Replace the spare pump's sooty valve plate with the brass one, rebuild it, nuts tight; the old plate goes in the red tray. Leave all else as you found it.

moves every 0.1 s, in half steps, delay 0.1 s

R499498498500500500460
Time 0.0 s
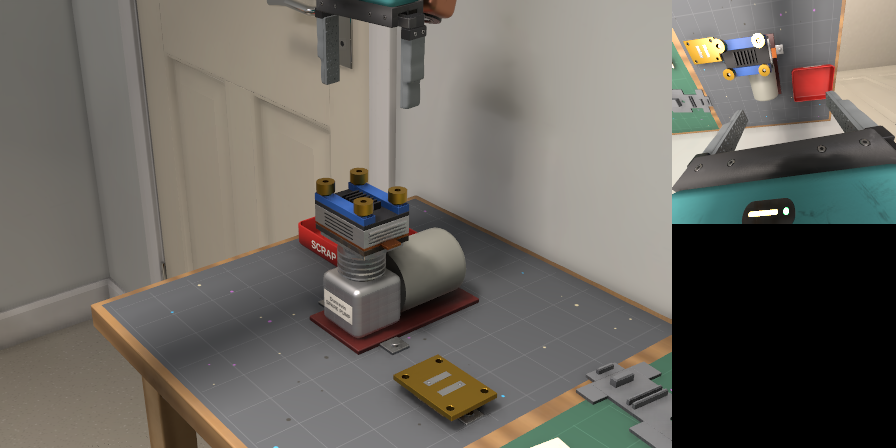C526 R507581494500600500431500572110

R494502492500526500460
R487506482500568500460
R480512472500608500460
R478514466500630500467
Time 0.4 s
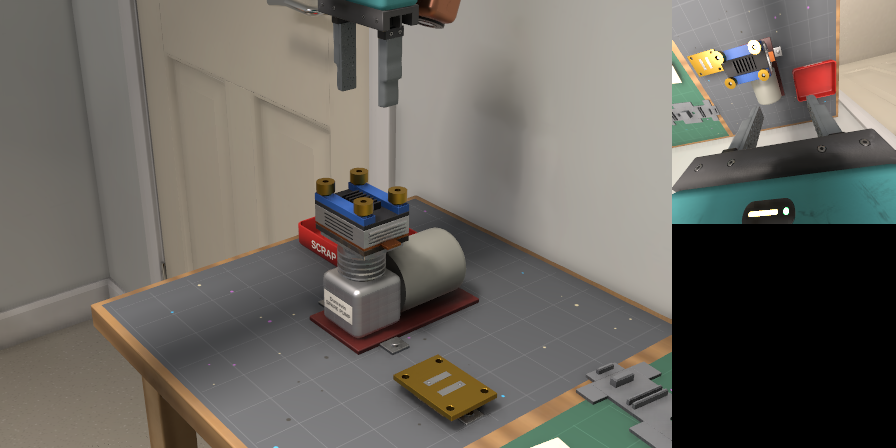C526 R506582491500600500454500589041

R478516466500638500500
R477516465500638500500
R477518467500638500500
R476518466500638500500
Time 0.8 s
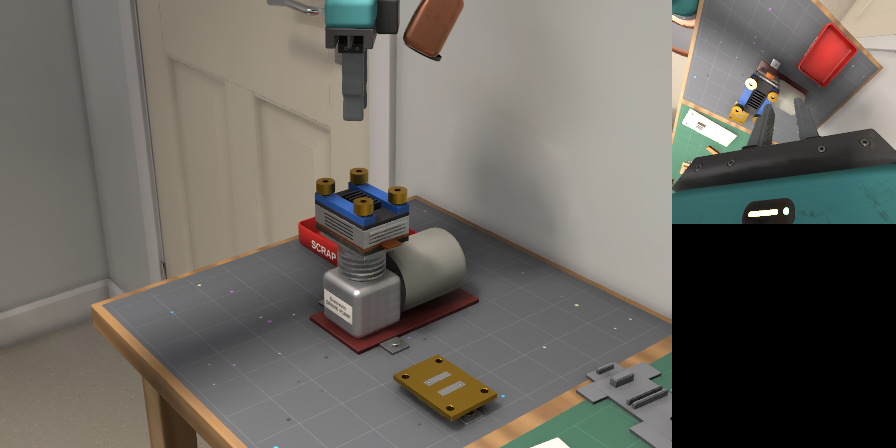C526 R503585486500600500529500596029

R477518467500640500500
R478520466500640500500
R480520468498640501500
R480522468498638501500
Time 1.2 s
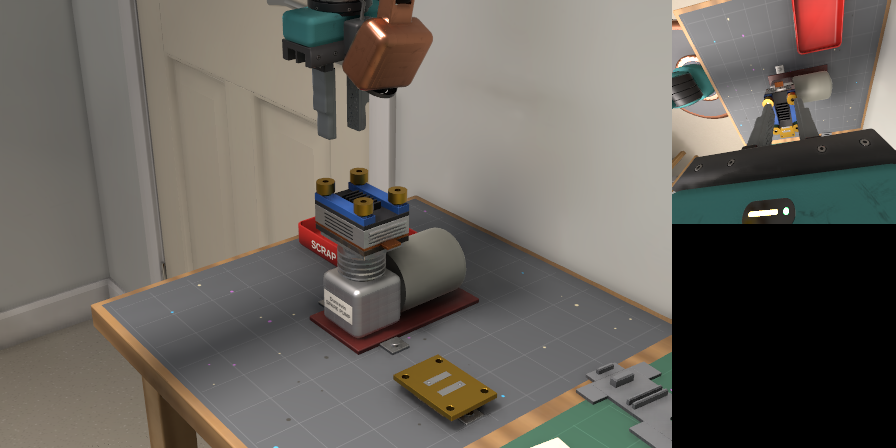C526 R499589481500600501588500547029

R482524471498638501500
R481528474500638500500
R484530477500632500500
R487534482500622500500
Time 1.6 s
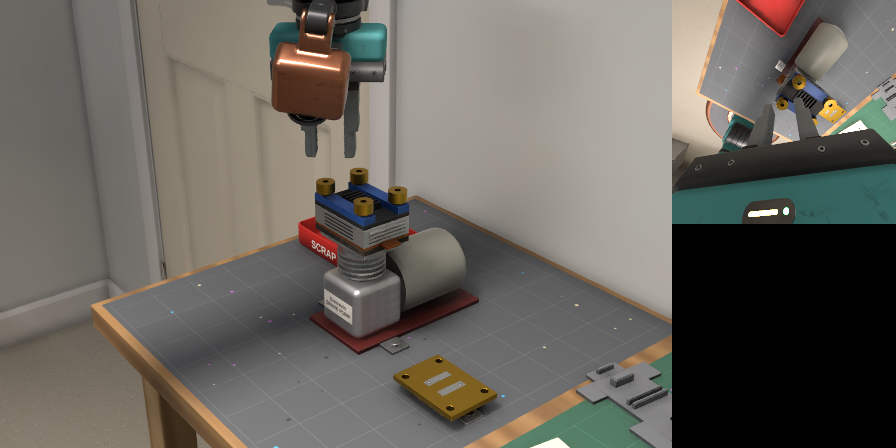C526 R497593477500600500596500472029

R492538489500592500500
R495542493500556500500
R498534497
hold
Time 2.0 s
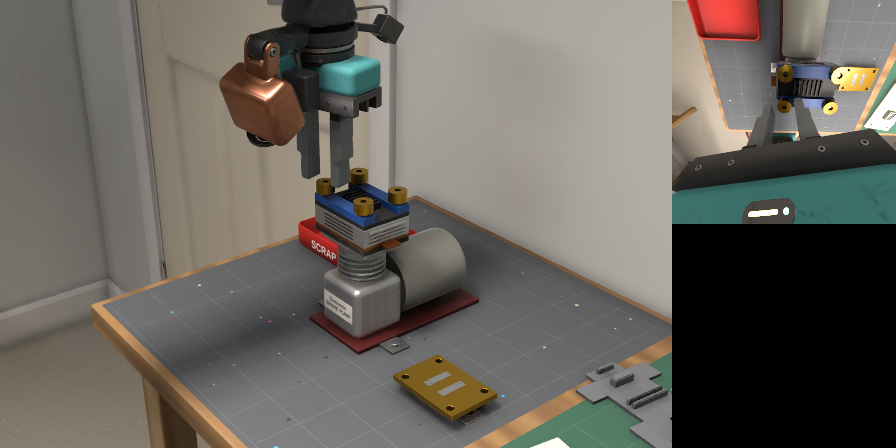C526 R496600475500600500577500436029

hold
R499500498
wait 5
R496496498
hold
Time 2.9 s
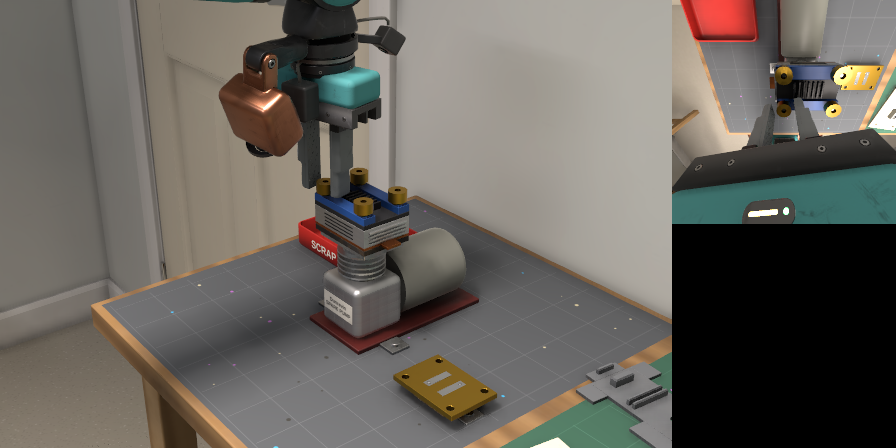C526 R496601475500600500577500436029

hold
hold
R499498498500500500471
hold
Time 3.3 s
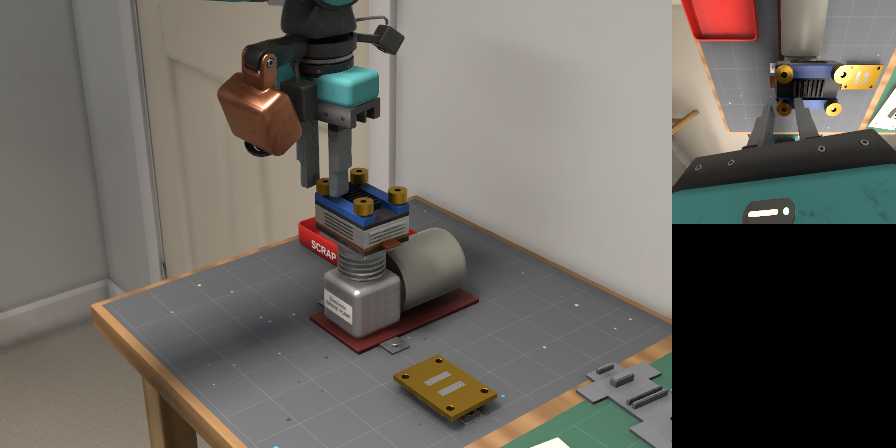C526 R495601475500600500577500436027

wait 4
R500498500
R500496500500494500500
R500496500500454500500
R500496500500410500500
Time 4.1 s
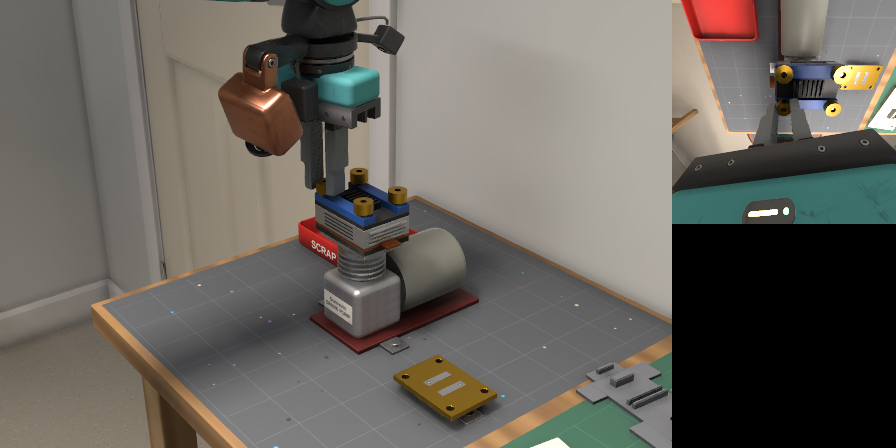C526 R496601475500600500580500440018

R500496500500374500500
R499496498500358500500
R499496498500352500500
R499496498500352500500
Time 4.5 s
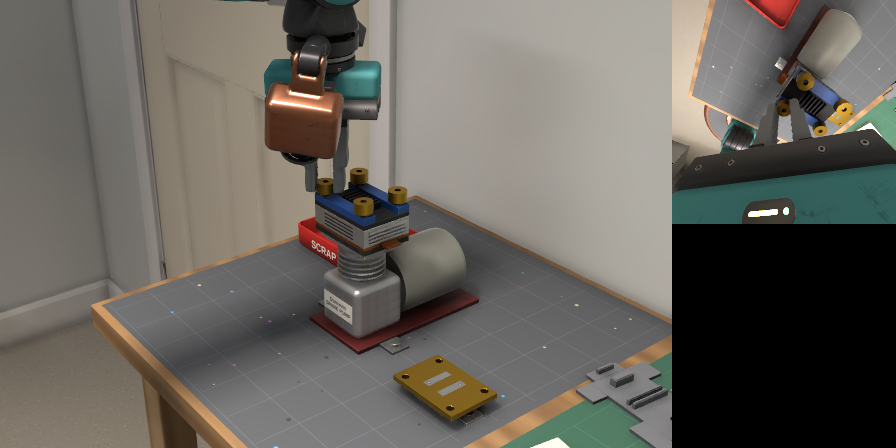C526 R496601475500600500600500499018

R497496500500352500500
R497496500500352500500
R497496500500350500500
R497496500500350500500
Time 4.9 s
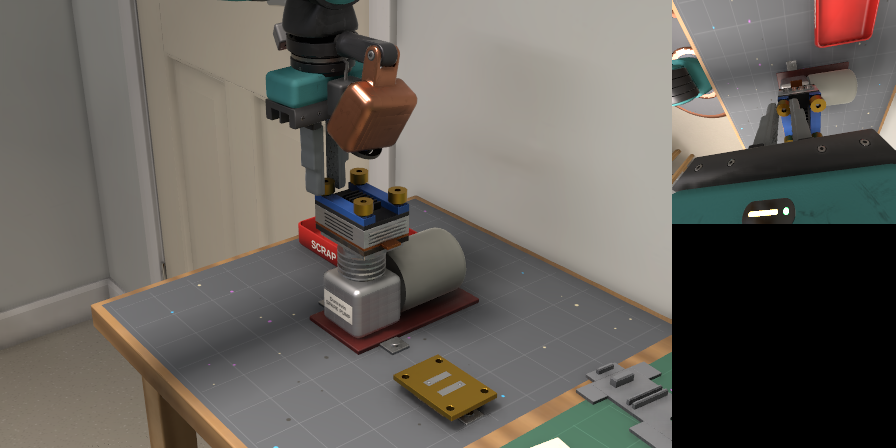C526 R496601475500600500560500580018

R499496498500352500500
R499496498501352502500
R499496498501352502500
R499496498501352502500
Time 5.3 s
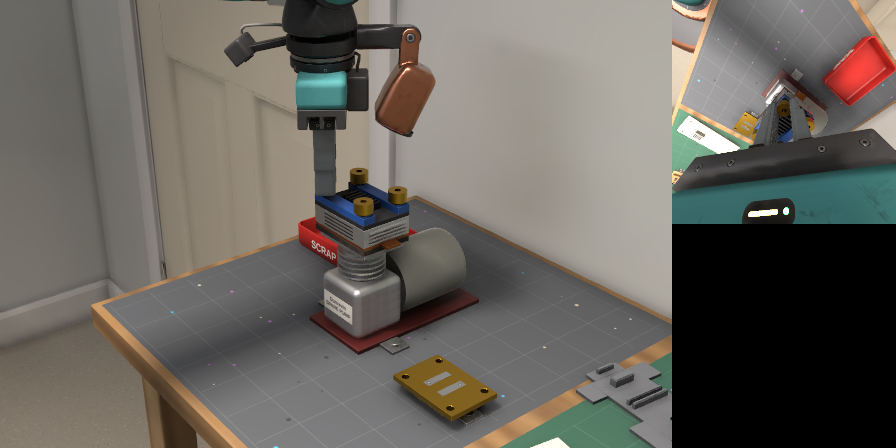C526 R496601475500600500481500598018

R499496498500352500500
R497496500500352500500
R499496498500352500500
R499496498500350500500
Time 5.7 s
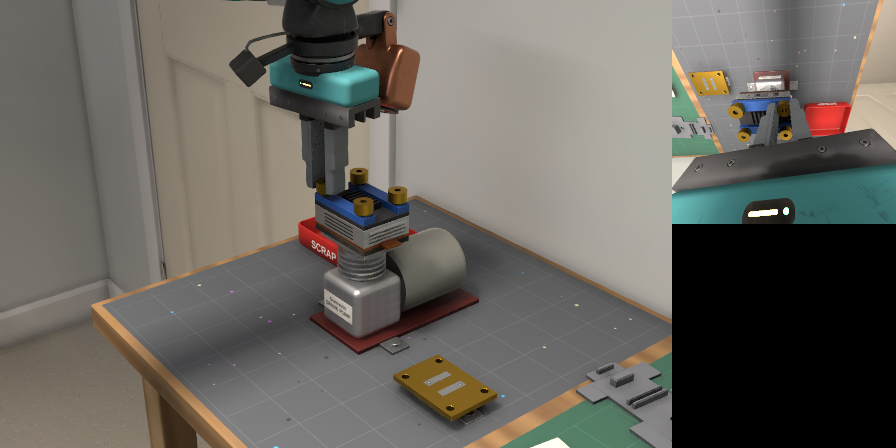C526 R496600475500600500415500552017

R499496498501350502500
R499496498501350502500
R499496498501352502500
R499496498500352500500
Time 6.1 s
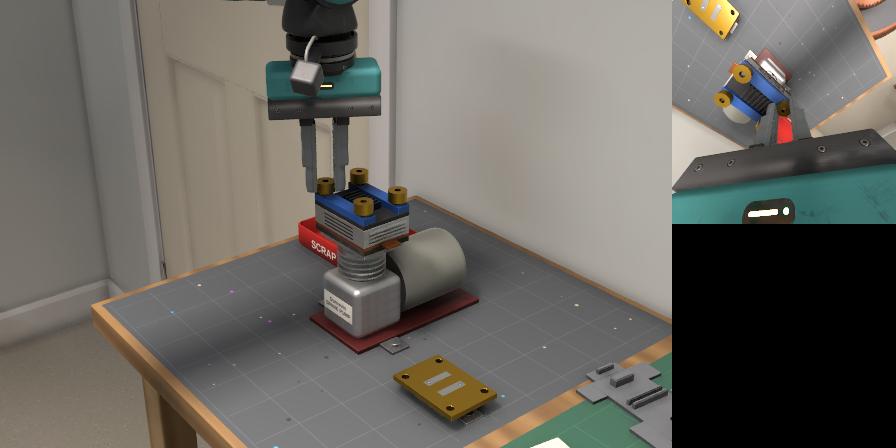C526 R496600475500600500404500471017

R499496498500352500500
R499496498500352500500
R499496498500352500500
R499496498500352500500
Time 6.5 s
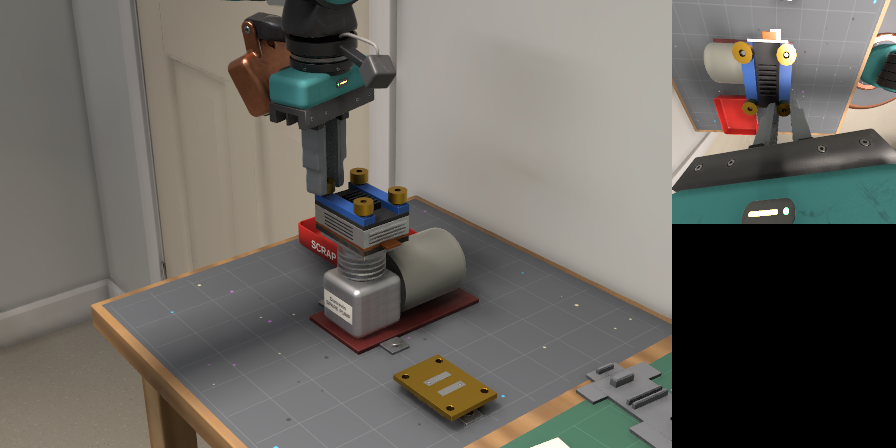C526 R496600475500600500457500410017

R499496498500352500500
R499496498500358500500
R499496498500398500500
R499496498500442500500
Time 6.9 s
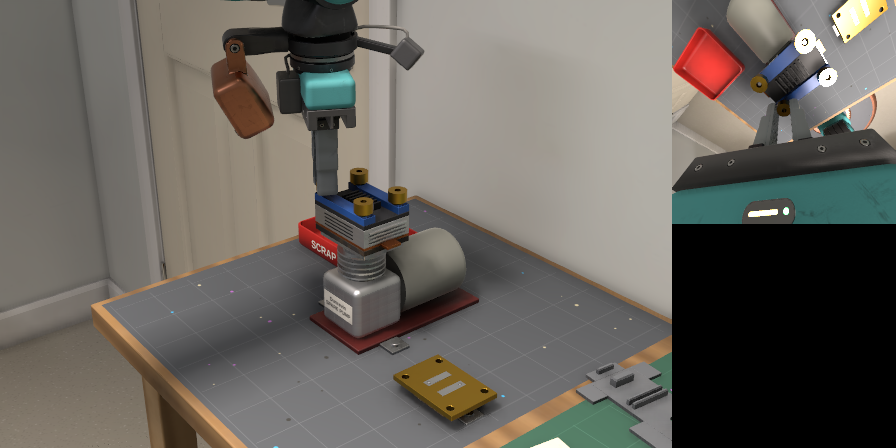C526 R496600475500600500532500405017

hold
hold
hold
hold
R499496498500546500512
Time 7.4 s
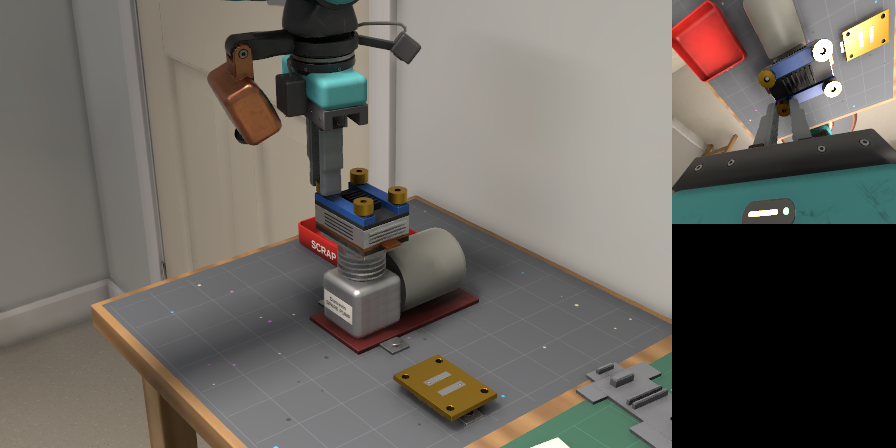C526 R496600475500600500541500409017

R499496498500592500500
R499496498500632500500
R499498498500644500500
R499498498500648500500
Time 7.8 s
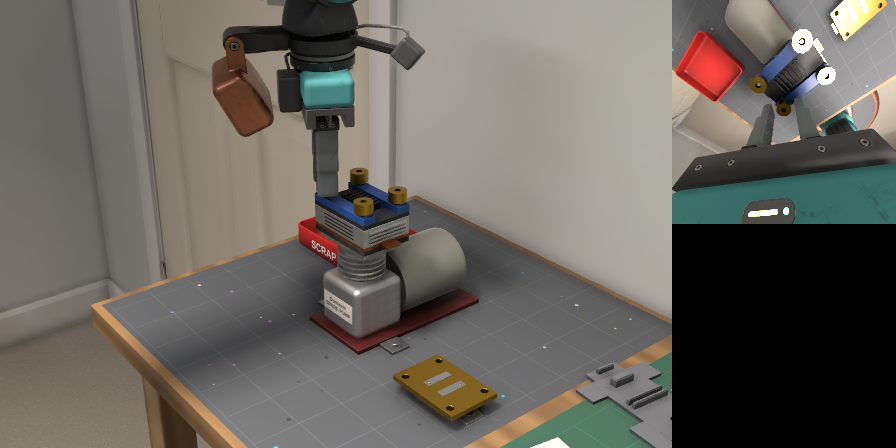C526 R496600475500600500494500400029

R497498500500648500500
R497498500500648500500
R497498500500648500500
R499498498500648500500
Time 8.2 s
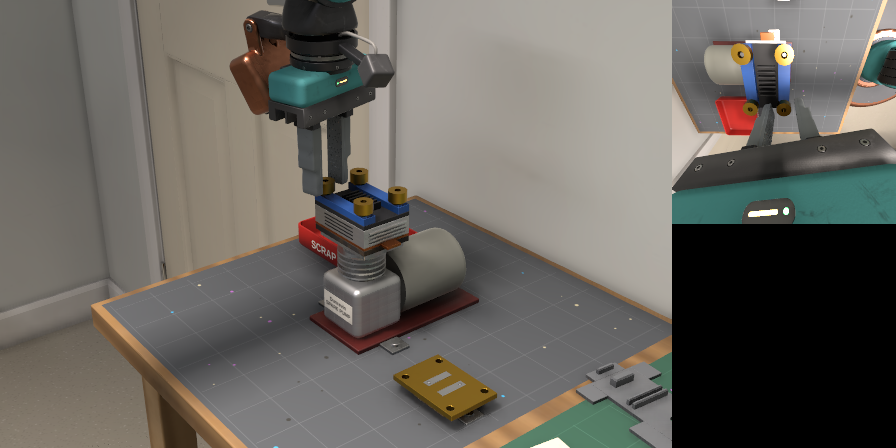C526 R496600475500600500422500437029

R499498498500648500500
R499498498500648500500
R499498498500648500500
R499498498500648500500
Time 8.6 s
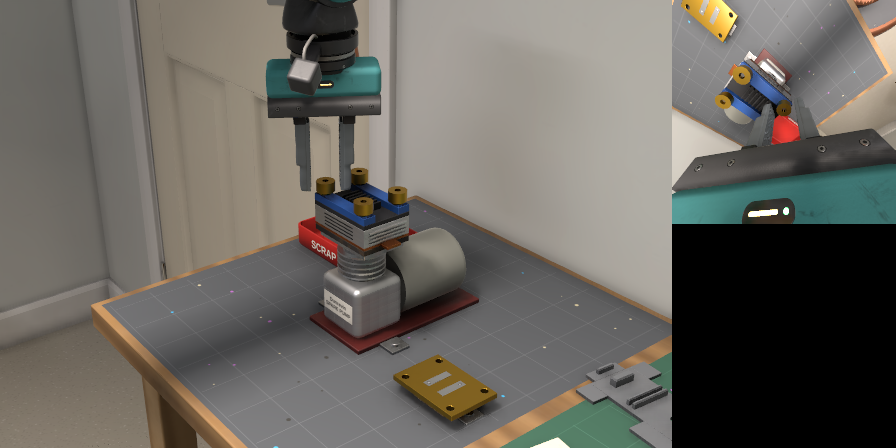C526 R496600475500600500401500515029

R499498498499650498500
R497498500499650498500
R497498500499648498500
R497498500500648500500
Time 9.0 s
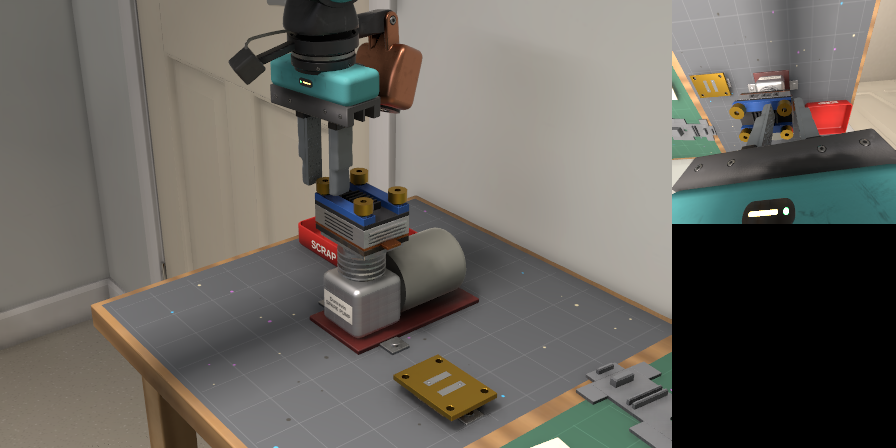C526 R496600475500600500445500584029

R500498500500648500500
R500498500500648500500
R500498500499648498500
R499498498499648498500
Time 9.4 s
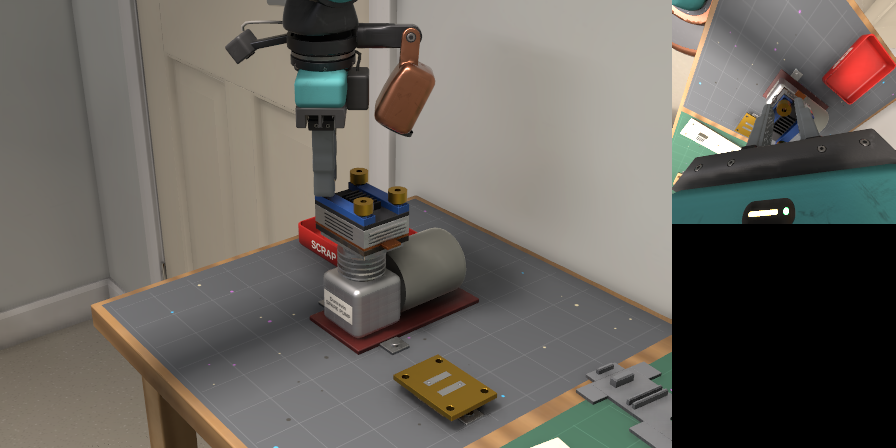C526 R496600475500600500515500599029

R499498498500648500500
R499498498500648500500
R497498500500648500500
R497498500500650500500
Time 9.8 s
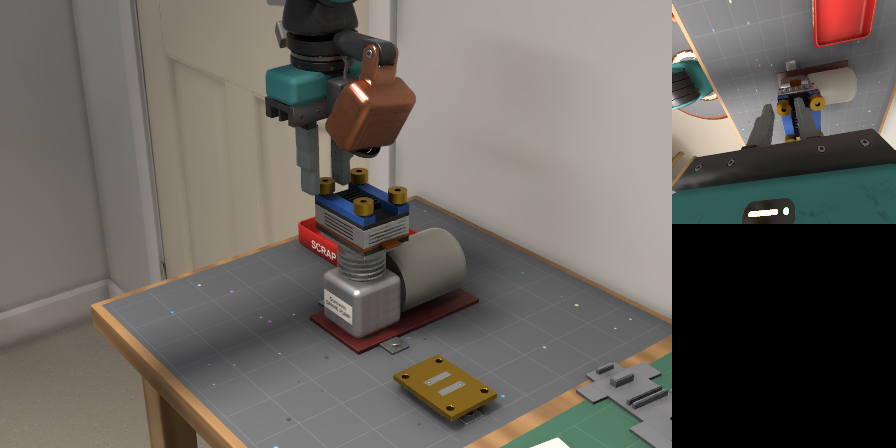C526 R496600475500600500588500547029

R497498500500650500500
R499498498500648500500
R499498498500632500470
R499498498500556500500
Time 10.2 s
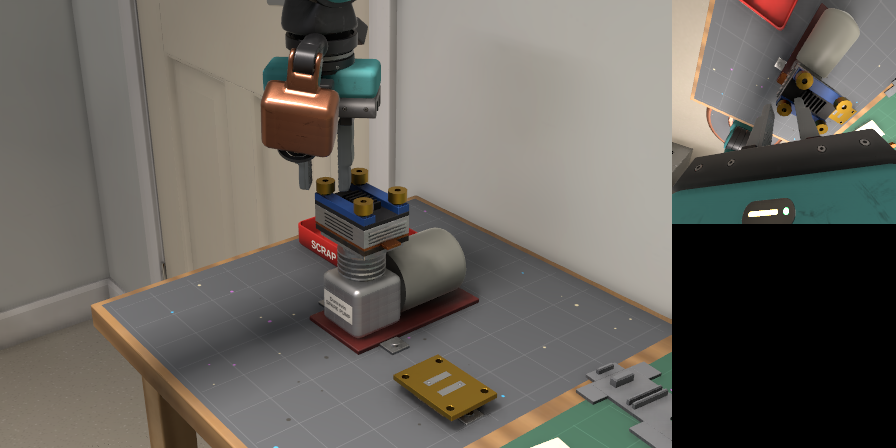C526 R496600475500600500594500466028

R499498498500466500500
R499498498500396500500
R499498498500364500500
R499498498500354500500
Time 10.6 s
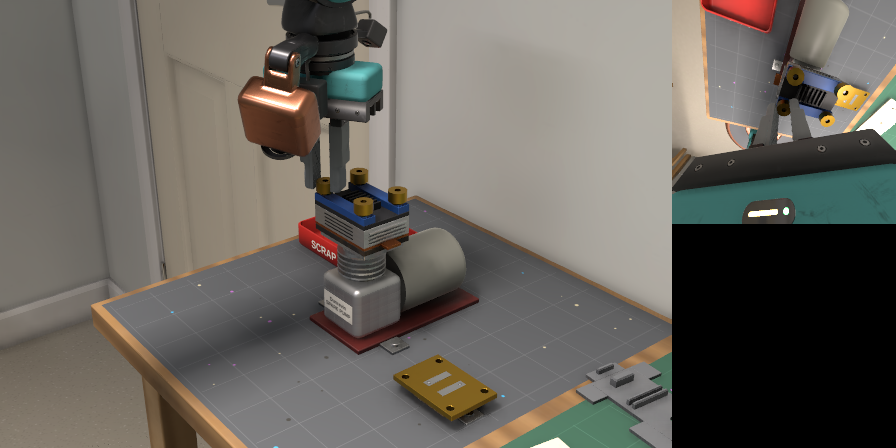C526 R496600475500600500598500479017

R499498498500352500500
R499498498500352500500
R499498498500352500500
R499498498500352500500
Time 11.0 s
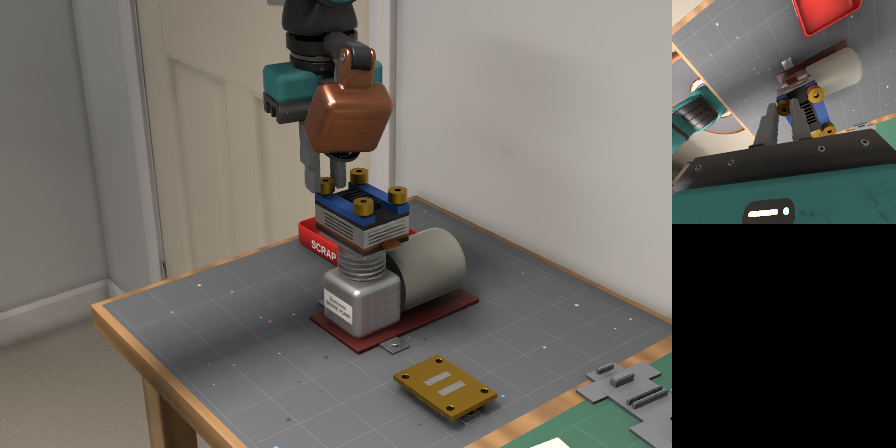C526 R496600475500600500581500558017

R499498498500350500500
R499498498500350500500
R499498498500352500500
R499498498500352500500
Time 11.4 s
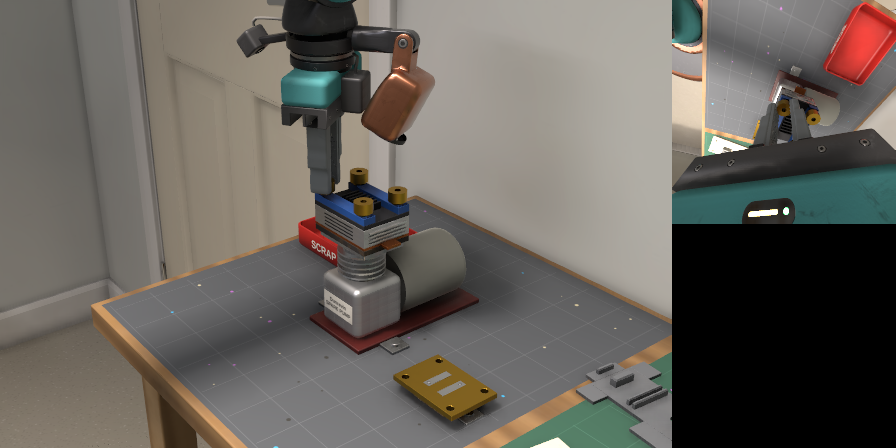C526 R496600475500600500511500599017

R499498498500352500500
R499498498500352500500
R499498498500352500500
R499498498500352500500
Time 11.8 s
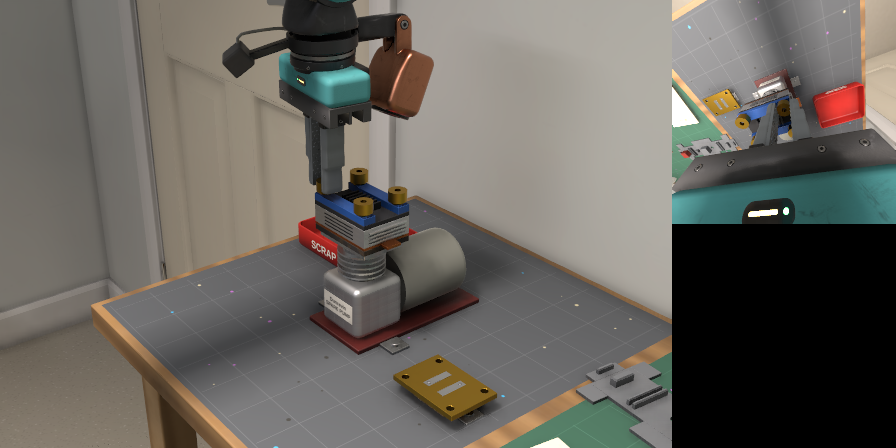C526 R496600475500600500435500576017

R499498498500350500500
R499498498500350500500
R499498498500352500500
R499498498500352500500
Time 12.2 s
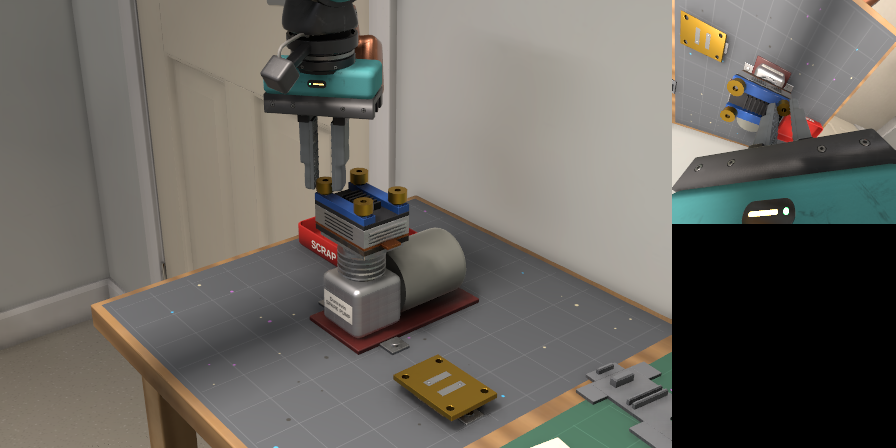C526 R496600475500600500400500502017

R499498498500352500500
R499498498500352500500
R499498498500352500500
R499498498500352500500
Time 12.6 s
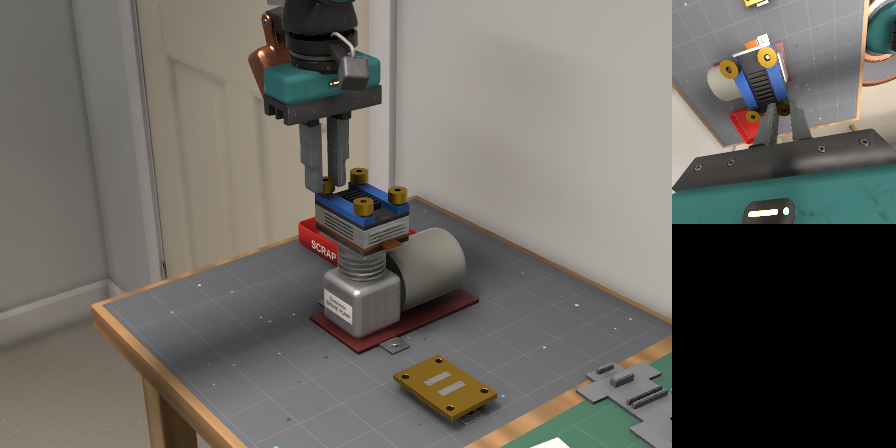C526 R496600475500600500424500435017

R499498498500350500500
R499496498500350500500
R499496498500358500500
R499498498500398500500
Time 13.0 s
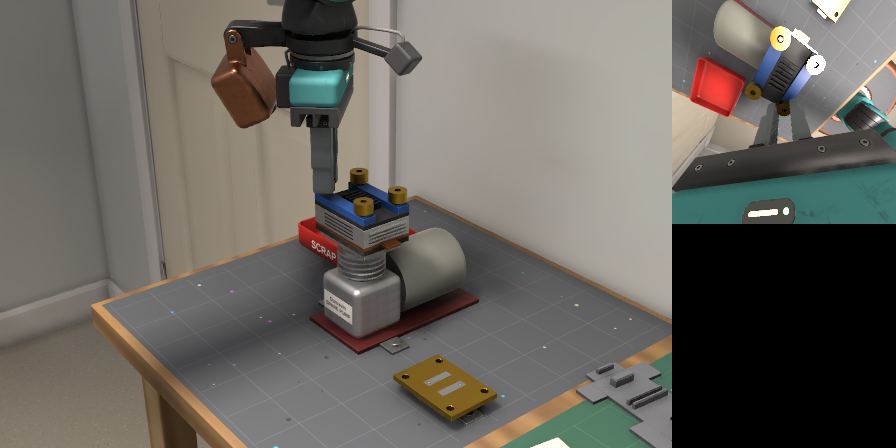C526 R496600475500600500507500400017

hold
R499498498500478500500
hold
hold
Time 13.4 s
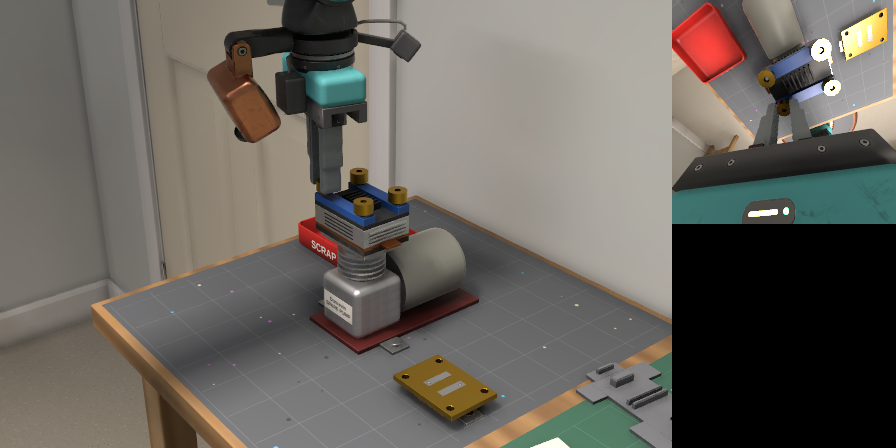C526 R496600475500600500541500409017

hold
hold
R499498498500546500512
R499498498500594500500
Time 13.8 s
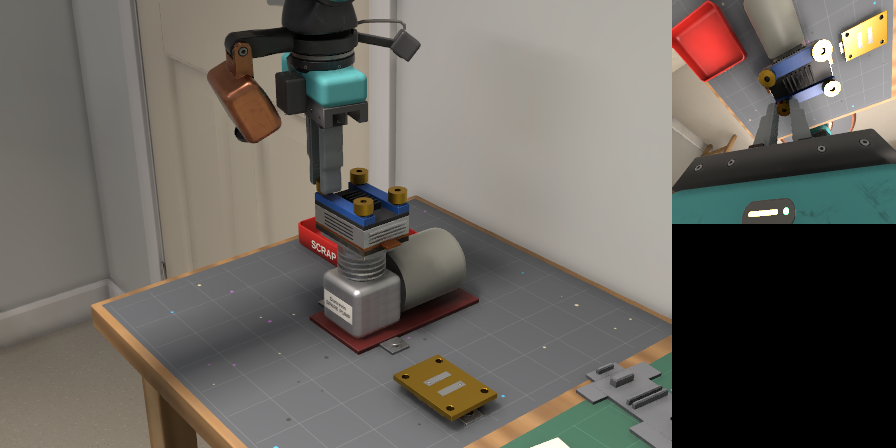C526 R496600475500600500538500407026

R499498498500632500500
R497498500500644500500
R497498500500648500500
R497498500500648500500
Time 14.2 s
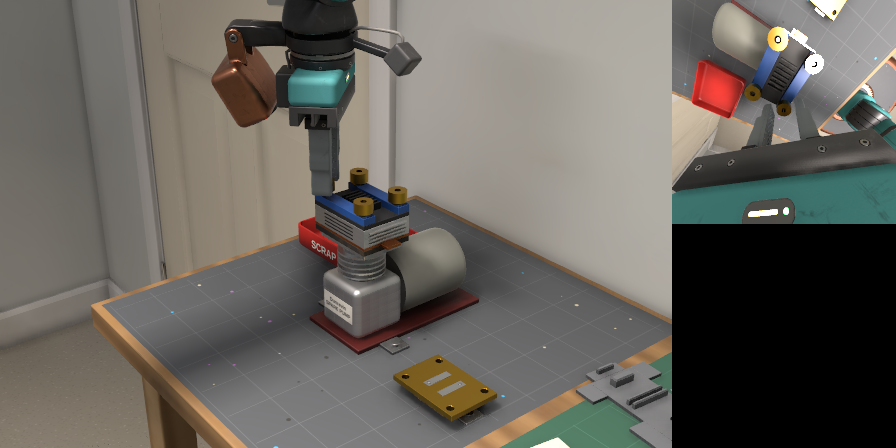C526 R496600475500600500463500407029

R499498498500648500500
R499498498500648500500
R499498498500648500500
R499498498500648500500
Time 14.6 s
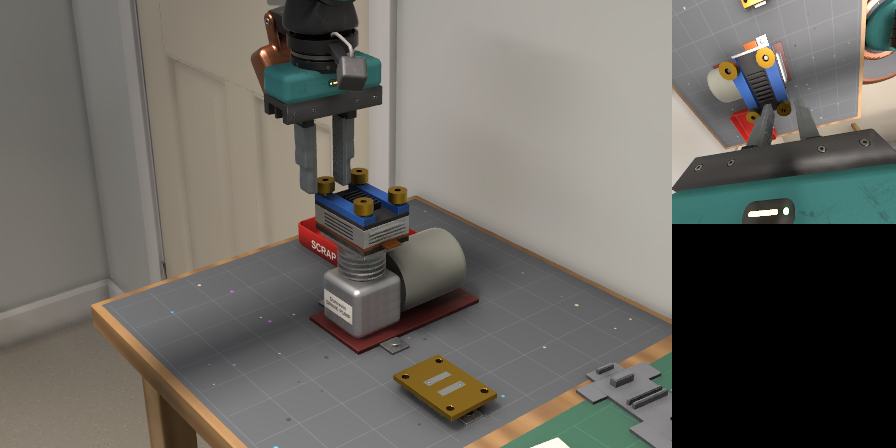C526 R496600475499600500407499464029

R499498498502648499500
R499498498499648498500
R497498500499650498500
R497498500499650498500
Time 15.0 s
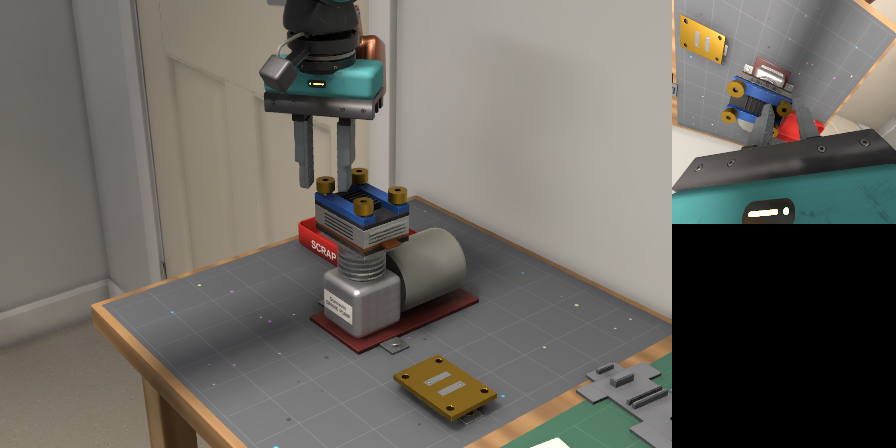C526 R496600475500600500411500545029

R497498500500648500500
R499498498500648500500
R499498498500648500500
R500498500499648498500
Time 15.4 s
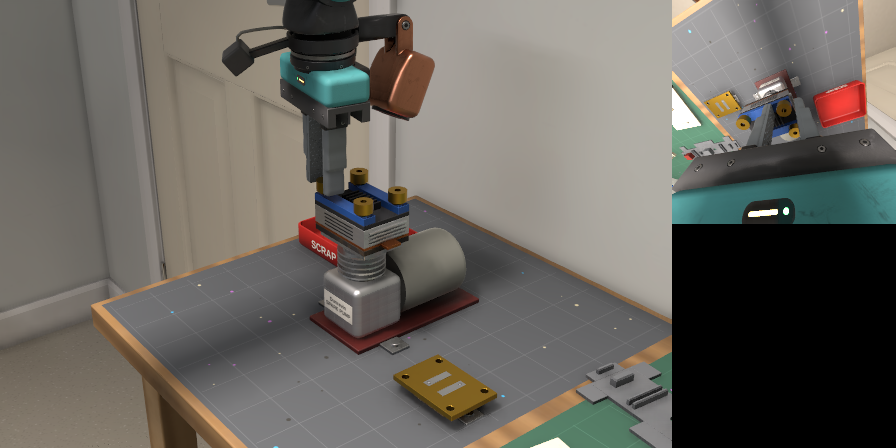C526 R496600475499600500473500596029

R499498498499648498500
R499498498499648498500
R499500498500648500500
R497498500500648500500
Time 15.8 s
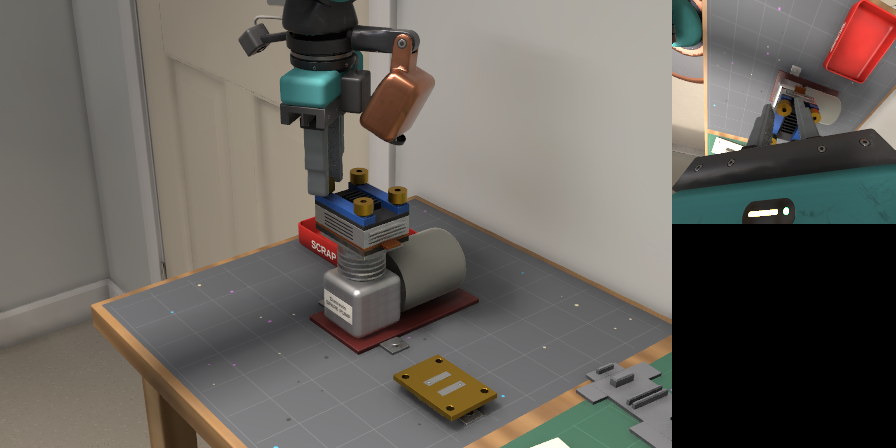C526 R496600475500600500553500585029

R497498500500648500500
R497498500500650500500
R499498498500650500500
R500498500500648500500
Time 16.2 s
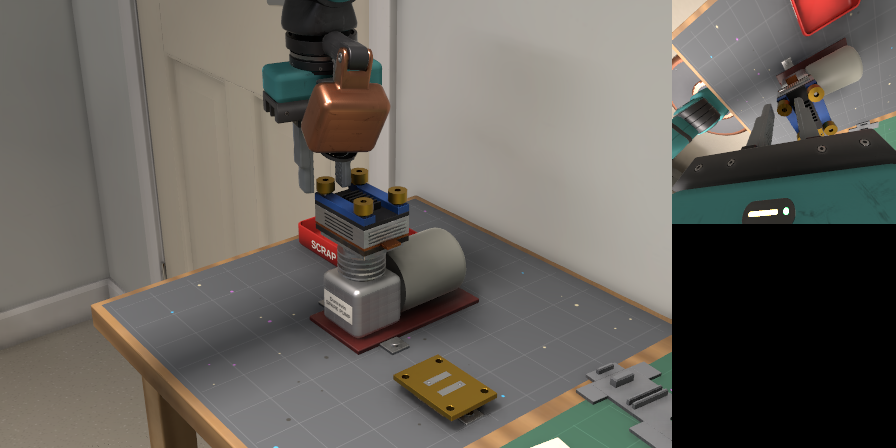C526 R496600475500600500599500517029

R500498500500648500500
R500498500500632500471
R499498498500556500500
R499498498500466500500
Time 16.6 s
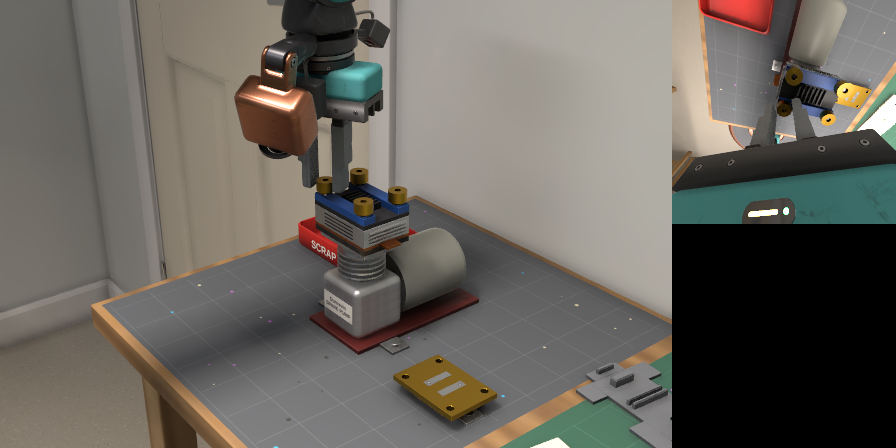C526 R496600475500600500586500448018

R499498498500396500500
R499498498500364500500
R499498498500354500500
R499498498500352500500
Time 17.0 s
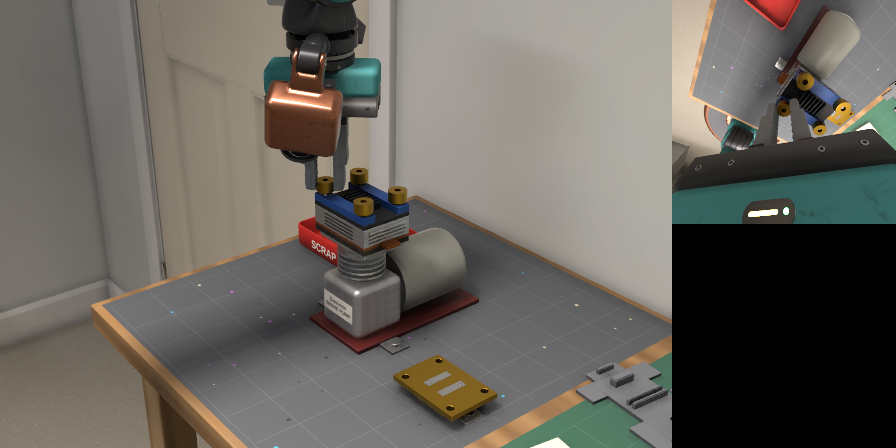C526 R496600475500600500600500499018

R499498498500352500500
R499498498500352500500
R499498498500352500500
R499498498500350500500
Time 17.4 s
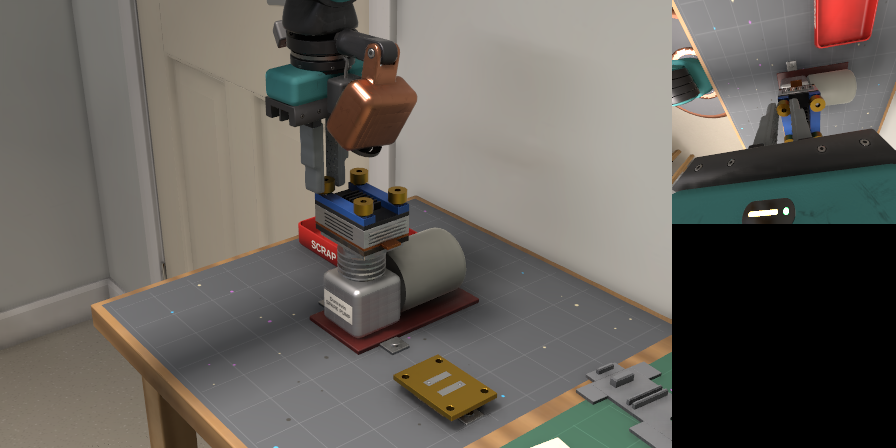C526 R496600475500600500568500573018

R499498498500350500500
R499498498500350500500
R499498498500352500500
R499498498500352500500
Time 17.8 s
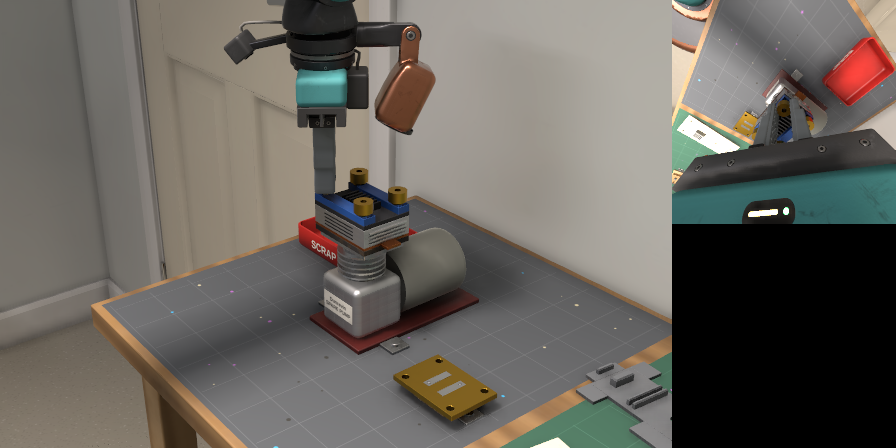C526 R496600475500600500480500598018

R499498498500352500500
R499498498501352502500
R499498498501352502500
R499498498501352502500
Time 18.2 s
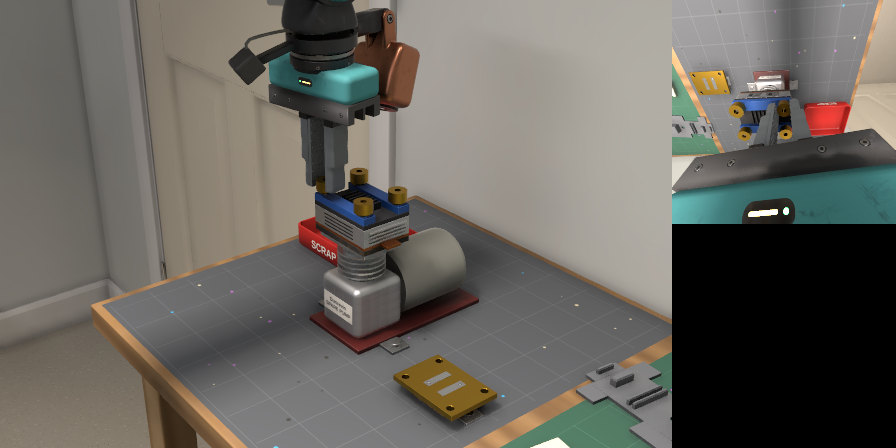C526 R496600475500600500414500552018

R499498498501352502500
R499498498501352502500
R499498498501352502500
R497498500501350502500
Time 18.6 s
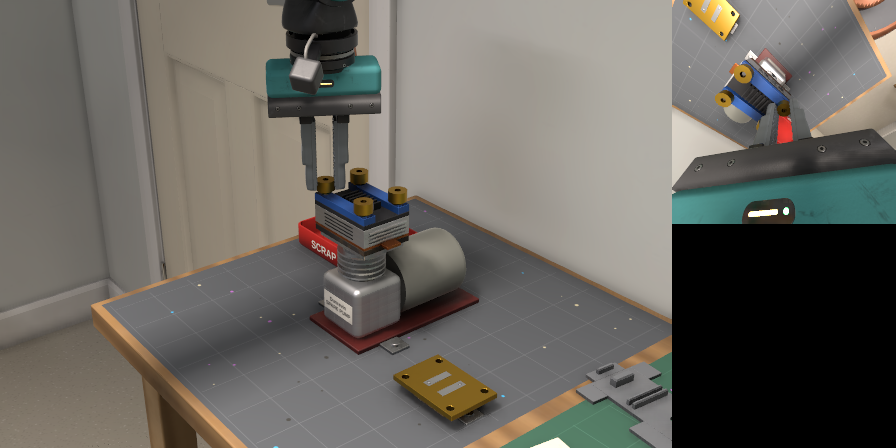C526 R496600475500600500404500472018

R497498500500350500500
R497498500500350500500
R497498500500352500500
R499498498500352500500
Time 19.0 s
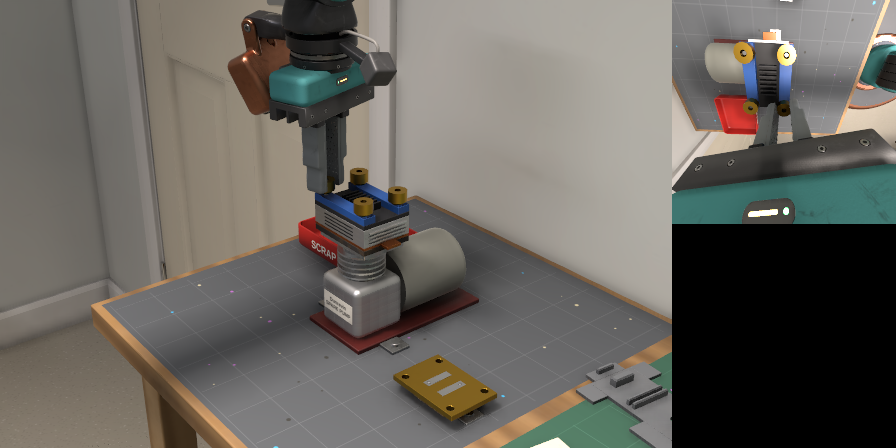C526 R496600475500600500457500410018

R499498498500352500500
R499498498500360500500
R499498498500398500500
R497498500500442500500
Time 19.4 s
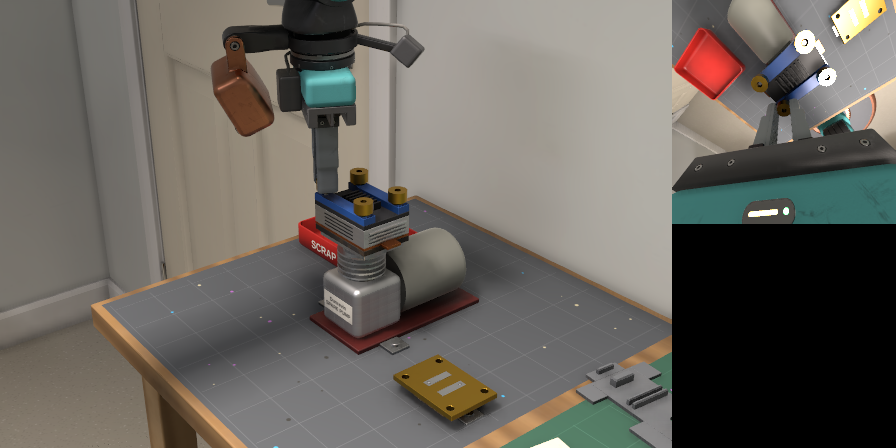C526 R496600475500600500532500405018

hold
hold
hold
hold
R499498498500546500512
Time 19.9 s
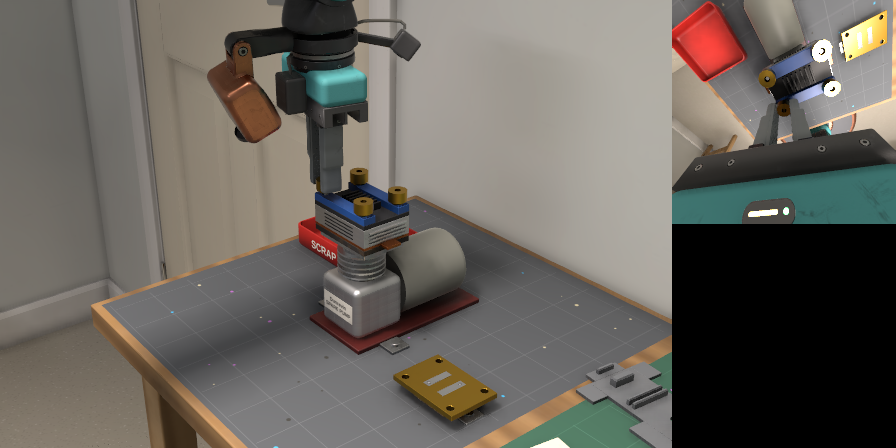C526 R496600475500600500541500409018

R499498498500592500500
R499498498500632500500
R499498498500644500500
R497498500500648500500
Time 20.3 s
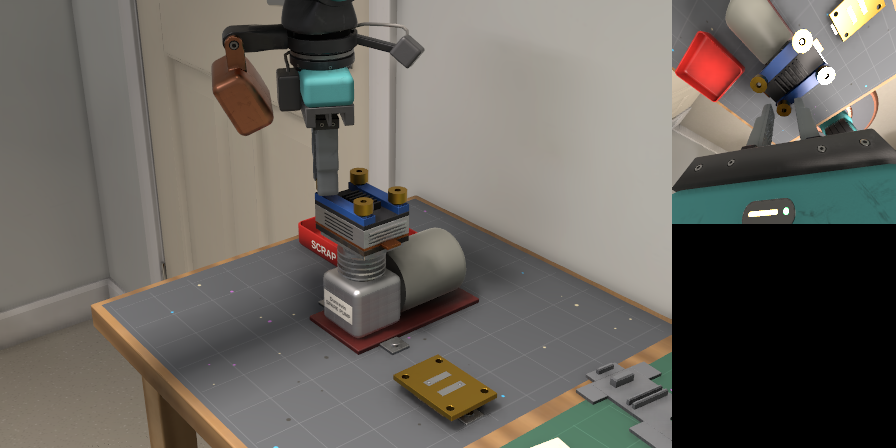C526 R496600475500600500494500400030

R497498500500648500500
R499498498500648500500
R499498498500648500500
R499498498500648500500
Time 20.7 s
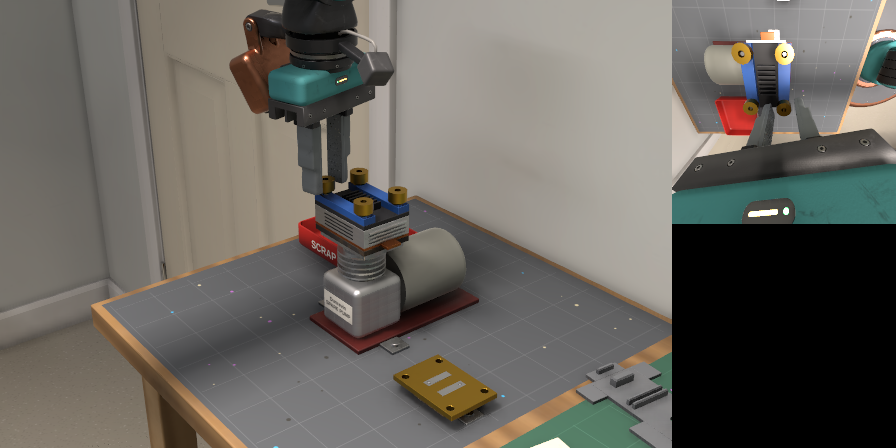C526 R496600475500600499422499437030

R499498498502648499500
R499498498502648499500
R499498498500650500500
R497498500500650500500
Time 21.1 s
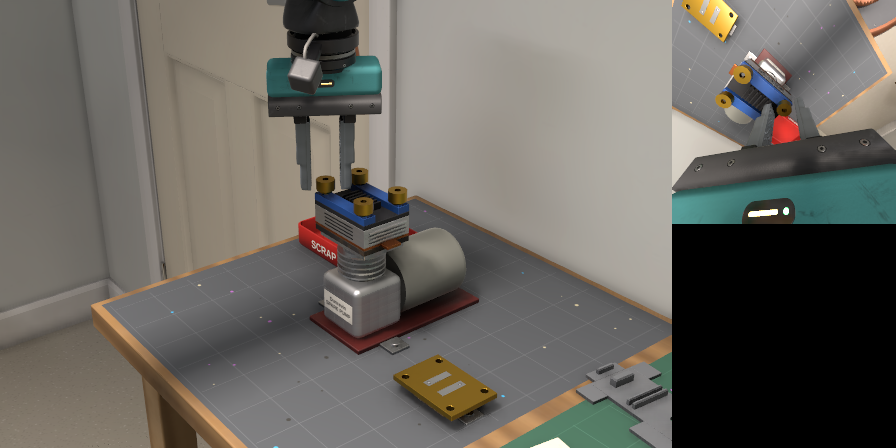C526 R496600475500600500401500515030

R497498500499648498500
R497498500499648498500
R499498498499648498500
R499498498500648500500
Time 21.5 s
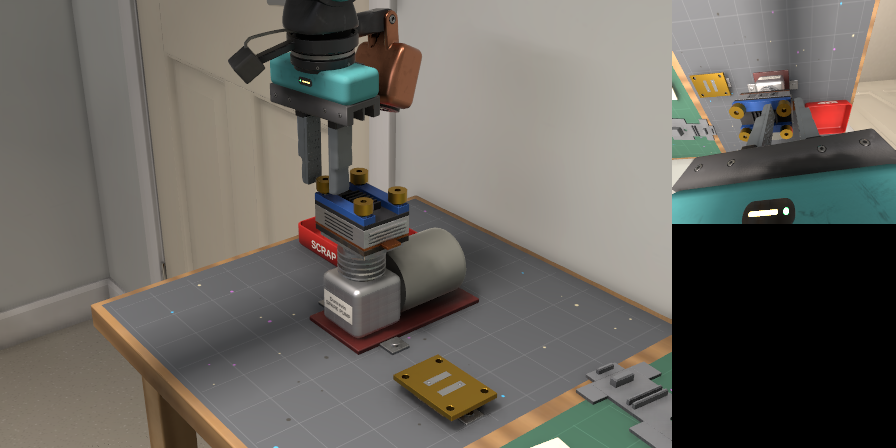C526 R496600475500600500437500577030

R499498498500648500500
R499498498500648500500
R499498498500648500500
R500498500499648498500
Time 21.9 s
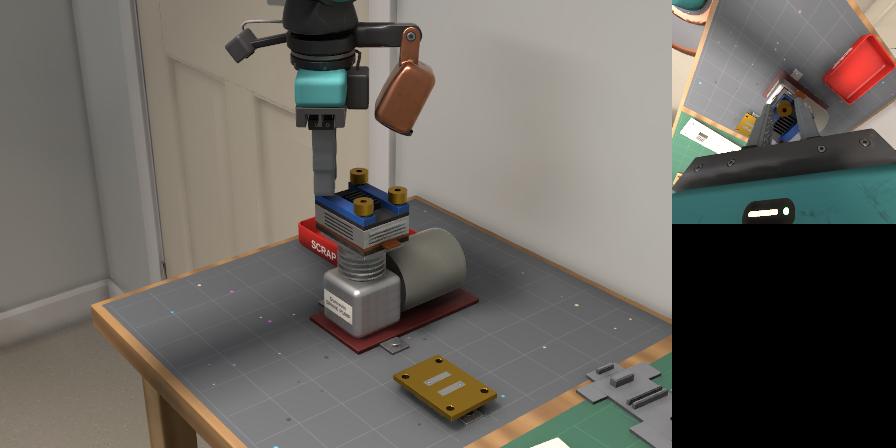C526 R496600475500600500525500597030

R497498500499648498500
R497498500500650500500
R497498500500650500500
R499498498500648500500
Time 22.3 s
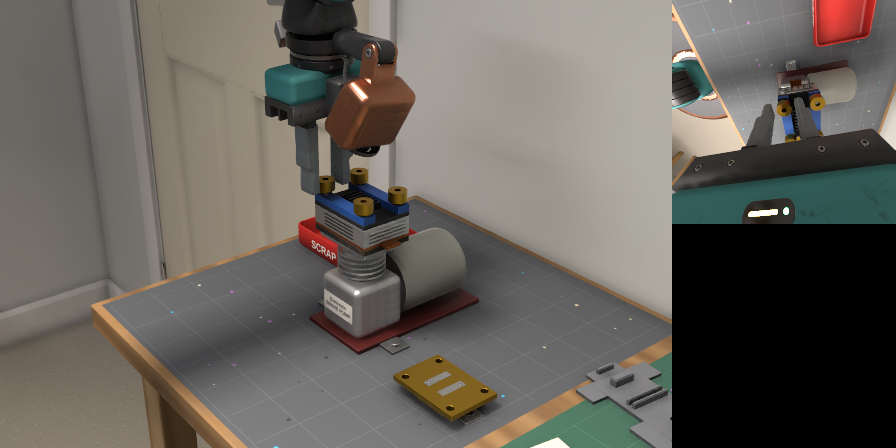C526 R496600475500600500588500547030

R500498500498648501500
R499498498500648500500
R499498498500634500470
R499498498500556500500
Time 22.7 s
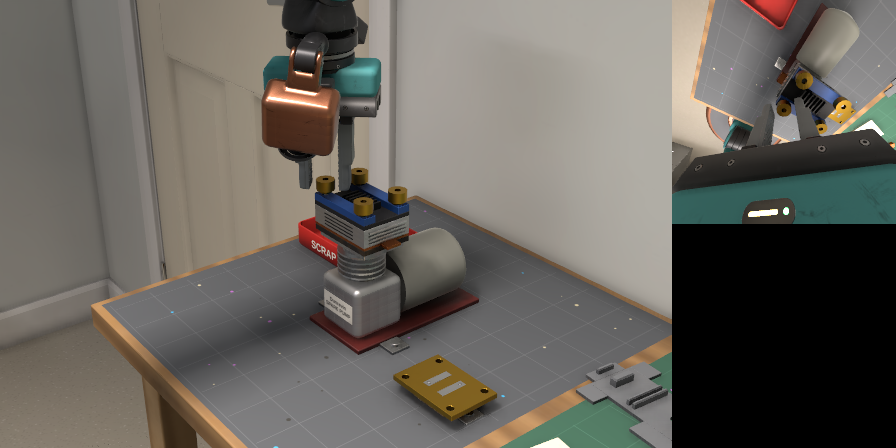C526 R496600475500600500594500466029

R499496498500466500500
R499496498500394500500
R499496498500364500500
R499496498500354500500
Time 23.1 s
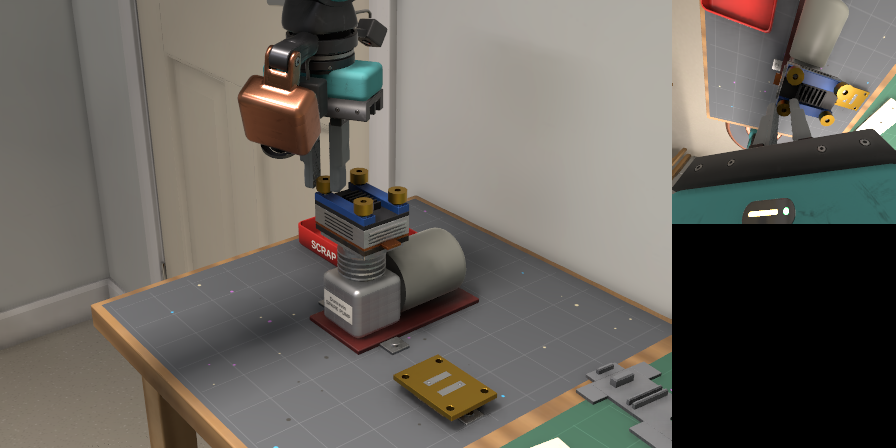C526 R496600475500600500598500479017

R499496498500352500500
R497496500500352500500
R497496500500352500500
R497496500500352500500
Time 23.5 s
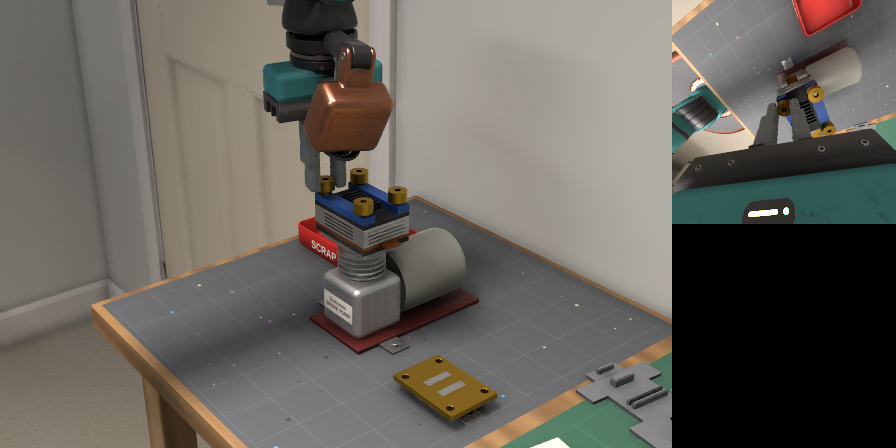C526 R496600475500600500581500558017

R497496500500350500500
R497496500500350500500
R499496498500352500500
R499496498500352500500
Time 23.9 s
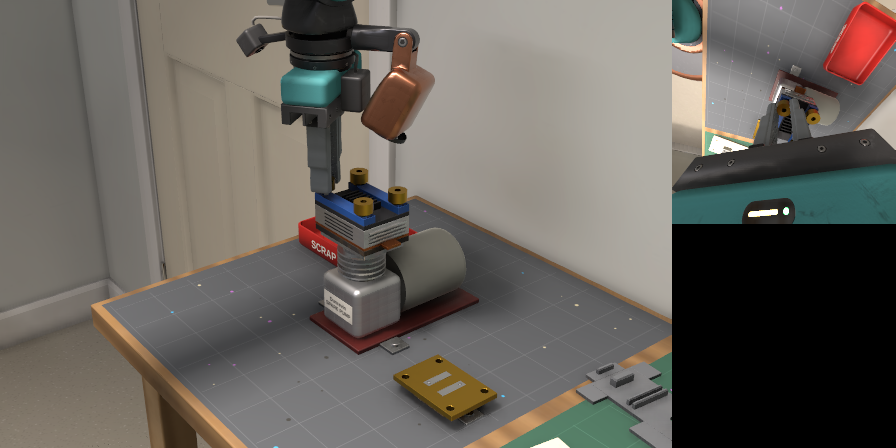C526 R496600475500600500511500599017

R499496498500352500500
R499496498500352500500
R499496498500352500500
R499496498500352500500
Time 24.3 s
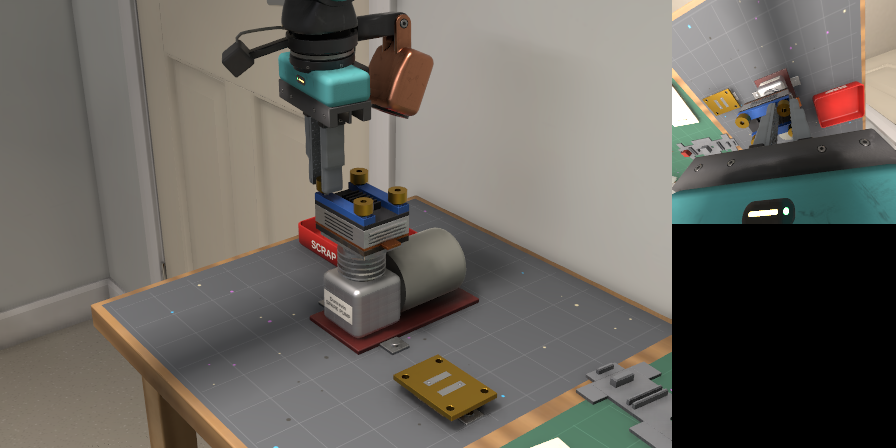C526 R496600475500600500443500582017

R499496498500350500500
R499496498500350500500
R499496498500352500500
R499496498500352500500
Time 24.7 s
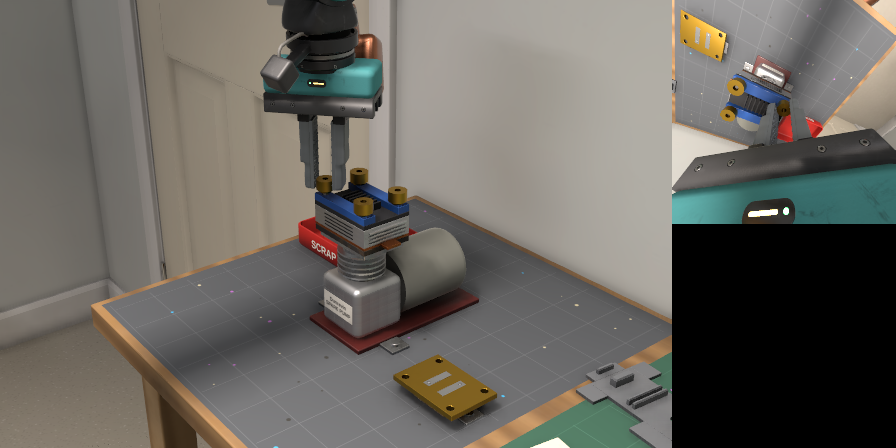C526 R496600475500600500400500502017

R499496498500352500500
R499496498500352500500
R499496498500352500500
R499496498500352500500
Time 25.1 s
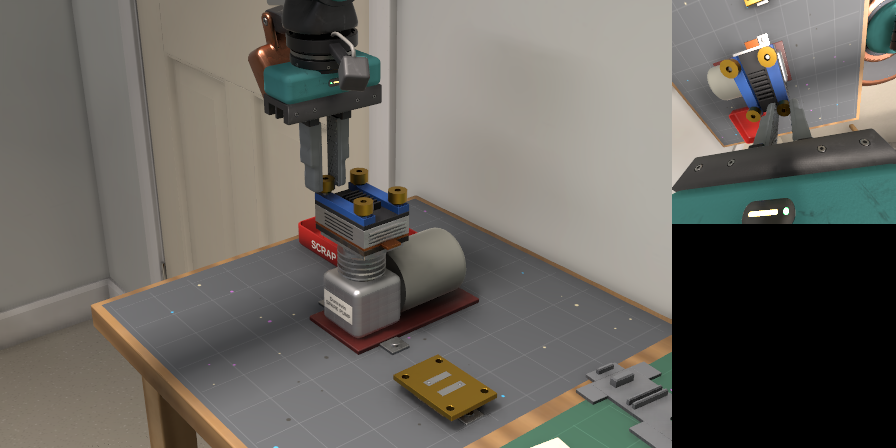C526 R496600475500600500424500435017

R499496498500350500500
R499496498500350500500
R499496498500358500500
R499496498500398500500
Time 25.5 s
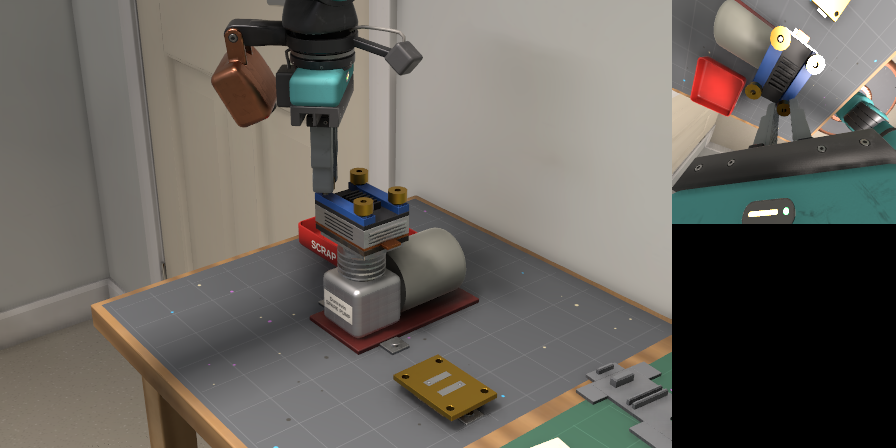C526 R496600475500600500507500400017

hold
hold
R499496498499494498500
hold
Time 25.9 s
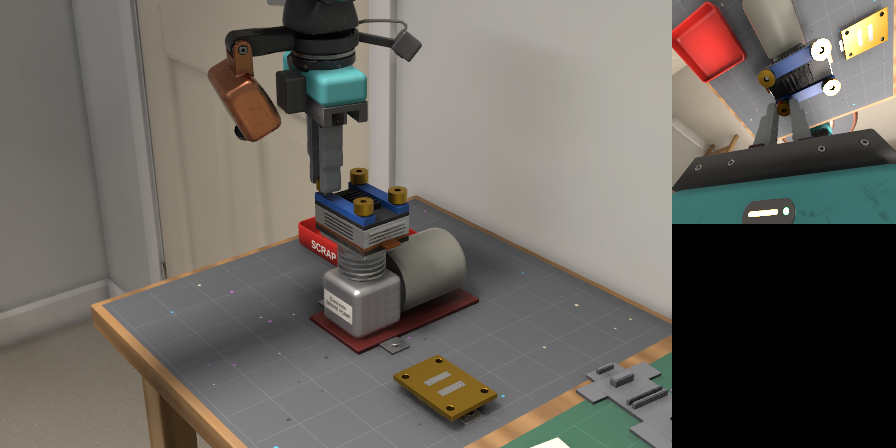C526 R496600475499600500540500408017

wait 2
R499496498500500500500
R499496498500508500512
R499496498500544500500
R499496498500588500500
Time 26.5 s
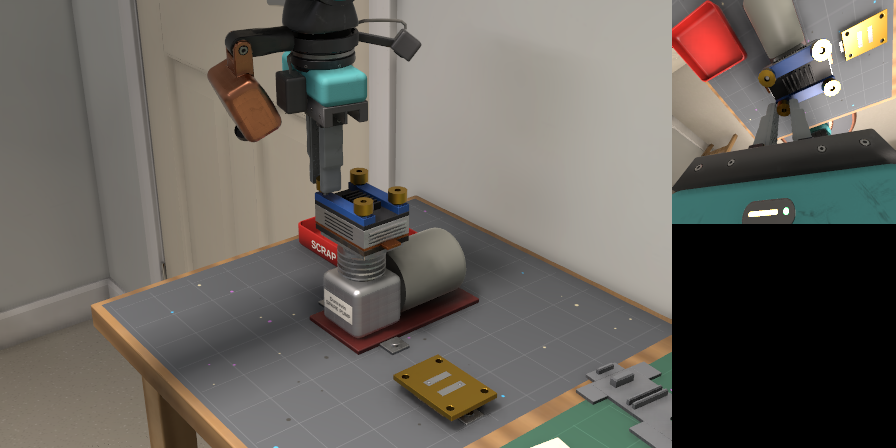C526 R496599475500600500539500408030

R499498498500622500500
R500498500500638500500
R499498498500642500500
R497498500500644500500
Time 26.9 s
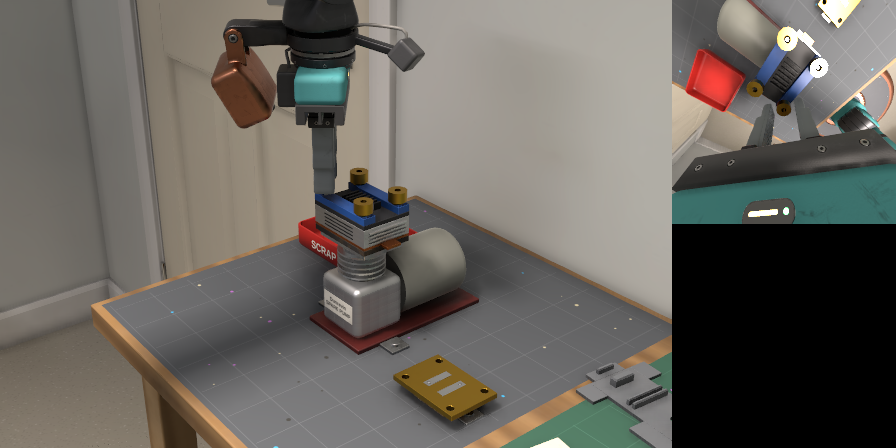C526 R496599475500600500485500401029

R497498500500644500500
R497498500500644500500
R499498498500644500500
R499498498499644498500
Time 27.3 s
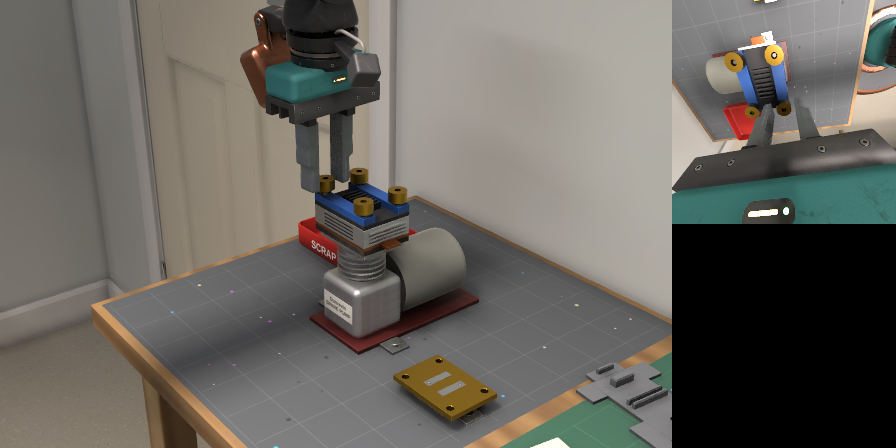C526 R496599475500600500413500451029

R499498498499644498500
R499498498499642498500
R499498498500642500500
R499498498500644500500
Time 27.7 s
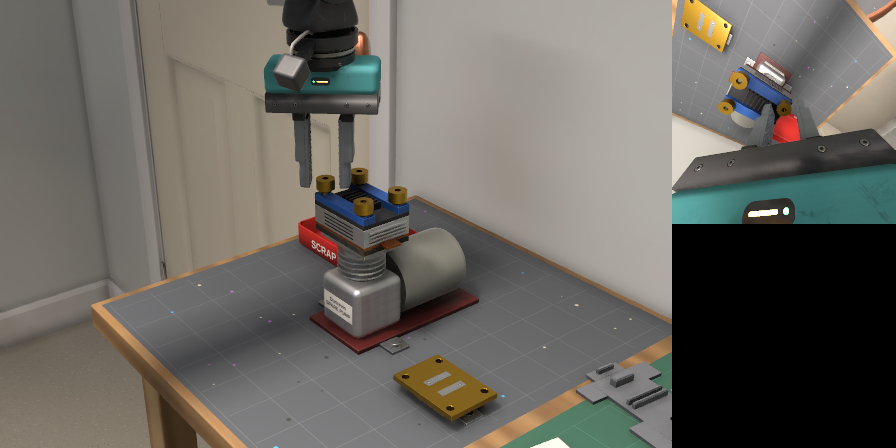C526 R496599475500600500402500519029

R497498500500644500500
R497498500499644498500
R497498500499644498500
R499498498499644498500
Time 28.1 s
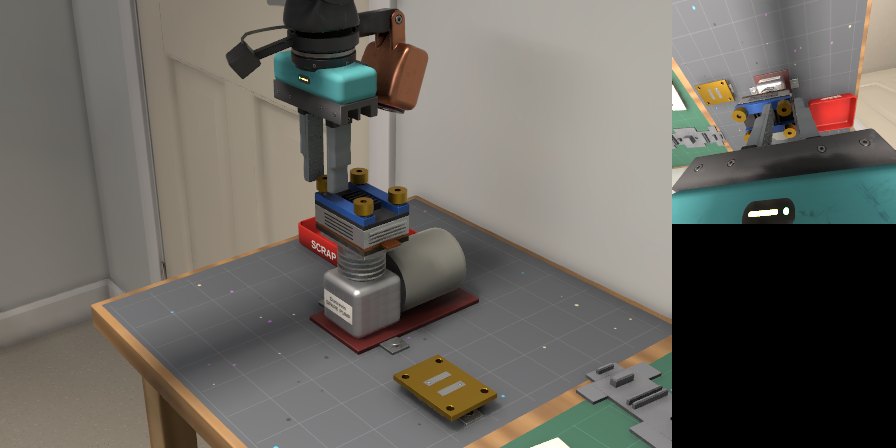C526 R496599475499600500446500584029

R499498498500644500500
R499498498500628500471
R499498498500554500500
R499498498500466500500
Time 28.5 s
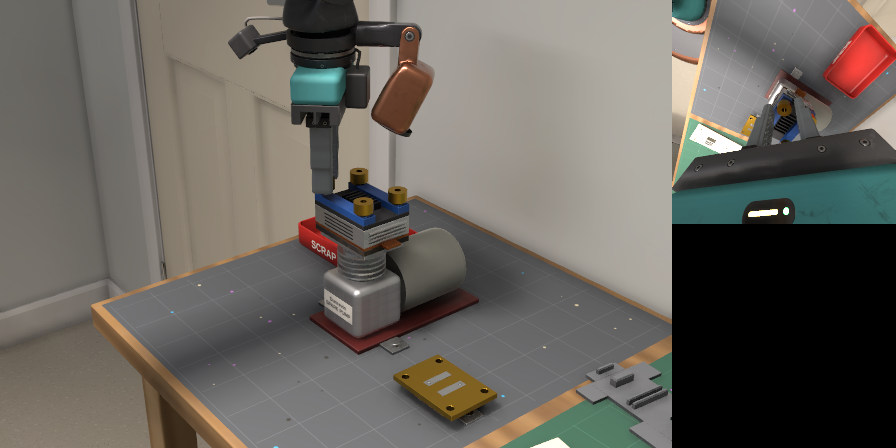C526 R496599475499600500529500596018

R499498498500398500500
R499498498500368500500
R499498498502358499500
R499498498502356499500
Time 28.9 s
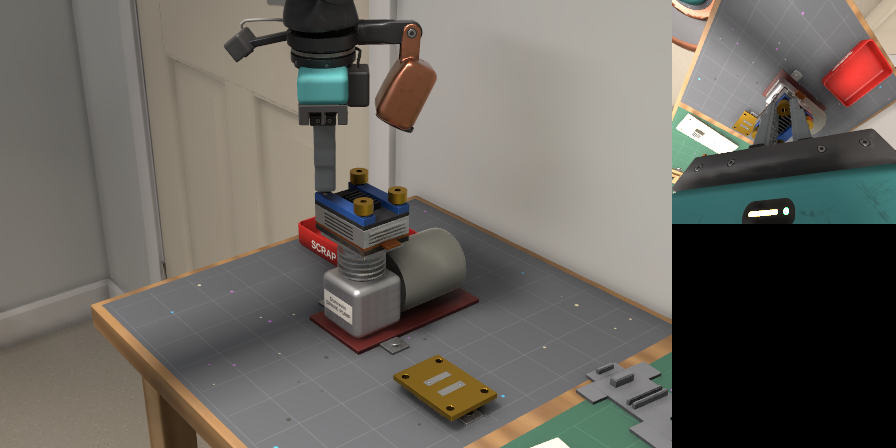C526 R496599475499600500490500599017

R499498498502356499500
R499498498500356500500
R499498498500358500500
R499498498500356500500
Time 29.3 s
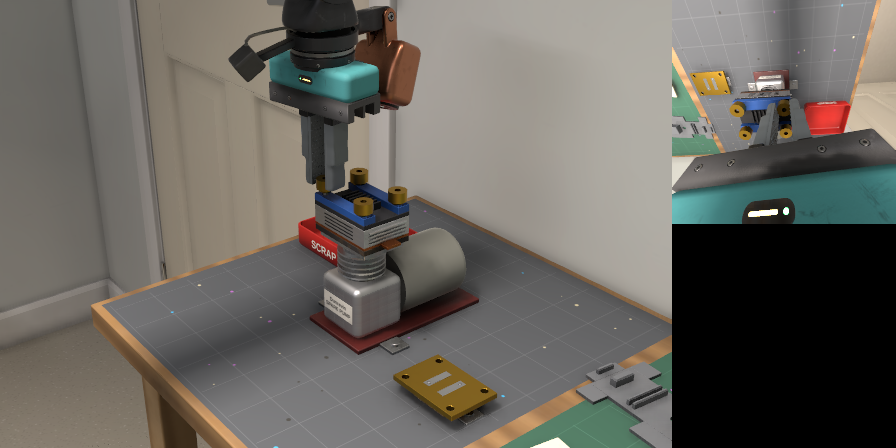C526 R496599475500600500415500553017

R499498498501356502500
R499498498501356502500
R499498498501356502500
R499498498500356500500
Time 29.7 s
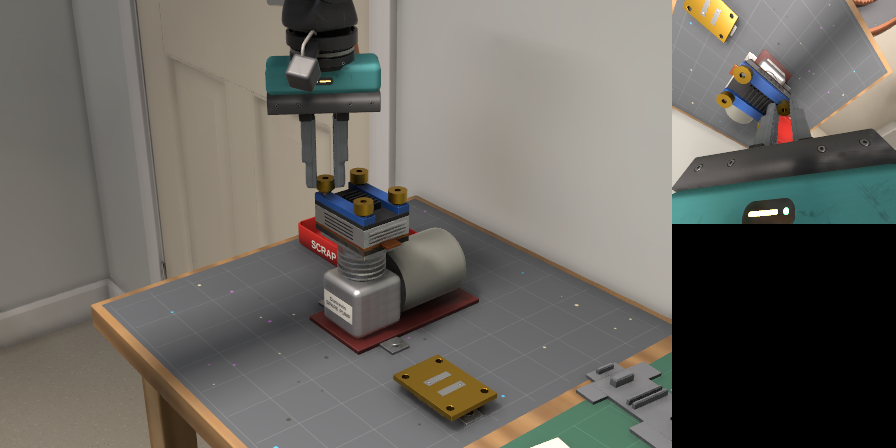C526 R496599475500600500401500485017

R499496498500356500500
R499496498500358500500
R499494498500358500500
R499494498500356500500
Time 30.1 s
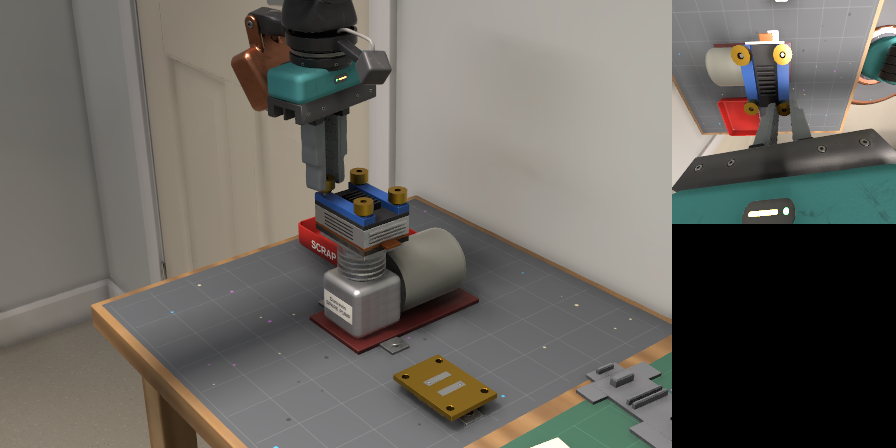C526 R496599475500600500450500413017

R499492498500356500500
R497494500498364501500
R497496500498402501500
R497498500500444500500
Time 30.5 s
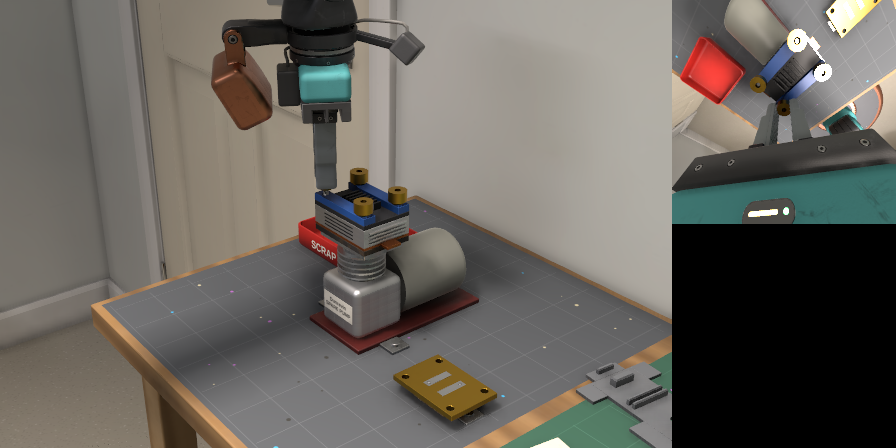C526 R496598475500600500526500403017

R499498498
hold
hold
hold
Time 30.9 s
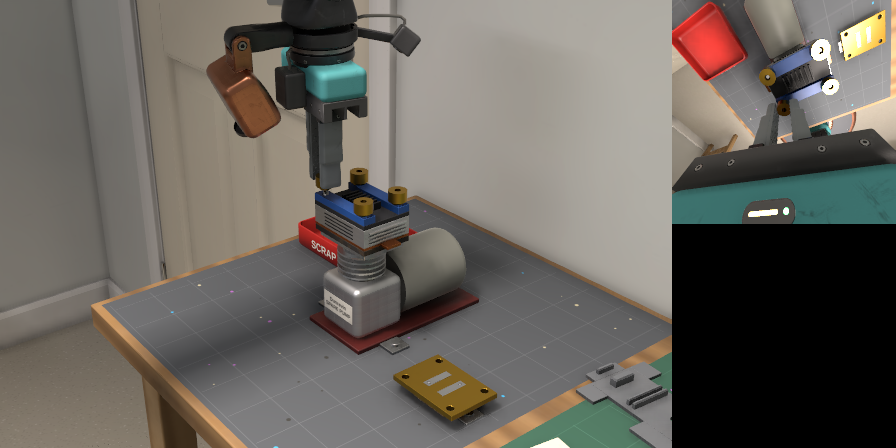C526 R496598475500600500541500409017

R496474501500514500500
R490454503500528500500
R467448509500550500500
R447462515500566500500
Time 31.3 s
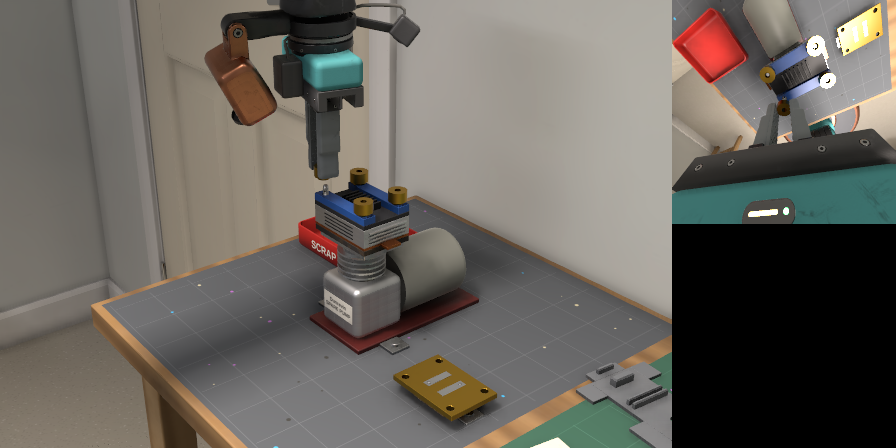C526 R495595475500600500533500406017

R426502520500586500500
R417542525500602500500
R417580525500614500500
R419600523501622502500
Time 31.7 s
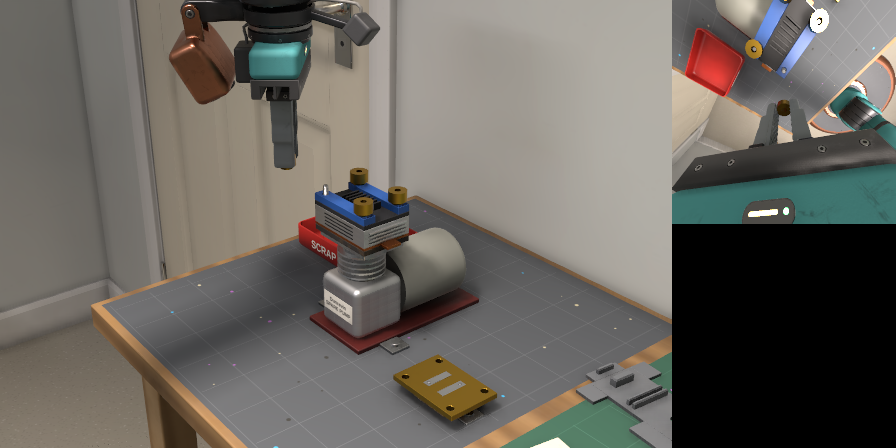C526 R482597480500600499477499403017

R425612522501626502500
R429618518503628500500
R436622516502630499500
R440624516502628499500
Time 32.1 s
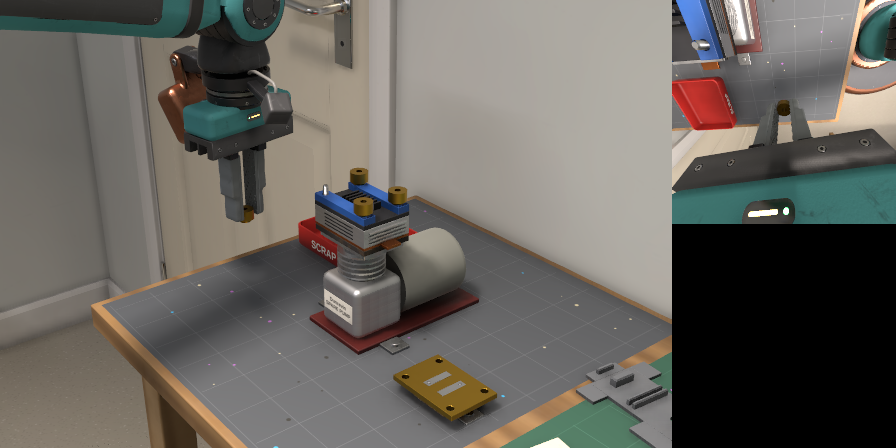C526 R471616483500600499419500441017

R450616513502618499500
R464604508500602500500
R478582503501572502500
R488560501
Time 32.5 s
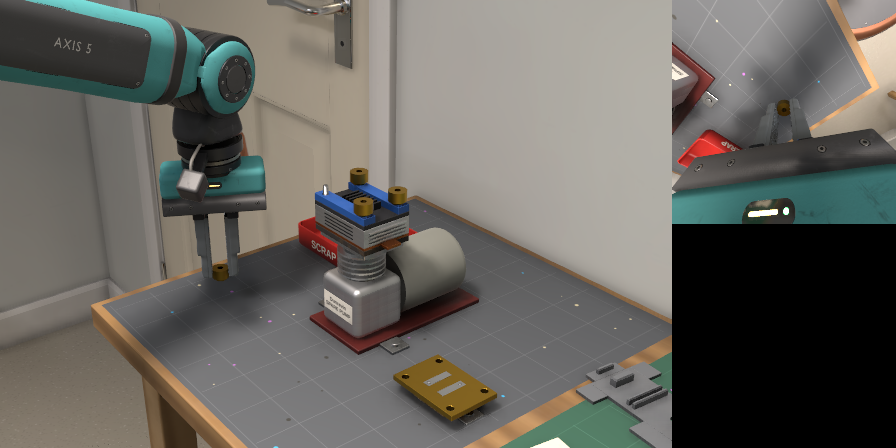C526 R464634485500600499400500497017

R496536501
R499518498502504499500
hold
hold
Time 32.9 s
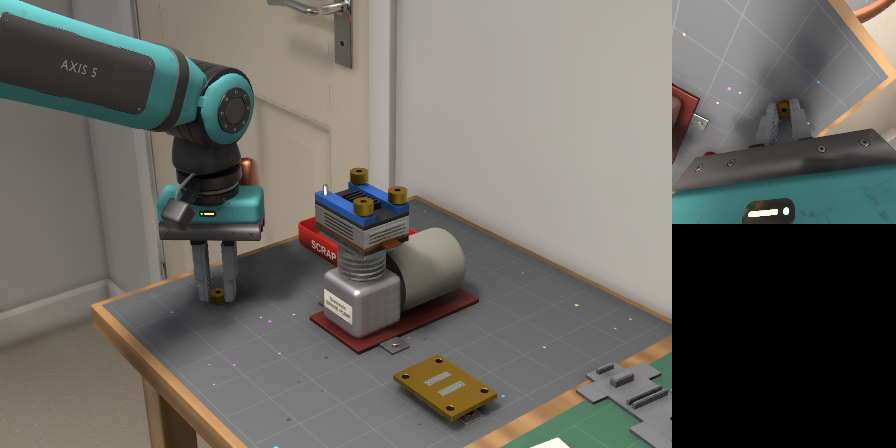C526 R464639485500600500400500504017

hold
R499500498500500500512
hold
hold
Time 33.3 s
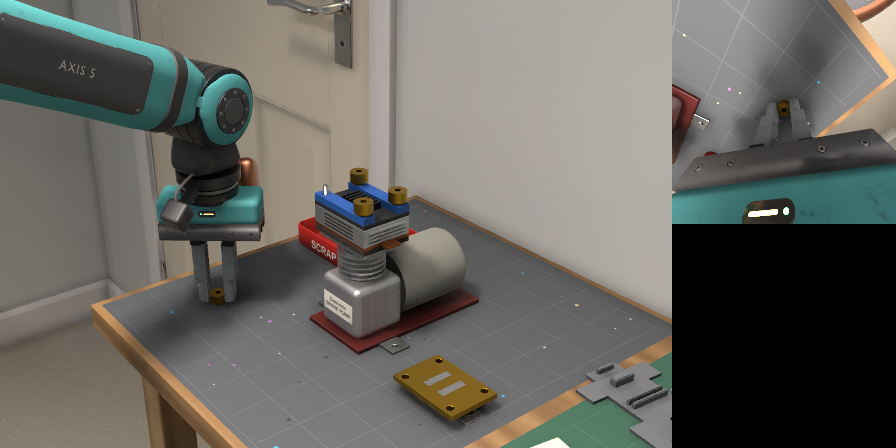C526 R464639485500600500400500504029

hold
R500490500500504500500
R500470500500516500500
R502444499500538500500
R503420498500574500500
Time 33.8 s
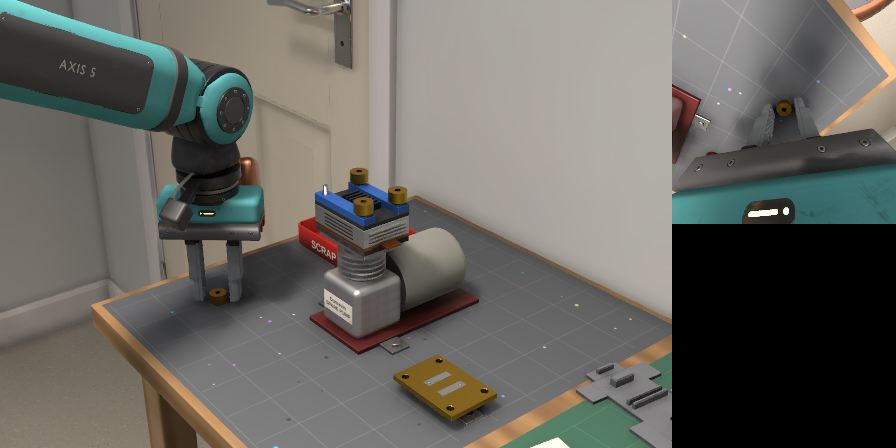C526 R464638485500600500400500507029

R508406494500606500500
R515400494500628500500
R523400491499638498500
R529404489497640500500
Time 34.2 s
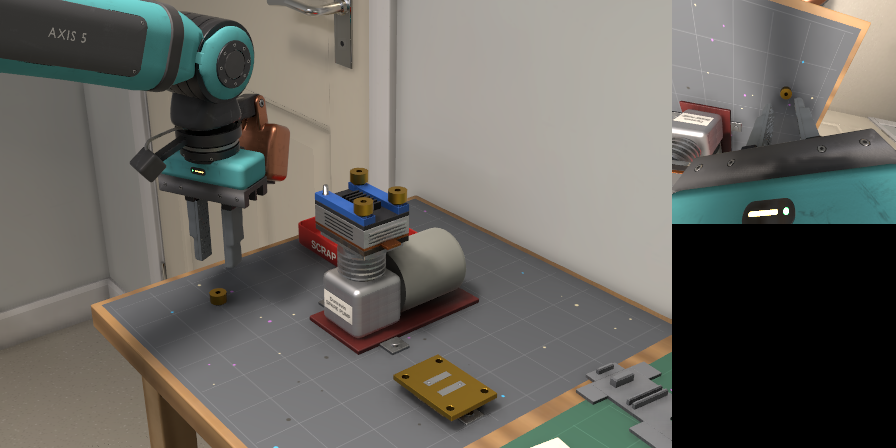C526 R466622484500600500421499561029

R537406486498640501500
R546410485500640500500
R552414483500640500500
R559420480499640498500
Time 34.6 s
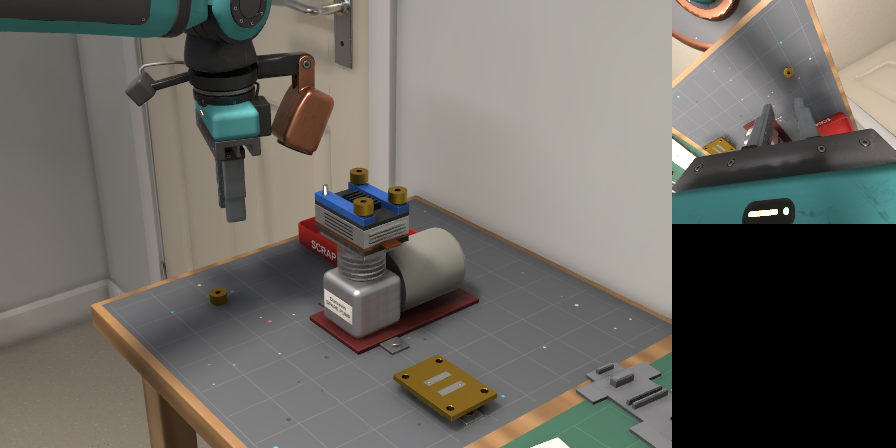C526 R472607483500600500488500599029

R565426478497640500500
R573434475499640498500
R579444473500640500500
R585456471500640500500
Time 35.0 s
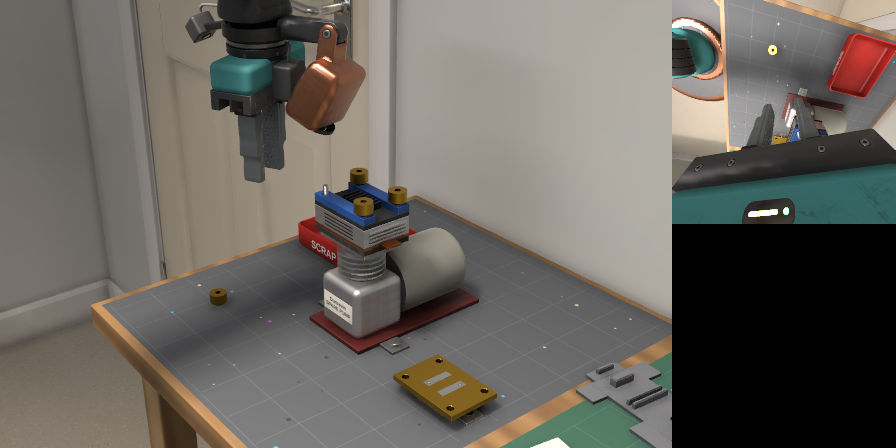C526 R483596479500600500562500579029

R591468470500640500500
R593480468497640500500
R594492467497640500500
R594502467497640500500
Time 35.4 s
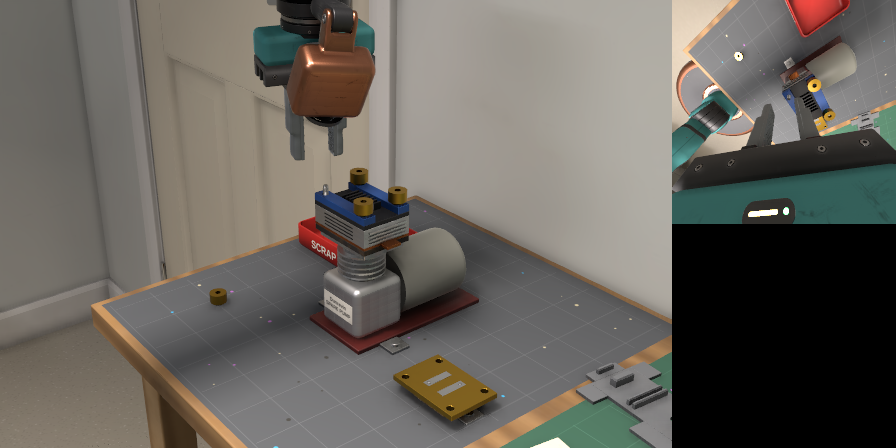C526 R498591475500600500599500512029

R590514471500636500500
R573530475500622500500
R553542482499598498500
R529546489499562498500
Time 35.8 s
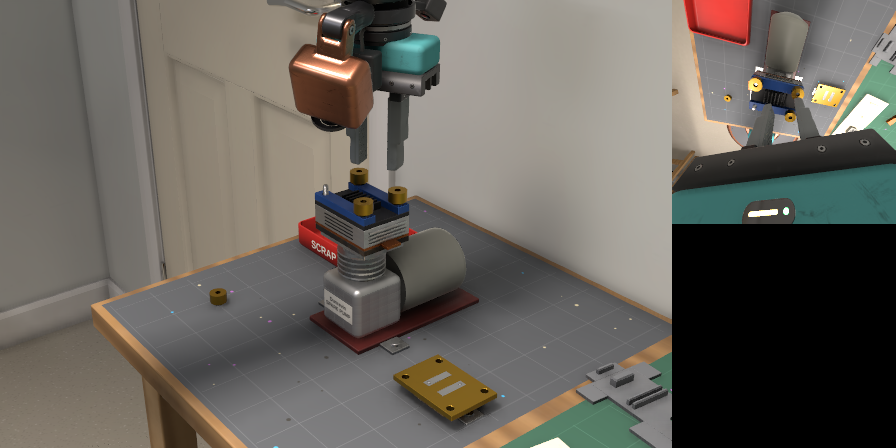C526 R512594470499600500581501442029

R511542495
R502528496
hold
R499502498
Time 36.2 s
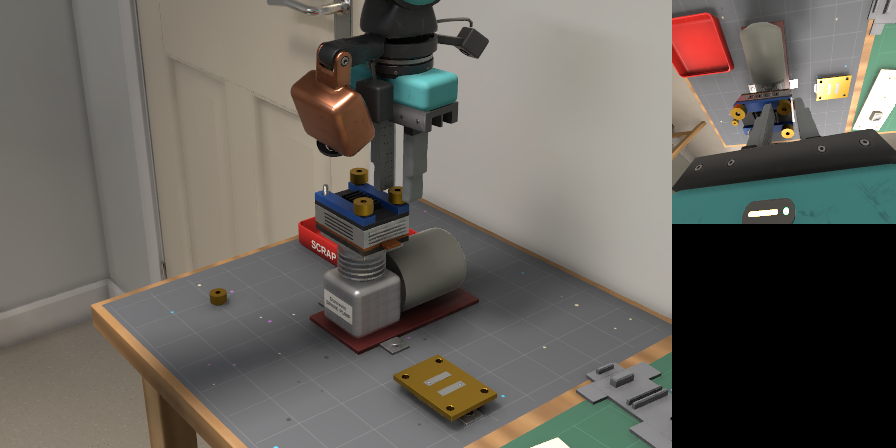C526 R514600469500600500568500427029

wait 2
R497498500500500500471
R497498500500494500500
R497498500500454500500
R497498500500410500500
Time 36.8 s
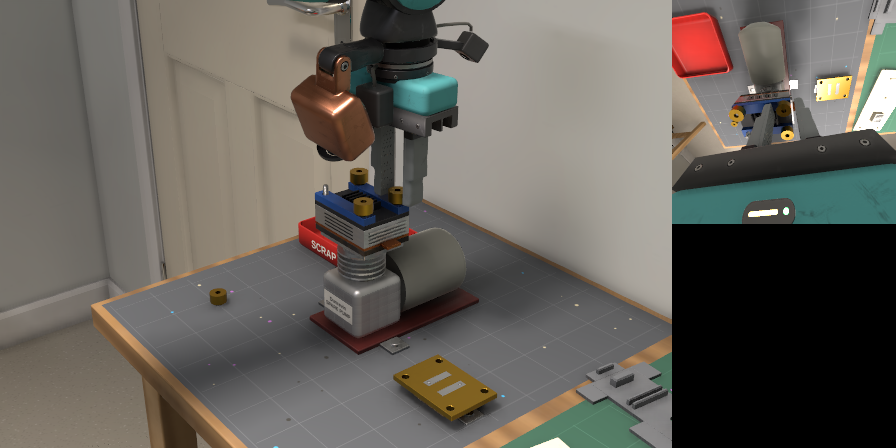C526 R514601469500600500569500428029

R497498500500374500500
R499498498500358500500
R499498498500354500500
R499498498500352500500
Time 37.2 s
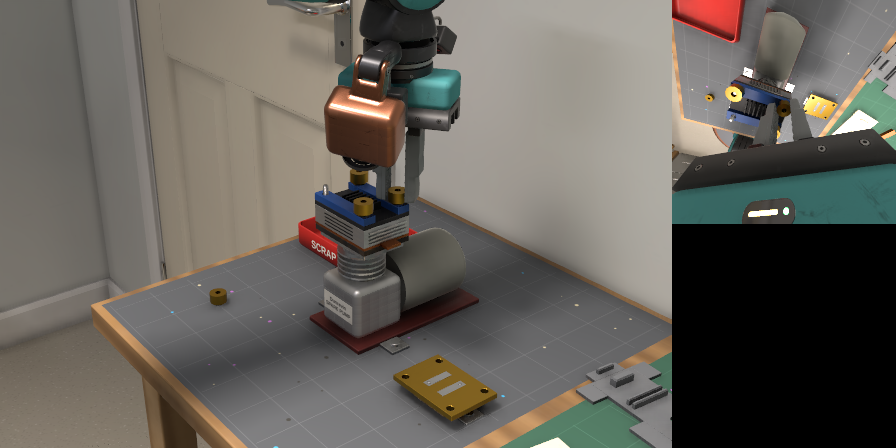C526 R514601469500600500599500487018

R499498498500352500500
R499498498500352500500
R500498500502352499500
R498498501500350500500
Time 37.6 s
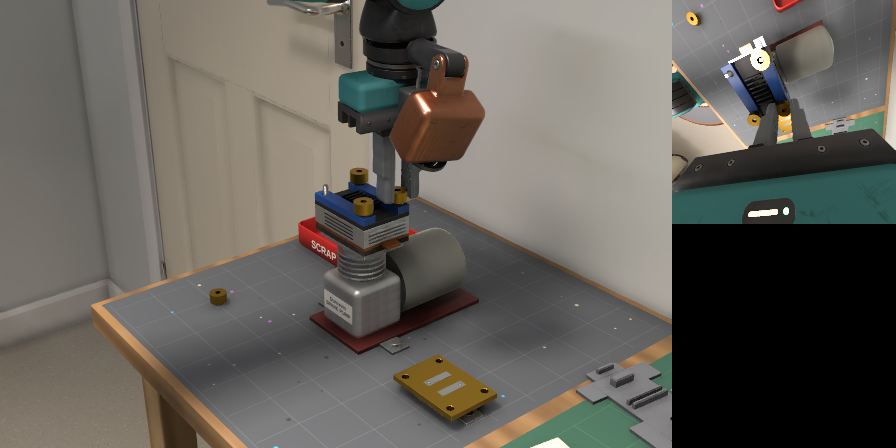C526 R514600469500600499577500564018

R498496501500350500500
R498496501500350500500
R497496500501352502500
R499496498503352500500
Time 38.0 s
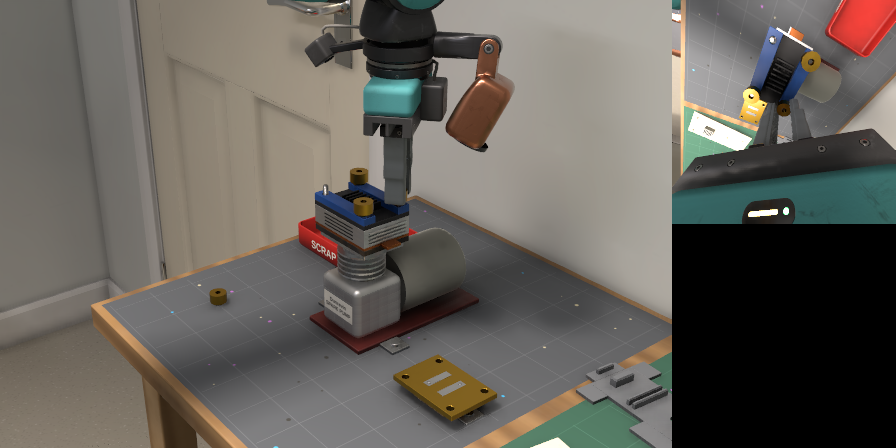C526 R514600469500600499503501600018

R499496498503352500500
R499496498502352499500
R497496500500352500500
R497496500500352500500
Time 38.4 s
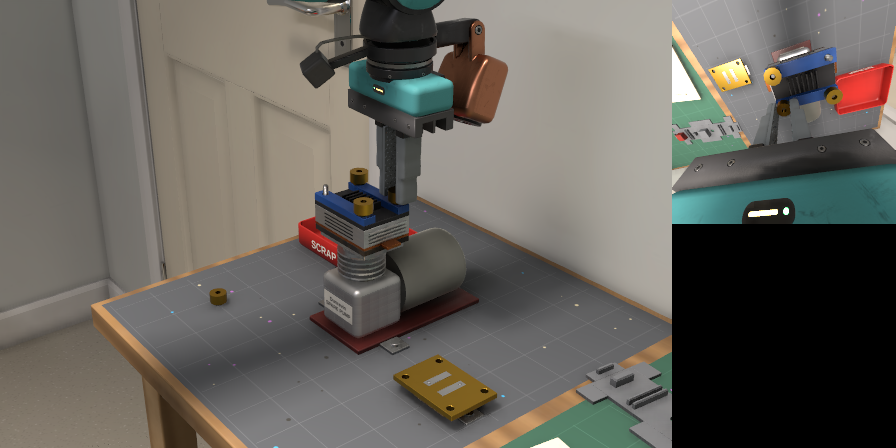C526 R514600469500600500429500570018

R497496500500352500500
R499496498500352500500
R499496498500350500500
R499496498500350500500
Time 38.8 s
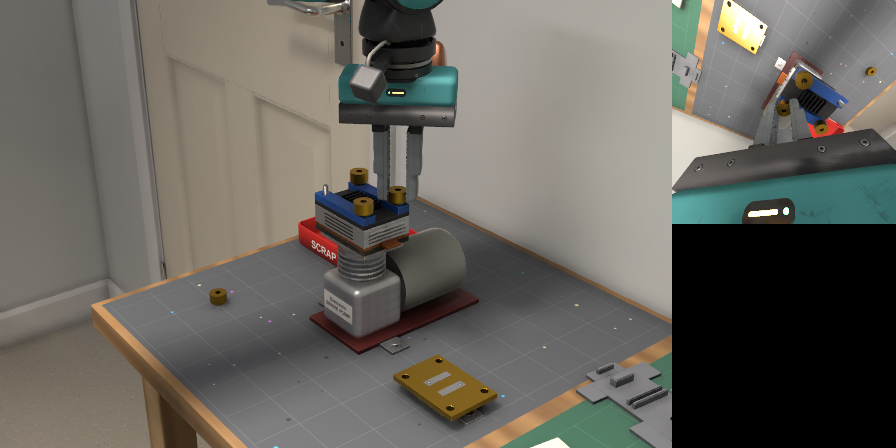C526 R514600469500600500400500505018

R499496498500352500500
R499496498500352500500
R499496498500352500500
R500496500500352500500
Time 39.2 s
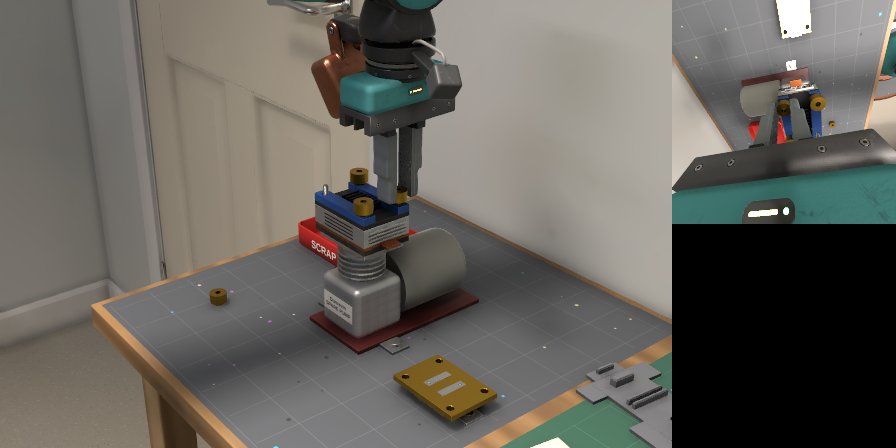C526 R514600469500600500429500429018

R500496500500352500500
R500496500500358500500
R500496500500396500500
hold
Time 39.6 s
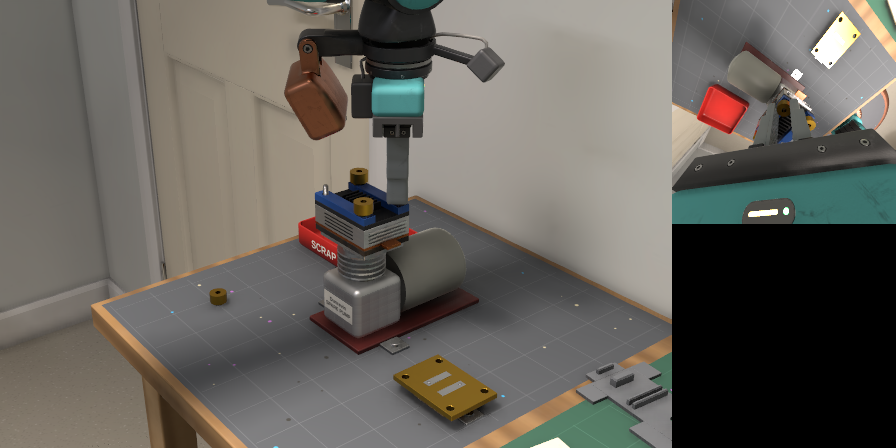C526 R514600469500600500513500401018

hold
hold
hold
R500496500500500500500
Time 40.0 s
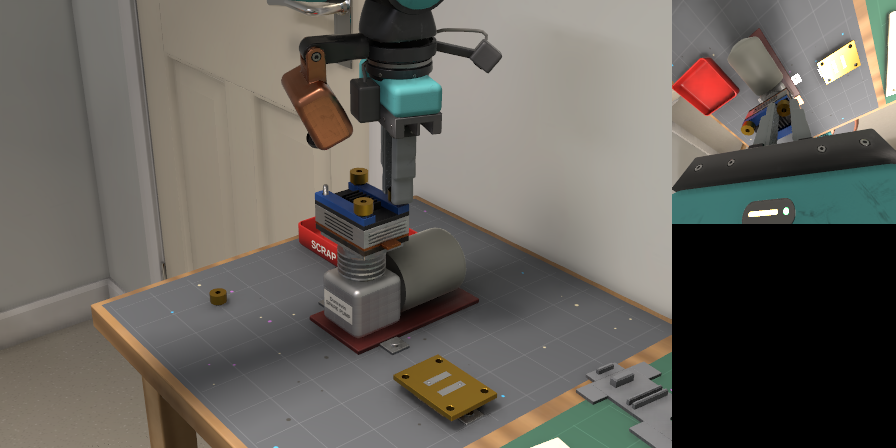C526 R514600469500600500529500404018

hold
R499498498
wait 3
R500498500500544500511
R500496500500590500500
R500496500500628500500
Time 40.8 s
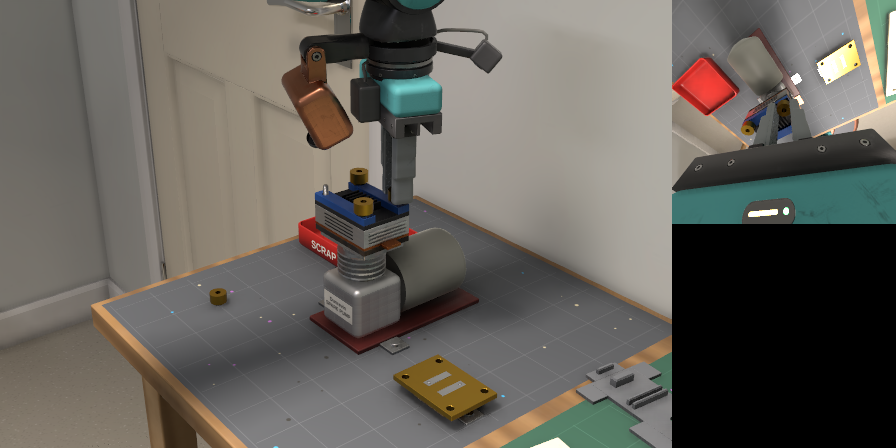C526 R514600469500600500519500402029

R497496500500642500500
R497498500500646500500
R497498500500648500500
R499498498499648498500
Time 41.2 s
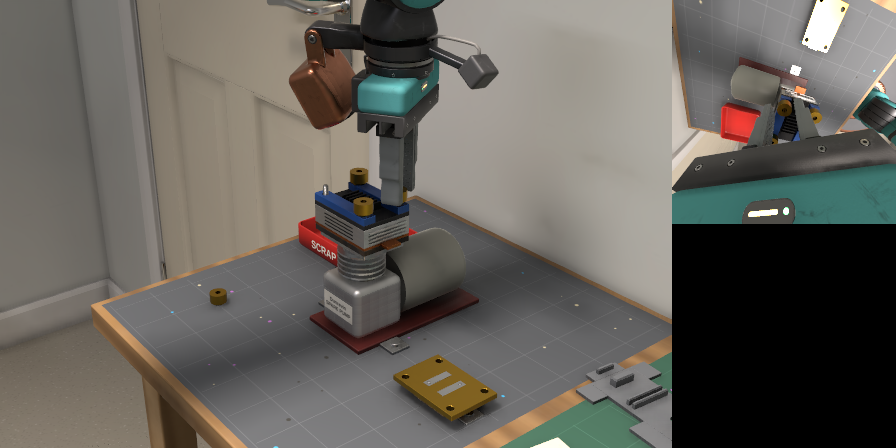C526 R514600469500600500445500417029

R499498498499648498500
R499498498499648498500
R497498500502648499500
R497498500502648499500
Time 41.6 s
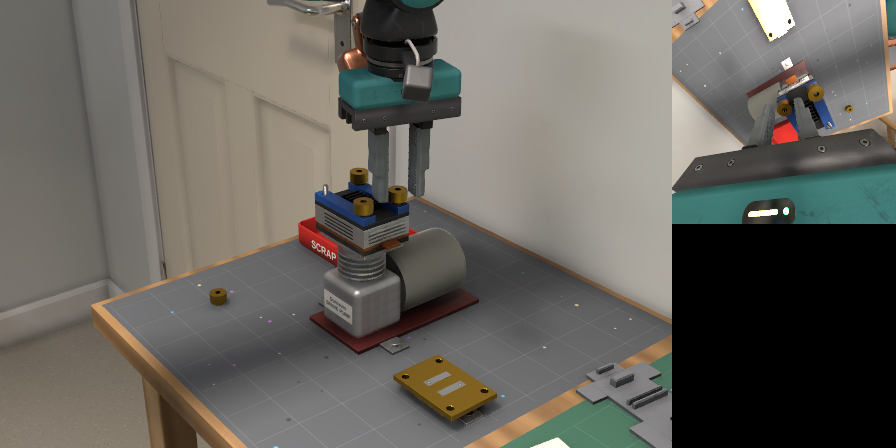C526 R514600469500600499401500485029

R497498500502648499500
R499498498500648500500
R499498498500648500500
R499498498500648500500
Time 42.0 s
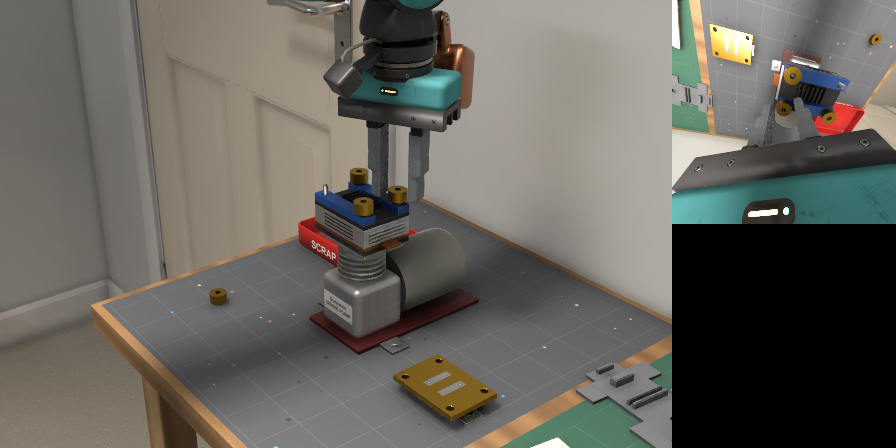C526 R514600469500600500416500554029

R497498500500650500500
R497498500500650500500
R497498500500648500500
R497498500499648498500
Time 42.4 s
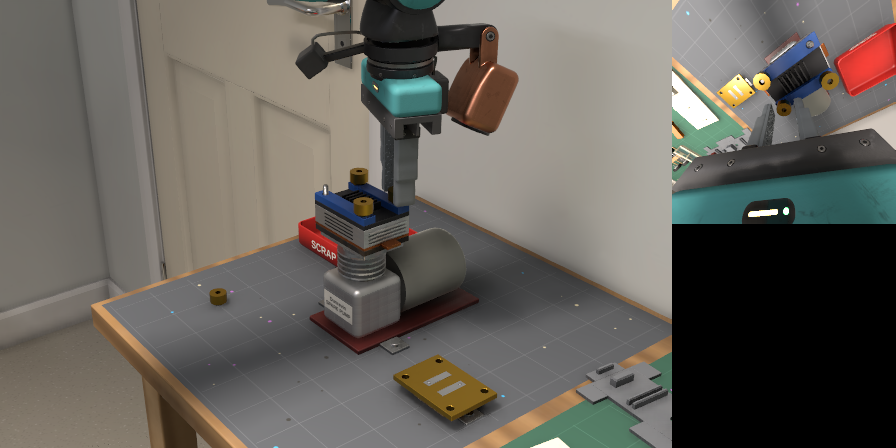C526 R514600469500600500484499599029

R499498498497648500500
R499498498498648501500
R500498500500648500500
R498498501500648500500
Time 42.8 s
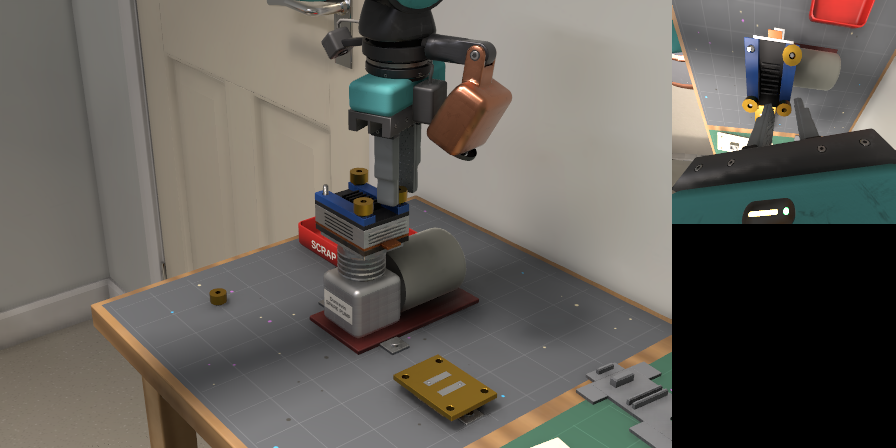C526 R514600469500600500562500578029

R497496500500648500500
R497498500500648500500
R499498498500648500500
R499498498500650500500
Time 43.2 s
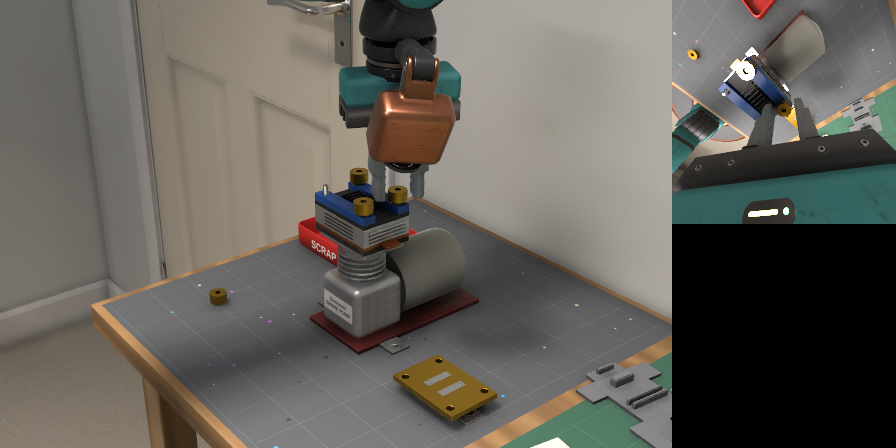C526 R514600469500600500600500497029

R499498498500640500471
R497498500500566500500
R497498500500474500500
R499498498500400500500
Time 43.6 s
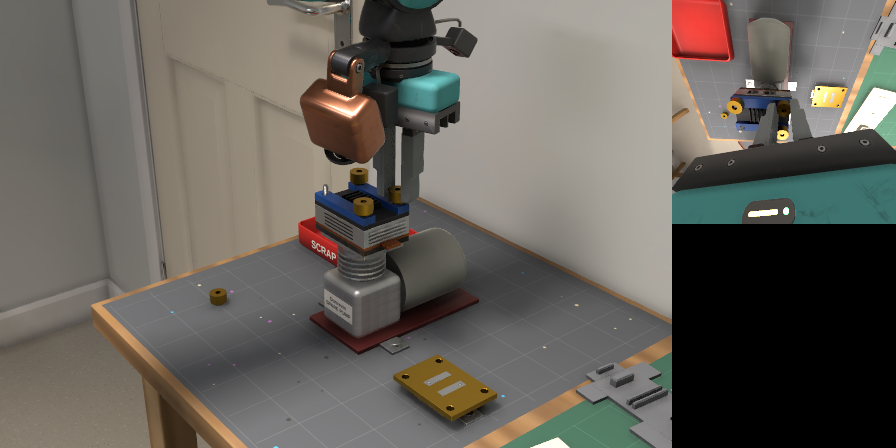C526 R514600469500600500578500438018

R499498498500364500500
R499498498500354500500
R499496498500352500500
R499496498500352500500
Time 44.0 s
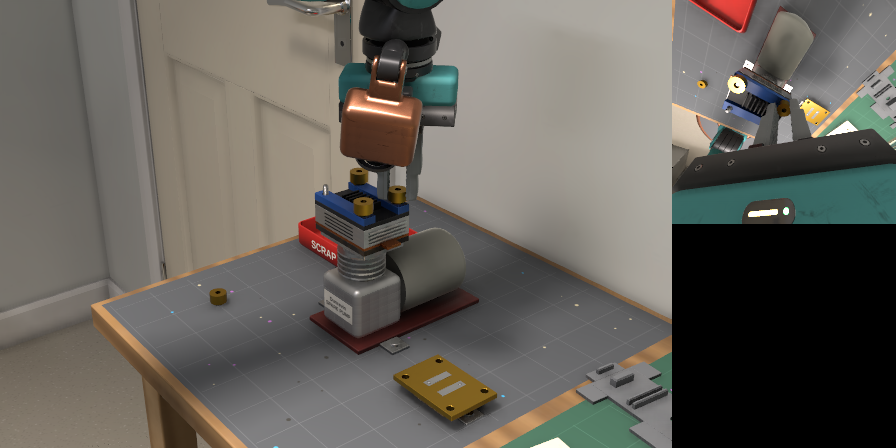C526 R514600469500600500600500506018

R499496498500352500500
R499496498500352500500
R500496500500352500500
R500496500500352500500
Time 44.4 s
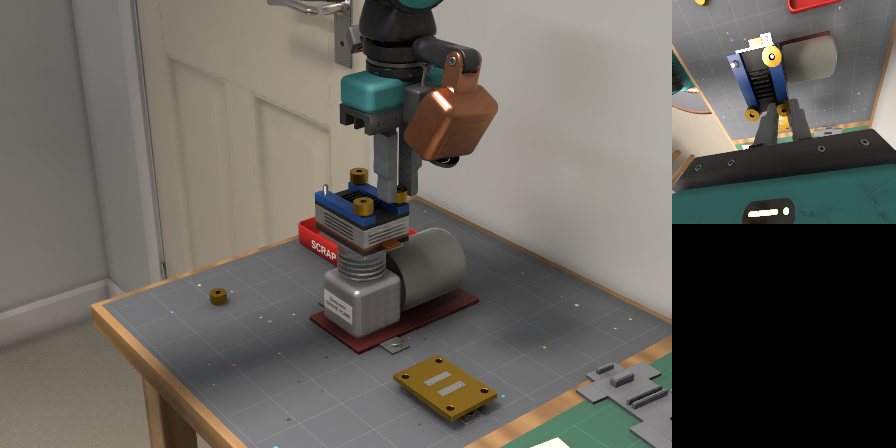C526 R514600469500600500563500577018

R500496500500350500500
R500496500500350500500
R500496500502350499500
R500496500502352499500
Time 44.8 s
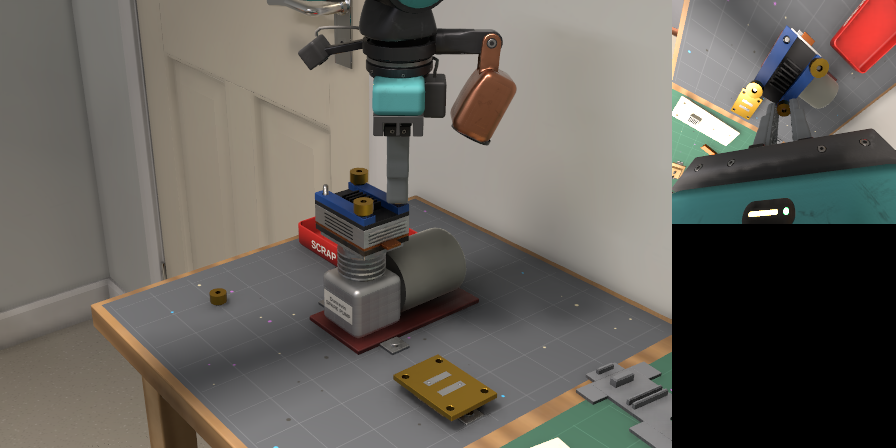C526 R514600469500600500495500600018

R500496500502352499500
R500496500500352500500
R500496500501352502500
R500496500501352502500
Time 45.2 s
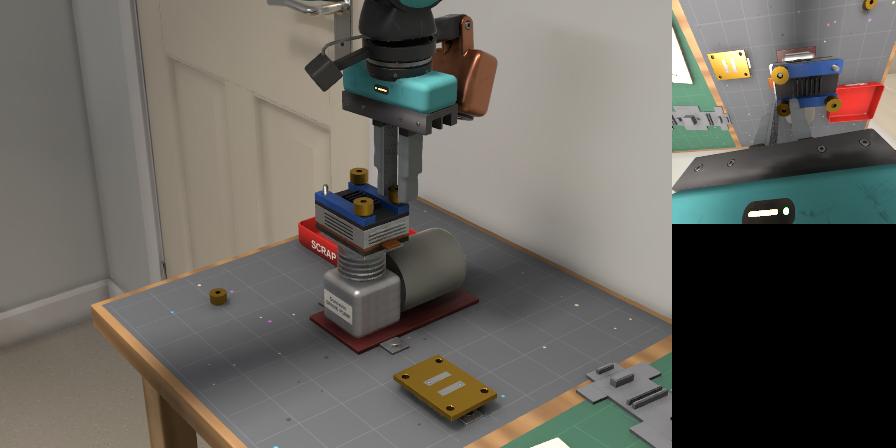C526 R514600469500600499417500555017

R500496500501352502500
R500496500503352500500
R498496501503352500500
R498496501501350502500
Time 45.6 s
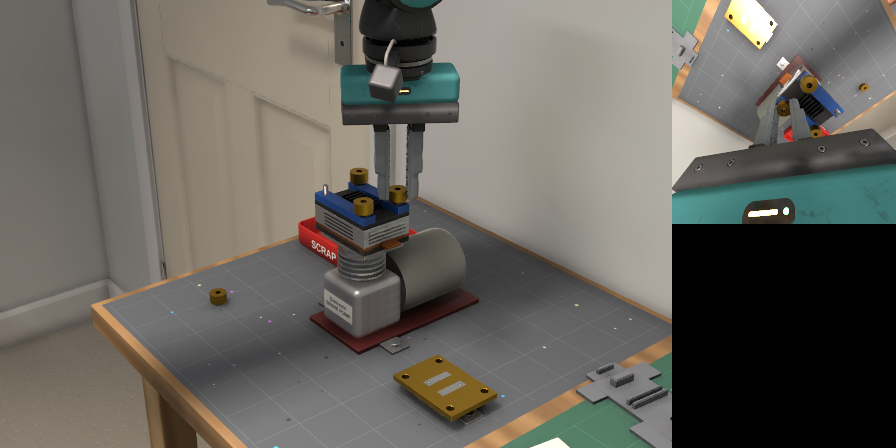C526 R514600469500600500403500476017

R498496501500350500500
R498496501500350500500
R498496501500352500500
R498496501500352500500
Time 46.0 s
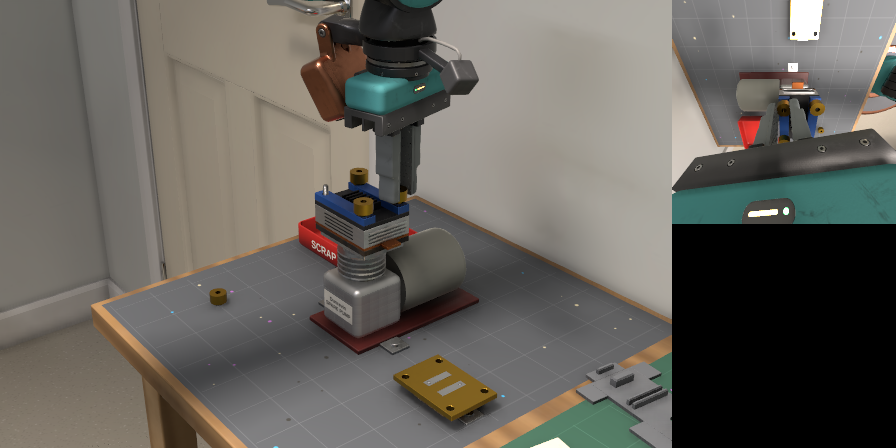C526 R514600469500600500453500412017

R498496501500358500500
R497496500500394500500
R497496500500438500500
hold
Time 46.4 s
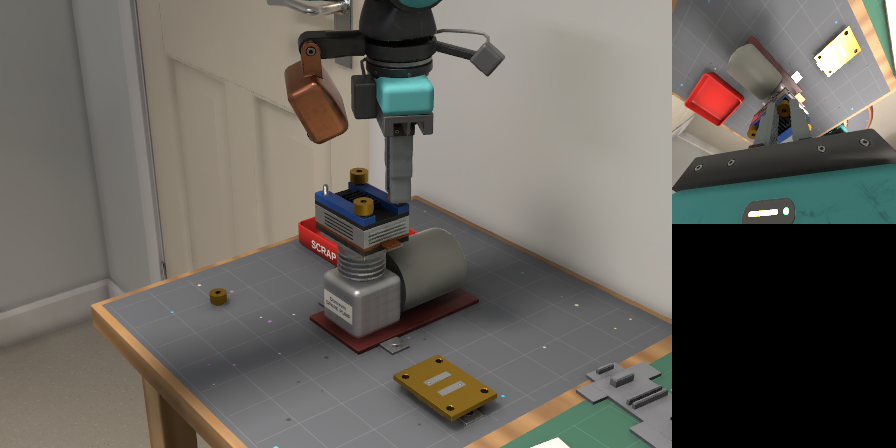C526 R514600469500600500523500403017

hold
hold
hold
R497496500500546500512
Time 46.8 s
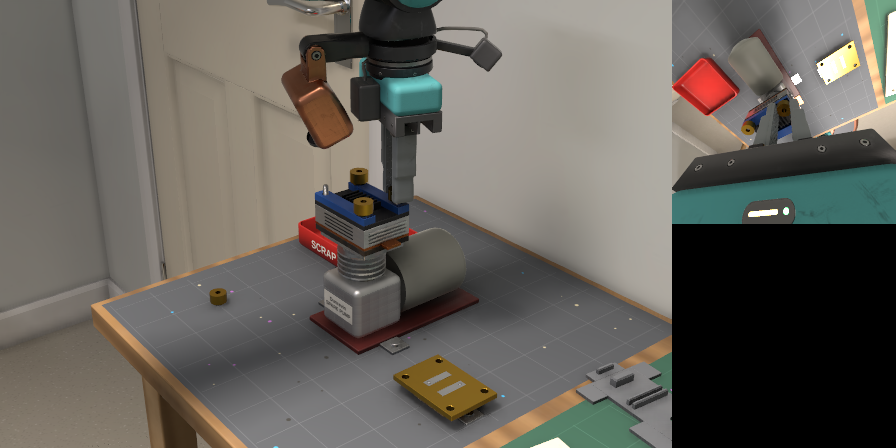C526 R514600469500600500529500404017

R497496500500592500500
R500498500500630500500
R500498500500644500500
R500498500500648500500
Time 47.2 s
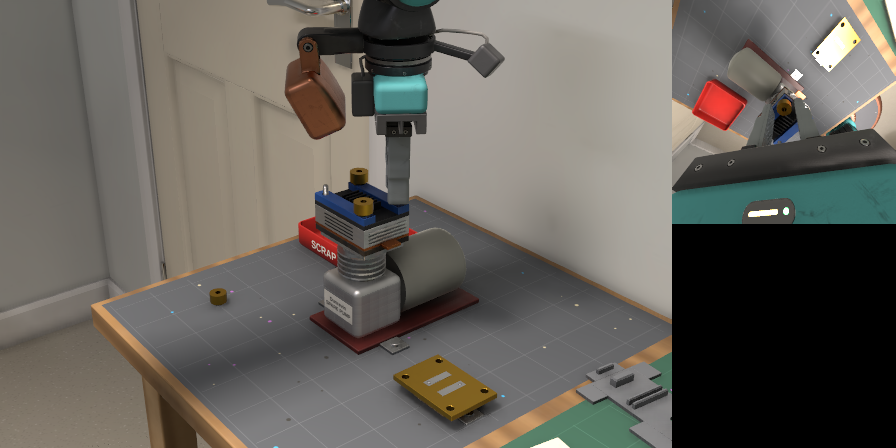C526 R514600469500600500481500402029

R499498498500650500500
R499498498500648500500
R499498498502648499500
R497498500502648499500
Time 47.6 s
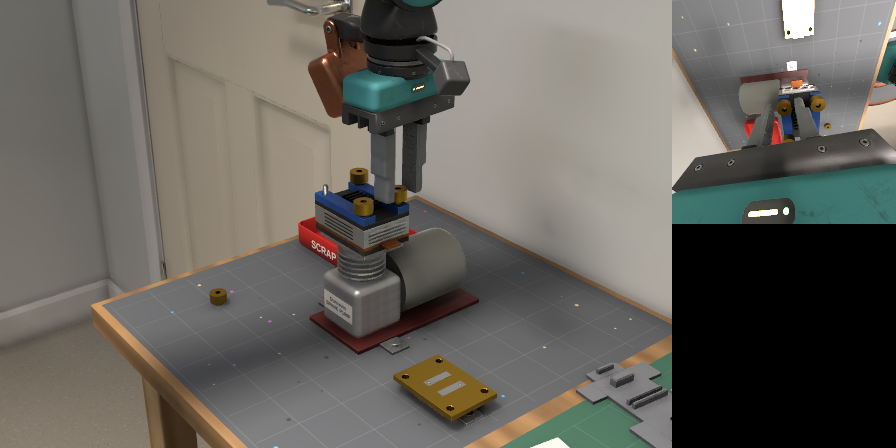C526 R514600469500600499420499439029

R497498500500648500500
R497498500500648500500
R499498498500648500500
R499498498499648498500
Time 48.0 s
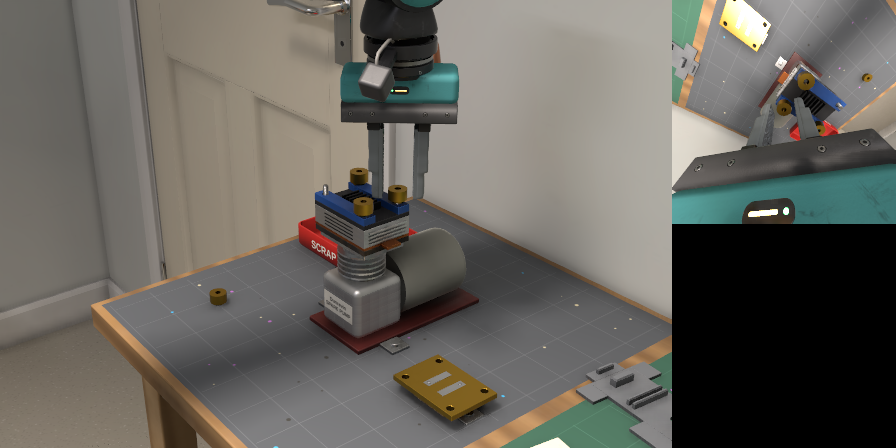C526 R514600469499600500402499518029

R497496500499650498500
R497498500499650498500
R497498500500648500500
R499498498500648500500
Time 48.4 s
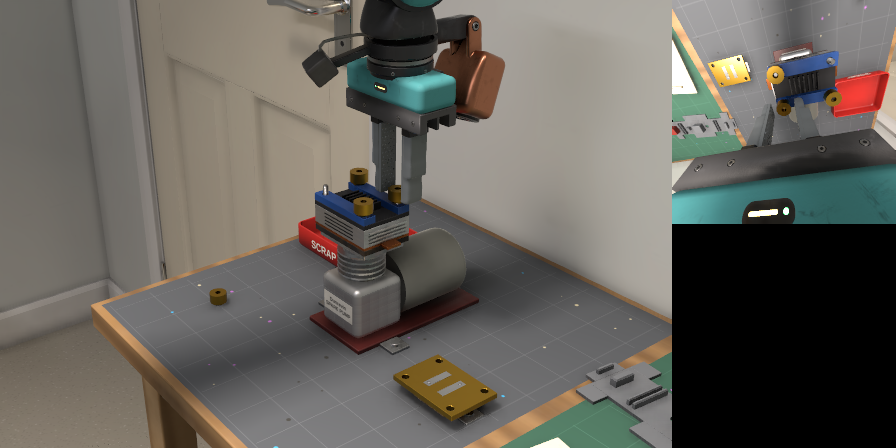C526 R514600469500600500456500590029

R499498498500648500500
R499498498500648500500
R497498500499648498500
R497498500499648498500
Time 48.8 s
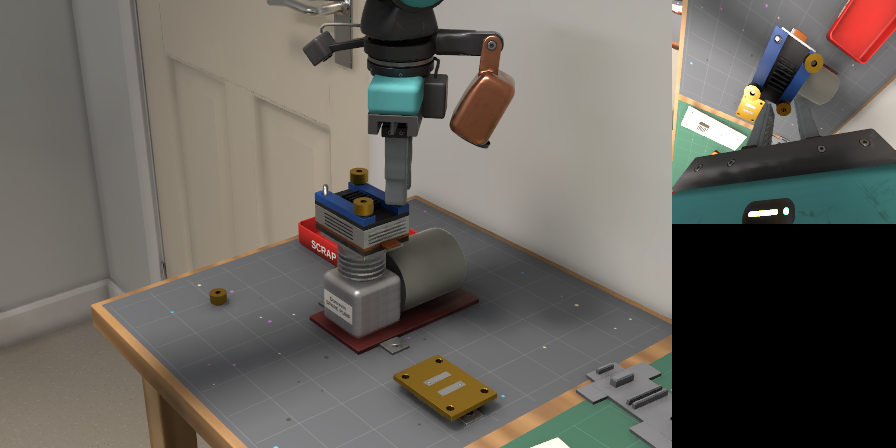C526 R514600469500600500537500593029

R497498500500648500500
R499498498500648500500
R499498498500648500500
R500498500500648500500
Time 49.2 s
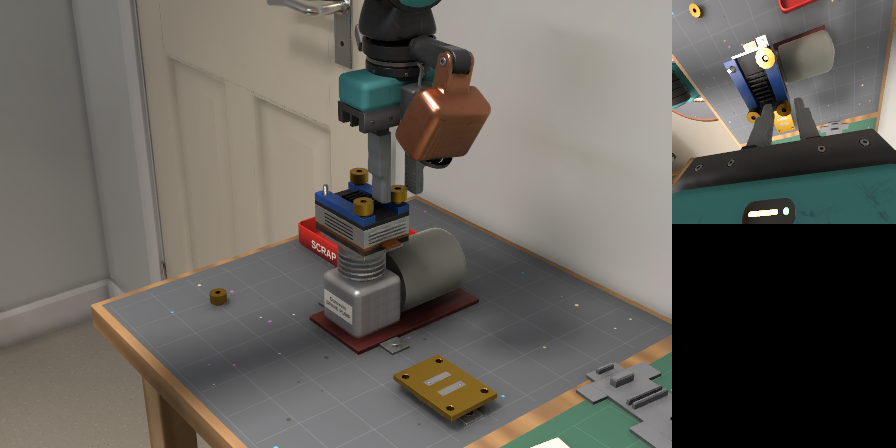C526 R514600469500600500594500535029

R498498501500650500500
R497498500500650500500
R497498500500634500471
R499498498500556500500
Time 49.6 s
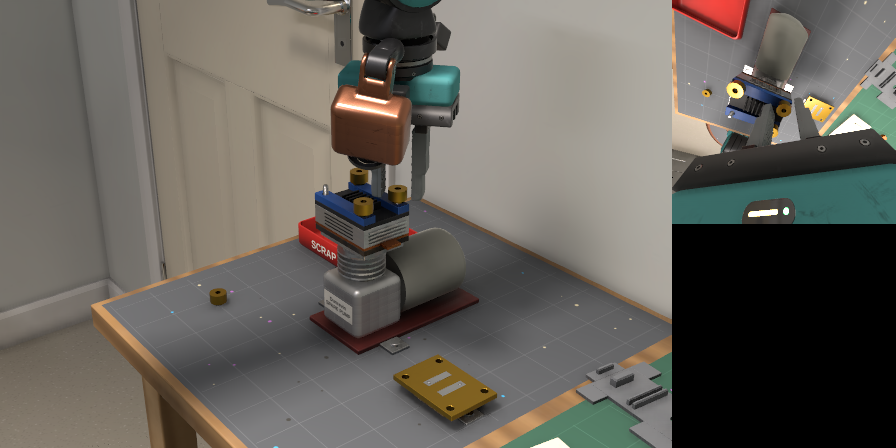C526 R514600469500600500593500464029

R499496498501466502500
R499496498501394502500
R499496498500362500500
R499496498500354500500
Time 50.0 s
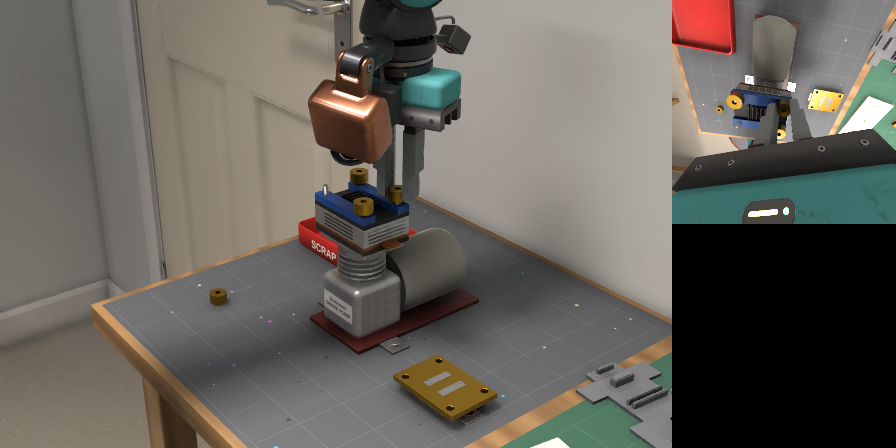C526 R514600469500600500591500458018

R499496498500352500500
R499496498500352500500
R499496498502352499500
R499496498502352499500
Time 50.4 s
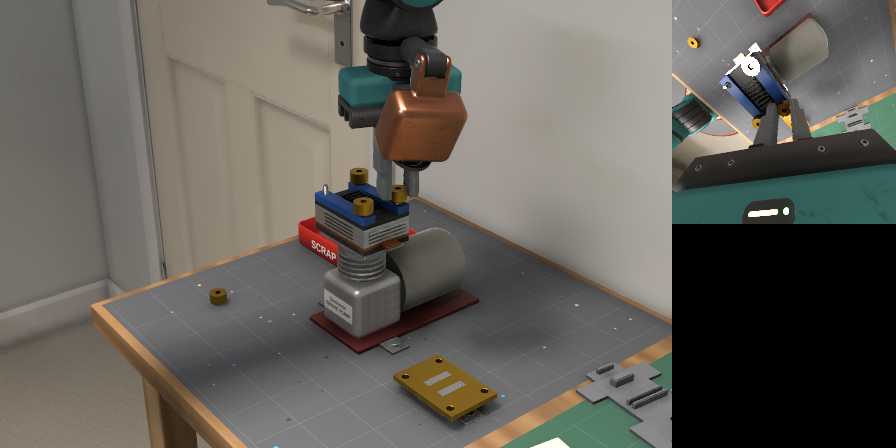C526 R514600469499600500588501547018

R500496500502352499500
R500496500502352499500
R500496500502352499500
R500496500502350499500
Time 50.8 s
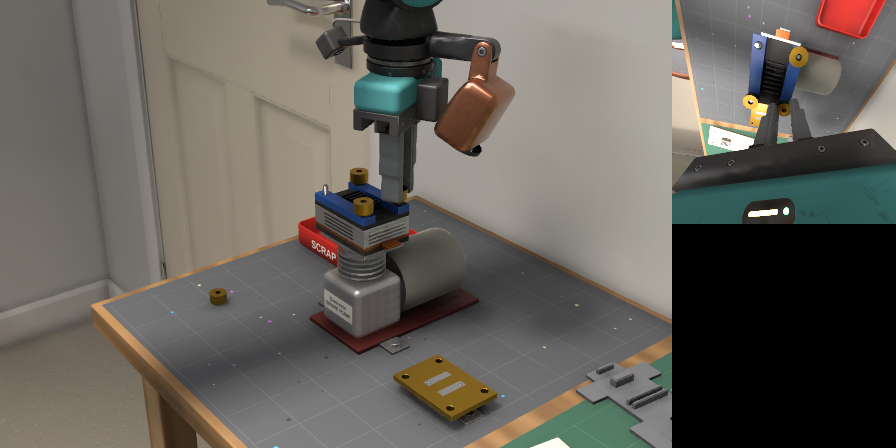C526 R514600469499600500525500597018

R500496500502350499500
R500496500502350499500
R500496500502352499500
R500496500502352499500
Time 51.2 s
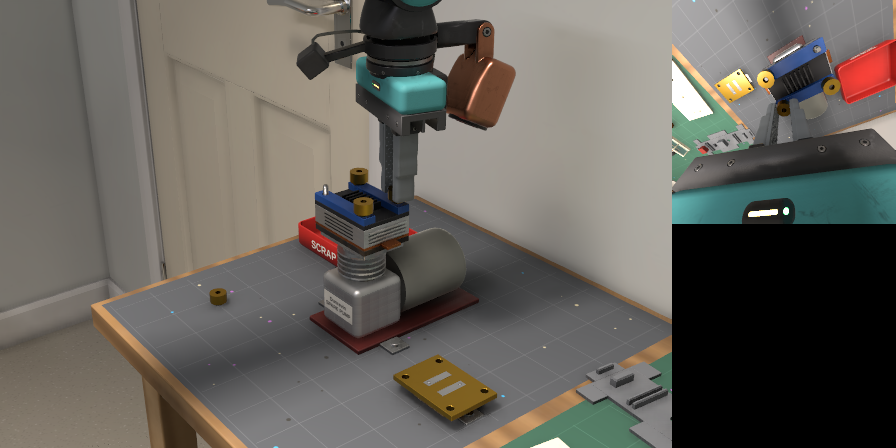C526 R514600469500600499444500583018

R500496500503352500500
R500496500503352500500
R500496500501352502500
R498496501500352500500
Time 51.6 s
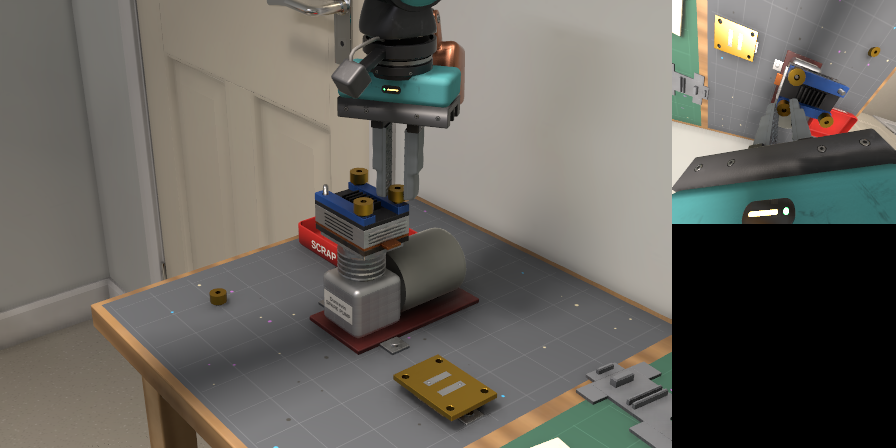C526 R514600469500600500401500515018

R498496501500352500500
R498496501501352502500
R498496501501350502500
R498496501501350502500
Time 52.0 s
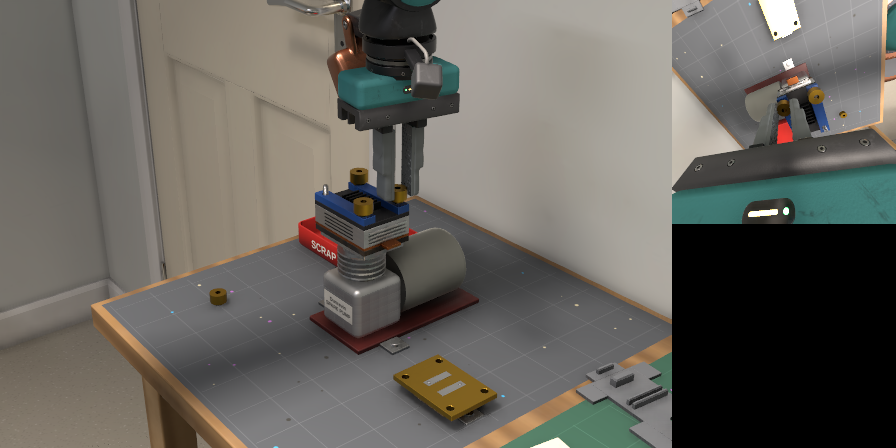C526 R514600469500600499422500437017

R498496501500352500500
R498496501500352500500
R497496500500360500500
R497496500500398500500
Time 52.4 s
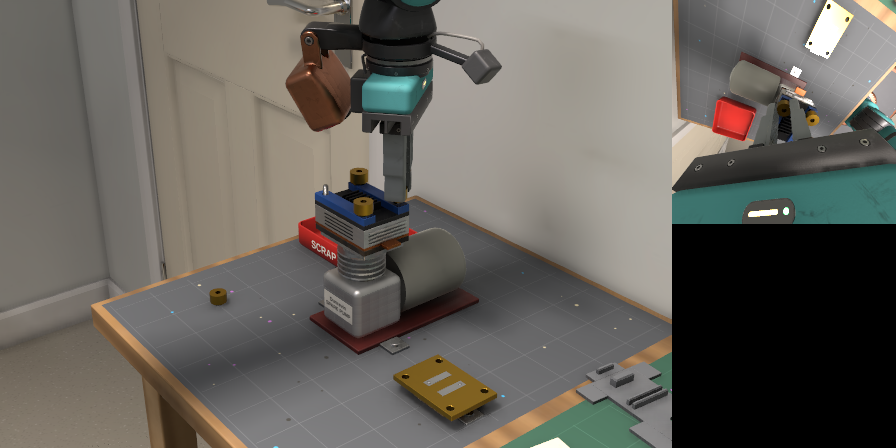C526 R514600469500600500484500401017

R497496500500442500500
hold
hold
hold
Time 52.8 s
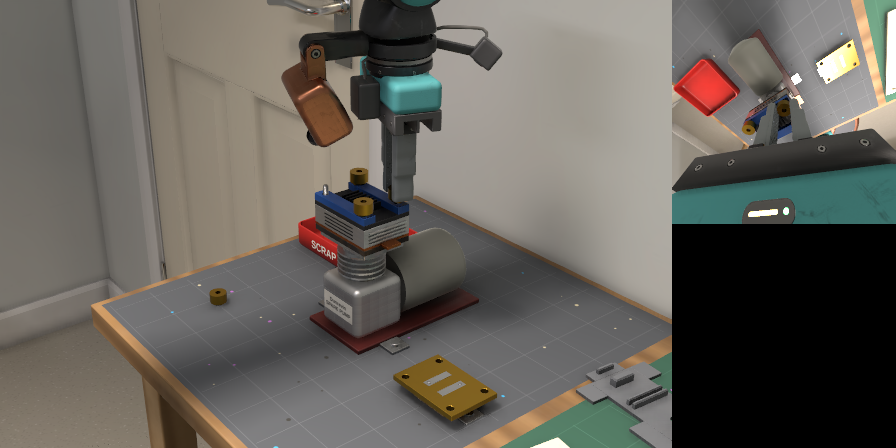C526 R514600469500600500529500404017

hold
R497496500500546500512
R497496500500592500500
R499498498500632500500
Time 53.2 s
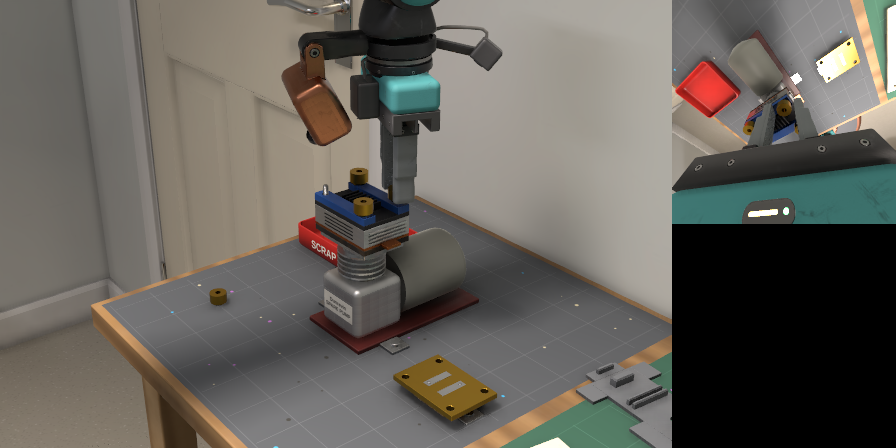C526 R514599469500600500519500402029

R500498500500644500500
R500498500500648500500
R499498498500648500500
R499498498500648500500
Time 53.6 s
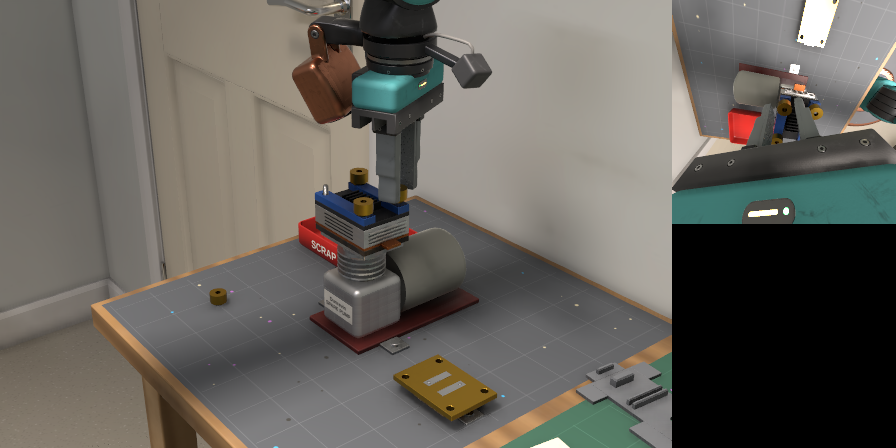C526 R514599469500600499435499424029

R499498498502648499500
R497498500502648499500
R497498500502648499500
R497498500500648500500
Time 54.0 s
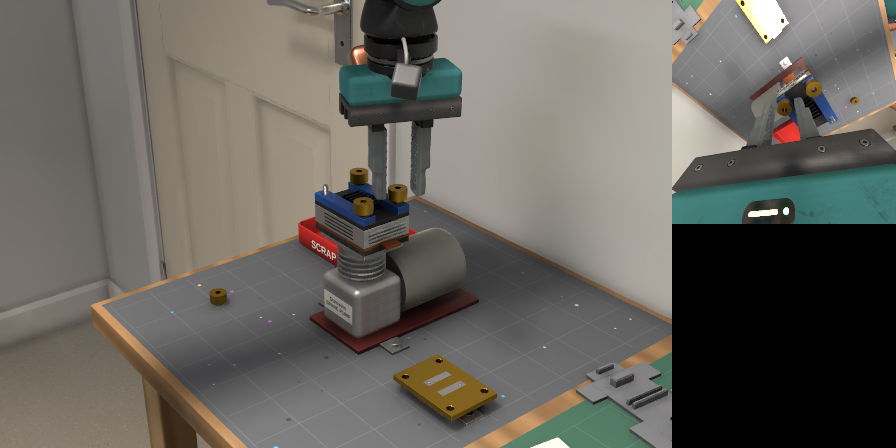C526 R514600469500600500400500497029

R499498498500648500500
R499498498500648500500
R497498500499650498500
R497498500499650498500
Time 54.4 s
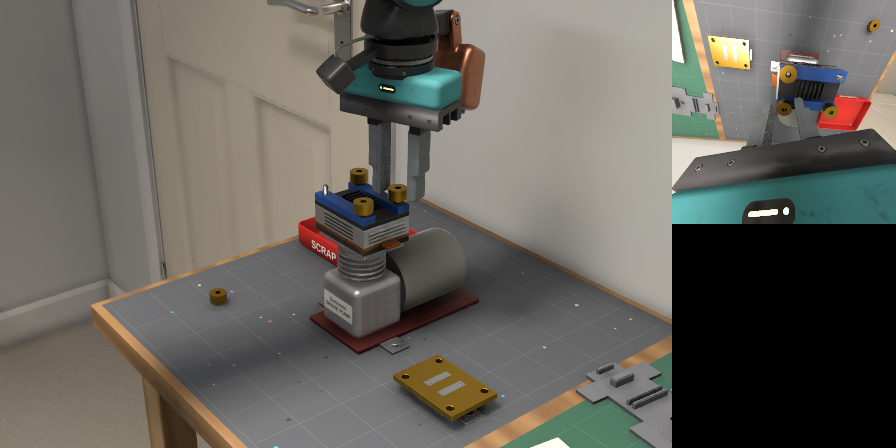C526 R514600469500600500423499564029

R497498500500648500500
R499498498500648500500
R499498498500648500500
R499498498500648500500
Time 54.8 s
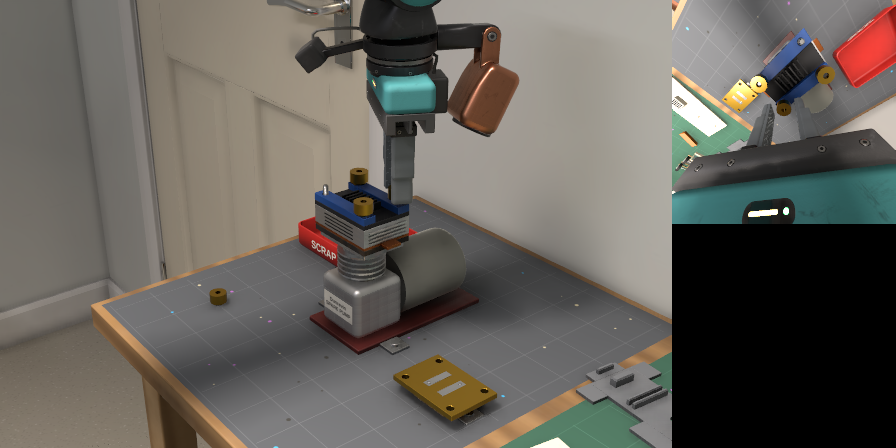C526 R514600469500600500496500600029

R498498501500648500500
R497498500500648500500
R497498500498648501500
R499500498498648501500
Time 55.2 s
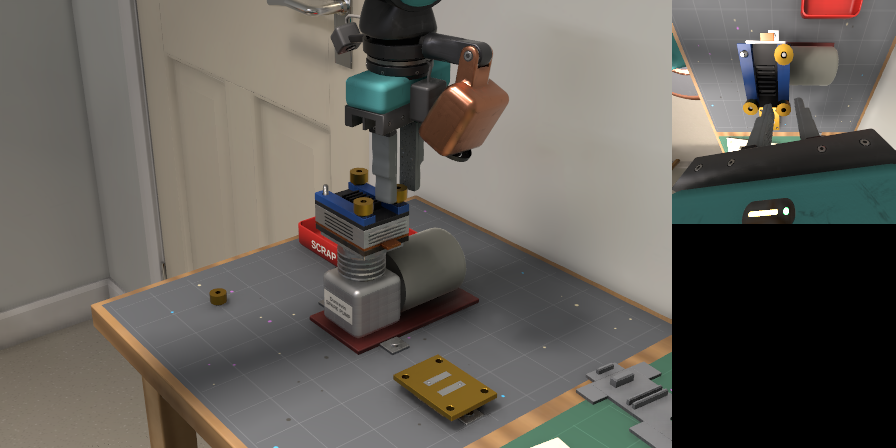C526 R514600469500600500578500562029

R499498498498648501500
R500498500500650500500
R497498500500650500500
R497498500500648500500
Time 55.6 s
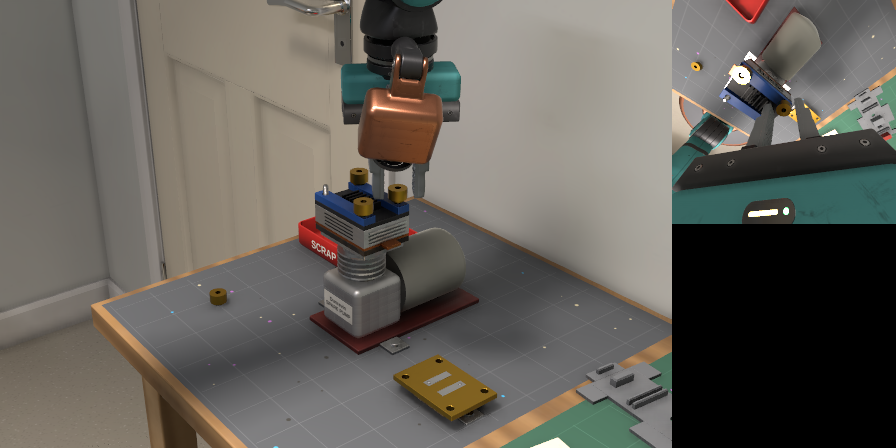C526 R514600469500600500600500494029

R497498500500632500471
R499498498500556500500
R499498498500466500500
R499498498500396500500
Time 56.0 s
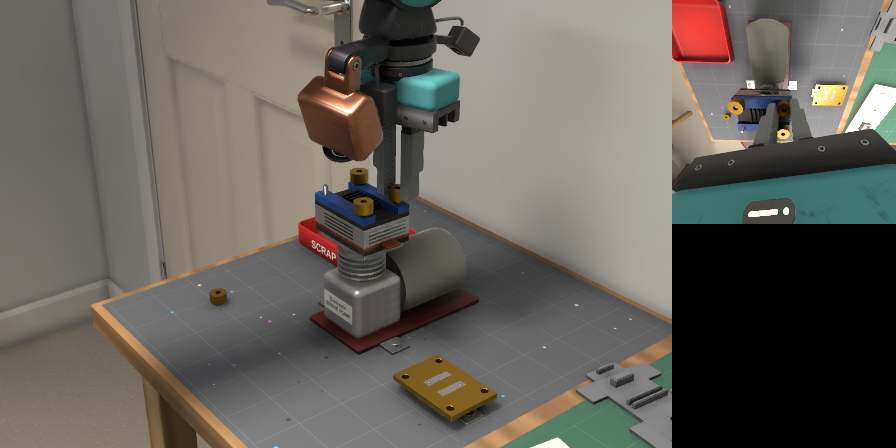C526 R514600469500600500579500439018

R499498498500364500500
R499498498500354500500
R499498498500352500500
R499498498500352500500
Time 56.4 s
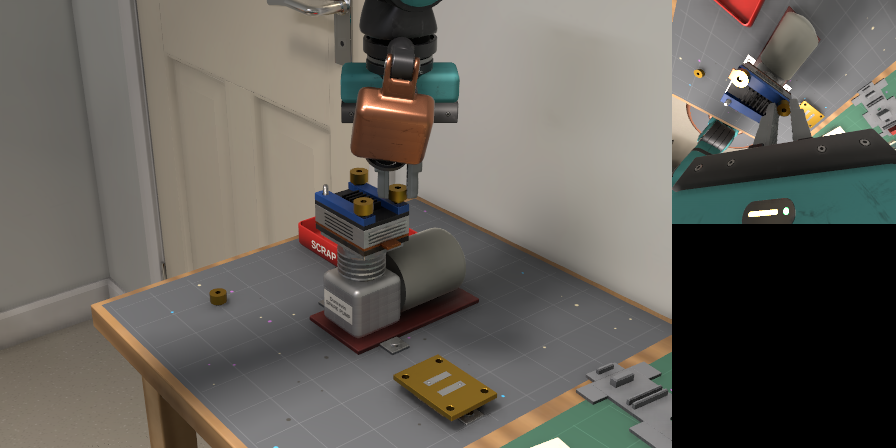C526 R514600469500600500600500507018

R500498500500352500500
R500498500500352500500
R500498500502350499500
R500498500502350499500
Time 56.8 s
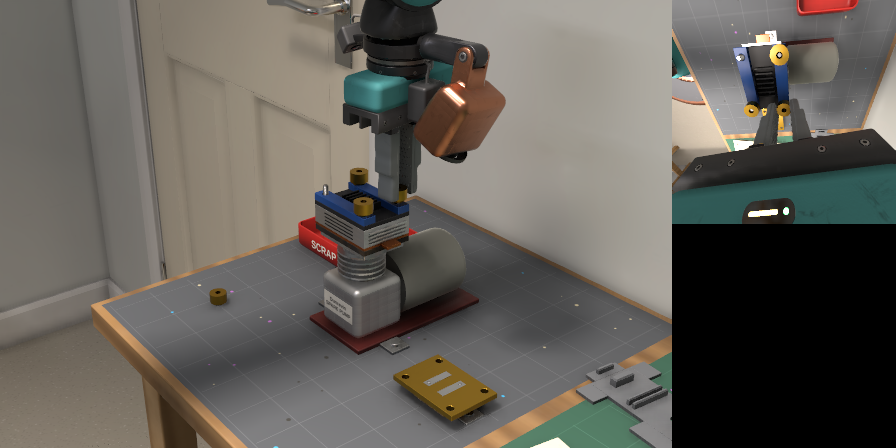C526 R514600469500600500553501585018

R500498500502350499500
R500498500502352499500
R500498500502352499500
R500498500502352499500
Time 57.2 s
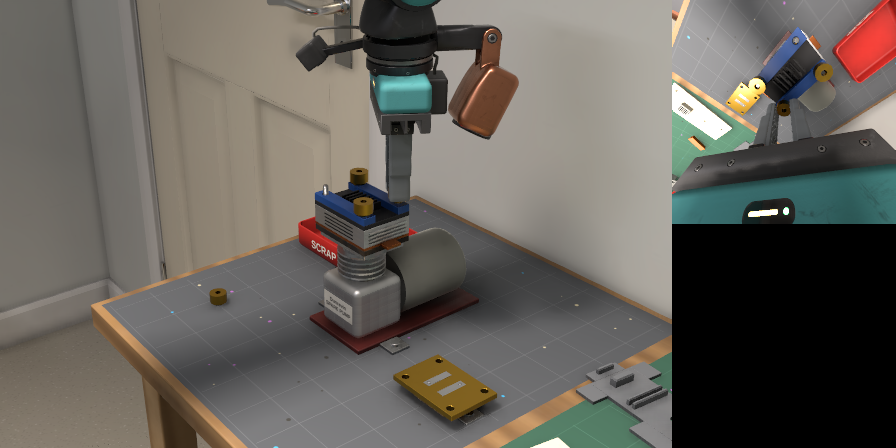C526 R514600469500600500473500596018

R500498500500352500500
R500498500501352502500
R500498500501352502500
R500498500503352500500
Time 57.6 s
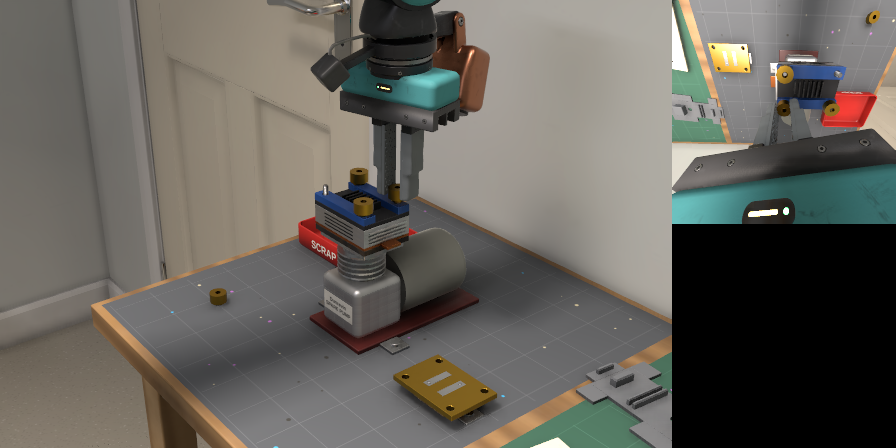C526 R514600469500600499411500545018

R500498500503352500500
R500498500503350500500
R500498500500350500500
R500498500500350500500
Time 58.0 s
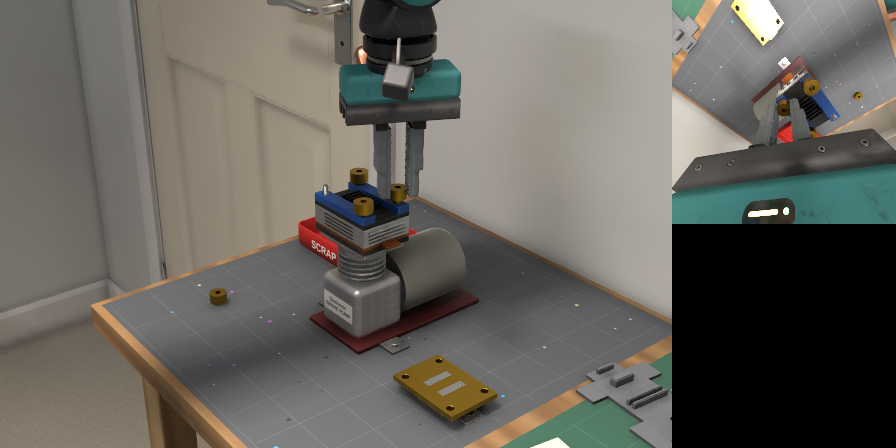C526 R514600469500600500407500464017

R500498500500352500500
R500498500500352500500
R500498500500352500500
R500498500500352500500
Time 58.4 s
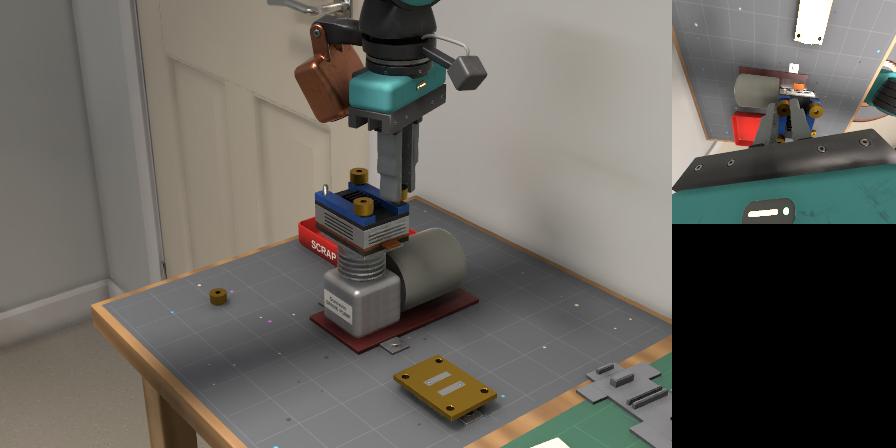C526 R514600469500600500464500407017

R500498500500360500500
R500498500500398500500
R500498500500442500500
hold
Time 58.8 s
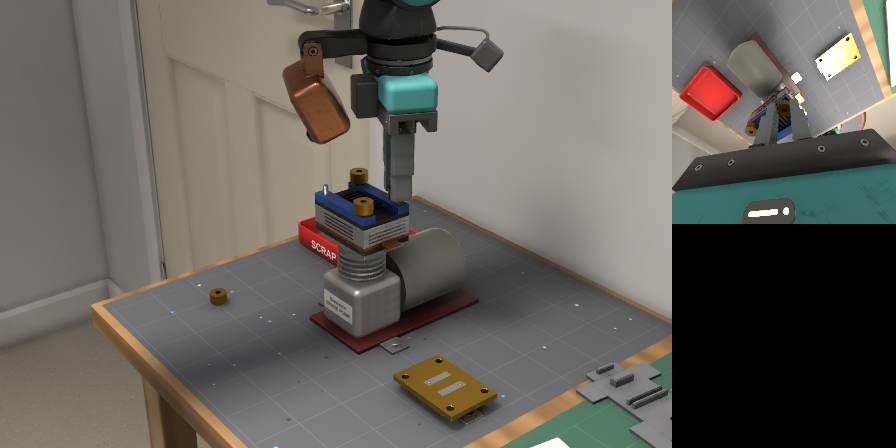C526 R514600469500600500526500404017

hold
hold
hold
R499498498
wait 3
R499498498500500500500
hold
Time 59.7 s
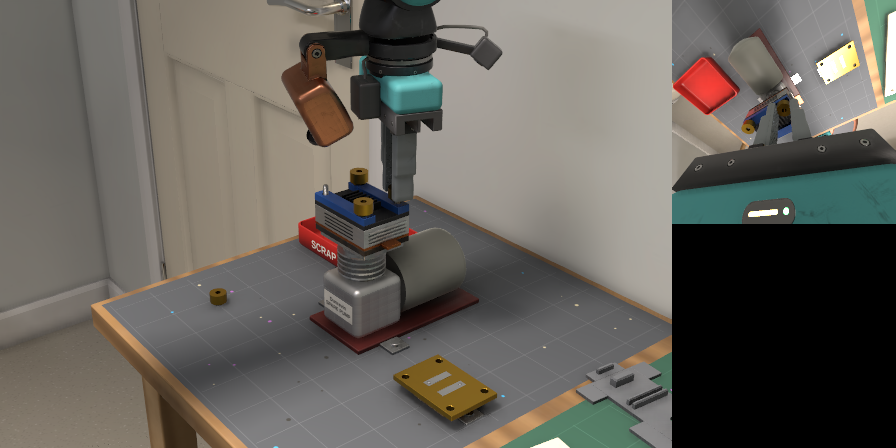C526 R514600469500600500529500404017

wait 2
R499498498500544500512
R499498498500586500500
R498498501500624500500
R498498501500636500500
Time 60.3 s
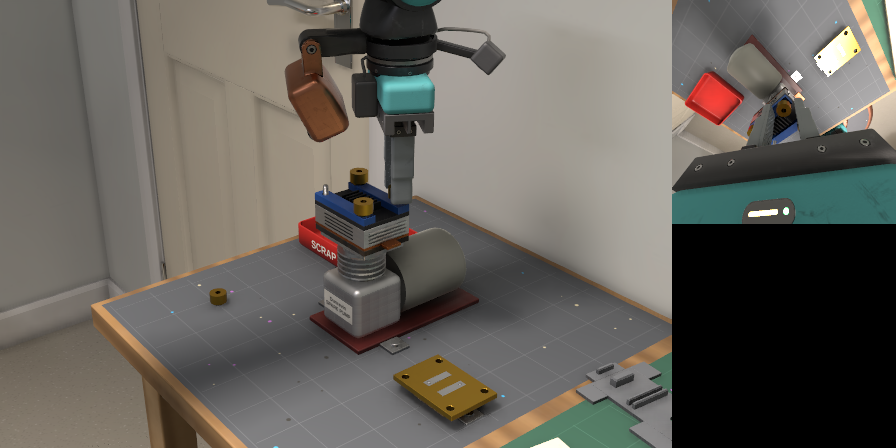C526 R514600469500600500494500400029

R497496500500642500500
R499496498500644500500
R499496498500644500500
R499498498500644500500
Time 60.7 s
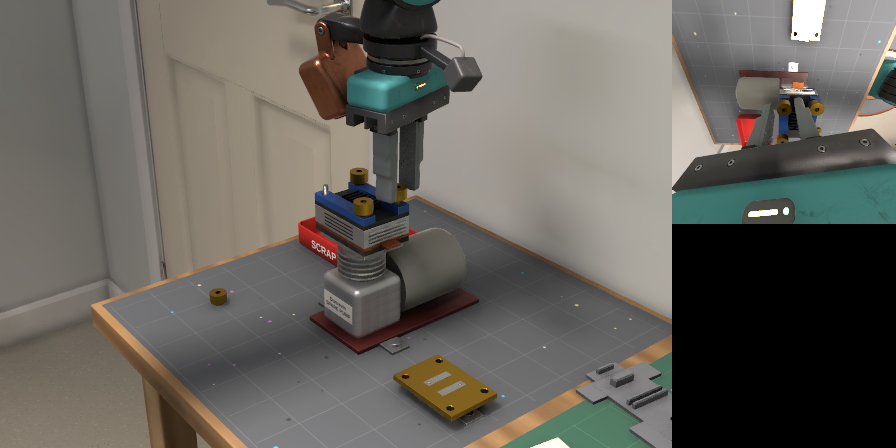C526 R514599469500600500431500428029

R497498500500644500500
R497498500500644500500
R497498500500644500500
R499498498499642498500
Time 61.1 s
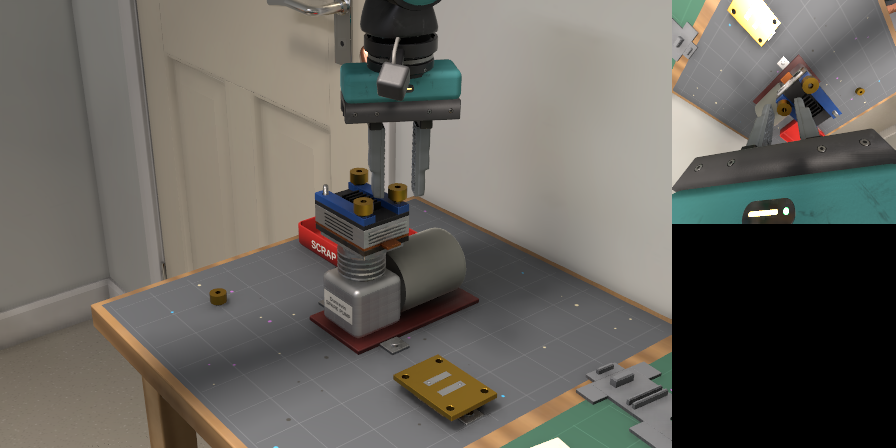C526 R514599469499600500400499510029

R499498498499642498500
R499498498499644498500
R497498500500644500500
R497498500500644500500
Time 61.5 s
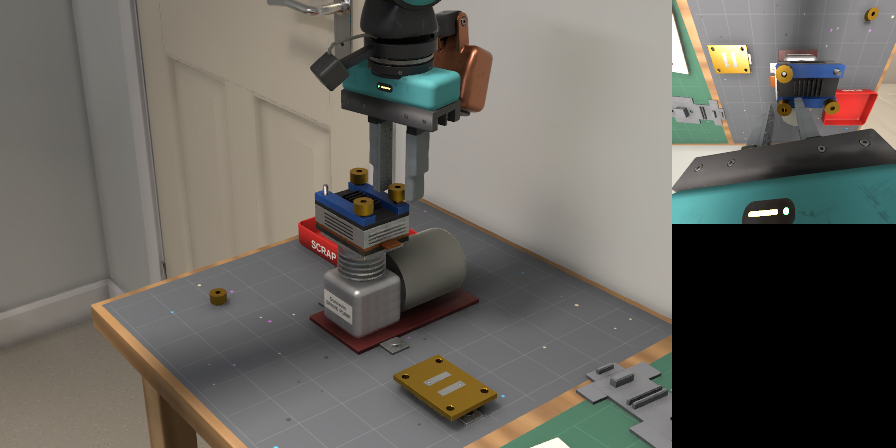C526 R514599469500600500438500579029

R497498500500644500500
R497498500499644498500
R499498498499644498500
R499498498500634500471
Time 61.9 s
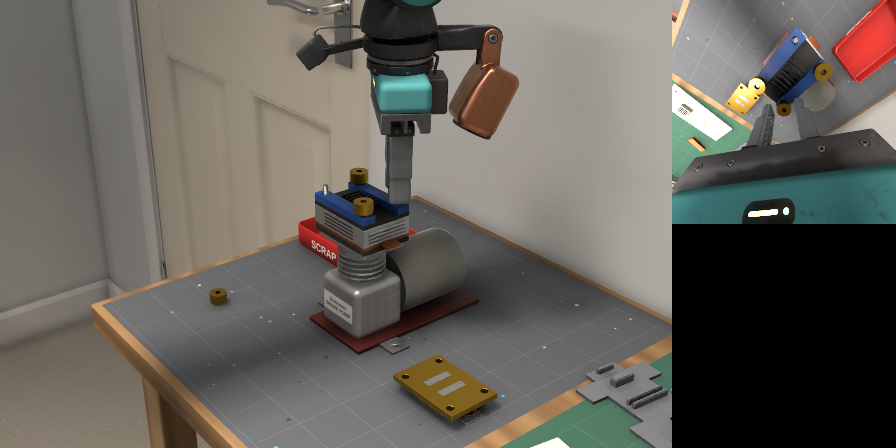C526 R514600469500600500514500599029

R500498500500562500500
R498498501500476500500
R497498500500402500500
R497498500500368500500
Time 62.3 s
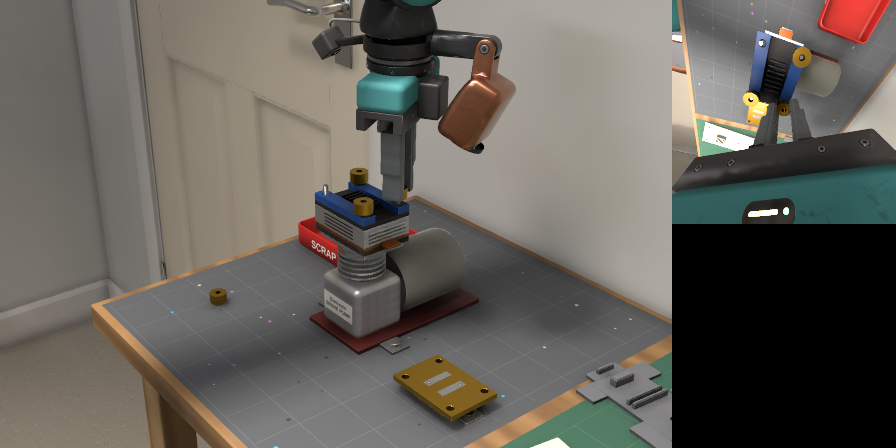C526 R514600469500600500524500597017

R497498500500358500500
R497498500500356500500
R497498500500356500500
R499496498500356500500
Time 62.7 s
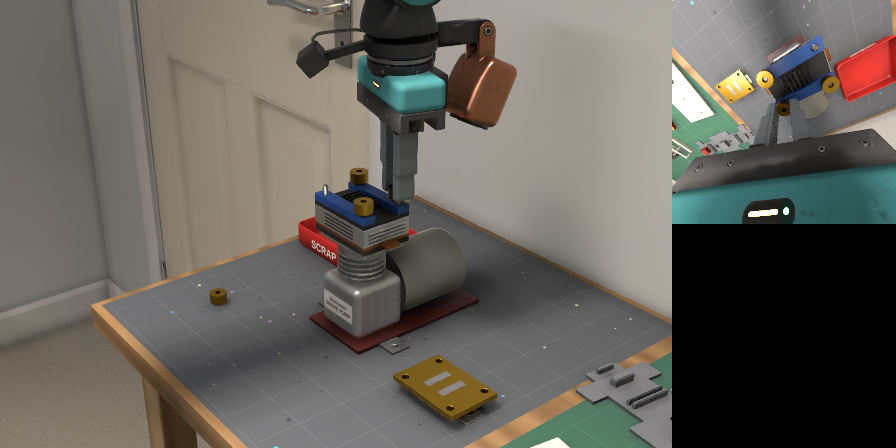C526 R514599469500600500447500585017

R499496498500356500500
R499496498500356500500
R499496498502356499500
R499496498500356500500
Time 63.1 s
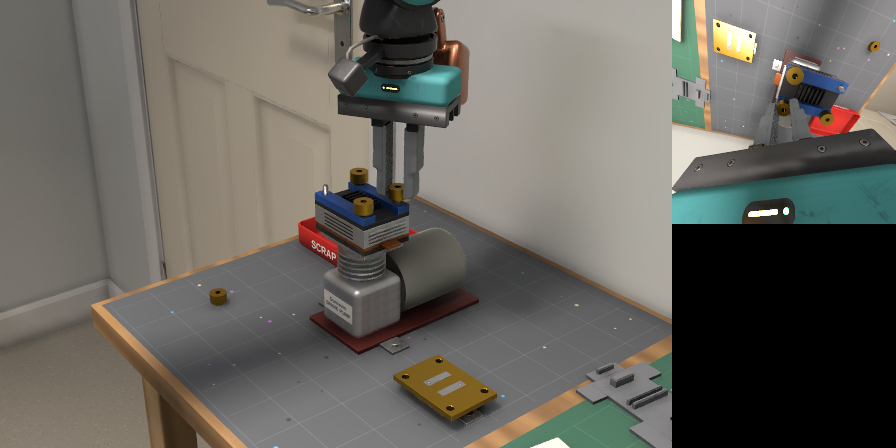C526 R514599469500600500402500520017

R499496498500358500500
R499496498500358500500
R499496498500356500500
R499494498500356500500
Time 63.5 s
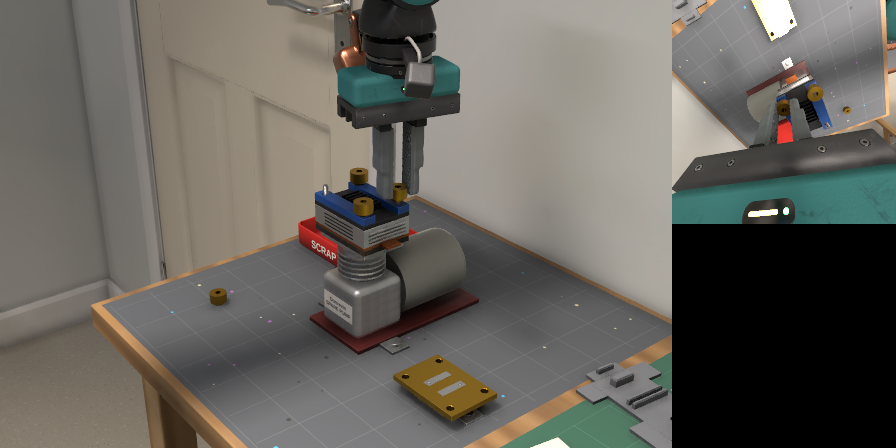C526 R514599469500600500417500444017

R499494498500356500500
R500492500500356500500
R500492500500356500500
R499492498500362500500
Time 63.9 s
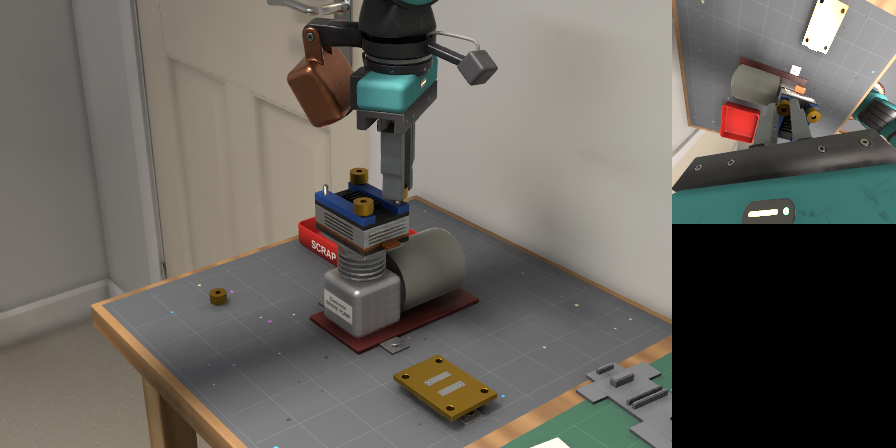C526 R514599469500600500484500401017

R497496500500398500500
R497496500500440500500
hold
hold
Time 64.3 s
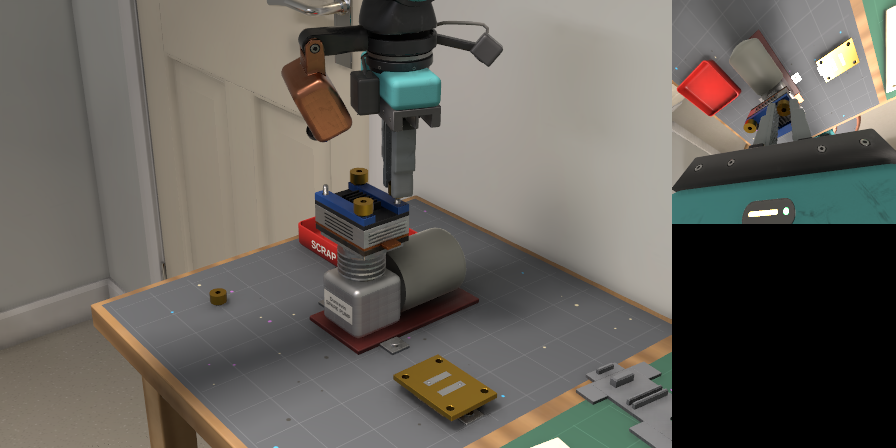C526 R514598469500600500527500404017

R499498498
hold
R497490500500504500500
R492470503500512500500
R474456511500528500500
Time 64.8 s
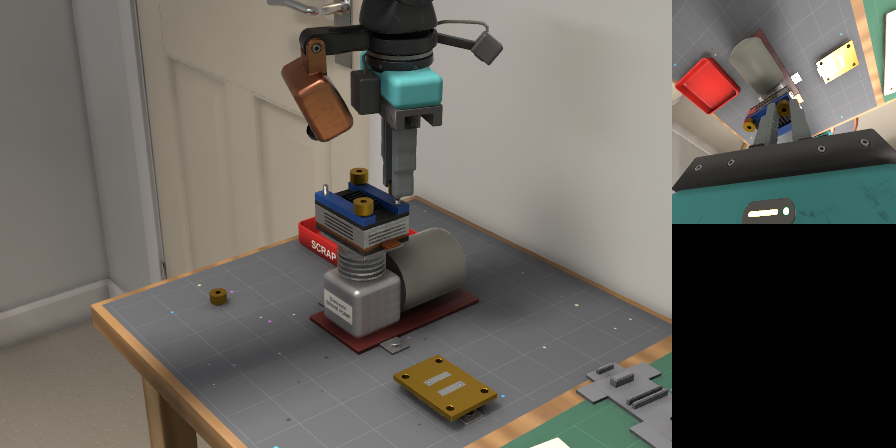C526 R514597469500600500527500404017

R444452528500550500500
R412464542500570500500
R388476557500586500500
R376496564500596500500
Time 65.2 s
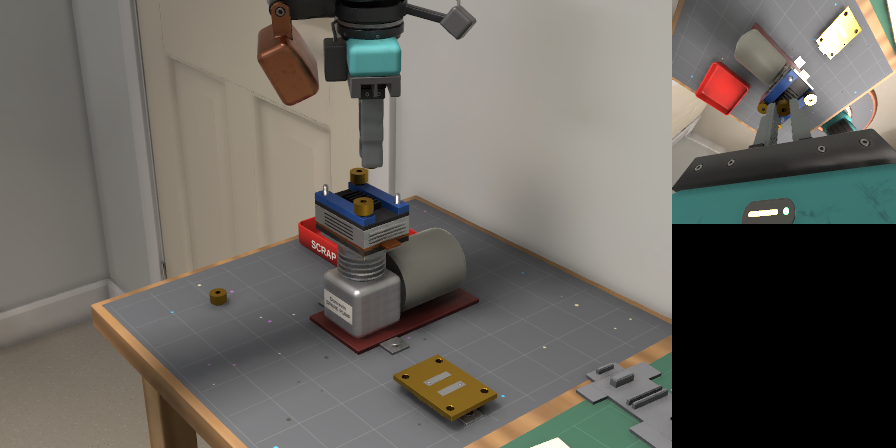C526 R503591475500600500494500400017

R371518564501600502500
R379546561501602502500
R393576554503602500500
R412604542503602500500
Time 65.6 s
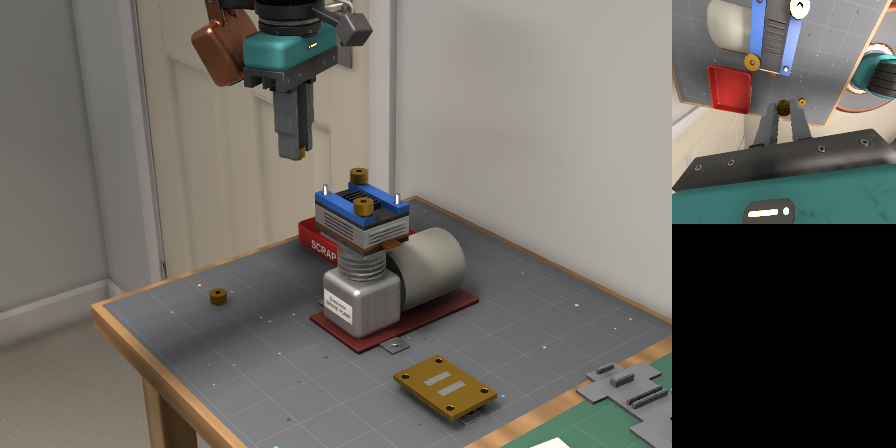C526 R486595484500600499447499415017

R434624532503602500500
R452636522501604502500
R463644517501604502500
R472638512500598500500
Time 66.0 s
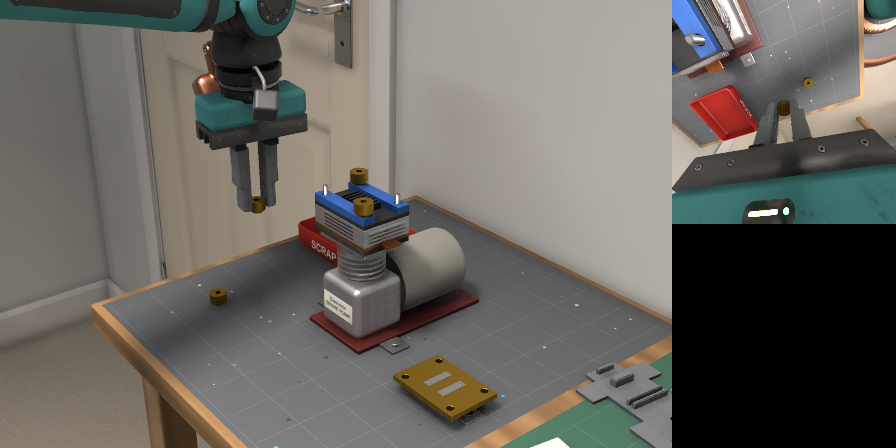C526 R475618490500600500407500464017

R479622508502584499500
R486598505502564499500
R493572500502538499500
R496546498500518500500
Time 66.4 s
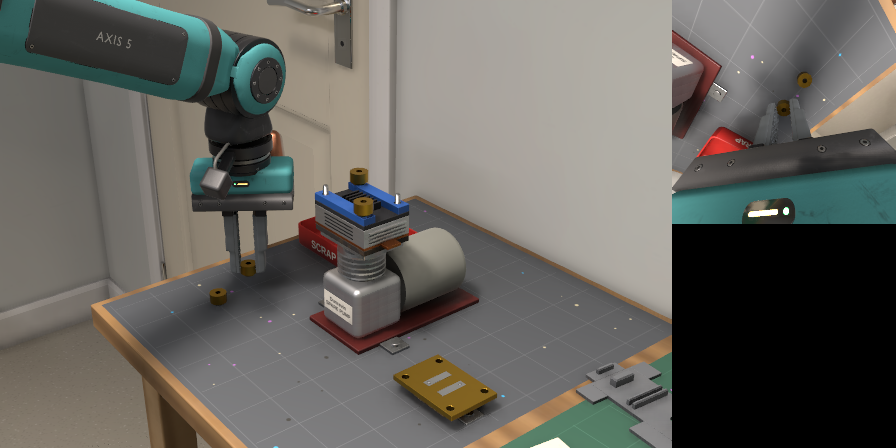C526 R472636491500600500400500504017

R498524497
R499508498
hold
hold
R500500500500500500512
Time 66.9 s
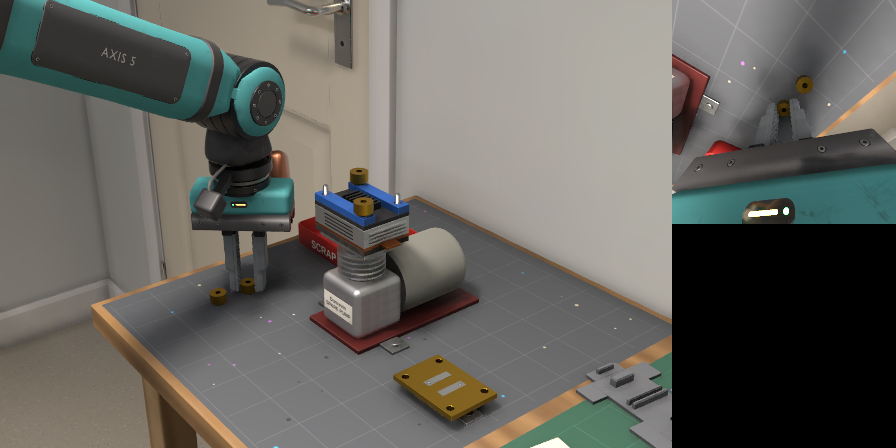C526 R472639491500600500400500507017

hold
hold
hold
R499486498500506500500
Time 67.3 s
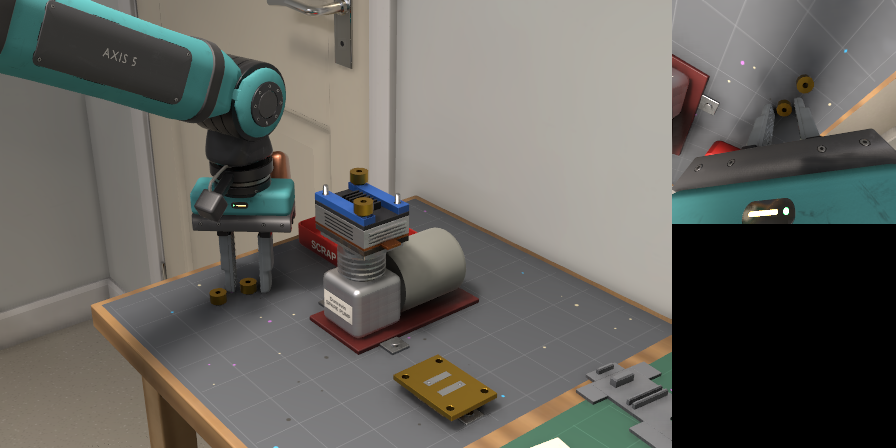C526 R472639491500600500400500507029

R499464498500520500500
R499440498500546500500
R500420497502582499500
R502410496500612500500
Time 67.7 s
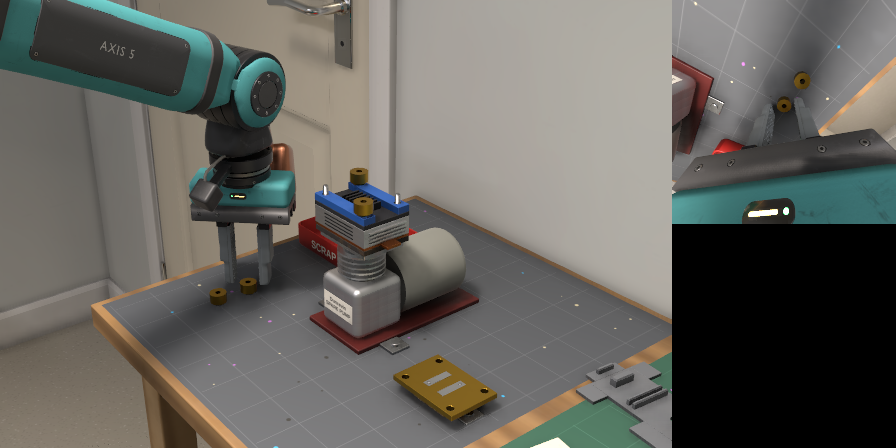C526 R472633491500600500402500521029

R505406494500630500500
R510406490500636500500
R514406485500640500500
R519408482500640500500
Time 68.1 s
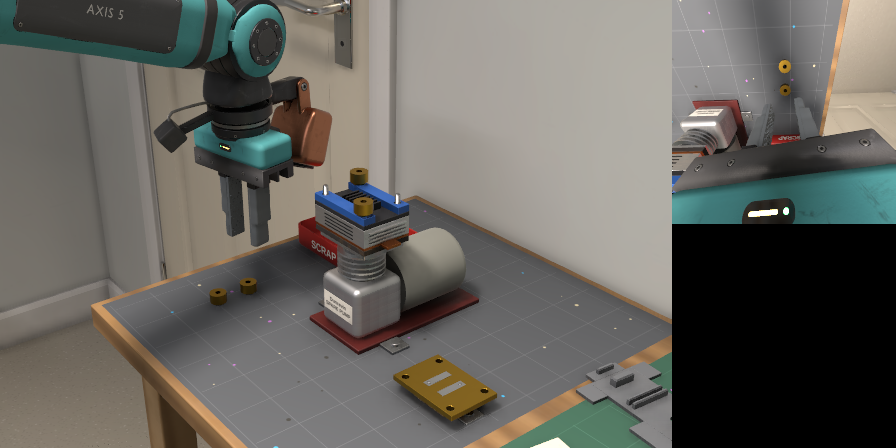C526 R473619490500600500439500580029

R523412477500640500500
R531418471498640501500
R541422464497640500500
R548432456498638501500
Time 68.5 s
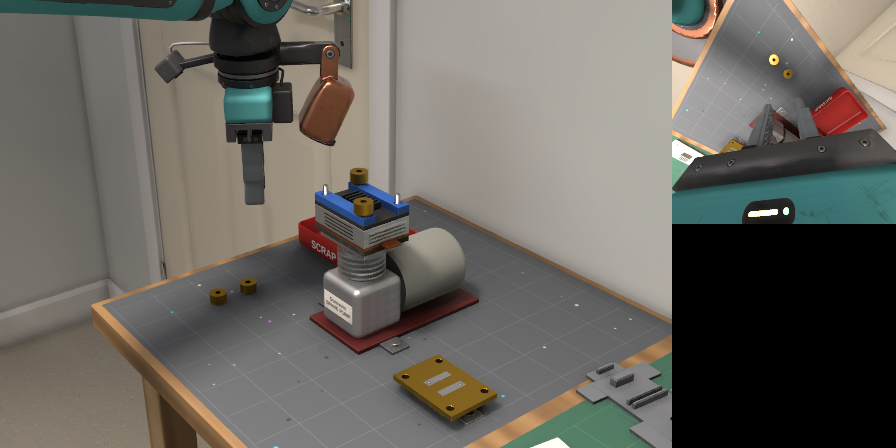C526 R477605487500600501514499599029

R556442451497638500500
R559452446500638500500
R563458443499640498500
R564464442499640498500
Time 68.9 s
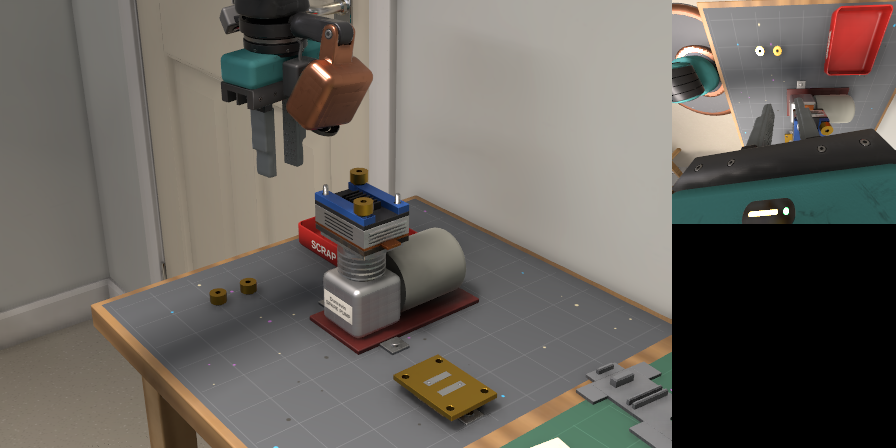C526 R486596479500600501579500561029

R566470441497640500500
R569480441498640501500
R570492440500638500500
R562510446500632500500
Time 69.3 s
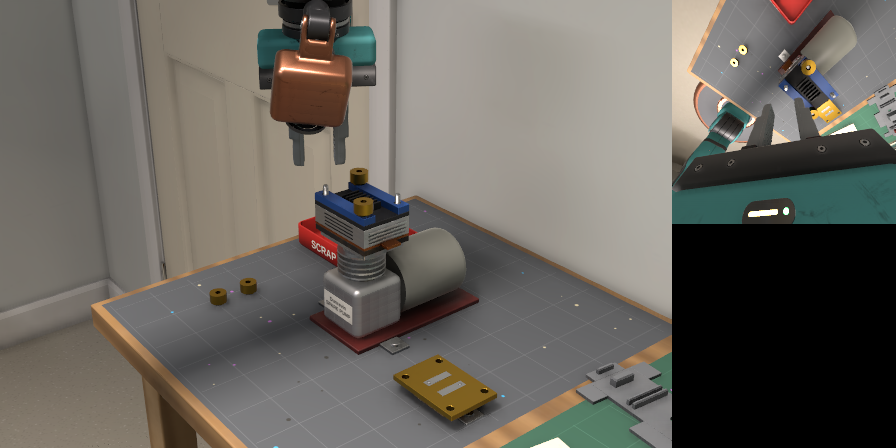C526 R497591470500600500599500486029

R548530456499618498500
R528544470500592500500
R514550485500556500500
R504540492500526500500
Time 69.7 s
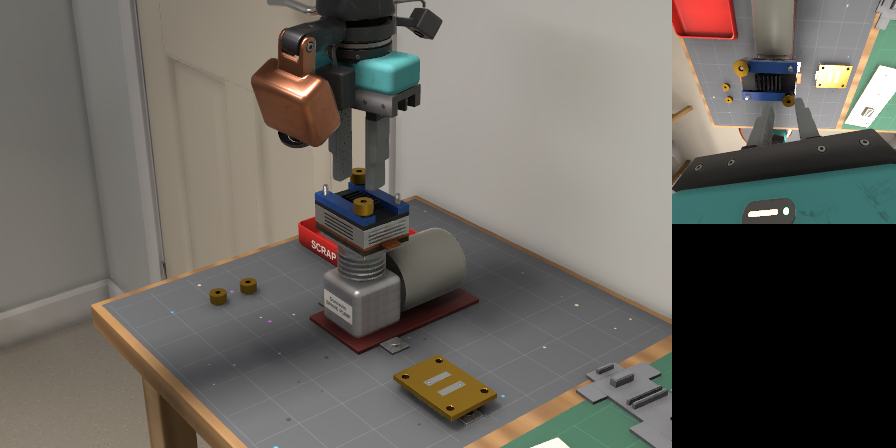C526 R505596463500600501572500430029

R500526497
hold
R497502500
hold
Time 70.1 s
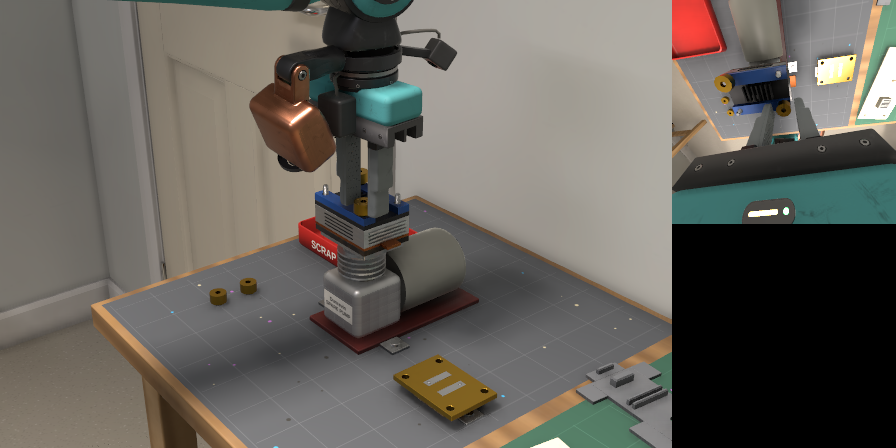C526 R506600462500600500567500426029

hold
hold
R499498498500500500471
R499498498500494500500
R499498498500454500500
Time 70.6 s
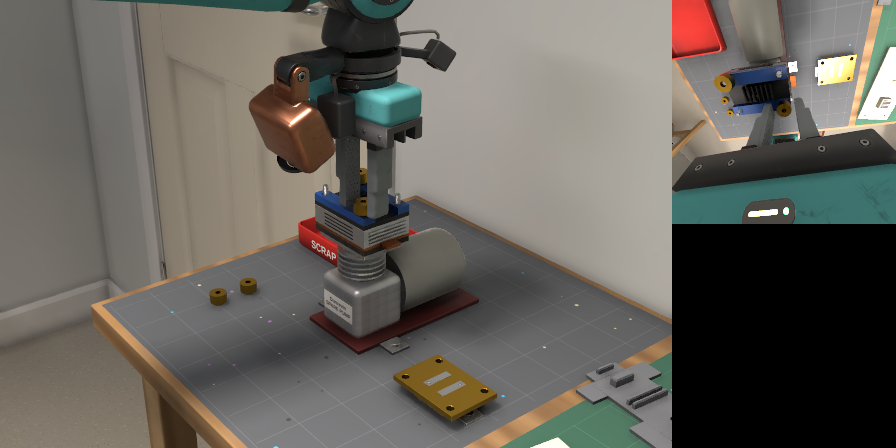C526 R505601462500600500567500426019

R499498498500410500500
R499498498500372500500
R499498498500358500500
R499498498499352498500
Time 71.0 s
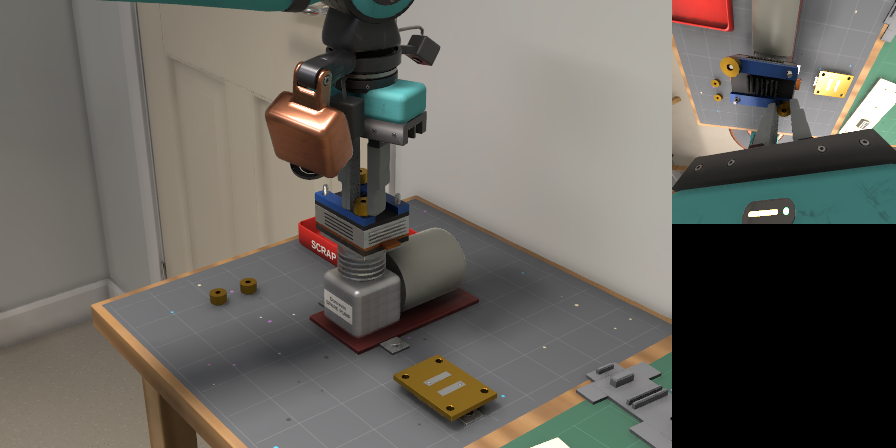C526 R505601463499600500594501465018

R499498498499352498500
R499498498502350499500
R499498498502352499500
R499498498502352499500
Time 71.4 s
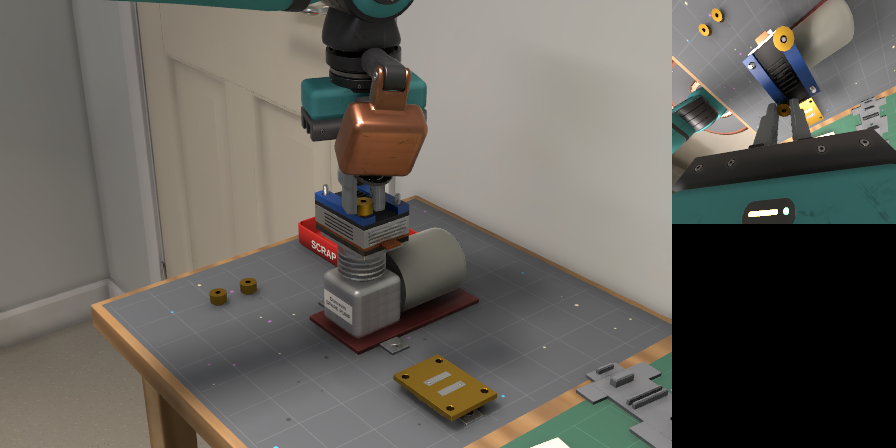C526 R505600462500600500589501546018

R500498500500352500500
R500498500500350500500
R500498500502350499500
R500498500502352499500
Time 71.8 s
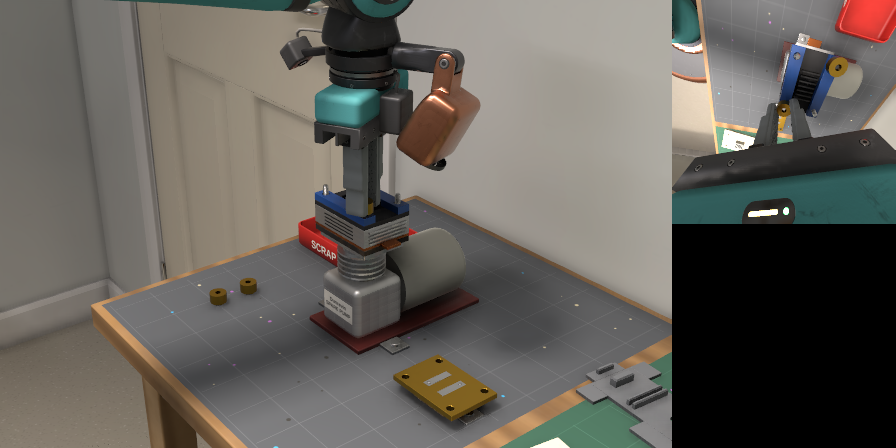C526 R505600462500600500526501597017

R500498500502352499500
R500498500502352499500
R500498500502352499500
R500498500501352502500
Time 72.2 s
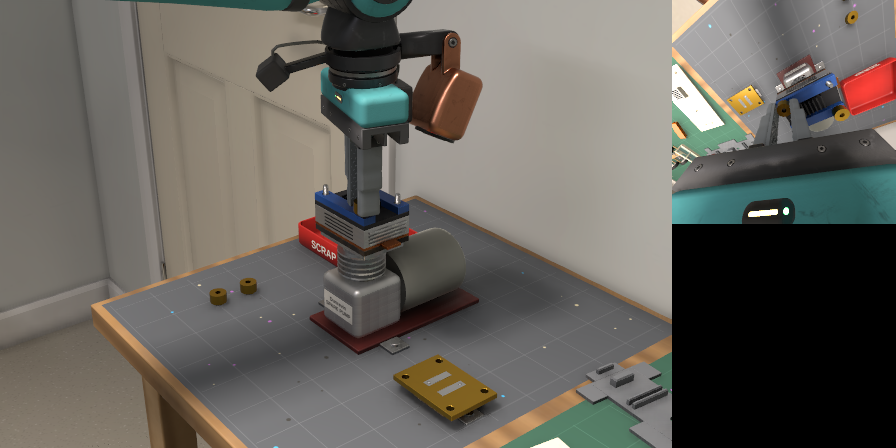C526 R505600462500600499446500584017

R500498500501352502500
R500496500501352502500
R500496500503350500500
R500496500503350500500
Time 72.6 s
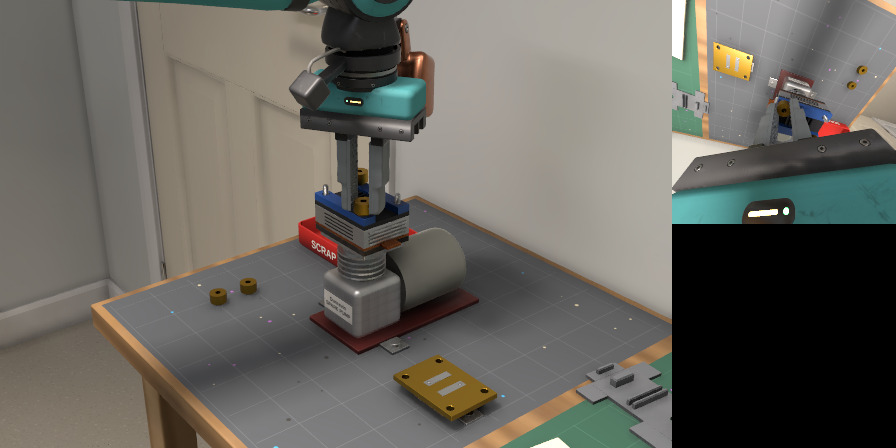C526 R505600462500600499401500517017

R500496500503352500500
R500496500500352500500
R500496500500352500500
R498496501500352500500
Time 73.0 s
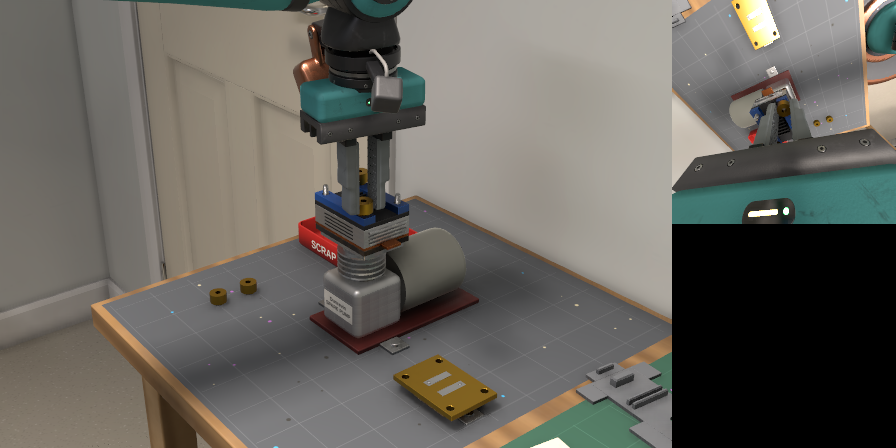C526 R505600462500600500421500438017

R498496501500352500500
R498496501500352500500
R500496500500358500500
R499496498500398500500
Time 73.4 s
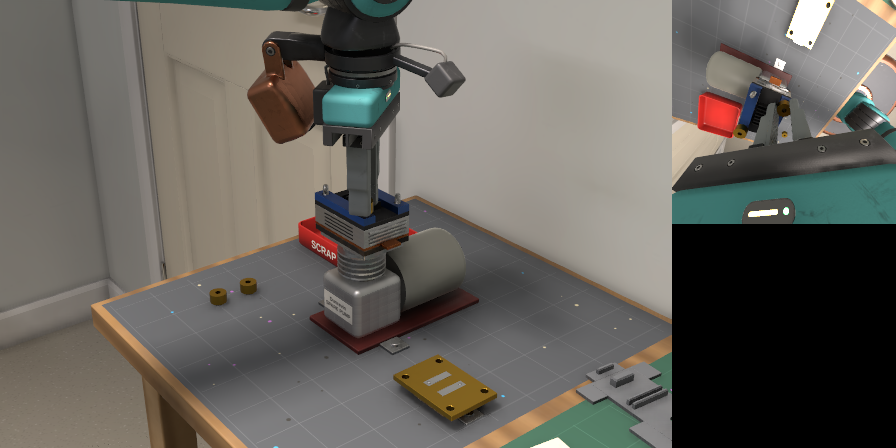C526 R505600462500600500482500402017

R499496498500442500500
hold
hold
hold
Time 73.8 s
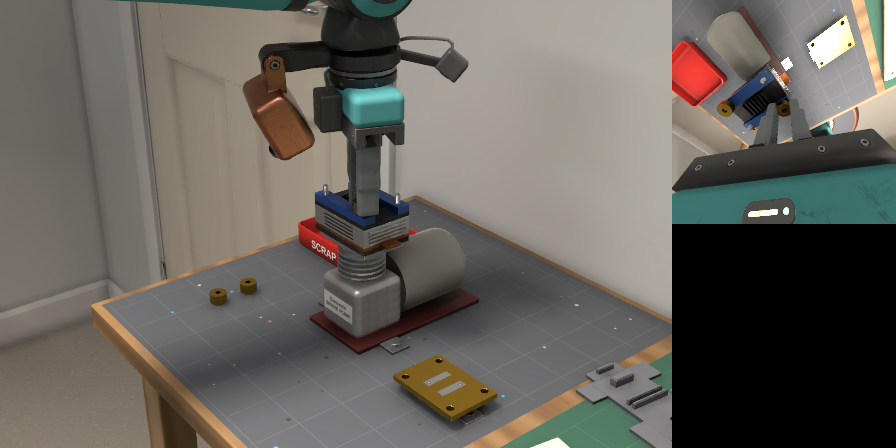C526 R505600462500600500527500404017

hold
R497496500500546500512
R497496500500592500500
R497496500500630500500
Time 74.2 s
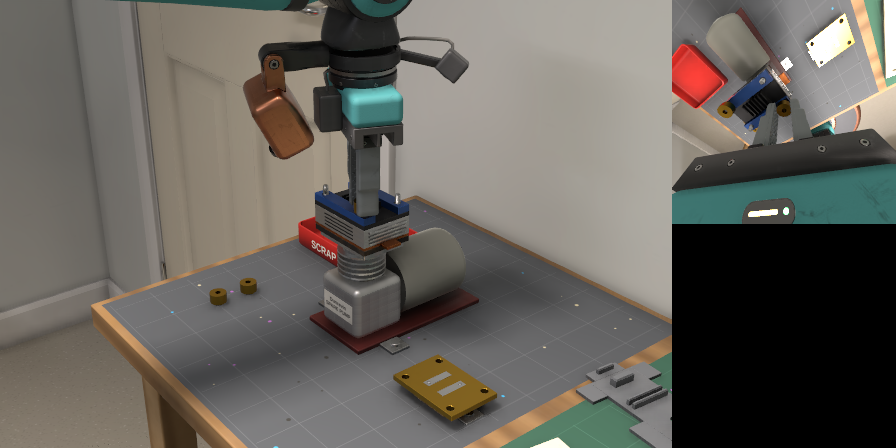C526 R505600462500600500509500400029

R500498500500644500500
R500500500500648500500
R499500498500650500500
R499498498500648500500
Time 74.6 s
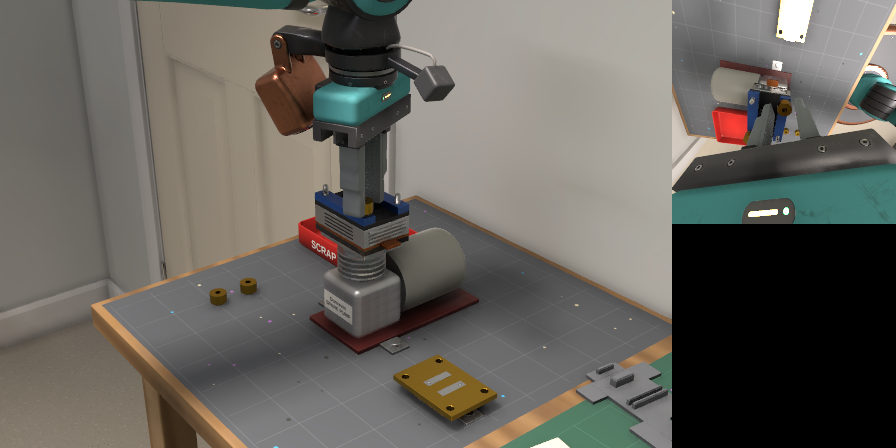C526 R506600463500600500442500419029

R499498498500648500500
R499498498500648500500
R497498500500648500500
R497498500500648497500
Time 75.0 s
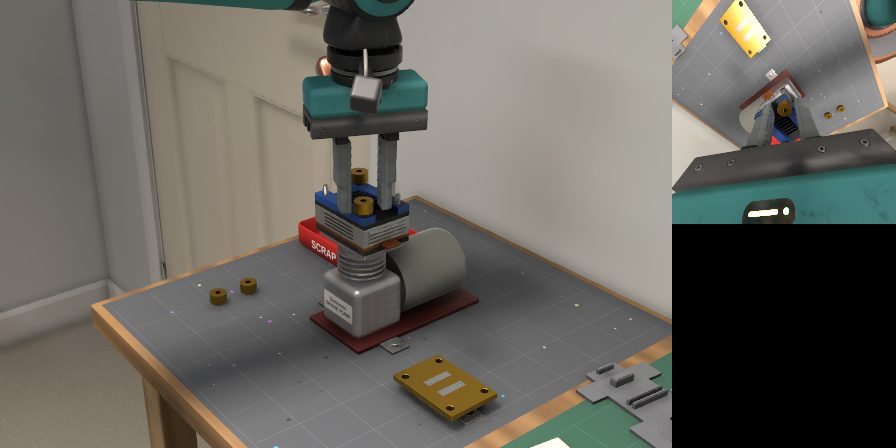C526 R506600462499600500400499499029

R497498500499648498500
R497498500499648498500
R499498498500648500500
R499498498500650500500
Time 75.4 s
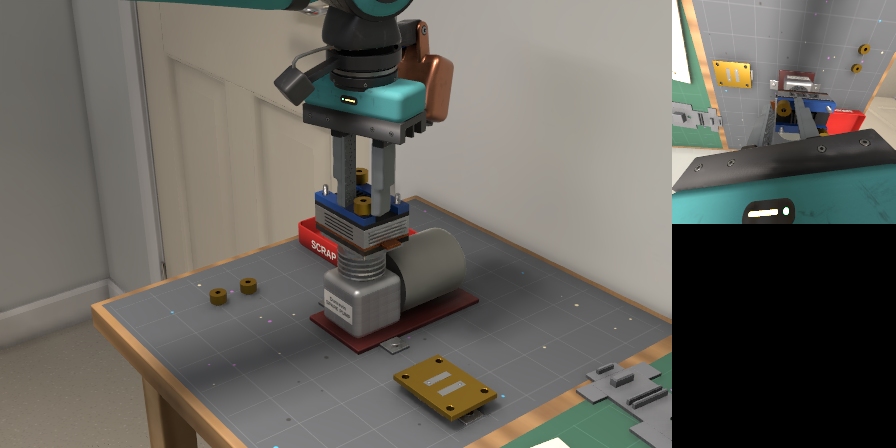C526 R505600463500600500431500573029

R499498498500650500500
R497498500499648498500
R497498500499648498500
R497498500499648498500
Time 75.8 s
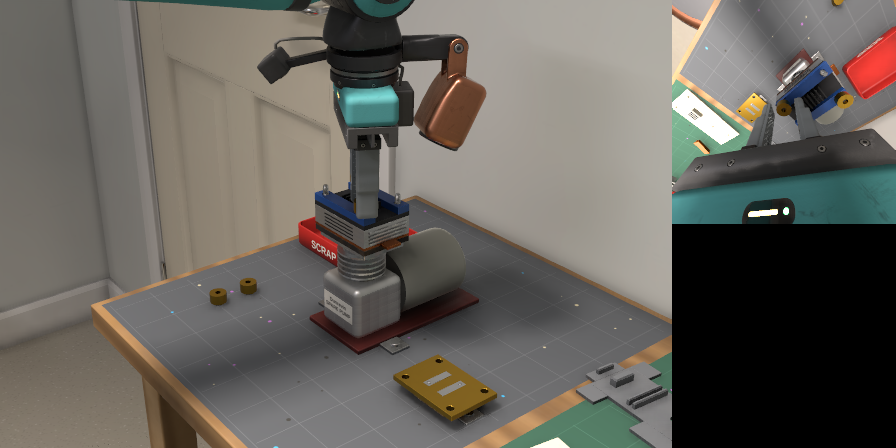C526 R505600462500600500508500600029

R499498498500648500500
R500498500500648500500
R500498500500648500500
R497498500500648500500
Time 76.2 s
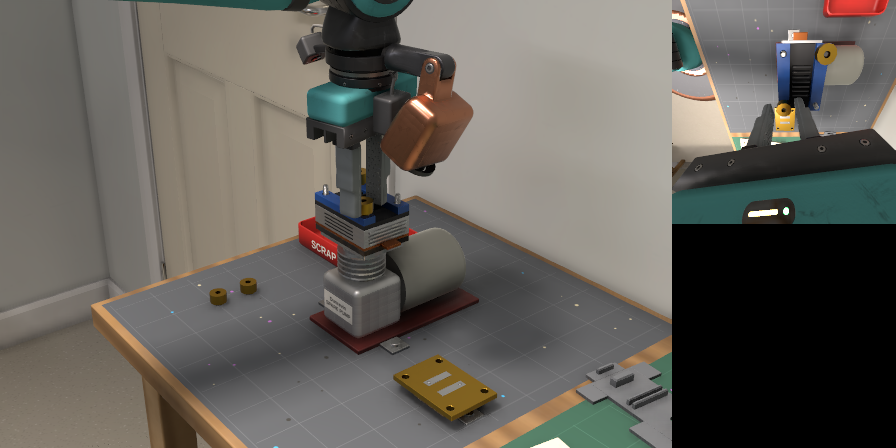C526 R505600462500600500572500569029

R497498500500648500500
R497498500500648500500
R499498498498650501500
R499498498498650501500
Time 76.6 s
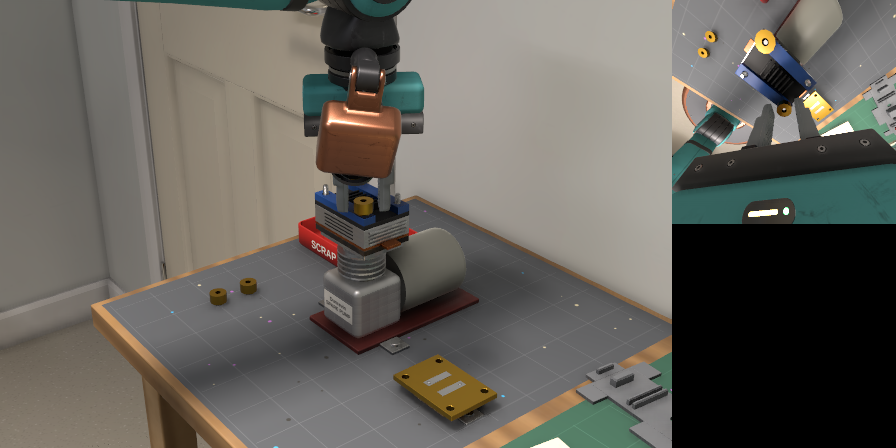C526 R505600463500600500600500493029

R499498498500634500471
R499498498500556500500
R499498498500466500500
R499496498500394500500
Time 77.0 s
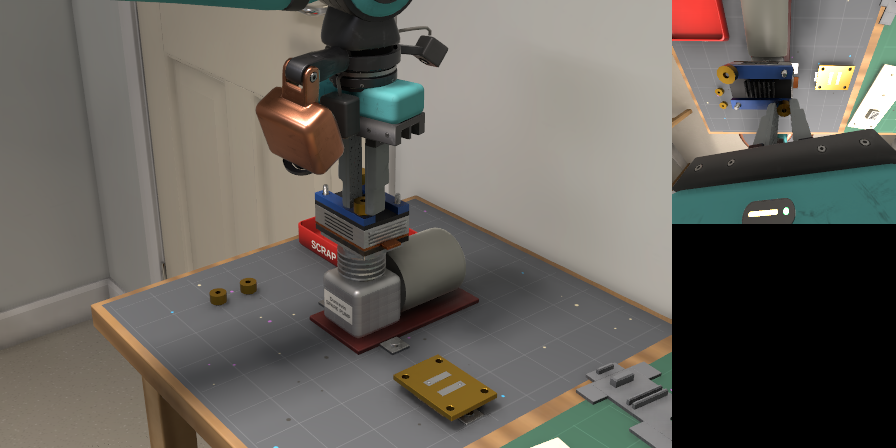C526 R505600463500600500582500442018

R499496498500362500500
R499496498500354500500
R499496498500352500500
R499496498500352500500
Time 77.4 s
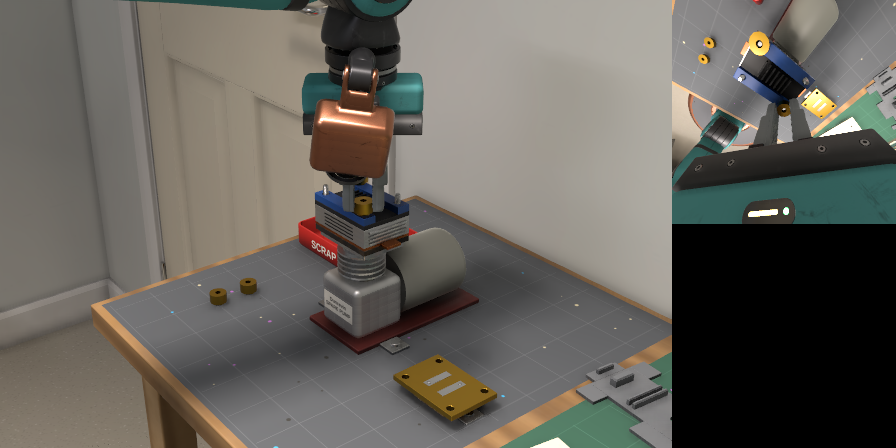C526 R505600463500600500599500517017

R499496498500352500500
R499496498500352500500
R499496498500352500500
R500496500500352500500
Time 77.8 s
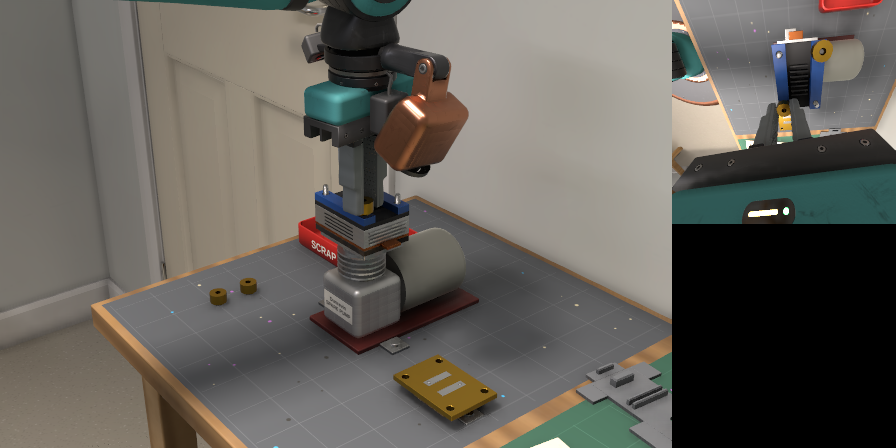C526 R505600462500600500563500578017

R500496500500352500500
R500496500500350500500
R500496500500350500500
R500496500500352500500
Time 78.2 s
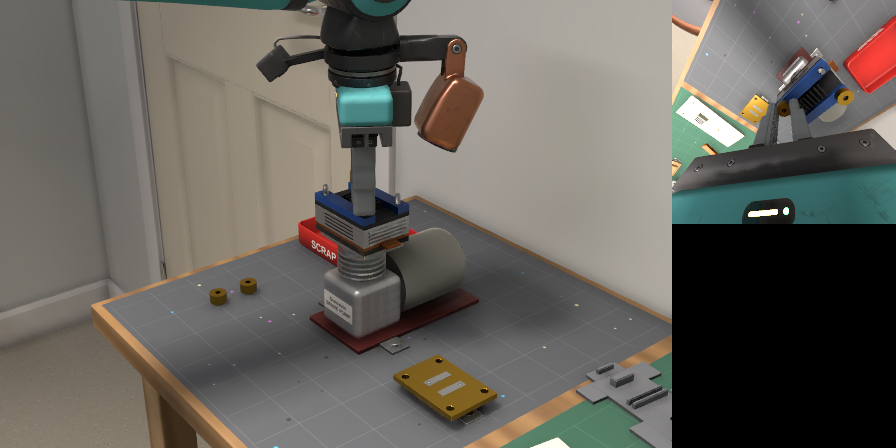C526 R505600462500600500474500597017

R500496500500352500500
R500496500501352502500
R500496500501352502500
R500496500501352502500
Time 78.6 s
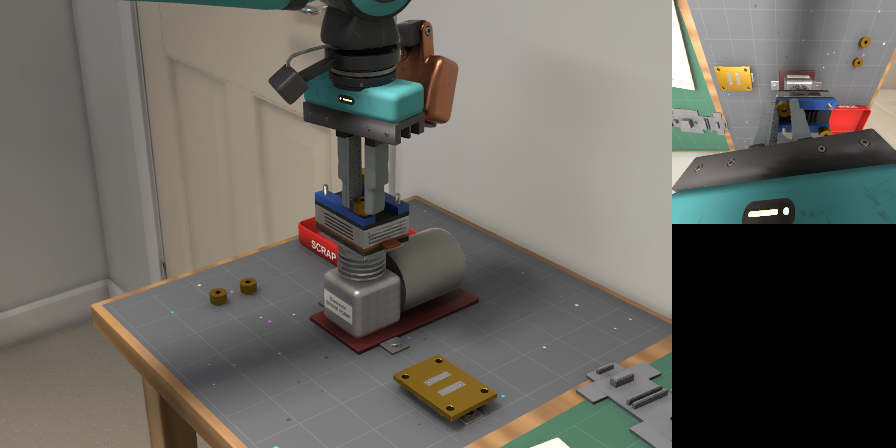C526 R505600462500600499411500546017

R500496500501352502500
R500496500501350502500
R500496500501350502500
R498496501501352502500
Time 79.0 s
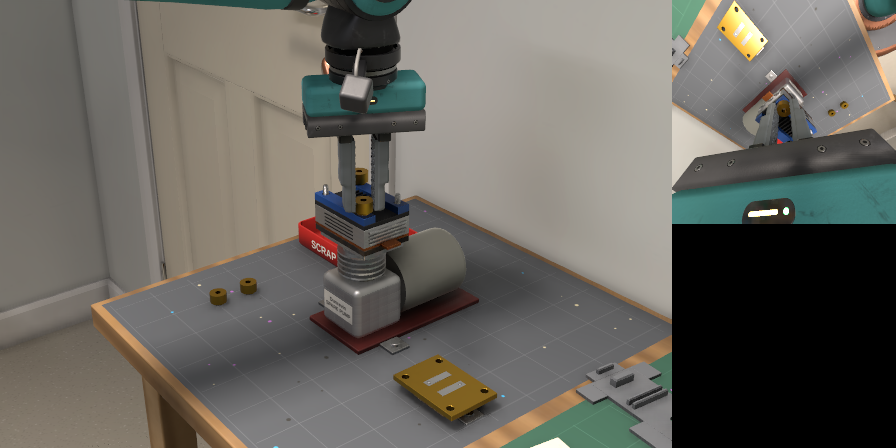C526 R505600462500600499406500465017

R498496501501352502500
R498496501501352502500
R498496501501352502500
R498496501501352502500
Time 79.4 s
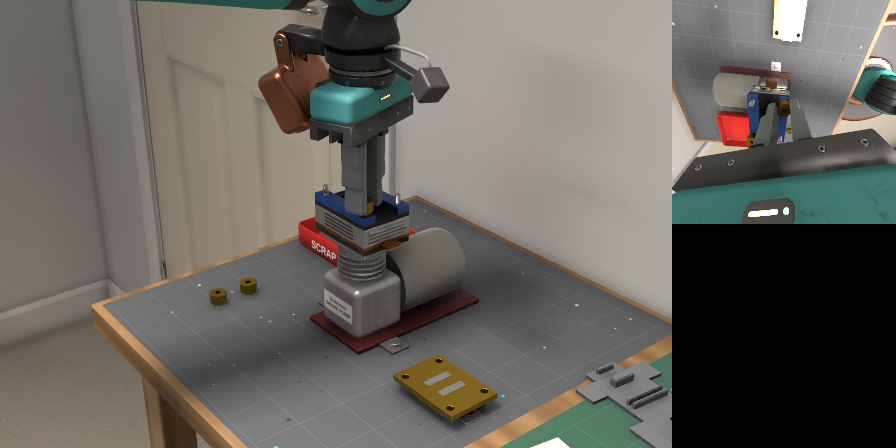C526 R505600462500600500463500407017

R497496500500358500500
R499496498500396500500
hold
hold
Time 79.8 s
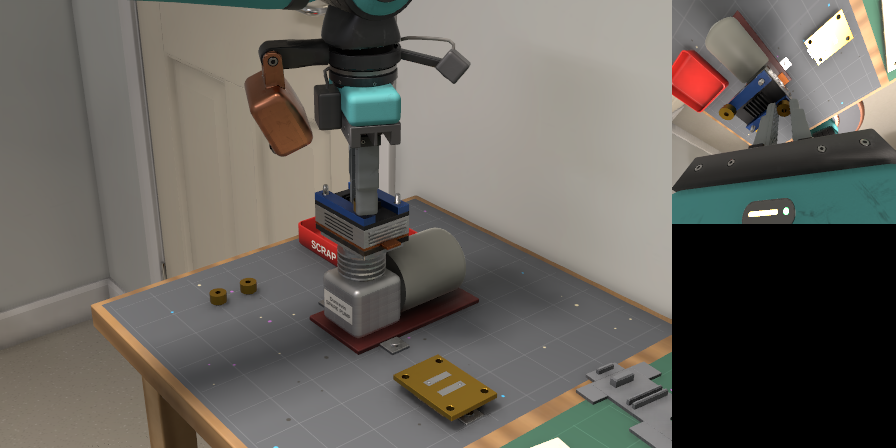C526 R505600462500600500525500403017

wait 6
R499494498
hold
hold
R499494498500546500512
R499494498500592500500
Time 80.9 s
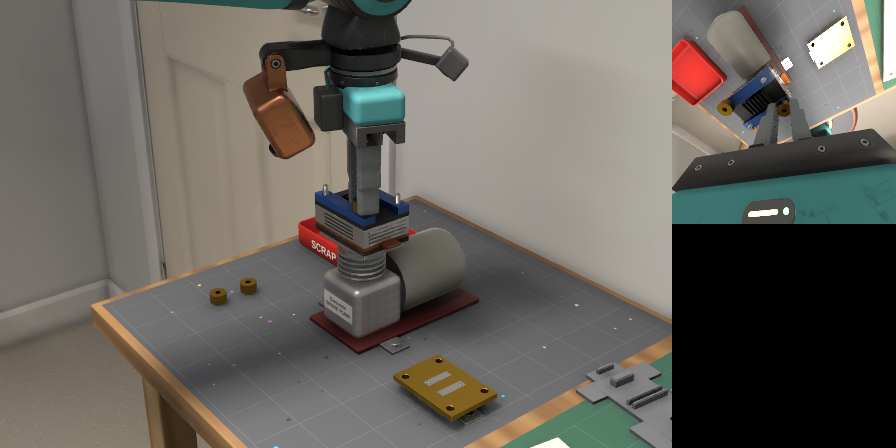C526 R505600462500600500527500404017

R499494498500630500500
R497498500500644500500
R497500500500648500500
R497500500500648500500
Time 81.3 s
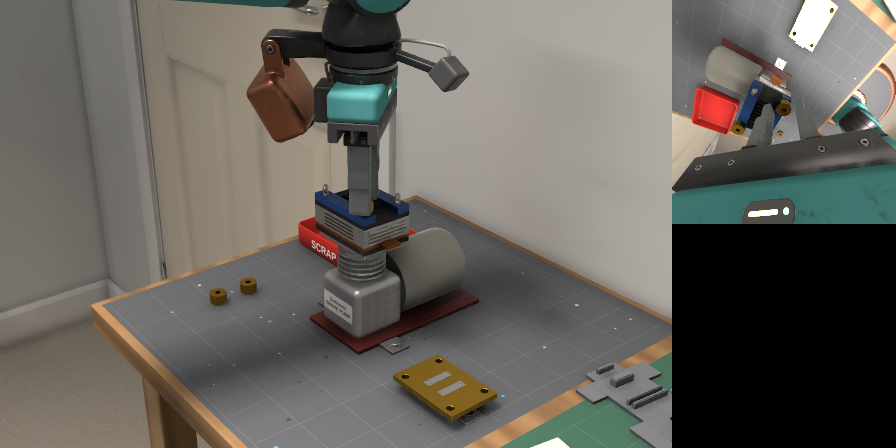C526 R505600462500600500460499408029

R499500498502648499500
R499498498502648499500
R499498498500648500500
R497498500500648500500
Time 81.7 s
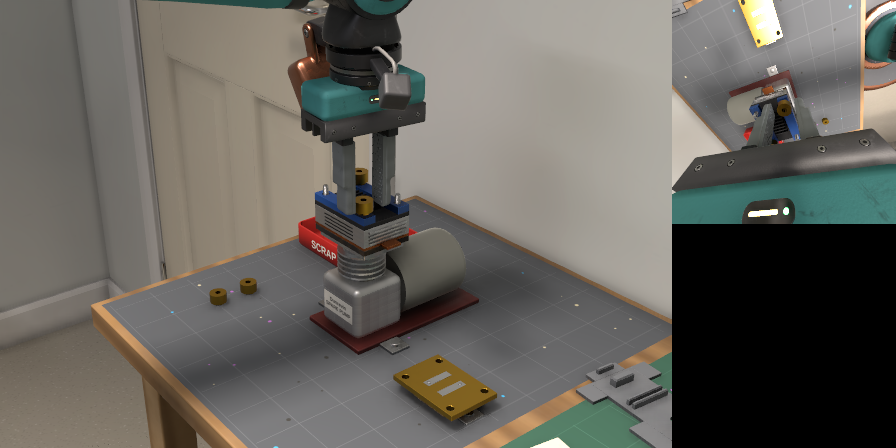C526 R505600462500600500405500468029

R497498500500648500500
R497498500499648498500
R499498498499648498500
R500498500500648500500
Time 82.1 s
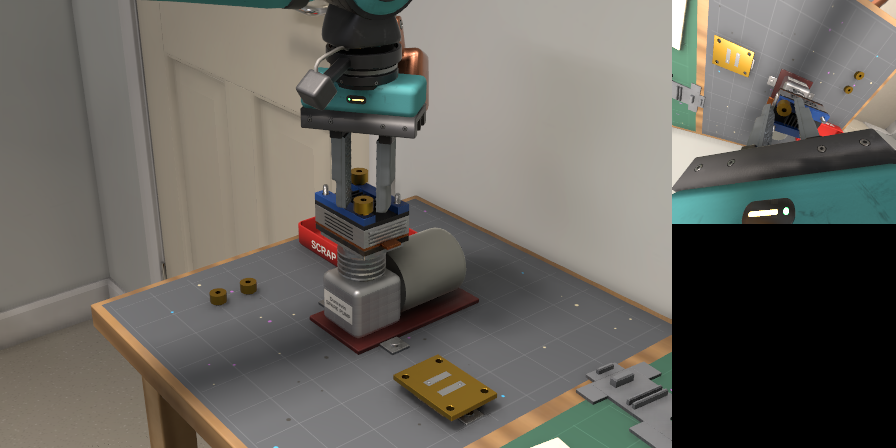C526 R505600462500600500412500548029

R500498500500650500500
R497498500500650500500
R497498500500648500500
R497498500499648498500
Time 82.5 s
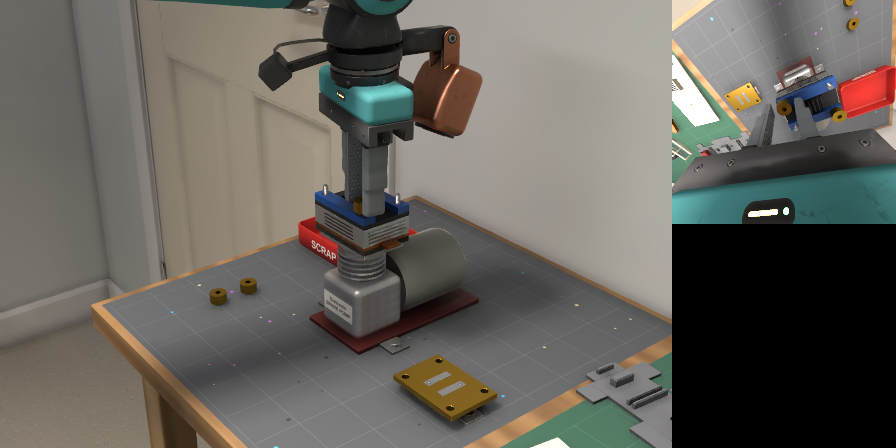C526 R505600462500600500477500597029

R499498498499648498500
R499498498500648500500
R499500498500648500500
R499498498500648500500
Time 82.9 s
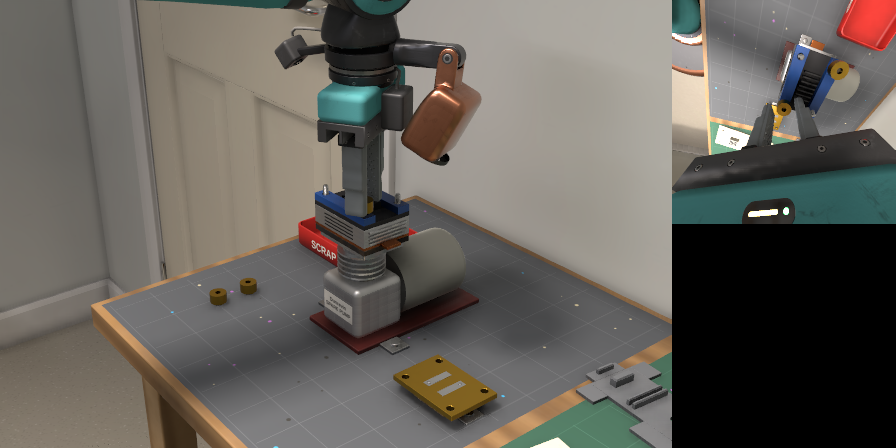C526 R505600462500600500557500582029

R497498500498648501500
R497498500500648500500
R498498501500648500500
R499498498500650500500
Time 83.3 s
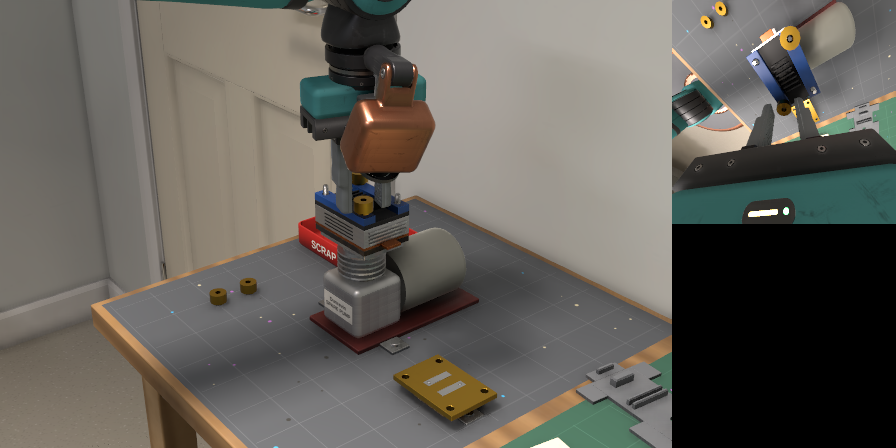C526 R505600462500600500597500524029

R499498498500650500500
R499500498500634500471
R499498498500556500500
R499498498500466500500
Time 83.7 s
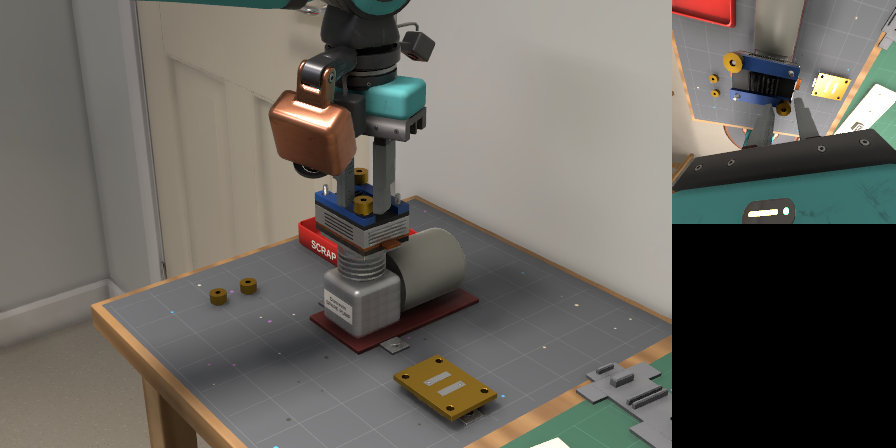C526 R505600462500600500584500445019

R499498498500394500500
R499498498500362500500
R499498498500354500500
R499498498500352500500
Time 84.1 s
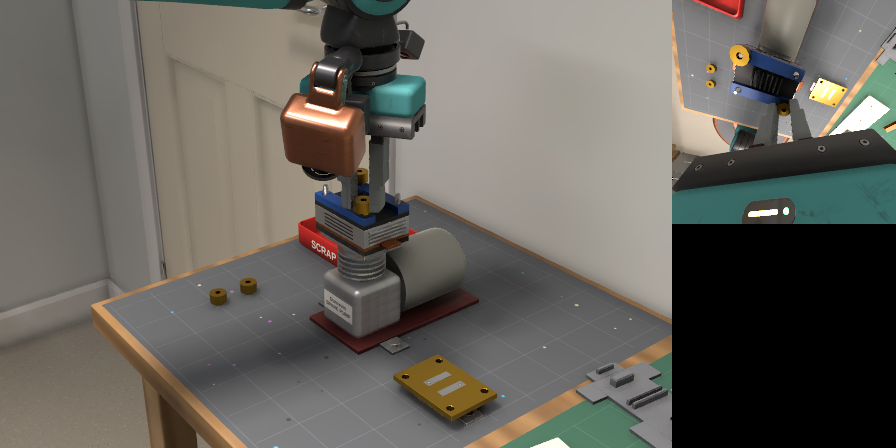C526 R505600462500600500599500486018

R499498498500352500500
R499498498500352500500
R499498498500352500500
R499498498500352500500
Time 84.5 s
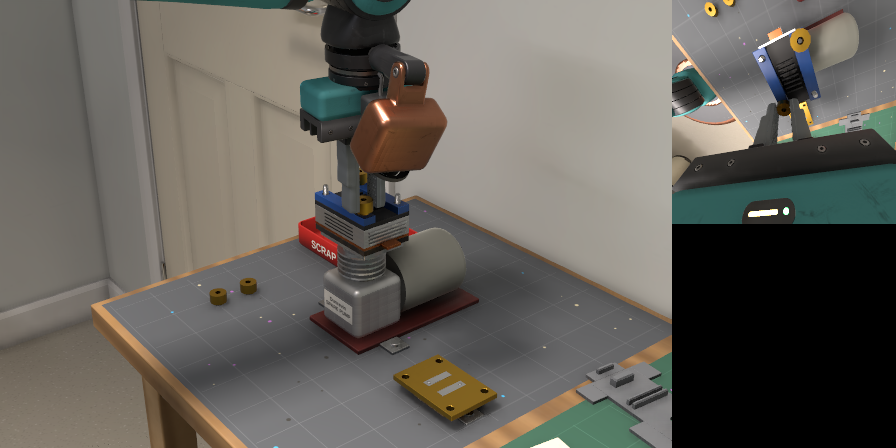C526 R505600462500600500577500563018

R499498498500350500500
R499498498500350500500
R499498498500350500500
R499498498500352500500
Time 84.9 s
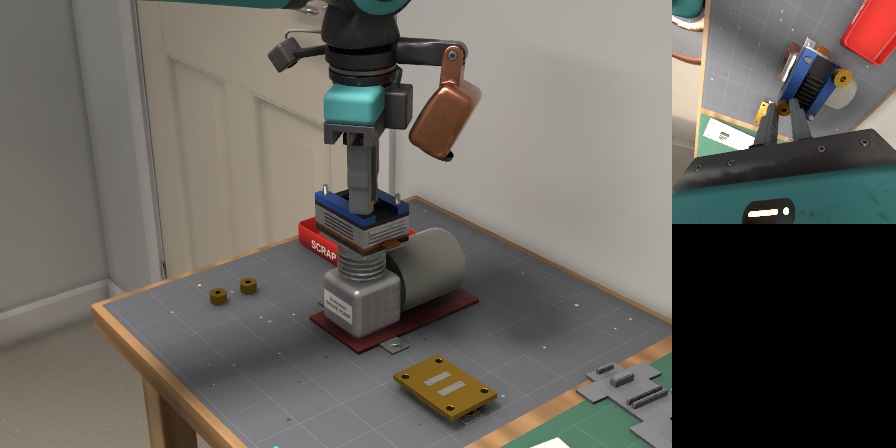C526 R505600462500600500505500600018

R499498498500352500500
R499498498500352500500
R499498498500352500500
R499498498500352500500
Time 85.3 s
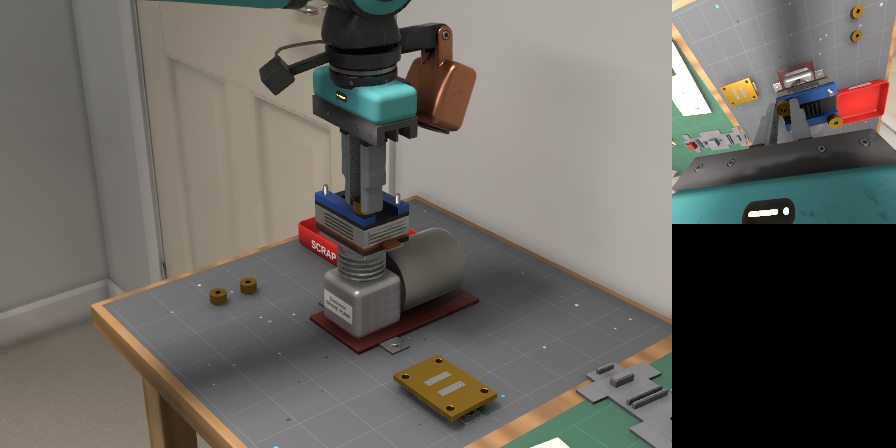C526 R505600462500600500430500571018

R499498498500352500500
R499498498500352500500
R499498498500352500500
R499498498500352500500
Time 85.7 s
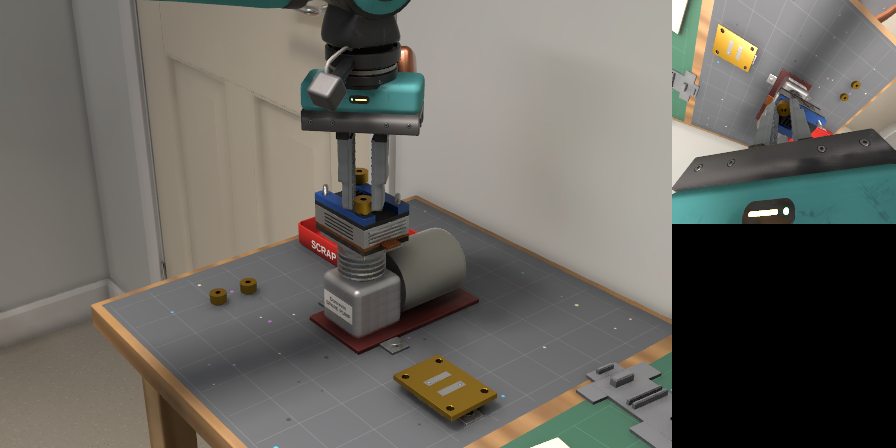C526 R505600462500600500400500496018

R499498498500350500500
R499498498500350500500
R499498498500350500500
R499498498500352500500
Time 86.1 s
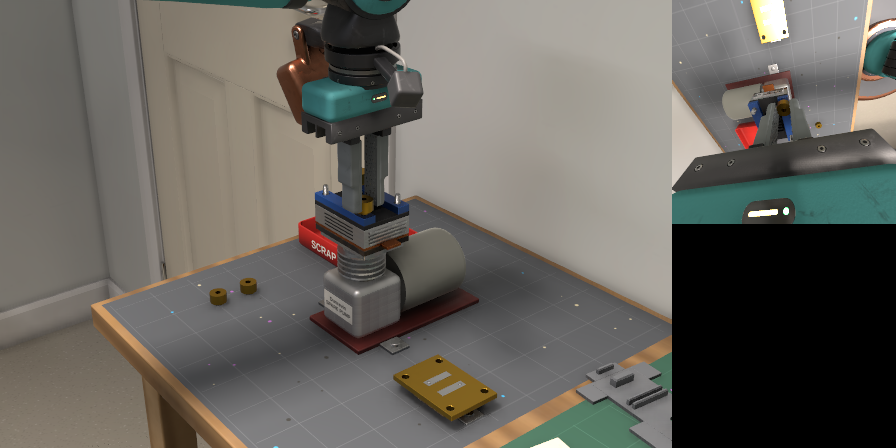C526 R505600462500600500436500423018

R499498498500352500500
R499498498500360500500
R499498498500398500500
R499498498500442500500
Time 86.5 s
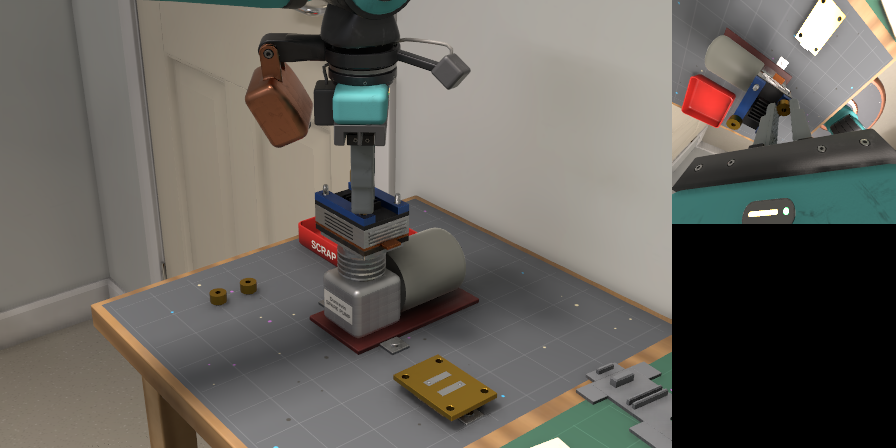C526 R505600462500600500512500401018

hold
hold
hold
hold
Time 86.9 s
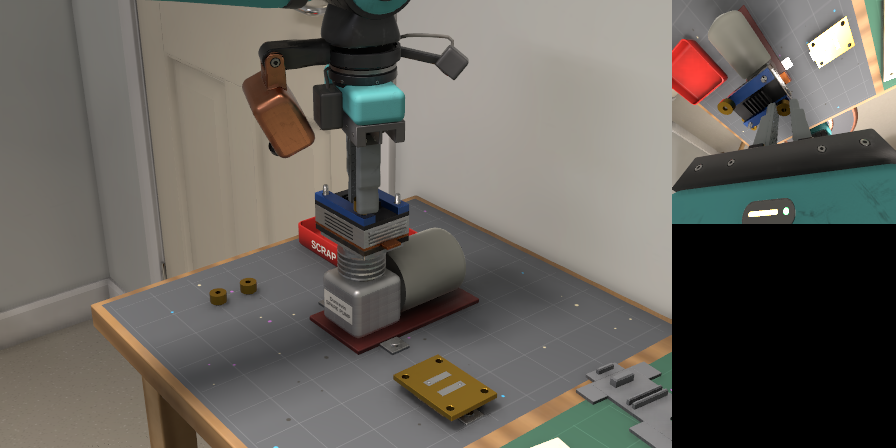C526 R505600462500600500528500404018

R499498498500546500512
R499498498500592500500
R499498498500632500500
R499498498500644500500
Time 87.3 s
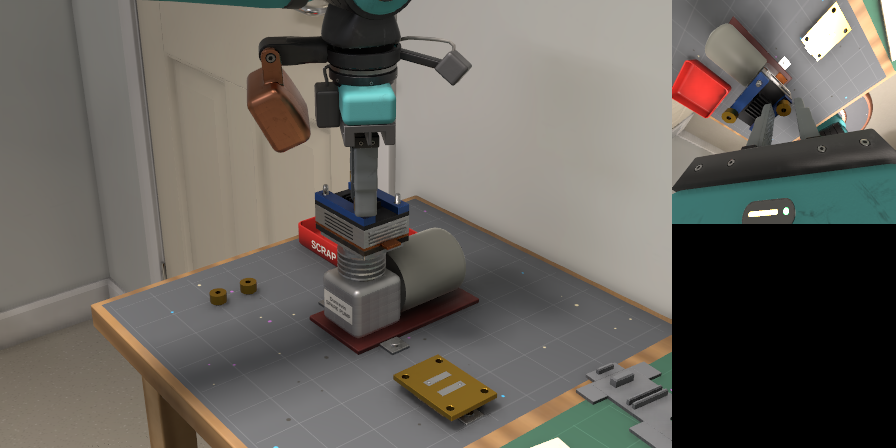C526 R505600462500600500500500400030

R499498498500648500500
R499498498500648500500
R497498500500648500500
R497498500500648500500
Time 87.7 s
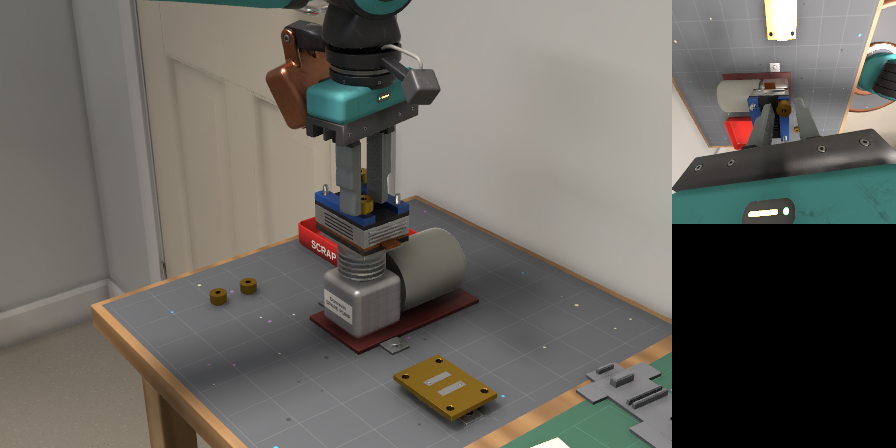C526 R505600462500600500420500440030

R497498500500648500500
R499498498500648500500
R500498500500650500500
R500498500500650500500
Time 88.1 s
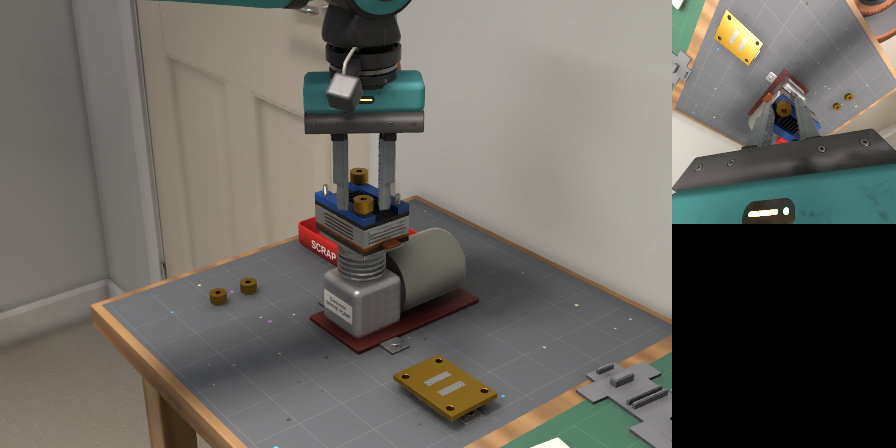C526 R505600462500600500400500509030

R497498500499648498500
R497498500499648498500
R497498500499648498500
R499498498500648500500
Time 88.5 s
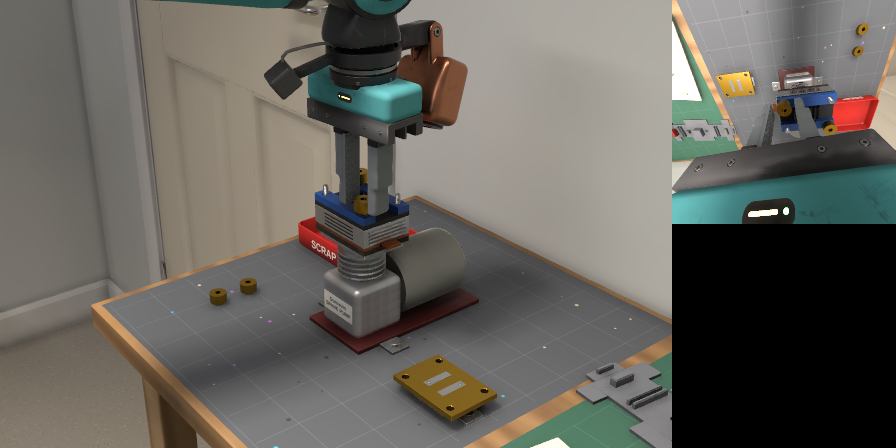C526 R505600462500600500448500586030

R499498498500648500500
R499498498500648500500
R497498500500648500500
R497498500500648500500
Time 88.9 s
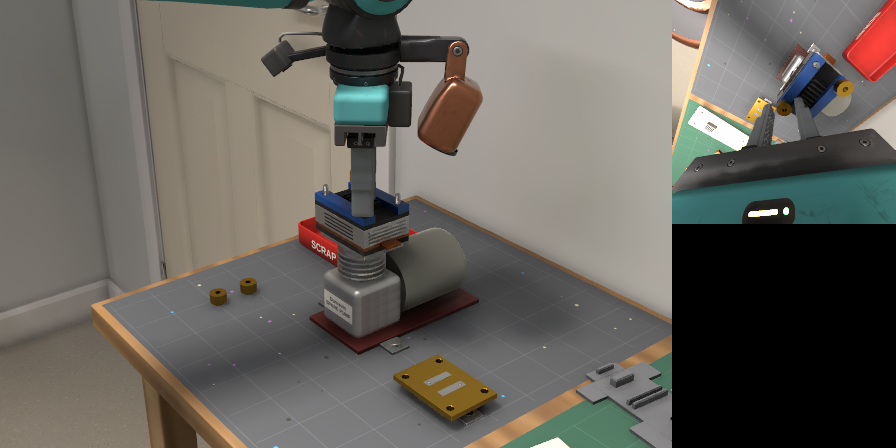C526 R505600462500600500528500596030

R497498500500648500500
R499500498500648500500
R500500500500650500500
R500500500498650501500
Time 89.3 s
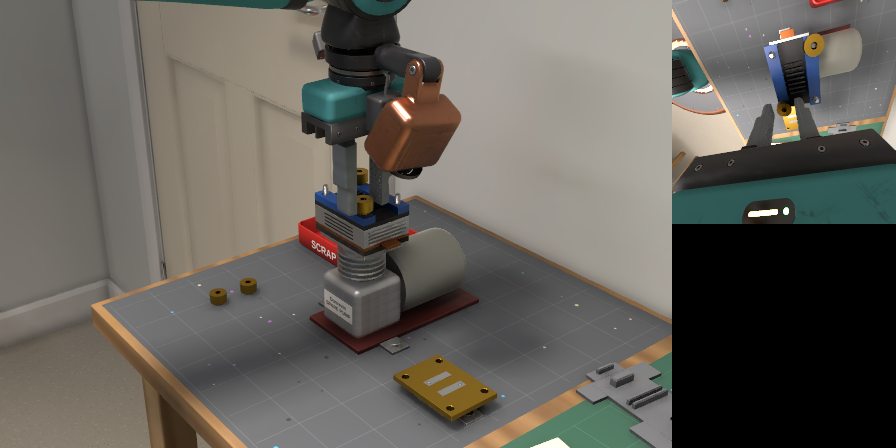C526 R505600462500600501590500544030

R499498498498648501500
R499498498498648501500
R497498500500648500500
R497498500500634500470
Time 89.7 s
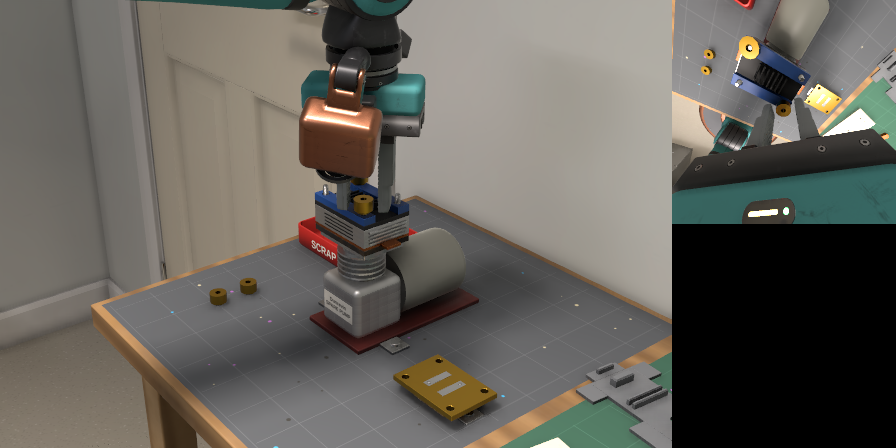C526 R505600462500600500593500463030

R497498500500556500500
R499498498500466500500
R499498498500394500500
R499498498500364500500
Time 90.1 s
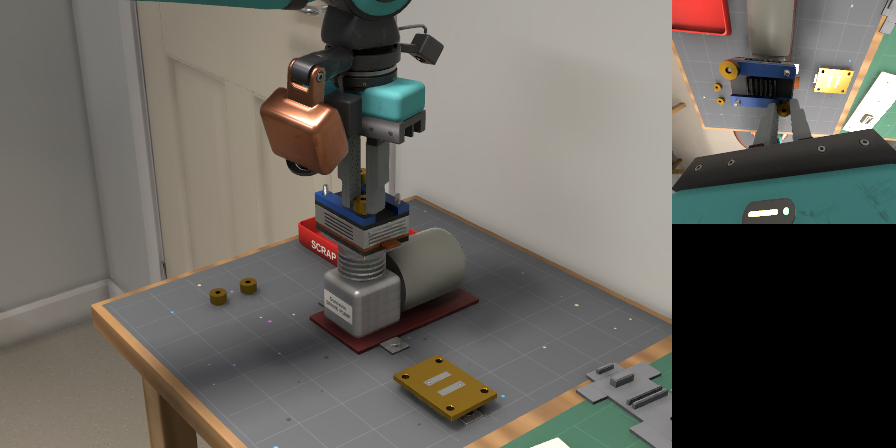C526 R505600462500600500590500457018

R499498498500354500500
R499498498500352500500
R499498498500352500500
R499498498500352500500
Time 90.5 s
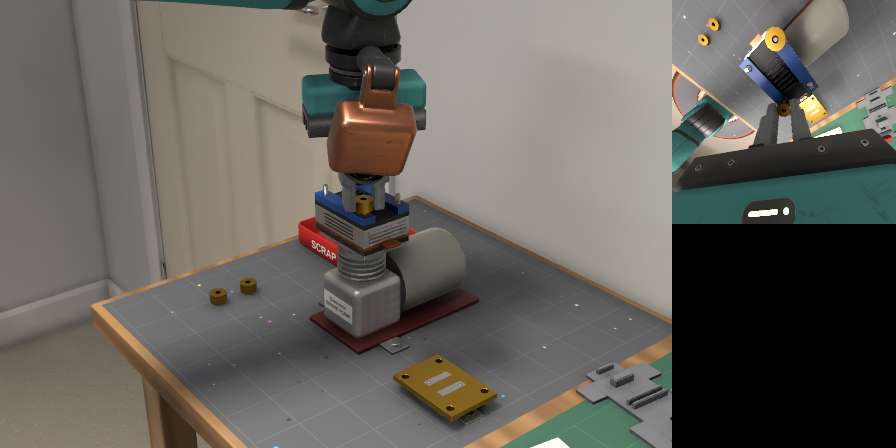C526 R505600462500600500593500537018

R499498498500352500500
R499498498502350499500
R499498498502350499500
R499498498500352500500
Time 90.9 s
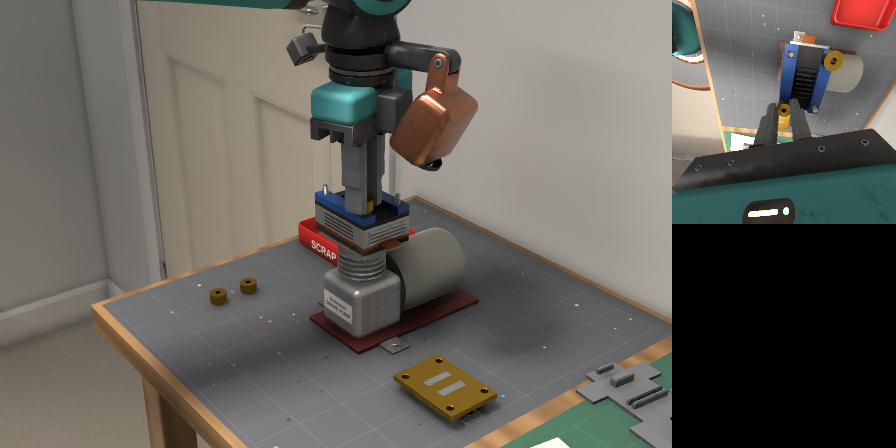C526 R505600462500600500535500594018

R499498498500352500500
R499496498500352500500
R499496498500352500500
R499496498500352500500
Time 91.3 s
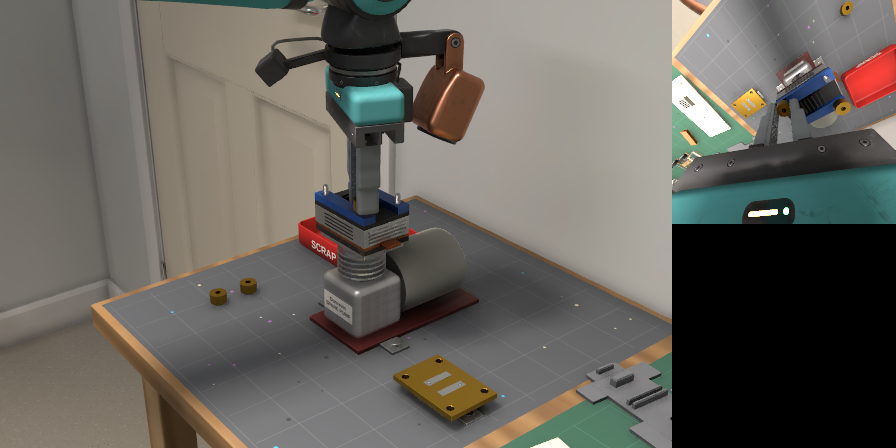C526 R505600462500600500455500589018

R499496498500352500500
R499496498500350500500
R499496498500350500500
R499496498500352500500
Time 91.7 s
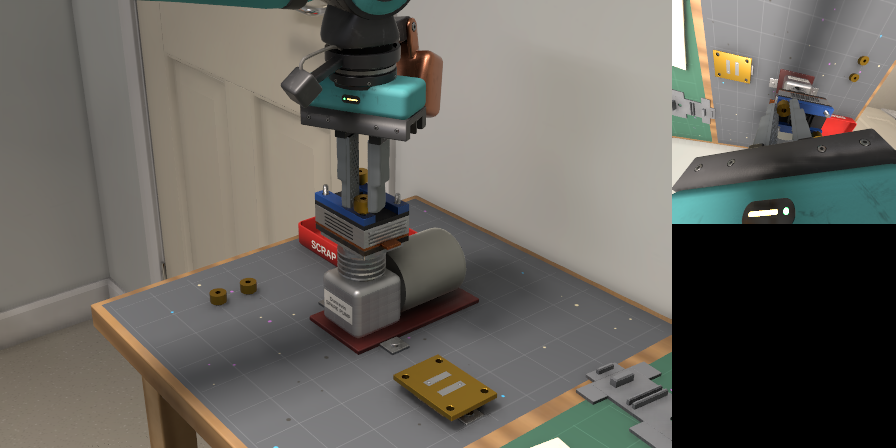C526 R505600462500600500404500526018

R499496498500352500500
R499496498500352500500
R499496498500352500500
R499496498500352500500
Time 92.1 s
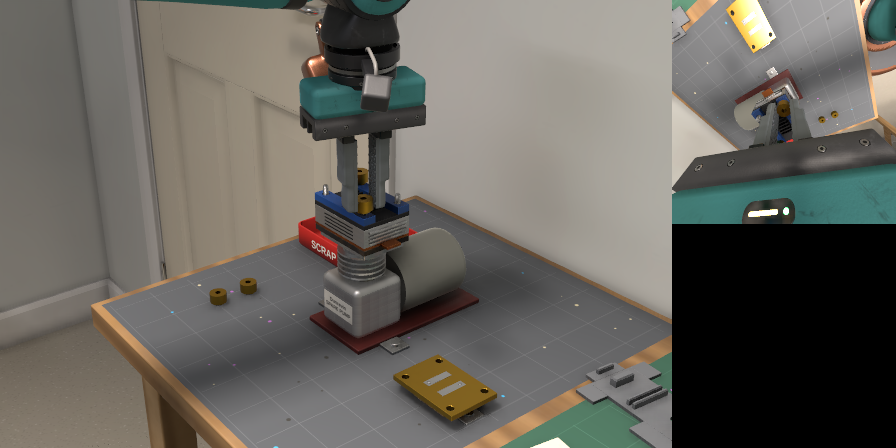C526 R505600462500600500410500456018

R499496498500352500500
R499496498500350500500
R499496498500350500500
R499496498500358500500
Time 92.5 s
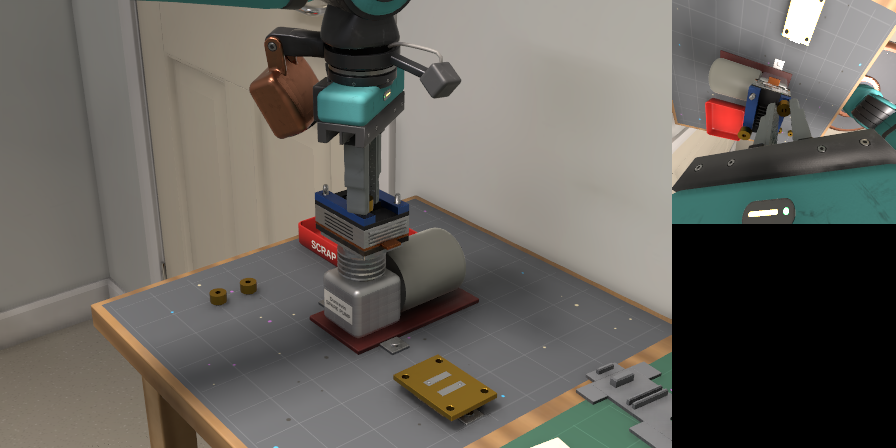C526 R505600462500600500483500401018

R499496498500398500500
hold
hold
R499496498500494500500
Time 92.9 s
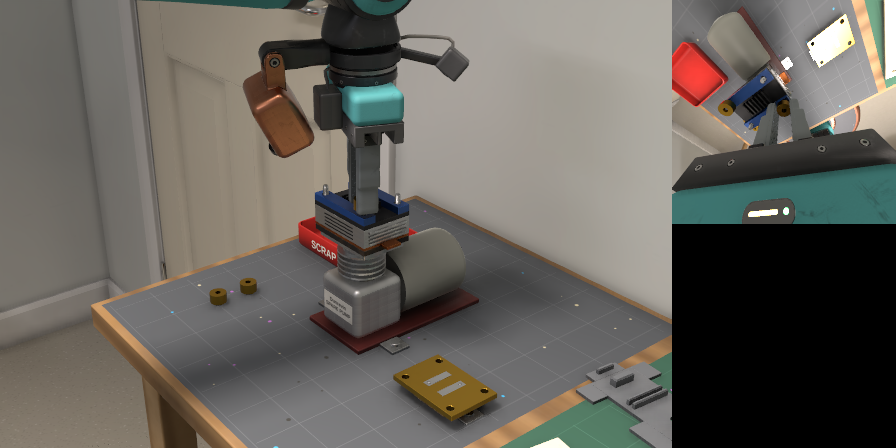C526 R505600462500600500527500404018

hold
hold
hold
R499496498499544498512
R499496498499590498500
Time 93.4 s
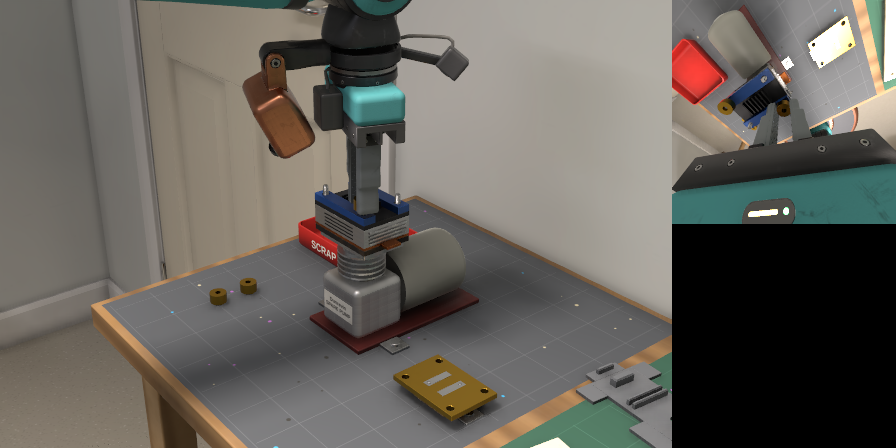C526 R505600462500600500527501404018

R499498498499626498500
R500498500500640500500
R500500500500642500500
R499498498500644500500
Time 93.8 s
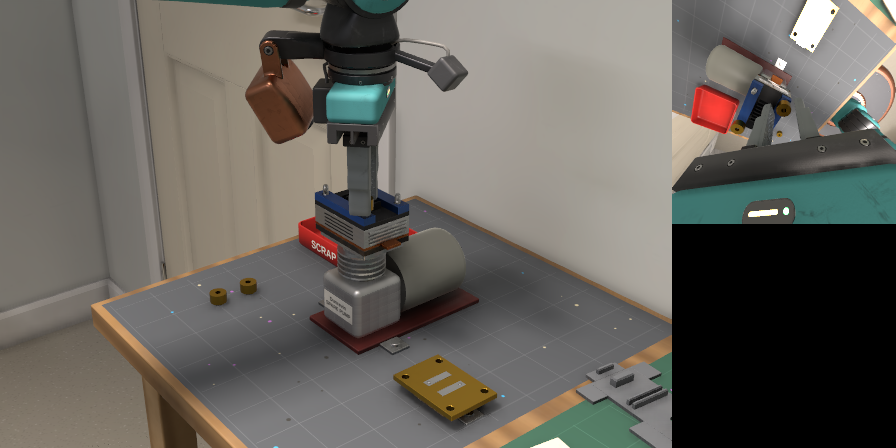C526 R505600462500600500462500408030

R497498500500644500500
R497498500502644499500
R497498500502644499500
R499498498502644499500
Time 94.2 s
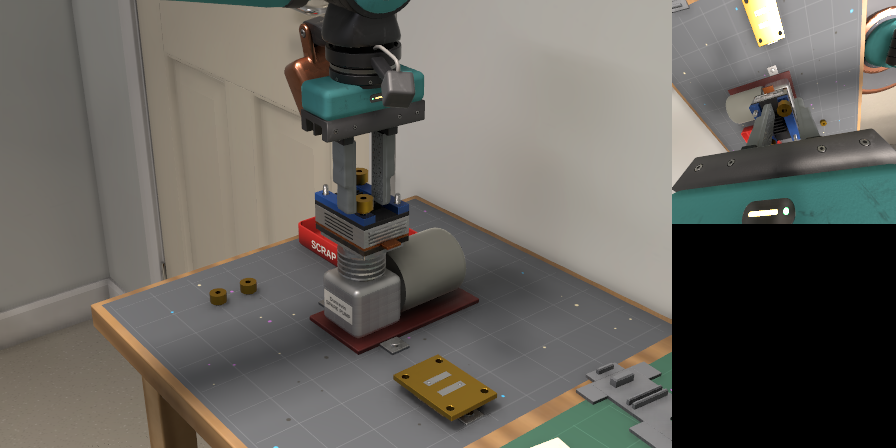C526 R505600462500600500407500463030

R499498498500644500500
R499498498500642500500
R497498500500642500500
R497498500500642500500
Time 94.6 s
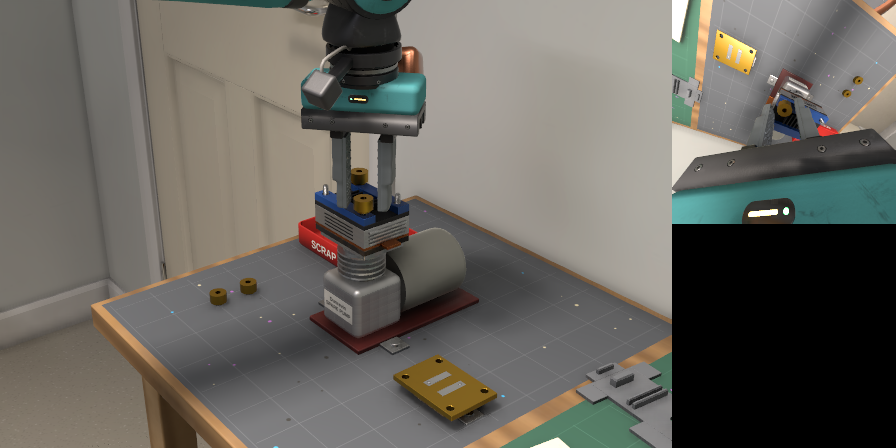C526 R506600462500600500409500542030

R497498500500644500500
R499498498499644498500
R499498498499644498500
R497498500499644498500
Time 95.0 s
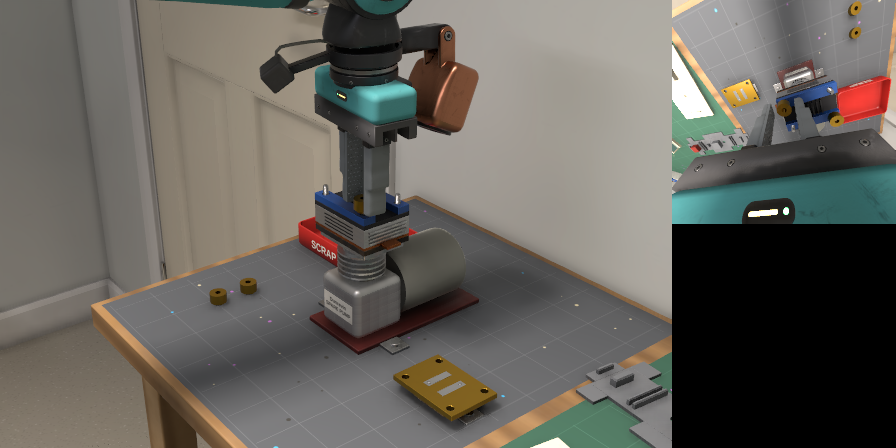C526 R506600462500600500467500594030

R497498500500644500500
R497498500500628500470
R499498498500554500500
R499498498500468500500
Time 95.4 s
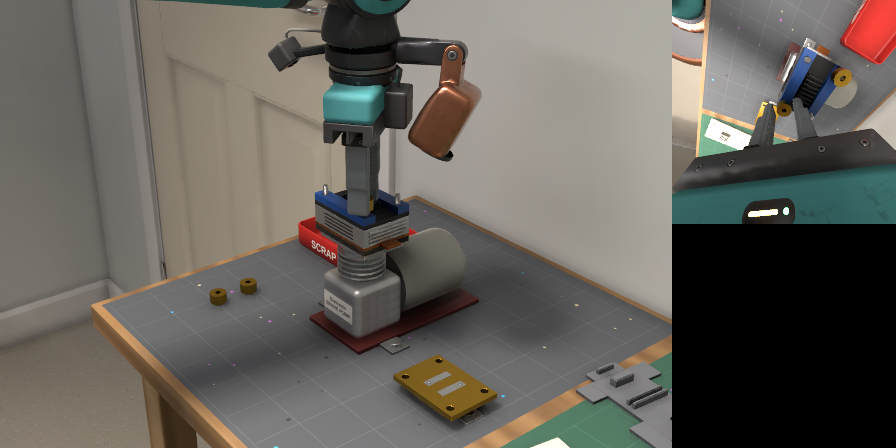C526 R505600462500600500542500591018

R499498498500398500500
R499498498500368500500
R499498498500358500500
R499498498500356500500
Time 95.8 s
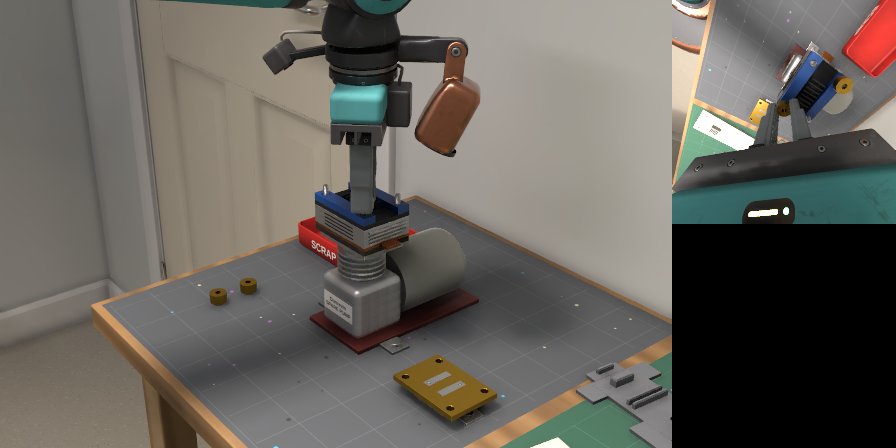C526 R505600462500600500494500600017

R499498498500356500500
R499496498500356500500
R499496498500356500500
R499496498500356500500
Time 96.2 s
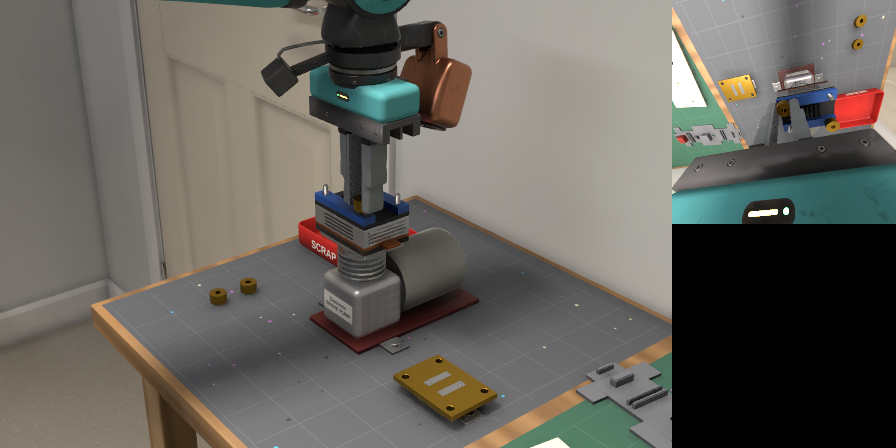C526 R505600462500600500424500564017

R499496498500356500500
R499496498500356500500
R499496498500356500500
R499496498500358500500
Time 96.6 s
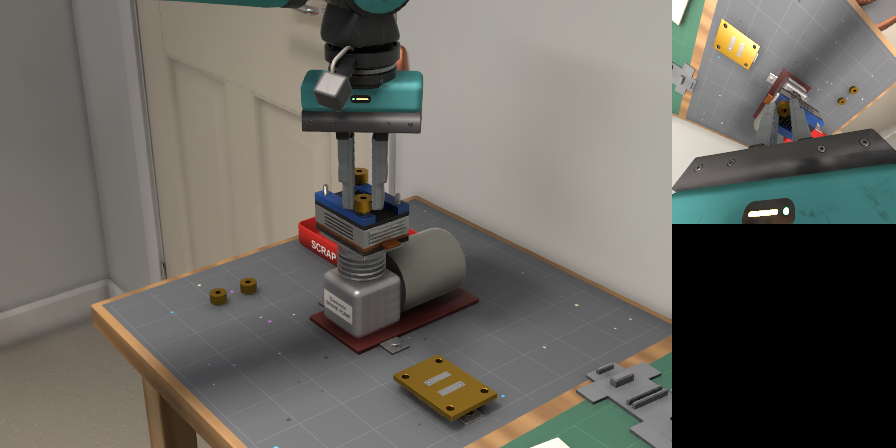C526 R505600462500600500401500489017

R499496498500358500500
R499494498500356500500
R499494498500356500500
R499492498500356500500
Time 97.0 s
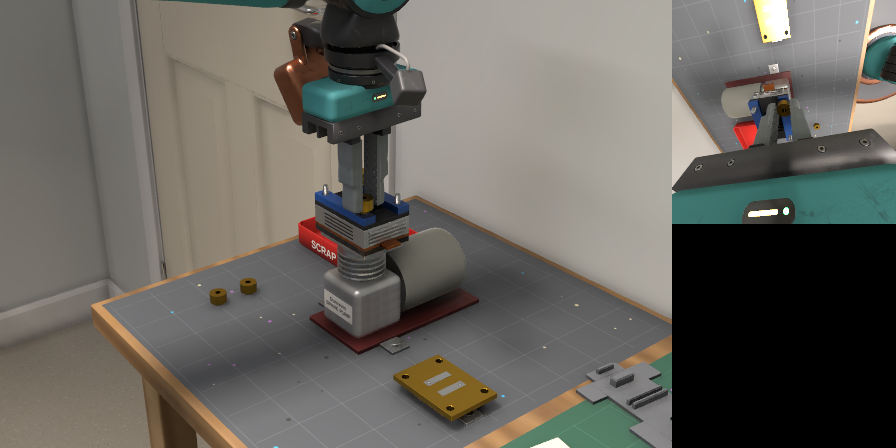C526 R505600462500600500439500421017

R499492498500356500500
R499492498500364500500
R500496500498402501500
R498496501498444501500
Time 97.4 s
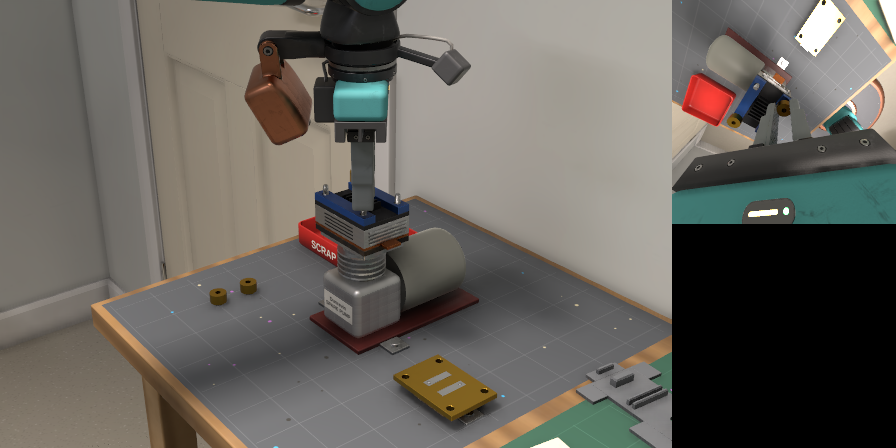C526 R505599462500600500512500401017

hold
R497498500
hold
hold
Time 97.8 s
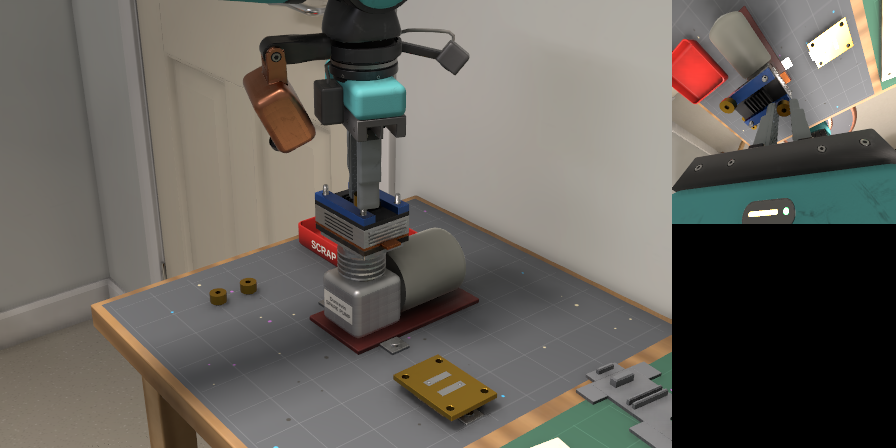C526 R505599463500600500528500404017

R497478502502508499500
R490460510502520499500
R473450534500542500500
R452456561500562500500
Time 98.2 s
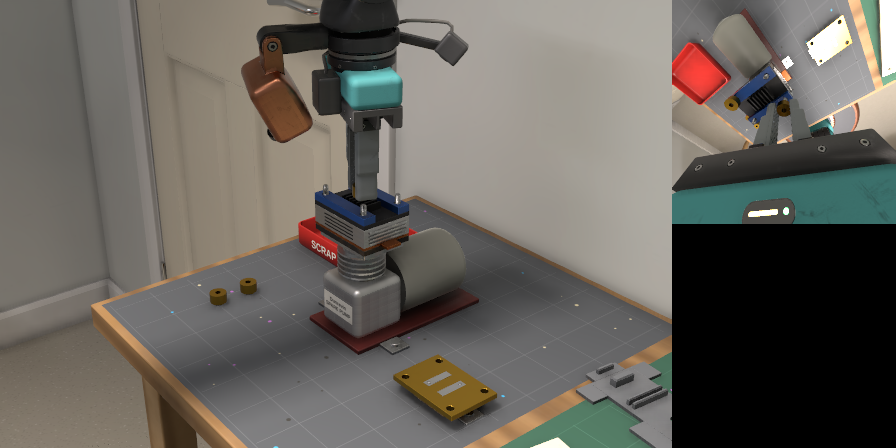C526 R504594464500600500519500402017

R434472586500582500500
R422488602500594500500
R418516605502600499500
R421542603503604500500
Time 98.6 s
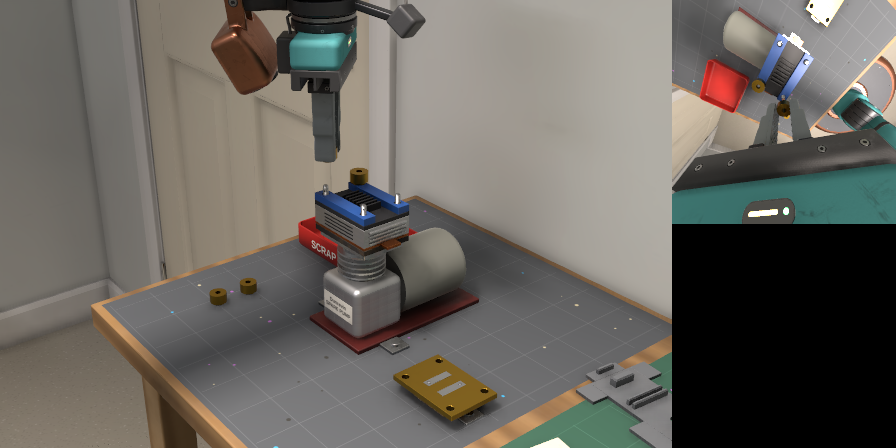C526 R493591479501600499471499404017

R430574589503604500500
R443598572503604500500
R458620552503604500500
R471632538503604500500
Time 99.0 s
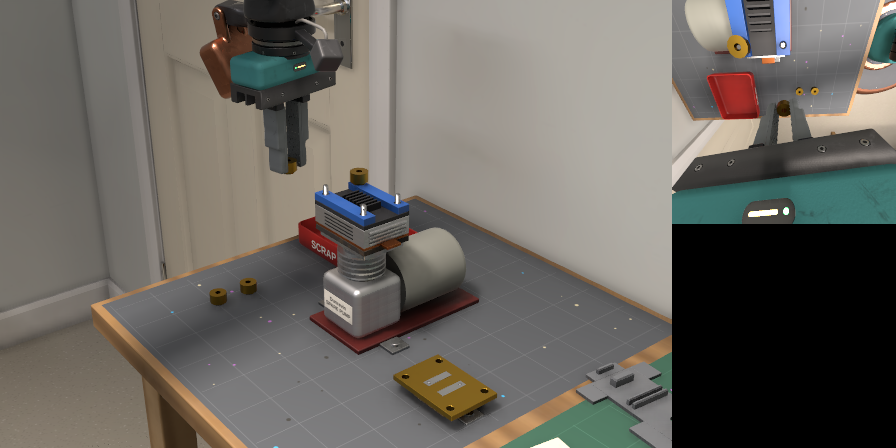C526 R484603491500600499428500431017

R477638526503604500500
R481638521502602499500
R486624515500590500500
R491602509500574500500
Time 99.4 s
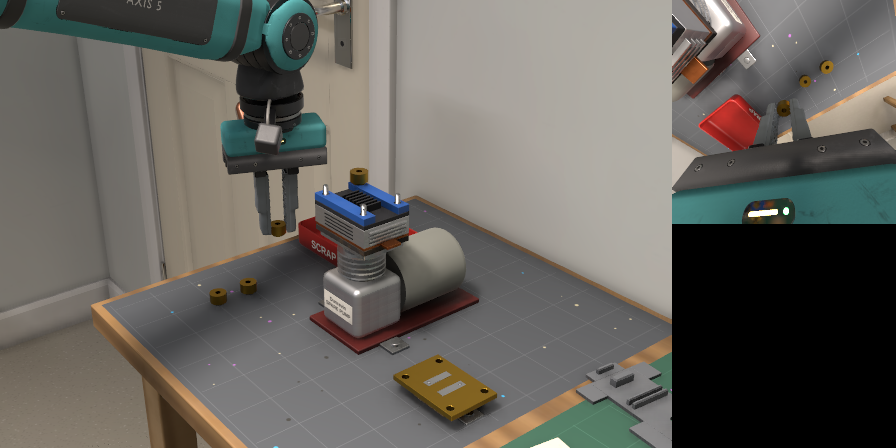C526 R480628496500600500401500488017

R495576503500548500500
R497554500
R497530500
R499512498502502499500
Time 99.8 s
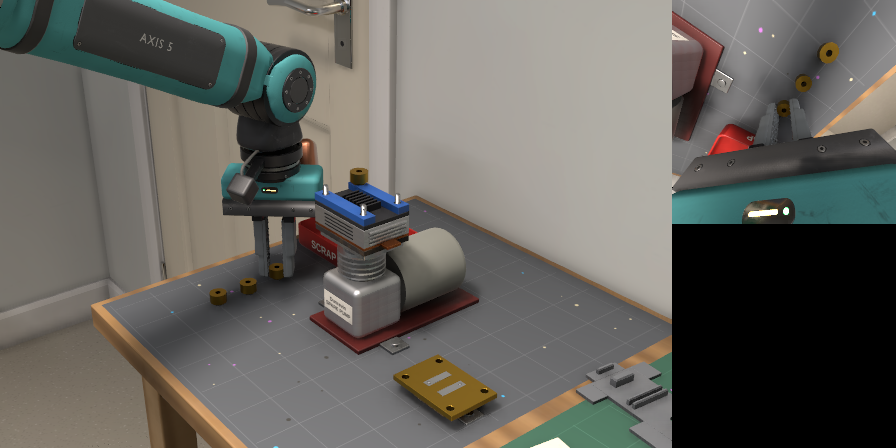C526 R480639497500600499400500509017

hold
hold
hold
hold
R499500498500500500512
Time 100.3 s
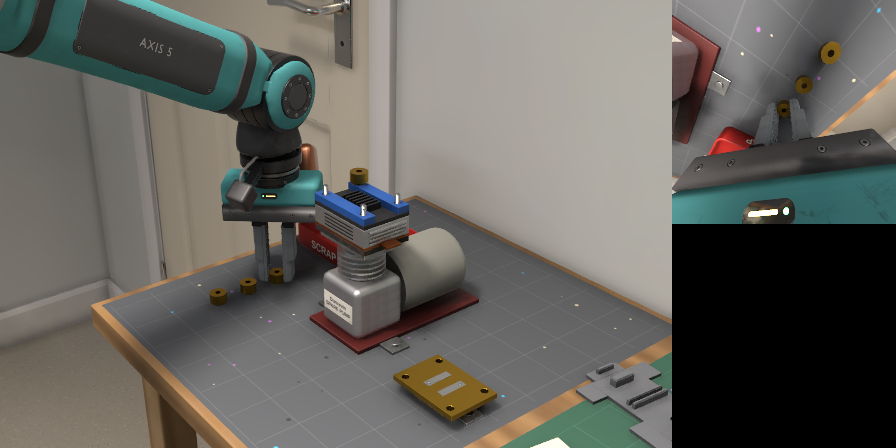C526 R480639497500600500400500509017

hold
hold
hold
R499494498500502500500
R499474498500516500500
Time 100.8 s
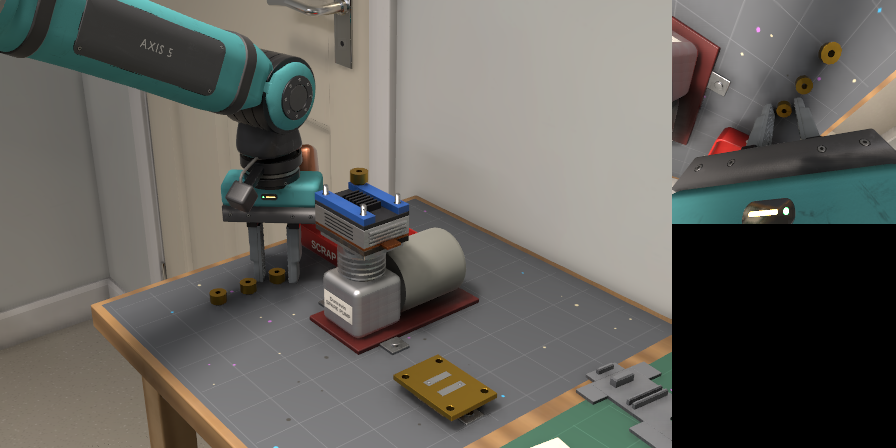C526 R480639497500600500400500509029

R499450498500536500500
R499426498500574500500
R500414500500608500500
R502410499500632500500
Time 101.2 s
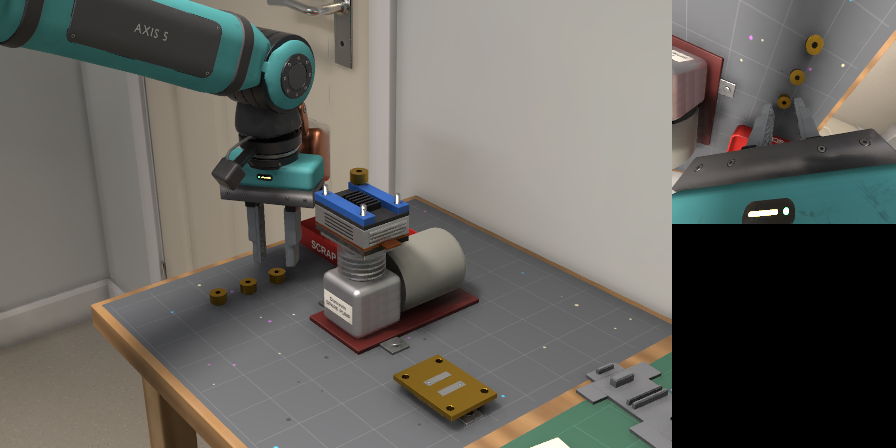C526 R480630497500600500409500541029

R503408498500642500500
R504408495500646500500
R505408494500646500500
R509408491500646500500
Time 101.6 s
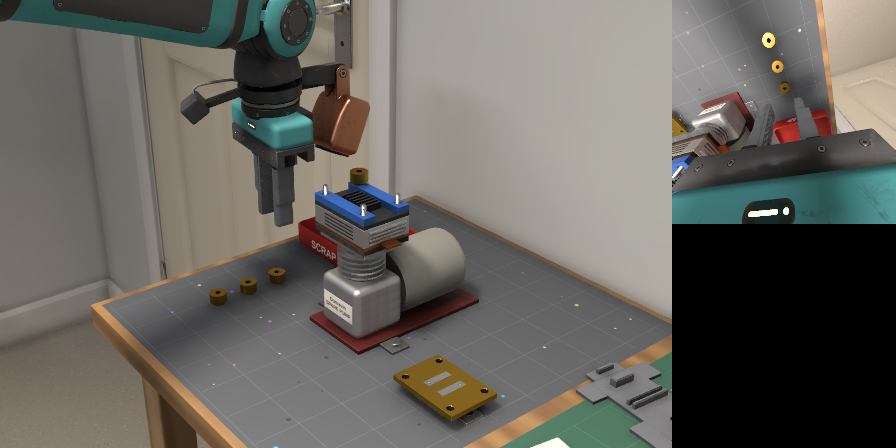C526 R481615497500600500466500594029

R513410491500646500500
R520414486500646500500
R529416482498646501500
R539424475498646501500
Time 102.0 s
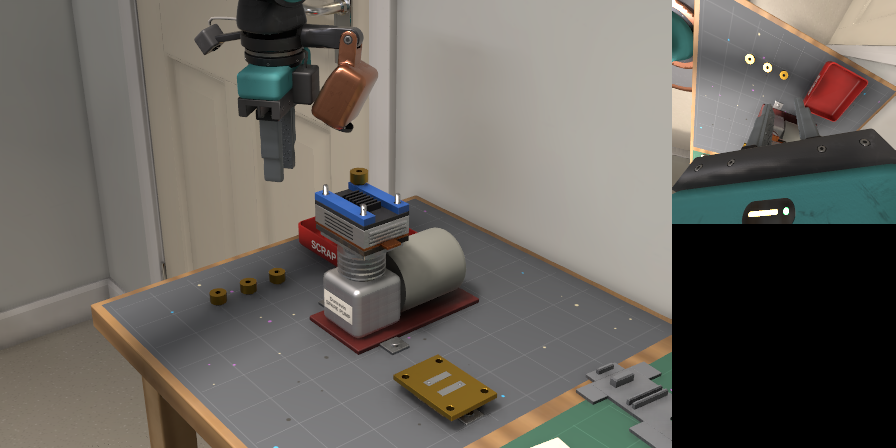C526 R483603495500600501536499593029

R548434468498646501500
R560450460499646498500
R568462457499646498500
R571480455500646500500
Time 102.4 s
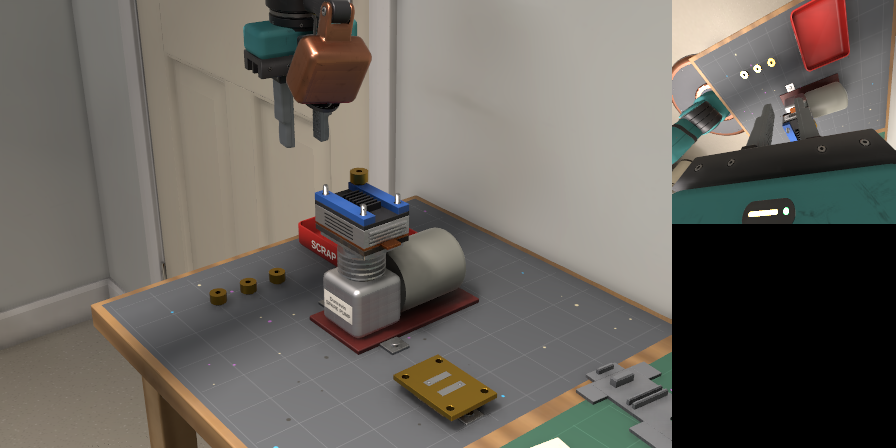C526 R493592489500600500596500527029

R571498455500646500500
R560522460500636500500
R545540470500620500500
R524550483500582500500
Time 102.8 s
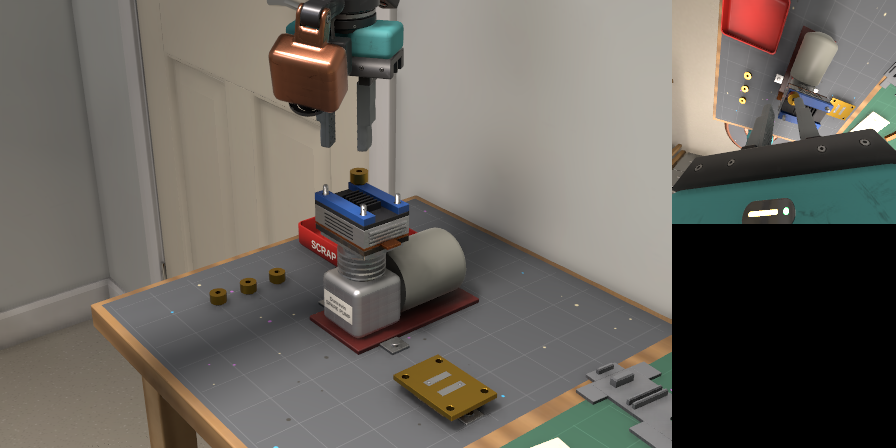C526 R503594483500600500588500452029

R510548490
R502532496
R499516498500504500500
hold
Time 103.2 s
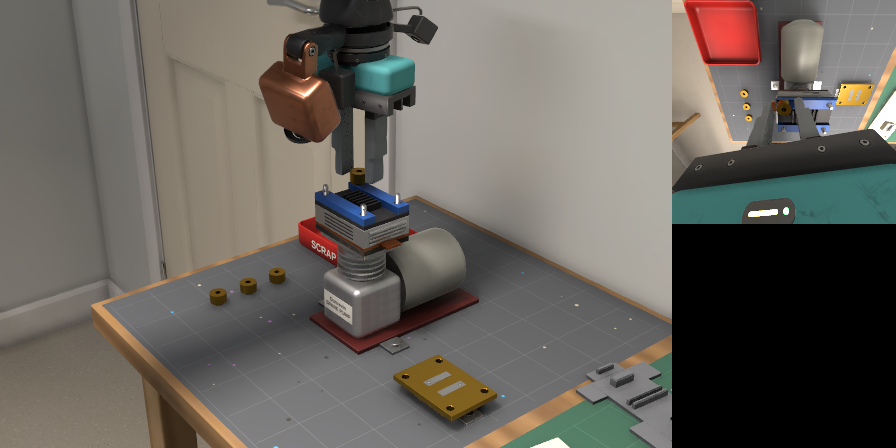C526 R505600482500600500577500436029

hold
R499498498
hold
R499498498500500500471
hold
R499496498499476498500
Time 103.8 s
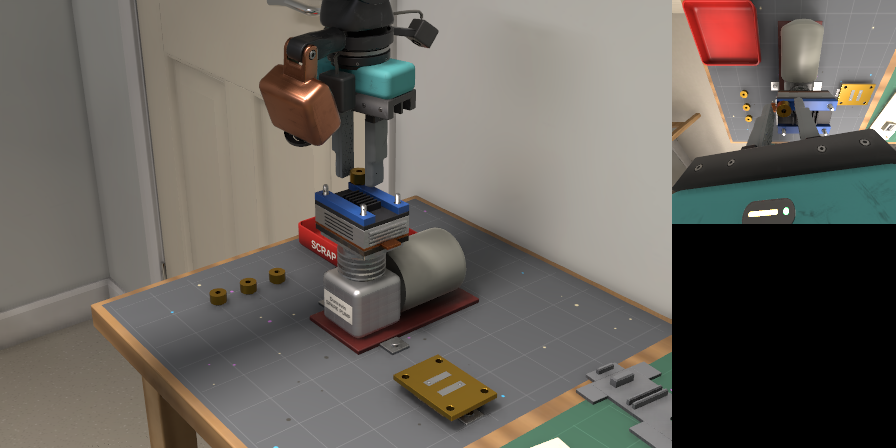C526 R505601482500600500577500436019

R499496498499430498500
R499496498500388500500
R499496498500364500500
R499496498500354500500
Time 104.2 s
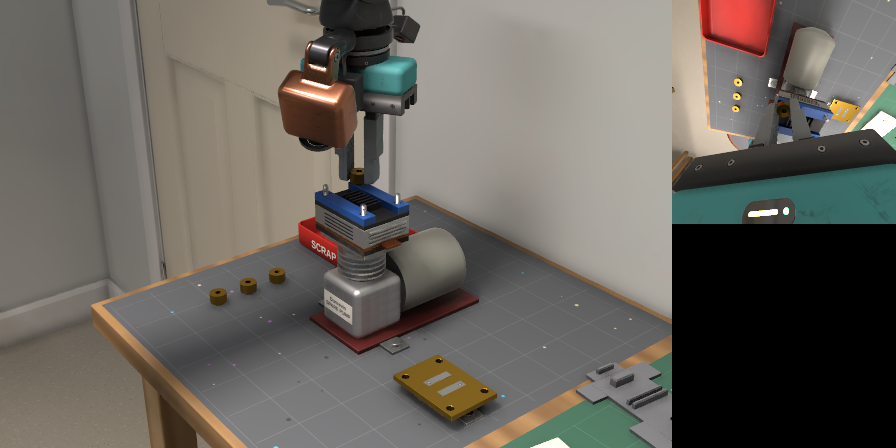C526 R505601482500600500598500479018

R499496498500352500500
R499496498500352500500
R499496498500352500500
R499496498500352500500
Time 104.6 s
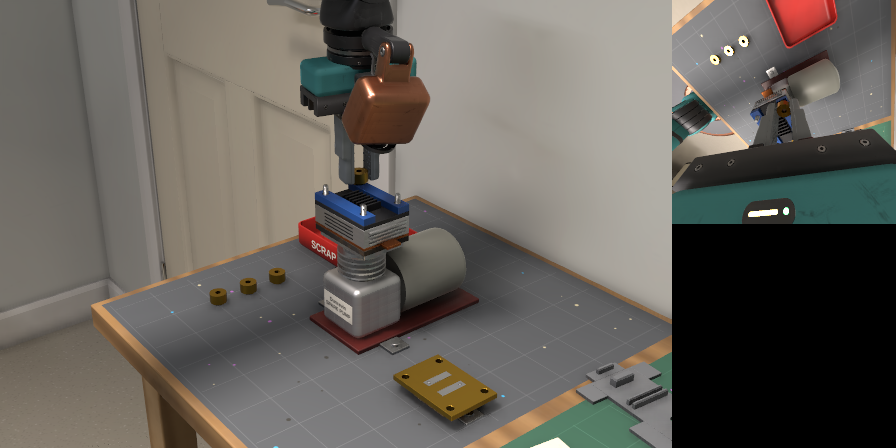C526 R504601482500600500581500558018

R499496498500350500500
R499496498500352500500
R499496498500352500500
R499496498500352500500
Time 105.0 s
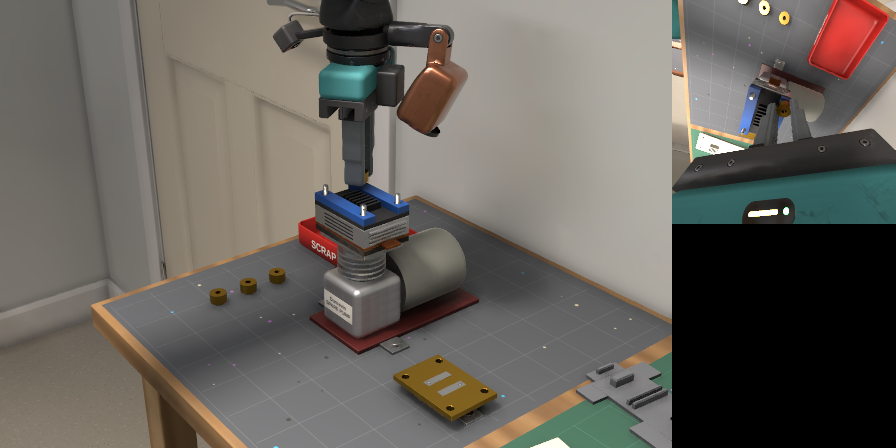C526 R504601482500600500512500599018

R499496498500350500500
R499496498500350500500
R499496498500352500500
R499496498500352500500
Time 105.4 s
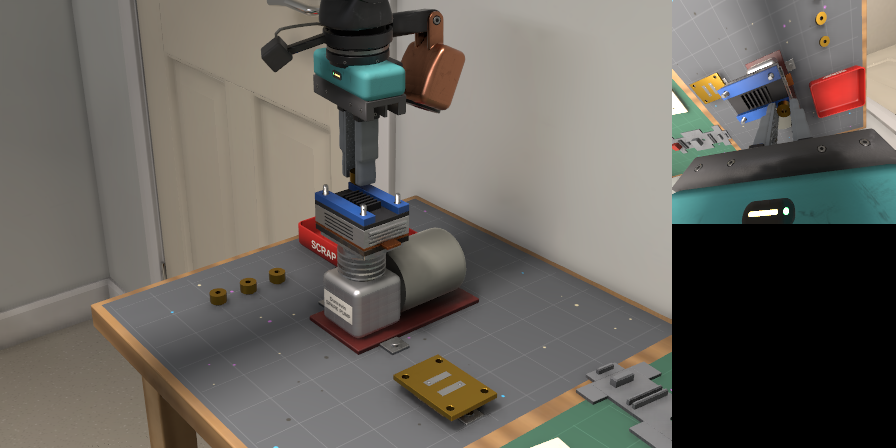C526 R504601482500600500442500582018

R499496498500352500500
R499496498500352500500
R499496498500352500500
R499496498500352500500
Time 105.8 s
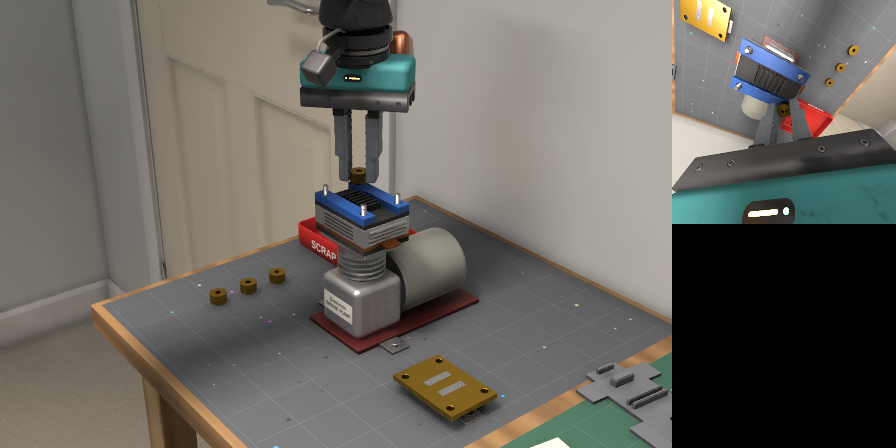C526 R505601482500600500400500502018

R499496498500350500500
R499496498500350500500
R499496498500352500500
R499496498500352500500
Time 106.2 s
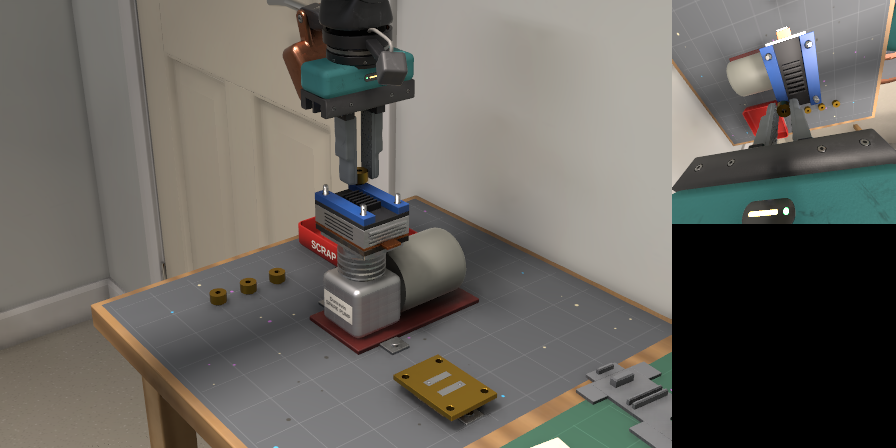C526 R505601482500600500431500427018

R499496498500352500500
R499496498500352500500
R499496498500352500500
R499496498500376500500
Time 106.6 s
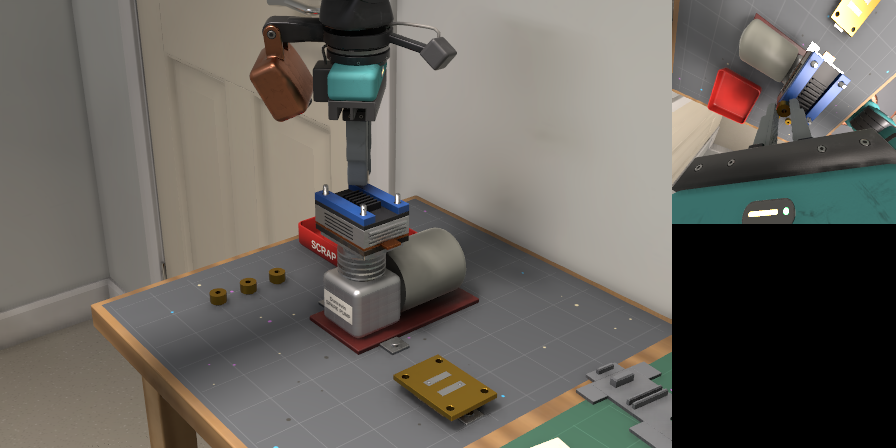C526 R505601482500600500507500400018

R499496498499420498500
hold
hold
hold
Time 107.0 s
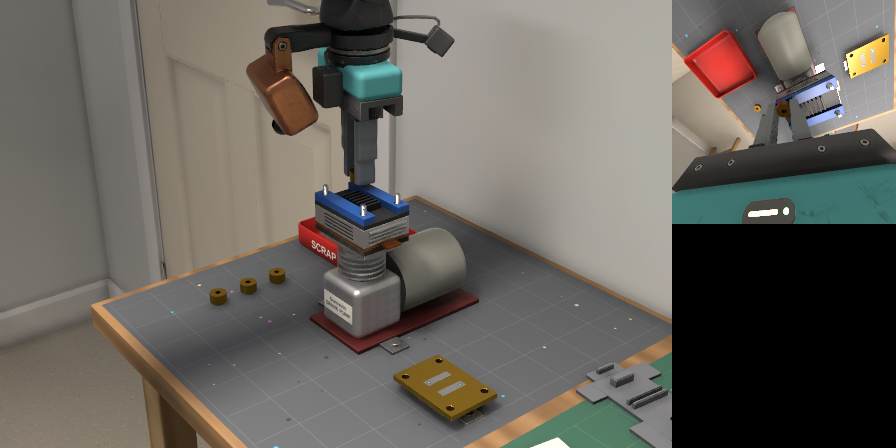C526 R505601482500600500541500409017

hold
R499496498500546500512
R499496498500592500500
R499498498500630500500
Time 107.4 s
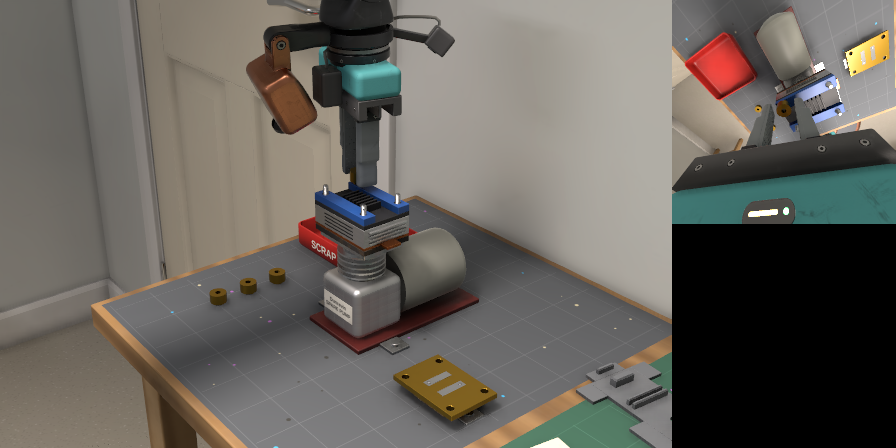C526 R505600482500600500523500403029

R497498500500644500500
R497498500500648500500
R497498500500648500500
R499498498500648500500
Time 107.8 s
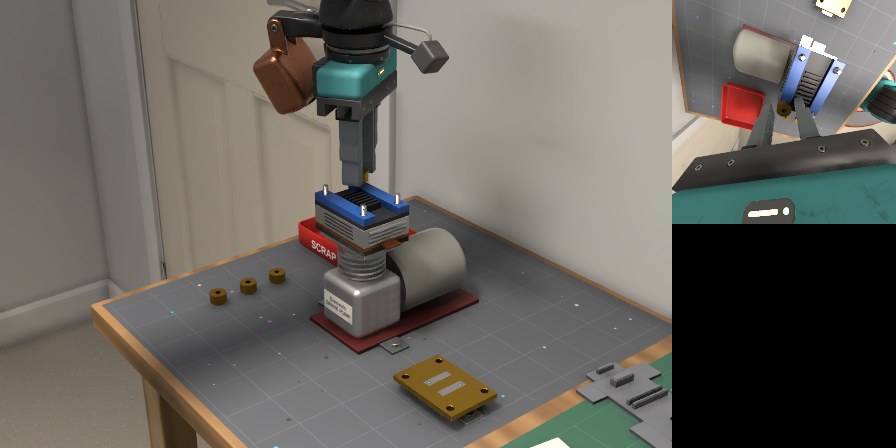C526 R504600482500600500445500417029

R499498498500648500500
R499498498500648500500
R499498498500648500500
R499498498502648499500
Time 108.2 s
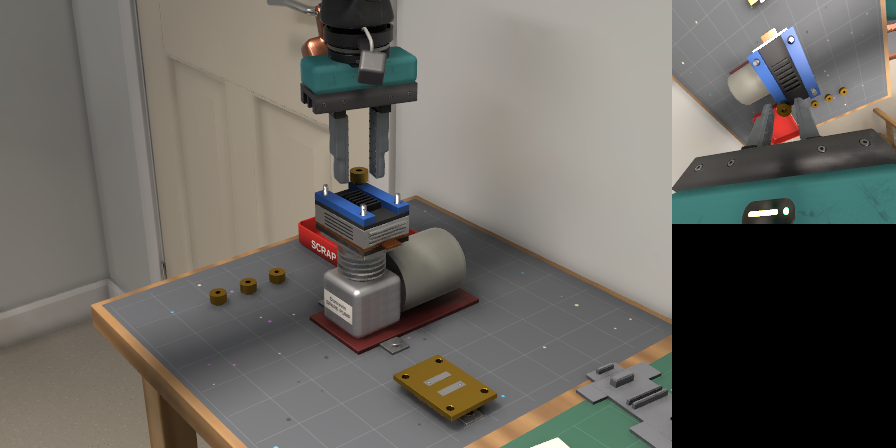C526 R505600482500600500401499484029

R499498498500648497500
R497498500499648498500
R497498500500650500500
R497498500500650500500
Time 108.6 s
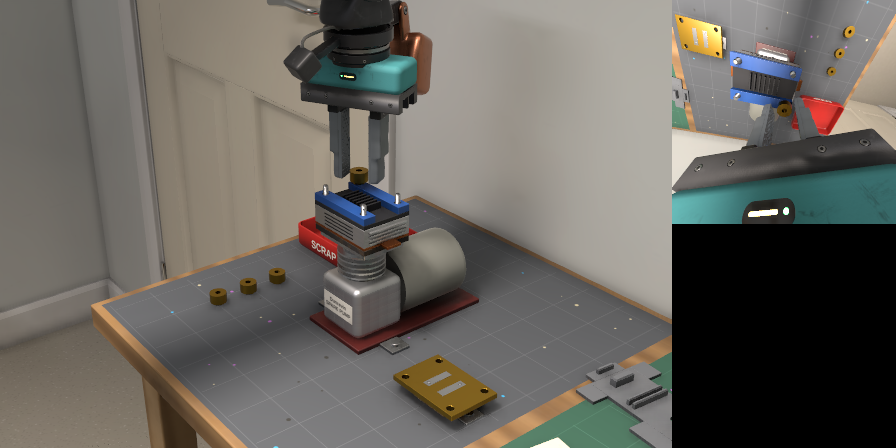C526 R505600482500600500422500562029

R499498498500648500500
R499498498499648498500
R500498500499648498500
R500498500499648498500
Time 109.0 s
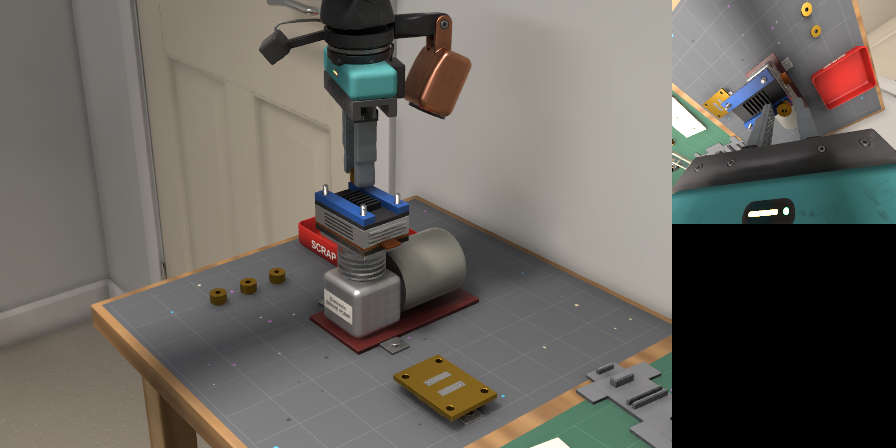C526 R505600482500600500484500599029

R497498500500648500500
R497498500500648500500
R497498500500648500500
R499498498500648500500
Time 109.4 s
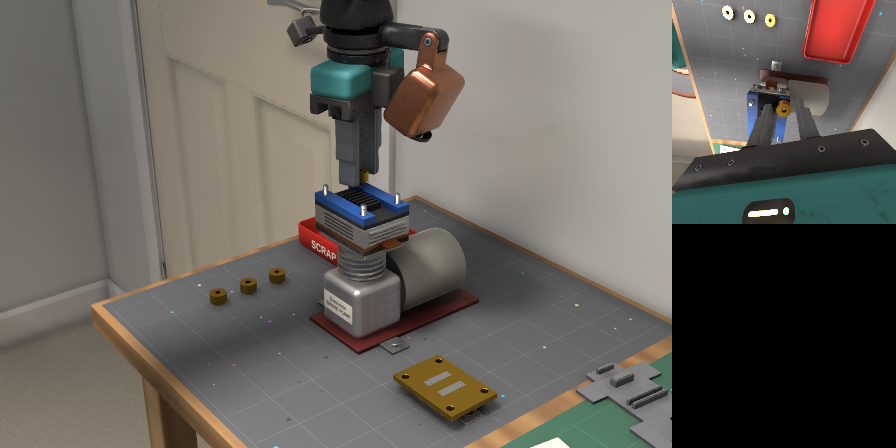C526 R504600482500600500562500579029

R499498498500648500500
R499498498500650500500
R499498498500650500500
R499498498500648500500
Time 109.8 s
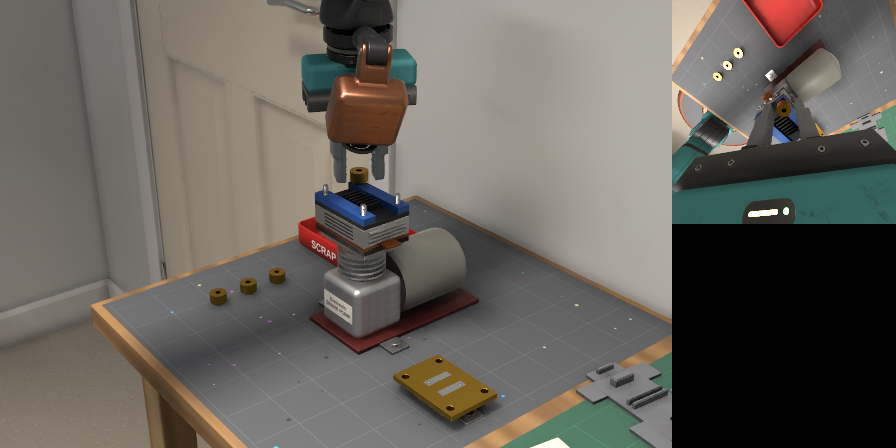C526 R505600482500600500600500507029

R499498498500632500470
R499498498500556500500
R499498498500466500500
R499496498500396500500
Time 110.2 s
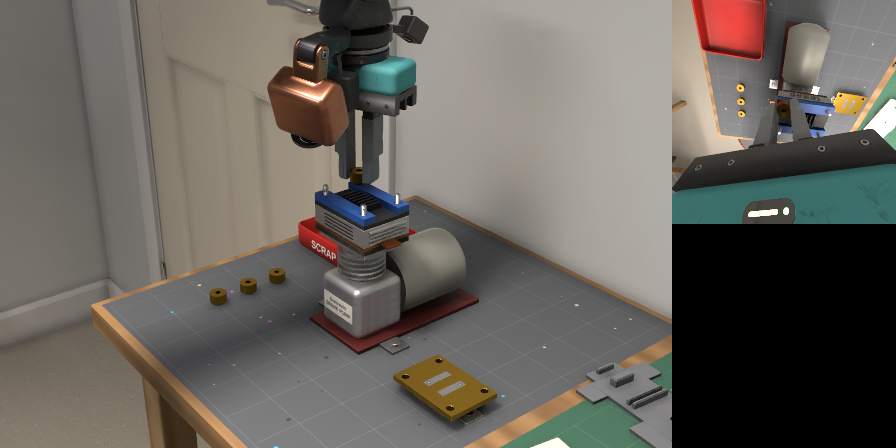C526 R505600482500600500589500454018

R499496498500364500500
R499496498500354500500
R499496498500352500500
R499496498500352500500
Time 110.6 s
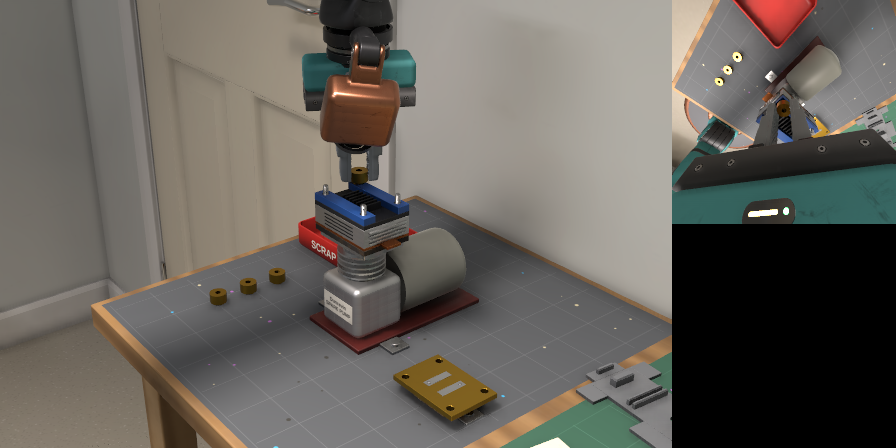C526 R505600482500600500595500530017

R499496498500352500500
R499496498500352500500
R499496498500350500500
R499496498500350500500
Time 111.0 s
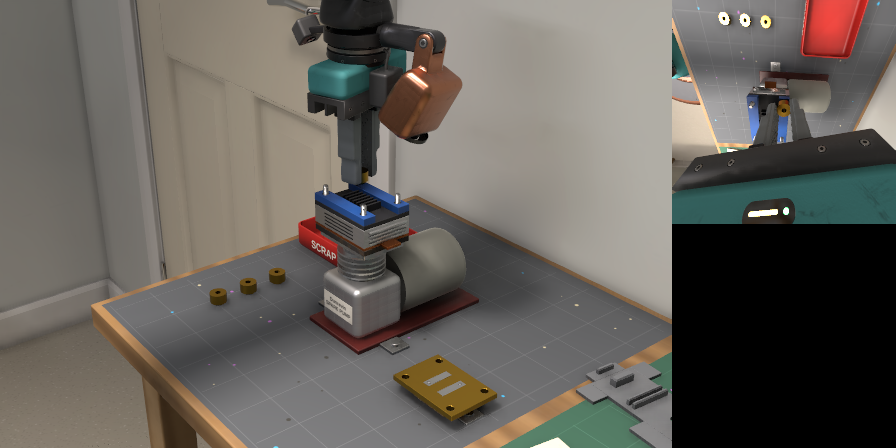C526 R505600482500600500542500591017

R499496498500352500500
R499496498500352500500
R499496498500352500500
R499496498500352500500
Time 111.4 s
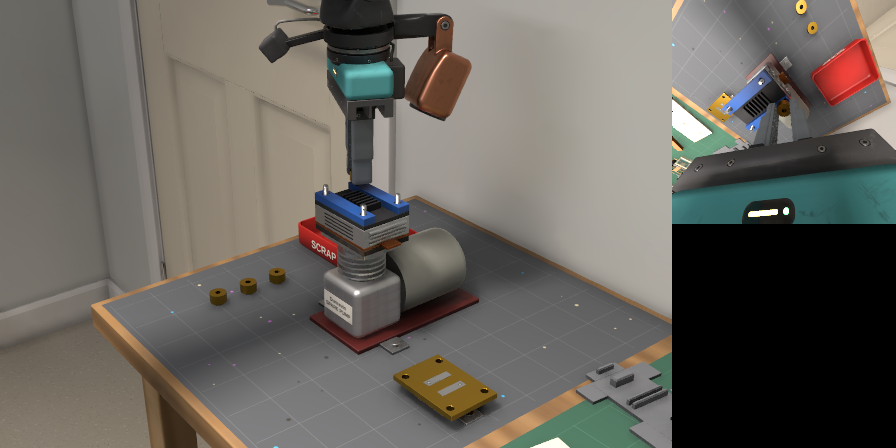C526 R505600482500600500461500592017

R499496498500352500500
R499496498500352500500
R499496498500350500500
R499496498500350500500
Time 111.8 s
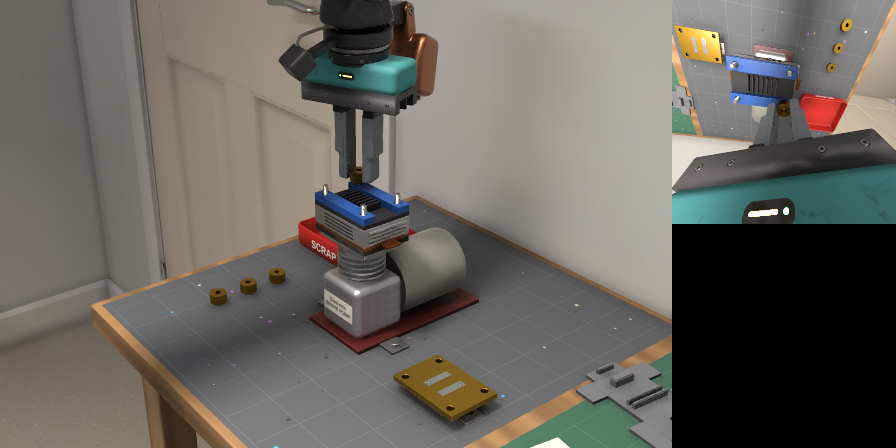C526 R505600482500600500406500533017

R499496498500352500500
R499496498500352500500
R499496498500352500500
R499496498500352500500
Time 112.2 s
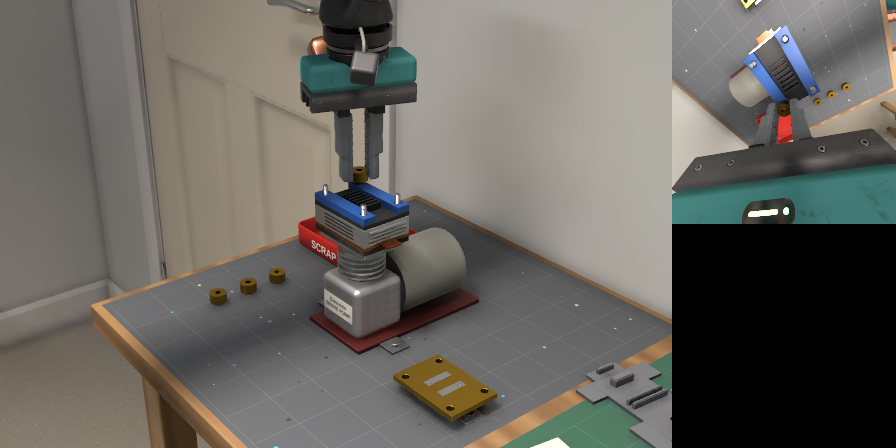C526 R504600482500600500412500452017

R499496498500352500500
R499496498500352500500
R499496498500350500500
R499496498500350500500
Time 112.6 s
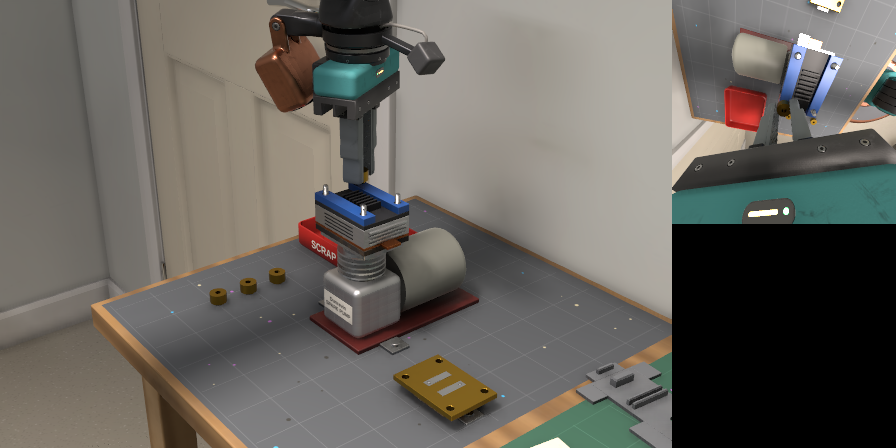C526 R504600482500600500476500403017

R499496498500358500500
R499496498500398500500
hold
hold
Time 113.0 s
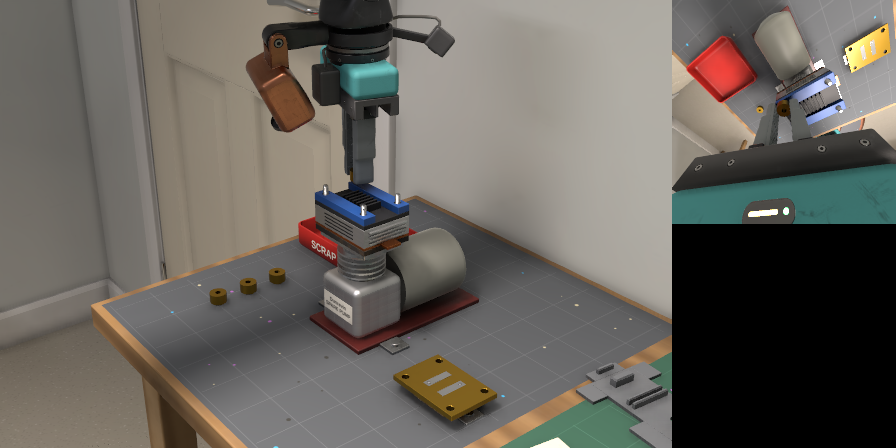C526 R504600482500600500539500408017

R499496498500494500500
hold
hold
hold
R499496498500546500512
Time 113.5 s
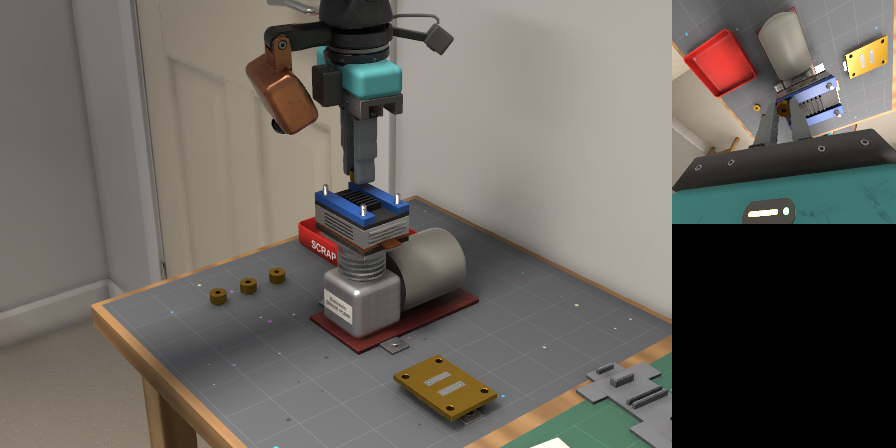C526 R504600482500600500541500409017

R499496498500592500500
R499496498500630500500
R500498500500644500500
R499498498500648500500
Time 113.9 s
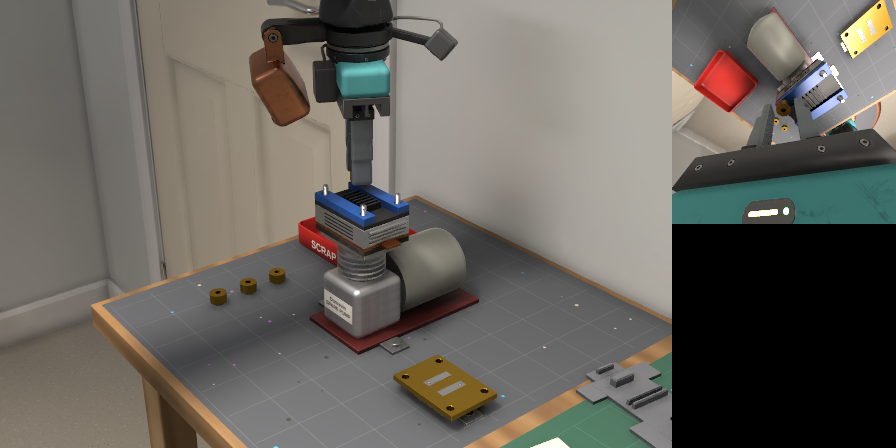C526 R505600482500600500494500400029

R499498498500648500500
R497498500500648500500
R497498500500648500500
R497498500500648500500
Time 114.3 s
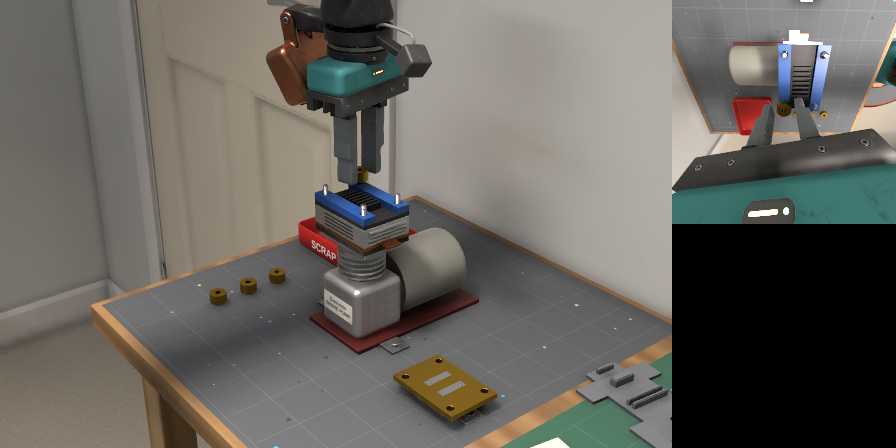C526 R505600482500600499422500437029

R499498498502650499500
R499498498500650497500
R499498498499648498500
R497498500500648500500
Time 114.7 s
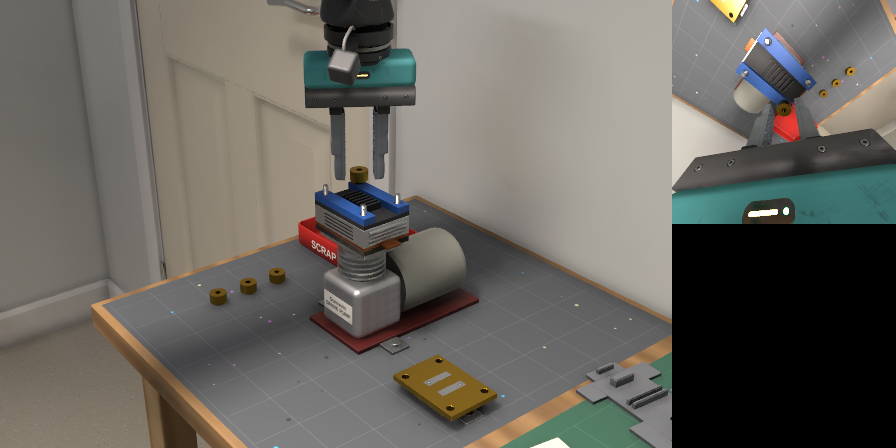C526 R505600482500600500400500505029

R499498498500648500500
R499498498500648500500
R499498498499648498500
R497498500499648498500
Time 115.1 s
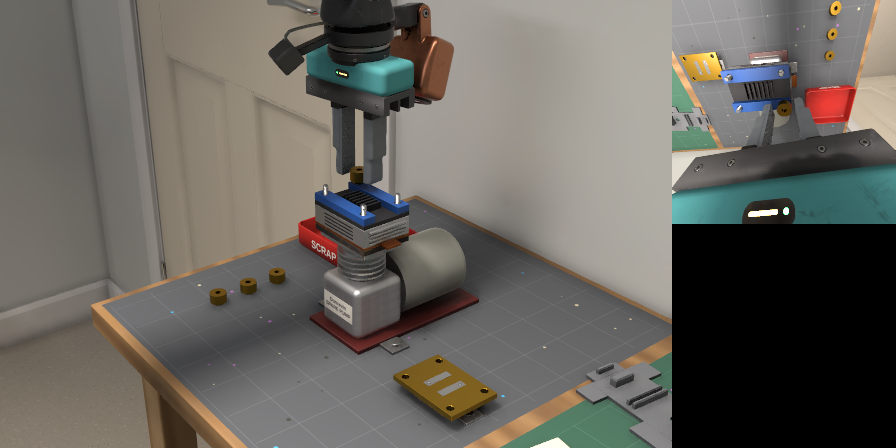C526 R505600482499600500445500584029

R497498500499648498500
R497498500499648498500
R500498500500648500500
R500498500500650500500
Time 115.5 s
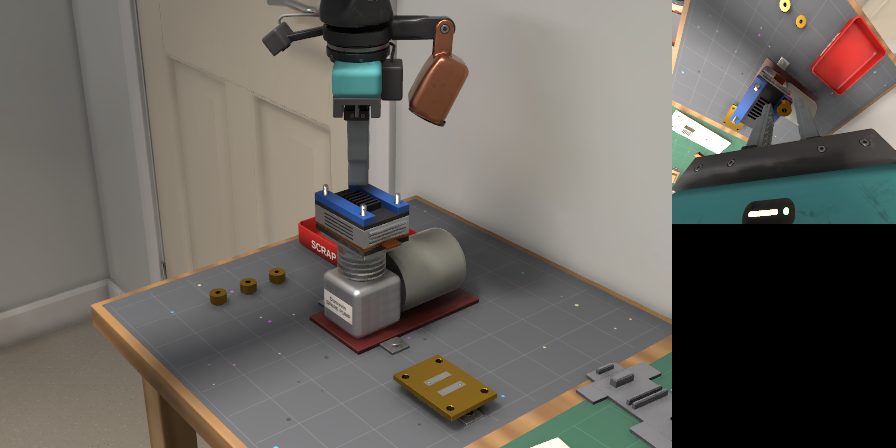C526 R504600482500600500525500597029

R499498498500650500500
R499498498499648498500
R499498498499648498500
R499498498500648500500
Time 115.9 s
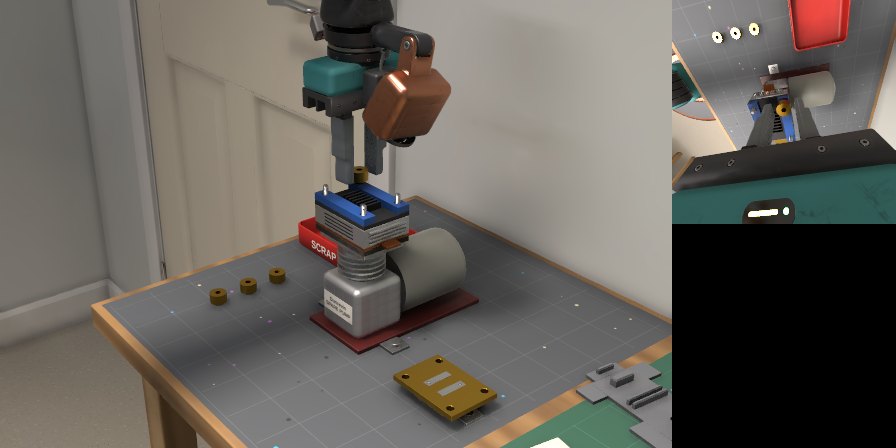C526 R505600482500600500588500547029

R497498500500648500500
R497498500500648500500
R497498500500634500471
R499498498500556500500
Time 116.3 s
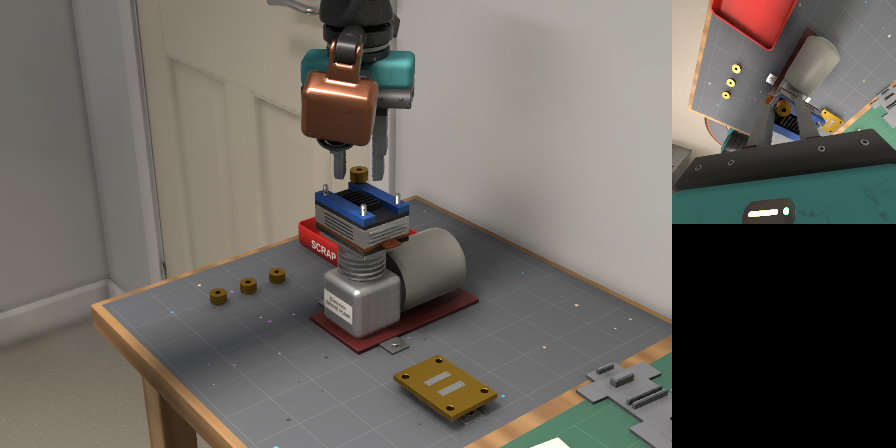C526 R504600482500600500597500476029

R499498498500466500500
R499498498500394500500
R499498498500364500500
R499498498500354500500
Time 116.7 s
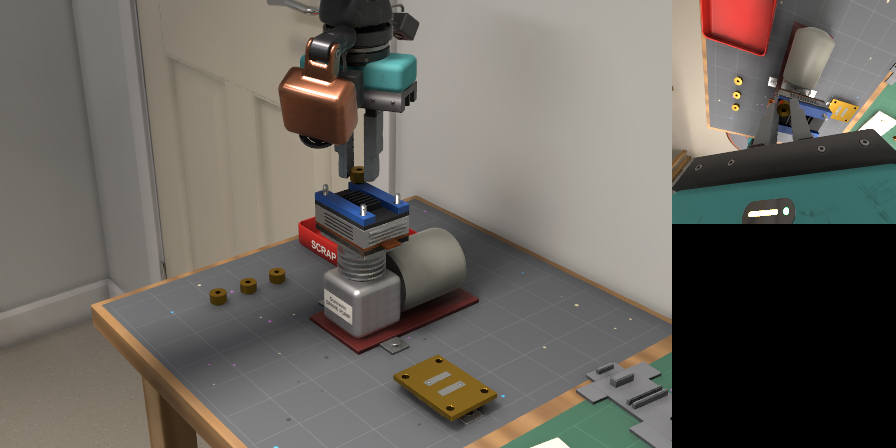C526 R505600482500600500598500480018

R499498498500352500500
R499498498500352500500
R499498498500352500500
R499498498500352500500
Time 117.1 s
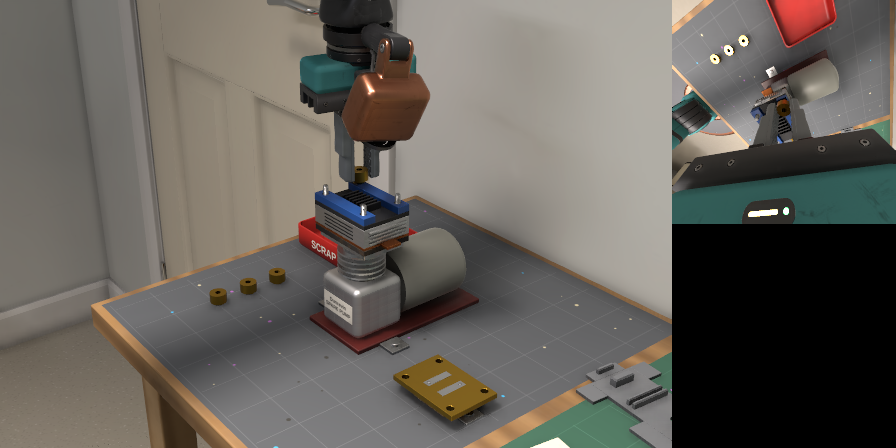C526 R505600482500600500581500558018

R499498498500352500500
R499498498500352500500
R499496498500350500500
R499496498500350500500
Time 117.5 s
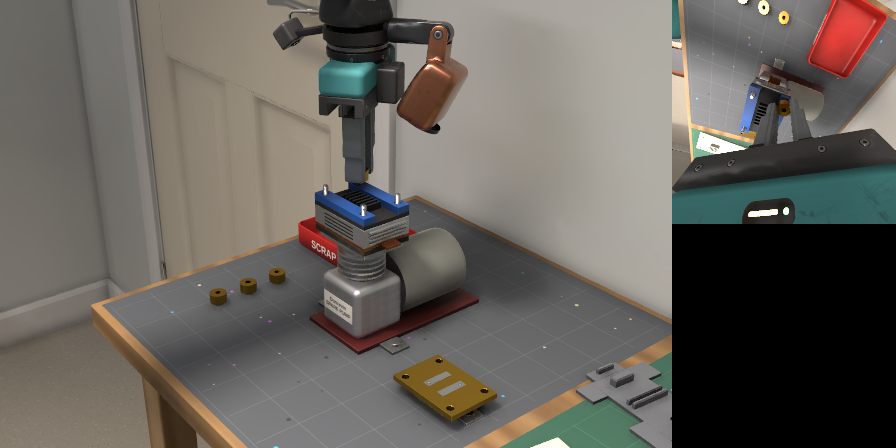C526 R505600482500600500512500599018

R499496498500352500500
R499496498500352500500
R499496498498352501500
R499496498498352501500
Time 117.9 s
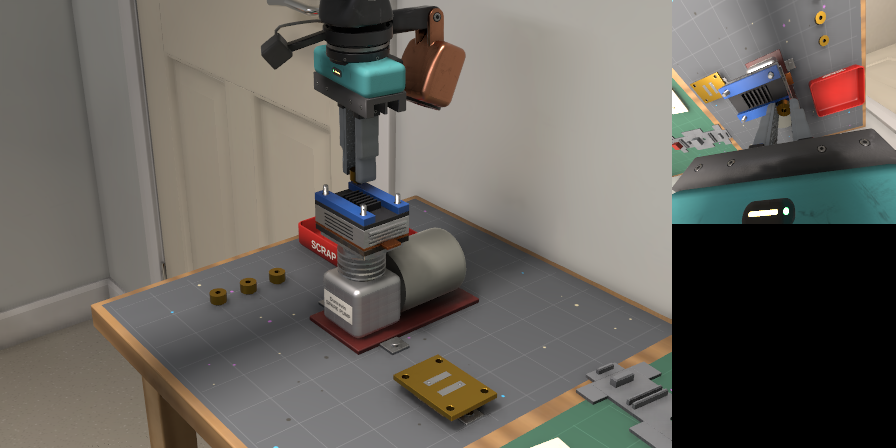C526 R505600482500600500443500582018

R499496498498352501500
R499496498500352500500
R499496498500350500500
R499496498500350500500
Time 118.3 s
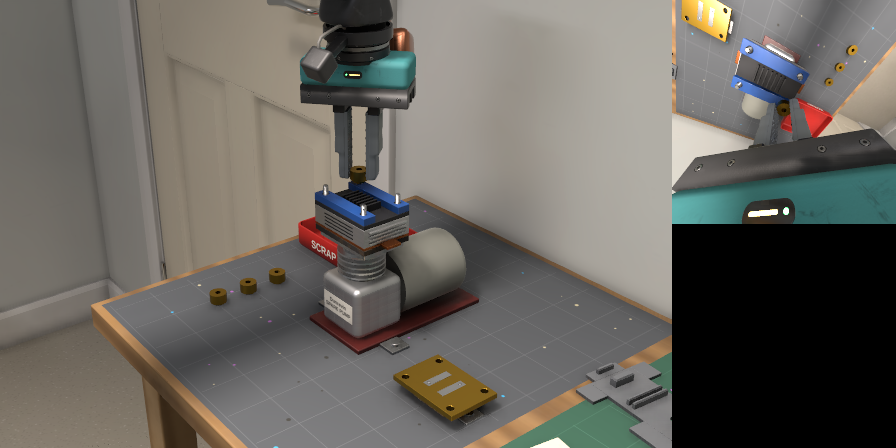C526 R505600482500600500400500503018

R499496498500352500500
R499496498500352500500
R499496498498352501500
R499496498498352501500
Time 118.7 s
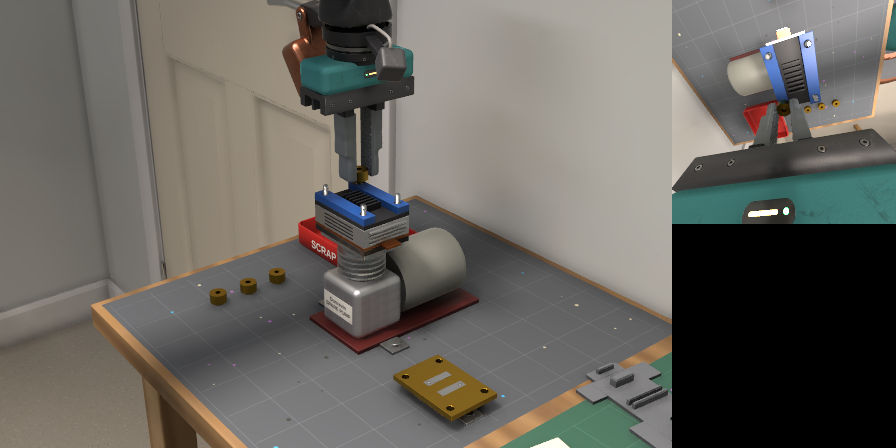C526 R504600482501600500431500428018

R499496498498352501500
R499496498500352500500
R499496498498358501500
R499496498498396501500
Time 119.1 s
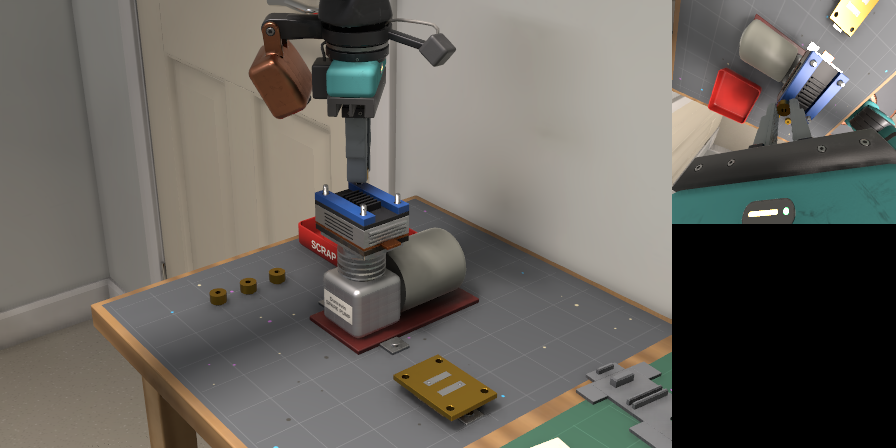C526 R504600482500600500507500400018

hold
R499496498500478500500
hold
hold
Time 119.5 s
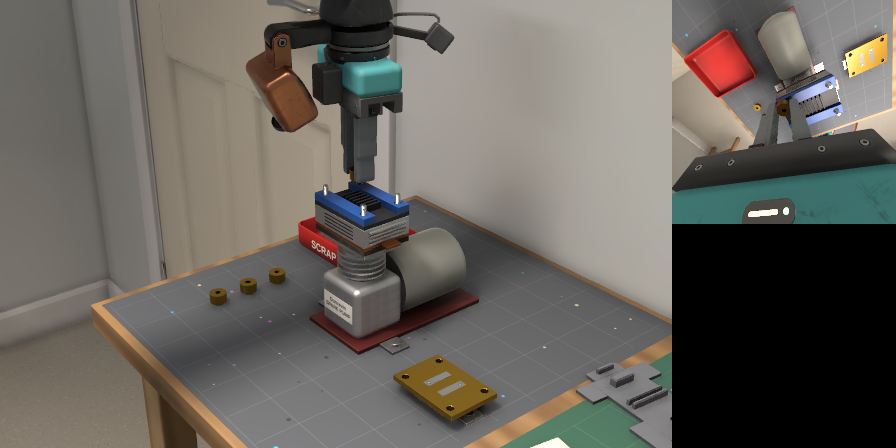C526 R504600482500600500541500409017

hold
R499496498500546500512
R499496498500594500500
R499498498500632500500
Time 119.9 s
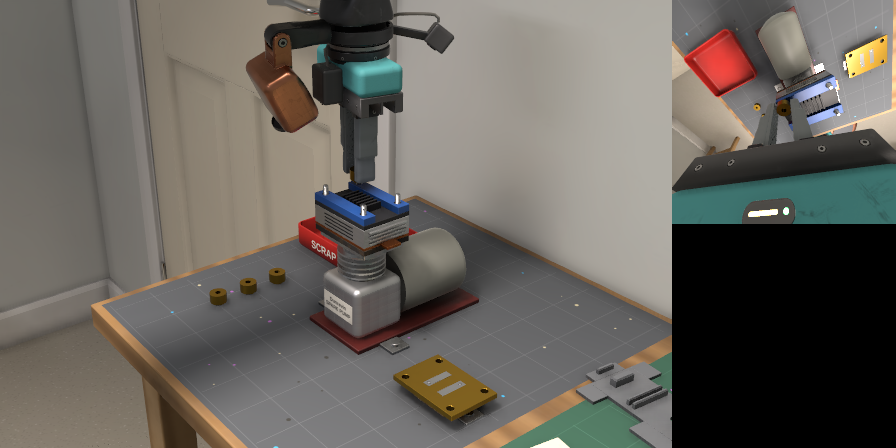C526 R504600482500600500538500407029

R500500500500644500500
R500498500500646500500
R499498498500648500500
R497498500500648500500
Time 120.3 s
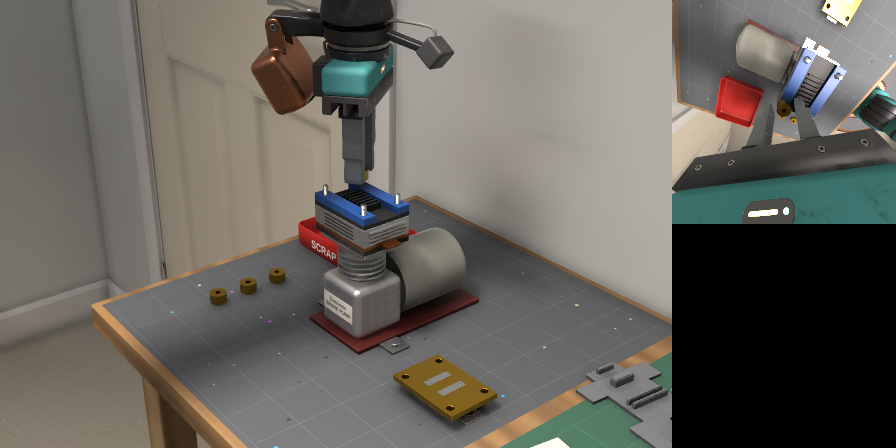C526 R505600482500600500454500411029

R497498500499648498500
R497498500499648498500
R499498498499648498500
R499498498502650499500
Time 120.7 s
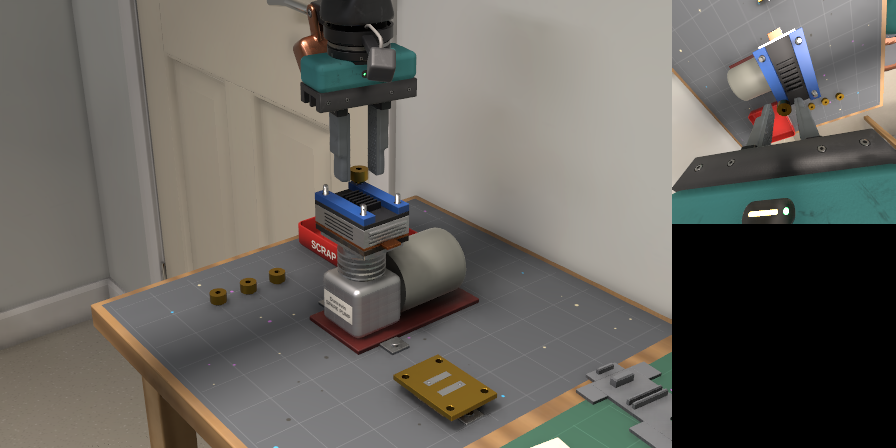C526 R505600482500600499403500474029

R499498498502650499500
R499498498502648499500
R499498498499648498500
R499498498499648498500
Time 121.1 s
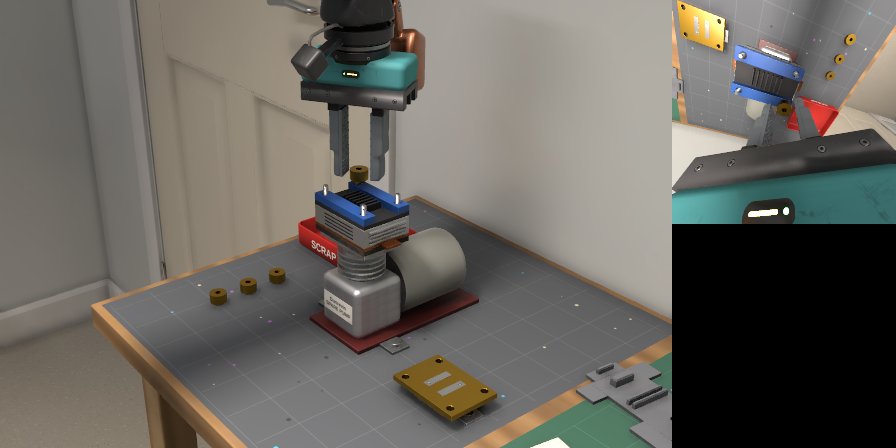C526 R505600482500600500416500554029

R497498500500648500500
R497498500500648500500
R497498500500648500500
R499498498499648498500
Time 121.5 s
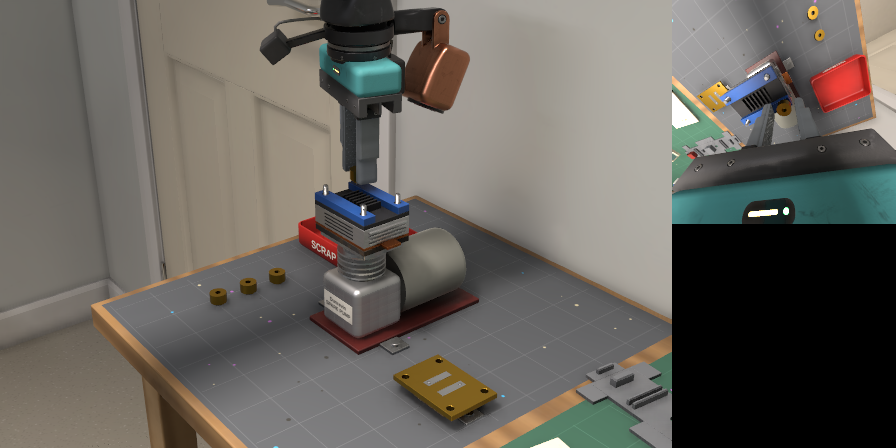C526 R505600482500600500473500596029

R499498498499648498500
R499498498499648498500
R497498500500650500500
R497498500500650500500
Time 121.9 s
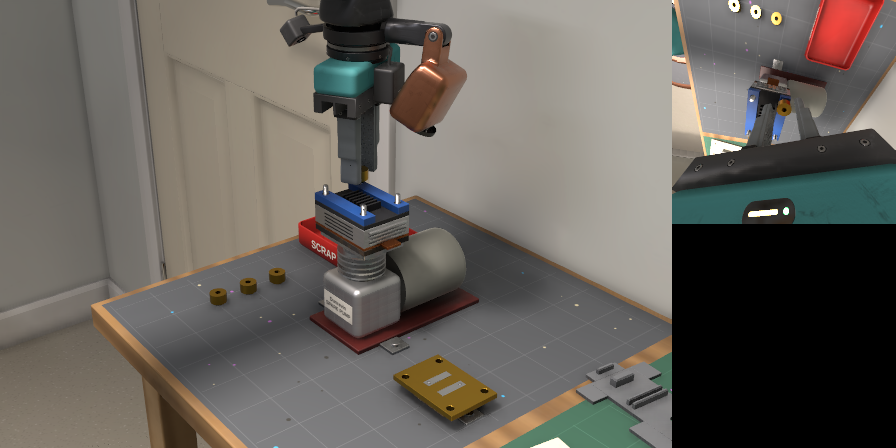C526 R505600482500600500562500579029

R499498498500648500500
R499498498500648500500
R500498500500648500500
R500498500500648500500
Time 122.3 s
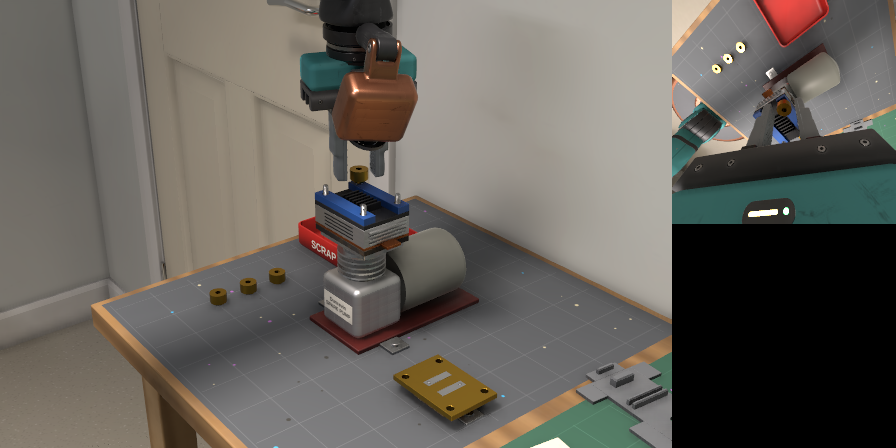C526 R505600482500600500600500507029

R499498498500634500470
R499496498500556500500
R499496498500466500500
R499496498500394500500
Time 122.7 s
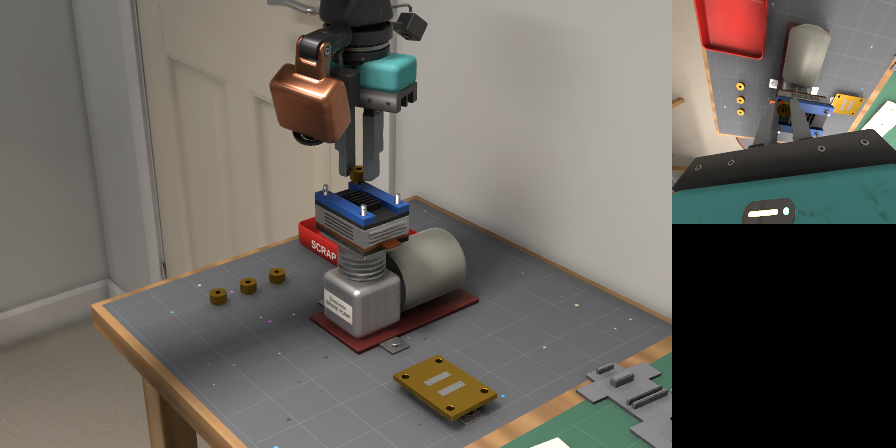C526 R505600482500600500587500450018

R499496498500364500500
R499496498500354500500
R499496498500352500500
R499496498500352500500
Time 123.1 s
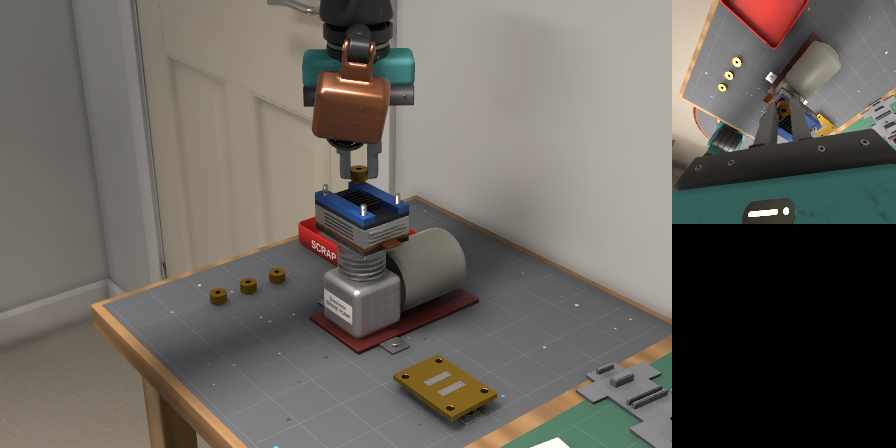C526 R505600482500600500598500520017

R499496498500352500500
R499496498500352500500
R499496498500352500500
R499496498500352500500
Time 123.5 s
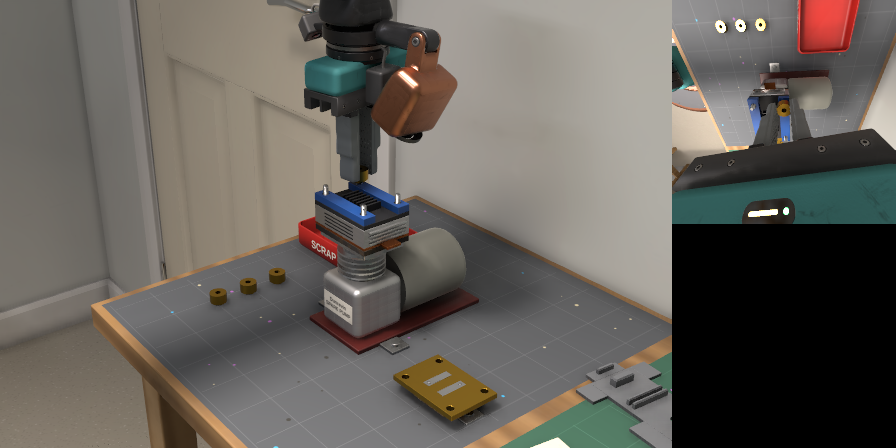C526 R504600482500600500551500586017

R499496498500352500500
R499496498500350500500
R499496498500350500500
R499496498500350500500
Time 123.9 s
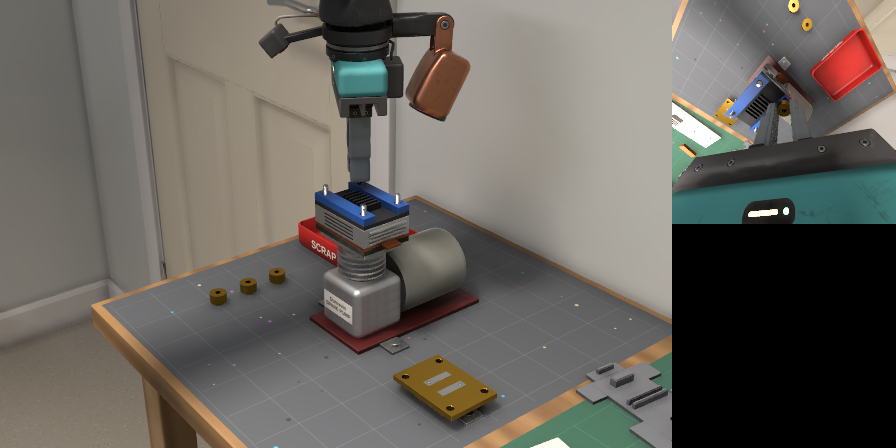C526 R504600482500600500471500596017

R499496498500352500500
R499496498500352500500
R499496498500352500500
R499496498500352500500
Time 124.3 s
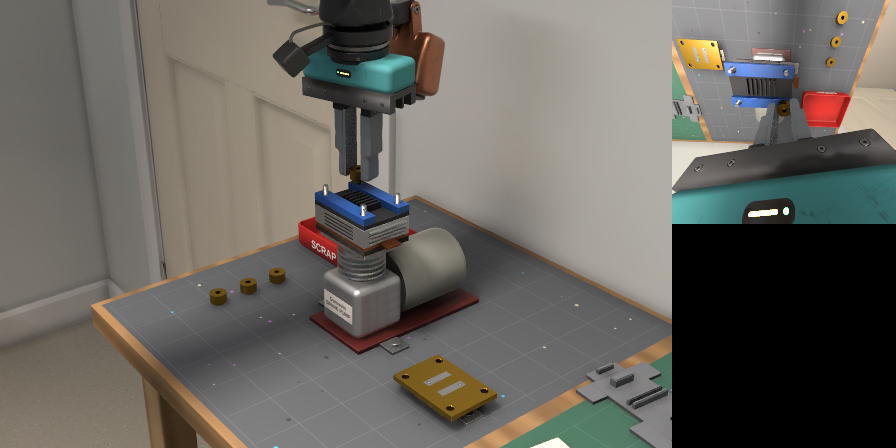C526 R504600482500600500409500542017

R499496498500352500500
R499496498500352500500
R499496498500352500500
R499496498500352500500
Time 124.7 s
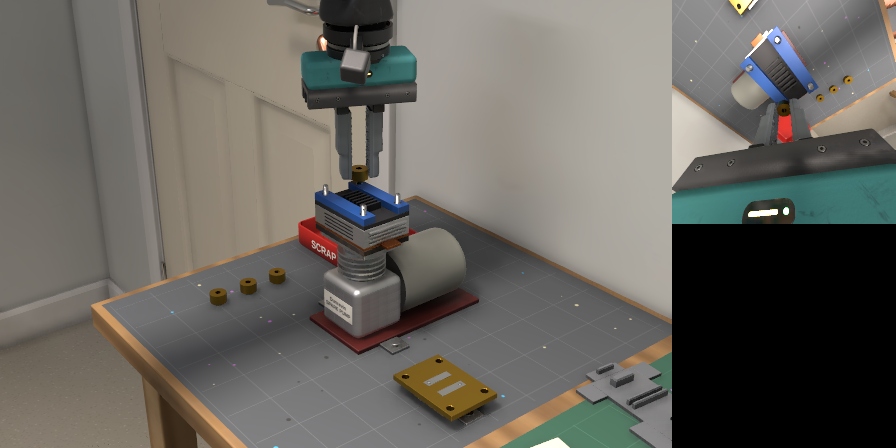C526 R505600482500600500408500462017

R499496498500350500500
R499496498500350500500
R497496500500352500500
R497496500500352500500
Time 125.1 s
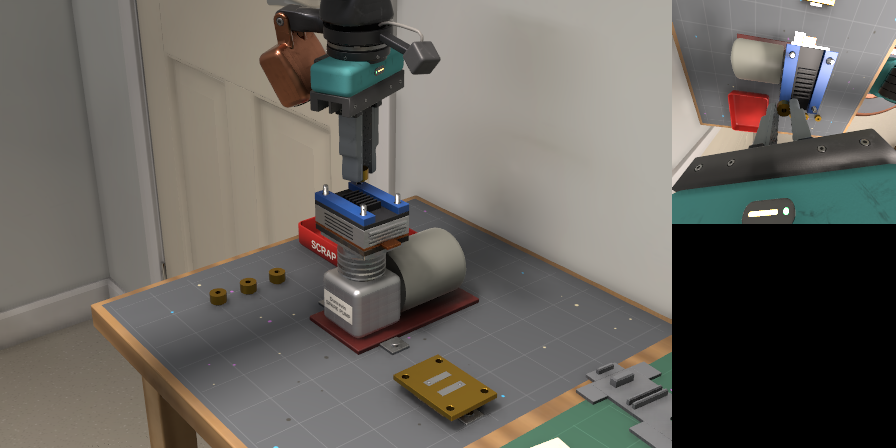C526 R505600482500600500467500406017

R497496500500360500500
R499496498500398500500
R499496498500442500500
hold
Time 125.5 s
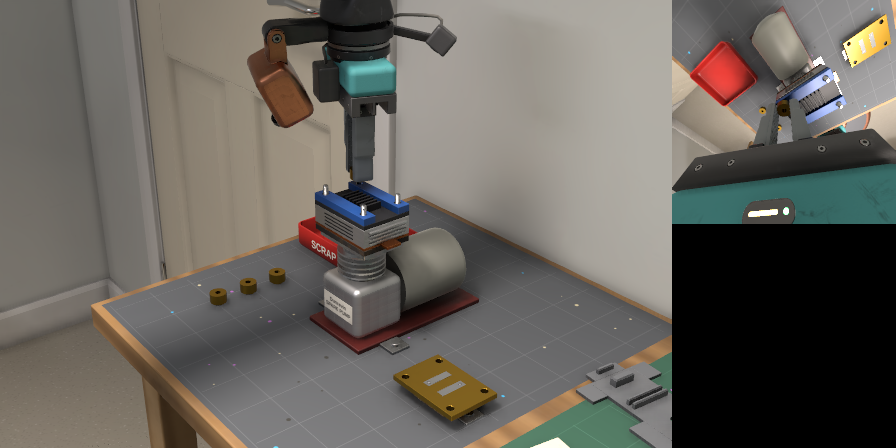C526 R505600482500600500532500405017

hold
hold
hold
R499496498500544500512
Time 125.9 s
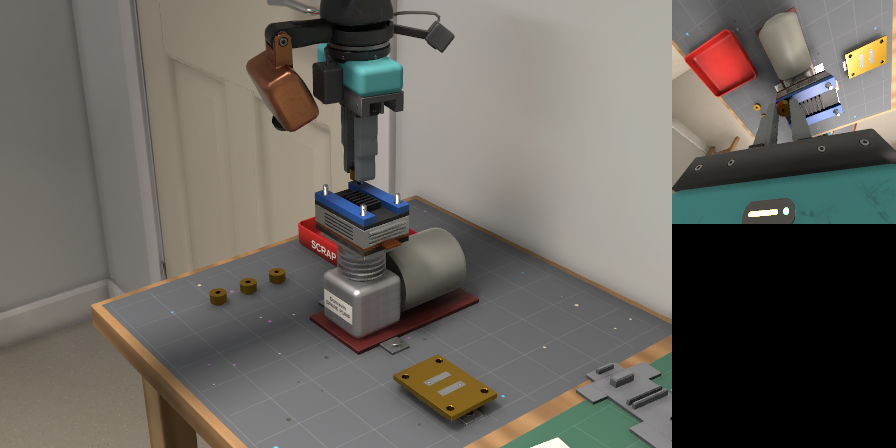C526 R505600482500600500541500409017

R499496498500590500500
R499496498500626500500
R497498500500640500500
R497498500500642500500
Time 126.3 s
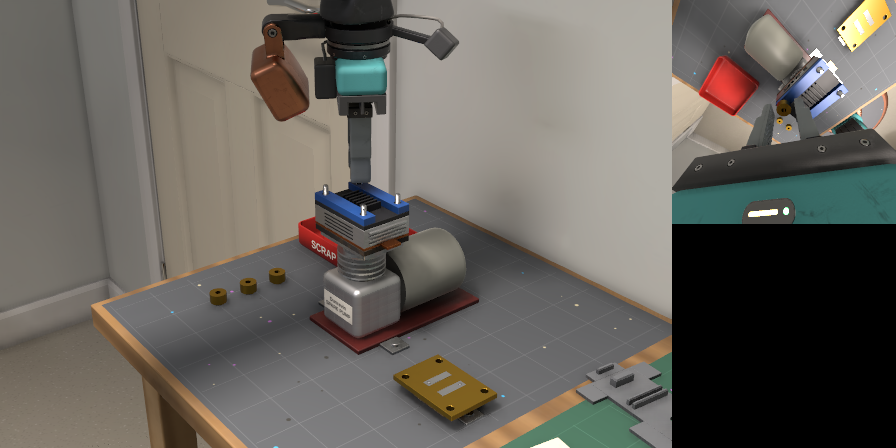C526 R505599482500600500485500401029

R497498500500644500500
R499498498500644500500
R499498498500644500500
R499498498499644498500
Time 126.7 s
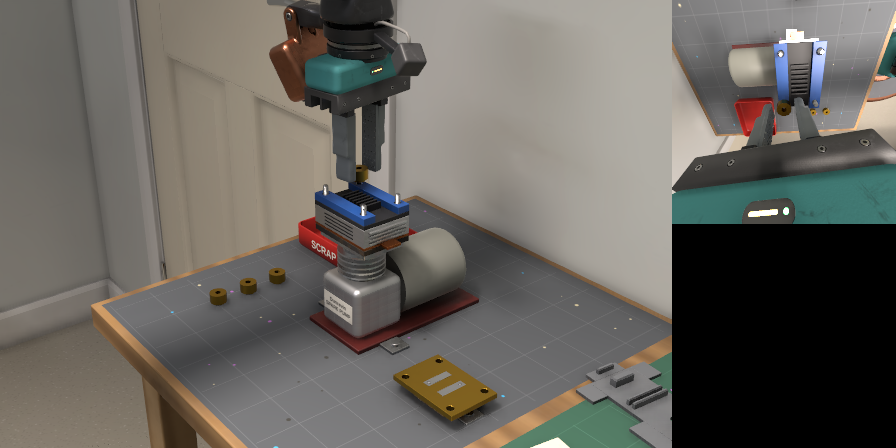C526 R505599482500600500418499442029

R499498498499644498500
R499498498500644497500
R499498498502644499500
R497498500502644499500
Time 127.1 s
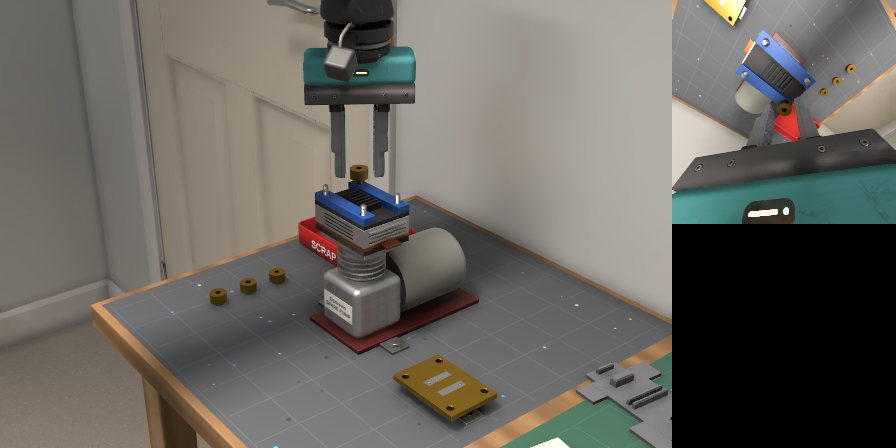C526 R505599482500600499400500509029

R497500500500642500500
R497500500500642500500
R499498498500642500500
R499498498499644498500
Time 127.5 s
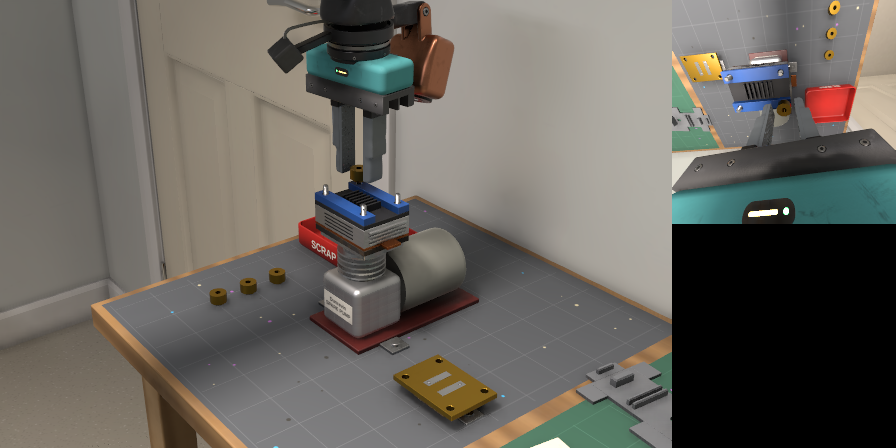C526 R505600482500600500445500584029

R499498498499644498500
R497498500499644498500
R497498500500630500471
R499498498500554500500
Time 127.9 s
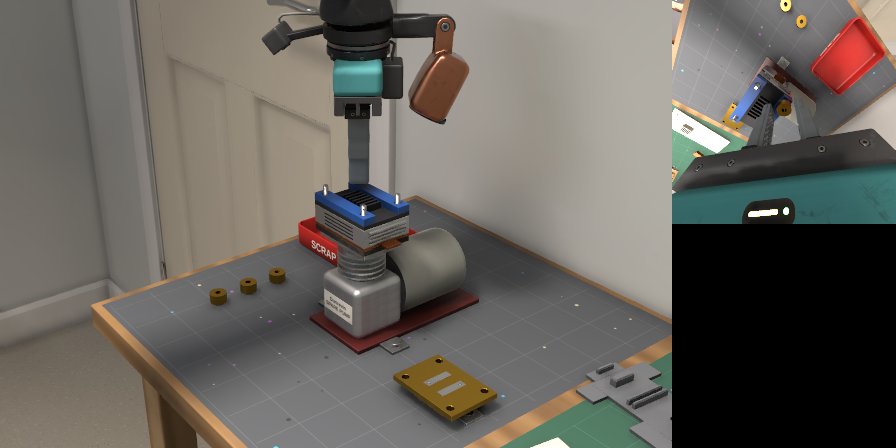C526 R504599482500600500522500598021

R500498500500468500500
R499498498500398500500
R499498498500366500500
R499498498500356500500
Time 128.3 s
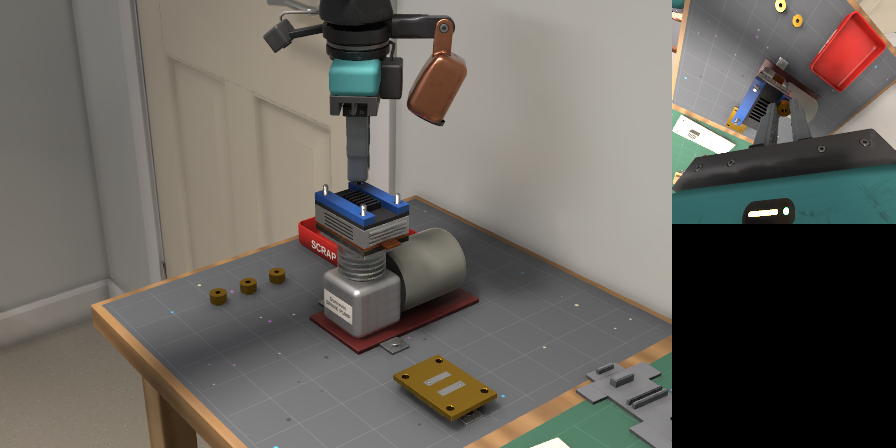C526 R504599482500600500490500600017

R499498498500356500500
R500498500500356500500
R500498500500356500500
R500498500500356500500
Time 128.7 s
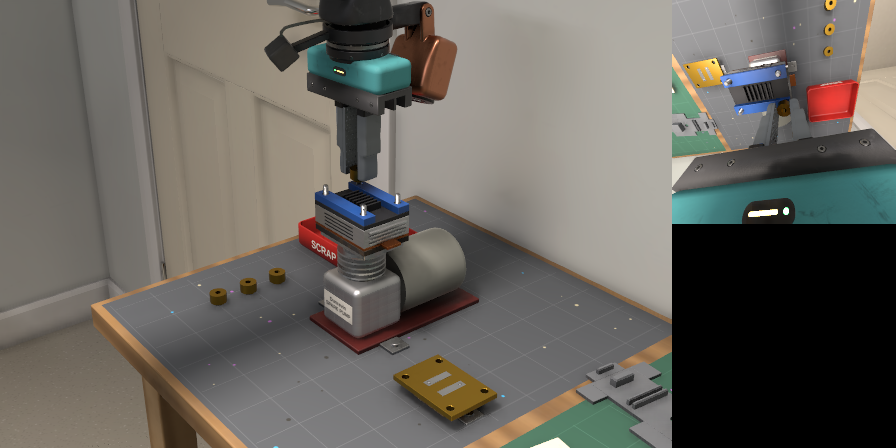C526 R504599482500600500421500561017

R500498500500358500500
R500498500500358500500
R500498500500356500500
R499498498500356500500
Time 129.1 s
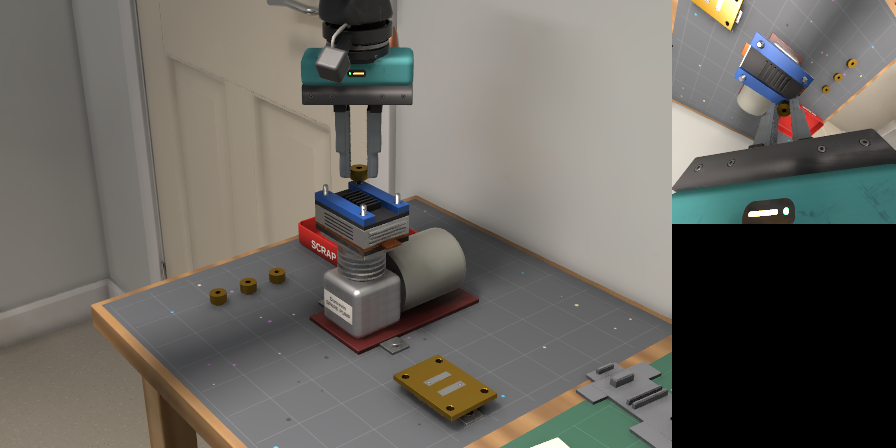C526 R505599482500600500401500486017

R499498498500356500500
R499496498498356501500
R497496500498356501500
R497494500498356501500
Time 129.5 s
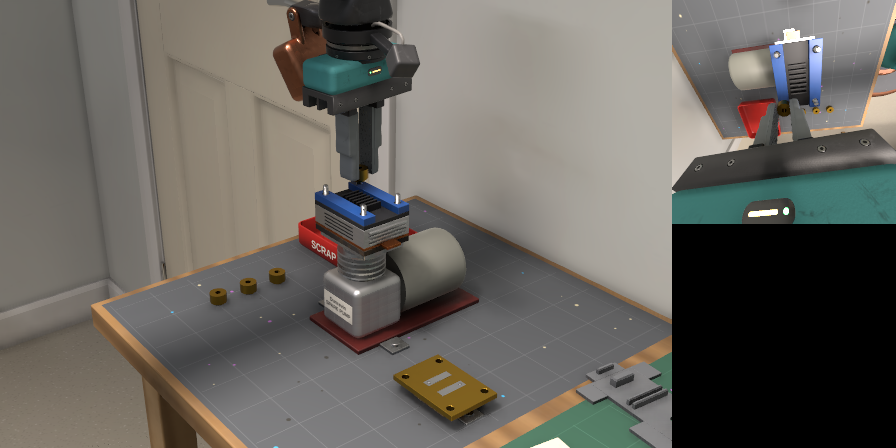C526 R505599482501600500442500419017

R497494500498356501500
R497492500498356501500
R499494498500364500500
R499496498500402500500
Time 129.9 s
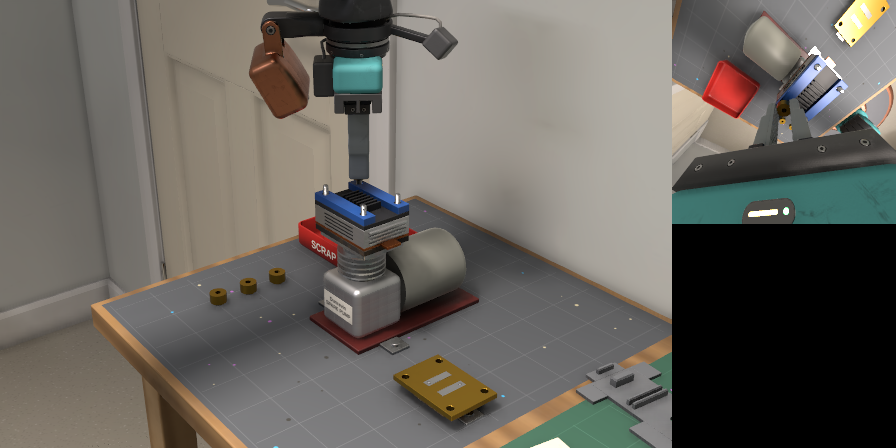C526 R504599482500600500518500402017

R499496498500446500500
hold
R499498498500494500500
hold
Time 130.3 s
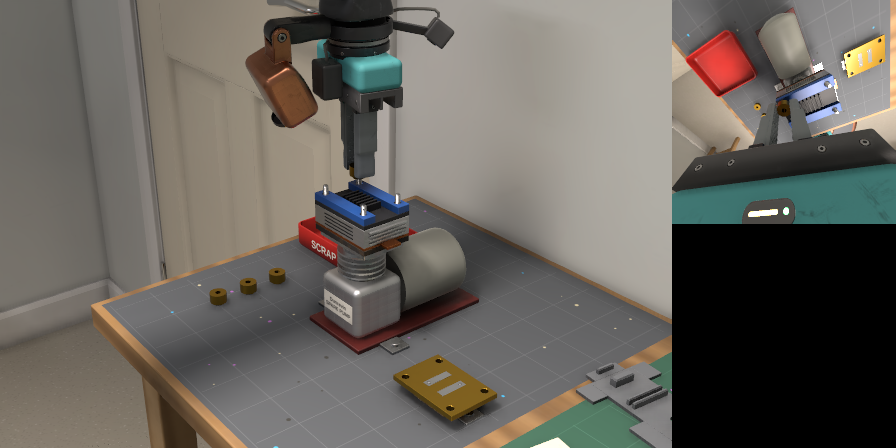C526 R505599482500600500541500409017

hold
hold
R497476502500502500500
R493456507500504500500
R481454521500506500500
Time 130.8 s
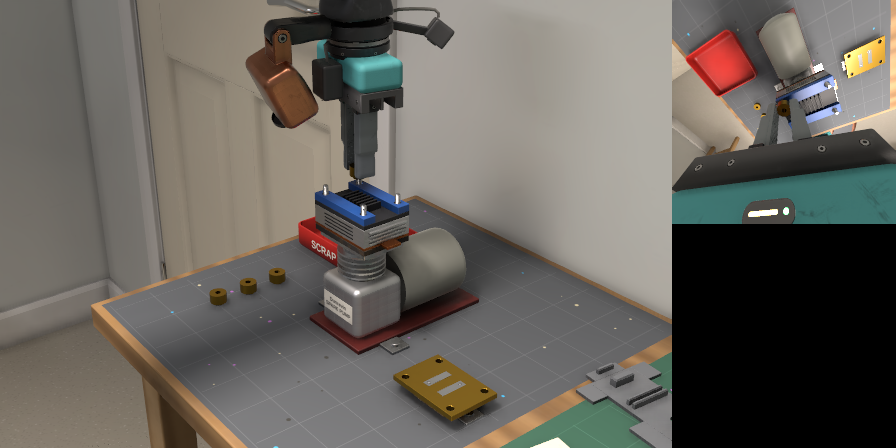C526 R505597482500600500541500409017

R468470538500510500500
R451506559500512500500
R440538574500516500500
R437572577501518502500
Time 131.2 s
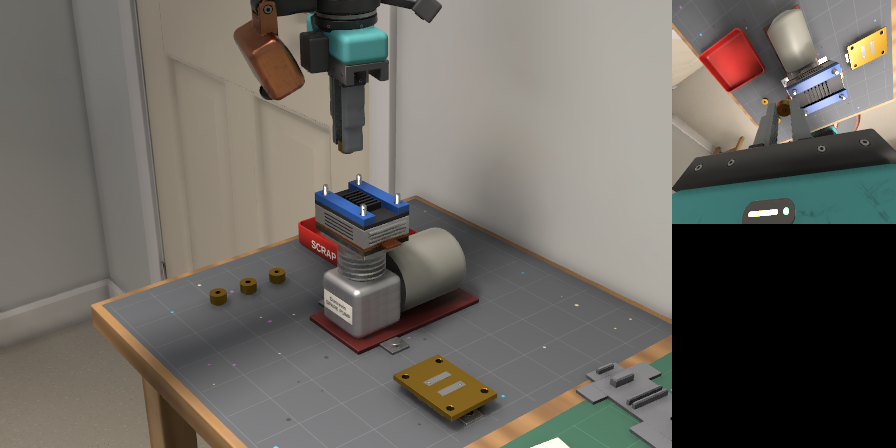C526 R499594489500600499535499407017

R442596570501520502500
R453614555501520502500
R463624541501520502500
R472632527502520499500
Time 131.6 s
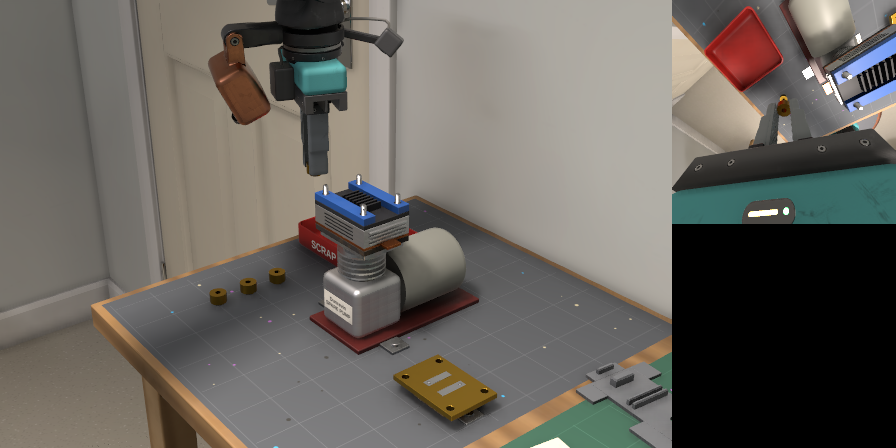C526 R491609500500600499525499403017

R483632517502518499500
R489618508502516499500
R493596505500512500500
R497572500500508500500
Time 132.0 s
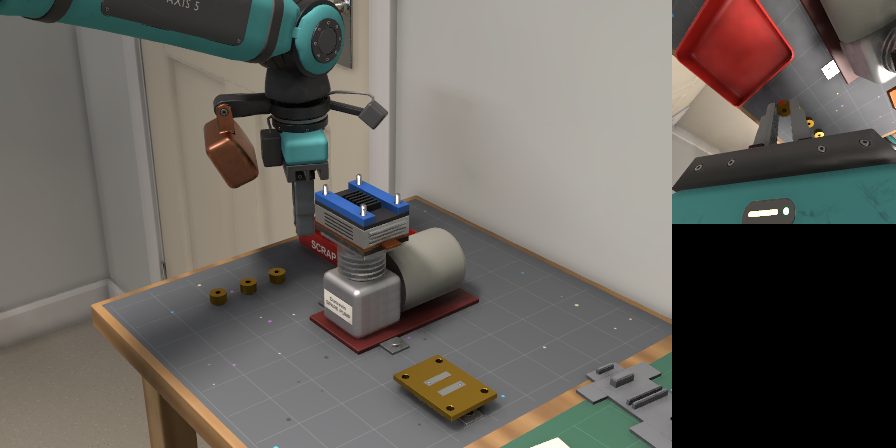C526 R488630503500600500515500401017

R499550498
R498528497
R499512498
hold
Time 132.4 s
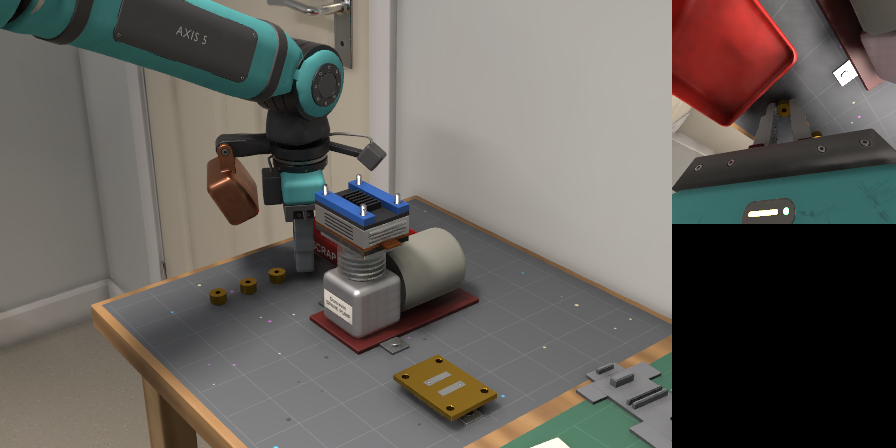C526 R488639503500600499513499401017

hold
R499498498500500500512
hold
hold
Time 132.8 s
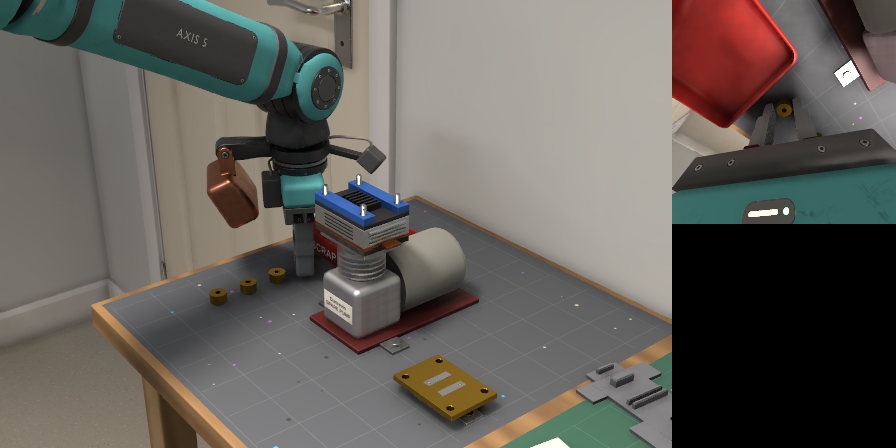C526 R488639503500600499513499401029

R499498498
R499494498
R500474500501504502500
R500446500501510502540
R500410497500522500540
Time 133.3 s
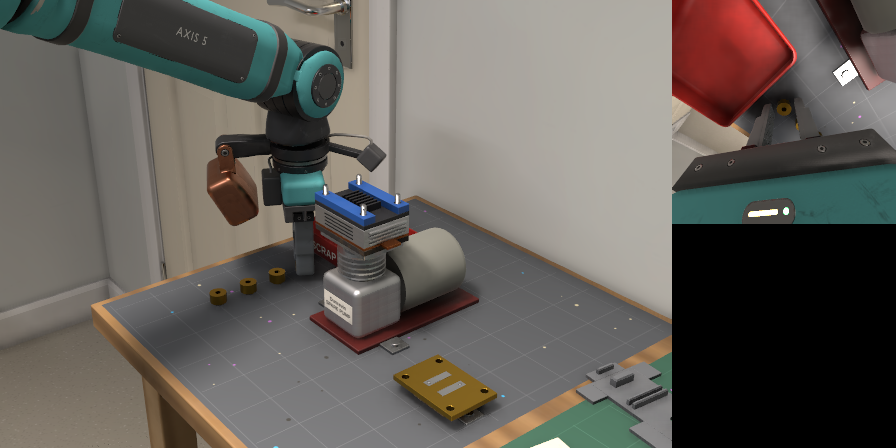C526 R488636503500600500511500401035

R503380493500536500539
R505362487500546500500
R511354480500550500500
R517354468500550500500
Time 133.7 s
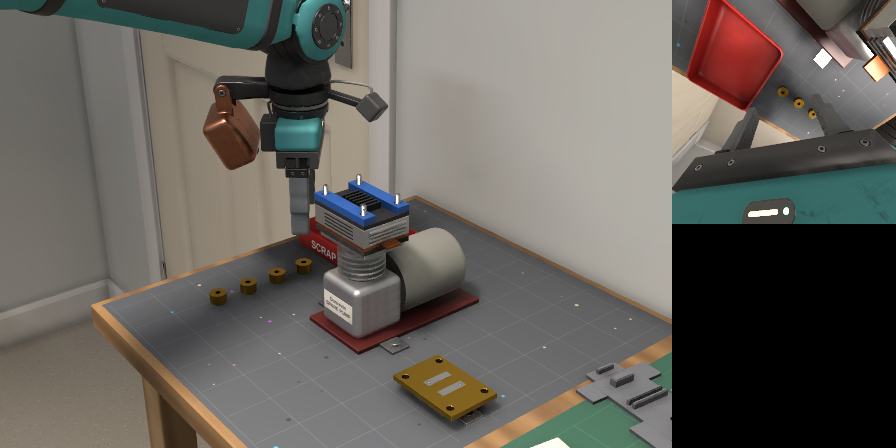C526 R489616502500600500489500401074

R522356458500550500500
R532366441500552500500
R538374426500552500500
R545388412499552498500
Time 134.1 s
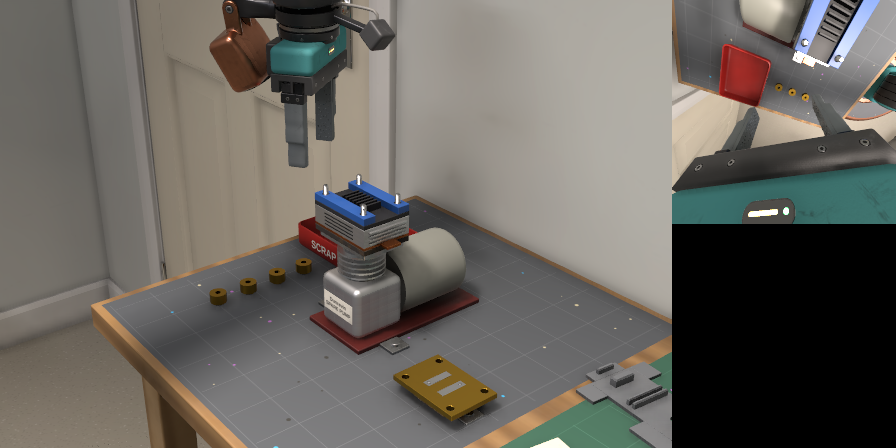C526 R493594493499600500461500408074

R551404405499550498500
R551436405499546498500
R546474413500540500500
R536530430500540500500
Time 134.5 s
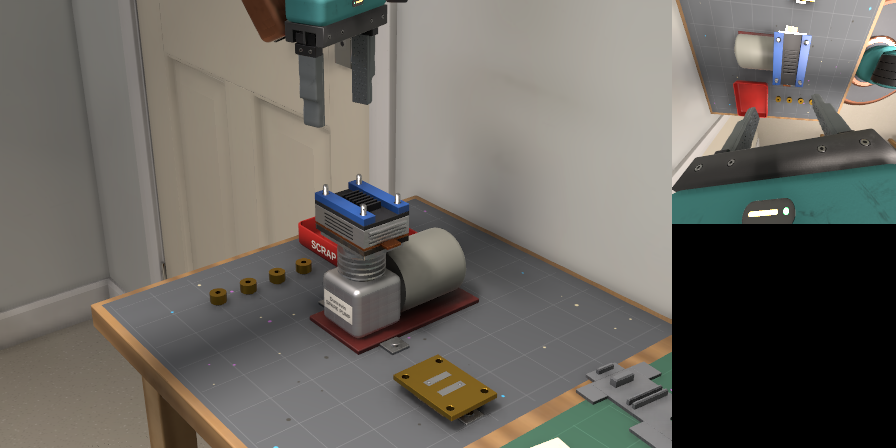C526 R501582479500600500438500421074

R526574450499540498500
R515600470497538500500
R507602485497532500500
R501590494
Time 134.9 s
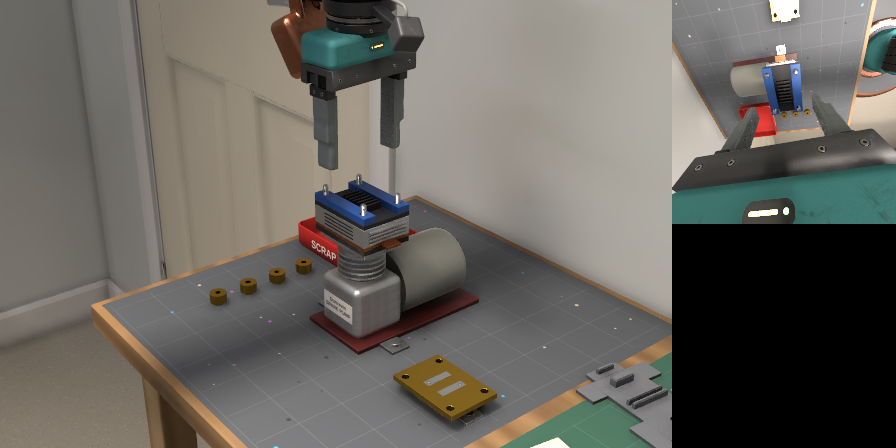C526 R505595472499600500423499436074

R498578497
R498568497
R498562497502502499500
R499542498
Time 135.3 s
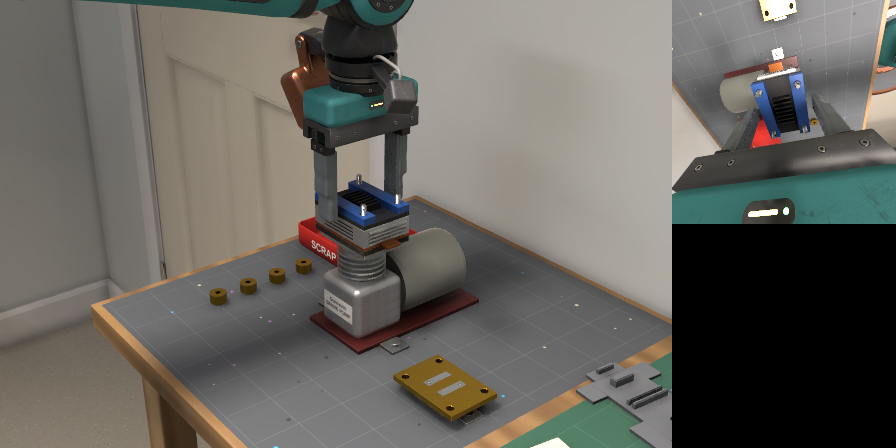C526 R505607472500600500420499440074

hold
hold
R497500500500500500490
hold
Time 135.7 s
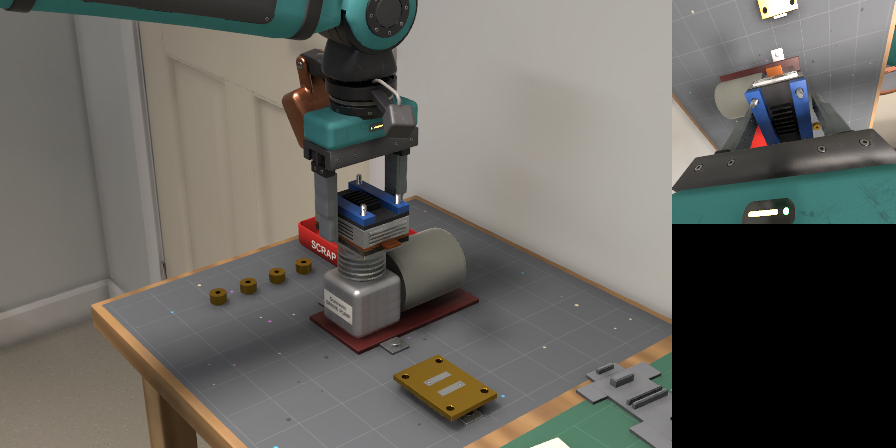C526 R505610472500600500420500440064

hold
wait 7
R500498500500498500494
R500498500500498500484
hold
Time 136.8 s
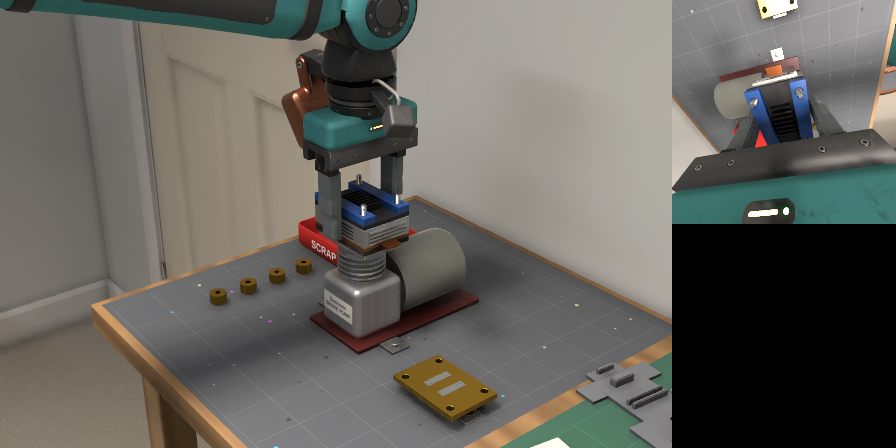C526 R505610472500600500420500440059

hold
hold
R497478500
R497458500
R497436500
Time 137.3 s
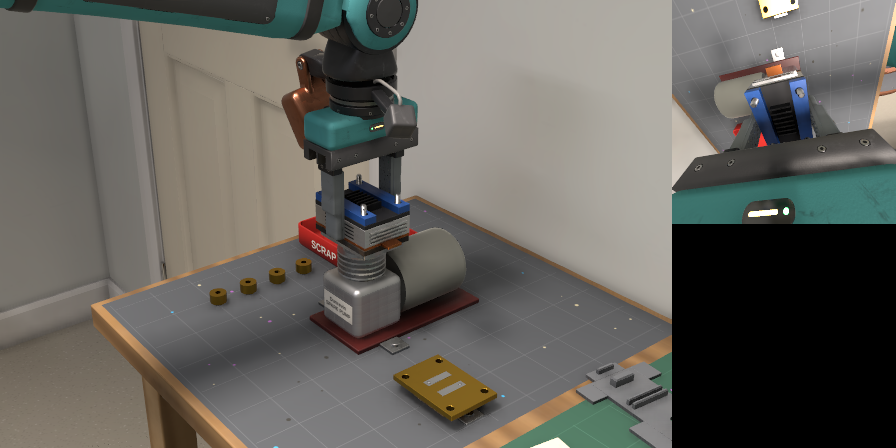C526 R505610472500600500420500440059

R499426498
R494422495
R487426489
R467440474
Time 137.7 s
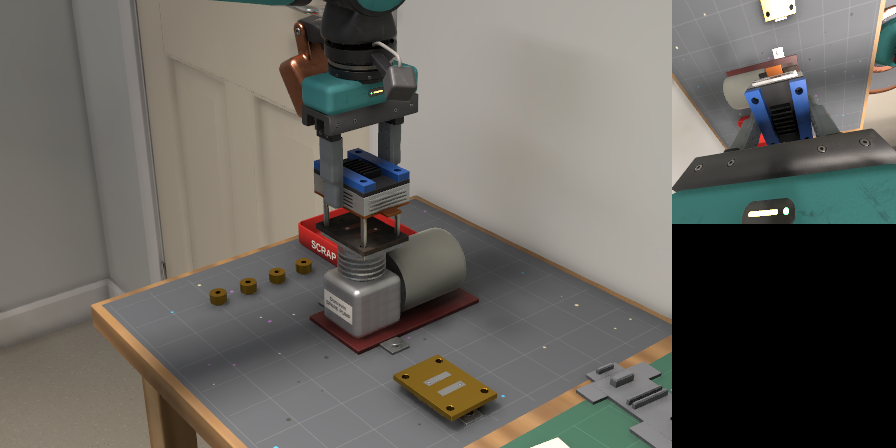C526 R505598472500600500420500440059

R448458461
R431486448
R422514442
R425548443
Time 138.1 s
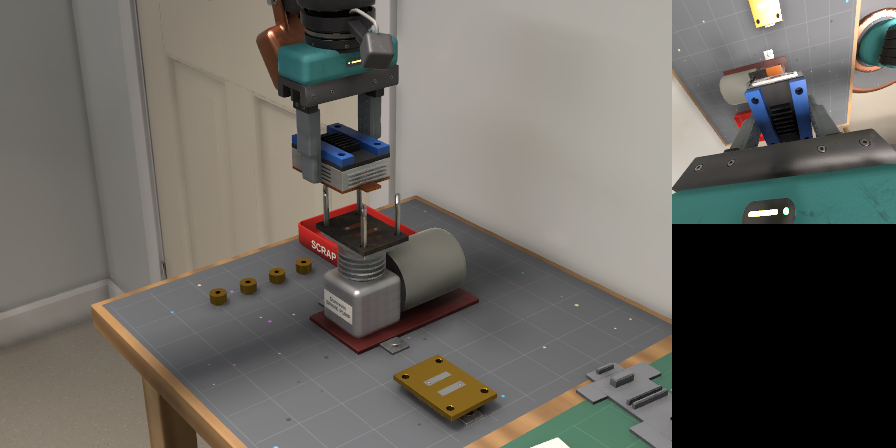C526 R497593466500600500420500439059

R431576448
R443598457
R453612465
R463620472
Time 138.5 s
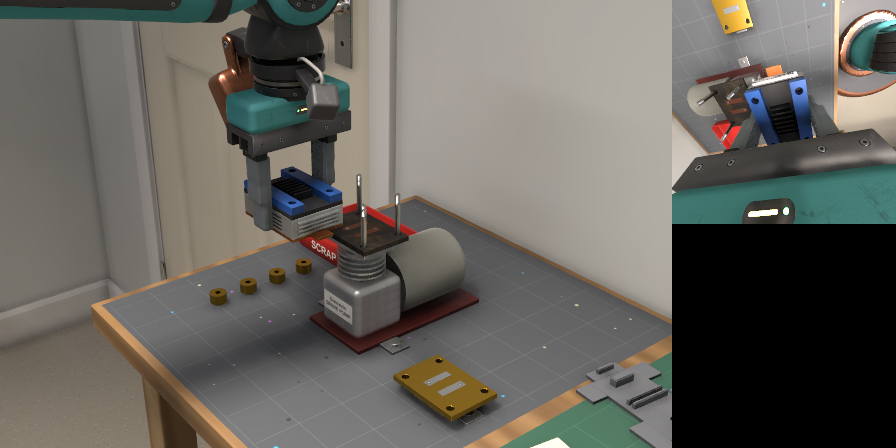C526 R486606458500600500420500440059

R471622479
R478618483
R485608489
R490588493
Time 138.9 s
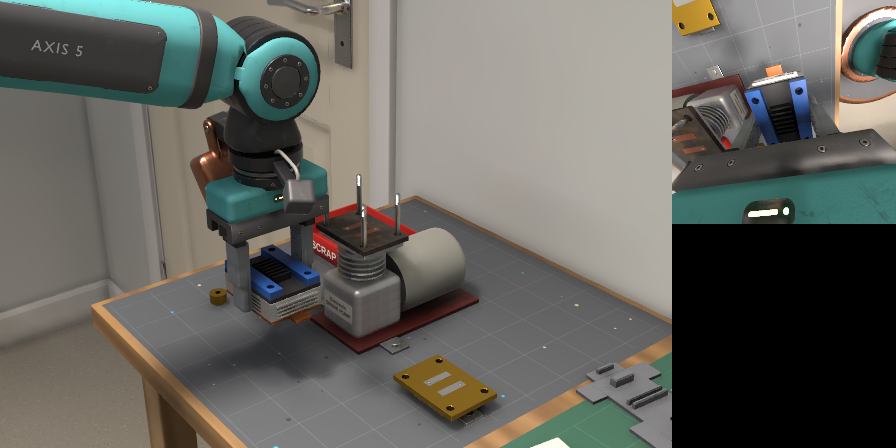C526 R482626455500600500420500439059

R495566496
R498548497
R499536498
R499522498
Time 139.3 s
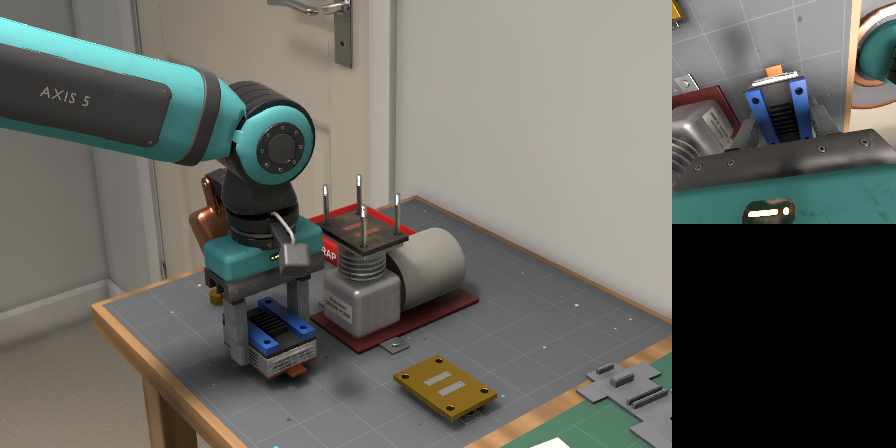C526 R481638454500600500420500439059

hold
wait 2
R499496498
hold
hold
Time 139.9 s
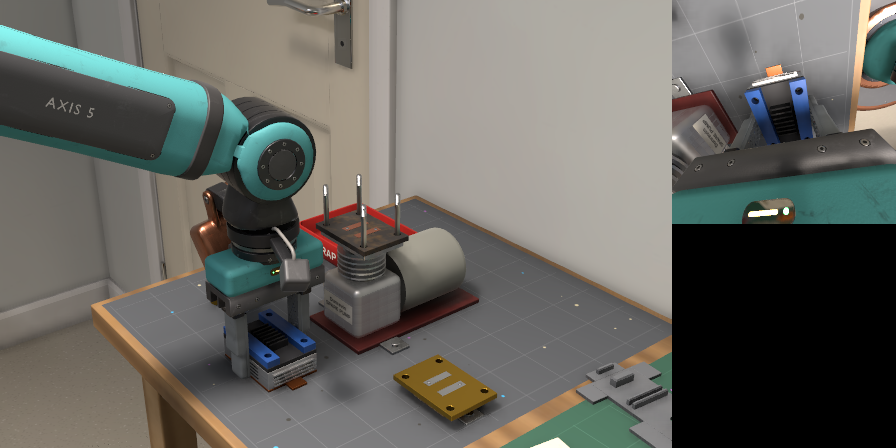C526 R481640454500600500420500439059

hold
R500498500500500500513
hold
hold
hold
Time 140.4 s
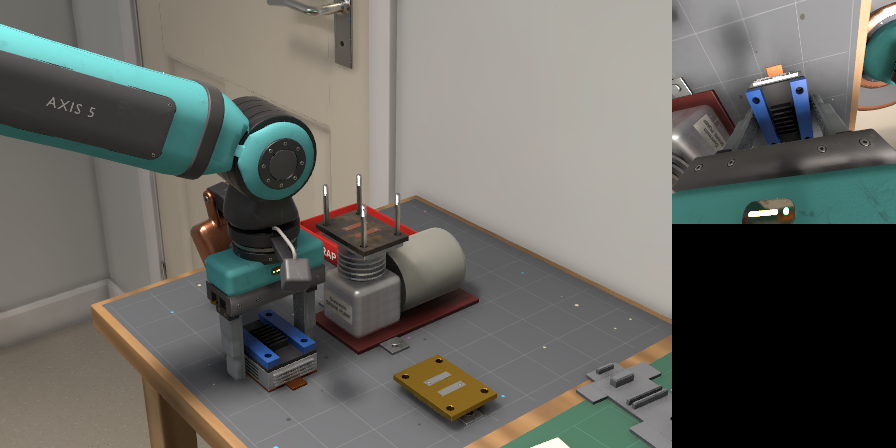C526 R481640454500600500420500439072

R497490500
R497466500
R497438500
R499408498
R500386500
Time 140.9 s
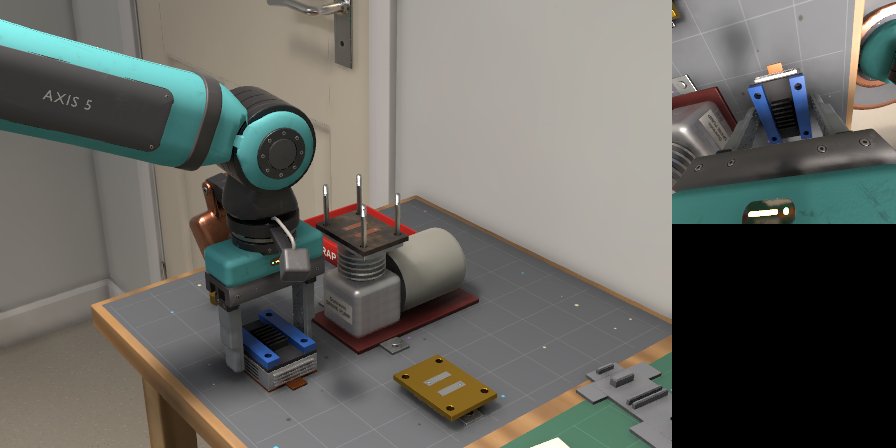C526 R481634454500600500420500439072

R500370500
R501360502
R505356504
R514364510
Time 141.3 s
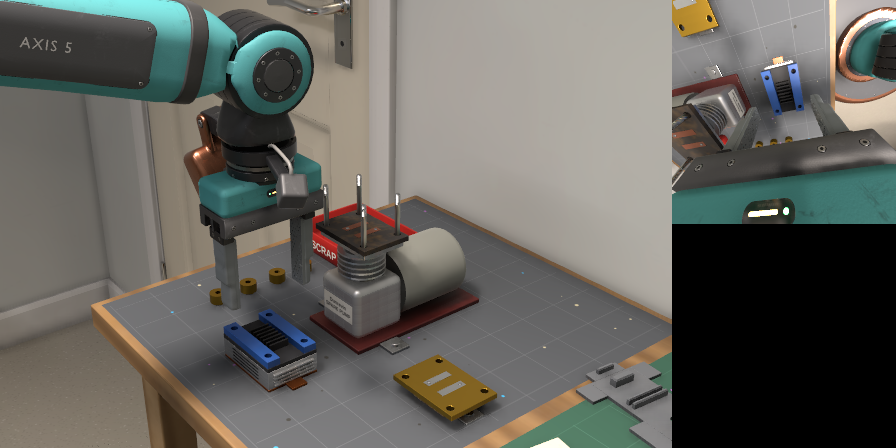C526 R481614454500600500420500439072

R526386519
R545414532
R570444553500502500500
R591470570
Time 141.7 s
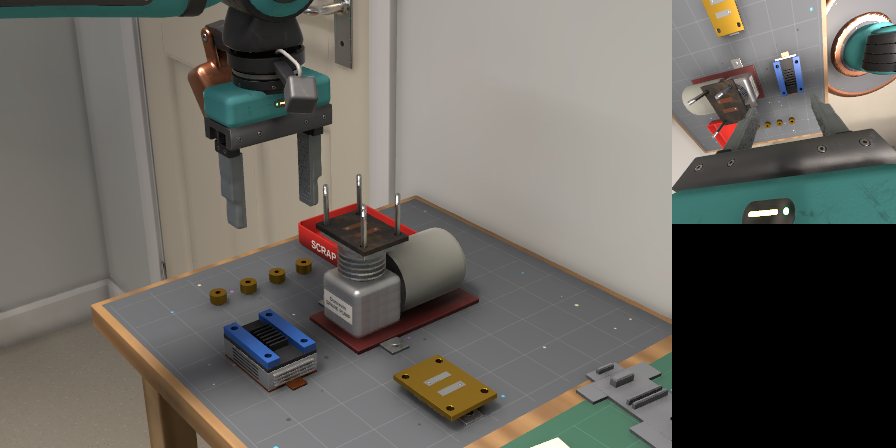C526 R486596458500600500420500440072

R602496578
R594518571
R567540550
R538556529
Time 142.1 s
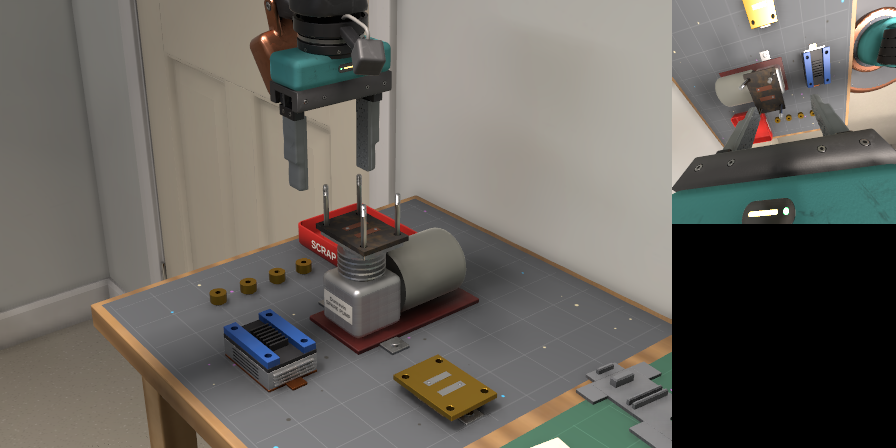C526 R502595470499600500420499440072

R515564511
R504568502
R500568500
R499558498
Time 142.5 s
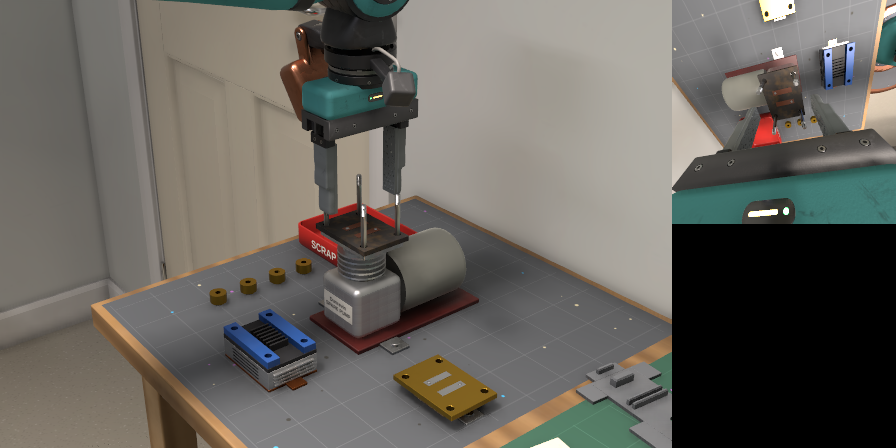C526 R505606472500600500420500440072

R499536498
R499516498
hold
hold
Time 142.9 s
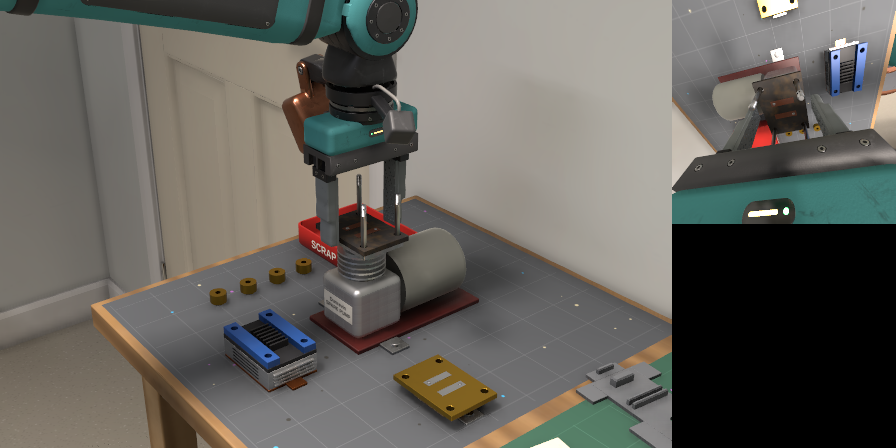C526 R505612472500600500420500440072

R497498500500500500476
hold
hold
hold
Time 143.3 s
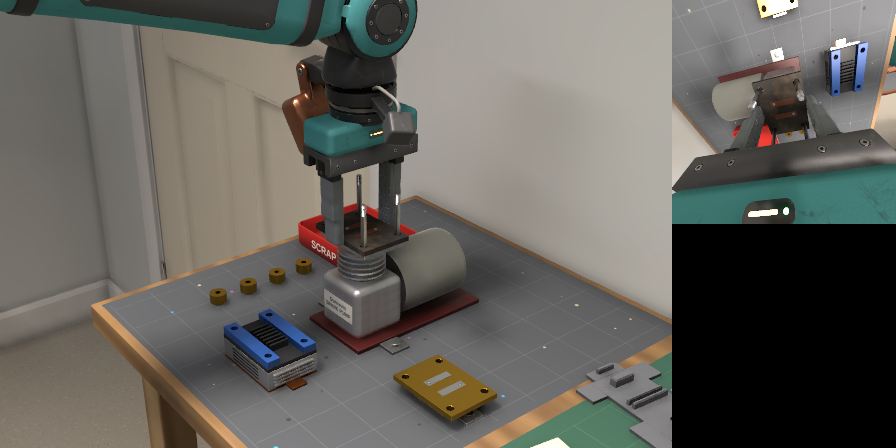C526 R505612472500600500420500440059

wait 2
R500472500
R500448500
R499422498
R497410500
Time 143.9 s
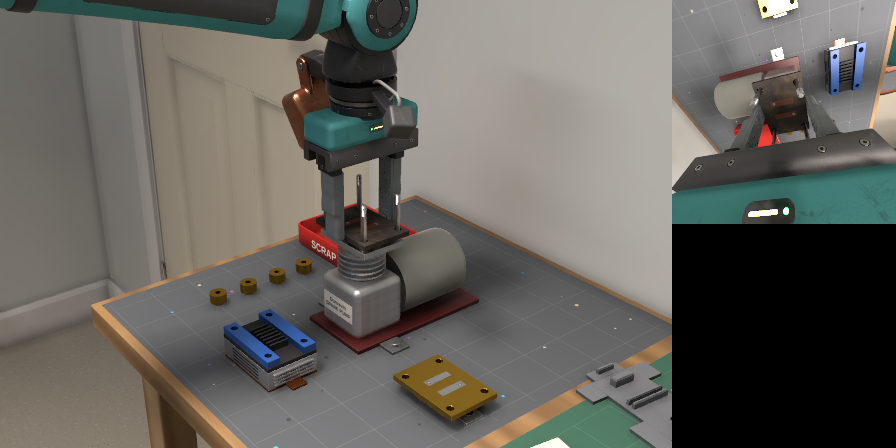C526 R505608472500600500420500440058

R497404510
R499406526
R498428553
R497456583
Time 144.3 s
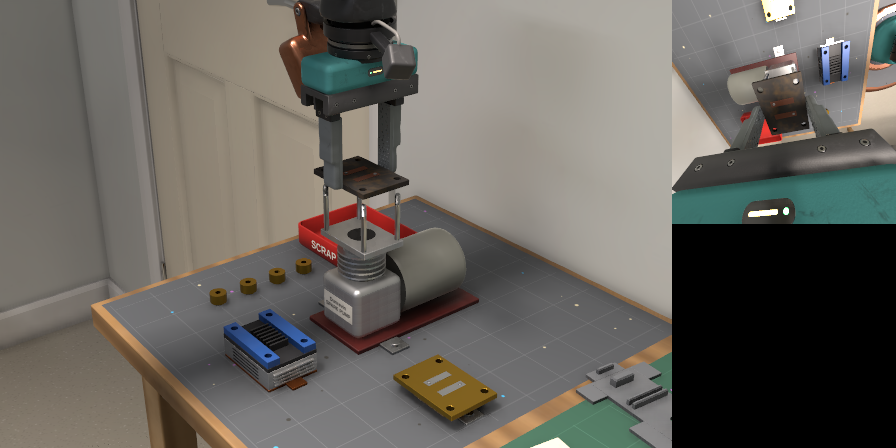C526 R505593474500600500420500440058

R497498610
R497532627
R498562632
R497578630502498499500
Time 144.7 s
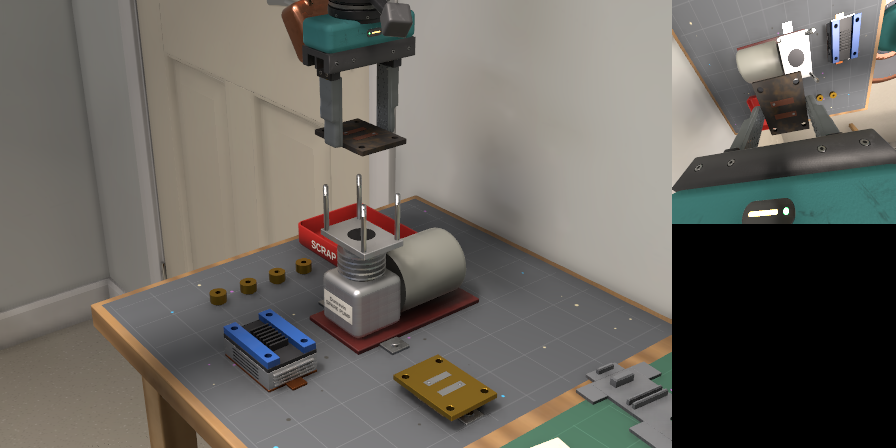C526 R505593492500600499420499440058

R496594618
R495608607
R496622584
R496630564
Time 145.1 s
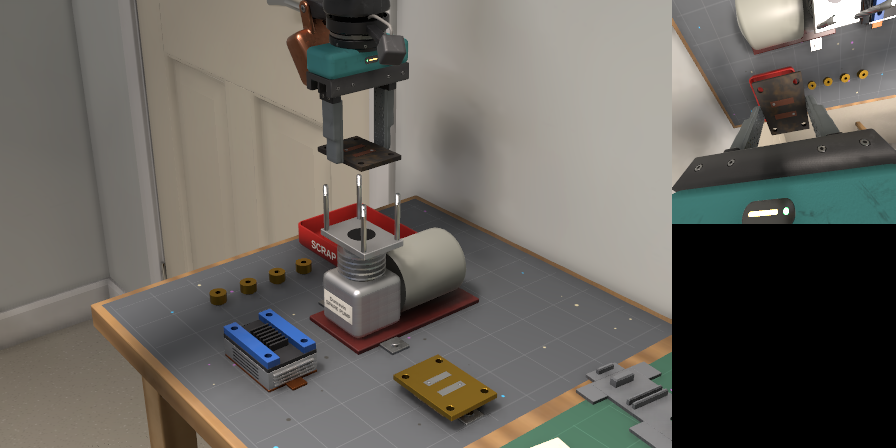C526 R505606509500600499420500440058

R498618538
R498598521
R499560506
R498528501
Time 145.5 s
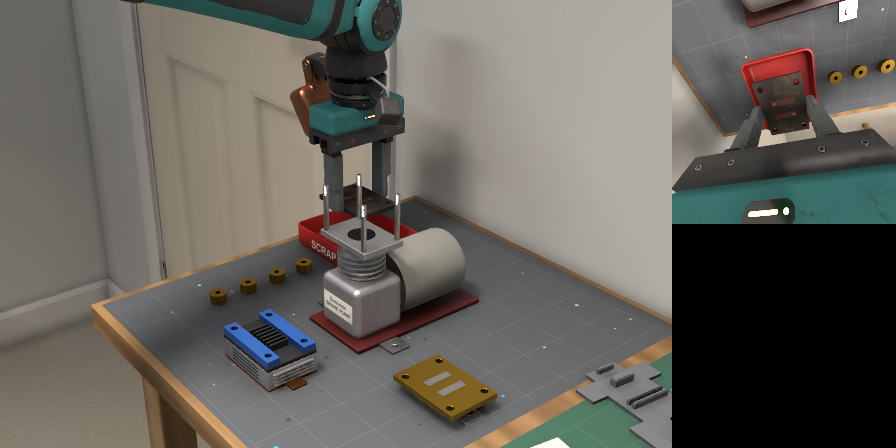C526 R505627518500600500420500440058

hold
hold
hold
R499512498
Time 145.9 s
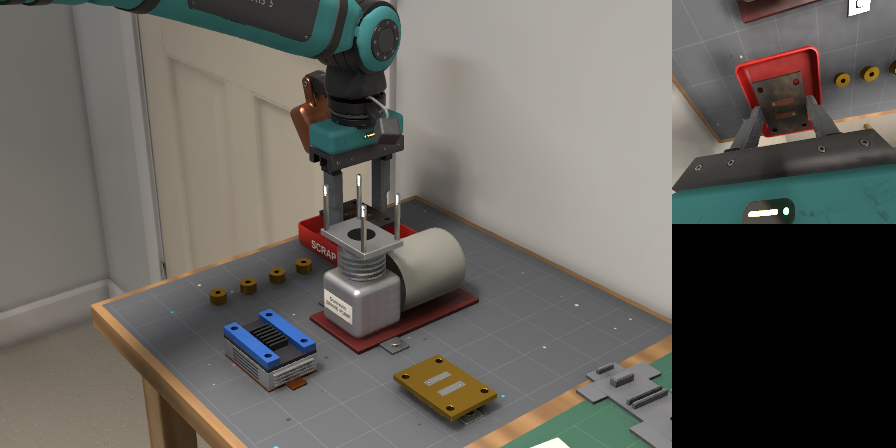C526 R504630518500600500420500440058

R499528496
R499540496
R499540496
R499534498
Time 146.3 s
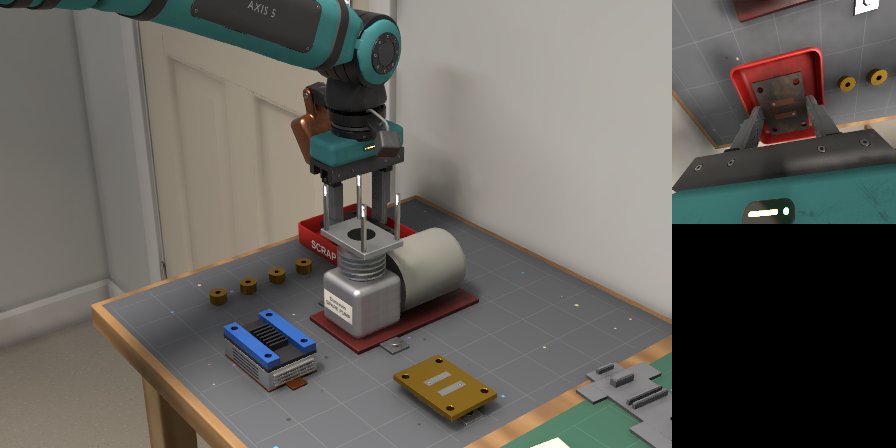C526 R504634518500600500420500440058

R499526498
R499516498
hold
hold
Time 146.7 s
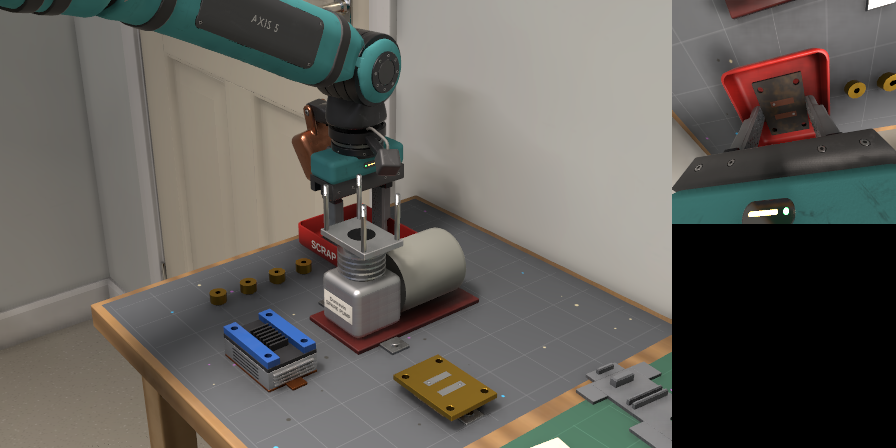C526 R504639518500600500420500440058

hold
R499500498500502500510
R499500498500502500507
hold
hold
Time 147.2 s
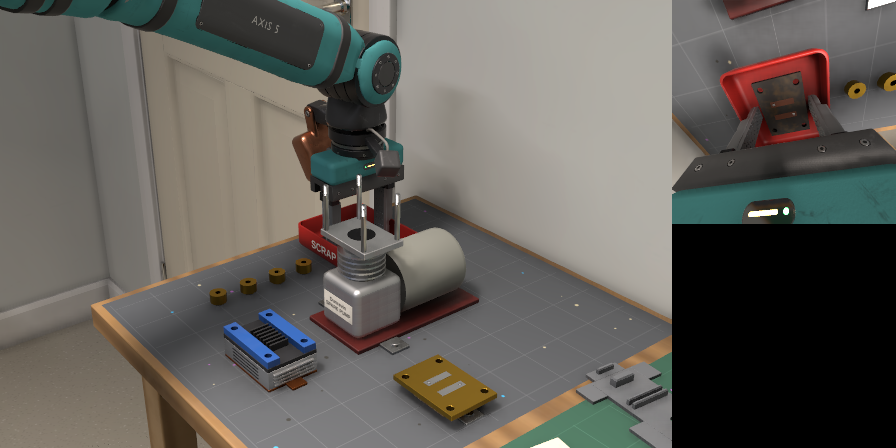C526 R504639518500600500420500440065

R499482498
R499454498
R500418493500516500506
R503386480502548499500
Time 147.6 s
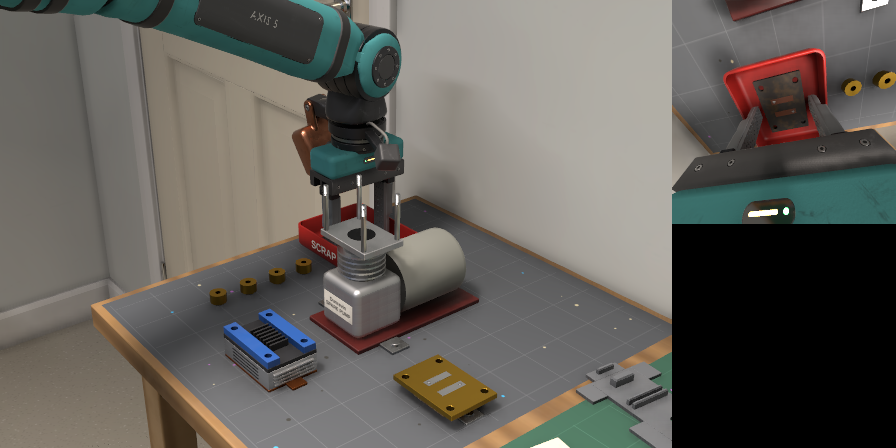C526 R504634517500600500419500441072

R508370460500578500500
R516366432500598500500
R521376409500606500500
R526390388500608500500
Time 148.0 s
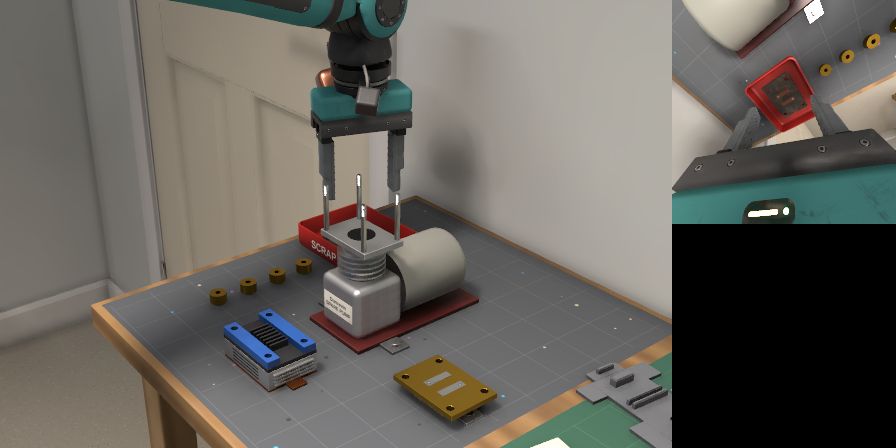C526 R507613509500600500401500485071

R530406376500608500500
R533416366500608500500
R534426361499608498500
R533432356497608500500
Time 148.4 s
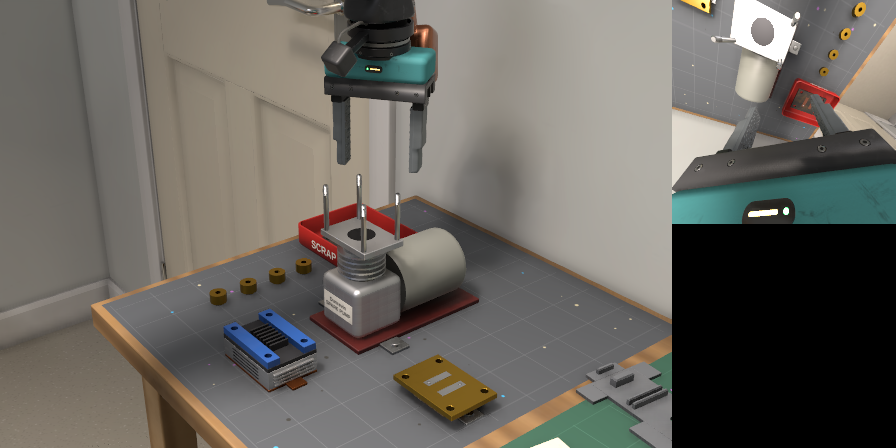C526 R512599488500600501411499545071

R533438354497608500500
R534446351498608501500
R536458350499606498500
R534472351497604500500
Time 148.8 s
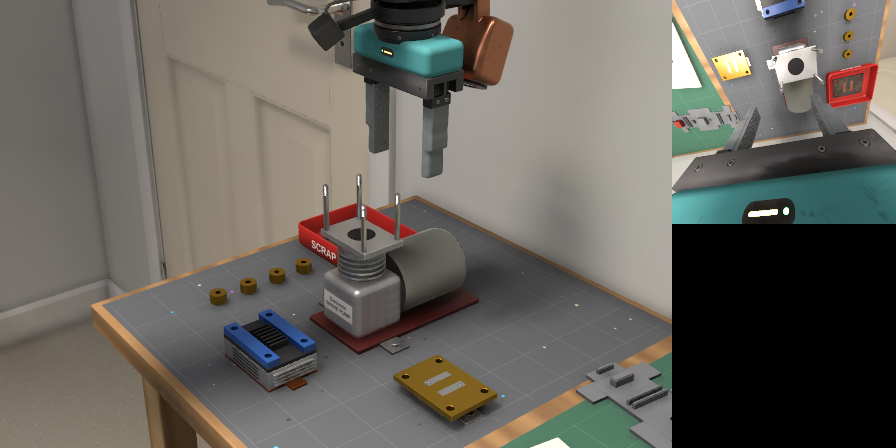C526 R517590465499600501452499588071

R532504362497602500500
R528546380497600500500
R522590406497600500500
R516624432497602500500
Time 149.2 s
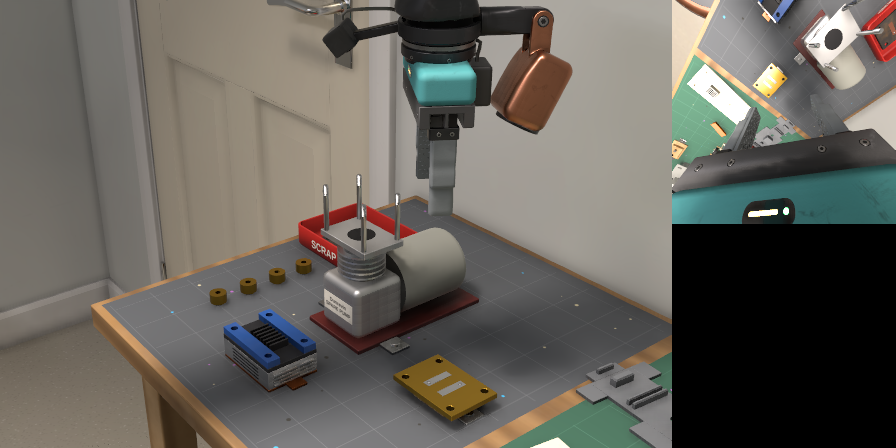C526 R522594445500600501508499600071

R510644456497604500500
R506656471499606498500
R503648483499598498500
R499630491500584500500
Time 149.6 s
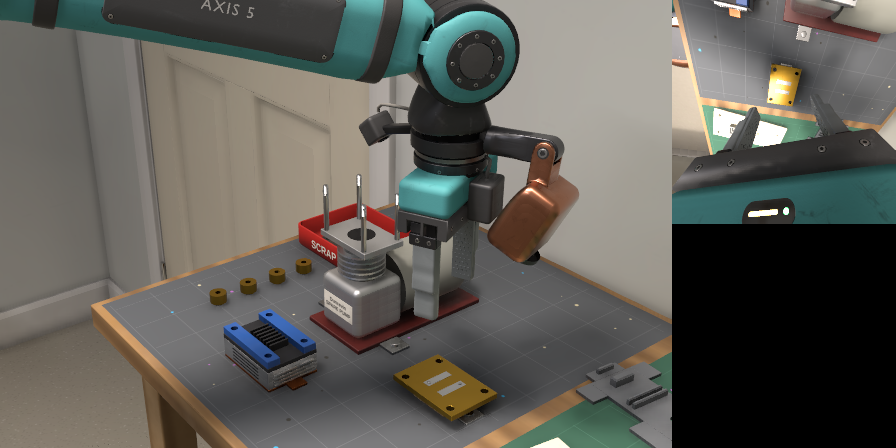C526 R524618439500600500561500579071

R498594497500560500500
R496554498500534500500
hold
R497504500
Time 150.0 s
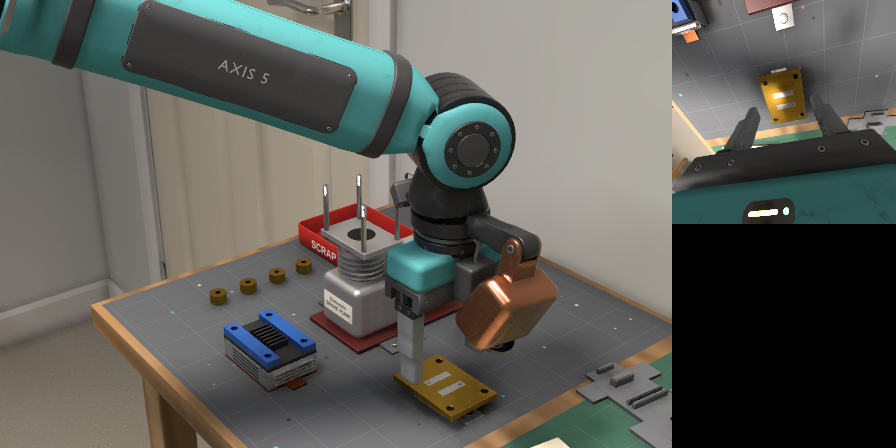C526 R524631438500600500580500560071

hold
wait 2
R500510500
R500524500
R500534500
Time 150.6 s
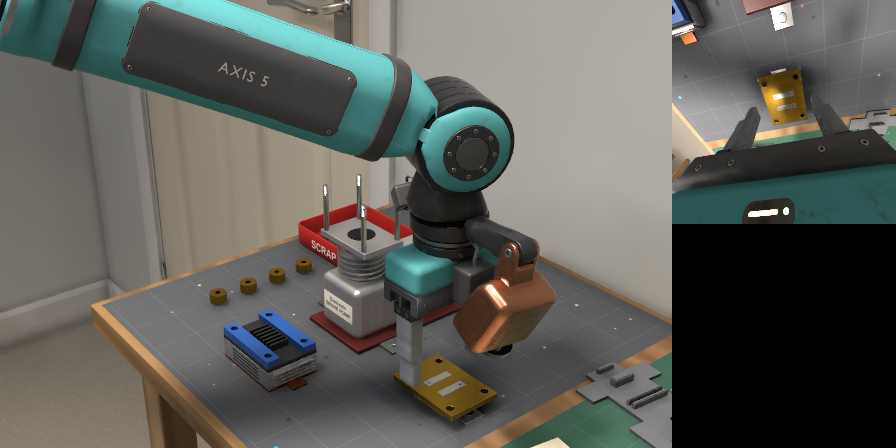C526 R524632438500600500580500560071

R500532500
R497522500
hold
hold
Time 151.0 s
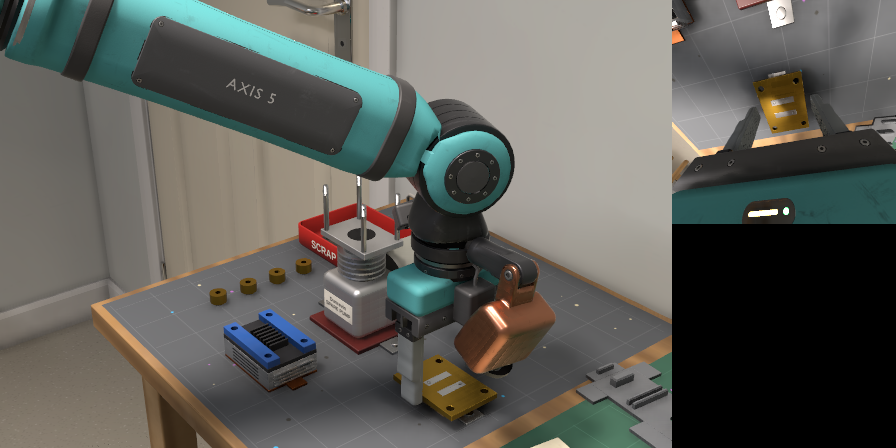C526 R524637438500600500580500560071

hold
R499498498500500500477
hold
hold
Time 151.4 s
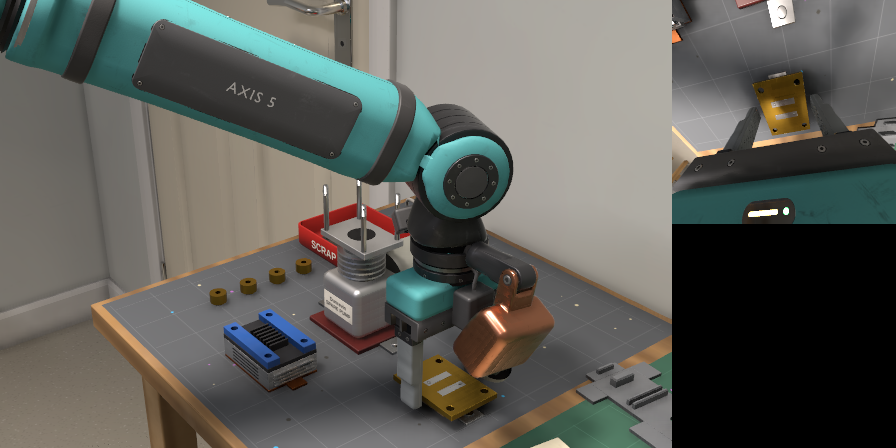C526 R524637438500600500580500560058

hold
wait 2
R497470502
R496440505
R489400515
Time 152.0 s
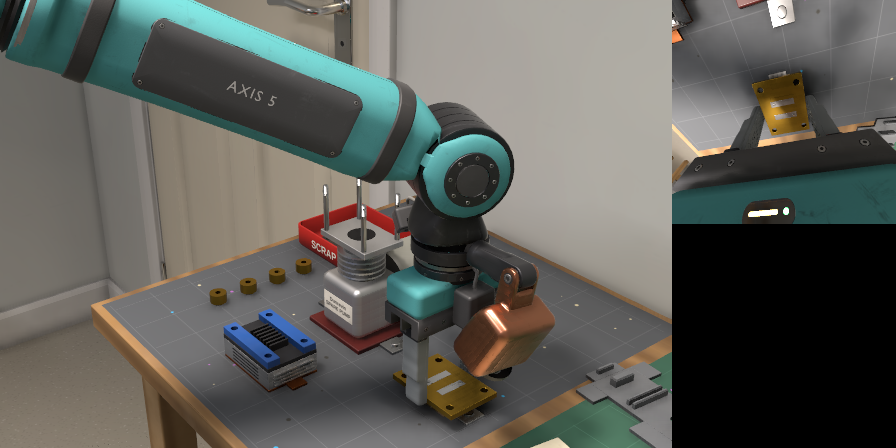C526 R524634438500600500580500560058

R481372526
R476356539
R472352547
R466356559500500500500
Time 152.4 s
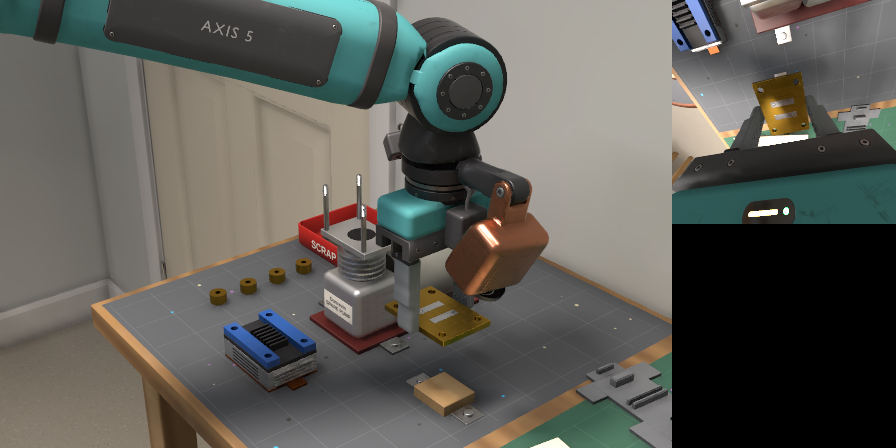C526 R521613444500600500580500560058

R460364568
R450386585
R442412598
R435452610
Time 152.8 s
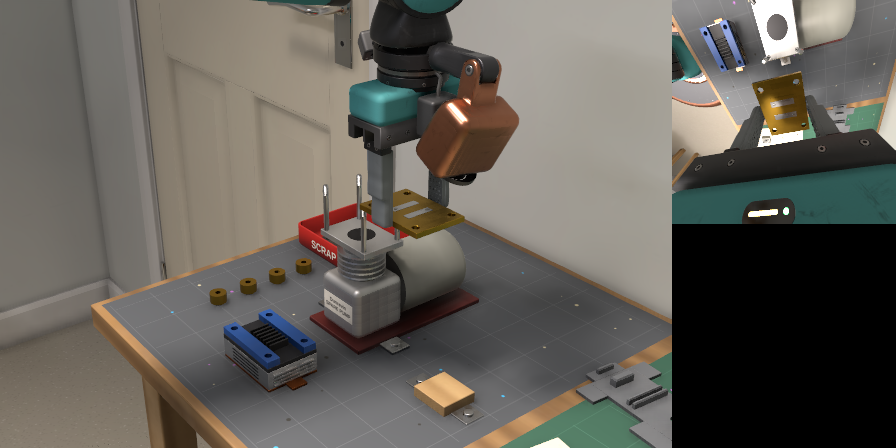C526 R515595454500600500580500560058

R437488608
R450522585
R466540556
R482536527
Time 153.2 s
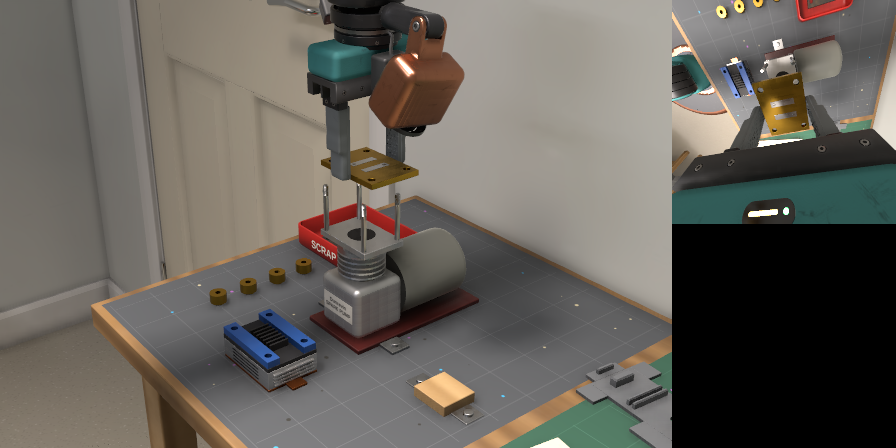C526 R506594471500600500580500560058

hold
hold
hold
hold
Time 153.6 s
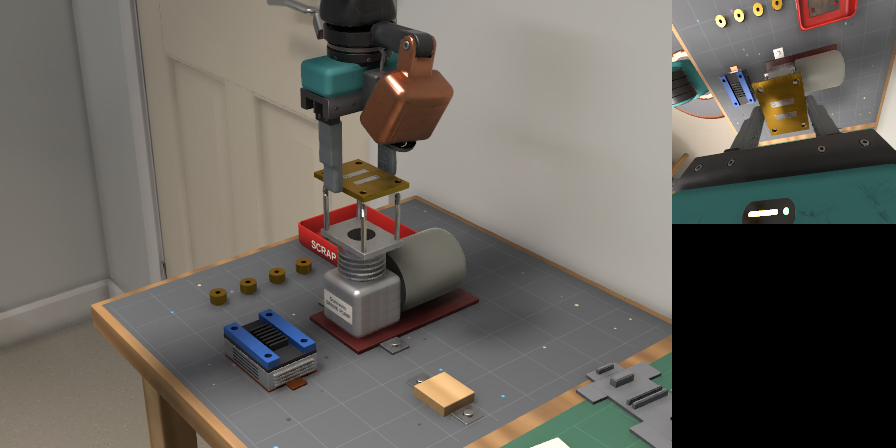C526 R505597472500600500580500560058

R499502498
R499506498
R499512498
R497512500
R497510500
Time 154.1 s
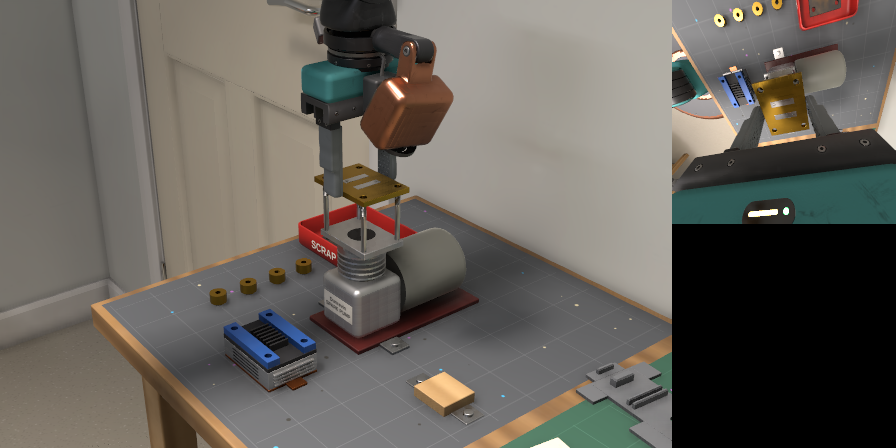C526 R505599472500600500580500560058

hold
hold
hold
hold
R499514498
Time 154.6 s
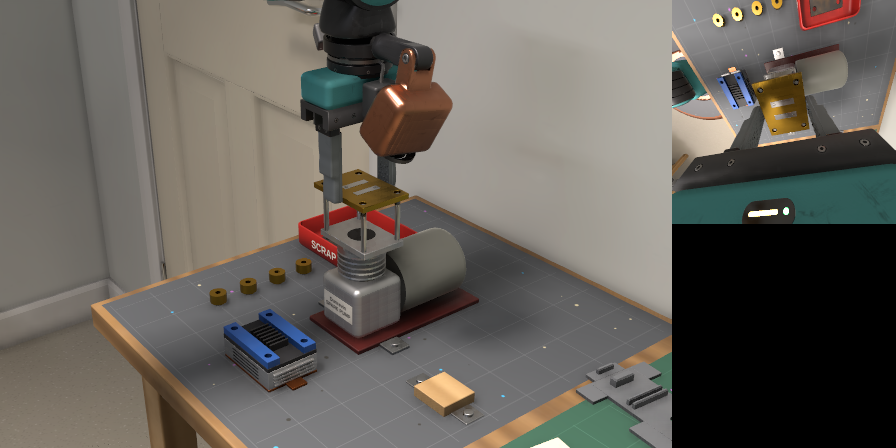C526 R505600472500600500580500560058

R499534498
R499550498
R500554500
R499546498
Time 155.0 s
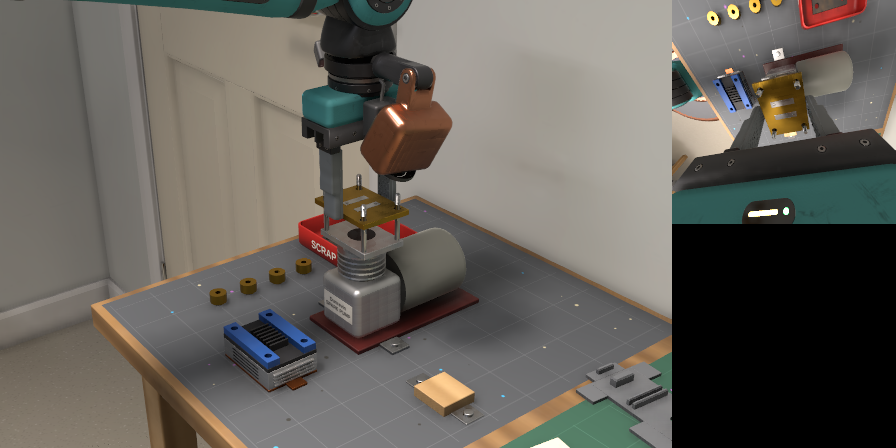C526 R505607472500600500580500560058

R497536500
R497522500
hold
hold
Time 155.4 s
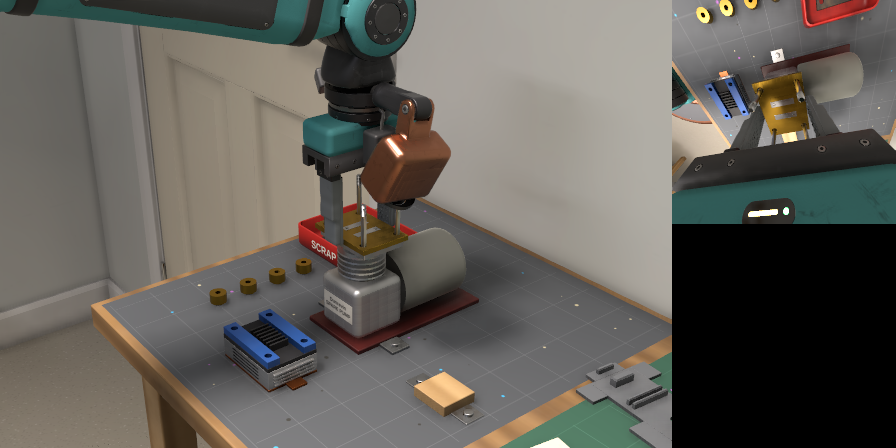C526 R505612472500600500580500560058

hold
R499496498
hold
hold
hold
R497498500500500500514
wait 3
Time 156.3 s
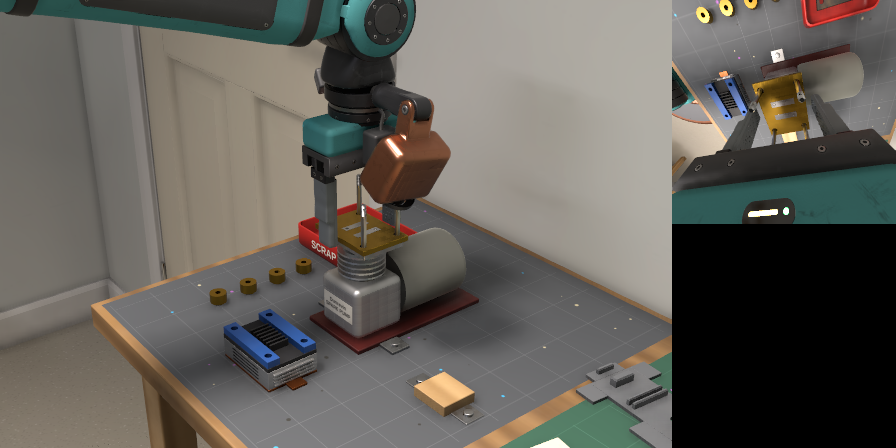C526 R505612472500600500580500560072

R499488498
R499466498
R499438498
R499416498
R490410493500500500504
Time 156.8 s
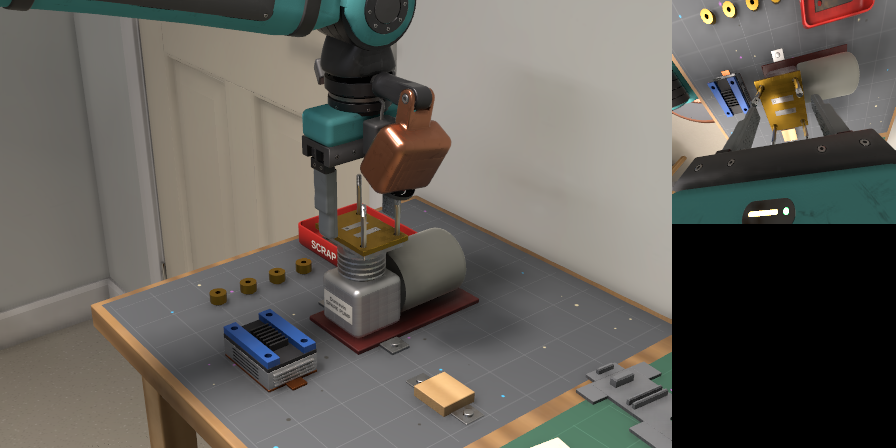C526 R505606472500600500580500560072

R474424481
R452446463
R424472441
R407494428
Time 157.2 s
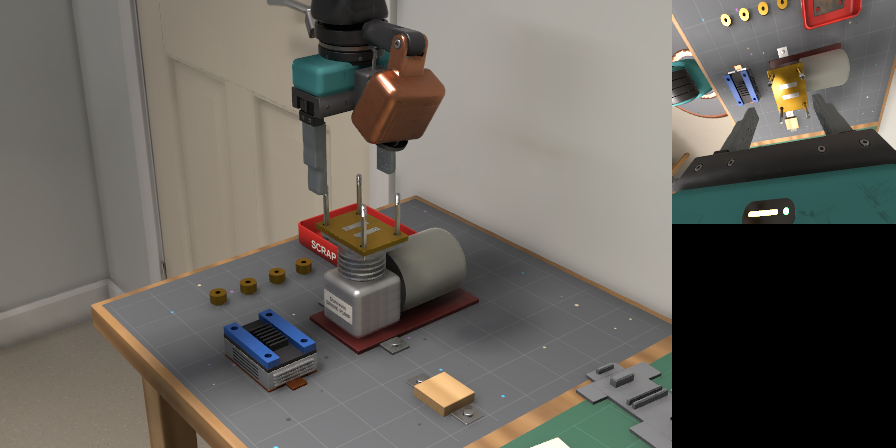C526 R500595469500600500580500560076

R405516428
R419542437
R436578452
R455610464
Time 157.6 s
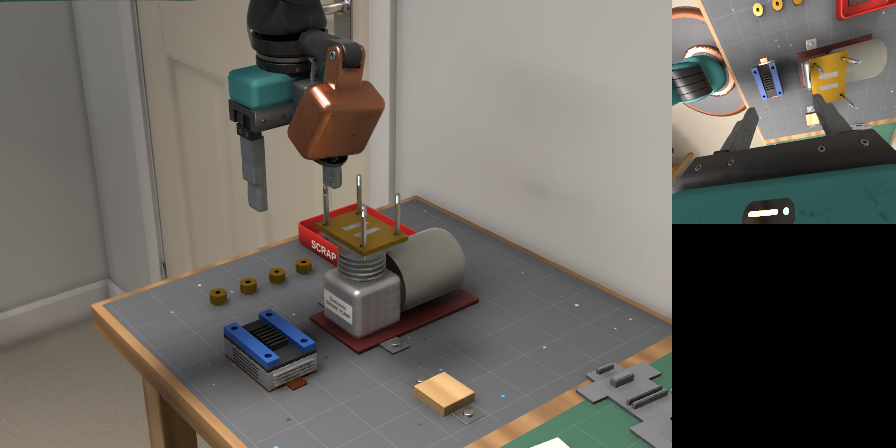C526 R486598458500600500580500560076

R469632478
R482632486
R490616493
R495588496
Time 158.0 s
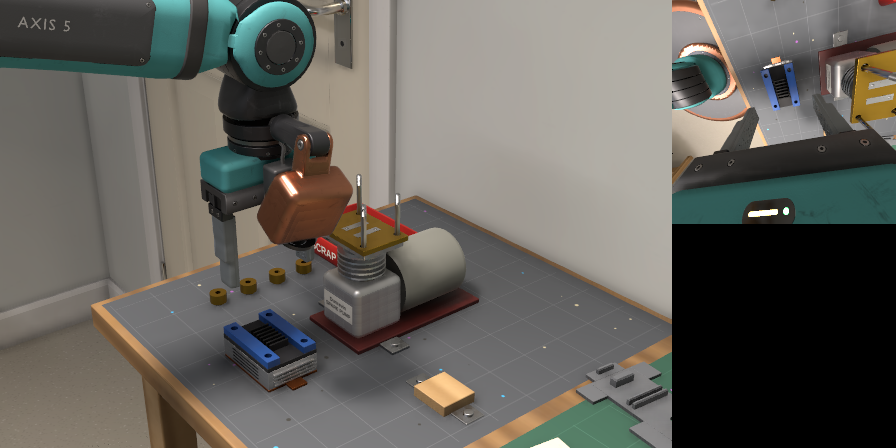C526 R481619454500600500580500560076

R498550497
R498522497
hold
hold
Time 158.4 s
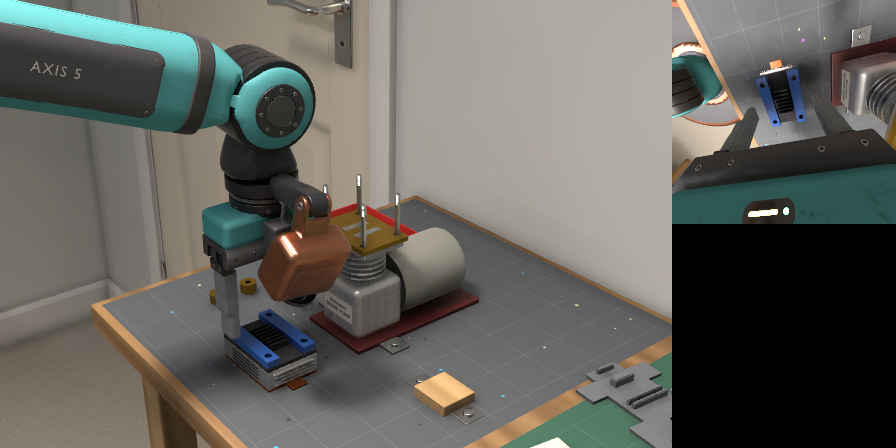C526 R481628454500600500580500560076

hold
R499514498
R499530498
R499546498
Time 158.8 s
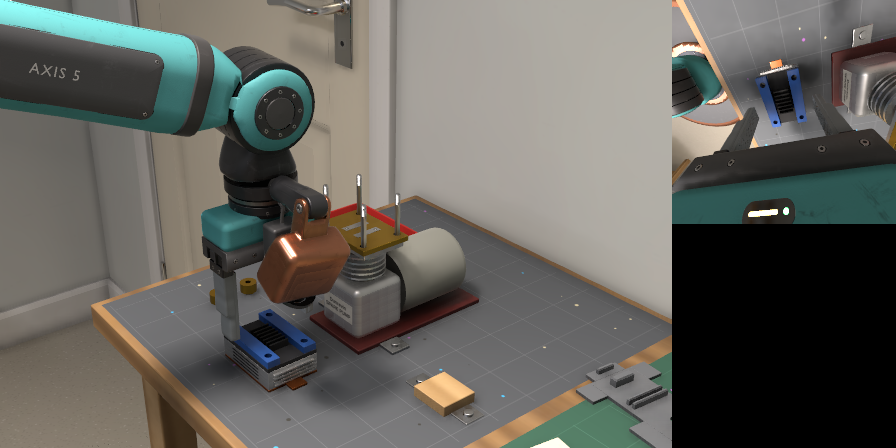C526 R481629454500600500580500560076

R499550498
R500550500
R497544500
R497530500
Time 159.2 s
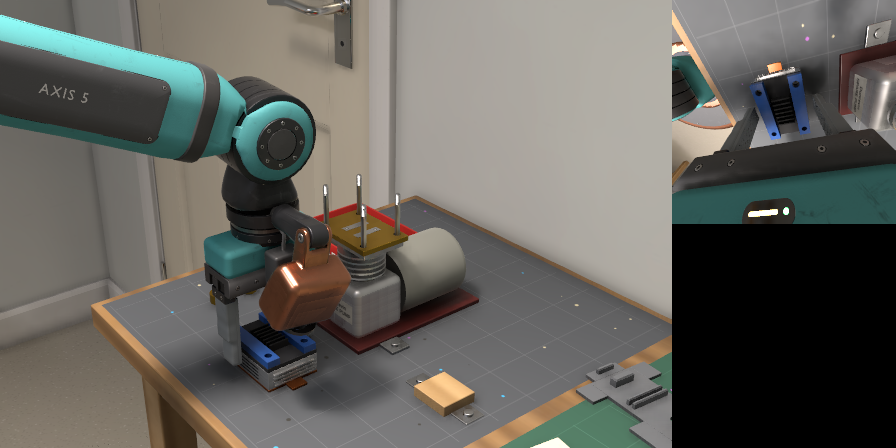C526 R481637454500600500580500560076

hold
R499504498
R499498498500500497488
hold
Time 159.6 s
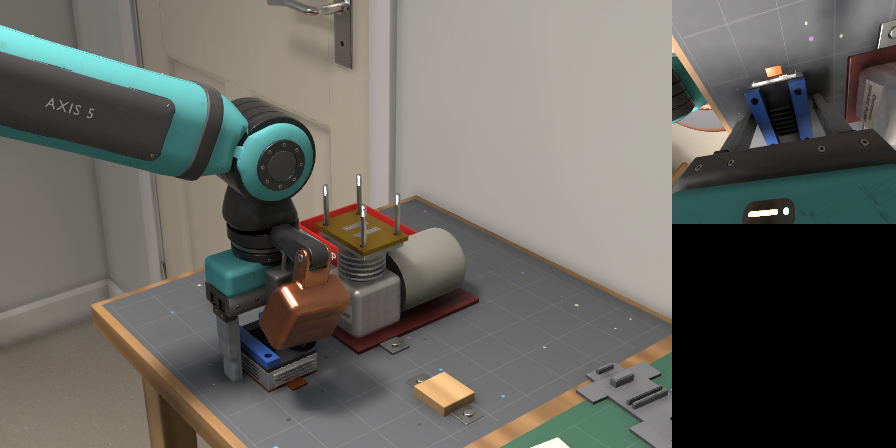C526 R481640454500600500580500560076

R499498498
R500498500500500500500
R500498500500500500494
hold
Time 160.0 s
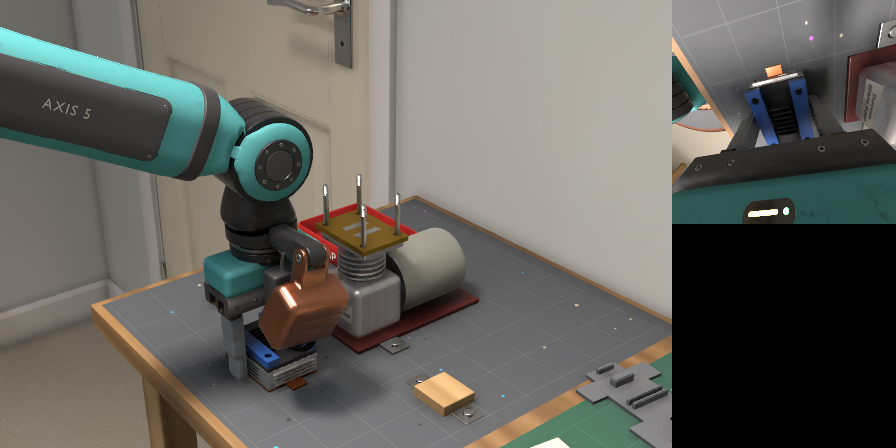C526 R481640454501600500580499560064

hold
R499498498500500500489
hold
hold
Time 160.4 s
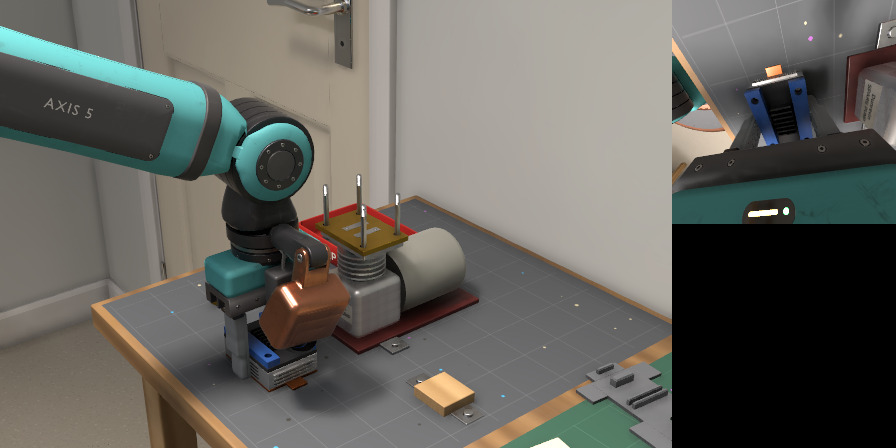C526 R481640454501600500580500560059

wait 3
R500476500
R501450502
R506414505
R511388509
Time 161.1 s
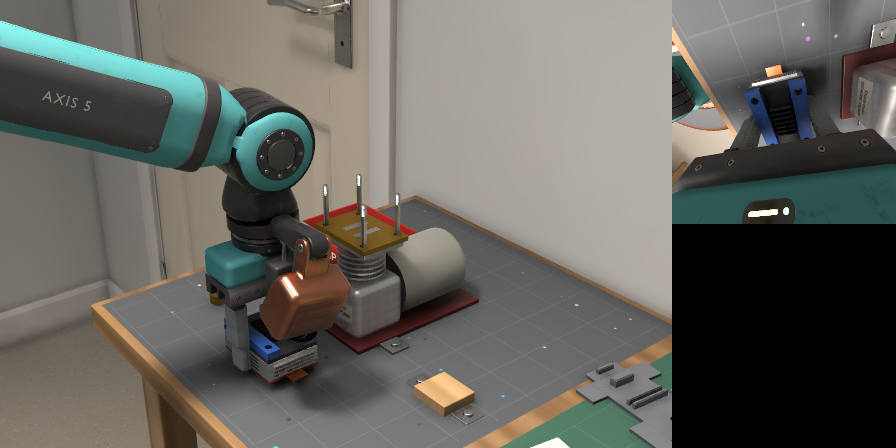C526 R481634454501600500580500560059

R518372514
R524366520
R528364522
R533366526
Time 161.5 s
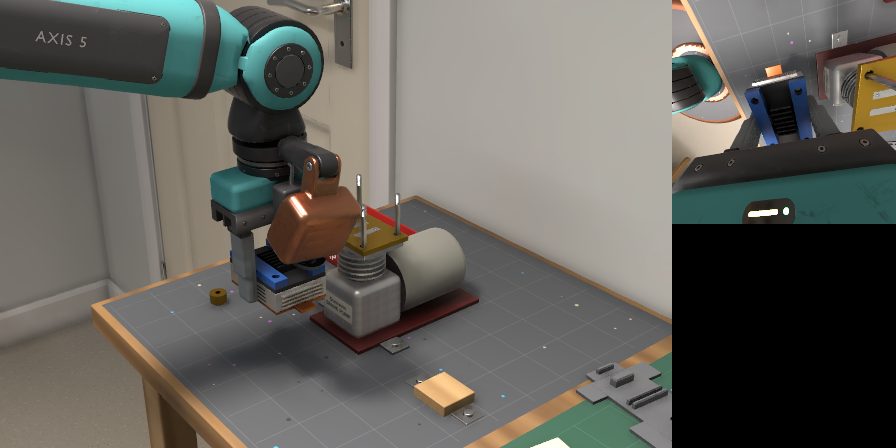C526 R484616457501600500580500560059

R541372530
R548382537
R558408544
R565436550
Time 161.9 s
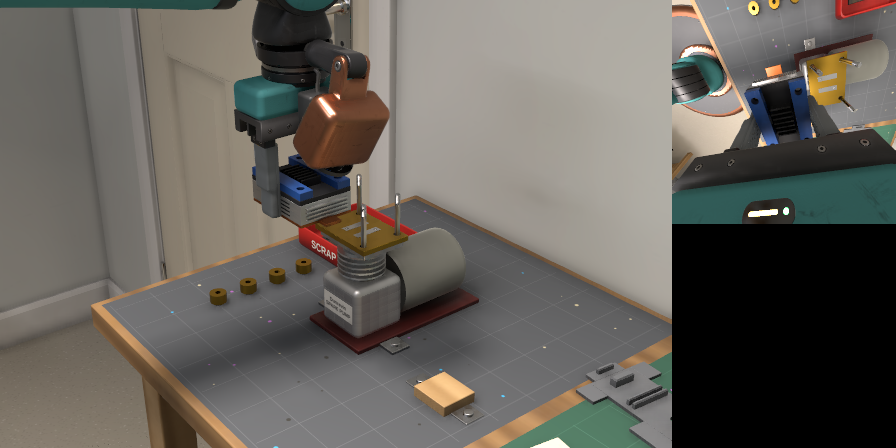C526 R493595463501600500580500560059

R567472553
R565502550
R548526537
R531536522
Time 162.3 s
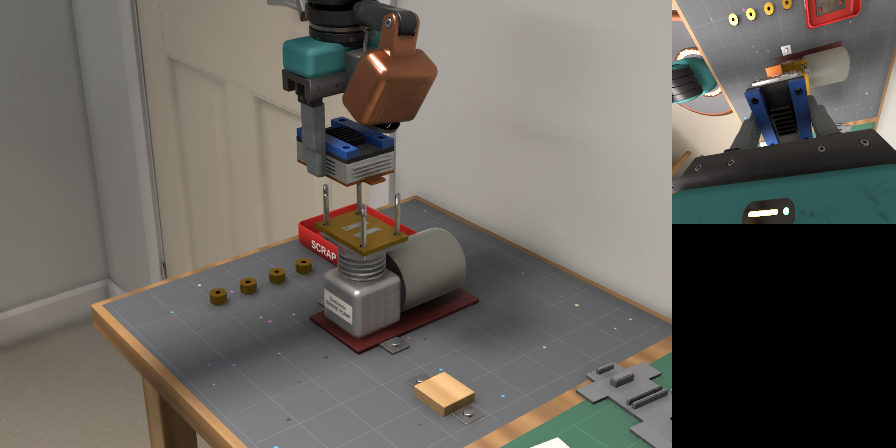C526 R503593471500600500580500560059

R511530509
hold
hold
hold
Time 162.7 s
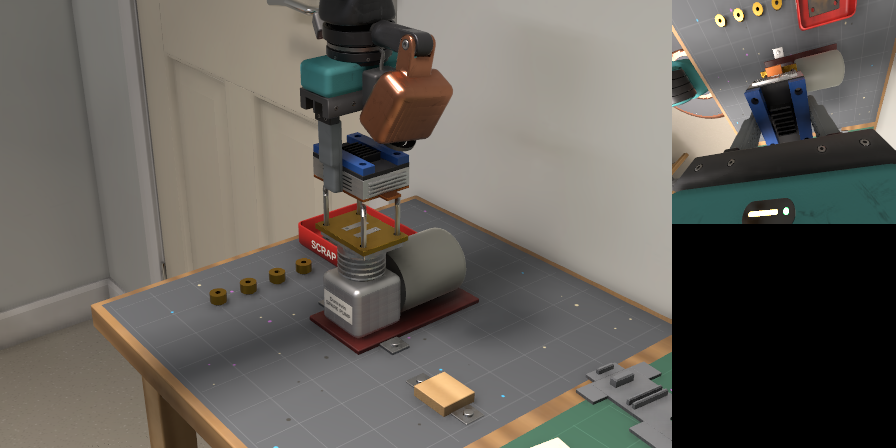C526 R505597472500600500580500560059

hold
R500500500
R500506500
R499510498
R499512498
hold
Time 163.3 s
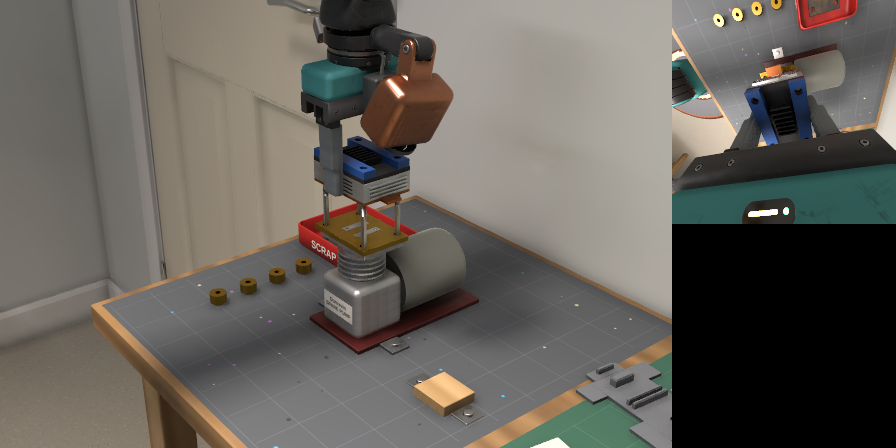C526 R505599472500600500580500560059

hold
hold
hold
R499512498
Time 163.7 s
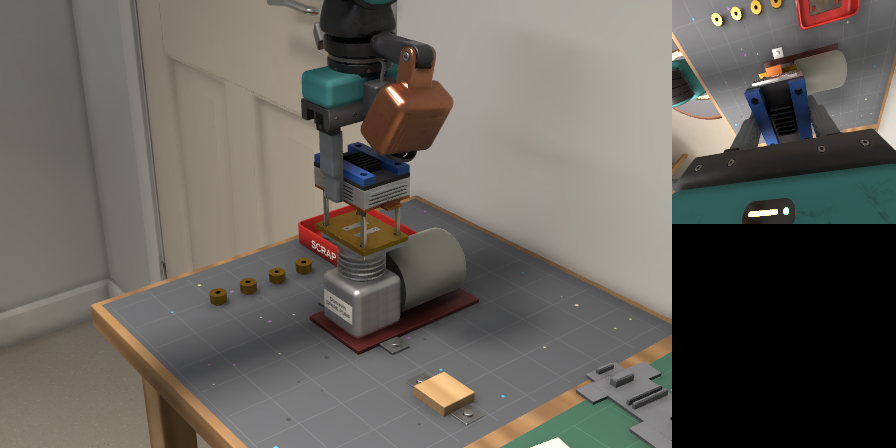C526 R505600472500600500580500560059

R499528498
R499542498
R497544500
R497540500
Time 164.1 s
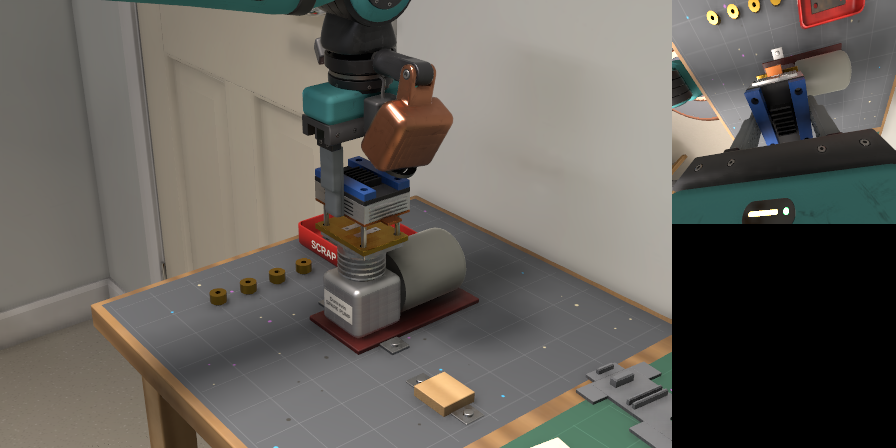C526 R505605472500600500580500560059

R497534500
R499520498
hold
hold
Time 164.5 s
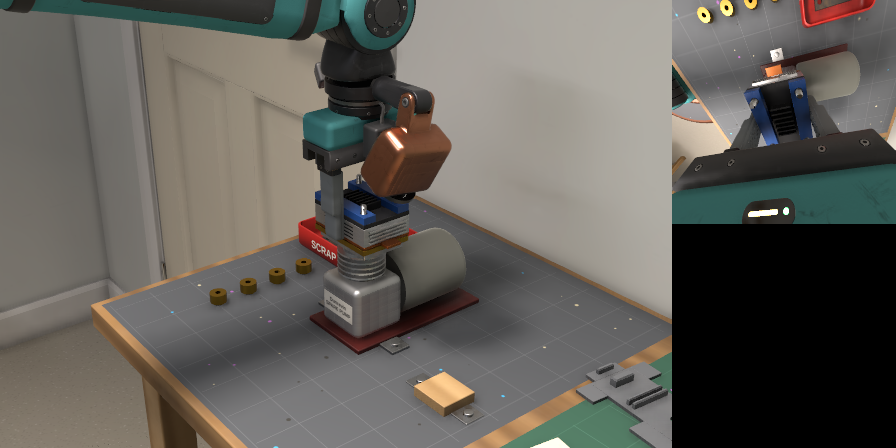C526 R505611472500600500580500560059

hold
R499500498500498500511
hold
hold
hold
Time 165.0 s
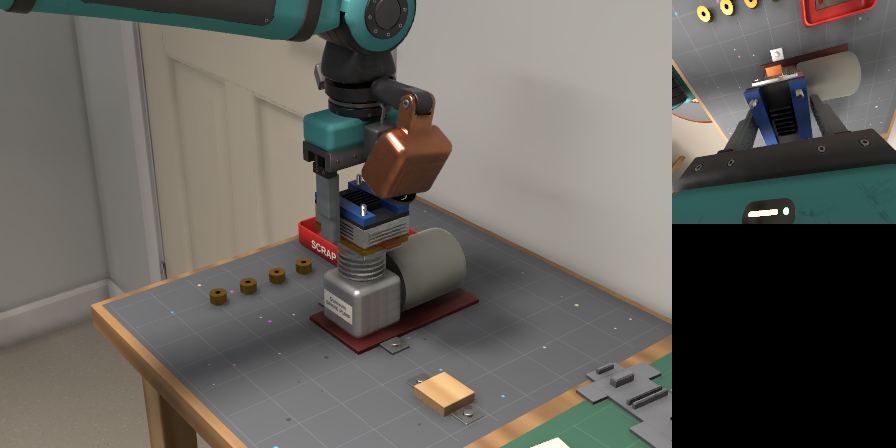C526 R505611472500600500580500561070

R497484500
R497458500
R497426500500494500500
R497400500500484500500
R494382502500464500466
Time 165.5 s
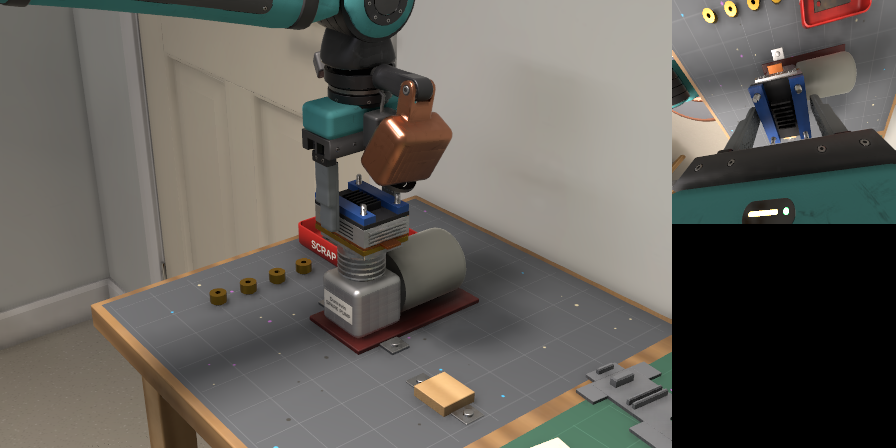C526 R505604472500600500579500562070

R483372504500442500500
R465386510501430502500
R446416514501430502500
R425466522500432500500
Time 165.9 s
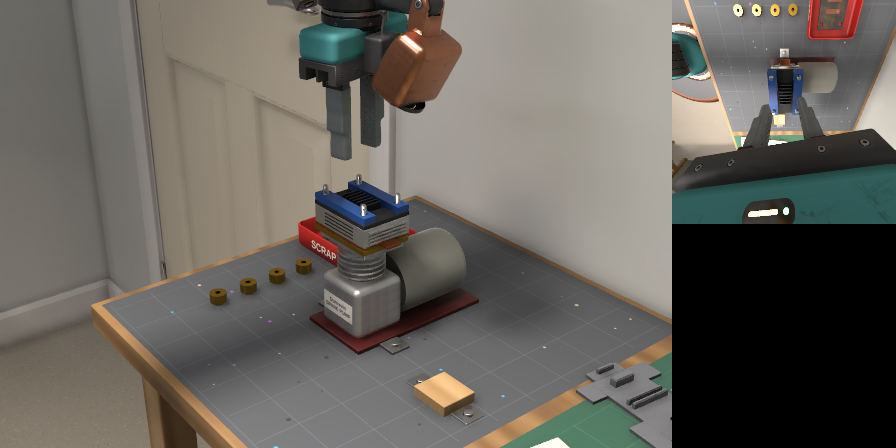C526 R502585473500600500557500582036

R408516526500428500500
R399556530500420500500
R399584530500414500500
R404600527501412502500
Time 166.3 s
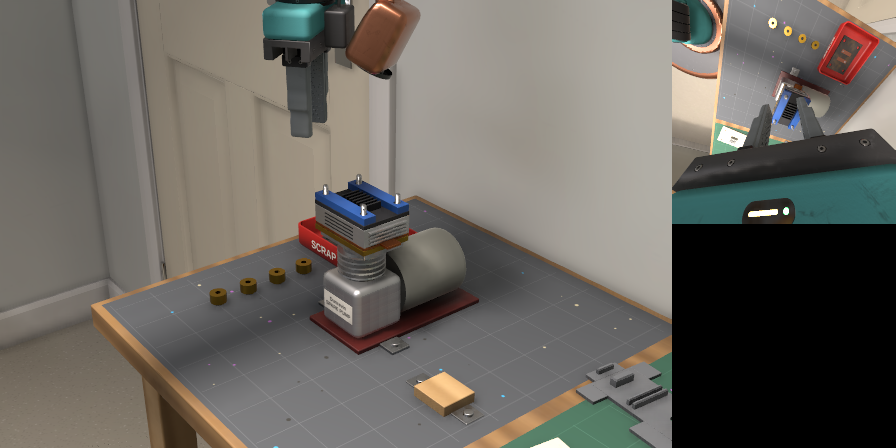C526 R490586477500600500524500597036

R408608526501410502500
R414614524501410502500
R420620522501410502500
R431626517501412502500
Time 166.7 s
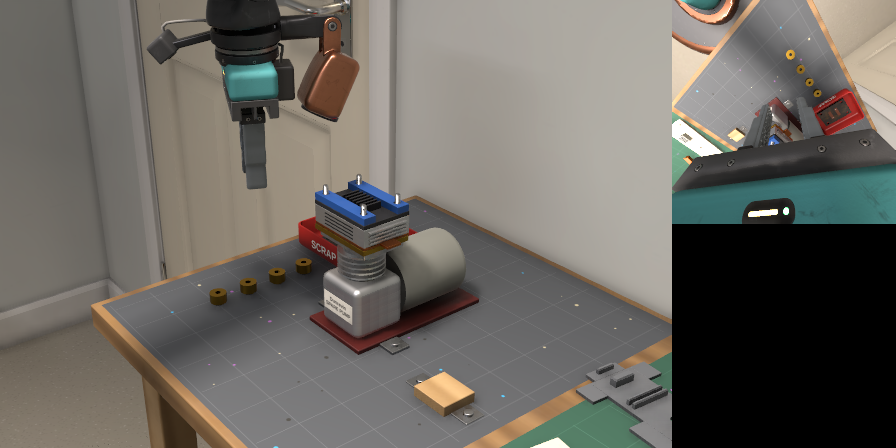C526 R475602482500600499475501597036

R444632515503412500500
R458626510503420500500
R475610506502438499500
R487578502500460500500
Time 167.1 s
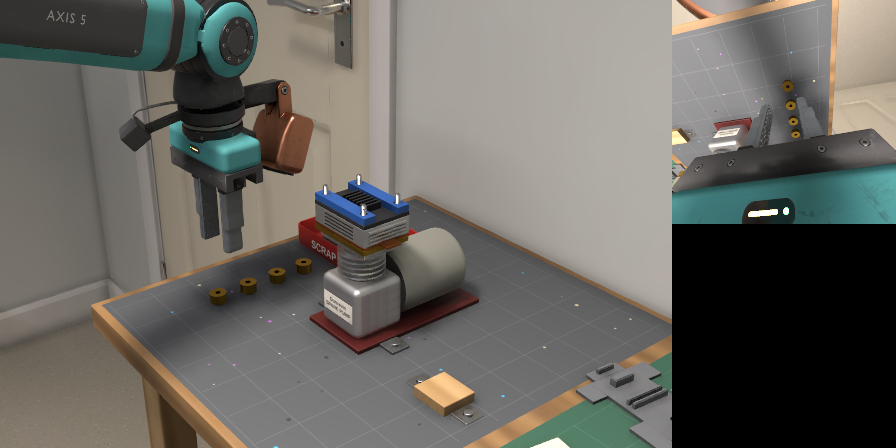C526 R465626485500600500428500569036

R494544499500478500500
hold
hold
hold
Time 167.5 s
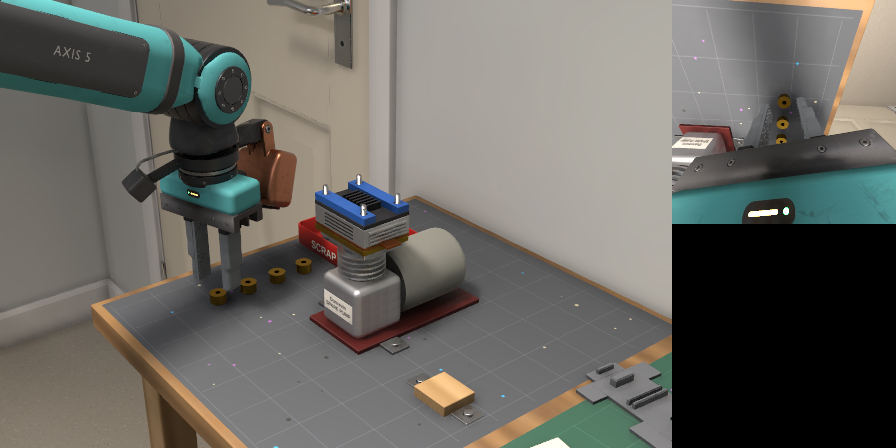C526 R464633485500600500419500559036

hold
R500510500
R500522500
R499530498
R499530498
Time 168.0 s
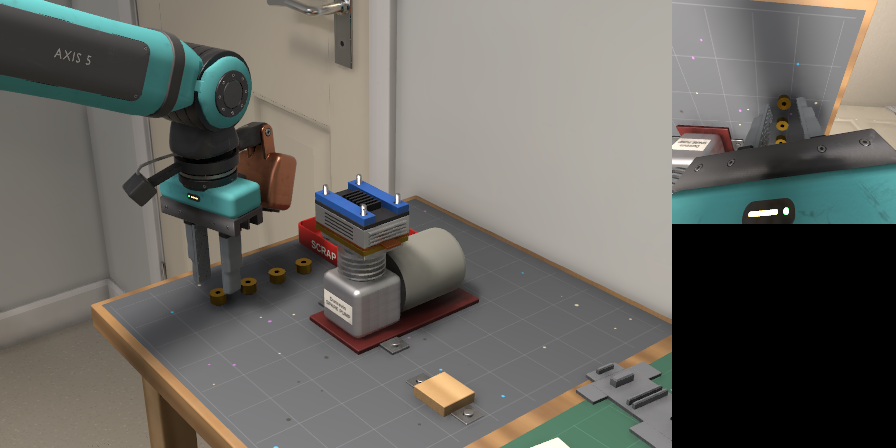C526 R464636485500600500419500559036

R499520498
hold
hold
hold
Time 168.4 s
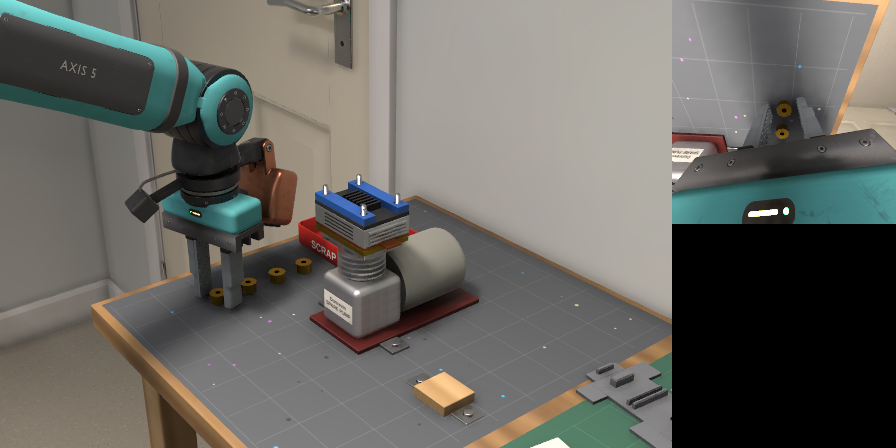C526 R464639485500600500419500559036

R499498498502502499464
hold
hold
R499498498500500500500
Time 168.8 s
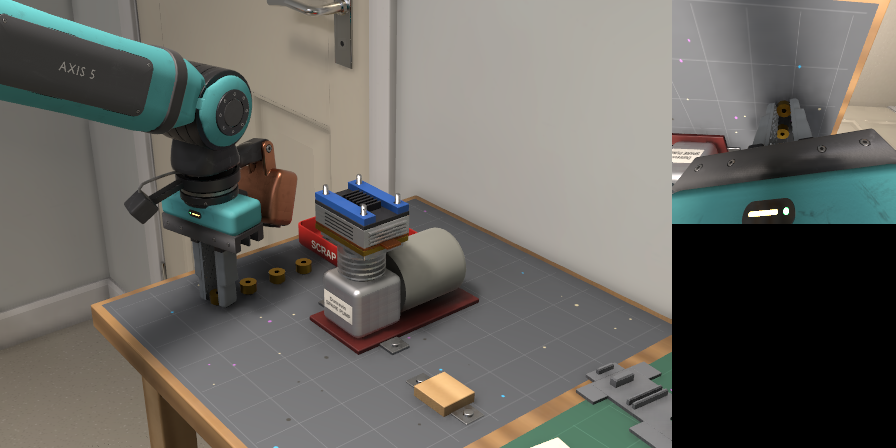C526 R464639485500600500420500560018

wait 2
R500470500500476500500
R502440499500448500500
R509408496500414500500
R519394492500390500500
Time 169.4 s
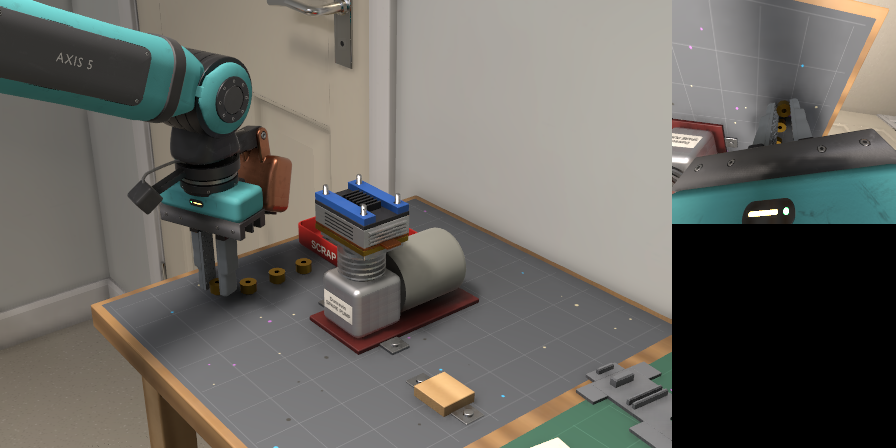C526 R464632485500600500408500540018

R531392488500376500500
R540394487500370500500
R546398485500370500500
R553402482498370501500
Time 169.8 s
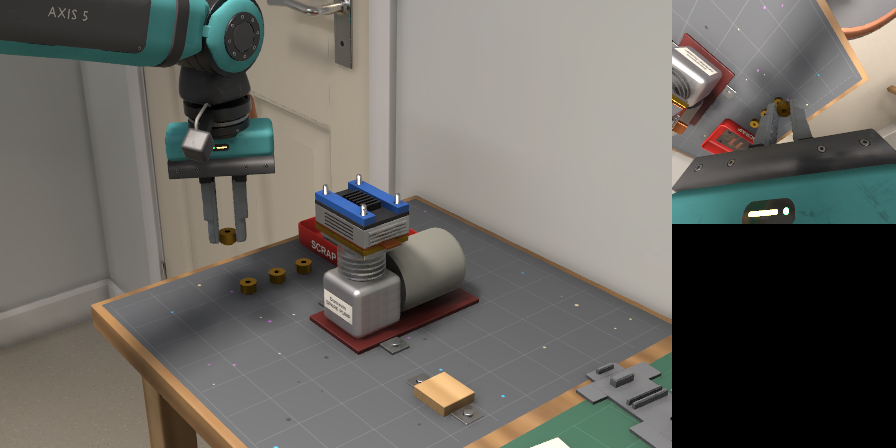C526 R470615483500600501404500471018

R559406480498370501500
R565410478500370500500
R570416477500372500500
R571420476499372498500
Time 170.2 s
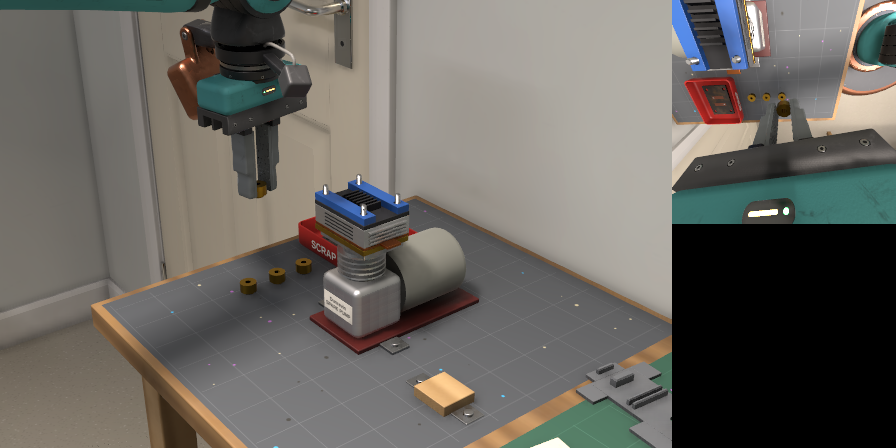C526 R480600480499600501448500415018

R574430477499376498500
R571452476499384498500
R565480478499398498500
R547514484499414498500
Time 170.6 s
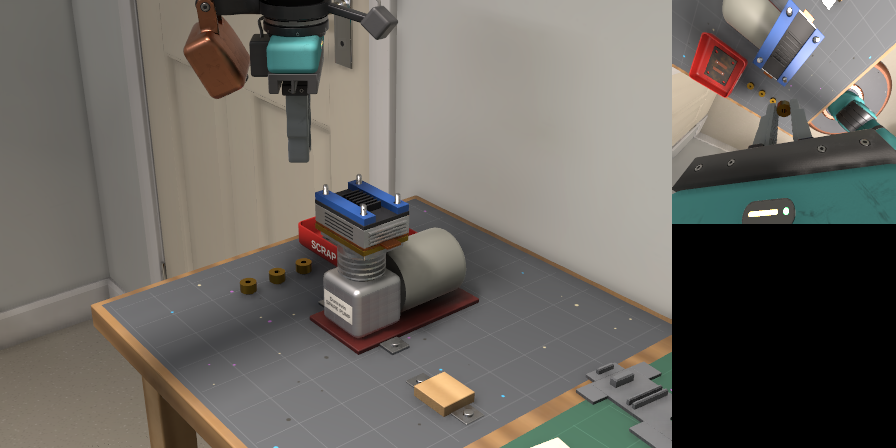C526 R492591476499600500511500401018

R529536489500432500500
R511534495500456500500
hold
hold
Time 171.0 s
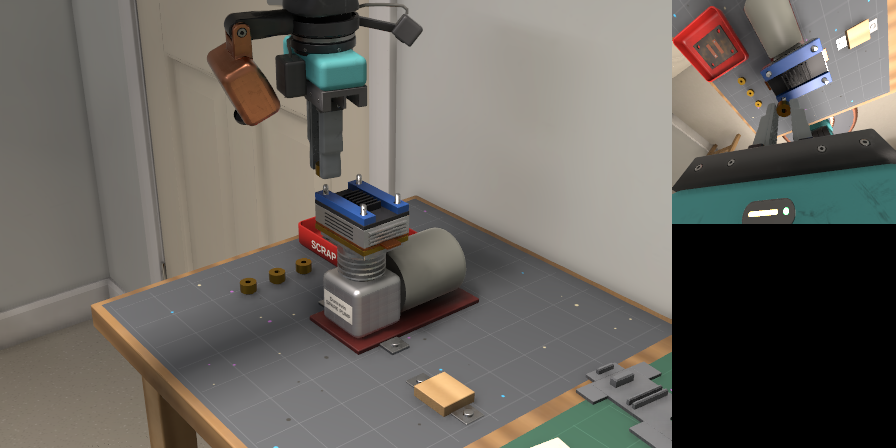C526 R496597475499600500540500409018

hold
hold
R499504498
R499508498
R499510498
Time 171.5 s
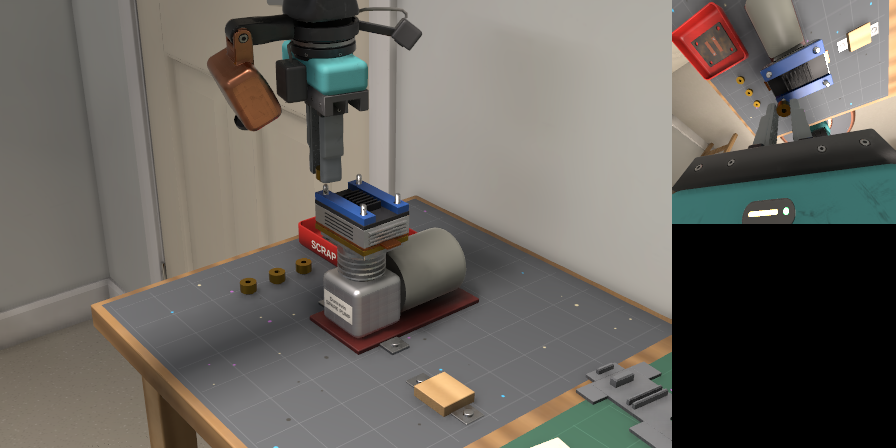C526 R496597475499600500541500409018

R500510500
R497510500
R497510500
hold
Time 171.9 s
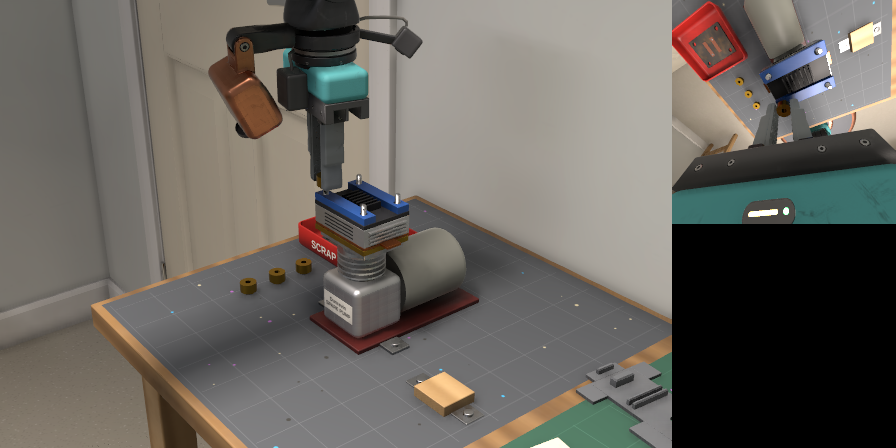C526 R496599475499600500541500409018

R499504498
hold
hold
R499500498502546499500
R499500498500592500500
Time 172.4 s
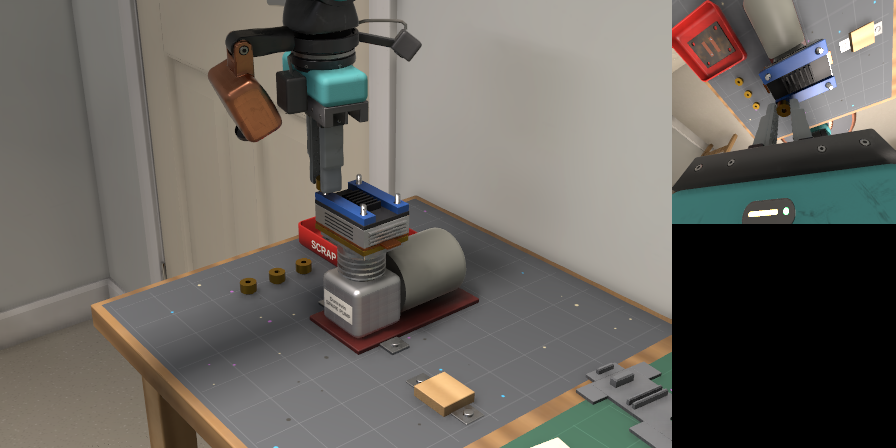C526 R496600475500600500537500407018

R499500498500630500500
R499500498500644500500
R499500498500648500500
R499500498500650500500
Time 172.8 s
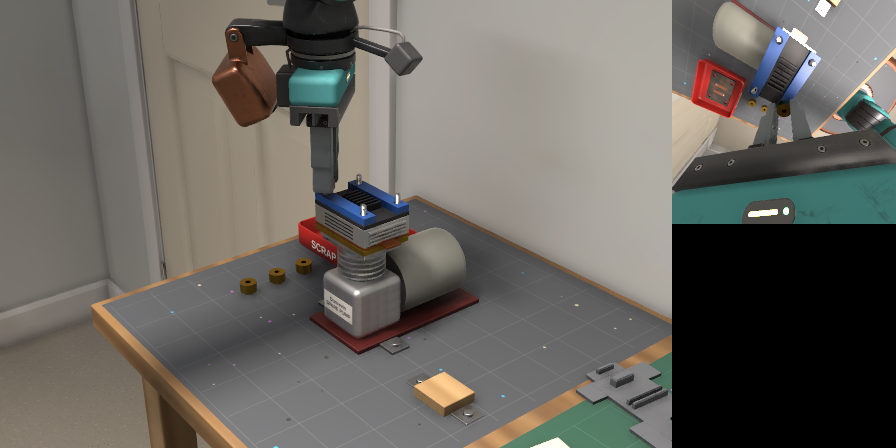C526 R496600475500600500464500407018

R499500498500648500500
R499500498500648500500
R499500498500648500500
R499500498500648500500
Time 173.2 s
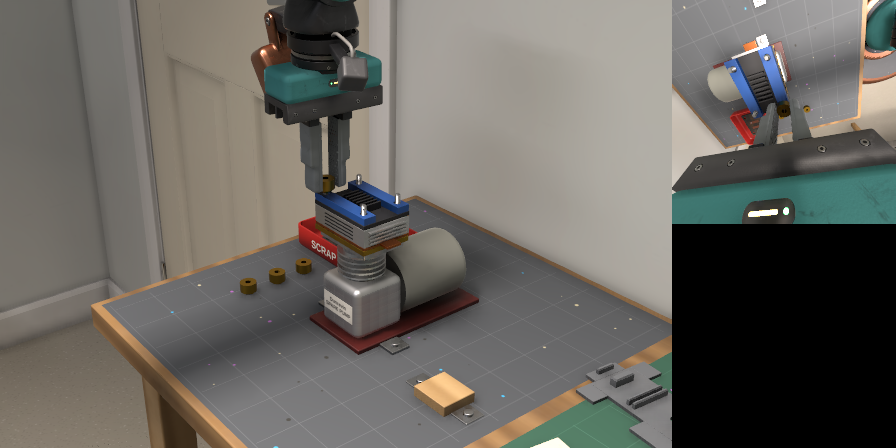C526 R496600475499600500411500455018

R499500498500648500500
R499500498499648498500
R499500498499650498500
R499500498500650500500
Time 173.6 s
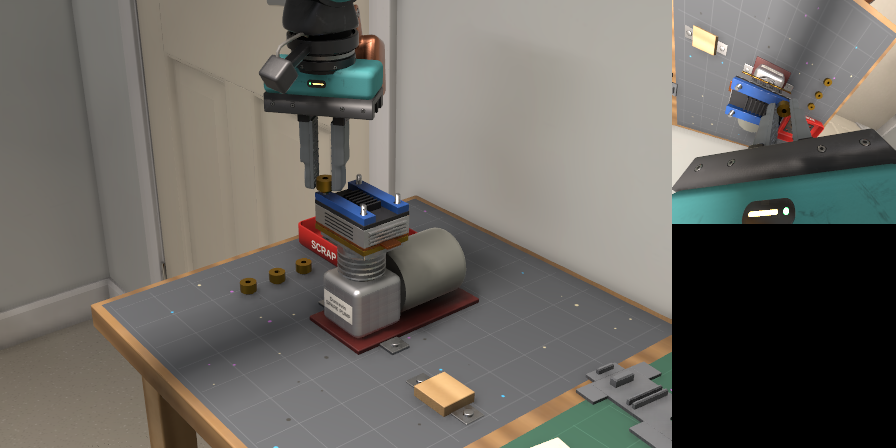C526 R496600475500600500411500545018

R499500498500650500500
R499500498500648500500
R499500498500648500500
R499500498500648500500
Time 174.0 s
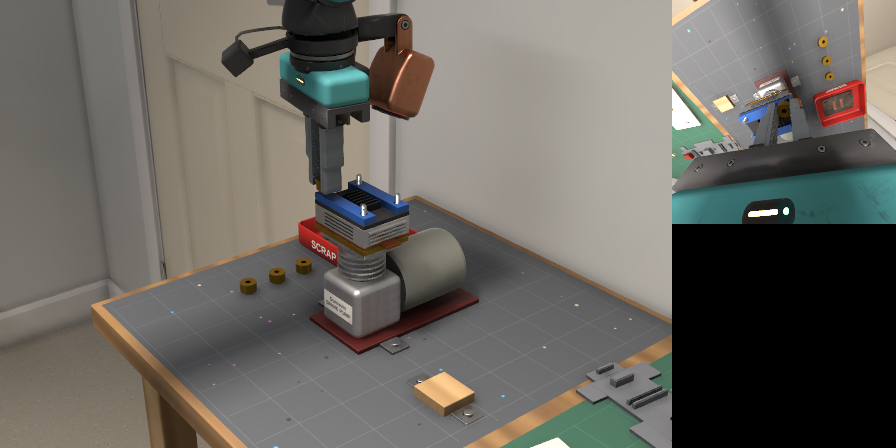C526 R496600475500600501473499596018

R499500498500648500500
R499500498498648501500
R499500498498648501500
R499500498500648500500
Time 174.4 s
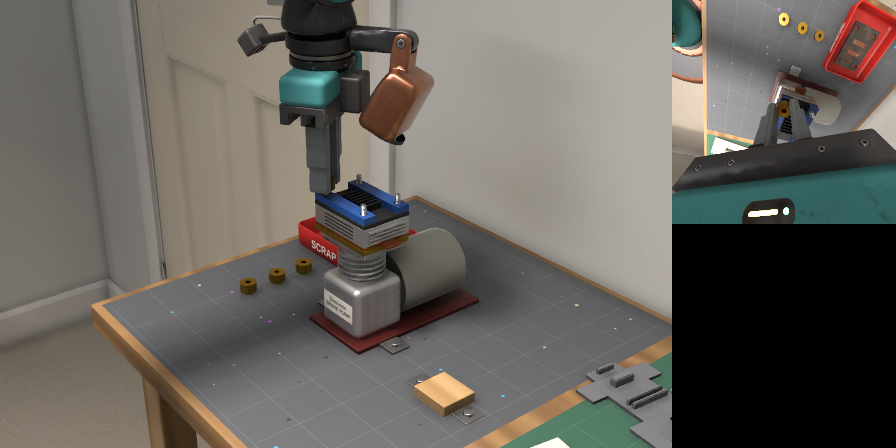C526 R496600475500600500553500585018

R499500498500648500500
R499500498500650500500
R499500498500650500500
R499500498500650500500
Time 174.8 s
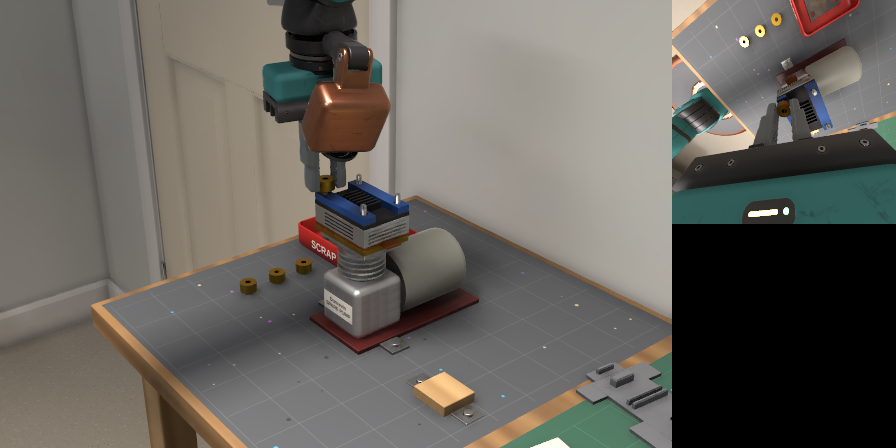C526 R496600475500600500598500517018

R499500498500648500500
R499500498501640502500
R499500498501602502500
hold
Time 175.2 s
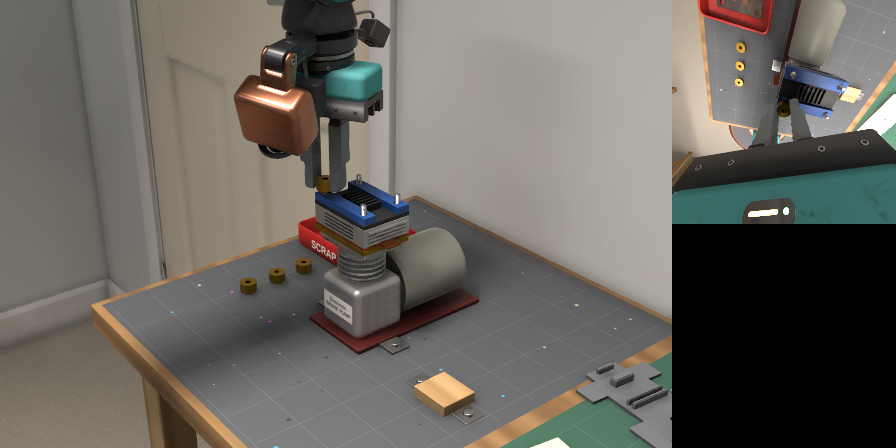C526 R496600475500600500583500444018

R499500498500522500500
hold
hold
hold
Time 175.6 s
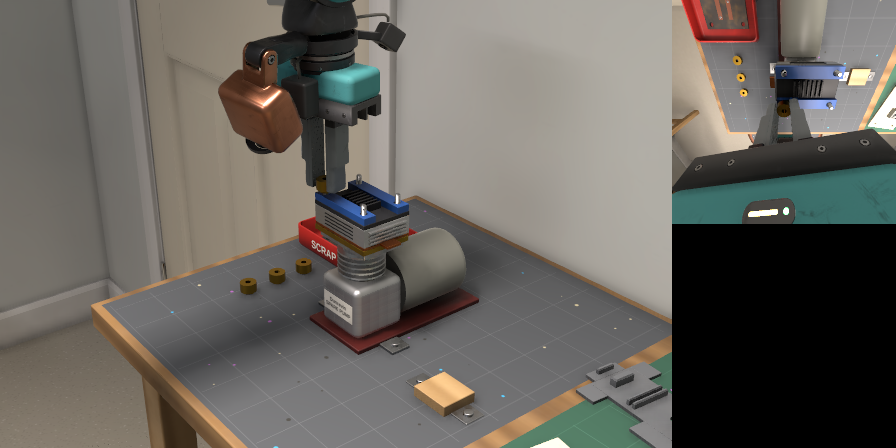C526 R496600475500600500576500436018

hold
R499500498500452500512
R499500498500406500500
R499500498500368500500
R497498500500356500500
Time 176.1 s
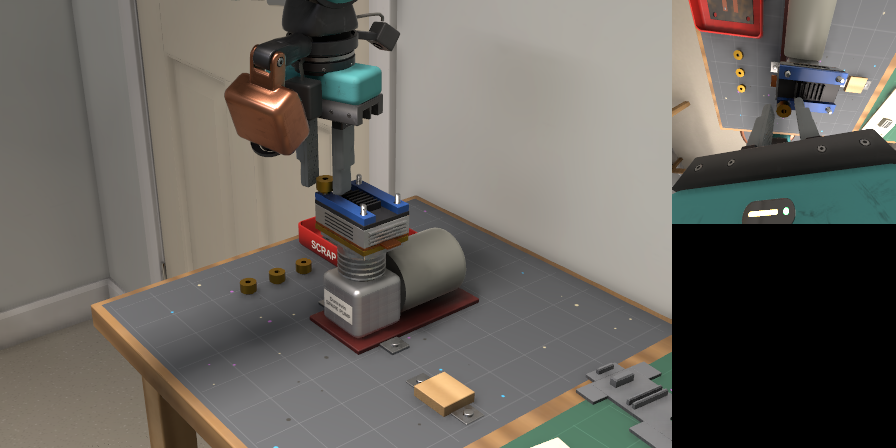C526 R496600475500600500588500452030

R497498500500352500500
R497498500500352500500
R499498498500352500500
R499498498500352500500
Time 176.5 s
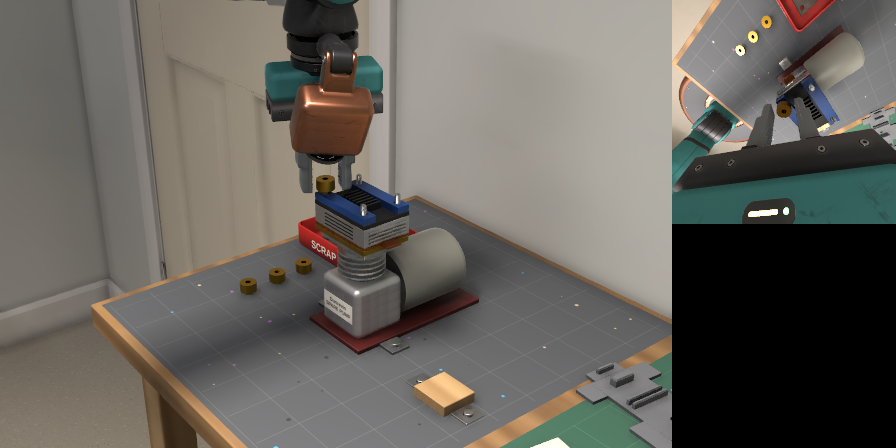C526 R496600475500600500592500540030

R499496498502352499500
R499496498502352499500
R499496498502352499500
R499498498502350499500
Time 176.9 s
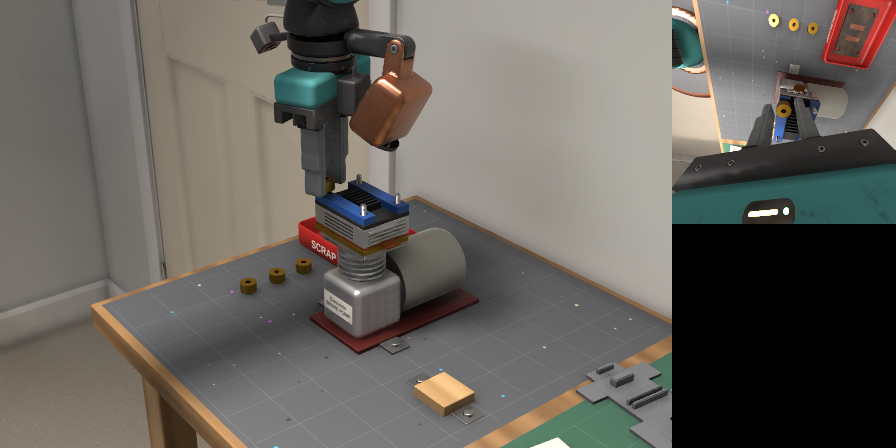C526 R496600475500600500532500595030

R499498498500350500500
R497498500500352500500
R497498500500352500500
R499498498502352499500
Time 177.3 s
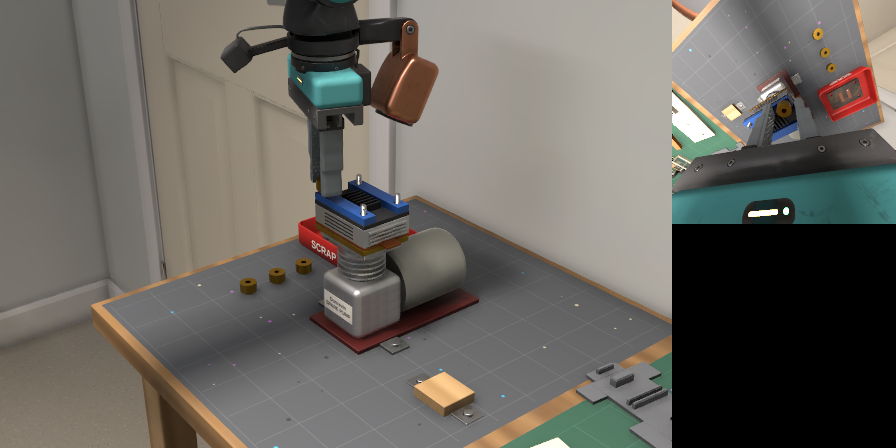C526 R496600475500600500451500587030

R499498498502352499500
R499498498502352499500
R499498498500352500500
R499498498500352500500
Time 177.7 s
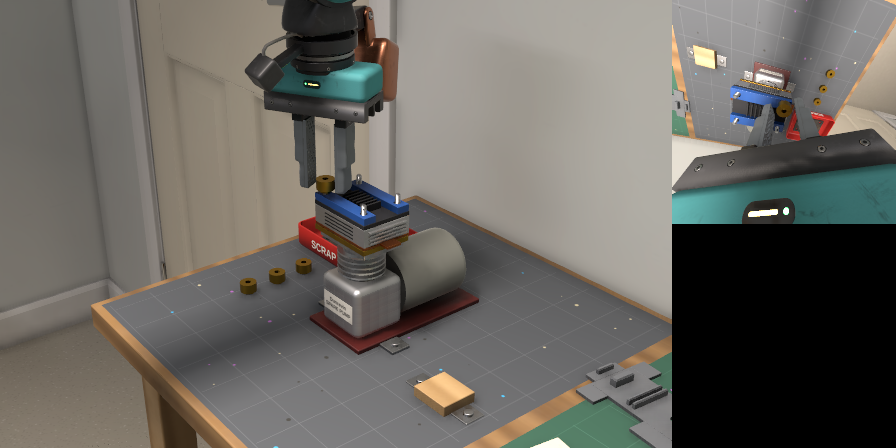C526 R496600475500600500403500523030

R499498498500352500500
R499498498500352500500
R499498498500350500500
R500496500500350500500
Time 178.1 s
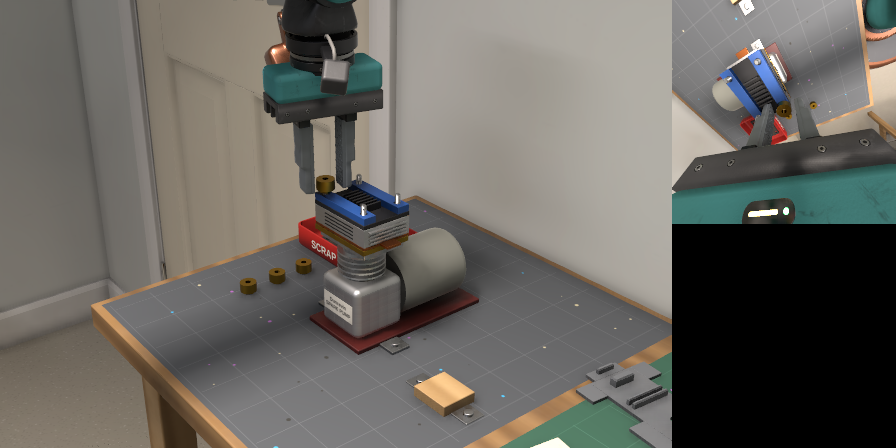C526 R496600475500600500417500443030

R498496501500352500500
R497498500500352500500
R497498500500352500500
R499498498500366500470
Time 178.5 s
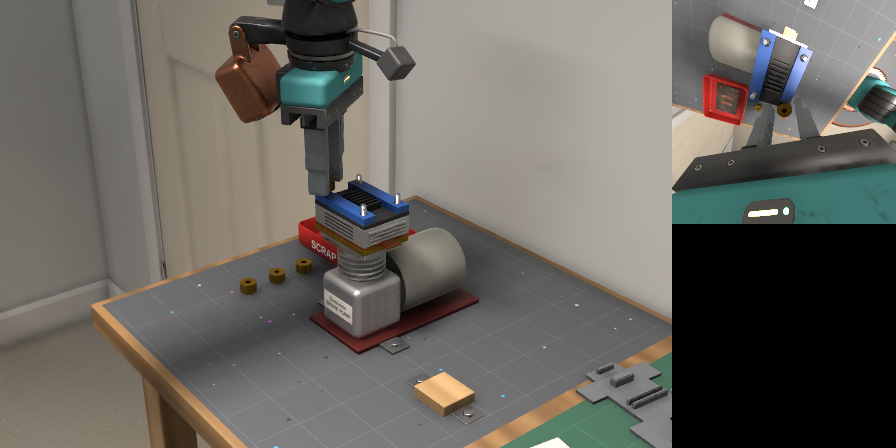C526 R496600475500600500487500401030

R499498498500444500500
R499498498498534501500
R499498498498606501500
R499498498500636500500
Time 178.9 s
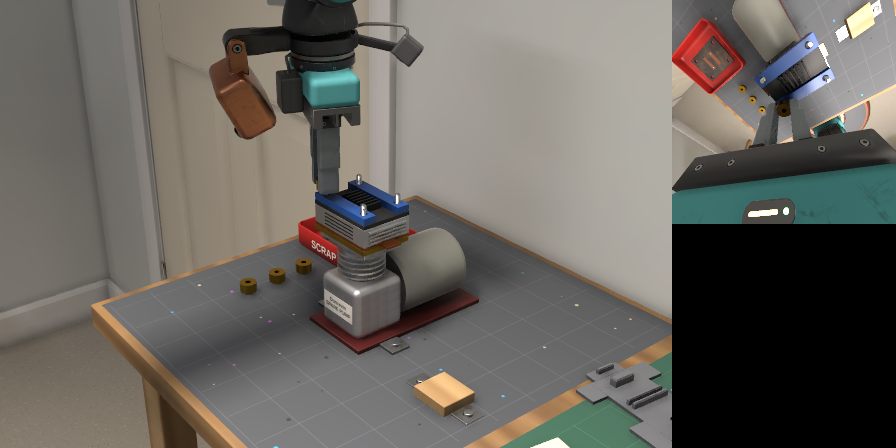C526 R496600475500600500512500401018

R499498498500646500500
R499498498500648500500
R499498498500648500500
R499498498500648500500
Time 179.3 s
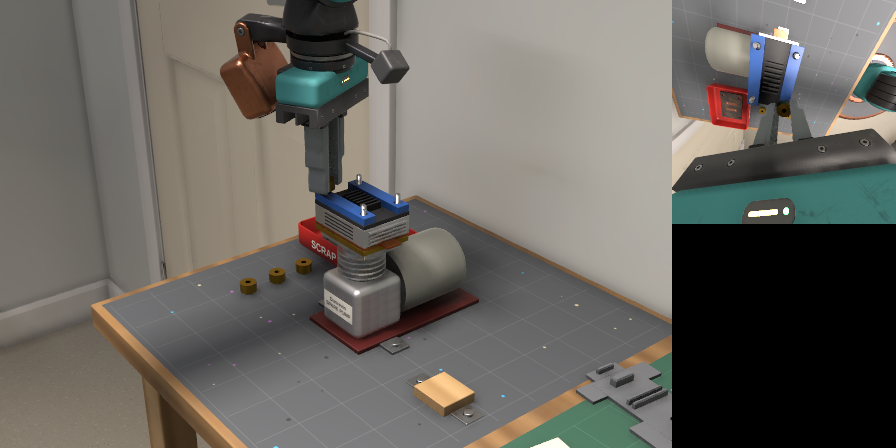C526 R496600475500600500437500423018

R499498498500648500500
R499498498500650500500
R499498498500650500500
R500498500500648500500
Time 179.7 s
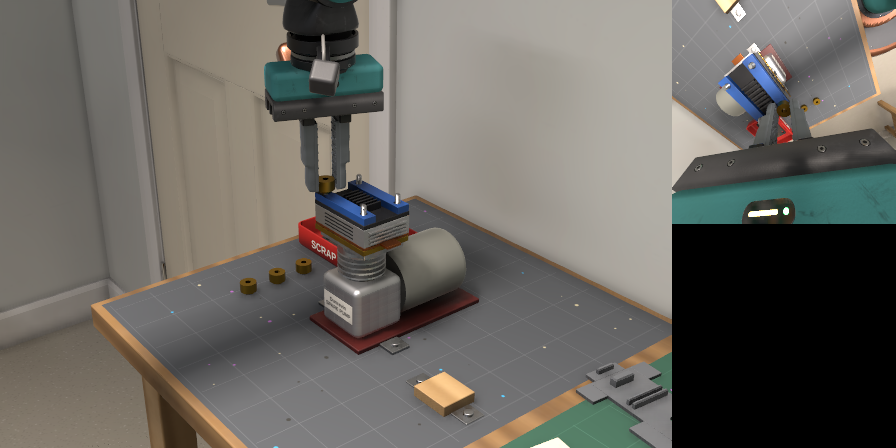C526 R496600475500600500401500484018

R500498500498648501500
R500498500498648501500
R500498500500648500500
R500498500499648498500
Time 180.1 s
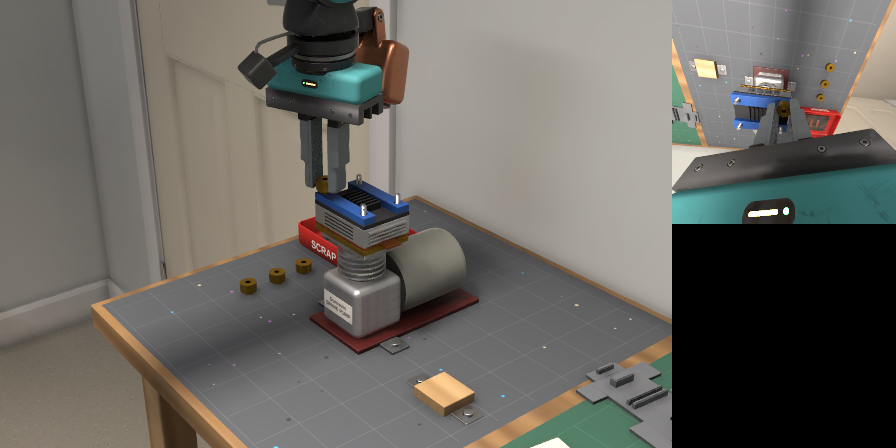C526 R496600475499600500429499570018

R499498498499648498500
R499498498499650498500
R499498498500650500500
R499498498500648500500
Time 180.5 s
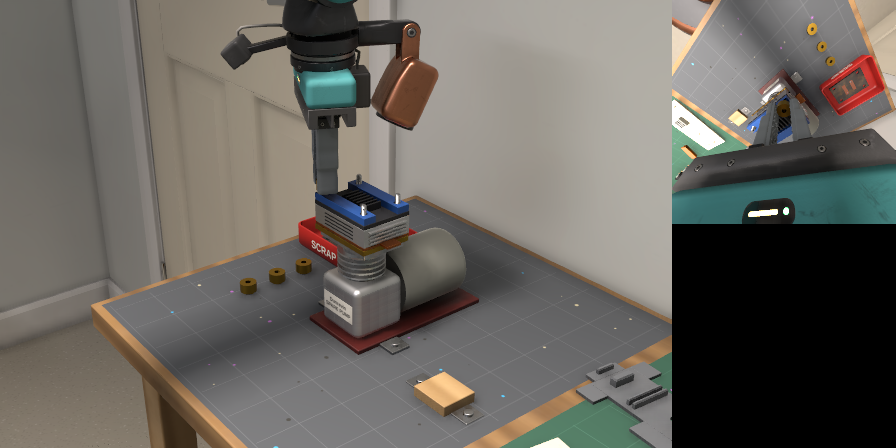C526 R496600475500600500494500600018

R499500498500648500500
R499500498498648501500
R499500498498648501500
R499500498498648501500
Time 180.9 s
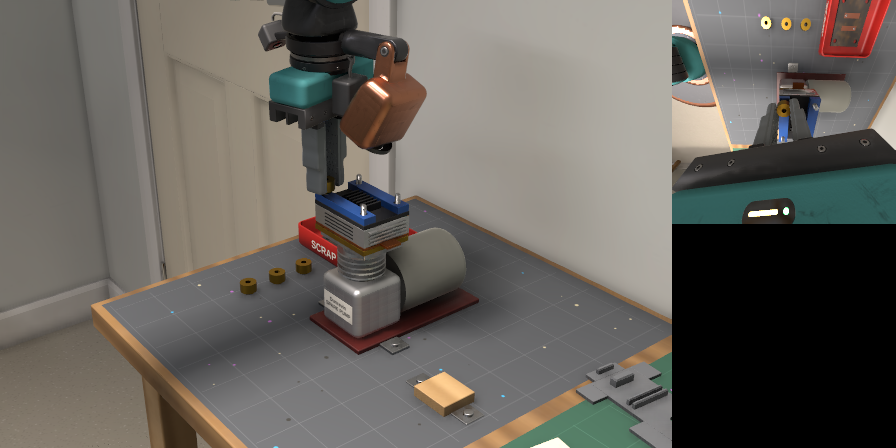C526 R496600475500600500577500564018

R499500498500648500500
R499500498500650500500
R499500498500650500500
R499500498500642500500
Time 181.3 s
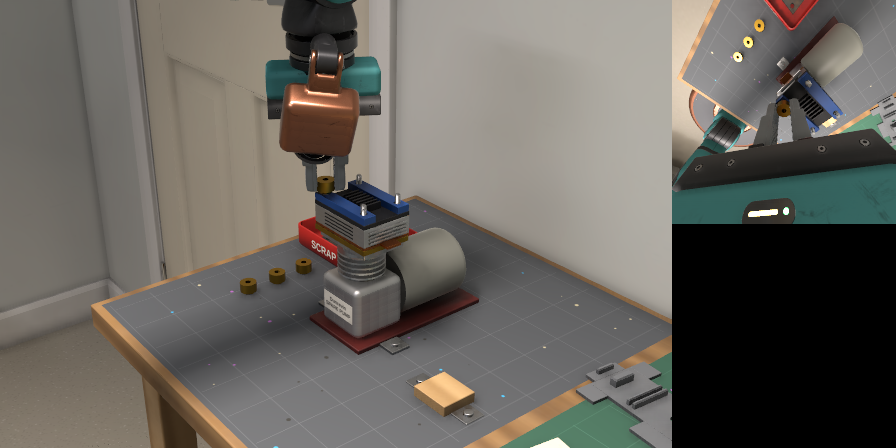C526 R496600475500600500599500486017

R499500498500602500500
hold
R499500498501522502500
hold
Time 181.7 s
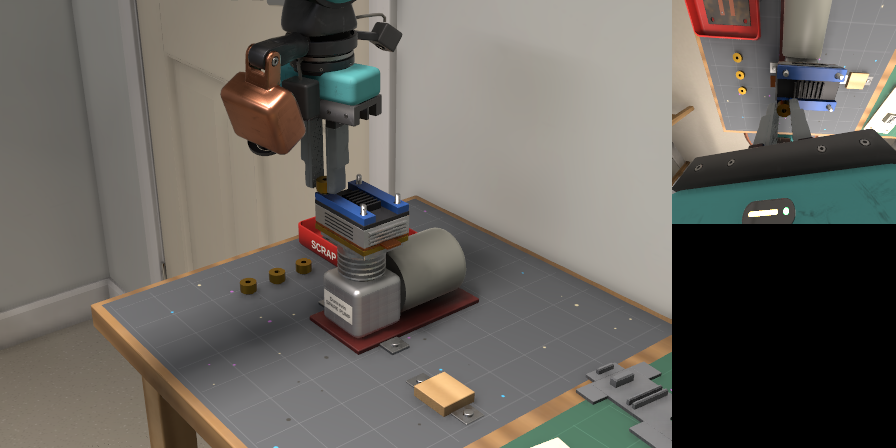C526 R496600475500600500579500438017

hold
hold
R499498498500452500512
R499498498500406500500
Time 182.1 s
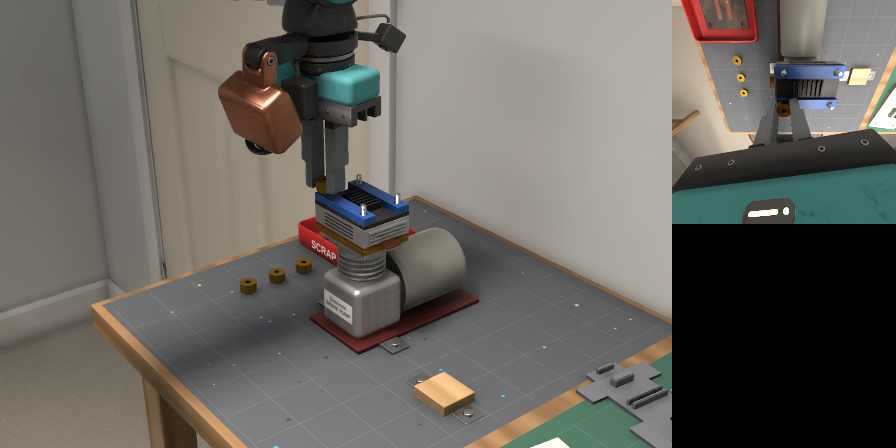C526 R496600475500600500577500436017

R499498498500368500500
R497498500500356500500
R497498500500352500500
R498498501500352500500
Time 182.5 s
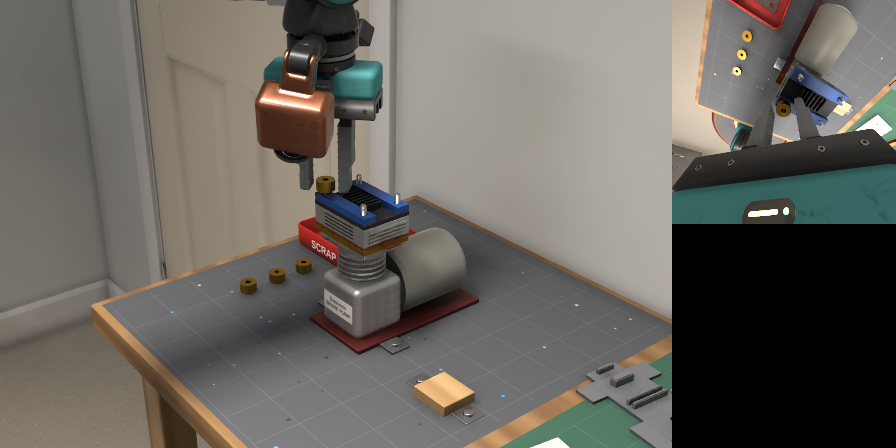C526 R496600475500600500600500499029

R500498500500350500500
R499498498500352500500
R499498498502352499500
R499498498502352499500
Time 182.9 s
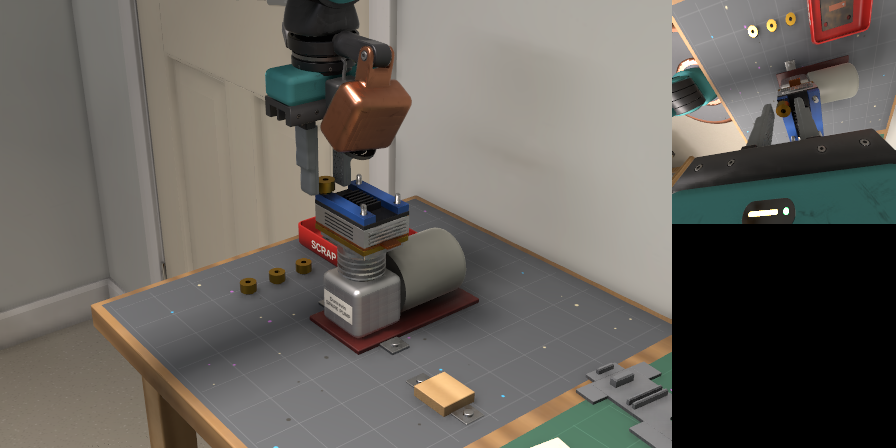C526 R496600475499600500568501574029

R499498498502352499500
R499498498500352500500
R497498500500352500500
R497496500500350500500
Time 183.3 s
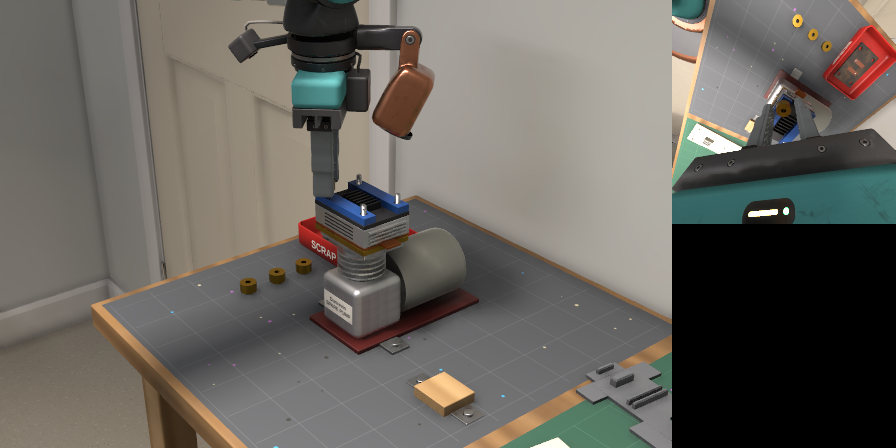C526 R496600475500600500491500600029

R499496498502350499500
R499496498502352499500
R499498498500352500500
R499498498500352500500
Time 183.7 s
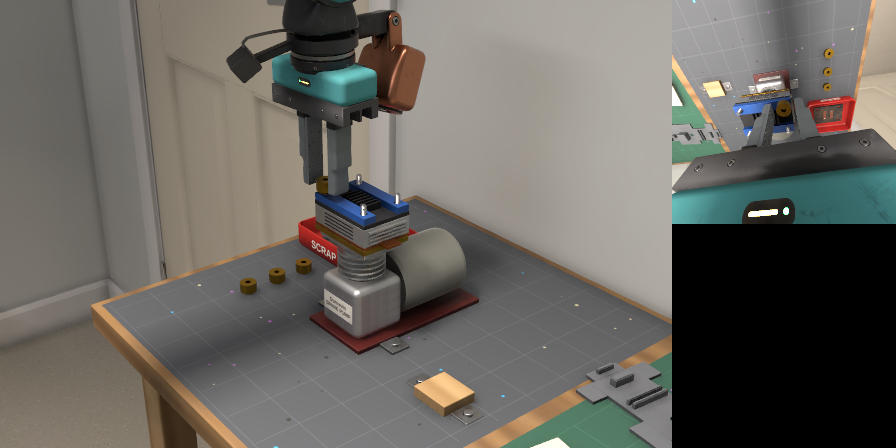C526 R496600475500600500420500560029

R499498498501352502500
R499498498501352502500
R499498498501352502500
R499498498500352500500
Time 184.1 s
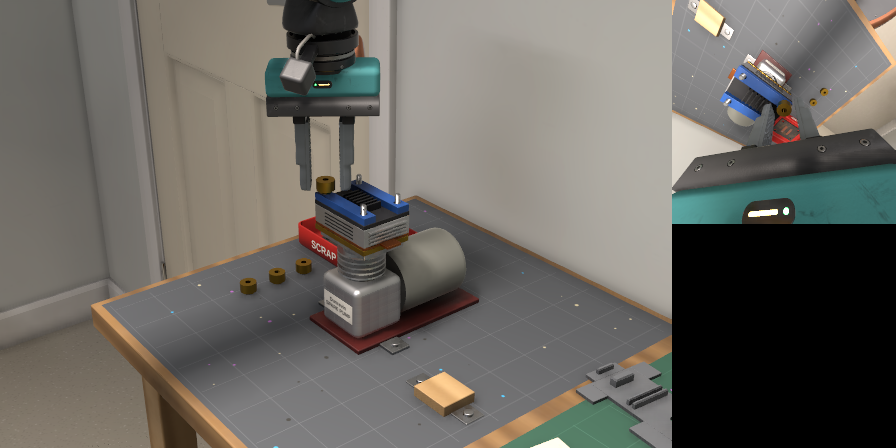C526 R496600475500600500402500482029

R499498498500352500500
R497498500500352500500
R497498500500350500500
R497498500500350500500
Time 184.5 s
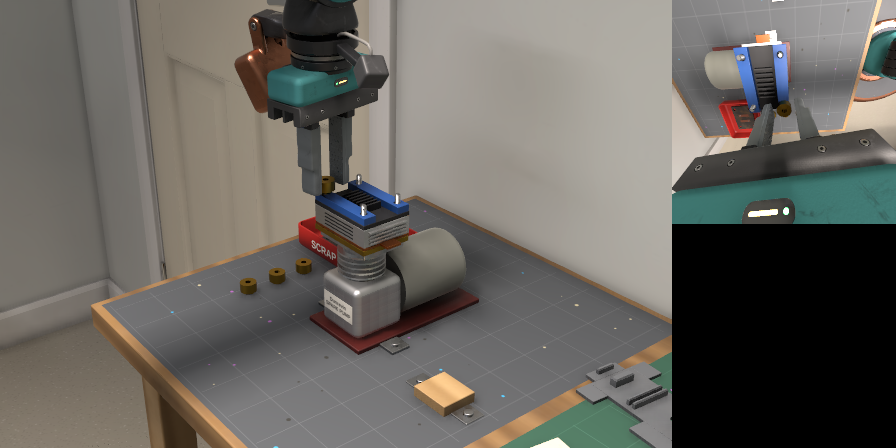C526 R496600475500600500447500415029

R499498498500352500500
R499498498500368500471
R499498498500444500500
R500498500500534500500
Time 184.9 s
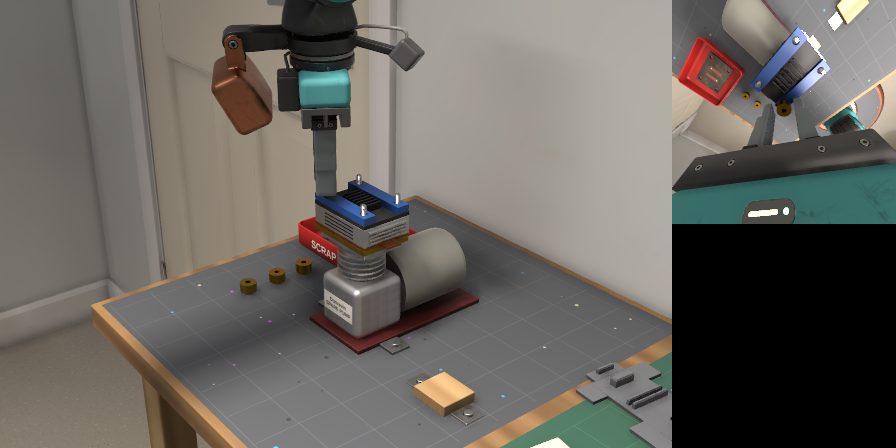C526 R496600475500600500524500403018

R500498500500604500500
R500498500500636500500
R499498498500646500500
R499498498500650500500
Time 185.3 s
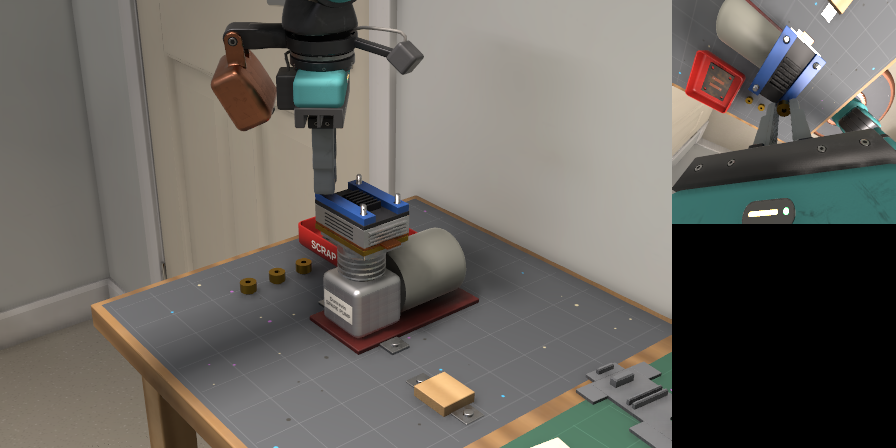C526 R496600475500600500474500403017

R499498498500650500500
R499498498500650500500
R499498498500648500500
R499498498500648500500
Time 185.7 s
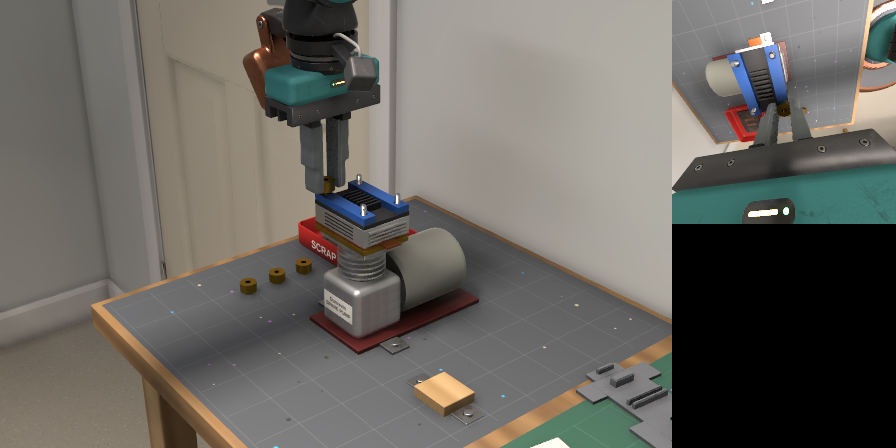C526 R496600475500600500411500455017

R499498498500648500500
R499498498500648500500
R499498498500650500500
R499498498500650500500
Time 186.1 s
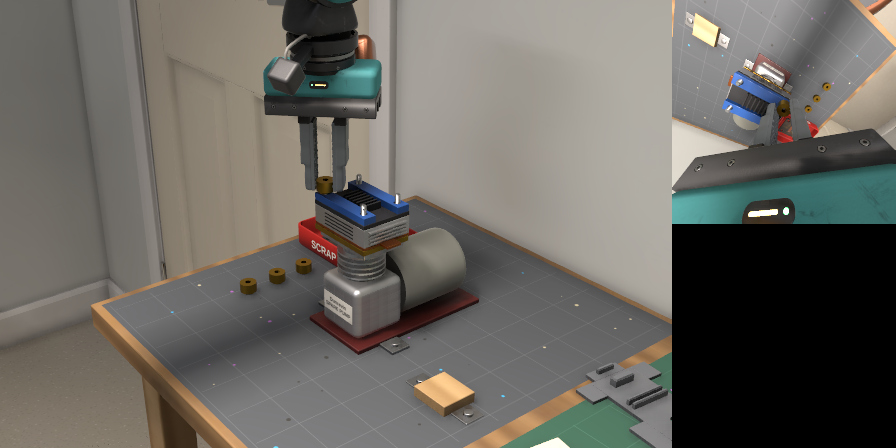C526 R496600475500600500406500535017

R499498498500648500500
R499498498500648500500
R499498498500648500500
R499498498500648500500
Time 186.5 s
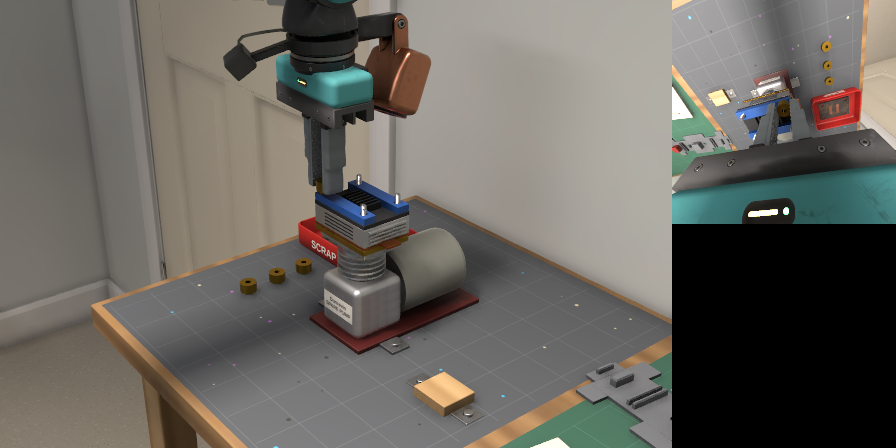C526 R496600475500600500463500593017

R499498498500648500500
R499498498500648500500
R499498498500650500500
R499498498500650500500
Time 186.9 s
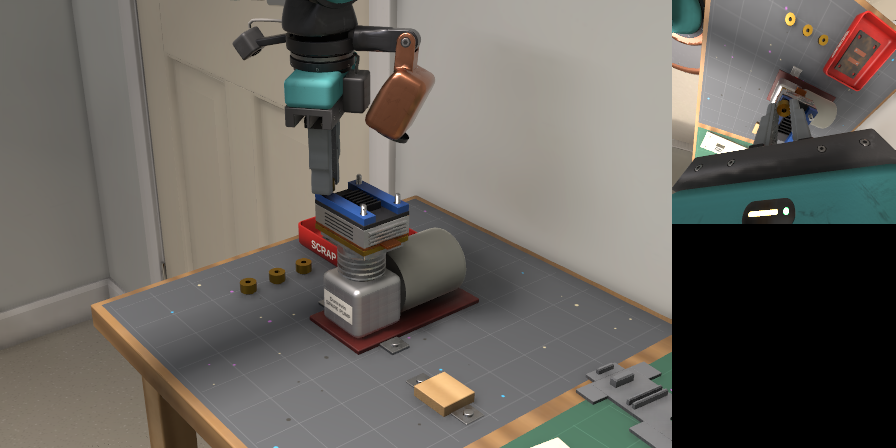C526 R496600475500600500544500590017

R499498498500648500500
R499498498500648500500
R499498498500648500500
R499498498500648500500
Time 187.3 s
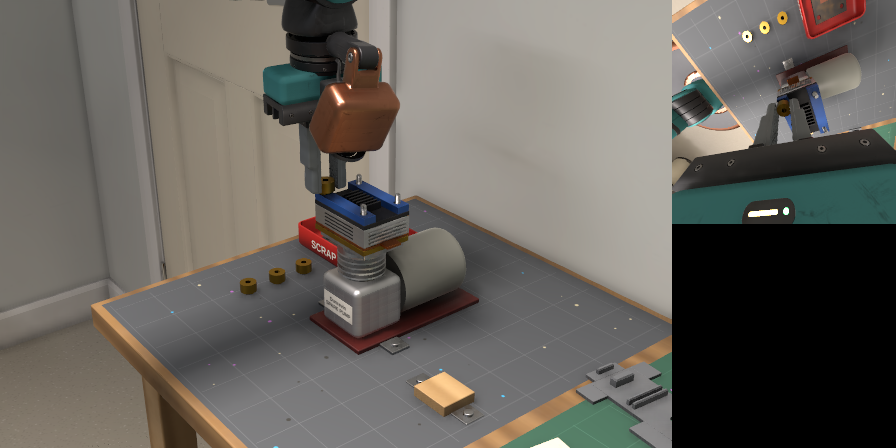C526 R496600475500600500596500528017

R500498500500648500500
R500498500500642500500
R500498500500604500500
hold
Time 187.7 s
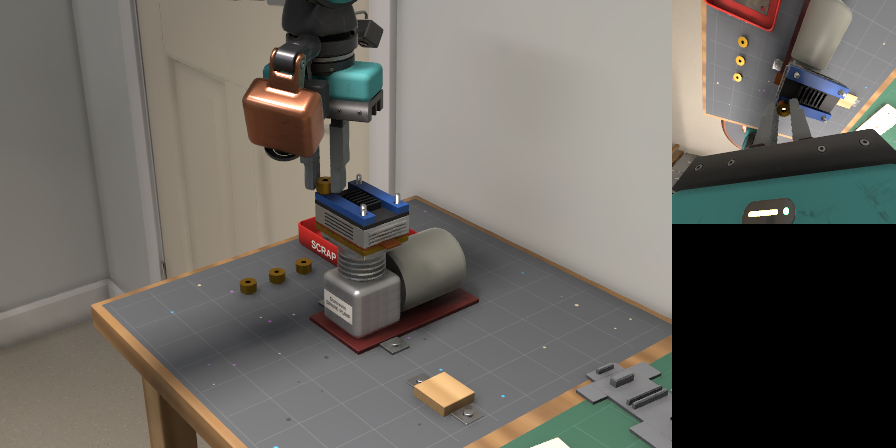C526 R496600475500600500586500449017

hold
hold
hold
hold
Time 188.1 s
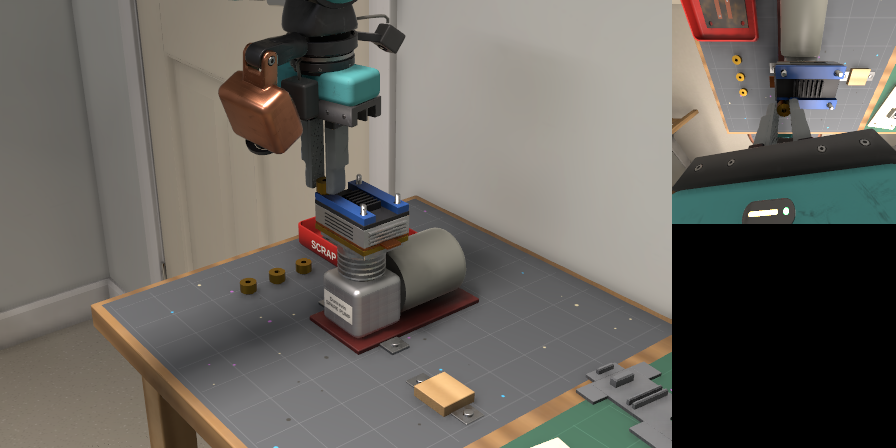C526 R496600475500600500577500436017

R499498498500500500500
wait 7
R499498498500458500512
R500498500500414500500
R500498500500376500500
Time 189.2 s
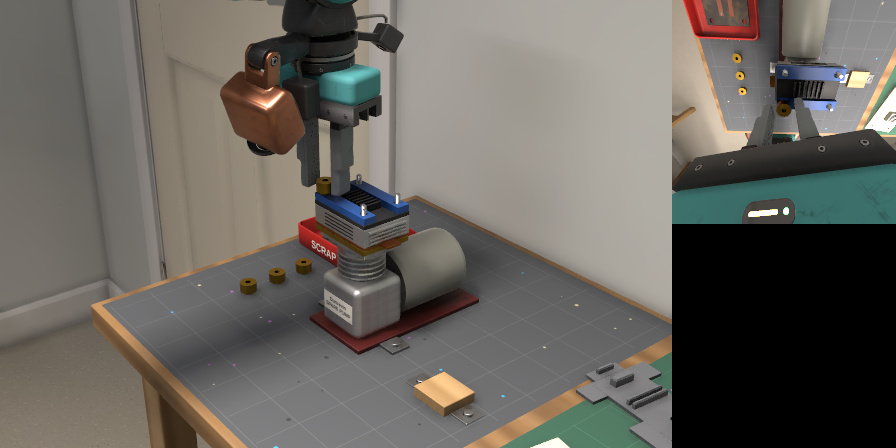C526 R496600475500600500587500450029

R497498500500362500500
R497498500500356500500
R497498500500352500500
R499498498500352500500
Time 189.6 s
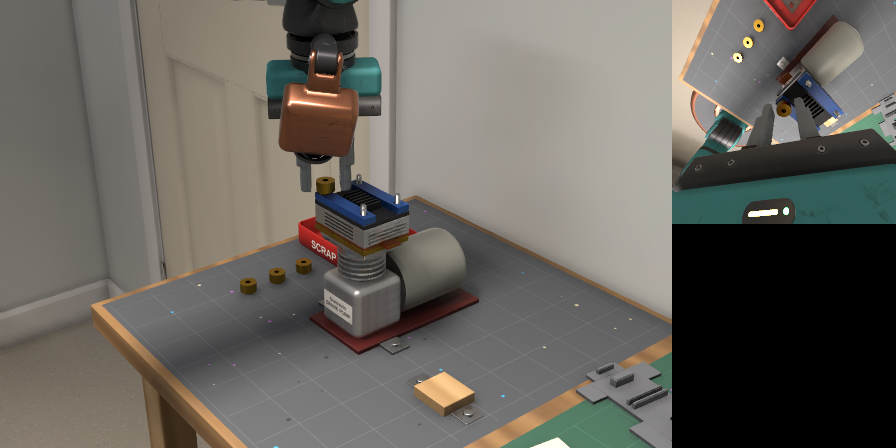C526 R496600475500600500596500526029

R499498498500352500500
R499498498500352500500
R499498498502352499500
R499498498502352499500
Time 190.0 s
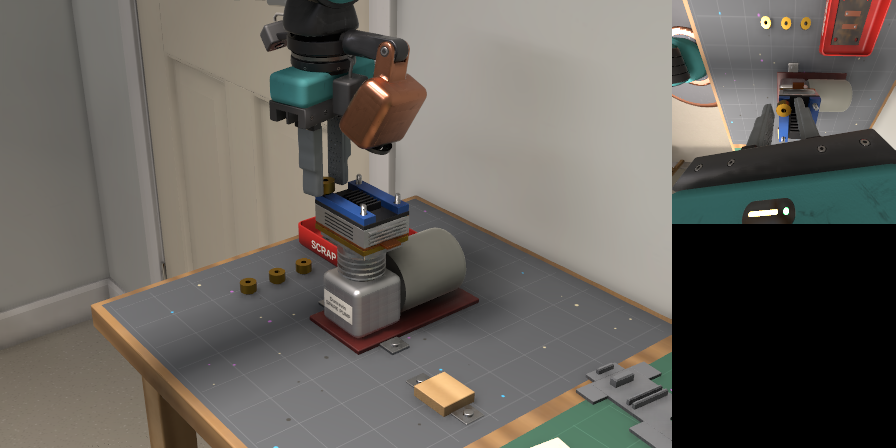C526 R496600475500600500545500589029

R499498498502352499500
R499498498500352500500
R497498500500350500500
R497498500500350500500
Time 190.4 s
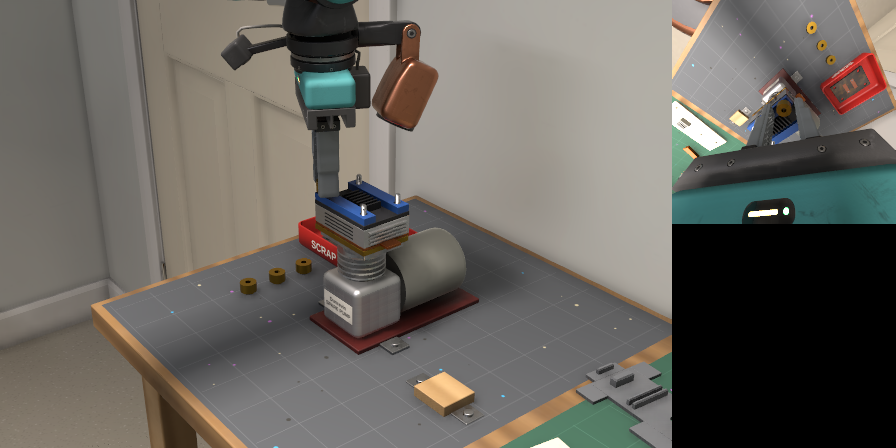C526 R496600475500600500465500594029

R499498498500352500500
R499498498501352502500
R499498498501352502500
R499498498501352502500
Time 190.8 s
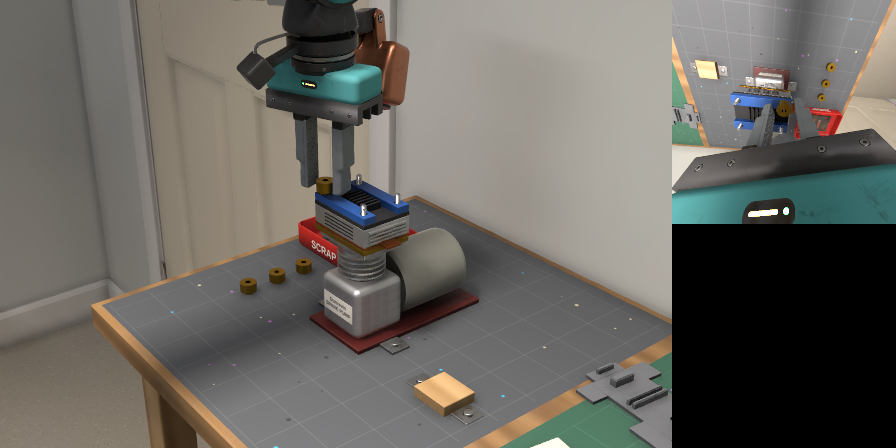C526 R496600475500600500411500546029

R499498498502352499500
R499498498502352499500
R499498498500352500500
R499498498500352500500
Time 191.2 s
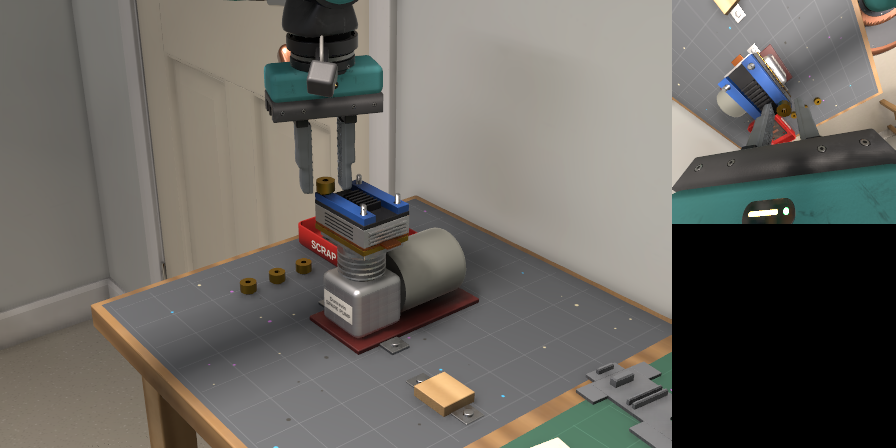C526 R496600475500600500410500456029

R499498498500352500500
R497498500500350500500
R497498500500350500500
R498498501500352500500
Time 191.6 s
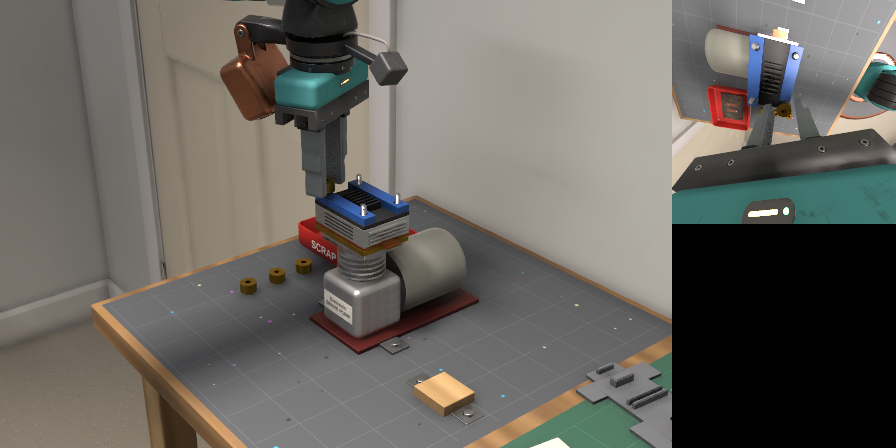C526 R496600475500600500473500404029

R500498500500358500471
R499498498500426500500
R499498498500516500500
R499498498500594500500
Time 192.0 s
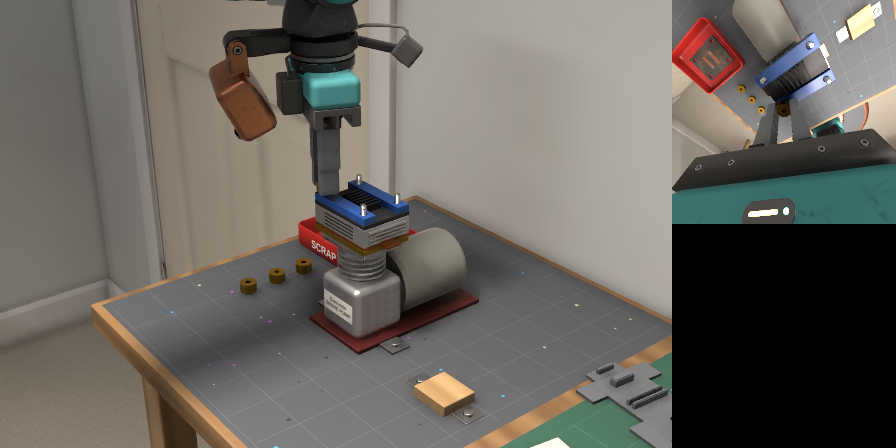C526 R496600475500600500526500404018

R499498498500634500500
R499498498500646500500
R499498498500648500500
R499498498500648500500
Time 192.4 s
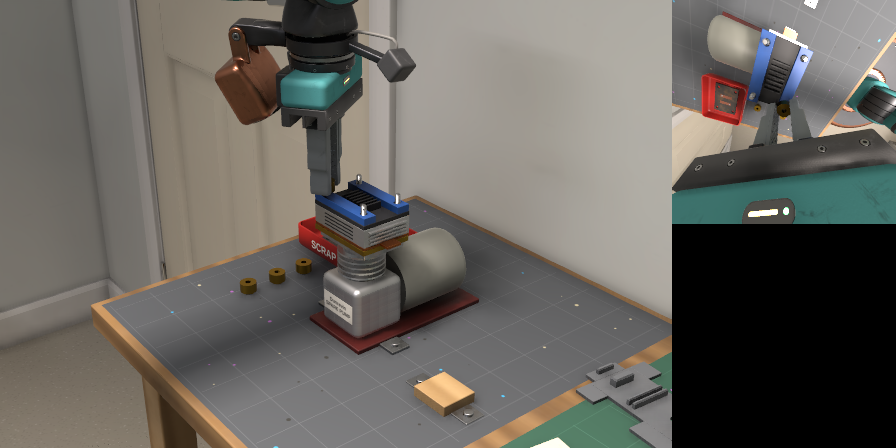C526 R496600475500600500449500414017

R499498498500648500500
R499498498500648500500
R499498498500648500500
R499498498500648500500
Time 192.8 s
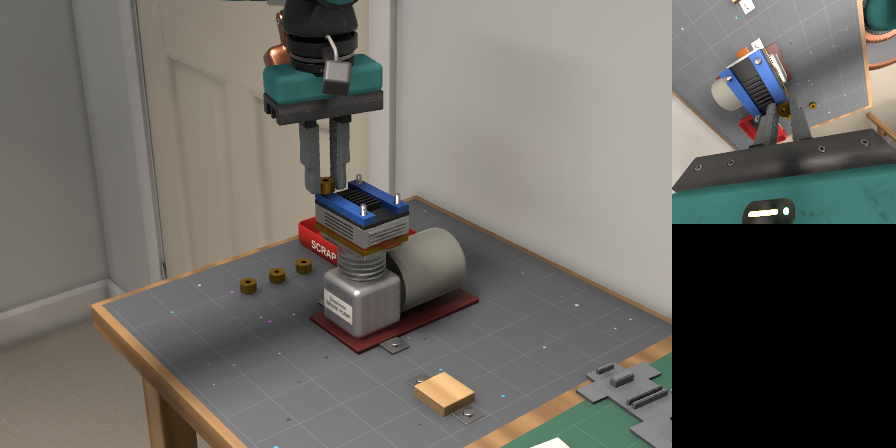C526 R496600475500600500402500480017

R499498498500648500500
R499498498500650500500
R499498498500650500500
R499498498500650500500
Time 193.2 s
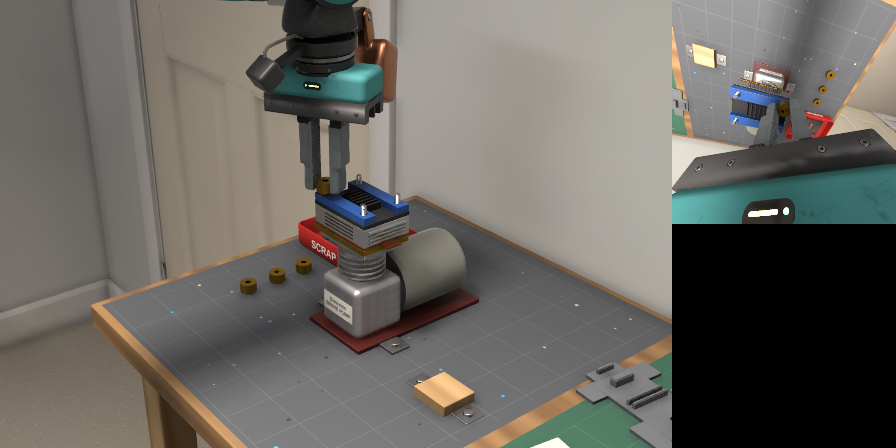C526 R496600475500600500414500551017

R499498498500648500500
R500498500500648500500
R500498500500648500500
R499498498500648500500
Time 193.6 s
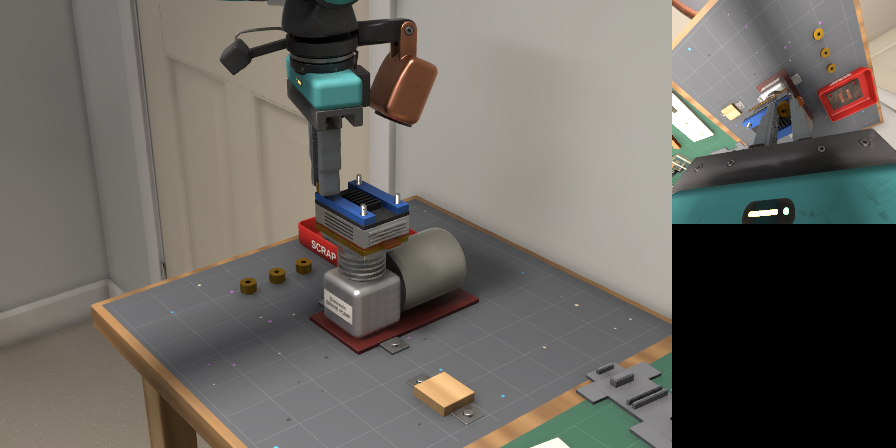C526 R496600475500600500490500599017

R499498498500648500500
R499498498500648500500
R499498498500648500500
R499498498500648500500
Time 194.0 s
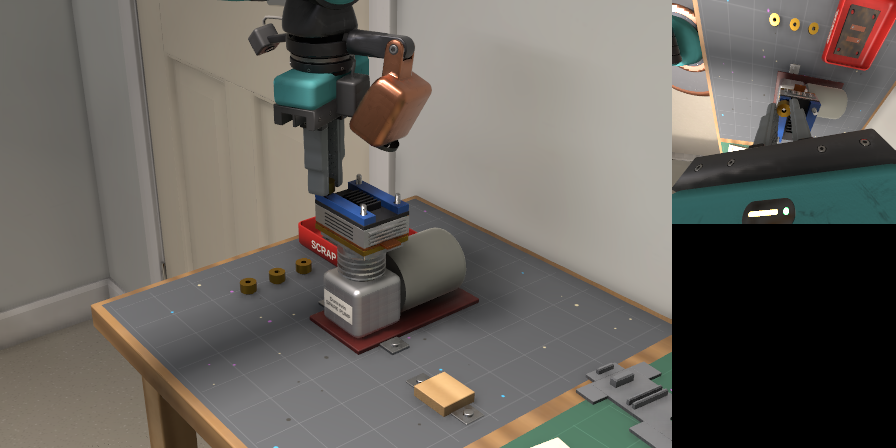C526 R496601475500600500566500575017

R499498498500650500500
R499498498500650500500
R499498498500648500500
R499498498500648500500
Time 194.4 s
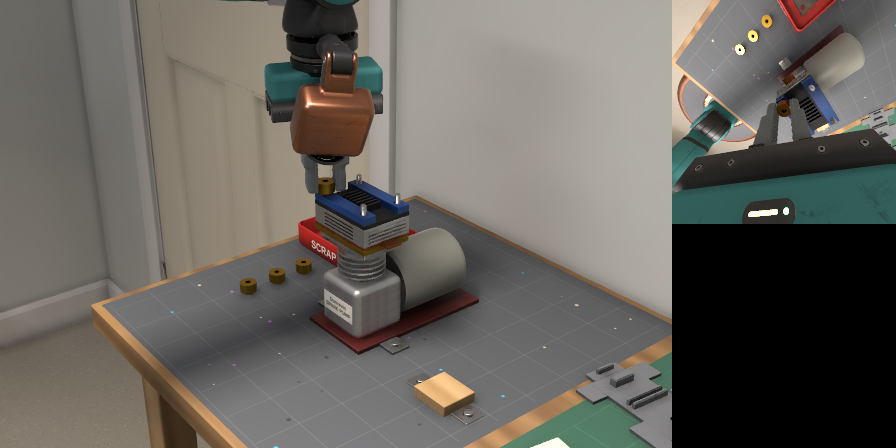C526 R496601475500600500600500501017

R499498498500646500500
R499498498500612500500
R499498498500566500500
hold
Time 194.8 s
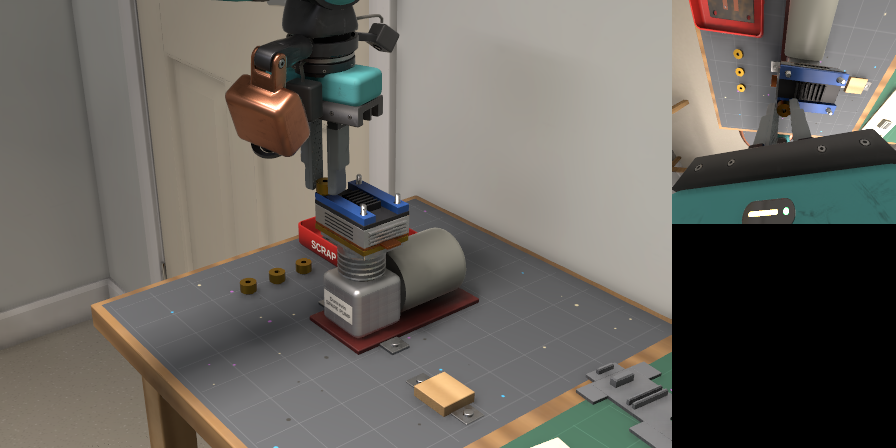C526 R496601475500600500579500439017

hold
hold
hold
R499498498500458500512
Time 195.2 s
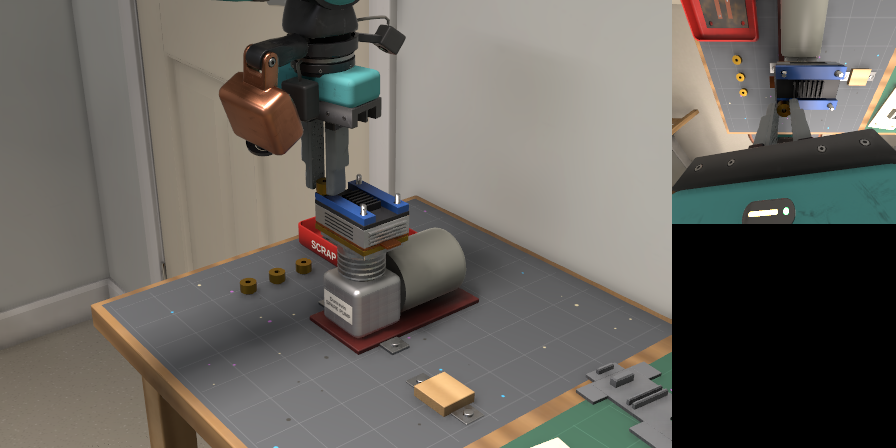C526 R496601475500600500577500436017

R499498498500414500500
R499498498500378500500
R498498501500366500500
R498498501500362500500
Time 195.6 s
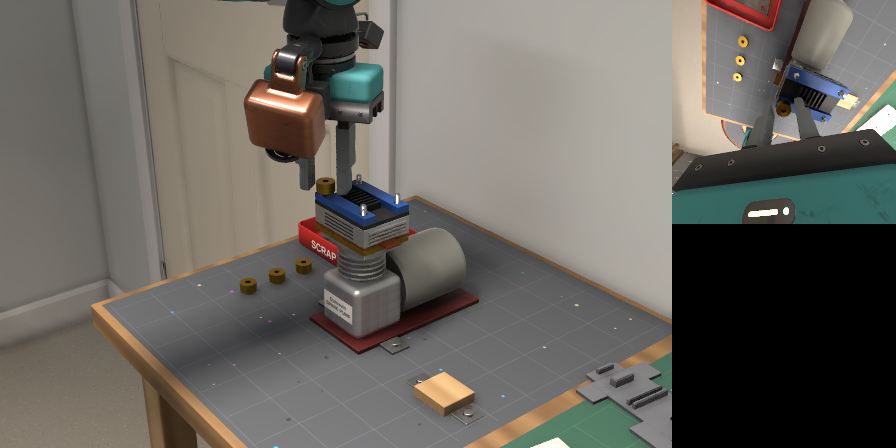C526 R496601475500600500599500485029

R497498500500362500500
R499498498500360500500
R499498498502362499500
R499498498502362499500
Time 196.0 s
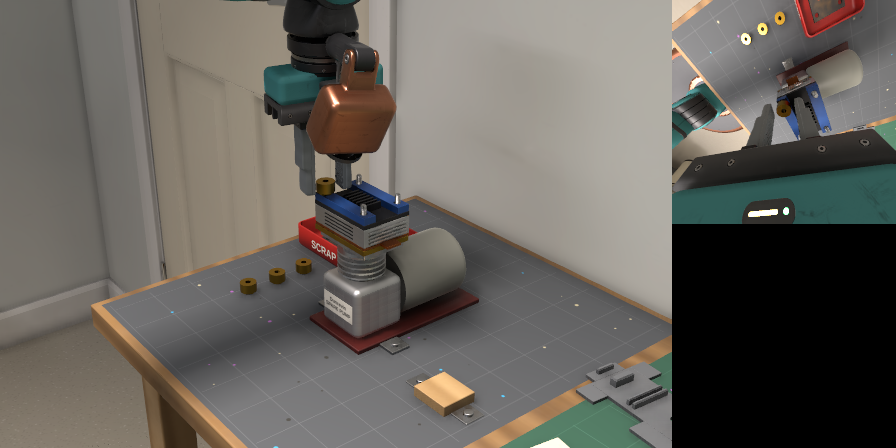C526 R496601475500600500581501559029

R499498498502362499500
R499498498500360500500
R499498498500360500500
R499498498500362500500
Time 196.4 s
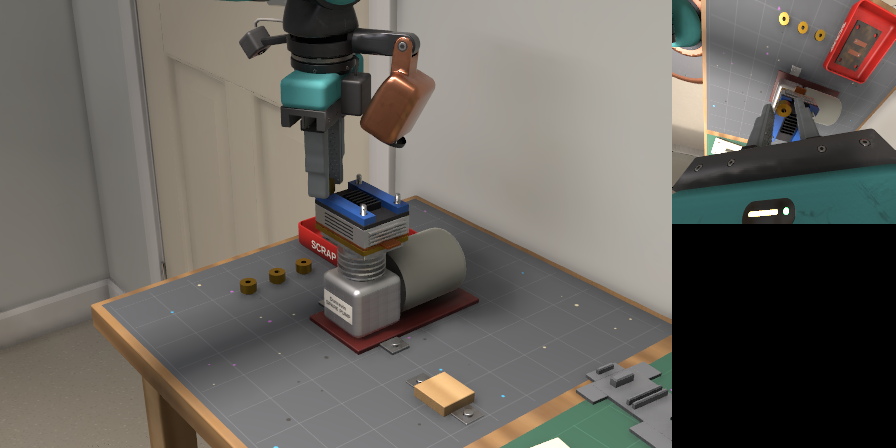C526 R496601475500600500516500599029

R497498500502362499500
R497498500502362499500
R497498500500362500500
R499498498500362500500
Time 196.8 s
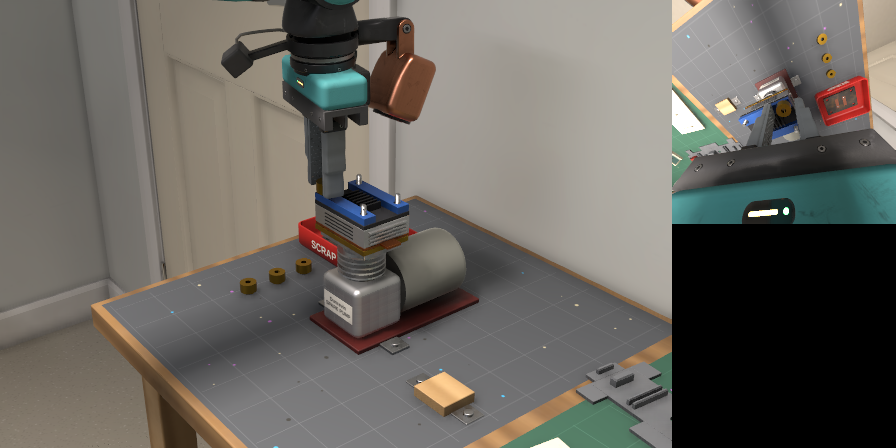C526 R496601475500600500442500582029

R499498498500362500500
R499498498501360502500
R499498498501360502500
R499498498501362502500
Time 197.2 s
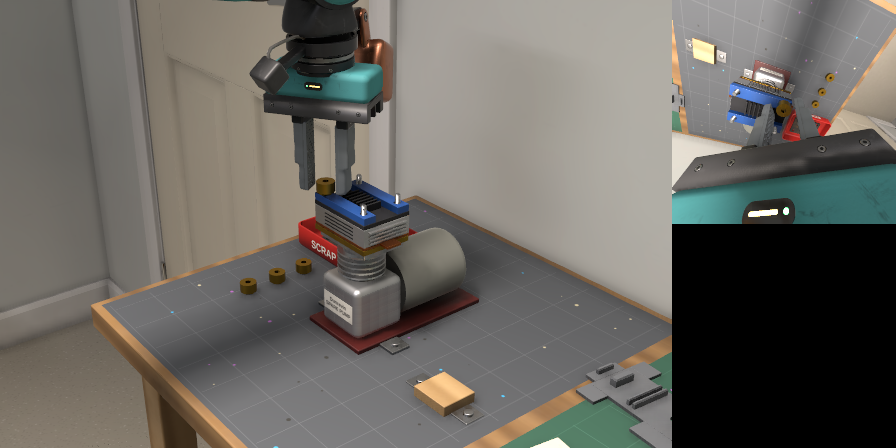C526 R496601475500600500404500527029

R499498498500376500471
R499498498500452500500
R499498498500538500500
R499498498500606500500
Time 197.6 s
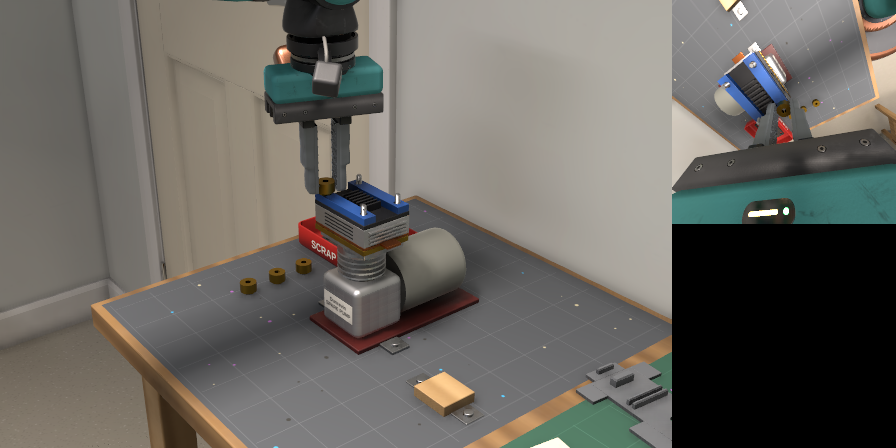C526 R496601475500600500402500478018

R499498498500636500500
R499498498500646500500
R499498498500648500500
R499498498499648498500
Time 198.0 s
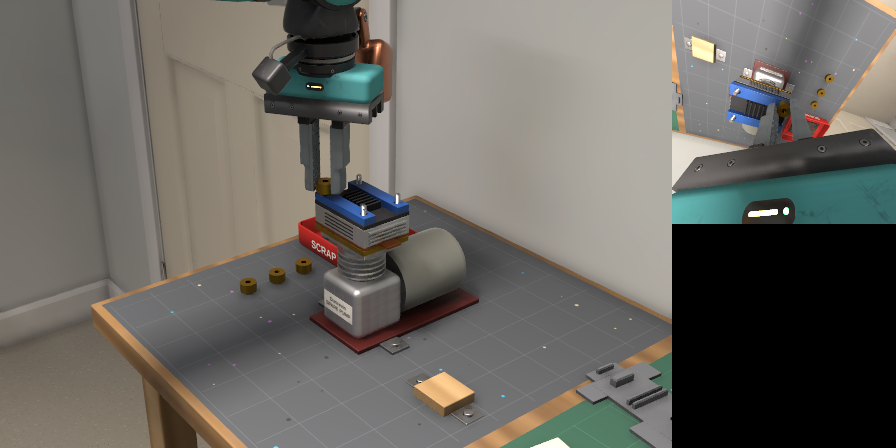C526 R496601475499600500410499544018

R499498498499648498500
R499498498499648498500
R499498498500650500500
R499498498500650500500
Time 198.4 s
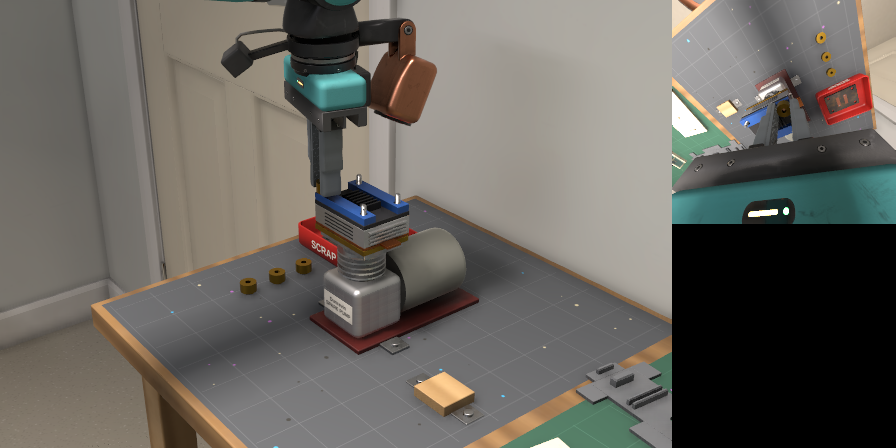C526 R496601475500600500482500598018

R499498498500648500500
R499498498500648500500
R499500498498648501500
R499500498498648501500
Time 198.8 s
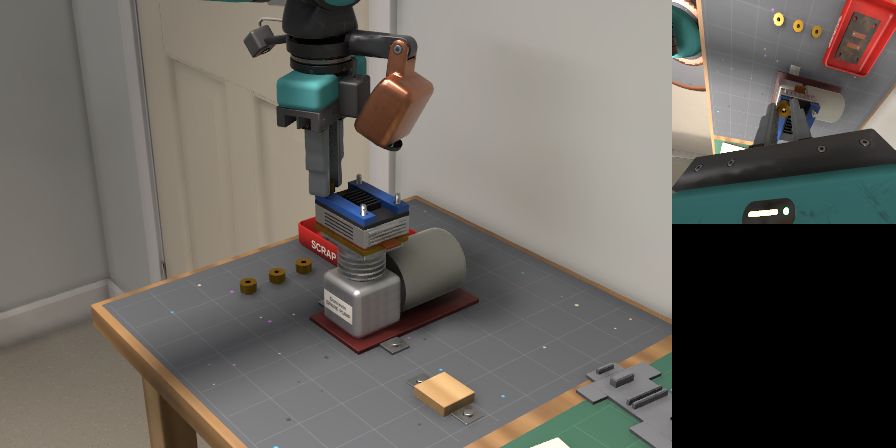C526 R496601475500600500561500579018

R499500498498642501500
R499498498500604500500
hold
hold
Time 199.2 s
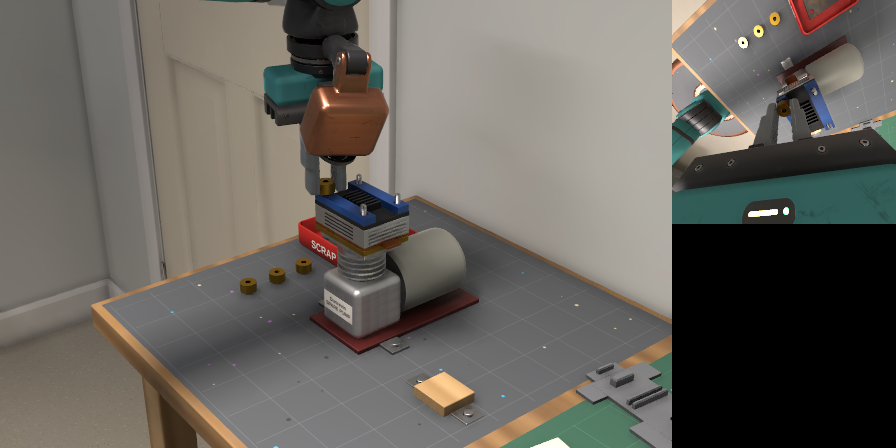C526 R496601475500600500596500528018

hold
hold
hold
R498498501500526500500
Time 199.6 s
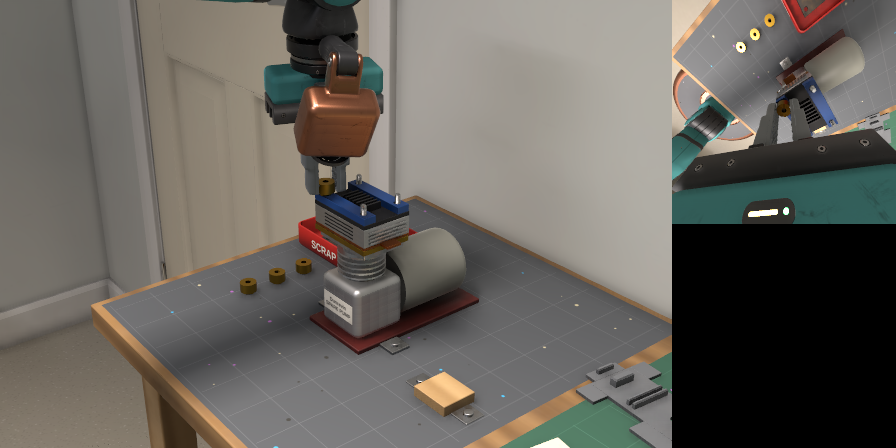C526 R496601475500600500596500526018

R498498501500546500500
R500498500500546500500
R500498500500532500500
hold
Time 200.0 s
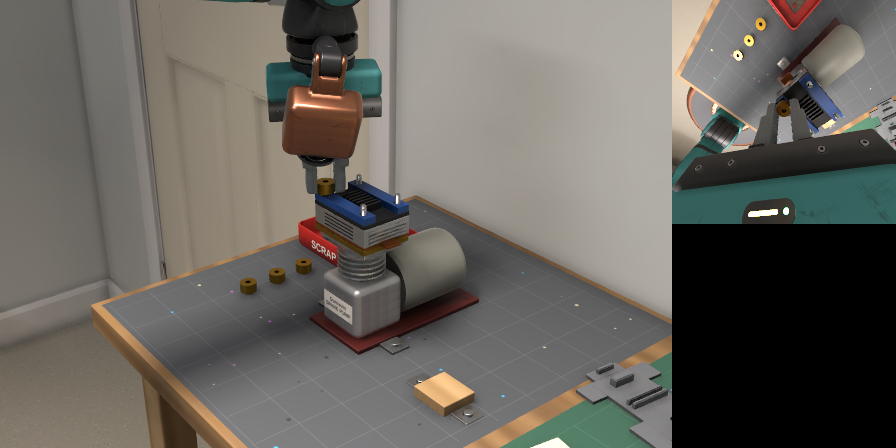C526 R496601475500600500600500507018

hold
R499498498500504500500
hold
R499498498500502500511
hold
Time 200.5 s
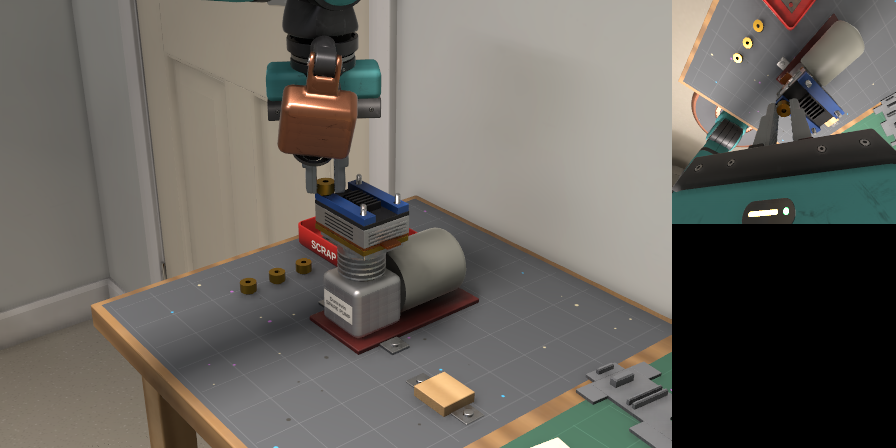C526 R496601475500600500600500505018

hold
hold
R497484500500496500500
R497458500500484500500
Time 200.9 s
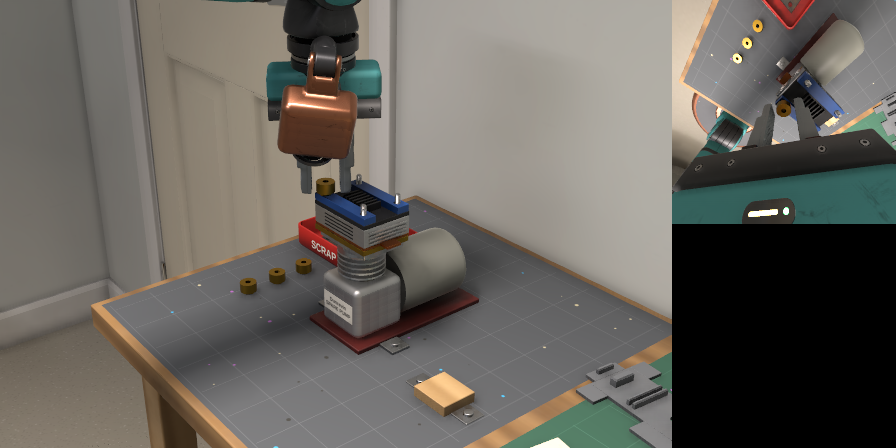C526 R496601475500600500600500504029

R491426504500462500507
R479398512500432500500
R458394527500408500500
R434408545500394500500
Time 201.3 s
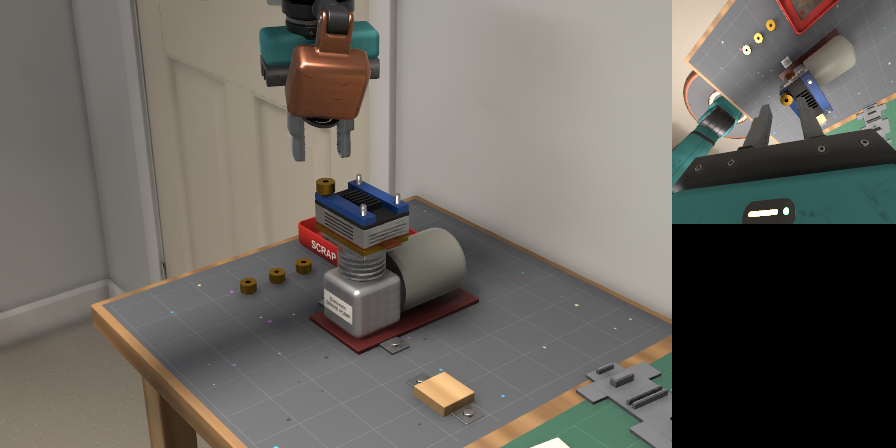C526 R494589476500600500596500528036

R413444557500392500500
R399486565502390499500
R404530561501390502500
R421574551501390502500
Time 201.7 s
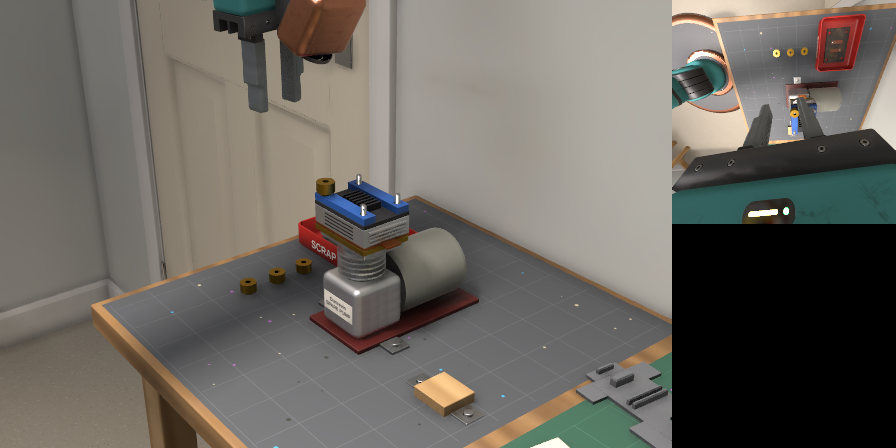C526 R479582487501600499557500582036

R445606534501390502500
R468628518501388502500
R485638506501386502500
R494642502503384500500
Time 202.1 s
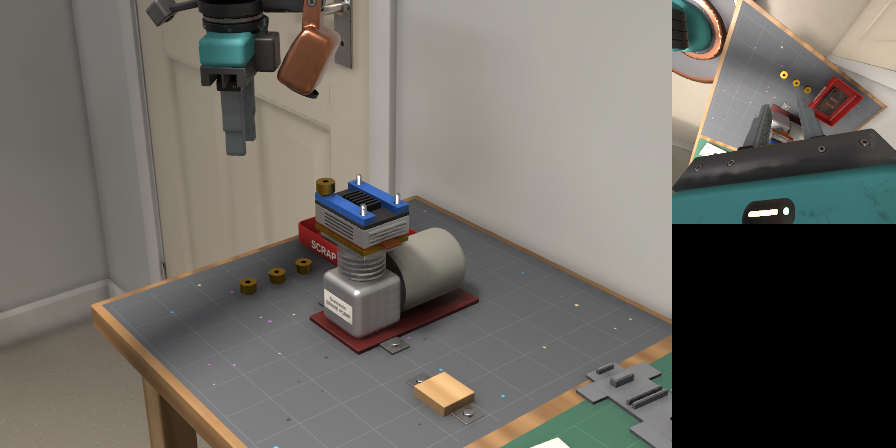C526 R472600491500600499497501600036

R497642500503384500500
R498642497502386499500
R498630497500398500500
R498610497500420500500
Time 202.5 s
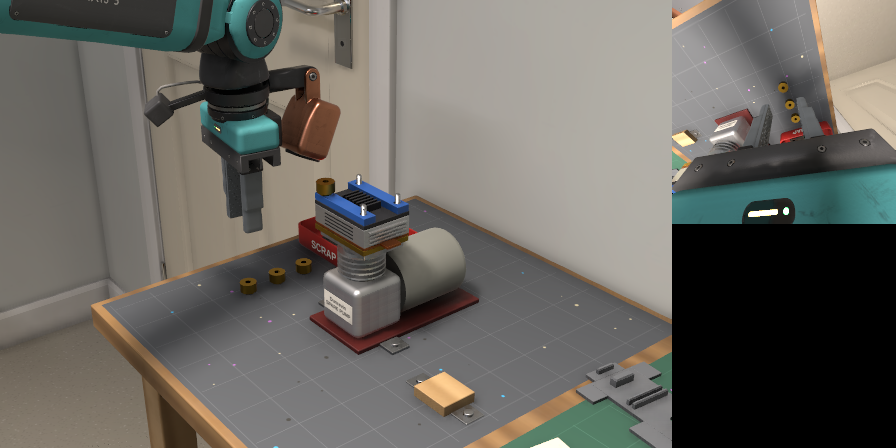C526 R472624491500600499438500579036

R499576498502446499500
R499542498
hold
hold
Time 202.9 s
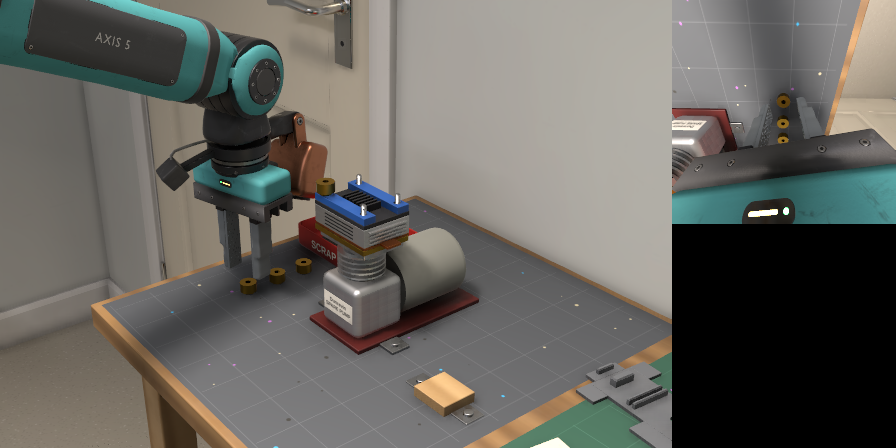C526 R472634491500600500422500562036

hold
hold
R499510498
R499520498
R499530498
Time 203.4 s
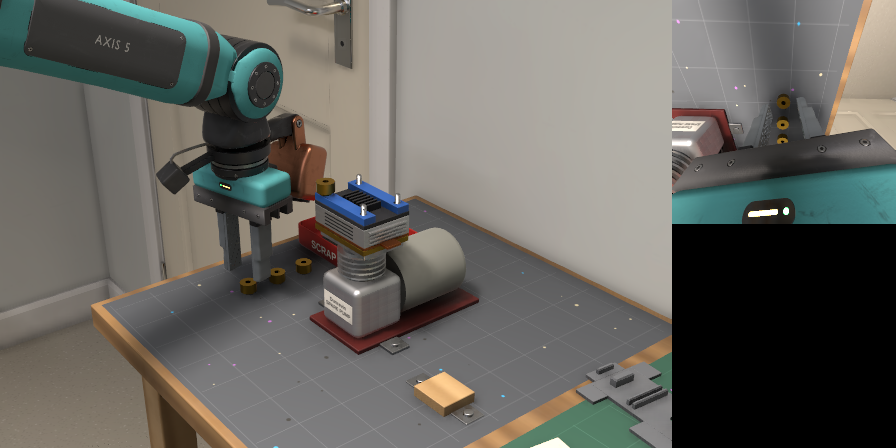C526 R472634491500600500422500562036

R499528498
R499520498
hold
hold
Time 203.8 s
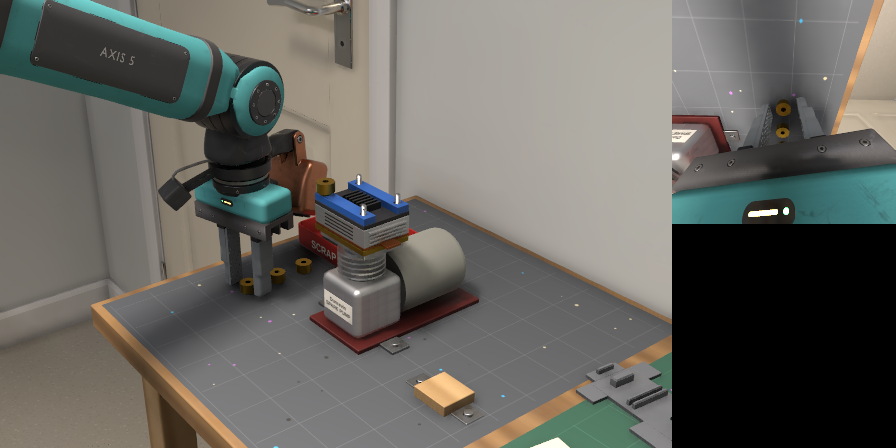C526 R472639491500600500422500562036

hold
R499498498500500500464
hold
hold
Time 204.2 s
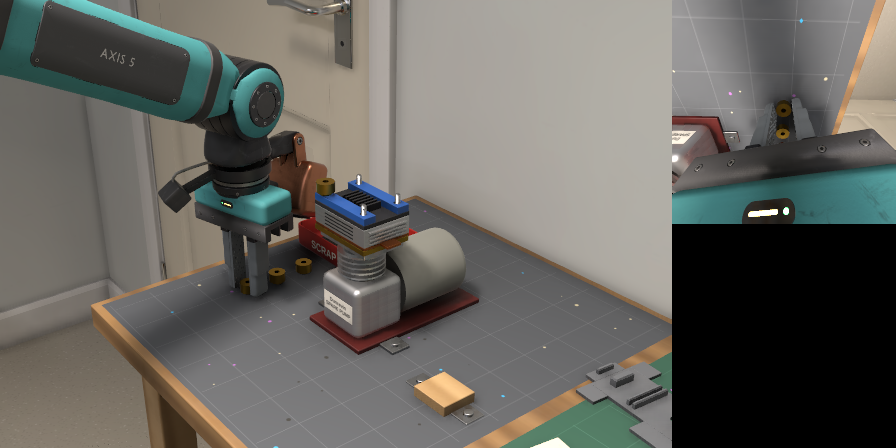C526 R472639491500600500422500562018

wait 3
R502468499500480500500
R503436498500458500500
R510396493500422500500
R515370490500396500500
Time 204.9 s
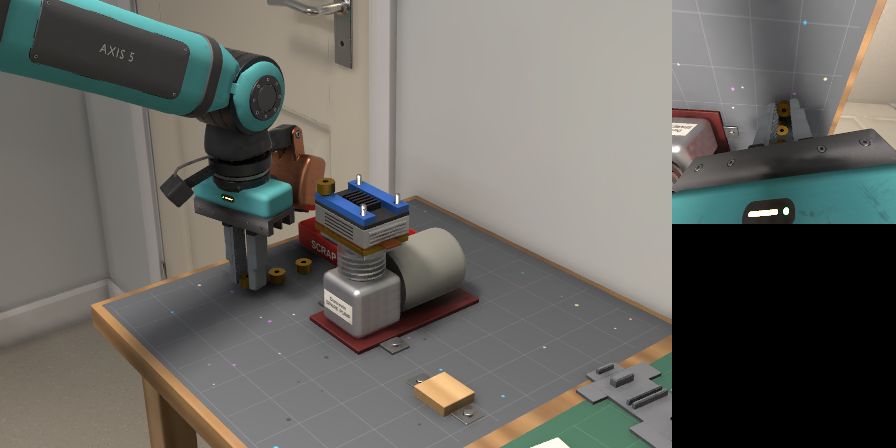C526 R472634491500600500414500551018

R522356487498378501500
R528352485498370501500
R539356479498368501500
R551366471500370500500
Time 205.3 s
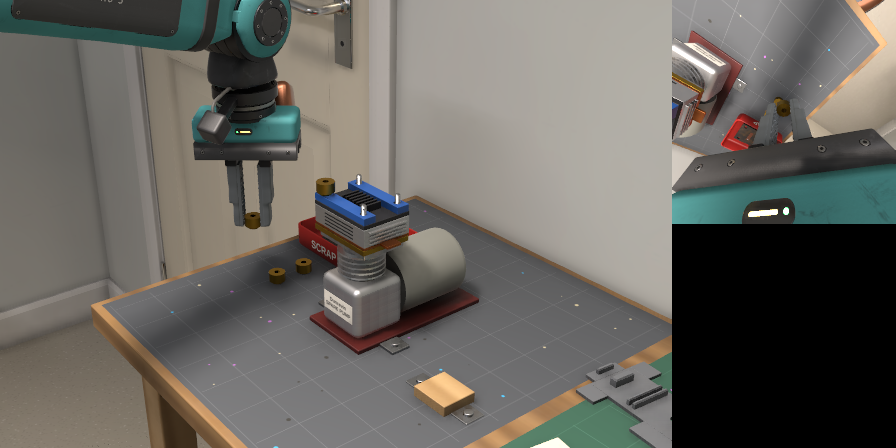C526 R476611489500600500401500487018

R568386461500374500500
R582408454500378500500
R598436448498382501500
R609462442498384501500
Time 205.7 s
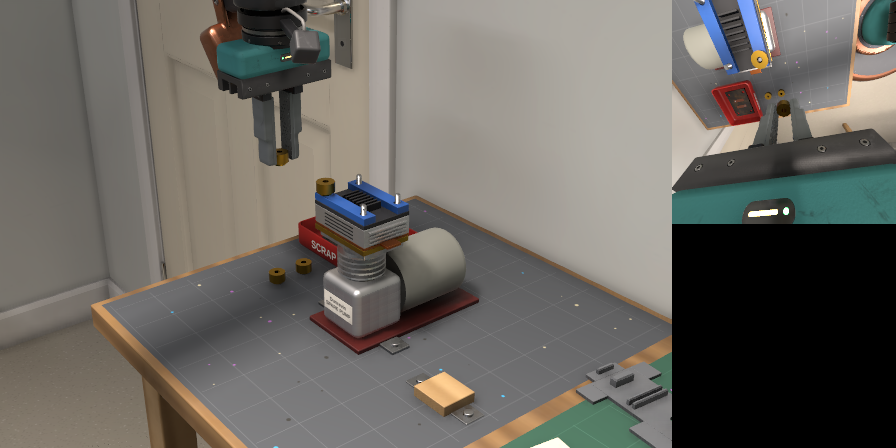C526 R487593483500600501433500426018

R615486438499384498500
R617506437499382498500
R609520440499388498500
R582536454499408498500
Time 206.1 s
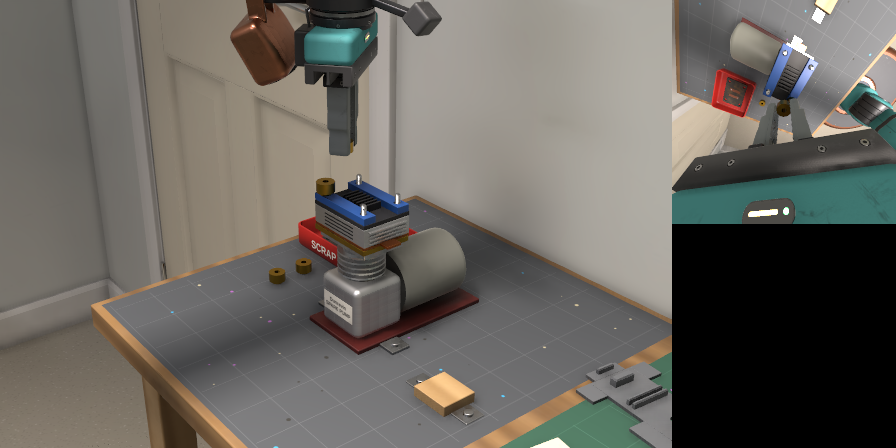C526 R505591474499600501492500400018

R552542470499436498500
R524532485499464498500
hold
hold
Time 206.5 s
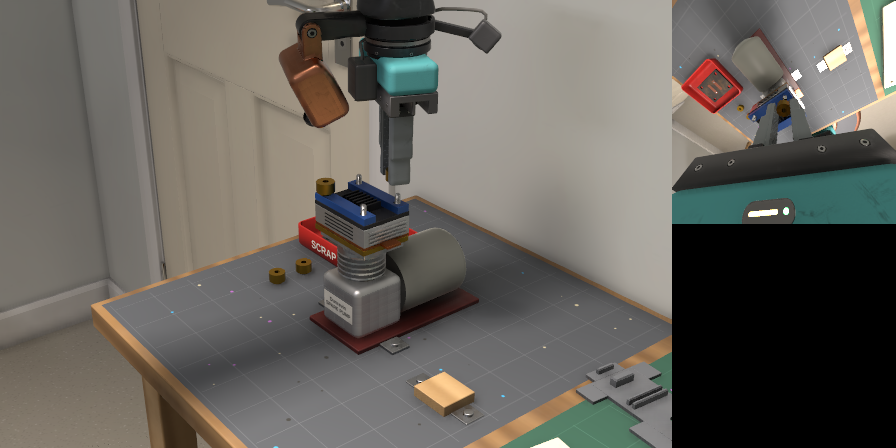C526 R514596469500600500528500404018

hold
hold
R499504498
R499508498
R499512498
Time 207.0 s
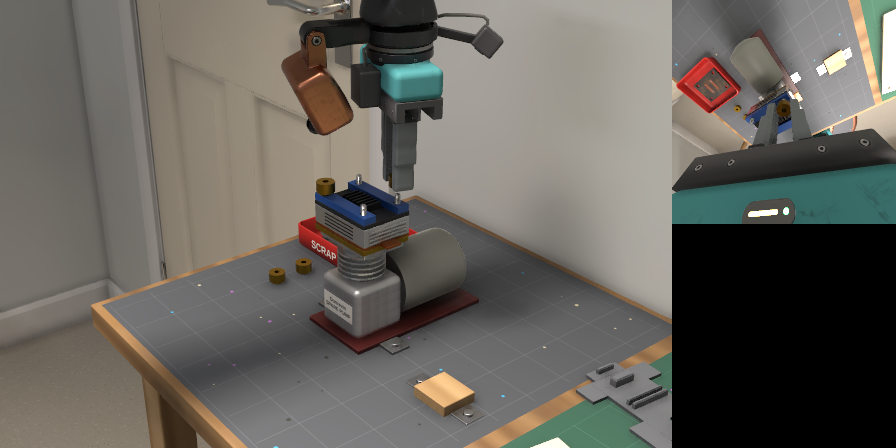C526 R514597469500600500529500404018

R497512500
R497510500
R497510500
hold
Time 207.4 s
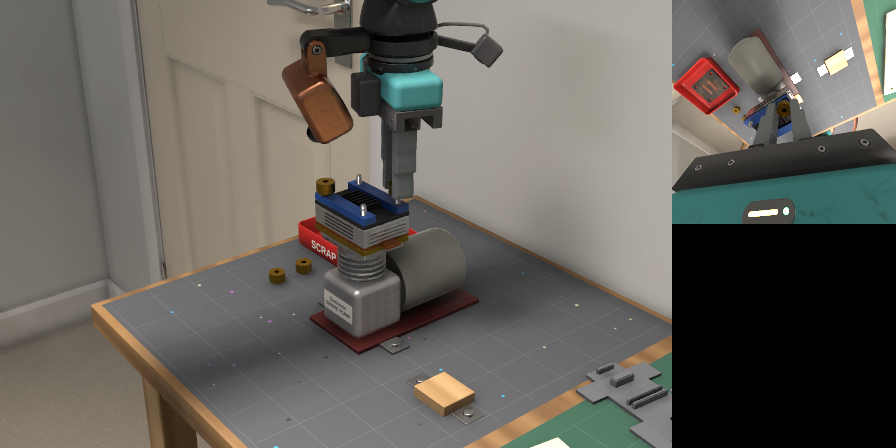C526 R514599469500600500529500404018

hold
R500502500
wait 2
R500502500502546499500
R500500500500592500500
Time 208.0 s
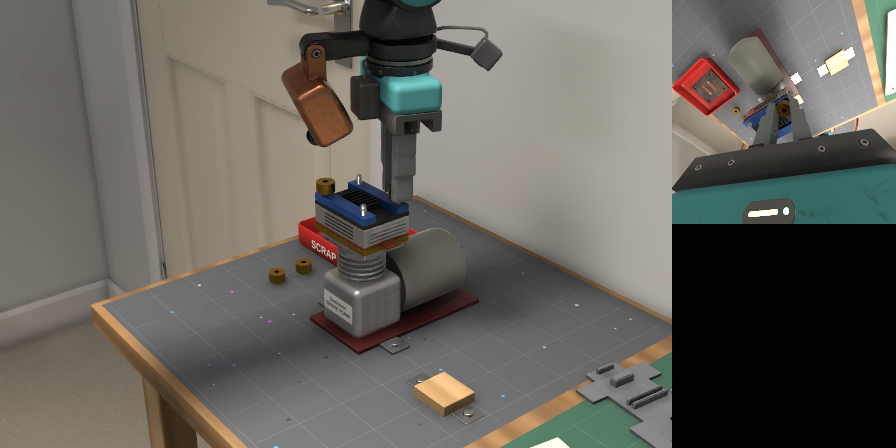C526 R514600469500600500528500404018

R499500498500630500500
R497500500500644500500
R497500500502648499500
R498502501500650500500
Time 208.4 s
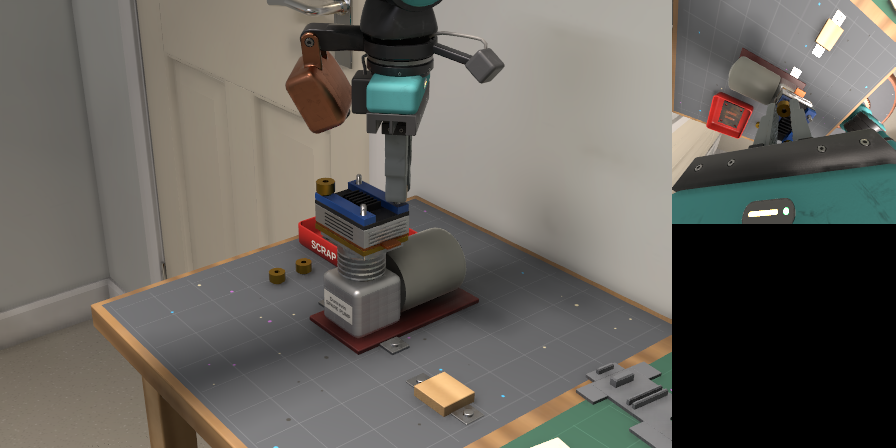C526 R514600469500600500461500408018

R498502501500650500500
R498502501500650500500
R500502500499650498500
R500502500499650498500
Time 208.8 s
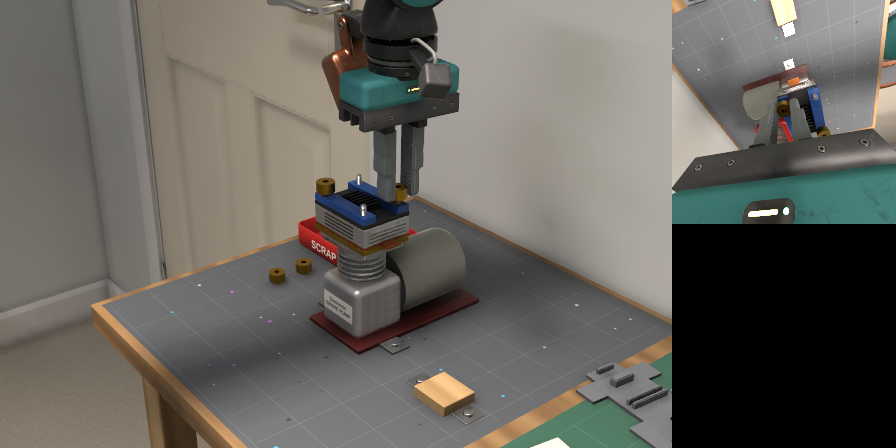C526 R514600469499600500410499457018

R500502500500650500500
R500502500502650499500
R500502500502650499500
R500502500499650498500
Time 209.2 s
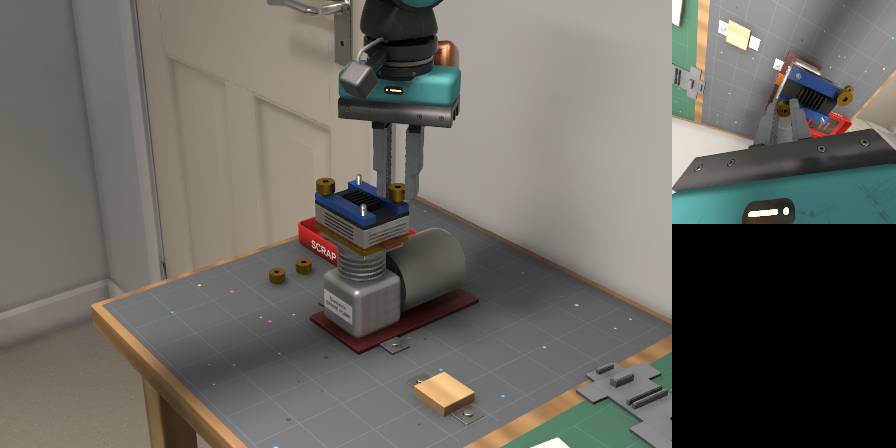C526 R514600469499600500412499547018

R500502500499650498500
R500502500499650498500
R500502500499650498500
R500502500500650500500
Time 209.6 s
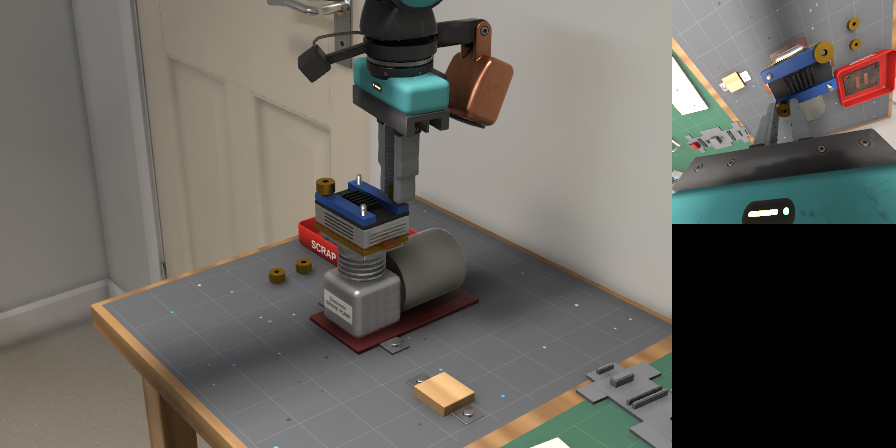C526 R514600469500600500475500597018

R500502500500650500500
R500502500500650500500
R500502500499650498500
R500502500499650498500
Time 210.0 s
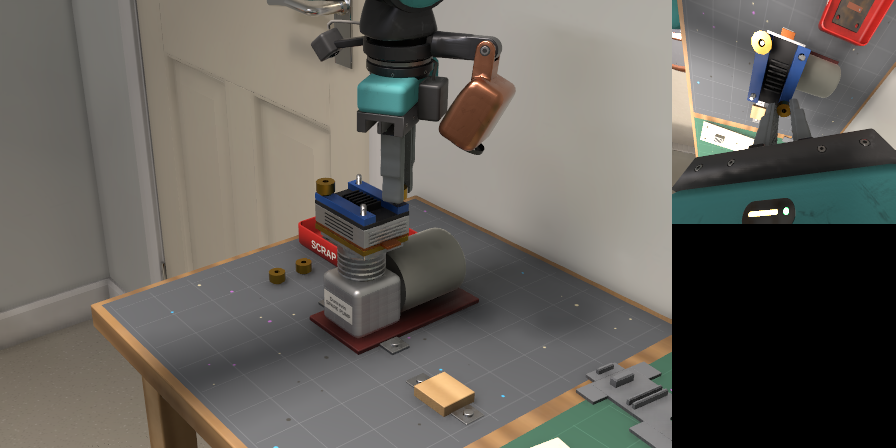C526 R514600469500600500555500583017

R499502498500650500500
R499502498500650500500
R499502498500650500500
R499502498500650500500
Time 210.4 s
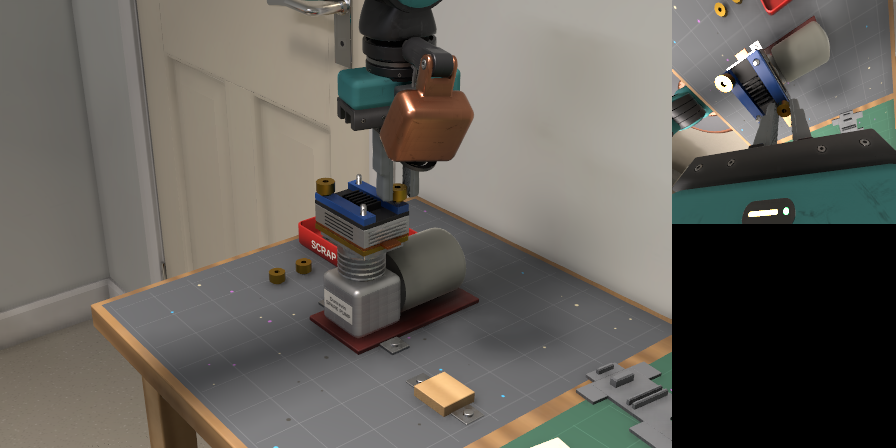C526 R514600469500600500597500525017

R499502498500650500500
R499502498500642500500
R499502498500604500500
hold
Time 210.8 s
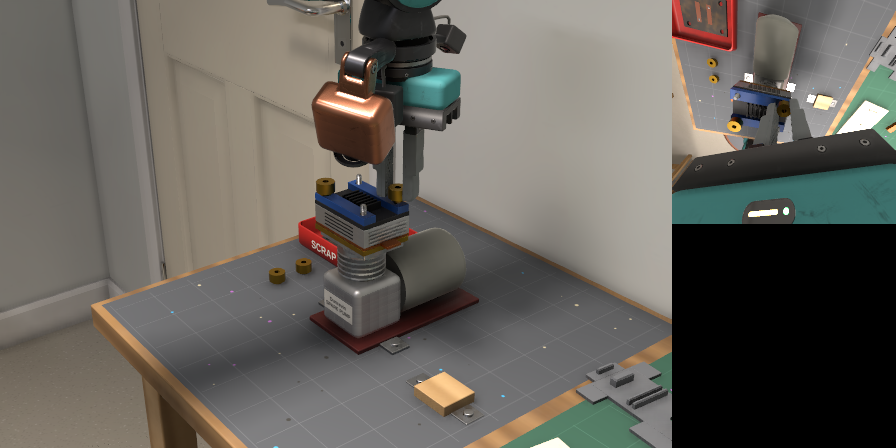C526 R514600469500600500579500439017

hold
R499502498500508500500
hold
hold
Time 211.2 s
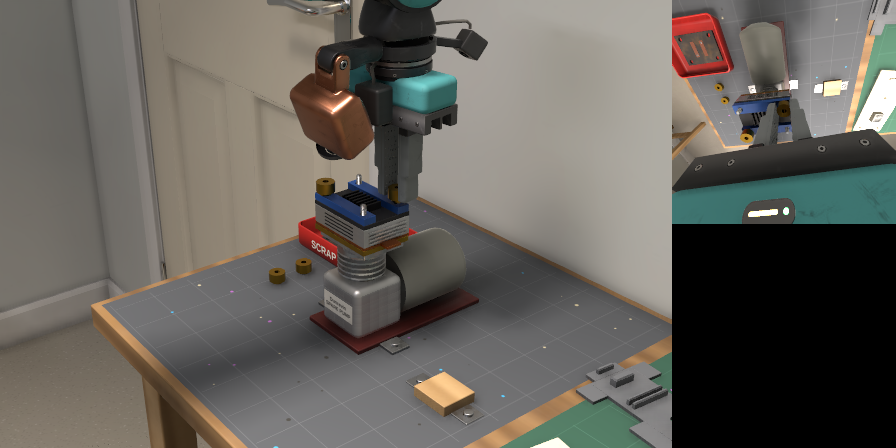C526 R514600469500600500568500427017

hold
R499498498
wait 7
R499500498500456500512
R499500498500412500500
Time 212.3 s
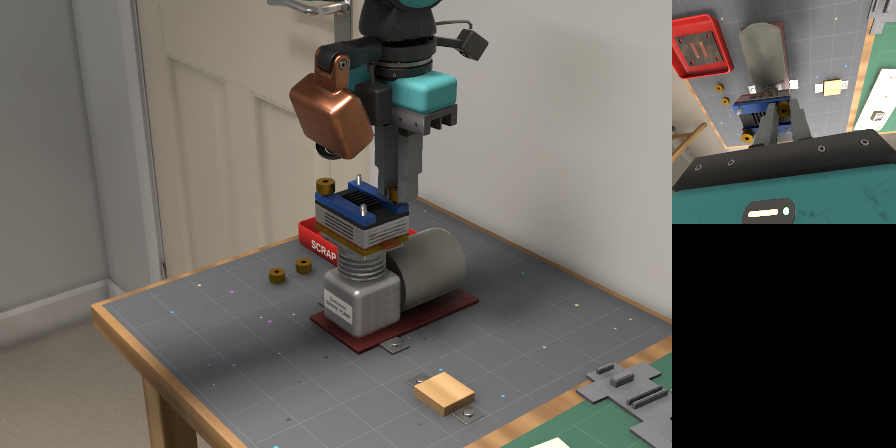C526 R514600469500600500570500429026

R499500498500372500500
R497500500500358500500
R497498500500354500500
R497498500500352500500
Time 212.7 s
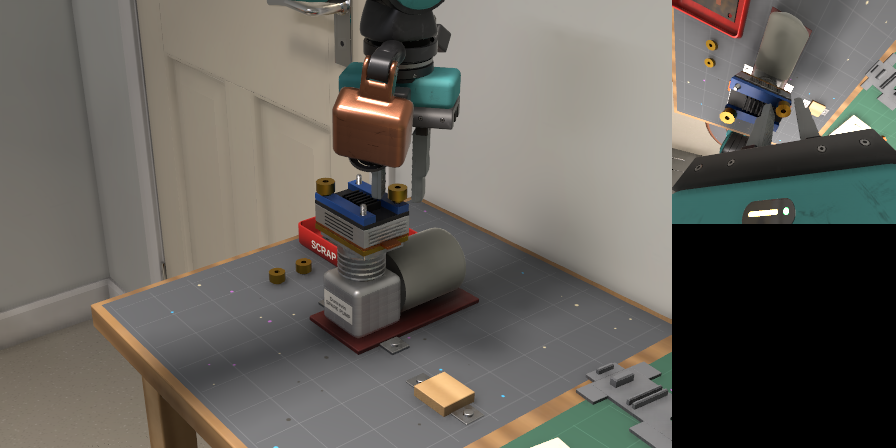C526 R514600469500600500600500495029

R497498500500352500500
R499498498500352500500
R499498498500352500500
R499498498502352499500
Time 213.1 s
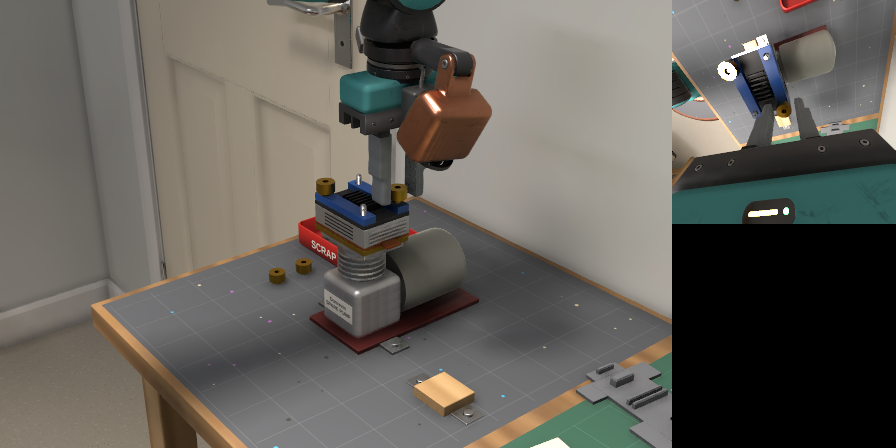C526 R514600469499600500571501570029

R497496500502352499500
R497496500502352499500
R497496500500352500500
R499498498500350500500
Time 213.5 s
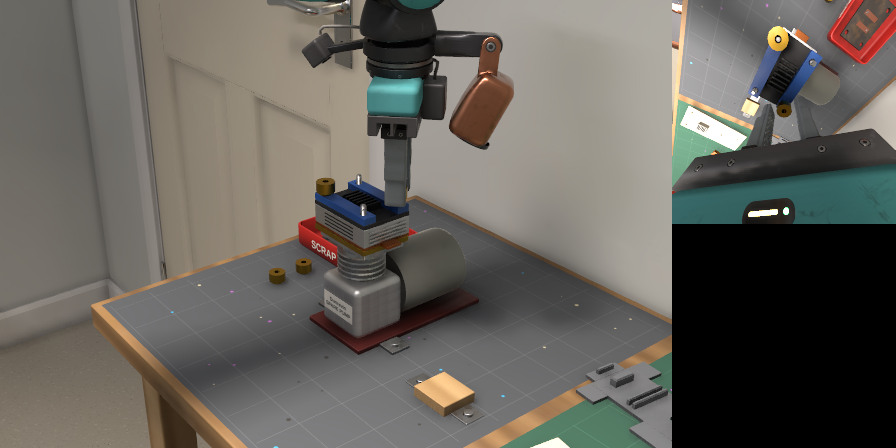C526 R514600469500600500496500600029

R499498498500350500500
R499498498502352499500
R499498498502352499500
R497498500501352502500
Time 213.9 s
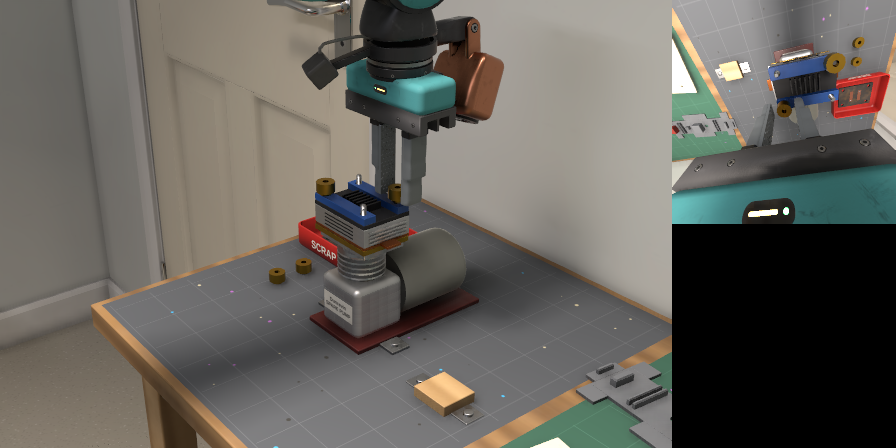C526 R514600469500600500430500572029

R497498500500352500500
R498498501500352500500
R500498500500352500500
R499496498501352502500
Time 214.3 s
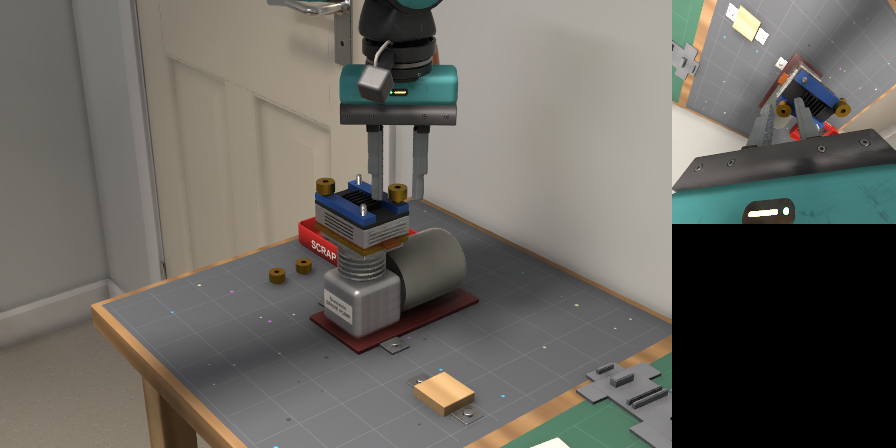C526 R514600469500600500401500486029

R499498498501352502500
R499498498500352500500
R499498498500352500500
R497498500500350500500
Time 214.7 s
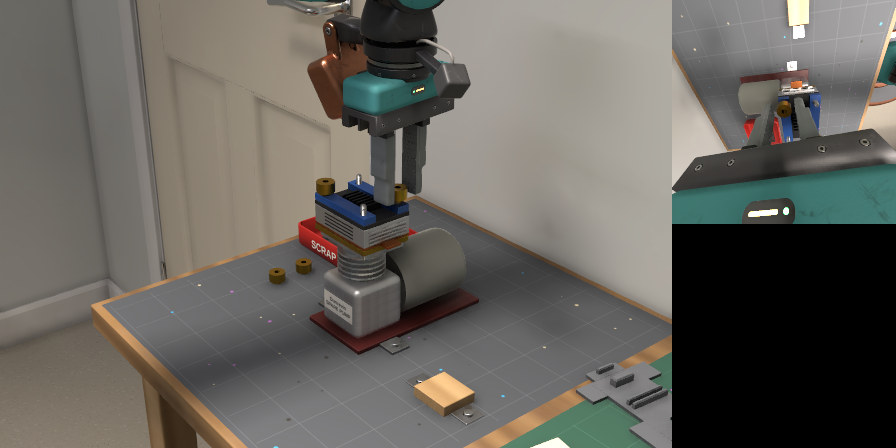C526 R514600469500600500443500418029

R497496500500350500500
R497496500500362500471
R499498498500436500500
R499498498500526500500
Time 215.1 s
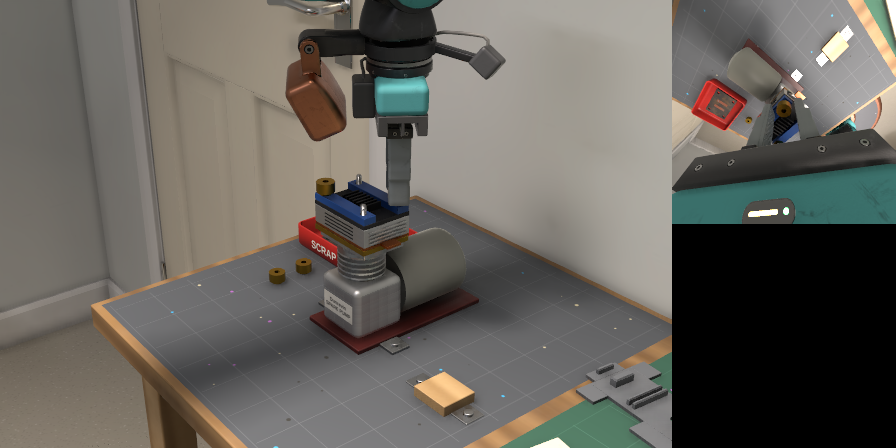C526 R514600469500600500514500401019

R499498498500600500500
R499498498500634500500
R499498498500646500500
R499500498500648500500
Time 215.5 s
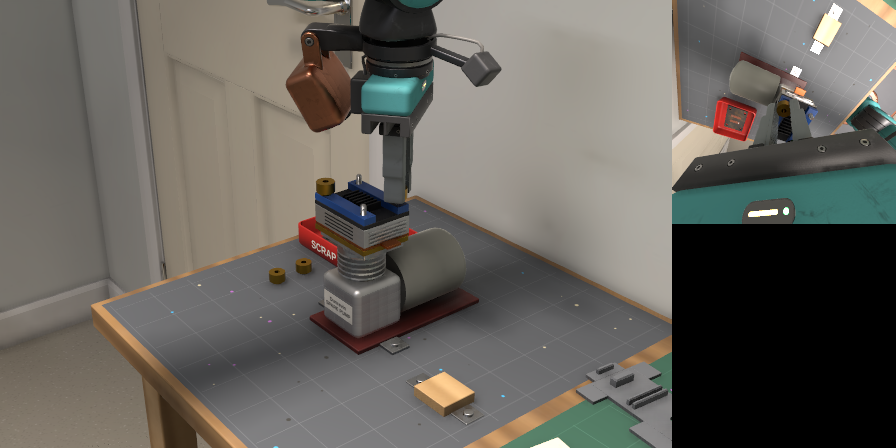C526 R514600469500600500454500411018

R499500498500648500500
R499500498500648500500
R499500498500648500500
R499500498500648500500
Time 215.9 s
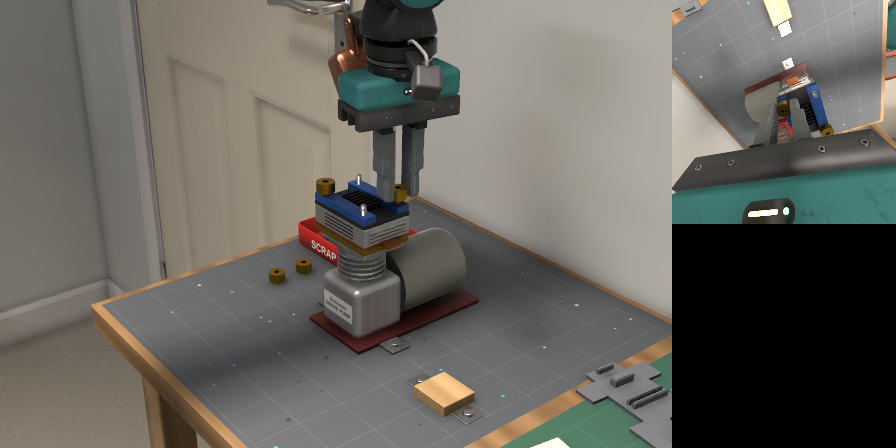C526 R514600469500600500403500475018

R499500498500648500500
R499500498500650500500
R499500498500650500500
R499500498498650501500
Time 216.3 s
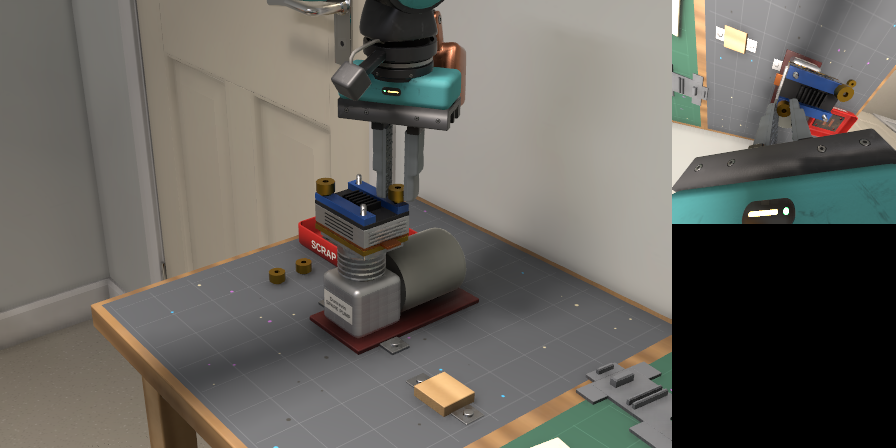C526 R514600469500600501416499555018

R499500498498648501500
R499500498498648501500
R499500498499648498500
R499500498499648498500
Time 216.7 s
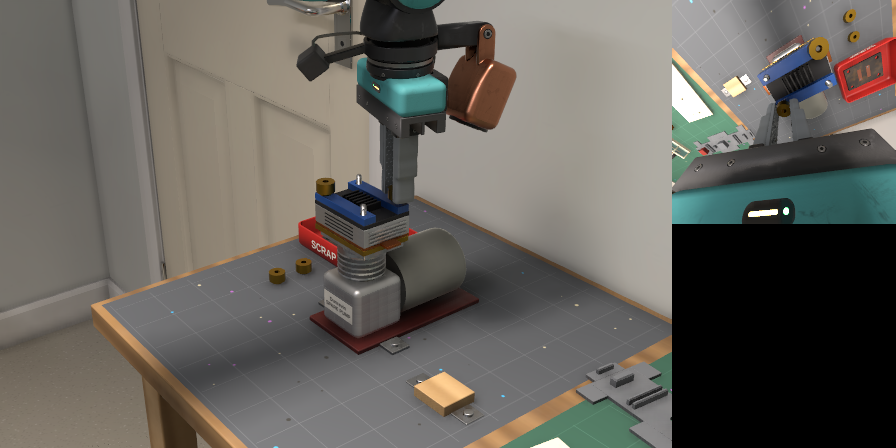C526 R514600469499600500474499597018

R499500498497648500500
R499500498498648501500
R499500498498648501500
R499500498500648500500
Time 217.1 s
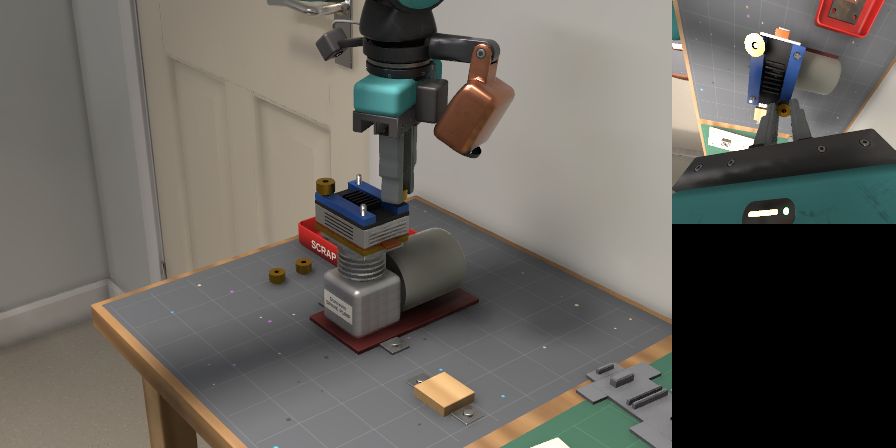C526 R514600469500600500562500578017

R499500498500648500500
R499500498498650501500
R499500498498650501500
R499500498498650501500
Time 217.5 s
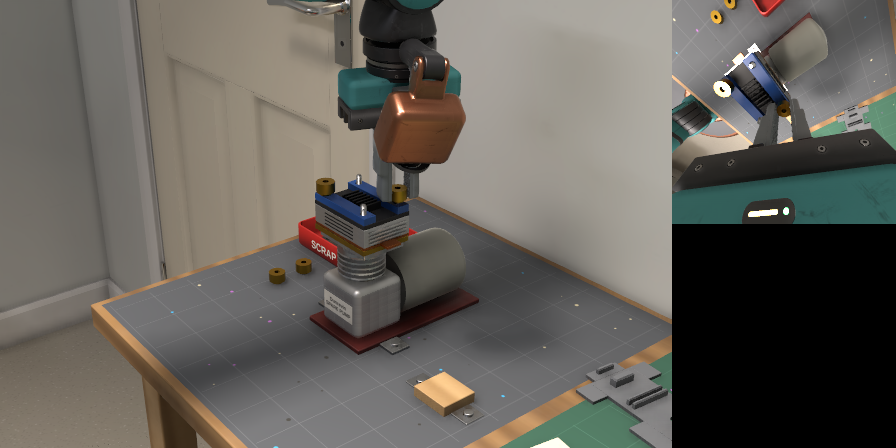C526 R514600469500600500600500506017

R499500498498648501500
R499500498500642500500
R499500498500606500500
R499500498500562500500
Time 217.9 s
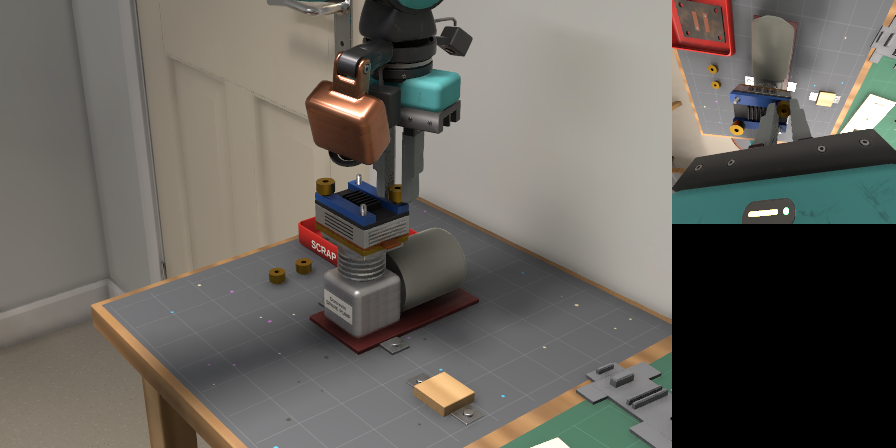C526 R514600469500600500575500434017

hold
hold
hold
hold
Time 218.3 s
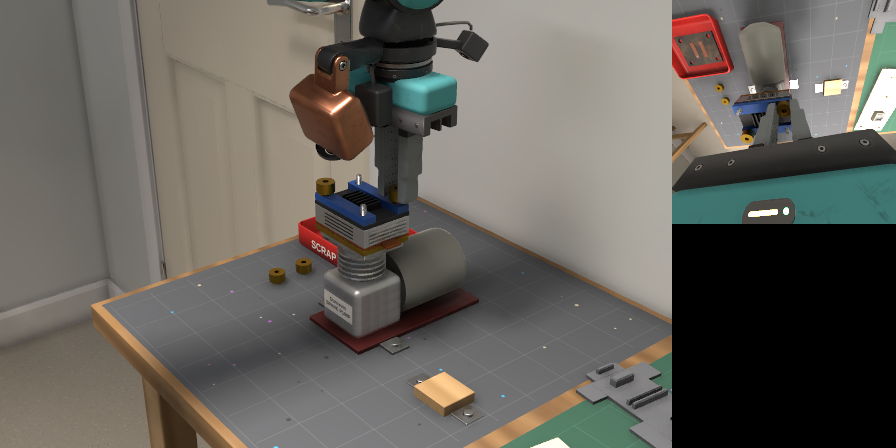C526 R514600469500600500567500426017

R499500498500452500512
R499500498500406500500
R499498498500368500500
R497496500500356500500
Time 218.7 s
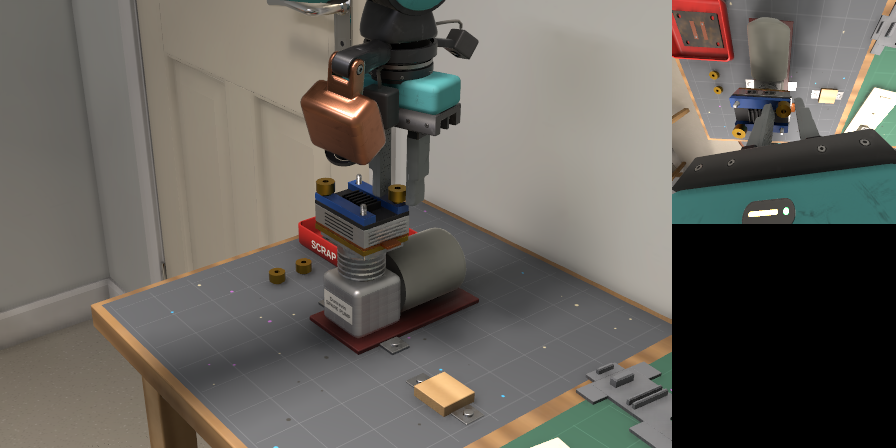C526 R514601469500600500590500457029

R497496500500352500500
R497498500500352500500
R499498498500352500500
R499498498502352499500
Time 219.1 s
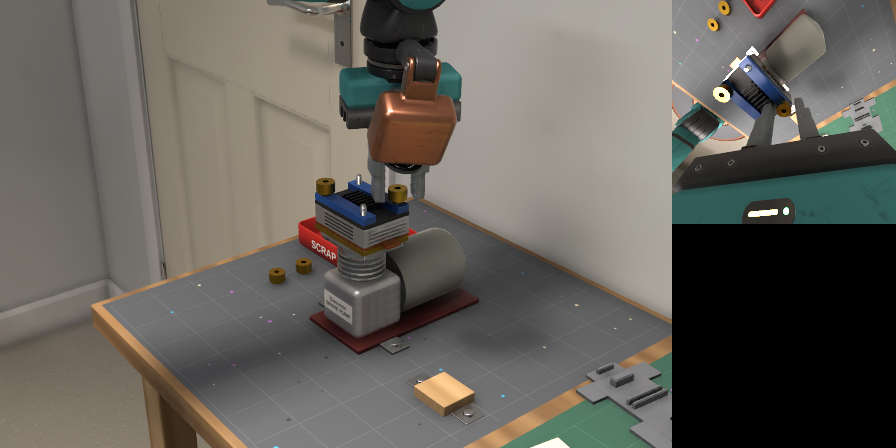C526 R514600469499600500593501538029

R499498498502352499500
R497498500502352499500
R497496500500352500500
R498496501500350500500
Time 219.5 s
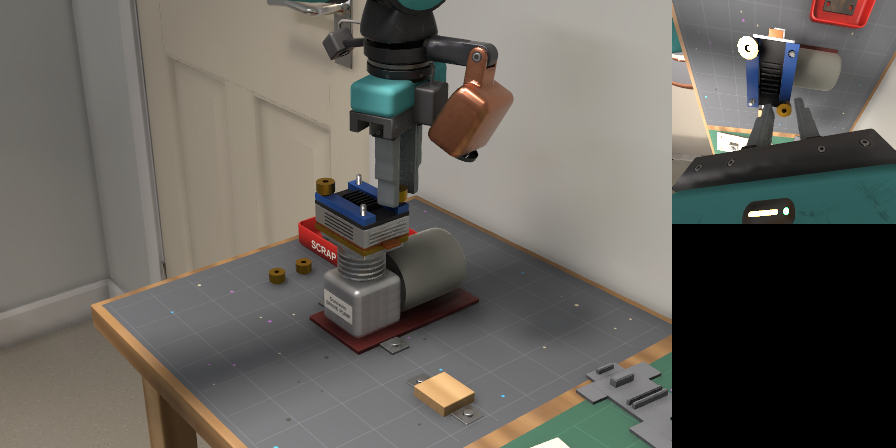C526 R514600469500600500535500594029

R500496500500350500500
R499498498502352499500
R499498498502352499500
R497498500502352499500
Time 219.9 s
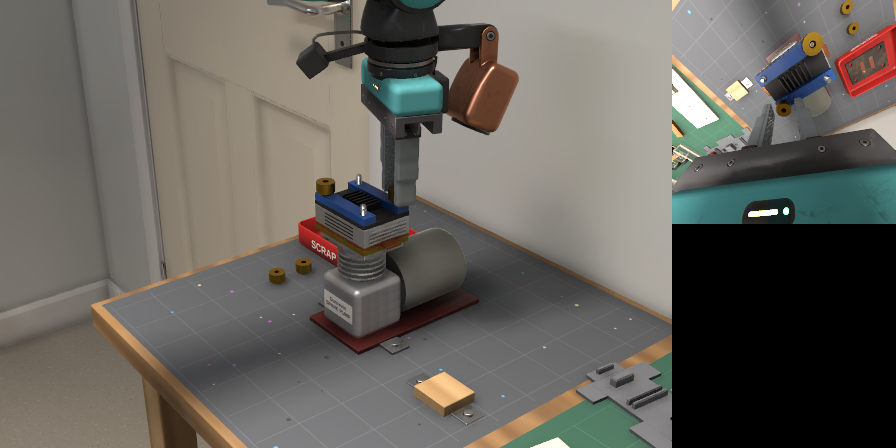C526 R514600469500600500454500589029

R497498500500352500500
R497498500500352500500
R499498498500352500500
R499498498501352502500
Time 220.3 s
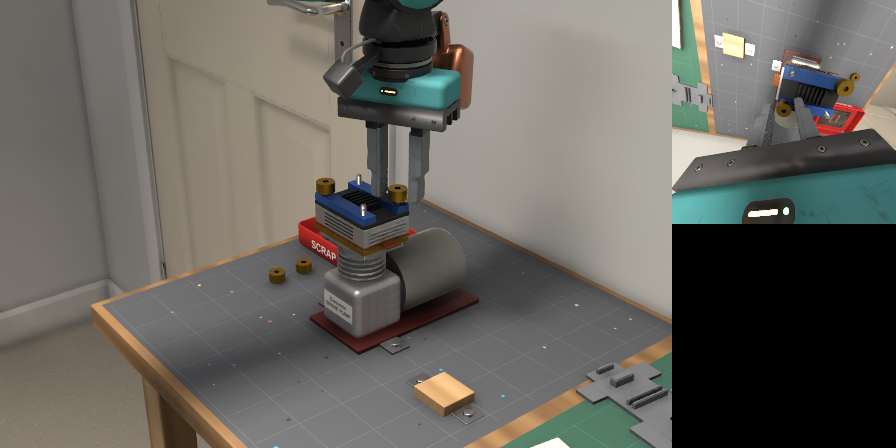C526 R514600469500600500403500526029

R499498498501350502500
R499498498500350500500
R499496498500352500500
R497496500500352500500
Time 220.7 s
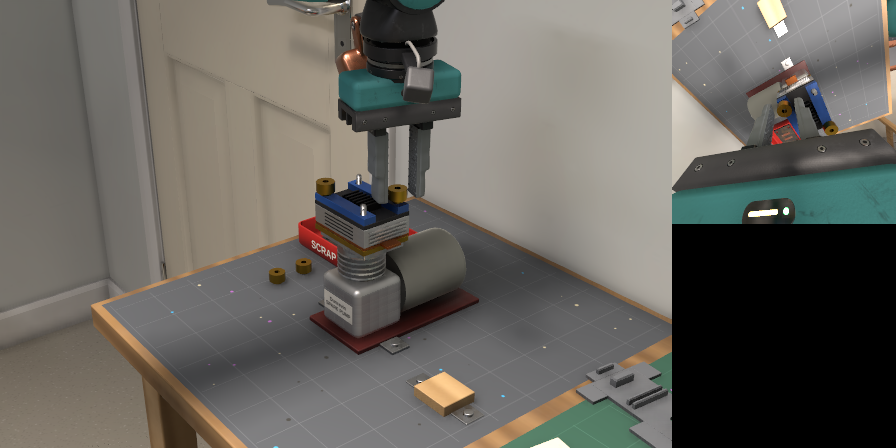C526 R514600469500600500416500445029

R497496500500352500500
R497498500500352500500
R499498498500352500500
R499498498500366500471
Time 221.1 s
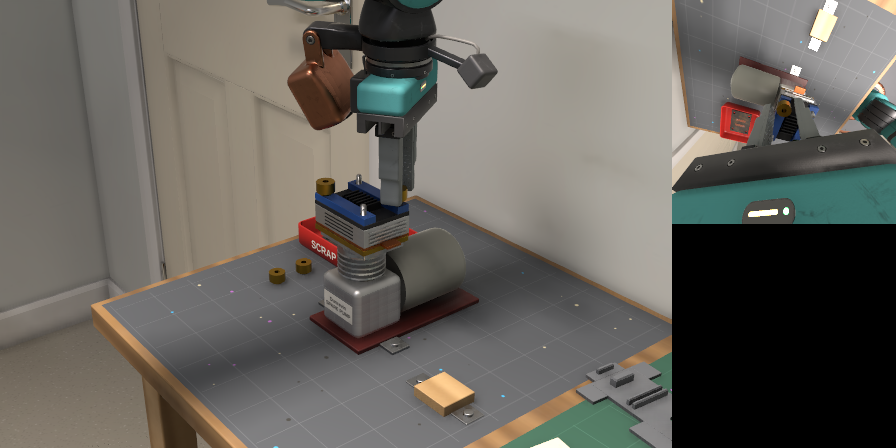C526 R514600469500600500474500404029

R500498500500444500500
R499498498500534500500
R499498498500606500500
R499498498500636500500
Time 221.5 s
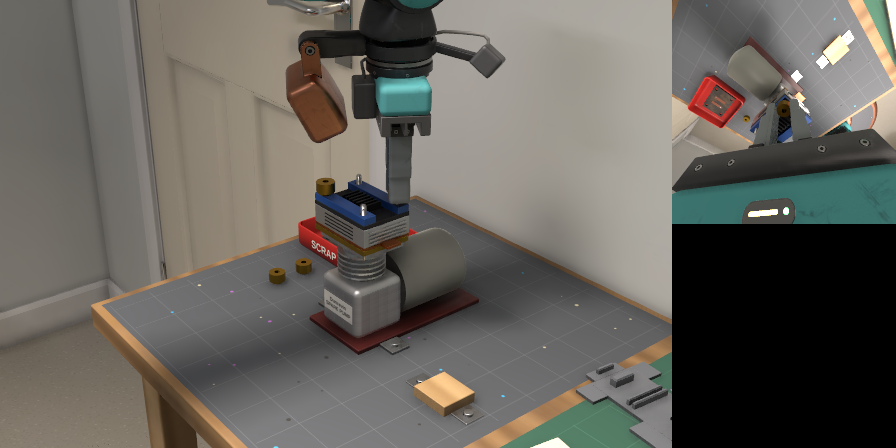C526 R514600469500600500490500400018

R499498498500646500500
R499498498500648500500
R499498498500648500500
R499498498500648500500
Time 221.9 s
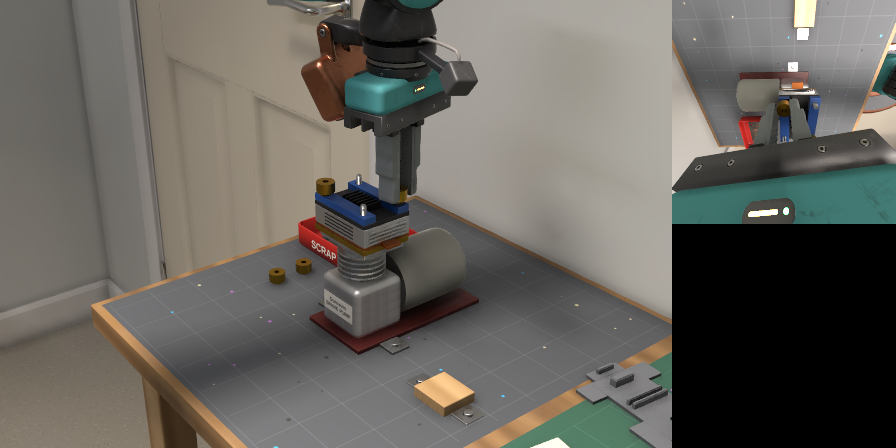C526 R514600469500600500427500432017

R499498498500648500500
R499498498500648500500
R499498498500648500500
R499498498500648500500
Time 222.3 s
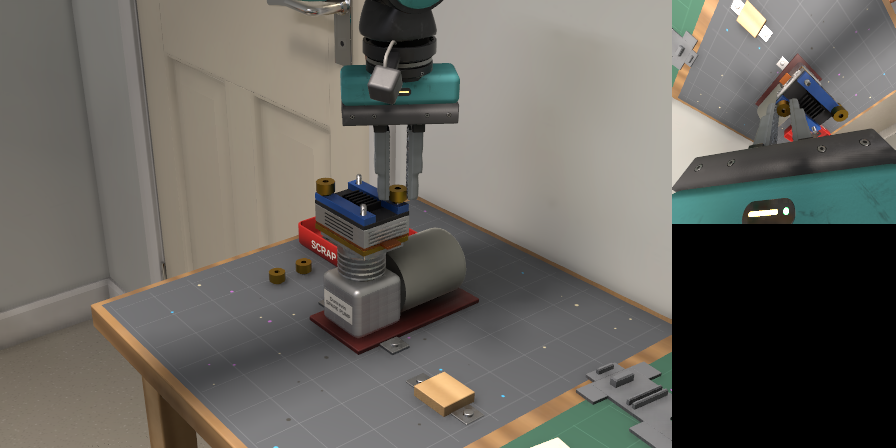C526 R514600469500600500402500518017

R499498498500650500500
R499498498500650500500
R499498498500648500500
R499498498500648500500
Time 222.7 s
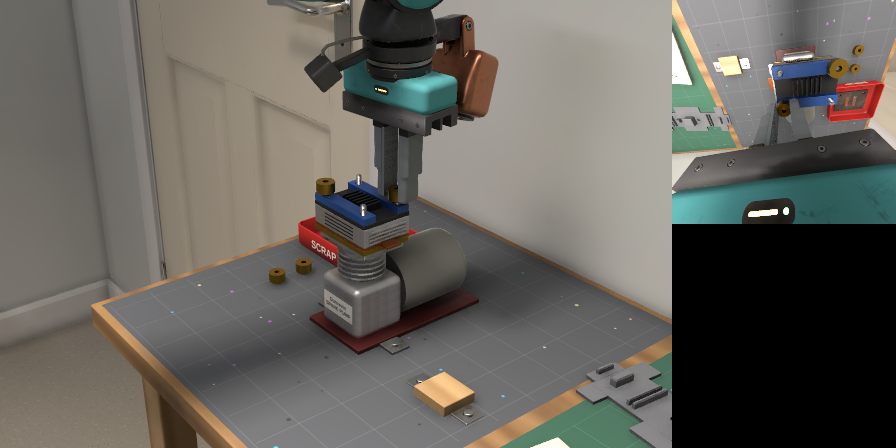C526 R514600469500600500447500585017

R499498498500648500500
R499498498500648500500
R499498498500648500500
R499498498500648500500
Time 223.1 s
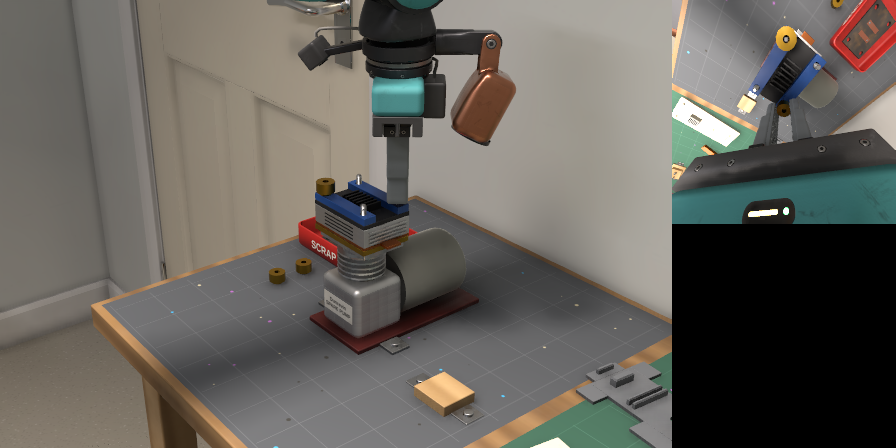C526 R514600469500600500527500596017

R499498498500650500500
R499498498500650500500
R499498498500648500500
R499498498500648500500
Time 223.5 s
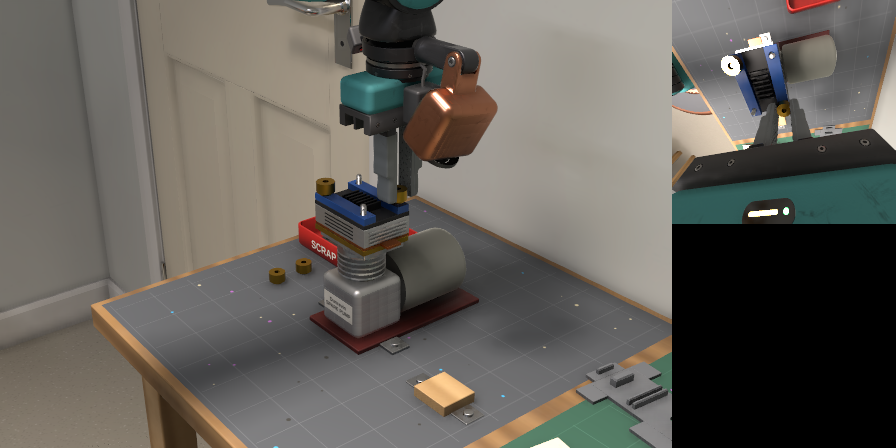C526 R514600469500600500585500553017

R499498498500648500500
R499498498500648500500
R499500498500648500500
R499500498500642500500
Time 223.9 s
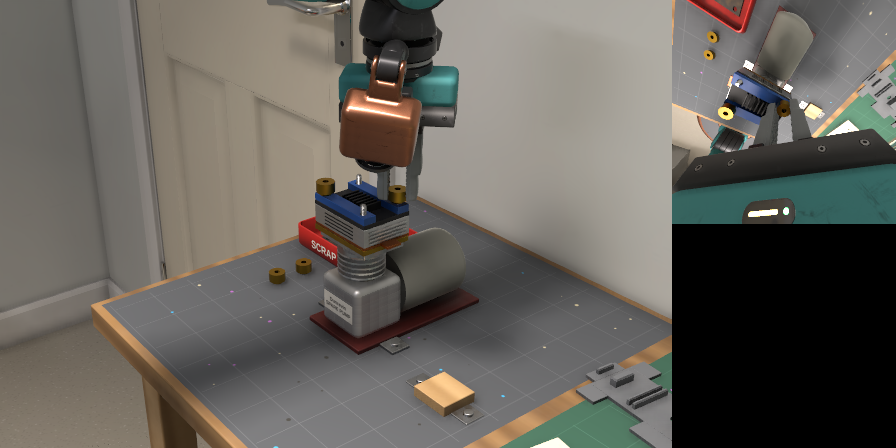C526 R514600469500600500593500464017

R499498498500604500500
hold
hold
hold
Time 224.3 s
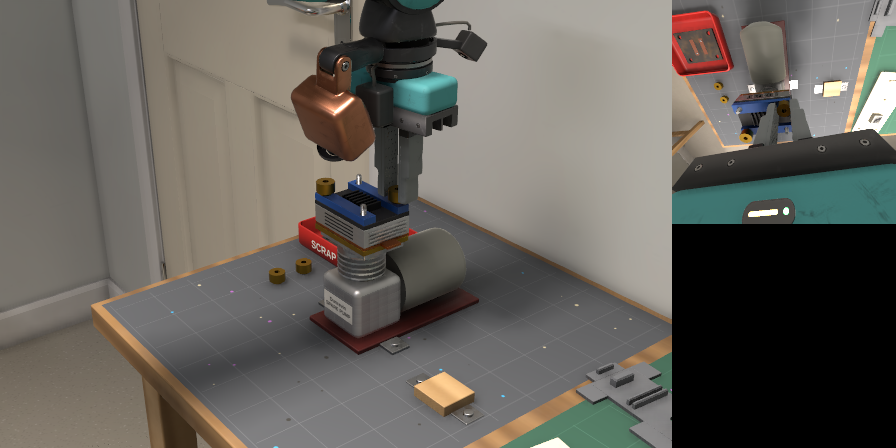C526 R514600469500600500568500427017

hold
hold
R499498498500454500512
R499498498500408500500
R499498498500370500500
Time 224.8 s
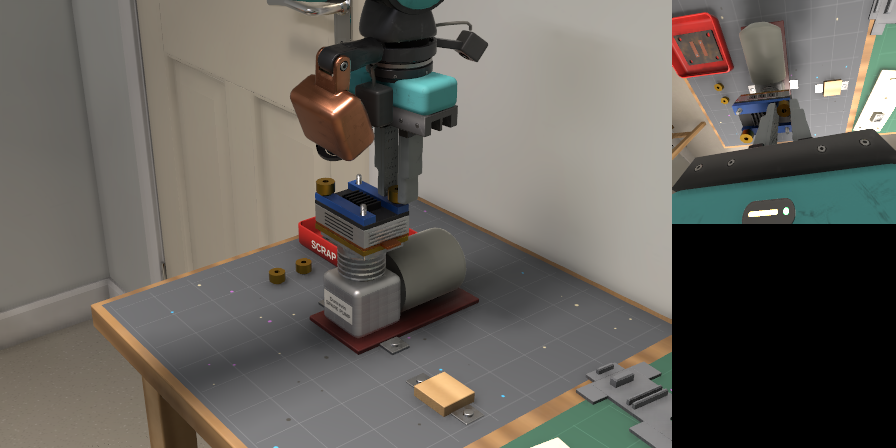C526 R514600469500600500575500434030

R497498500500356500500
R497498500500352500500
R497498500500352500500
R499498498500352500500
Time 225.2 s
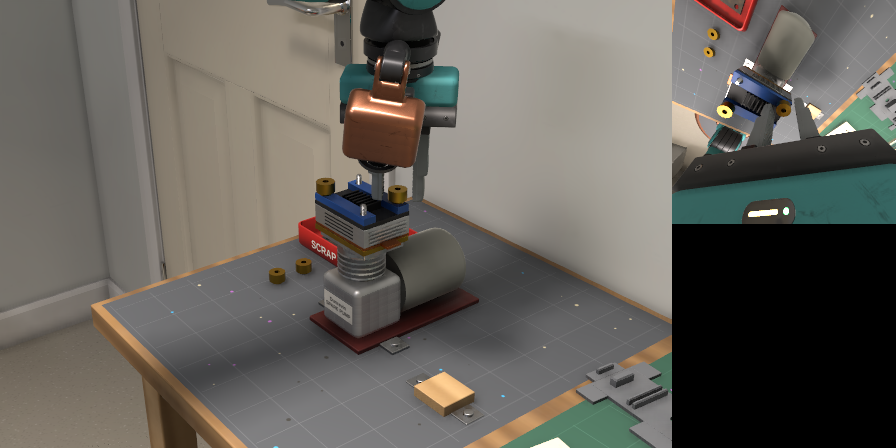C526 R514600469500600500600500508029

R499498498502352499500
R499498498502352499500
R497498500502352499500
R497498500500352500500
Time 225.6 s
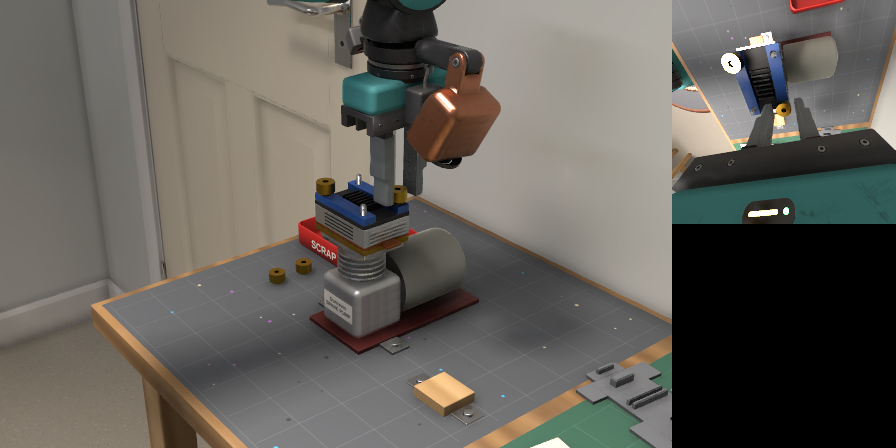C526 R514600469500600500569500572029

R498498501500352500500
R500498500500352500500
R499498498502350499500
R499498498502350499500
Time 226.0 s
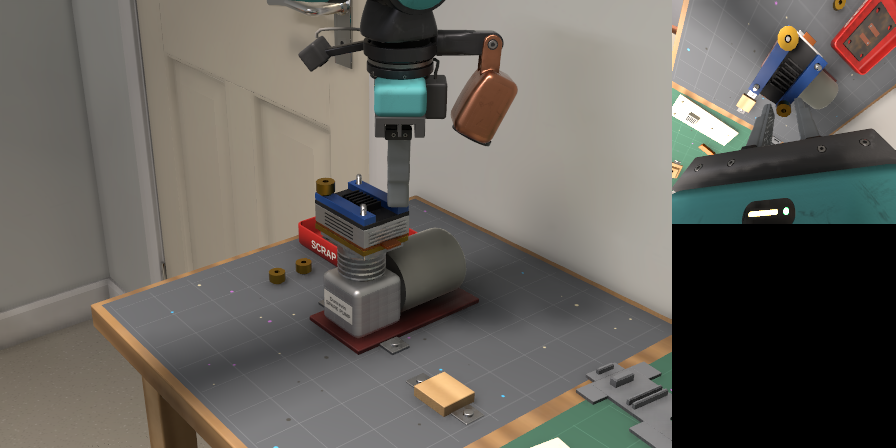C526 R514600469500600500483500599029

R497498500502352499500
R497498500500352500500
R497498500500352500500
R499498498500352500500
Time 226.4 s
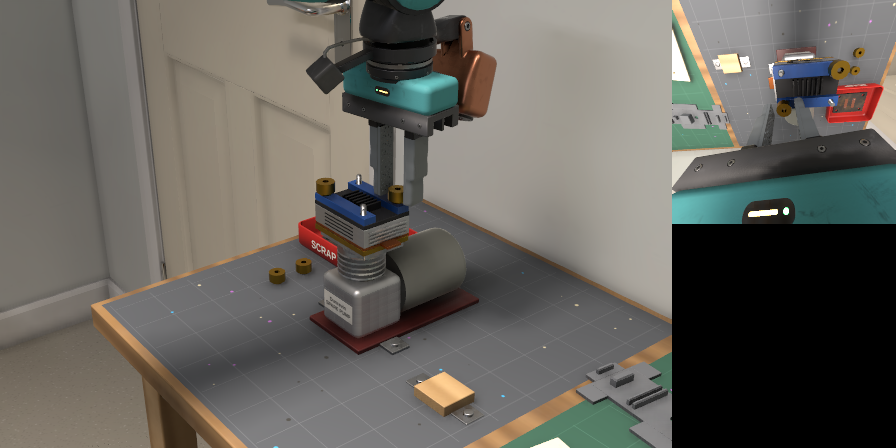C526 R514601469500600500416500554029

R499498498500352500500
R499498498501352502500
R499498498501352502500
R499498498500352500500
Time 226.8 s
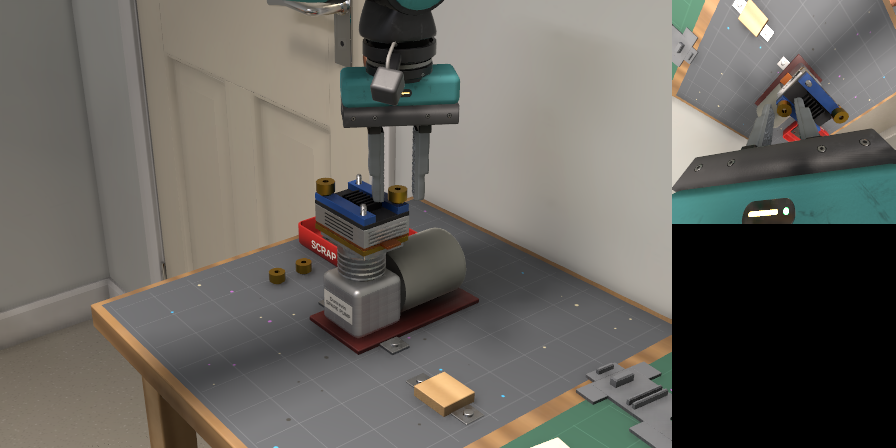C526 R514601469500600500403500474029

R499498498500352500500
R497498500500350500500
R497498500500350500500
R497498500500352500500
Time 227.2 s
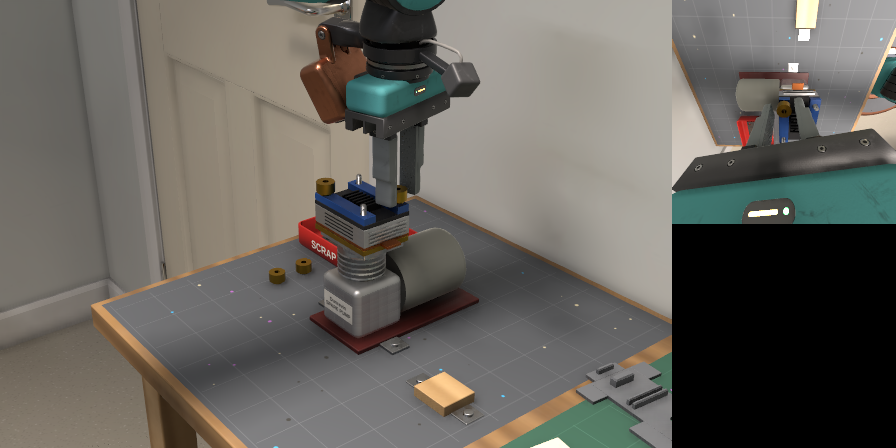C526 R514601469500600500455500411029

R499496498500368500471
R499498498500444500500
R500498500500534500500
R499498498500604500500
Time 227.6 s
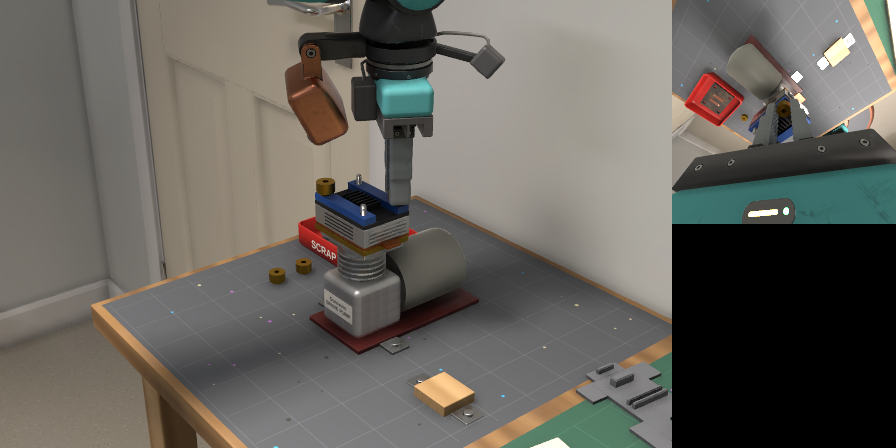C526 R514600469500600500512500401018

R499498498500636500500
R499498498500646500500
R499498498500648500500
R499498498500648500500
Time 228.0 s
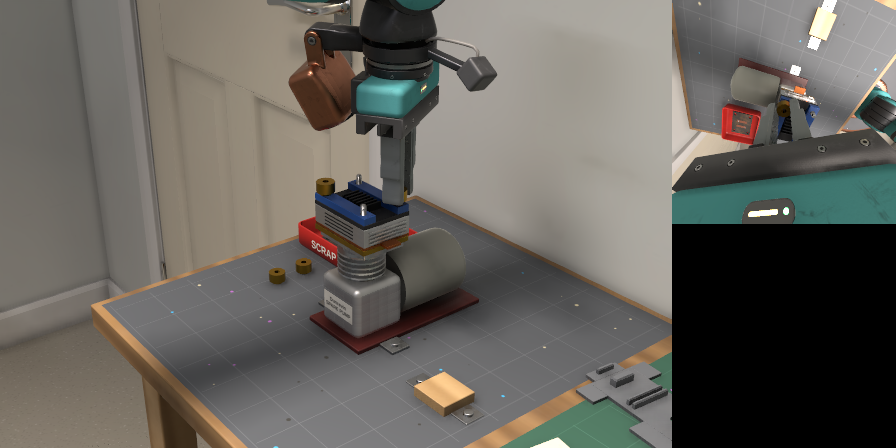C526 R514600469500600500443500418018

R499498498500648500500
R499498498500650500500
R499498498500650500500
R499498498500650500500
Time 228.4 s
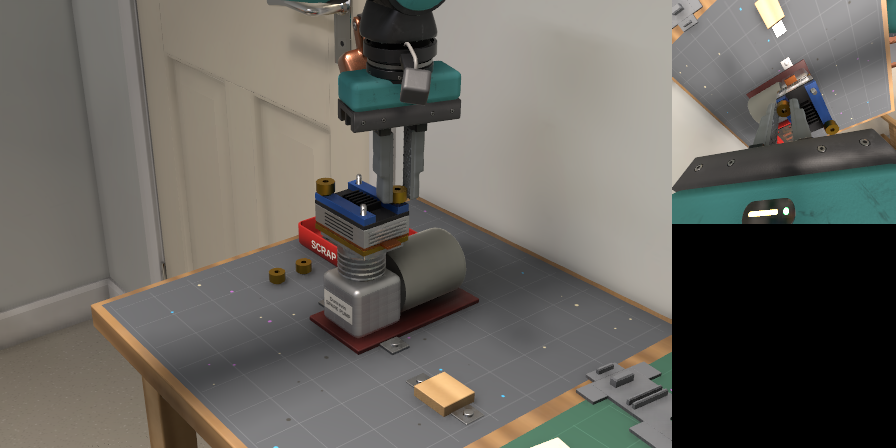C526 R514601469500600500401500487018

R499498498500648500500
R499498498498648501500
R499498498498648501500
R499498498498648501500
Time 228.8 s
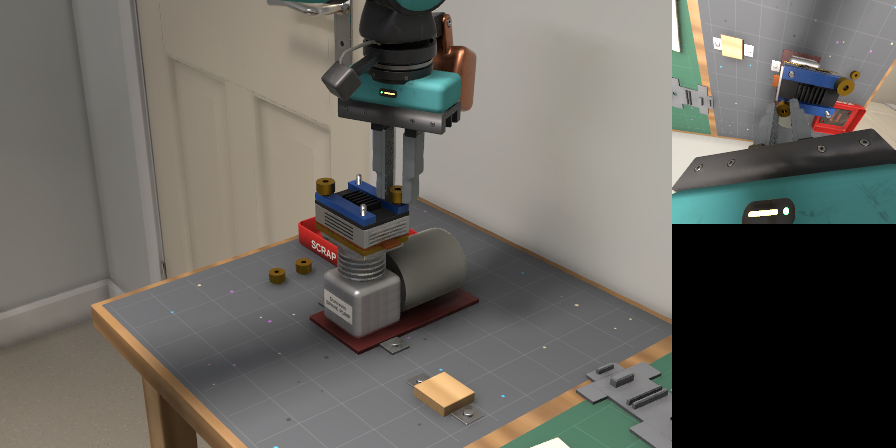C526 R514601469500600500417500556018

R499498498499648498500
R499498498499648498500
R499498498499648498500
R499498498498648501500
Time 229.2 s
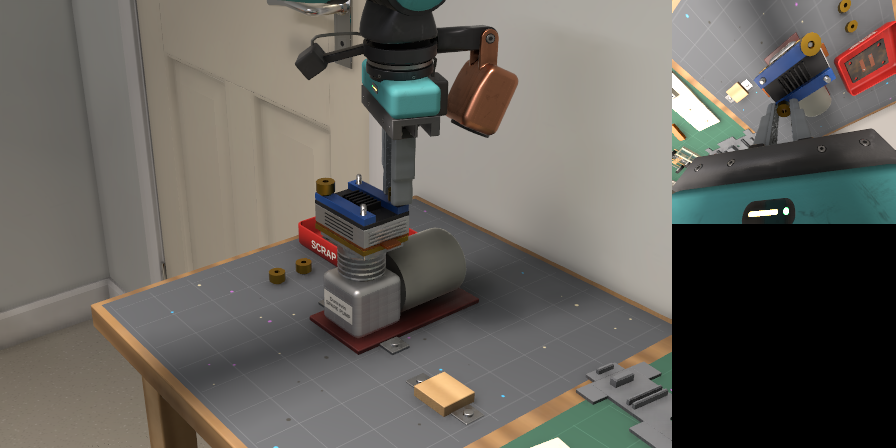C526 R514601469500600500486500599018

R499498498498648501500
R499498498498650501500
R499498498498650501500
R499498498498650501500
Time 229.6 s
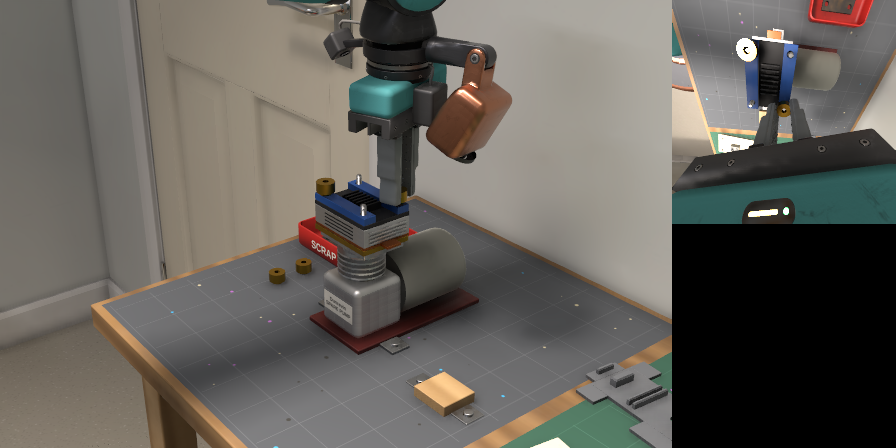C526 R514601469500600501571500570017

R499498498498648501500
R499498498498648501500
R499498498498648501500
R499498498498648501500
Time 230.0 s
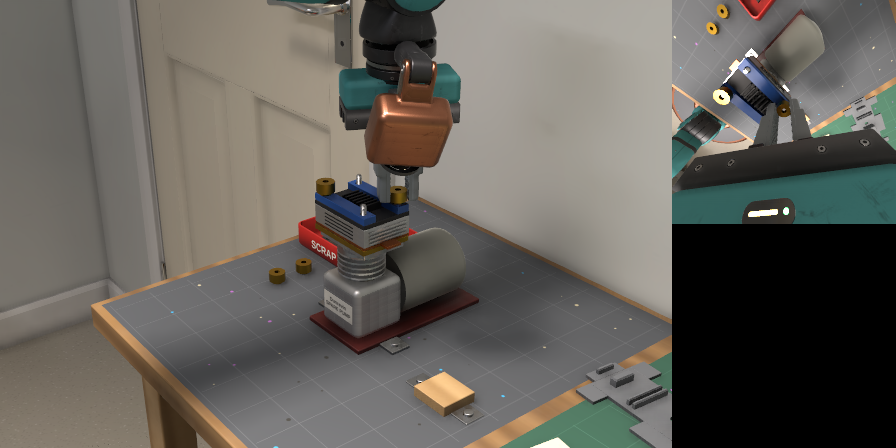C526 R514601469500600501600500494017

R499498498498640501500
R499498498498602501500
R499498498500558500500
hold
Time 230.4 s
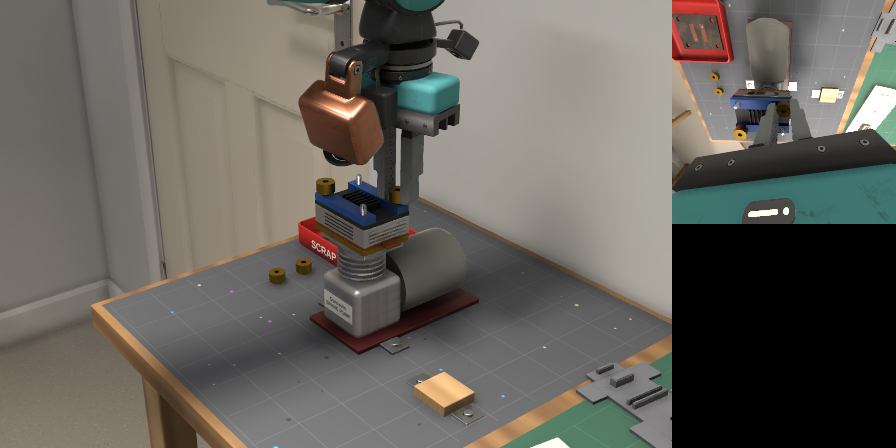C526 R514601469500600500572500430017

hold
hold
hold
R499498498500456500512
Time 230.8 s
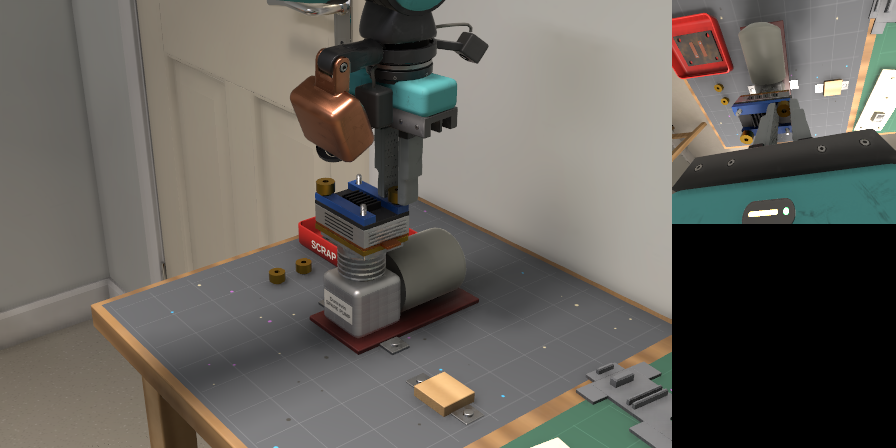C526 R514601469500600500568500427017

R499498498500414500500
R499498498500378500500
R497498500500366500500
R497498500500362500500
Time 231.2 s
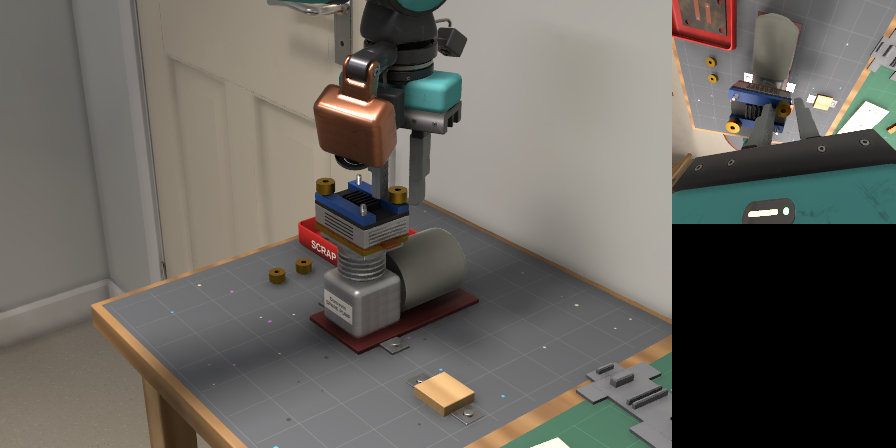C526 R514601469500600500596500473029

R497498500500362500500
R497498500500362500500
R499498498502362499500
R499498498502360499500
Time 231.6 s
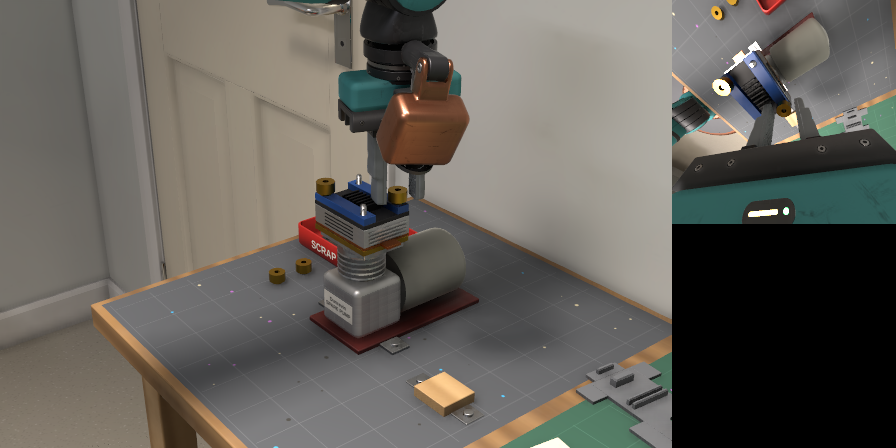C526 R514601469500600500588501548029

R499498498502360499500
R497498500500362500500
R497498500500362500500
R497498500500362500500
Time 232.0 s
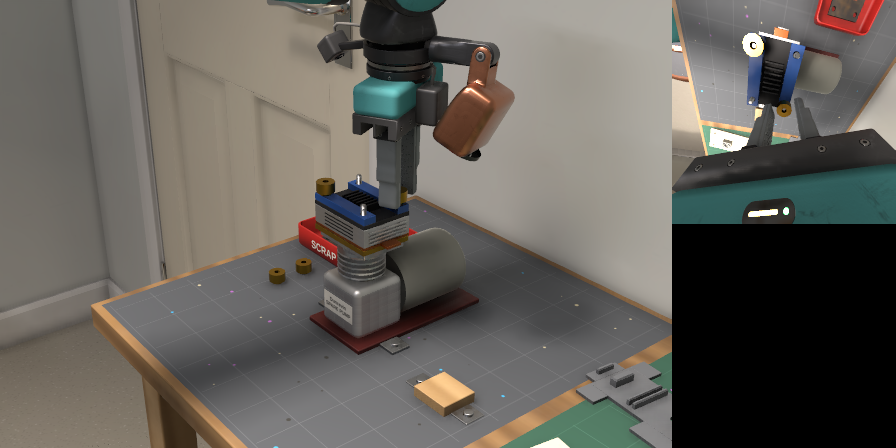C526 R514601469500600500529500596029

R499498498500362500500
R499498498502362499500
R500498500502362499500
R497498500502360499500
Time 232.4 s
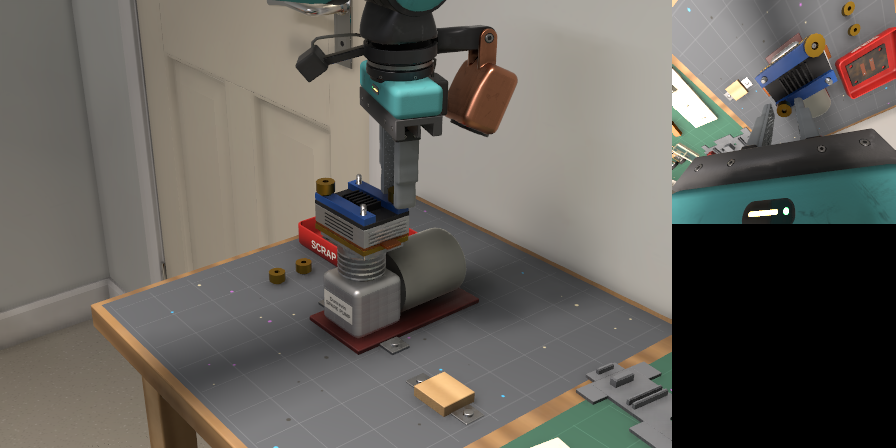C526 R514601469500600500462500593029

R497498500500360500500
R497498500500362500500
R499498498500362500500
R499498498500362500500
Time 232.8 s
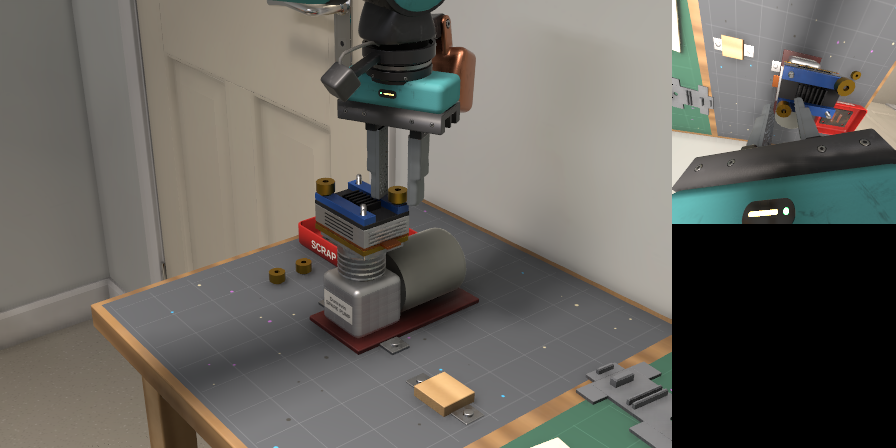C526 R514601469500600500405500530029

R499498498500376500471
R499498498500450500500
R499498498501538502500
R499498498501606502500
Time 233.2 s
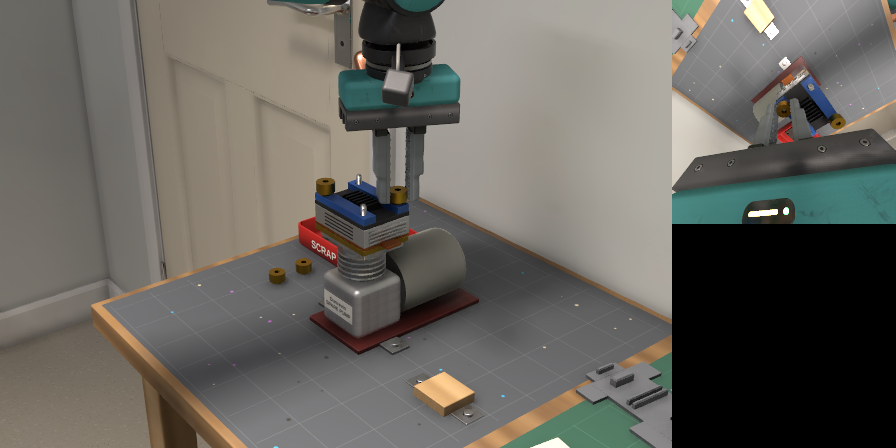C526 R514601469500600500400500491018

R499498498500638500500
R500498500500646500500
R500498500500648500500
R500498500500648500500
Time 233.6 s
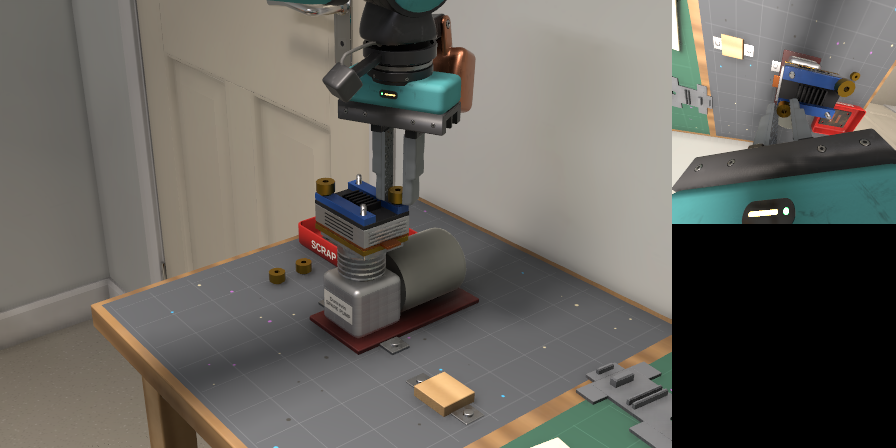C526 R514601469500600500423499564018

R499498498500648500500
R499498498498648501500
R499498498498648501500
R499498498498648501500
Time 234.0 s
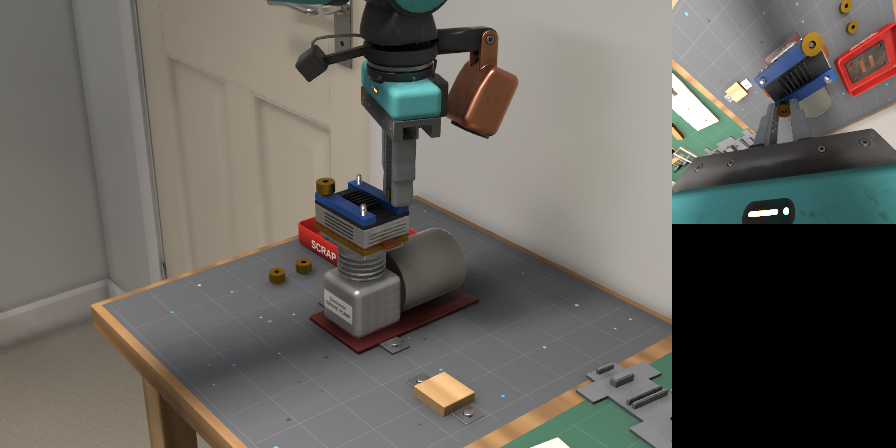C526 R514601469499600500495500600018

R499498498499650498500
R499498498499650498500
R499498498497648500500
R499498498498648501500
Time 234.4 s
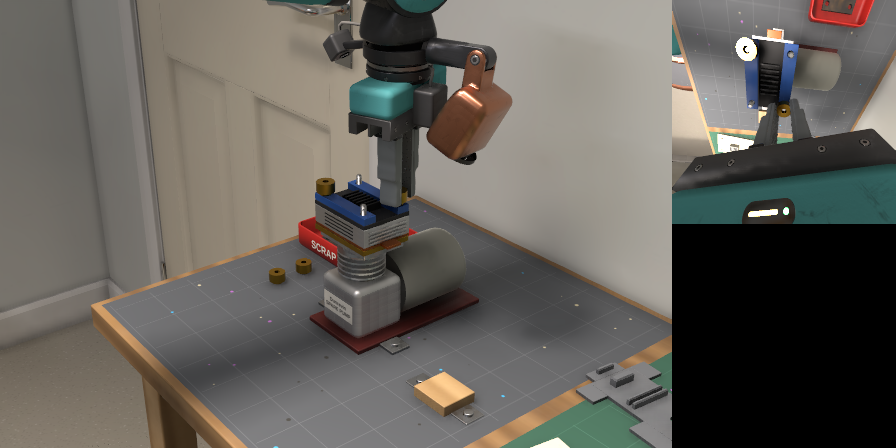C526 R514601469500600500571500571018

R499498498498640501500
R499498498500604500500
hold
hold
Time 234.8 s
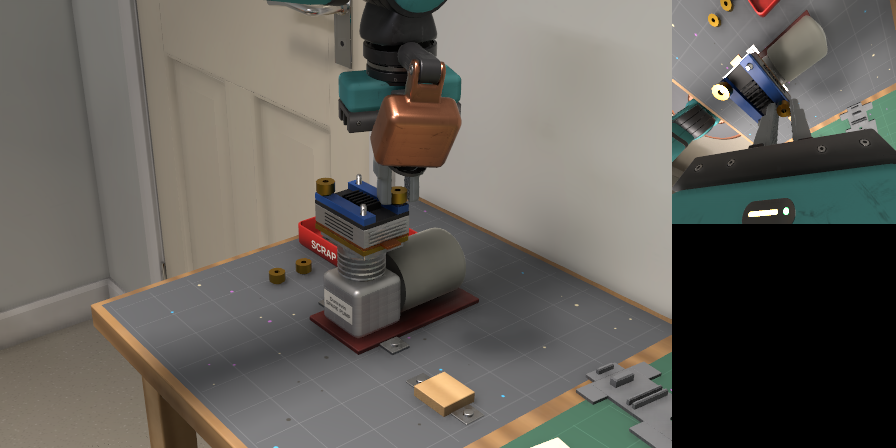C526 R514601469500600500598500518018

R498498501500508500500
hold
hold
hold
R498498501500526500500
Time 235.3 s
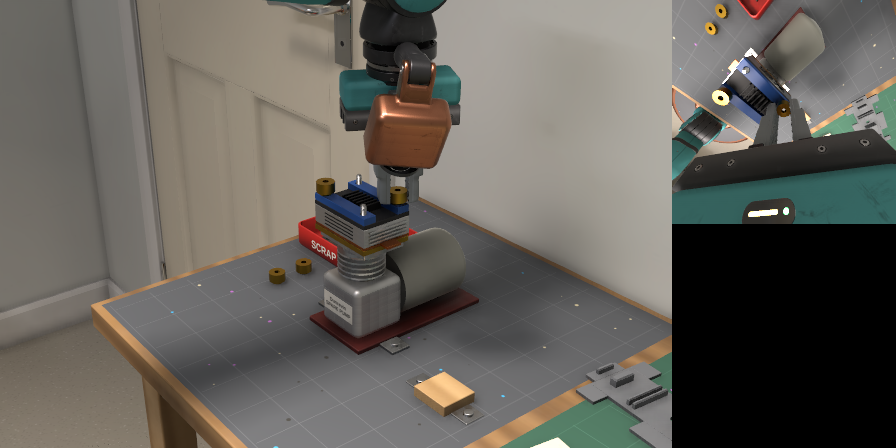C526 R514601469500600500599500513018

R500498500500546500500
R500498500500546500500
hold
hold
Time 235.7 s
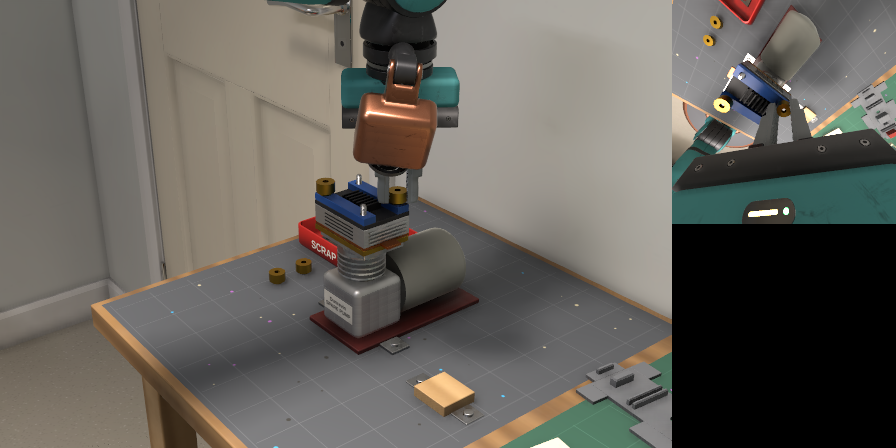C526 R514601469500600500600500495018

hold
hold
R499498498500500500500
hold
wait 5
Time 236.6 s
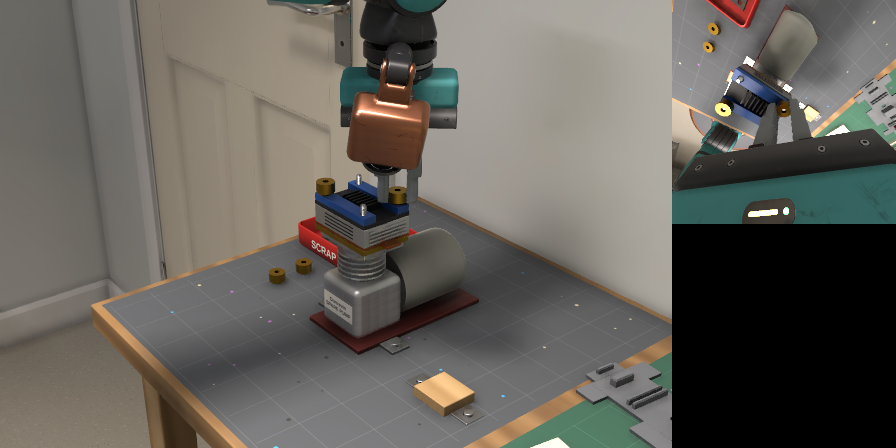C526 R514601469500600500600500493018

hold
R499498498500500500511
hold
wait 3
R496484501500498500500
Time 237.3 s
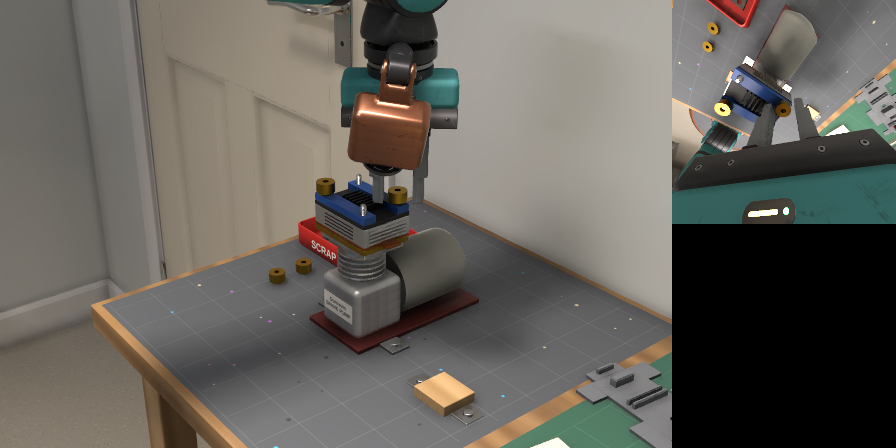C526 R514601469500600500600500493029

R493464505502492499507
R477450519502470499500
R453450538502440499500
R424462562500408500500
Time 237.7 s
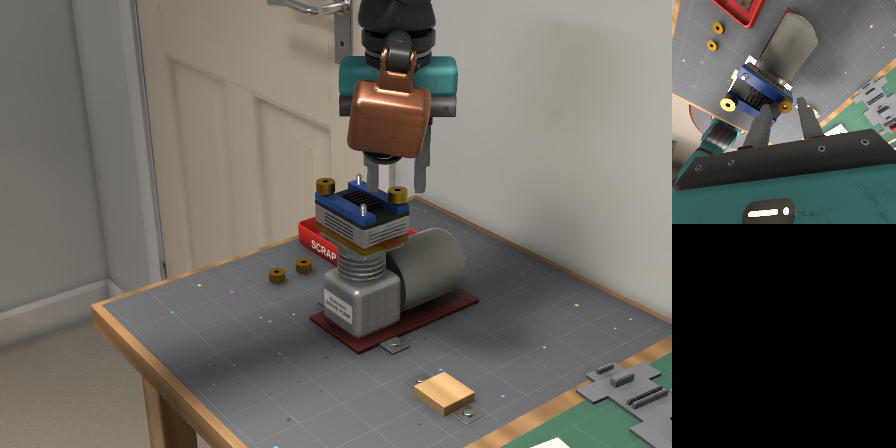C526 R513596470500600500600500501036

R402476579500386500500
R389486589500374500500
R382496593500368500500
R387506590500372500500
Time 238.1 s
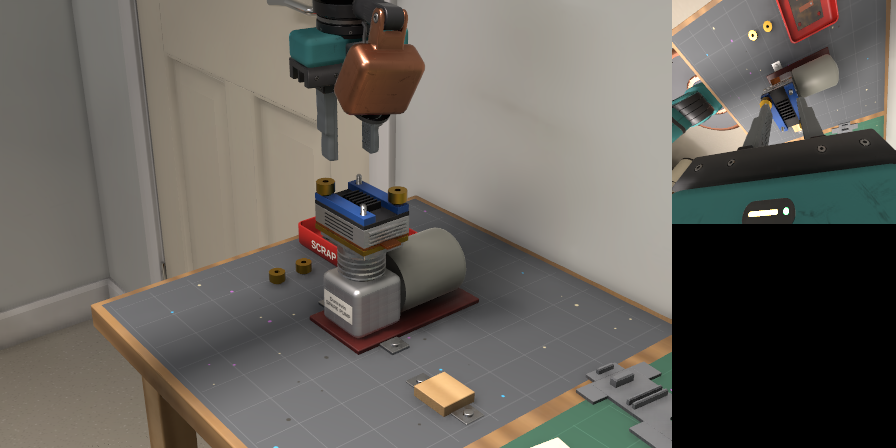C526 R498592483500600500581500559036

R395518584501378502500
R419538565501390502500
R447558540501404502500
R476588517501404502500
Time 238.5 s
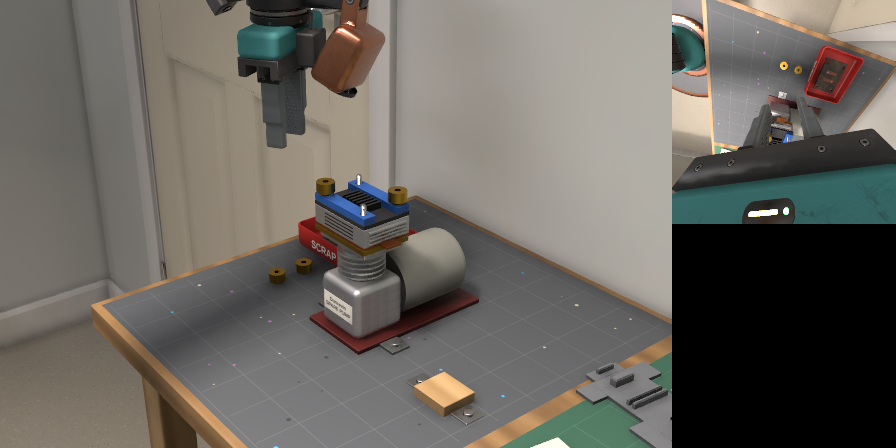C526 R482596496500600499526501597036

R491614504501392502500
R497636500501378502500
R497646500503370500500
R499634498503384500500
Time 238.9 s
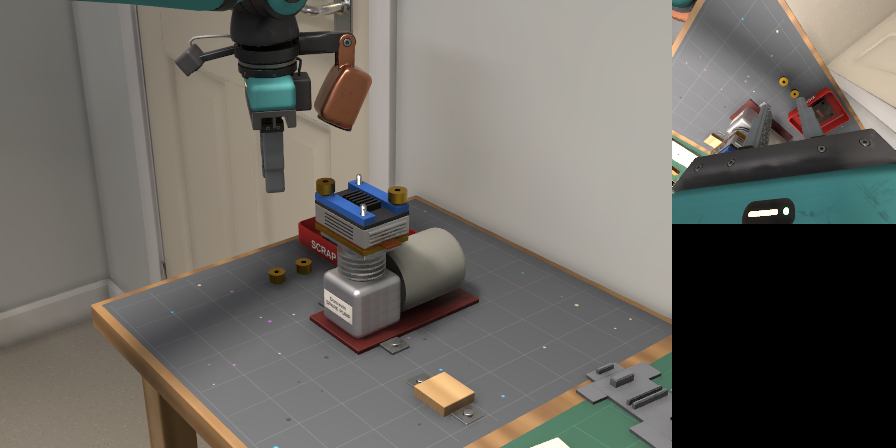C526 R480614497500600499466501594036

R499614498502408499500
R498578497502440499500
hold
hold
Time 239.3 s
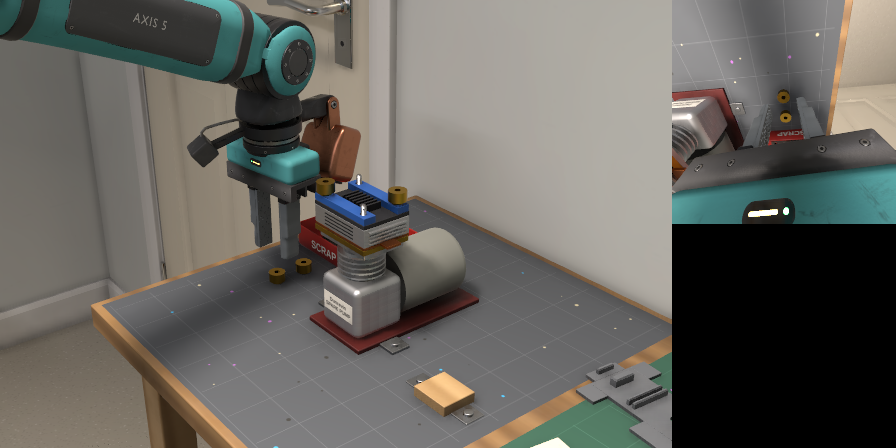C526 R480632497500600500425500566036

R499502498
R499498498500500500500
hold
R500500500
R499512498
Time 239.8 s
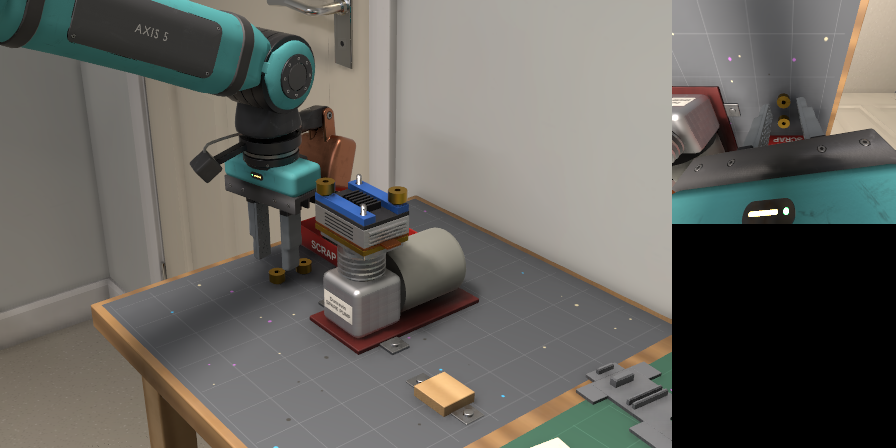C526 R480633497500600500423500564036

R499522498
R499530498
R499528498
R500518500
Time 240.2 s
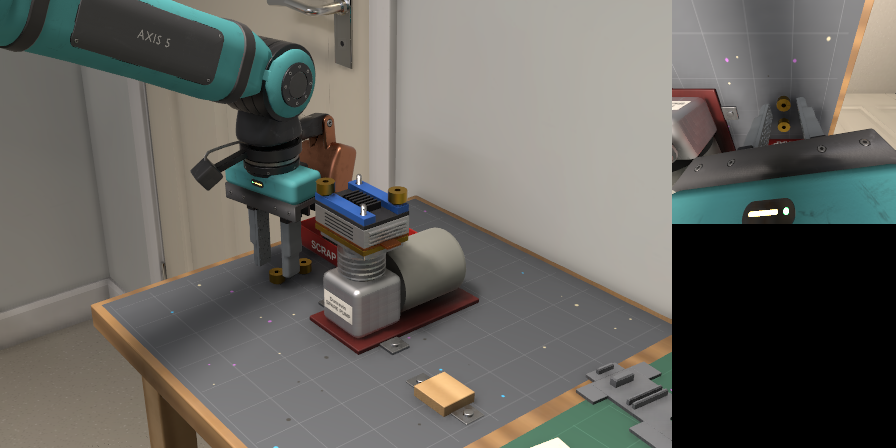C526 R480637497500600500423500564036

R499508498
hold
R499500498500500500464
hold
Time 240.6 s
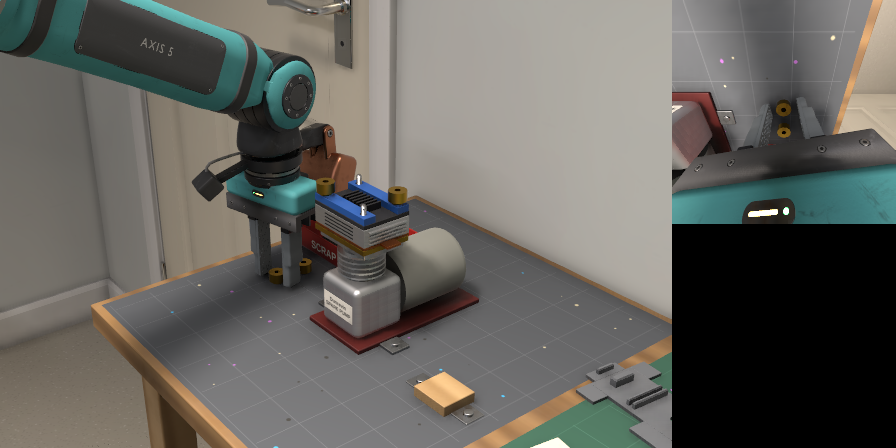C526 R480639497500600500423500564036

hold
hold
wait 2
R500470497500480500500
R502438496500458500500
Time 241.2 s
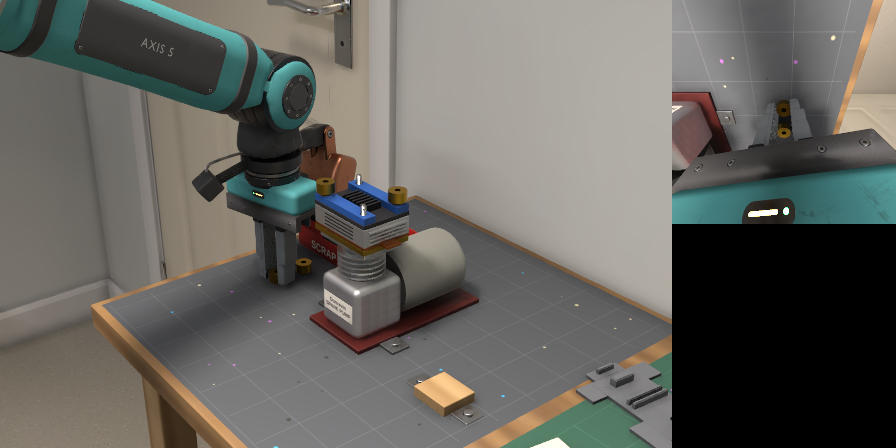C526 R480639497500600500423500564018

R504400492500424500500
R508374487500396500500
R512360482500376500500
R517356476500368500500
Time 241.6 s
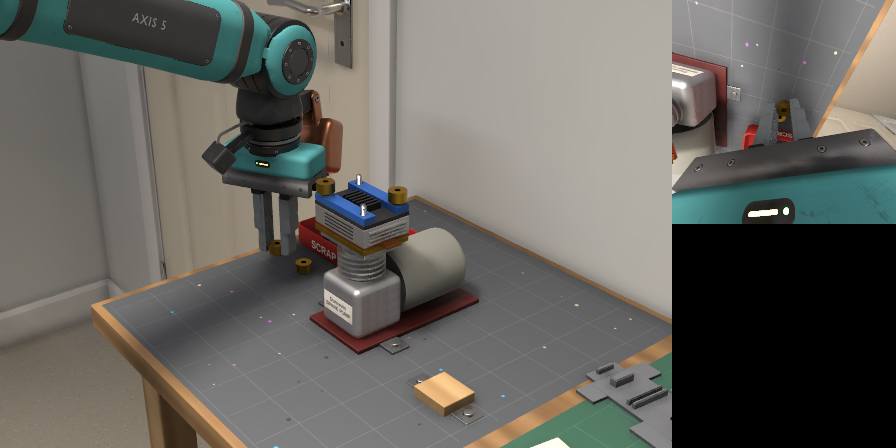C526 R481624496500600500403500526018

R521360468500368500500
R527368459500370500500
R537384445498374501500
R547402432498376501500
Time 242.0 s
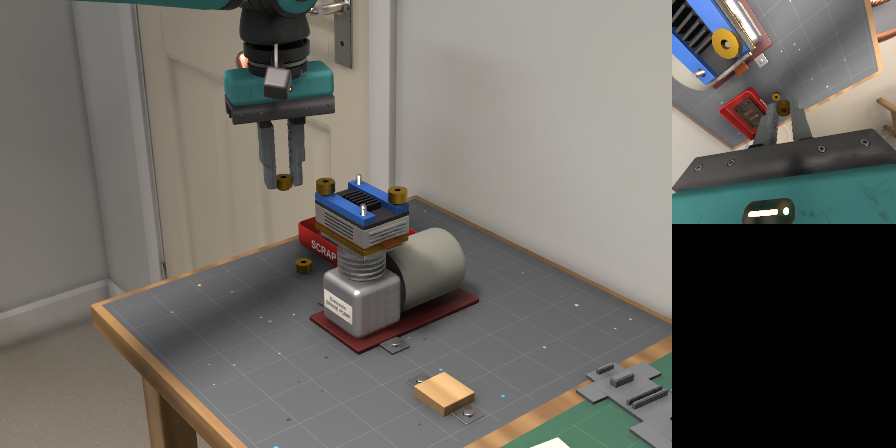C526 R484604492500600501407500463018

R555428419498380501500
R564456410500384500500
R568480403499386498500
R571502400499386498500
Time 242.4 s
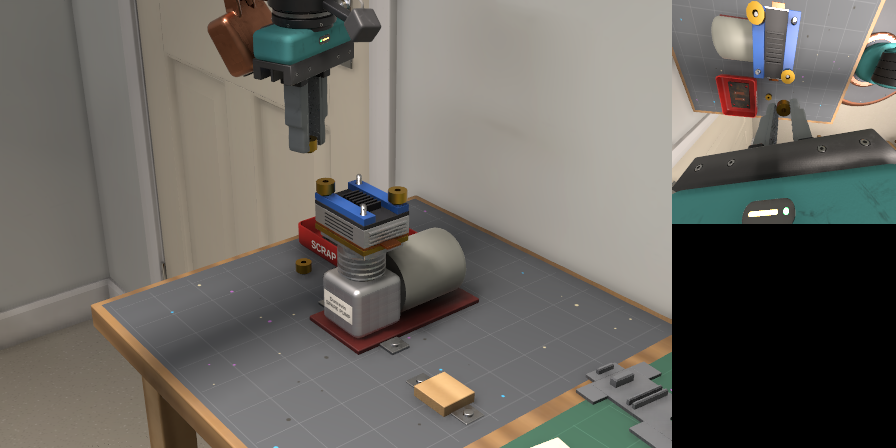C526 R494590478499600501459501409018

R568516405499390498500
R553532426499410498500
R533542450499434498500
R516536474499462498500
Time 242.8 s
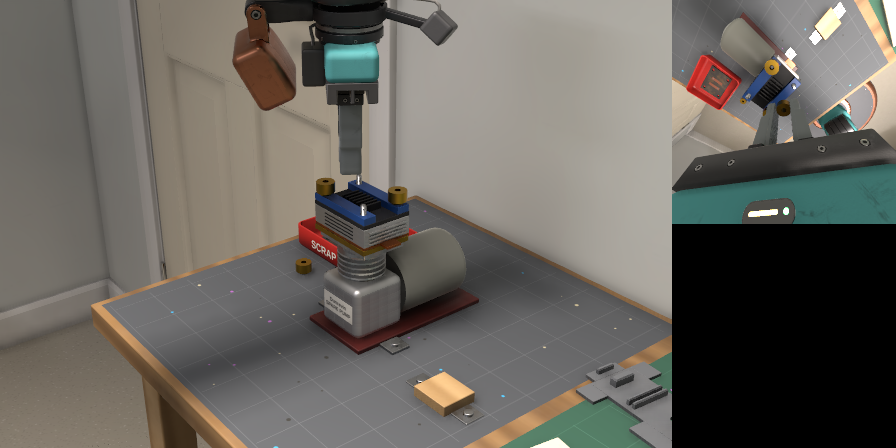C526 R504593465499600501515501401018

hold
hold
hold
hold
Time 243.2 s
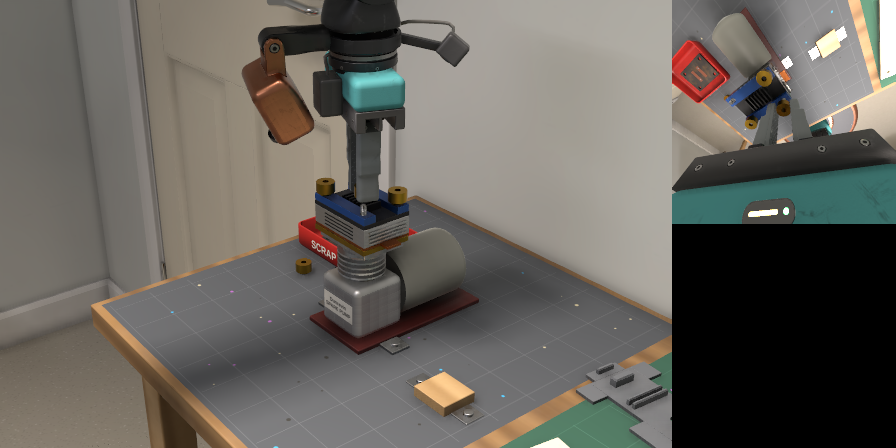C526 R505597462500600500527500404018

R497504500500498500500
R497508500
R497512500
R497512500
R499510498
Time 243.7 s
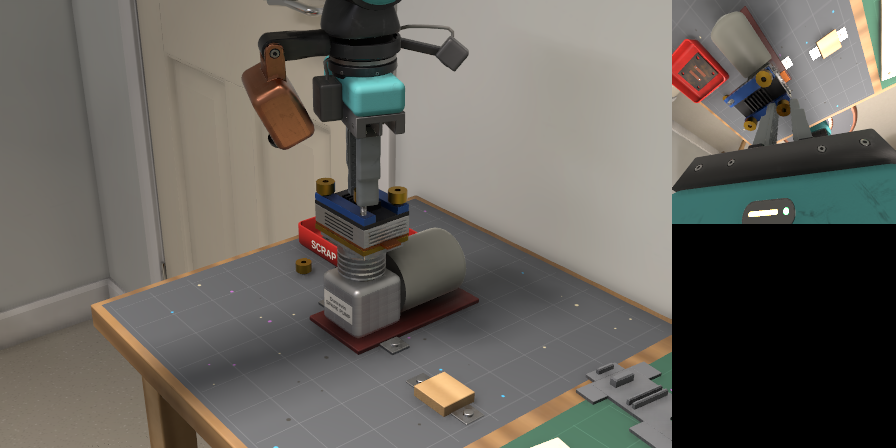C526 R505598462500600500528500404018

R499510498
hold
hold
hold
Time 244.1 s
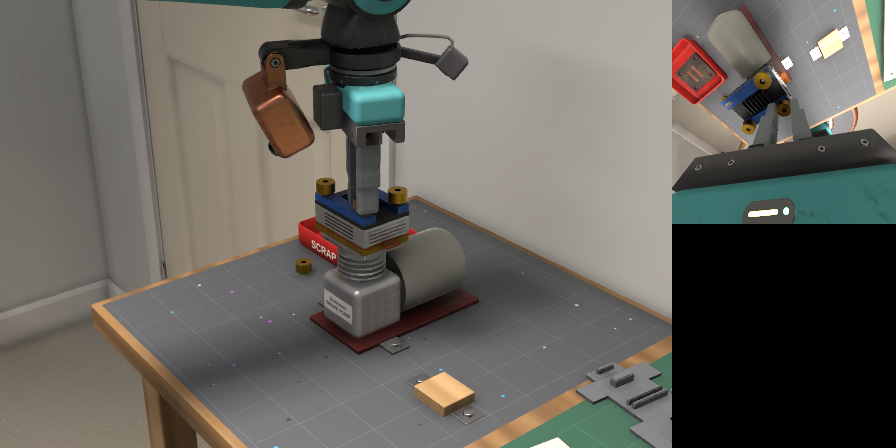C526 R505600462500600500528500404018

R497500500500546500500
R497500500499592498500
R498500501500632500500
R498500501500644500500
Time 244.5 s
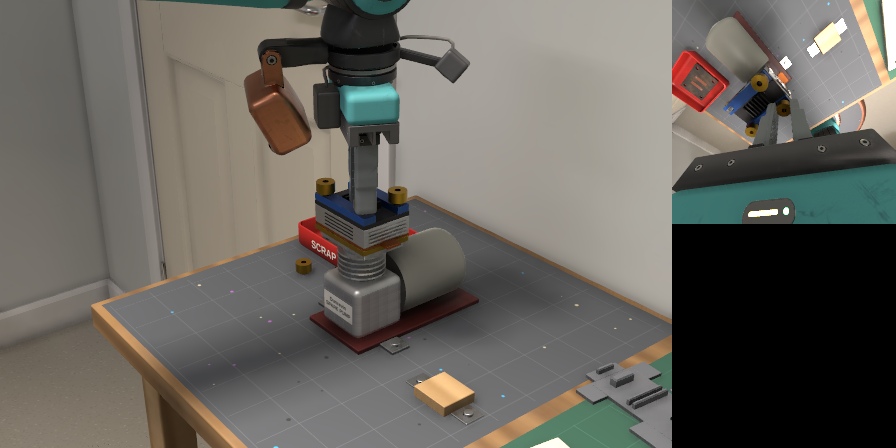C526 R505600462500600500500500400018

R500500500500648500500
R500500500500648500500
R500500500500648500500
R500500500500648500500
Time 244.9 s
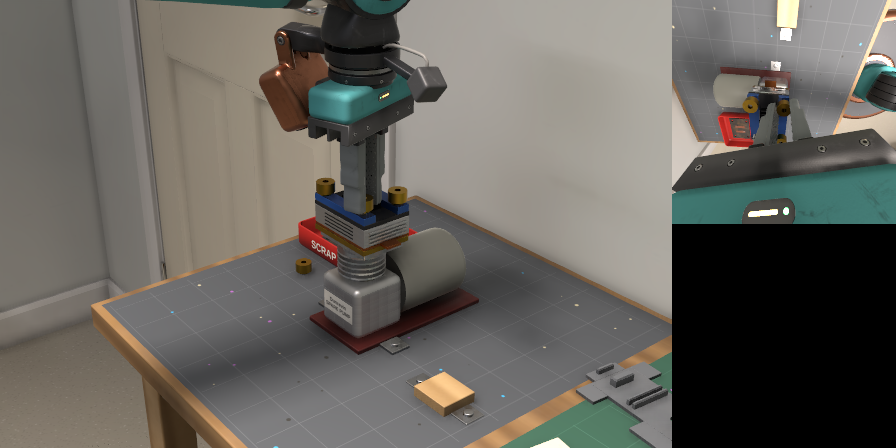C526 R505600463500600500426500432018

R500500500499650498500
R500500500499650498500
R500500500499650498500
R499500498502648499500
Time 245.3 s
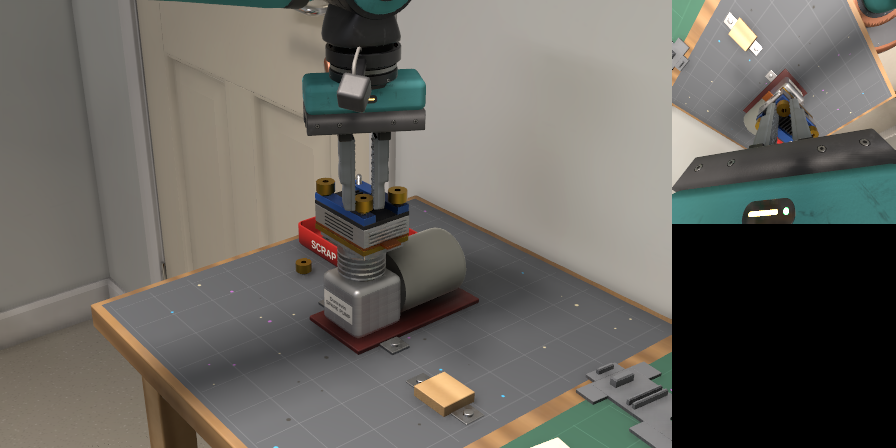C526 R505600463500600499400500509018

R499500498502648499500
R499500498499648498500
R499500498499648498500
R499500498499648498500
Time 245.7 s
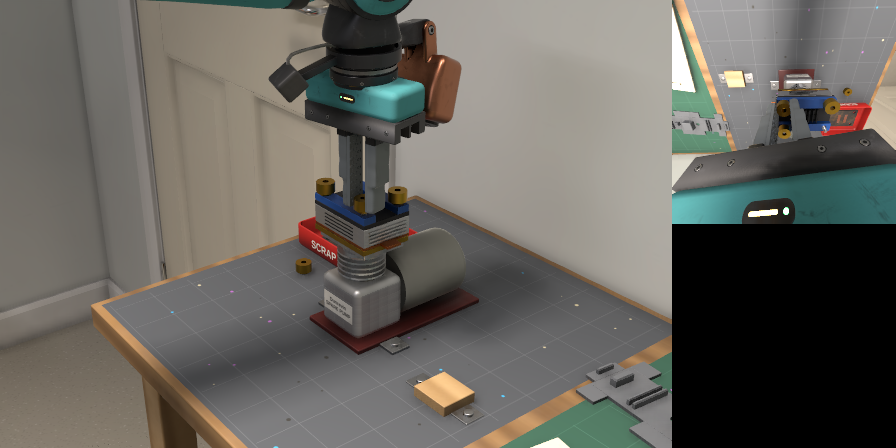C526 R505600463500600500440500580018

R499500498499650498500
R499500498499650498500
R499500498499650498500
R499500498500648500500
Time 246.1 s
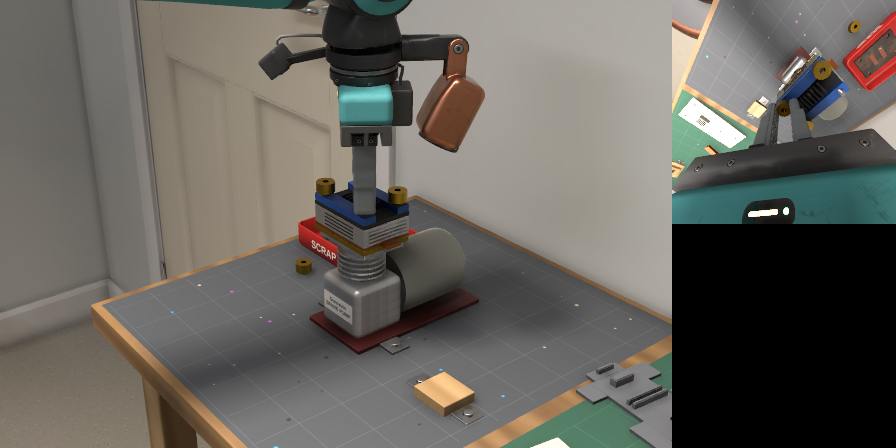C526 R505600462500600500519500598017

R499500498500648500500
R499500498500648500500
R499500498500648500500
R497500500500648500500
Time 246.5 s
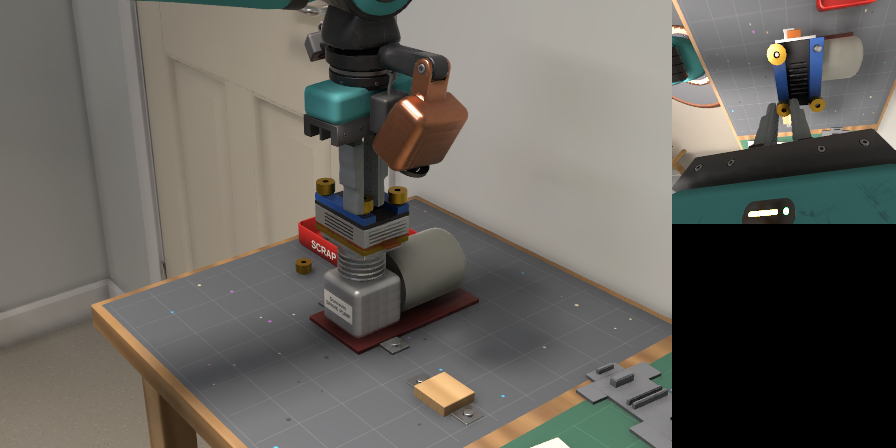C526 R505600462500600500579500561017

R497500500500648500500
R497500500500648500500
R497500500500648500500
R497500500500642500500
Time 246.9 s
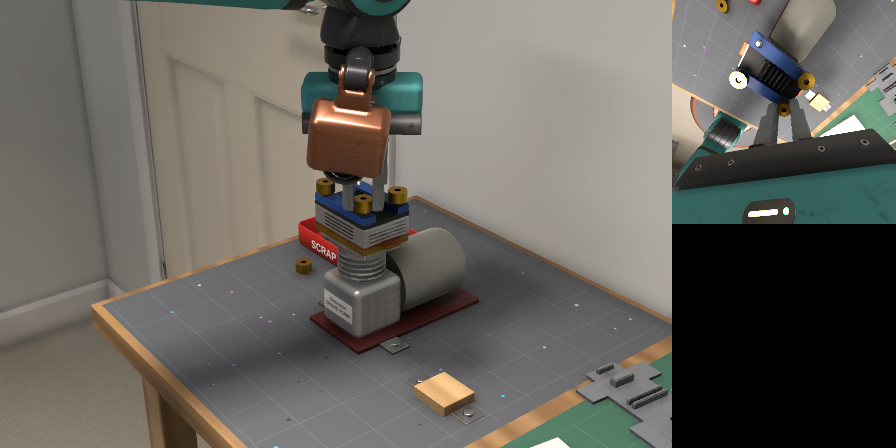C526 R505600462500600500596500473017

R497500500500604500500
hold
hold
hold
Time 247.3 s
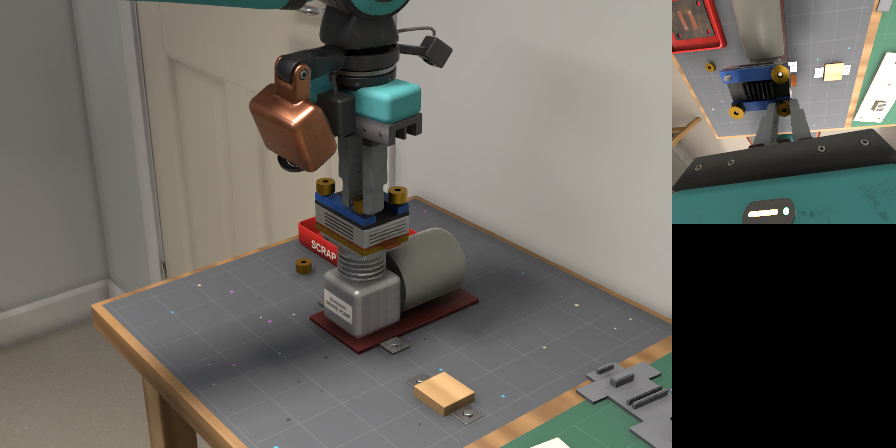C526 R505600462500600500568500426017

hold
hold
R499500498500454500512
R499500498501406502500
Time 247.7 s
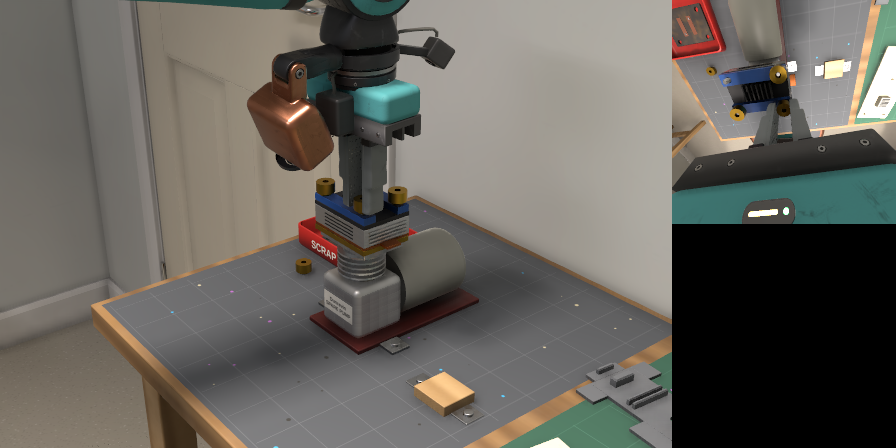C526 R505600462500600500567500426017

R499500498501368502500
R497498500500356500500
R497498500500352500500
R497498500500352500500
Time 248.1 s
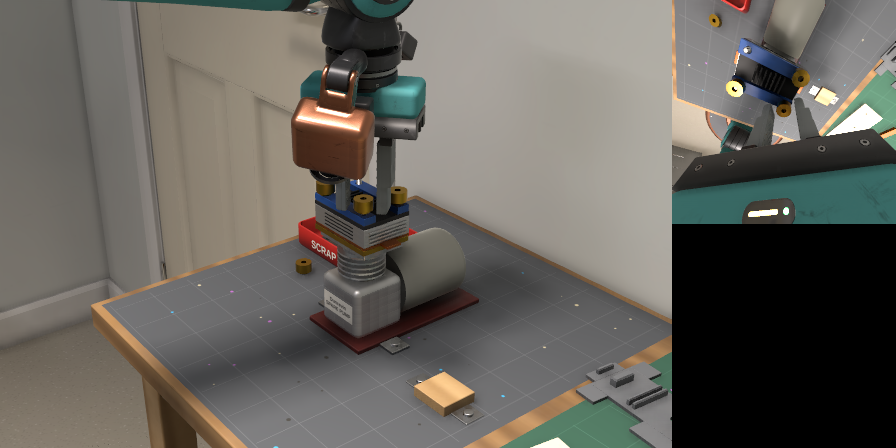C526 R505600462500600500600500496029

R499498498500352500500
R499498498500352500500
R499496498502352499500
R497496500502352499500
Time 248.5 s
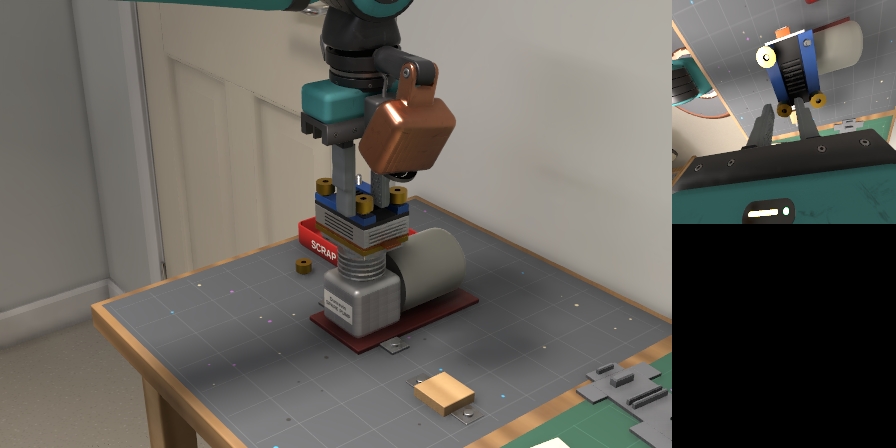C526 R505600462499600500570501571029

R497498500502352499500
R497498500500352500500
R499498498500350500500
R500498500500350500500
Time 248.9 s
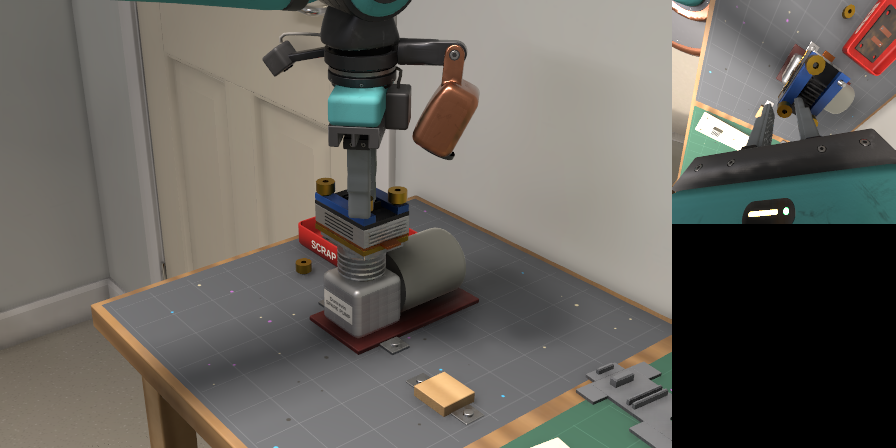C526 R505600462500600500505500600029

R499498498502352499500
R499498498502352499500
R499498498500352500500
R499498498500352500500
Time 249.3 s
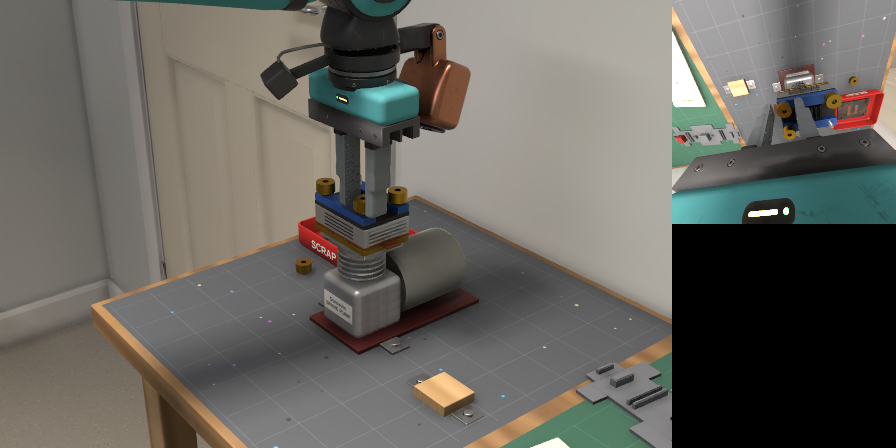C526 R505600462500600500423500563029

R498498501501352502500
R497496500501352502500
R499496498501352502500
R499498498500352500500
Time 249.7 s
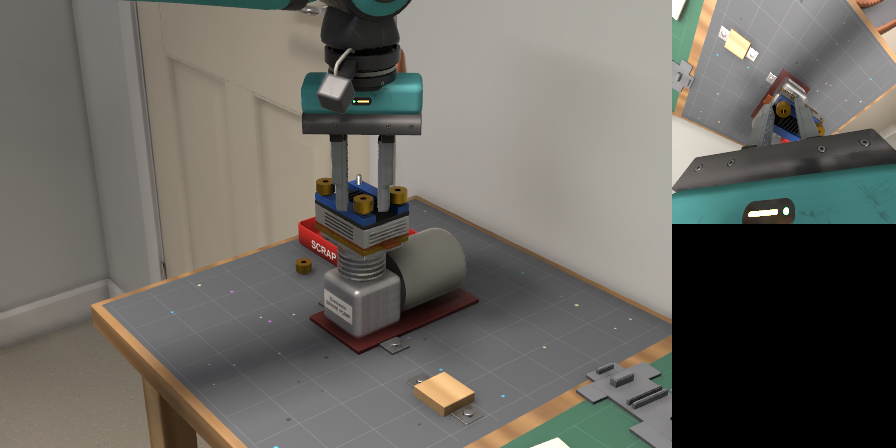C526 R505600462500600500401500485029

R499498498500352500500
R497498500500350500500
R497498500500350500500
R499498498500352500500
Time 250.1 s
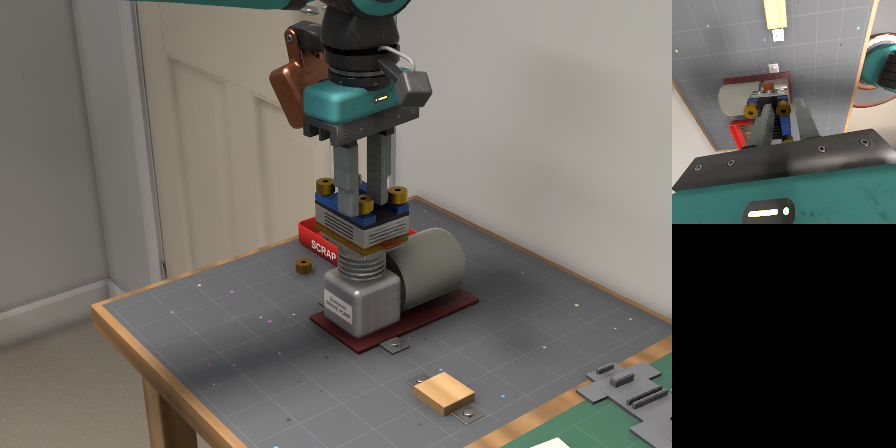C526 R505600462500600500436500423029

R499498498500352500500
R500498500500368500470
R500498500500444500500
R499498498500534500500
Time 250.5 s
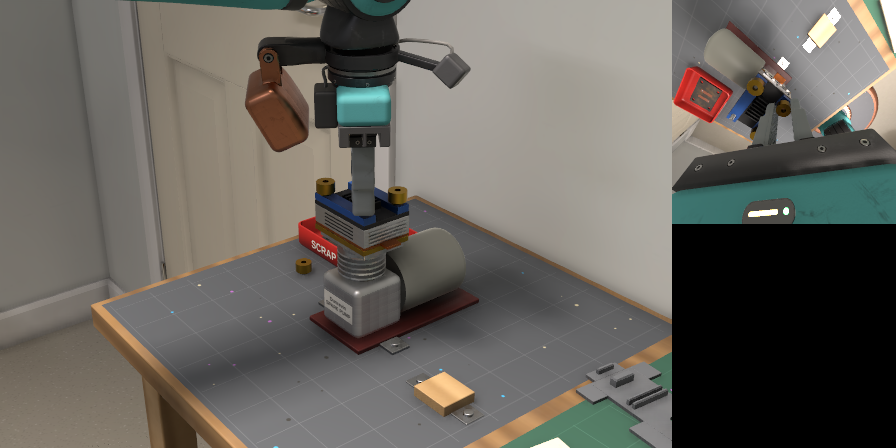C526 R505600462500600500513500401018

R499498498500604500500
R499498498500636500500
R499498498500646500500
R499498498500650500500
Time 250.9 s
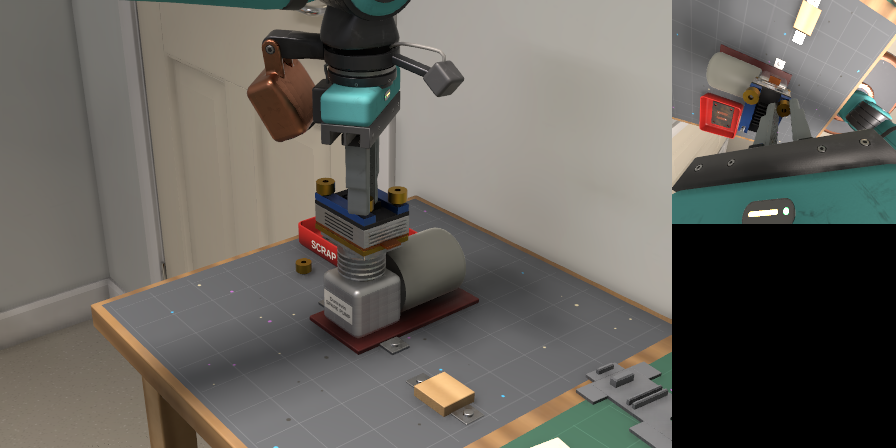C526 R505600463500600500451500413017

R499498498500650500500
R499498498500650500500
R499498498500650500500
R498498497500650500500
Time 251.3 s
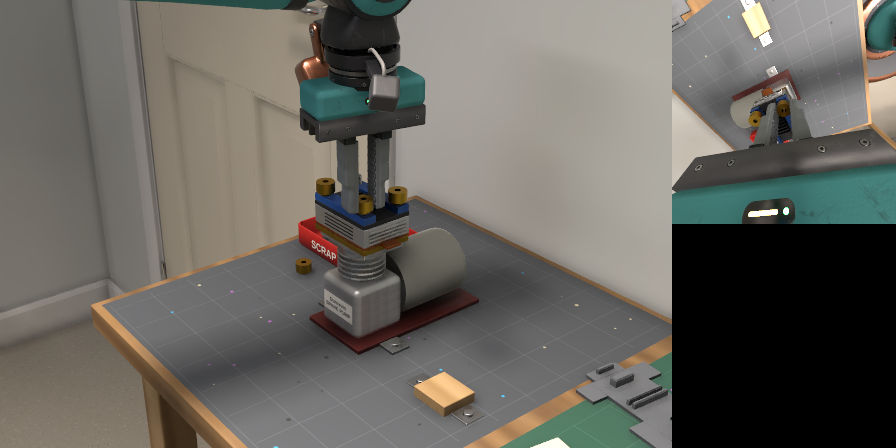C526 R505600463500600500403500478017

R498498497500648500500
R498498497500648500500
R498498497500648500500
R498498497500650500500
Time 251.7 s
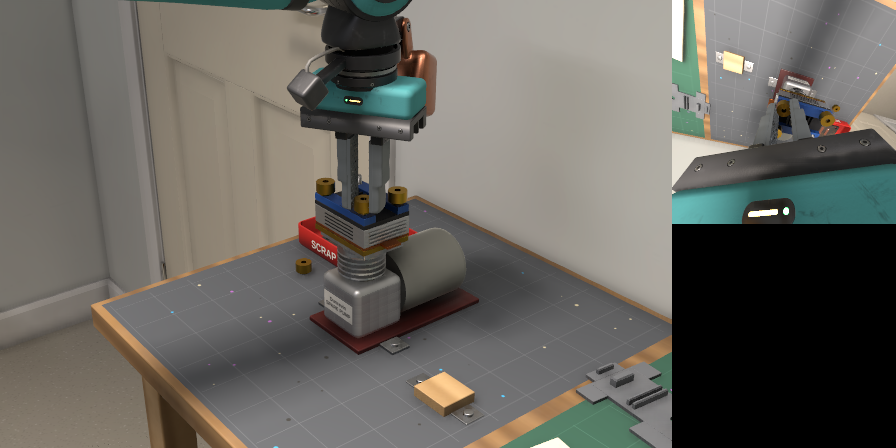C526 R505600463500600500418500557017

R496498498500650500500
R496498498500648500500
R496498498500648500500
R496498498500648500500
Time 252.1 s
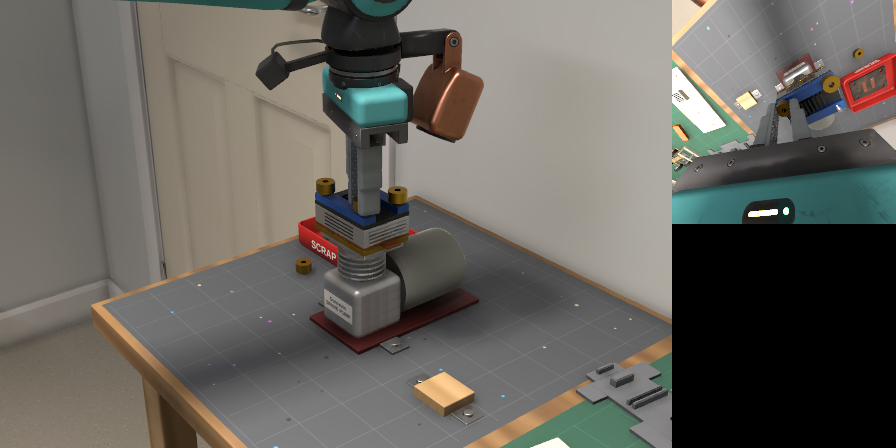C526 R505600462500600500487500599017

R496498498500648500500
R496498498500648500500
R497498500500648500500
R497498500500648500500
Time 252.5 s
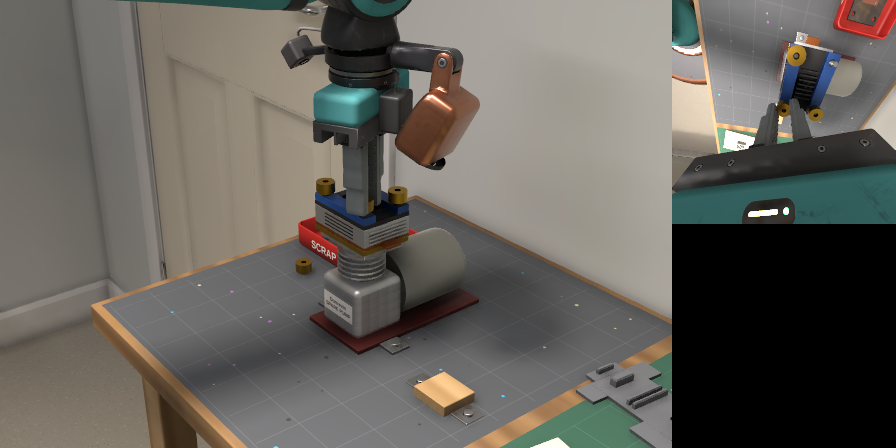C526 R505600462500600500565500576017

R497498500500648500500
R497498500500650500500
R497498500500650500500
R497498500500648500500
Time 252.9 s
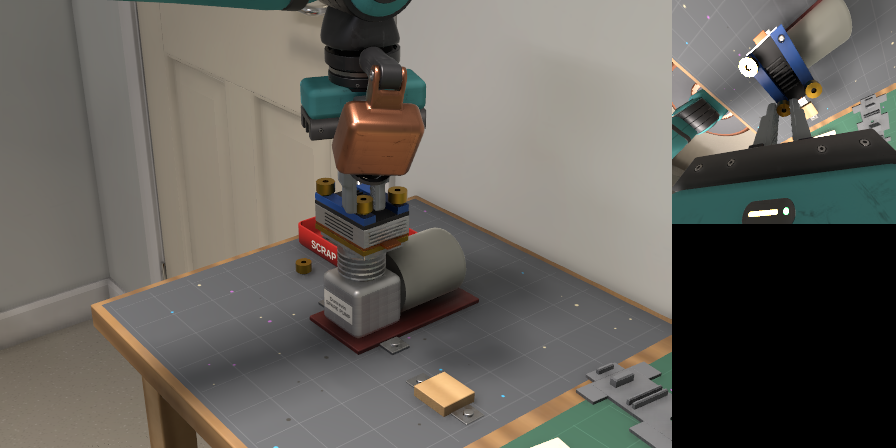C526 R505600462500600500600500503017

R497498500500648500500
R497498500500640500500
R497498500500602500500
R497498500500558500500
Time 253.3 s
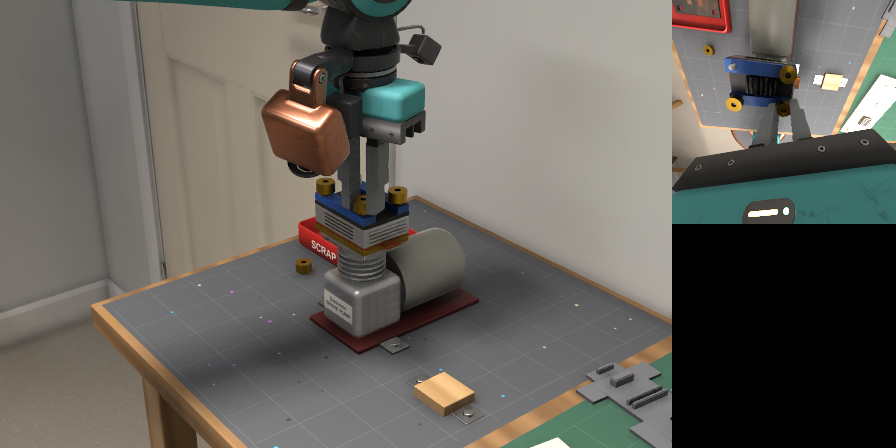C526 R505600462500600500574500433017

hold
hold
hold
hold
R499498498500454500512
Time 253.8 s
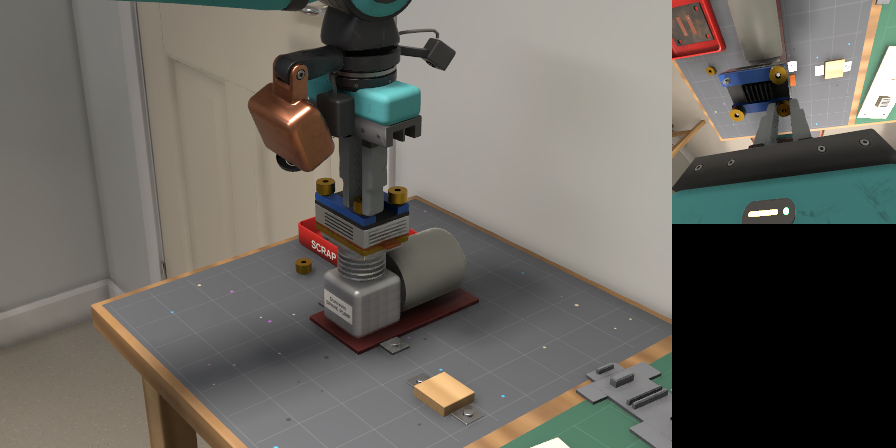C526 R505600462500600500567500426017

R499498498500408500500
R499498498500368500500
R497498500500356500500
R497498500500352500500
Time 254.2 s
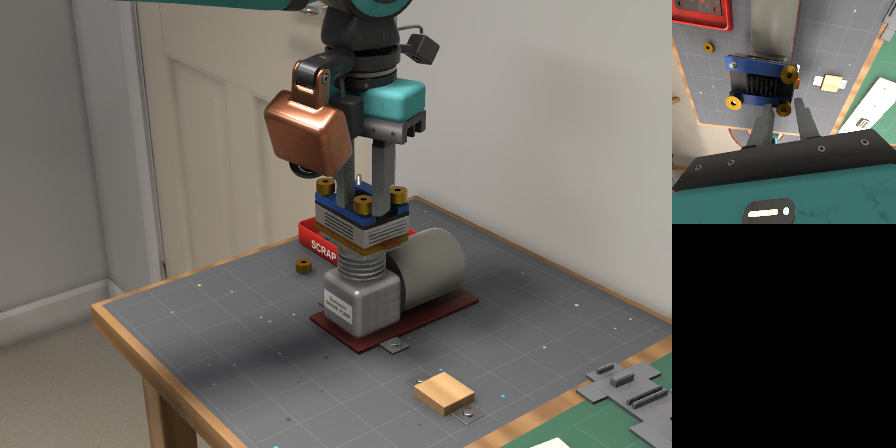C526 R505600462500600500594500466029

R497498500500352500500
R499498498500352500500
R500498500500352500500
R499498498500352500500
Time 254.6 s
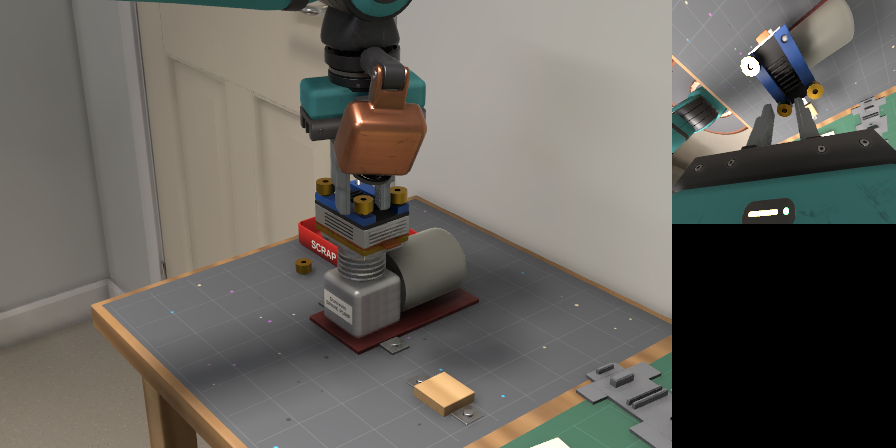C526 R505600462500600500589500546029

R497498500500352500500
R497498500502352499500
R497498500503352500500
R499498498501352502500
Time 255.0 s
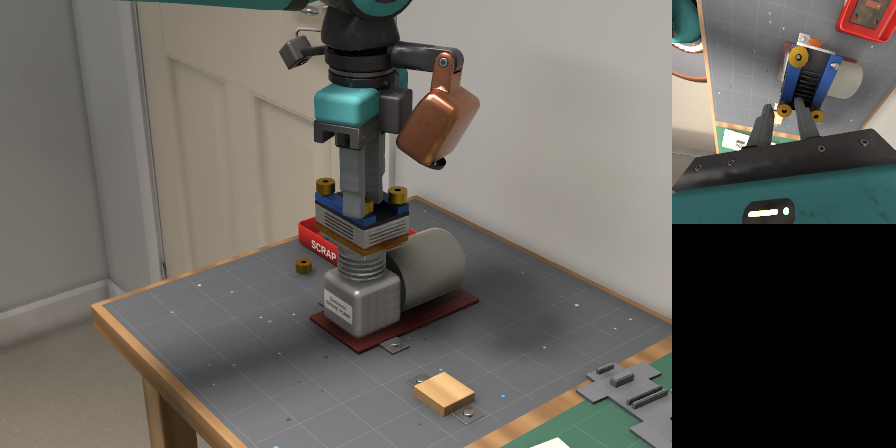C526 R505600462500600499536501593029

R499498498500350500500
R499498498500350500500
R499498498502352499500
R499498498502352499500
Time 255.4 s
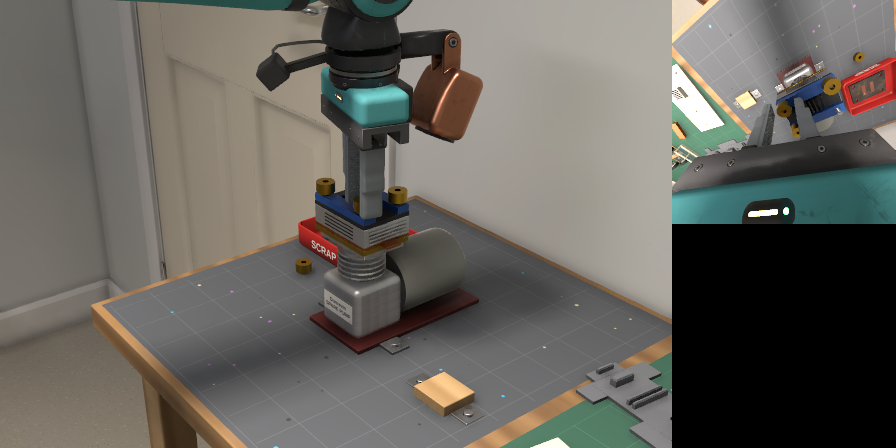C526 R505600462500600499455500589029

R499498498500352500500
R497498500500352500500
R497498500500352500500
R499498498501352502500
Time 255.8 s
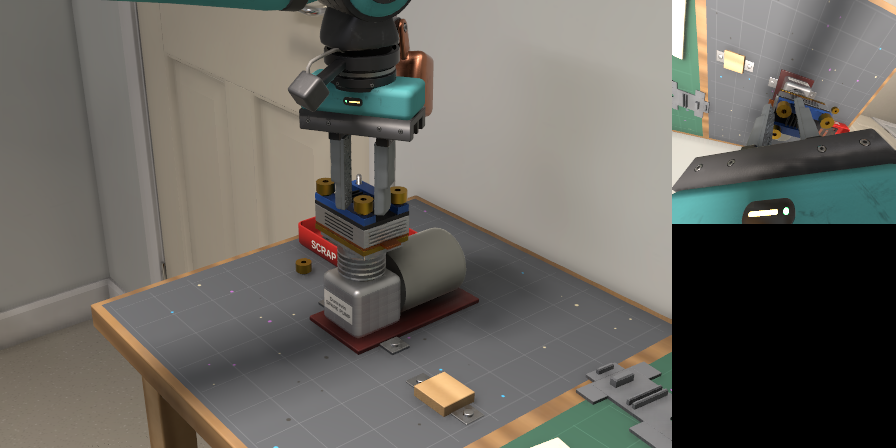C526 R505600462500600500401500516029

R499498498501352502500
R500498500501352502500
R500498500500352500500
R499498498500350500500
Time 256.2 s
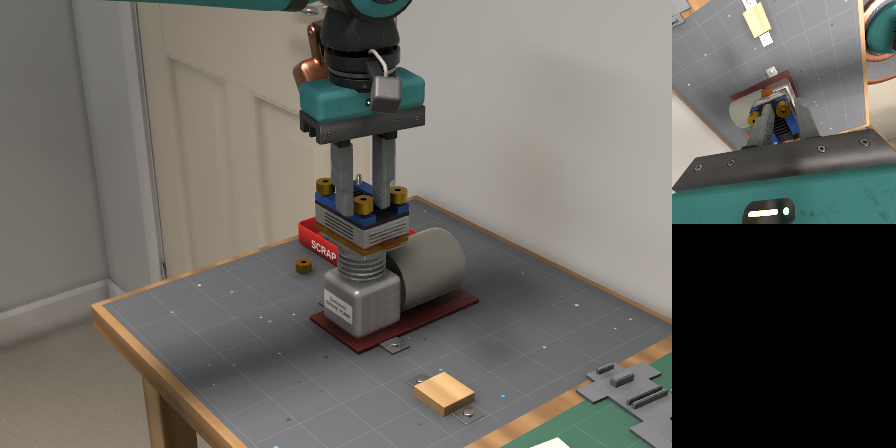C526 R505600462500600500415500447029

R497498500500350500500
R497498500500352500500
R497498500500368500471
R499498498500444500500
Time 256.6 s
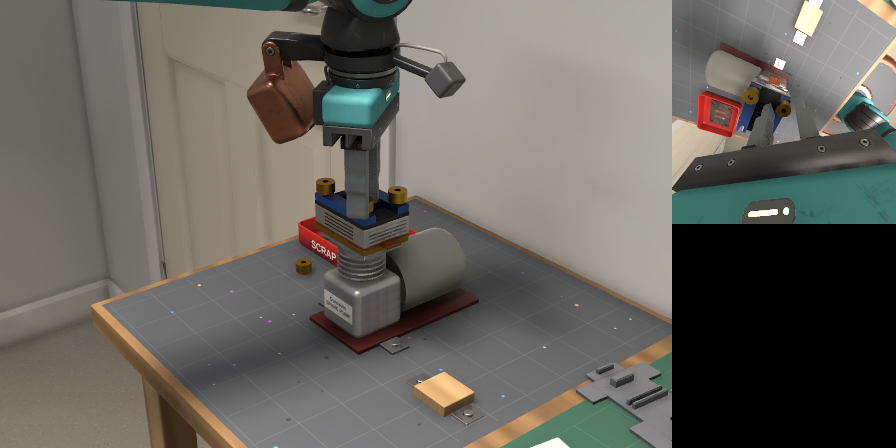C526 R505600462500600500493500400029

R499498498500534500500
R499498498500604500500
R499498498500636500500
R499498498500646500500
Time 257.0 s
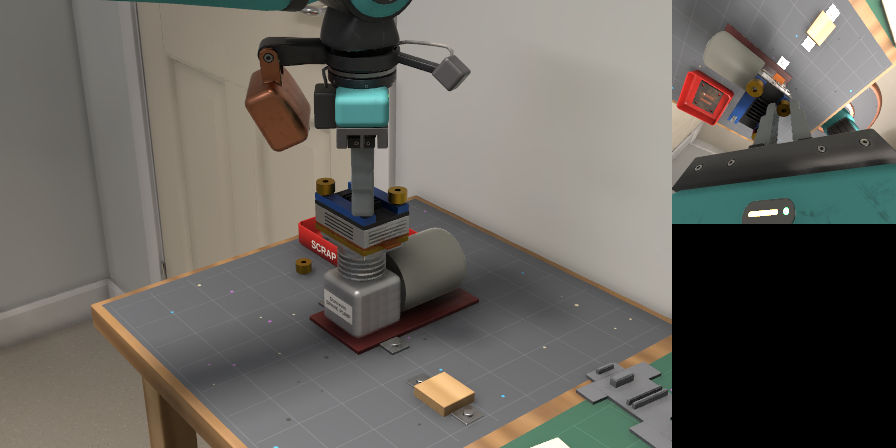C526 R505600462500600500480500402017

R499498498500650500500
R499498498500650500500
R499498498500648500500
R499498498500648500500
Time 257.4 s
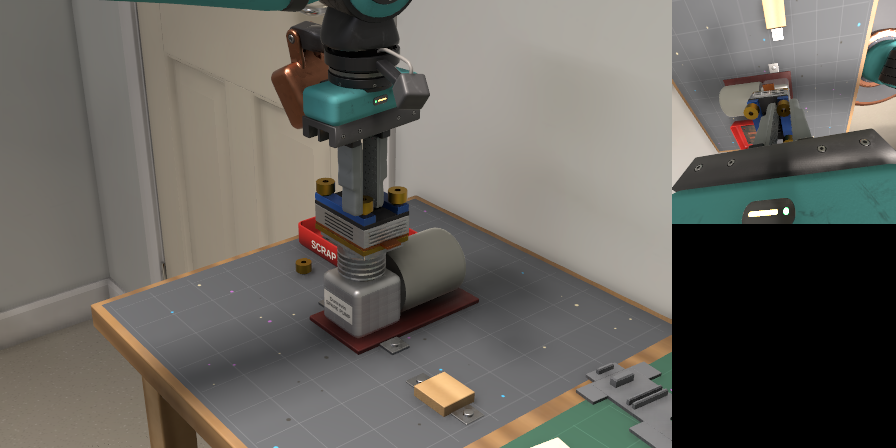C526 R505600463500600500414500449017

R498498497498648501500
R498498497498650501500
R498498497500650500500
R498498497500650500500
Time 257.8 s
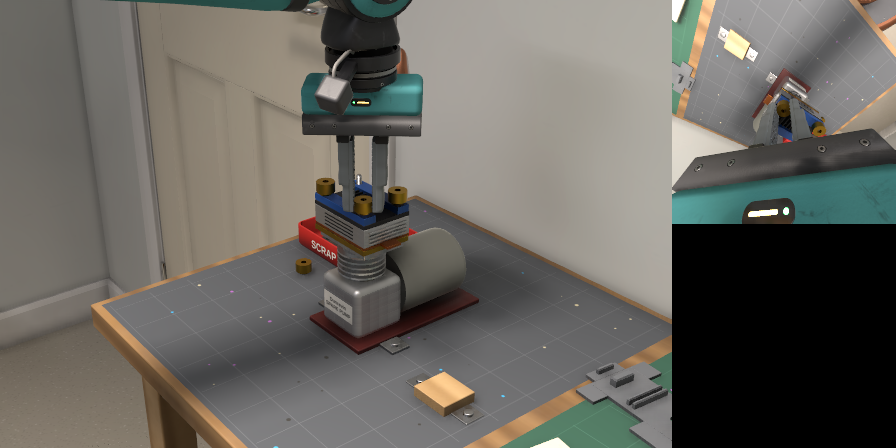C526 R505600463500600500404500529017

R498498497500648500500
R496498498500648500500
R496498498500648500500
R496498498500650500500
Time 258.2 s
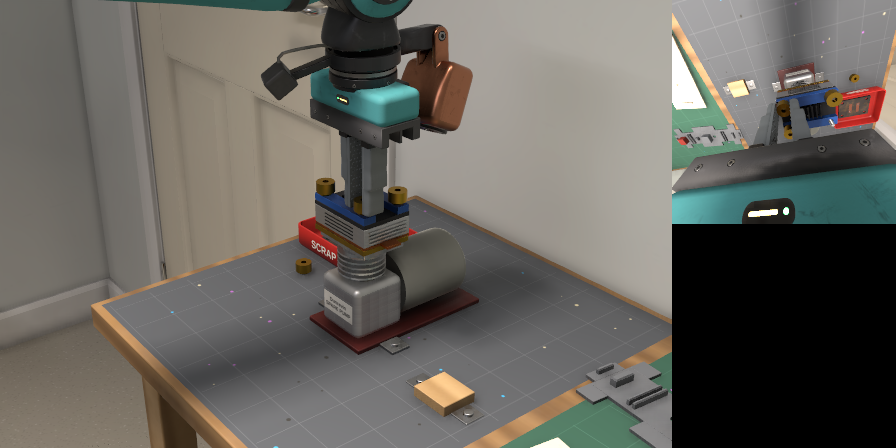C526 R506600463500600500457500590017

R496498498500650500500
R496498498500650500500
R496498498500648500500
R497498500500648500500
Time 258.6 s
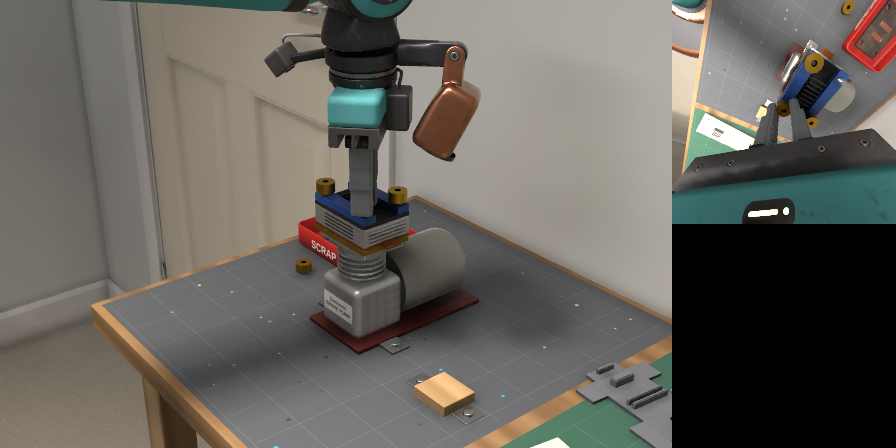C526 R506600462500600500538500592017

R497498500500648500500
R497498500500650500500
R497498500500650500500
R497498500500650500500
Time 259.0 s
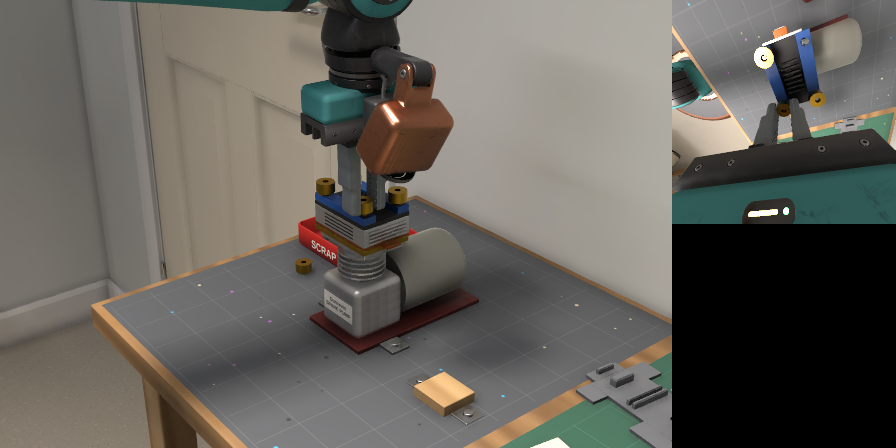C526 R505601462500600500590500544017

R497498500500648500500
R497500500500648500500
R497500500500640500500
R497498500500602500500
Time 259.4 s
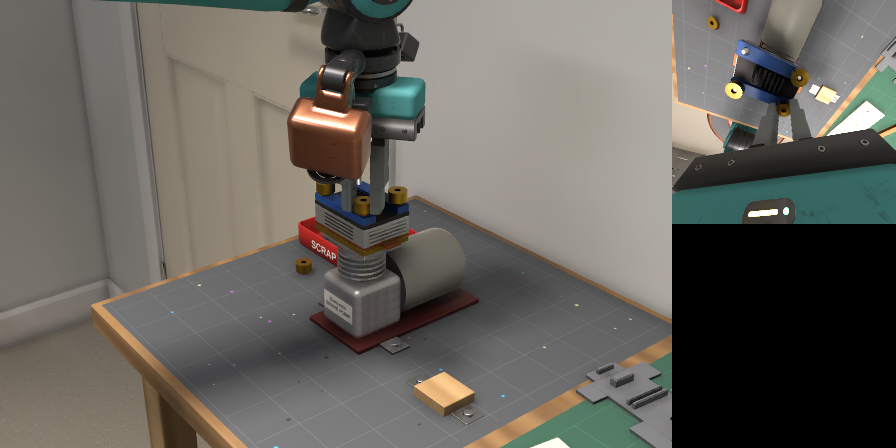C526 R505601462500600500588500453017

R497498500500558500500
hold
hold
hold
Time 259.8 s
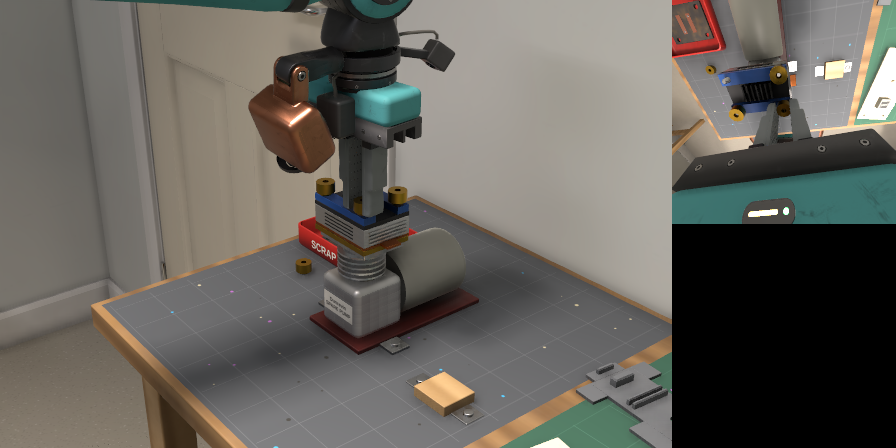C526 R505601462500600500567500426017

hold
R499498498500454500512
R499498498500408500500
R499498498500368500500
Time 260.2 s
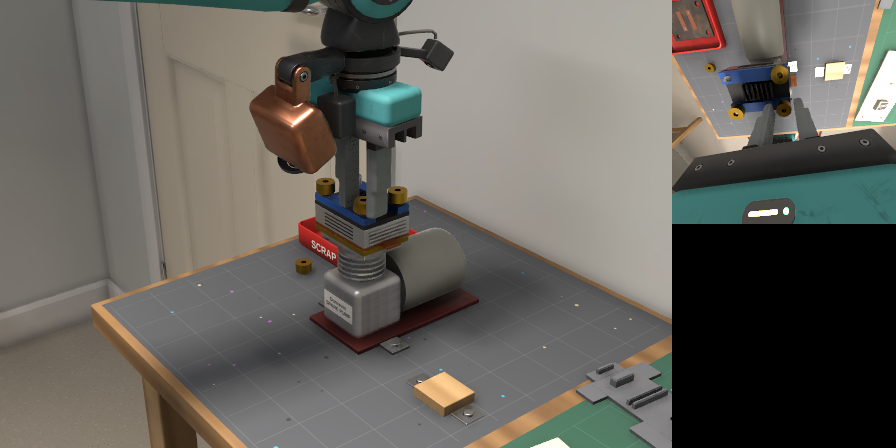C526 R505601462500600500580500440029

R498498501500356500500
R498498501500352500500
R497498500500352500500
R499498498502352499500
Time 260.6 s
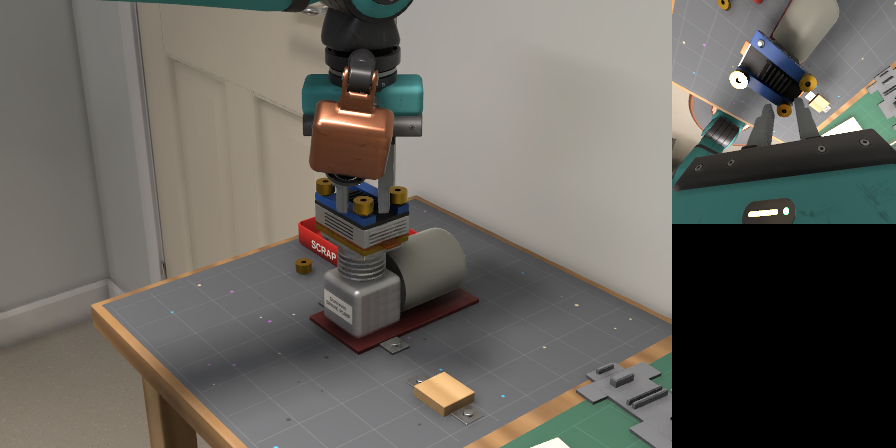C526 R505601463500600500600500506029

R499498498502352499500
R499498498502352499500
R499498498500350500500
R497498500500352500500
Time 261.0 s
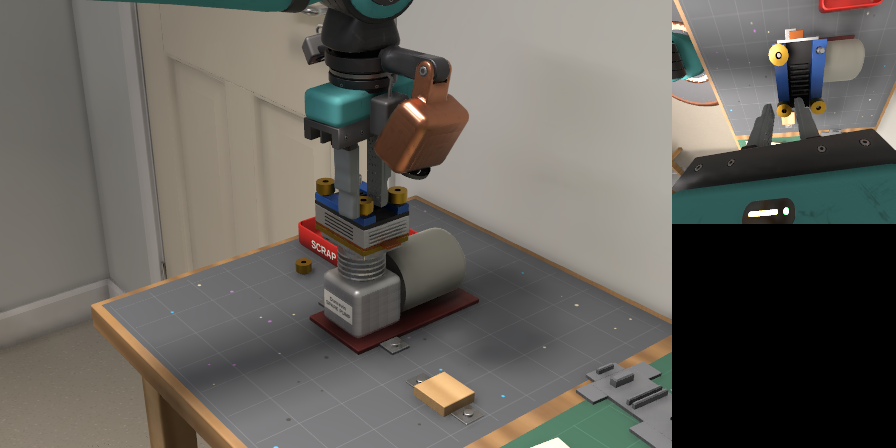C526 R505601462500600500554500584029

R497498500500352500500
R497498500500352500500
R499496498502352499500
R499496498502352499500
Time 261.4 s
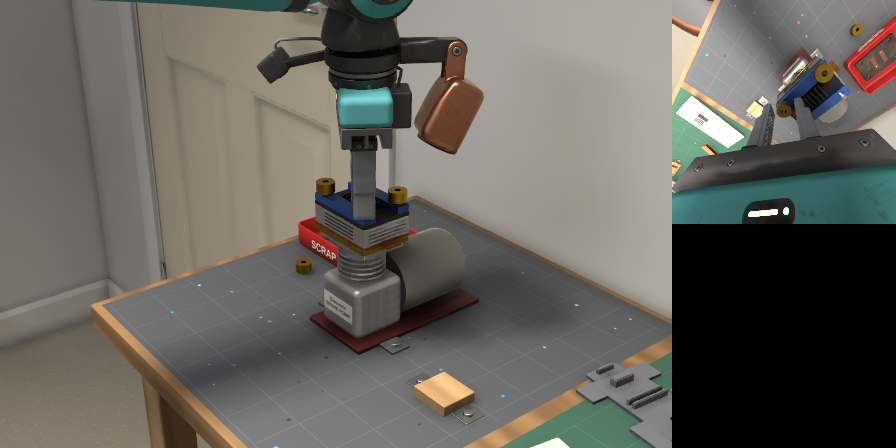C526 R505601462500600500474500597029

R499496498502352499500
R499498498500350500500
R499498498500350500500
R499498498500352500500
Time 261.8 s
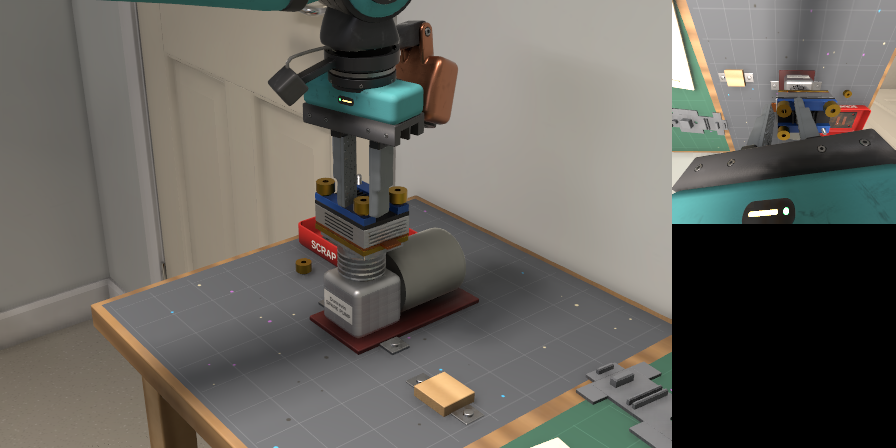C526 R505600462500600500411500546029

R497498500500352500500
R497498500500352500500
R497498500500352500500
R499498498500352500500
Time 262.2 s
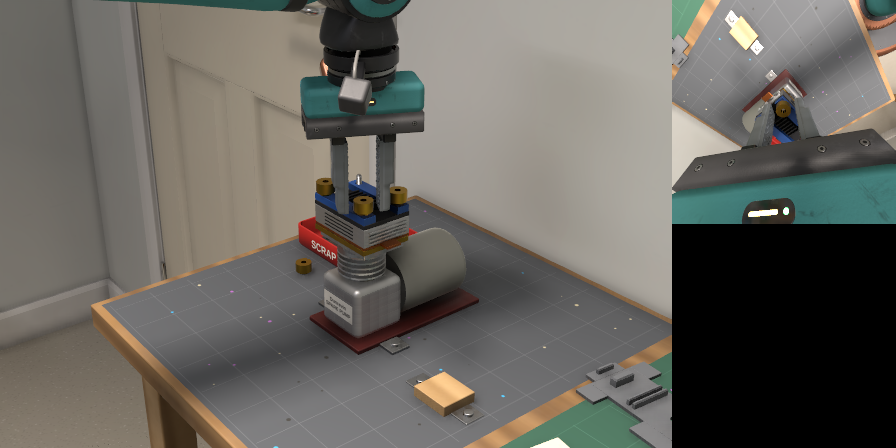C526 R505600462500600500406500465029

R499498498500352500500
R500498500500352500500
R500498500500352500500
R499498498498352501500
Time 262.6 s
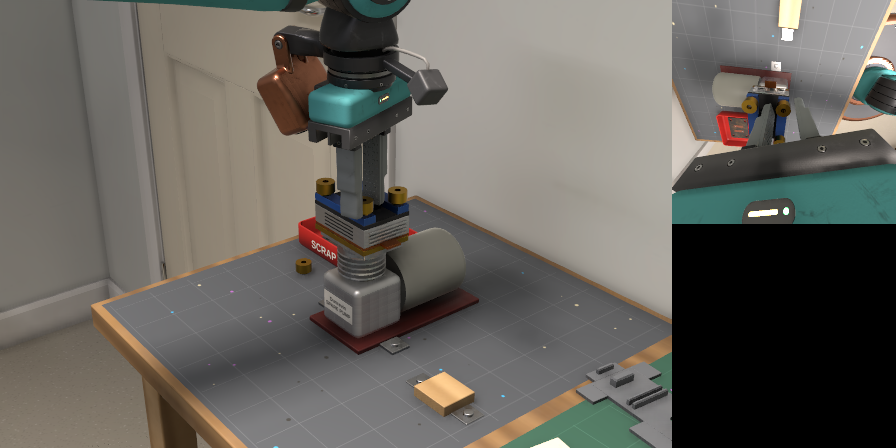C526 R505600462500600500453500412029

R499498498498366501471
R497498500500442500500
R497498500500532500500
R499498498500606500500
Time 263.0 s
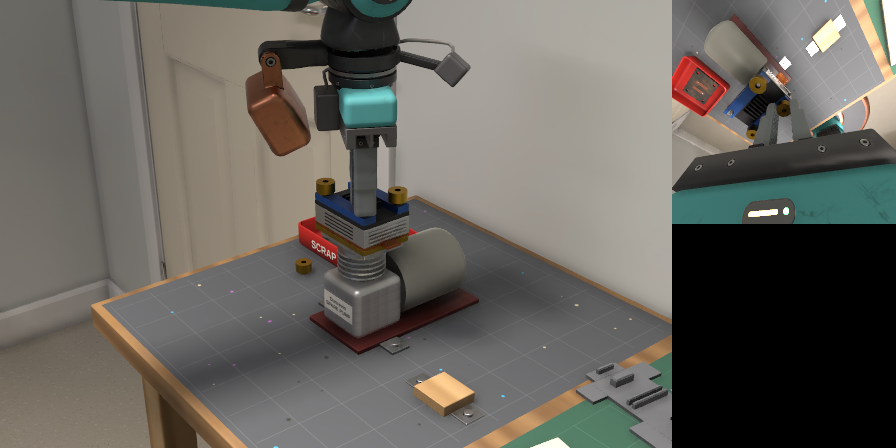C526 R505600462500600500506500400018

R499498498500638500500
R499498498500646500500
R499498498500648500500
R499498498500648500500
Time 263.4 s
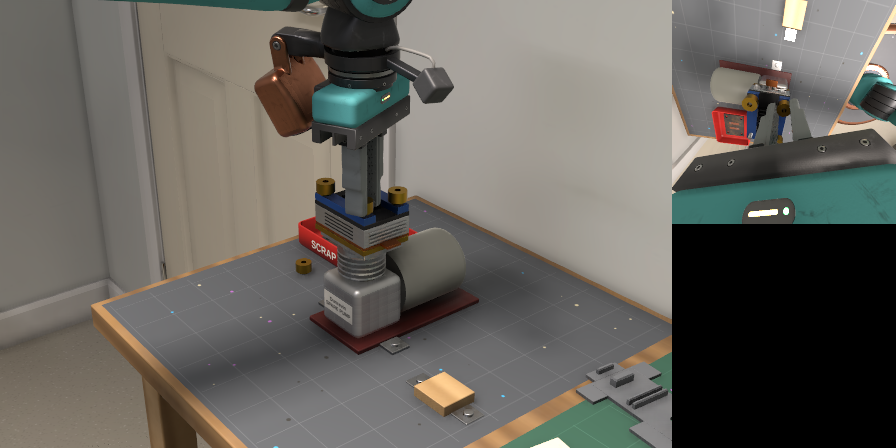C526 R505600462500600500434500425018

R499498498500648500500
R499498498500648500500
R499498498500648500500
R499498498500650500500
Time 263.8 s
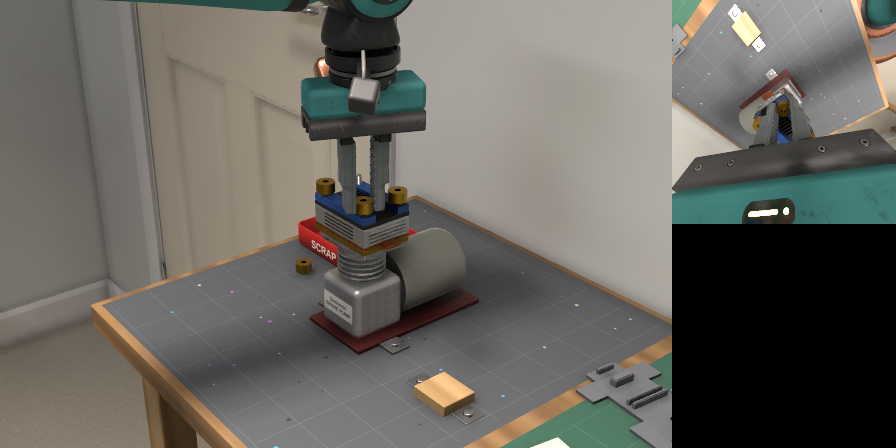C526 R505600463500600500400500498018

R498498497500650500500
R498498497500650500500
R498498497500648500500
R496498498500648500500
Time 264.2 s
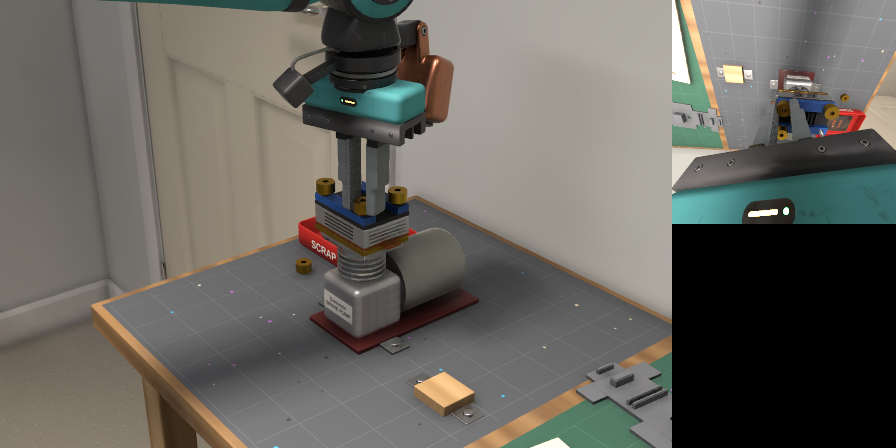C526 R505600463500600500432500573018

R496498498500648500500
R496498498498648501500
R496498498498648501500
R497498500498648501500
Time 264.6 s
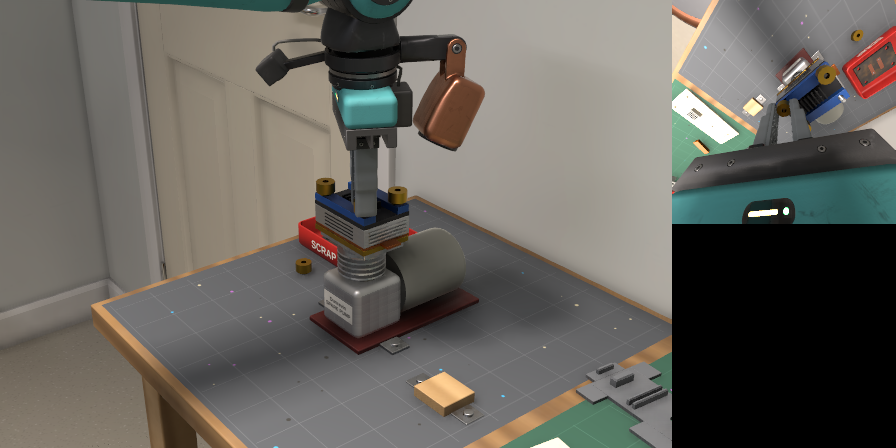C526 R505601462500600500508500600018

R497498500500648500500
R497498500500648500500
R497498500500648500500
R497498500500648500500
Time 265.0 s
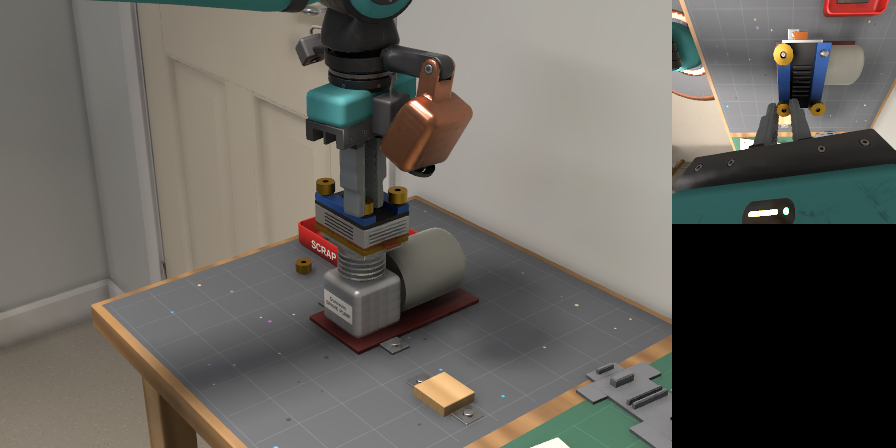C526 R505601462500600500572500569017

R497498500500650500500
R497498500501650502500
R497498500501650502500
R497498500500648500500
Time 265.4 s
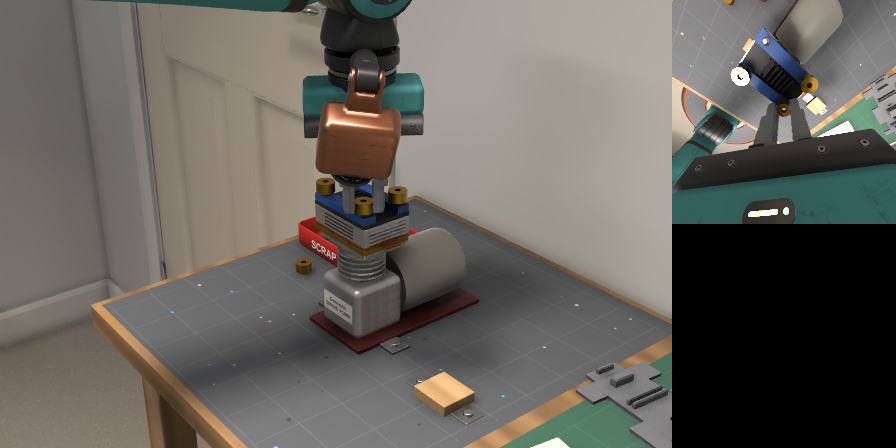C526 R505601462500600500598500482017

R497498500500640500500
R497498500500602500500
hold
R497498500500522500500
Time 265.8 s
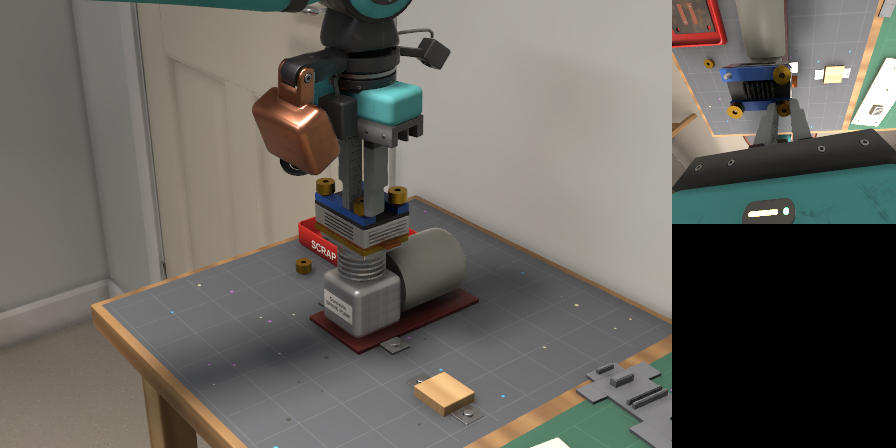C526 R505601462500600500569500428017

hold
hold
hold
R499498498501456502512
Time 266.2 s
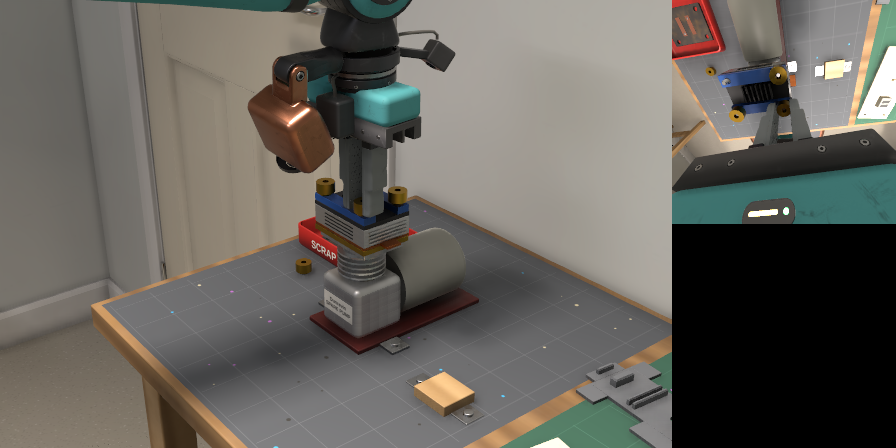C526 R505601462500600500567500426017

R497498500501414502500
R499498498500378500500
R497498500500366500500
R499498498500362500500
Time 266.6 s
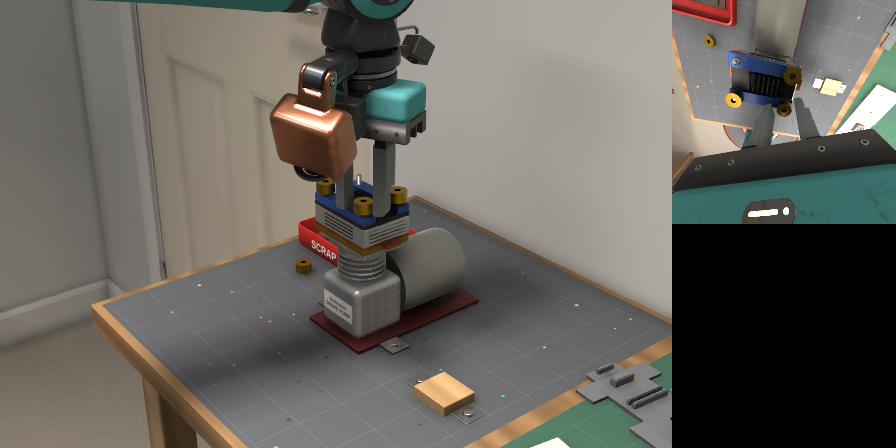C526 R505601462500600500596500471029

R497498500500360500500
R499498498502360499500
R497498500502362499500
R499498498502362499500
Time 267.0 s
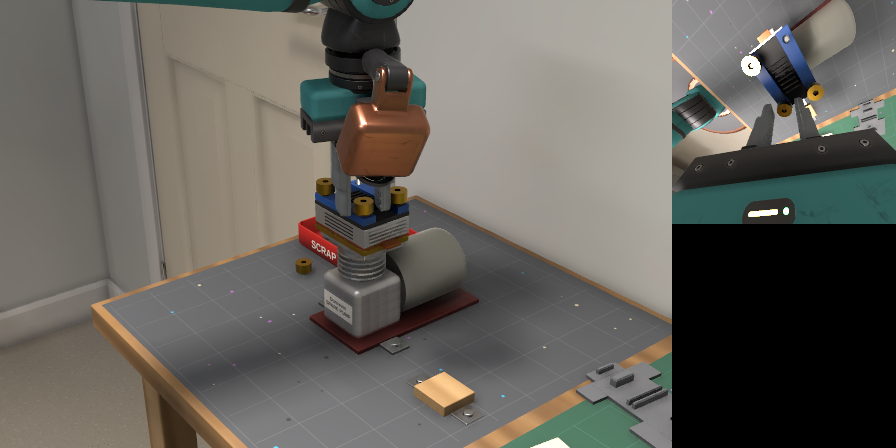C526 R505601462500600500588500547029

R500498500500362500500
R500498500500362500500
R499498498500362500500
R497498500502362499500
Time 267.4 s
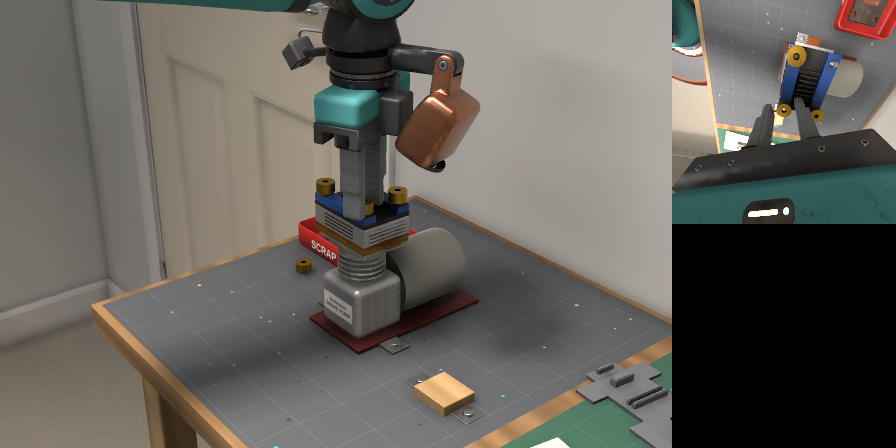C526 R505601462499600500530500595029

R497498500502360499500
R497498500502360499500
R499498498500360500500
R499498498500362500500
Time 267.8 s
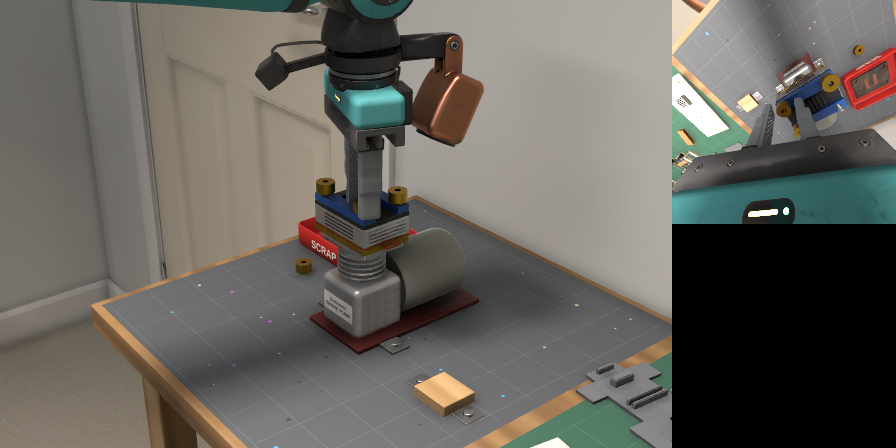C526 R505601462500600500454500589029

R499498498500362500500
R499498498500362500500
R499498498500362500500
R499498498500362500500
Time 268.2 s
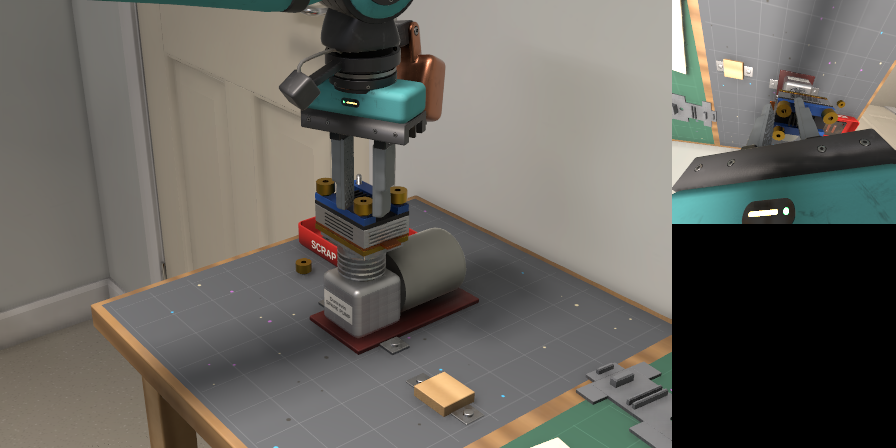C526 R505601462500600500405500531029

R497498500501376502470
R497498500501450502500
R497498500501538502500
R497498500500606500500
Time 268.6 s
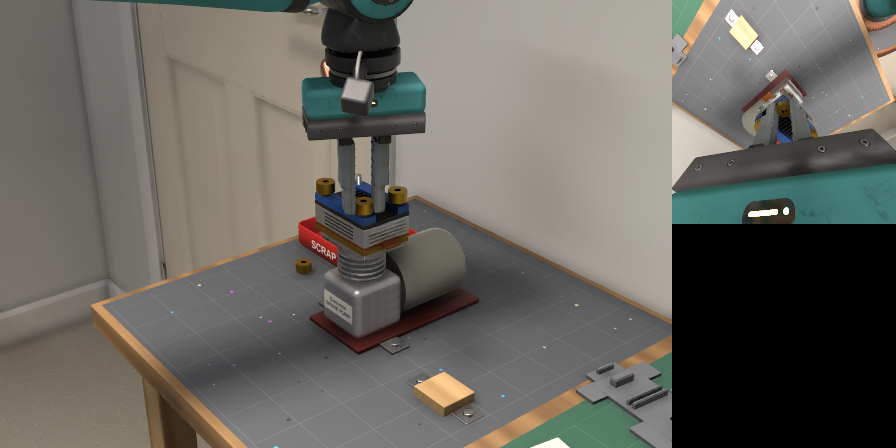C526 R505601462500600500400500492018

R497498500500638500500
R497498500500646500500
R497498500500648500500
R499498498500648500500
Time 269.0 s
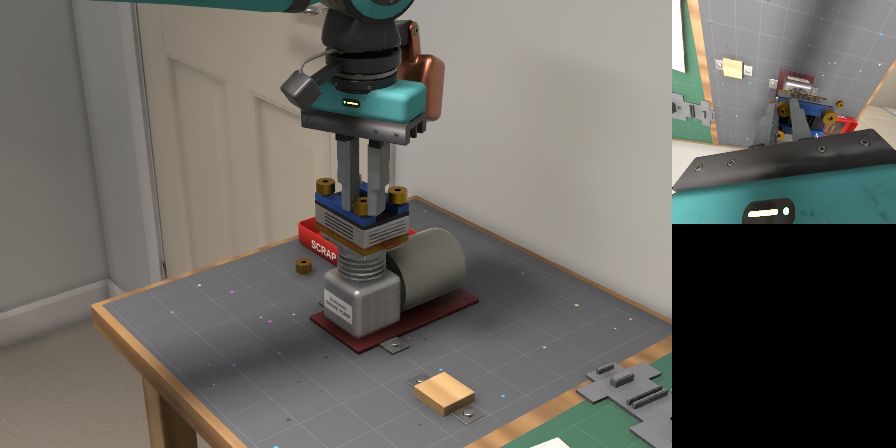C526 R505601462500600500424500565018

R499498498500648500500
R497498500500648500500
R497498500500648500500
R497498500500648500500
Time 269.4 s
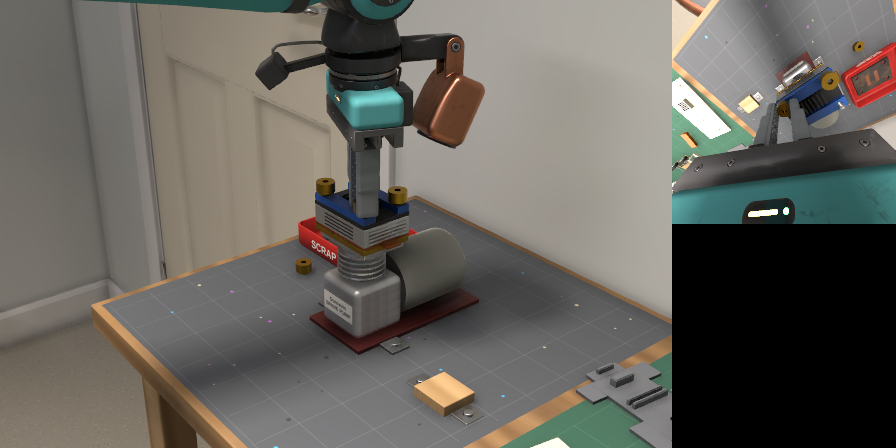C526 R505601462500600500486500599018

R497498500498648501500
R497498500498648501500
R497498500498650501500
R499498498500650500500
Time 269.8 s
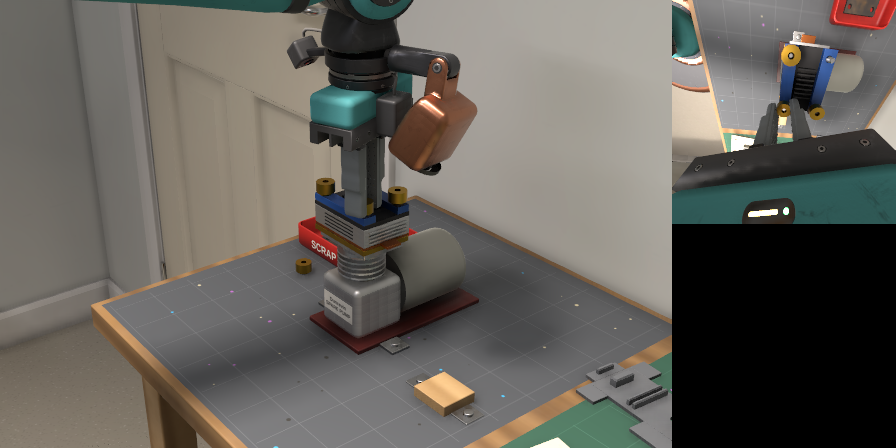C526 R505601462500600500571500570018

R499498498500642500500
R499498498500602500500
hold
R497498500500522500500
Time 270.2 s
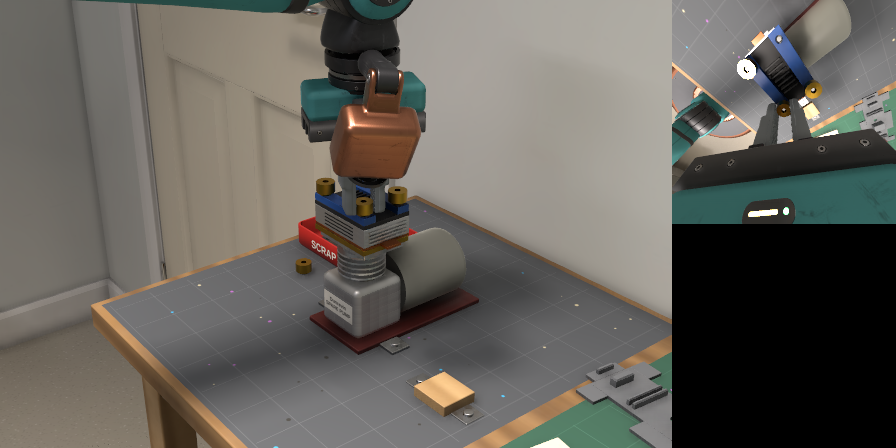C526 R505601462500600500599500515018

hold
hold
hold
R497498500500536500500
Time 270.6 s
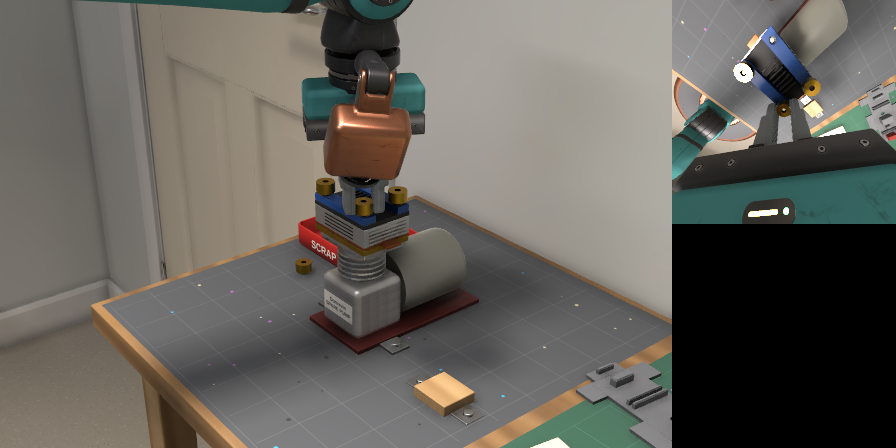C526 R505601462500600500599500512017

R497498500500564500500
R497498500500564500500
hold
hold
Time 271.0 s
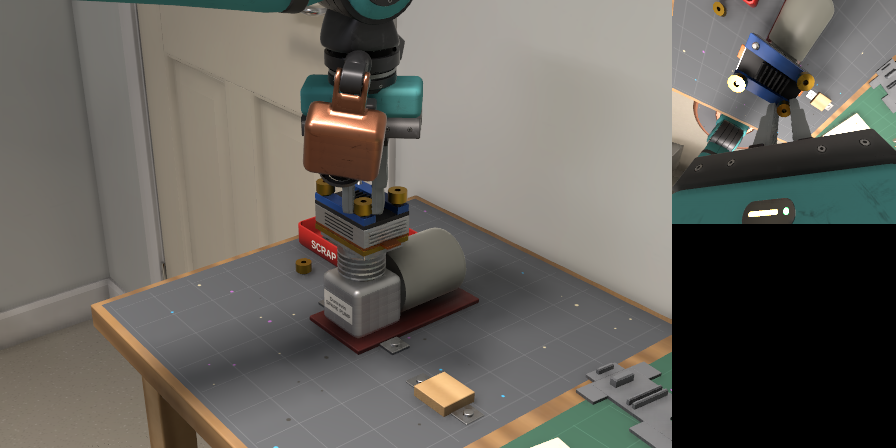C526 R505601463500600500599500484018

hold
hold
hold
R498498497500504500511
hold
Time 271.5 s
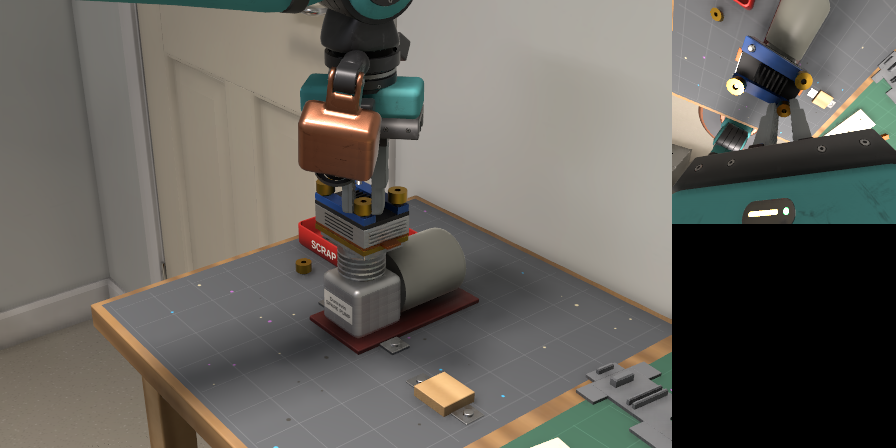C526 R505601463500600500598500483018

hold
hold
R498486501500492500500
R496460505500480500500
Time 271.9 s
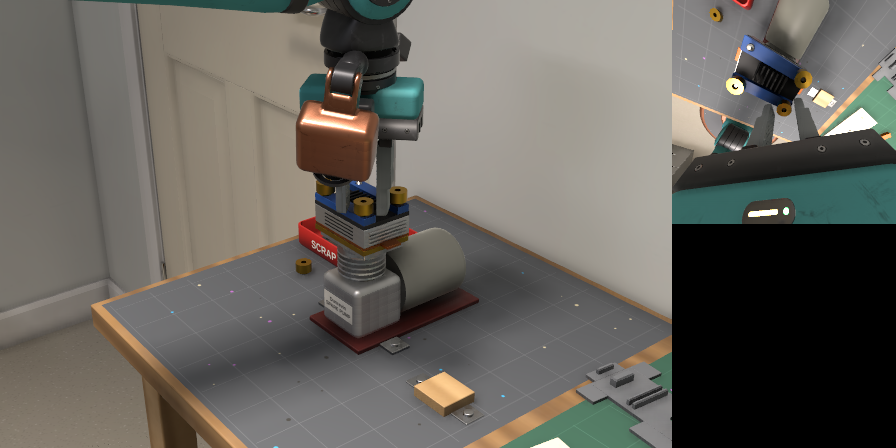C526 R505601462500600500598500481029

R489446523500456500507
R478446548500428500500
R465466579500400500500
R454490604501378502500
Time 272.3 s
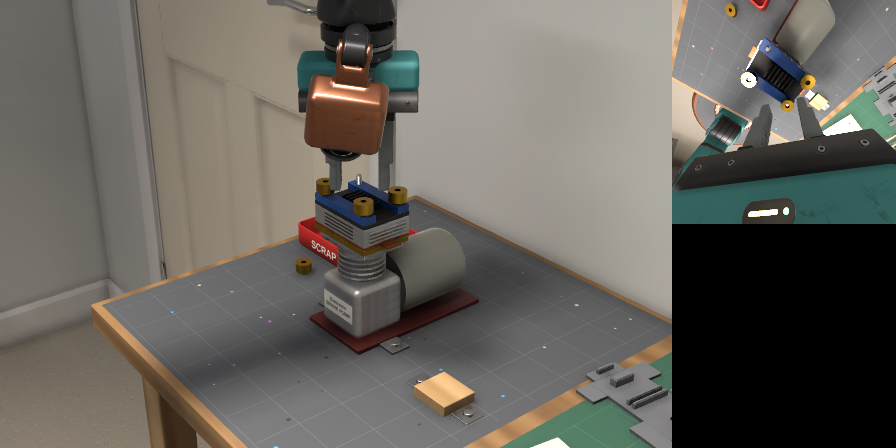C526 R503594467500600500600500508036

R448510617501366502500
R445526623501360502500
R446542617503358500500
R450564606503358500500
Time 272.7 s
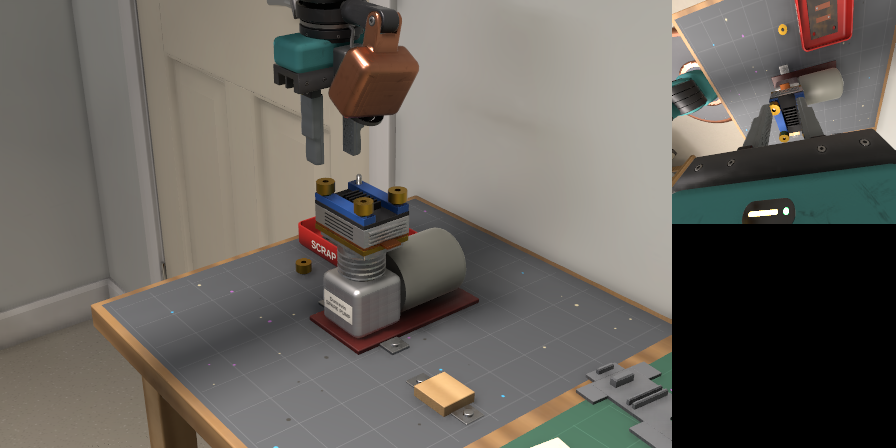C526 R496595485500600499568501573036

R458586589503358500500
R467608568503358500500
R476624549503356500500
R485632530503356500500
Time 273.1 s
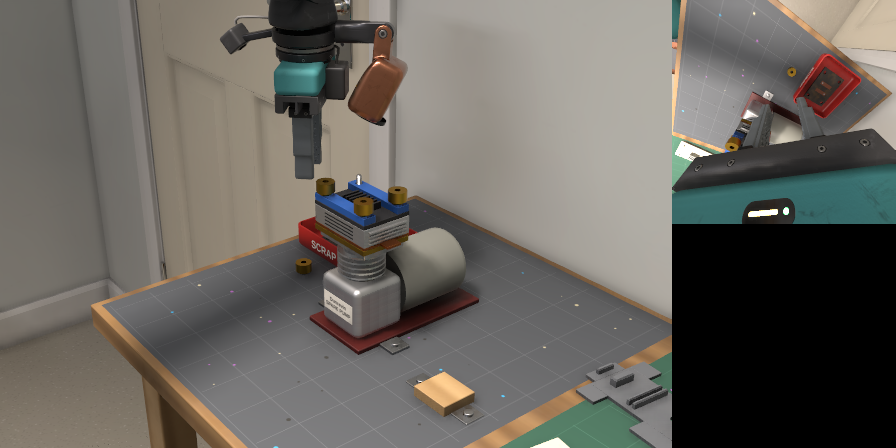C526 R489609500500600499495501600036

R490628517502370499500
R495612506502396499500
R496582501502430499500
R499548498501462502500
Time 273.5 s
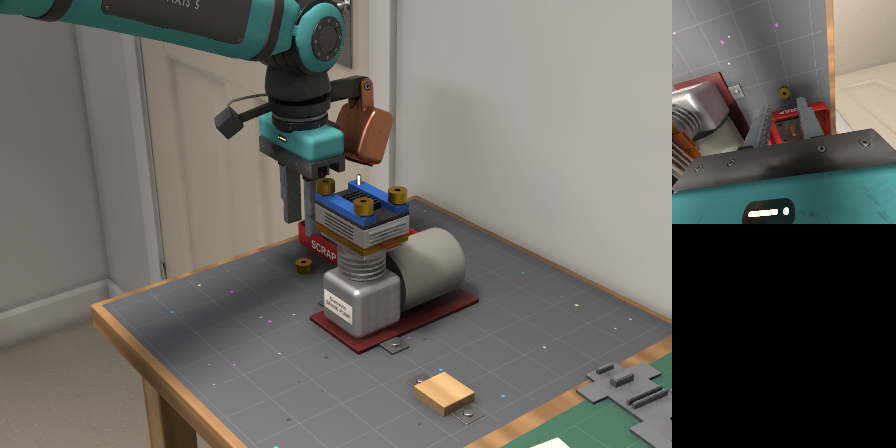C526 R488629503500600500432500573036

R499520498
hold
hold
hold
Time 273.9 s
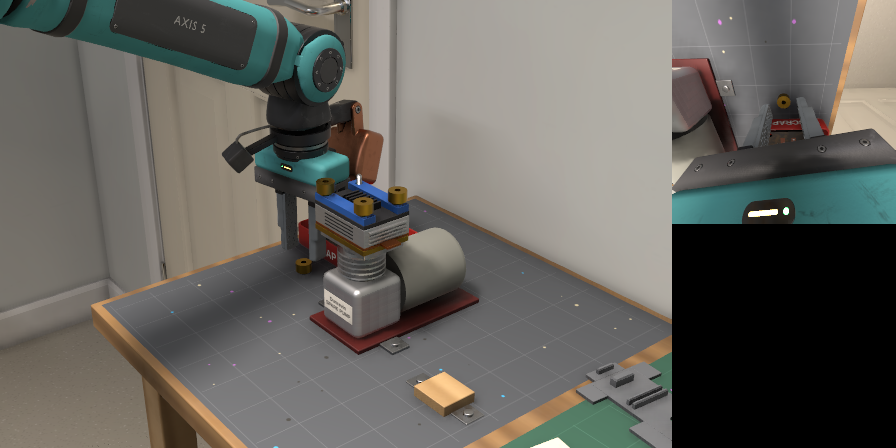C526 R488634503499600500424499565036

R499510498
R499520498500500497500
R499530498
R499528498
R499520498
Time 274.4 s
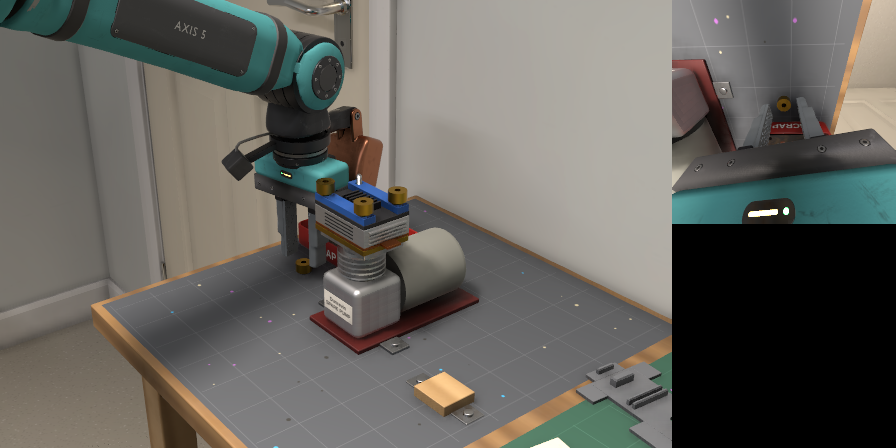C526 R488637503500600500424500565036

hold
R499502498
hold
R500498500500500500464
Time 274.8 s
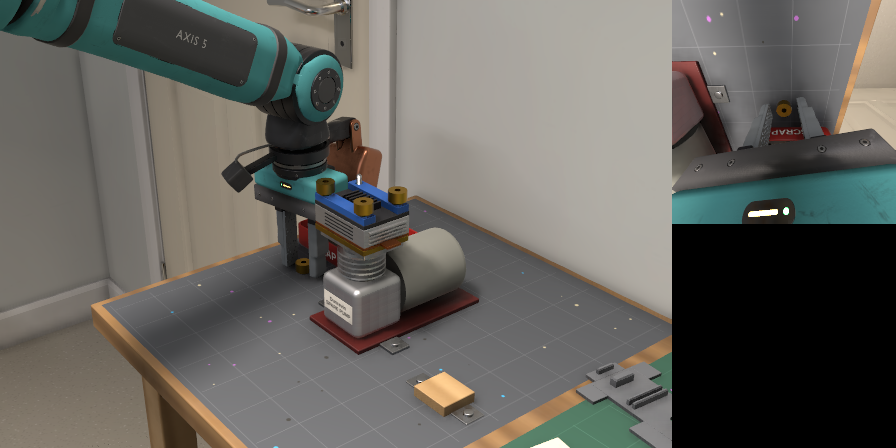C526 R488639503500600500424500565036

hold
hold
R499498498
hold
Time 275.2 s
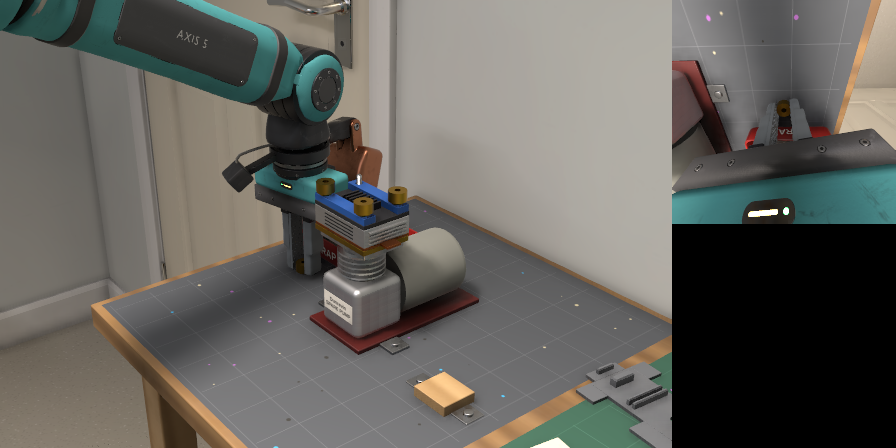C526 R488639503500600500424500565018

hold
R500470497500474500500
R503442493500446500500
R508412487501410502500
R513400481501388502500
R519396474500374500500
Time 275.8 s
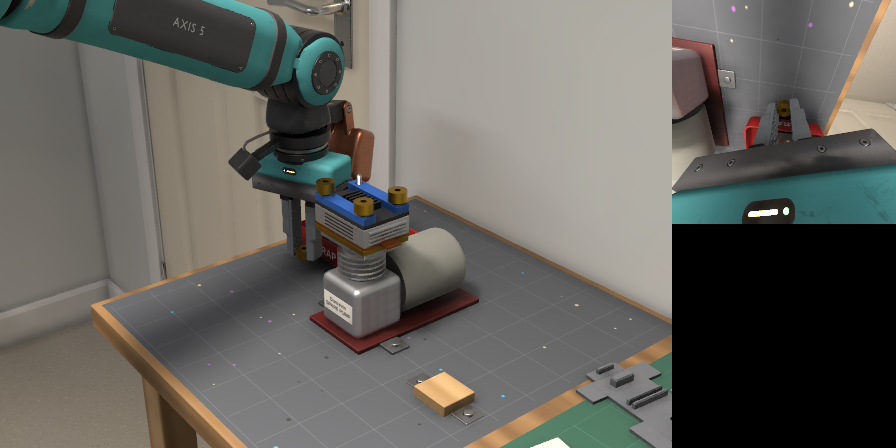C526 R489630502500600500408500538018

R521396471500366500500
R523398467500364500500
R525398465500364500500
R526400464500364500500
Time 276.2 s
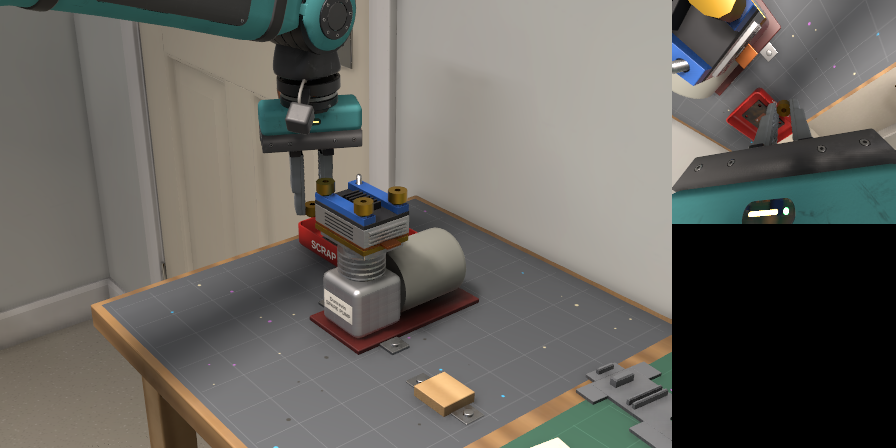C526 R492614497500600501406500466018

R529400462500364500500
R530404459500364500500
R534410454499366498500
R536428450499372498500
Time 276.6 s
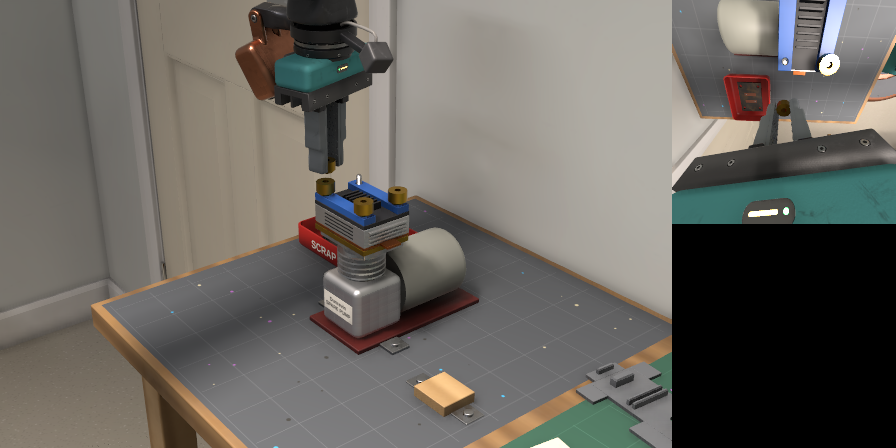C526 R497598491499600501455500410018

R541458447499380498500
R537494452499394498500
R526526464499412498500
R514538478499436498500
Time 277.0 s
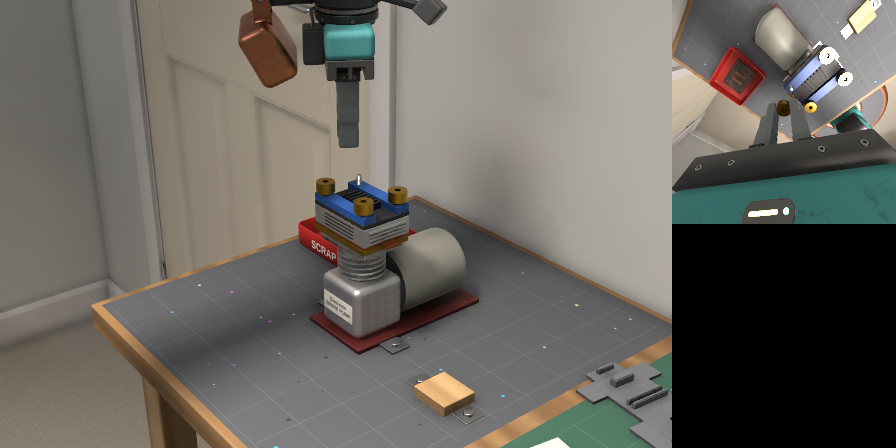C526 R503592484500600501520501402018

R505528489
R502514496500484500500
hold
hold
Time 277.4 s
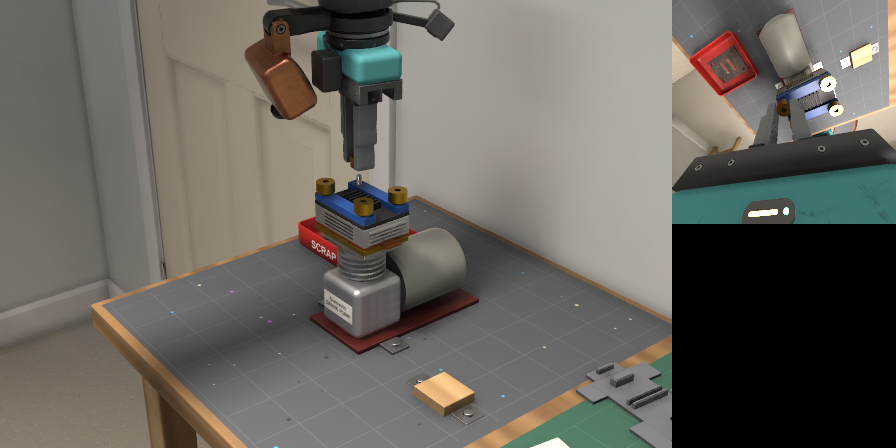C526 R505597482500600500540500408018

hold
R497502500
R496506498
R496510498
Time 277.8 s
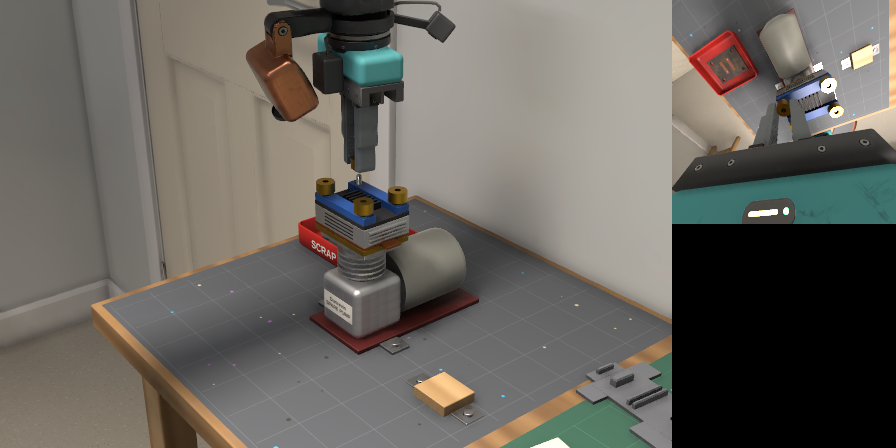C526 R505597482500600500540500409018

R497510500
R499510498
R499510498
R499508498
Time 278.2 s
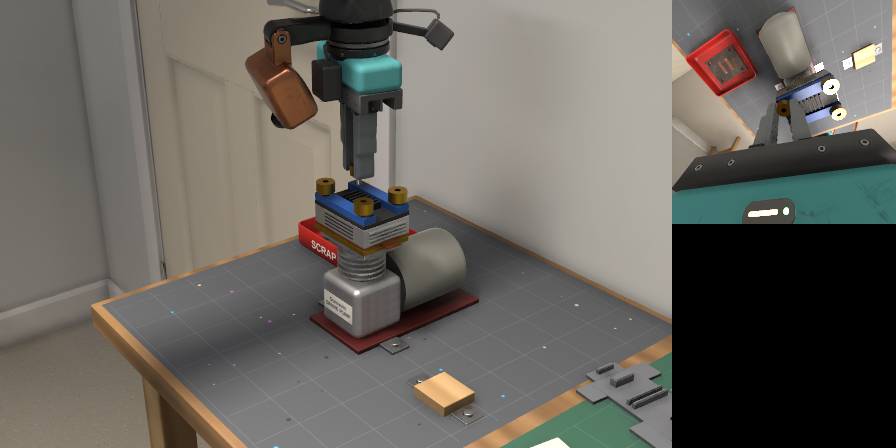C526 R504599482500600500540500408018

hold
hold
R499500498500546500500
R499500498500592500500
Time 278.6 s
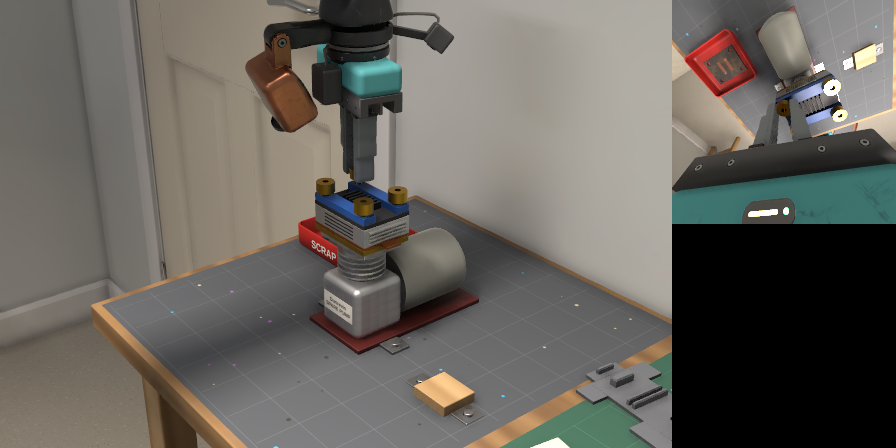C526 R504600482500600500537500407018

R499500498500630500500
R499500498500644500500
R499500498500648500500
R499500498500648500500
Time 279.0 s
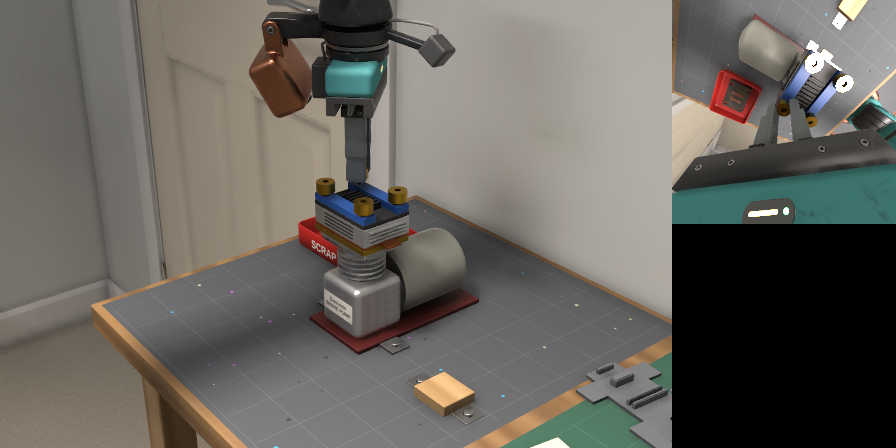C526 R504600482500600500464500407018

R499500498500650500500
R499500498500650500500
R499500498500650500500
R499500498500650500500
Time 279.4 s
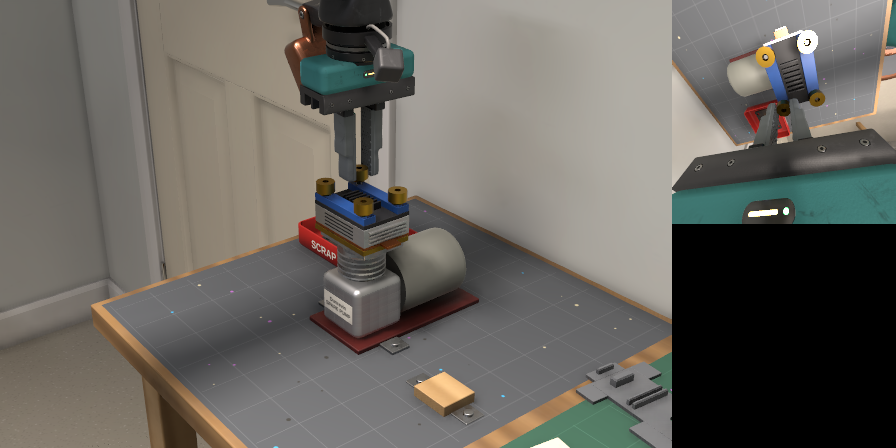C526 R504600482500600500406500465018

R499500498500648500500
R499500498500648500500
R499500498500648500500
R499500498500648500500
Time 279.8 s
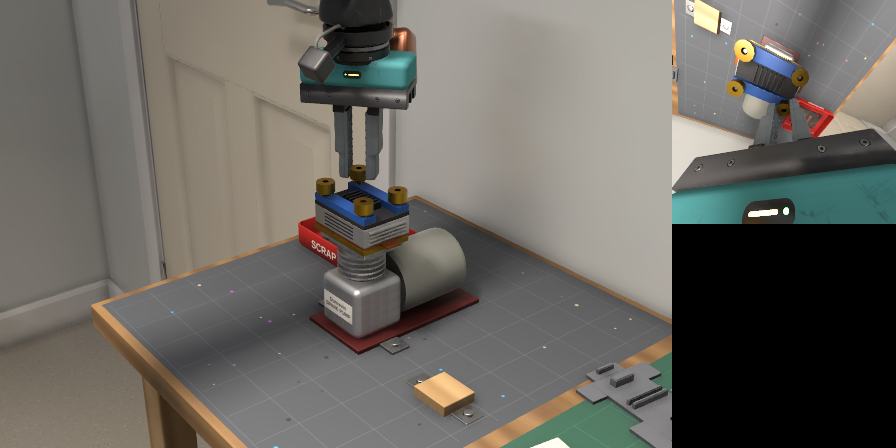C526 R505600482500600500411500545017

R499500498500648500500
R499500498500648500500
R499500498500650500500
R499500498500650500500
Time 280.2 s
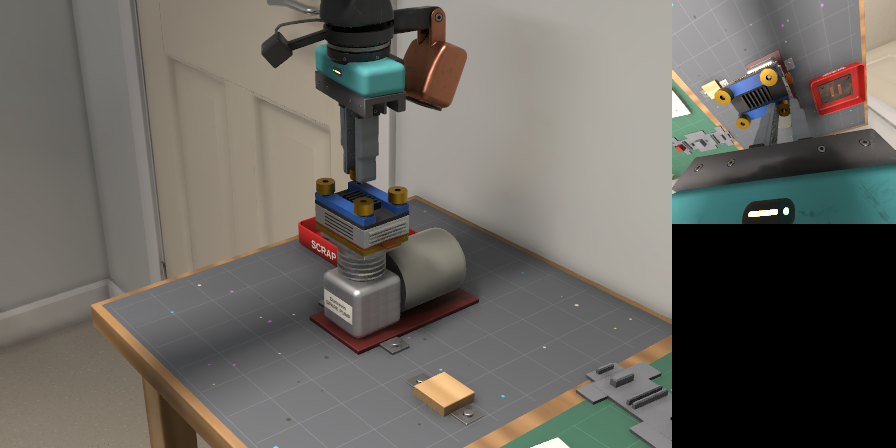C526 R505600482500600500473500596017

R499500498500650500500
R499500498500648500500
R499500498500648500500
R499500498500648500500
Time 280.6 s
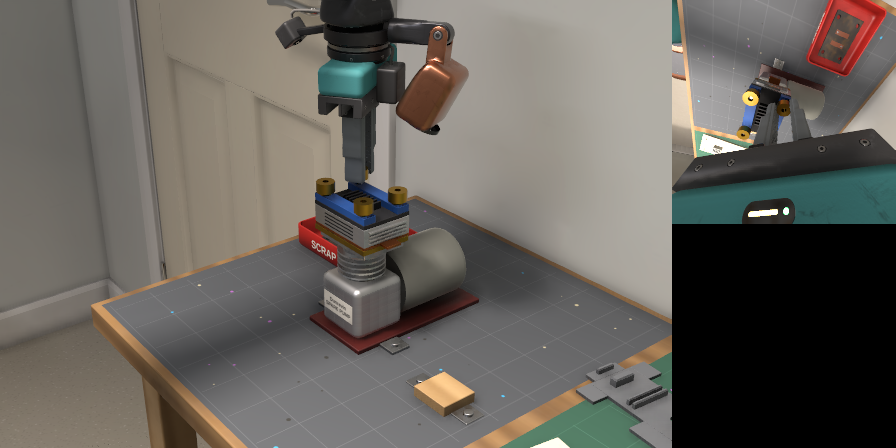C526 R505600482500600500554500584018

R499500498500648500500
R497500500500648500500
R497500500500648500500
R497500500500648500500
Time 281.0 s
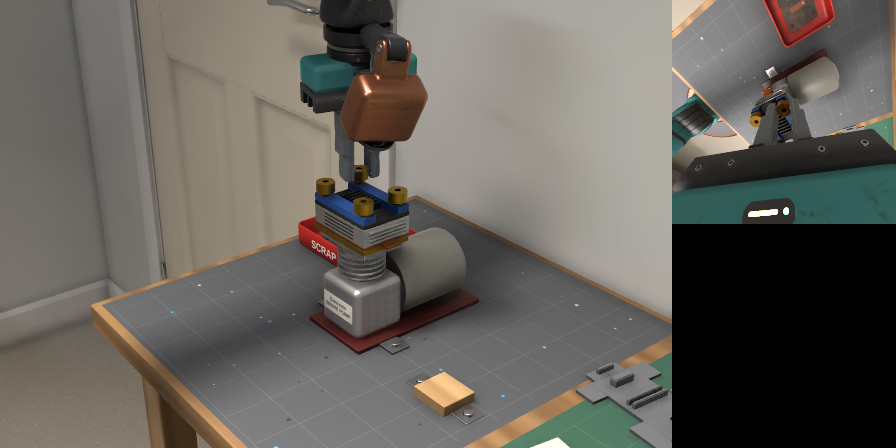C526 R505600482500600500599500517018

R497500500500648500500
R497500500500642500500
R499500498500604500500
hold
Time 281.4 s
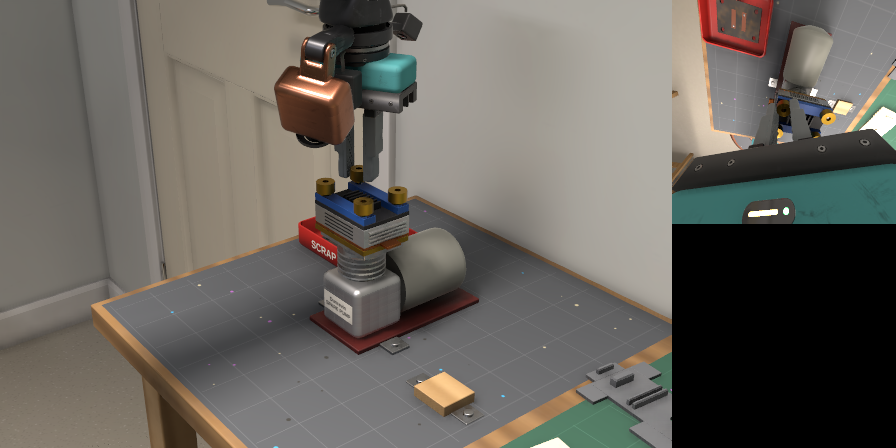C526 R504600482500600500586500449018

hold
hold
hold
hold
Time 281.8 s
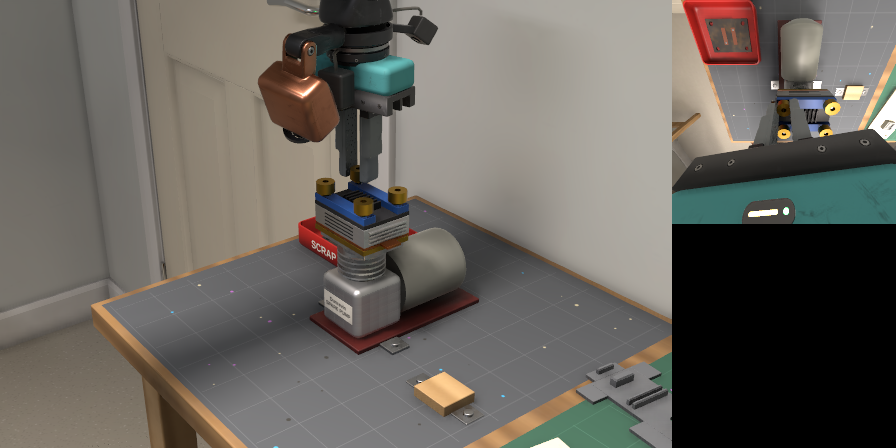C526 R504600482500600500576500436018

R499500498500454500512
R499500498500408500500
R499500498500368500500
R497498500500354500500
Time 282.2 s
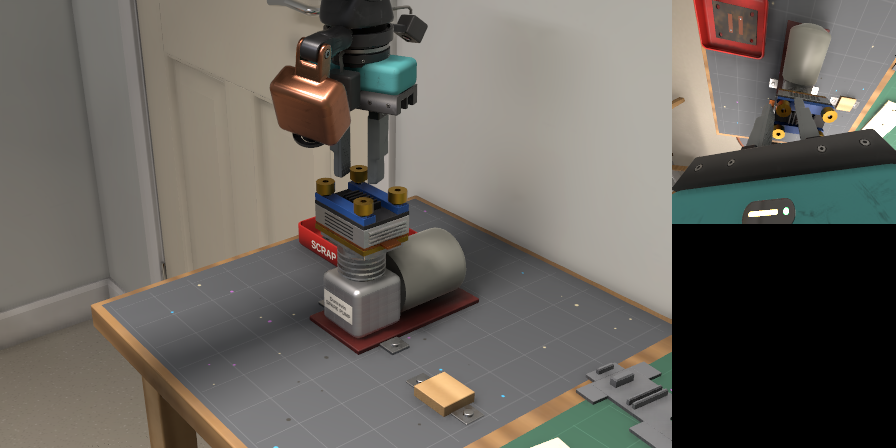C526 R505600482500600500591500459030

R497498500500352500500
R497498500500352500500
R499498498502352499500
R499498498502352499500
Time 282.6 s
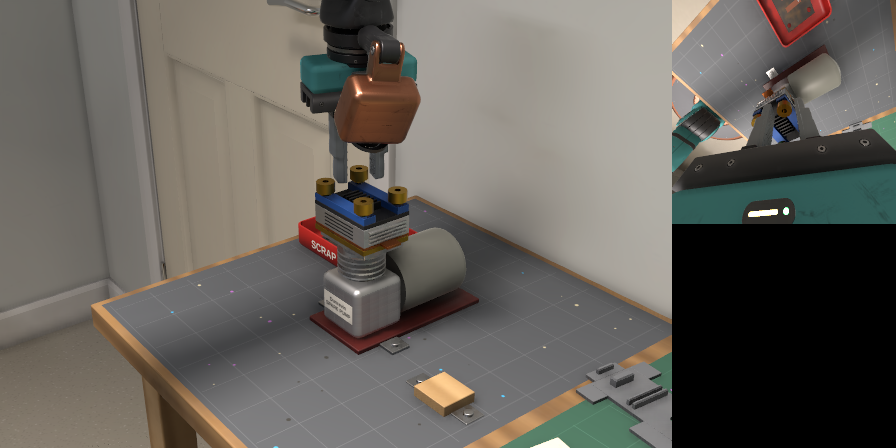C526 R504600482499600500592501540030

R499496498502352499500
R499498498500352500500
R499498498500352500500
R499498498500350500500
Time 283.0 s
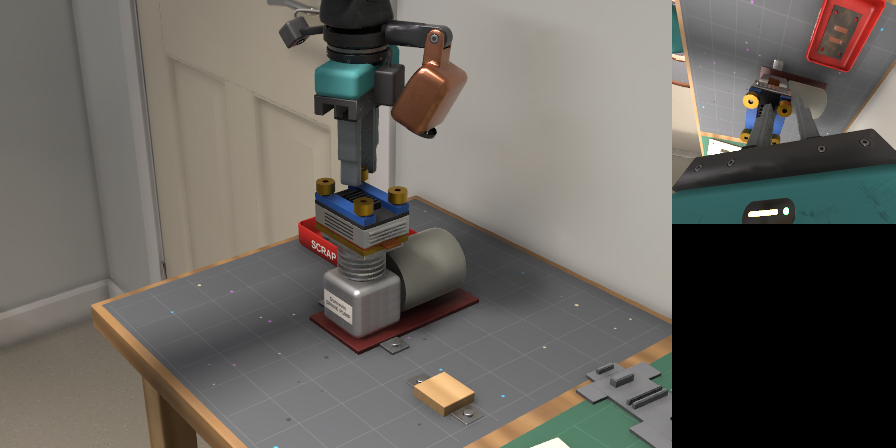C526 R504600482500600500523500597030

R499496498502350499500
R497496500502352499500
R497498500502352499500
R497498500500352500500
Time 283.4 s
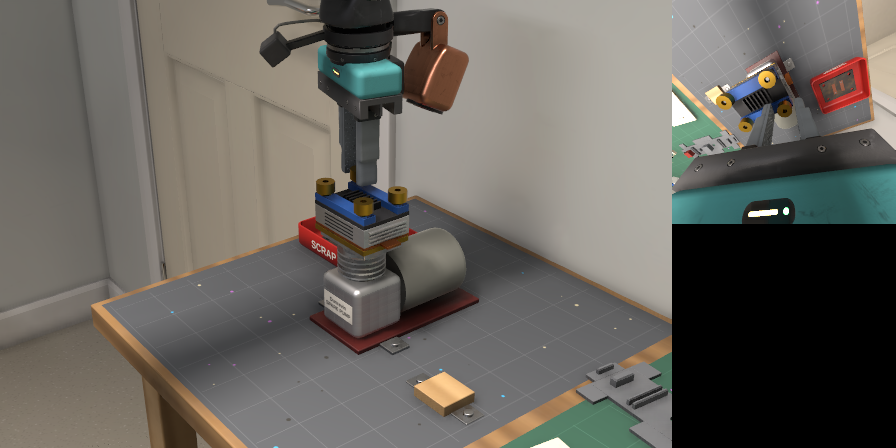C526 R504600482500600500443500582030

R499498498500352500500
R499498498500352500500
R499498498500352500500
R499498498500352500500
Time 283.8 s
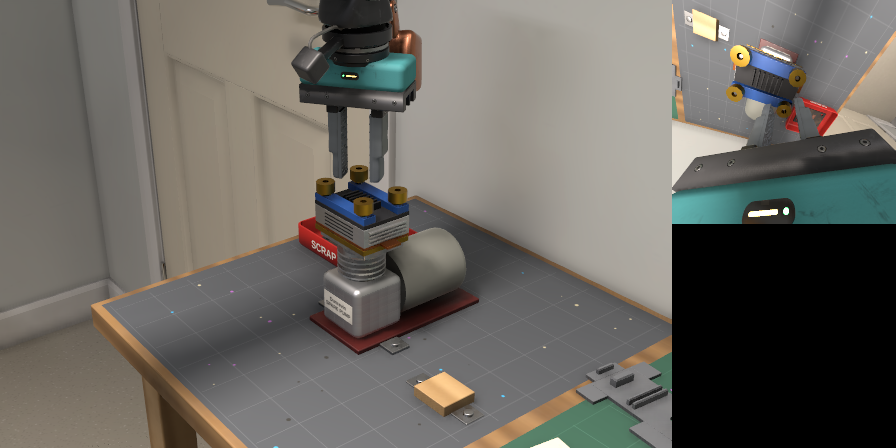C526 R504600482500600500401500513030

R500498500500352500500
R500498500501352502500
R499498498501350502500
R499496498500350500500
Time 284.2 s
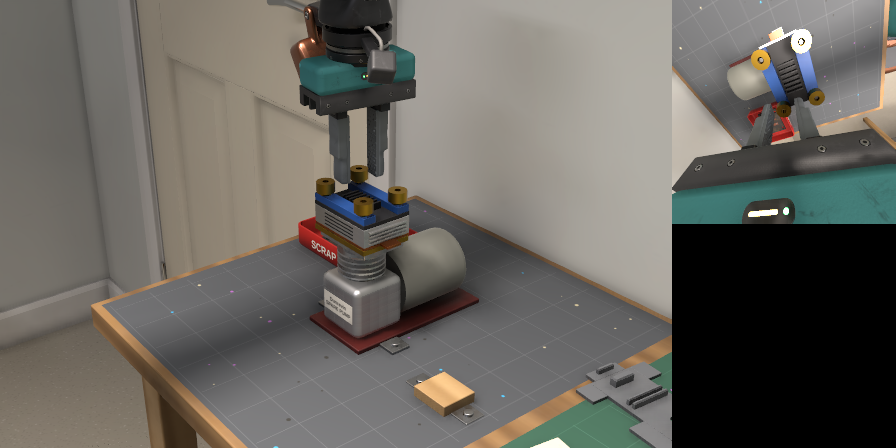C526 R505600482500600500424500435030

R499496498500352500500
R497496500500352500500
R497498500500352500500
R499498498500366500470
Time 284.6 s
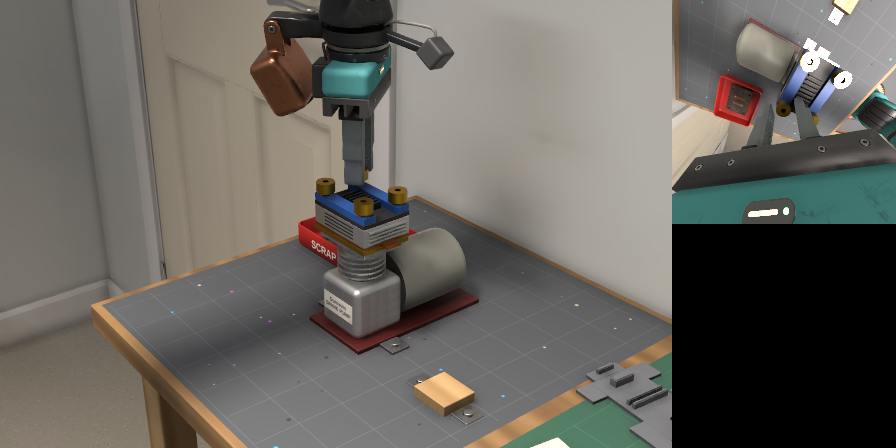C526 R504600482500600500497500400030

R499498498500444500500
R499498498500534500500
R499498498500606500500
R499498498500638500500
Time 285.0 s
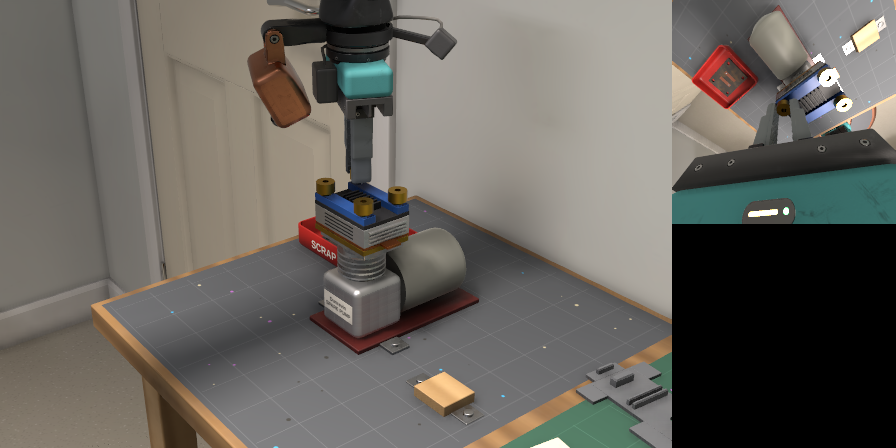C526 R504600482500600500503500400018

R499498498498648501500
R499498498498650501500
R499498498500650500500
R499498498499648498500
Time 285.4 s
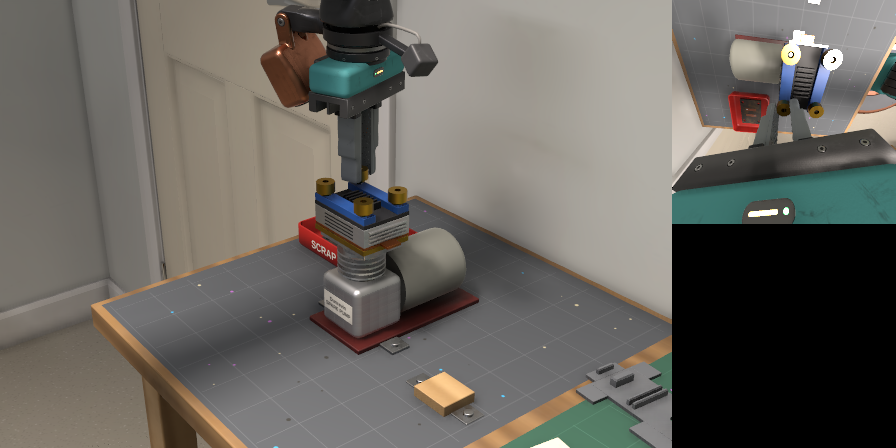C526 R504600482500600500436500423018

R499498496499648498500
R498498497500648500500
R498498497500650500500
R498500497500650500500
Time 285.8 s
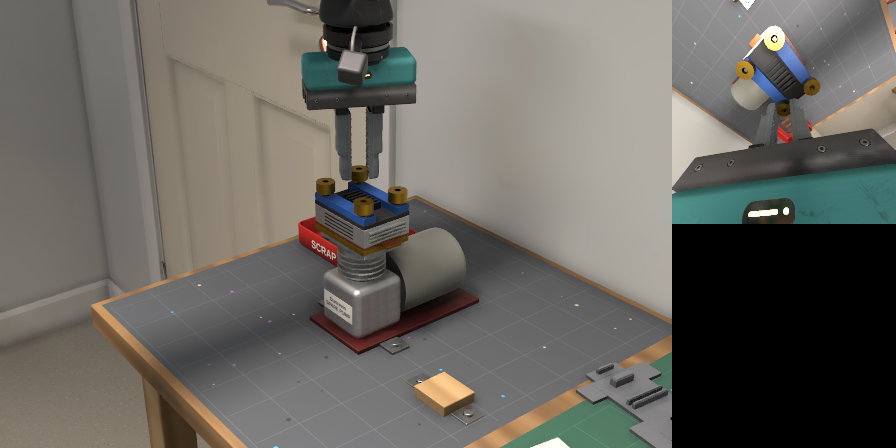C526 R505600482500600500400500505018

R498500497498650501500
R498500497498648501500
R498500497498648501500
R498500497498648501500
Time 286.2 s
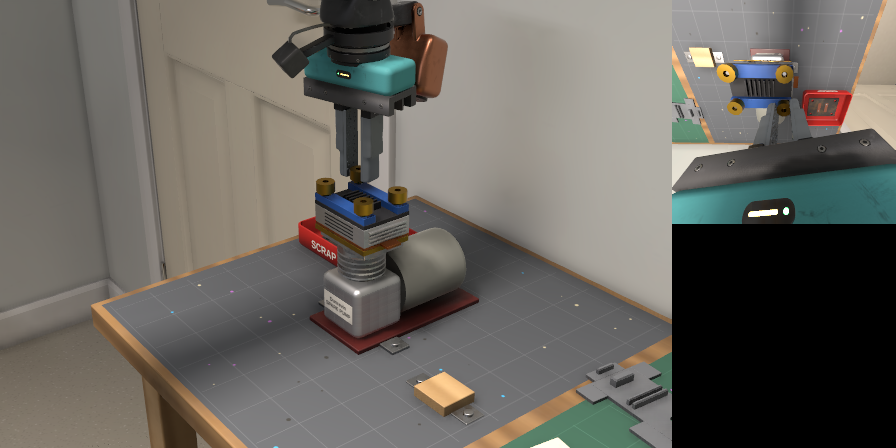C526 R505600482500600500429500571017

R498500497498648501500
R498500497498648501500
R496500498500650500500
R496500498500650500500
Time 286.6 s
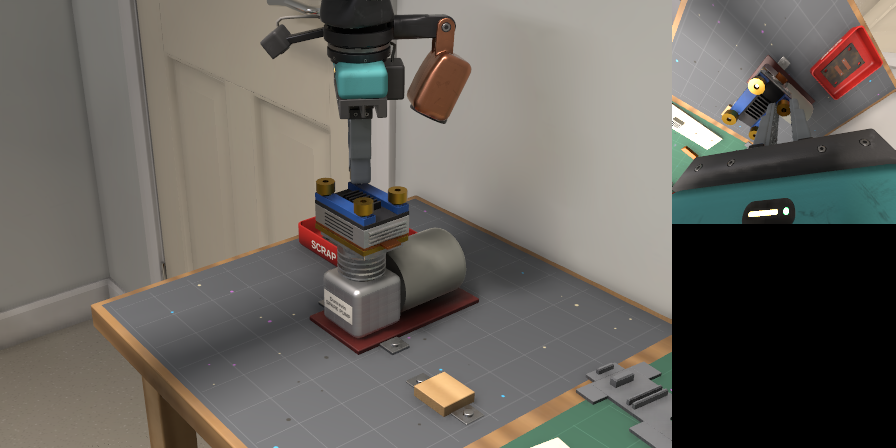C526 R505600482500600500515500599017

R496500498498650501500
R496500498498648501500
R497500500498648501500
R497500500500648500500
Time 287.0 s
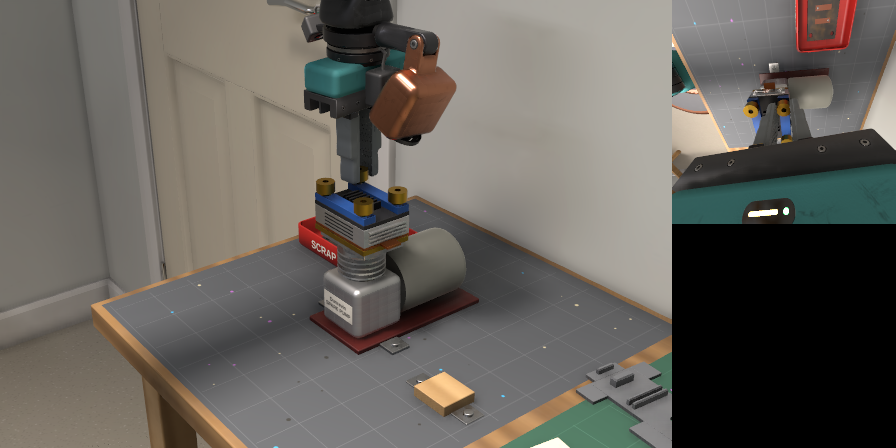C526 R505600482500600500583500555017

R497500500500648500500
R497500500500648500500
R497500500500648500500
R499500498501642502500
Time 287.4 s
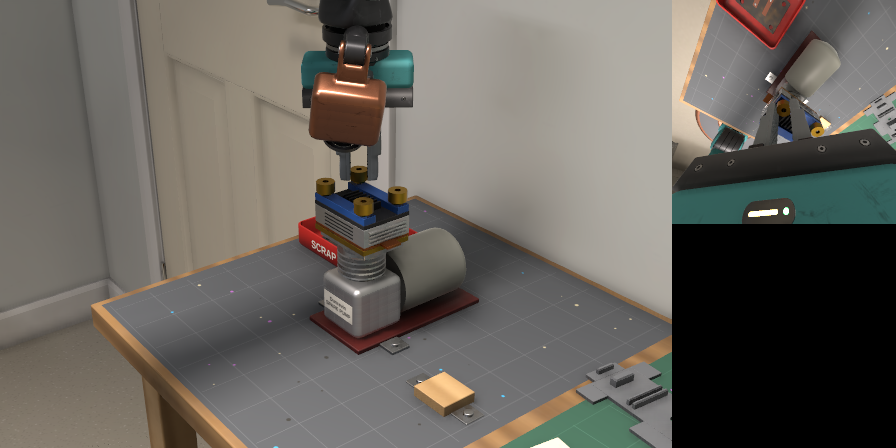C526 R504600482500600500597499476017

R499500498501602502500
R499500498501558502500
hold
R499500498500506500500
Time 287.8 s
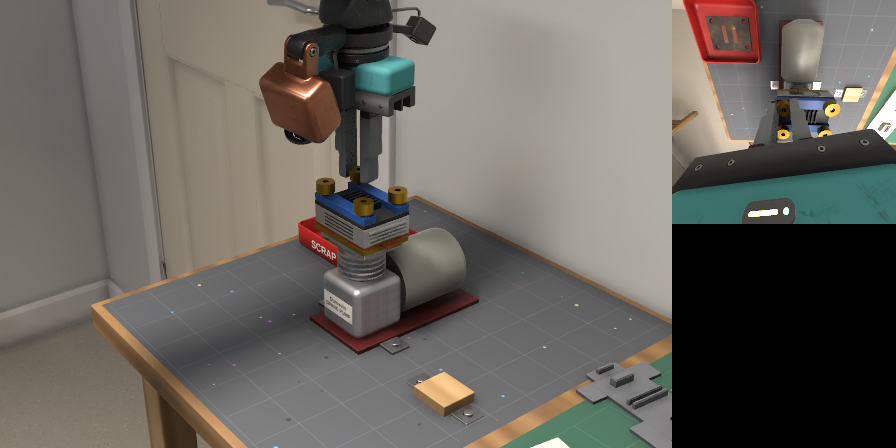C526 R504600482500600500577500436017

hold
hold
hold
R499500498500452500512
R499500498500406500500
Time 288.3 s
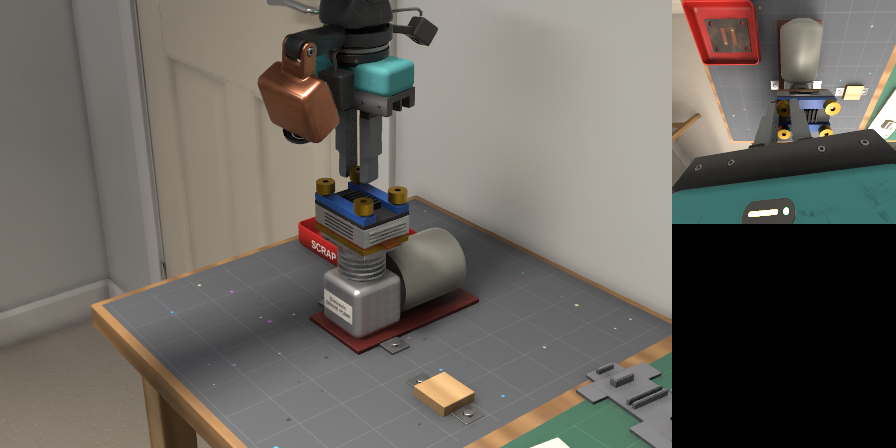C526 R504600482500600500579500439028

R499498498500368500500
R497496500500356500500
R497496500500352500500
R497498500500352500500
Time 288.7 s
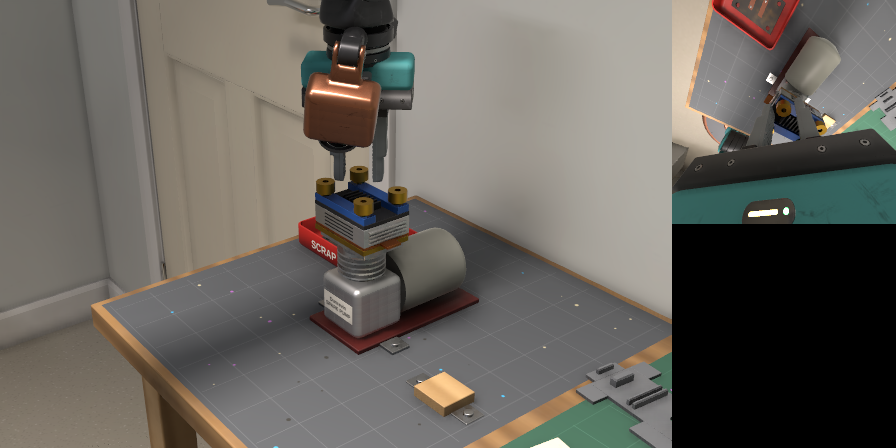C526 R504600482500600500600500510029

R499498498500352500500
R499498498502352499500
R499496498502352499500
R499496498502352499500
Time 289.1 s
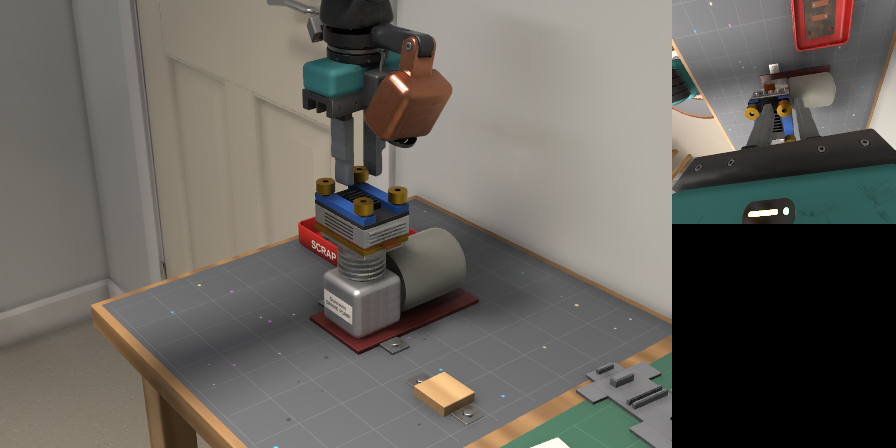C526 R504600482500600500560500580029

R499498498500352500500
R500498500500352500500
R500498500500352500500
R497498500500350500500
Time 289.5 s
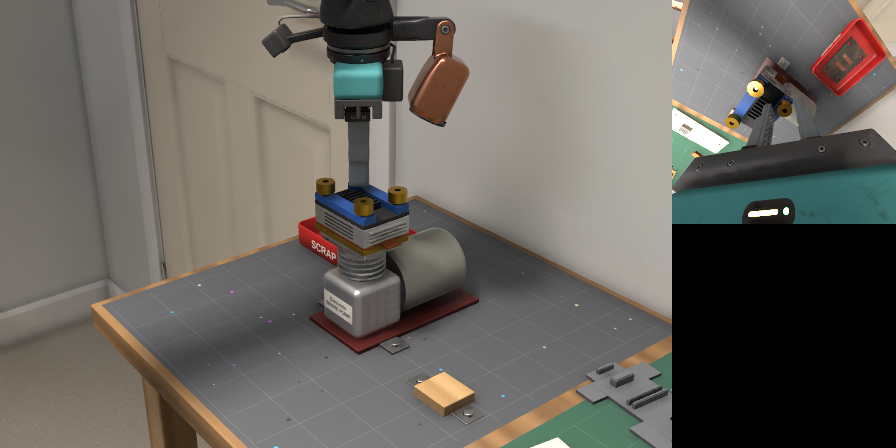C526 R505600482500600500491500600029

R497498500500350500500
R497498500500352500500
R499498498500352500500
R499498498501352502500
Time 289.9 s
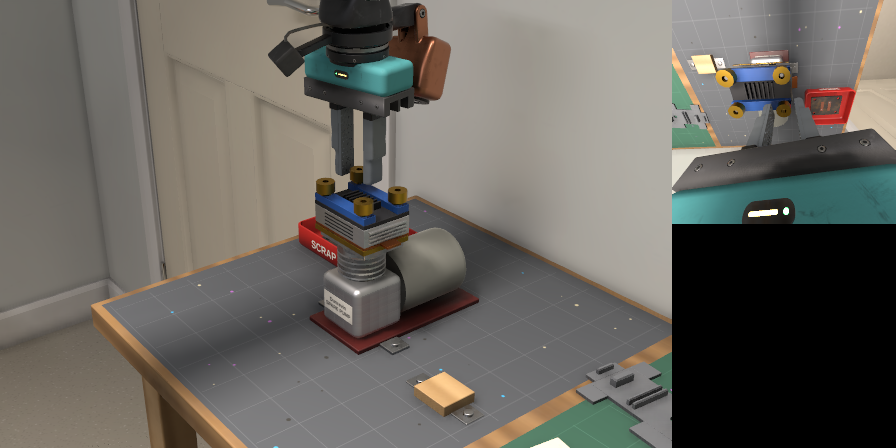C526 R504600482500600499414500552029

R499496498501352502500
R499496498501352502500
R499496498500352500500
R499498498500352500500
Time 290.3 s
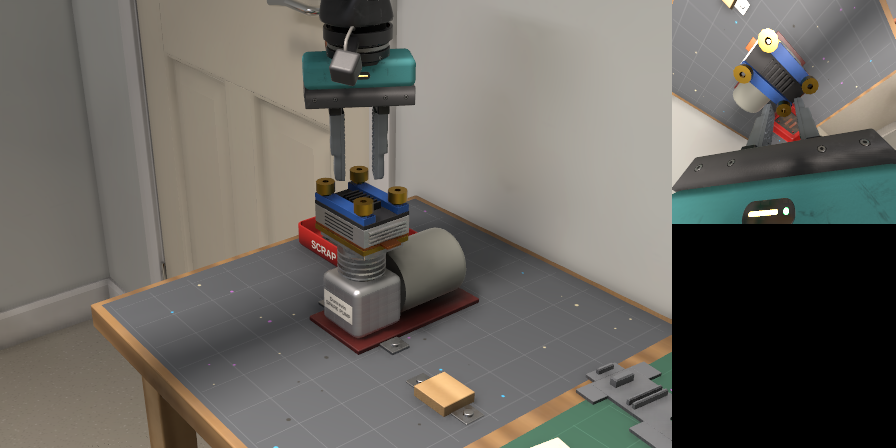C526 R504600482500600500404500472029

R499498498500350500500
R499498498501350502500
R499498498501352502500
R499498498500352500500
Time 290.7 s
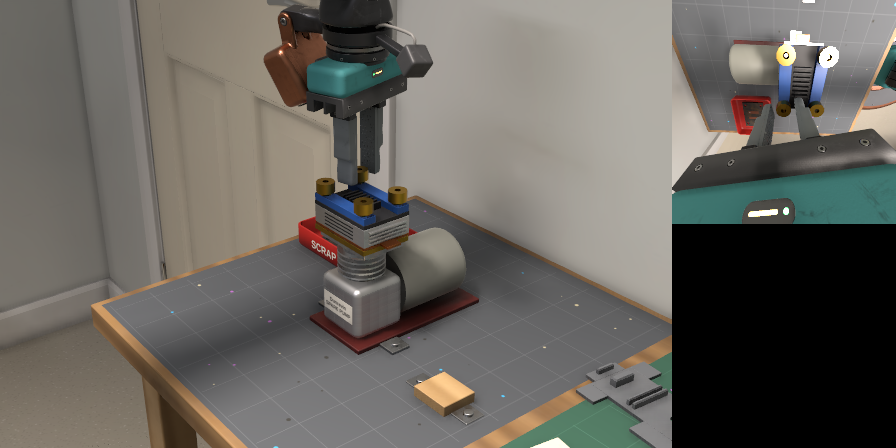C526 R504600482500600500457500410029

R497498500500352500500
R497498500500366500471
R497498500500444500500
R500498500500534500500
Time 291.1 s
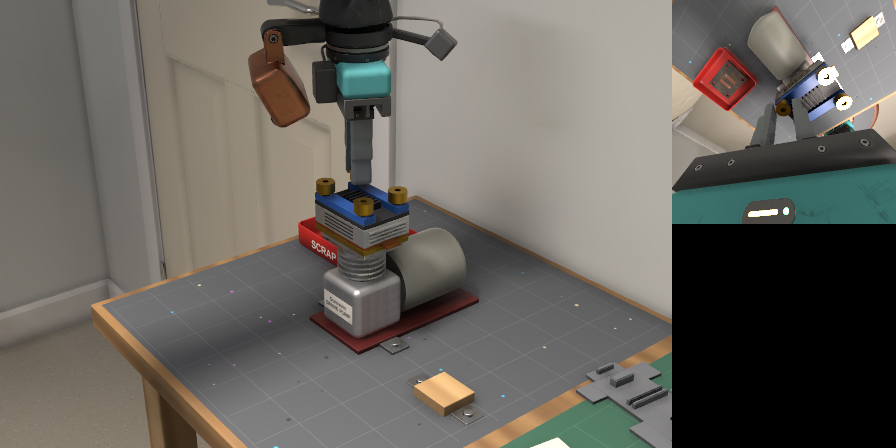C526 R504600482500600500527500404018

R499498498500606500500
R499498498500636500500
R499498498500646500500
R499498498500648500500
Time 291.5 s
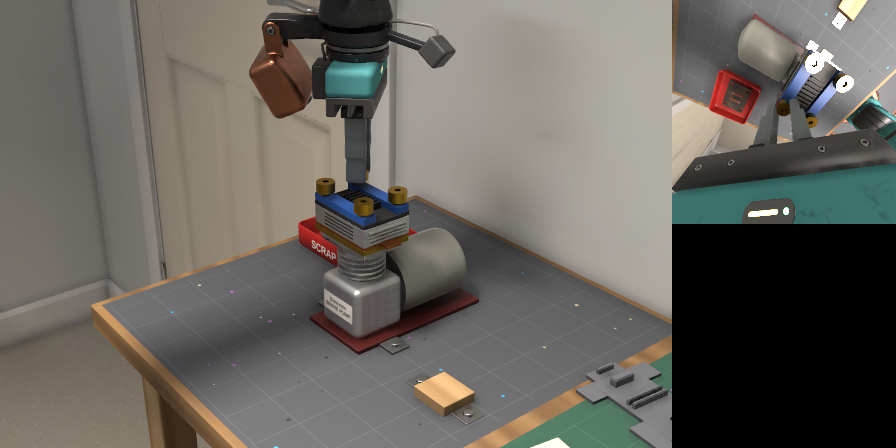C526 R504600482500600500464500407018

R500498497500648500500
R500498497500650500500
R500498497500650500500
R498498497499650498500
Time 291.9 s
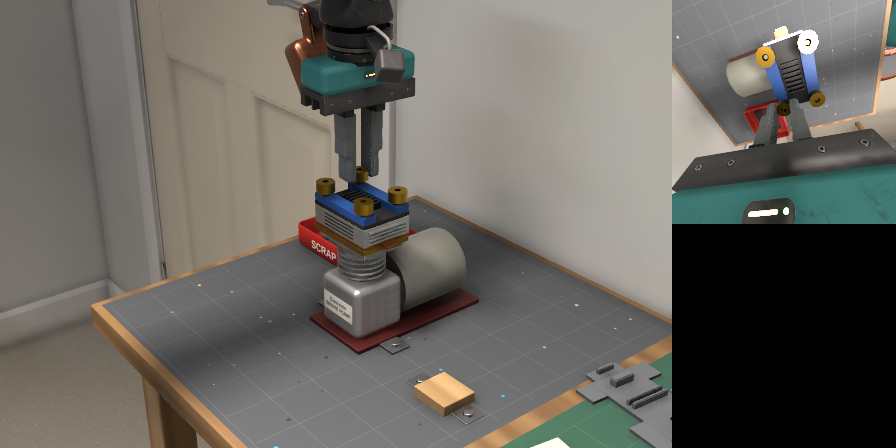C526 R504600482500600500407500465018

R498498497499648498500
R498498497499648498500
R498498497500648500500
R498498497500648500500
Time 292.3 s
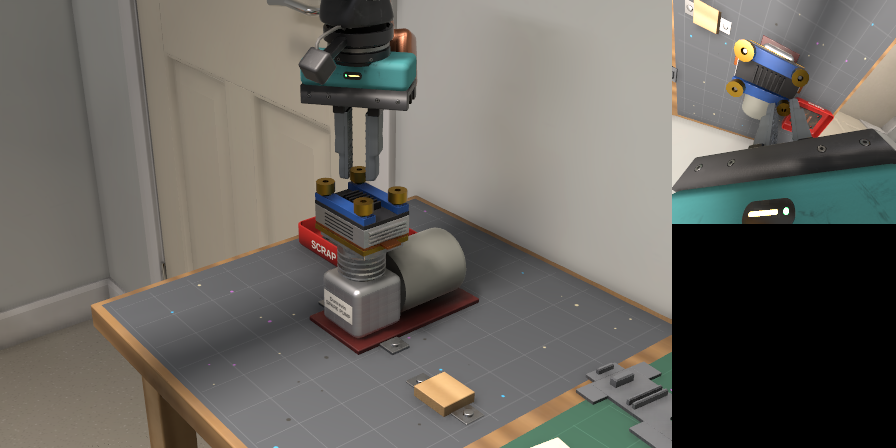C526 R505600482500600500411500545018

R498498497500648500500
R498498497500648500500
R498498497498650501500
R498498497498650501500
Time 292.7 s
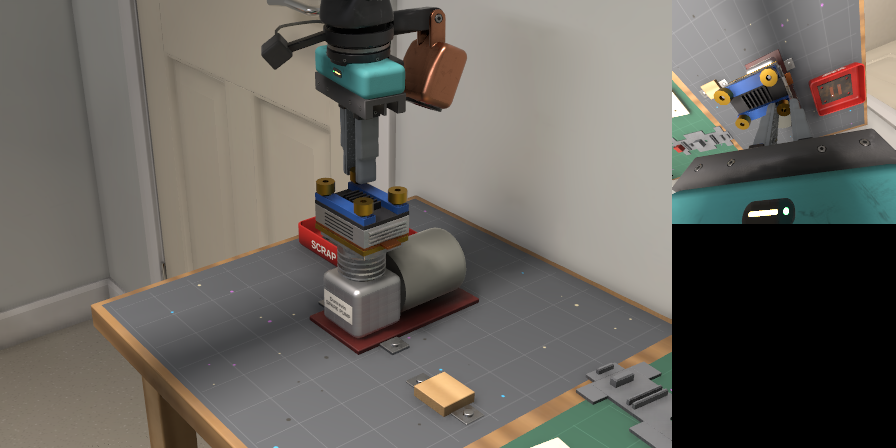C526 R505600482500600500473500596018

R496498498498650501500
R496498498500648500500
R496498498500648500500
R496498498500648500500
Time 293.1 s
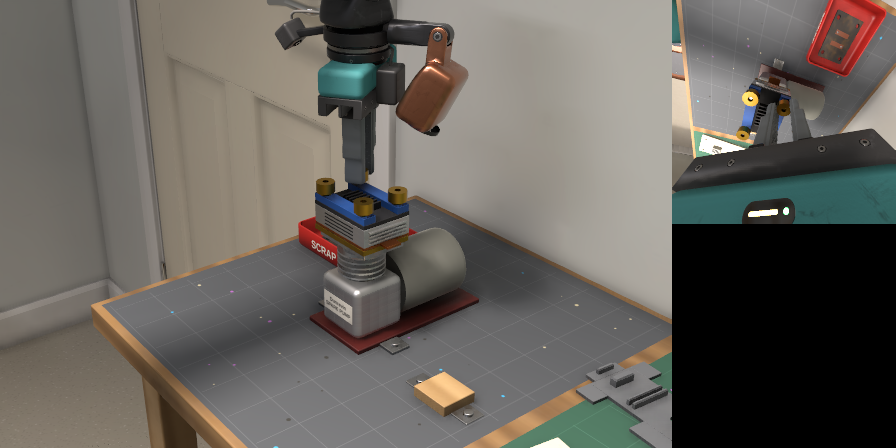C526 R505600482500600500554500584018

R497498500500648500500
R497498500500648500500
R497498500500648500500
R497498500500648500500
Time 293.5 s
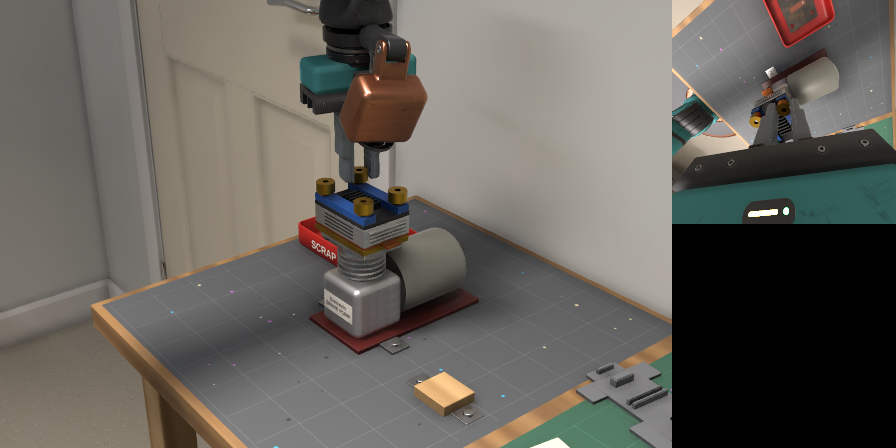C526 R505600482500600500598500517017

R497498500500648500500
R499498498500642500500
R499498498500602500500
R499498498500558500500
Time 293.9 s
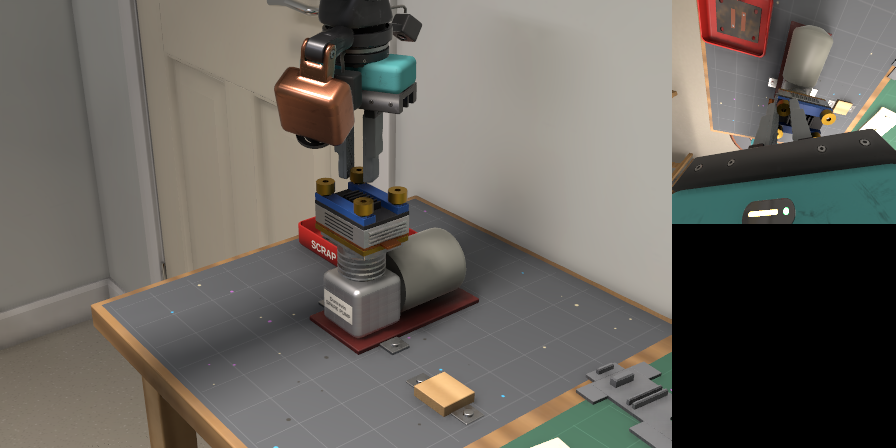C526 R504600482500600500582500443017

hold
hold
hold
hold
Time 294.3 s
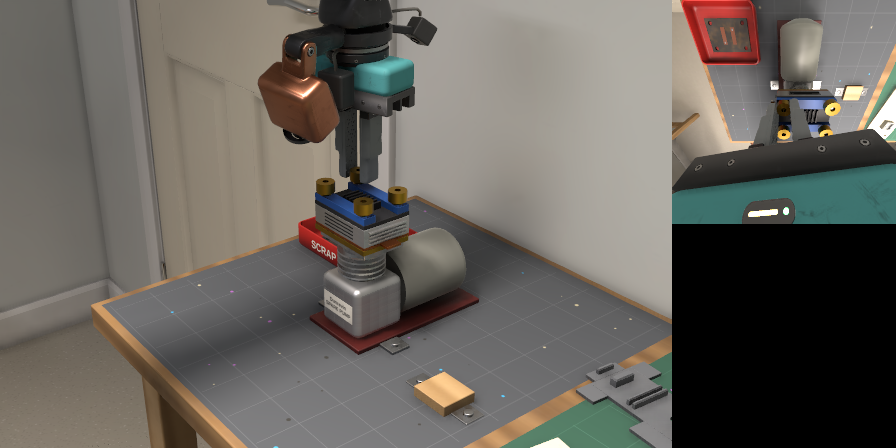C526 R504600482500600499577499436017

R499498498501454502512
R499498498501408502500
R499498498501370502500
R497498500502356499500
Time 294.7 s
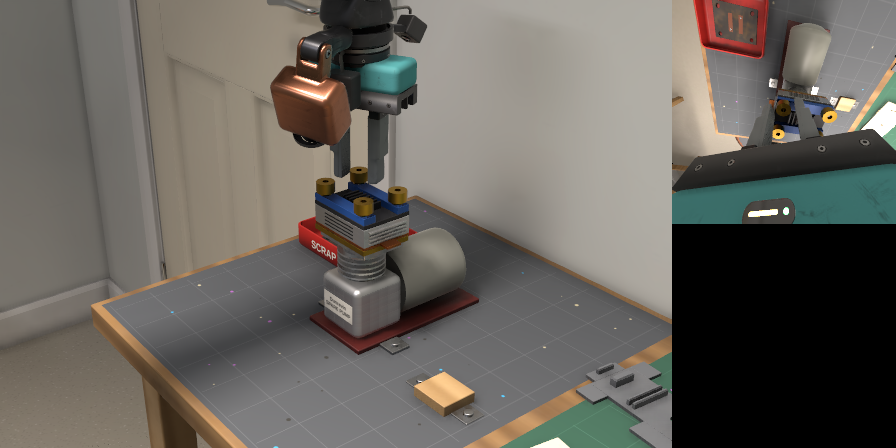C526 R505600482500600500595500469029

R497498500502352499500
R497498500502352499500
R499498498500352500500
R499498498500352500500
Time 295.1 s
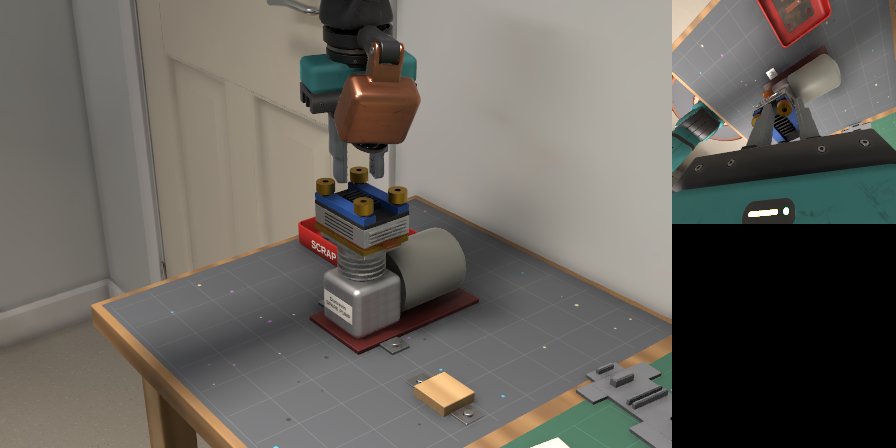C526 R504600482500600500587500549029

R499498498500350500500
R499498498502350499500
R499498498502352499500
R499498498502352499500
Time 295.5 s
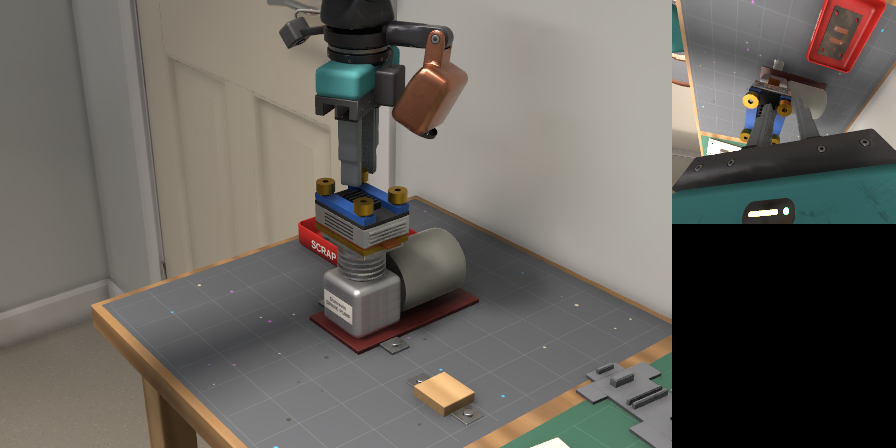C526 R504600482499600500522500598029

R497498500502352499500
R497498500502352499500
R497498500502352499500
R499498498500352500500
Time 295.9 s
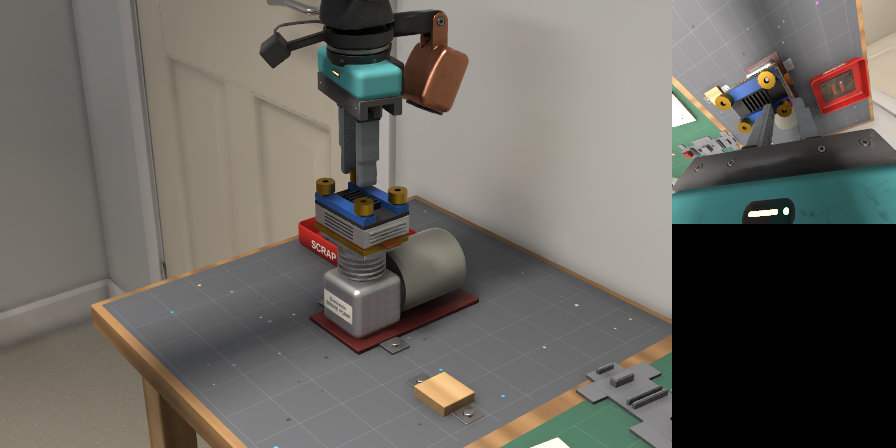C526 R504600482500600500451500587029

R499498498500352500500
R500498500500352500500
R499498498500352500500
R499498498500352500500
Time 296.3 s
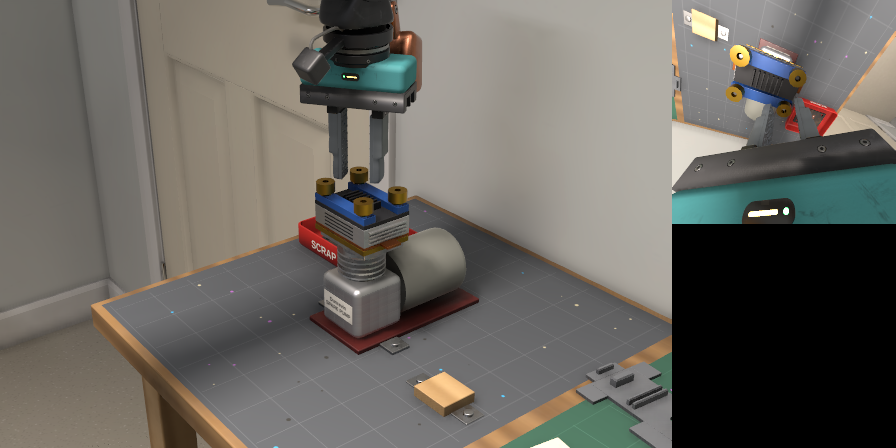C526 R504600482500600500401500513029

R499498498500350500500
R499498498500350500500
R499498498500352500500
R499498498501352502500
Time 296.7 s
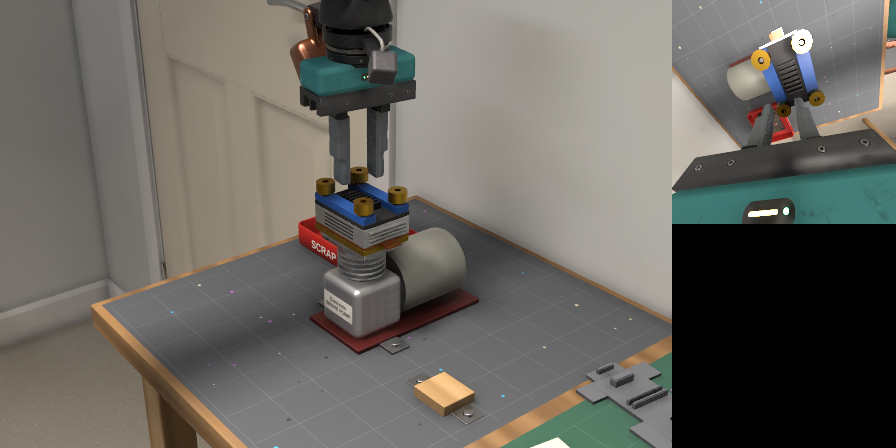C526 R504600482500600500424500435029

R497498500501352502500
R498498501500352500500
R498498501500352500500
R499498498500366500470
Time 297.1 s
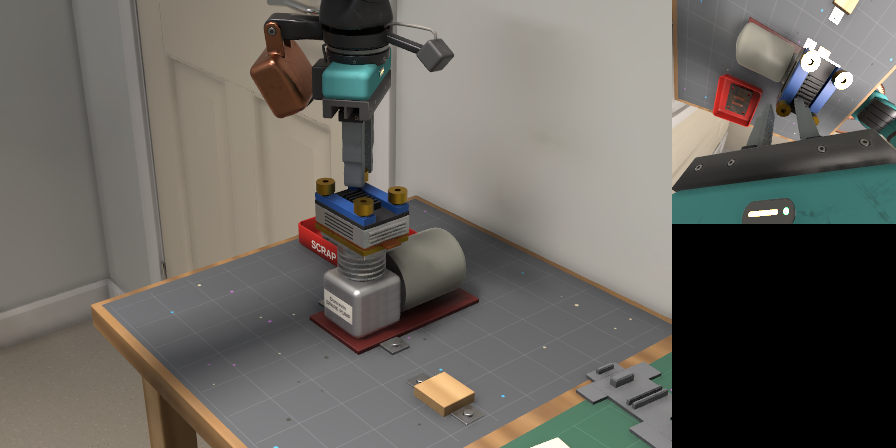C526 R504600482500600500497500400029

R499498498500444500500
R499498498500534500500
R499498498500606500500
R499498498500636500500
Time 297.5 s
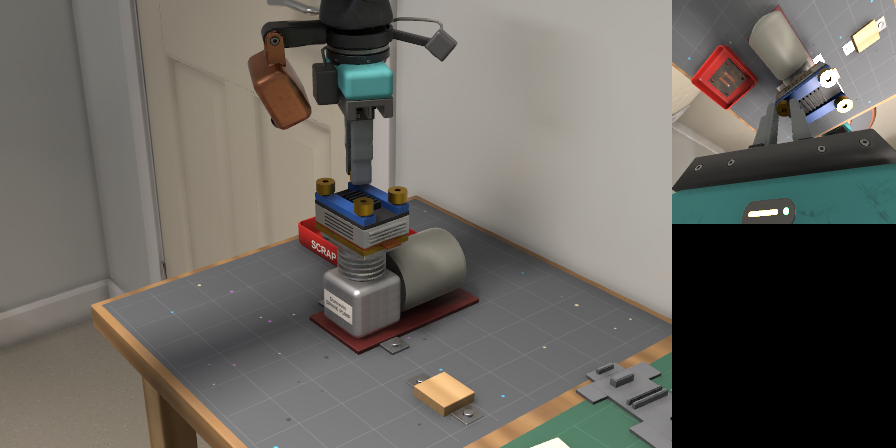C526 R504600482500600500503500400018

R499498498500646500500
R499498498500648500500
R499498498500648500500
R499498498500648500500
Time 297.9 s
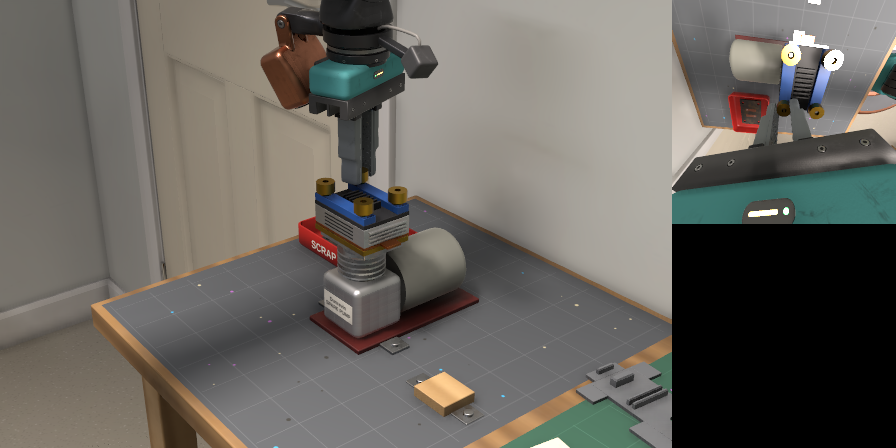C526 R504600482500600500429500430018

R499498498500648500500
R499498498500648500500
R498498497500648500500
R498498497500650500500
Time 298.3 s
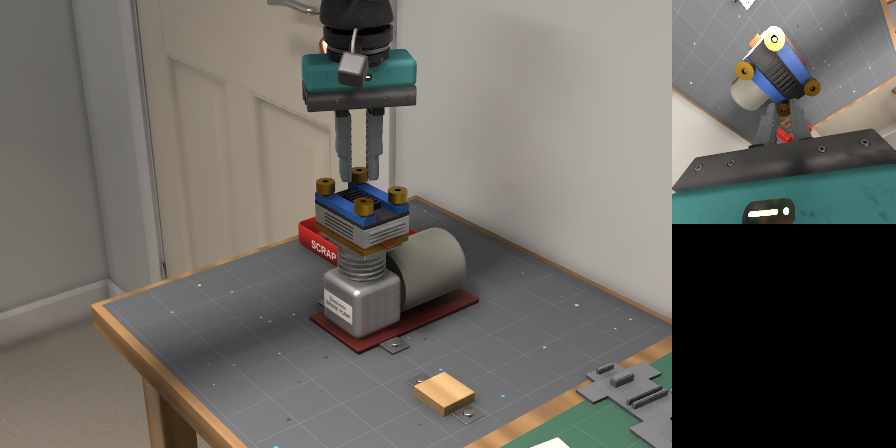C526 R505600482500600500400500505018

R498498497500650500500
R498498497498650501500
R498498497498648501500
R498498497498648501500
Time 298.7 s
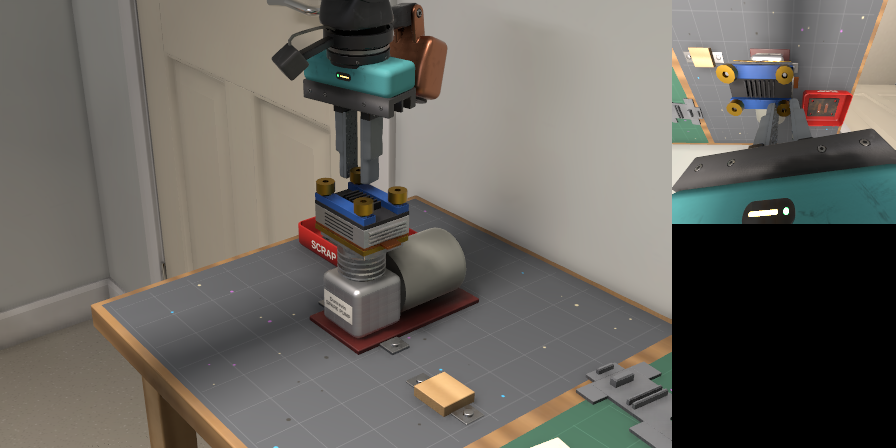C526 R505600482500600500437500578018

R498498497498648501500
R498498497500648500500
R498498497500648500500
R498498497498648501500
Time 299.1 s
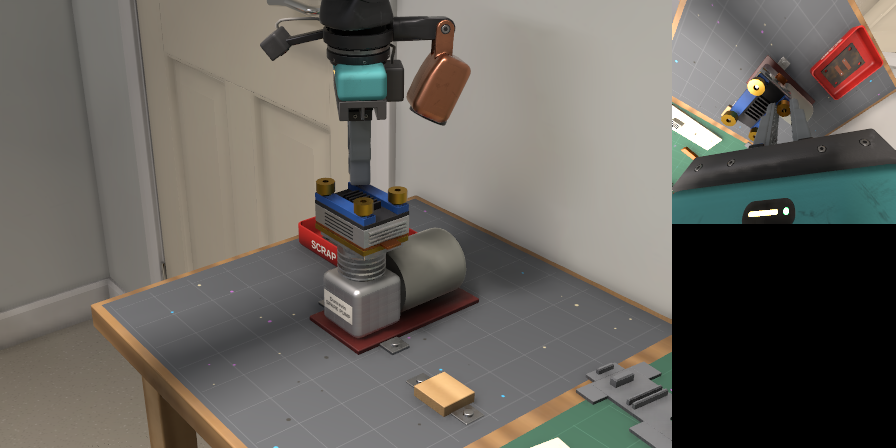C526 R505601482500600501515499599018

R499498498498648501500
R497498500498648501500
R497498500500648500500
R499498498500650500500
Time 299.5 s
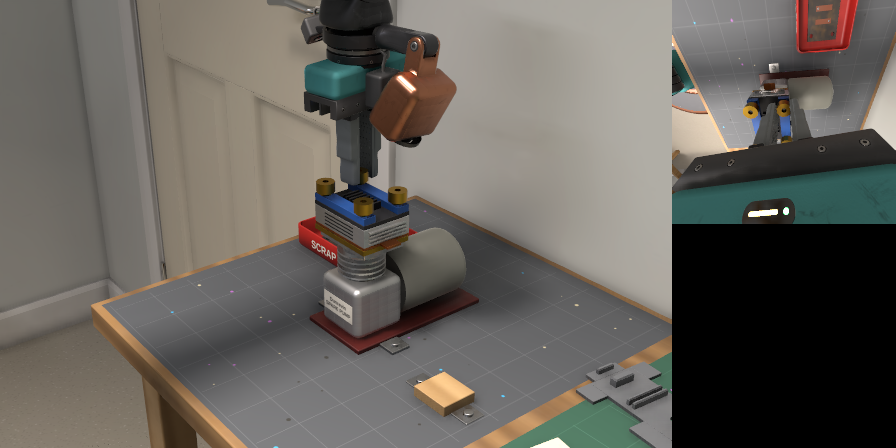C526 R505601482500600500583500556017

R499498498500650500500
R499498498500648500500
R499498498501648502500
R499498498501640502500
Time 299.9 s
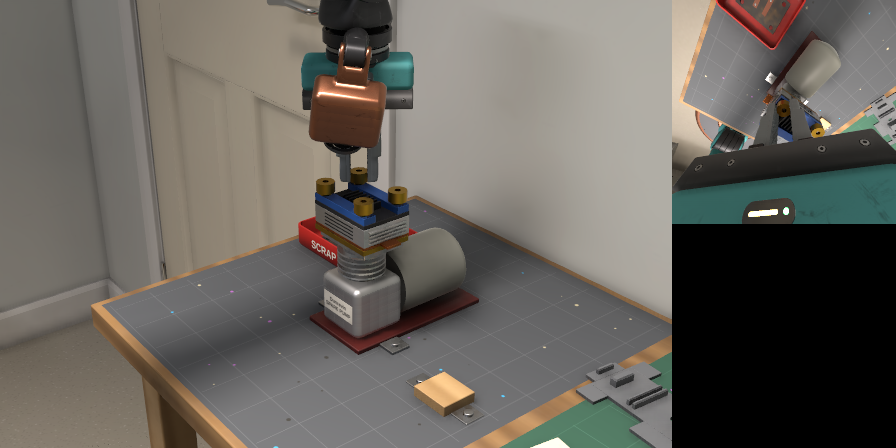C526 R505601482500600500597500476017

R499498498501602502500
R499498498500558500500
hold
hold
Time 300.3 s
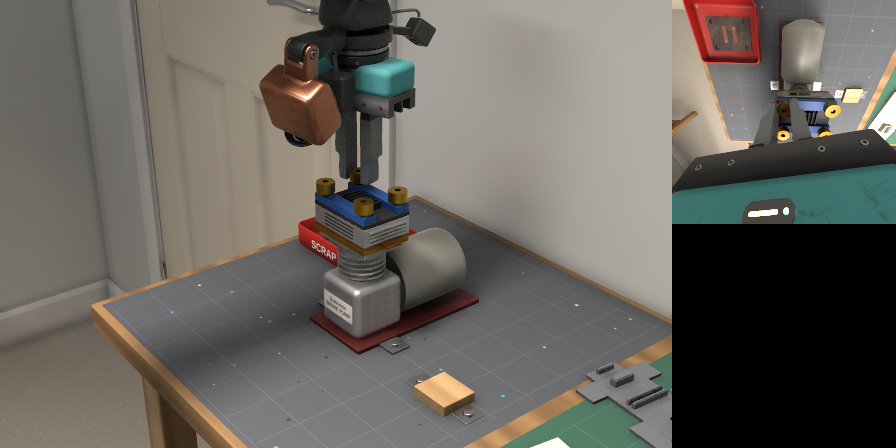C526 R504601482500600500578500437017

hold
hold
R499498498500456500512
R499498498500414500500
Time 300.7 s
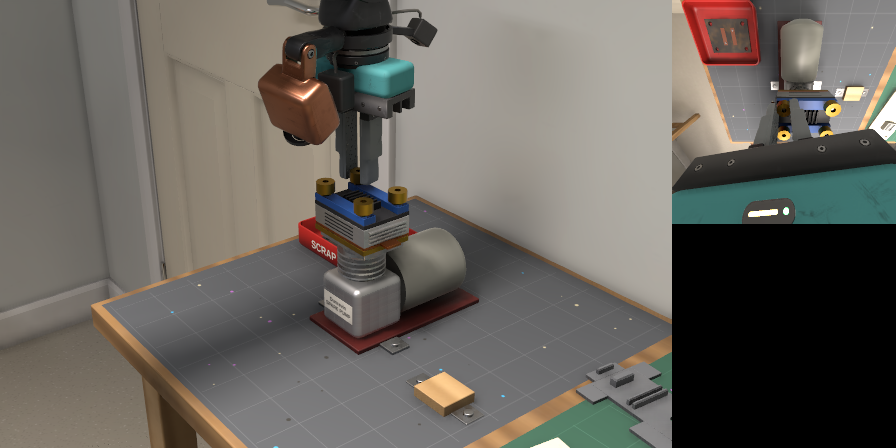C526 R504601482500600500579500439019

R499498498500378500500
R497498500500366500500
R497498500500362500500
R497498500500362500500
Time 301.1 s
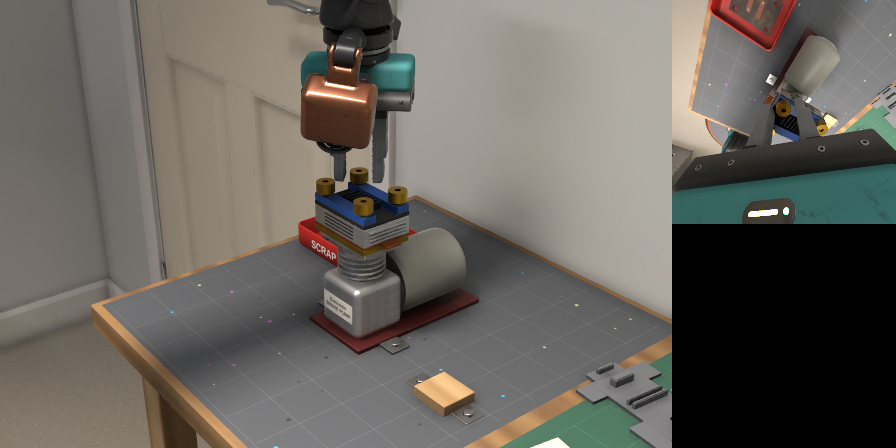C526 R504601482500600500600500505029

R499498498500362500500
R499498498500362500500
R499498498500360500500
R499498498502360499500
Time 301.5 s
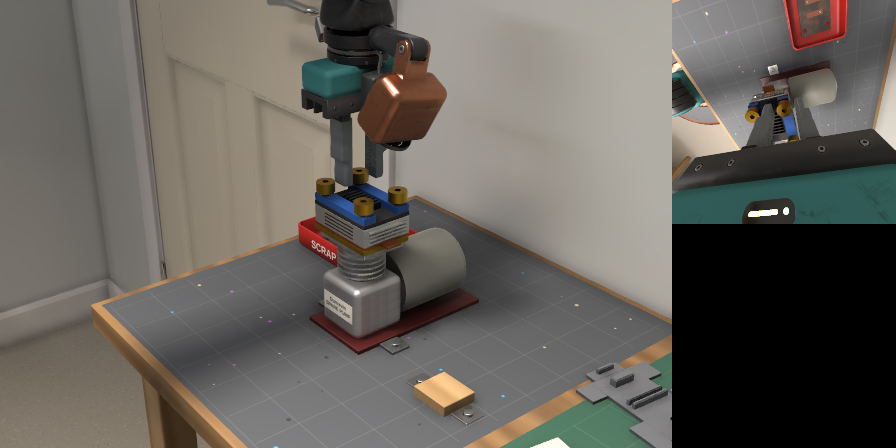C526 R504601482500600500575500566029

R499498498502362499500
R499498498502362499500
R497498500500362500500
R497498500500362500500
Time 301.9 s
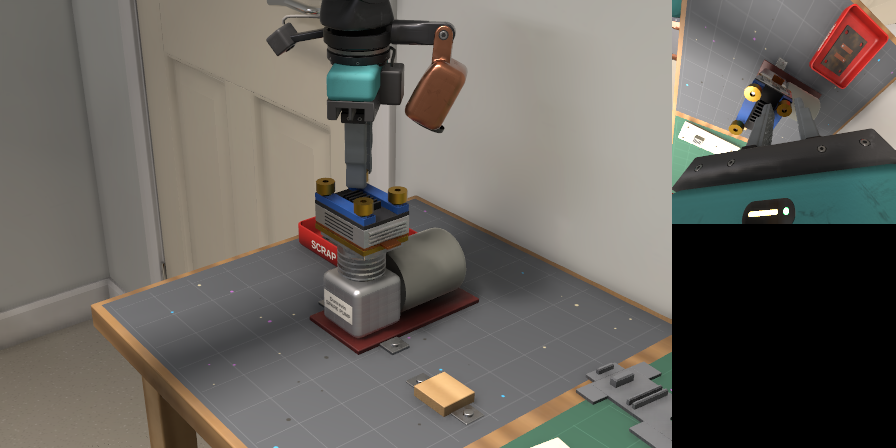C526 R505601482500600500497500600029

R497498500500362500500
R499498498502362499500
R499498498502360499500
R499498498502360499500
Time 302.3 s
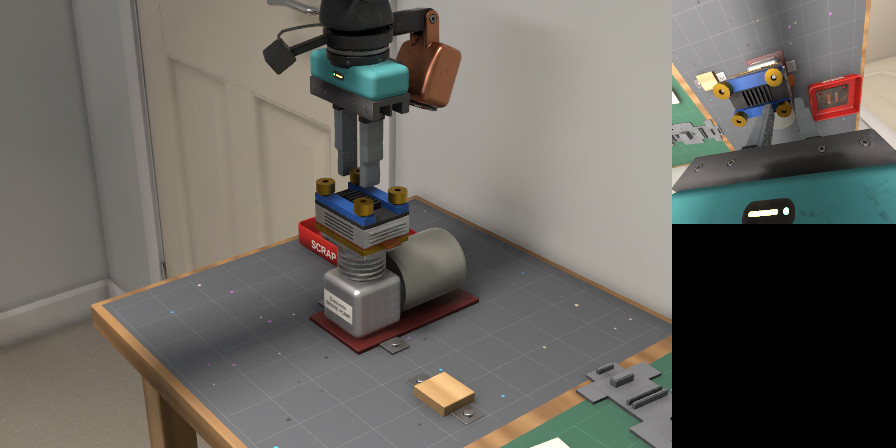C526 R504601482500600500428500569029

R499498498500362500500
R499498498500362500500
R499498498500362500500
R499498498500376500471
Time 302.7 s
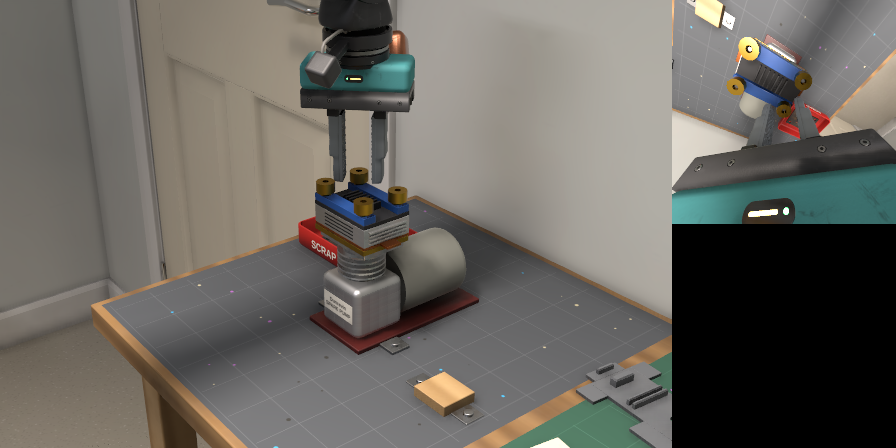C526 R504601482500600500400500498029

R499498498500450500500
R499498498500538500500
R497498500501606502500
R497498500501638502500
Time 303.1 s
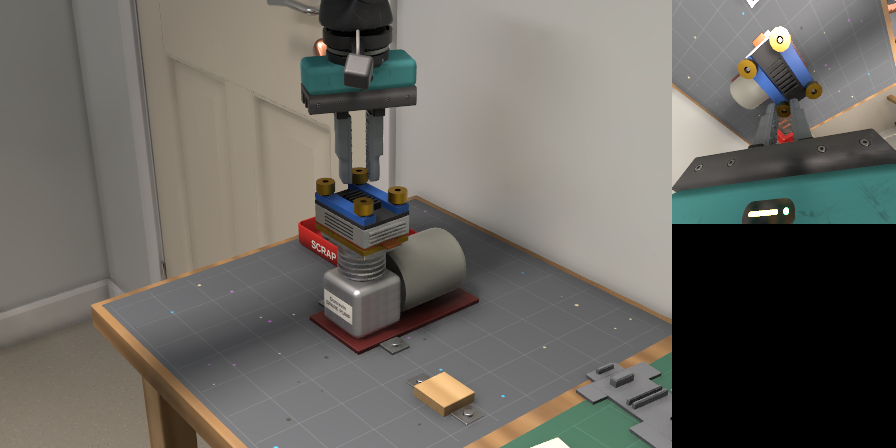C526 R505601482500600500400500495018

R497498500500646500500
R499498498498648501500
R499498498498648501500
R499498498500648500500
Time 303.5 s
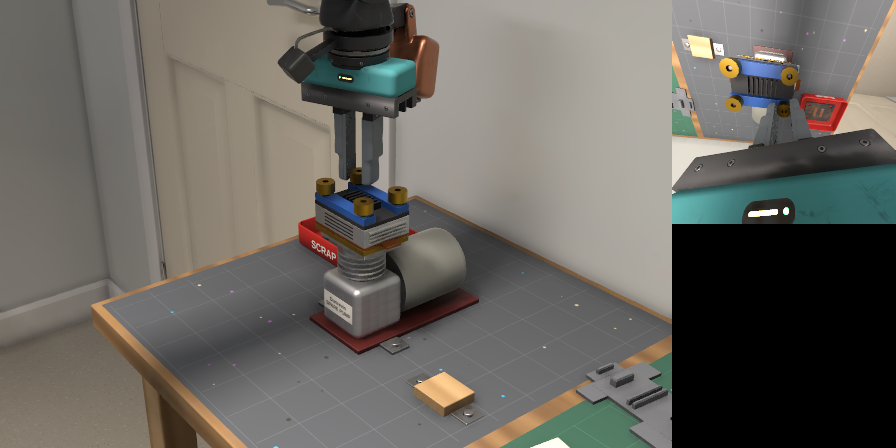C526 R504601482500600500428500569018

R499498498500648500500
R499498498500648500500
R499498498500650500500
R499498498498650501500
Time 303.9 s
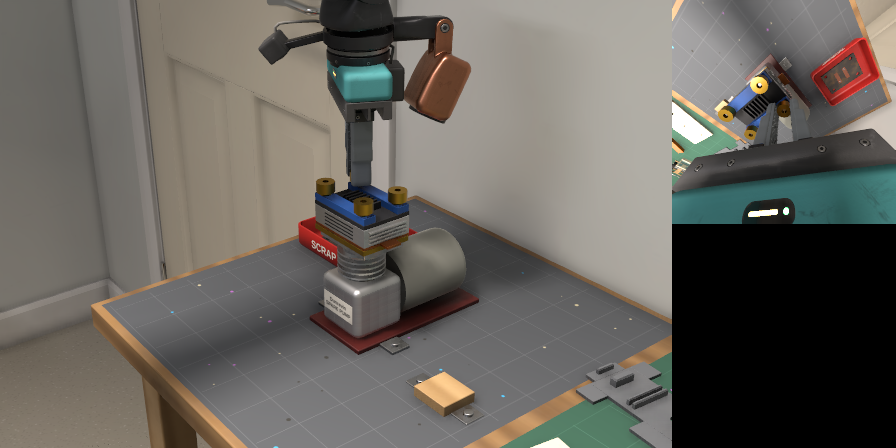C526 R504601482500600501503499600018

R499498498498648501500
R499498498498648501500
R499498498498648501500
R499498498498642501500
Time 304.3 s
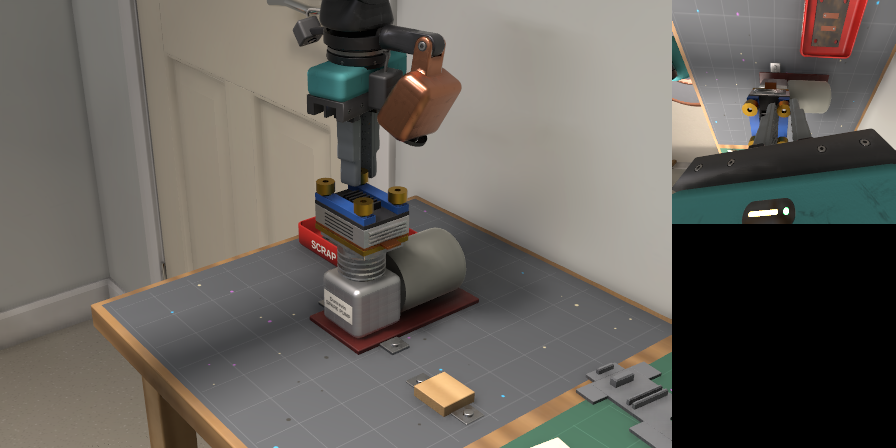C526 R504601482500600501569500573018

R498498497498602501500
R498498497500558500500
hold
hold
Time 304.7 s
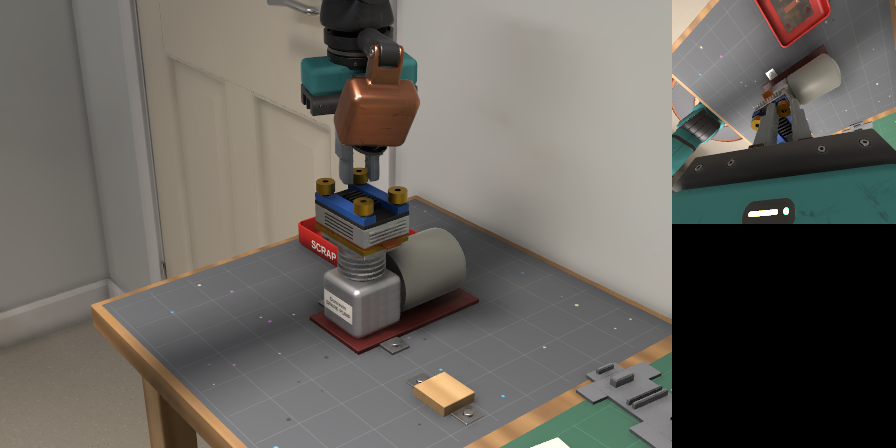C526 R505601482500600501596500527018

hold
hold
R499498498498502501511
hold
hold
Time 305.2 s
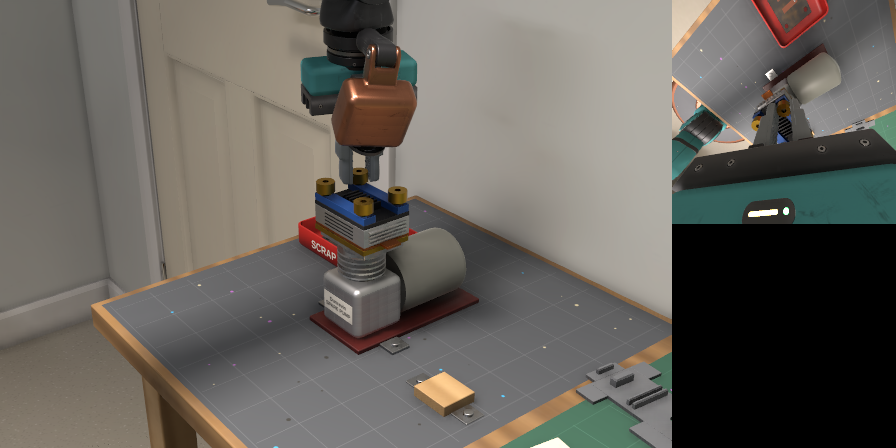C526 R505601482500600500597500526028

R497498500500502500500
R497486500
R496464498
R490434493499500498540
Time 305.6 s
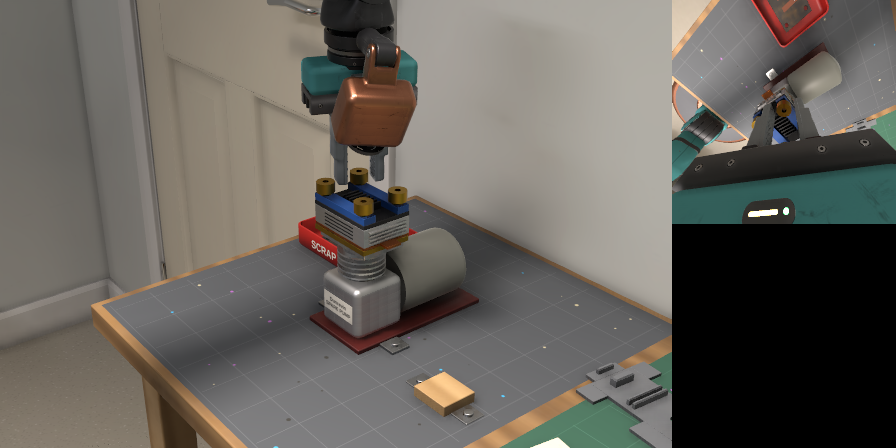C526 R504600482499600500597501525029

R478406483499500498540
R467384474500500500527
R456372465
R453378465
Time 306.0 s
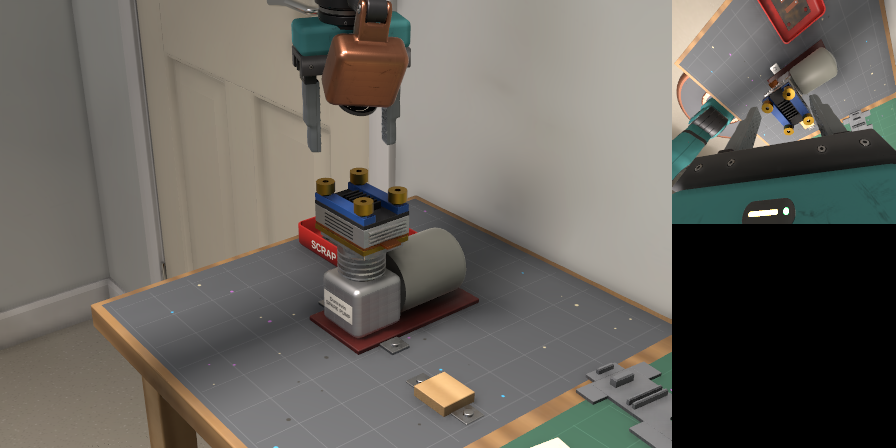C526 R501585479500600500597500525070

R458396468
R469426478
R484458487
R491482494
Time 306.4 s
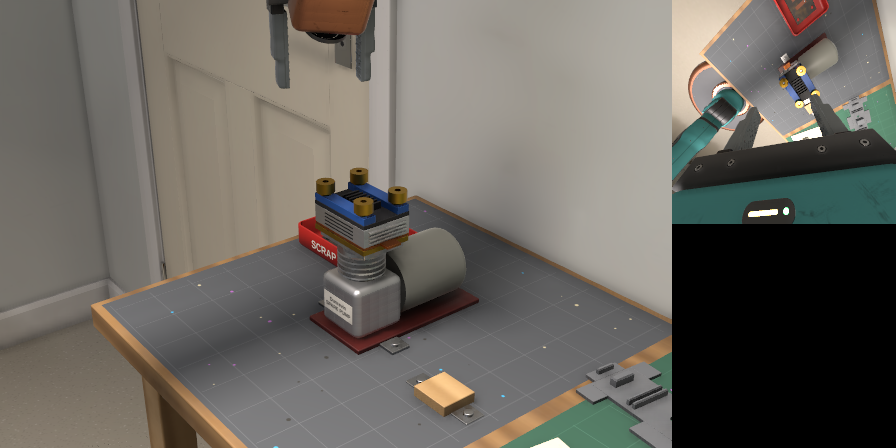C526 R495569475500600500597500525070

hold
hold
hold
R499498498
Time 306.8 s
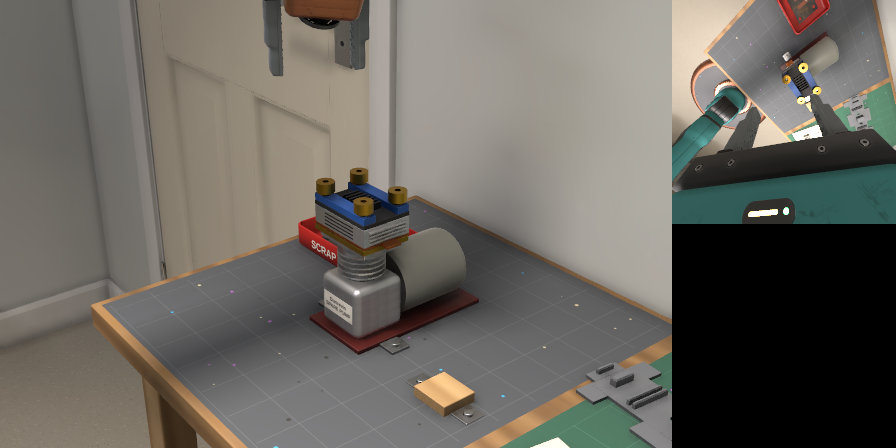C526 R494568474500600500597500525070

hold
hold
hold
hold
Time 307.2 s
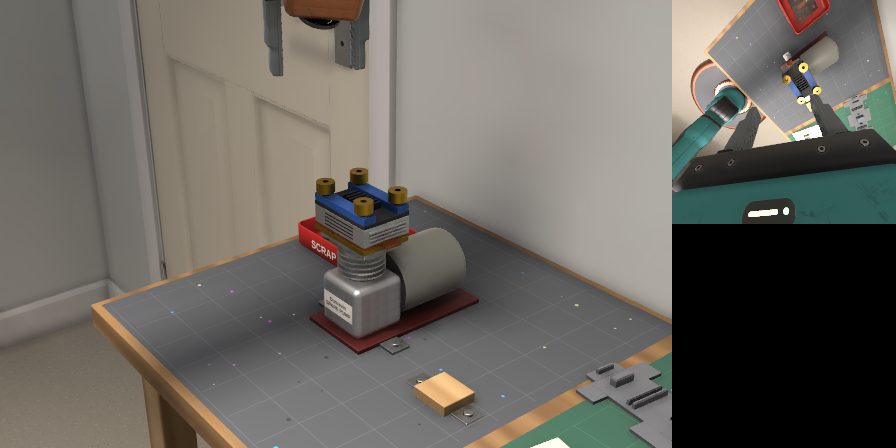C526 R494568474500600500597500525070

hold
hold
hold
hold
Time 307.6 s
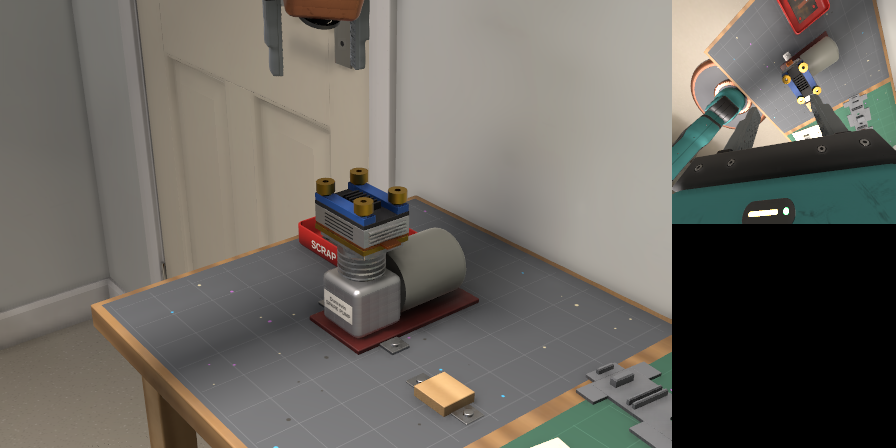C526 R494568474500600500597500525070

done
